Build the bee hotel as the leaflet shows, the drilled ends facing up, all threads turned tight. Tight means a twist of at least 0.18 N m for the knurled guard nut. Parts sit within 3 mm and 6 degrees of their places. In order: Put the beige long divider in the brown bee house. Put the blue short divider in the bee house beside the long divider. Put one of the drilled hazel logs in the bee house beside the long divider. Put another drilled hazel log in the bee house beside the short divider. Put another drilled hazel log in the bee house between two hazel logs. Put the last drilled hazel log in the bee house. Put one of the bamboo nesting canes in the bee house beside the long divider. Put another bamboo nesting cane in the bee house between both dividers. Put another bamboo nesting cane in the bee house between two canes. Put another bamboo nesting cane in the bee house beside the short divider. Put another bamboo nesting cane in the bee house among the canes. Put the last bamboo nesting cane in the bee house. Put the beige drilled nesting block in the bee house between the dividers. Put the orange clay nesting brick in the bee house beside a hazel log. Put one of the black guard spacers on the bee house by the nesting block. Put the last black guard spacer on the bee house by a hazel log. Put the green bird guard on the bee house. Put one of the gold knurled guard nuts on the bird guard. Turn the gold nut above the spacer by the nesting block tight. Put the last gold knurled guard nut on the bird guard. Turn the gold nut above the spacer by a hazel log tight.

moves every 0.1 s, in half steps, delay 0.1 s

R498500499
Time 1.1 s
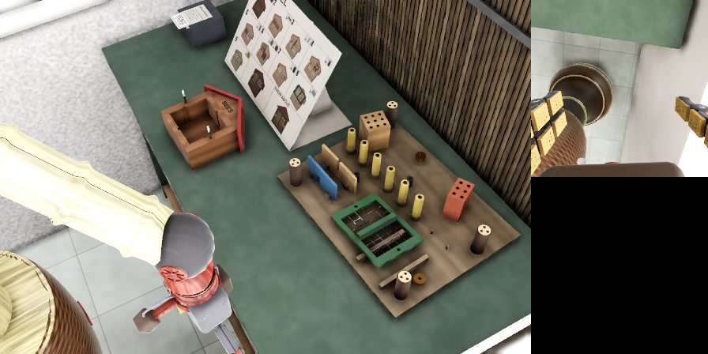C552 R457720342499600500560501420132e372591355

B502500500
B507500500
R497502501 B514500500
B522500500
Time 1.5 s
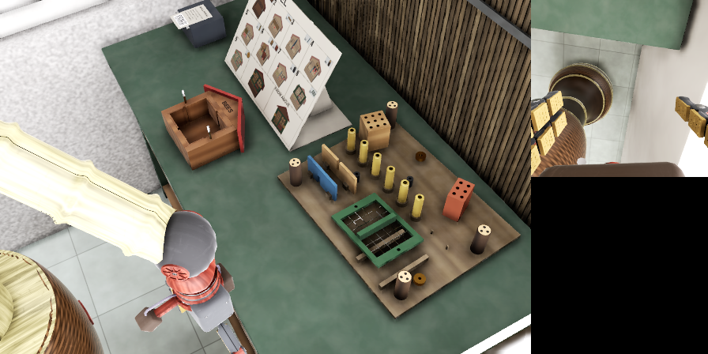C552 R459719344499600500560501420132e374591357

B529500500
B535500500
B540500499
B543500499
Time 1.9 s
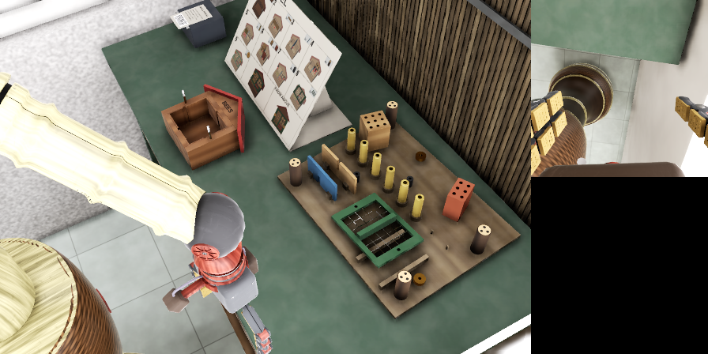C552 R469719352499600500560501420132e385591365

B545500500
B546500500
B546500500
B545500500
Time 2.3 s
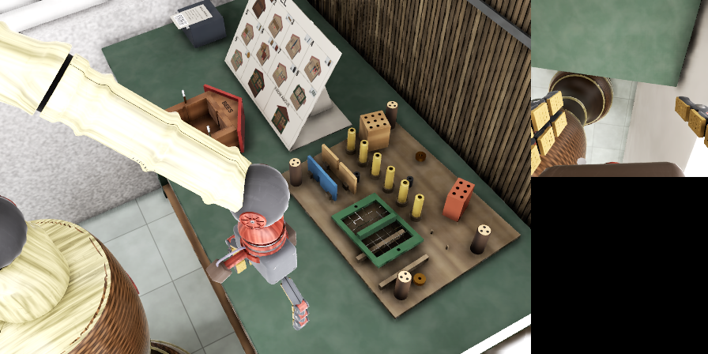C552 R484720363499600500560501420132e400591376

B542500500
B537500500
B531500500
B524500500
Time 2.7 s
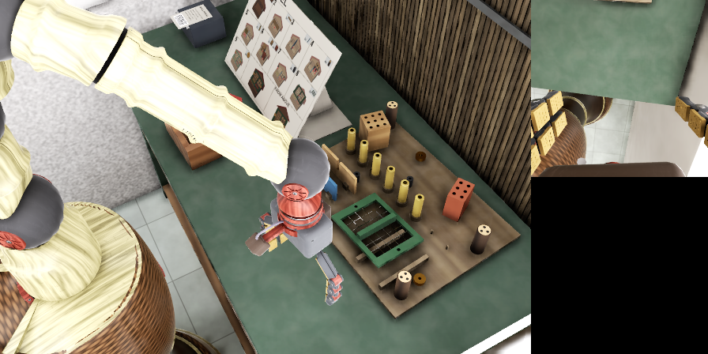C552 R497720373499600500560501420132e411591385

B517500499
B510500499
hold
hold
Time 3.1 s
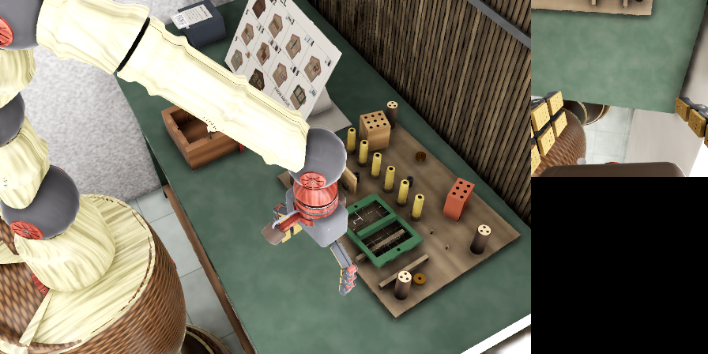C552 R500719375499600500560501420132e415591388

hold
R501504516500496500460
R507506534500490500460
R514510566500478500460
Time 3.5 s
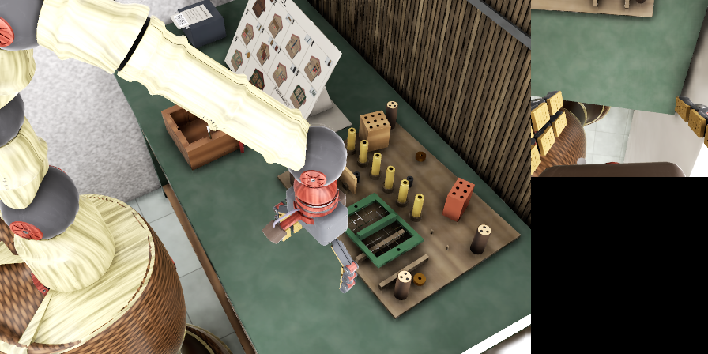C552 R501720379499600500564501423132e416592389

R519512594502464501500
R523516618504452500500
R527518629504442500460
R527518633505434498460
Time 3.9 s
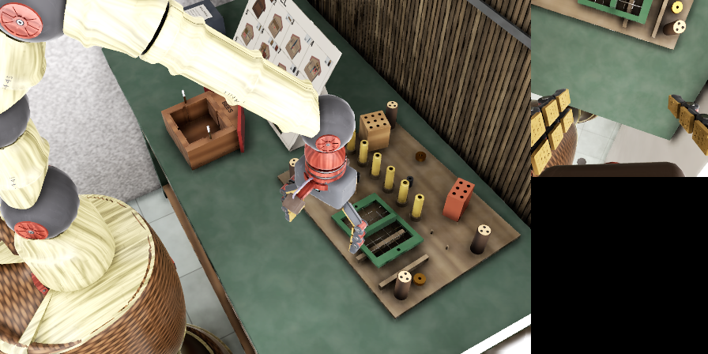C552 R506723402498600500586502450106e421593395

R528518636507430499460
R528518636507428499460
R529518634507428499460
R529518634507428499460
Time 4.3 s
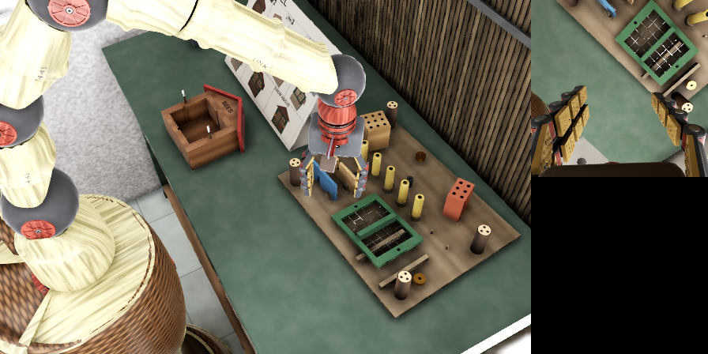C552 R511726426497600502600503491074e430598405

R529518634508430497460
R529518634506434496460
R527520633506440496468
R525530619505450498500
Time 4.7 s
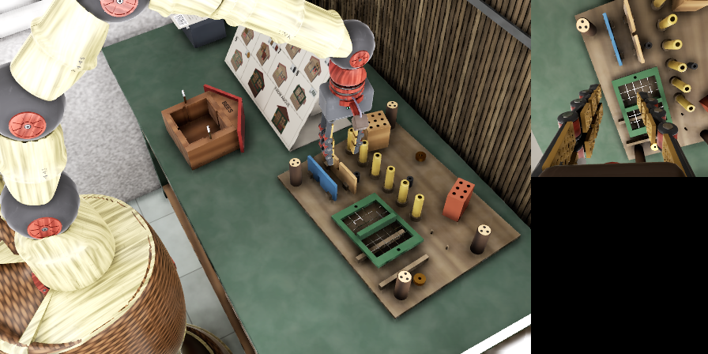C552 R518730456497600504591502541033e439604417

R520542597505462498500
R513546559505480498500
R506538525
R501524503
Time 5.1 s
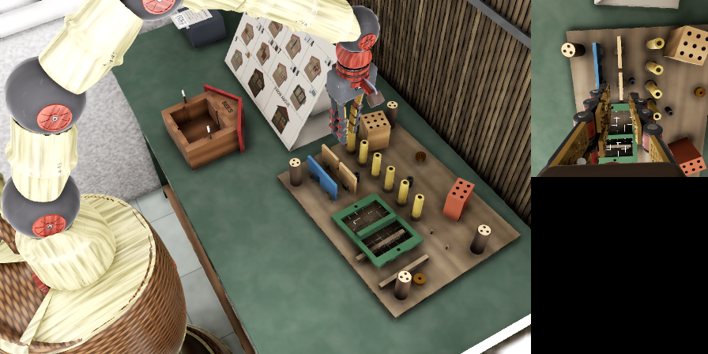C552 R521738467496600505585501552024e445611425

R499508497503500499500
hold
hold
hold
R498516499
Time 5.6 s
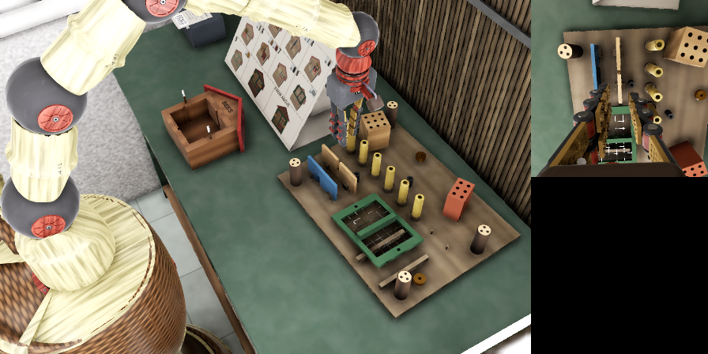C552 R521739467496600506585500552024e445612424

R497534501
R494562504
R495582506500498500500
R493596506
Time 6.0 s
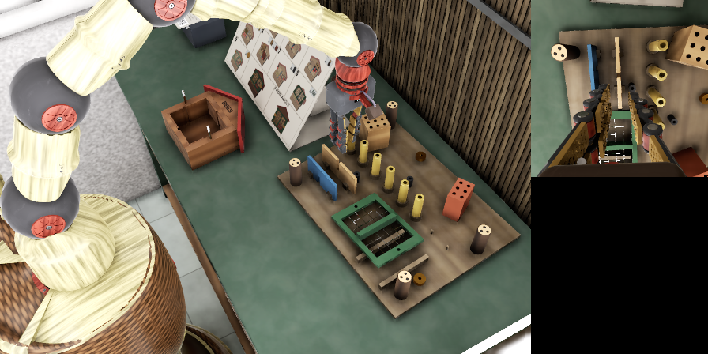C552 R520752468496600506585501553024e449617427

R496592505
R496578500
R496560498
R499544497
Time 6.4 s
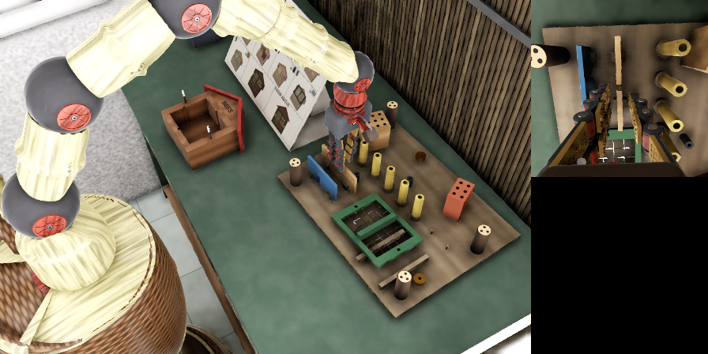C552 R520767469496600506585501553024e455625430

R499534497
R500518500
R498508499
hold
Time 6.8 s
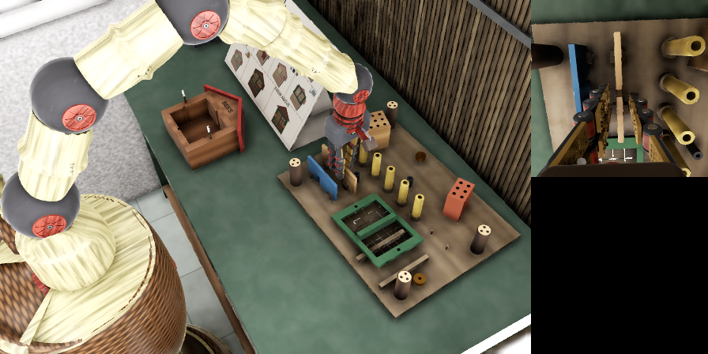C552 R520770469496600506585500553024e457627431

R499500497500500500477
hold
hold
hold
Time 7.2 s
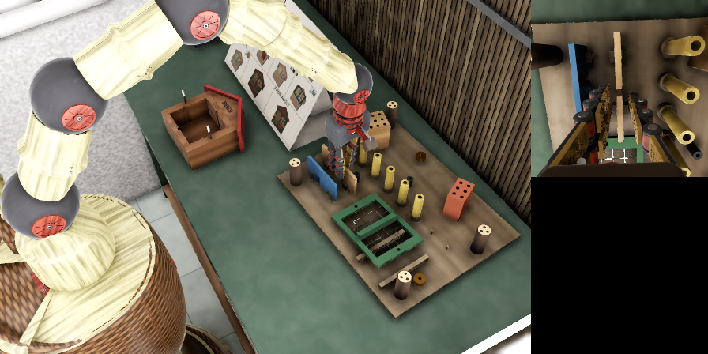C552 R520770468496600506585500553019e457627431

hold
hold
hold
hold
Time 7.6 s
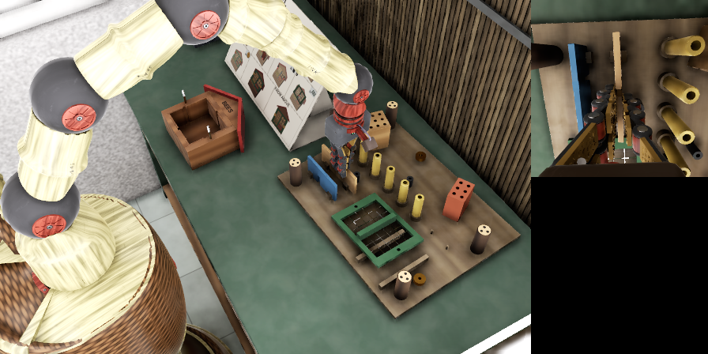C552 R520770468496600506585500553007e457627431

hold
hold
R498486499
R498468499
R498440499
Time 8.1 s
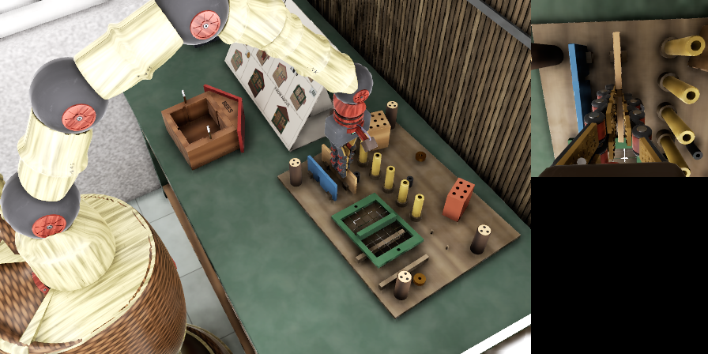C552 R520769468496600506585500553007e455625430

R496418498
R496392500
R488380503
R455394517
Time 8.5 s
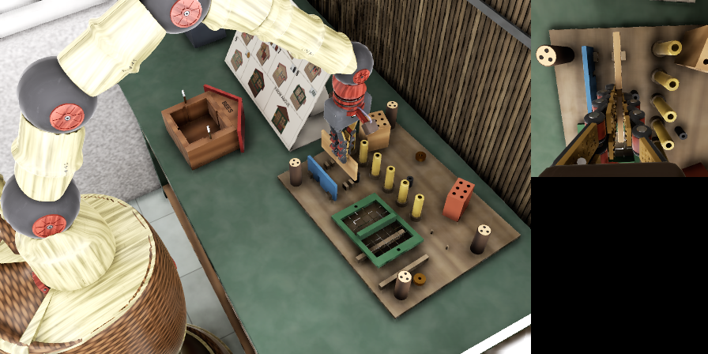C552 R519751469497600506585500553007e447615427

R416426530
R386464543501502503500
R375486548
R368502548503502503500
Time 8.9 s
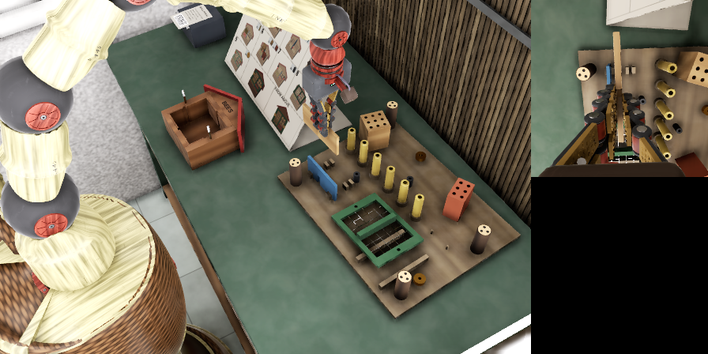C552 R499737476497600506585500552007e432605426

R368502548
R368502548505502504500
R370502549
R370502549505502504500
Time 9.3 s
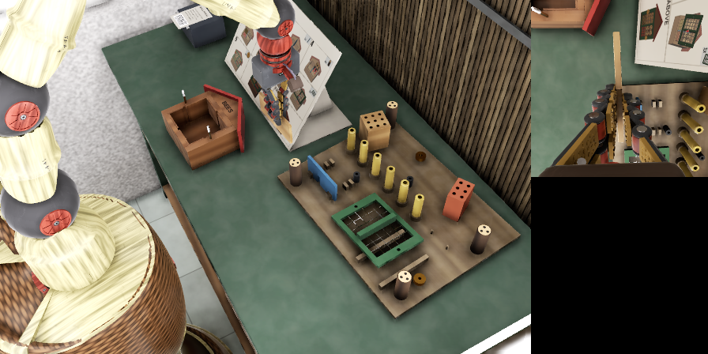C552 R477737485496600508586499551007e419600427

R368502548
R369502546503502503500
R369502546503502503500
R371502547505502504500
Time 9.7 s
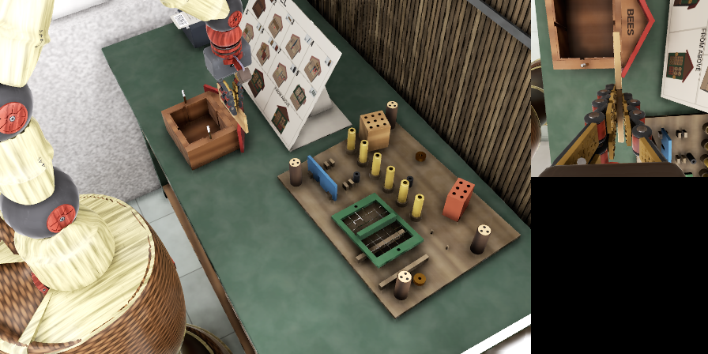C552 R451737495496600509587499550007e407597428

R376508547
R398528535
R427550524
R462556511503502503500
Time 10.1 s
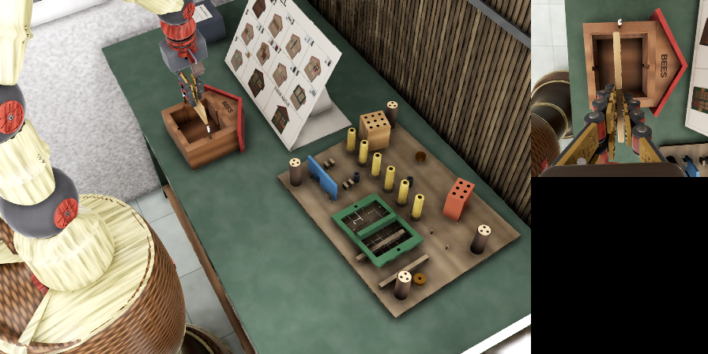C552 R429740503495599510587499549007e401598432

R485544504
R498526499
R501510498
hold
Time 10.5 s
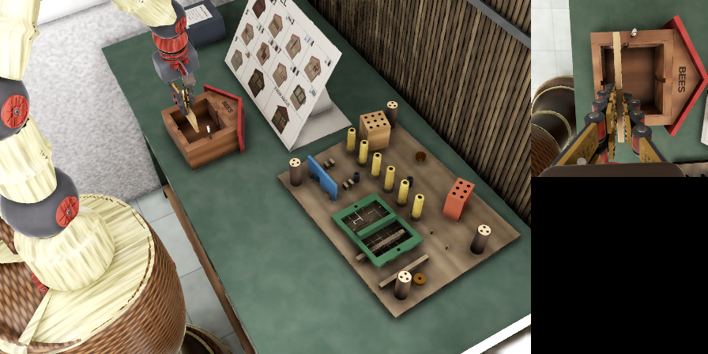C552 R426748505494599511587500549007e402600436

hold
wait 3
R500502496
hold
hold
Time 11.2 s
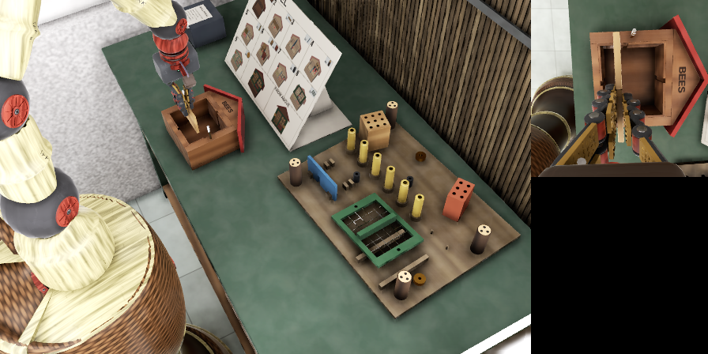C552 R426748505494599511587500548007e402600435

hold
R506508501
R514516504
R517524506499498502500
R516524503
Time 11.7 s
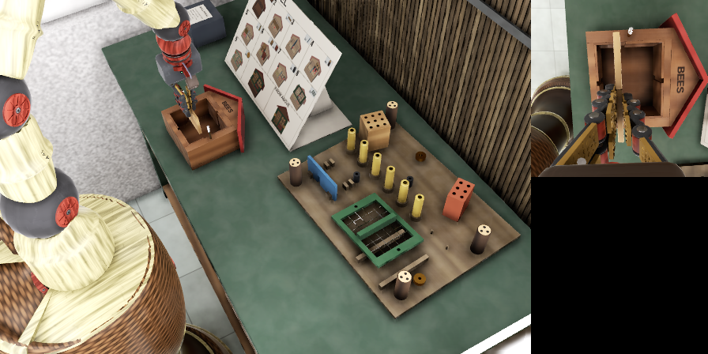C552 R428751506494599511587500549007e404602438

R509522500500500500500
R503518499
R501512494
R504506491
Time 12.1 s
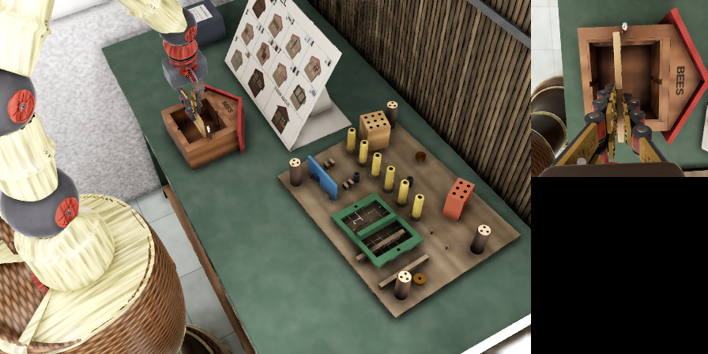C552 R429754506494599511587500549007e405604441

R503504493499500497500
R499506497494500495500
R497512501490500493500
R497516503492500494500
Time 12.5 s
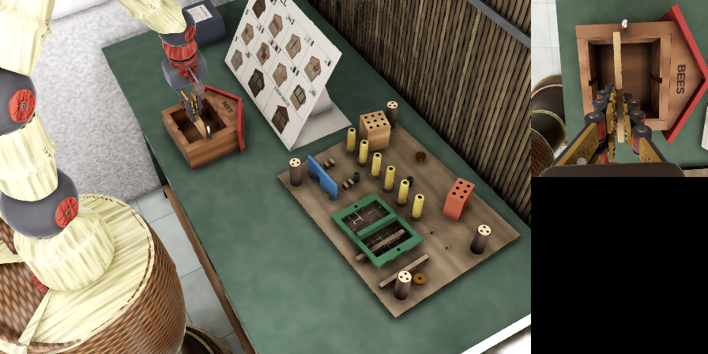C552 R429755506496600507587500549007e405604442

R497514501
hold
R499500497500500500500
hold
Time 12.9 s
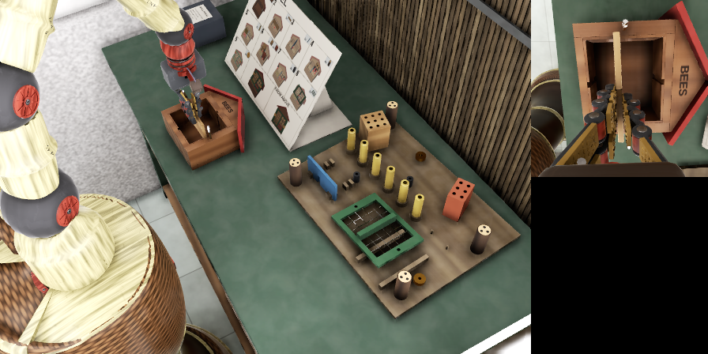C552 R429757506497600505587500549007e405605444

hold
R501510498
R499522497
R499536497
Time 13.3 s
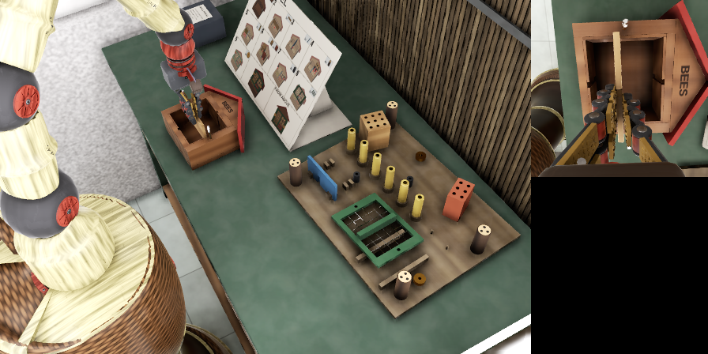C552 R429759506497600505587500549007e406606446

R498542499
R500542500
R501536498
R499528497
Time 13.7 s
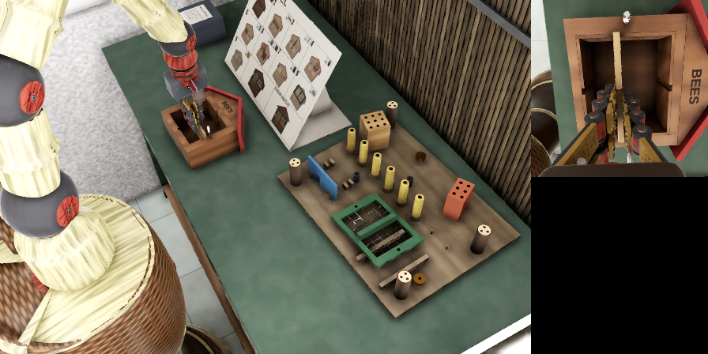C552 R429768506497600505587500549007e408611450

R499518497500500500510
R499510497500500500508
hold
hold
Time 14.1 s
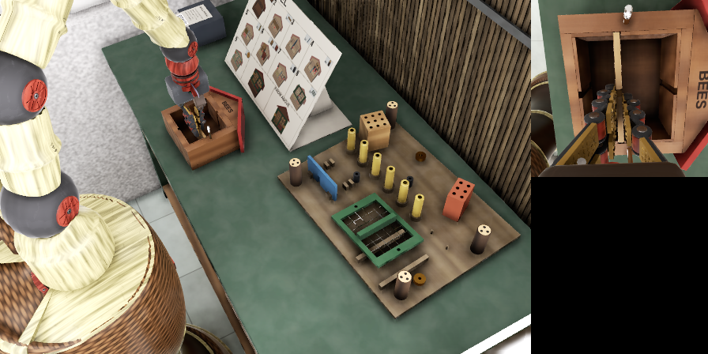C552 R429769506497600505587500549008e408612452

hold
hold
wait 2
R501486498
R501468498
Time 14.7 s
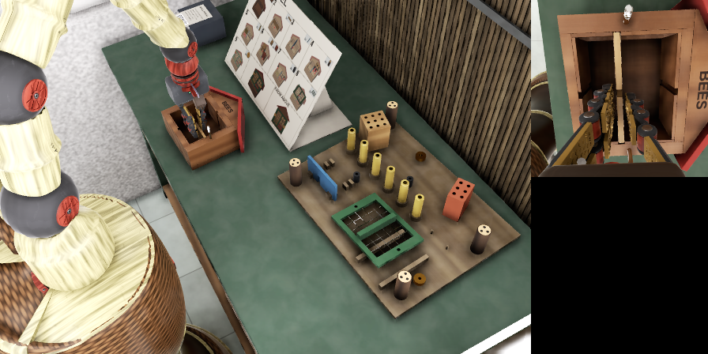C552 R429769506497600505587500549015e408612451

R501438498
R503418493500500500508
R531410479
R564422461
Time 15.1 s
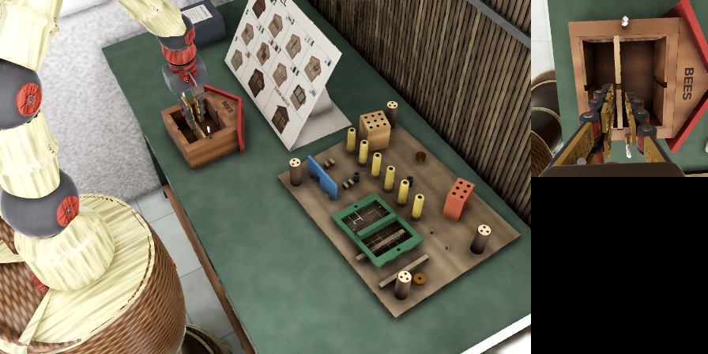C552 R429756506497600505587500549015e405604442

R599454442497498501500
R617484432
R623504426496498498500
R623508426495498496500
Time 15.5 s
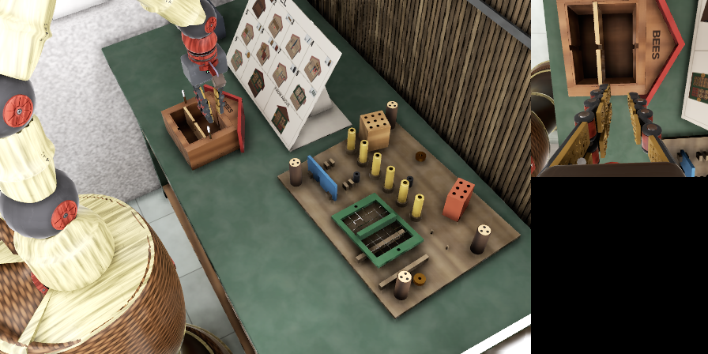C552 R449748495496600505587501550023e413602434

R623506427495496496500
R625506427
R625506427497498497500
R625506427495498496500
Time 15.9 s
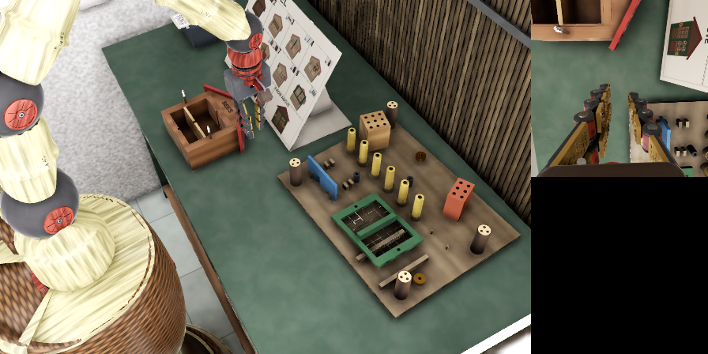C552 R474748481497600503586501552023e424604430

R623506427495498496500
R623506428495498496500
R615514431
R599524442497498497500
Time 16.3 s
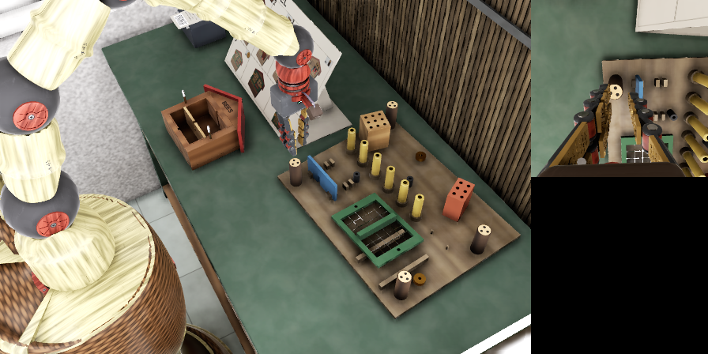C552 R501749466498600501585501553023e437609426

R564534461
R531536481
R505526494
hold
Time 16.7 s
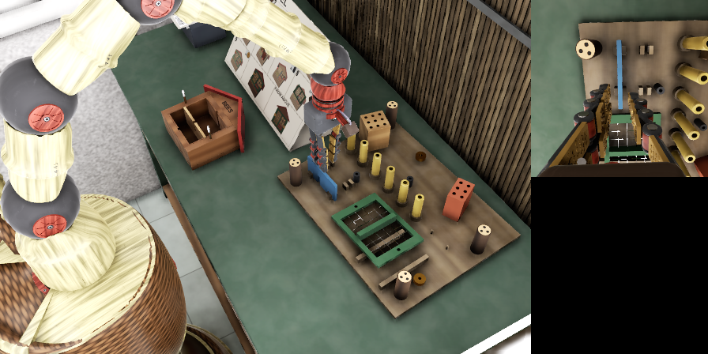C552 R510755461499600500584501554023e444614426

R498502499
hold
hold
hold
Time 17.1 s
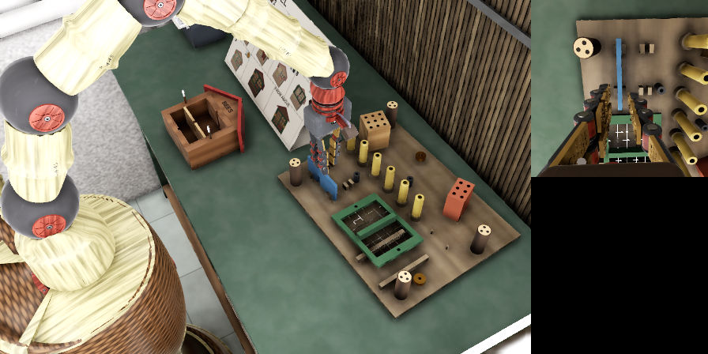C552 R510756461500600500584500554023e444614426

hold
R498502499
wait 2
R498510499
R498522499500502500500
R498540499
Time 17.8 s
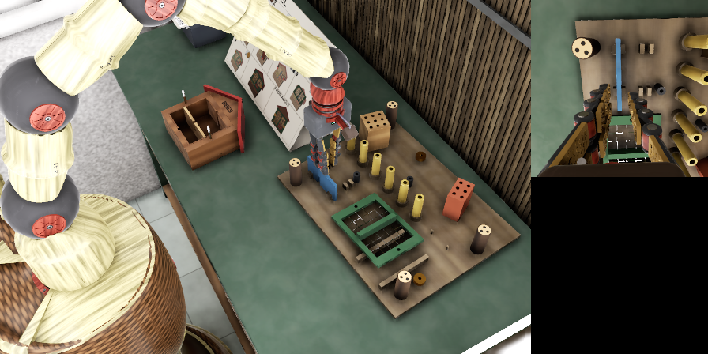C552 R510758461500600500585500553023e445615426

R498552499500502500500
R496552498
R496542498
R498530499
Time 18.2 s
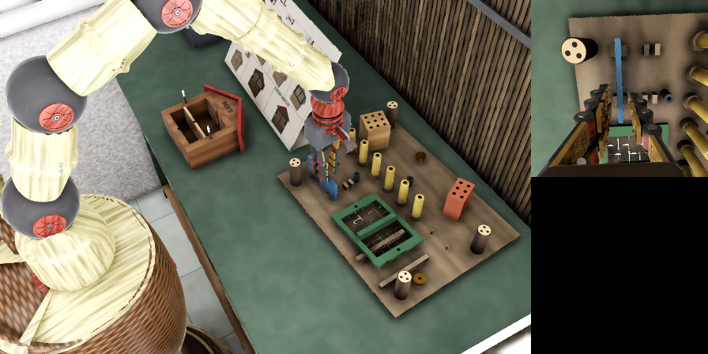C552 R510768461499600500585501553023e449620428

R498524499
R498516499
hold
hold
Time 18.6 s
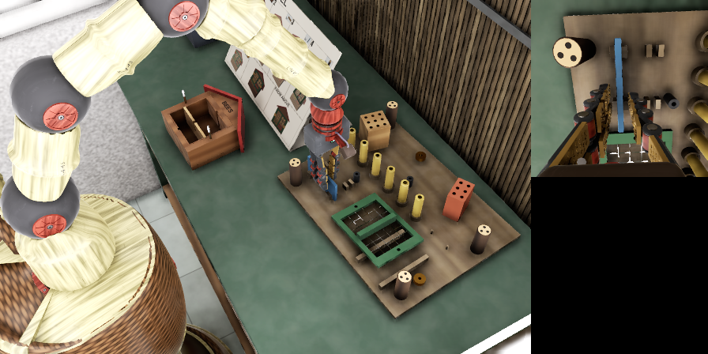C552 R509770461499600500585501553023e450622429

R499500497500500500477
hold
hold
hold
hold
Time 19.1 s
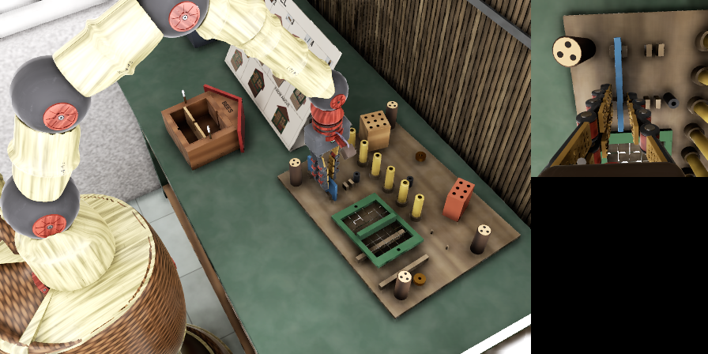C552 R509770461499600500585501553012e450622429

hold
R498500499
hold
hold
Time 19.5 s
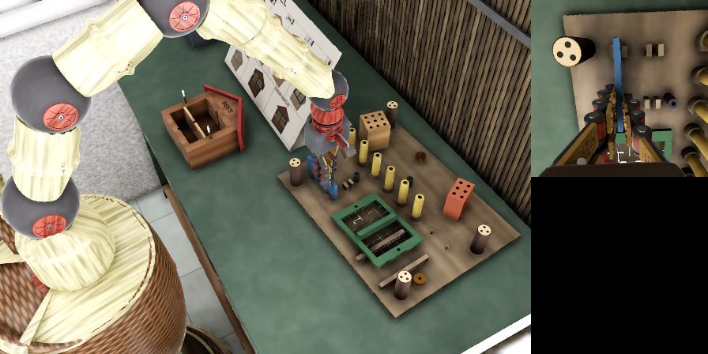C552 R509770461499600500585501553007e450622429

hold
R498486499
R498470499
R498442499
R498422499
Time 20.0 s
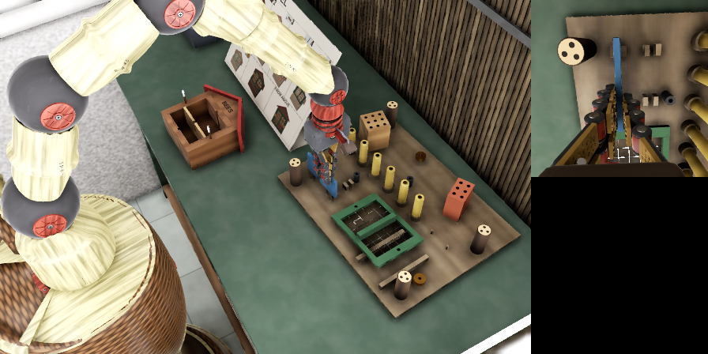C552 R509762461500600500585500553007e447618428

R497394501
R489382504499498502500
R462394525499486502500
R430422547499470502500
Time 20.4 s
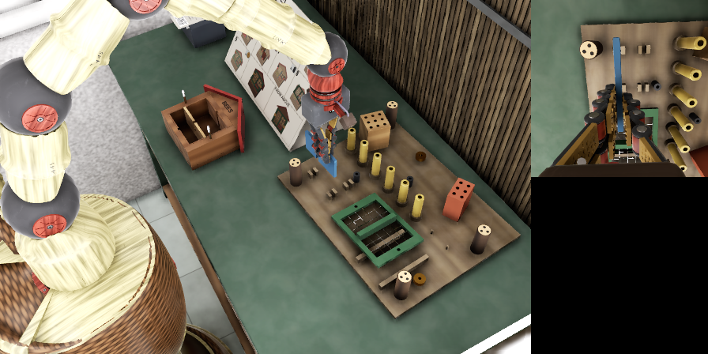C552 R507742463500600500583500555007e437607423

R402462565498452504500
R392486574498442504500
R386502576500434504500
R386502576500428504500
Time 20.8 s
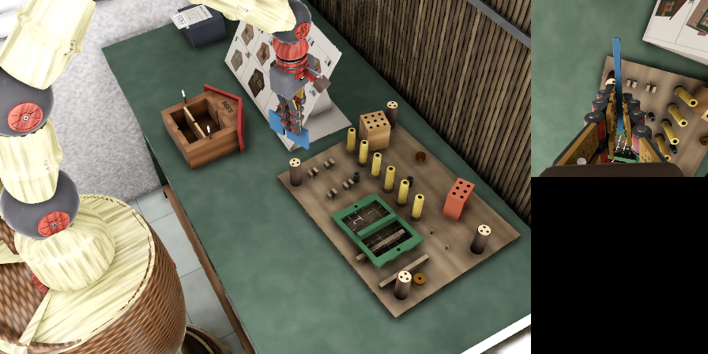C552 R484737479499600499552502585007e425602427

R386502576501424507500
R386502576501422507500
R386502576501424507500
R385502575502426505500
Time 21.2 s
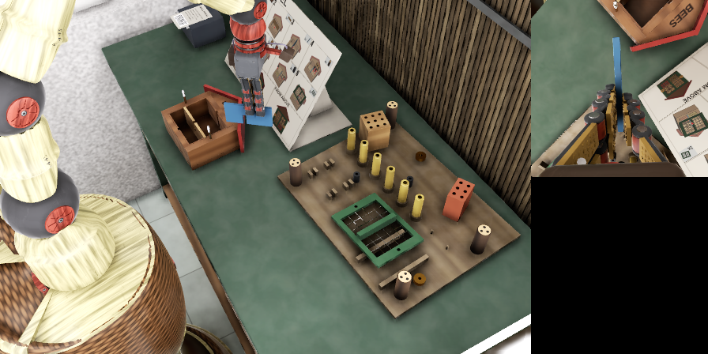C552 R465737493497600497508503600007e416601433

R385504575502428505500
R387504574504432506500
R394512568503442508500
R409522560501452507500
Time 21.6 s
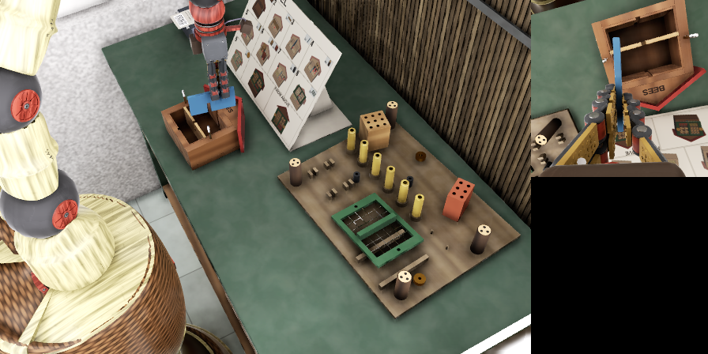C552 R440738509495600496459502591007e408602440

R437548542502470505500
R465566524
R485566504
R496548500
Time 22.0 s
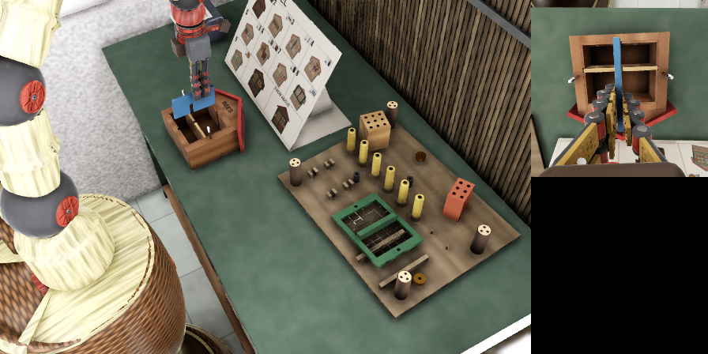C552 R434749514494600496451501587007e407607448

R499526497
hold
hold
hold
hold
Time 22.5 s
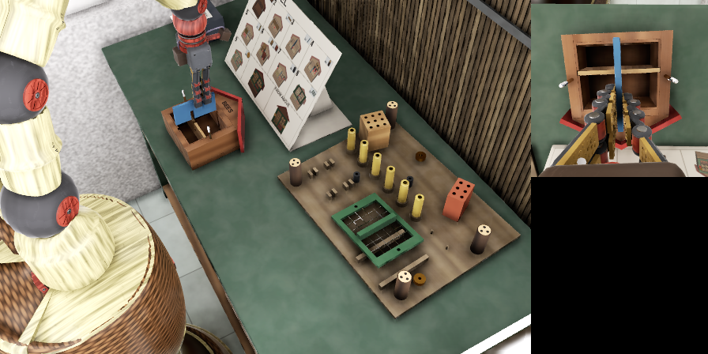C552 R434752514494600496451500587007e408608450

hold
hold
R500500496
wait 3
R501504498501500498500
R499506497502500496500
R499512497
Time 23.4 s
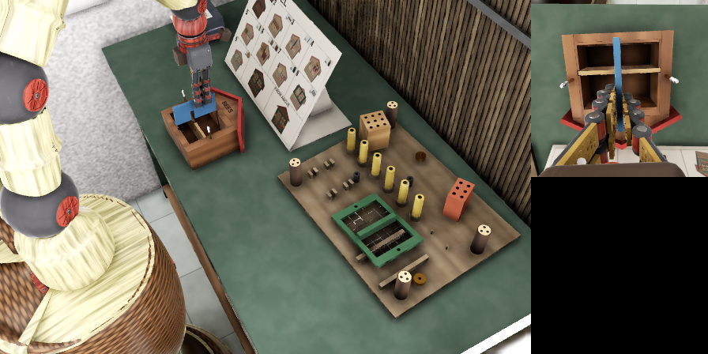C552 R434752514495600496451501587007e408608450

R499514497
R504514500
R506508501
R504504500503500497500
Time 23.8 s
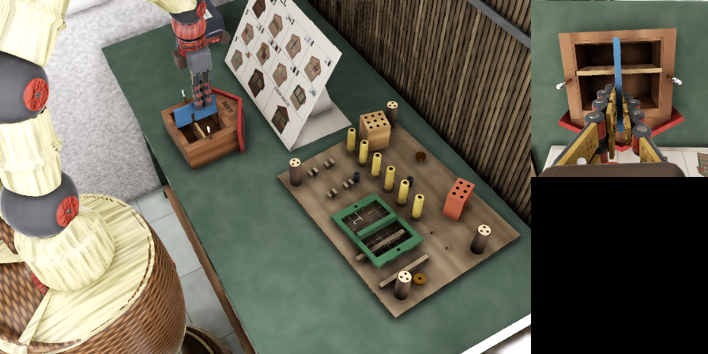C552 R434754514495600496451501587007e408610451

R499506497505500494500
R495510496507500490500
R495514496506500492500
R495510496502498495500
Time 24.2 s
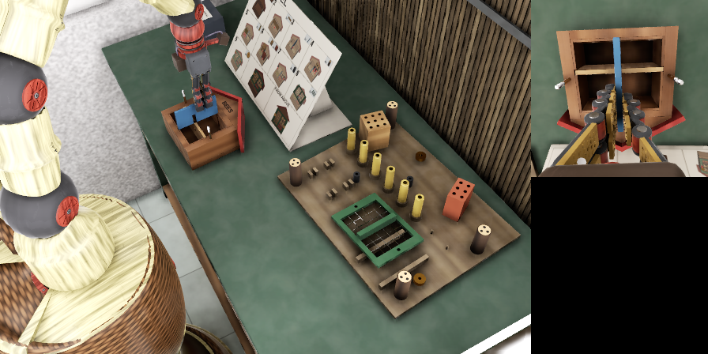C552 R434756513499600499451500587007e406609450

hold
hold
R499500497502500501500
hold
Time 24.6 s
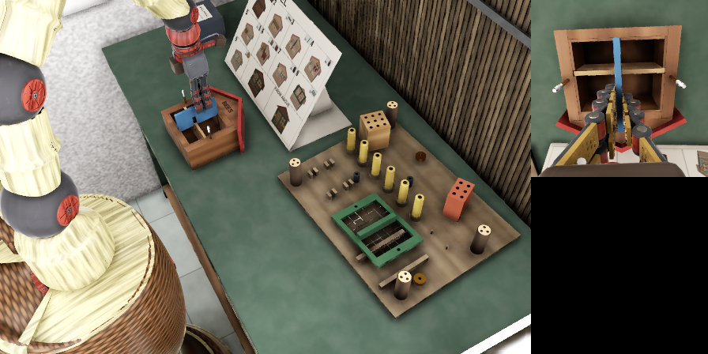C552 R433756513501600500451501587007e406609450

hold
R499510497
R499522497
R499536497
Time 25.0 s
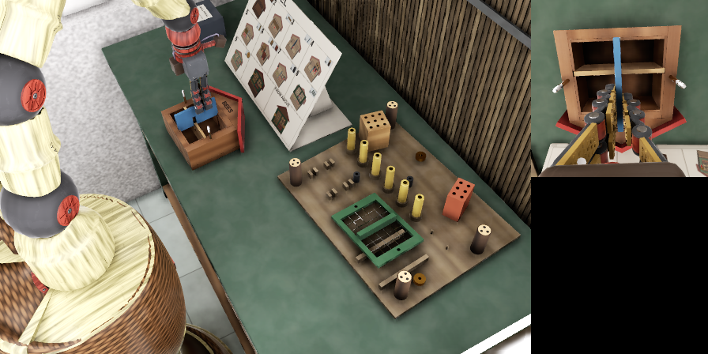C552 R433758513501600500451500587007e407610451

R501542498
R501542498
R501538498
R499528497
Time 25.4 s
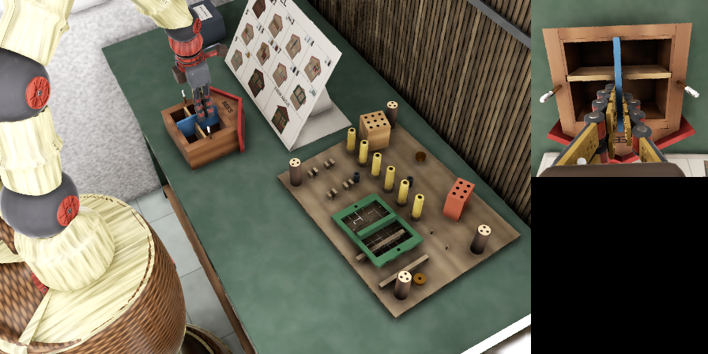C552 R433766513501600500451500587007e408614455

R499520497500500500510
R499510497500500500509
hold
hold
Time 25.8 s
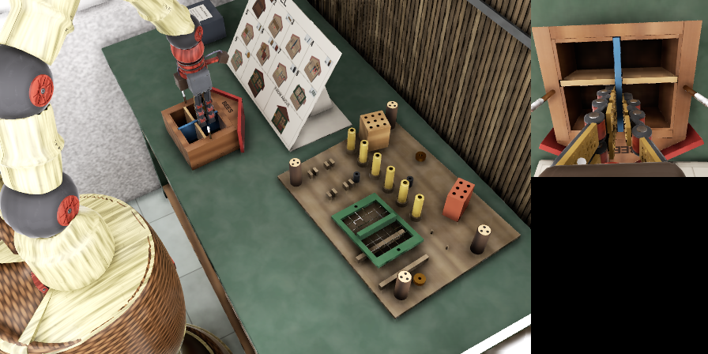C552 R433769513501600500451501587013e409616457

hold
hold
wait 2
R499488497
R499472497
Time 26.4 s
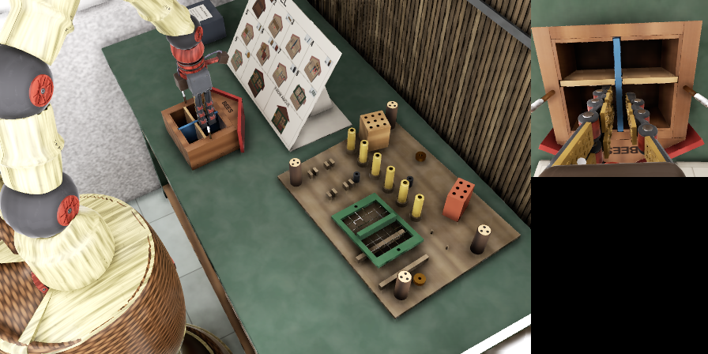C552 R433767513501600500451500587016e409615456

R501446498
R502428495500502500529
R521412483500510500500
R542414466500522500500
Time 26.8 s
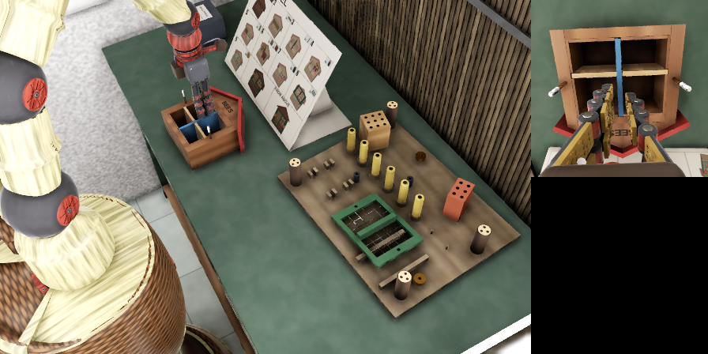C552 R436753511501600500455500589016e406608448

R570444444500544500500
R589480430500562500500
R594504424499574502500
R590506427499576502500
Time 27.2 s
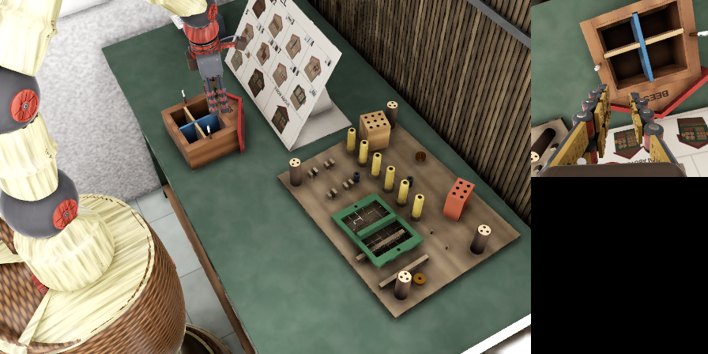C552 R453748499500600501496499600038e411604439

R584506431500576500500
R583506432500576500500
R583504432500576500500
R586504431498576499500
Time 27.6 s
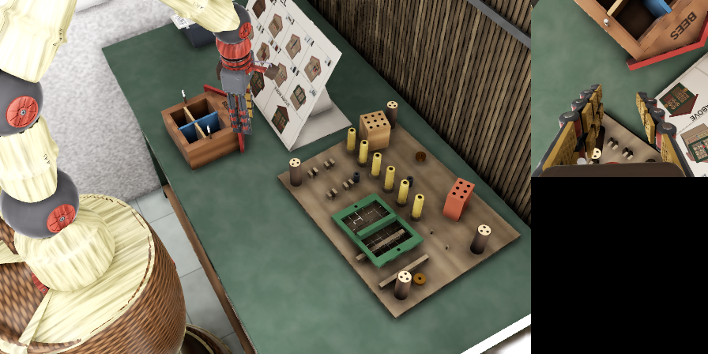C552 R469748486499600501546499589045e419604433

R590506427498576499500
R593508426498574499500
R587516430498562499500
R573526441498548499500
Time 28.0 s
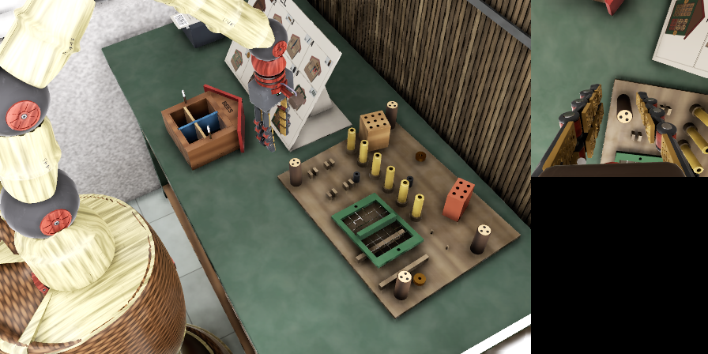C552 R485750473499600501579500561045e428606428

R543534463498528499500
R519534482
R502524495
hold
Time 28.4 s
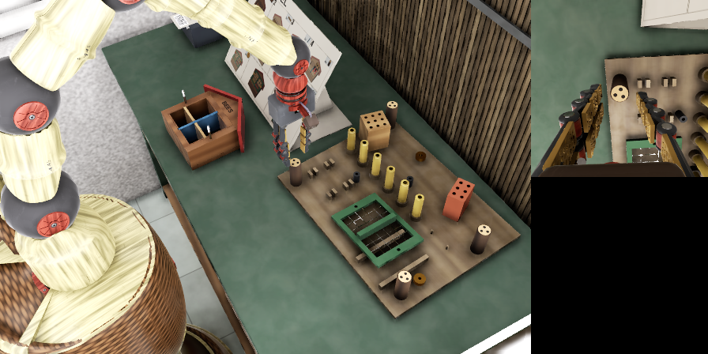C552 R491756469499600500586501551045e434609429

hold
hold
R501510498
R501520498
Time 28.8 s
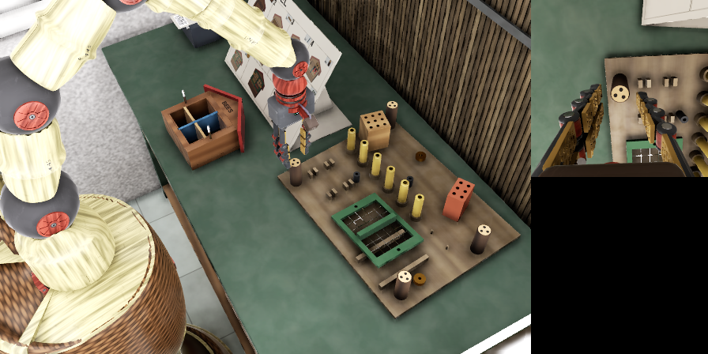C552 R491757468499600500586501551045e434610429

R499530497
R498532499
R499530497
R499524497
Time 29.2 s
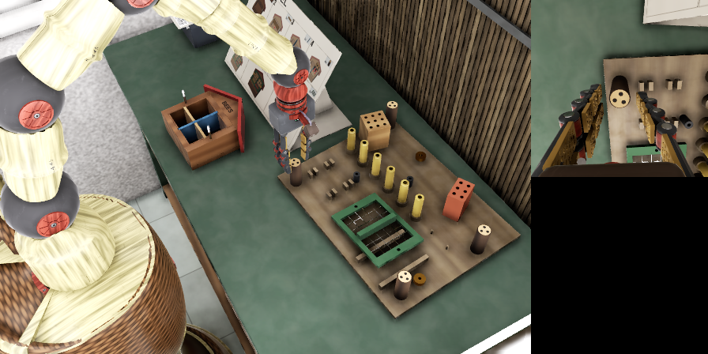C552 R491763468499600500586501551045e437613431

R499514497
R498506499
hold
R498500499500500500476
hold
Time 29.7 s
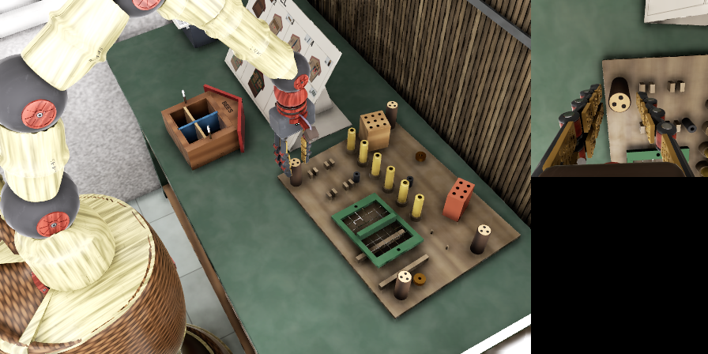C552 R491764468499600500586501551045e437614431

hold
hold
hold
hold
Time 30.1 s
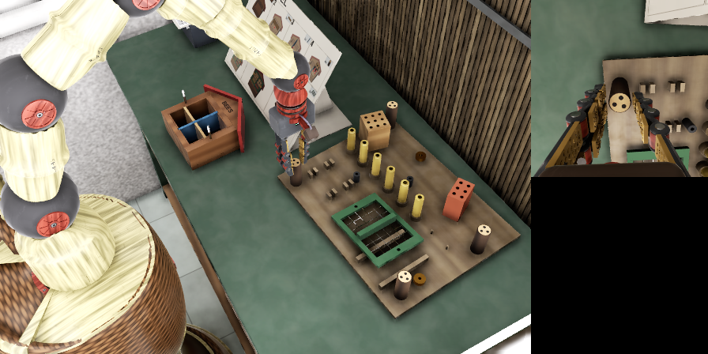C552 R491764469499600500586501551028e437614431

hold
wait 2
R501502498500500500490
Re505494504
hold
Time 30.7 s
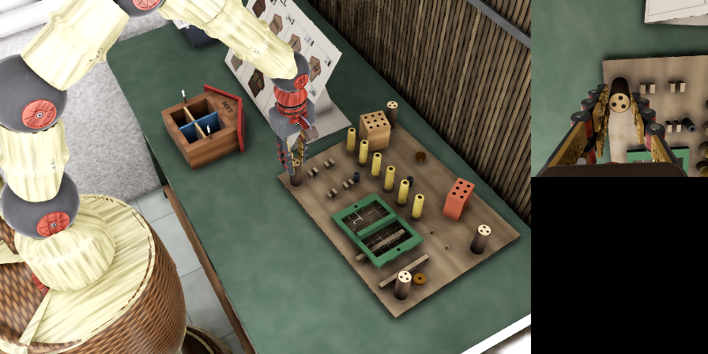C552 R491764469499600500586501551027e438614431

hold
hold
hold
hold
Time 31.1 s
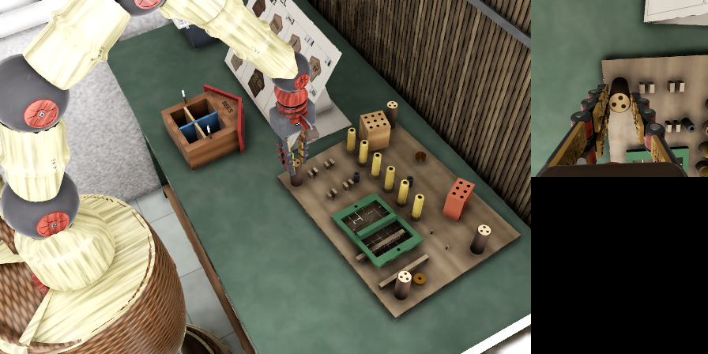C552 R491764468499600500586501551027e438613431

hold
hold
R496502498
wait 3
R498490499
R499474497
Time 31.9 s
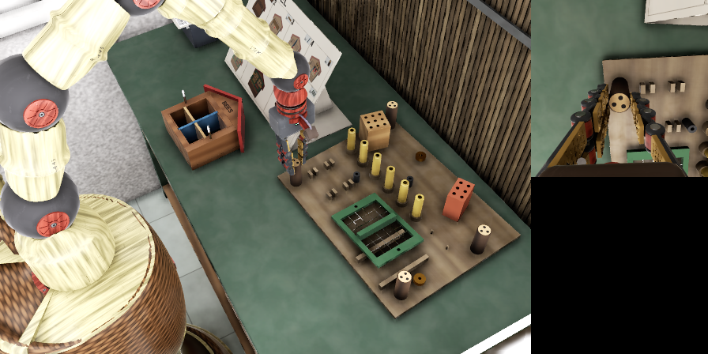C552 R491762469499600500586501551027e437613431

R501450498
R499430497
R498404499
R493388501500502500500
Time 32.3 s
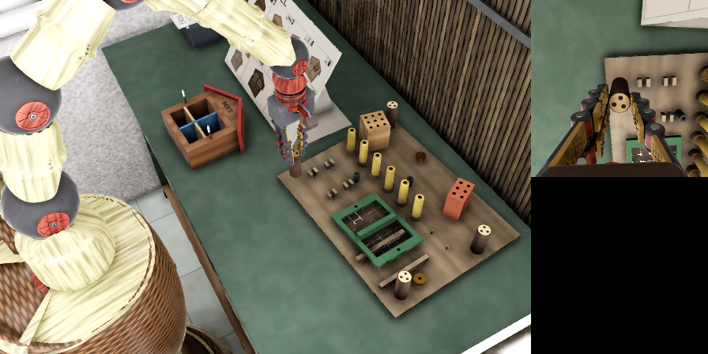C552 R491750468499600500586500551027e431606427

R473390516
R446410532499502502500
R418446550499504502500
R401478563499504502500
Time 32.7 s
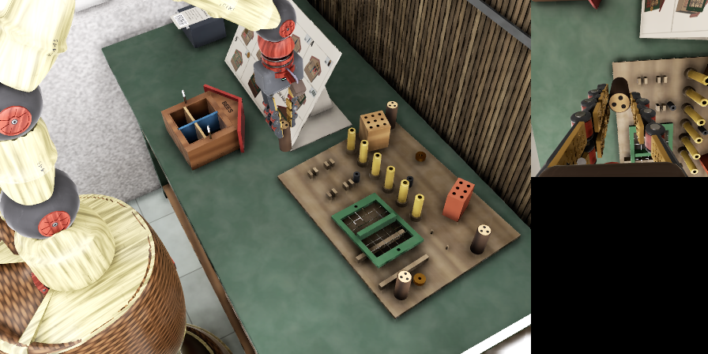C552 R479731476500600500587500549027e418598423

R392500569499506502500
R391502571499506502500
R390502569501506503500
R391502567501506503500
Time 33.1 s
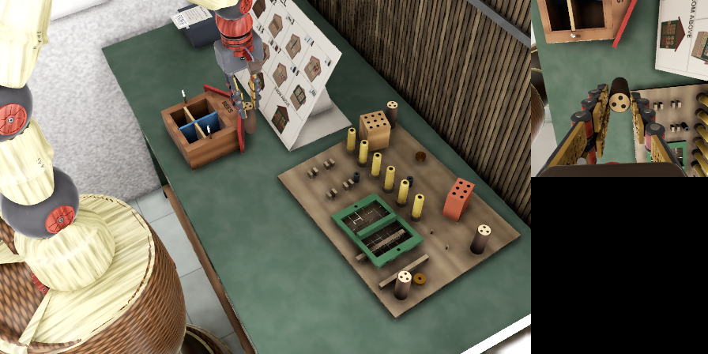C552 R460731488500600498589501546027e409596426

R391504565501506503500
R398510561501506503500
R421532548
R448552533
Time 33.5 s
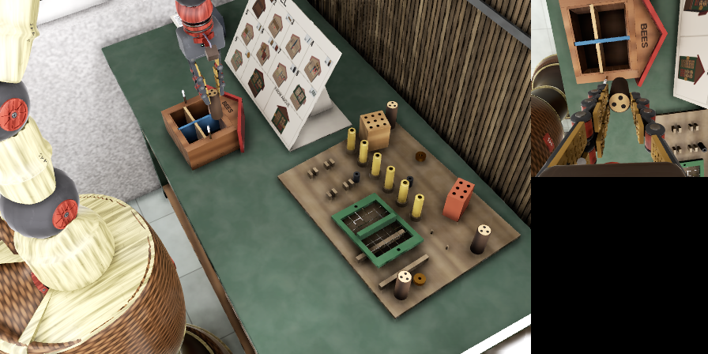C552 R440734501500600498591501542027e403597432

R474554514
R489542504
R499522497
hold
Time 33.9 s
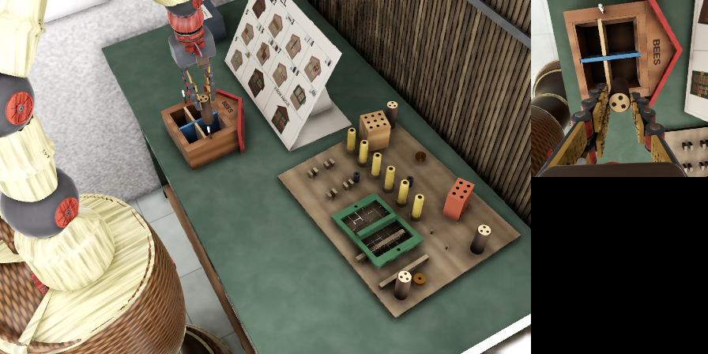C552 R438741503499600499591502542027e404600437

hold
hold
R496514498500502500500
R496528498
R497546497
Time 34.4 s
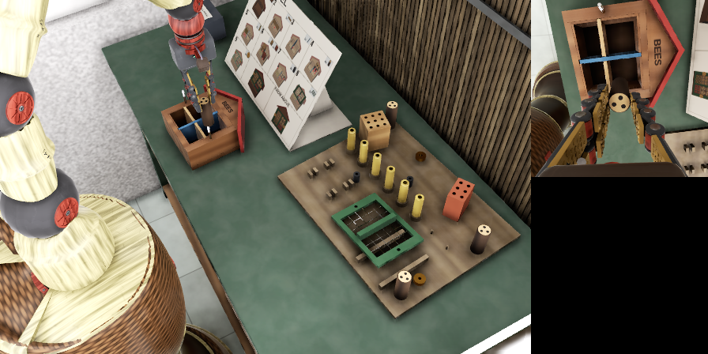C552 R437744503499600498591502541027e405601438

R500550496
R497554492
R496552489
R498544490
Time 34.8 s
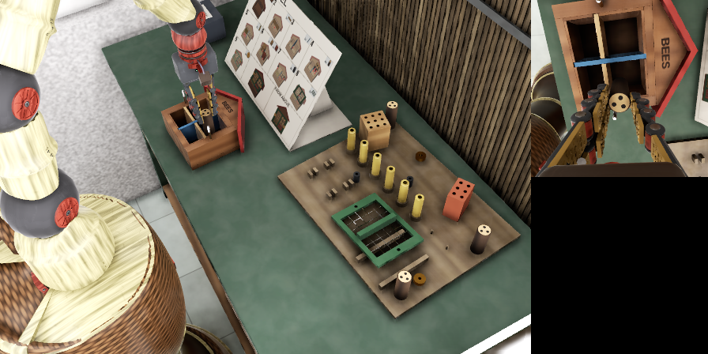C552 R437754502499600498591502541027e408605443

R499532493
R500526496
R499524497
R499522497
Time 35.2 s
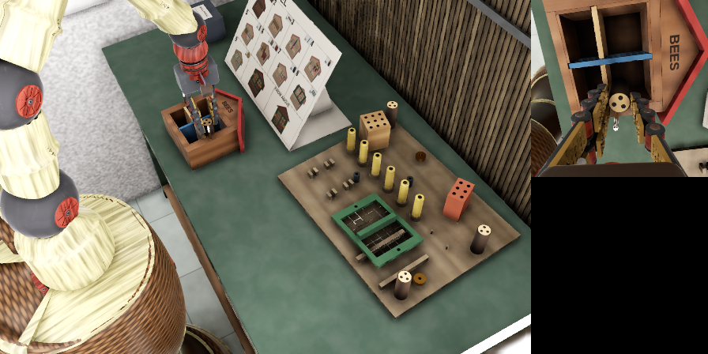C552 R437761501499600499591502542027e409608446

R499518497500500500510
R499512497500500500506
hold
hold
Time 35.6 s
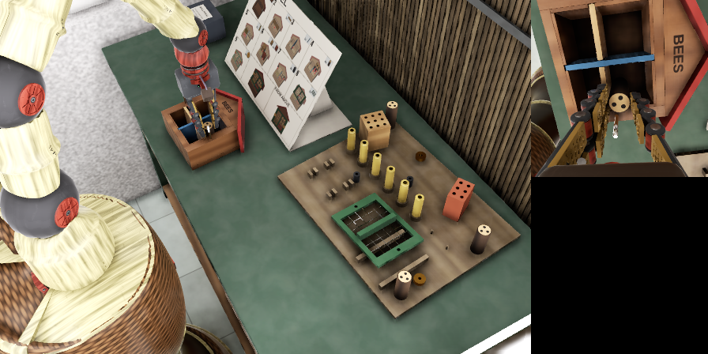C552 R437763501499600498591502542036e410610448

hold
hold
hold
hold
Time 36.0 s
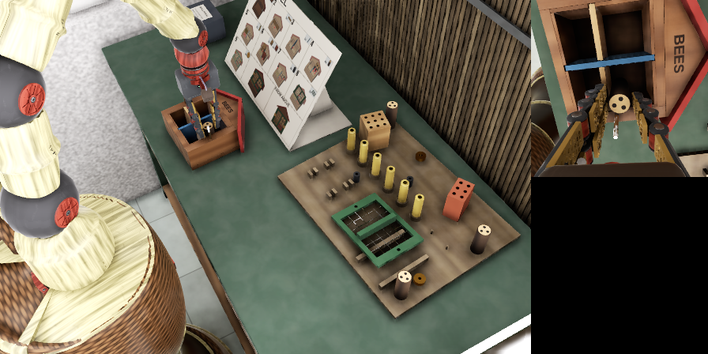C552 R437763501499600498591502542033e410610448

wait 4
R501500498
hold
hold
hold
R500486496
R500468496
R502440496
R511426494500502500512
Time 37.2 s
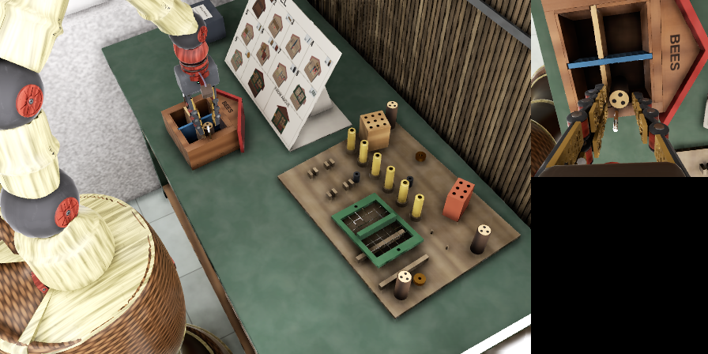C552 R437757501499600498591502542033e408606444

R552436486500510500500
R596464473500520500500
R627488468500530500500
R632498466500536500500
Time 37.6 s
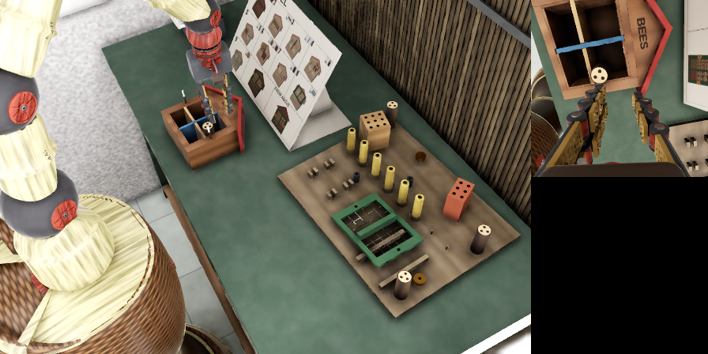C552 R453748497498600499595502530039e413603438

R634502466501540498500
R633504464499542497500
R636504463499542497500
R633504464499544497500
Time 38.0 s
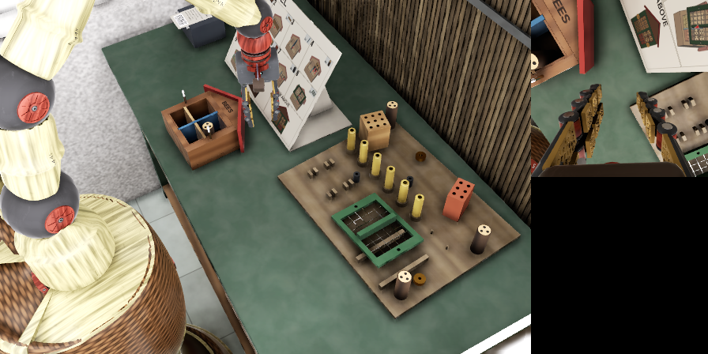C552 R483748490498600500600502499045e427608437

R635504465499544497500
R635504465499544497500
R635506465500542496500
R633504468500540496500
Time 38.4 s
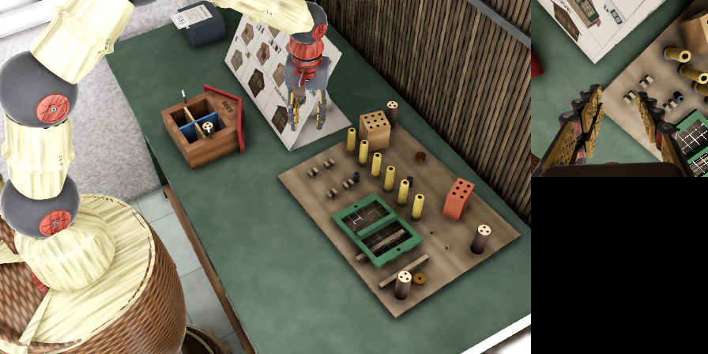C552 R507748484498600500596502473045e441615436

R632504481499538497500
R633504501501534498500
R626506533501524498500
R612504562
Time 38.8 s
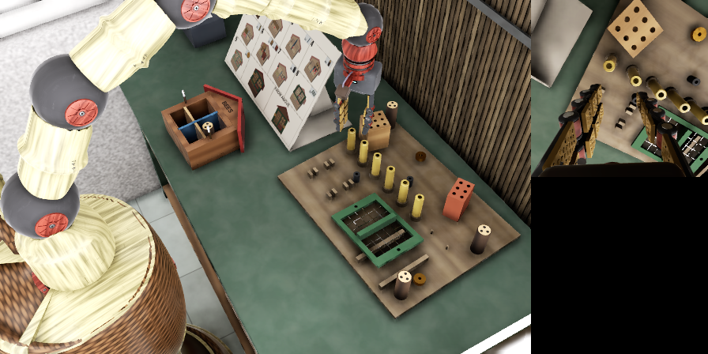C552 R533749484498600500587502452045e456628438

R595504591500504496500
R577504605
R560512604
R549520590
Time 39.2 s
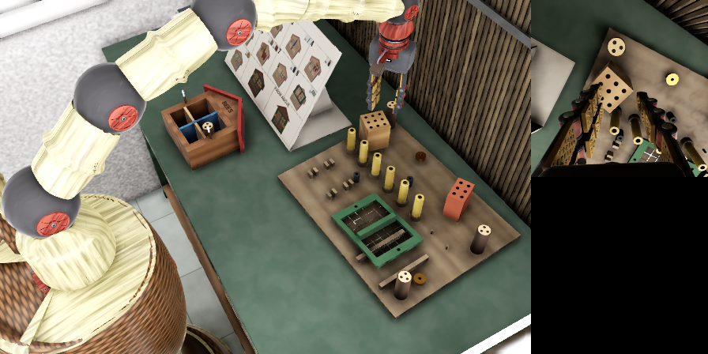C552 R550749503499600499587501450045e467649449

R532532561
R515536531
R500526509
R497510501
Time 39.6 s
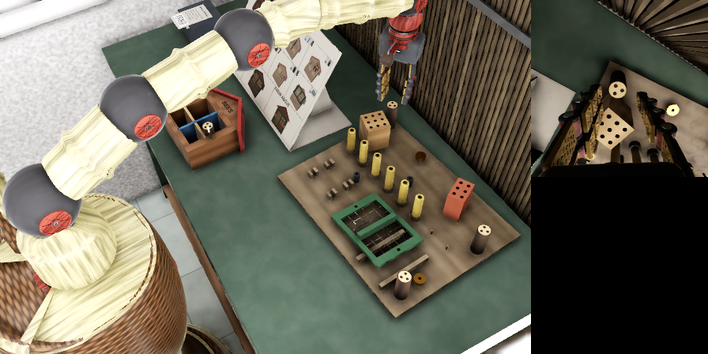C552 R555756512499600499587501450045e471662454

hold
hold
hold
hold
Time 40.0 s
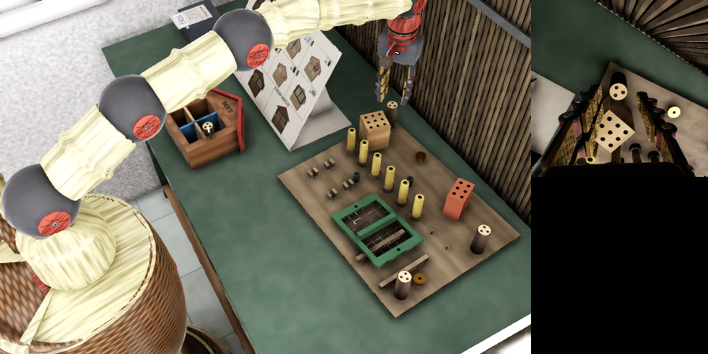C552 R555756512500600500587500450045e471662454

hold
R496500498
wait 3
R498510499
R497520501
R497530501
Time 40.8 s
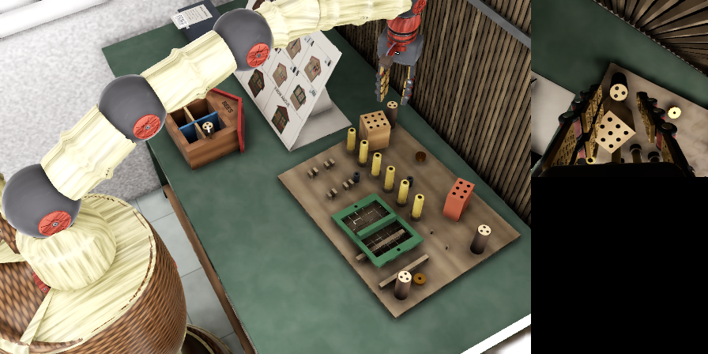C552 R555757512500600500587500450045e471663454

R497534501500498500500
R496532498
R497526497
R499512497
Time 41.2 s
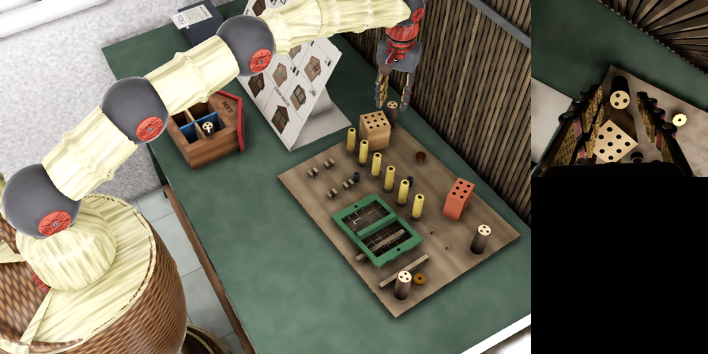C552 R555763513499600500587500451045e471667455

hold
hold
R496500498500500500476
hold
hold
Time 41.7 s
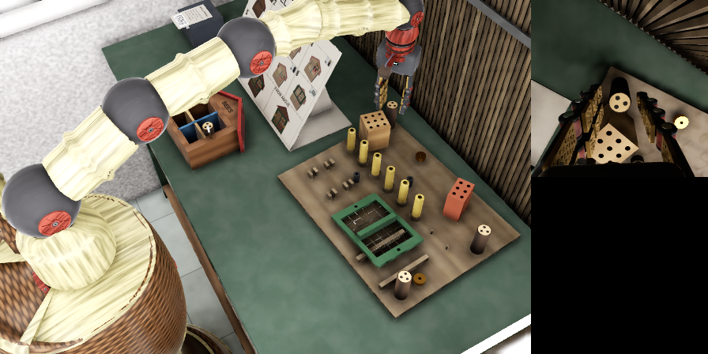C552 R554764513499600500587500451045e472667455

R499500497
hold
hold
hold
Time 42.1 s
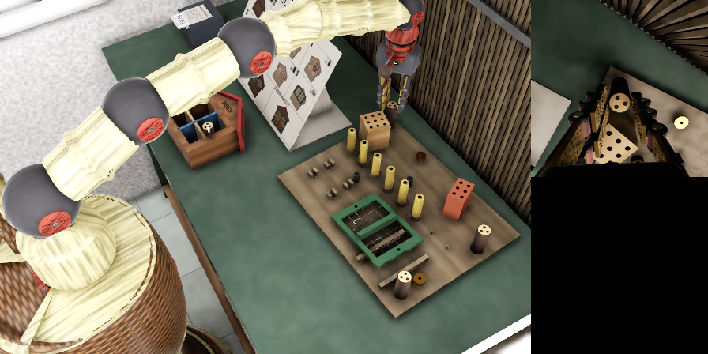C552 R555764513499600500587500451028e472667455

hold
hold
hold
R497486497500500500490
R497468497
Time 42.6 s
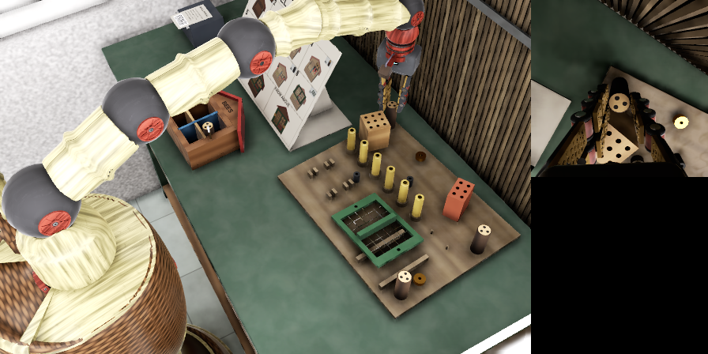C552 R555763512499600500587500451027e472667455

R498436499
R496414498
R494388495
R488378488
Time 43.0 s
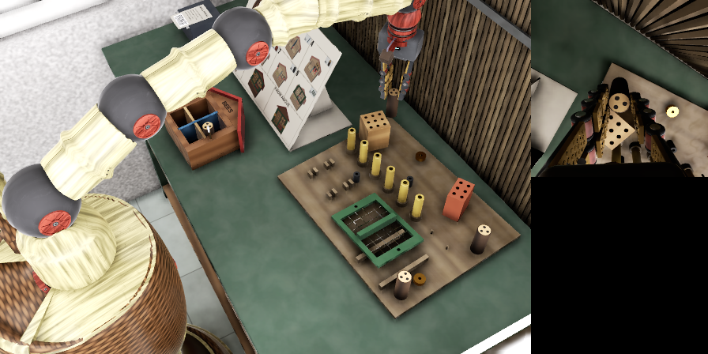C552 R554744512500600500587500451027e470658454

R470400473500494500500
R449436457500486500500
R433464443499480502500
R421476433499474502500
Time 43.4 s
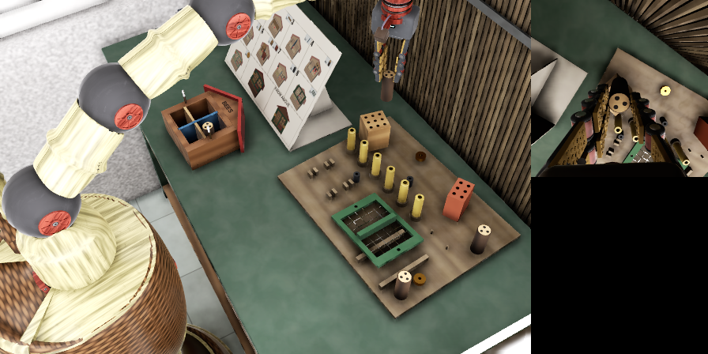C552 R546732505500600500591500458027e461637447

R409492424497468501500
R395502422497462501500
R386500426497458501500
R375500441498464504500
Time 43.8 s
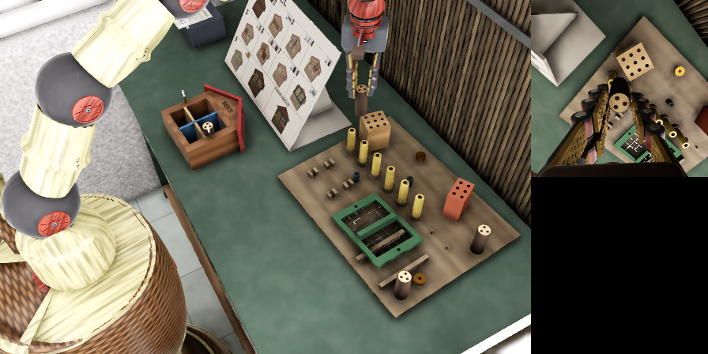C552 R523731489501600500599499486027e447617437

R369500460498472504500
R364500484499482502500
R363500506499490502500
R365500526499496502500
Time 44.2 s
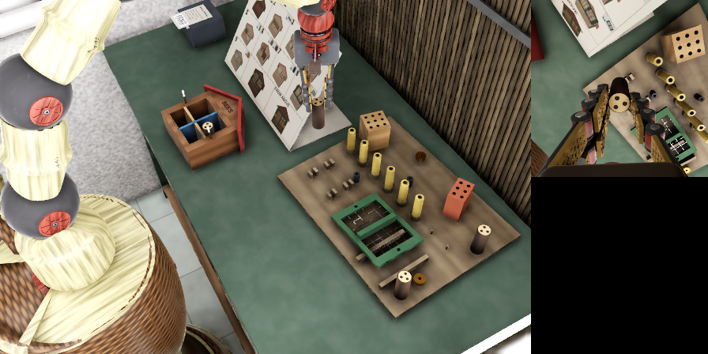C552 R499731486501600500600499496027e430605431

R367502541498496504500
R368500550498496504500
R369500552499496502500
R369500552501496503500
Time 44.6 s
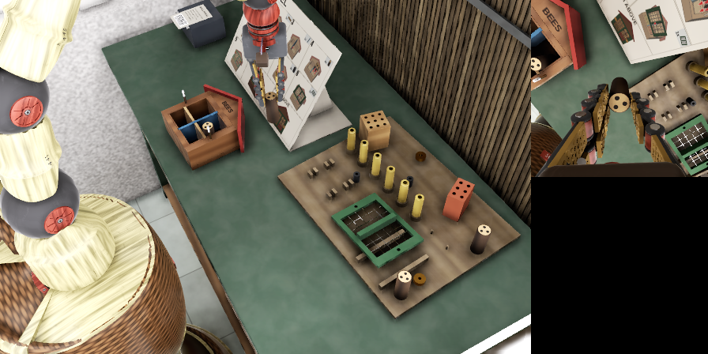C552 R469731496501600498600499500027e416600432

R369500550501494503500
R371500551
R374504550501496503500
R393524542
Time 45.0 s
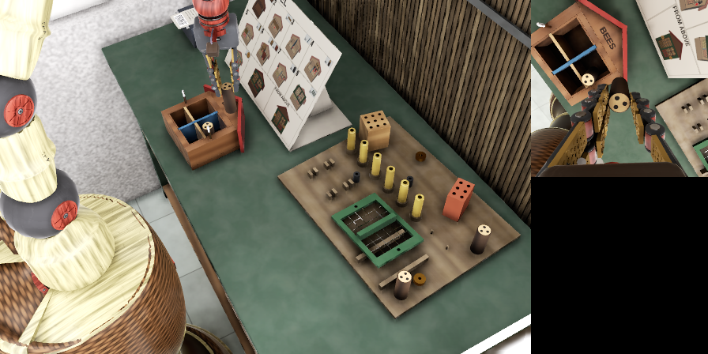C552 R444731506500600498600500503027e406598434

R422546531
R458554516
R483546508
R497526501
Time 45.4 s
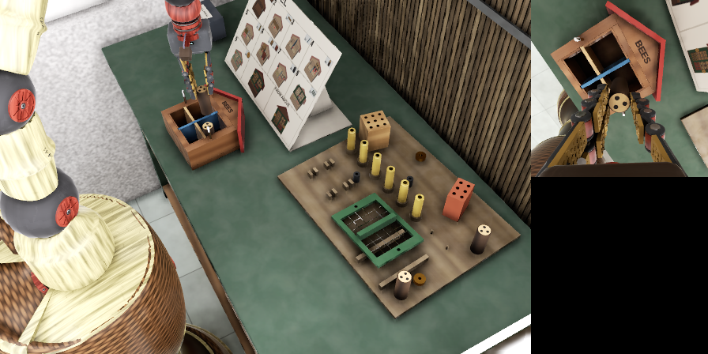C552 R436741509499600498600501503027e404601440

R500512500
Re502492505
hold
hold
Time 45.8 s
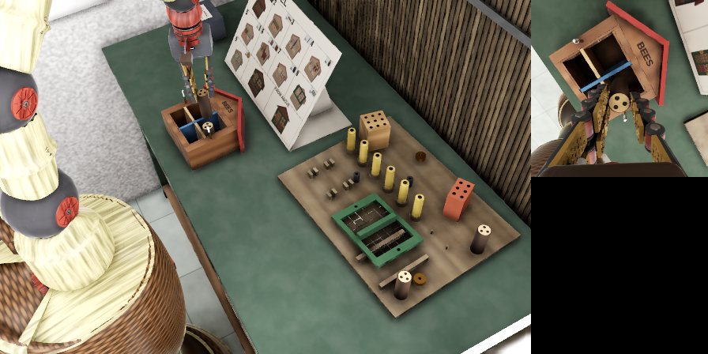C552 R436742509499600499600501503027e404601441

hold
hold
hold
R502500496
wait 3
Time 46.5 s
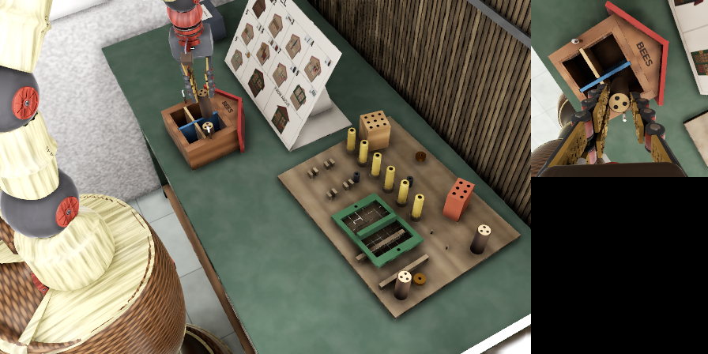C552 R437742509499600499600501503027e405601441

R499514497
R498528495502500501500
R496544494
R494552495
R488556492
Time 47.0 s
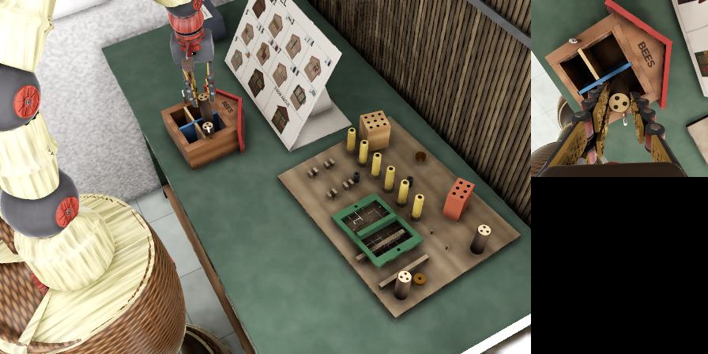C552 R436749509499600499600501503027e406604444

R484552493
R486540492
R490532493
R497526497
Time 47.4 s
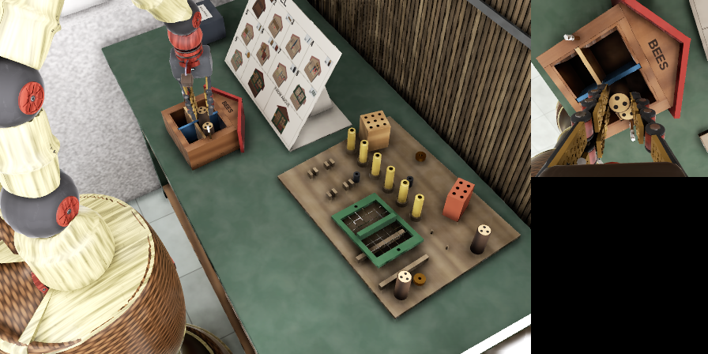C552 R433758508499600499600501503027e407608448

R499524497
R499522497
R499520497500498500510
R499514497500498500506
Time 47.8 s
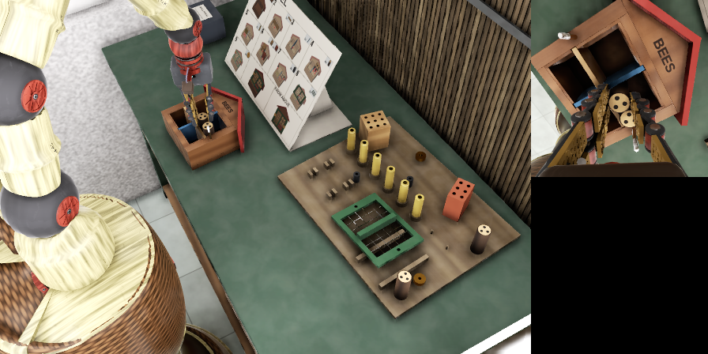C552 R433762508499600499600501503027e408610451

hold
hold
hold
hold
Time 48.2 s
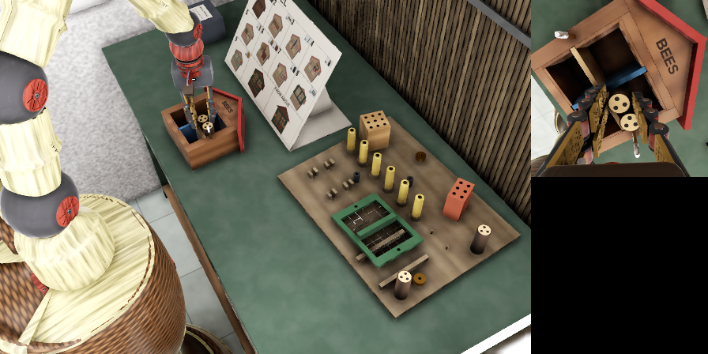C552 R433763508499600499600501504033e408611451

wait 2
R499486497
R500468496
R502440496
R508426488500502500512
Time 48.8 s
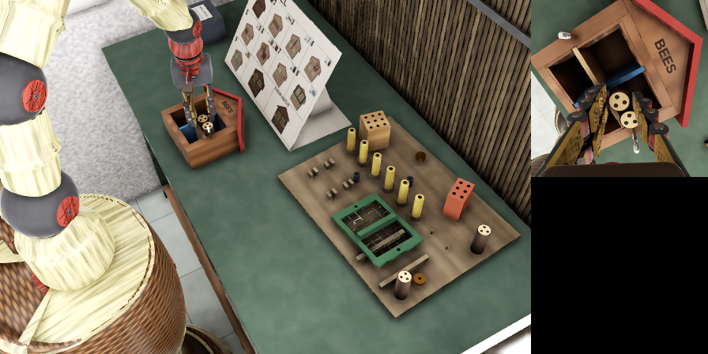C552 R433759508499600499600501504033e407607447

R537434462500506500500
R567460425500512500500
R589486402500516500500
R595498398500518500500
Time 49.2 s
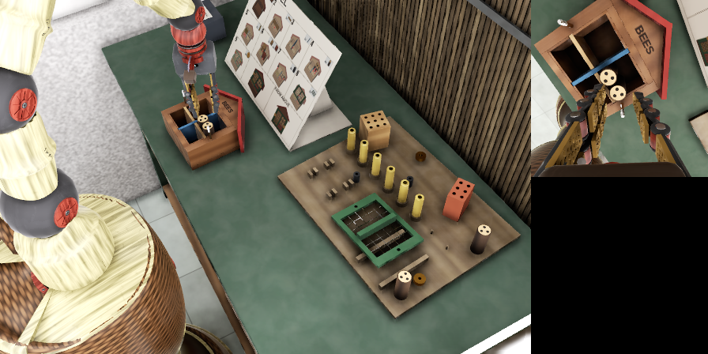C552 R444747496499600500600501497045e408601436

R595504398498520499500
R594504395498520499500
R594502395498522499500
R595504394496524498500
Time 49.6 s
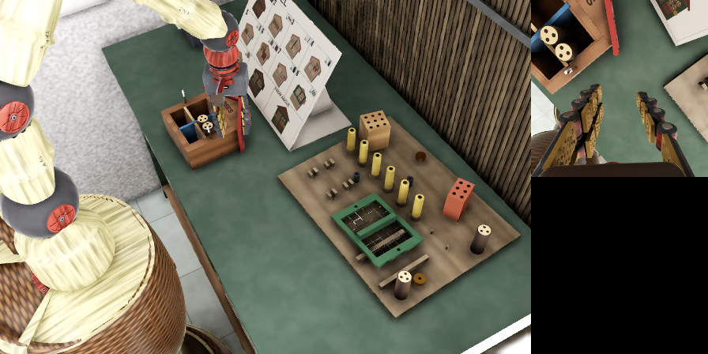C552 R461747479498600501599502485045e416600427

R596506396496524498500
R596504396497524497500
R596504396499526497500
R594504395499526497500
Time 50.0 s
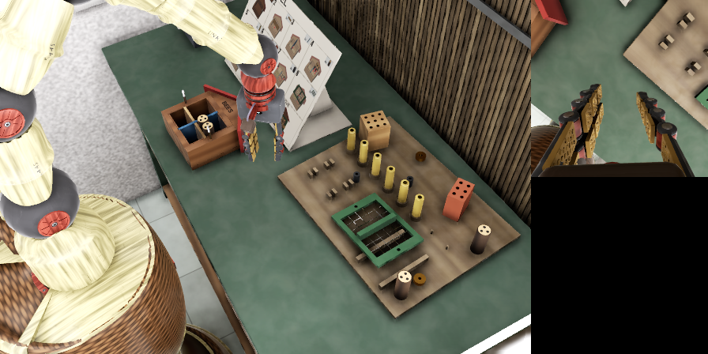C552 R480748458498600501595502469045e424601419

R594504395497526497500
R596504396496526498500
R595504398496526498500
R596504396496526498500
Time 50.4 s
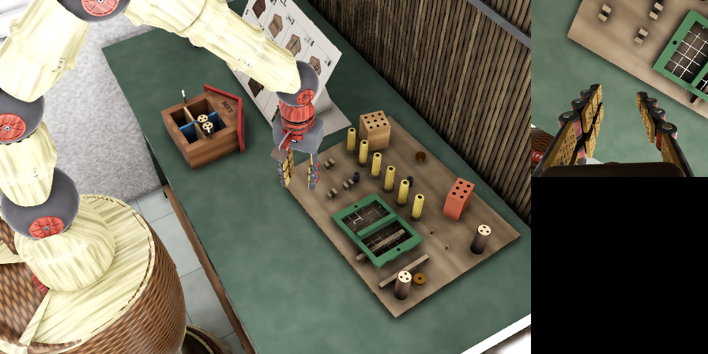C552 R499748438498600501588502452045e434604411

R594504395497524497500
R594504395499524497500
R593504397499522497500
R595504398499522497500
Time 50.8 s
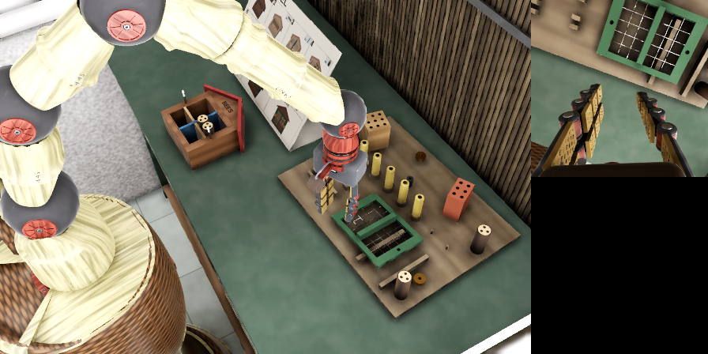C552 R517748418498600501579502438045e445609403

R595504398496520498500
R590506398496518498500
R584512406497516497500
R571522420499514497500
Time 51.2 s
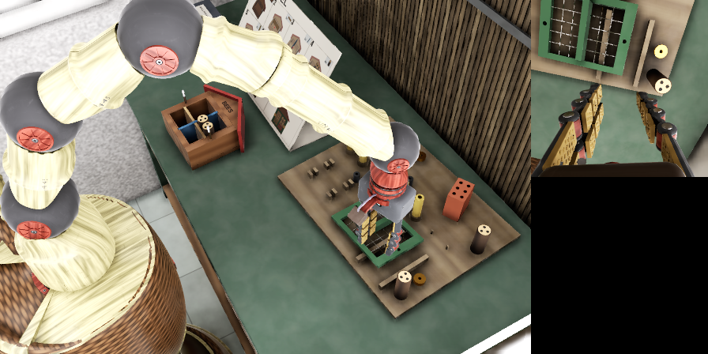C552 R536749398499600500570501428045e456616394

R545532450
R522536477
R502526495
hold
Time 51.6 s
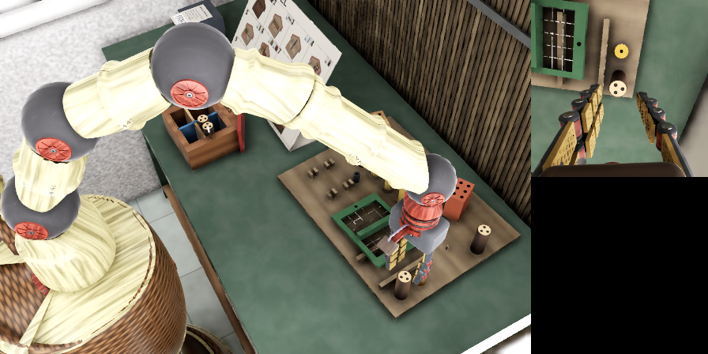C552 R544755389499600500566501425045e462622391

hold
hold
hold
hold
hold
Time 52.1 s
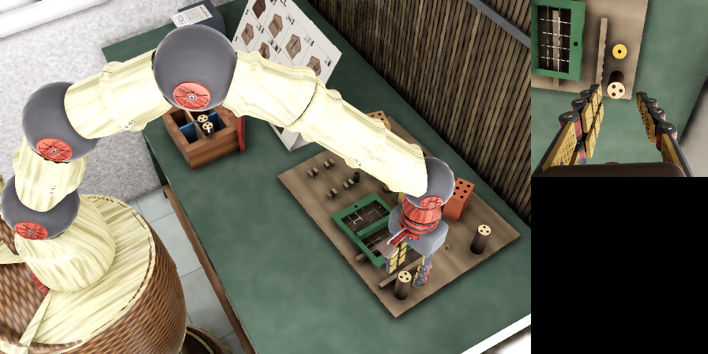C552 R544755389499600500566500425045e462622391

R497500503
hold
R497500503
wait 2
R496508505
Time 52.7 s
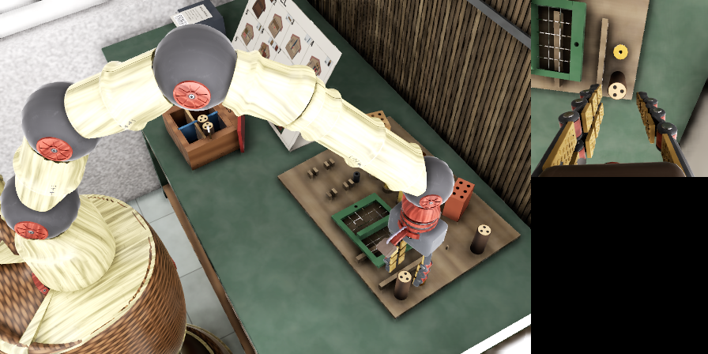C552 R544755389499600500566500425045e462622391

R496518509
R496530509
R498536504
R497532501
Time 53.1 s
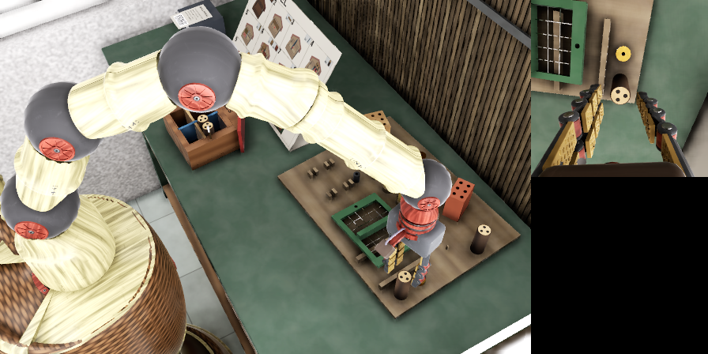C552 R544760391499600500566501425045e464625392

R497524501
R497514501
hold
hold
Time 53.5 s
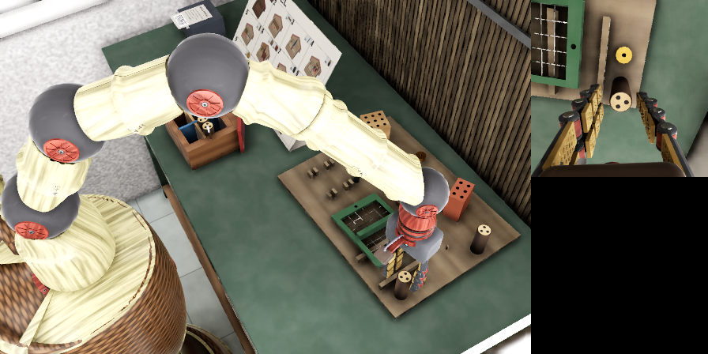C552 R544764391499600500566501425045e465627392

R498498499500500500476
hold
hold
hold
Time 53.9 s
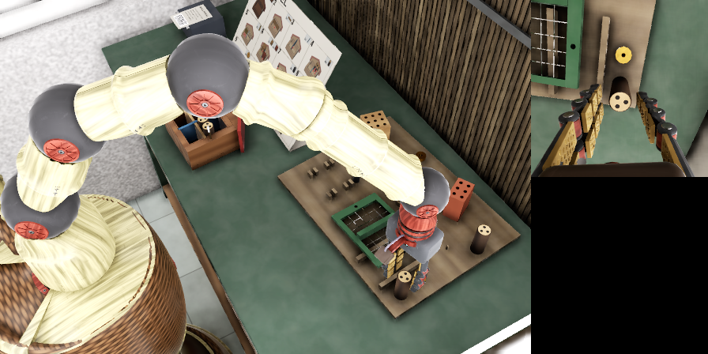C552 R544764390499600500566501425044e465627392

hold
hold
hold
hold
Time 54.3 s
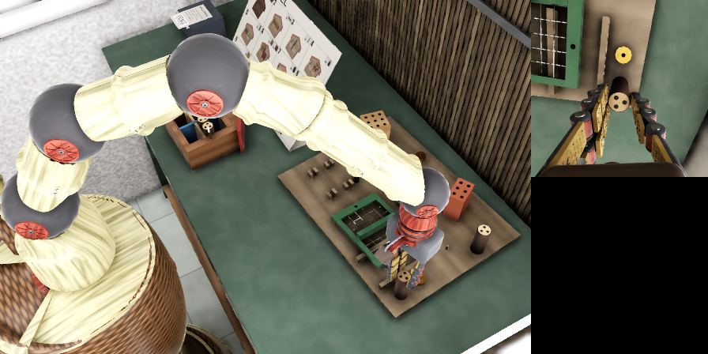C552 R544764390499600500566501425028e465627392

hold
hold
R497500501501500498490
hold
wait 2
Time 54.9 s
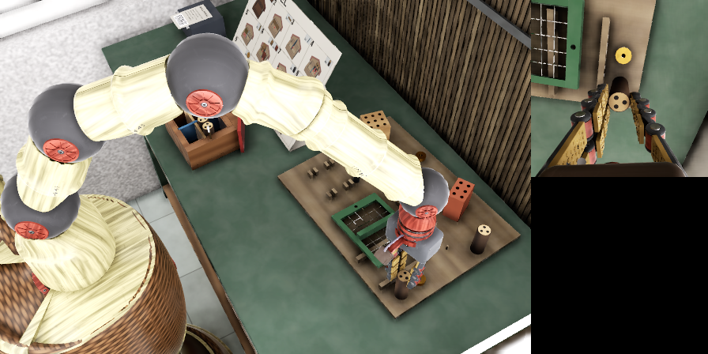C552 R544764391500600500566500425027e465626392

hold
hold
hold
R497486501
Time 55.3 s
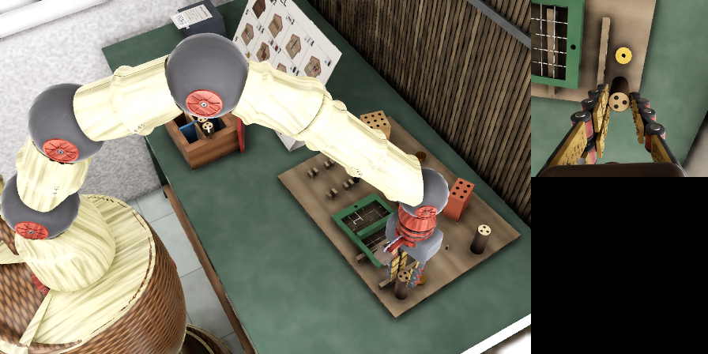C552 R544764391500600500566501425027e465626392

R497470501
R498440499
R496418500
R497390503
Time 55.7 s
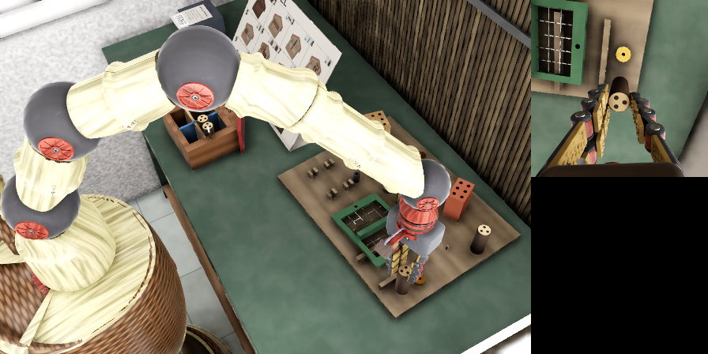C552 R544751391500600500566500425027e461621392

R489380510
R466394535499504502500
R440424565499508502500
R419462591499510502500
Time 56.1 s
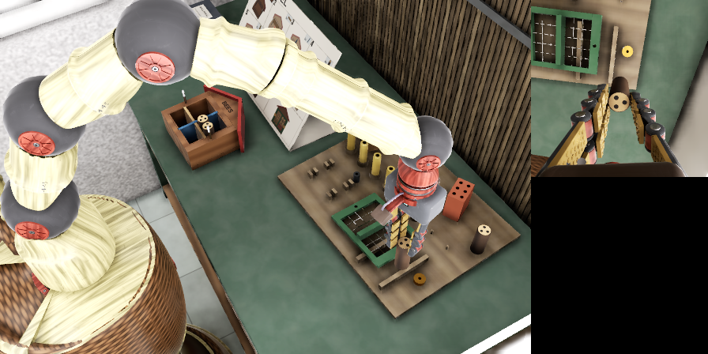C552 R536732399500600500564500423027e449609395

R411486600501512503500
R407500603501514503500
R407502603502514501500
R406500605502516501500
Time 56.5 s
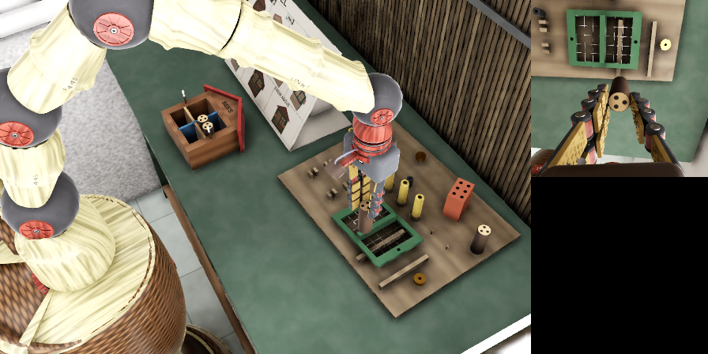C552 R521731417500600499557499418027e436602403

R407500603502516501500
R407502603502518501500
R407502603504518502500
R407502603504518502500
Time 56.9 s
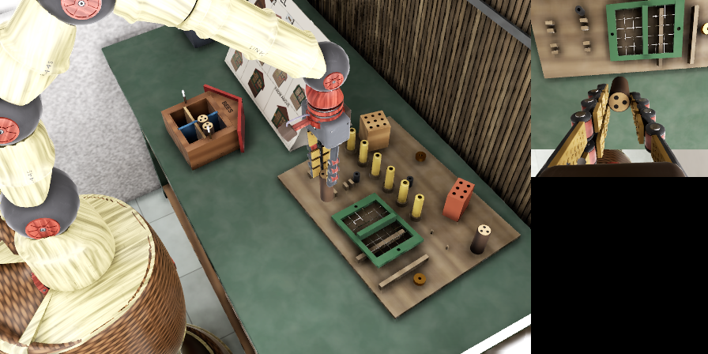C552 R503731438501600499547499412027e425598409

R407502603504518502500
R407502603502518501500
R407502603502518501500
R407502603503518503500
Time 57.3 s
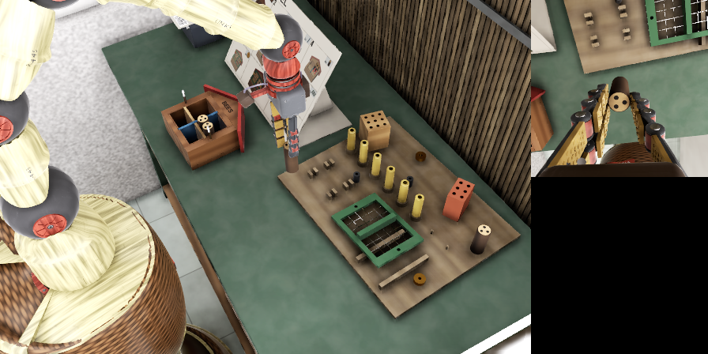C552 R482731461501600499534499406027e416596415

R407502603503518503500
R409502604504516502500
R407502603504516502500
R407502603504516502500
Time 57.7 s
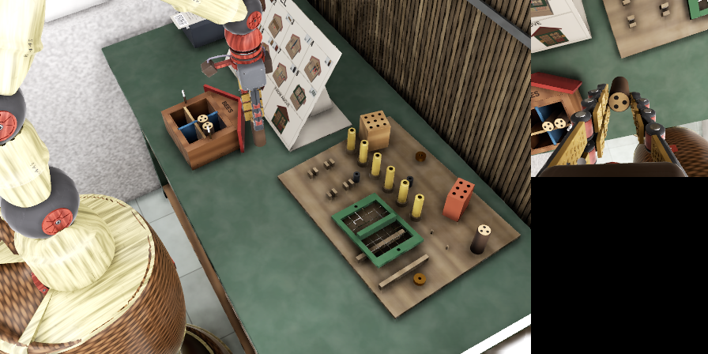C552 R466731479501600500524499403027e410595422

R409500604504516502500
R410502602502514501500
R412508596501512503500
R429530578503508503500
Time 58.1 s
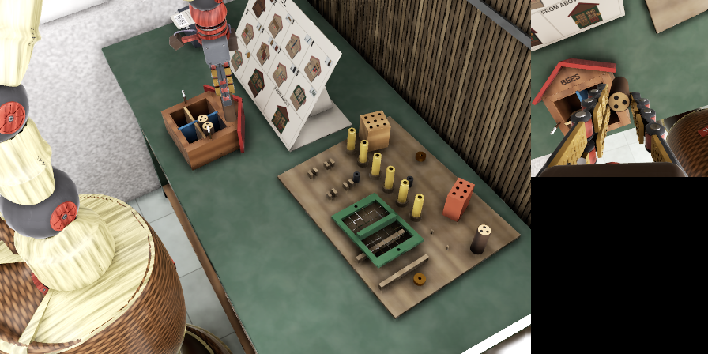C552 R449731499501600499514499401027e405597430

R451550555504506502500
R475554526
R490544508
R498526499
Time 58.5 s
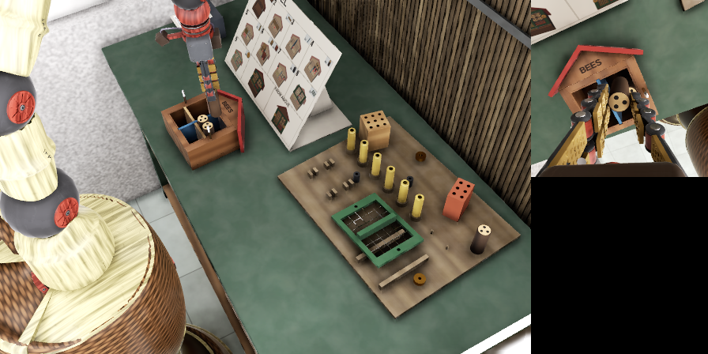C552 R442741507501600500512500401027e406601438

hold
hold
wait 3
R501500494
Re506494507
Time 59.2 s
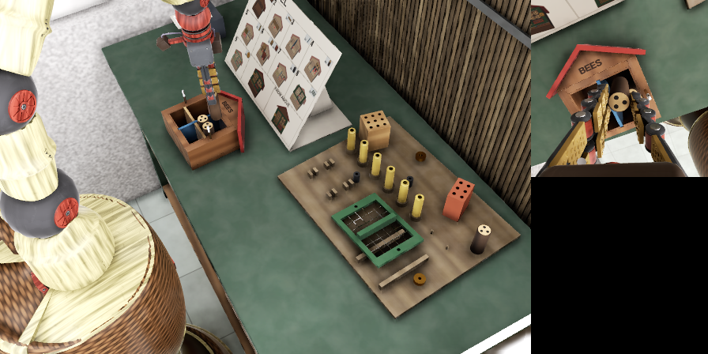C552 R442741507501600501512500401027e406602439

hold
R501502498
hold
hold
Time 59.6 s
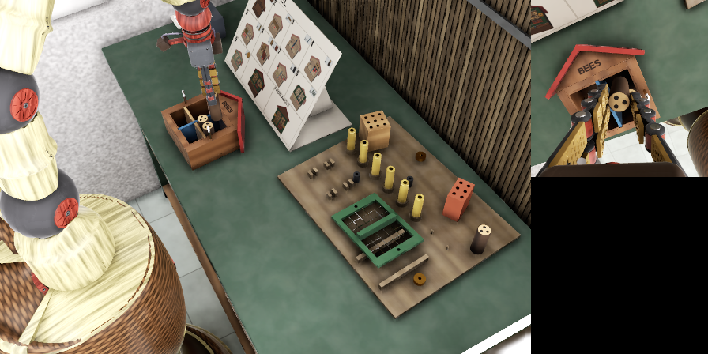C552 R442742507501600500512500401027e406601439

R498514499502500501500
R498528499
R499544497502500501500
R502550495
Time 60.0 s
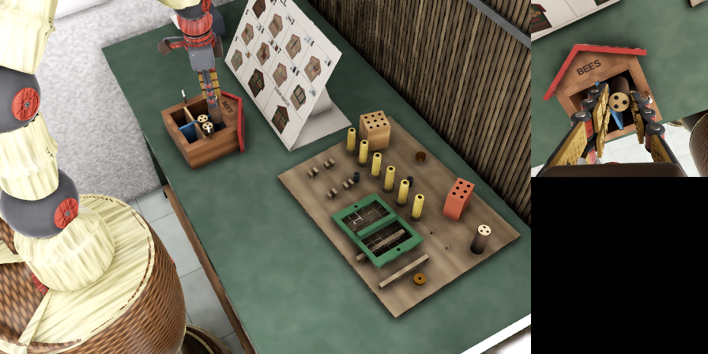C552 R442748507500600501512501401027e408603441

R505556489
R508552486
R508542488
R504532491
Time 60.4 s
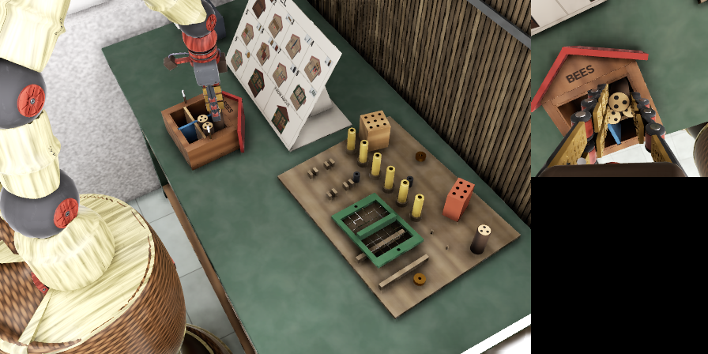C552 R443757505500600501512501401027e411608446

R502526496
R501522498
R501522498
R501520498500500500510
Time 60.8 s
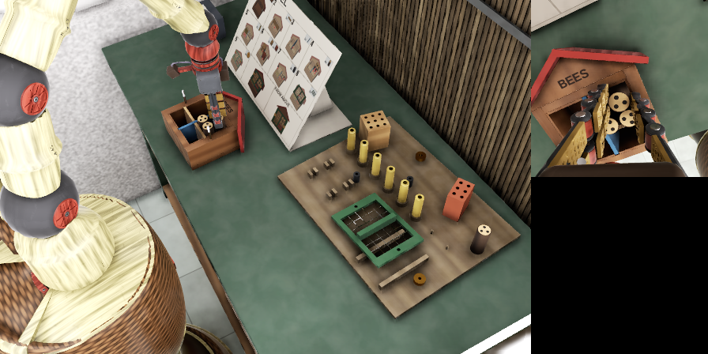C552 R443762505500600501512501401027e413610448

R501514498500500500506
hold
hold
hold
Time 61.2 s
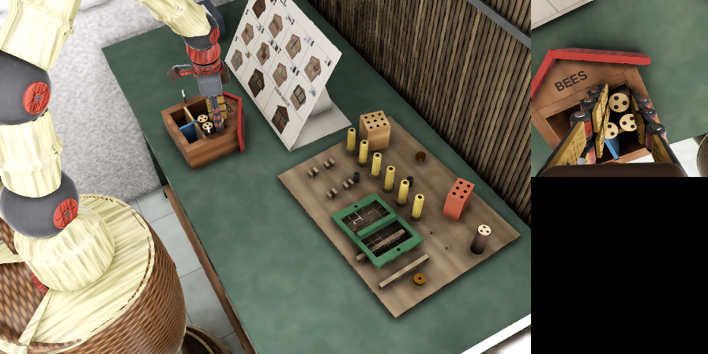C552 R444763505500600501512501401033e413611449

hold
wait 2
R499488497
R499470497
R500444496
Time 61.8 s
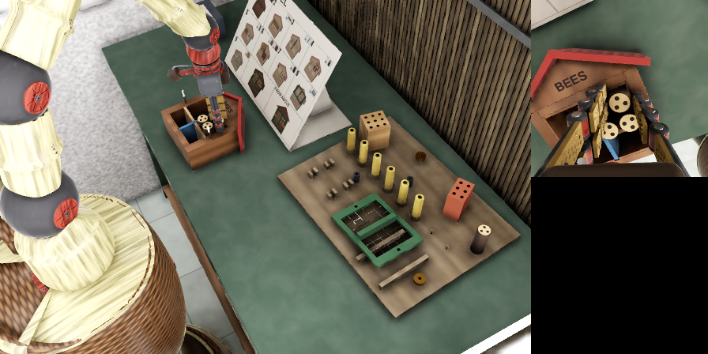C552 R444760505500600501512501401033e412609447

R507428490502500501512
R541434473
R580456451500498500500
R605482433
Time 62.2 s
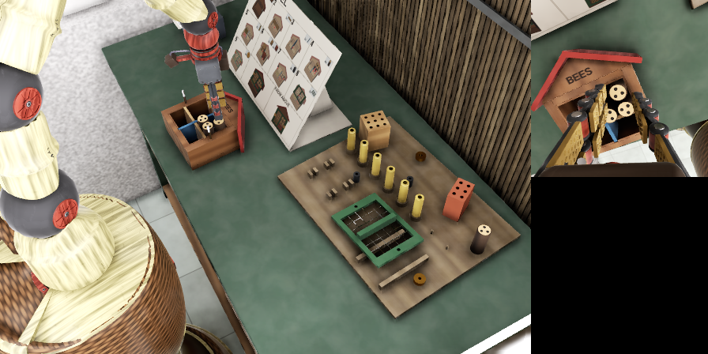C552 R451748500500600502512502401034e412603439

R613496430498498499500
R614502429498496499500
R616504428
R615502427498498499500
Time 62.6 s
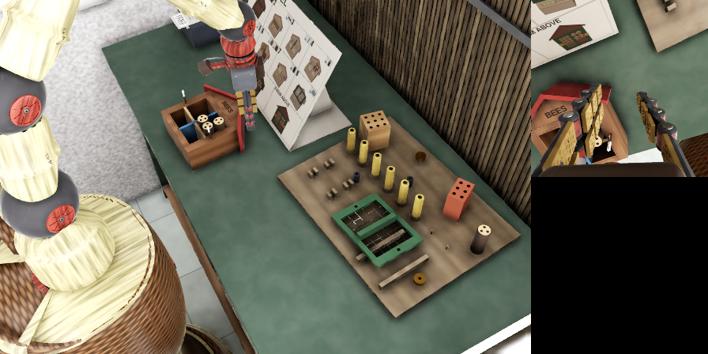C552 R471747488499600502514502401045e422604433

R616502428499498497500
R615504427497496497500
R616504428497496497500
R616504428498496499500
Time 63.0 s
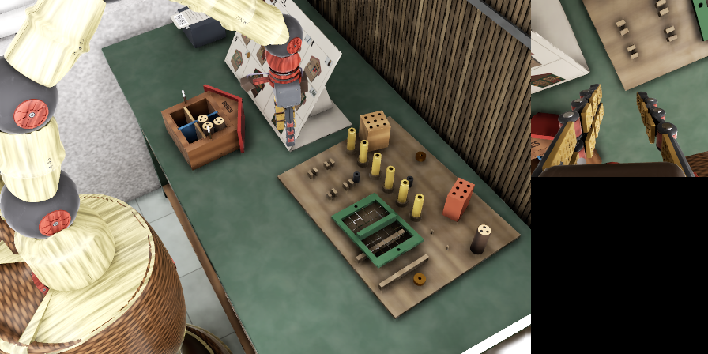C552 R494748474499600502516502401045e434608428

R616502428498496499500
R615504427499496497500
R614504429
R614504429499496497500
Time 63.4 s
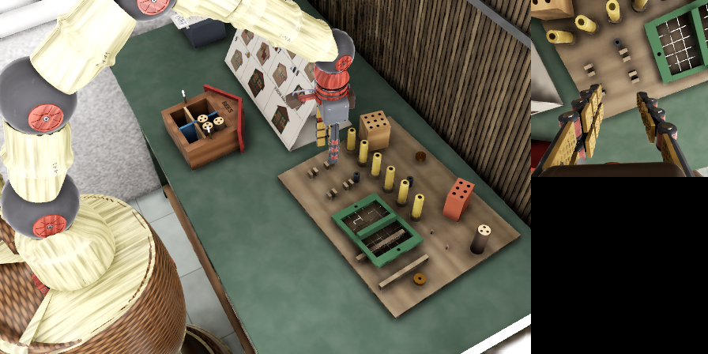C552 R520748459499600502519502402045e446613423

R614504429
R614502429497496497500
R614502429
R614502429499496497500
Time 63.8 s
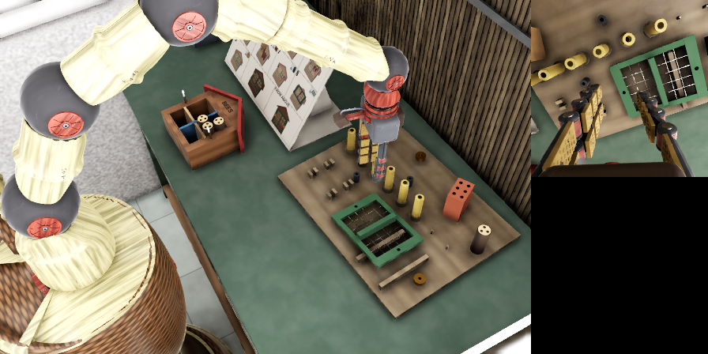C552 R540748446499600501521501402045e460622417

R614504429498496499500
R614504429
R613504430499498497500
R611502430499498497500
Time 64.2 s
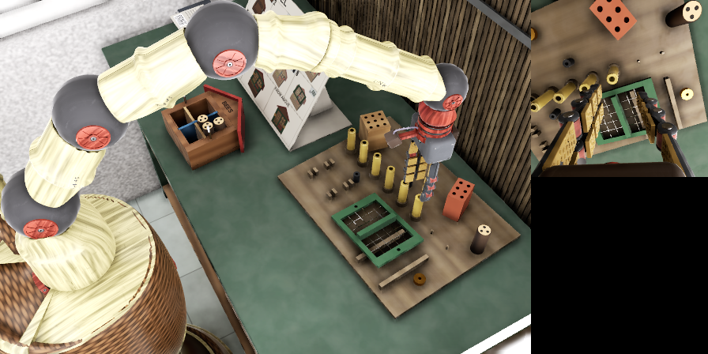C552 R566748430498600501524501403045e474636411

R610504431499496497500
R601512438
R583524448
R552532469
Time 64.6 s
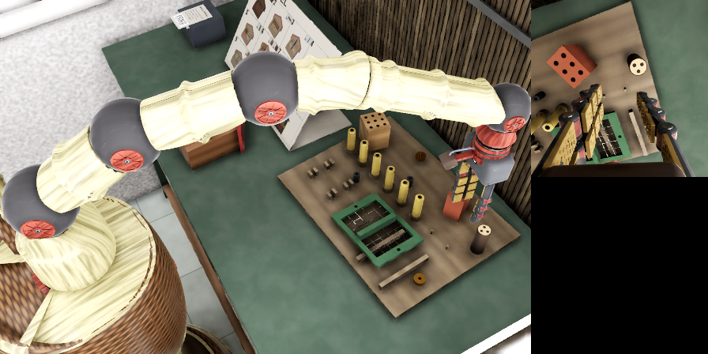C552 R585750419498600501525501403045e487656405

R522534486
R503522499
hold
hold
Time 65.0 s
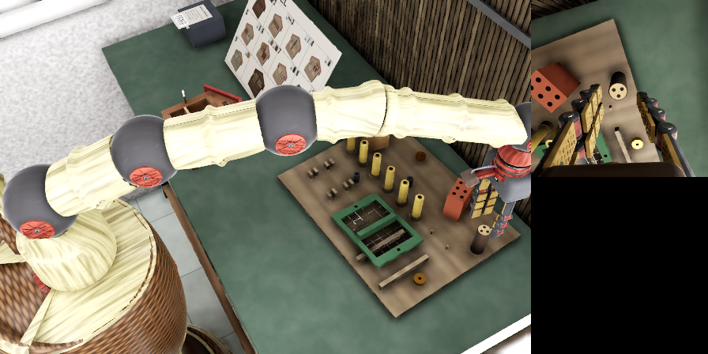C552 R590755416499600500525501403045e489662404

hold
hold
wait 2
R495498502
R494498504
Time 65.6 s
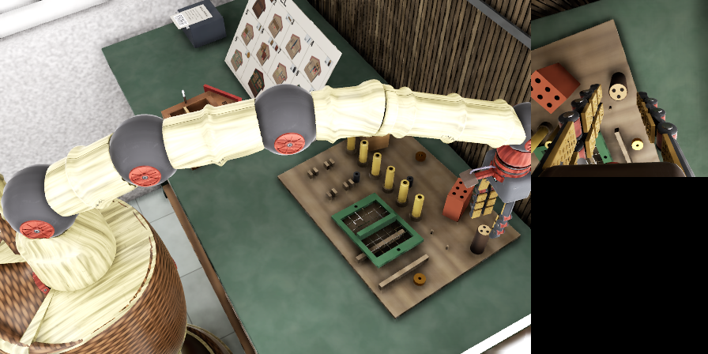C552 R590755416499600500525500403045e489662405

hold
hold
hold
R497516501
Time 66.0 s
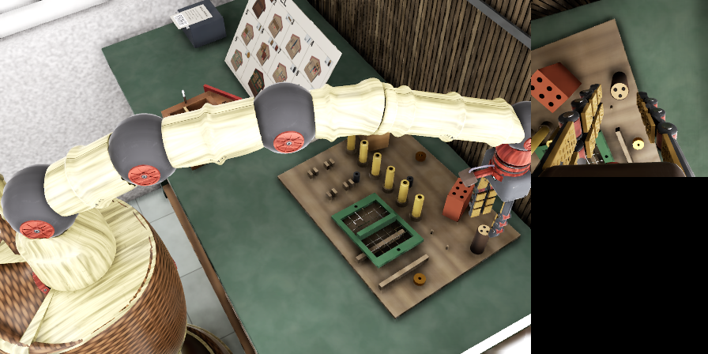C552 R590755416499600500525500403045e489662405

R499532502
R499542502
R500534500
R496520500
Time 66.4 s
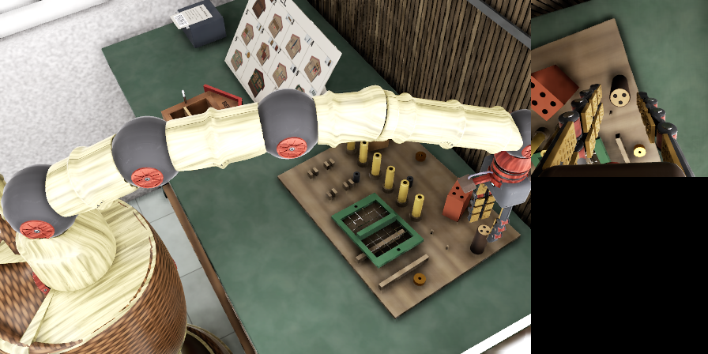C552 R590762416499600500525500403045e490666405

R496506500
R496500500
R496500500501498498476
hold
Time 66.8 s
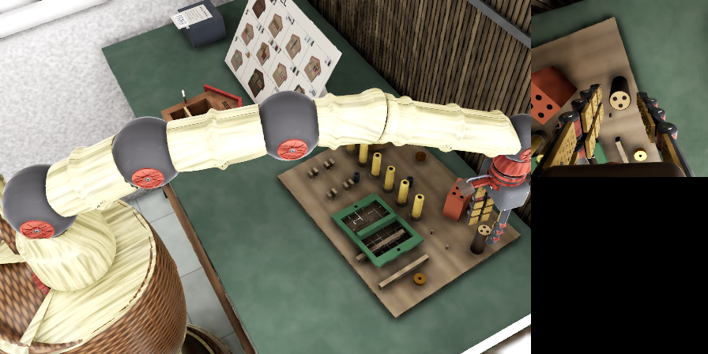C552 R590763416500600501526501403045e490666405

hold
hold
hold
hold
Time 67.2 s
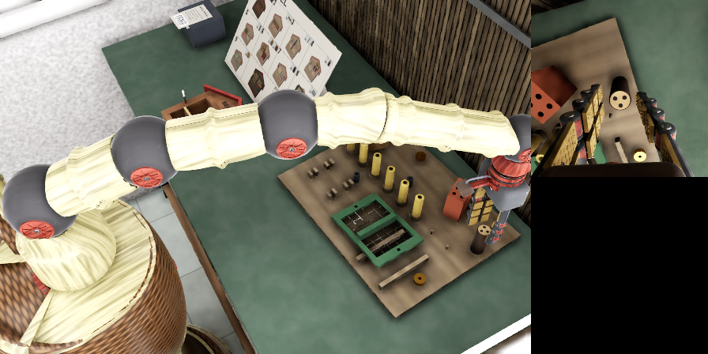C552 R590763416500600501526501403037e489665405

hold
hold
hold
hold
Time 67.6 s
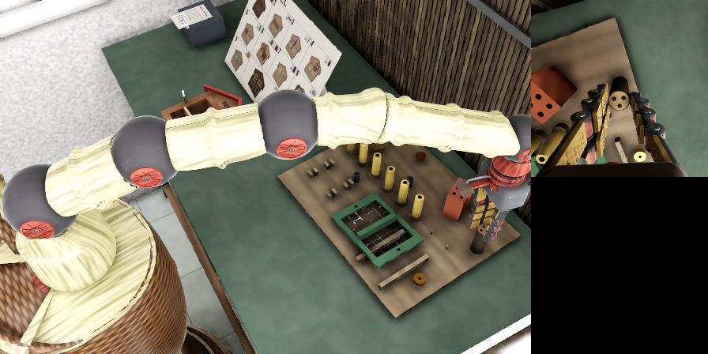C552 R590763416500600501526501403027e489665405

hold
R498500499500500500490
hold
hold
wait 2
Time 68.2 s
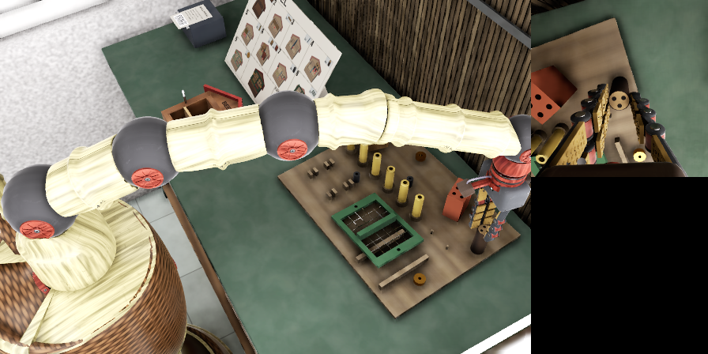C552 R590763416500600501526501403027e490666405

hold
R496486500
R496470500
R497440501
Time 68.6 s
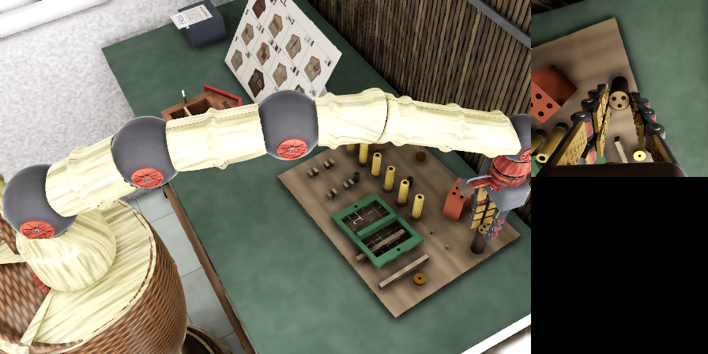C552 R590759416500600501526501403027e489664405

R496420500
R495392502
R489380506
R463390523
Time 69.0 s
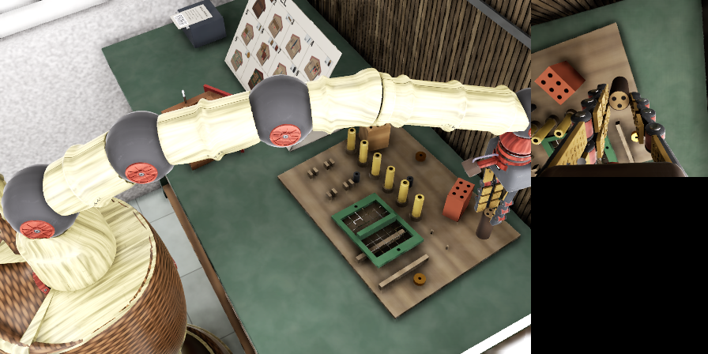C552 R589737417500600501526501403027e486654405

R430416543499498502500
R402454561499496502500
R390480569499494502500
R384500572499494502500
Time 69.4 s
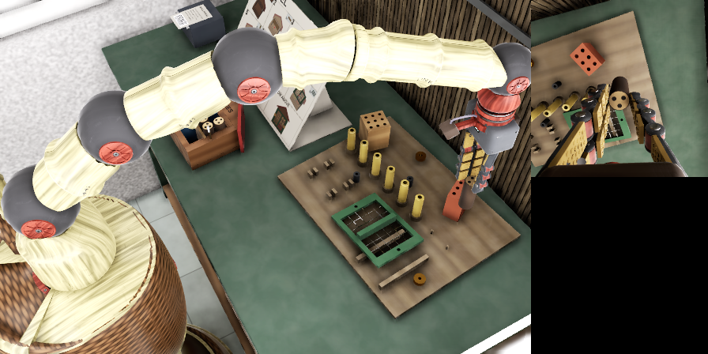C552 R570729429500600500529500404027e473632409

R385500573499494502500
R384498572501494503500
R384500572501492503500
R384500572502492501500
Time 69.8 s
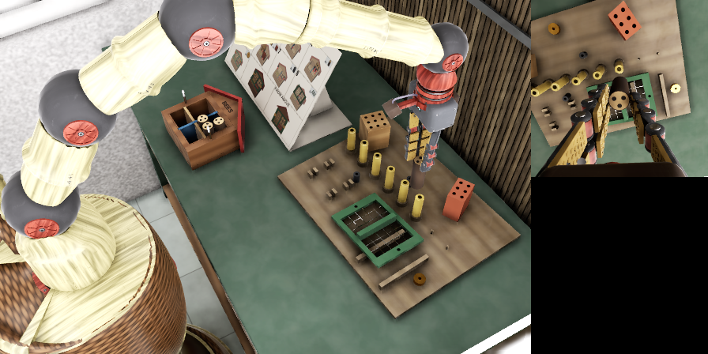C552 R550729442500600500533500405027e458618415

R385500573502492501500
R385500573501494503500
R385500573501492503500
R385502573501492503500
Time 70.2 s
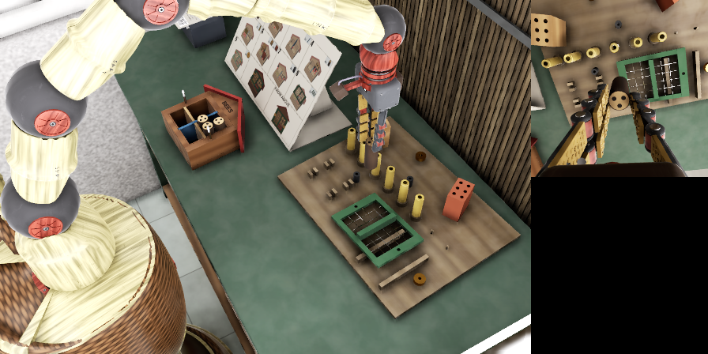C552 R524729458500600500538500408027e443609420

R386500571502492501500
R384500570501492503500
R386500571501492503500
R386500571501492503500
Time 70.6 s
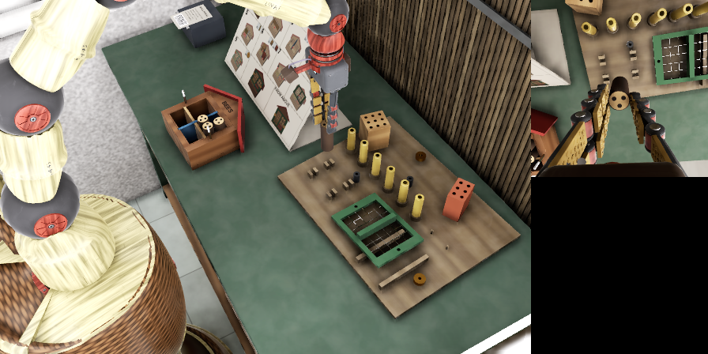C552 R501729473500600500543500410027e430603424

R385502573501492503500
R385500573502492501500
R388500572502492501500
R388500572501494503500
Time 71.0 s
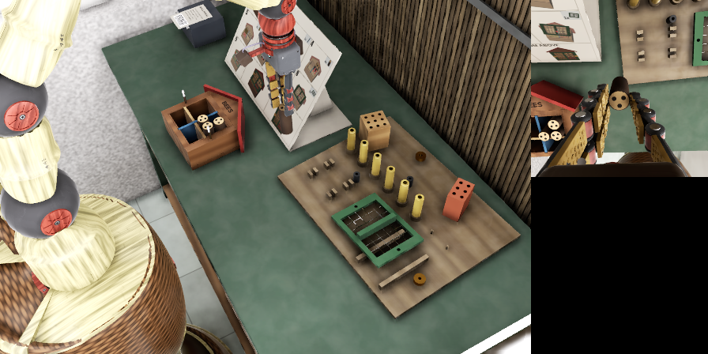C552 R479729488501600500548499412027e419599428

R386500571501494503500
R386502571501494503500
R386500571502494501500e461492524
R388500572504494502500
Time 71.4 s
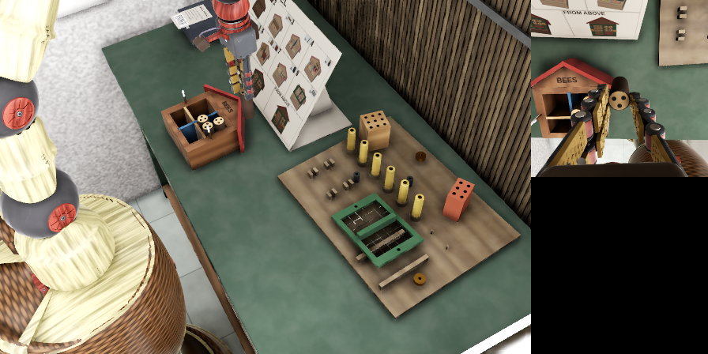C552 R456729502501600499552499414027e410598432

R393506570503494503500
R414530553
R441550537501498503500
R472554518
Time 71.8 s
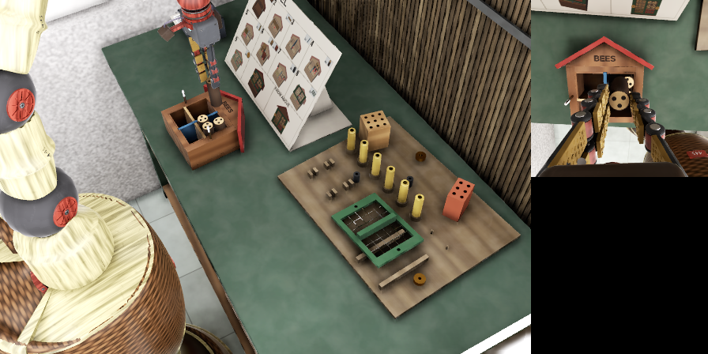C552 R440736512500600500554500416027e405600439

R490542507
R500522500
hold
R501502498
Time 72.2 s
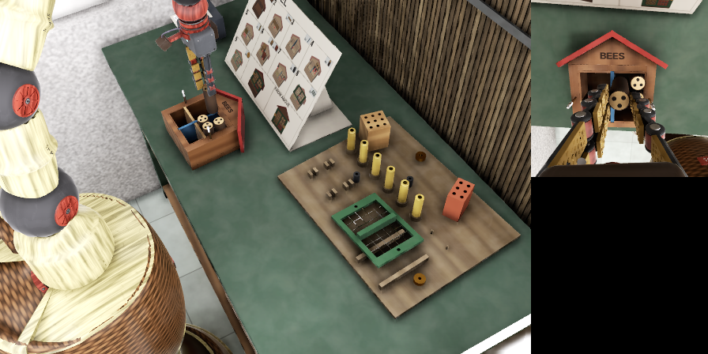C552 R440740513499600500554501416027e406602442

hold
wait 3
R502500495
hold
R502502495
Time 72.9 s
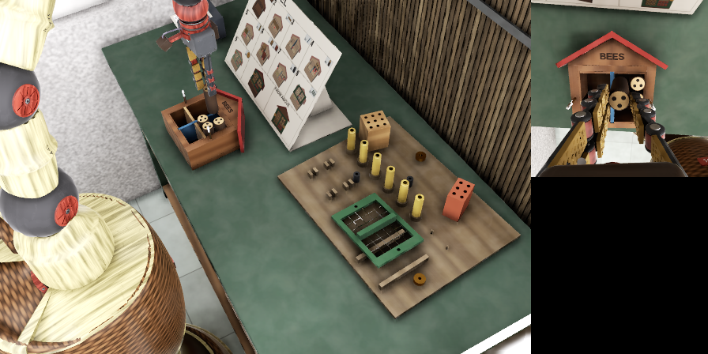C552 R440740512499600500554501416027e406602442

hold
hold
hold
R499506497
R497514497503500499500
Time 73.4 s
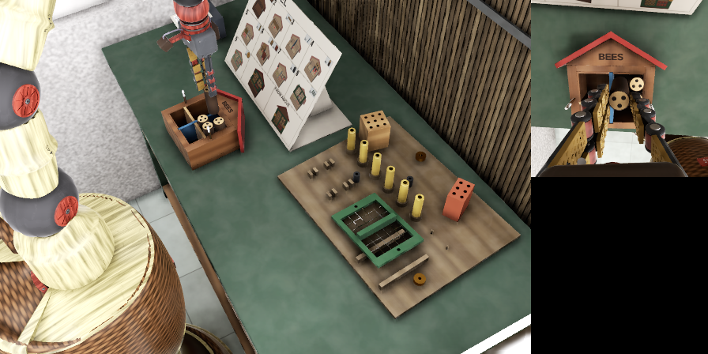C552 R440740512499600500554500416027e406602442

R497520497
R498518495504500500500
R497516492
R498514490
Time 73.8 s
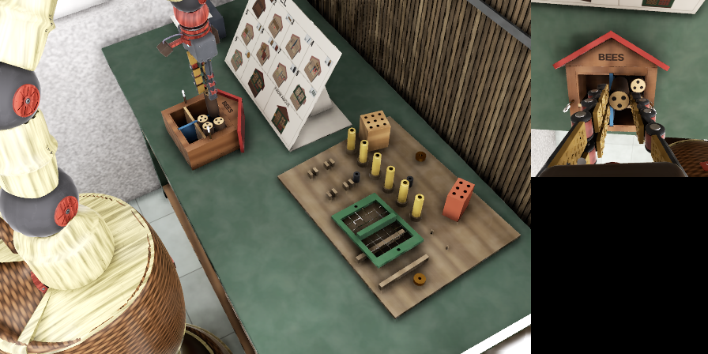C552 R440744512500600502554502416027e407603442

R498514490
R500512496
R499512497
R501512498
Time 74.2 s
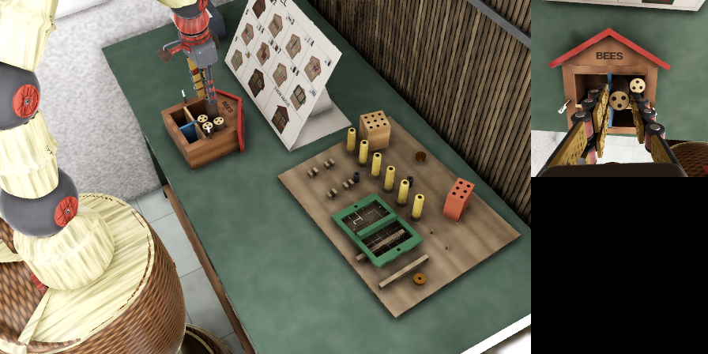C552 R440746511500600502554502416027e407604443

hold
hold
hold
hold
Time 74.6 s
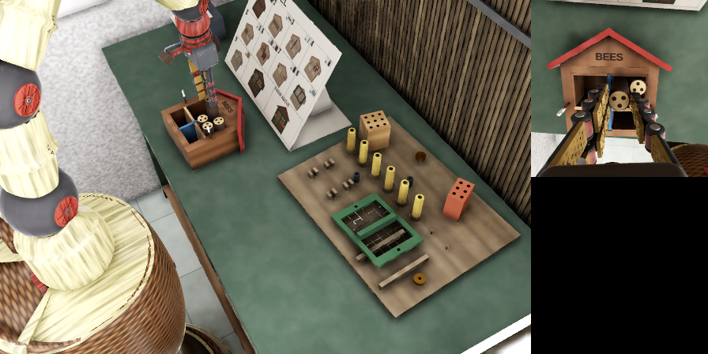C552 R440747511500600502554502416027e407604444

R499516497
R499532497
R499548497
R499548497
R500542496
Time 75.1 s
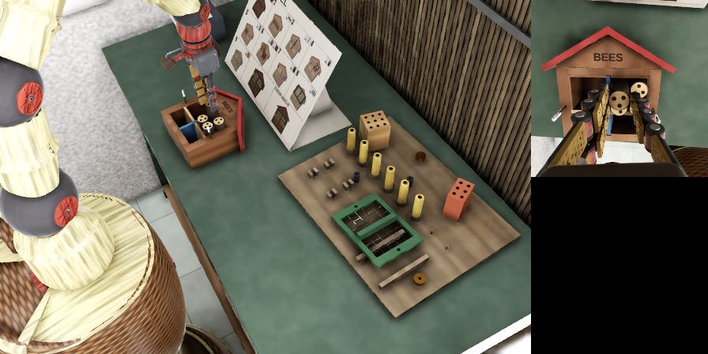C552 R440754511499600502554502416027e409608448

R501528498500500500510
R499514497500500500506
hold
hold
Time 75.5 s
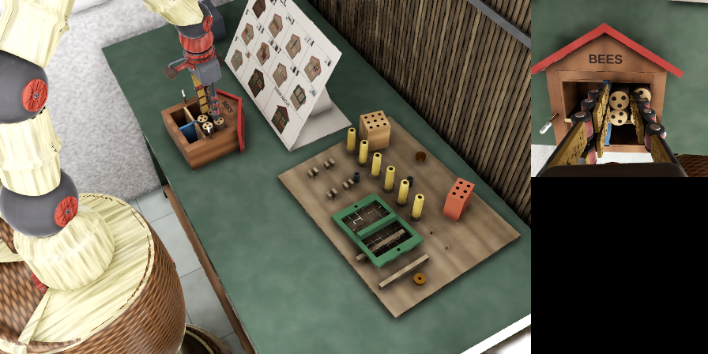C552 R440759511499600502554502416027e410610450

hold
hold
hold
hold
R501488498
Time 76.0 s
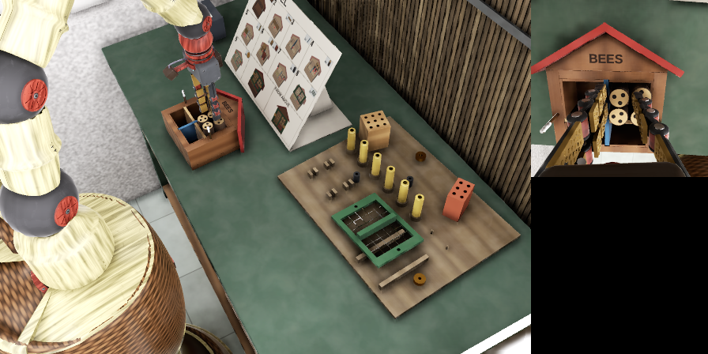C552 R440759511500600502554502416033e410610450

R501472498
R504448495500500500503
R513440486
R546452466500498500500
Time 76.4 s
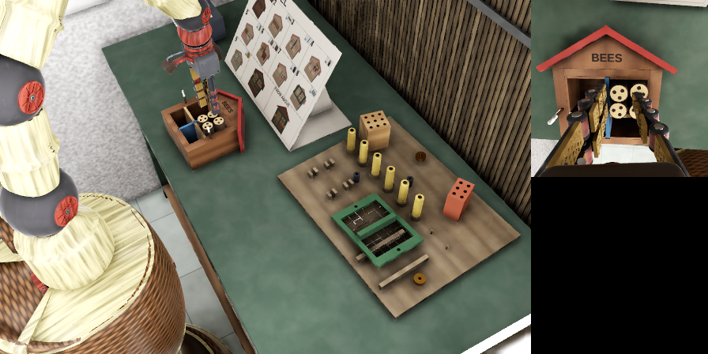C552 R441750511500600502554502416033e408605445

R582480441
R604498426500496500500
R608502426498496499500
R608502431498496499500
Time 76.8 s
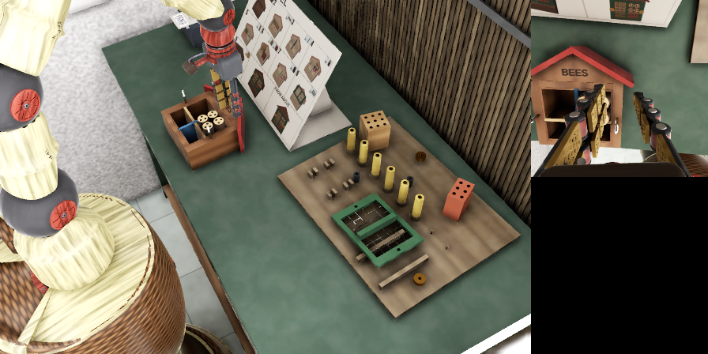C552 R462747496499600502556502417036e416604438

R611504434498496499500
R615506440499494497500
R620504449497494497500
R623504461
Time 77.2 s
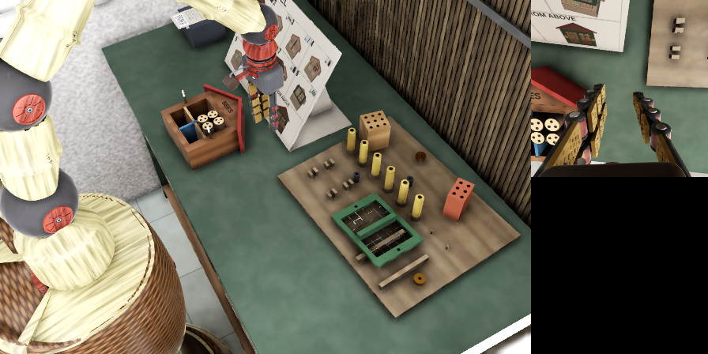C552 R482748486499600502559502419036e427607434

R627502472499496497500
R627504481499494497500
R628504490
R627504496499496497500
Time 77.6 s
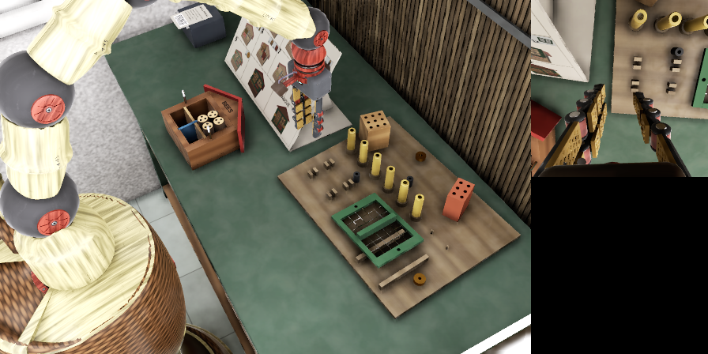C552 R511748482499600501561502421036e441614434

R626506498499496497500
R613514499499496497500
R593524498
R557532500
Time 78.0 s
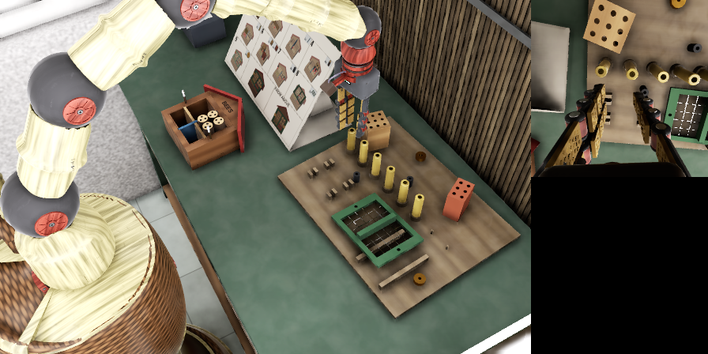C552 R530751482498600501563501422036e455626436

R525532498
R504520502
R497508501
hold
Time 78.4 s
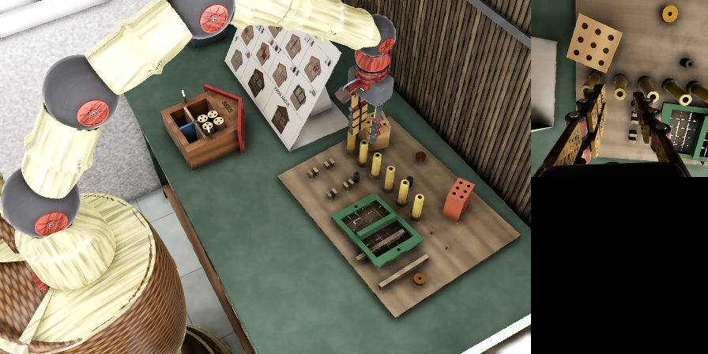C552 R534755482499600501563501422036e458629437

R498502499
hold
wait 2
R496502500
hold
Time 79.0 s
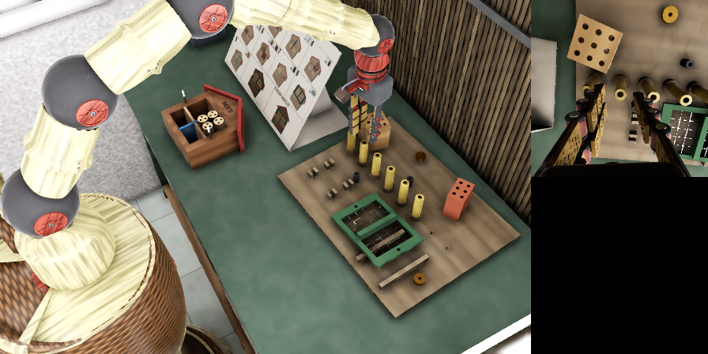C552 R534755482500600501563501422036e458629437

hold
hold
R500508496
R499520493
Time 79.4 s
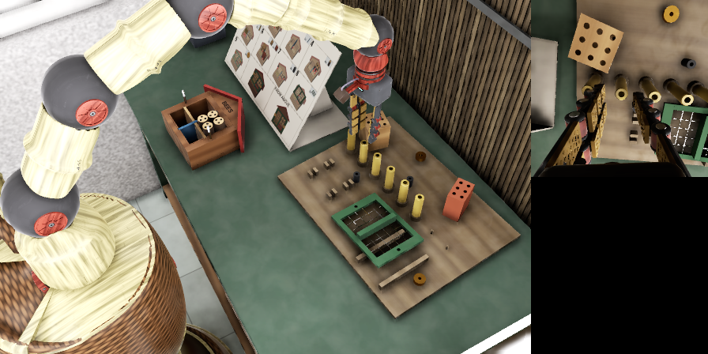C552 R534756482500600501563501422036e458629437

R497532492
R497536497
R499532497
R500524500
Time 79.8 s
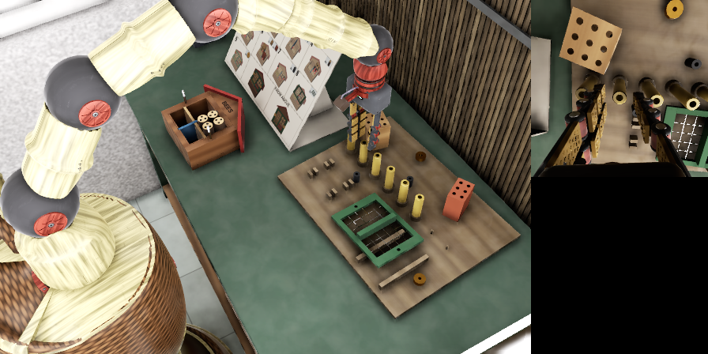C552 R534763481499600501563501422036e460633438

R498514499
hold
hold
R499500497500500500476
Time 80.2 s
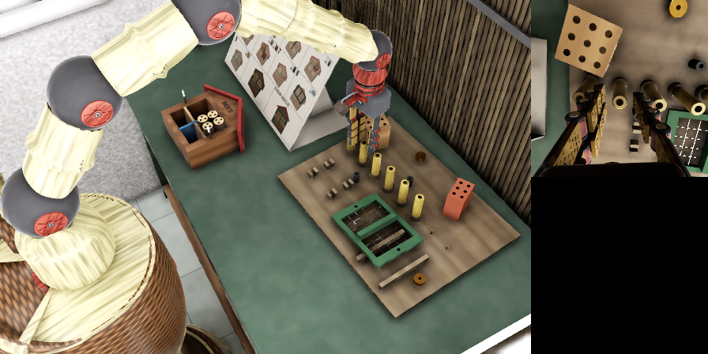C552 R533764482500600501563501422036e460634438

hold
hold
hold
R498500499
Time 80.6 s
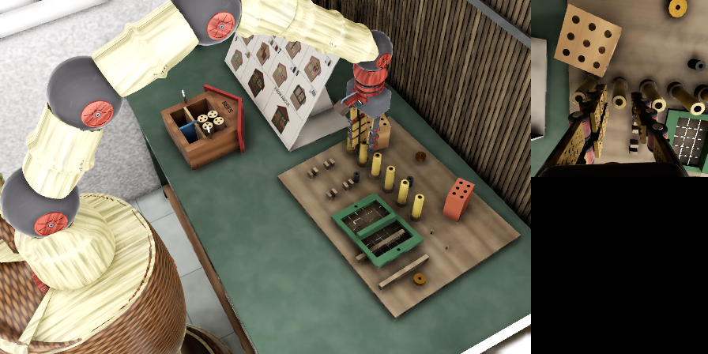C552 R534764481499600501563501422024e460634438

hold
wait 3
R498500499500500500490
hold
hold
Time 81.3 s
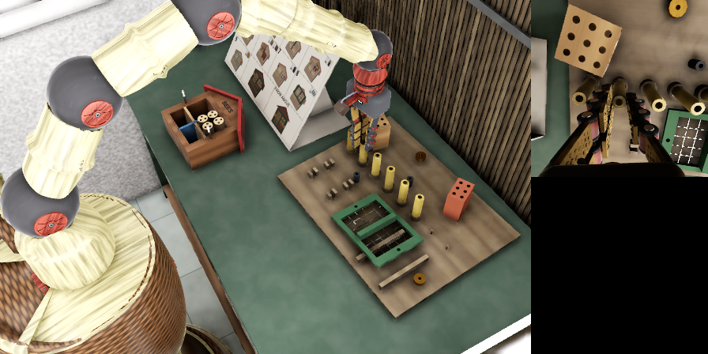C552 R533764482499600500563501422017e460634438

hold
hold
hold
R499488497
R499470497
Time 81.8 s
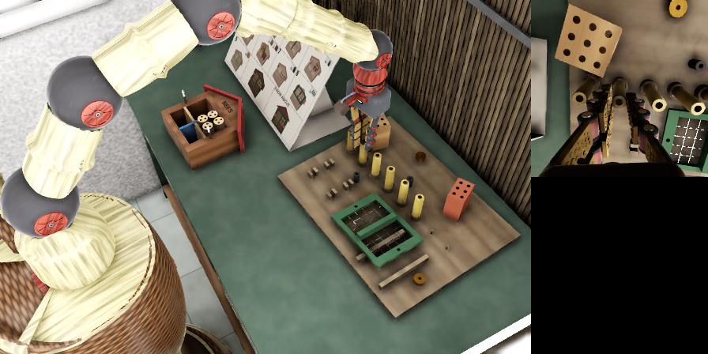C552 R533764482499600500563501422017e460633438

R498444499
R498422499
R498396499
R489384500
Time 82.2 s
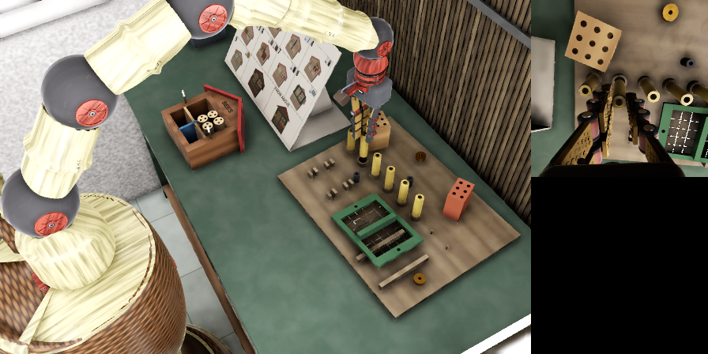C552 R534751482500600501563501422017e456625436

R457394507499494502500
R422418517499486502500
R390456525497480501500
R376484527499474502500
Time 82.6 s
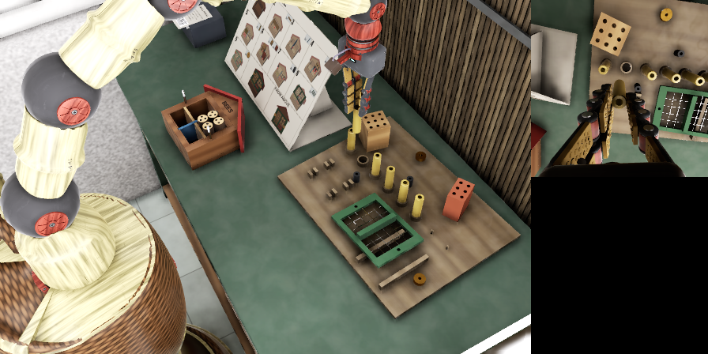C552 R521731485500600501569500428017e443613433

R369502528499470502500
R370502529501470503500
R370502531501470503500
R369502533501472503500
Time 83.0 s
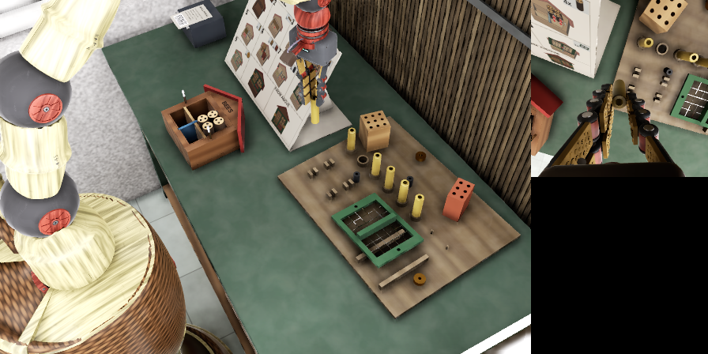C552 R494731491500600500582500443017e428605433

R370502535499476502500
R371502538499482502500
R373502539501490503500
R374500541
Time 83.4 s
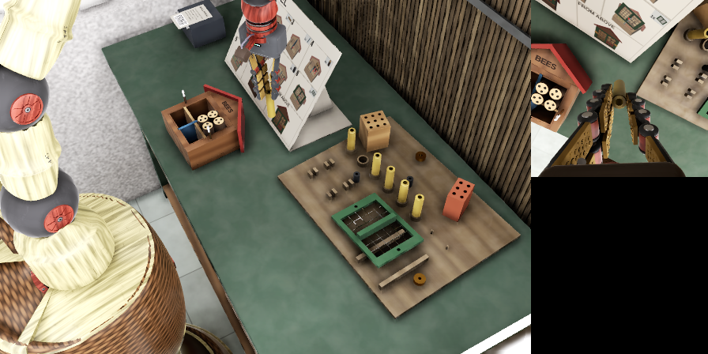C552 R469731498500600500589500454017e415600433

R373502543
R374502546
R376502547
R377500549
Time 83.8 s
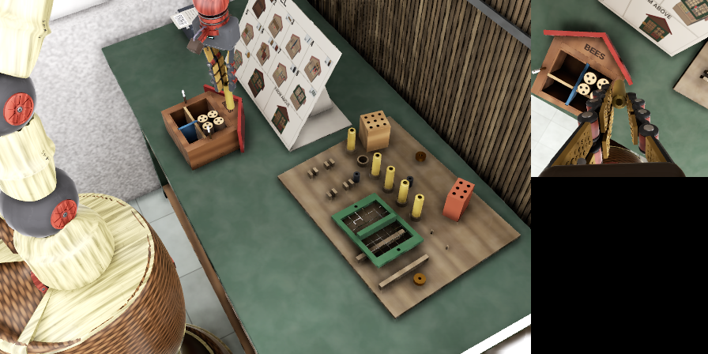C552 R447731507500600500589500455017e405598435

R377504547
R381508545
R405530536
R436550526
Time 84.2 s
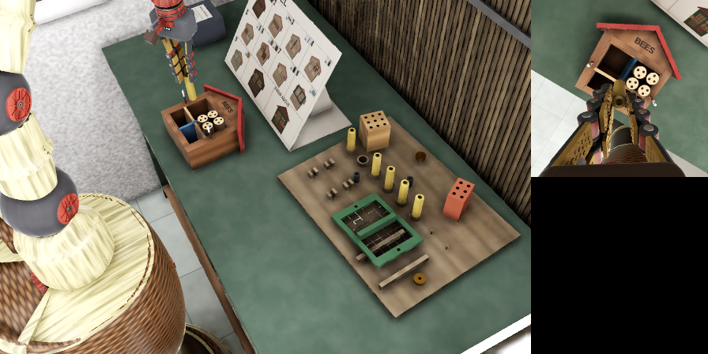C552 R421733517500600500589499455017e397599439

R468556512
R488544503
R498524499
hold
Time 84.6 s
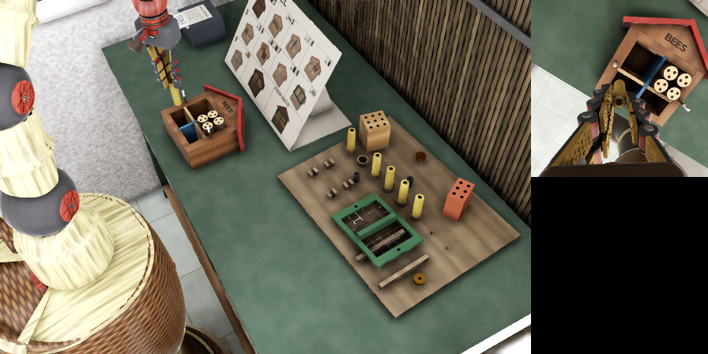C552 R417742519499600500589501455017e397602445

R501500498
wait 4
R502500496
hold
hold
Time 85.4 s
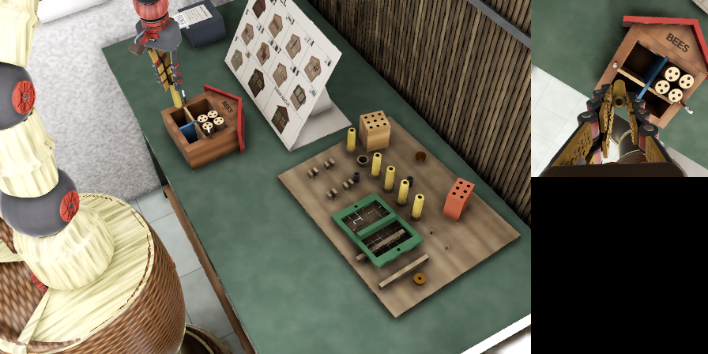C552 R417741519499600500589501455017e397602444

hold
R500514496
R501530494500498500500
R500546496
R501552498
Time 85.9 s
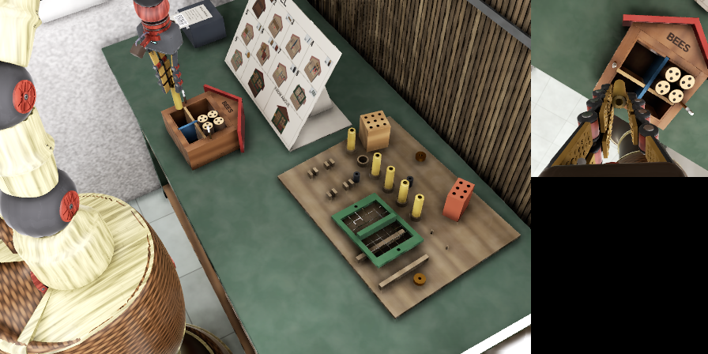C552 R417746518499600500589501455017e398604447

R501556503
R502552505
R501542503
R500534500
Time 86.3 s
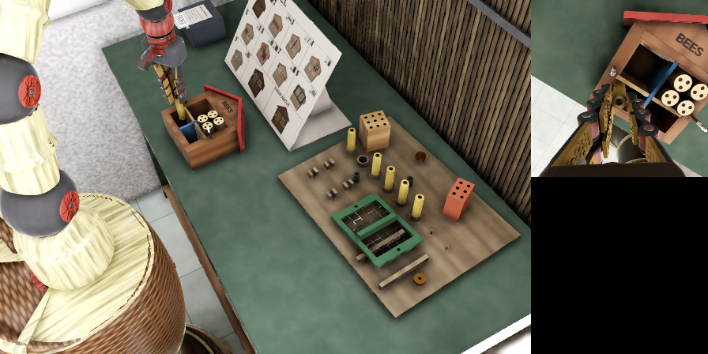C552 R418756519499600499589501455017e399609453

R499526497
R499524497
R501520498
R501520498500500500510
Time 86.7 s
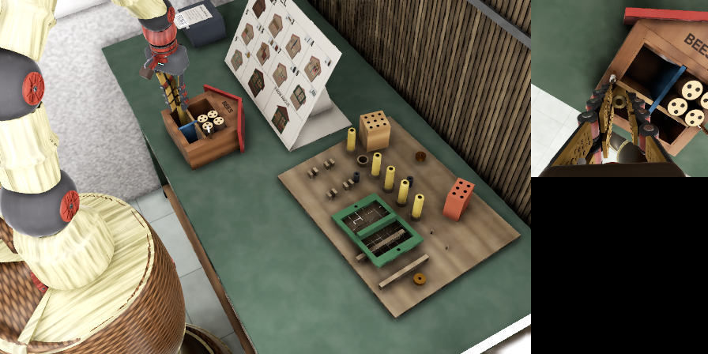C552 R417762520499600500589501455017e400612456

R501512498500500500506
R499506497
hold
hold
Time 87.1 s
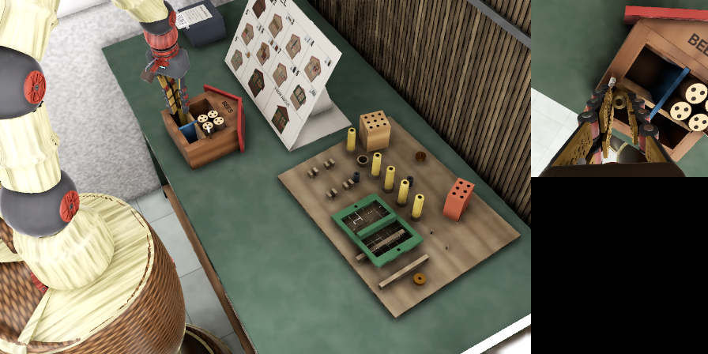C552 R418763520499600500589501455019e400613457

hold
Re501492503
hold
hold
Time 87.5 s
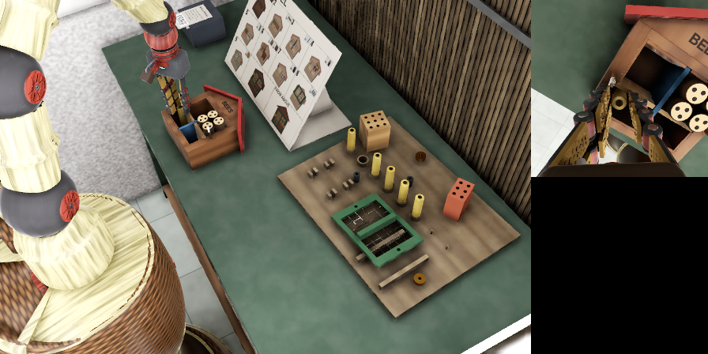C552 R417763519499600500589501455023e400613457

hold
R501486498
R501468498
R501442498
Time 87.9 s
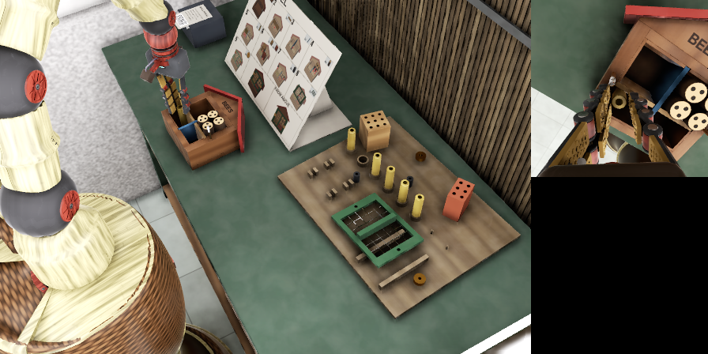C552 R418760520499600500589501455023e400611455

R509430491500500500512
R544436476500502500500
R585458457500504500500
R612482443500504500500
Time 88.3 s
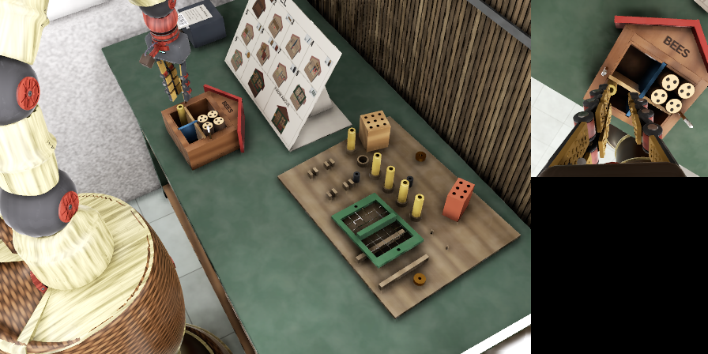C552 R426748516499600500589501454023e402605447

R620496438500504500500
R620502438498506499500
R620504438499506497500
R622504439499506497500
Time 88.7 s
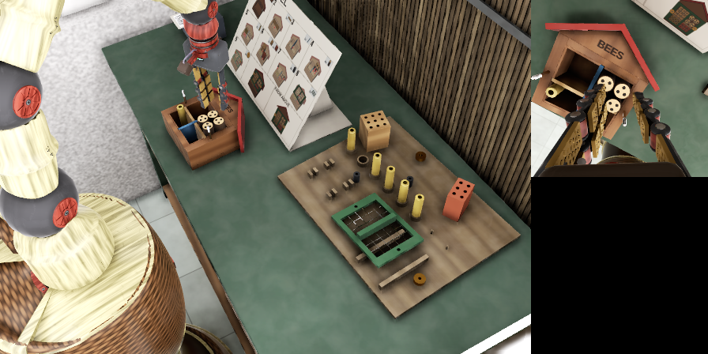C552 R453748503498600501587502451035e412604441

R624504440499506497500
R625504443499508497500
R626504445499508497500
R625502447499508497500
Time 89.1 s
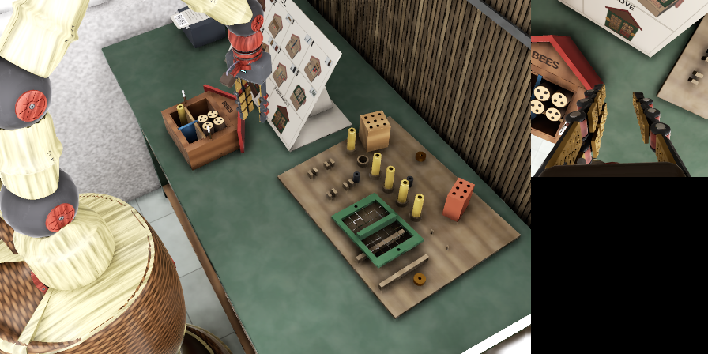C552 R475748493498600501585502447035e424607437

R626502450499506497500
R627504452499506497500
R629506453499506497500
R630504456499506497500
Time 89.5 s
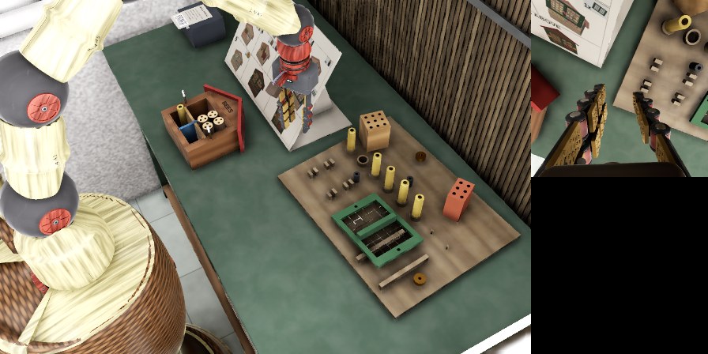C552 R500748483498600501582502443035e437612435

R629504458499506497500
R629502458499506497500
R626506459499506497500
R616514463
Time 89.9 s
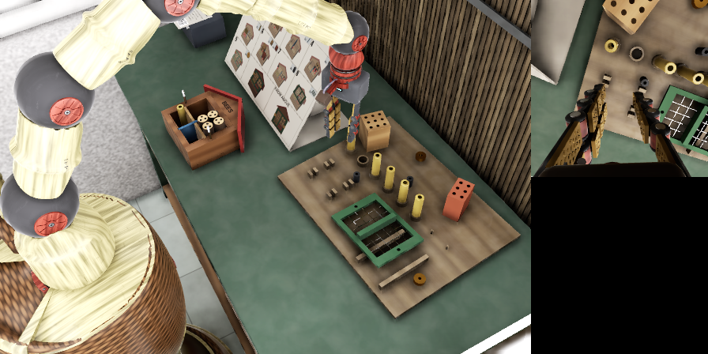C552 R529749474498600500580502440035e452621432

R598524468499504497500
R562532480
R528534491
R504524500
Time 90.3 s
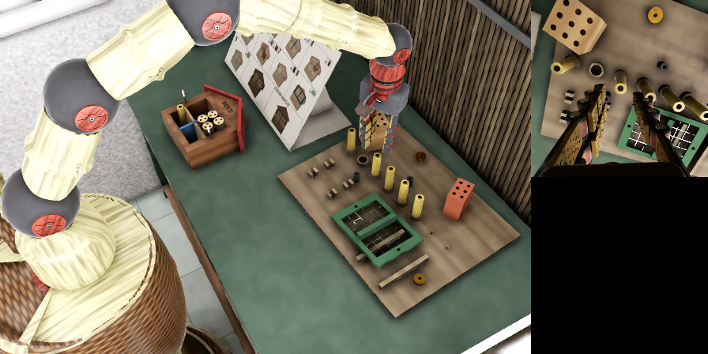C552 R540754471498600500579501439035e461629432

hold
hold
R498500499
hold
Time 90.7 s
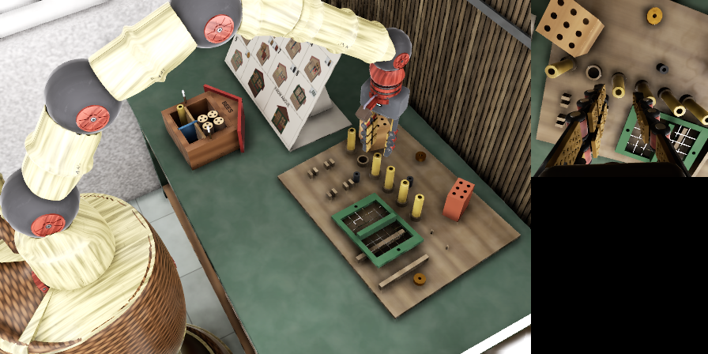C552 R540755471499600500579500439035e461630432

hold
hold
R496500500
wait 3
R500512500
R499522502502500501500
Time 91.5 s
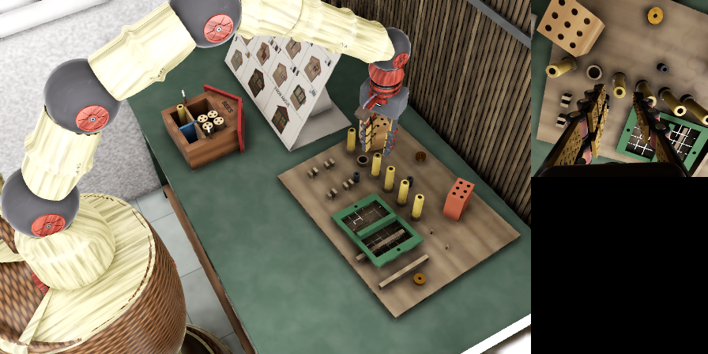C552 R540755471500600500579500439035e461630432

R497534501
R498536499
R499534497
R499526497
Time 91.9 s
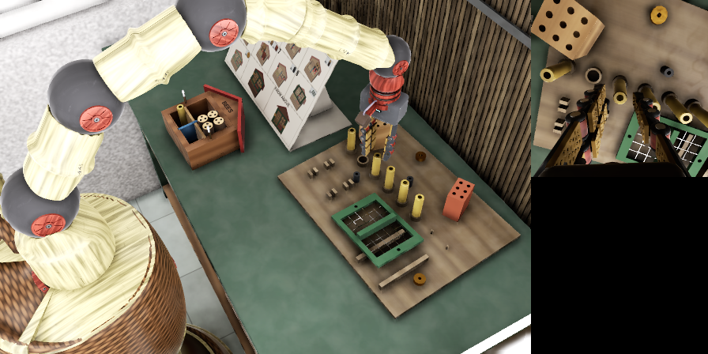C552 R540762471499600501579501439035e463634433

R498514499
hold
hold
R498500499501500498477
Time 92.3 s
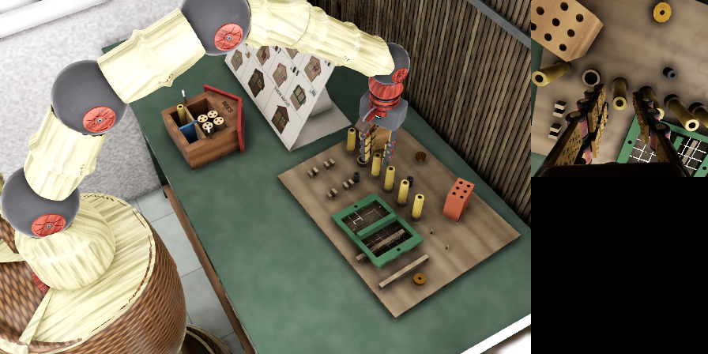C552 R540764471499600501579501439035e464635433

hold
R498500499500500500500
hold
hold
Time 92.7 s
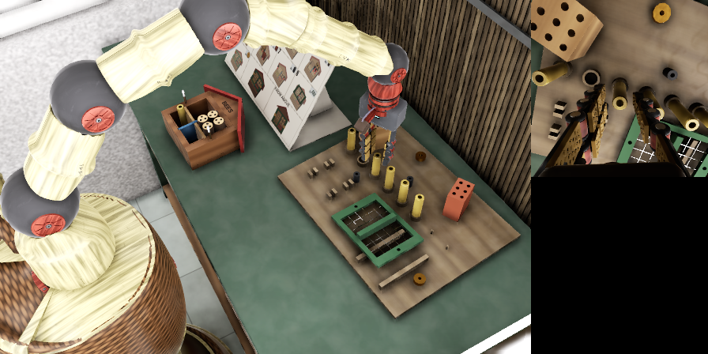C552 R540764471499600501579501439033e464634433

hold
hold
hold
hold
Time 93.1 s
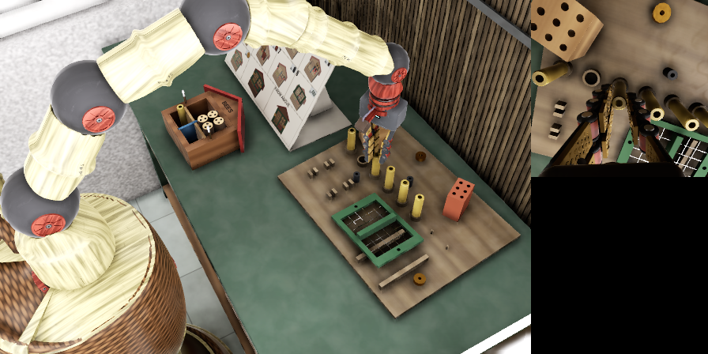C552 R540764471499600501579501439017e464634433

hold
R498502499500500500490
hold
hold
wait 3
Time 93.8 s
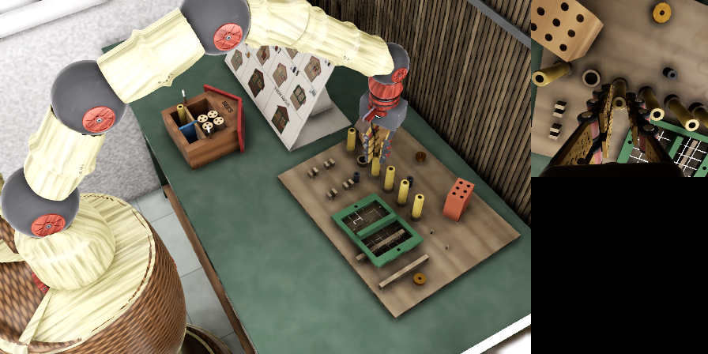C552 R540764471499600501579501439017e464635433

R499486497
R499470497
R498442499
R496420498
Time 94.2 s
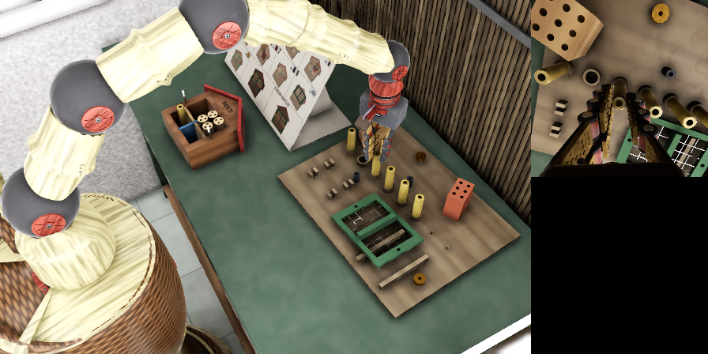C552 R540760471499600501579501439017e462631432

R496392500
R488380503
R457394513
R420422525
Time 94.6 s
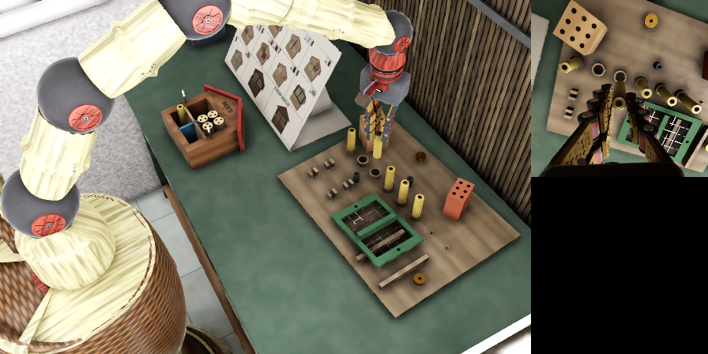C552 R537737472500600501579501439017e454619429

R390460538
R375484542
R368502543
R371502542
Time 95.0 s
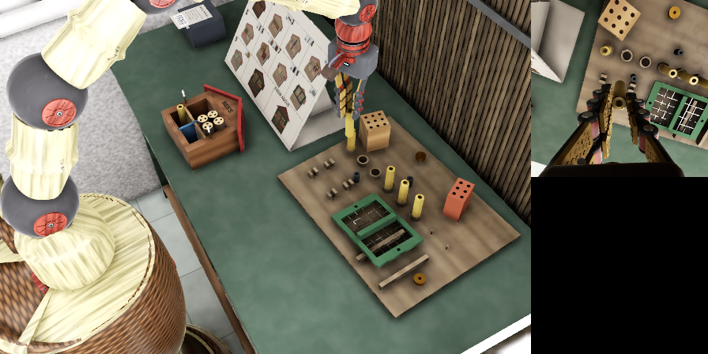C552 R517731479500600500579500439017e438609430

R371502542
R371502542
R370500544501502503500
R369502542
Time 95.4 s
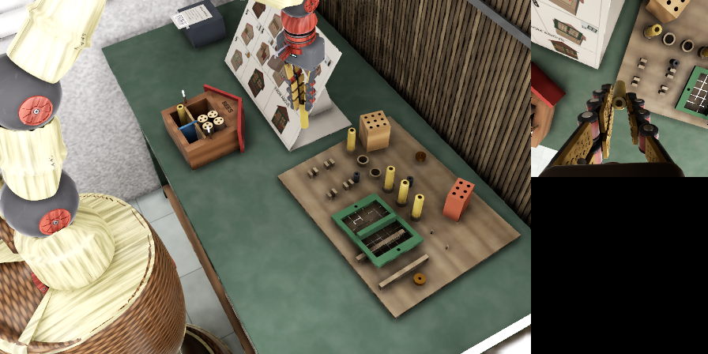C552 R488731489500600500579500438017e424602431

R371502542
R371502542
R371500542
R371502542
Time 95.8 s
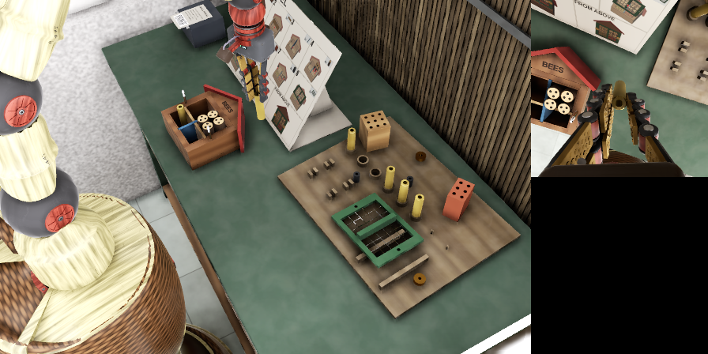C552 R466731497500600500578500438017e412599432

R371500542
R371502542
R371502542
R377508539
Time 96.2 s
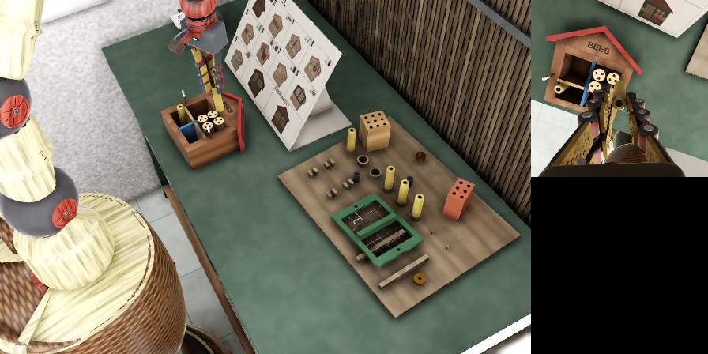C552 R440731505500600500578500438017e401597433

R402528532
R433548522
R465556510
R488544503501502503500
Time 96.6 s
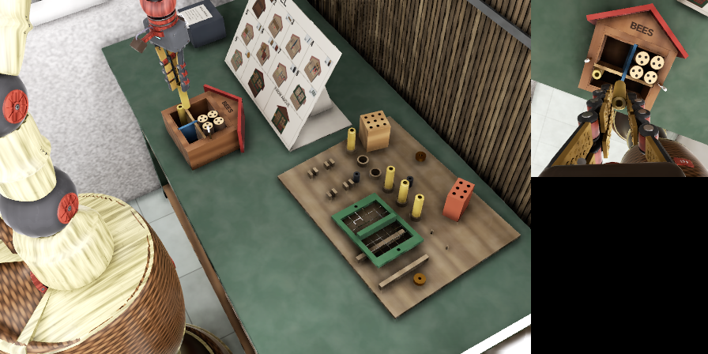C552 R422738511500600500578500438017e397599439

R498524499
hold
hold
hold
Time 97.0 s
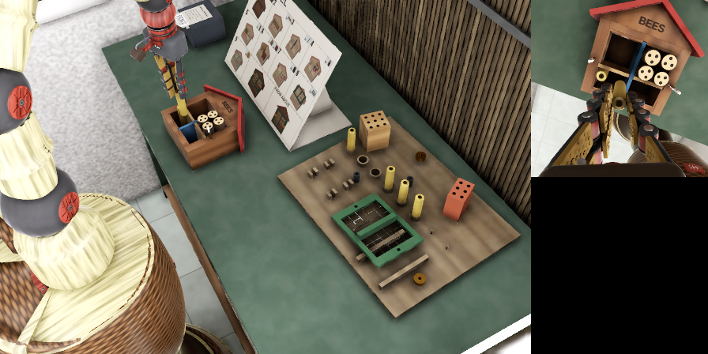C552 R421742512499600500578501437017e398600440

R499502497
hold
hold
R500502496
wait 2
R502500496
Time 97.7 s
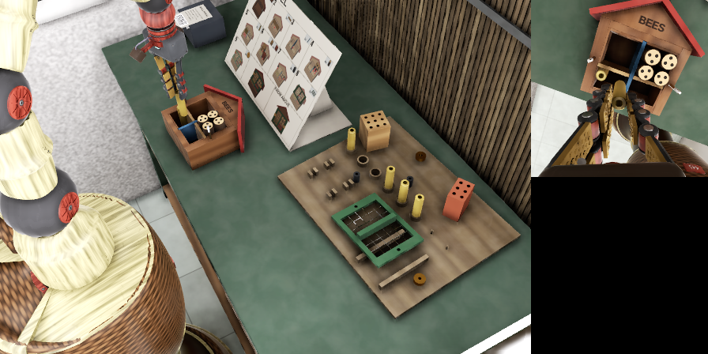C552 R421742511499600500578501437017e398601440

hold
hold
R499514497
R497528497502500501500
R497544497
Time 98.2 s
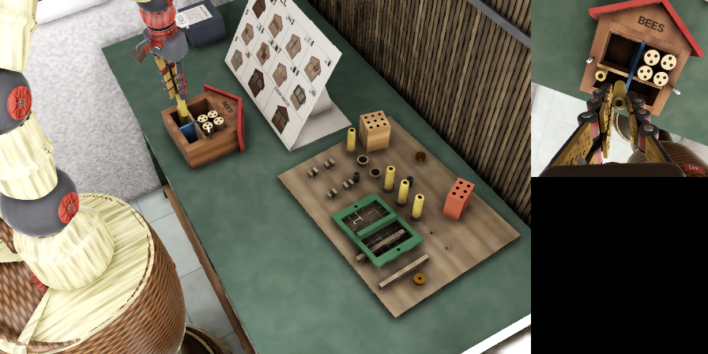C552 R421745511499600500578501437017e399602442

R502550496
R506554496
R507552494
R504542495
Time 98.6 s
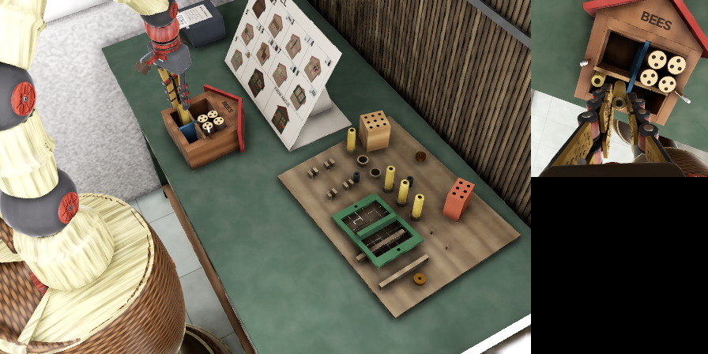C552 R422754511498600500578501437017e401606447

R502532495
R502526496
R501524498
R499522497
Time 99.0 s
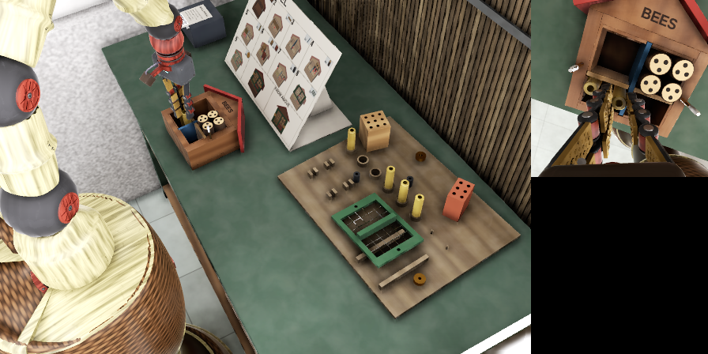C552 R423760511499600500578501437017e402609450

R499518497502500501510
R499512497502500501506
hold
hold
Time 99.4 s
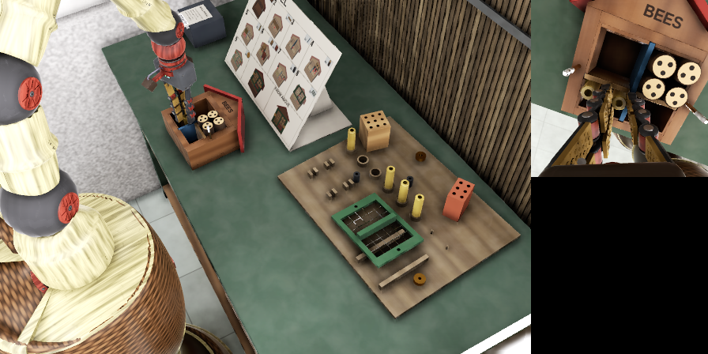C552 R423763511498600501578502437017e403610451

hold
hold
hold
hold
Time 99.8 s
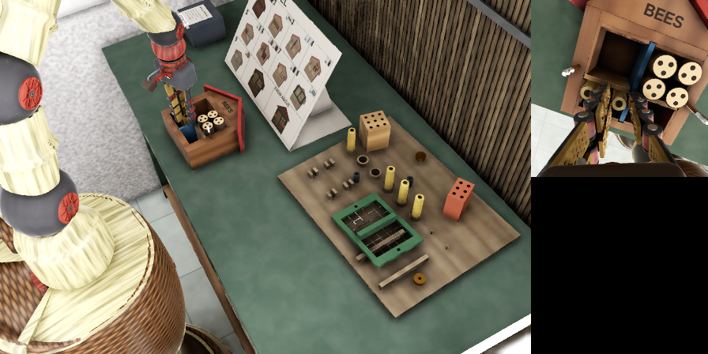C552 R422763511498600501578502437023e403611452

hold
R501486498
R501468498
R502440496
R510426492501500498512
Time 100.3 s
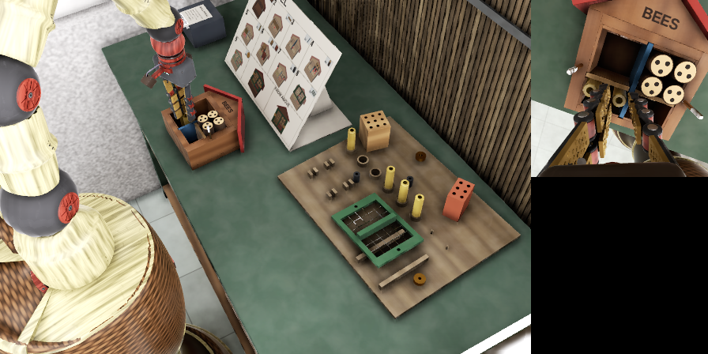C552 R423757511498600501578502437023e402607448

R548434478
R588460461498500499500
R617486450
R627496448
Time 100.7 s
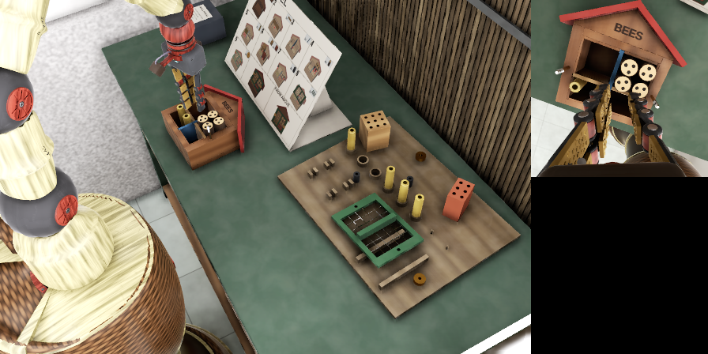C552 R440748503498600501578502437029e406603440

R628502446498502499500
R628504446
R626506445499502497500
R628504446499502497500
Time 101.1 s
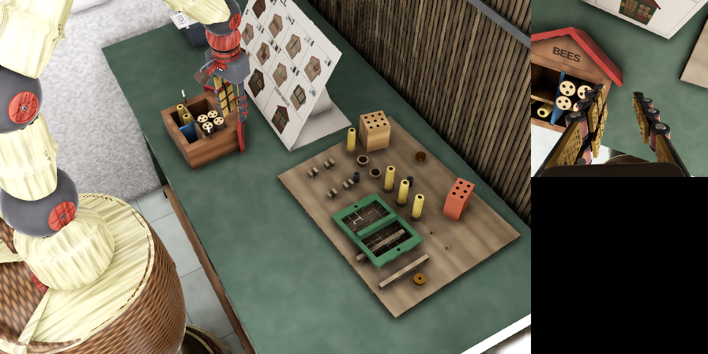C552 R463748495498600501577502436035e418605437

R628502446499502497500
R628504446499502497500
R628504446499502497500
R627504443499502497500
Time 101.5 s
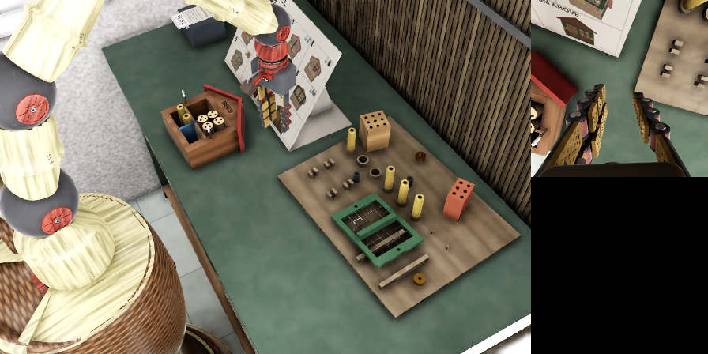C552 R491748483498600501576502435035e431609434

R628504446
R628504446499502497500
R628504446
R628504446499502497500
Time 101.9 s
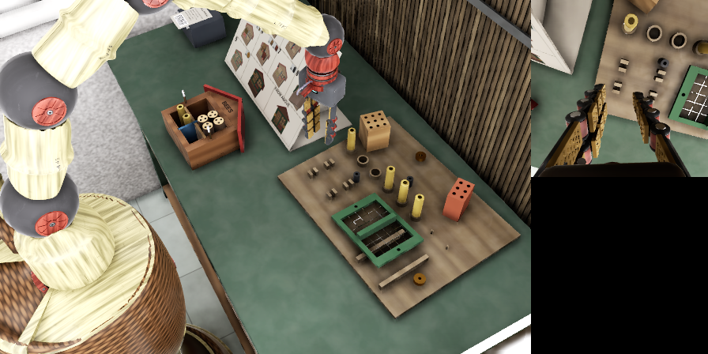C552 R514748474498600501575502434035e444615431

R626506445499502497500
R625506447
R615514451499502497500
R598524459
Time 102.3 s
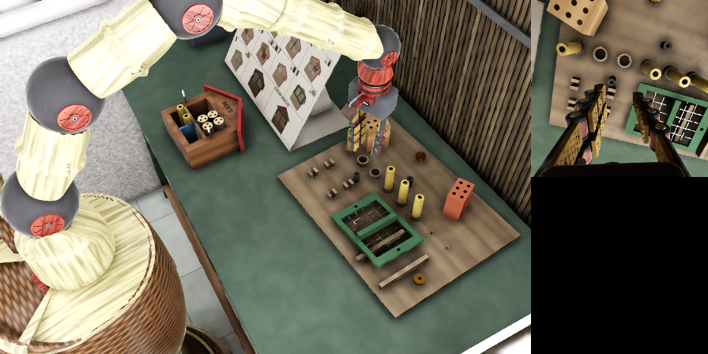C552 R541750463498600501575502433035e459625427

R561534473
R527534488
R505522498500500496500
R498508499
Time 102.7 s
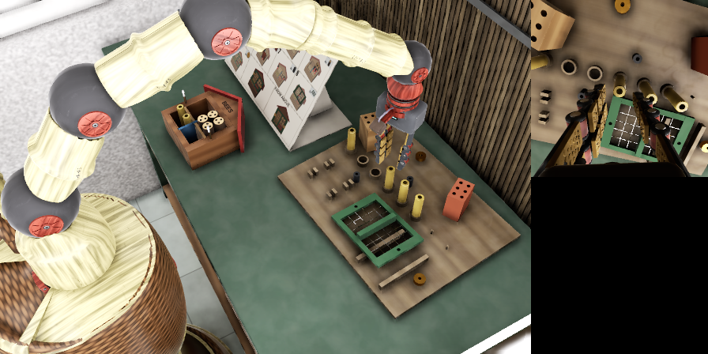C552 R547755460498600501574502433035e465631426

hold
hold
hold
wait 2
R497500501
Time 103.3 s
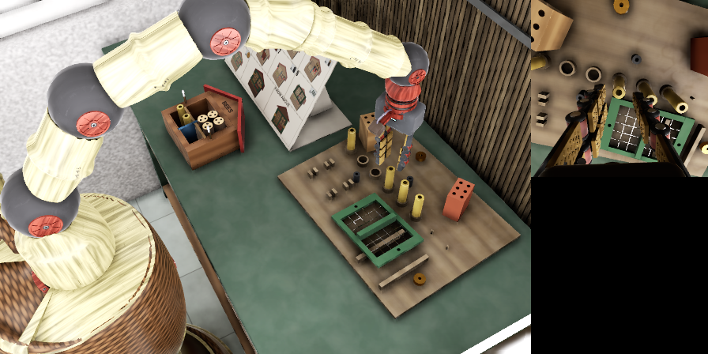C552 R547756460499600501574501433035e464631426

hold
hold
hold
R497510501
R497520501
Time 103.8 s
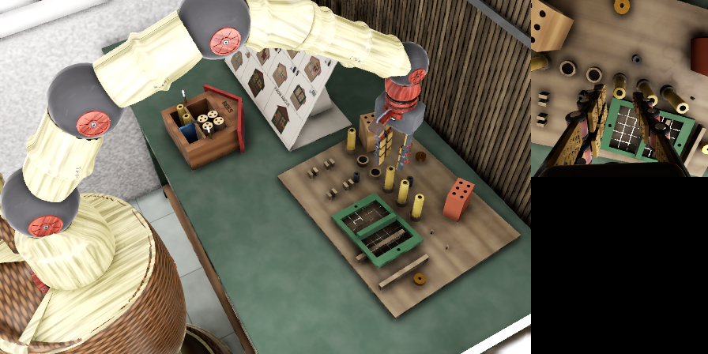C552 R547756460500600501574501433035e465631427

R497532501
R498536499
R498534499
R498526499500500500500
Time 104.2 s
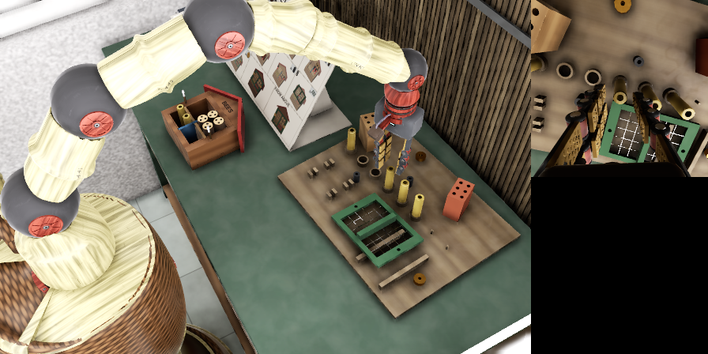C552 R547763461499600500574501433035e467635427

R498512499
hold
hold
R498500499500500500477
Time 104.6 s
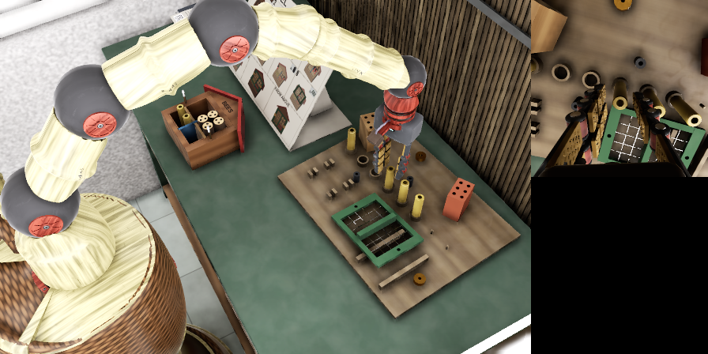C552 R547764461499600500574501433035e467636428

hold
hold
hold
hold
hold
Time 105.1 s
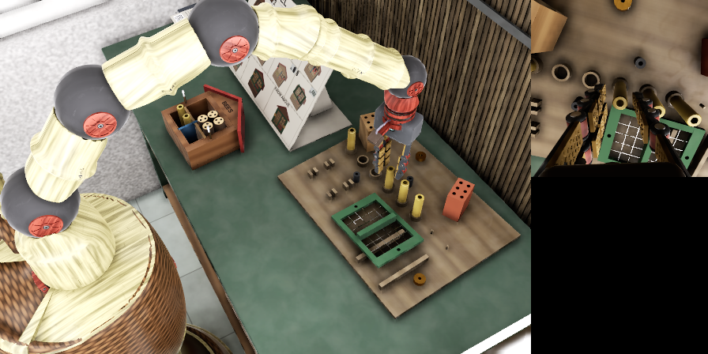C552 R547764461499600500574501433026e467636428

hold
hold
hold
hold
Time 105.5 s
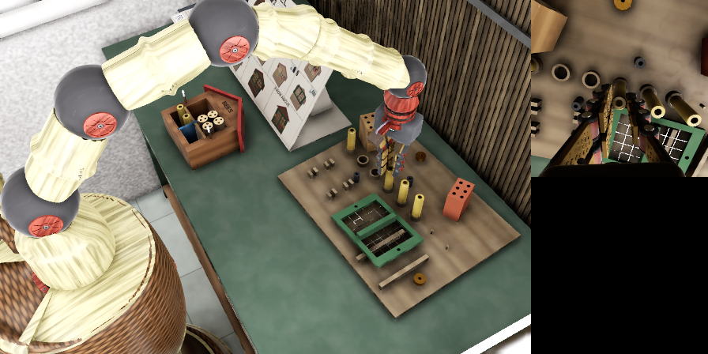C552 R547764461499600500574501433017e467636428

R498502499500500500492
hold
hold
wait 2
R498486499
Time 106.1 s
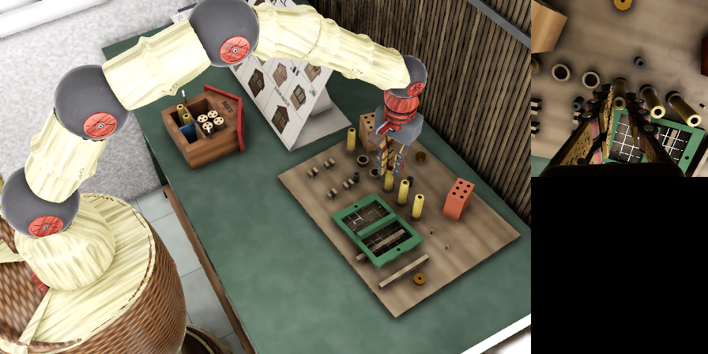C552 R547764461499600500574501433017e467636428

R496468498
R498440499
R496418498
R496390500
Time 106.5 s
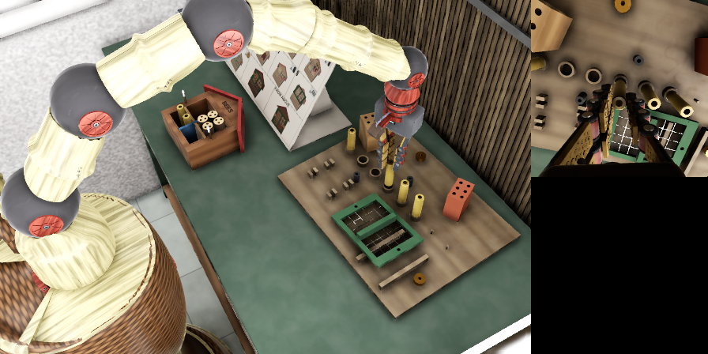C552 R546751460499600501574501433017e464630426

R487378505
R454392519
R416424534499502502500
R386462547
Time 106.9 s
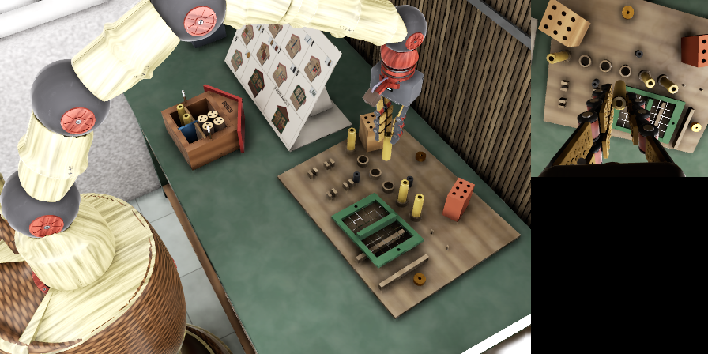C552 R536732465500600501574500433017e453617425

R376486551499502502500
R370502553499502502500
R370502553501504503500
R370502553
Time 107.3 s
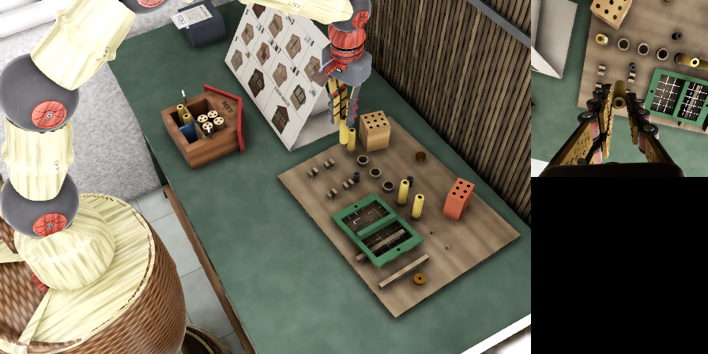C552 R513731475500600500573500432017e437608427

R371502551501504503500
R371502551
R370502553501504503500
R370500553
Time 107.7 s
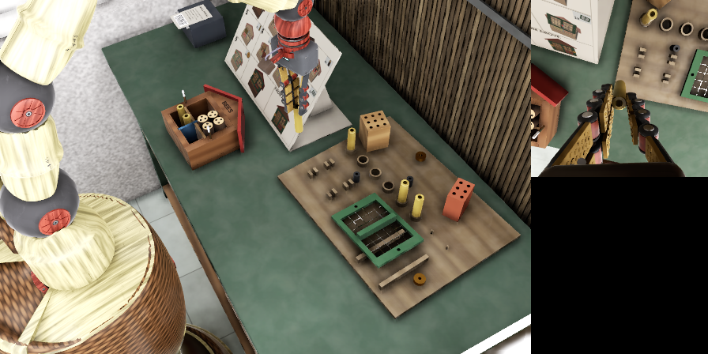C552 R488731485500600500571500430017e424602429

R370500553501504503500
R371502551501504503500
R371502551501504503500
R371502551
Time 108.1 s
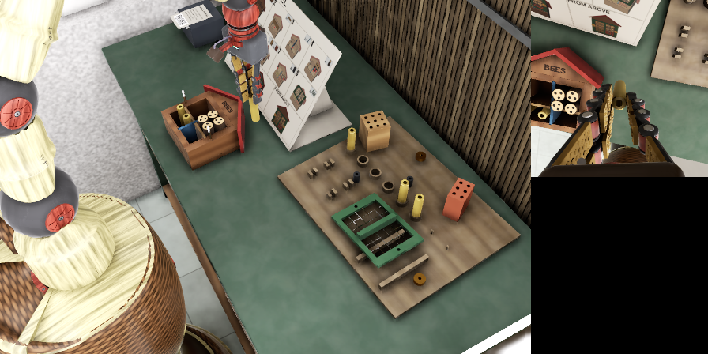C552 R459731497500600499569500428017e411598431

R371502551501502503500
R371502551501504503500
R370502553
R370502553503502503500
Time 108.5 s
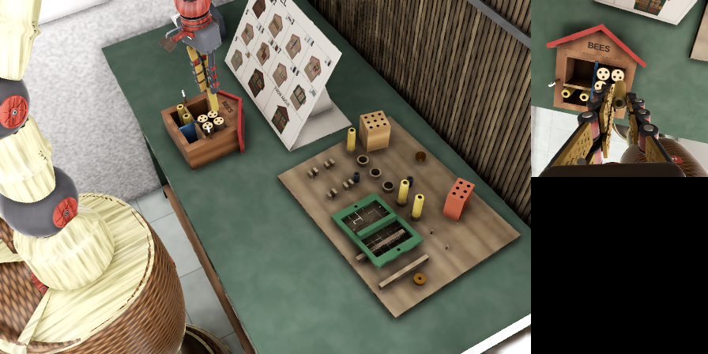C552 R434731508500600499568499427017e401597433

R377506549503502503500
R401526539
R428548527501502503500
R463556514
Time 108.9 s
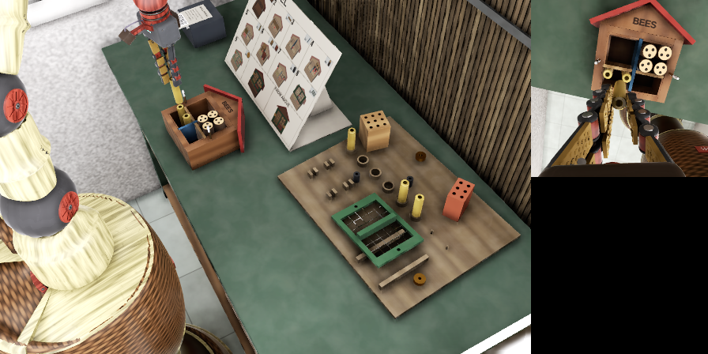C552 R417736515500600499567500426017e395599439

R484544506
R498524499
R499510497
hold
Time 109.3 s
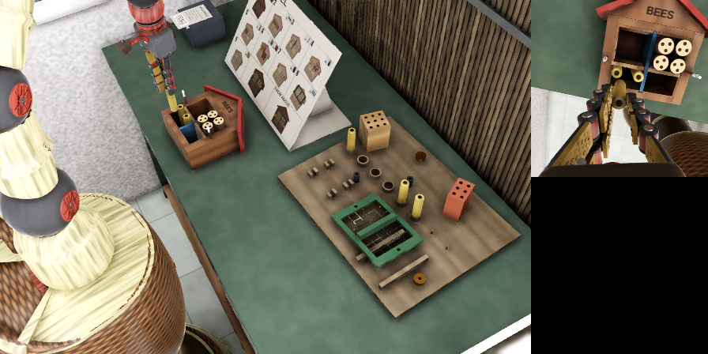C552 R415742516499600500567501426017e396601442

hold
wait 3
R502500496
hold
hold
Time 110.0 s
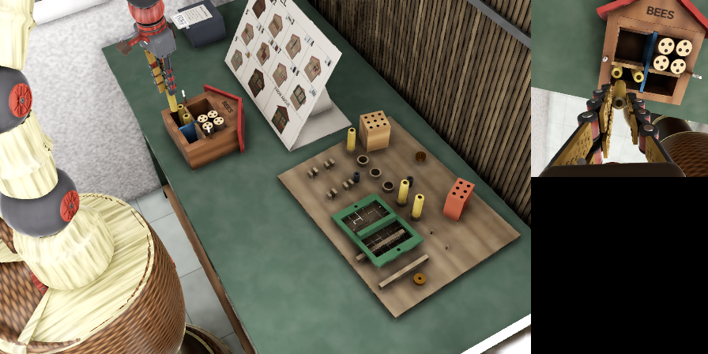C552 R415742516499600500567501426017e396601442

hold
R500514496502500501500
R499530497
R499546497
R497552501
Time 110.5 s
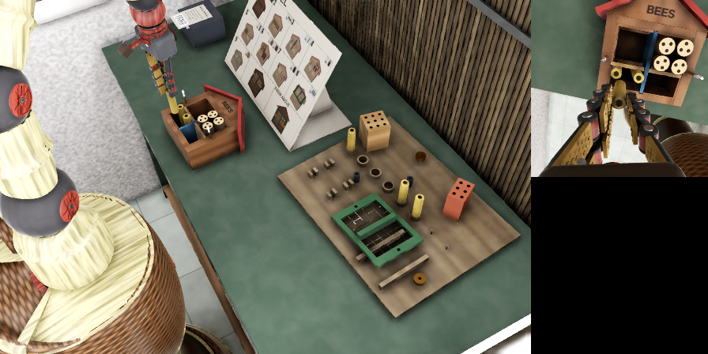C552 R415747516498600500567501426017e397603445

R492554503
R488552508
R490542507
R495534502
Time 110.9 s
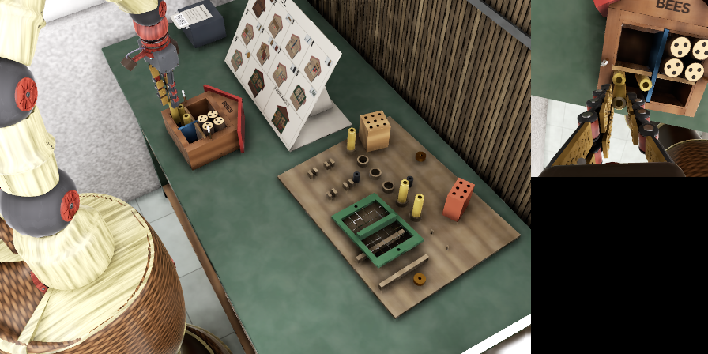C552 R413756517498600500567501426017e397608451

R501524498
R501522498502500501500
R501522498
R498520499500500500510
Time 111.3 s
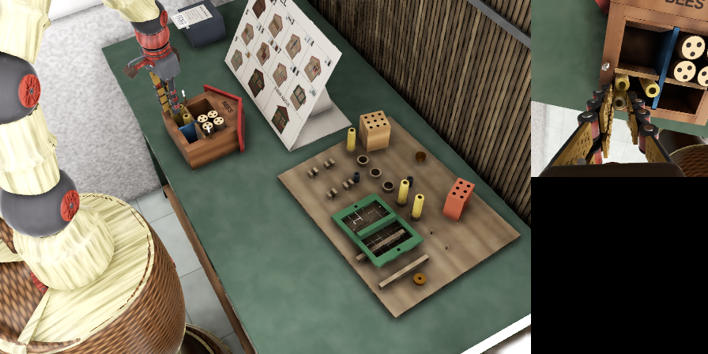C552 R413762517498600501567502426017e398611454

R499512497500500500506
hold
hold
hold
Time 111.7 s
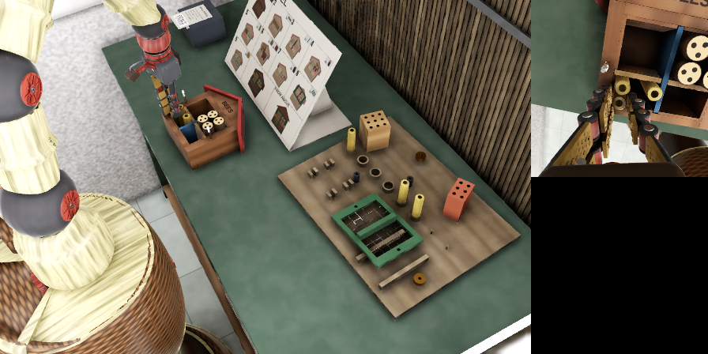C552 R413763517498600500567501426021e398612455

R499502497
hold
hold
R499486497
R501470498
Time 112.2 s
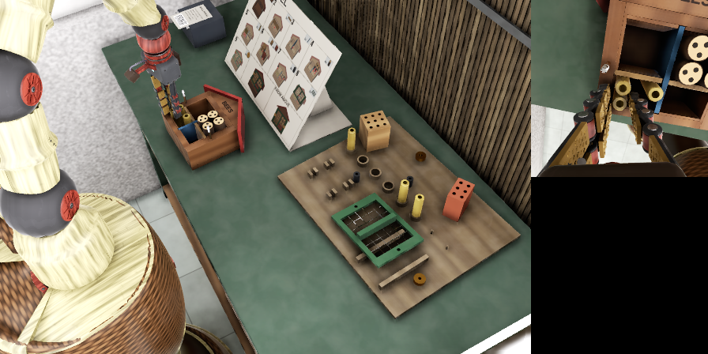C552 R413762517498600500567502426023e398611454

R501444498
R508430493500500500512
R541434477
R581456458500500500500
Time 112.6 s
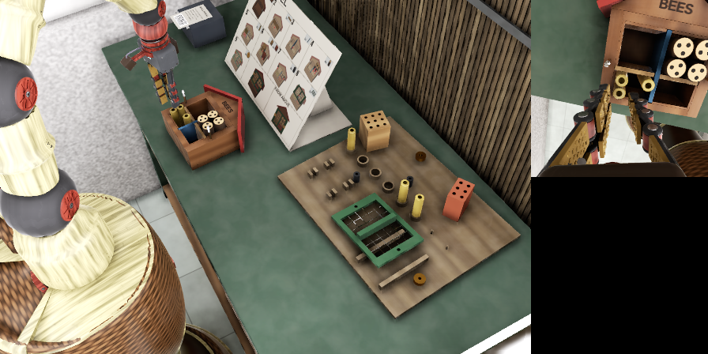C552 R416750516498600501567502426023e398605447

R610480447
R618494444
R618502439
R620502438499498497500
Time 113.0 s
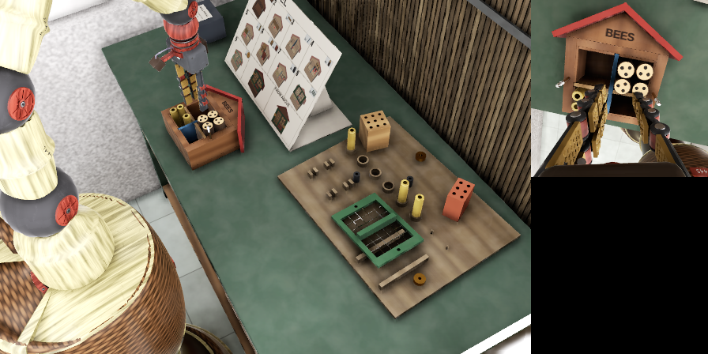C552 R441747504497600501567503426035e407603440

R620504438
R622504439
R620504440
R621502441497498497500
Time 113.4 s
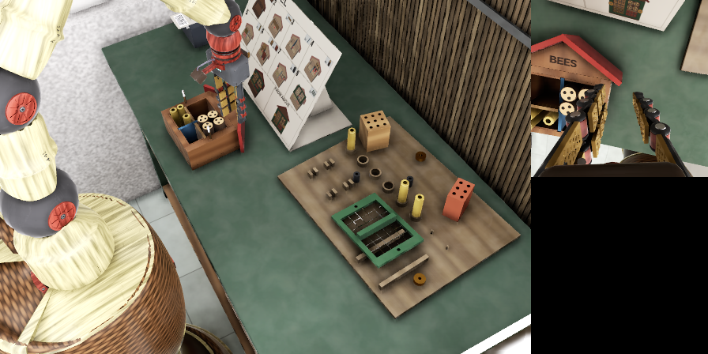C552 R465748492497600502567503426035e418604436

R620504438
R622504439
R620504438
R620502440
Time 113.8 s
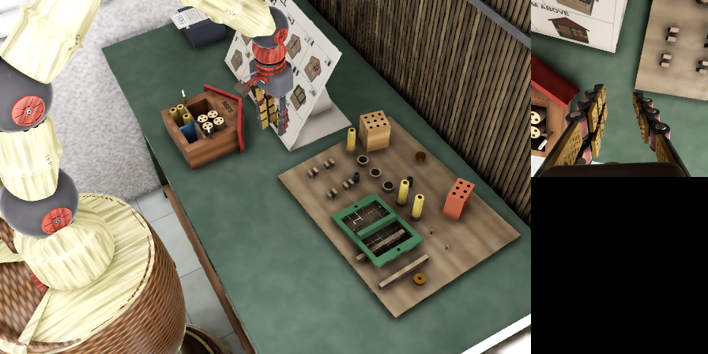C552 R486748482498600501568502427035e429608432

R620504440499498497500
R621504441
R622504439
R620502440
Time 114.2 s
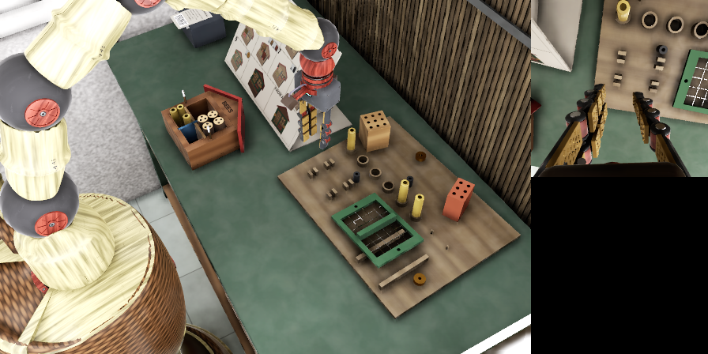C552 R511748471498600501569502427035e442613429

R620504440
R620504440499498497500
R620504440
R617504441
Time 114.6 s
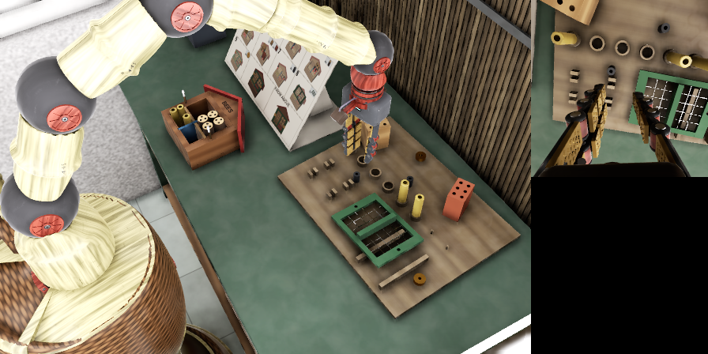C552 R535749459497600501569502428035e456622424

R605514447500500496500
R589524455
R554532472
R523532488
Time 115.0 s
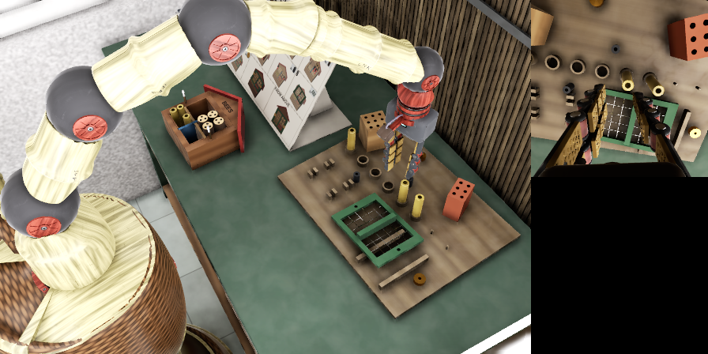C552 R553753450498600501569502428035e467632421

R501522498
hold
hold
R498502499
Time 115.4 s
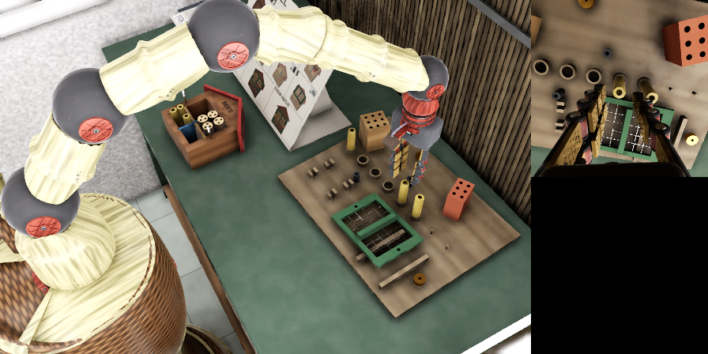C552 R553755450499600501569501428035e468633421

hold
R497508501
R497514501
R497526501
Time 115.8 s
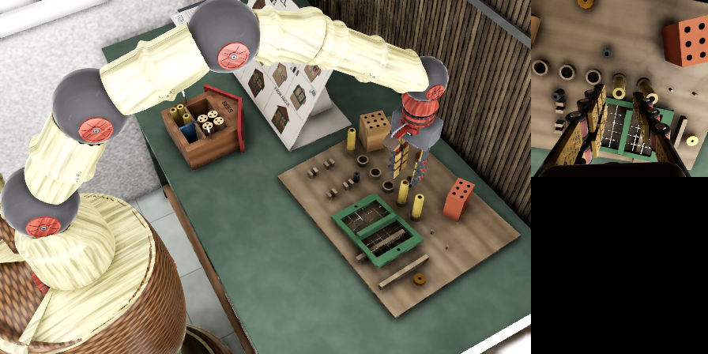C552 R553757450499600501569501428035e468634421

R498534499498500499500
R497538501
R497532501
R498520499
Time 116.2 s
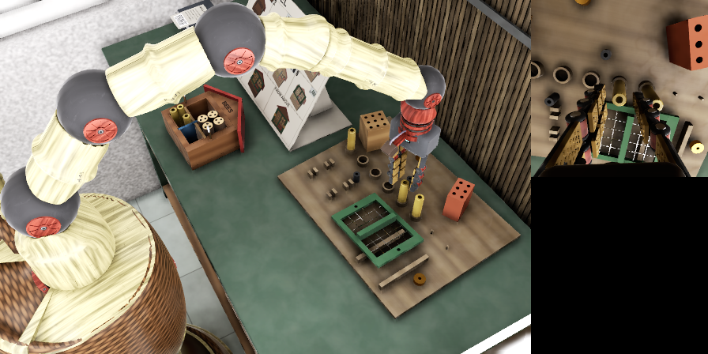C552 R553763450499600500570500428035e470637422

R498508499
hold
hold
R498500499500500500477
hold
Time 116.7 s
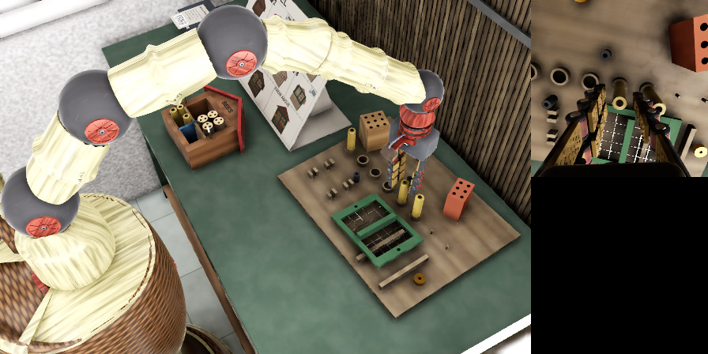C552 R553764450499600500570500428035e470638422

hold
hold
hold
hold
hold
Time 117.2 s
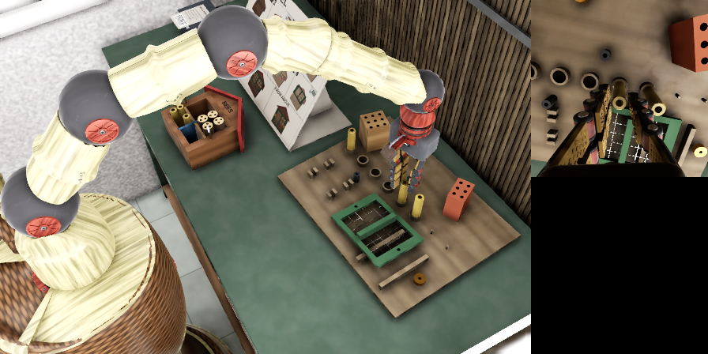C552 R553764450499600500569500428018e470638422

hold
hold
R498500499500500500492
hold
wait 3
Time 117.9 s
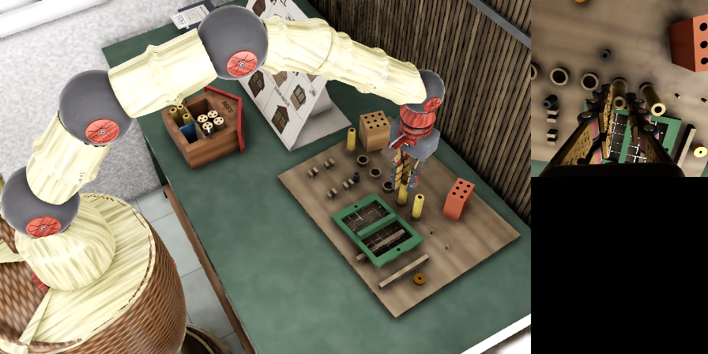C552 R553764450499600500569501428017e470638422

hold
hold
R497500501
R495500502
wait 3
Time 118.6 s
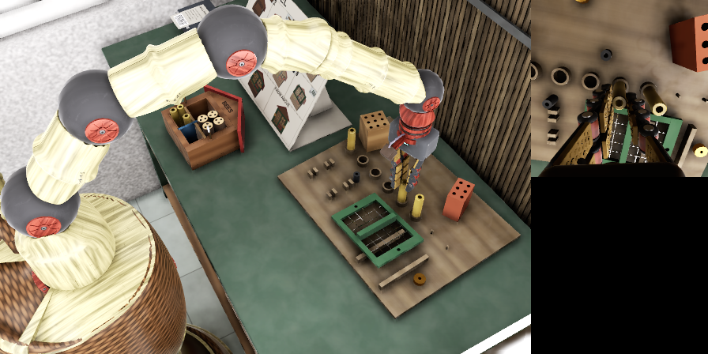C552 R553764450499600500570500428017e470638422

R498486499
R498470499
R498444499
R496424500
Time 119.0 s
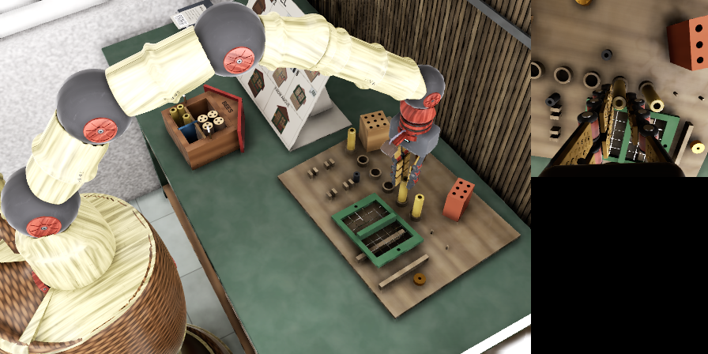C552 R553759450499600500570500428017e469635422

R496398500
R489382504
R462392516
R429416531
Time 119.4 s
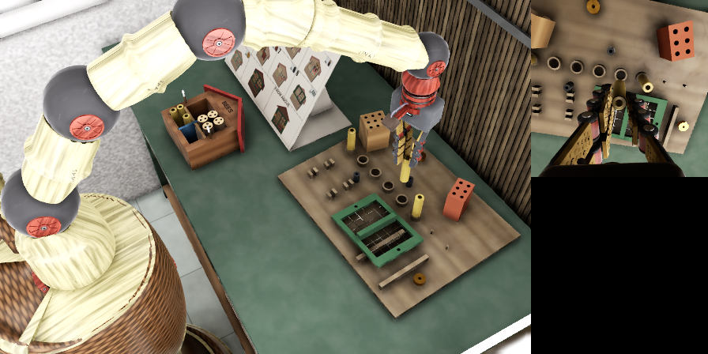C552 R551737451500600500570500428017e461623420

R399456544
R382482552
R374502555
R377500554501502503500
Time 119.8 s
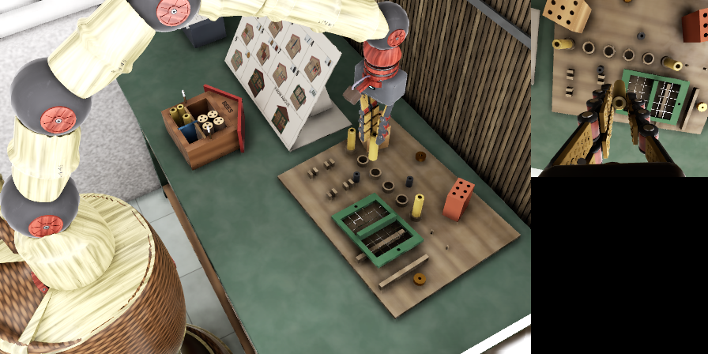C552 R529731461500600500569500428017e446611423

R377500554
R377502554
R377502554
R377502554501502503500
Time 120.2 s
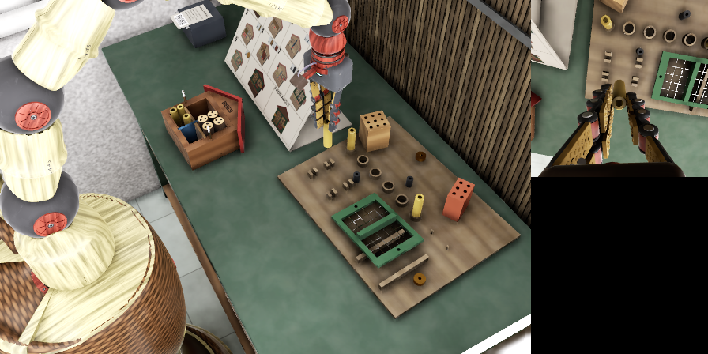C552 R504731472500600500569500427017e431604425

R377500554
R377502554
R379502553
R379502553501502503500
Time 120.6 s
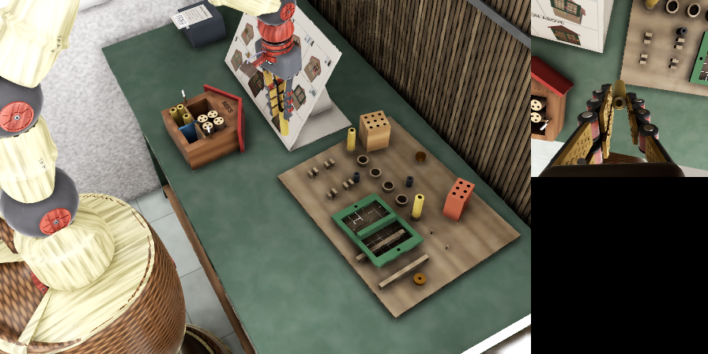C552 R477731484500600499568500427017e419599427

R377502554
R375500553
R377500554
R379500553503502503500
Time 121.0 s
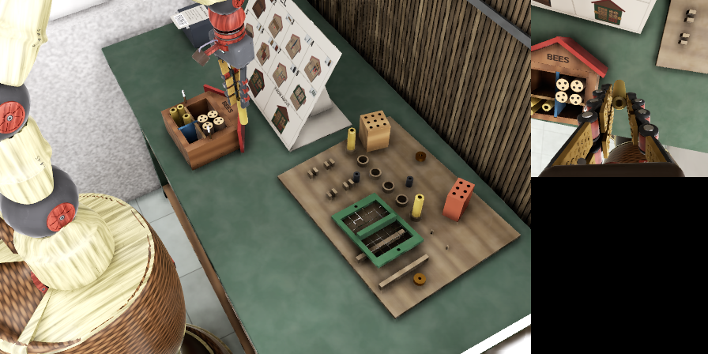C552 R452731495500600499567500426017e408597428

R378502552
R378502552
R378502552
R385508551
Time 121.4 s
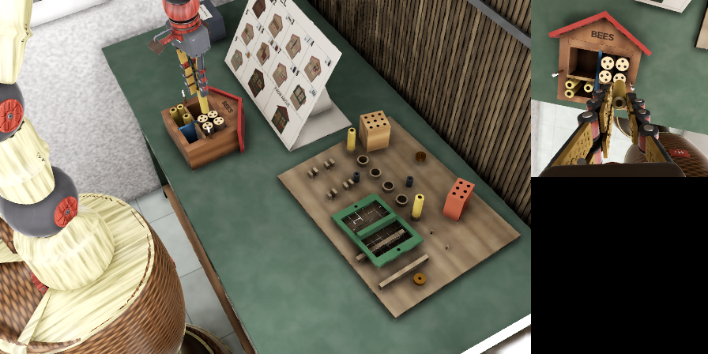C552 R428731506500600500567500425017e399596431

R407530539
R437550526
R468554512503502503500
R489542504
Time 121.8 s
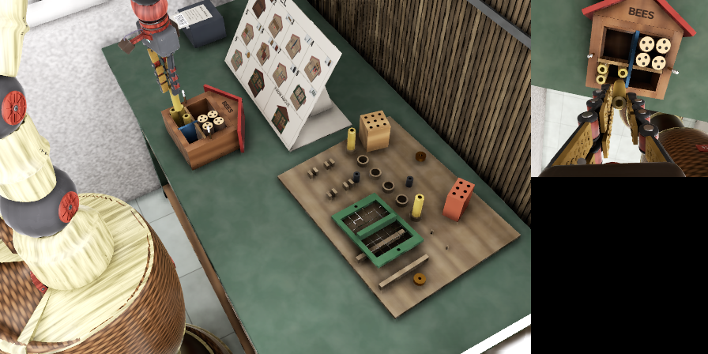C552 R417739511499600499566500425017e396599437

R498524499
hold
Re502496510
hold
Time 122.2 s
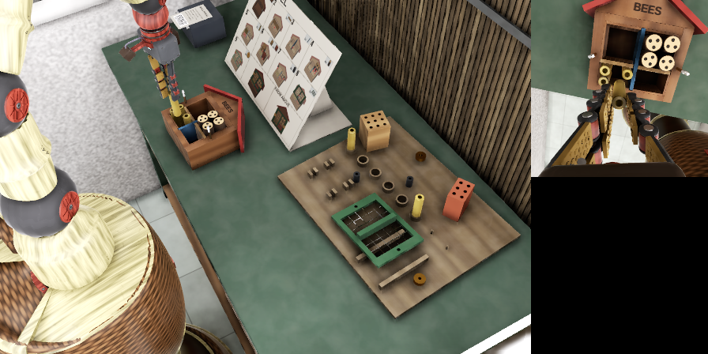C552 R417742511498600501566502425017e396600439

hold
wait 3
R502500496
hold
hold
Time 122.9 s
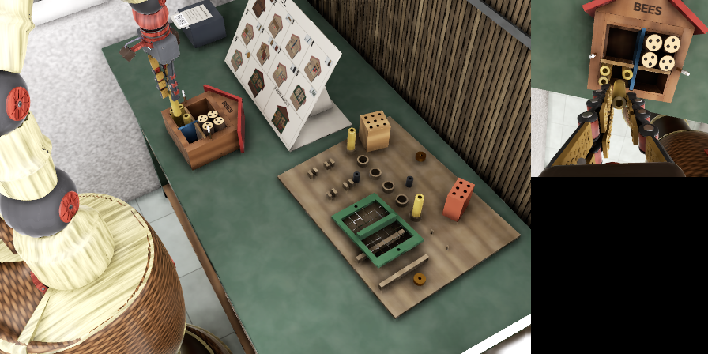C552 R417742511498600501566502425017e397600439

hold
R499514497
R497530497
R498546495
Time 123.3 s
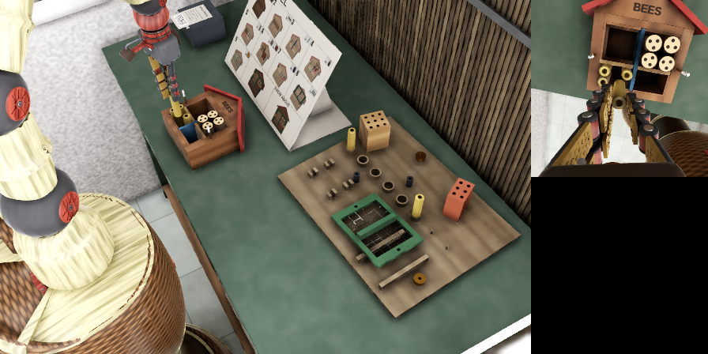C552 R417745511498600500566501425017e397601441

R501552494501500498500
R502554486
R503552484
R504542486
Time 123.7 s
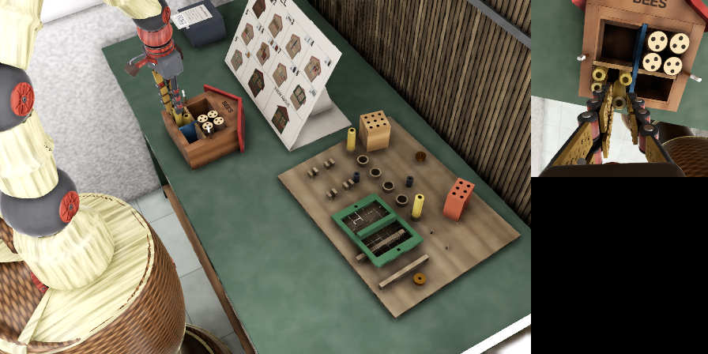C552 R418755509499600500566501425017e399605446

R502534490
R500524496
R499522497
R499522497
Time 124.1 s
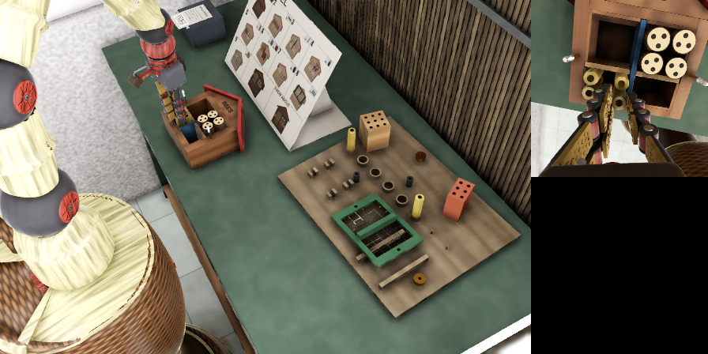C552 R418761508499600500566501425017e400608449

R500522496500500500510
R500514496500500500506
hold
hold
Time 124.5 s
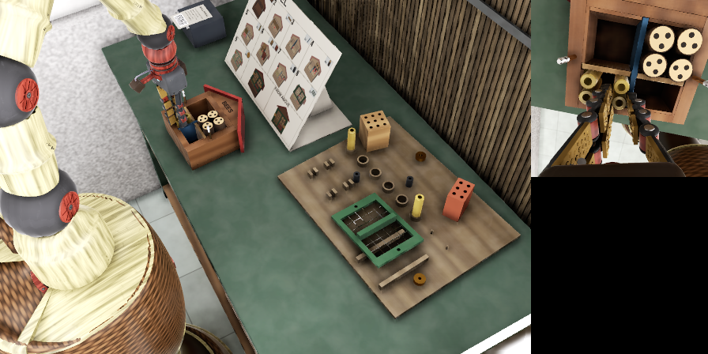C552 R418763508499600500566501425026e400609450

hold
hold
hold
hold
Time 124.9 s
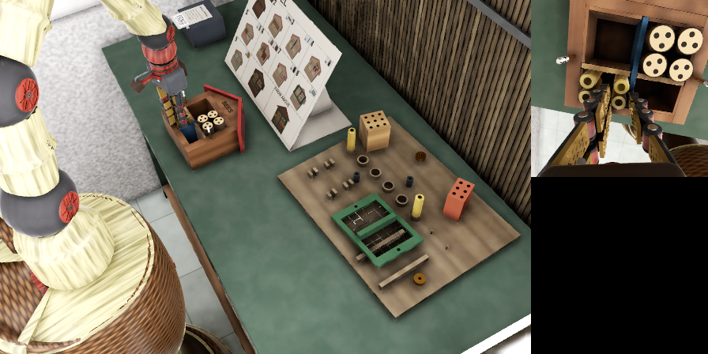C552 R418763508499600500566501425023e400609450

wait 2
R501486498
R501470498
R501444498
R506430492500500500512
R543432478500508500500
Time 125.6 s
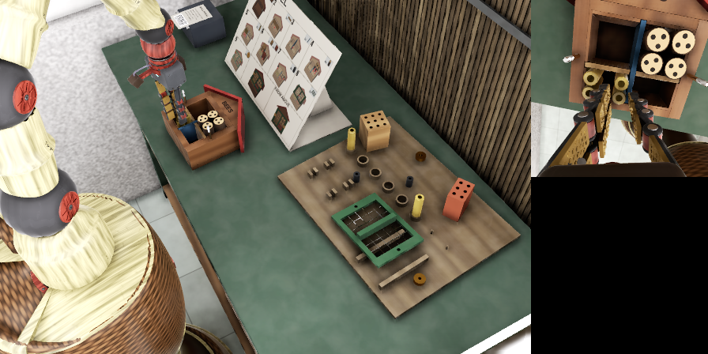C552 R418756508499600501566501425023e399604444

R581454458499518502500
R609480444497526501500
R619494442498530499500
R622502439498534499500
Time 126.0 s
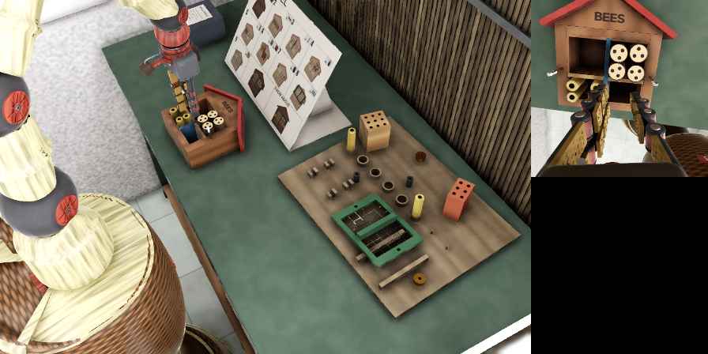C552 R437747499498600501554501416035e405601436

R623504437498536499500
R623504437499538497500
R620504438499540497500
R620504438499542497500
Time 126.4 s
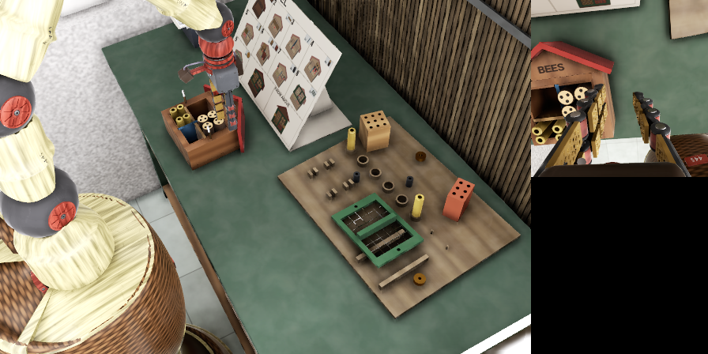C552 R459747488498600501534501406035e416602432

R620504438496544498500
R622504439496544498500
R622506439499544497500
R623504437499544497500
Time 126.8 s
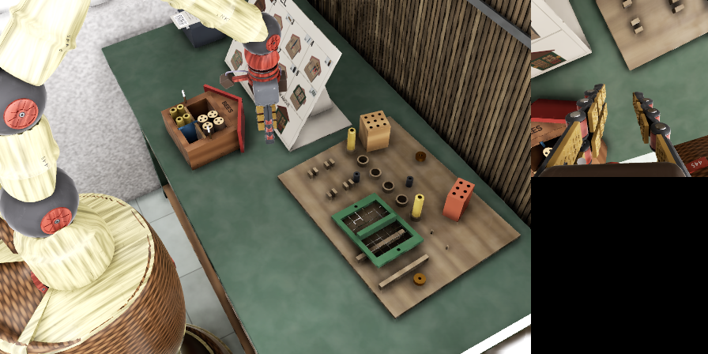C552 R483748477498600500504500400035e428606429

R623504437499546497500
R622504439499546497500
R622504439499544497500
R620504438496542498500
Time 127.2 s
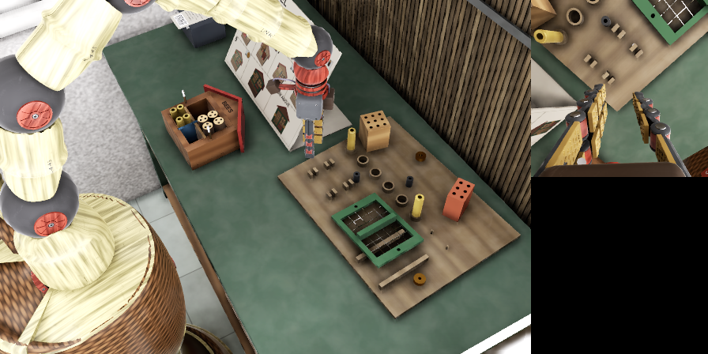C552 R507748465498600501473500404035e442611425

R620504438496540498500
R621504441499540497500
R621504441499538497500
R620504438499534497500
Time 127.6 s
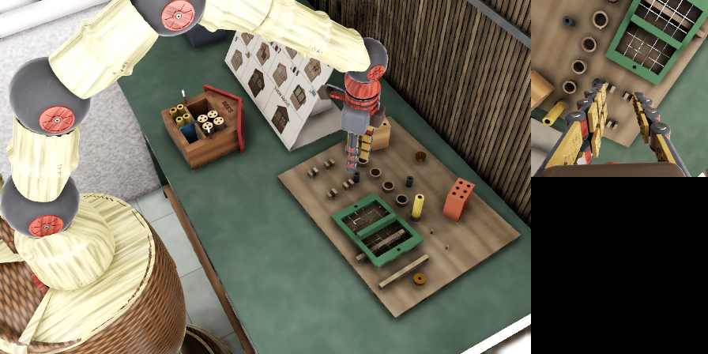C552 R532748453498600500448499415035e456620421

R618506439499532497500
R606514445499528497500
R591524455499522497500
R556534473499512497500
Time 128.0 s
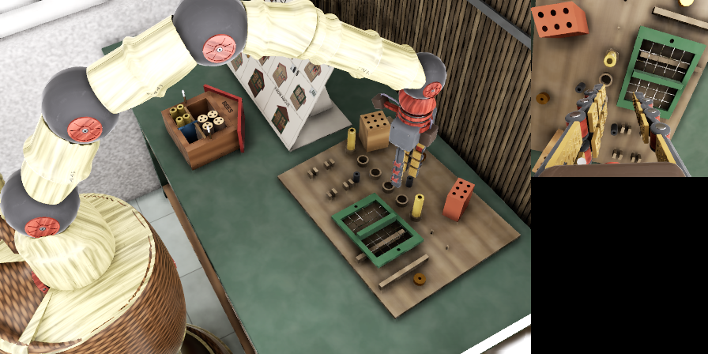C552 R554750442498600500431499428035e469632417

R525534487
R502522496
hold
R497502501
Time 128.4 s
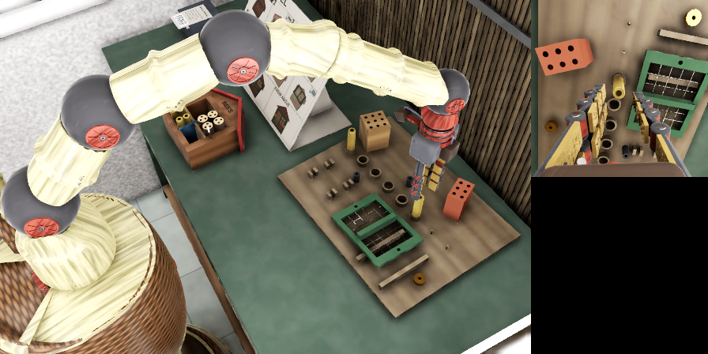C552 R560755439498600500429499430035e472635416

hold
hold
hold
hold
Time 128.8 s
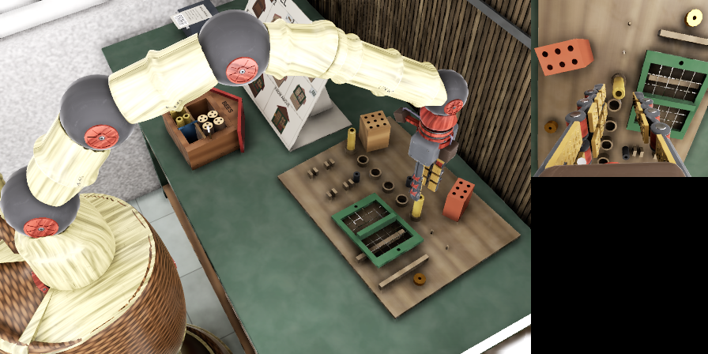C552 R560755439499600500429499430035e472636416

R495500502
hold
hold
hold
R498514499
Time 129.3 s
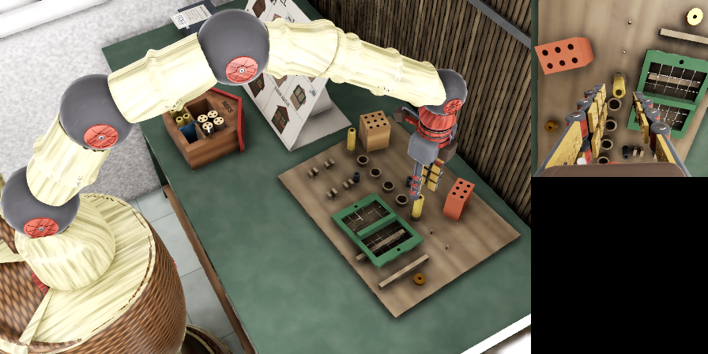C552 R560755439499600500429499430035e472635416

R500530500
R500538500
R500532500503500499500
R498518499
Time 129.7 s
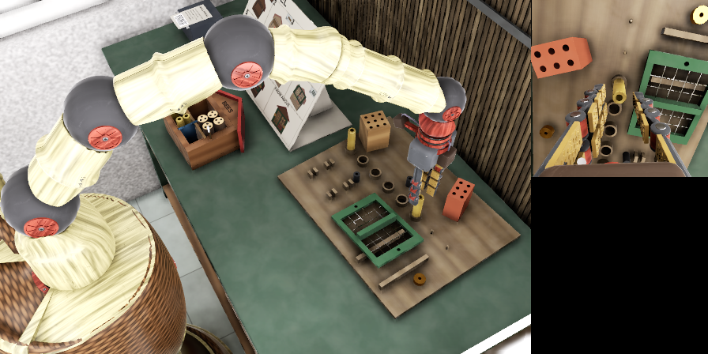C552 R560762439499600501429500430035e473639417

hold
hold
R497500501498500499477
hold
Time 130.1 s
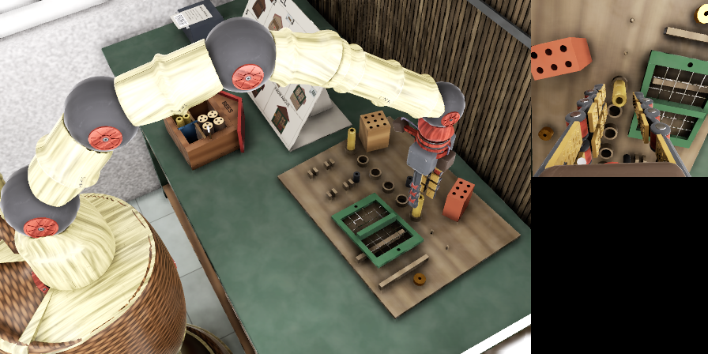C552 R560762439499600501429500430035e474639417

hold
hold
hold
hold
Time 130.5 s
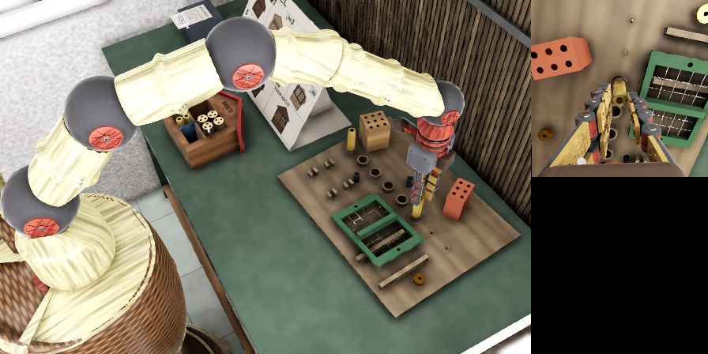C552 R560762439499600500429499430018e473639417

hold
hold
hold
R498500499500500500490
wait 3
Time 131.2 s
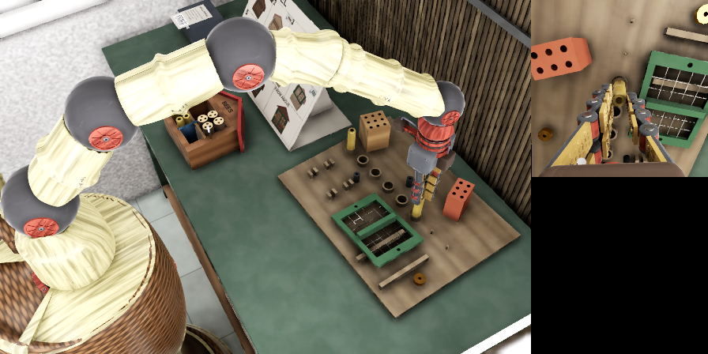C552 R560762439499600500429499430017e474639417

hold
hold
R497486501
R497468501
R497436501
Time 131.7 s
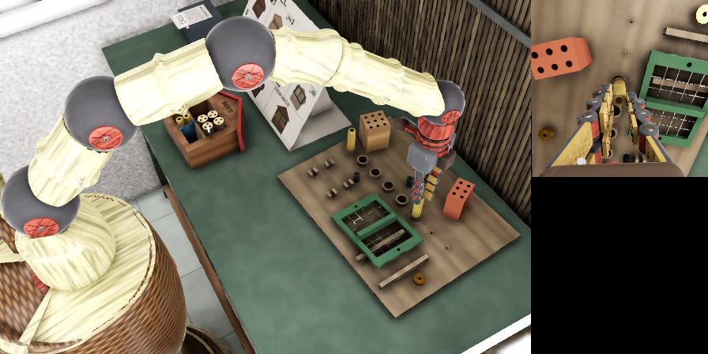C552 R560760440499600500429500430017e473638417

R496412500
R495386502
R484376506
R450396523500502500500
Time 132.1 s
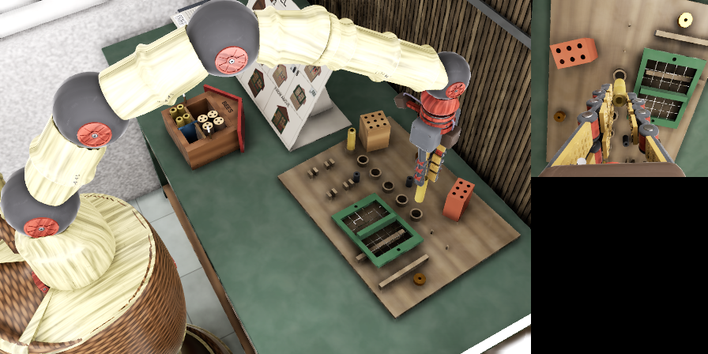C552 R558736440500600500429500430017e466627415

R414428544499504502500
R385466560499506502500
R378488565499506502500
R372502565501506503500
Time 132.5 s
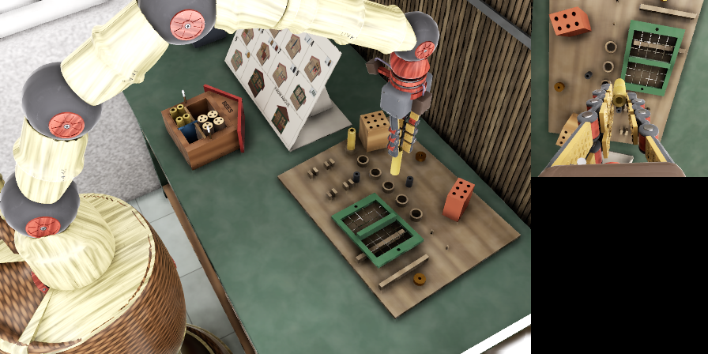C552 R539729450500600500426500433017e451613418

R374502566501506503500
R374500566501508503500
R374500566501508503500
R372502565501508503500
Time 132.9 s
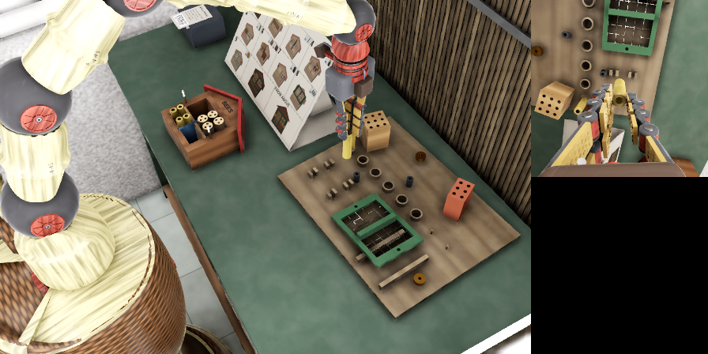C552 R514729464500600500423500436017e436605422

R374502566500508500500
R374502566500508500500
R374502564501508503500
R374502564501508503500
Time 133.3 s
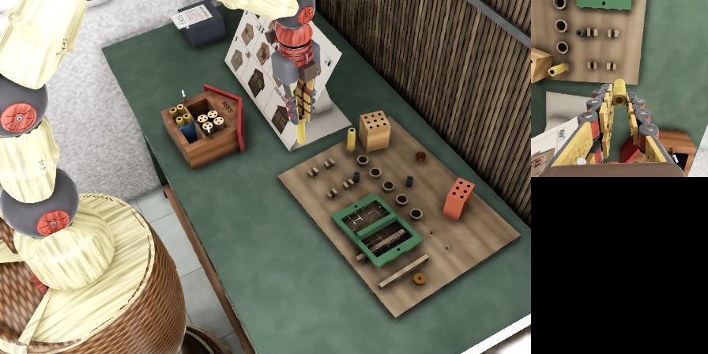C552 R486729478500600499419500441017e422599425

R374502564501508503500
R374500566502508501500
R374500564501508503500
R374502564501508503500
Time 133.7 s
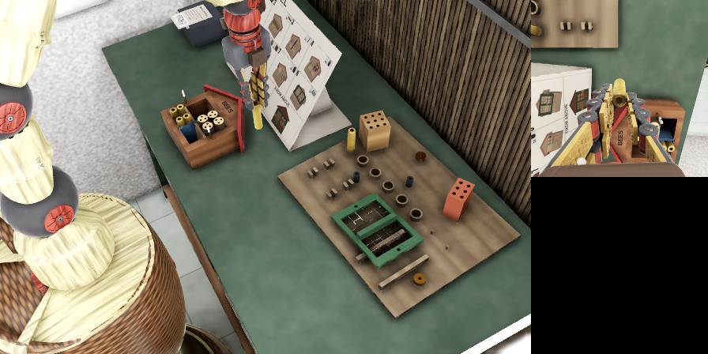C552 R464729490501600499416500445017e410597427

R376502565501508503500
R374502564501508503500
R374502564501506503500
R374502564503506503500
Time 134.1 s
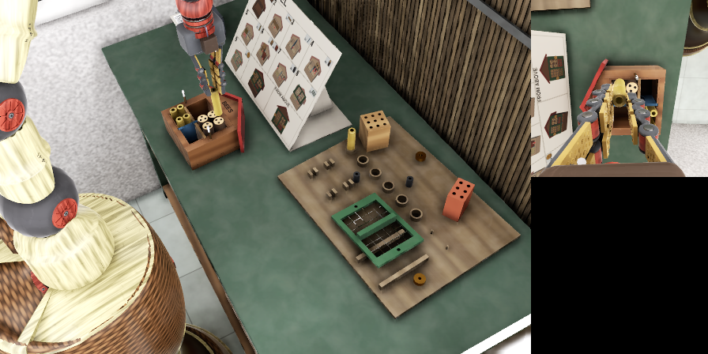C552 R439729503501600498414500450017e401596431

R380506562503506503500
R403526550
R430550534501502503500
R464556517
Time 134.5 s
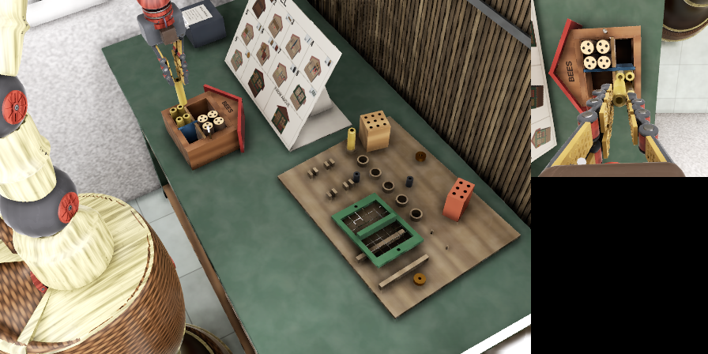C552 R419734513500600498412499452017e396598438

R486546507
R497526501
hold
R501500498
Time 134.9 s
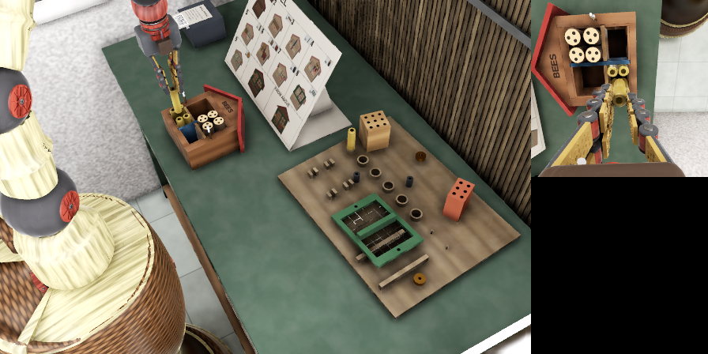C552 R417740514499600499412499452017e396601441

hold
hold
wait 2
R502502496
R502502495
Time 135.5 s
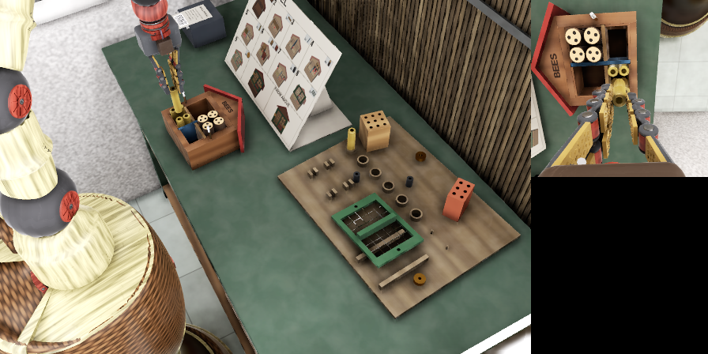C552 R418740514500600499412499452017e396601441

hold
hold
hold
R497512497501500498500
R497526497
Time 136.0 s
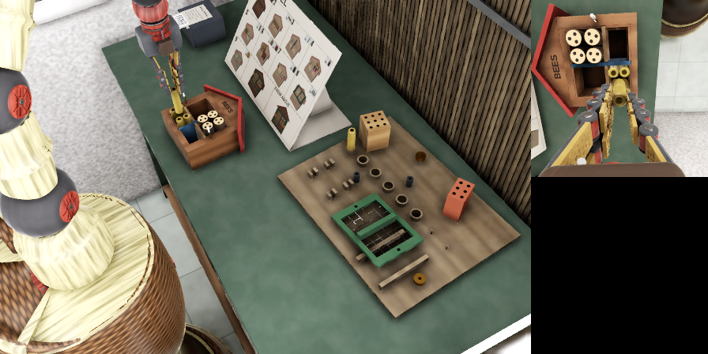C552 R418740514500600499412499452017e396601441

R499540497
R502546501
R508548501
R514546504
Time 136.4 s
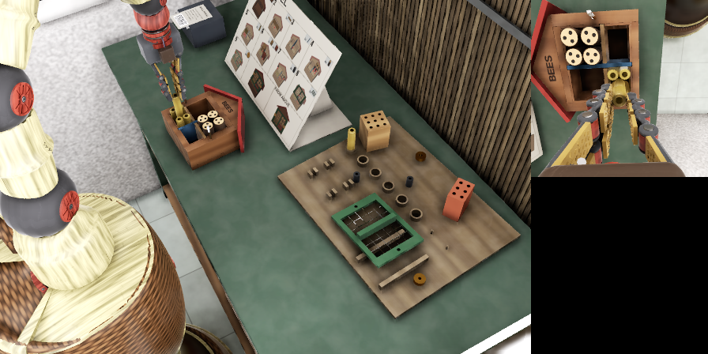C552 R418750515500600499412500452017e398605446

R512536503
R506528501
R501522498
R499520497
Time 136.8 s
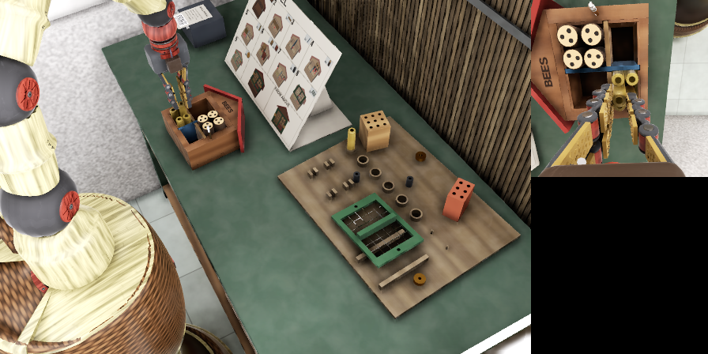C552 R420756515500600499412500452017e400608450

R499520497
R499518497501500498510
R499512497501500498506
hold
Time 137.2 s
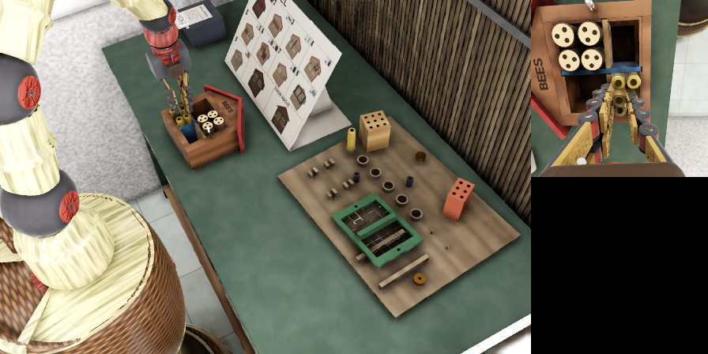C552 R420759515501600499412500452017e400610452

hold
R501500498
hold
hold
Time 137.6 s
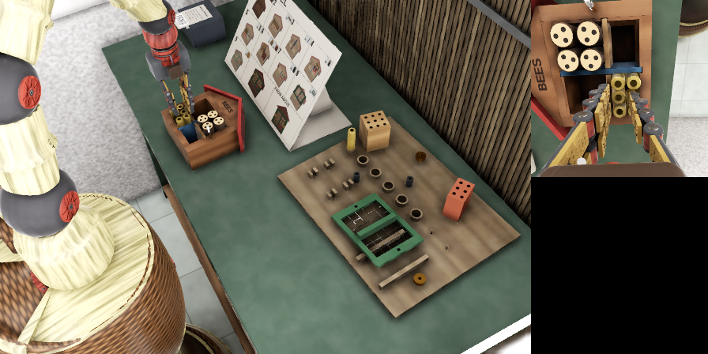C552 R420759515501600499412501452023e400610452

hold
R499488497
R499470497500500500508
R504446495
R518438489500498500500
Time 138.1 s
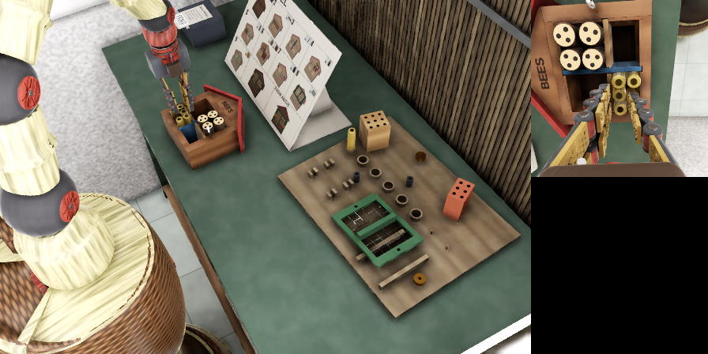C552 R420754515501600499412501452023e399607449

R557454471499490502500
R593480454499482502500
R616500443499478502500
R620502443500474500500
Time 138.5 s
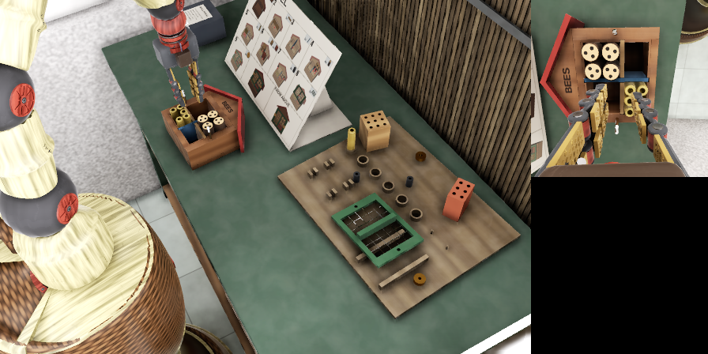C552 R433747509500600500416500445031e405604442

R619504442499470497500
R621504443499468497500
R621504441499468497500
R621504441501466498500
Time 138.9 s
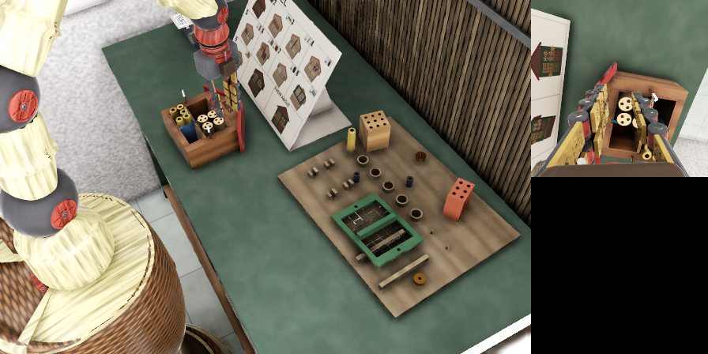C552 R457748498499600500429499429031e416605438

R621504443499466497500
R619504442499466497500
R622504444499464497500
R622504448499464497500
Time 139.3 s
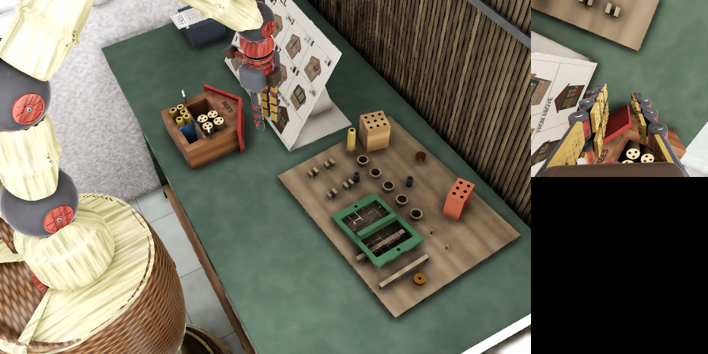C552 R484748486499600501451500413031e428608434

R626504465499466497500
R628504488499466497500
R626504518500468500500
R620506541500472500500
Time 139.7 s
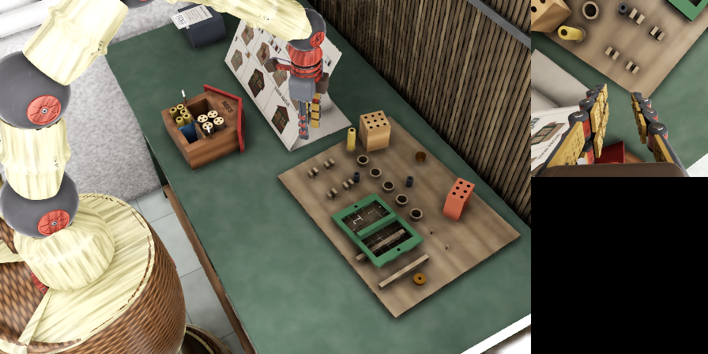C552 R509749483498600501472500404031e442616435

R604514552499476497500
R584524547500482496500
R550532529502490496500
R523532513
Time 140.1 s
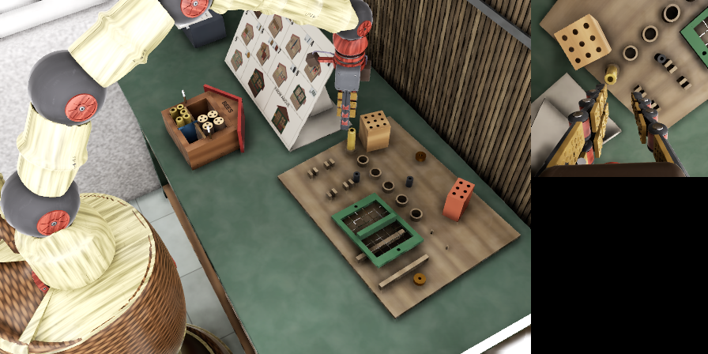C552 R527753492498600500485500401031e454628442

R504522502
hold
hold
hold
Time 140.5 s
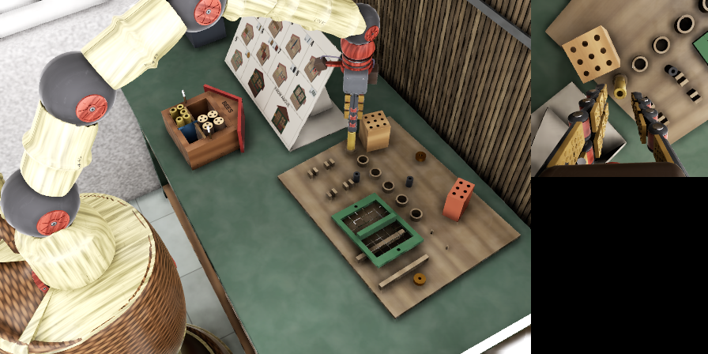C552 R527755492499600501485501401031e455630442

hold
hold
R498514499
R496528498
R496536498
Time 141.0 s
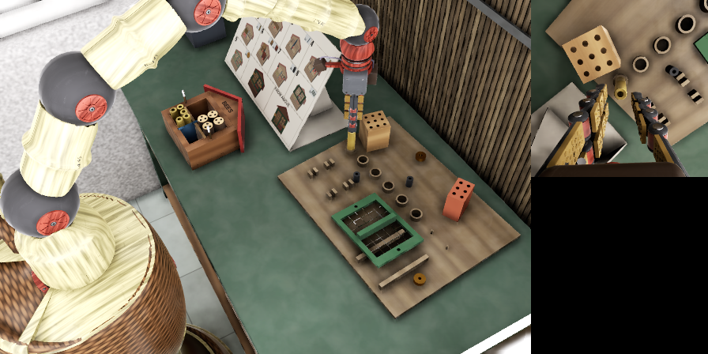C552 R527758492499600501485501401031e455631443

R499532497
R499518497
hold
R498500499
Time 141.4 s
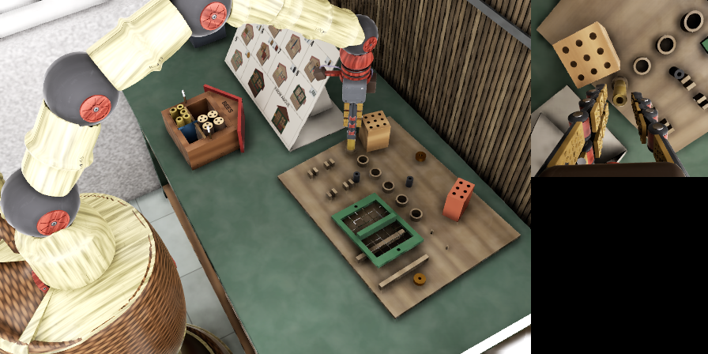C552 R527762492499600501485501401031e456633443

R496502498500500500481
R498502499
hold
hold
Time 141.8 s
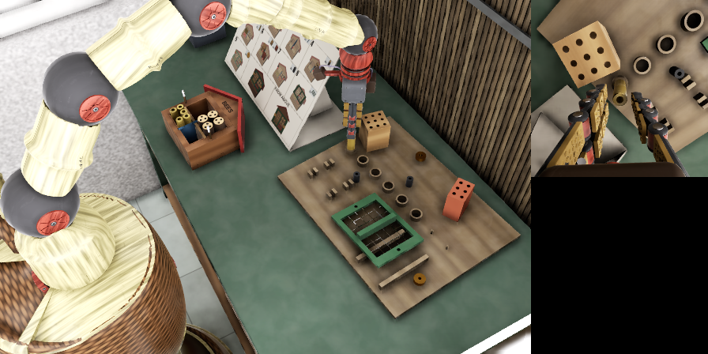C552 R527762492499600501485500401030e456633443

R499500497
hold
hold
hold
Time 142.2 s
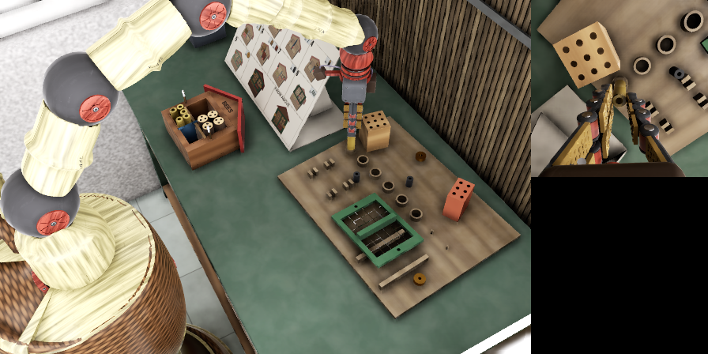C552 R527762492499600501485500401017e456633443

hold
R498500499500500500490
hold
hold
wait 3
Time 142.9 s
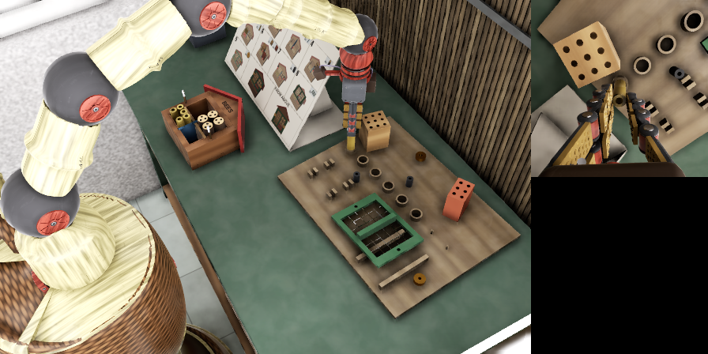C552 R527762492499600501485500401017e456633443

R499486497
R499468497
R499438497
R497416497
R495390498
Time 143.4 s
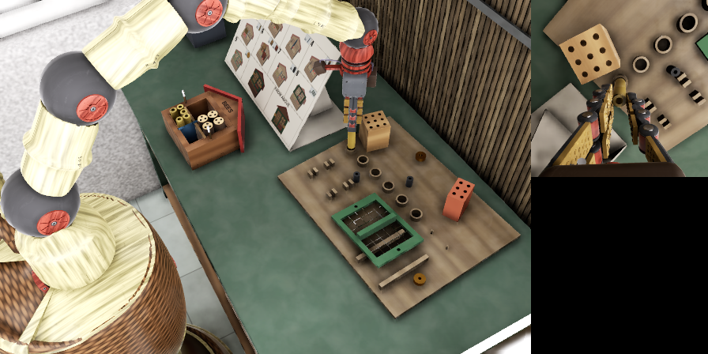C552 R527751492500600501485501401017e453627441

R485378495
R449396488499506502500
R407430477499514502500
R377466477499522502500
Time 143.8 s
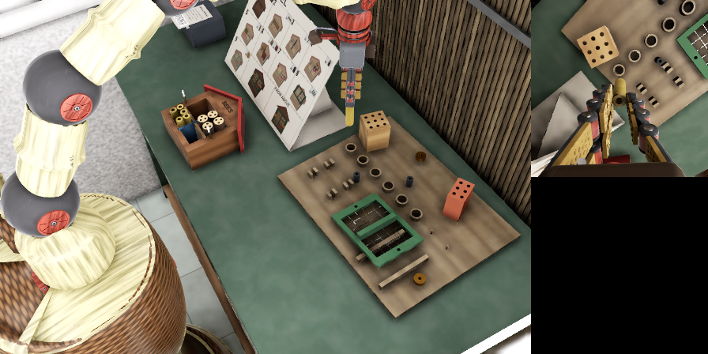C552 R521732491499600501482501402017e442613435

R364488484500524500500
R360502502499528502500
R362504519499530502500
R365502531499530502500
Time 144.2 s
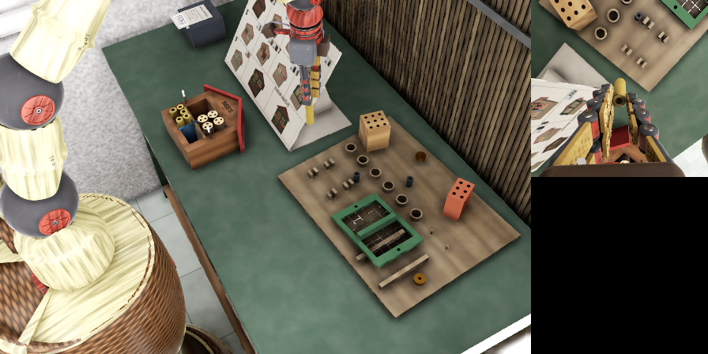C552 R491729490501600501463501407017e425603431

R363502535499530502500
R363502536501532503500
R364502537501534503500
R364500537501532503500
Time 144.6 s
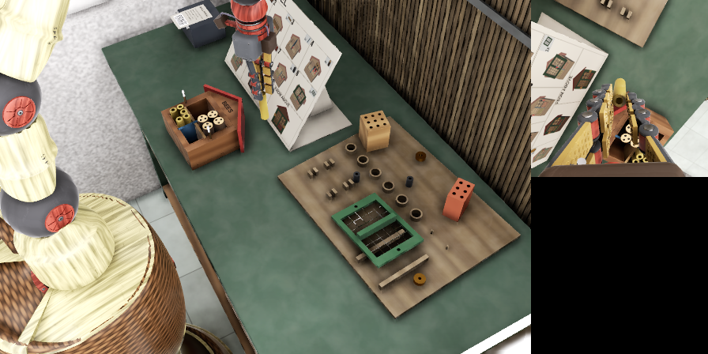C552 R464729497501600500443501418017e411598431

R364502537501532503500
R364502537501530503500
R365502535501528503500
R365502535503526503500
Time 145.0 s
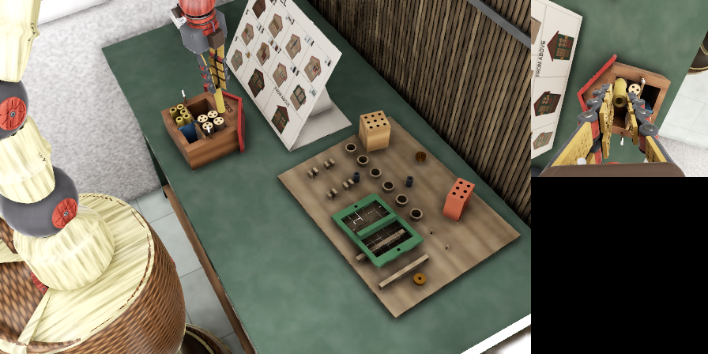C552 R440729504502600500429501430017e400596431

R371506533503524503500
R395526529501518503500
R425548521501512503500
R460558510
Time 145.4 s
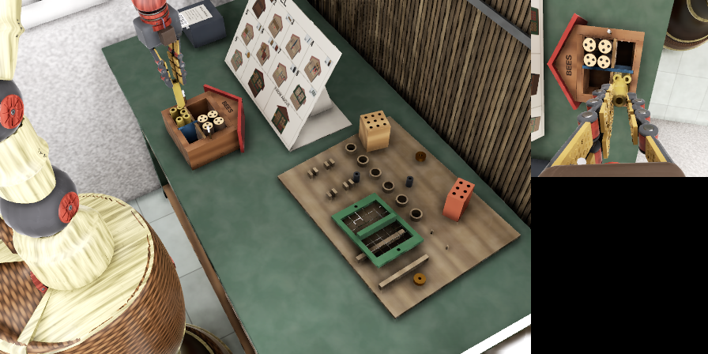C552 R417732511502600499420501441017e394597435

R484546501
R496526498
hold
hold
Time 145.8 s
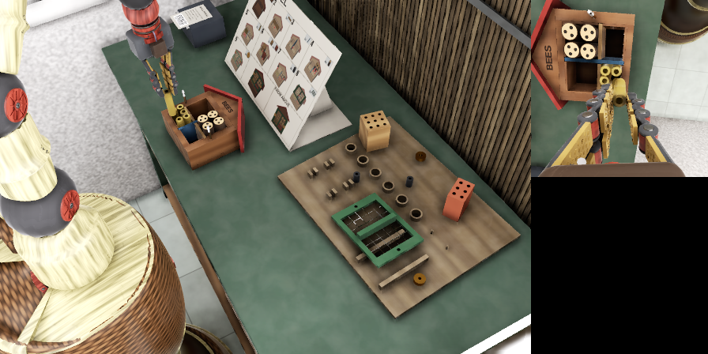C552 R414740512501600500419501442017e394599438

hold
R502508496
R502516496
R500520496
R500518496
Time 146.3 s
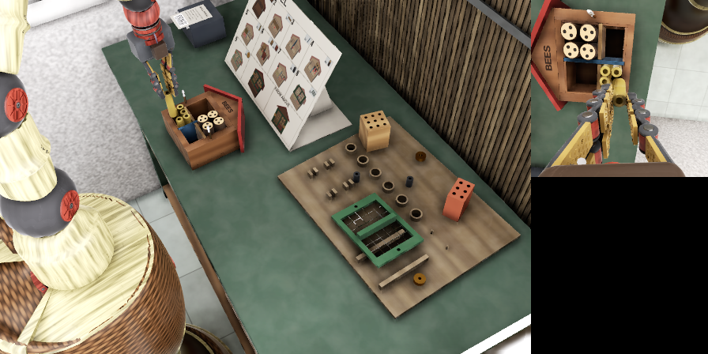C552 R414742512501600500419501442017e395600439

R503514497
R506510501
R507508503
R507508503
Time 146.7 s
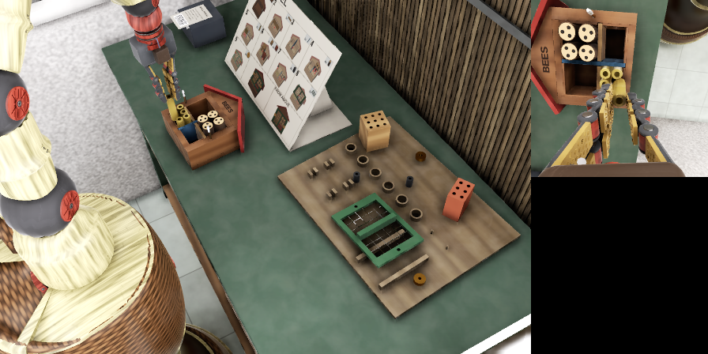C552 R415744512500600500419500442017e395601441

R506510501
R503510499
R499512497
R499510497
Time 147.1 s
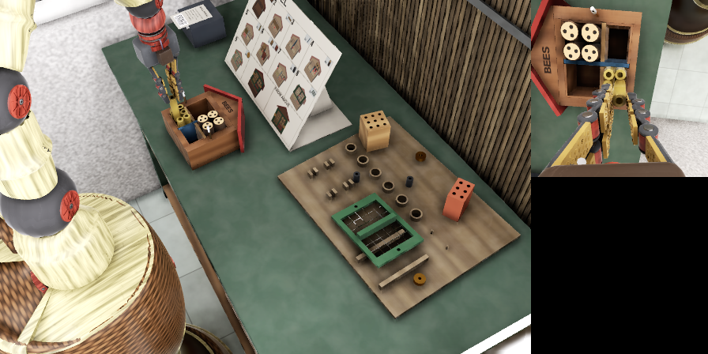C552 R416746513501600500419501442017e396602443

R500508496
hold
hold
R499500497
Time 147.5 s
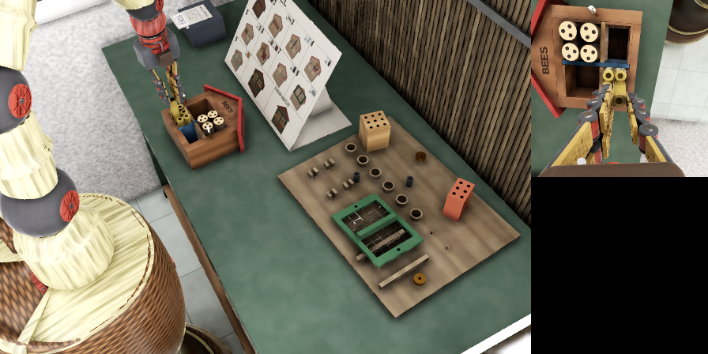C552 R416747513501600500419501442017e396603443

R499500497498500499500
hold
hold
hold
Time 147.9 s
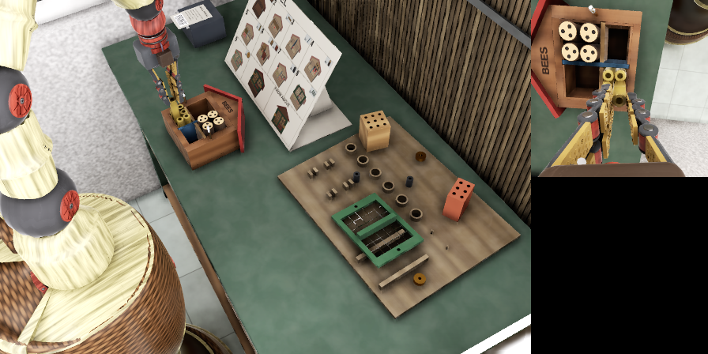C552 R416747513501600500419500442017e396603443

hold
R499516497
R499532497
R499548497
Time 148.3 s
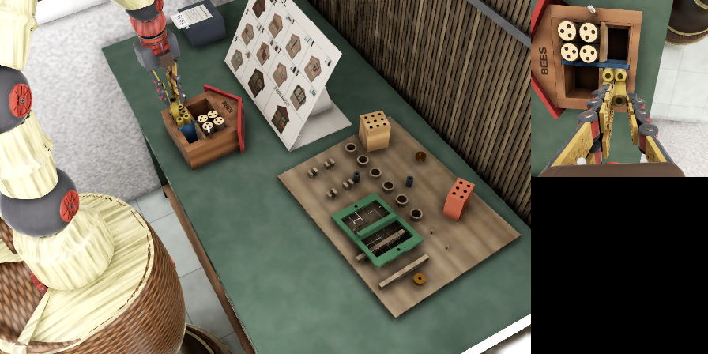C552 R416750513501600499419500442017e397604445

R501550498
R500544496
R501528498503500499510
R499514497503500499506
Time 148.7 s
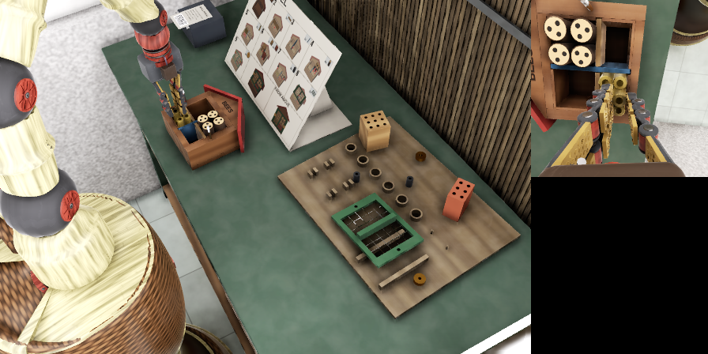C552 R416759513501600499419500442017e398608450

hold
hold
hold
hold
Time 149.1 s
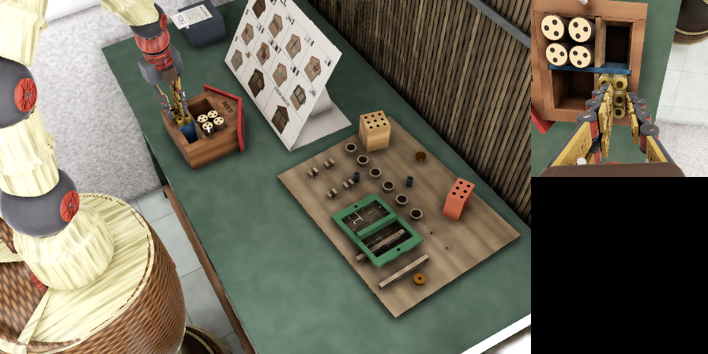C552 R416759513501600500419501442023e398608450

hold
hold
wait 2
R501486498
R502468496500500500540
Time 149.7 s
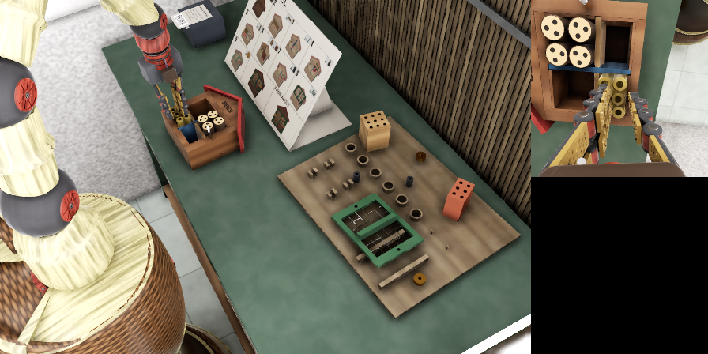C552 R416759512501600500419501442023e398608449

R512444492500500500540
R527436484500498500540
R567452469500498500540
R605482453500496500540
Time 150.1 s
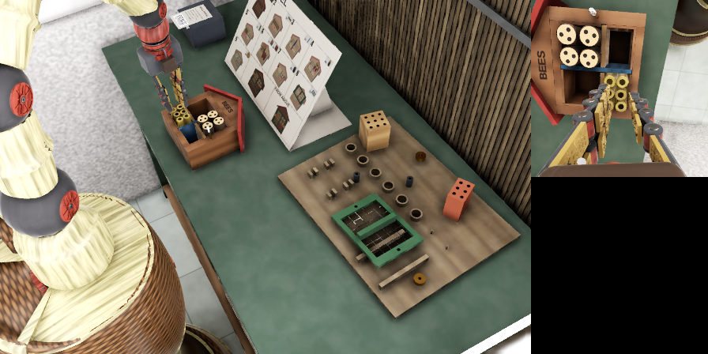C552 R419748511501600501419501441030e398602441

R628502442497494501540
R632504441498492499533
R630504441499494497500
R628504440499494497500
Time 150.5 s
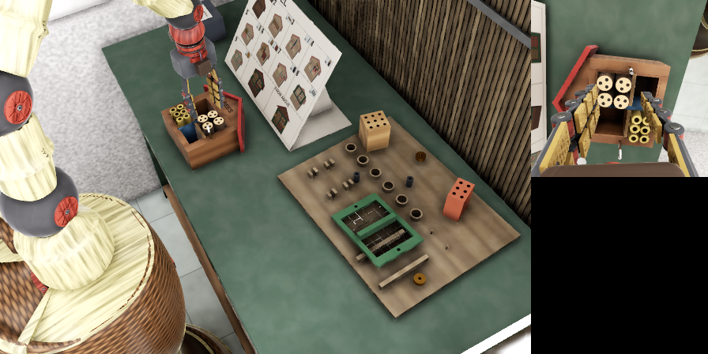C552 R447748499500600500422500438069e409603437

R628504440499492497500
R630504441499492497500
R631502443499492497500
R630504441499492497500
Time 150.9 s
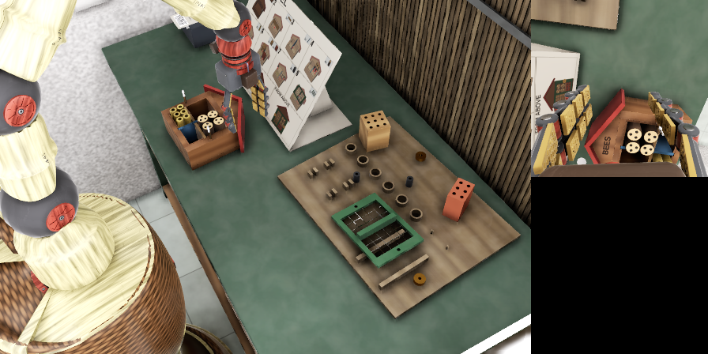C552 R470748489500600500425500434075e422605434

R630504441499492497500
R629504442499492497500
R634504456499494497500
R634504471499490497500
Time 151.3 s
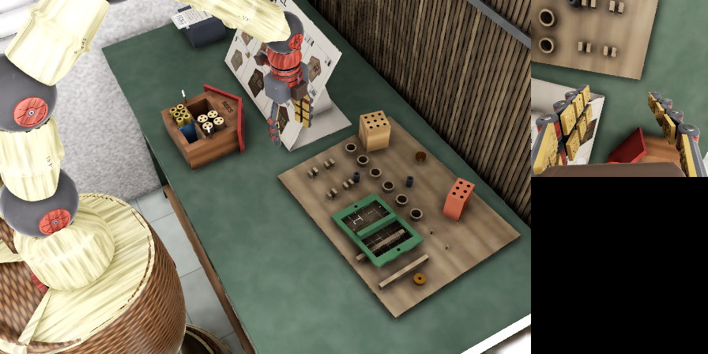C552 R496748478500600501429500430075e435610431

R626504498499470497500
R613504523499448497500
R595504543499430497500
R578504555499422497500
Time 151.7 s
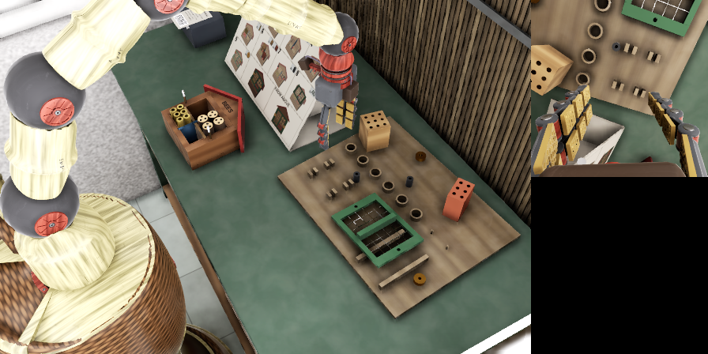C552 R520749479499600500448500414075e449621434

R570502565501420498500
R566504567501422498500
R565512569501428498500
R560520562503438499500
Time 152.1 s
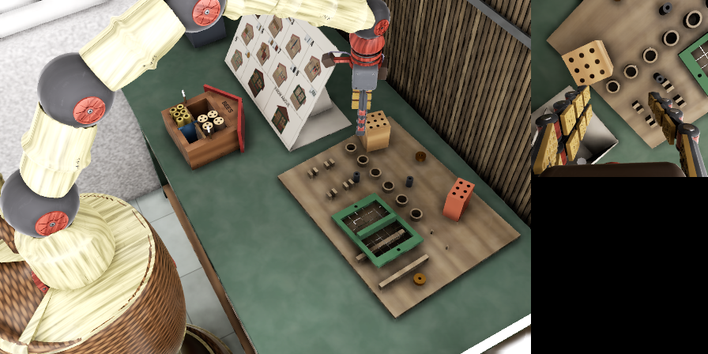C552 R535749492499600500501500400075e459633443

R540530542503462499500
R520534520
R503524503501498498500
hold
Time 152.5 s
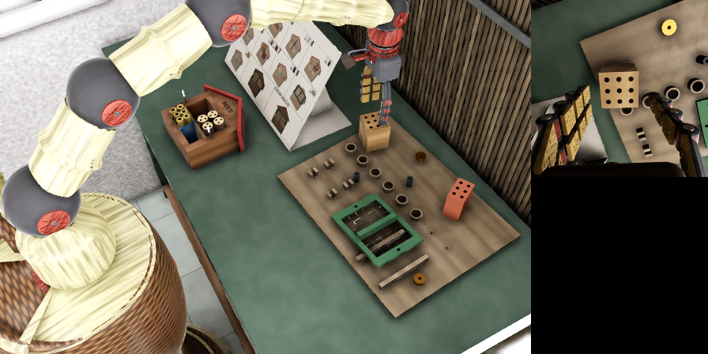C552 R542755499498600500524501403075e463642446

hold
hold
hold
hold
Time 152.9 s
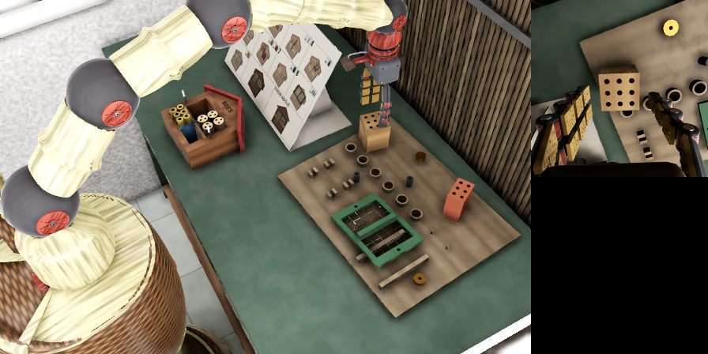C552 R542755499499600500524501403075e463642446

R498516499
R498530499
R497540497
R499532497501500498500
R499518497
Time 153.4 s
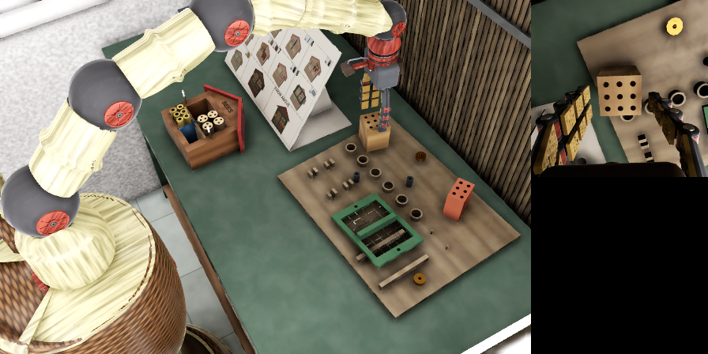C552 R542762499499600500524501403075e464645447

R498506499
hold
R498500499500500500472
hold
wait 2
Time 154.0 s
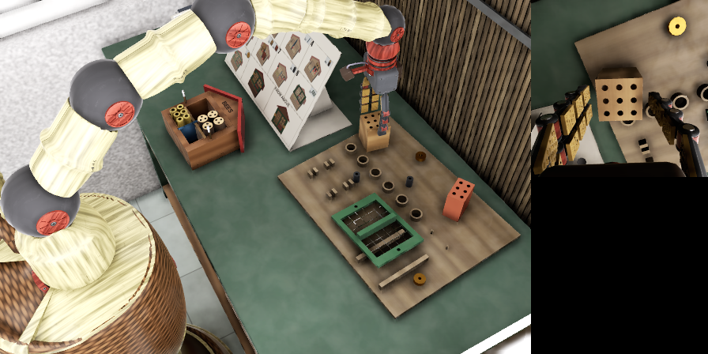C552 R542763499499600501524501403075e464646447

hold
hold
hold
hold
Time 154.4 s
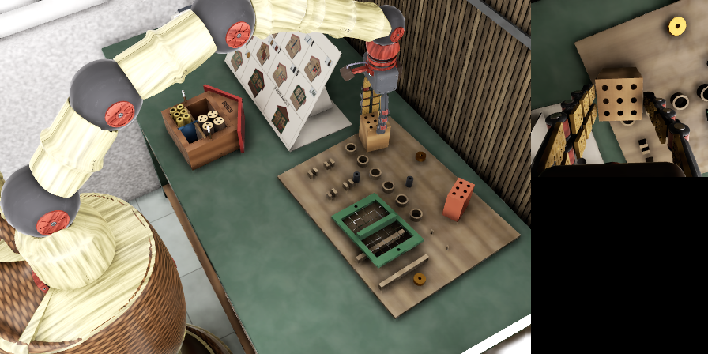C552 R542762499499600501524501403059e464646447

hold
hold
hold
hold
R499486497
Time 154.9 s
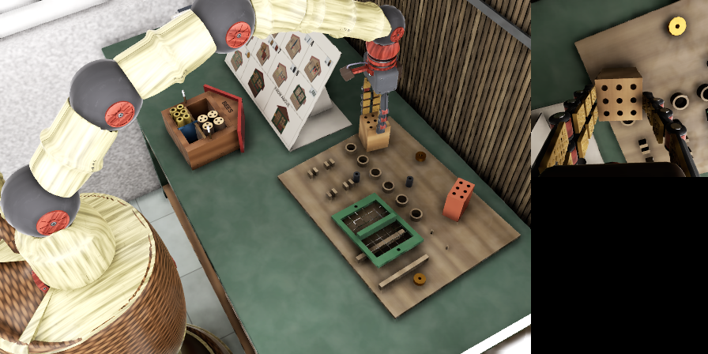C552 R542762499499600501524501403058e464646447

R499468497
R500436500
R496410498
R495384496
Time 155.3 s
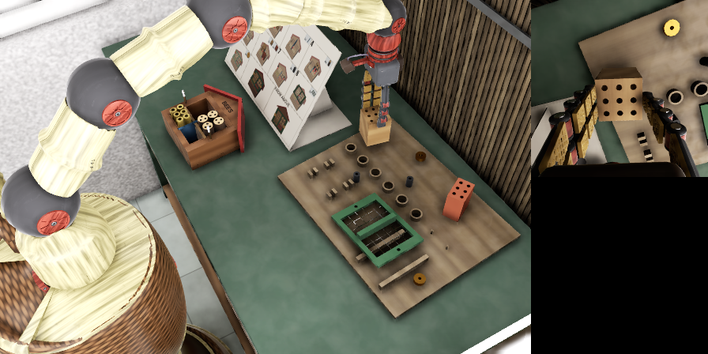C552 R542752499500600501524501403058e462640446

R488376488500502500500
R463396461500510500500
R431428434499520502500
R407464414499528502500
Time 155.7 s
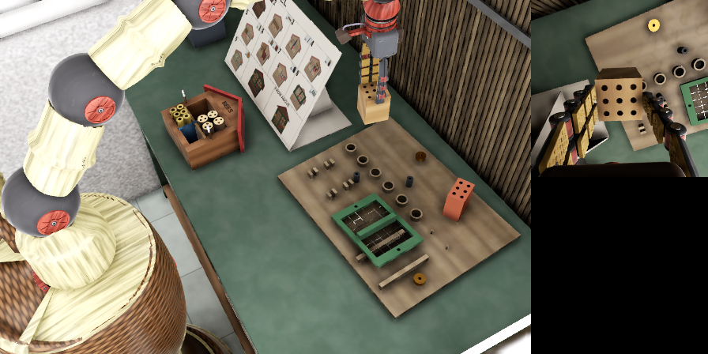C552 R535731493500600501517501402058e453623439

R396484411499534502500
R384500427498540504500
R374502454498546504500
R368502495497548503500
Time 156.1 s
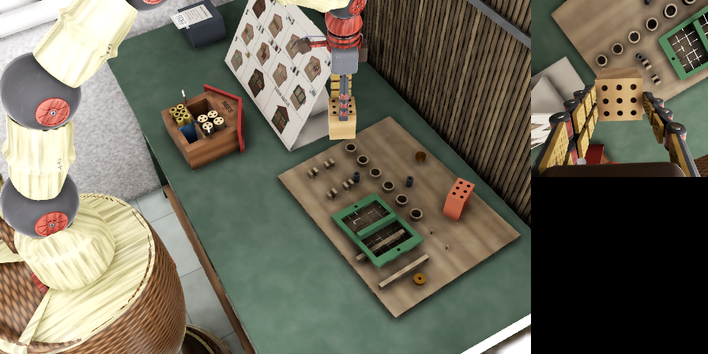C552 R509729478500600501486501401058e437608429

R369502528497550501500
R371502556499548502500
R375500566501546503500
R376500569501546503500
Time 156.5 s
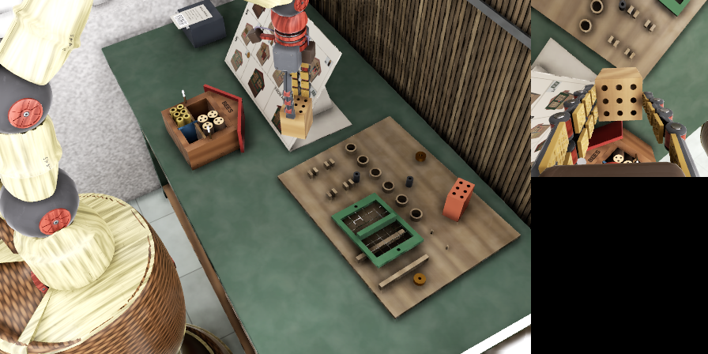C552 R487729487501600500458500409058e423602430

R378500570501546503500
R378502570501544503500
R379500572501542503500
R378500570501540503500
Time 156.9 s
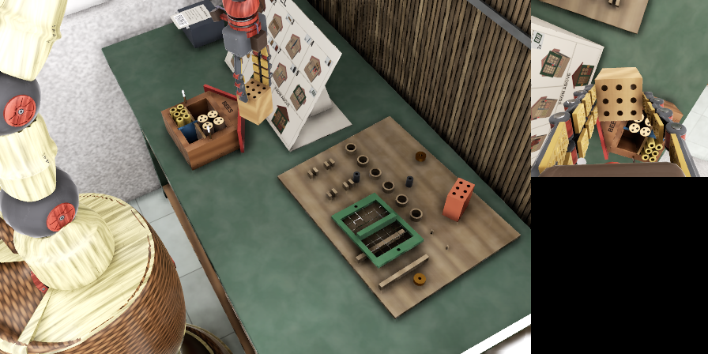C552 R460730503500600499429499429058e412600434

R378500570502538501500
R380500571502534501500
R383506568502530501500
R407526554501522503500
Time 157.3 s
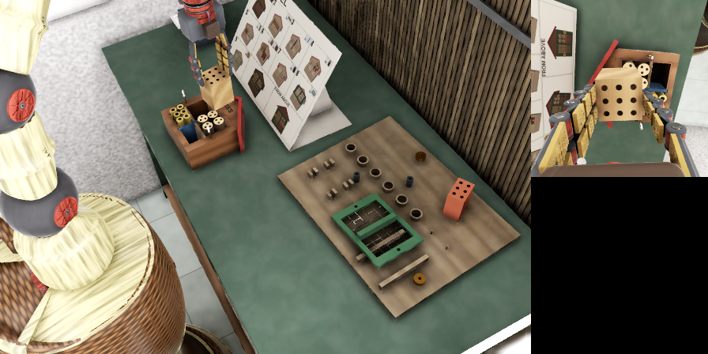C552 R436730517501600498415500447058e403600439

R435548536503514503500
R468556518503508503500
R489546506
R498526499
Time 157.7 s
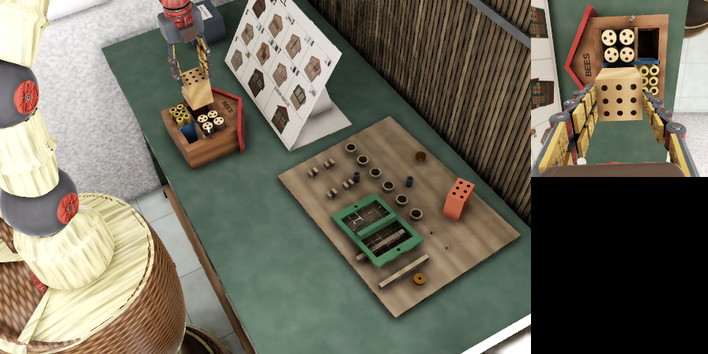C552 R430739521499600499413499452058e402604446

hold
hold
R498512499
R498524499
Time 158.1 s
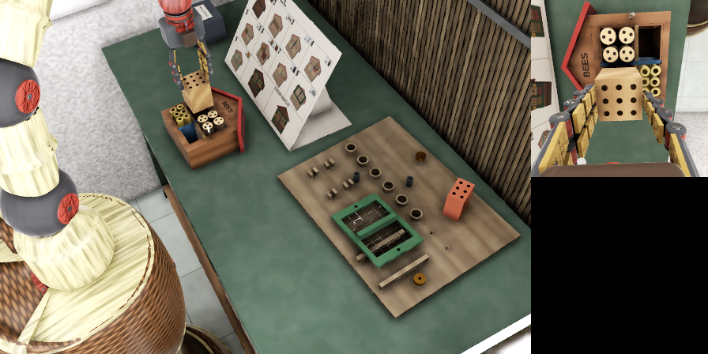C552 R430741521499600500413499451058e403605447

R498530499499498497500
R500524500
R498520499
R501514498
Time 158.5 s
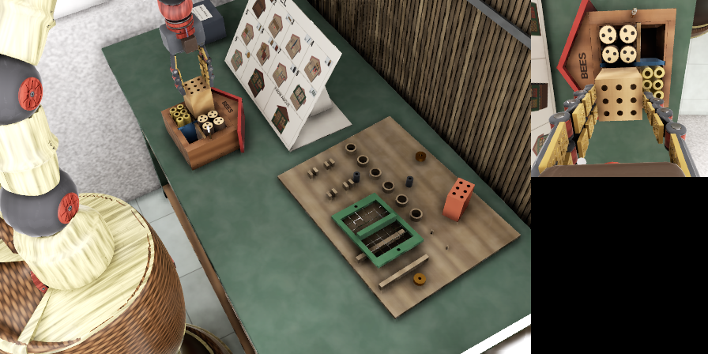C552 R430746521501600499413500451058e403607450

hold
R501502498
R499500497
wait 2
R499514497
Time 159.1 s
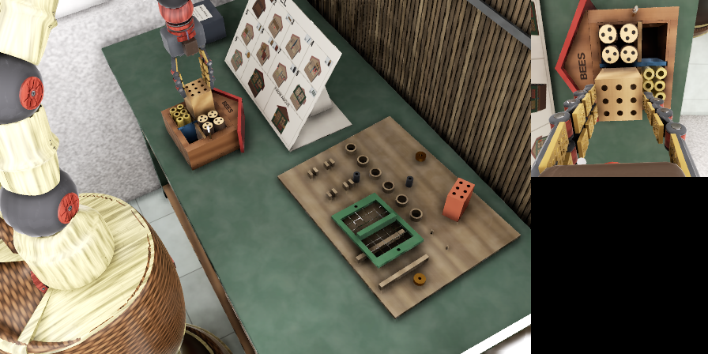C552 R430747522501600499413500451058e403607450

R499532497
R499548497
R501550498
R501542498
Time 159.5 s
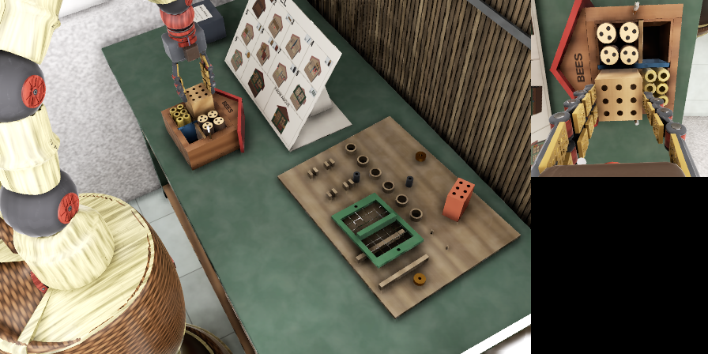C552 R430756522500600499413500451058e405611454

R499530497500500500510
R499514497500500500509
hold
hold
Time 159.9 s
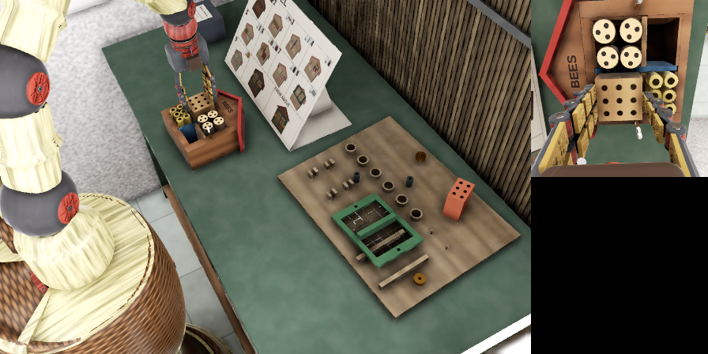C552 R430760522500600498413500451058e406614456

hold
hold
Re503492503
hold
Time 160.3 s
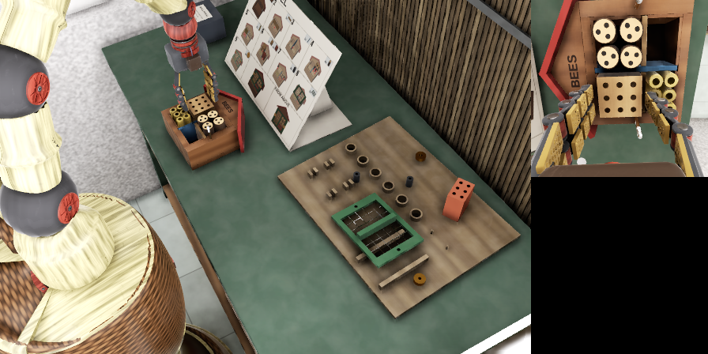C552 R430759522500600499413500451067e406613456

hold
hold
R500488496
R502470496500500500508
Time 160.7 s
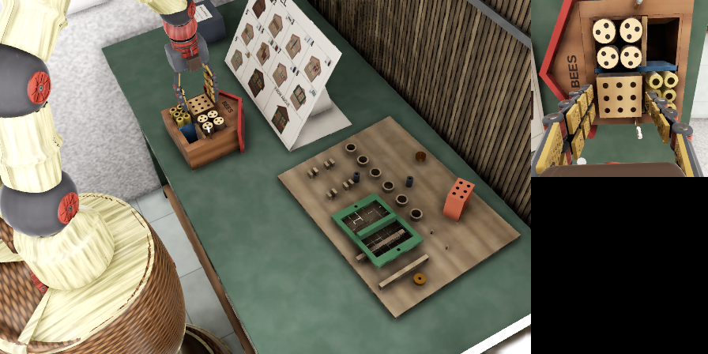C552 R430758521500600499413500451067e406613456

R505446494
R516434483
R550450461
R584480435
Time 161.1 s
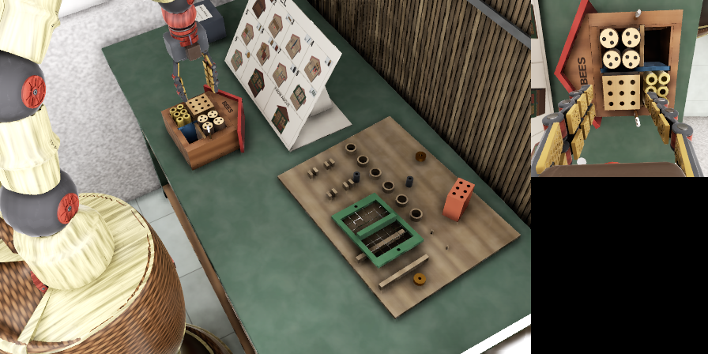C552 R437747517501600499413500451074e405607449

R605502418
R609502415
R606502416
R606502416
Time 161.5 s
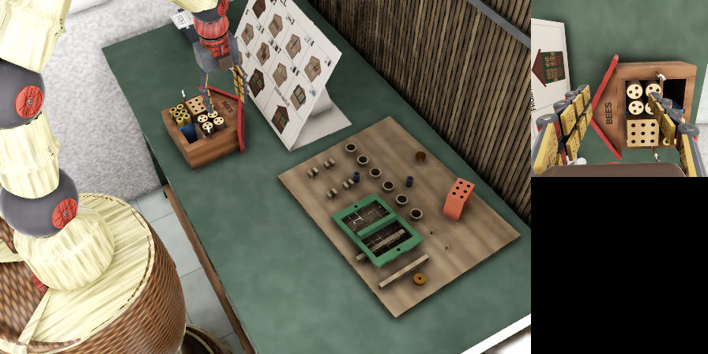C552 R458747501499600499413499451075e414605441

R606504416
R609504415
R610504418
R612502419
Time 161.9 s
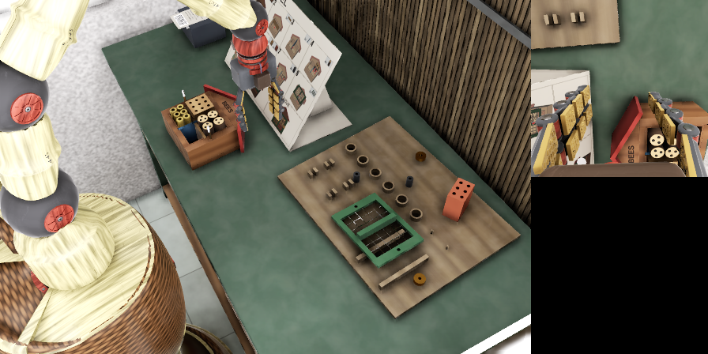C552 R477748486499600499413499451075e424606434

R612502423
R615504427
R617504432499498497500
R619504436499494497500
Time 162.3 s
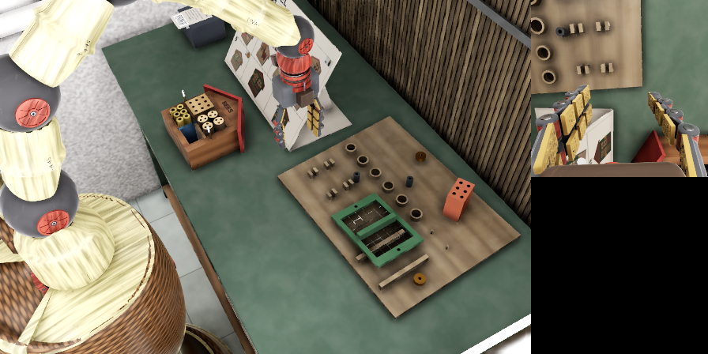C552 R500748472499600500413499450075e436609429

R623504442499488497500
R623504446499484497500
R625504452499480497500
R627502457501478498500
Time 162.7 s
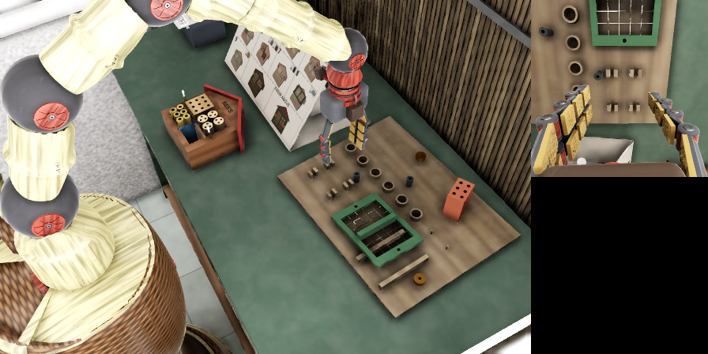C552 R524748461499600500419499442075e449616425

R628504459500478500500
R628504459501478498500
R626504459499478497500
R626502459499478497500
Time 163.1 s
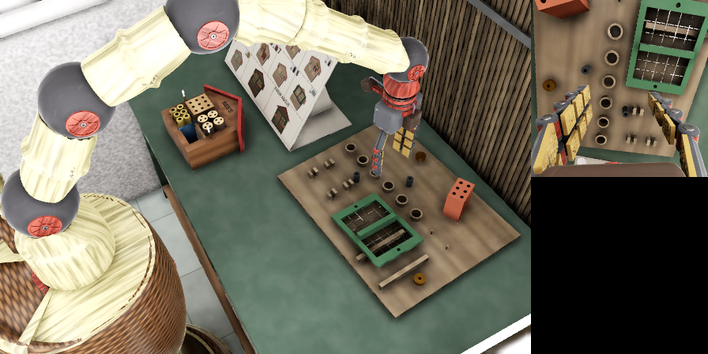C552 R554749452498600500430499428075e465629422

R626502460499480497500
R623506461501482498500
R611514465501484498500
R594524468502488496500
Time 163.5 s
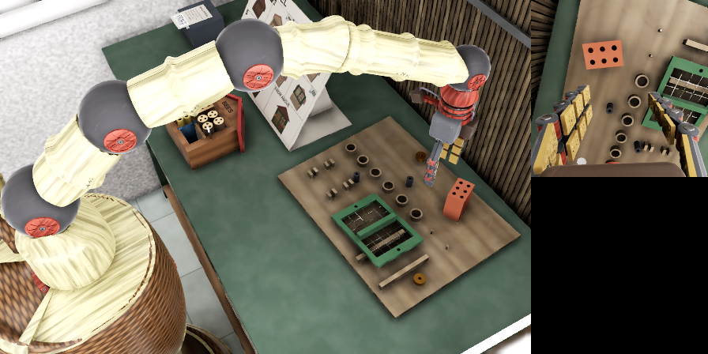C552 R575750445498600500439499421075e480648419

R559532481
R526532492
R504522502499498497500
hold
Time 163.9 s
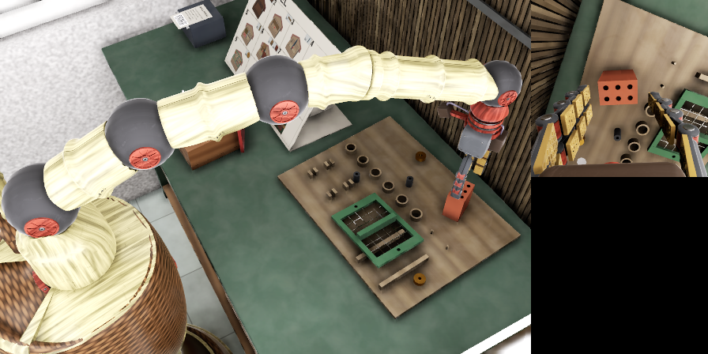C552 R584755443499600500442500419075e486660418

hold
hold
hold
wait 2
R493500501
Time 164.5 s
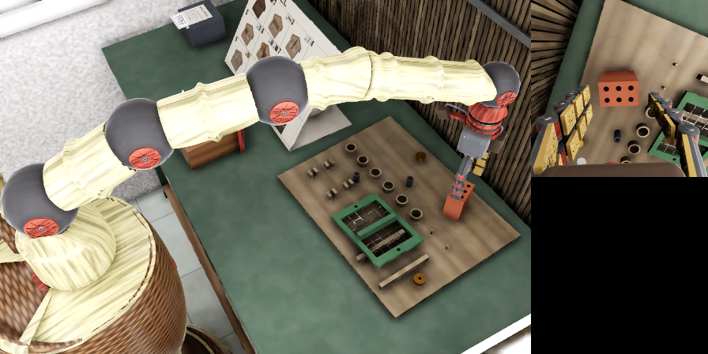C552 R584756443499600500442500419075e485660418

R492500503
hold
hold
hold
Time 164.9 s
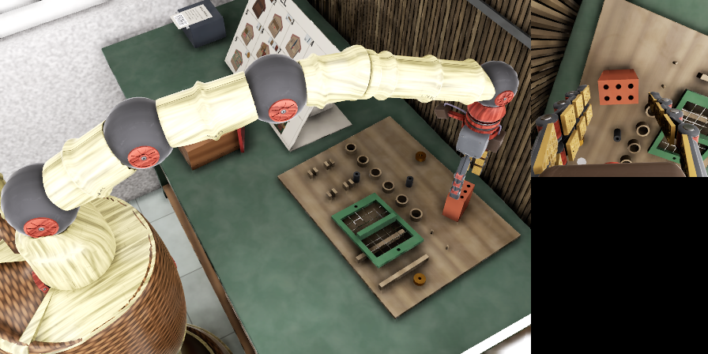C552 R583756443499600500442500419075e485659419

R500516500
R500530500
R498542499
R499534502
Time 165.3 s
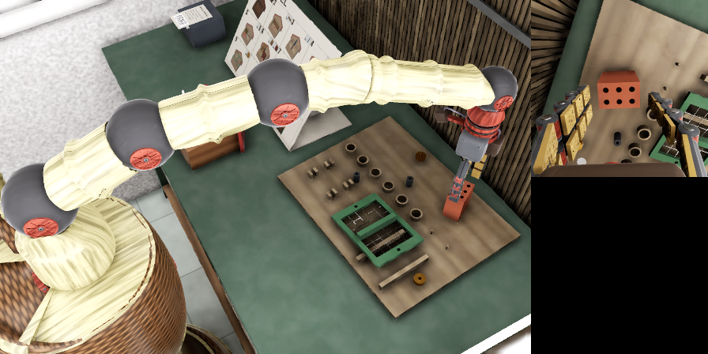C552 R584760443499600500442500419075e486662419

R497520501
hold
hold
R496500498500500500472
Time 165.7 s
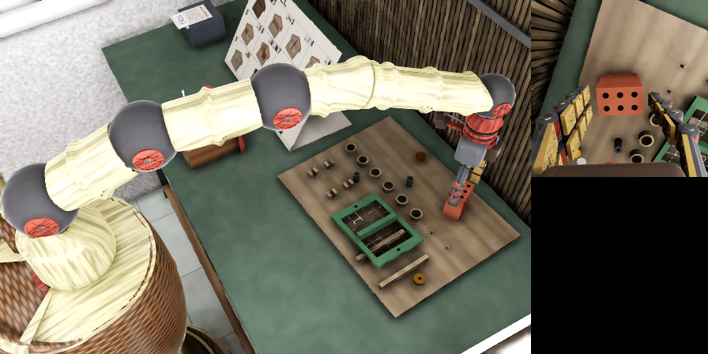C552 R584763443499600500442500419075e486664419

hold
hold
R497498501
hold
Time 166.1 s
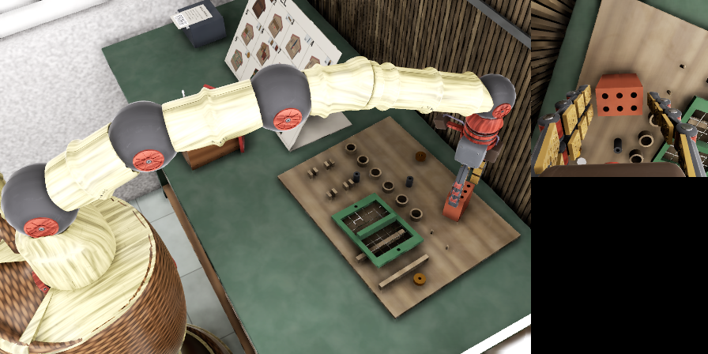C552 R584763443499600500442500419066e487664419

hold
hold
hold
hold
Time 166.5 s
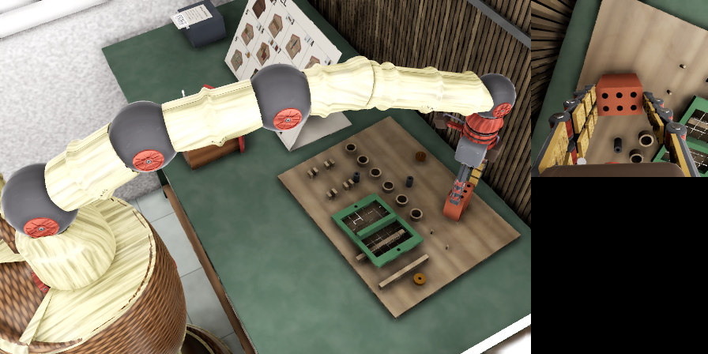C552 R584763443499600500442500419058e487664419

hold
R496486500
R496468500
R497438501
R496412500
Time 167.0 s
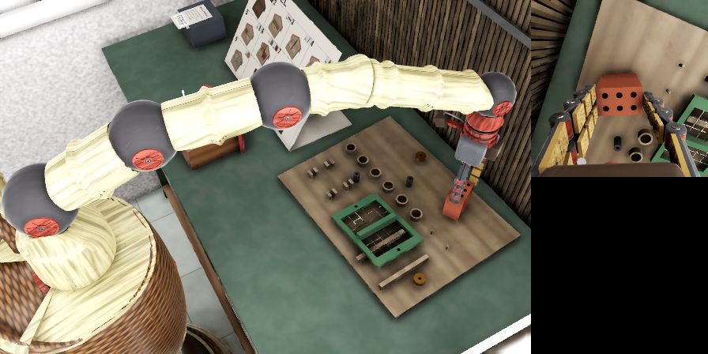C552 R584758443499600500442500419058e486661419

R496388500
R488376503
R459392512500496500500
R425418525500490500500
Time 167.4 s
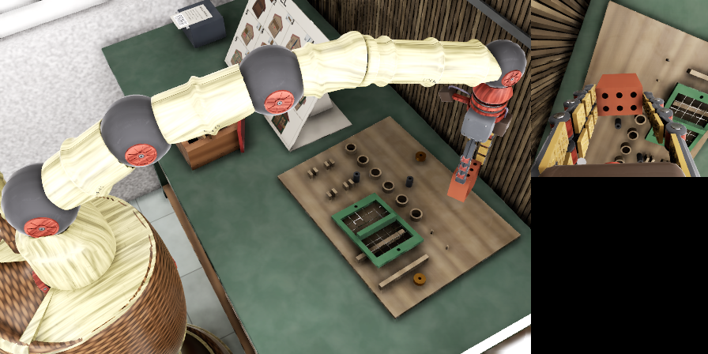C552 R581735444499600501442500418058e481647418

R396452536500484500500
R380476542500482500500
R370496544499478502500
R369500546499476502500
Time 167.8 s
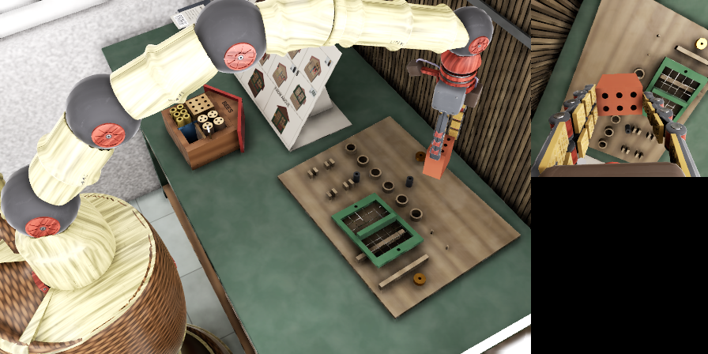C552 R562730451501600501451501413058e464625421

R371498547499474502500
R369498546499472502500
R370498544499470502500
R370498544501470503500
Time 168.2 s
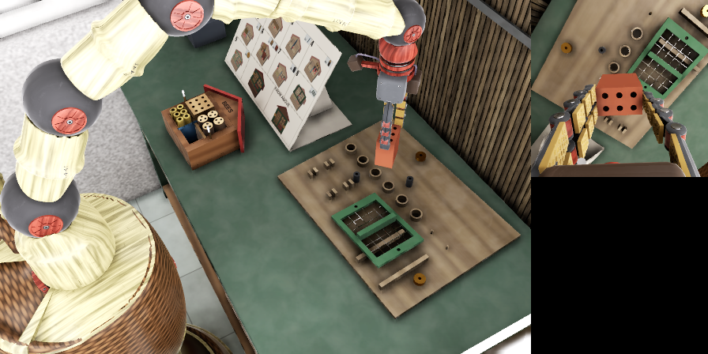C552 R532730461501600500471500404058e447612423

R372498545501470503500
R372500545499470502500
R372500545499468502500
R372500545498468504500
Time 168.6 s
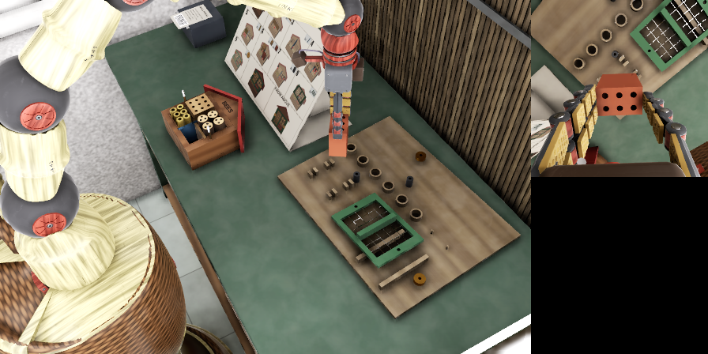C552 R507730471501600500492500400058e432603424

R372498545501468503500
R372498545501470503500
R372498545501470503500
R370500544499470502500
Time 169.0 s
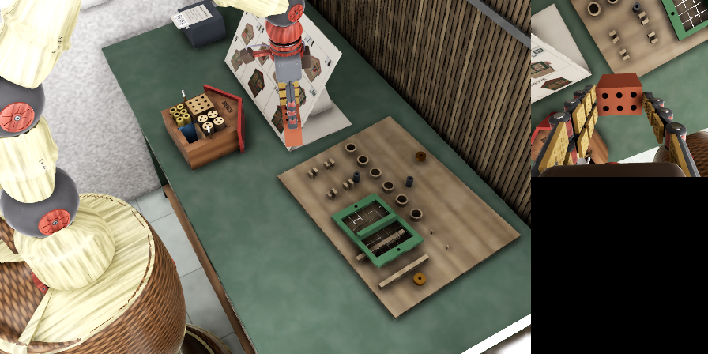C552 R481729480500600500514500401058e418598425

R372500545499470502500
R372498545501472503500
R372498545501474503500
R372498545501474503500
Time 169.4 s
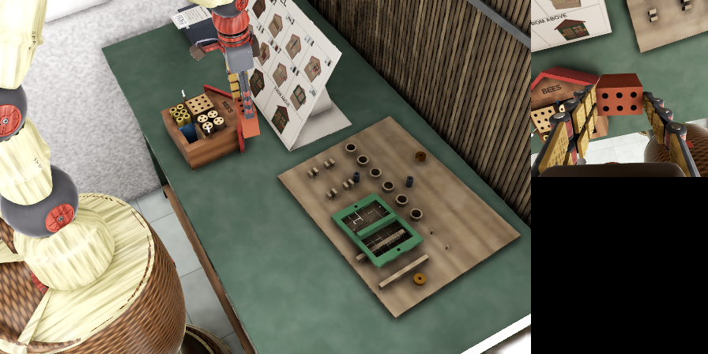C552 R458729488501600499531499405058e406595424

R372500545501476503500
R375502544501480503500
R398522537501484503500
R427544526501490503500
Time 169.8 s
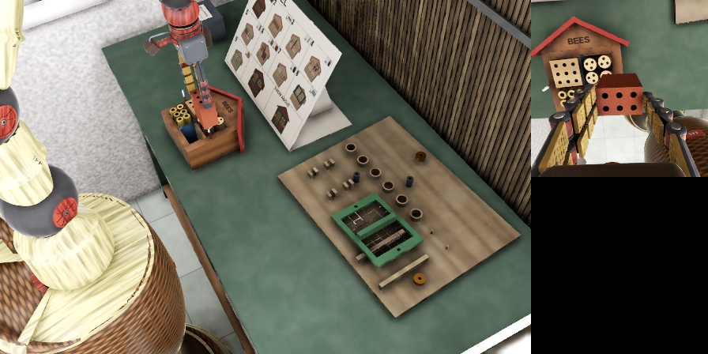C552 R433730497501600499546499411058e397594426

R461554513
R485544504501498503500
R497526501
hold
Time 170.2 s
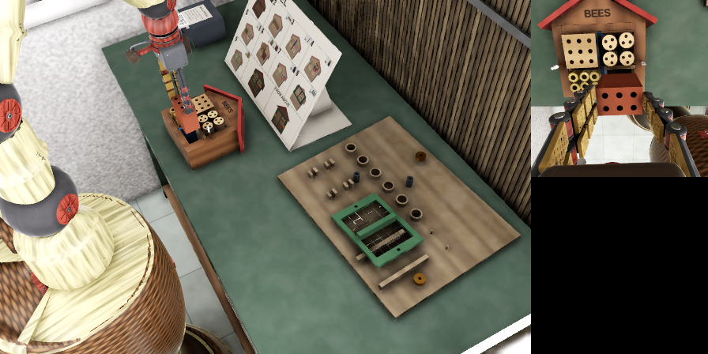C552 R425739500500600499549499413058e398597432

hold
hold
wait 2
R502500495
hold
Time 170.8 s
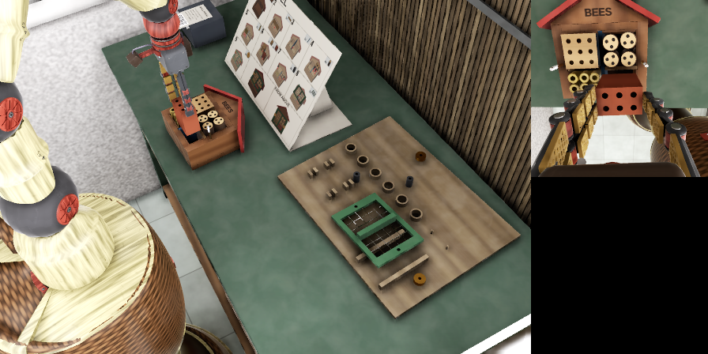C552 R426740500500600499549500413058e398597432

R502500495
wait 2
R499500497
R499510497
R499522497
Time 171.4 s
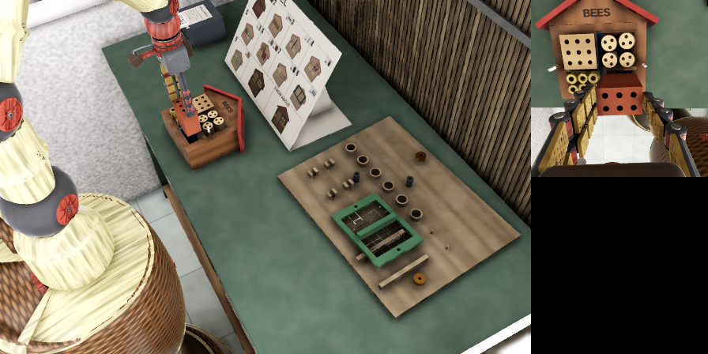C552 R426740499500600499549500413058e398598432

R499530497
R500526500501500498500
R499520497
R499514497
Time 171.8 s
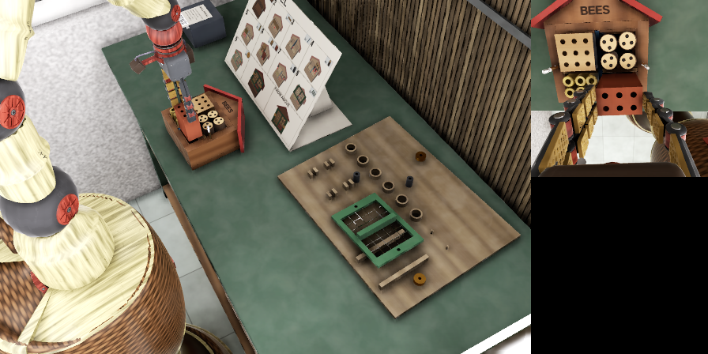C552 R426746500500600499549499413058e399600435

hold
R499502497
R499500497
hold
hold
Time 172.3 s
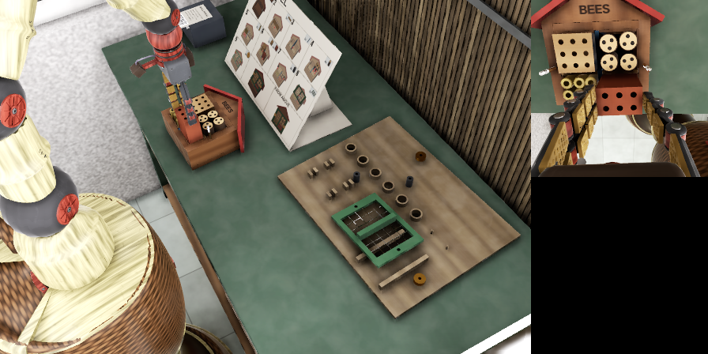C552 R426748500500600499549499413058e400600436

R501514498
R501530498
R500546496
R499548497
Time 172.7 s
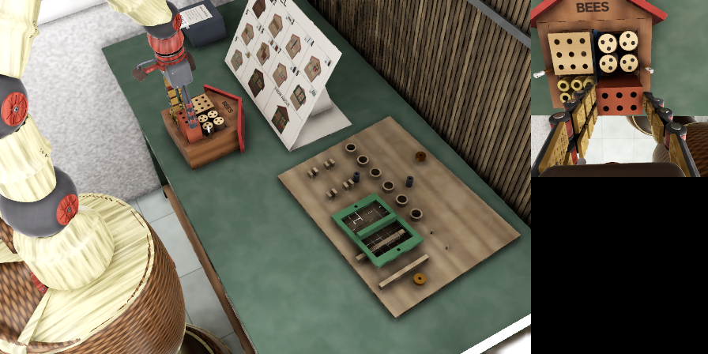C552 R426753500500600499549499413058e401603439

R499540497
R499530497500500500510
R501514498502500501509
hold
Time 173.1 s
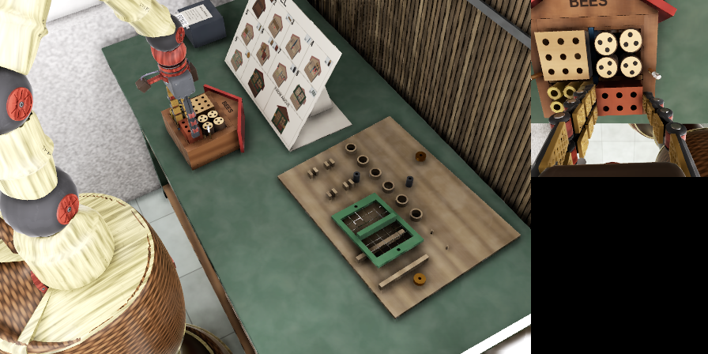C552 R426760500500600499549500413058e403606443

hold
R499498497
hold
hold
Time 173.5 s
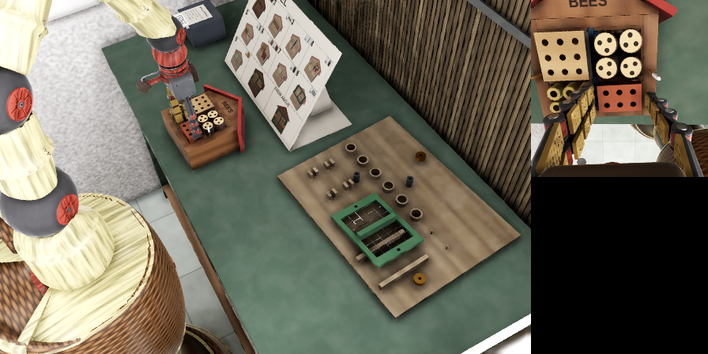C552 R426759500500600500549500413067e403606443

hold
R499488497
R501470498500500500465
R507446494
R522436490
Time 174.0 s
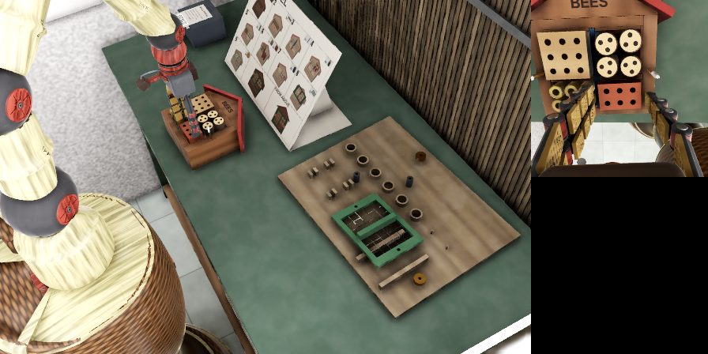C552 R426754499500600500549500413057e402603439

R561454477500498500500
R601482467
R626502459498496499500
R631504458498496499500
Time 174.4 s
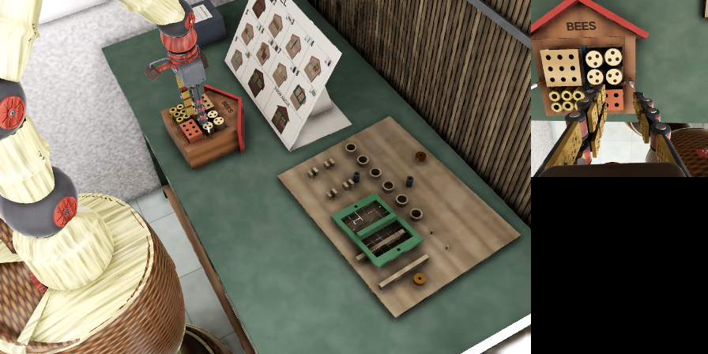C552 R443747494500600500550500414032e407601434

R629504458498496499500
R629504458499496497500
R629504458499496497500
R629504458501496498500
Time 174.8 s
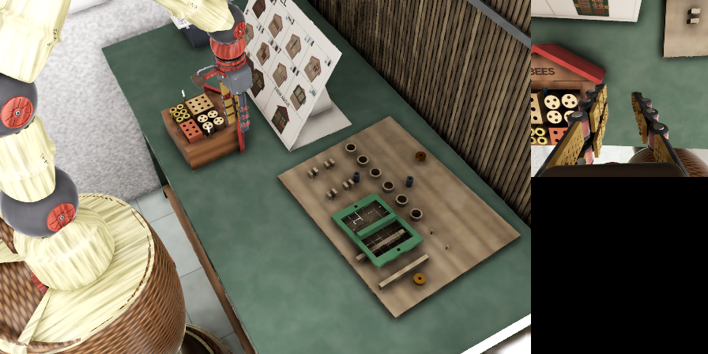C552 R466748487499600500553500415032e420604433

R629506458501496498500
R630506456499496497500
R631504458499496497500
R631504458499496497500
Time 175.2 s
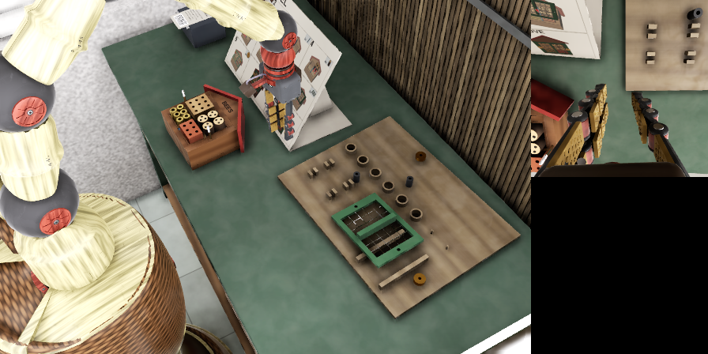C552 R495748478498600500555501417032e434610432

R629506458500496496500
R626508459500496496500
R614516462499496497500
R600524469
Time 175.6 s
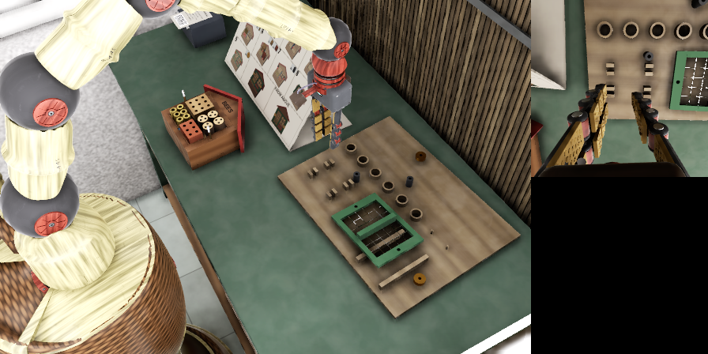C552 R517749472499600501557501418032e448617430

R563534478
R528534491
R503524497
hold
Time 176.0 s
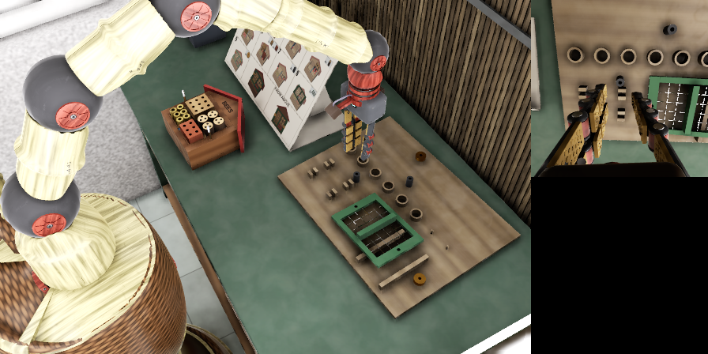C552 R529755468499600500558501419032e454623430

R498502499501500498500
hold
hold
hold
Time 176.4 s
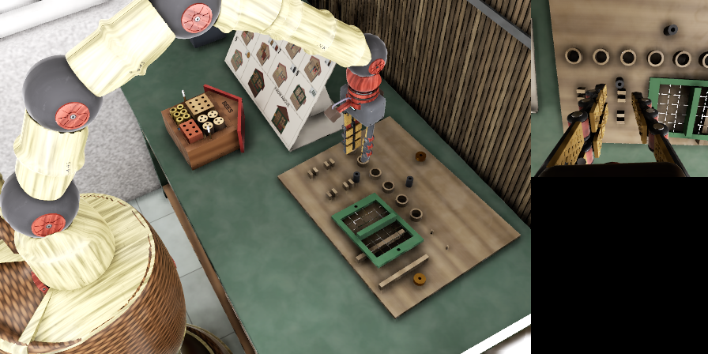C552 R529756468500600500558500419032e454623430

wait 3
R496512500
R496526500
R496550498
R499566497
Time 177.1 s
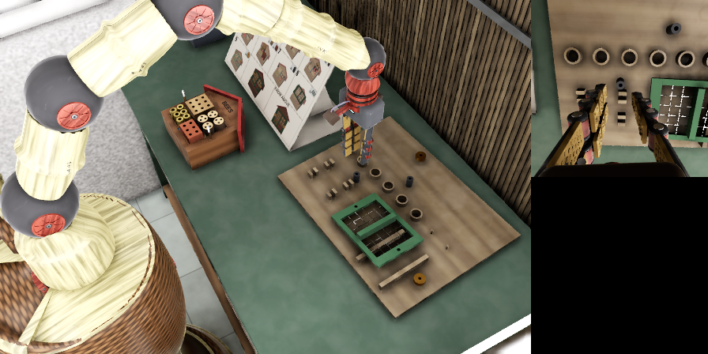C552 R528760468500600500558500419032e456626431

R497574497
R496568498500498500500
R498548499
R498532499
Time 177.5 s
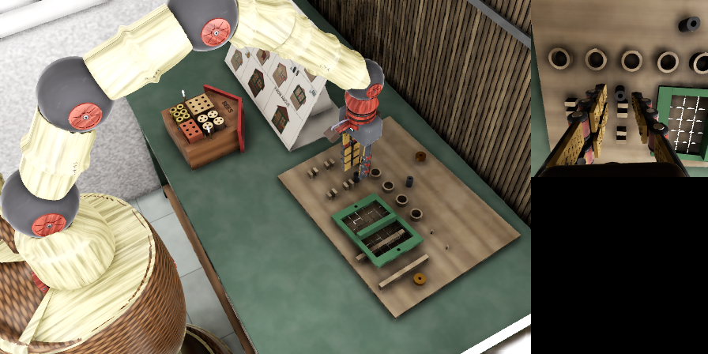C552 R528774468499600500559500419032e460633433

R498514499
hold
R498500499
R498502499500500500478
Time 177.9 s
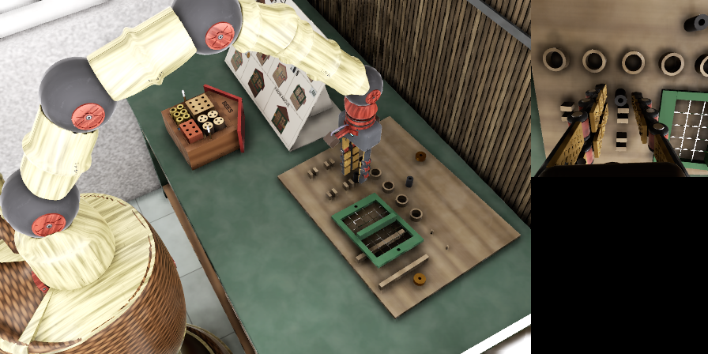C552 R528775468500600500559500419032e461634433

hold
hold
hold
hold
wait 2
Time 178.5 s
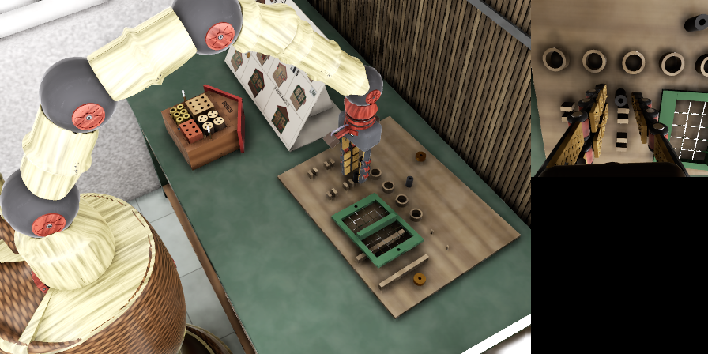C552 R528775468499600500559500419032e461634433

hold
hold
hold
hold
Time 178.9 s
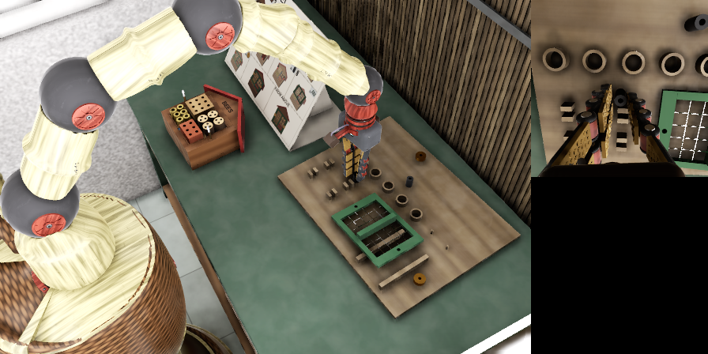C552 R528775468499600500559500419014e461634433

R499500497500500500495
hold
R498500499500500500495
hold
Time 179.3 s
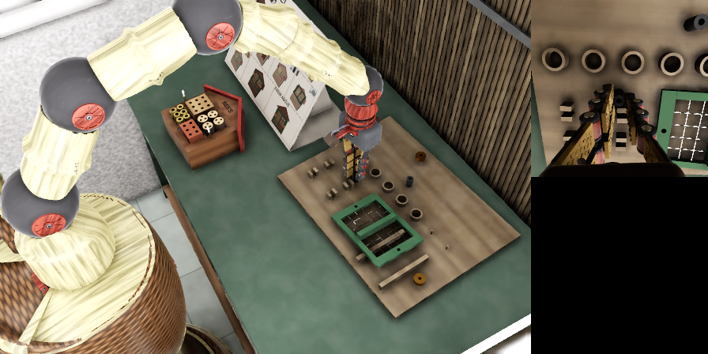C552 R528775468499600500559500419014e461634433

hold
hold
R499486497
R499468497
R500438500
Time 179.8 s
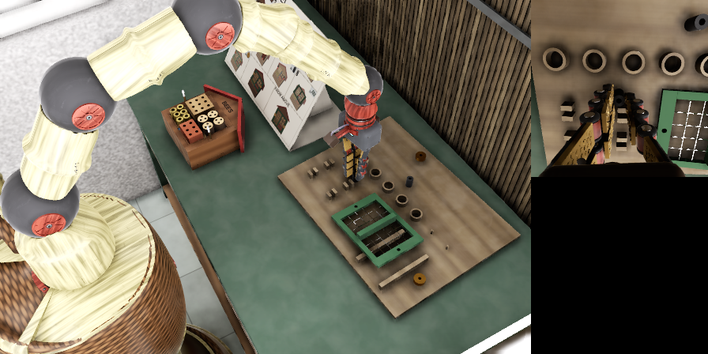C552 R528773468499600500559500419014e460632433

R498416499
R497388503
R485378504
R452394522500494500500
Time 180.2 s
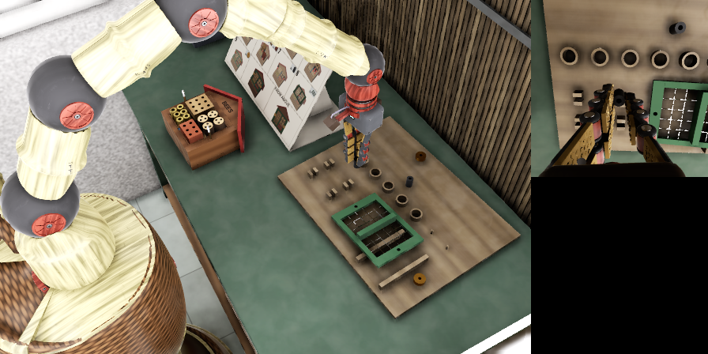C552 R527752469500600500559500419014e452621429

R417426543499486502500
R389466560499480502500
R380488566499478502500
R375500566499474502500
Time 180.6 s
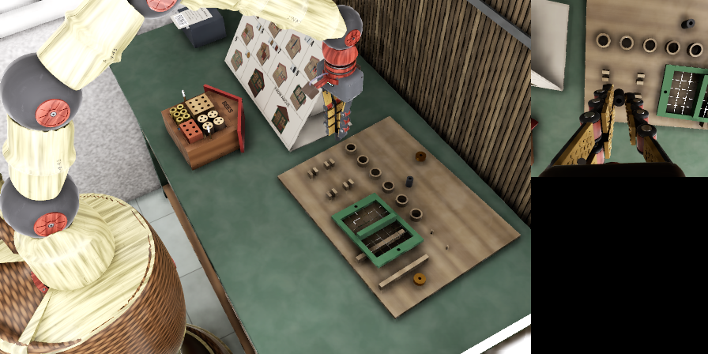C552 R508742479500600500568500426014e438611431

R375500568501472503500
R375502566501470503500
R375502566501468503500
R375502566501468503500
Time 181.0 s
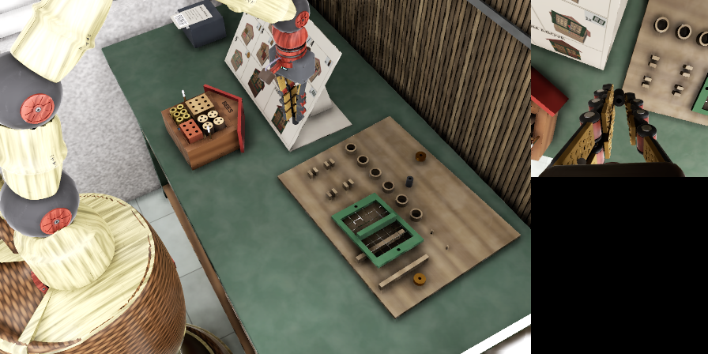C552 R484742493500600500581500442014e426607436

R374500566501468503500
R374500566501468503500
R375500566501468503500
R375502566501468503500
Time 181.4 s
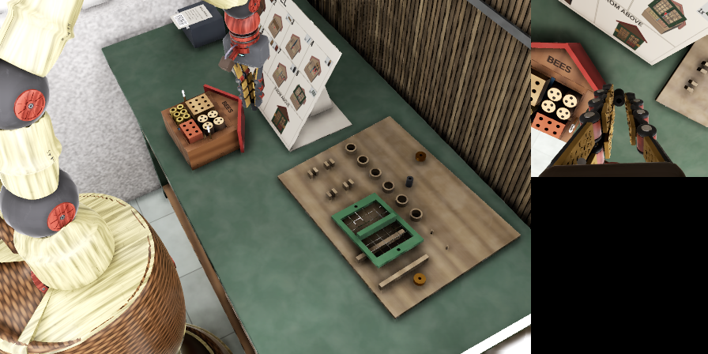C552 R462741504500600499591500458014e414605441

R375502566501470503500
R375500566502472501500
R378500565501474503500
R384504562501478503500
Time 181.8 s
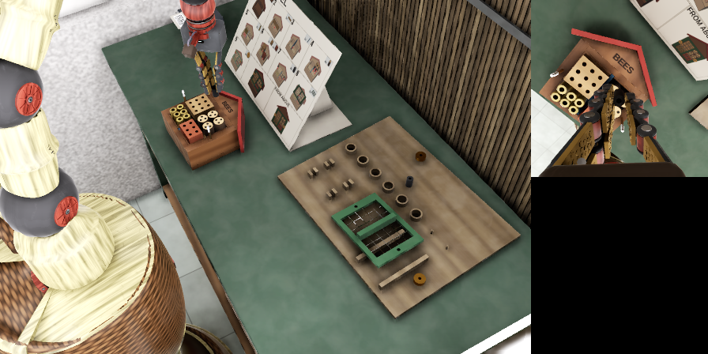C552 R437741518500600499597499477014e404605446

R399512553501482503500
R431524535501488503500
R467530516
R490524502
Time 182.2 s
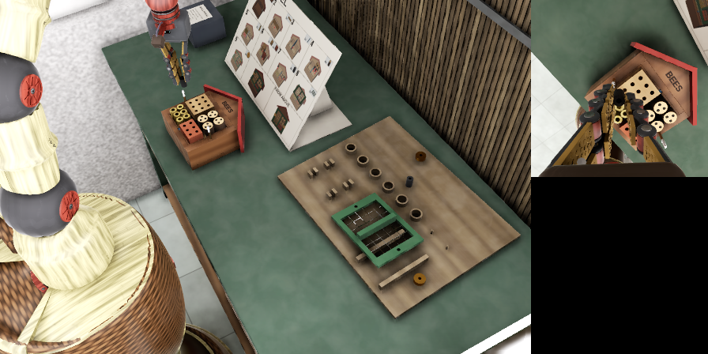C552 R420745528500600498599500488014e399607452

hold
hold
hold
hold
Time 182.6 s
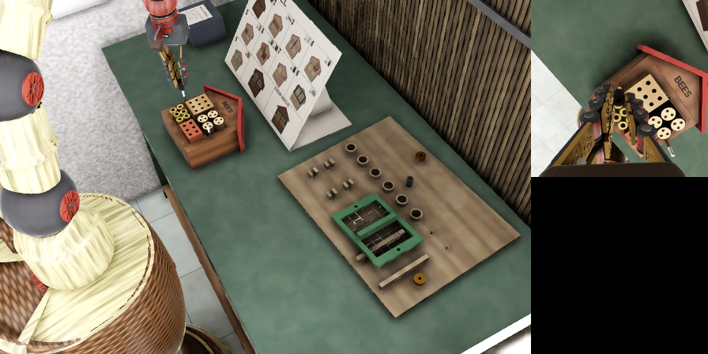C552 R420746528499600499599501488014e399608453

hold
hold
hold
R500500496
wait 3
R501506498501500498500
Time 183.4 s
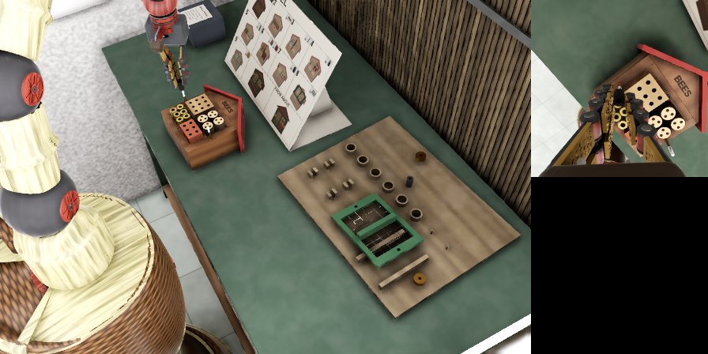C552 R420746528499600499599501488014e399608453

R501512498
R500516496
R499514497
R499510497
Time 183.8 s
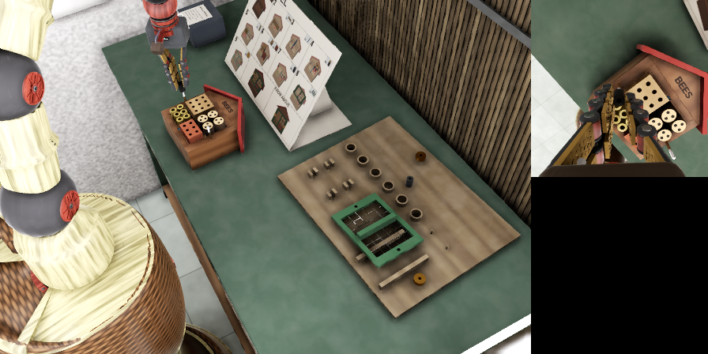C552 R420749528500600499599500488014e399609454

hold
hold
hold
R499514497
R499528497
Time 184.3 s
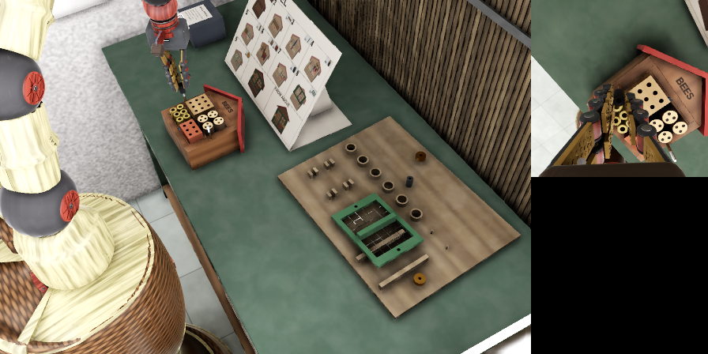C552 R420751528500600499599500488014e400609454

R500542496
R501544498
R501536498
R499526497502500501510
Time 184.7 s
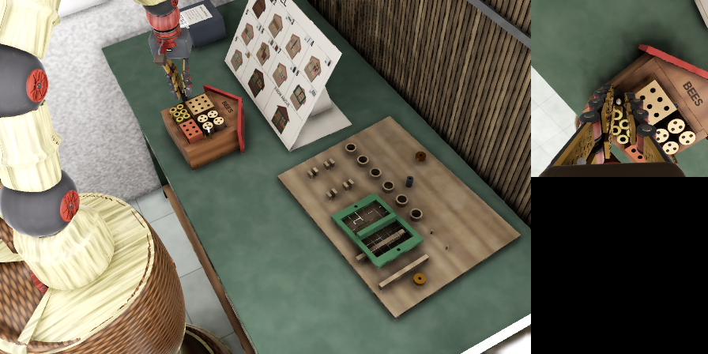C552 R420758528500600499599500488014e401614459

R499512497
hold
hold
hold
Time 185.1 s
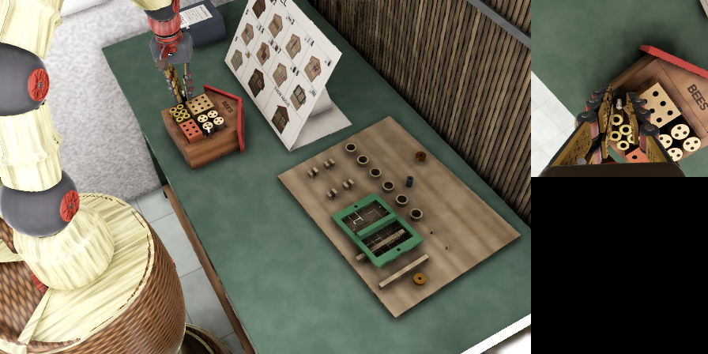C552 R420760527499600500599501488024e401614459

hold
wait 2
R499486497
R502468496500500500508
R510444493
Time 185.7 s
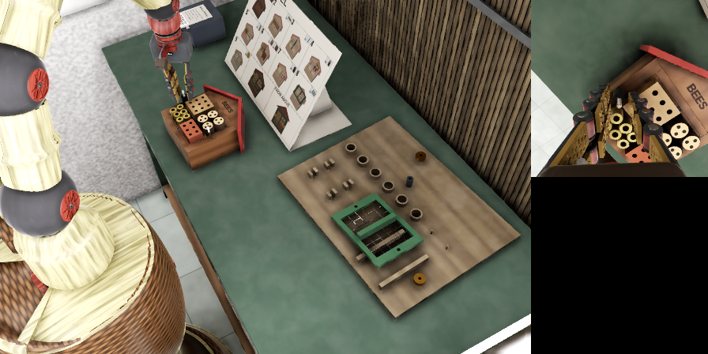C552 R420756528499600500599501488024e401613457

R524436482
R560452464
R598480444500498500500
R621502432
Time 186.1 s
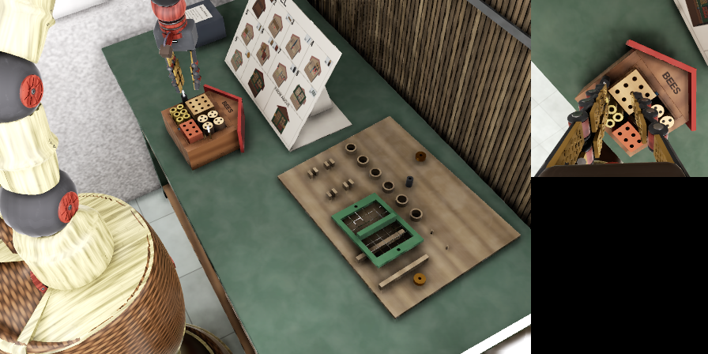C552 R431747521499600500599501488032e404607450

R624504431498496499500
R622502430499496497500
R621502432
R622502430499496497500
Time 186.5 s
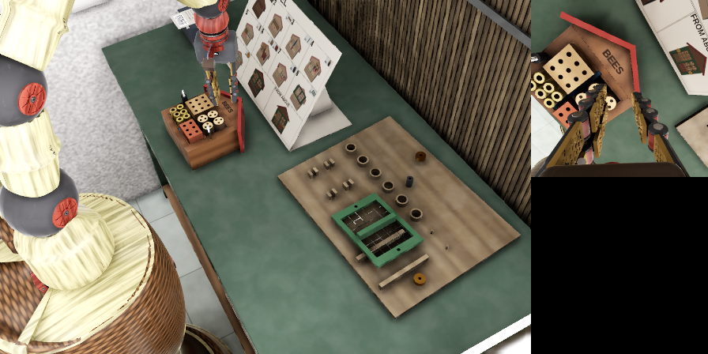C552 R455748508499600500600501491032e415607444

R623504433
R625504434499496497500
R626504434499496497500
R627502437501496498500
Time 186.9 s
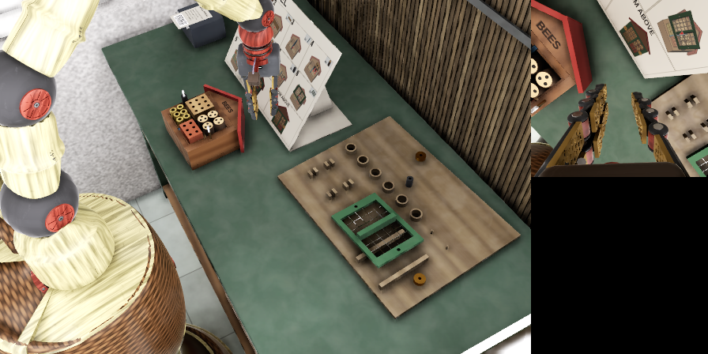C552 R483748494499600500600501494032e427609439

R627504439501496498500
R626504441499496497500
R627504443499496497500
R628504446499496497500
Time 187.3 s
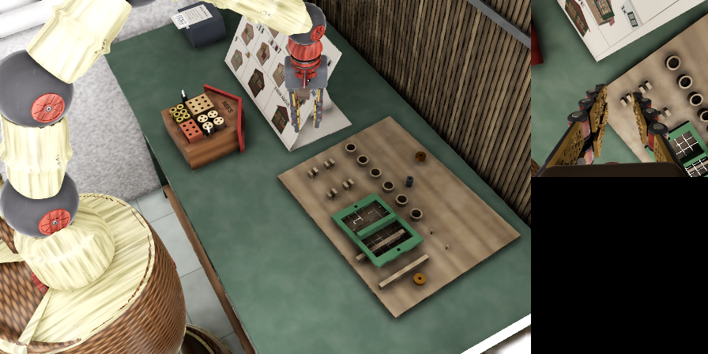C552 R509748482498600501600502496032e440615435

R630502447
R630502447499496497500
R630504447
R629504449
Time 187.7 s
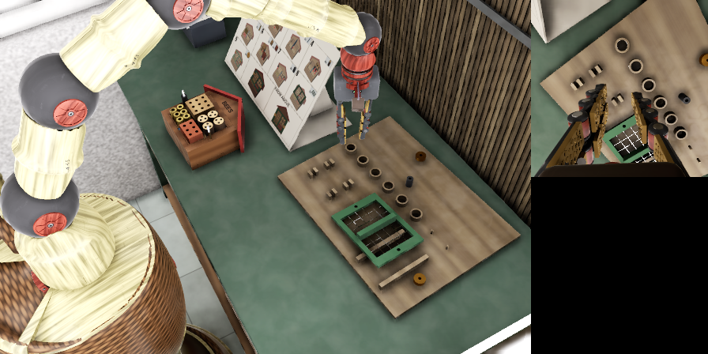C552 R535749472498600501600502498032e455623431

R628506451499498497500
R617512454
R600524460499498497500
R564532474
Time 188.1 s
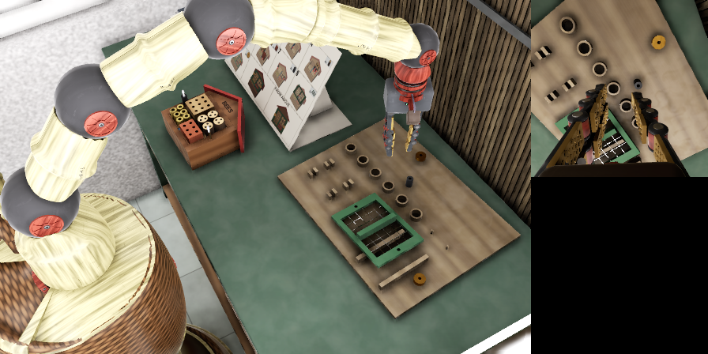C552 R556751464498600500600502500032e469637428

R527534488
R505522498
hold
hold
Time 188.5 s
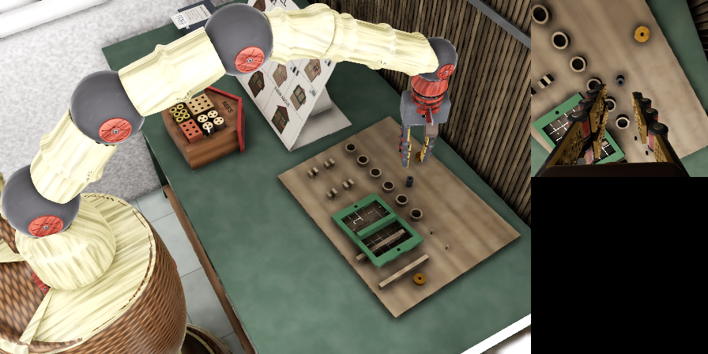C552 R560755462499600500600501500032e472641428

hold
R497502501
hold
hold
R497500503
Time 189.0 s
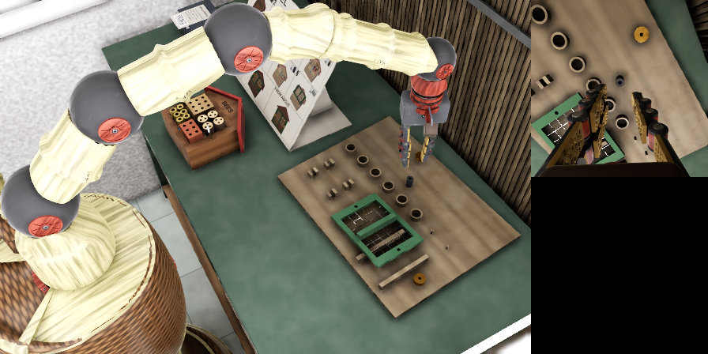C552 R560756462499600500600501500032e472641428

hold
hold
hold
R496512498
R496526498
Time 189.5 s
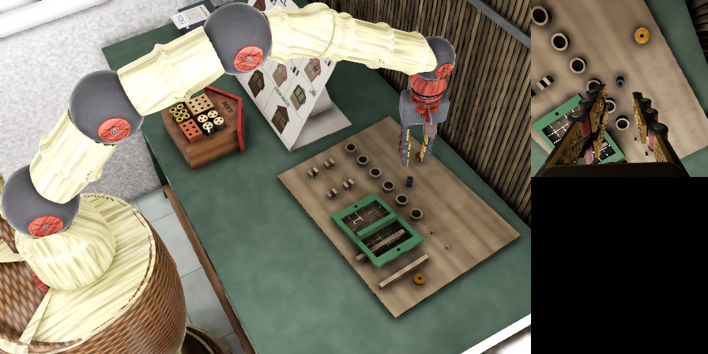C552 R559756463499600500600501500032e472641428

R498552499
R500566500501498498500
R497576501
R497568501
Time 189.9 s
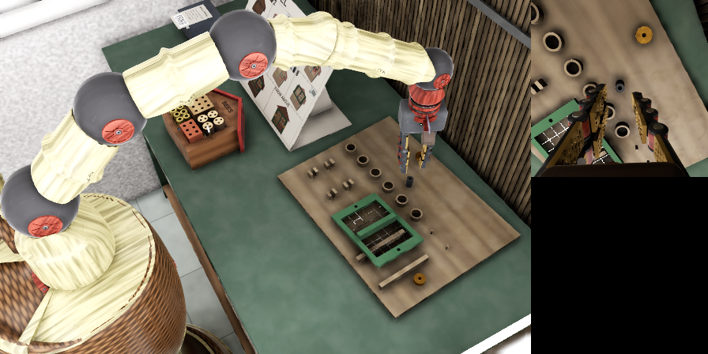C552 R559766463499600500600501501032e474648429

R498552499
R498532499
R498514499
hold
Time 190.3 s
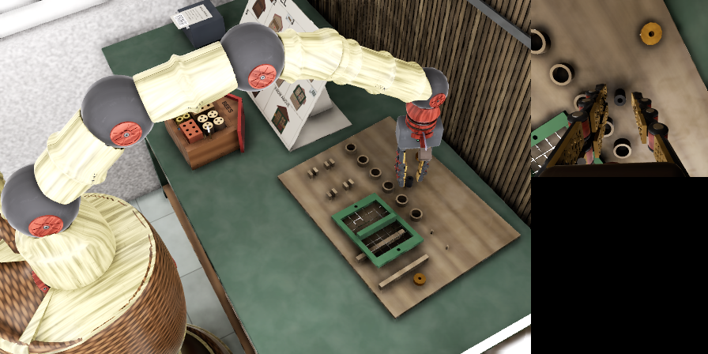C552 R559776463499600500600501501032e476652430

R498500499
R498500499500500500478
hold
hold
hold
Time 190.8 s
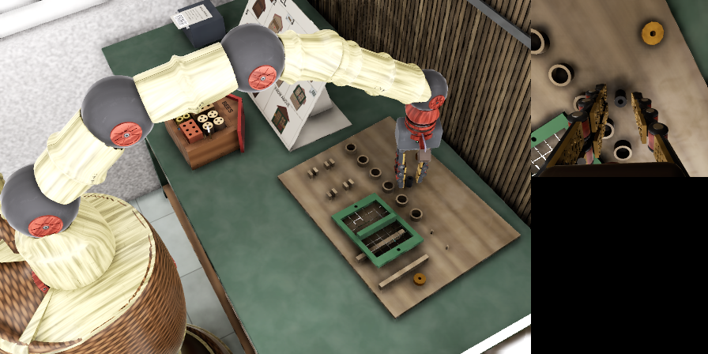C552 R559776463499600500600501501026e476652430

hold
hold
hold
hold
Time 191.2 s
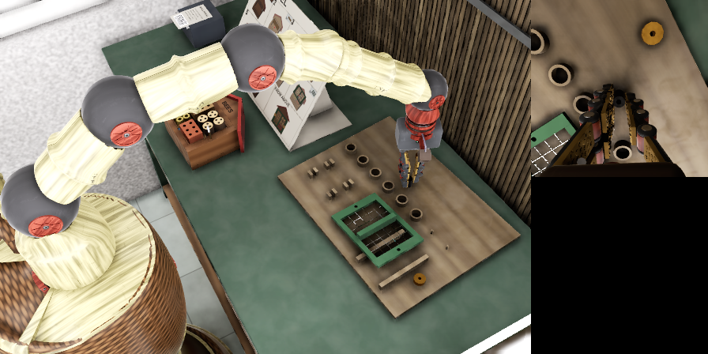C552 R559776463499600500600501501014e476652430

R498500499500500500495
hold
hold
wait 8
R498484499
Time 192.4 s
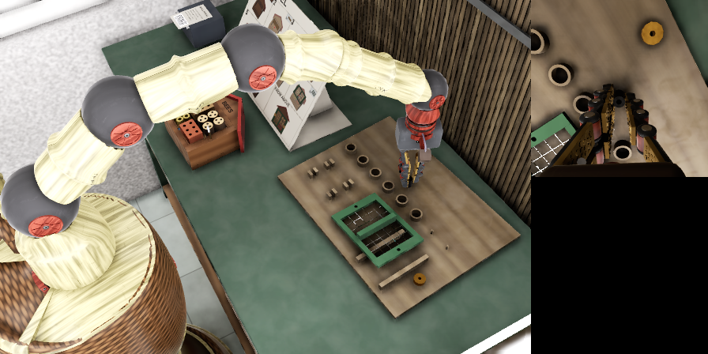C552 R559776463499600500600501501014e476652430

R498466499
R498436499
R496416498
R494386499
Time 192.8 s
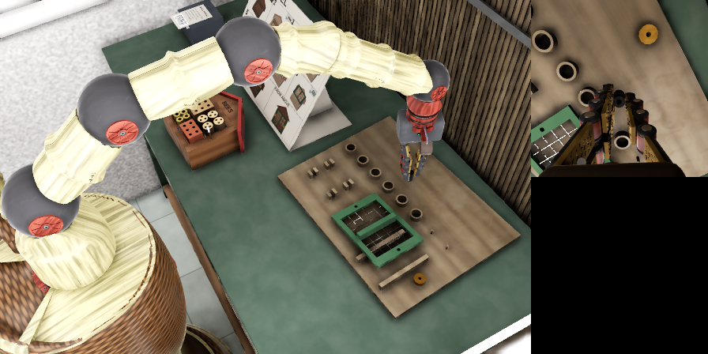C552 R559765463500600501600500501014e473645429

R483376503
R446394513500492500500
R406428523499482502500
R376466531499474502500
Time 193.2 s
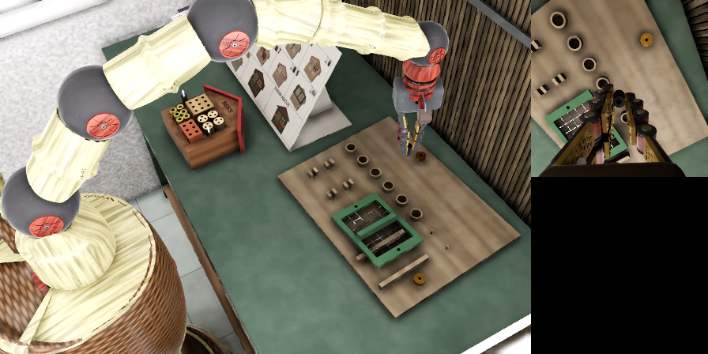C552 R550744465500600501600499506014e463629428

R367486536499470502500
R362502534499466502500
R362502534499462502500
R361502536501460503500
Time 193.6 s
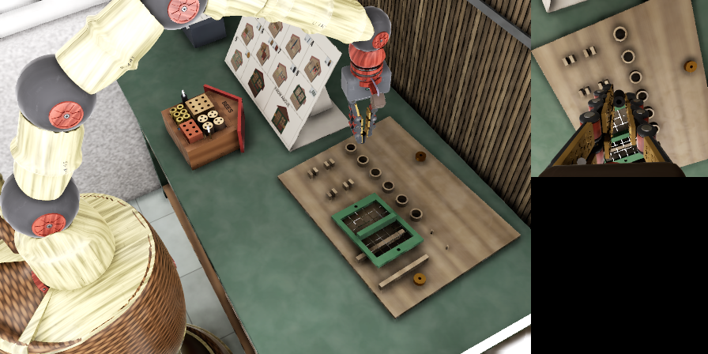C552 R520742473501600500595499532014e446615429

R361500536501460503500
R361500536499458502500
R362500534498458504500
R363500535498458504500
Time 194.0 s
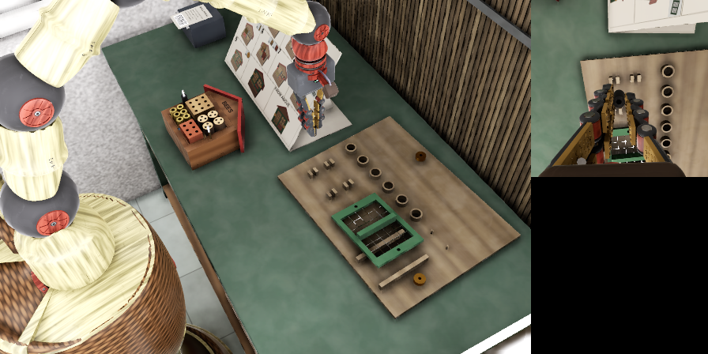C552 R492741480500600500582500558014e431607430

R363502535501458503500
R361502536501460503500
R360502533501462503500
R363500535501464503500
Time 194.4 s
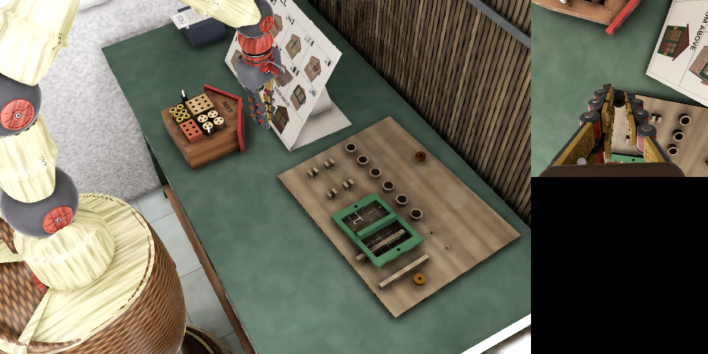C552 R465741487500600500563500578014e416601430

R364500533501466503500
R371506532501470503500
R386512527501476503500
R426524519500486504500
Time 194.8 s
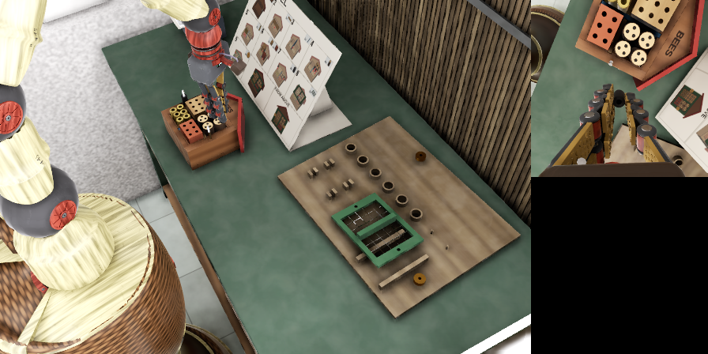C552 R443742493501600500548500588014e405599431

R465530508
R491526500
R498510499502500501500
hold
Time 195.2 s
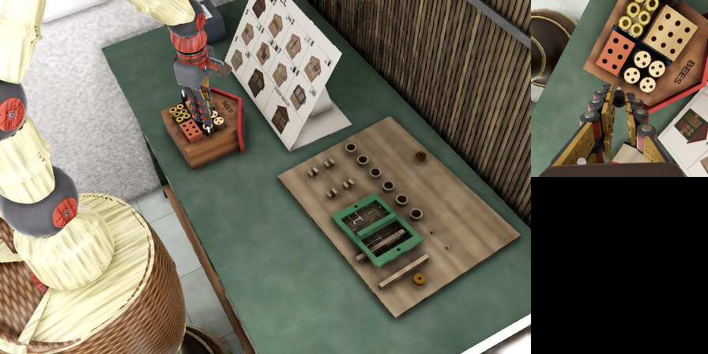C552 R439746494499600500546501589014e405600433

hold
hold
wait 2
R502502496
hold
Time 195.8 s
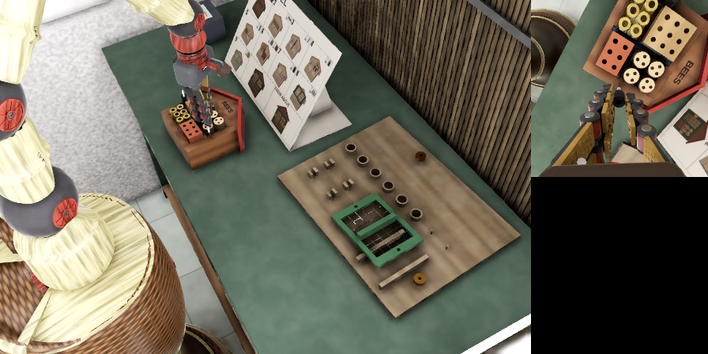C552 R439746494499600500546501589014e405600433

hold
hold
R499506497
R499512497
R499516497
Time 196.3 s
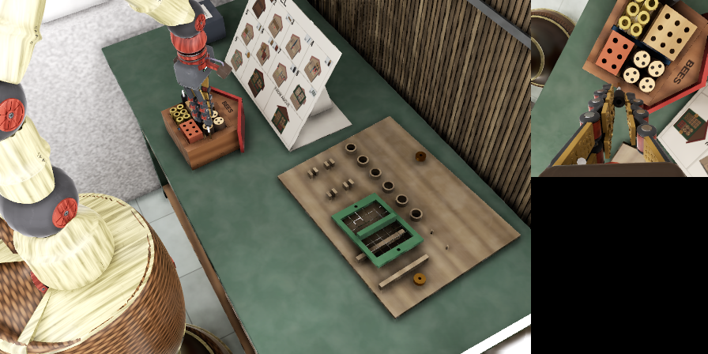C552 R439747494499600500546501589014e405601434

R498514499
hold
R499506497
hold
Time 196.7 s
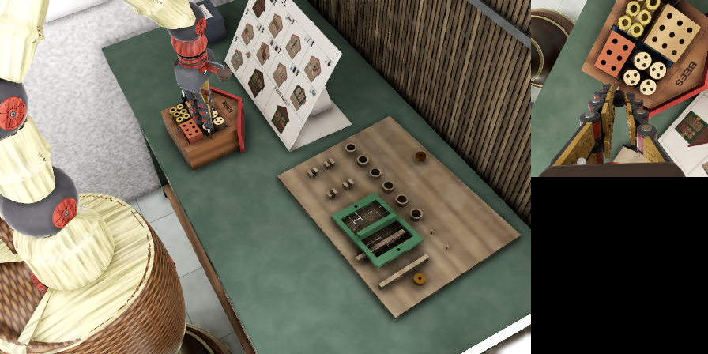C552 R439749495499600500546501589014e406601435

hold
R499514497
R499528497
R499542497
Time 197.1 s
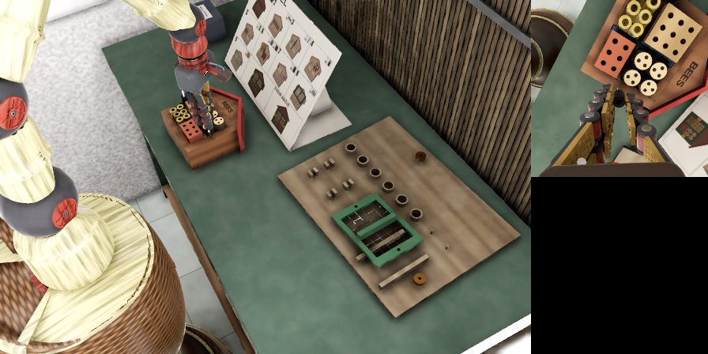C552 R439753495499600500546501589014e407603436

R501544498501500498500
R500538496
R499526497500500500510
R499514497
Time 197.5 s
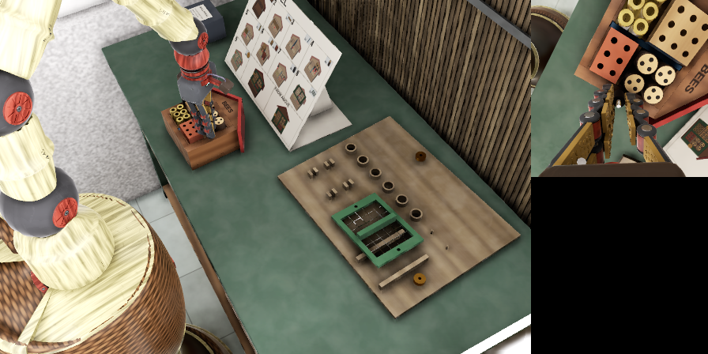C552 R439759495499600500546501589014e409606440

hold
hold
hold
hold
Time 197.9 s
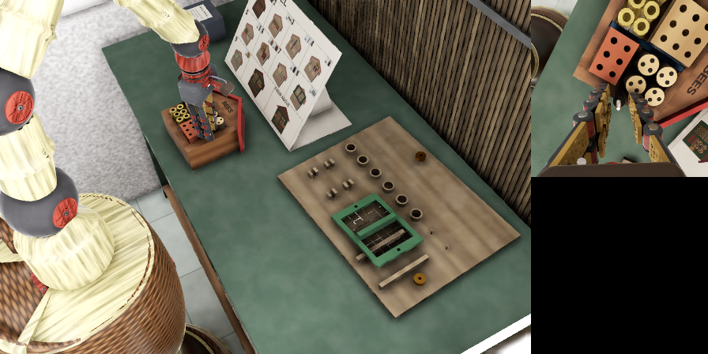C552 R439760494499600500546501589024e409607441

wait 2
R499486497
R502470496500500500504
R505446494
R516436485500506500500
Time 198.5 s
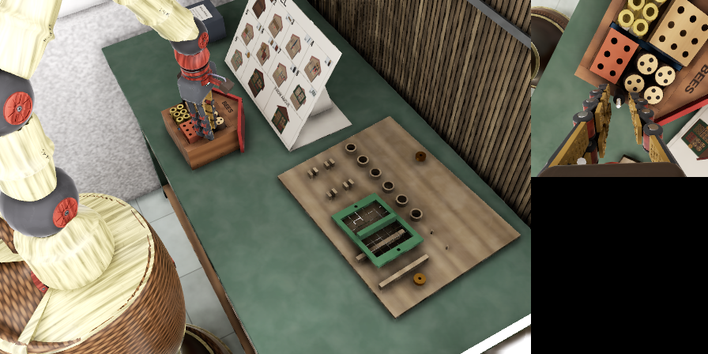C552 R439756494499600500546501589024e407604438

R551450466498522499500
R586478440498542499500
R608500426496556498500
R614502424496564498500
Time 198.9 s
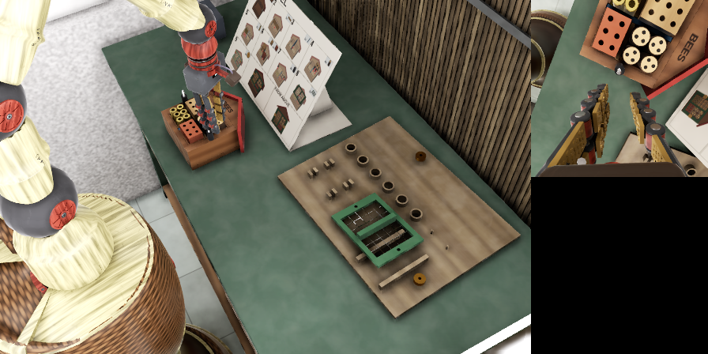C552 R453747485499600499566501575028e411601430

R614504424495570498500
R612504423495574496500
R609504424494576495500
R606504425494578495500
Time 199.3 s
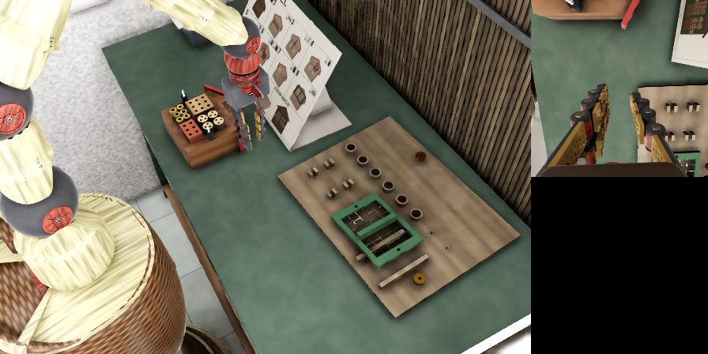C552 R473748472499600497592502540028e421603426

R606504427494578493500
R604506426494578493500
R606504427495578491500
R607504428493578490500
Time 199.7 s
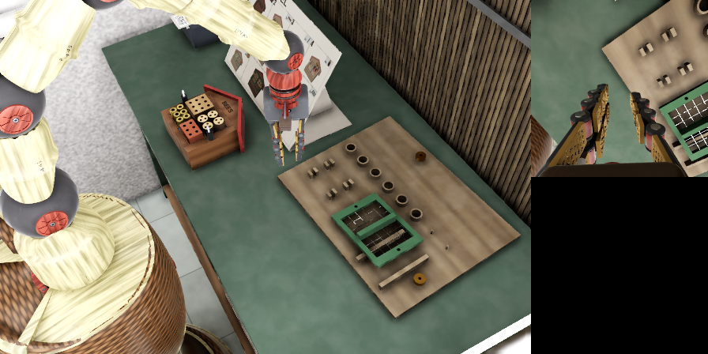C552 R496748456499600494598500481028e432606423

R611504425493576490500
R611506425495574491500
R612506423495568491500
R609506424495562491500
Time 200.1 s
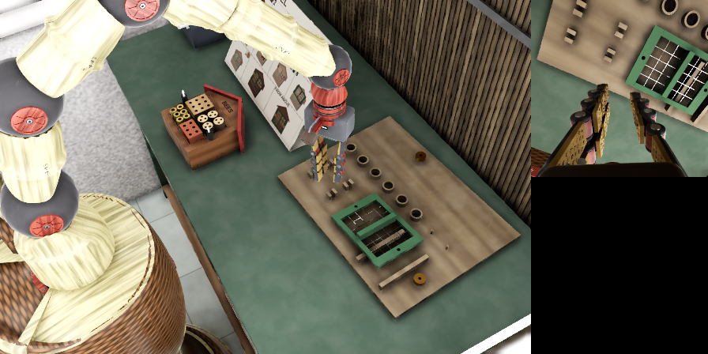C552 R518749441500600490576494435028e445612418

R599514431497552492500
R583524443497542492500
R550534463498524495500
R521534483
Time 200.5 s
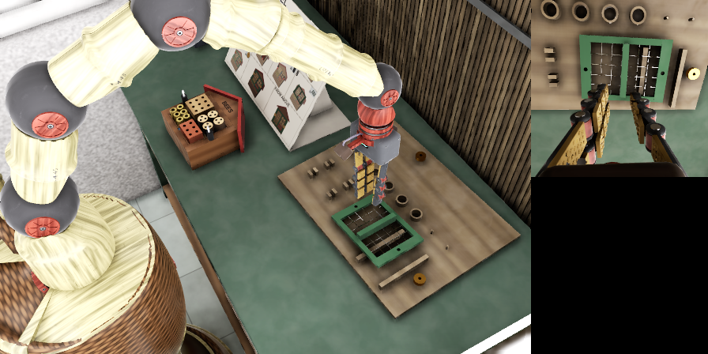C552 R535753430500599489554491416028e456620415

R504522495
R500510500499500497500
hold
hold
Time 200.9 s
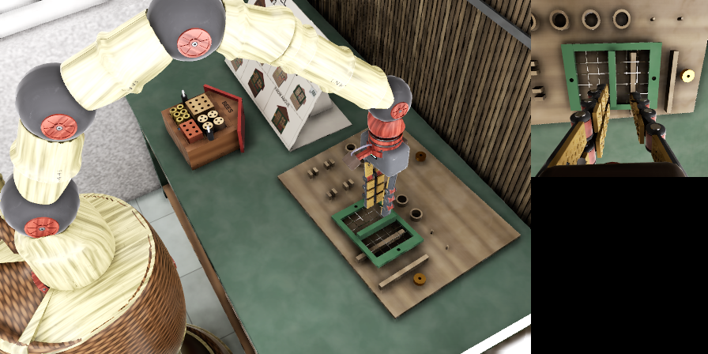C552 R536755430500599488553490416028e457622415

hold
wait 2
R496500500
hold
hold
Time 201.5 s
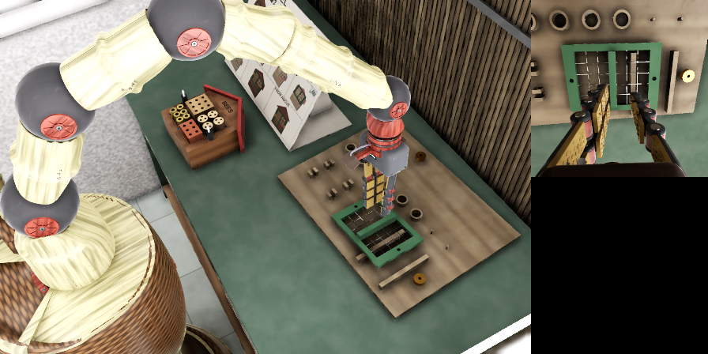C552 R536755430501599488553490416028e457621415

hold
R497514501
R497528501
R497552503502502501500
R498566504504502500500
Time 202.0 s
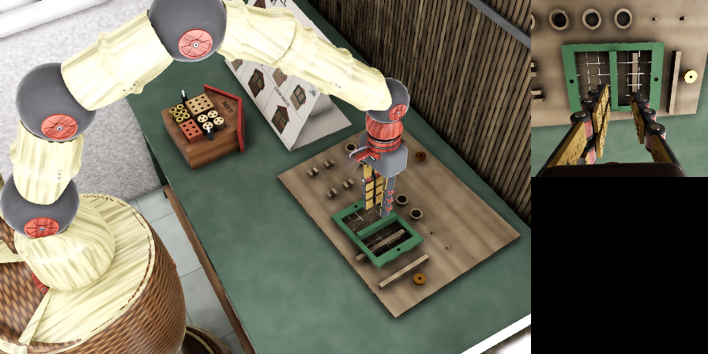C552 R535759430500599488553490416028e459624416

R498572504
R497562501
R497546501
R498532499
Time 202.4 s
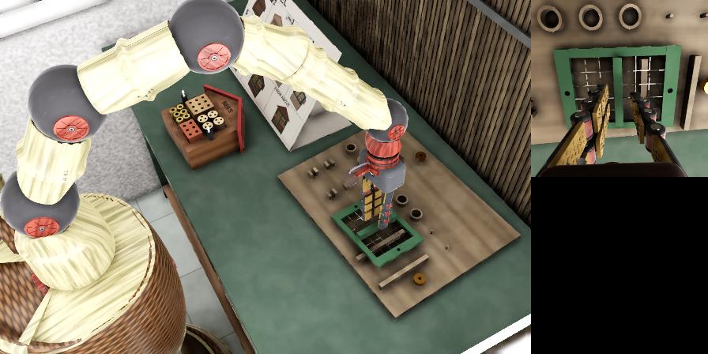C552 R535772431500599490553491415028e464631417

R498516499
R498506499
hold
R498500499500502500472
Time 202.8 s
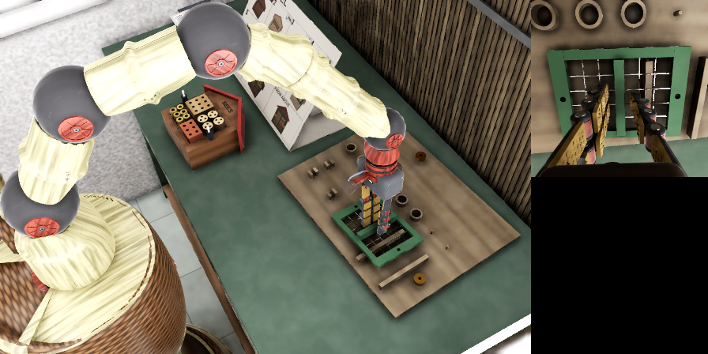C552 R535775431500599490553491415028e464632417

hold
hold
hold
hold
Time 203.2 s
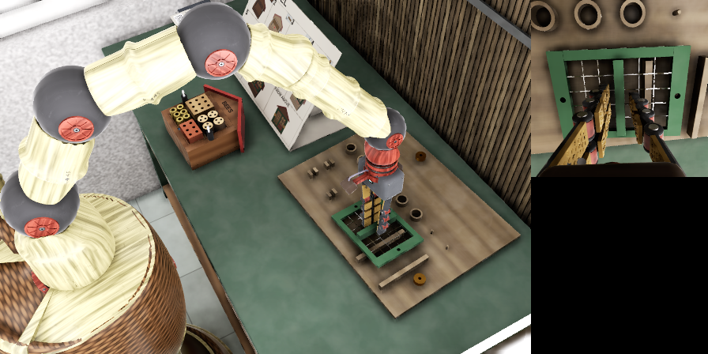C552 R535775431500599490552491415014e464633417

hold
hold
hold
hold
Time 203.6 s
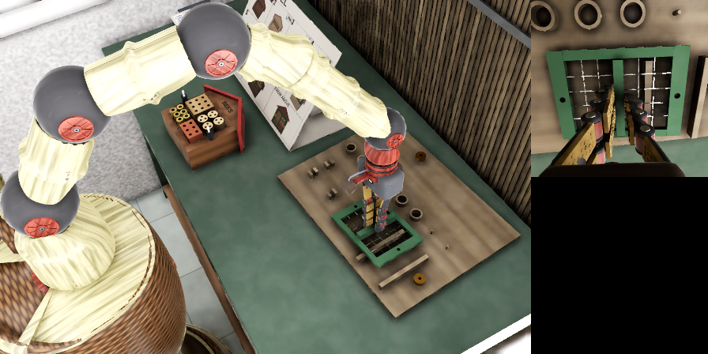C552 R535775431500599490552491415011e464633417

hold
R497488501
R497470501
R500442500
R498420499
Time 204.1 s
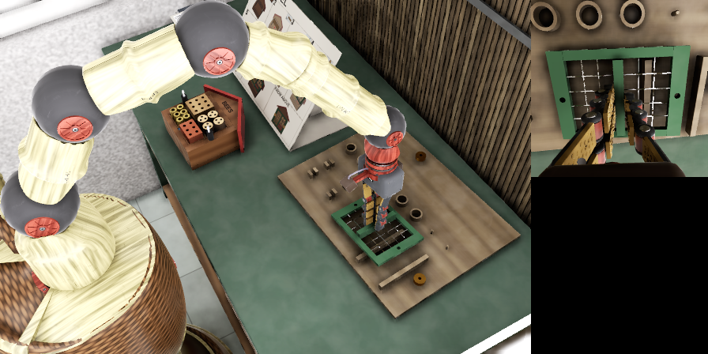C552 R535770431500599490552491415011e462629416

R495396502
R482386510
R454402534
R422436557501500503500
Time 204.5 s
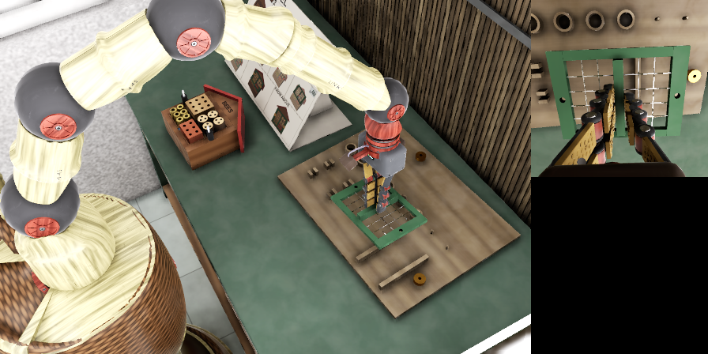C552 R534751432501600490552491415011e452616415

R398472574502500501500
R392490578504500502500
R388500581
R390500582503502503500
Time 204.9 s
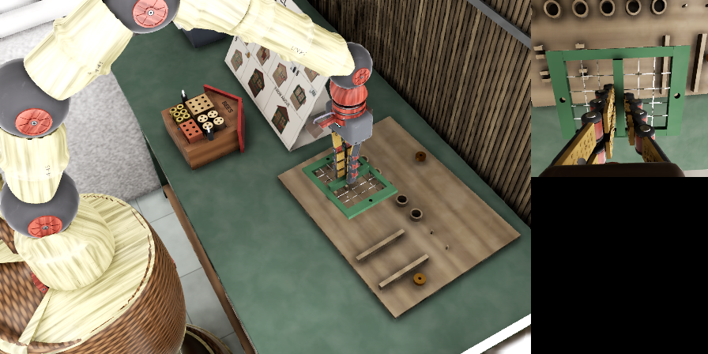C552 R514744447501600491552492415011e439609420

R390502582505502502500
R391500580505502502500
R389500579505502502500
R388502581
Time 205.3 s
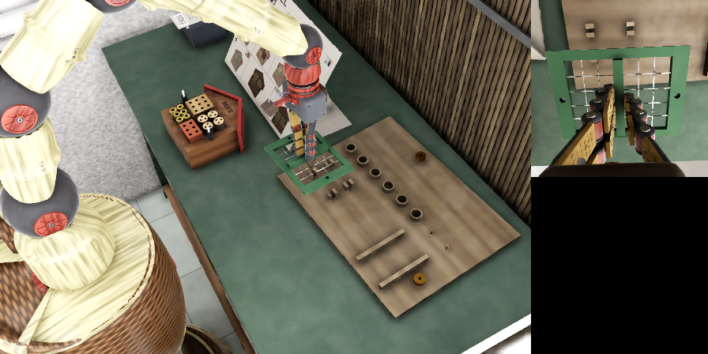C552 R490744465501600493551494414011e427604425

R388502581505502502500
R390502582
R391500580505500502500
R389500579505500502500
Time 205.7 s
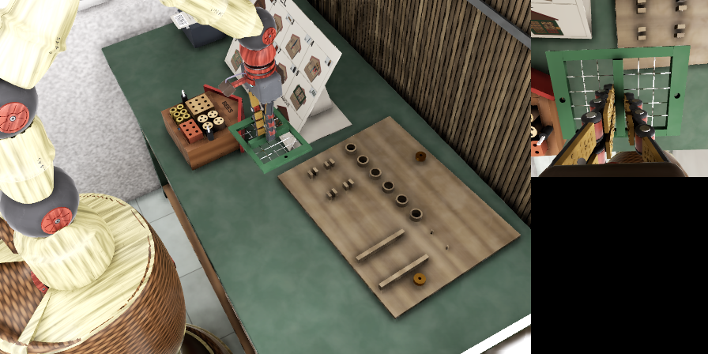C552 R471744479501600495550495414011e417602430

R389500579
R389500579505502502500
R389502579
R392502578
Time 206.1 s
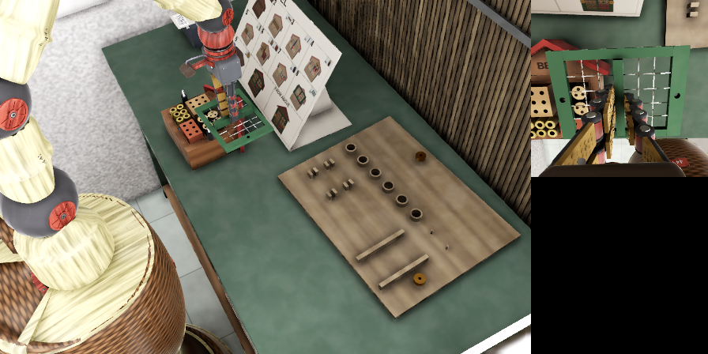C552 R447744498501600497549497413011e408602435

R399506573503500503500
R412514563
R442524540503502503500
R472530518
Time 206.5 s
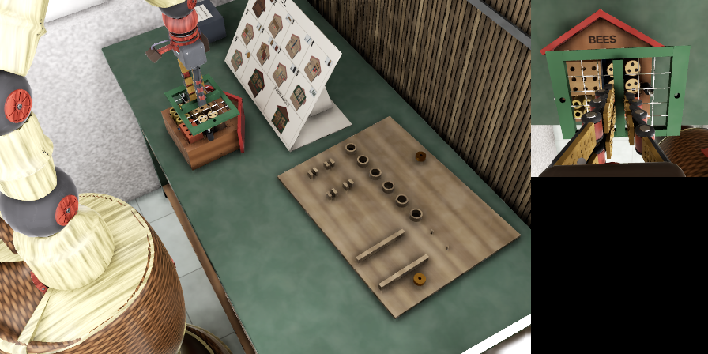C552 R431745510500600498549498413011e402604442

R494524504504500502500
hold
hold
hold
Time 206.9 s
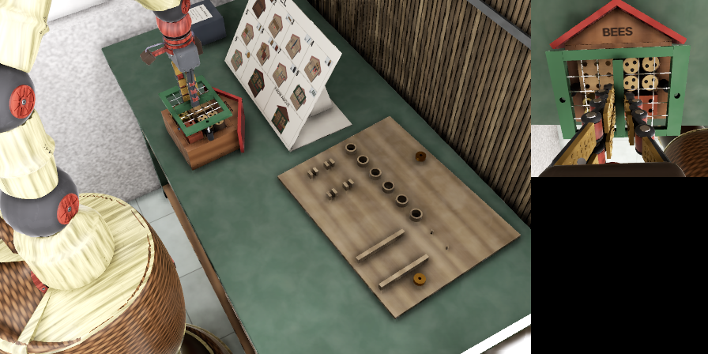C552 R429749511499600499549500413011e402605444

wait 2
R499500497
R500500496
hold
R502500496
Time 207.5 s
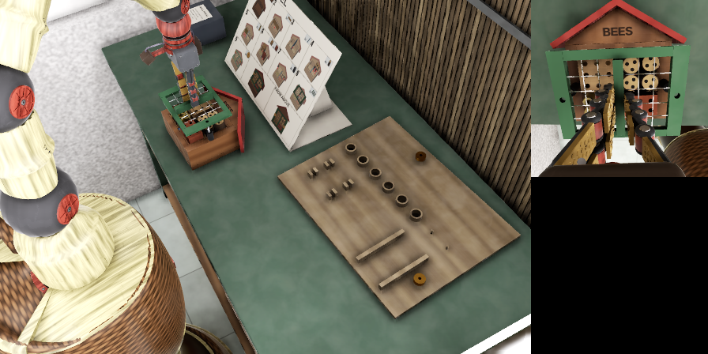C552 R429749511499600499549500413011e402605444

hold
hold
hold
R499506497
R497512497501500503500
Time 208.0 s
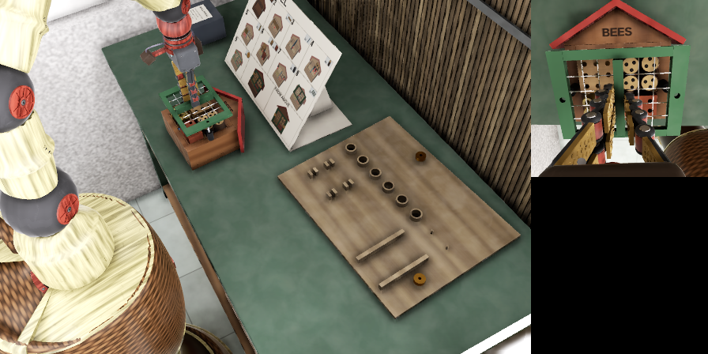C552 R429749511500600499549500413011e403605444

R497516497
R499514497
R499510497
hold
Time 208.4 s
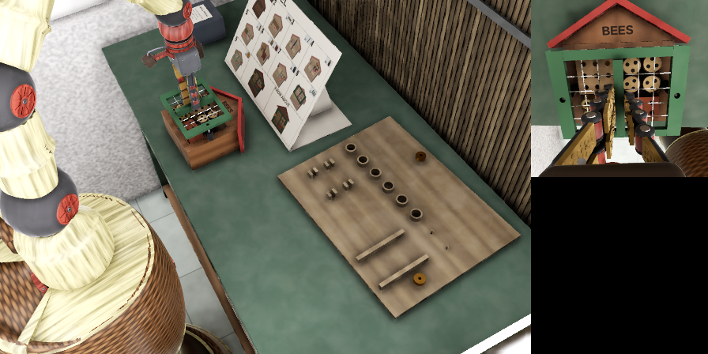C552 R429752511498600500549500413011e403606445

hold
hold
R499508497
R499518497
R499522497
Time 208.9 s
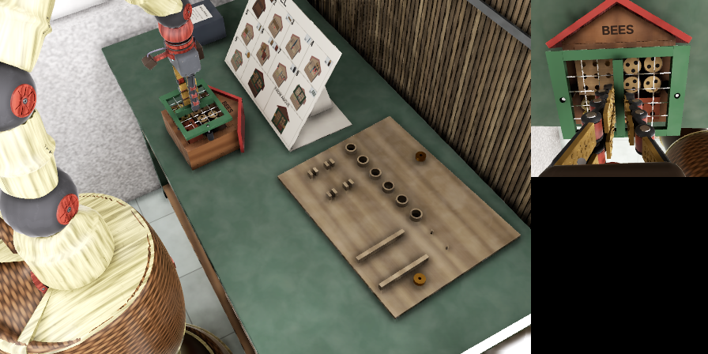C552 R429753511498600499549500413011e404607446

R501518498500500500510
R501510498500500500509
hold
hold
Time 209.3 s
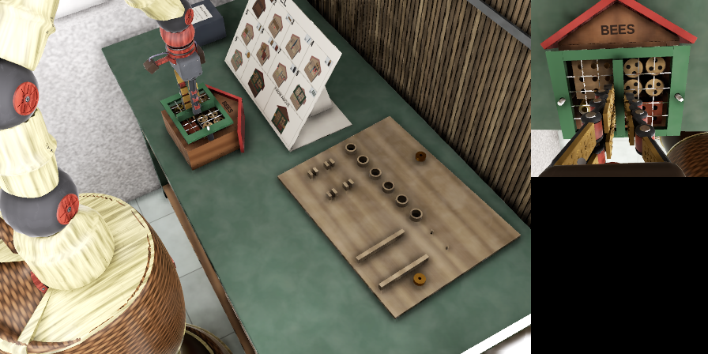C552 R429756511498600499549500413015e404608447

hold
hold
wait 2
R499486497
R502472495500500500522
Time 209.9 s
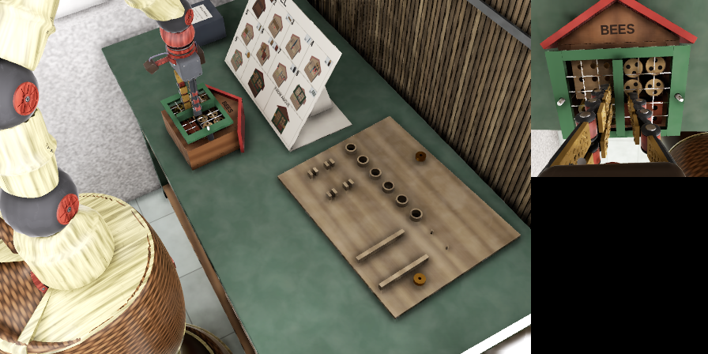C552 R429755511498600499549500413020e404608447

R518460490501494498500
R538460480500484500500
R574472468500462500500
R604490455500442500500
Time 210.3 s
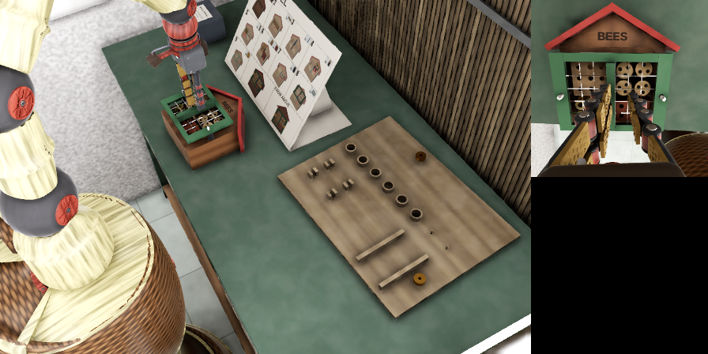C552 R436747508498600499559501420028e406604442

R615502449501428498500
R613504450501424498500
R608502450501422498500
R606504451501422498500
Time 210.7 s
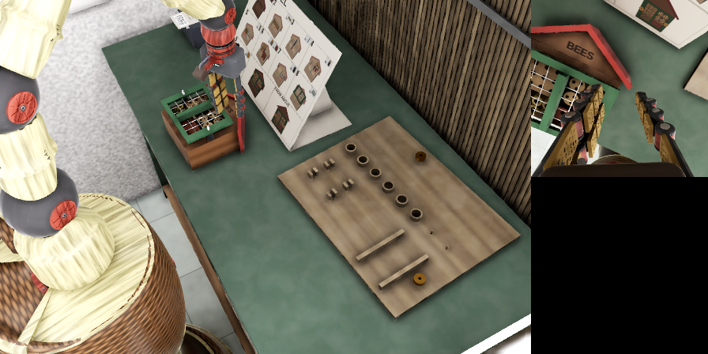C552 R462748497498600500594502466042e416606438

R607504454502422496500
R607504454500422496500
R614502457499424497500
R623502461499428497500
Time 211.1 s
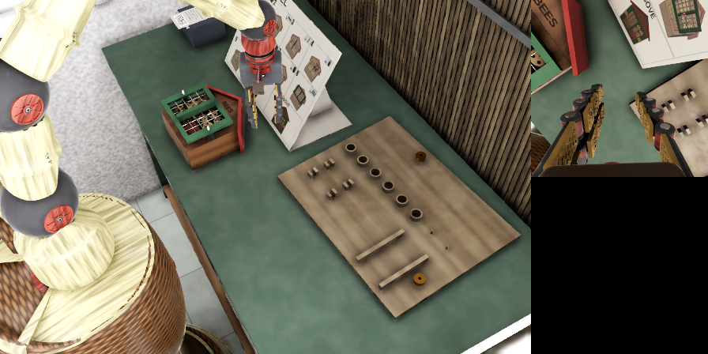C552 R484748489498600500598502519042e426609436

R629504467501444498500
R630504469499460497500
R633502477500474496500
R635504484500482496500
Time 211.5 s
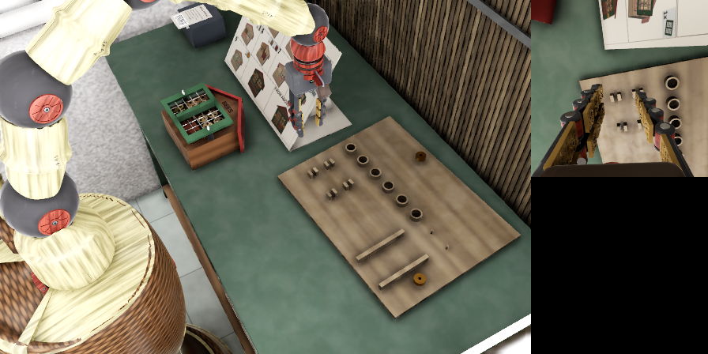C552 R507748484498600500590502543042e441616435

R634504491501486498500
R634504495501486498500
R635504498499484497500
R634504500500484496500
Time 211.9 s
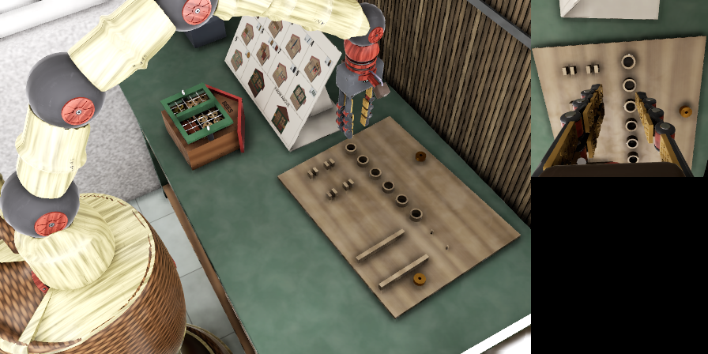C552 R538749482498600500584502554042e457628436

R633504501502484496500
R631504502502486496500
R616512502501488498500
R598522501499492497500
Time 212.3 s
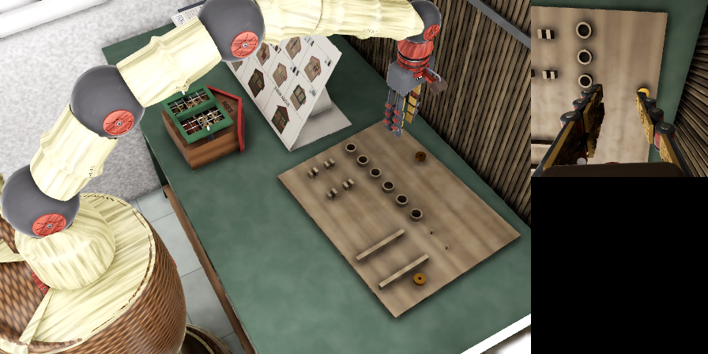C552 R563750483498600500579502562042e472648438

R564532500
R530534501
R506524501502500496500
R499510502
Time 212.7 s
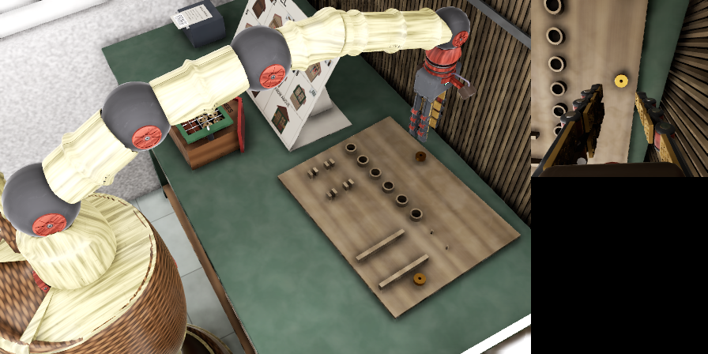C552 R570755483499600500578501563042e478661439

R497502501
hold
hold
hold
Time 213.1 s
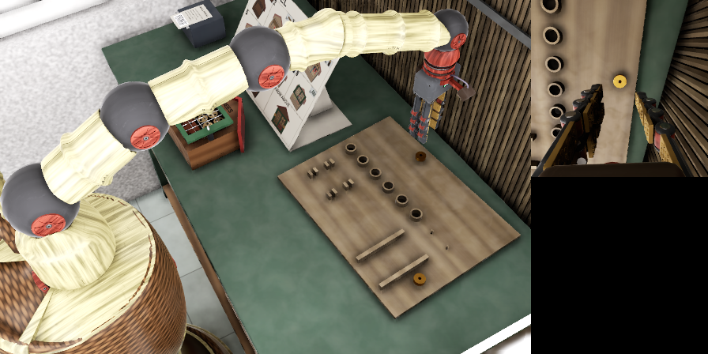C552 R570756483499600500578500563042e478660439

hold
R496500500
R494500499
hold
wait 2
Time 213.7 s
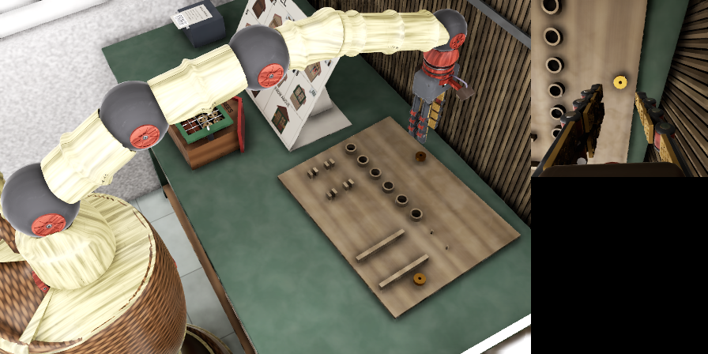C552 R569755483499600500578500563042e478660439

R498516499
R498534499
R498562499
R500578500
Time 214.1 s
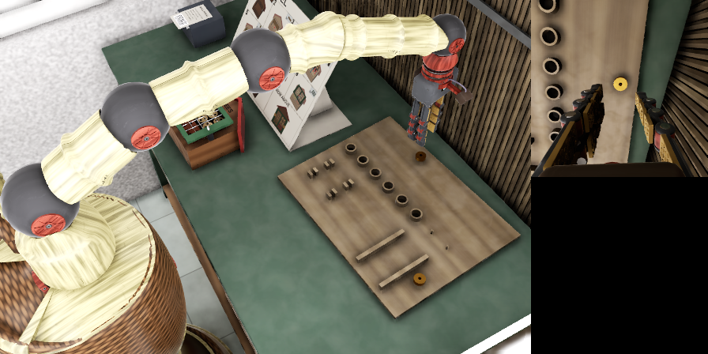C552 R569762483499600500578501563042e479664439

R499584497
R499576497
R498556499
R496538498
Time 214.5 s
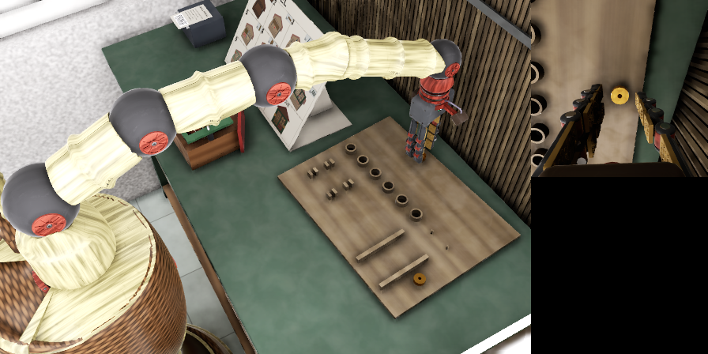C552 R570778483499600500578501563042e481673440

R498518499
hold
hold
R496500498500500500472
hold
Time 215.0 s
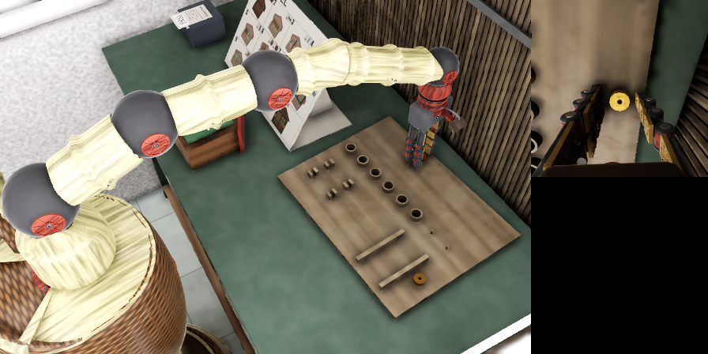C552 R570779483499600500578501563042e481674440

hold
hold
hold
hold
hold
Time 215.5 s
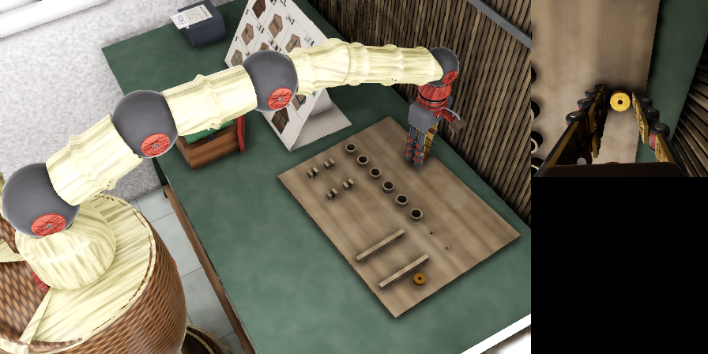C552 R570779483499600500578501563026e481674440

hold
R498500499
hold
hold
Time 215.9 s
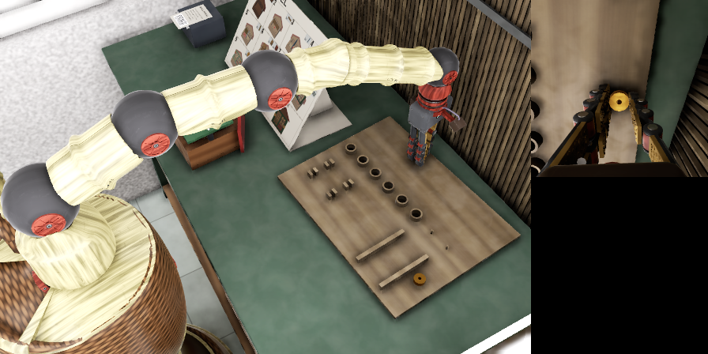C552 R570779483499600500578501563023e481675440

hold
R496486498
R496468498
R498438499
R496414498
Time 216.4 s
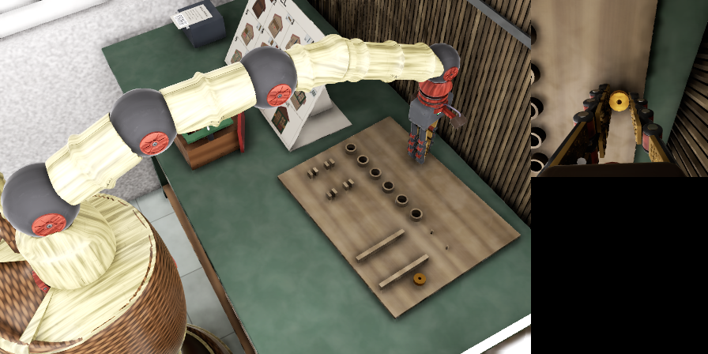C552 R570773483499600500578500563023e480670440

R496388500
R486378498500498500500
R457398498500492500500
R427430497499484502500
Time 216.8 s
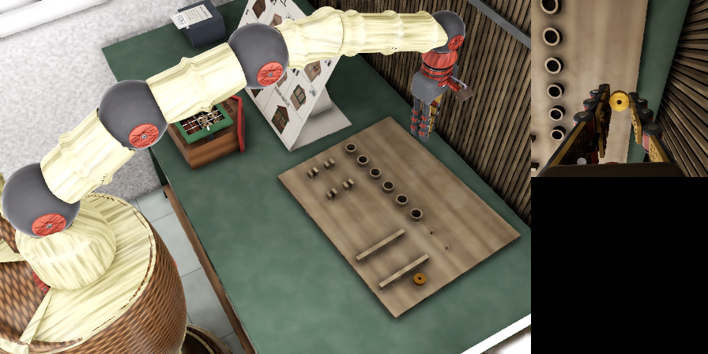C552 R565750483500600501576499565023e475653438

R400460498499476502500
R380480498499468502500
R365494498499462502500
R361500496499458502500
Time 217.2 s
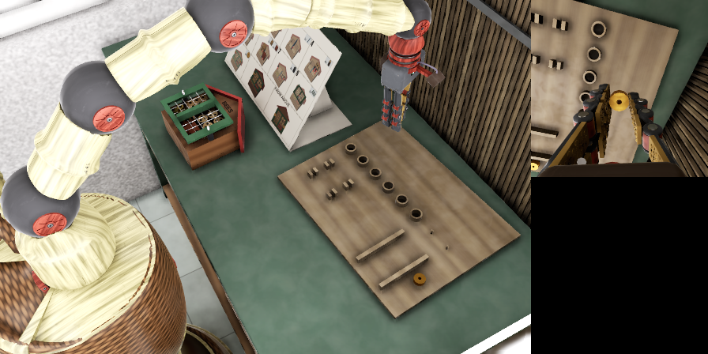C552 R541746483501600501559499581023e461632436

R361498496499454502500
R361500496498452504500
R361500501498450504500
R362500503499448502500
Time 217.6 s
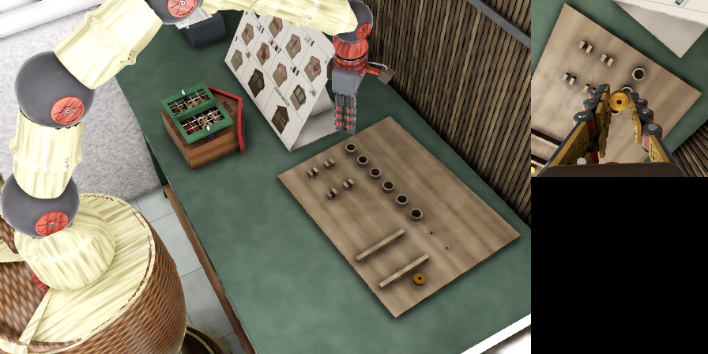C552 R516746482500600500533500594023e444617434

R362500510499446502500
R364500519499444502500
R367500532498444504500
R369500542500444504500
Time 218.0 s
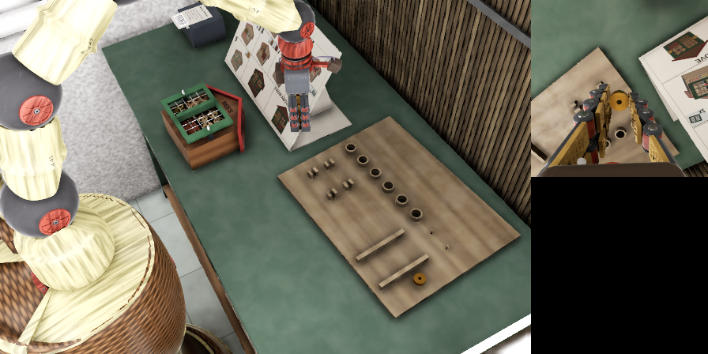C552 R489745486500600499495501600023e429609434

R373500552501444503500
R374500559501444503500
R380500566501446503500
R384500572501448503500
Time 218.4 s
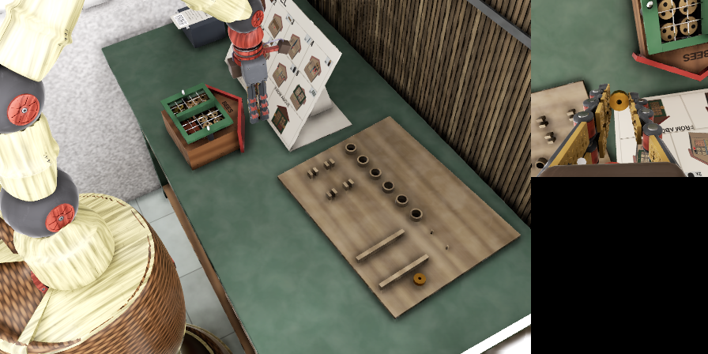C552 R464745497500600499458501591023e417605437

R386500578501450503500
R385498579501452503500
R386498578501456503500
R386498578501458503500
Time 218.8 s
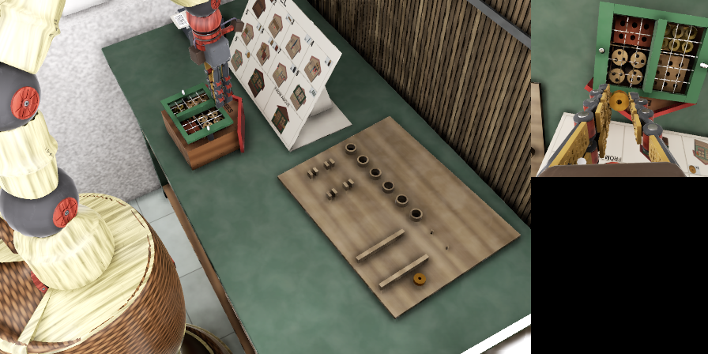C552 R438745514500600498428501569023e407606444

R391502576503462503500
R398508570503468503500
R423516553504478502500
R456528528
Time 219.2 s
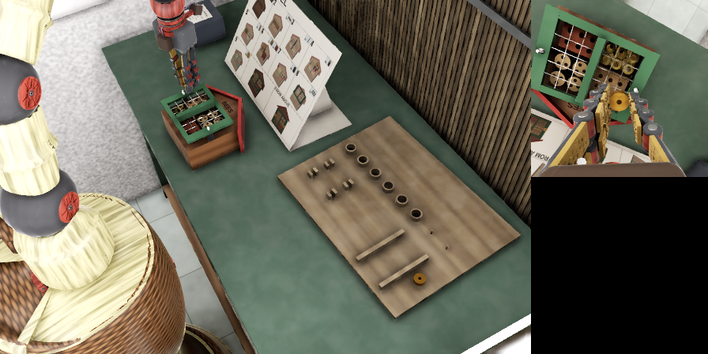C552 R421746526500600499416500554023e400608452

R484526510
R497516501501500503500
hold
hold
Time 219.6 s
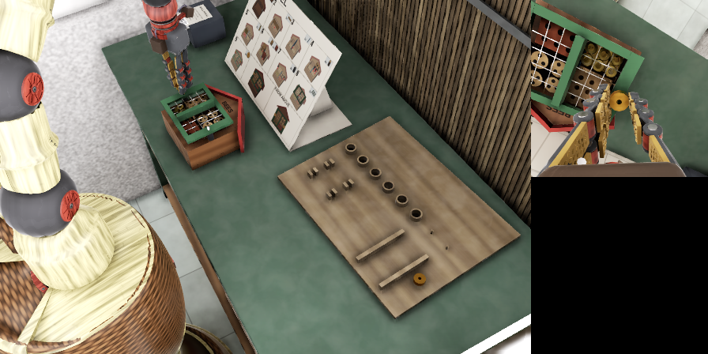C552 R419750528498600499415499553023e399610454

hold
hold
R501500498
R503500497
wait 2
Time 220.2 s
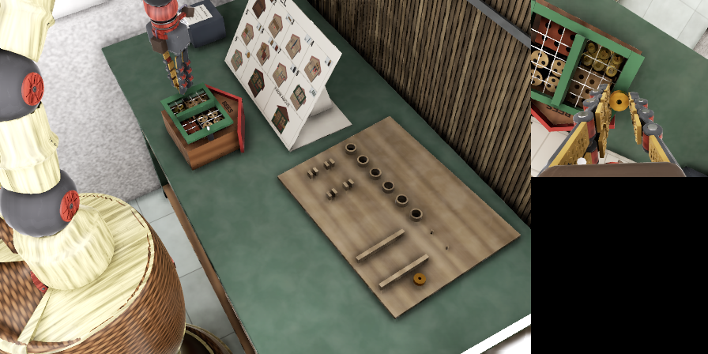C552 R420750528499600499415499553023e400610454

hold
R499506497
R500512496501500498500
R500516496
R499514497
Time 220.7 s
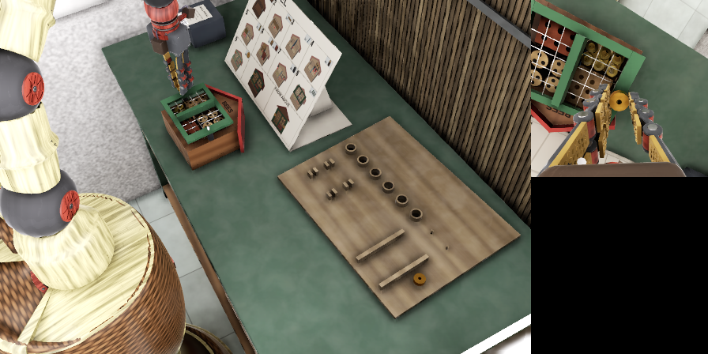C552 R420752528499600500415500553023e400611455

R501510498
R501504498
hold
hold
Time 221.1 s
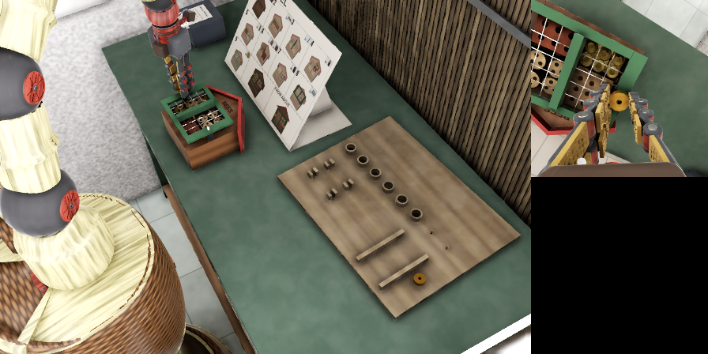C552 R420753528499600500415500553023e400611455

hold
R501504498
R501508498500508500500
R501508498500546500500
R501504498500586500500
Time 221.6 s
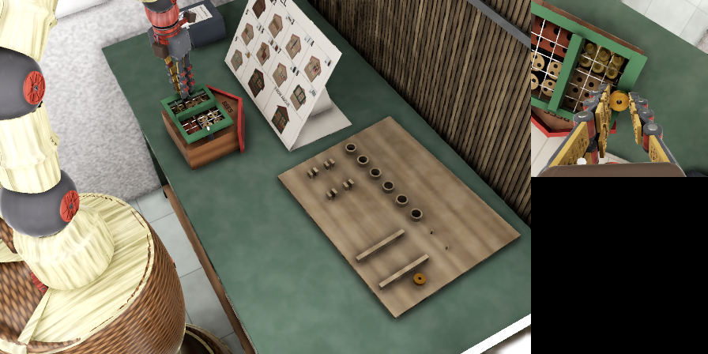C552 R420754528499600500428500569023e400612456

R501504498500612500500
R501504498500618500500
R501504498500618500500
R501504498500618500500
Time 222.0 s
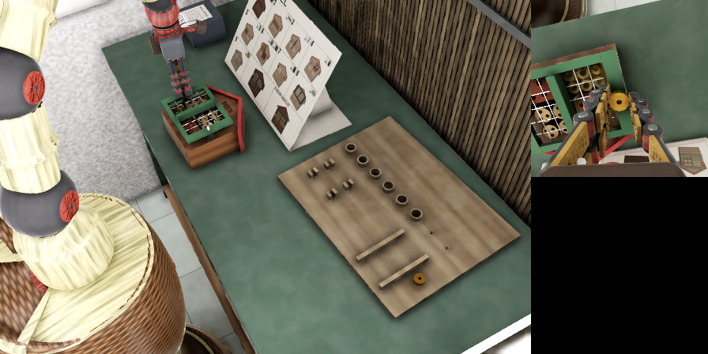C552 R420754528499600500489500599023e400612456

R501504498500618500500
R501502498500618500500
R501502498500618500500
R499502497500618500500
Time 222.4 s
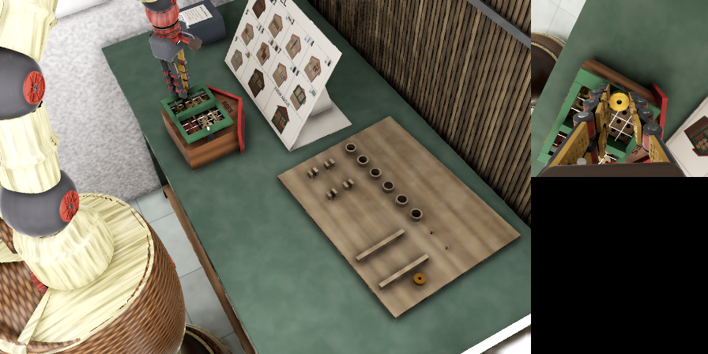C552 R420754528500600500573500569023e400612456

R499502497500618500500
R499502497500618500500
R499502497500616500500
R499502497500616500500
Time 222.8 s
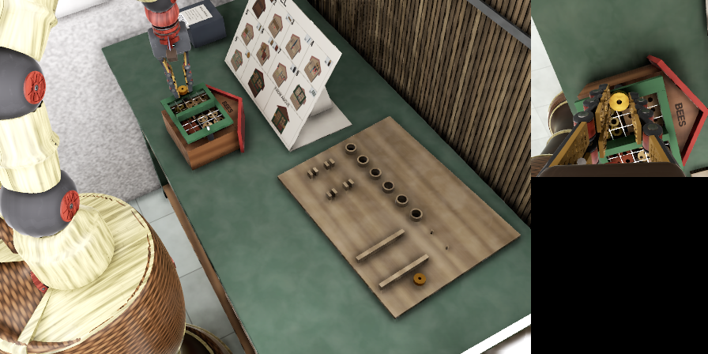C552 R420754528500600499600500504023e400612456

R499502497500616500500
R499502497500618500500
R499502497502618501500
R499502497502618501500
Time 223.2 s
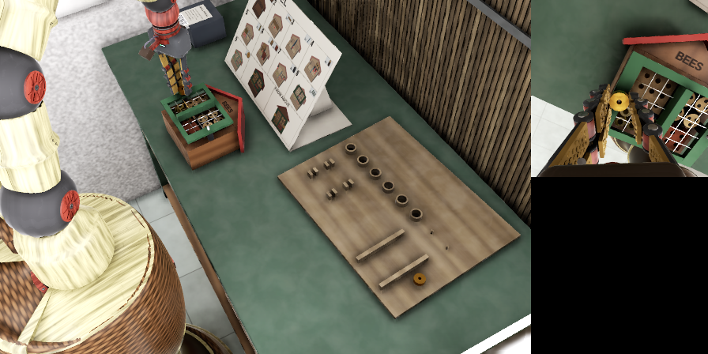C552 R420754528500600499564500423023e400612456

R499502497500616500500
R499502497500616500500
R499502497500616500500
R499502497500618500500
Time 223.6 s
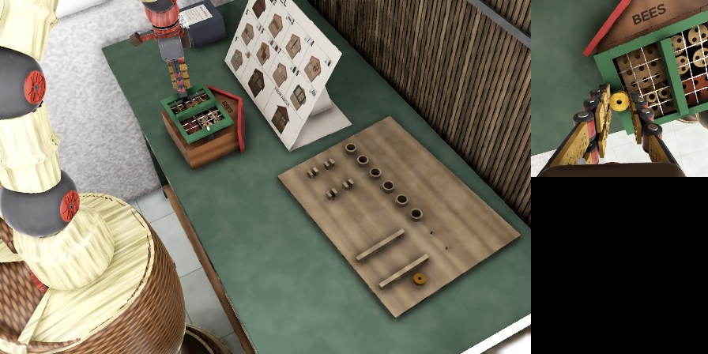C552 R420754528500600499498499400023e400612456

R499502497500618500500
R498502499500616500500
R500502500500616500500
R500502500500618500500
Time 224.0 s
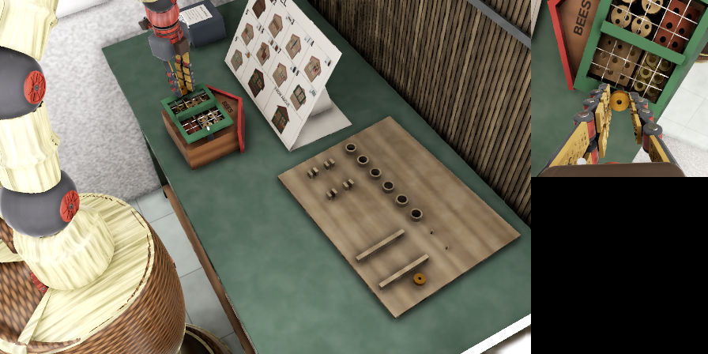C552 R420754528499600499426499433023e400612456

R501502498500618500500
R501502498500610500510
R501502498500572500508
hold
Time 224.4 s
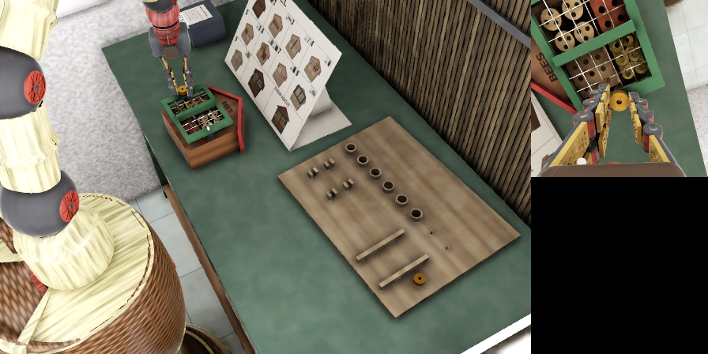C552 R420754528499600499400499497023e400612456

hold
hold
hold
hold
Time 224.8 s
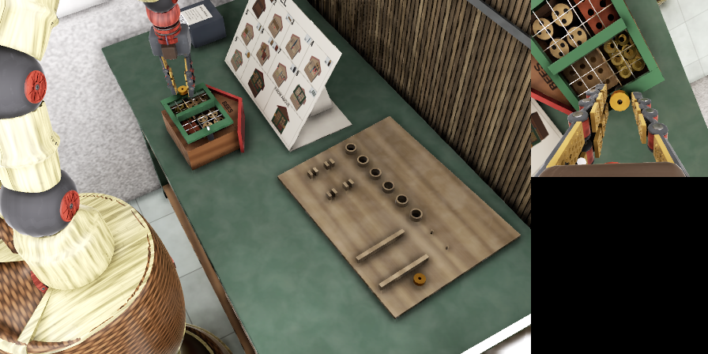C552 R420754528499600499400499499031e400612456

hold
R499500497
hold
hold
R499500497
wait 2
R499498497501456498500
R499498497500410500500
R499498497500384500500
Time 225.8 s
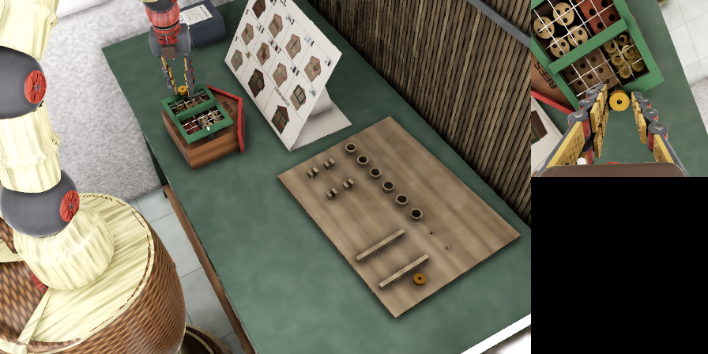C552 R420754528500600499402500480031e400612456

R499500497502384501500
R499500497502384501500
R500500496500384500500
R501500498500382500500
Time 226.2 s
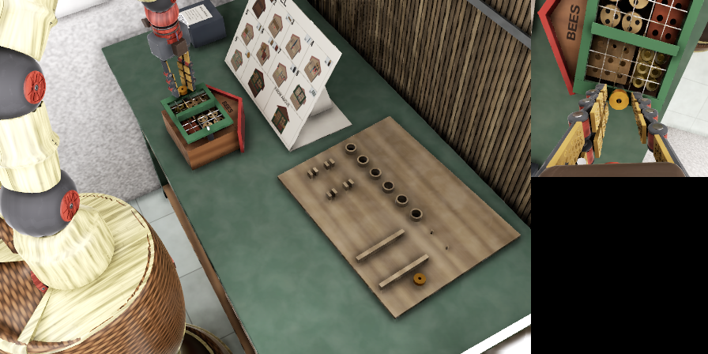C552 R420753528500600499456499410031e400612456

R499500497500382500500
R499500497500384500500
R499502497500384500500
R501502498500384500500
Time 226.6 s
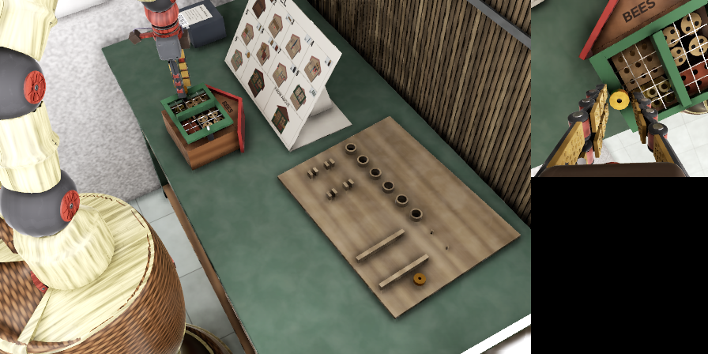C552 R420753528500600499526499403031e400612456

R501500498500384500500
R501500498500384500500
R499500497500382500500
R500502496500382500500
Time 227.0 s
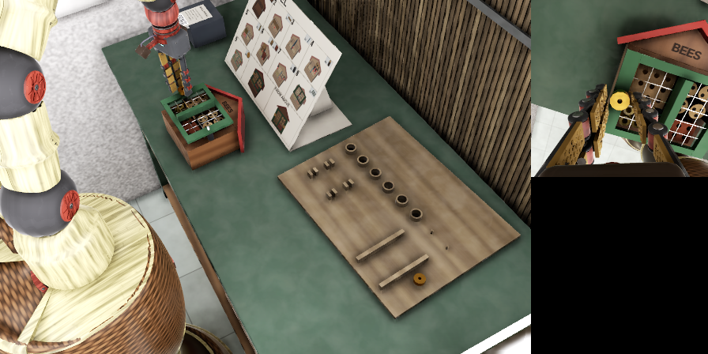C552 R420753528500600499588500452031e400612456

R500500496502384501500
R499500497502384501500
R499500497500384500500
R499500497500382500500
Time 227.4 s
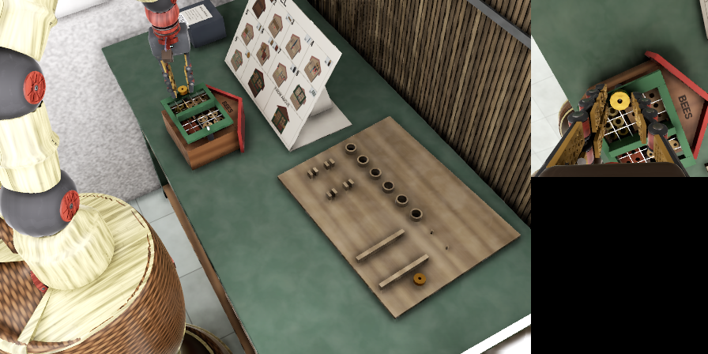C552 R420753528499600500591501541031e400611456

R501500498500382500500
R501500498500384500500
R501502498501384498500
R499502497502384501500
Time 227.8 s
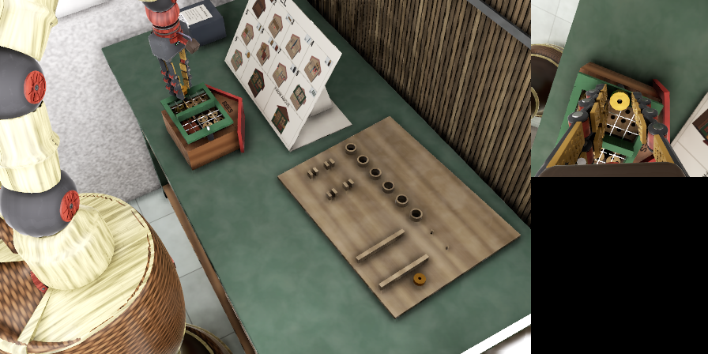C552 R420753528499600499542501591031e400612456

R499500497502384501500
R499500497500384500500
R499500497501382498500
R499500497500382500500
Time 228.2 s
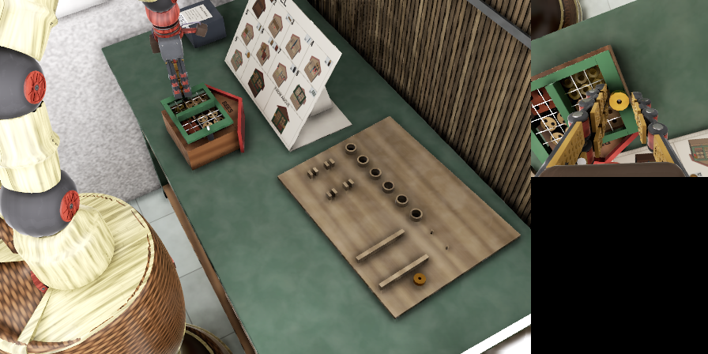C552 R420754528499600499453501588031e400612456

R500500496500390500482
R501500498500430500500
R499500497502472501500
R499500497
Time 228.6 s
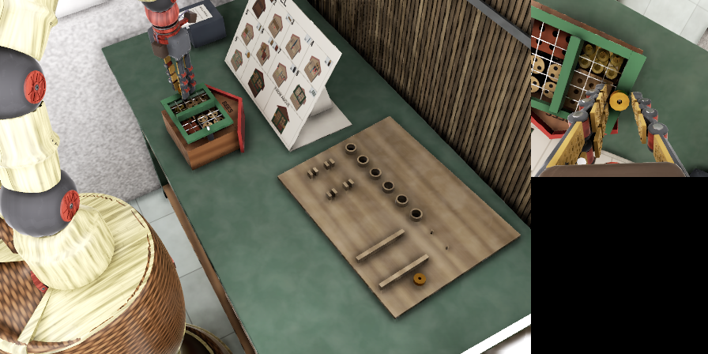C552 R420753528500600499416500554030e400612456

R500500496500500500500
hold
hold
hold
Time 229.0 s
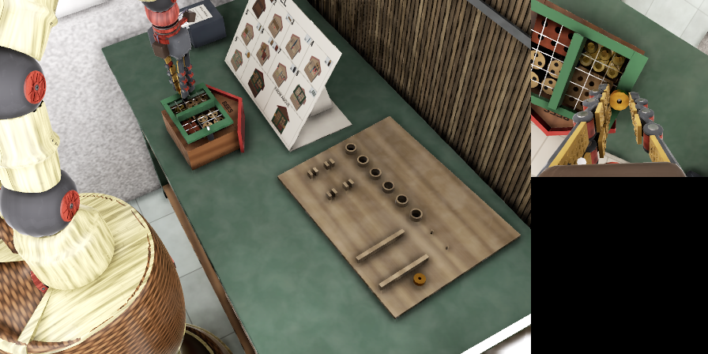C552 R420753528499600499415500553024e400612456

hold
hold
R499502497500544500500
R499502497500590500500
R499502497500616500500
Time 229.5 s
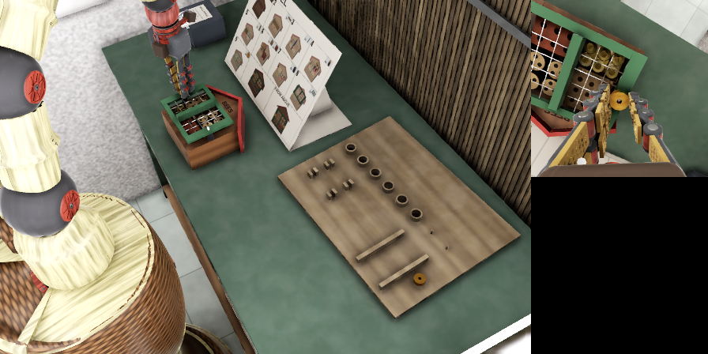C552 R420753528499600499434500576023e400612456

R499502497500616500500
R499502497500616500500
R499502497500616500500
R499502497500618500500
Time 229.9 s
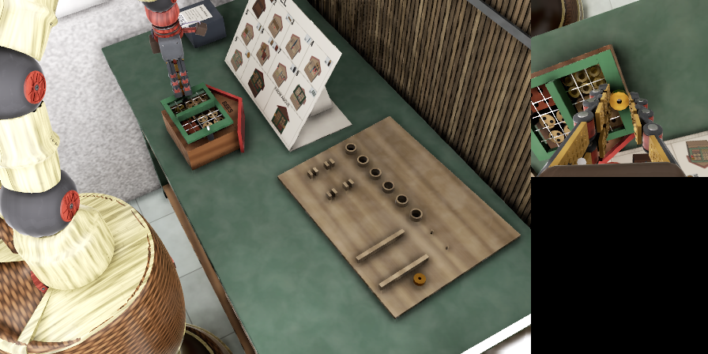C552 R420753528499600499500501600023e400612456

R499502497500618500500
R499502497500618500500
R499502497500616500500
R499502497500616500500
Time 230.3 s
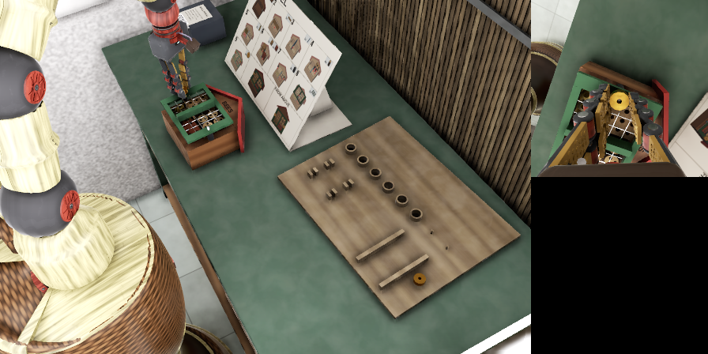C552 R420753528500600499573500568023e400612456

R499502497502616501500
R499502497502618501500
R499502497500618500500
R499502497500616500500
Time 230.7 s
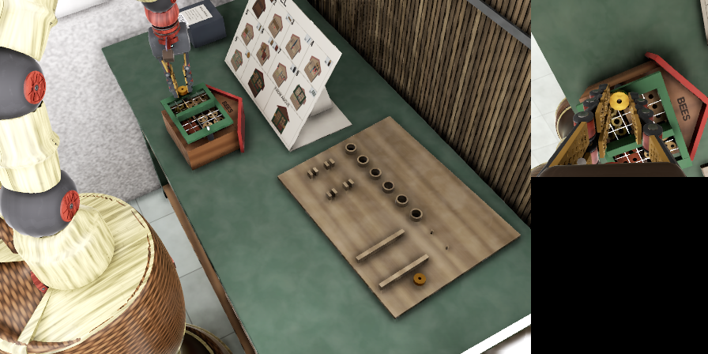C552 R420754528500600499599500484023e400612456

R499502497500616500500
R499502497502616501500
R499502497502618501500
R499502497500618500500
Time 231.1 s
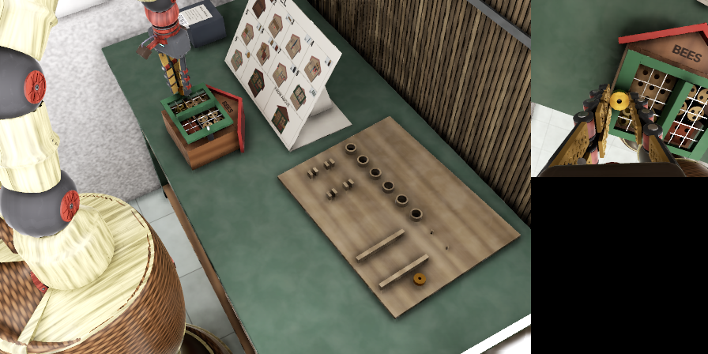C552 R420754528500600499556500417023e400612456

R499500497500618500500
R499500497500616500500
R499502497500616500500
R499502497500616500500
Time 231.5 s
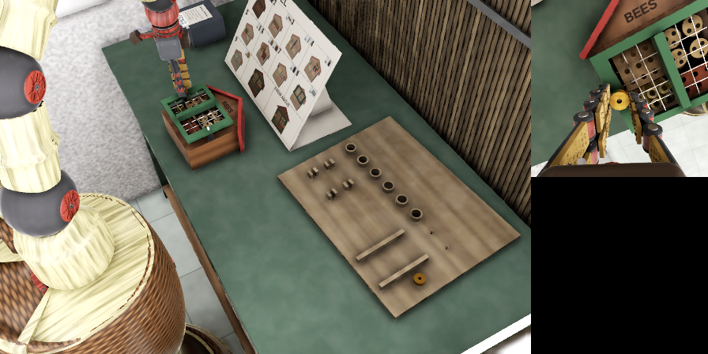C552 R420754528500600499478499402023e400612456

R499502497500618500500
R499502497500618500500
R499500497500616500500
R499500497500616500500
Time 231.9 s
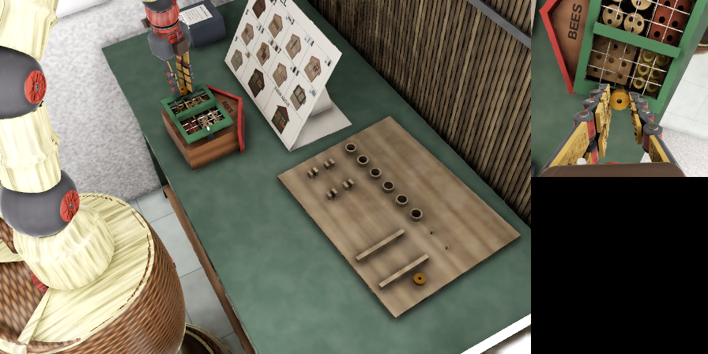C552 R420754528499600499419499441023e400612456

R499502497500610500510
R499500497500572500508
R499500497500530500500
hold
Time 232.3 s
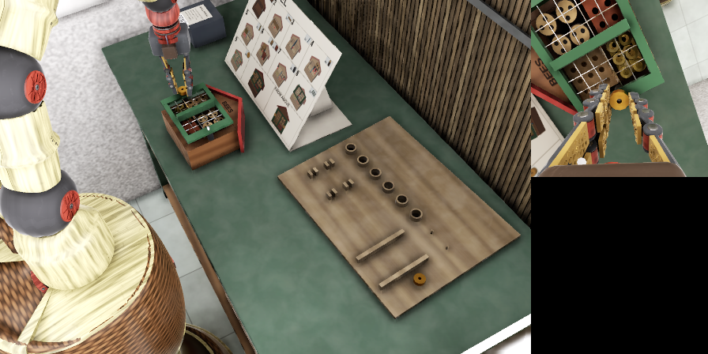C552 R420754528499600499400499499023e400612456

hold
hold
hold
hold
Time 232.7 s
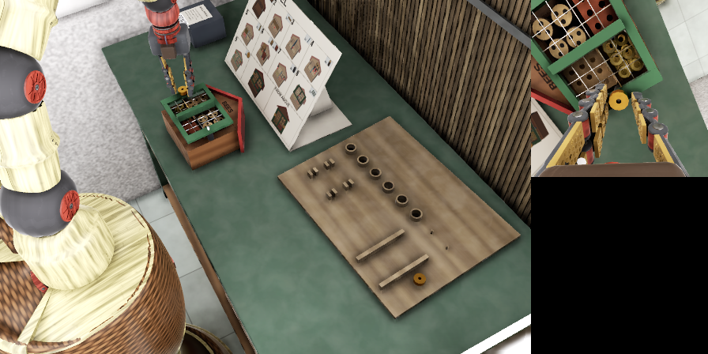C552 R420754528499600499400499499031e400612456

R500502496500454500500
R500502496500410500500
R499500497500384500500
R501500498500384500500
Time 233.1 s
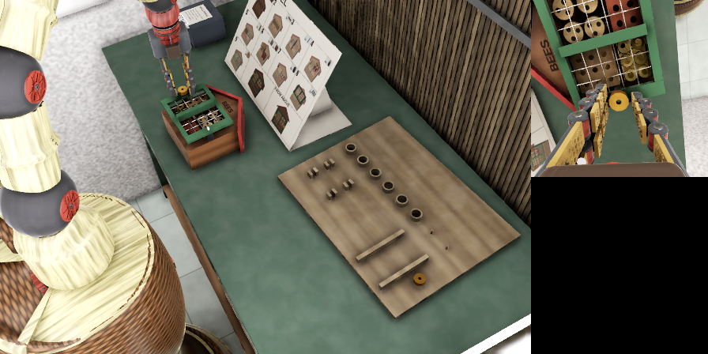C552 R420754528499600499412499452031e400612456

R501500498502382501500
R499502497502384501500
R499500497500384500500
R499500497500384500500
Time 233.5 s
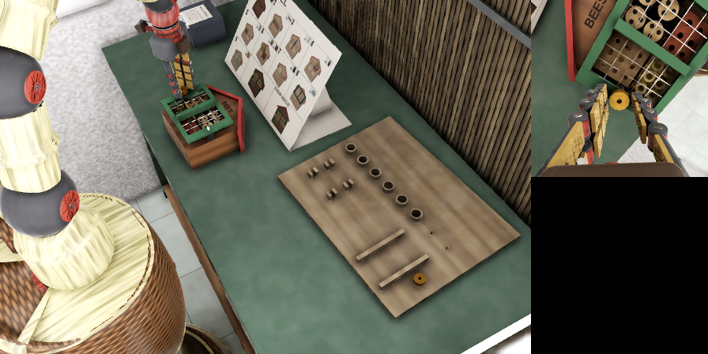C552 R420754528500600499485499401031e400612456

R501500498500382500500
R501500498502382501500
R499500497500384500500
R500500496500384500500
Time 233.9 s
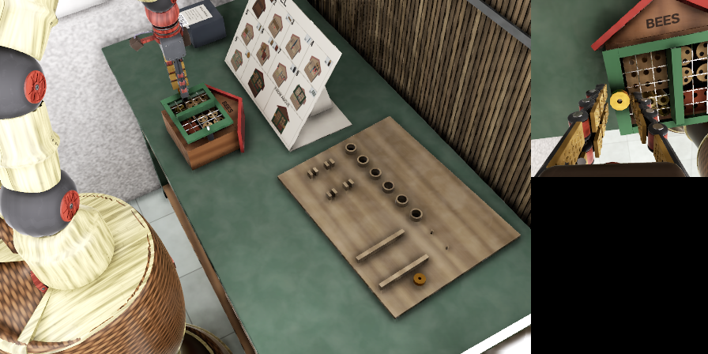C552 R420754528499600499554500416031e400612456

R499500497500384500500
R499500497502384501500
R499500497502384501500
R502502496500382500500
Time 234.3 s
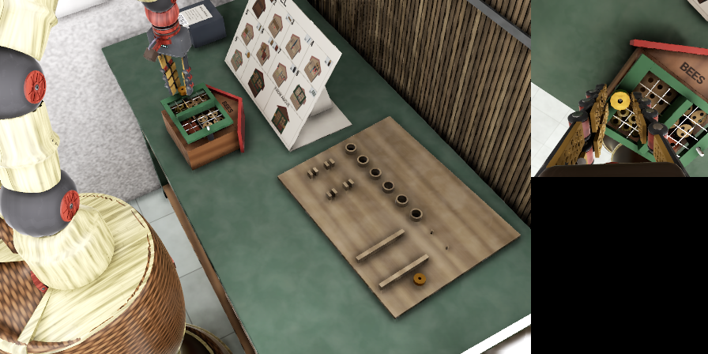C552 R420754528499600500598501481031e400611456

R501502498501382498500
R501502498501384498500
R499500497500384500500
R499500497500384500500
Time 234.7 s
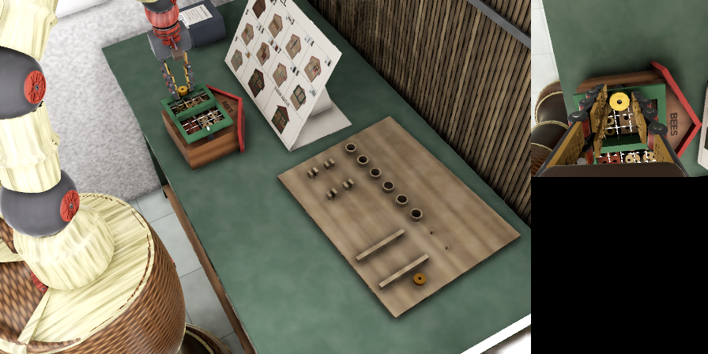C552 R420754528500600499581501559031e400612456

R499500497500384500500
R499500497500382500500
R499500497500382500500
R499500497502384501500
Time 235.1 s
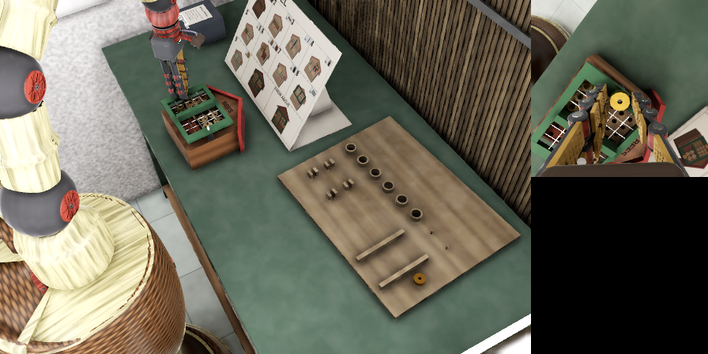C552 R420754528499600499512501599031e400612456

R499500497502384501500
R500500496500384500500
R501500498500382500500
R501500498500390500500
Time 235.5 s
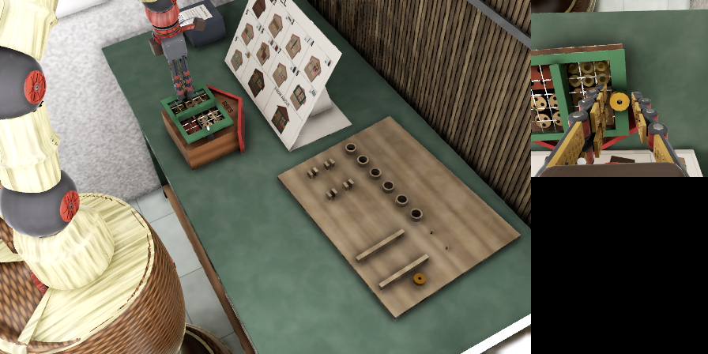C552 R420754528499600499429500570031e400612456

R501500498502428501500
hold
hold
R499500497500500500482
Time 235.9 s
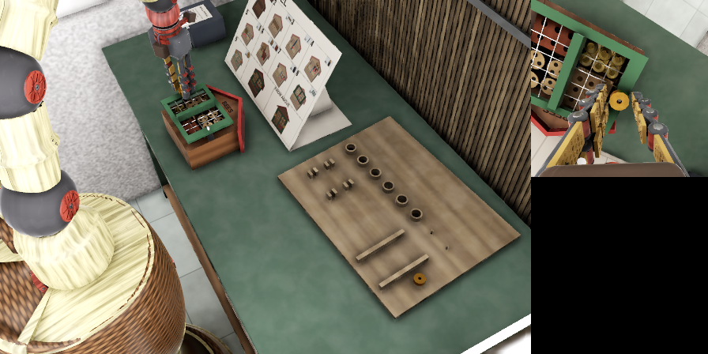C552 R420754528499600499415499553032e400612456

hold
hold
hold
hold
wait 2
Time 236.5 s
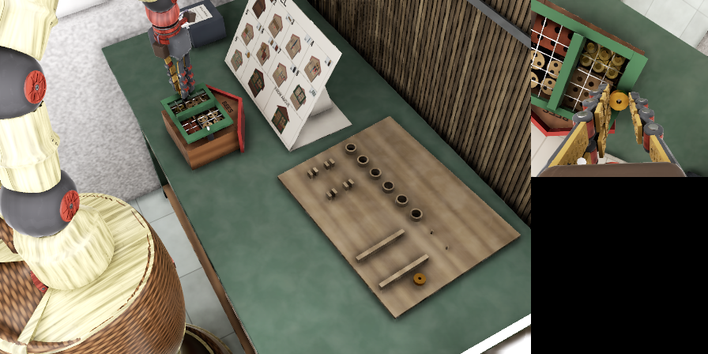C552 R420754528499600499415500553024e400612456

hold
hold
hold
R499502497500546500500
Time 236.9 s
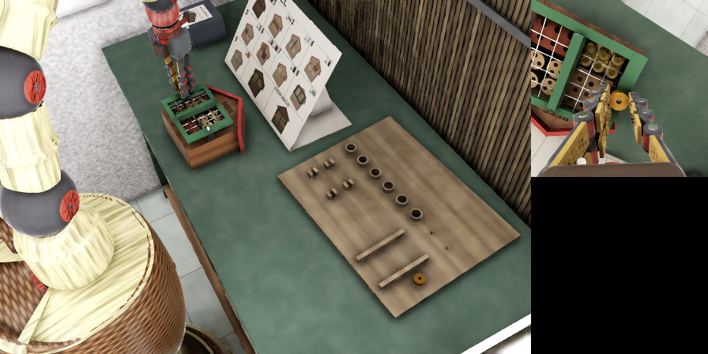C552 R420754528499600499416499554023e400612456

R499502497500592500500
R500502496500616500500
R500502496500616500500
R500502496500616500500
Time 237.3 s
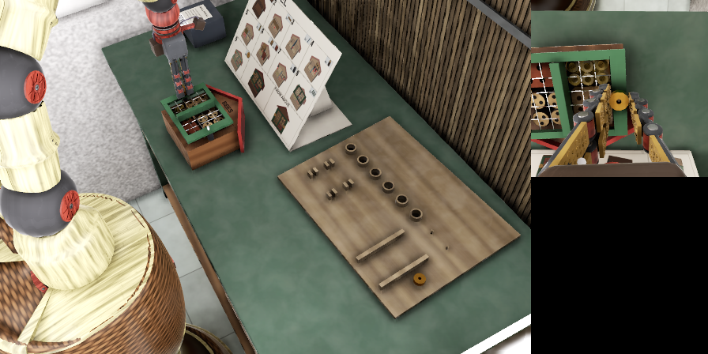C552 R420754528499600500470500595023e400611456

R500502496498616499500
R500502496498616499500
R500502496500618500500
R500502496499618502500
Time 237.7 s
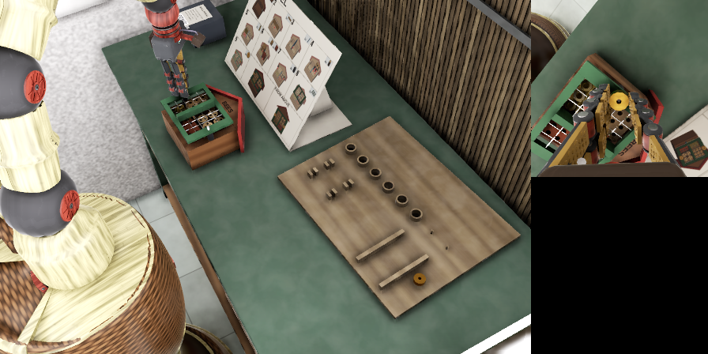C552 R420754528500600500557500582023e400611456

R500502496499618502500
R498502495500616500500
R498502495500616500500
R497502497499616502500
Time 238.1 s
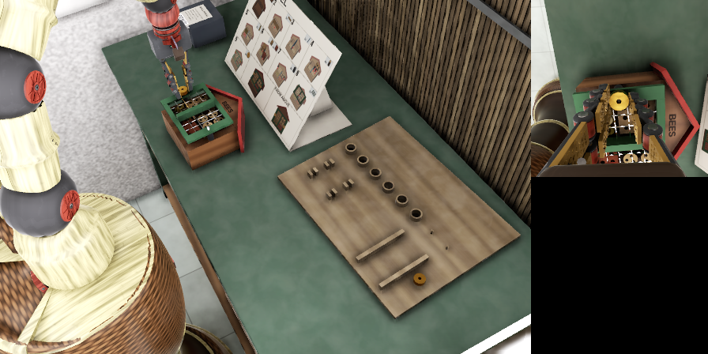C552 R420754528500600500599500514023e400611456

R497502497499618502500
R497502497499618502500
R497502497499616502500
R497502497500616500500
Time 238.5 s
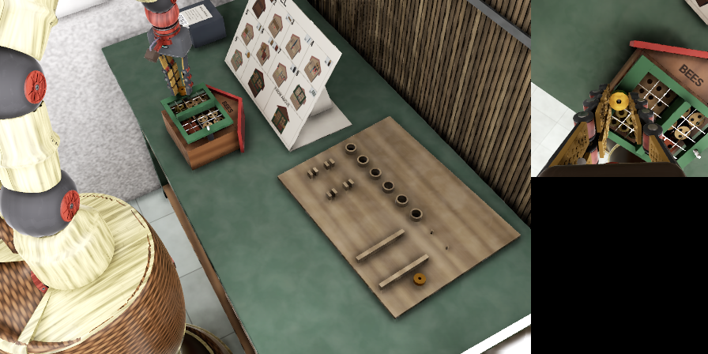C552 R420754528500600500584500446023e400611456

R497502497500616500500
R497502497500618500500
R499502497499618502500
R499502497500616500500
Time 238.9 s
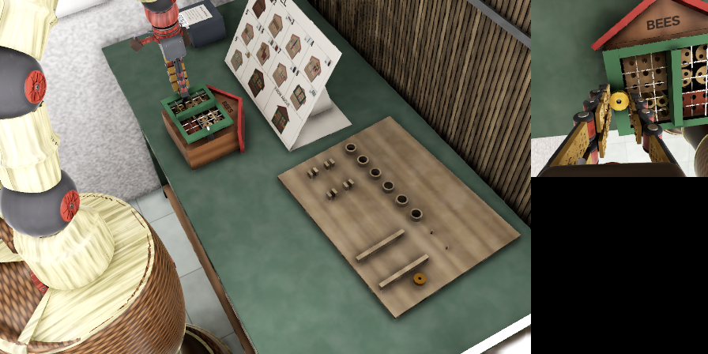C552 R420754528500600499518499402023e400612456

R498502499500616500500
R498502499500616500500
R498502499502618501500
R499502497502618501500
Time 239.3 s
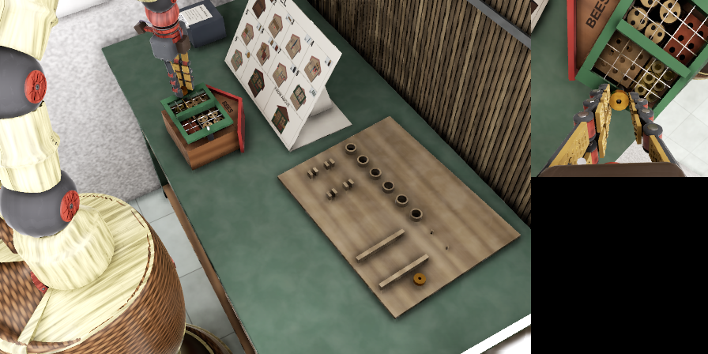C552 R420754528499600499433499426023e400612456

R499502497500618500500
R499502497500616500500
R499502497500608500510
R499502497500572500508
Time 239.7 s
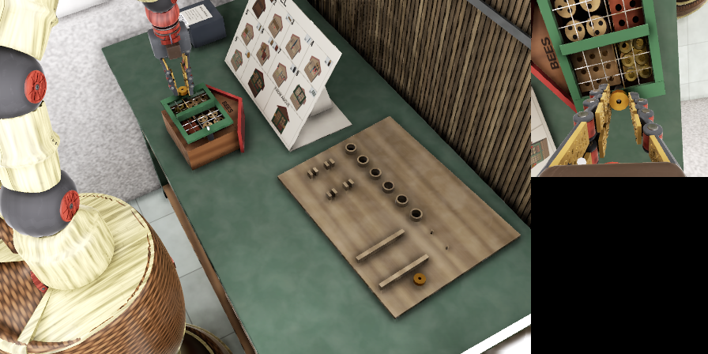C552 R420754528499600499400499493023e400612456

hold
hold
R499500497500500500500
hold
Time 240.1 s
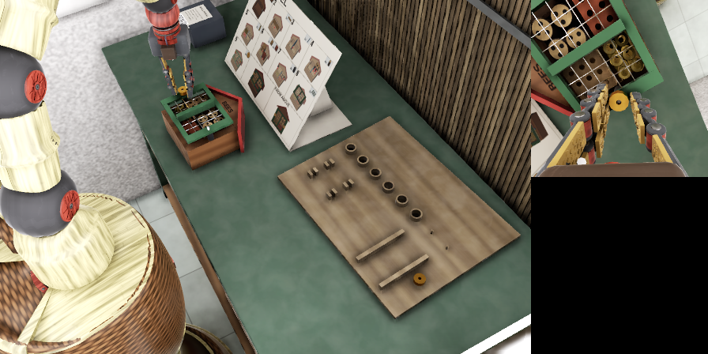C552 R420754527499600499400499499032e400612456

hold
R501500498
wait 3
R499500497500454500500
R499500497500410500500
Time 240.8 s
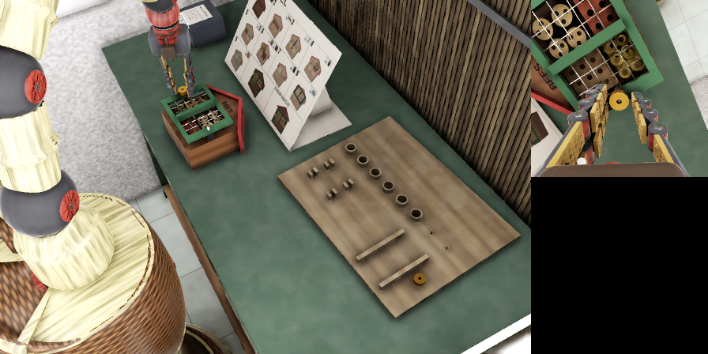C552 R420754528499600499401499490032e400612456

R499502497500384500500
R501502498502384501500
R501500498502384501500
R500500496500384500500
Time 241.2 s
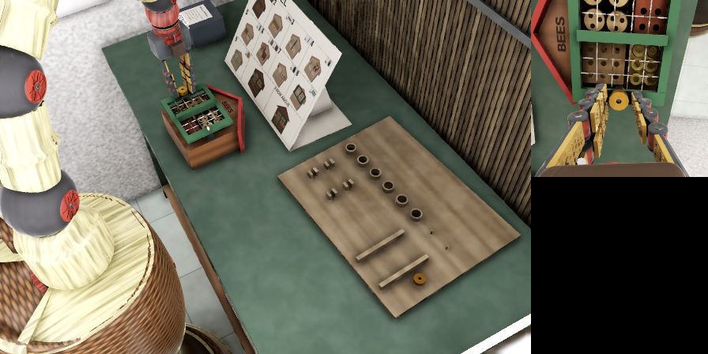C552 R420754528499600499431499428032e400612456

R500500496500382500500
R499500497500382500500
R501500498502384501500
R499500497500384500500
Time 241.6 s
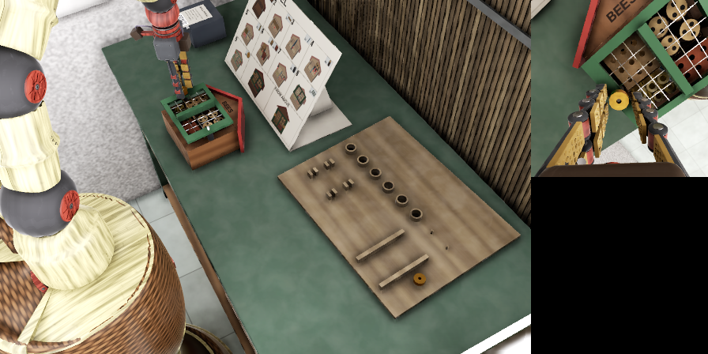C552 R420754528500600499516499401032e400612456

R499502497500384500500
R499500497500384500500
R501500498502384501500
R501500498502382501500
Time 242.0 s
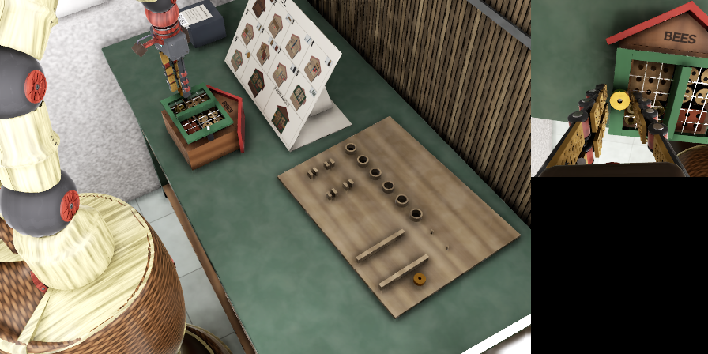C552 R420754528499600499583500444032e400612456

R499502497500382500500
R499502497501384498500
R499500497501384498500
R500500496500384500500
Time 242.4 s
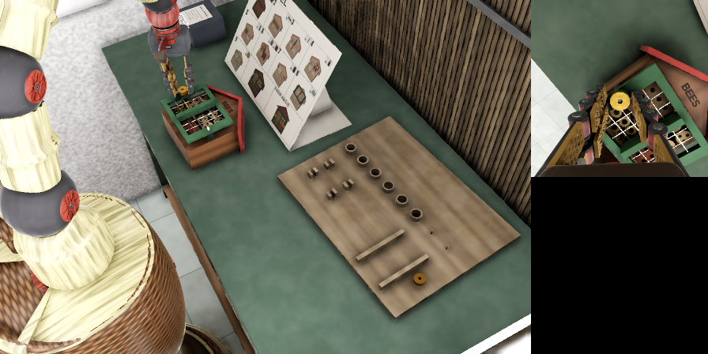C552 R420754528500600500599500512032e400612456

R500500496500382500500
R501500498500384500500
R499500497500384500500
R499500497500384500500
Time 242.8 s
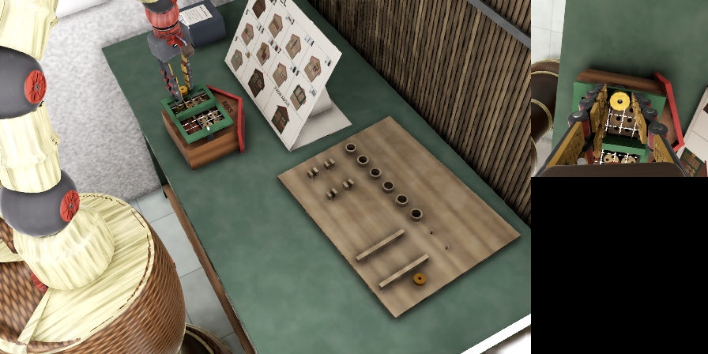C552 R420754528499600499551501586032e400612456

R499502497502382501500
R501500498502382501500
R499500497500384500500
R499500497500384500500
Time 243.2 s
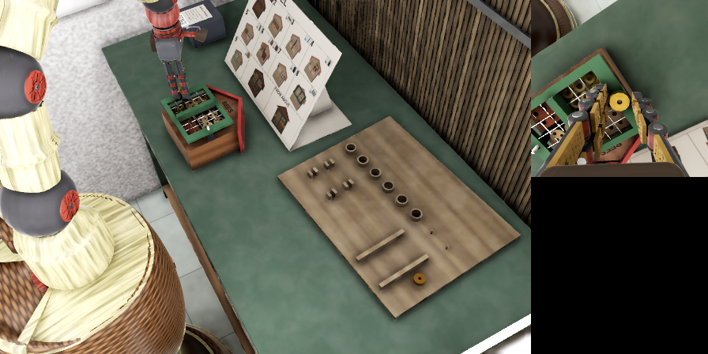C552 R420754528499600499482500598032e400612456

R499500497500384500500
R501500498502390501500
R501500498502428501500
hold
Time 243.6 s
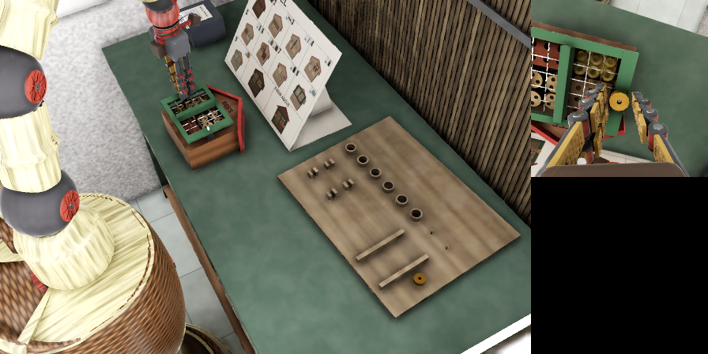C552 R420754528499600499417499555032e400612456

R500500496501496498500
R499500497501500498482
R499500497500500500500
hold
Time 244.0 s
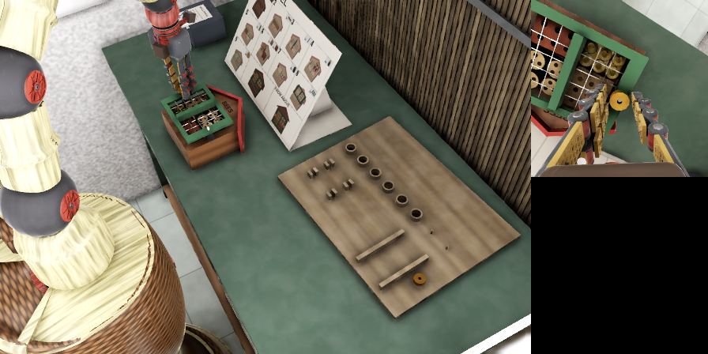C552 R420754528500600499415500553032e400612456

hold
hold
hold
hold
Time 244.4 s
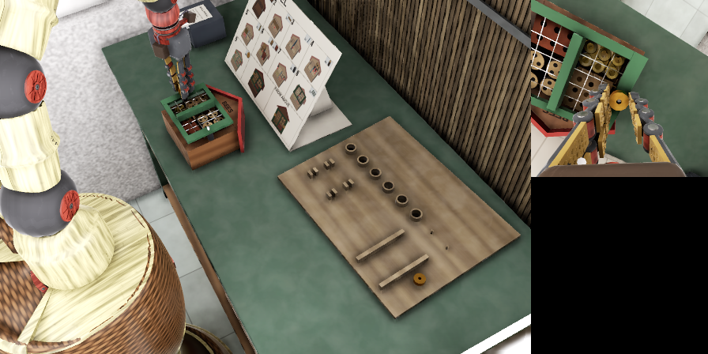C552 R420754528499600499415500553024e400612456

hold
hold
hold
R499500497500546500500
R499500497500590500500
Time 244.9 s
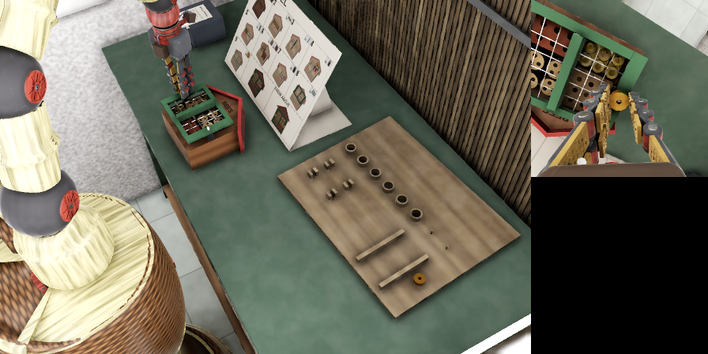C552 R420754528499600499428500569023e400612456

R499500497500614500500
R500500496500616500500
R500500496500618500500
R500500496500618500500
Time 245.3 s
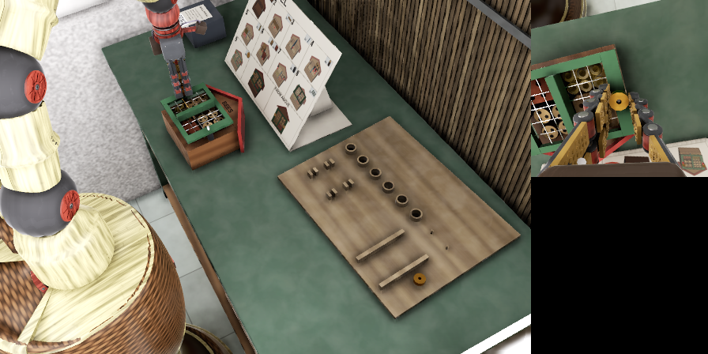C552 R420754528499600500490500599023e400612456

R500500496500616500500
R500500496500616500500
R500500496500616500500
R500500496500618500500
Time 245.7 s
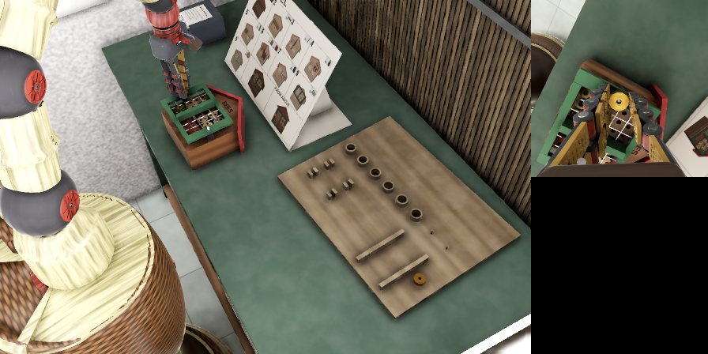C552 R420754528500600500565500576023e400611456

R498500495500618500500
R498500495499616502500
R498500495499616502500
R497500497499616502500
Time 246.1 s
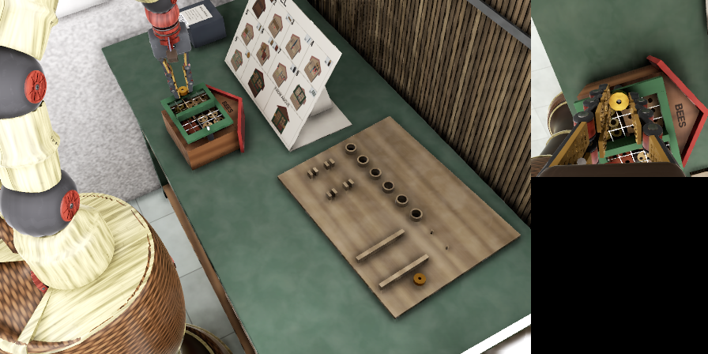C552 R420754528500600500600500494023e400611456

R497500497499618502500
R497500497499618502500
R497500497500618500500
R497500497500616500500
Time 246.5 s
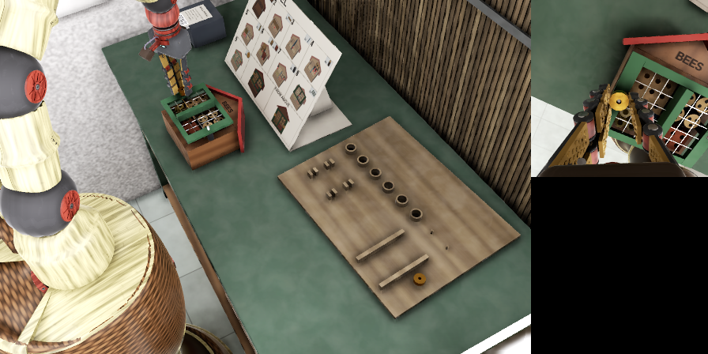C552 R420754528500600499564499423023e400612456

R497500497500616500500
R497500497500616500500
R497500497500618500500
R498500499500618500500
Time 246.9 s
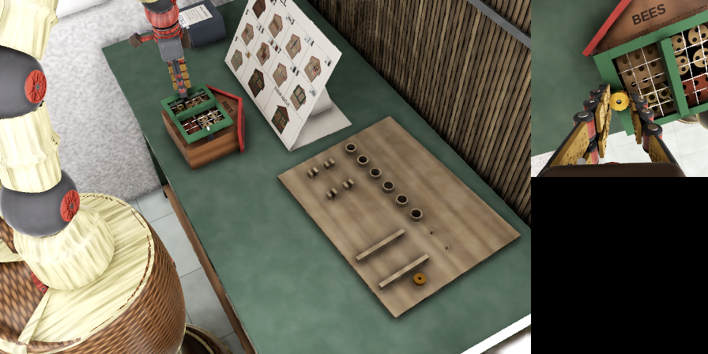C552 R420754528500600499498499400023e400612456

R498500499502616501500
R498500499502616501500
R498500499500616500500
R498500499500618500500
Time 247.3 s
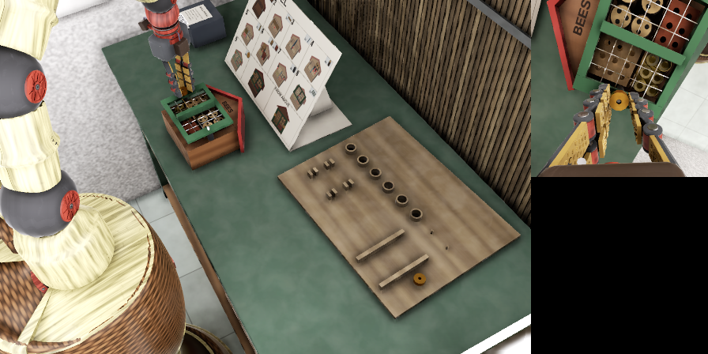C552 R420754528500600499426499433023e400612457

R498500499500618500500
R499500497502610501510
R499500497502570501508
R501500498500530500500
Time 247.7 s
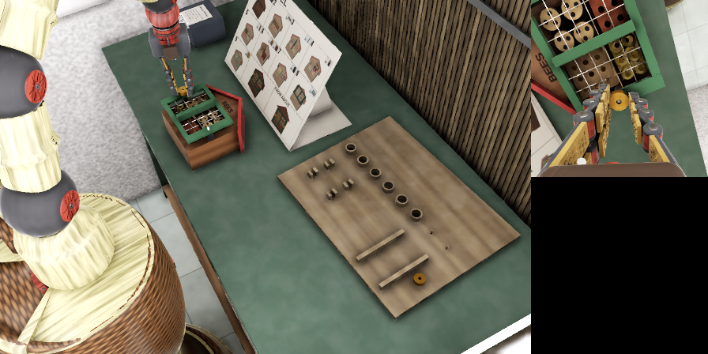C552 R420754528499600499400499497023e400612456

hold
R499500497500500500500
hold
hold
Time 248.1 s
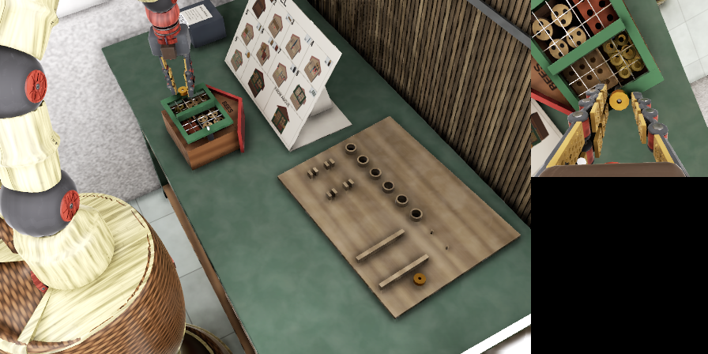C552 R420754528499600499400499499031e400612457

hold
R501502498500456500500
R501502498500410500500
R499500497500386500500
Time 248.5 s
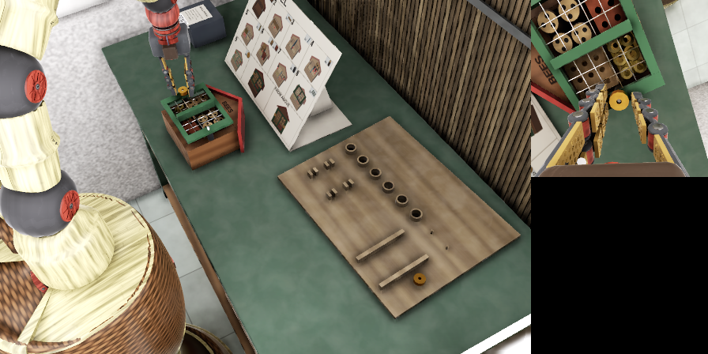C552 R420754528499600499404499471031e400612457

R499500497502386501500
R499500497502386501500
R502500496500386500500
R499500497500386500500
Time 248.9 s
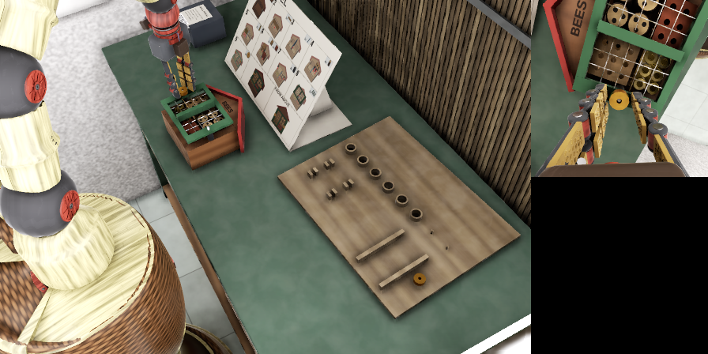C552 R420754528500600499463499407031e400612456

R499500497500386500500
R499502497500386500500
R502500496500386500500
R499500497500386500500
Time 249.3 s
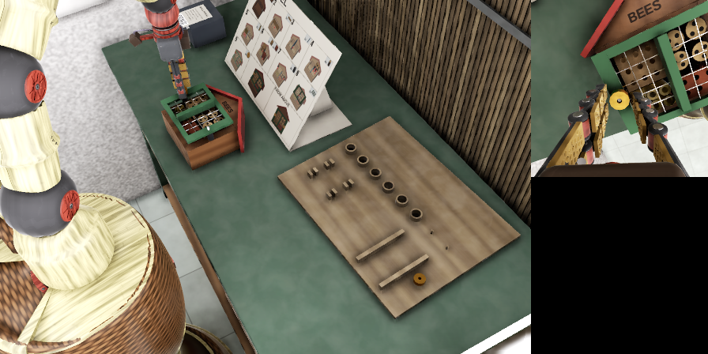C552 R420754528500600499532499405031e400612457

R499500497500386500500
R499502497500386500500
R501502498500386500500
R501500498502386501500
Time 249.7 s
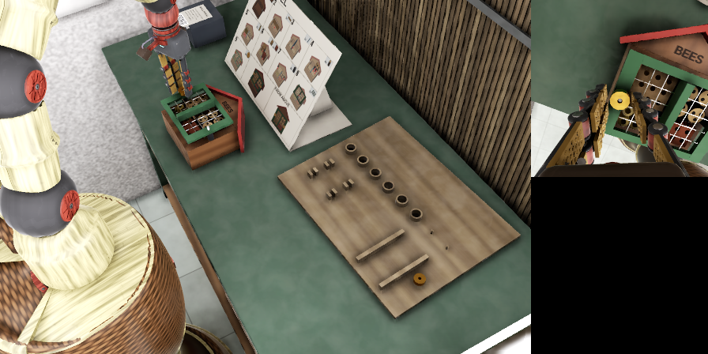C552 R420754528500600499590500456031e400612457

R499500497502384501500
R500500496500386500500
R500500496500386500500
R501500498500386500500
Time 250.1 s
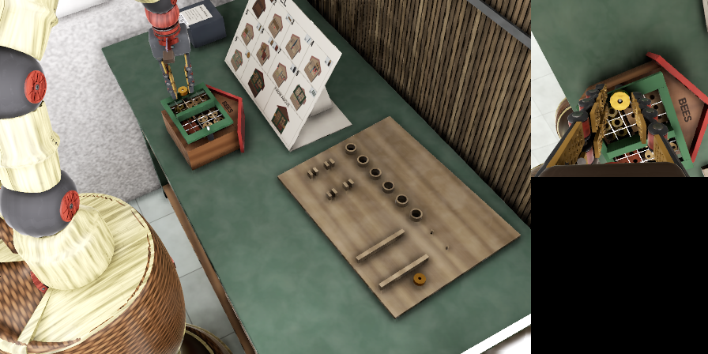C552 R420754528499600499594501534031e400612456

R499500497500386500500
R499500497501386498500
R499500497502386501500
R499500497502386501500
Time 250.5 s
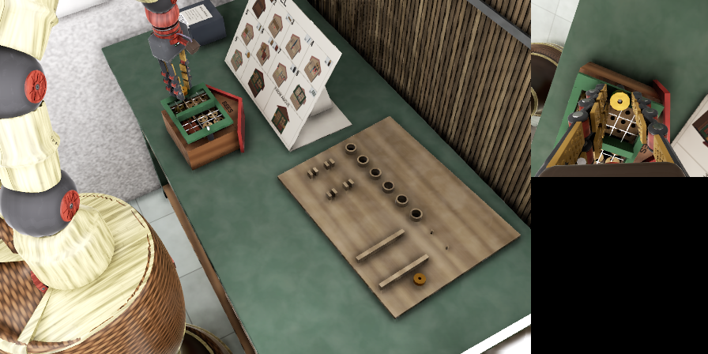C552 R420754528499600500541501591031e400612456

R501502498500386500500
R501500498501384498500
R499500497500384500500
R499500497500386500500
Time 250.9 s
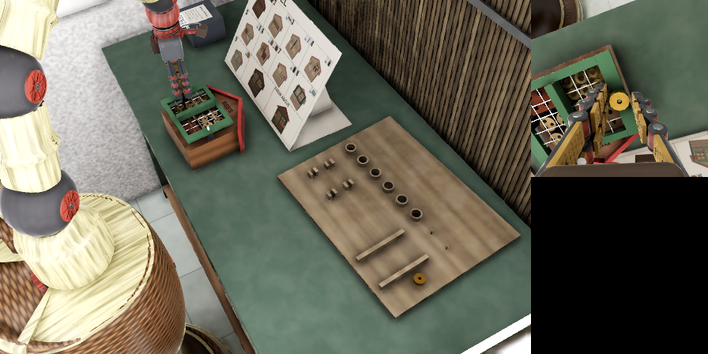C552 R420754528499600499463500593031e400612456

R499502497500394500500
R499500497502430501500
R499500497
R502500496500496500500
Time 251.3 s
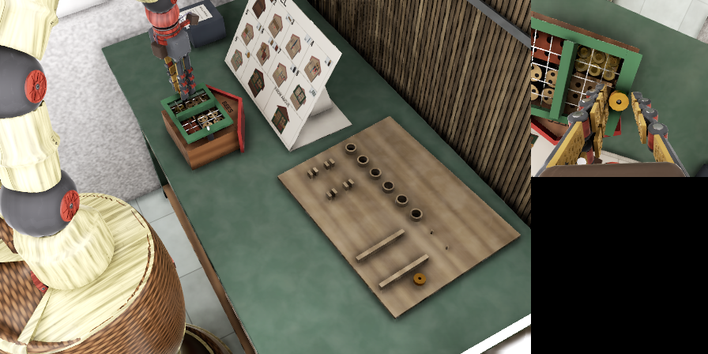C552 R420754528499600499422500563031e400612456

R501502498500500500482
hold
R499500497
hold
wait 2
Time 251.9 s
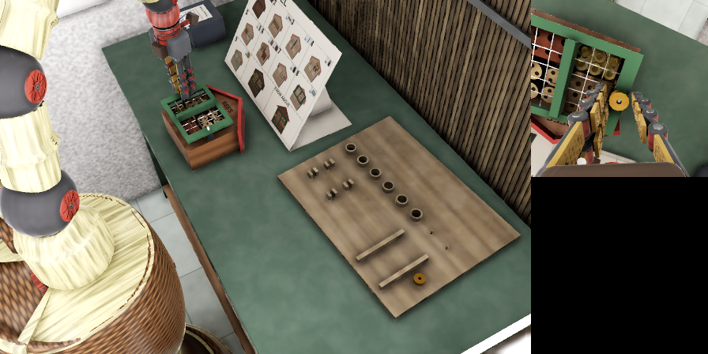C552 R420754528499600499422500563031e400612456

hold
hold
hold
hold
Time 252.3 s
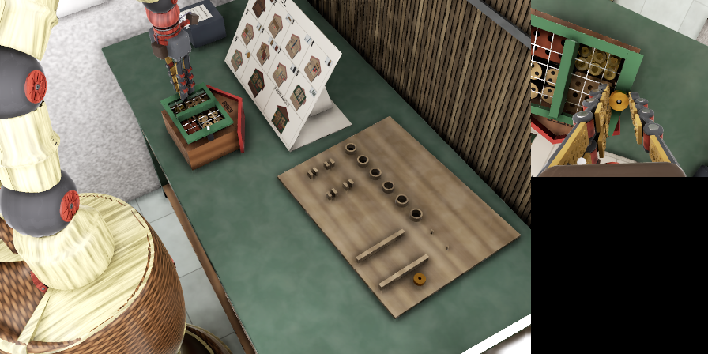C552 R420754528499600499422500563024e400612456

hold
hold
hold
hold
R499500497500542500500
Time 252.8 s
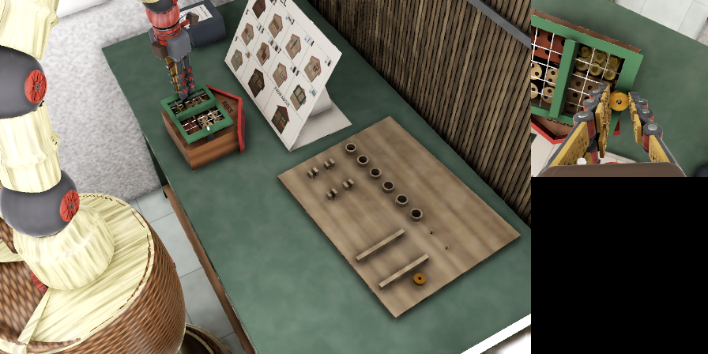C552 R420754528499600499423500564023e400612456

R499500497500584500500
R499500497500606500500
R500500496500608500500
R500500496498608499500
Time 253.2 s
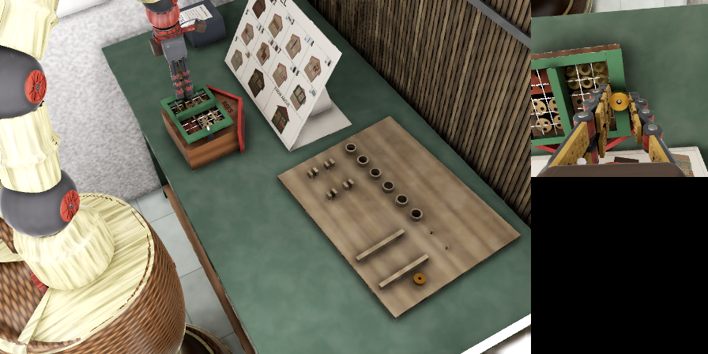C552 R420754528499600500476500597023e400612456

R500500496498608499500
R500500496500608500500
R500500496500608500500
R500500496500608500500
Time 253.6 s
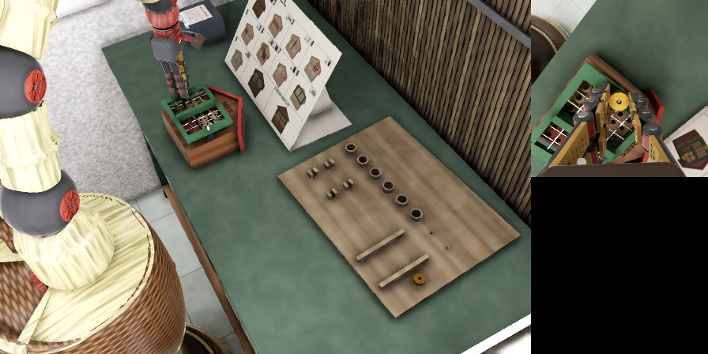C552 R420754528500600500549500587023e400612456

R500500496500608500500
R500500496499608502500
R498500495499608502500
R498500495500608500500
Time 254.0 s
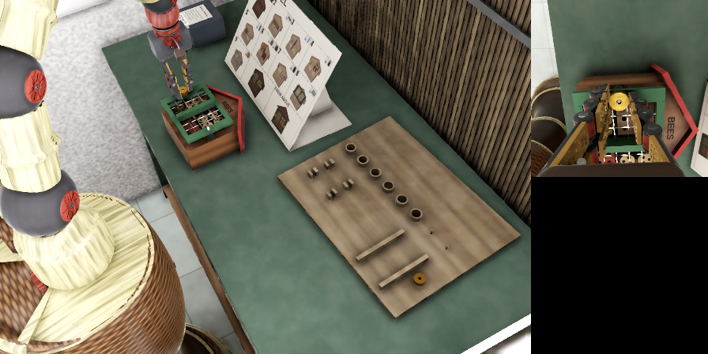C552 R420754528500600500598500521023e400612456

R497500497500608500500
R497500497499608502500
R497500497499608502500
R497500497500610500500
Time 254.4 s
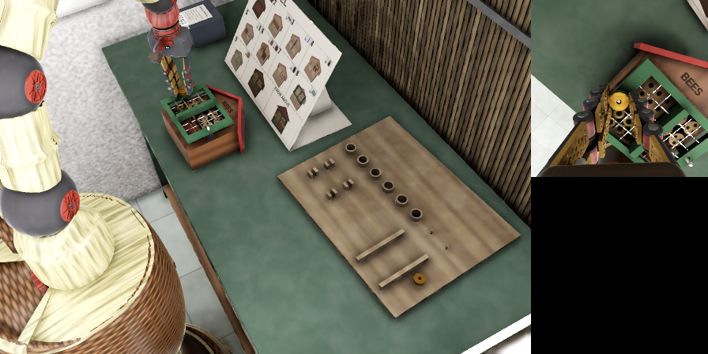C552 R420754528500600499590500457024e400612456

R499500497500610500500
R498500499502608501500
R501500498502602501500
R501500498500568500500
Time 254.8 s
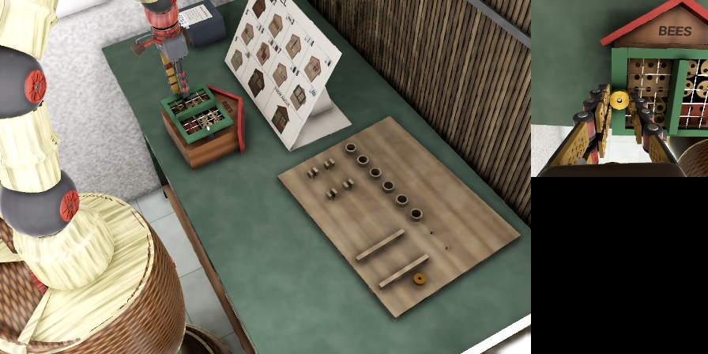C552 R420754528500600499532500405024e400612456

R501500498500530500500
hold
hold
R499500497500516500500
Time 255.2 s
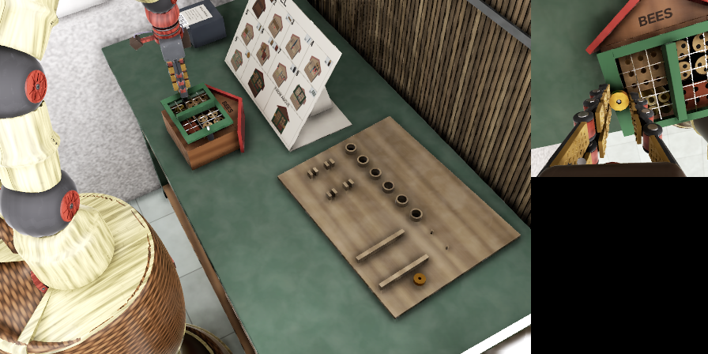C552 R420754528500600499527499404023e400612457

R499500497500528500500
R499500497502524501500
hold
hold
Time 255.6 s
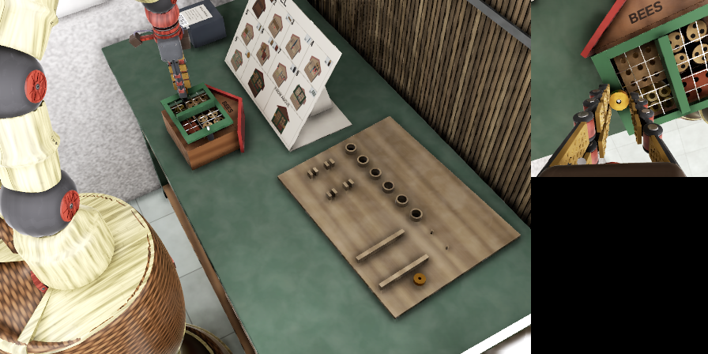C552 R420754528500600499513500401023e400612456

R498500499500514500500
R498500499500526500500
R498500499500524500500
hold
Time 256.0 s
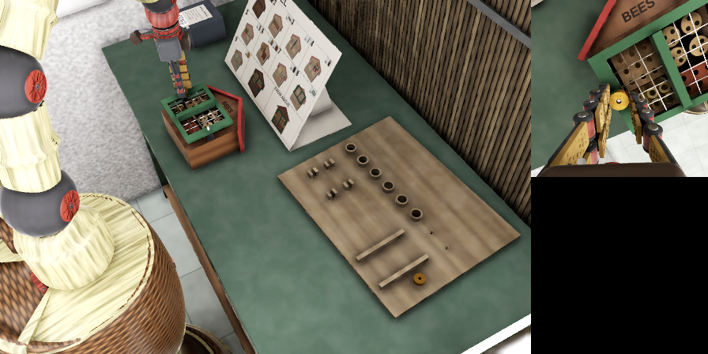C552 R420754528500600499502499400024e400612457

hold
hold
R499500497500514500500
R499500497500526500500
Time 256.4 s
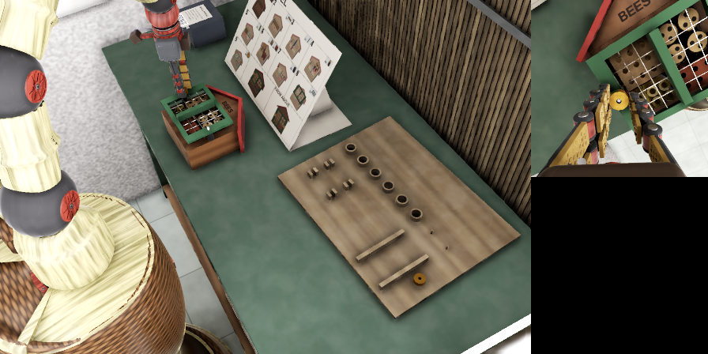C552 R420754528500600499495499400023e400612457

R501500498502524501500
hold
hold
R501500498500516500500
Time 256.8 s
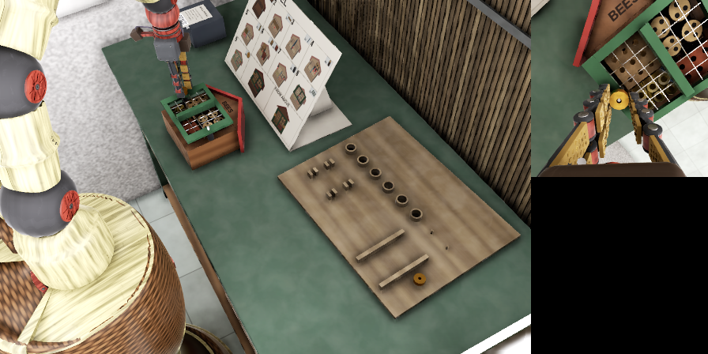C552 R420754528499600499488499401023e400612457

R501500498500528500500
R501500498501522498500
R502500496501510498500
hold
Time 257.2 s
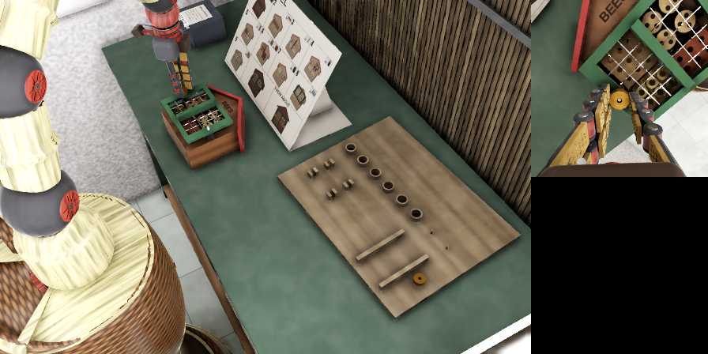C552 R420754528499600499475499403023e400612457

hold
R502500496500516500500
R502500496500528500500
R502500496500524500500
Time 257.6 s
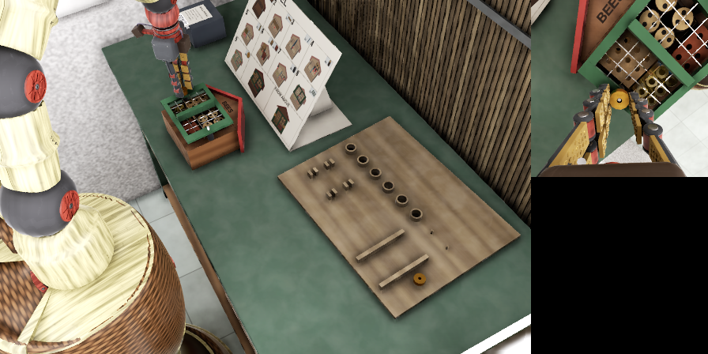C552 R420754528499600500465499406024e400612457

hold
hold
R500500496498516499500
R500500496498528499500
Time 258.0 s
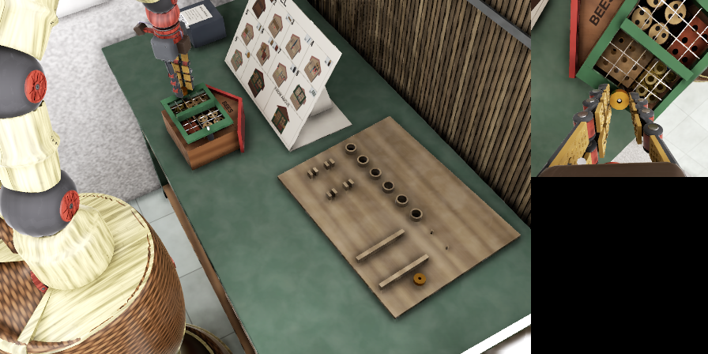C552 R420754528499600499460499408024e400612457

R499500497500524500500
hold
hold
R499500497500516500500
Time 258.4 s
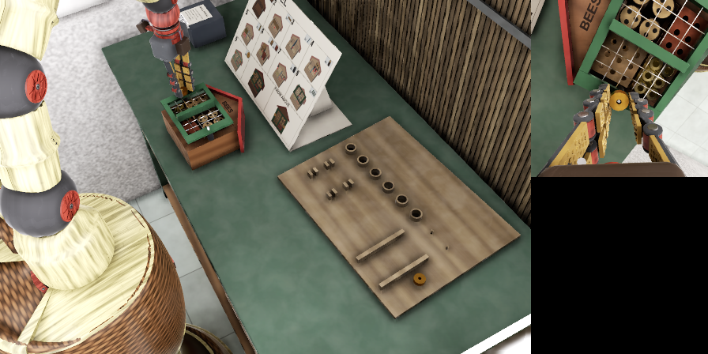C552 R420754528499600499450499413023e400612457

R499500497500528500500
R499500497501524498500
hold
hold
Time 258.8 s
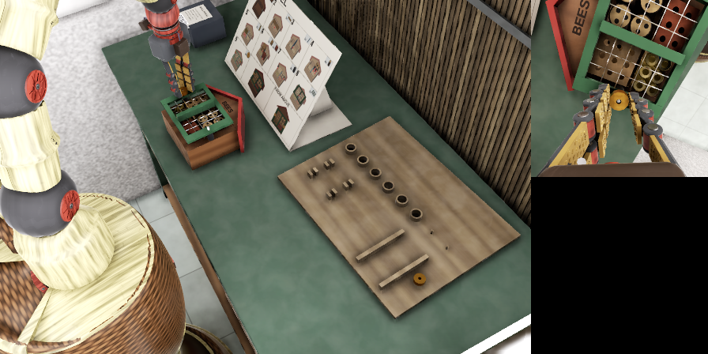C552 R420754528500600499440499420023e400612457

hold
R499500497502512501500
R499500497502524501500
R501500498500530500500
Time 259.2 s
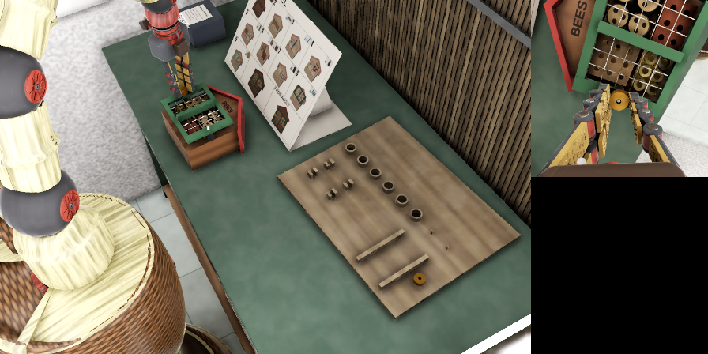C552 R420754528500600500434500425024e400612456

R501500498500532500500
R501500498500532500500
R499500497500530500500
R500500496500520500500
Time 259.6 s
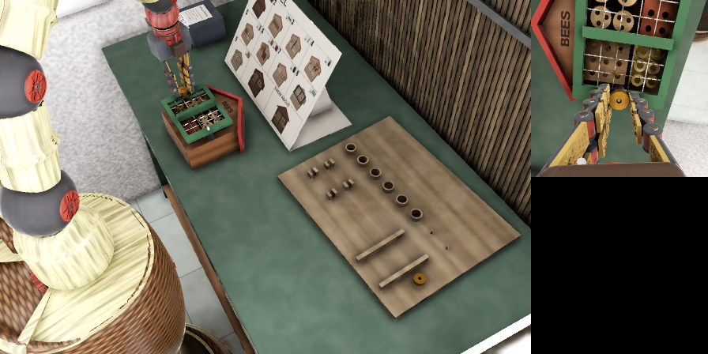C552 R420754528500600499419499442023e400612457

R500500496
hold
hold
R500500496500506500500
R500500496500512500500
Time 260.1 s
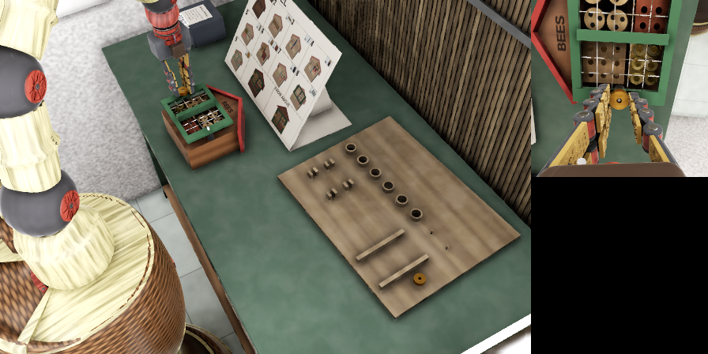C552 R420754528499600500418499443023e400612456

hold
hold
hold
R500500496498504499500
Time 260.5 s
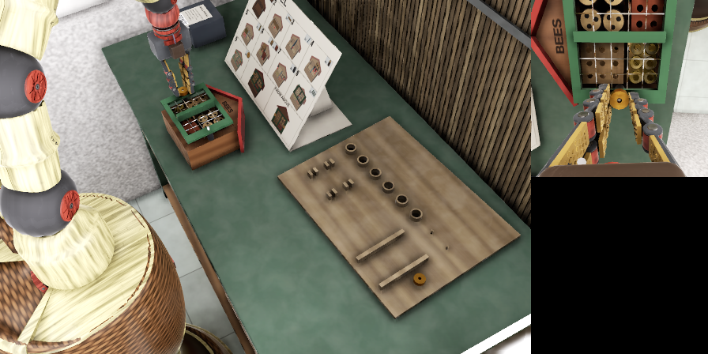C552 R420754528499600500415499447023e400612456

R500500496498508499500
hold
R500500496500504500500
hold
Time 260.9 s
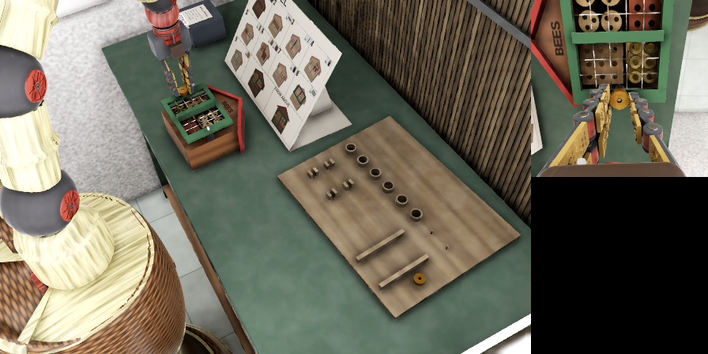C552 R420754528500600499413499450023e400612457

hold
R500500496500506500500
R500500496500508500500
R500500496500508500500
hold
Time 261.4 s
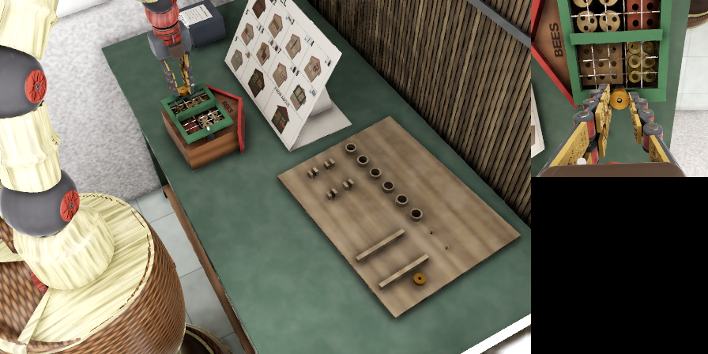C552 R420754528500600500412499452023e400612457

hold
R501500494500506500500
R501500494500510500500
hold
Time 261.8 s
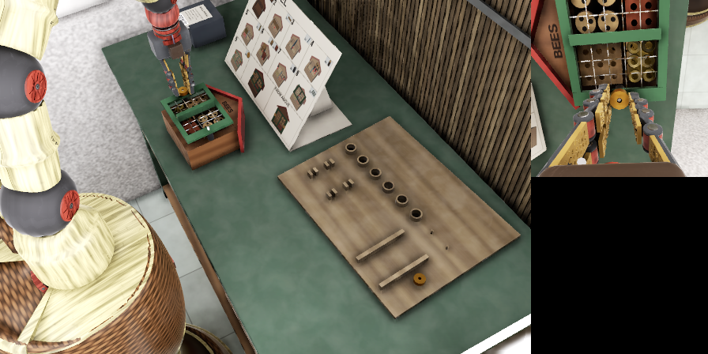C552 R420754528499600500410500456024e400612456

hold
hold
R500500496498506499500
R500500496498508499500
R500500496500508500500
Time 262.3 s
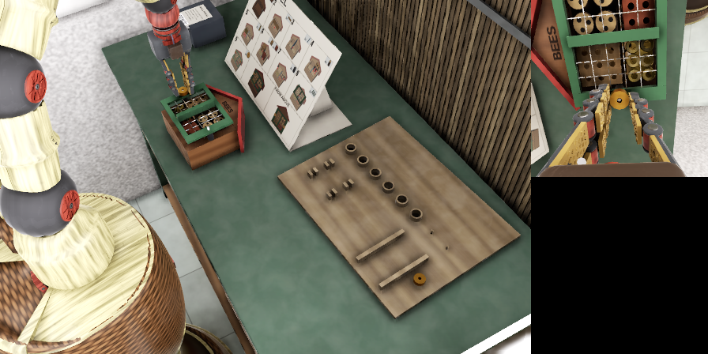C552 R420754528500600499410499457024e400612457

hold
hold
R500500496498506499500
R500500496498510499500
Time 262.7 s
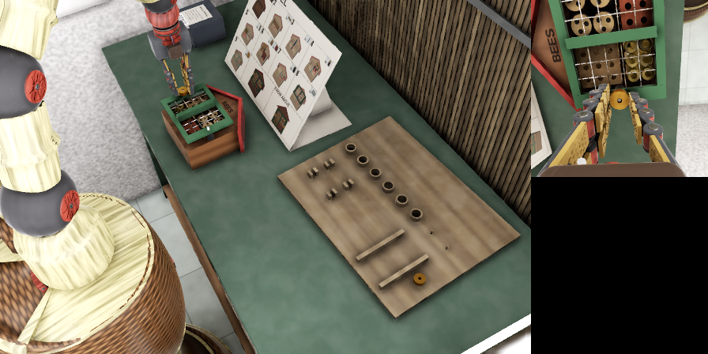C552 R420754528500600500409500459024e400612456

hold
hold
hold
R499500497500500500511
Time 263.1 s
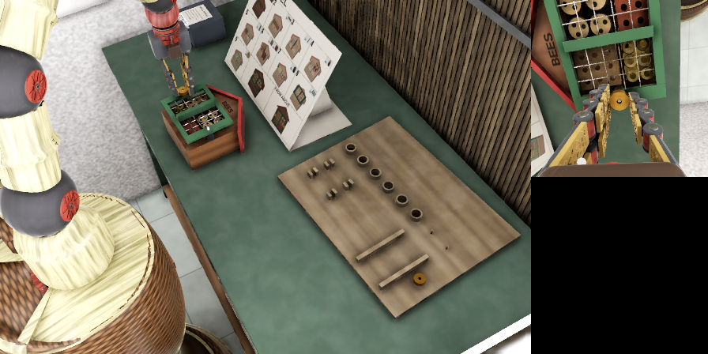C552 R420754528500600499407500463023e400612457

hold
hold
hold
hold
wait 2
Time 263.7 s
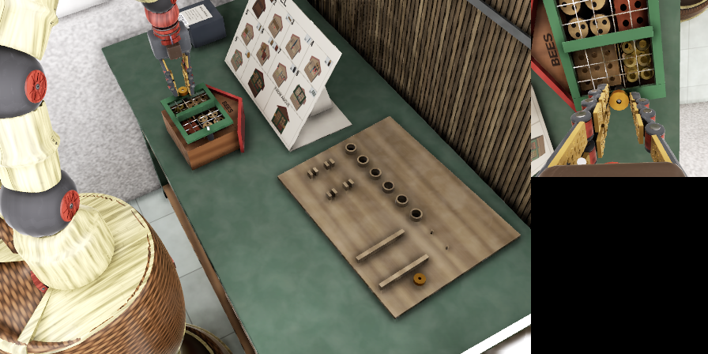C552 R420754528500600499407499463034e400612457

hold
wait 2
R499488497
R502474495502500501507
R516464483502494501500
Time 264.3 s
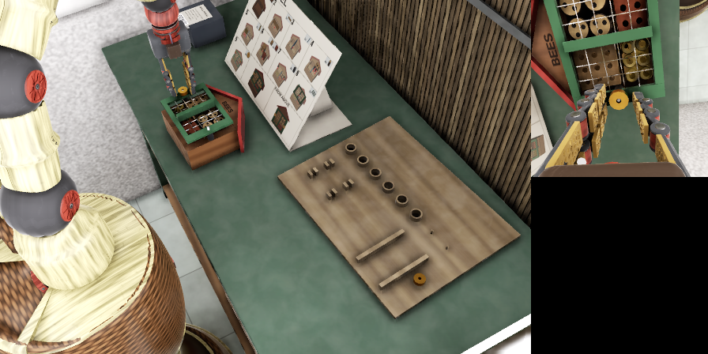C552 R420751527500600500407500463035e400610455

R534468463500484500500
R561480438500470500500
R581494418500458500500
R595502407498448499500
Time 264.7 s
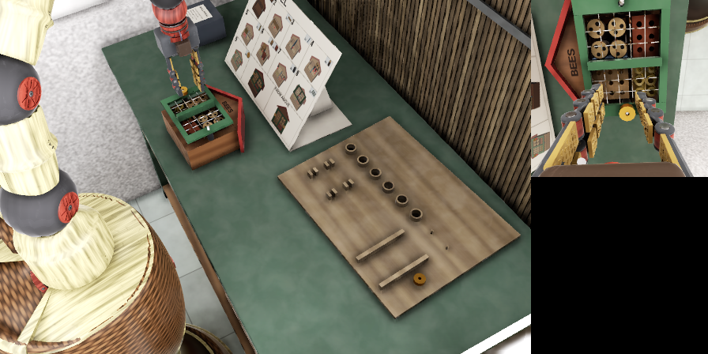C552 R433747515499600500418499443042e404606447

R596502405498442499500
R596502405498438499500
R597502403498434499500
R597504403499430497500
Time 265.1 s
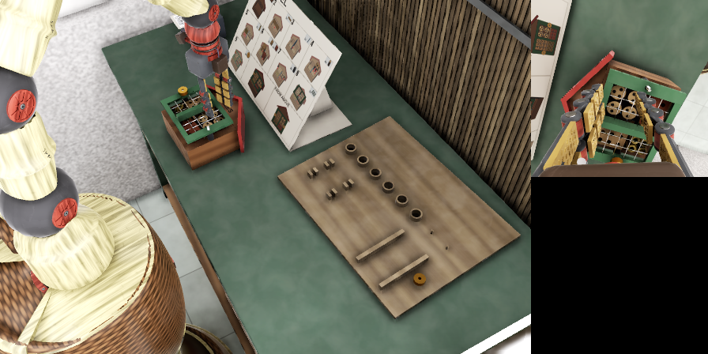C552 R452748496498600500451499413042e411604438

R598502406499428497500
R596502405499426497500
R596504405499424497500
R594504404499422497500
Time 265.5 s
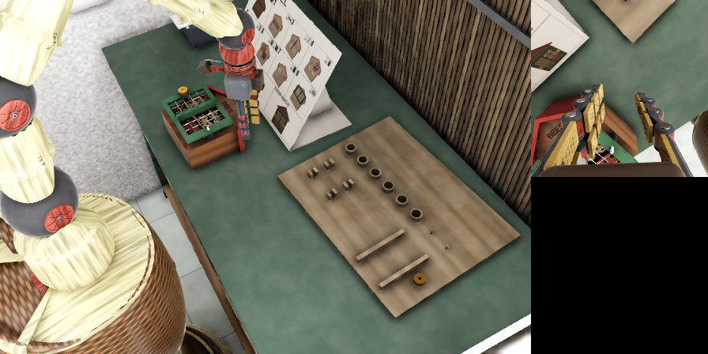C552 R469748480499600501493501400042e419603429

R592504408497422497500
R592502410497424497500
R592504410496424498500
R592502408498422499500
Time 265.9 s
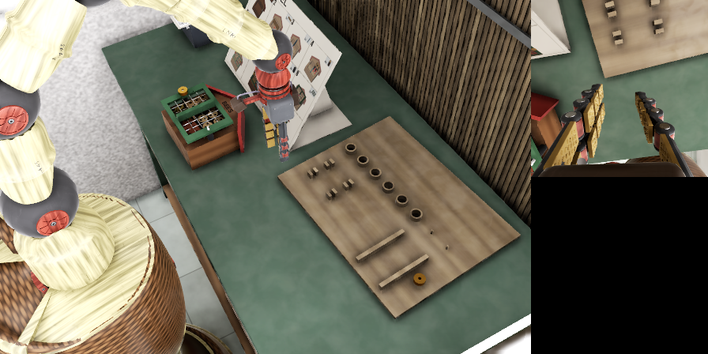C552 R487748462499600500545501411042e427604422

R593502411499422497500
R594502409499424497500
R594502409497424497500
R595504407497424497500
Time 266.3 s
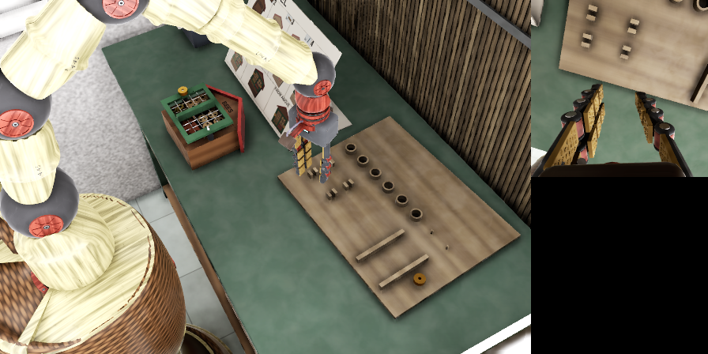C552 R509748442499600501588501453042e437607415

R595504407499424497500
R596502405498426499500
R596502405499430497500
R595504407499432497500
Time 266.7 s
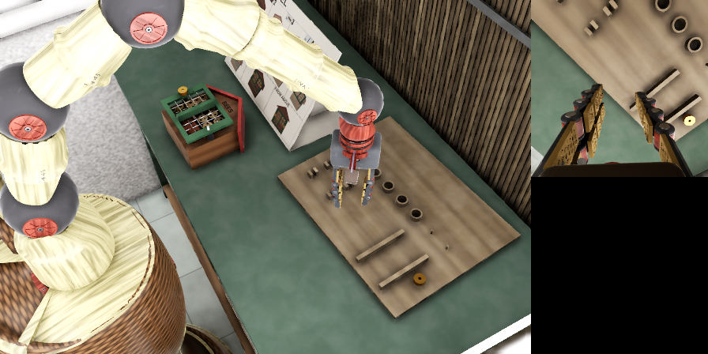C552 R528749423499600501600501501042e448612408

R597502408499436497500
R597502408497440497500
R594504409497446497500
R584514417499454497500
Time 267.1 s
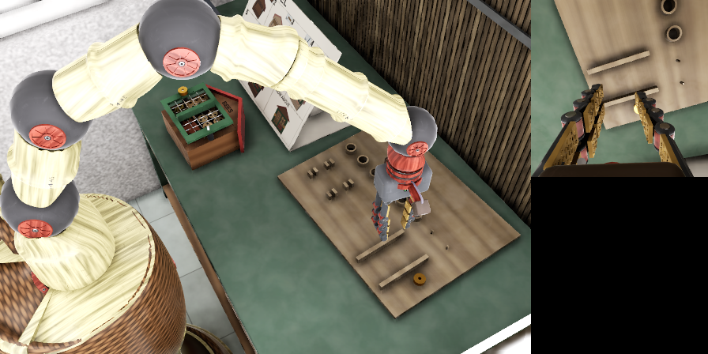C552 R545749407499600501593501537042e460620399

R571524431499462497500
R544532456499478497500
R520532480
R501522498
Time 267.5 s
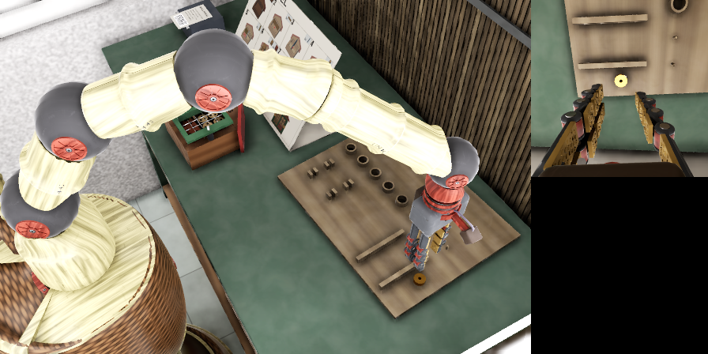C552 R555755397499600501585500552042e468628395

hold
R499500502498500499500
hold
hold
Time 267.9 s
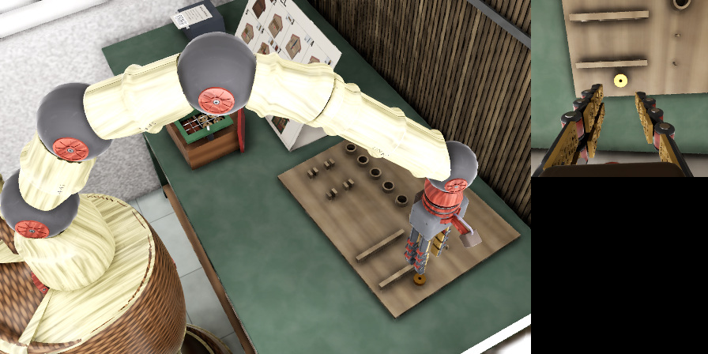C552 R555755397499600500585501552042e468629395

R497502501
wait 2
R497500503
hold
R495500502
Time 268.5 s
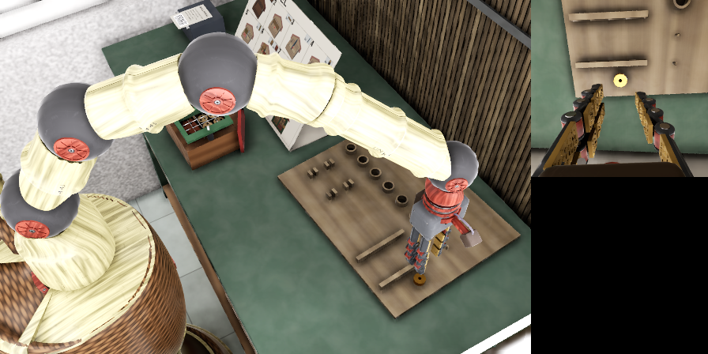C552 R555755397499600500585501552042e468629395

hold
hold
R497500501
R497508501
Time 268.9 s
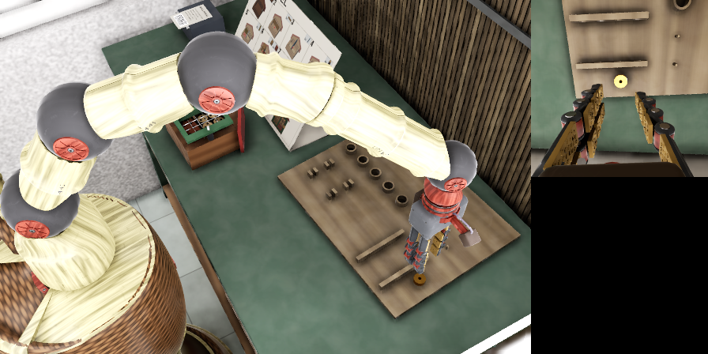C552 R555755397499600500585500552042e468629395

R497522501
R497546501
R499570502
R499582502
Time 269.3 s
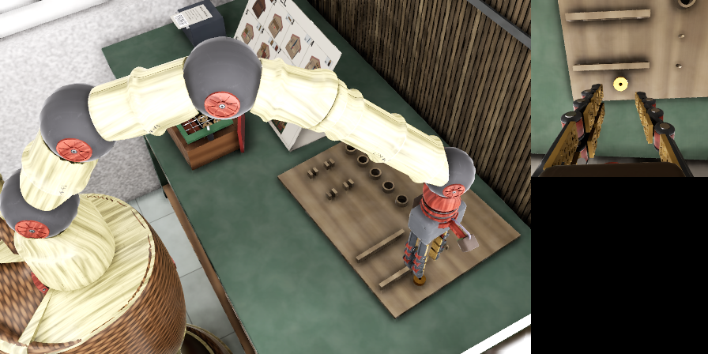C552 R555766397499600500585501552042e471633395

R499582502
R497566501
R496548500
R497526501
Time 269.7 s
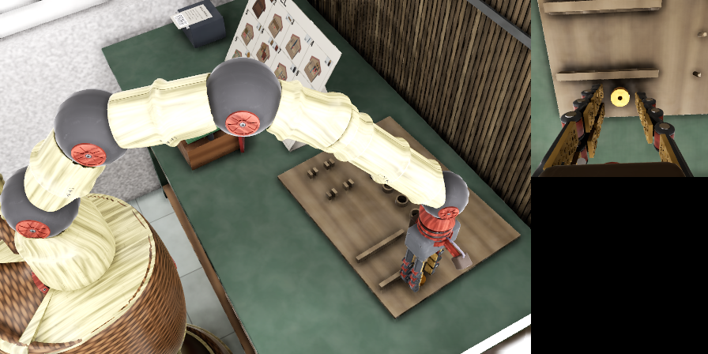C552 R555778398499600500585501552042e475641395

hold
hold
hold
R498500499501500498472
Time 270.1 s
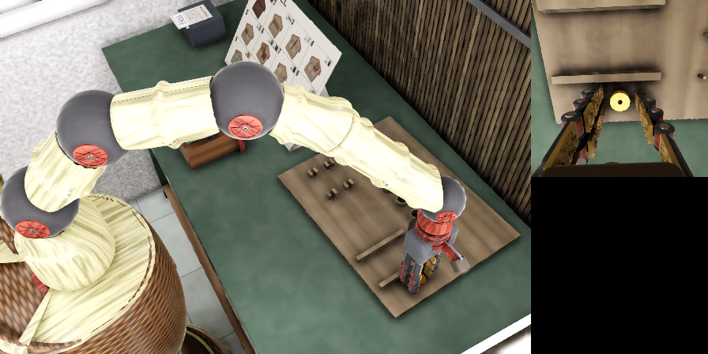C552 R555779398499600500585501552042e476642395

hold
hold
R497500501
hold
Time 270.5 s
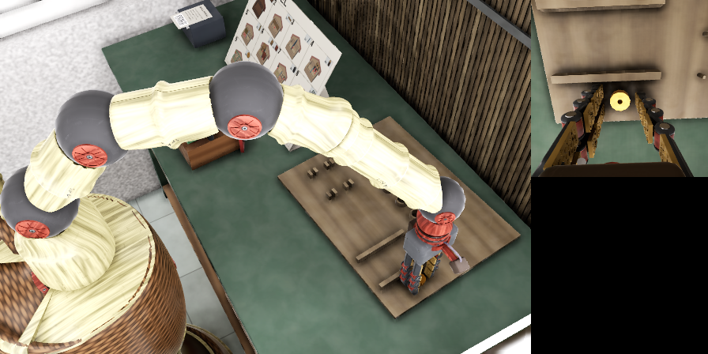C552 R555779398500600501585500552037e476642395

hold
hold
hold
hold
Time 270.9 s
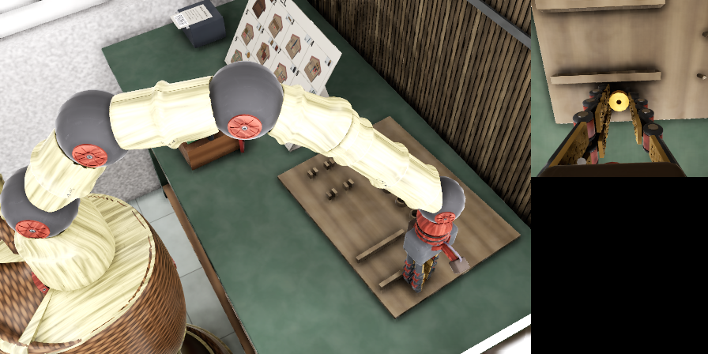C552 R555779398500600501585500552024e476642395

hold
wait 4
R500498500
hold
hold
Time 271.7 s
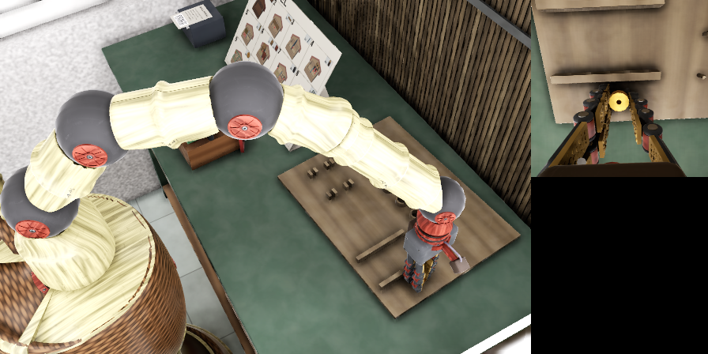C552 R555779398500600501585500552023e476642395

hold
R497486501
R497468501
R497438501
R496414500
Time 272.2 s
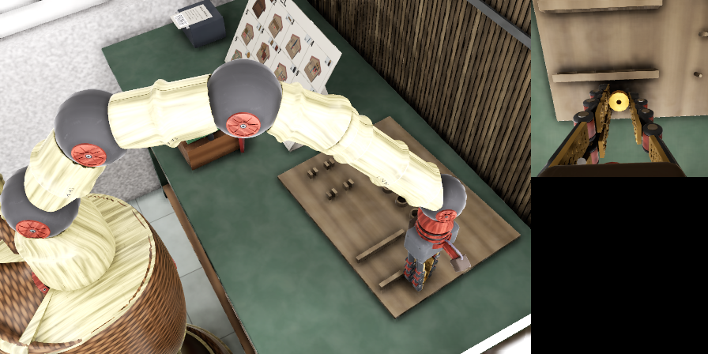C552 R555773398500600501585500552023e474638395

R495386502
R487376509499498502500
R458396534499488502500
R424428560499476502500
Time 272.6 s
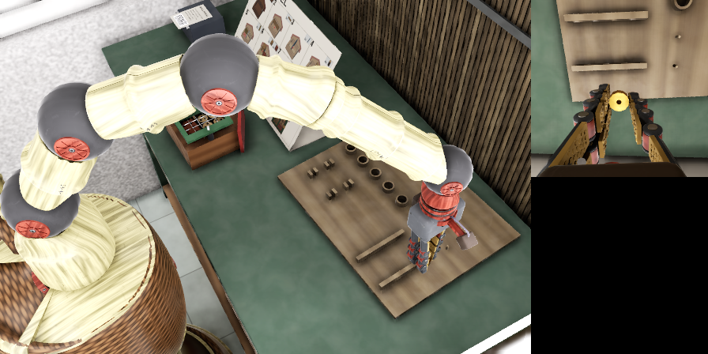C552 R554752399501600500585499553023e464624396

R400466580499466502500
R392486587499462502500
R390500588501456503500
R391500589501454503500
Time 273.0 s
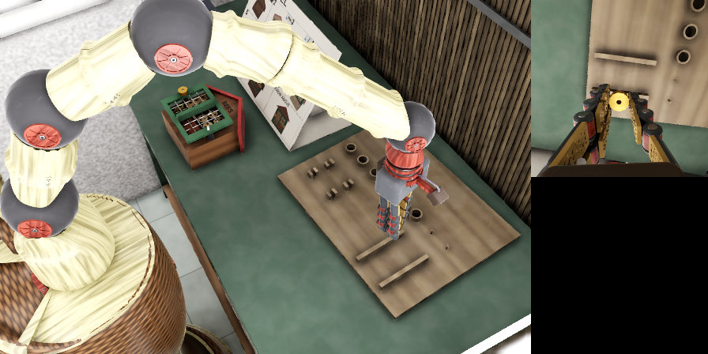C552 R532745417501600500567500574023e450612404

R389500590501450503500
R386502591501448503500
R389500590501446503500
R390502588501444503500
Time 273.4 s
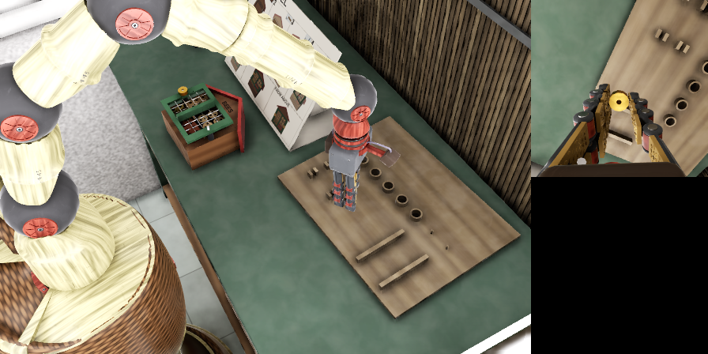C552 R510745435500600499537500593023e437606411

R391500589501442503500
R390502588501442503500
R390500588501444503500
R390500588501444503500
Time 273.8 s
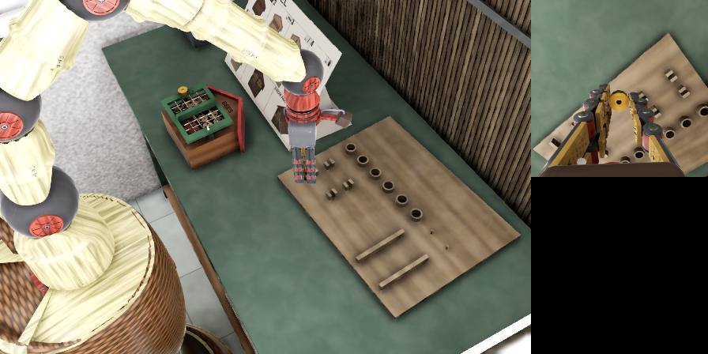C552 R489745452500600499498501600023e425602417

R391500589501444503500
R389502590501446503500
R389502590503450503500
R390502588503452503500
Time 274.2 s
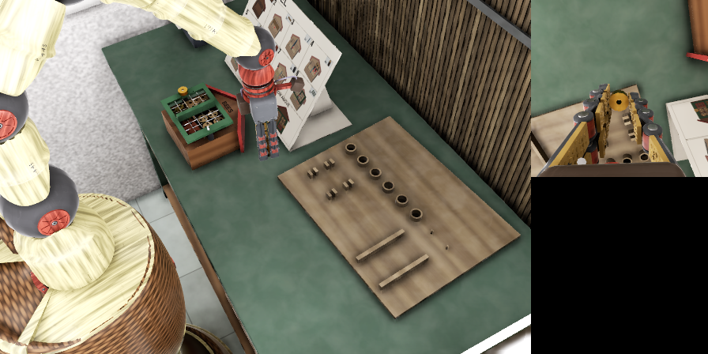C552 R470745468500600498466502594023e415599423

R390500586503454503500
R390502586501456503500
R399506582501462503500
R412512572503470503500
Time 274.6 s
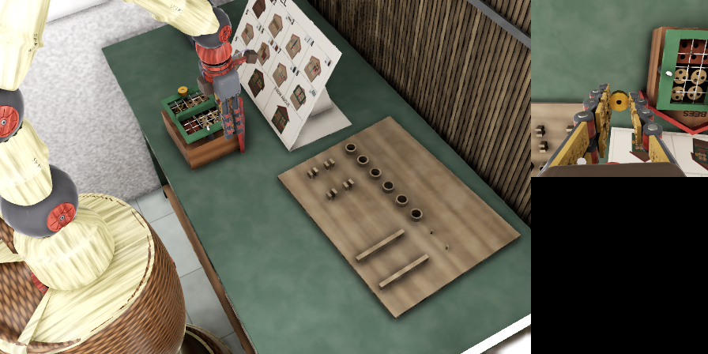C552 R449745486501600498439502579023e407599430

R442524546503482503500
R471530520
R492524503
R498510499
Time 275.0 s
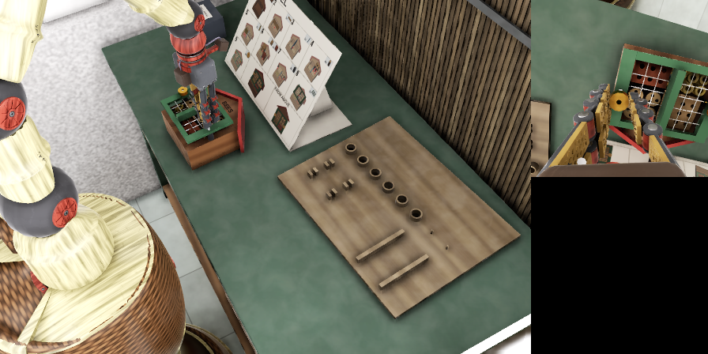C552 R439749494499600499431500572023e406602435

hold
hold
hold
hold
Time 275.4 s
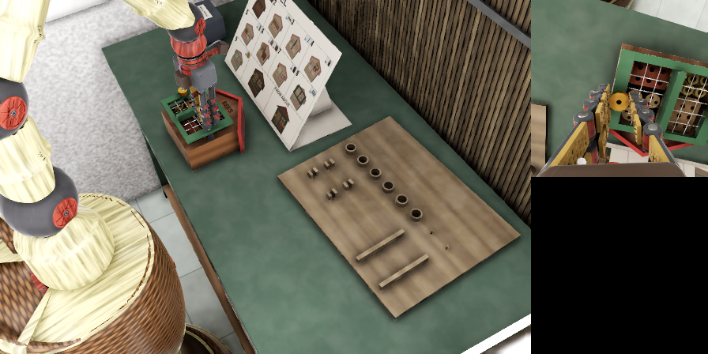C552 R438750495499600499431500572023e406602435

hold
R502502496
hold
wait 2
R499506497
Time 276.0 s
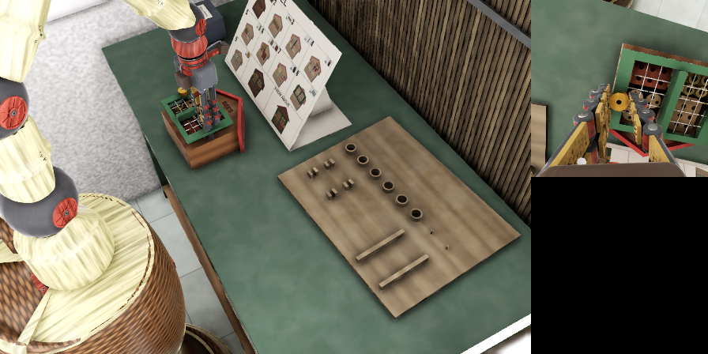C552 R439750494499600499431500572023e406602435

R497514497
R497518497
R499516497
hold
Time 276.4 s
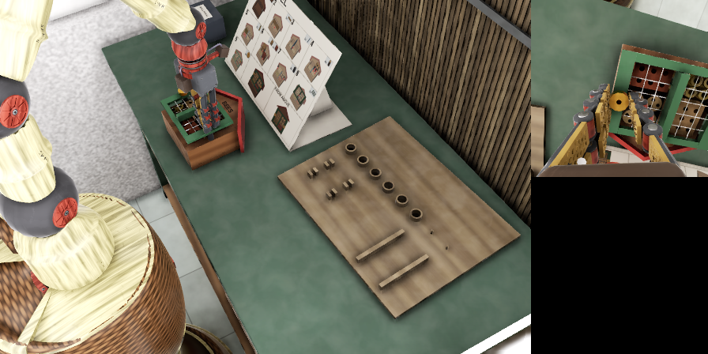C552 R438753494499600499431500572023e407603437

hold
hold
R502506496
R501508498500506500500
R501508498500544500500
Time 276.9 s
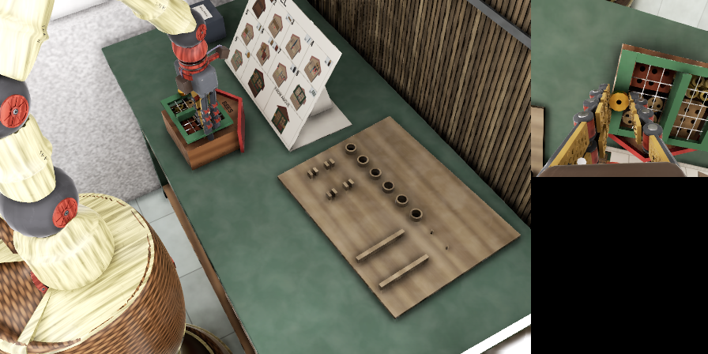C552 R438753494499600499432500573023e407604437

R501504498500586500500
R501504498500612500500
R502504496501618498500
R502504496501618498500
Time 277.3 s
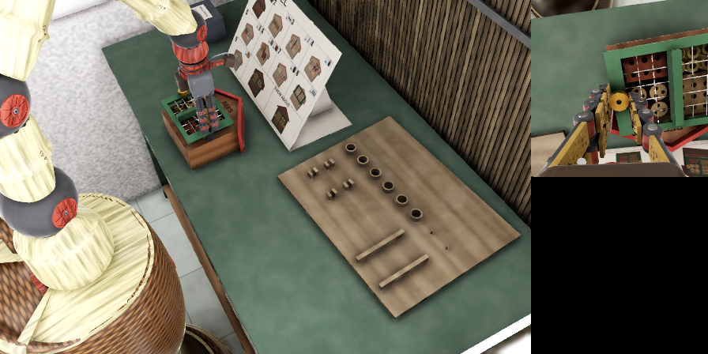C552 R438753494499600500492500600023e407603437

R502504496500618500500
R502504496500618500500
R502504496500618500500
R500504496500618500500
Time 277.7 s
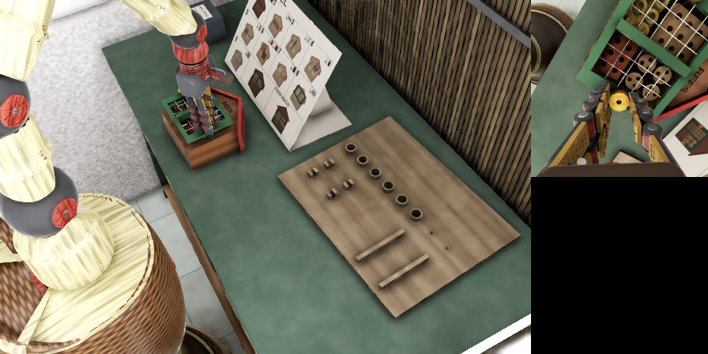C552 R439753494499600500559501580023e407603437

R500504496500618500500
R500504496500618500500
R499504497500618500500
R499504497500620500500
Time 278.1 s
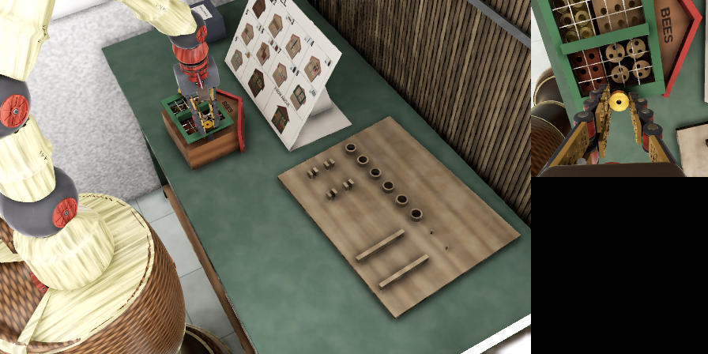C552 R439754494500600500599500512023e407603437

R499504497500618500500
R499504497500618500500
R499504497500618500500
R499504497500618500500
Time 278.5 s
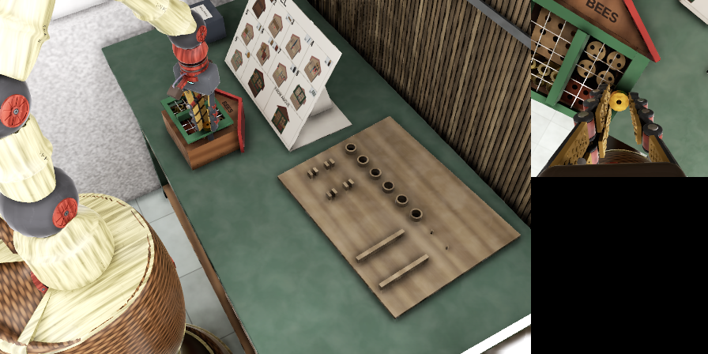C552 R439754494500600499577500436023e407603437

R499504497500618500500
R499504497500618500500
R498504499500620500500
R498504499500618500500
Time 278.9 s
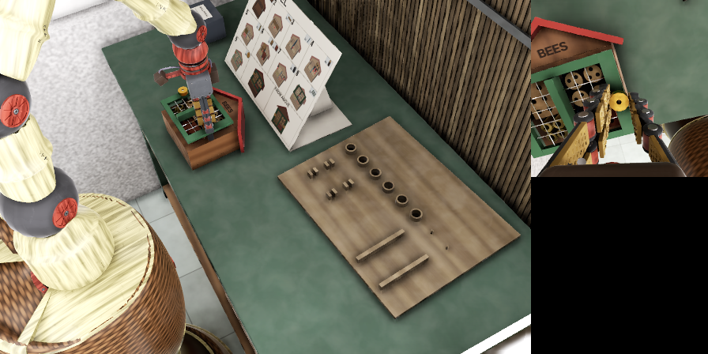C552 R439754494500600499495499400023e407603437

R498504499500618500500
R500504500500618500500
R500504500500618500500
R500504500500618500500
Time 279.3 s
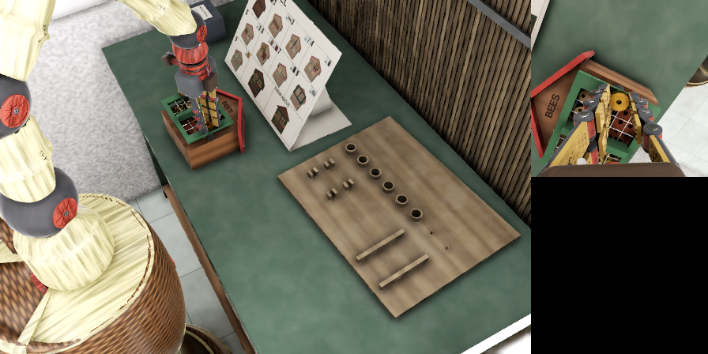C552 R439754494499600499424499435023e407604438

R500504500500618500500
R500502500500620500500
R500504500501612498510
R501504498501574498508
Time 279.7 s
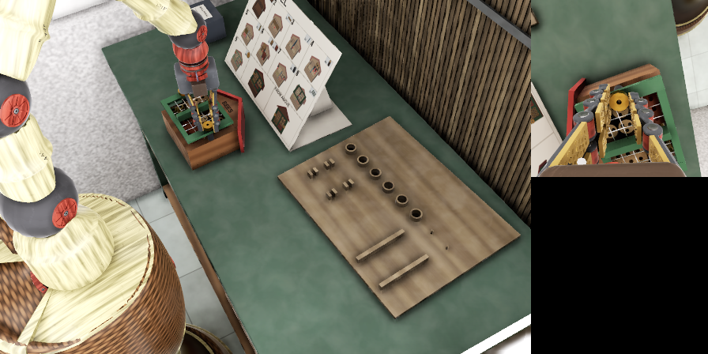C552 R438754494499600499400499509023e407604438

hold
hold
hold
R501502498
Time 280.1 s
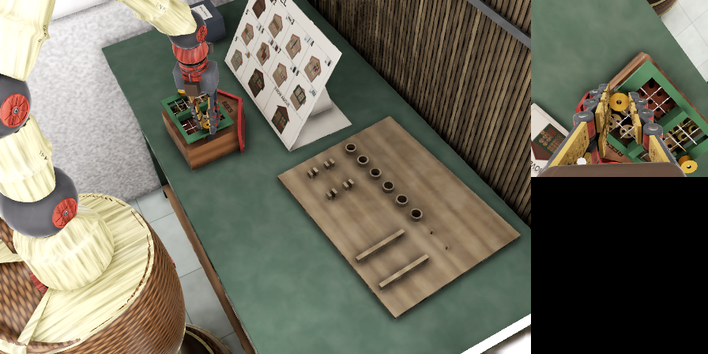C552 R439754494499600499403500522027e407604438

hold
hold
hold
R499500497500456500500
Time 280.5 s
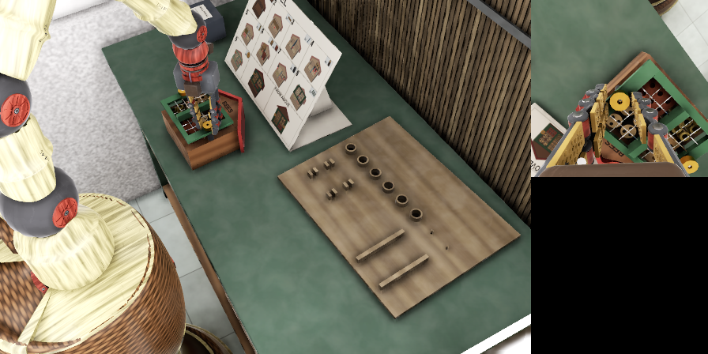C552 R439754494500600499403500522031e407604438

R499500497500410500500
R499500497500384500500
R501500498502384501500
R501500498502384501500
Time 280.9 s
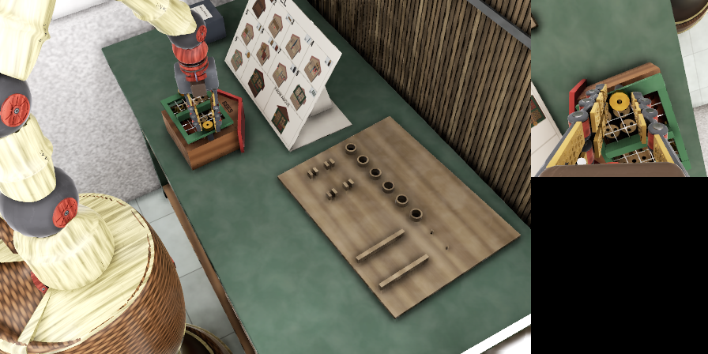C552 R439754494500600499411499454031e407604438

R501500498500384500500
R499502497500382500500
R499502497500382500500
R500502496500384500500
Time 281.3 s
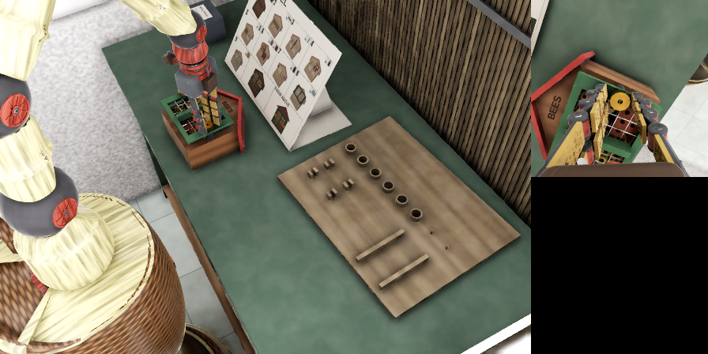C552 R439754494500600500463499407031e407604438

R500500496500384500500
R499500497500384500500
R501500498500384500500
R501500498500384500500
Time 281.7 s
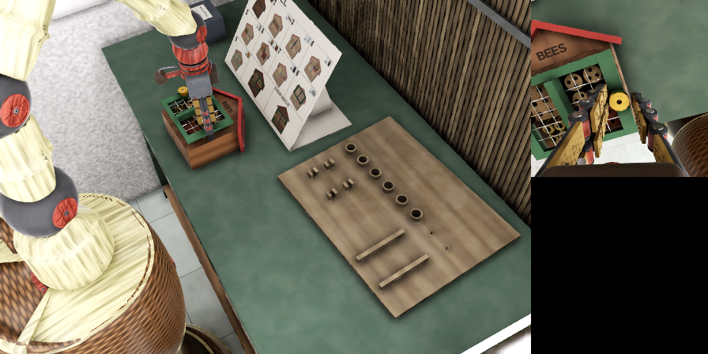C552 R439754494500600499542500409031e407603438

R501500498500382500500
R499502497500382500500
R499502497500384500500
R499502497500384500500
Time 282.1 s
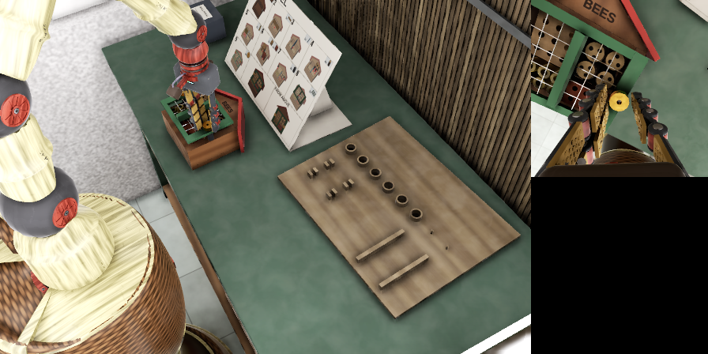C552 R439754494500600499595500468031e407604438

R499500497500384500500
R499500497500384500500
R499500497502384501500
R501502498502382501500
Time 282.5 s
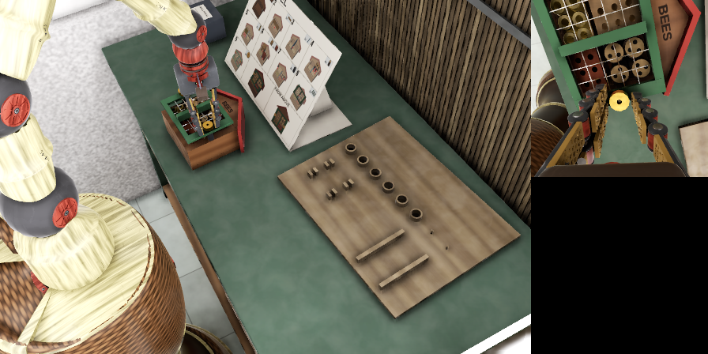C552 R439754494499600499583501556031e407603438

R502502496500382500500
R499500497500384500500
R499500497500384500500
R499500497502384501500
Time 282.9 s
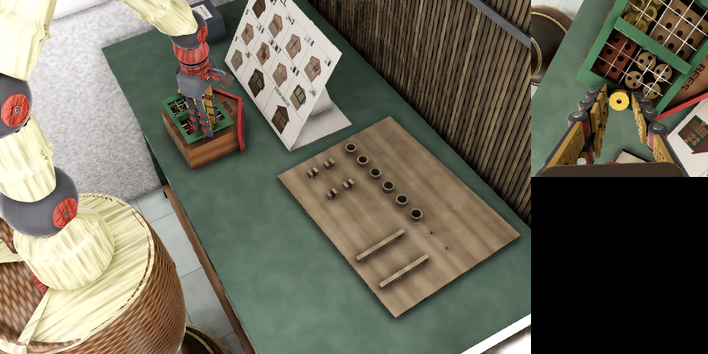C552 R439754494499600499526501596031e407604438

R499502497502382501500
R499500497500384500500
R499500497501390498482
R499500497501428498500
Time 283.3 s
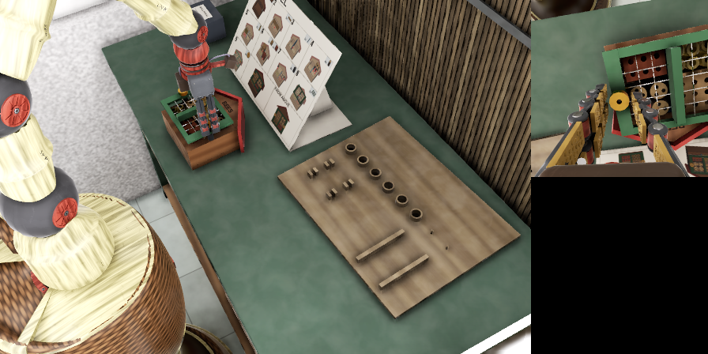C552 R439754494499600499440500580031e407604438

R500502496
R501502498500496500500
hold
hold
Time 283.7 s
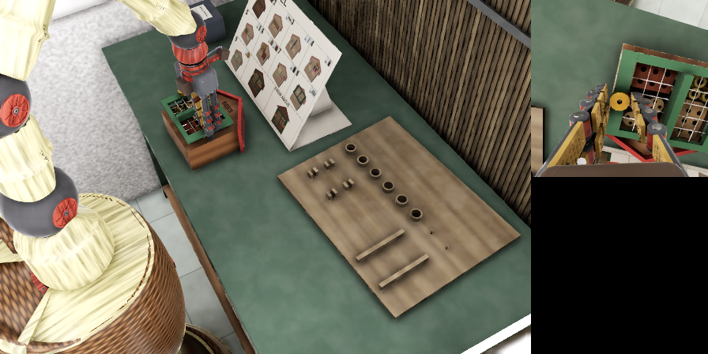C552 R439754494500600499430500572024e407604438

hold
hold
hold
hold
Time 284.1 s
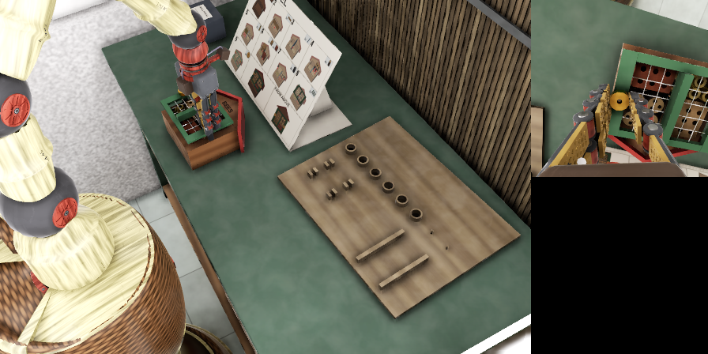C552 R439754494500600499430500572023e407604438

R499500497502546501500
R499500497502590501500
R499500497500614500500
R499500497500616500500
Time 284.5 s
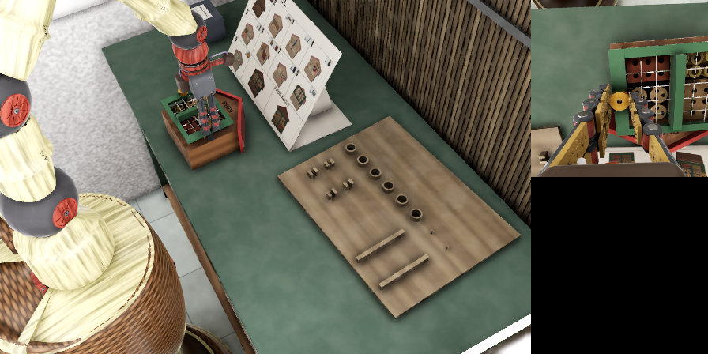C552 R439754494499600499473500596023e407604438

R499500497500618500500
R499500497500618500500
R499500497500616500500
R499500497500616500500
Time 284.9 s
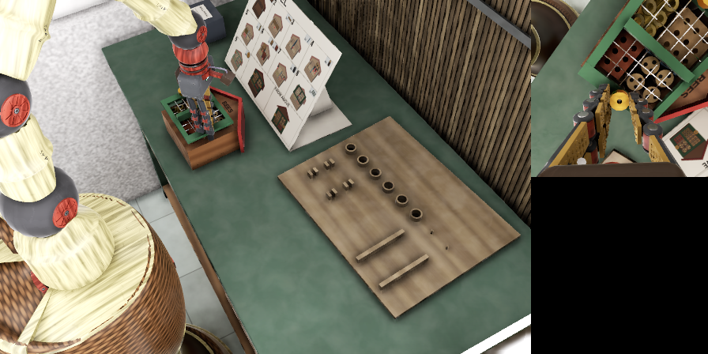C552 R439754494499600499552501586023e407603438

R501500498500616500500
R501500498500618500500
R501500498500618500500
R500500500500616500500
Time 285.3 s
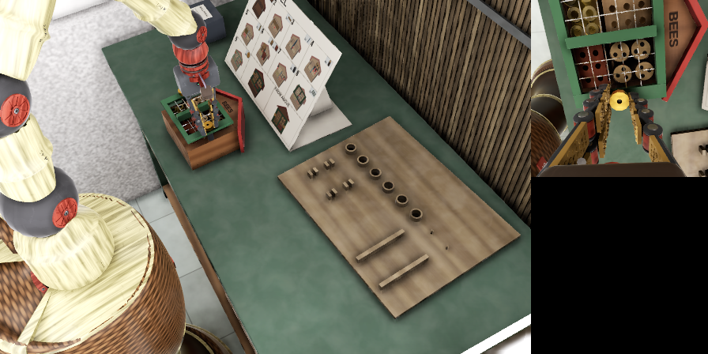C552 R439754494499600499598501521023e407604438

R500500500500616500500
R501500498500616500500
R501500498500618500500
R501500498500618500500
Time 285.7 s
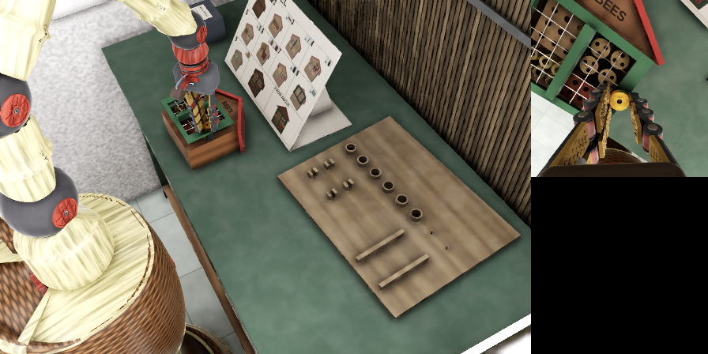C552 R439754494499600499576500435023e407604438

R501500498500616500500
R501500498500616500500
R501500498500616500500
R501500498500618500500
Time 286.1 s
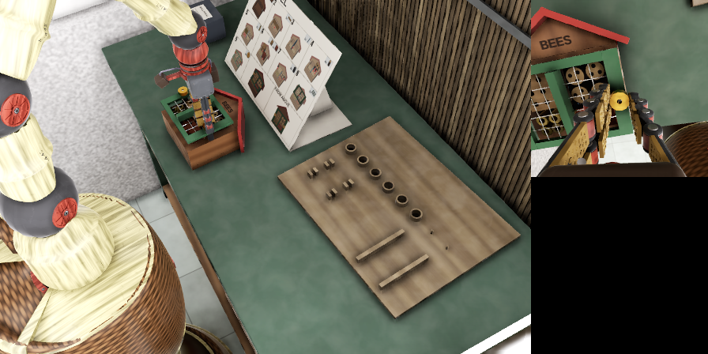C552 R438754494499600499515500401023e407604438

R501500498500618500500
R501500498498616499500
R501500498498616499500
R501500498500616500500
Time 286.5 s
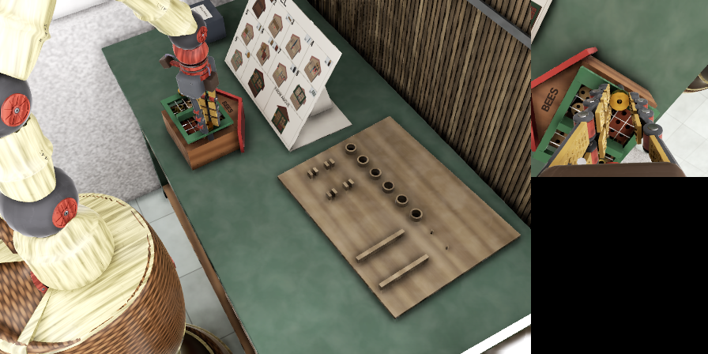C552 R439754494499600499439499421023e407604438

R501500498500618500500
R501500498500618500500
R501500498500616500500
R501500498500608500510
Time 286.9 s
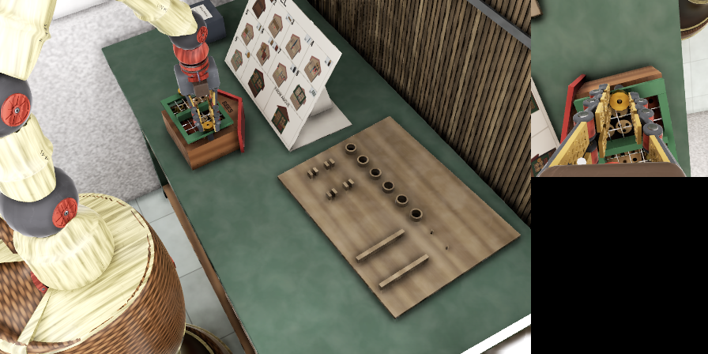C552 R439754494499600500400499501023e407604438

R499500497500572500508
hold
hold
hold
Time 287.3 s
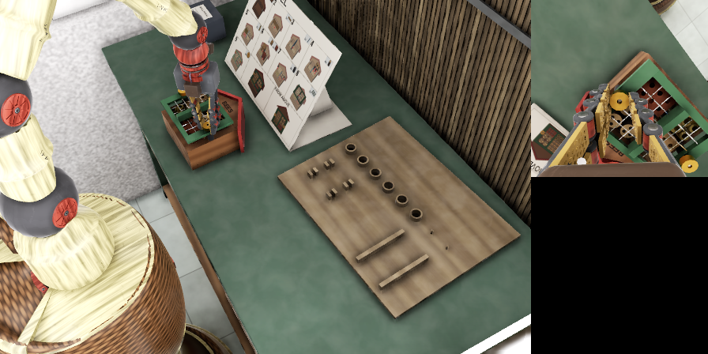C552 R439754494499600500403499523023e407604438

hold
R499500497500500500500
hold
hold
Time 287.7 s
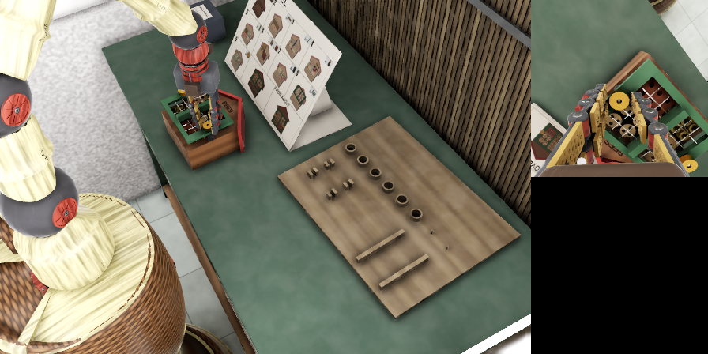C552 R439754494499600500403499523032e407603438

hold
R502502496500454500500
R502502496500410500500
R499500497500386500500
R499500497500384500500
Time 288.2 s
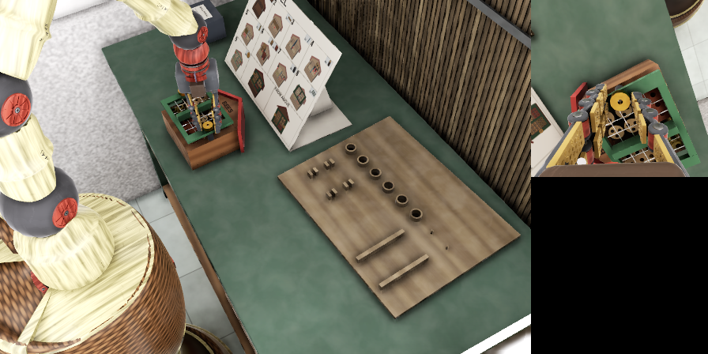C552 R439754494499600499407499464032e407604438

R499500497500382500500
R499502497500382500500
R499500497502384501500
R499500497502384501500
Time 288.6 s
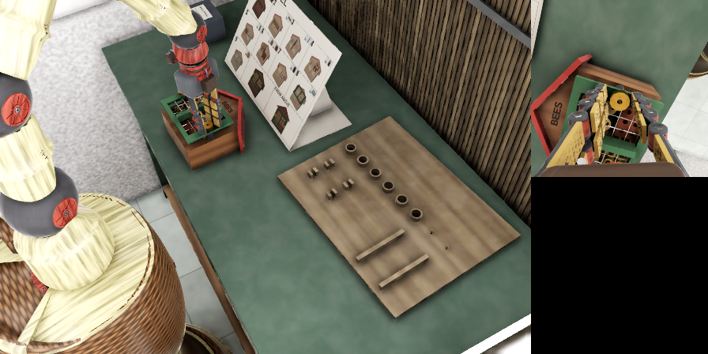C552 R439754494499600499462499407032e407604438

R502500496500384500500
R501502498500384500500
R501502498500384500500
R499500497500384500500
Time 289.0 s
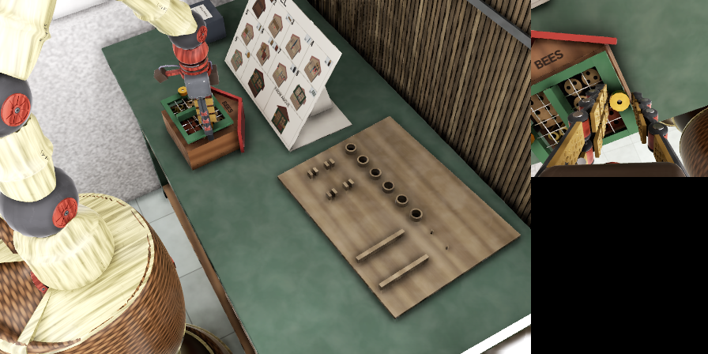C552 R439754494499600499532500405032e407604438

R499500497500382500500
R499500497500382500500
R501502498502384501500
R499502497502384501500
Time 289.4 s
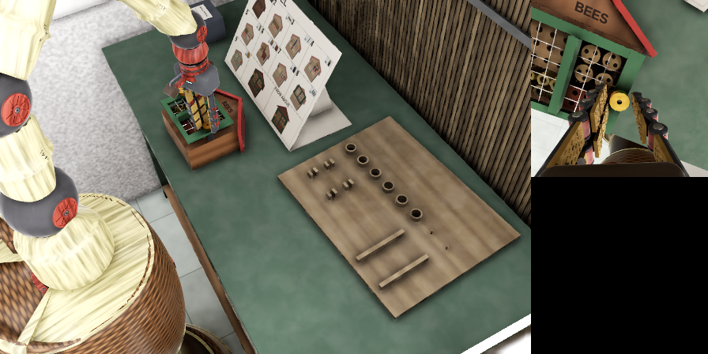C552 R439754494499600500595501468032e407603438

R499500497500384500500
R499500497500382500500
R501500498500382500500
R502502496500384500500
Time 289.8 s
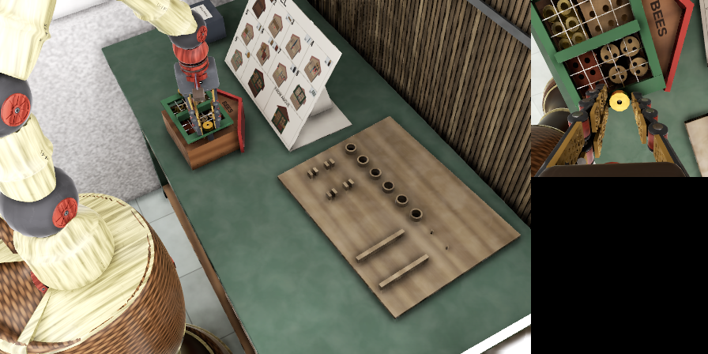C552 R439754494499600499588501548032e407604438

R499500497501384498500
R499500497502384501500
R499500497502384501500
R501502498500384500500
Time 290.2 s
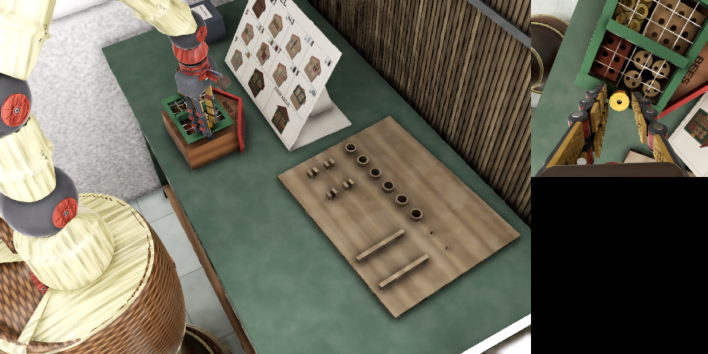C552 R439754494499600500526501596032e407603438

R499502497500382500500
R499502497500382500500
R499500497502384501500
R499500497502392501500
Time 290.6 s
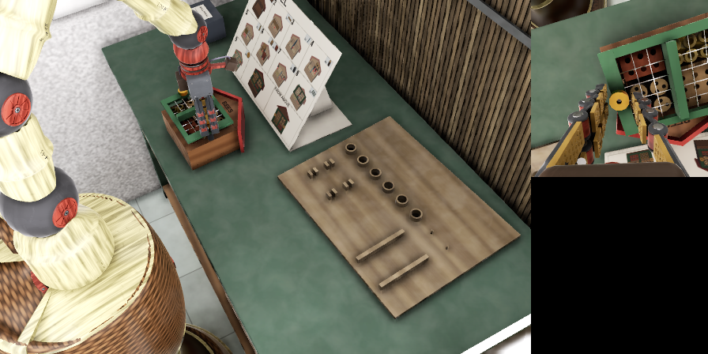C552 R439754494499600499448500585032e407604438

R499500497500428500500
hold
hold
R500500496502500501481
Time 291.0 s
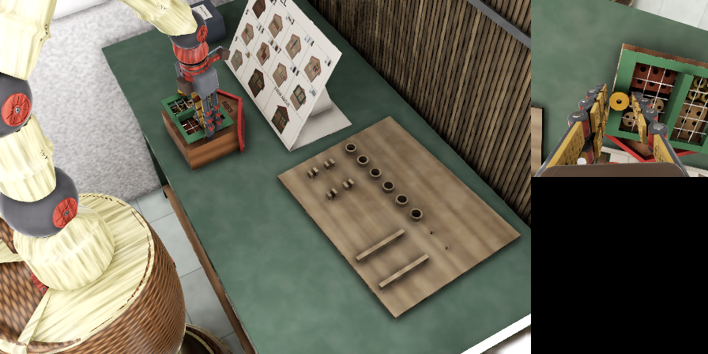C552 R439754494499600499430500572032e407604438

hold
hold
R501502498
hold
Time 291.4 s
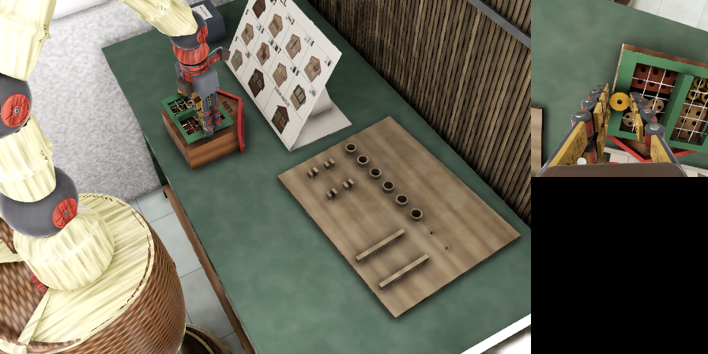C552 R438754494499600500430499572024e407603438

hold
hold
hold
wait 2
R501502498499546497500
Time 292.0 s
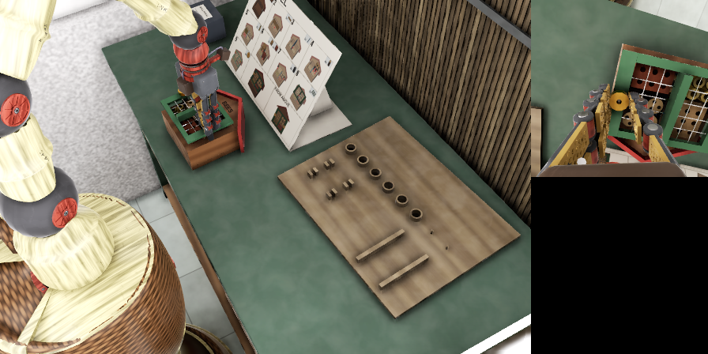C552 R439754494499600500430499572023e407604438

R501502498498592499500
R501502498500616500500
R502502496500616500500
R502502496501616498500
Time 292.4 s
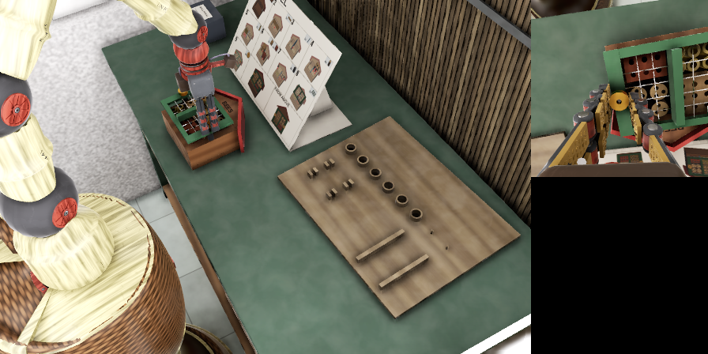C552 R439754494499600499493500600023e408604438

R500502496500616500500
R499502497500618500500
R499502497500618500500
R499502497500616500500
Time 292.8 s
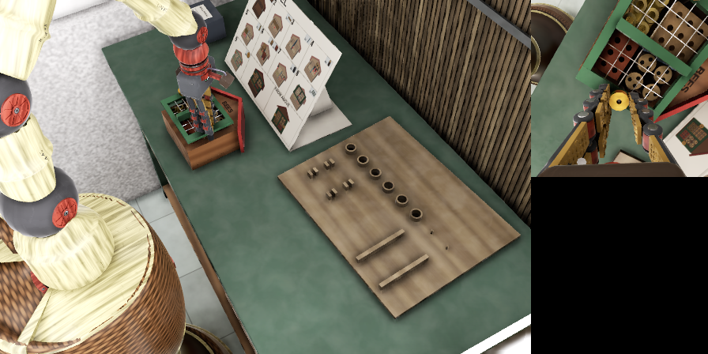C552 R439754494499600500560501580023e407603438

R499502497500616500500
R499502497500618500500
R499502497500618500500
R499502497500616500500
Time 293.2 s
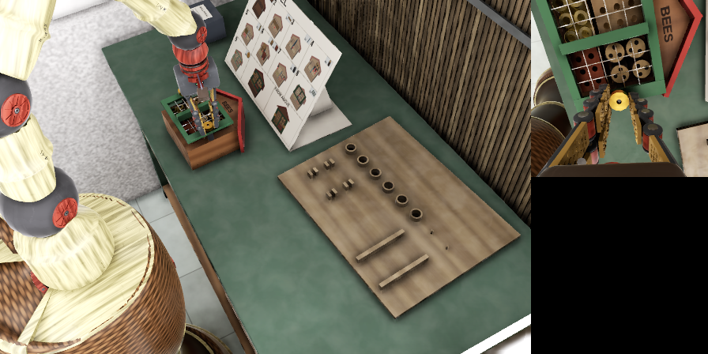C552 R439754494500600500599500511023e407603438

R499502497500616500500
R499502497500616500500
R499502497500618500500
R501502498500618500500
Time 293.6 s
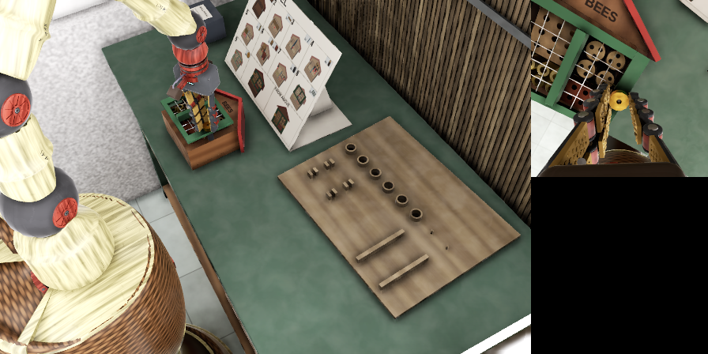C552 R439754494500600499576500435023e407603438

R501502498500618500500
R500502500500616500500
R500502500500616500500
R500502500500616500500
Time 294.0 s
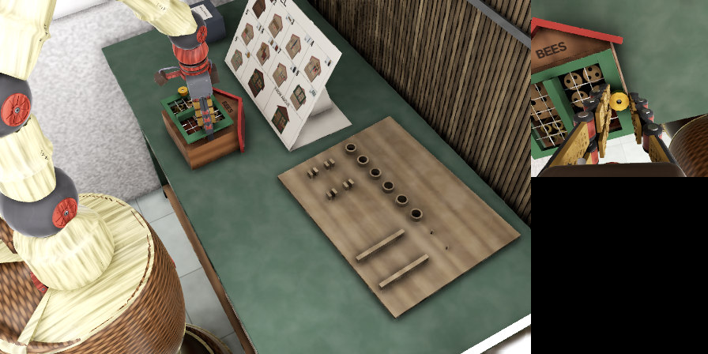C552 R439754494499600499505499400023e407604438

R501502498501618498500
R501502498501618498500
R501502498501616498500
R501502498500616500500
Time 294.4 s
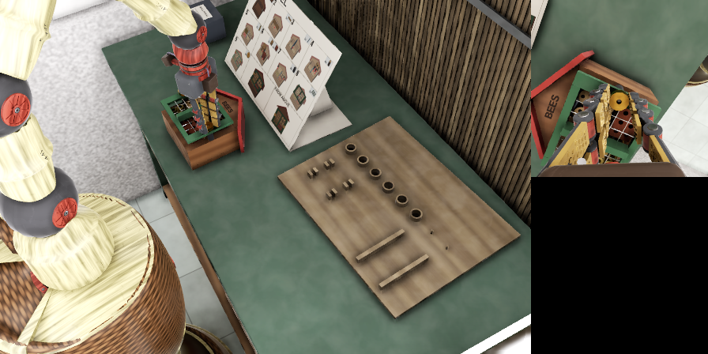C552 R438754494499600499430499428023e407604438

R501502498500616500500
R501502498500618500500
R501502498500610500510
R501502498500572500508
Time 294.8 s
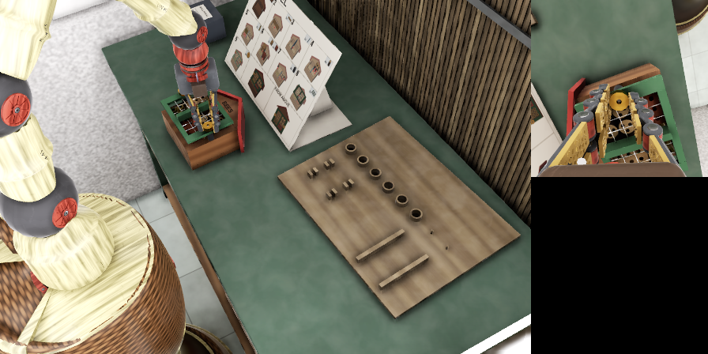C552 R438754494499600499401499510023e408604438

hold
hold
hold
hold
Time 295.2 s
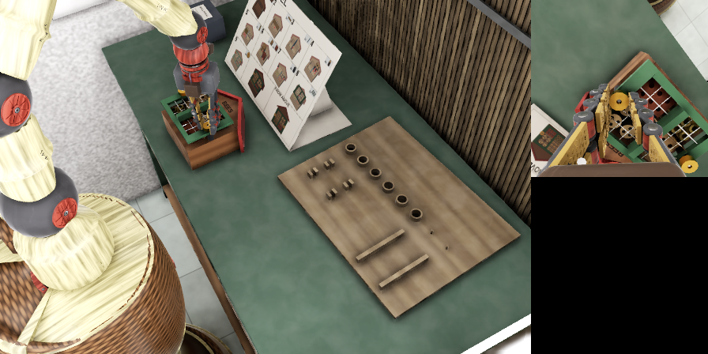C552 R439754494499600499403499523025e408604438

hold
hold
hold
hold
R499500497501456498500
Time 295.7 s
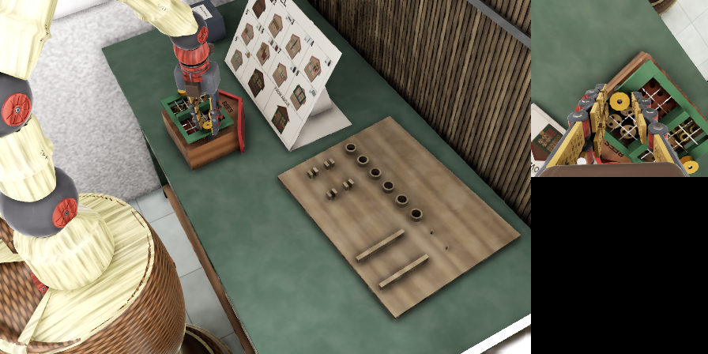C552 R439754494499600499403499522031e408604438

R499500497501410498500
R499500497500386500500
R501502498500384500500
R501502498500384500500
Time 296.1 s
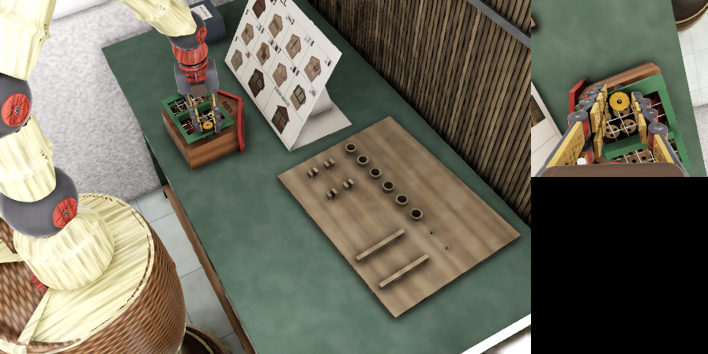C552 R439754494500600499411499455031e407604438

R500500496500382500500
R500500496500382500500
R499500497500384500500
R499502497500384500500
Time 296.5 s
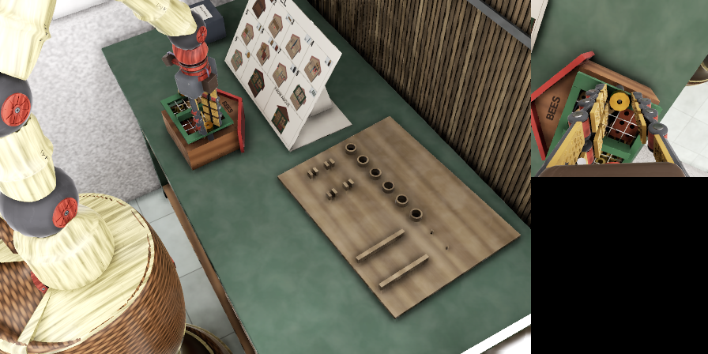C552 R439754494500600499463499407031e407604438

R499500497500384500500
R501500498500384500500
R501500498500384500500
R499502497500382500500
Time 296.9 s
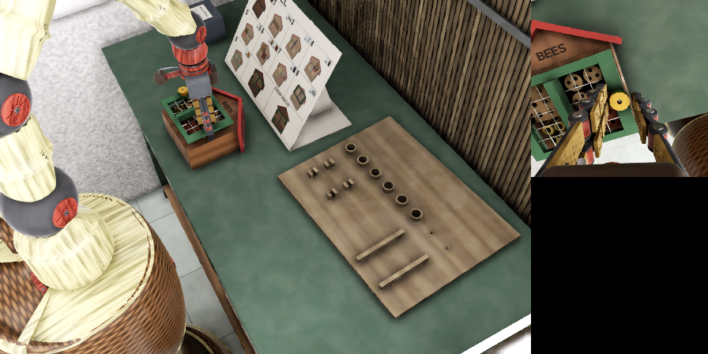C552 R439754494500600500541500409031e407603438

R499502497500382500500
R499500497500384500500
R501500498500384500500
R501500498500384500500
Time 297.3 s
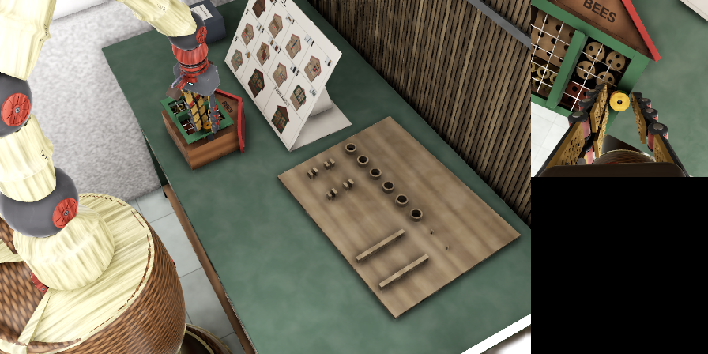C552 R439754494500600500595500468031e407603438

R499502497500382500500
R499502497500384500500
R499502497500384500500
R501500498500384500500
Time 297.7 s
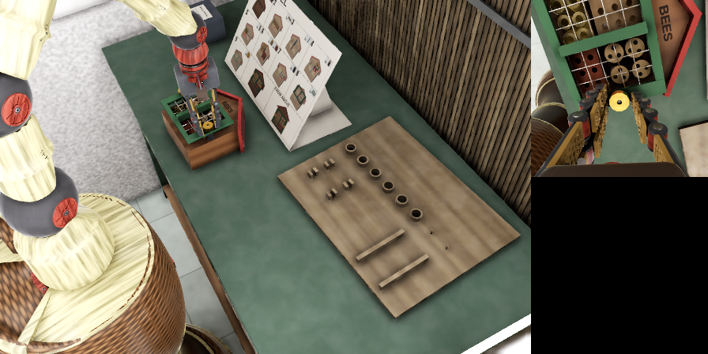C552 R439754494499600499583501556031e407604438

R499500497500382500500
R499500497502382501500
R499500497502384501500
R502500496500384500500
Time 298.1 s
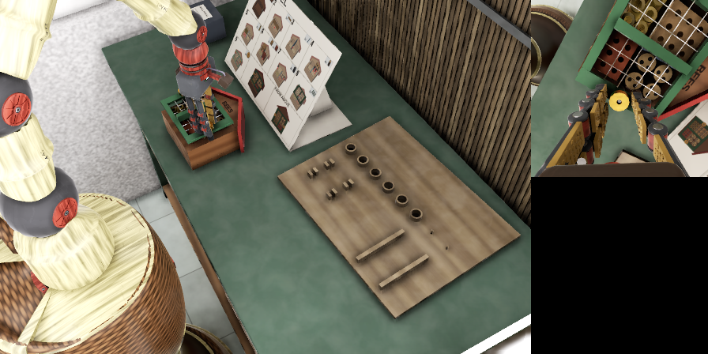C552 R439754494499600500526501597031e408604438

R502502496500384500500
R499502497500384500500
R499500497502390501500
R499500497502428501500
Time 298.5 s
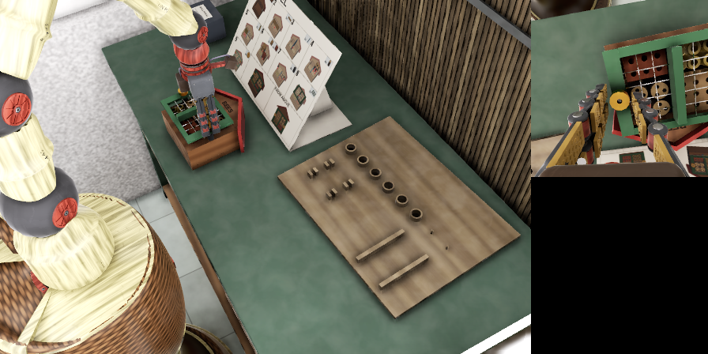C552 R439754494499600499448500585031e408604438

R499500497500470500500
hold
R501500498500500500482
hold
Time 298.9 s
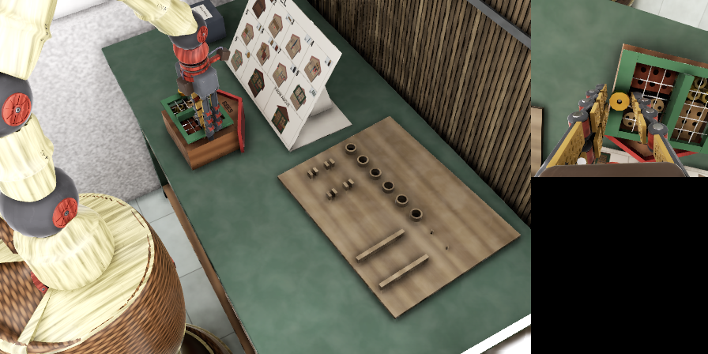C552 R439754494499600499430500571031e408604438

hold
R499502497
hold
hold
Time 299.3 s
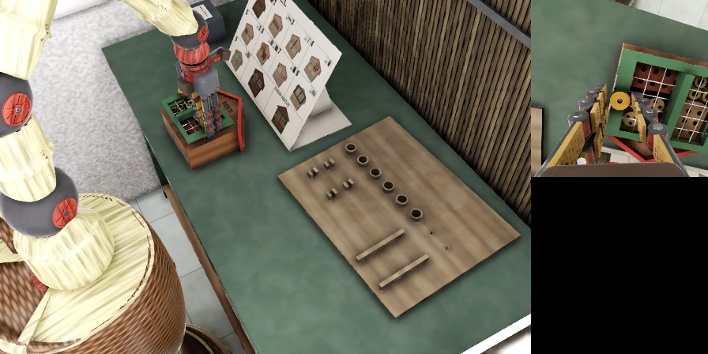C552 R439754494499600499430500572027e408604438

hold
hold
hold
hold
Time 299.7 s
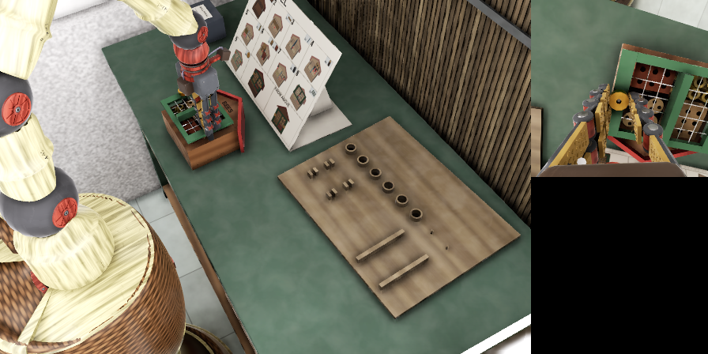C552 R439754494499600499430500572024e408604438

R500500496501546498500
R500500496501592498500
R500500496500616500500
R500500496499616502500
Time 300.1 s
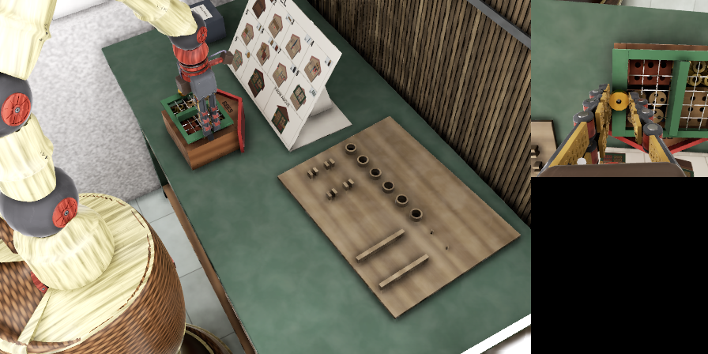C552 R439754494499600500473500596023e407604438

R500500496500616500500
R499500497500616500500
R499500497500618500500
R499500497500618500500
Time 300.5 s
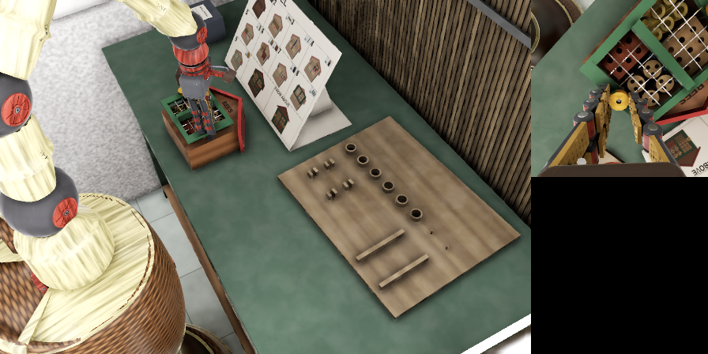C552 R439754494500600500552500586023e407604438

R499500497500616500500
R499500497500616500500
R499500497500618500500
R499500497500618500500
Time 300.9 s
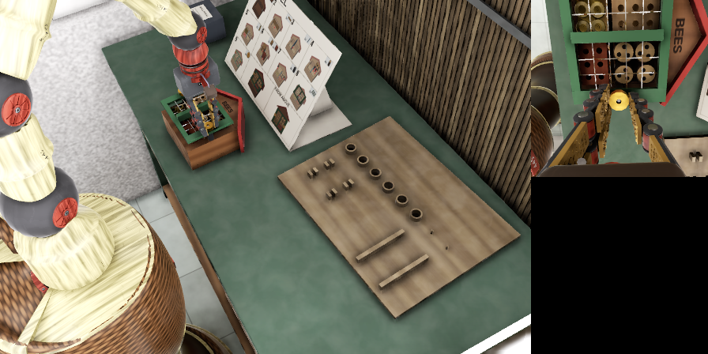C552 R439754494500600499598500521023e407604438

R498500499502616501500
R498500499502616501500
R498500499502616501500
R500500500500618500500
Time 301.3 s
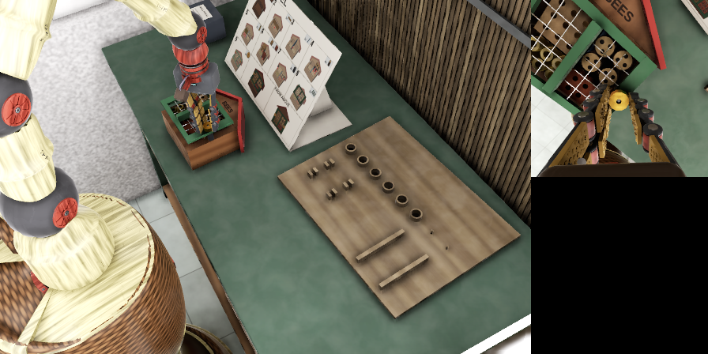C552 R439754494500600499588500452023e407604438

R500500500500618500500
R500500500500618500500
R500500500501616498500
R500500500501616498500
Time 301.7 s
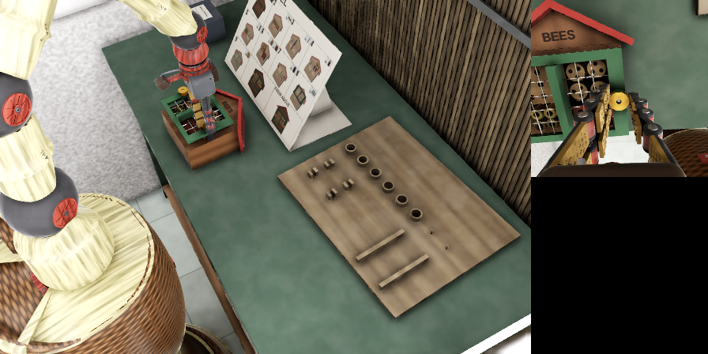C552 R439754494499600499515499401023e407604438

R500500500501616498500
R501500498502618501500
R501500498500618500500
R501500498501616498500
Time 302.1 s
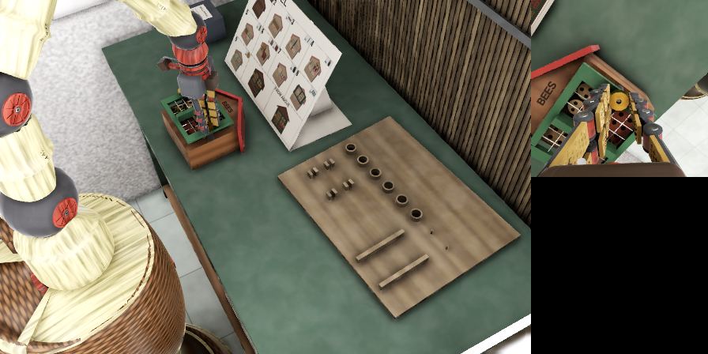C552 R438754494499600499446499416023e408604438

R501500498501616498500
R501500498501616498500
R501500498500618500500
R501500498500610500510
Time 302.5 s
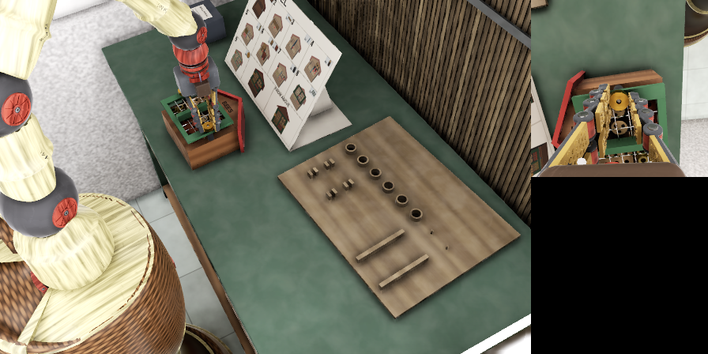C552 R438754494499600499402499480023e408604438

R501500498500572500508
hold
hold
R502500496501500498500
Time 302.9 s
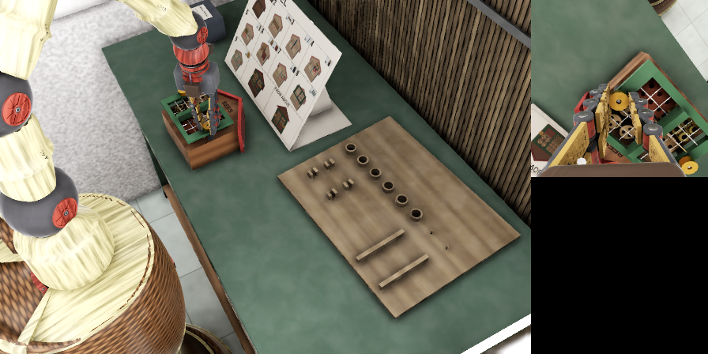C552 R438754494499600499403499523024e408604438

hold
R499502497500500500500
hold
hold
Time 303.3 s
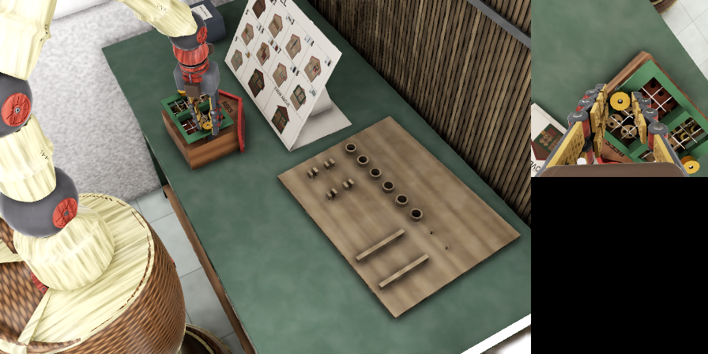C552 R439754494499600499403499523032e408604438

hold
R500500496500456500500
R500500496500410500500
R499500497500386500500
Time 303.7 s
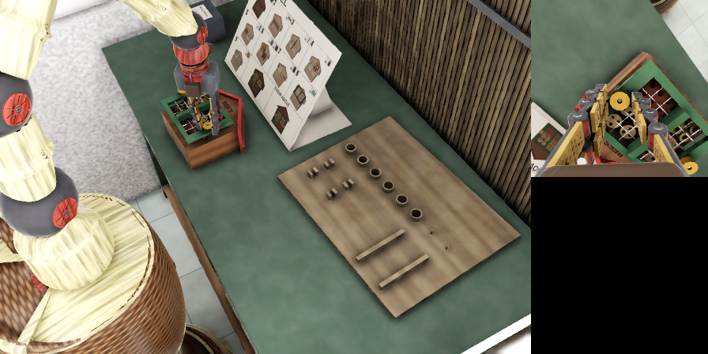C552 R439754494499600499400499494032e408604438

R499502497500386500500
R499502497500386500500
R499500497502386501500
R499500497502386501500
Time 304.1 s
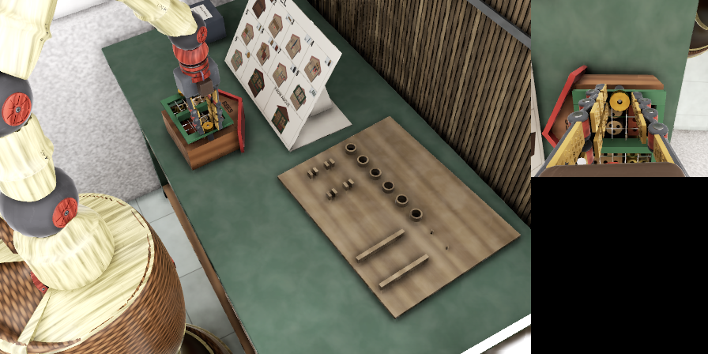C552 R439754494500600499435499424032e407604438

R501500498500386500500
R501502498500386500500
R501500498500386500500
R500500496500386500500
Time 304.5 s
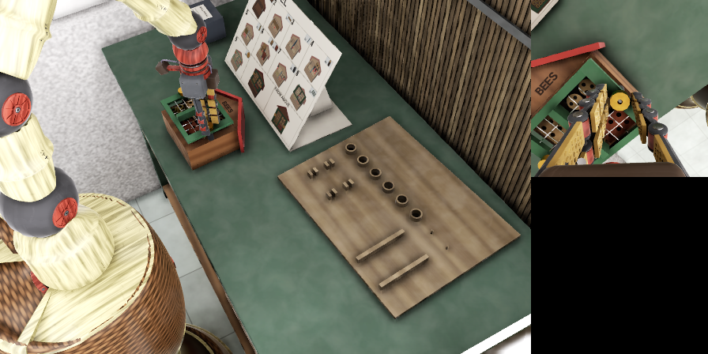C552 R439754494499600499499499400032e408604438

R499500497500384500500
R499502497500384500500
R499502497500386500500
R499502497500386500500
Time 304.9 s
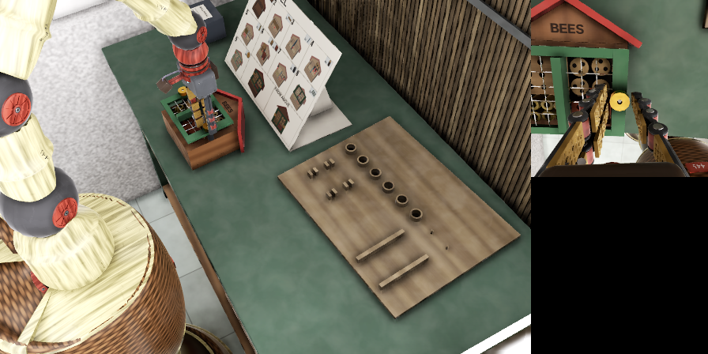C552 R439754494500600499578500437032e407604438

R499500497500386500500
R501500498500386500500
R501500498502386501500
R501502498502386501500
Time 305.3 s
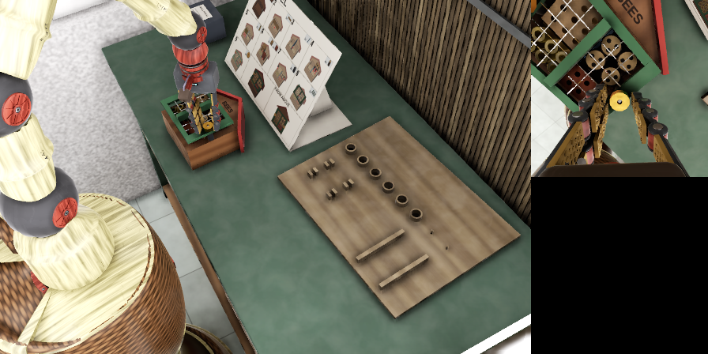C552 R439754494500600499600500502032e408604438

R500502496500386500500
R499500497500386500500
R499500497500384500500
R499500497500384500500
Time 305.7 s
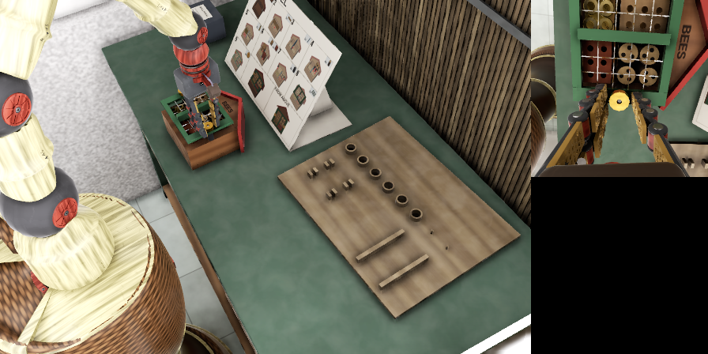C552 R439754494499600499569501573032e408604438

R499502497500386500500
R501500498502386501500
R501500498502386501500
R499500497502386501500
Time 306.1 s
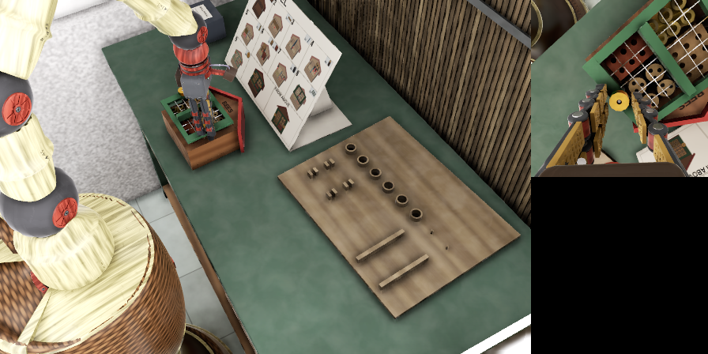C552 R439754494499600499485501599032e408604438

R499502497501394498500
R499502497501430498500
R499500497500470500500
hold
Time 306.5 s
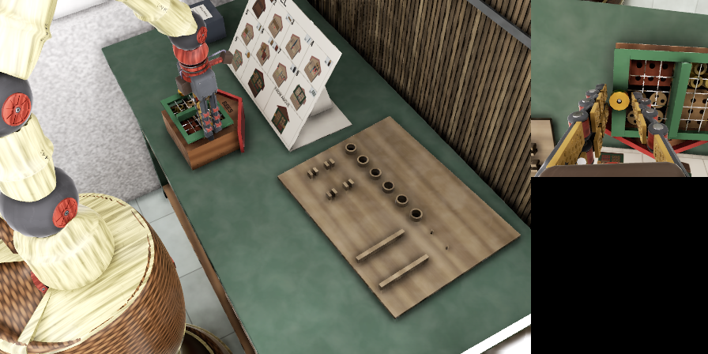C552 R439754494499600499438500579031e407604438

R501500498500500500482
hold
hold
hold
hold
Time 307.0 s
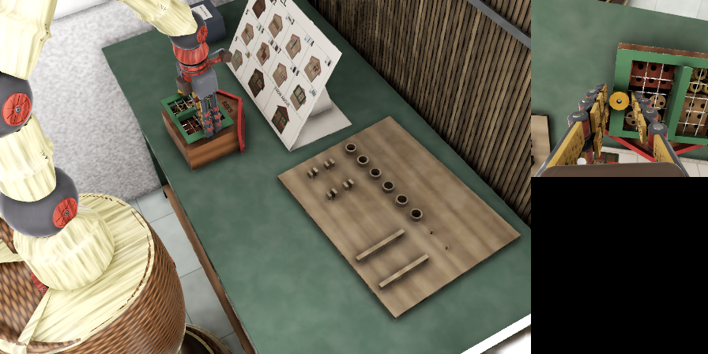C552 R439754494499600499438500579030e407604438

hold
hold
hold
hold
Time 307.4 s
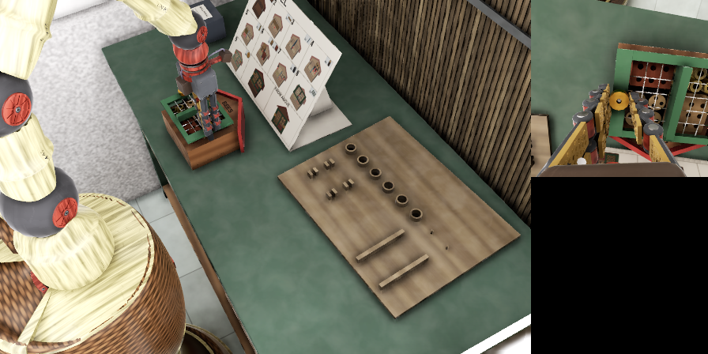C552 R439754494499600499438500579024e407604438

hold
R500502496500542500500
R500502496500584500500
R500502496500608500500
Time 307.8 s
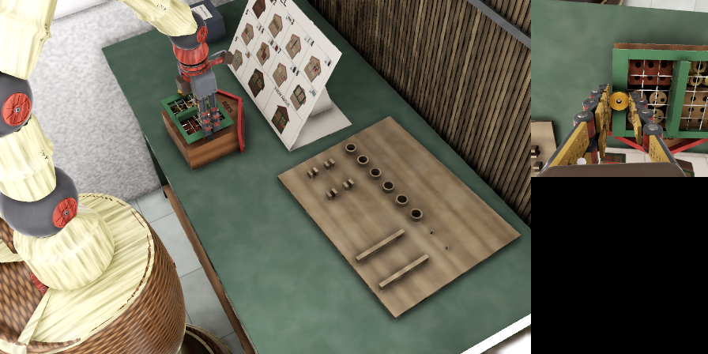C552 R439754494499600499471500596024e408604438

R500502496500608500500
R499502497500608500500
R499500497500608500500
R499500497500608500500
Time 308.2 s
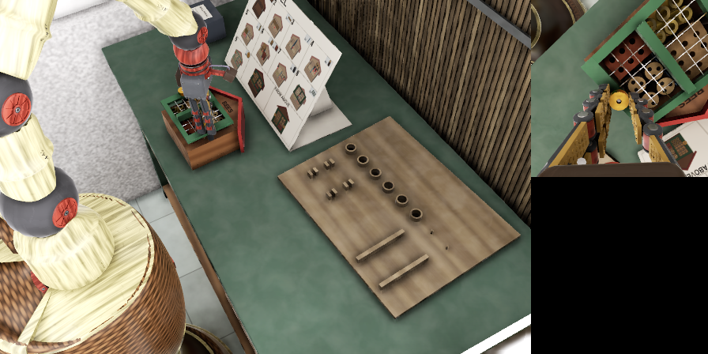C552 R439754494499600500544501590024e408604438

R499502497500608500500
R499500497500608500500
R499500497500608500500
R499500497500608500500
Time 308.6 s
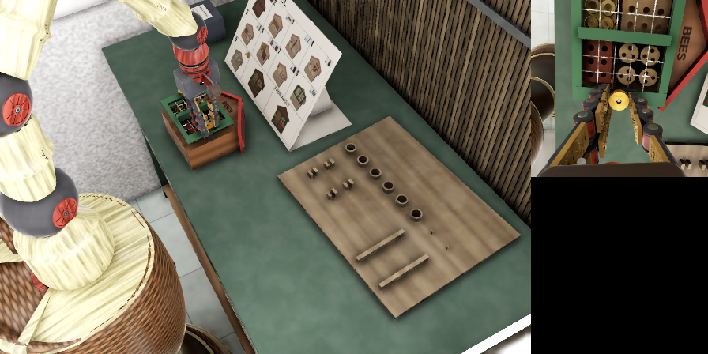C552 R439754494500600499590501544023e407604438

R499500497500608500500
R498500499500608500500
R498500499500608500500
R498500499500608500500
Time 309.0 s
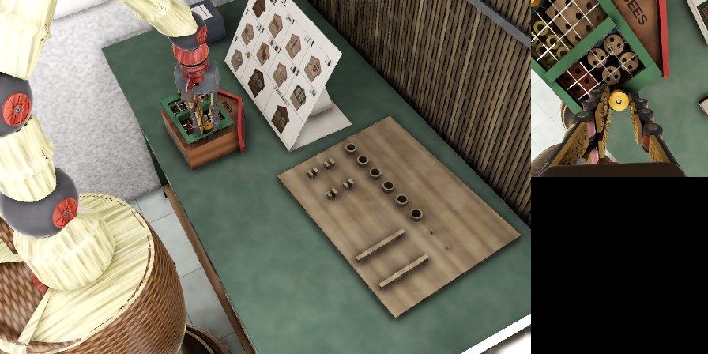C552 R439754494500600499596500470023e407604438

R499500497502610501500
R499500497502610501500
R500500500500610500500
R502502501499608497500
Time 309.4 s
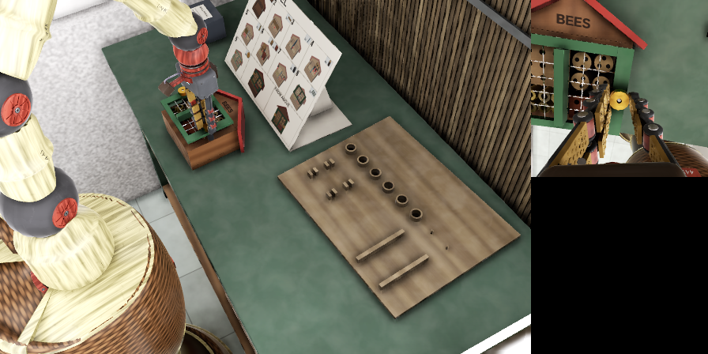C552 R438754494499600499549500413024e408604438

R503502499501602498500
R501502498501570498500
R498500499500530500500
R500500500
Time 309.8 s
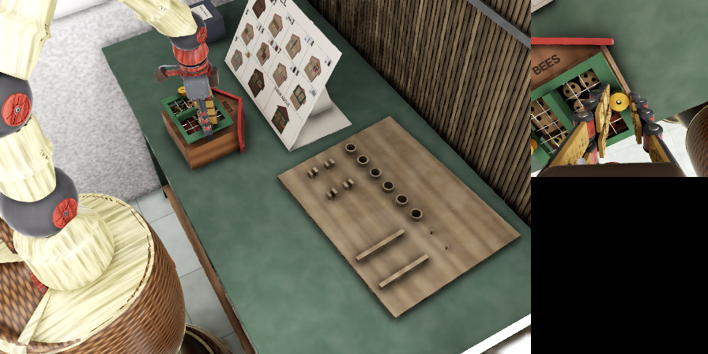C552 R439755494500600499503499400024e407604438

hold
hold
R500500500503514499500
R500500500503528499500
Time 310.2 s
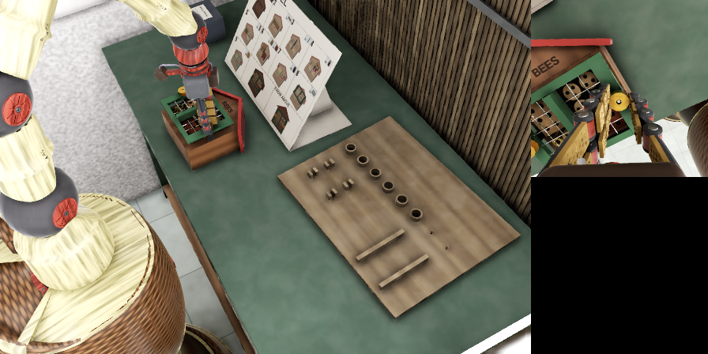C552 R439755494500600499497499400024e408604438

R500500500502538501500
R500500500500538500500
R501500498500538500500
R503500499501538498500
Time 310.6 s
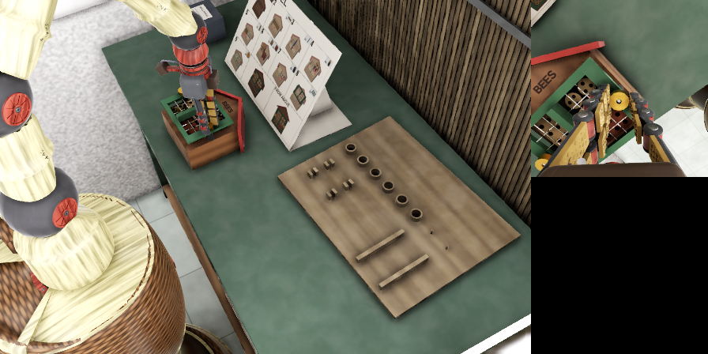C552 R438755494499600499475499403024e407604438

R503500499503538499500
R503500499501538498500
R502500496500538500500
R502500496500540500500
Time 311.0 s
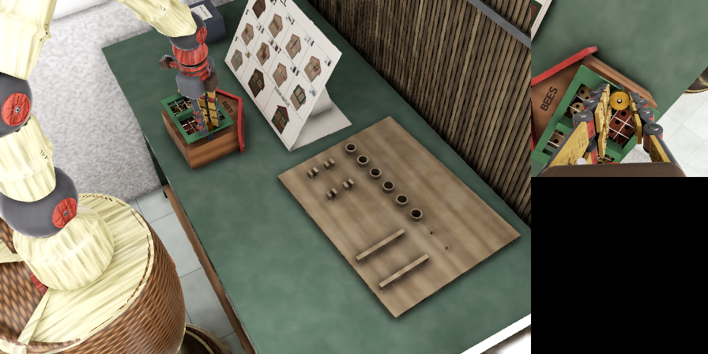C552 R438755494499600499451499413024e408604438

R501500498500540500500
R500500500500538500500
R500500500500538500500
R501500498503536499500
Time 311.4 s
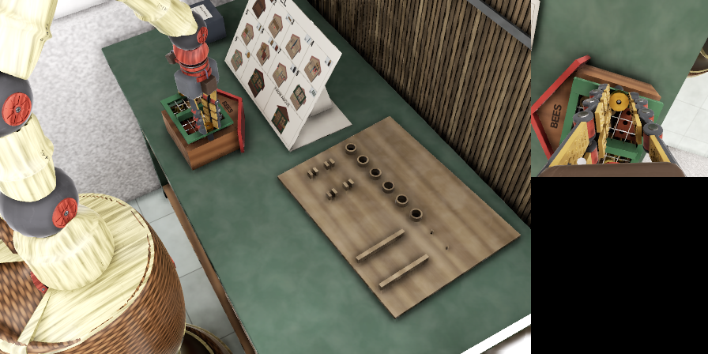C552 R438755494499600499428498431024e408604438

R501500498501522498500
R503500499501510498500
R503500499500502500500
hold
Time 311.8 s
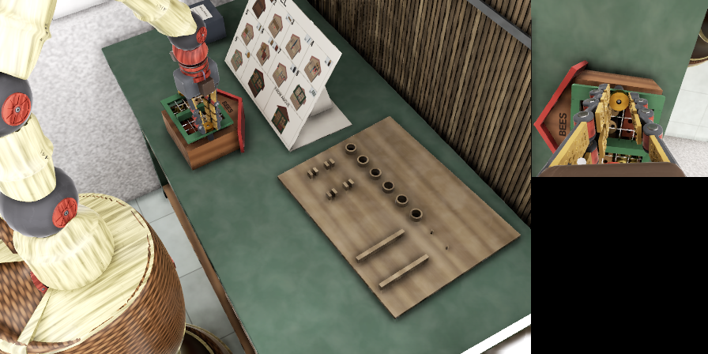C552 R438755494499600499423499436023e408604438

hold
hold
R501500498500500500511
hold
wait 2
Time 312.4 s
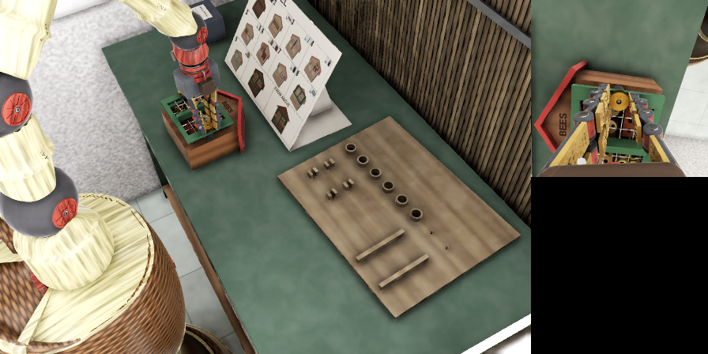C552 R439754494499600499423499437029e408604438

hold
hold
hold
hold
R501486498
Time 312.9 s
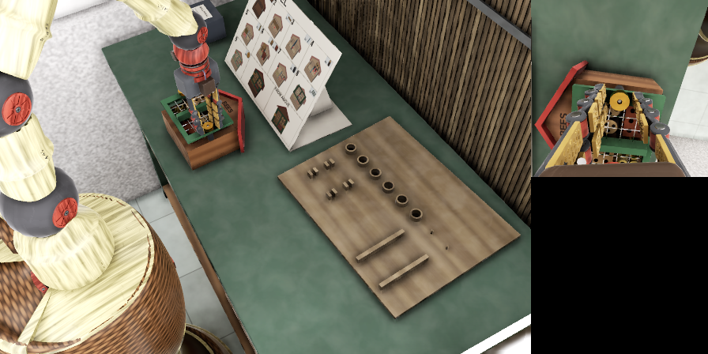C552 R439754494499600499423499437034e408604438

R501470498501500498526
R501444498
R498428495500500500500
R499406497
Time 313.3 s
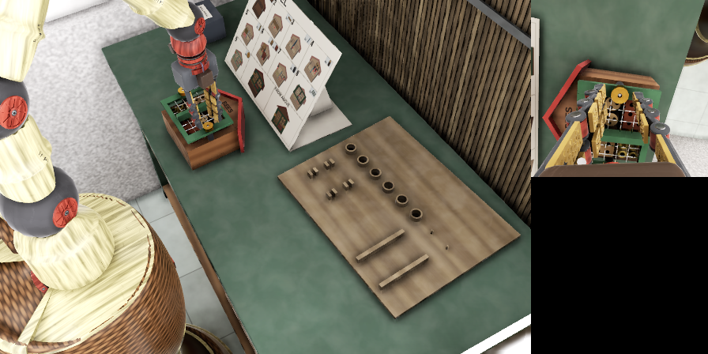C552 R439744494500600500423500436040e404599432

R500400496
R499416497
R499446497
R499478497
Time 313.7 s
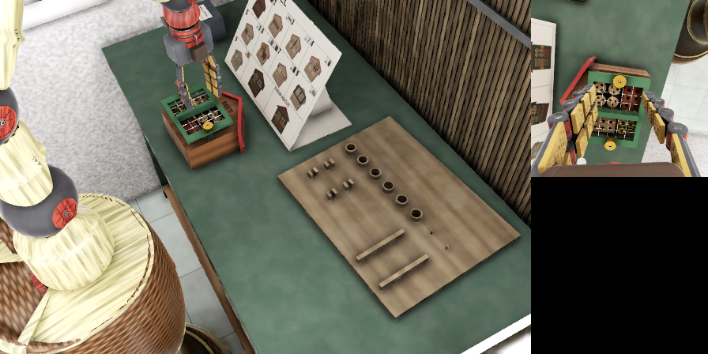C552 R439728494500600500423500436060e399593424

R501492498
hold
hold
hold
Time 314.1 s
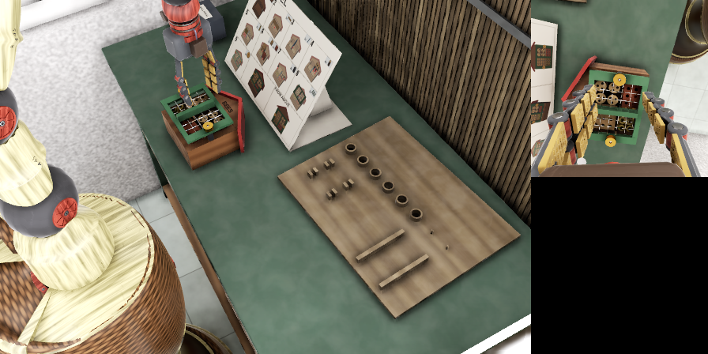C552 R439727494499600499423499436060e399593423

hold
hold
hold
hold
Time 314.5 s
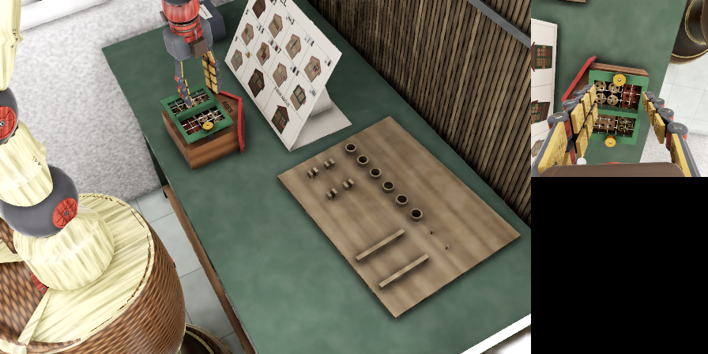C552 R439727494499600499423499436060e399593423

hold
hold
hold
hold
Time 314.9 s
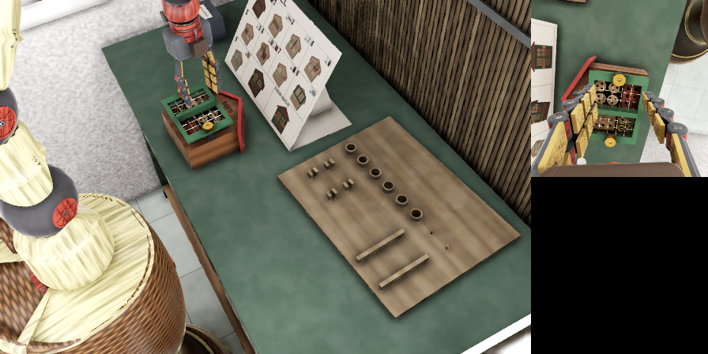C552 R439727494499600499423499436060e399593423

done
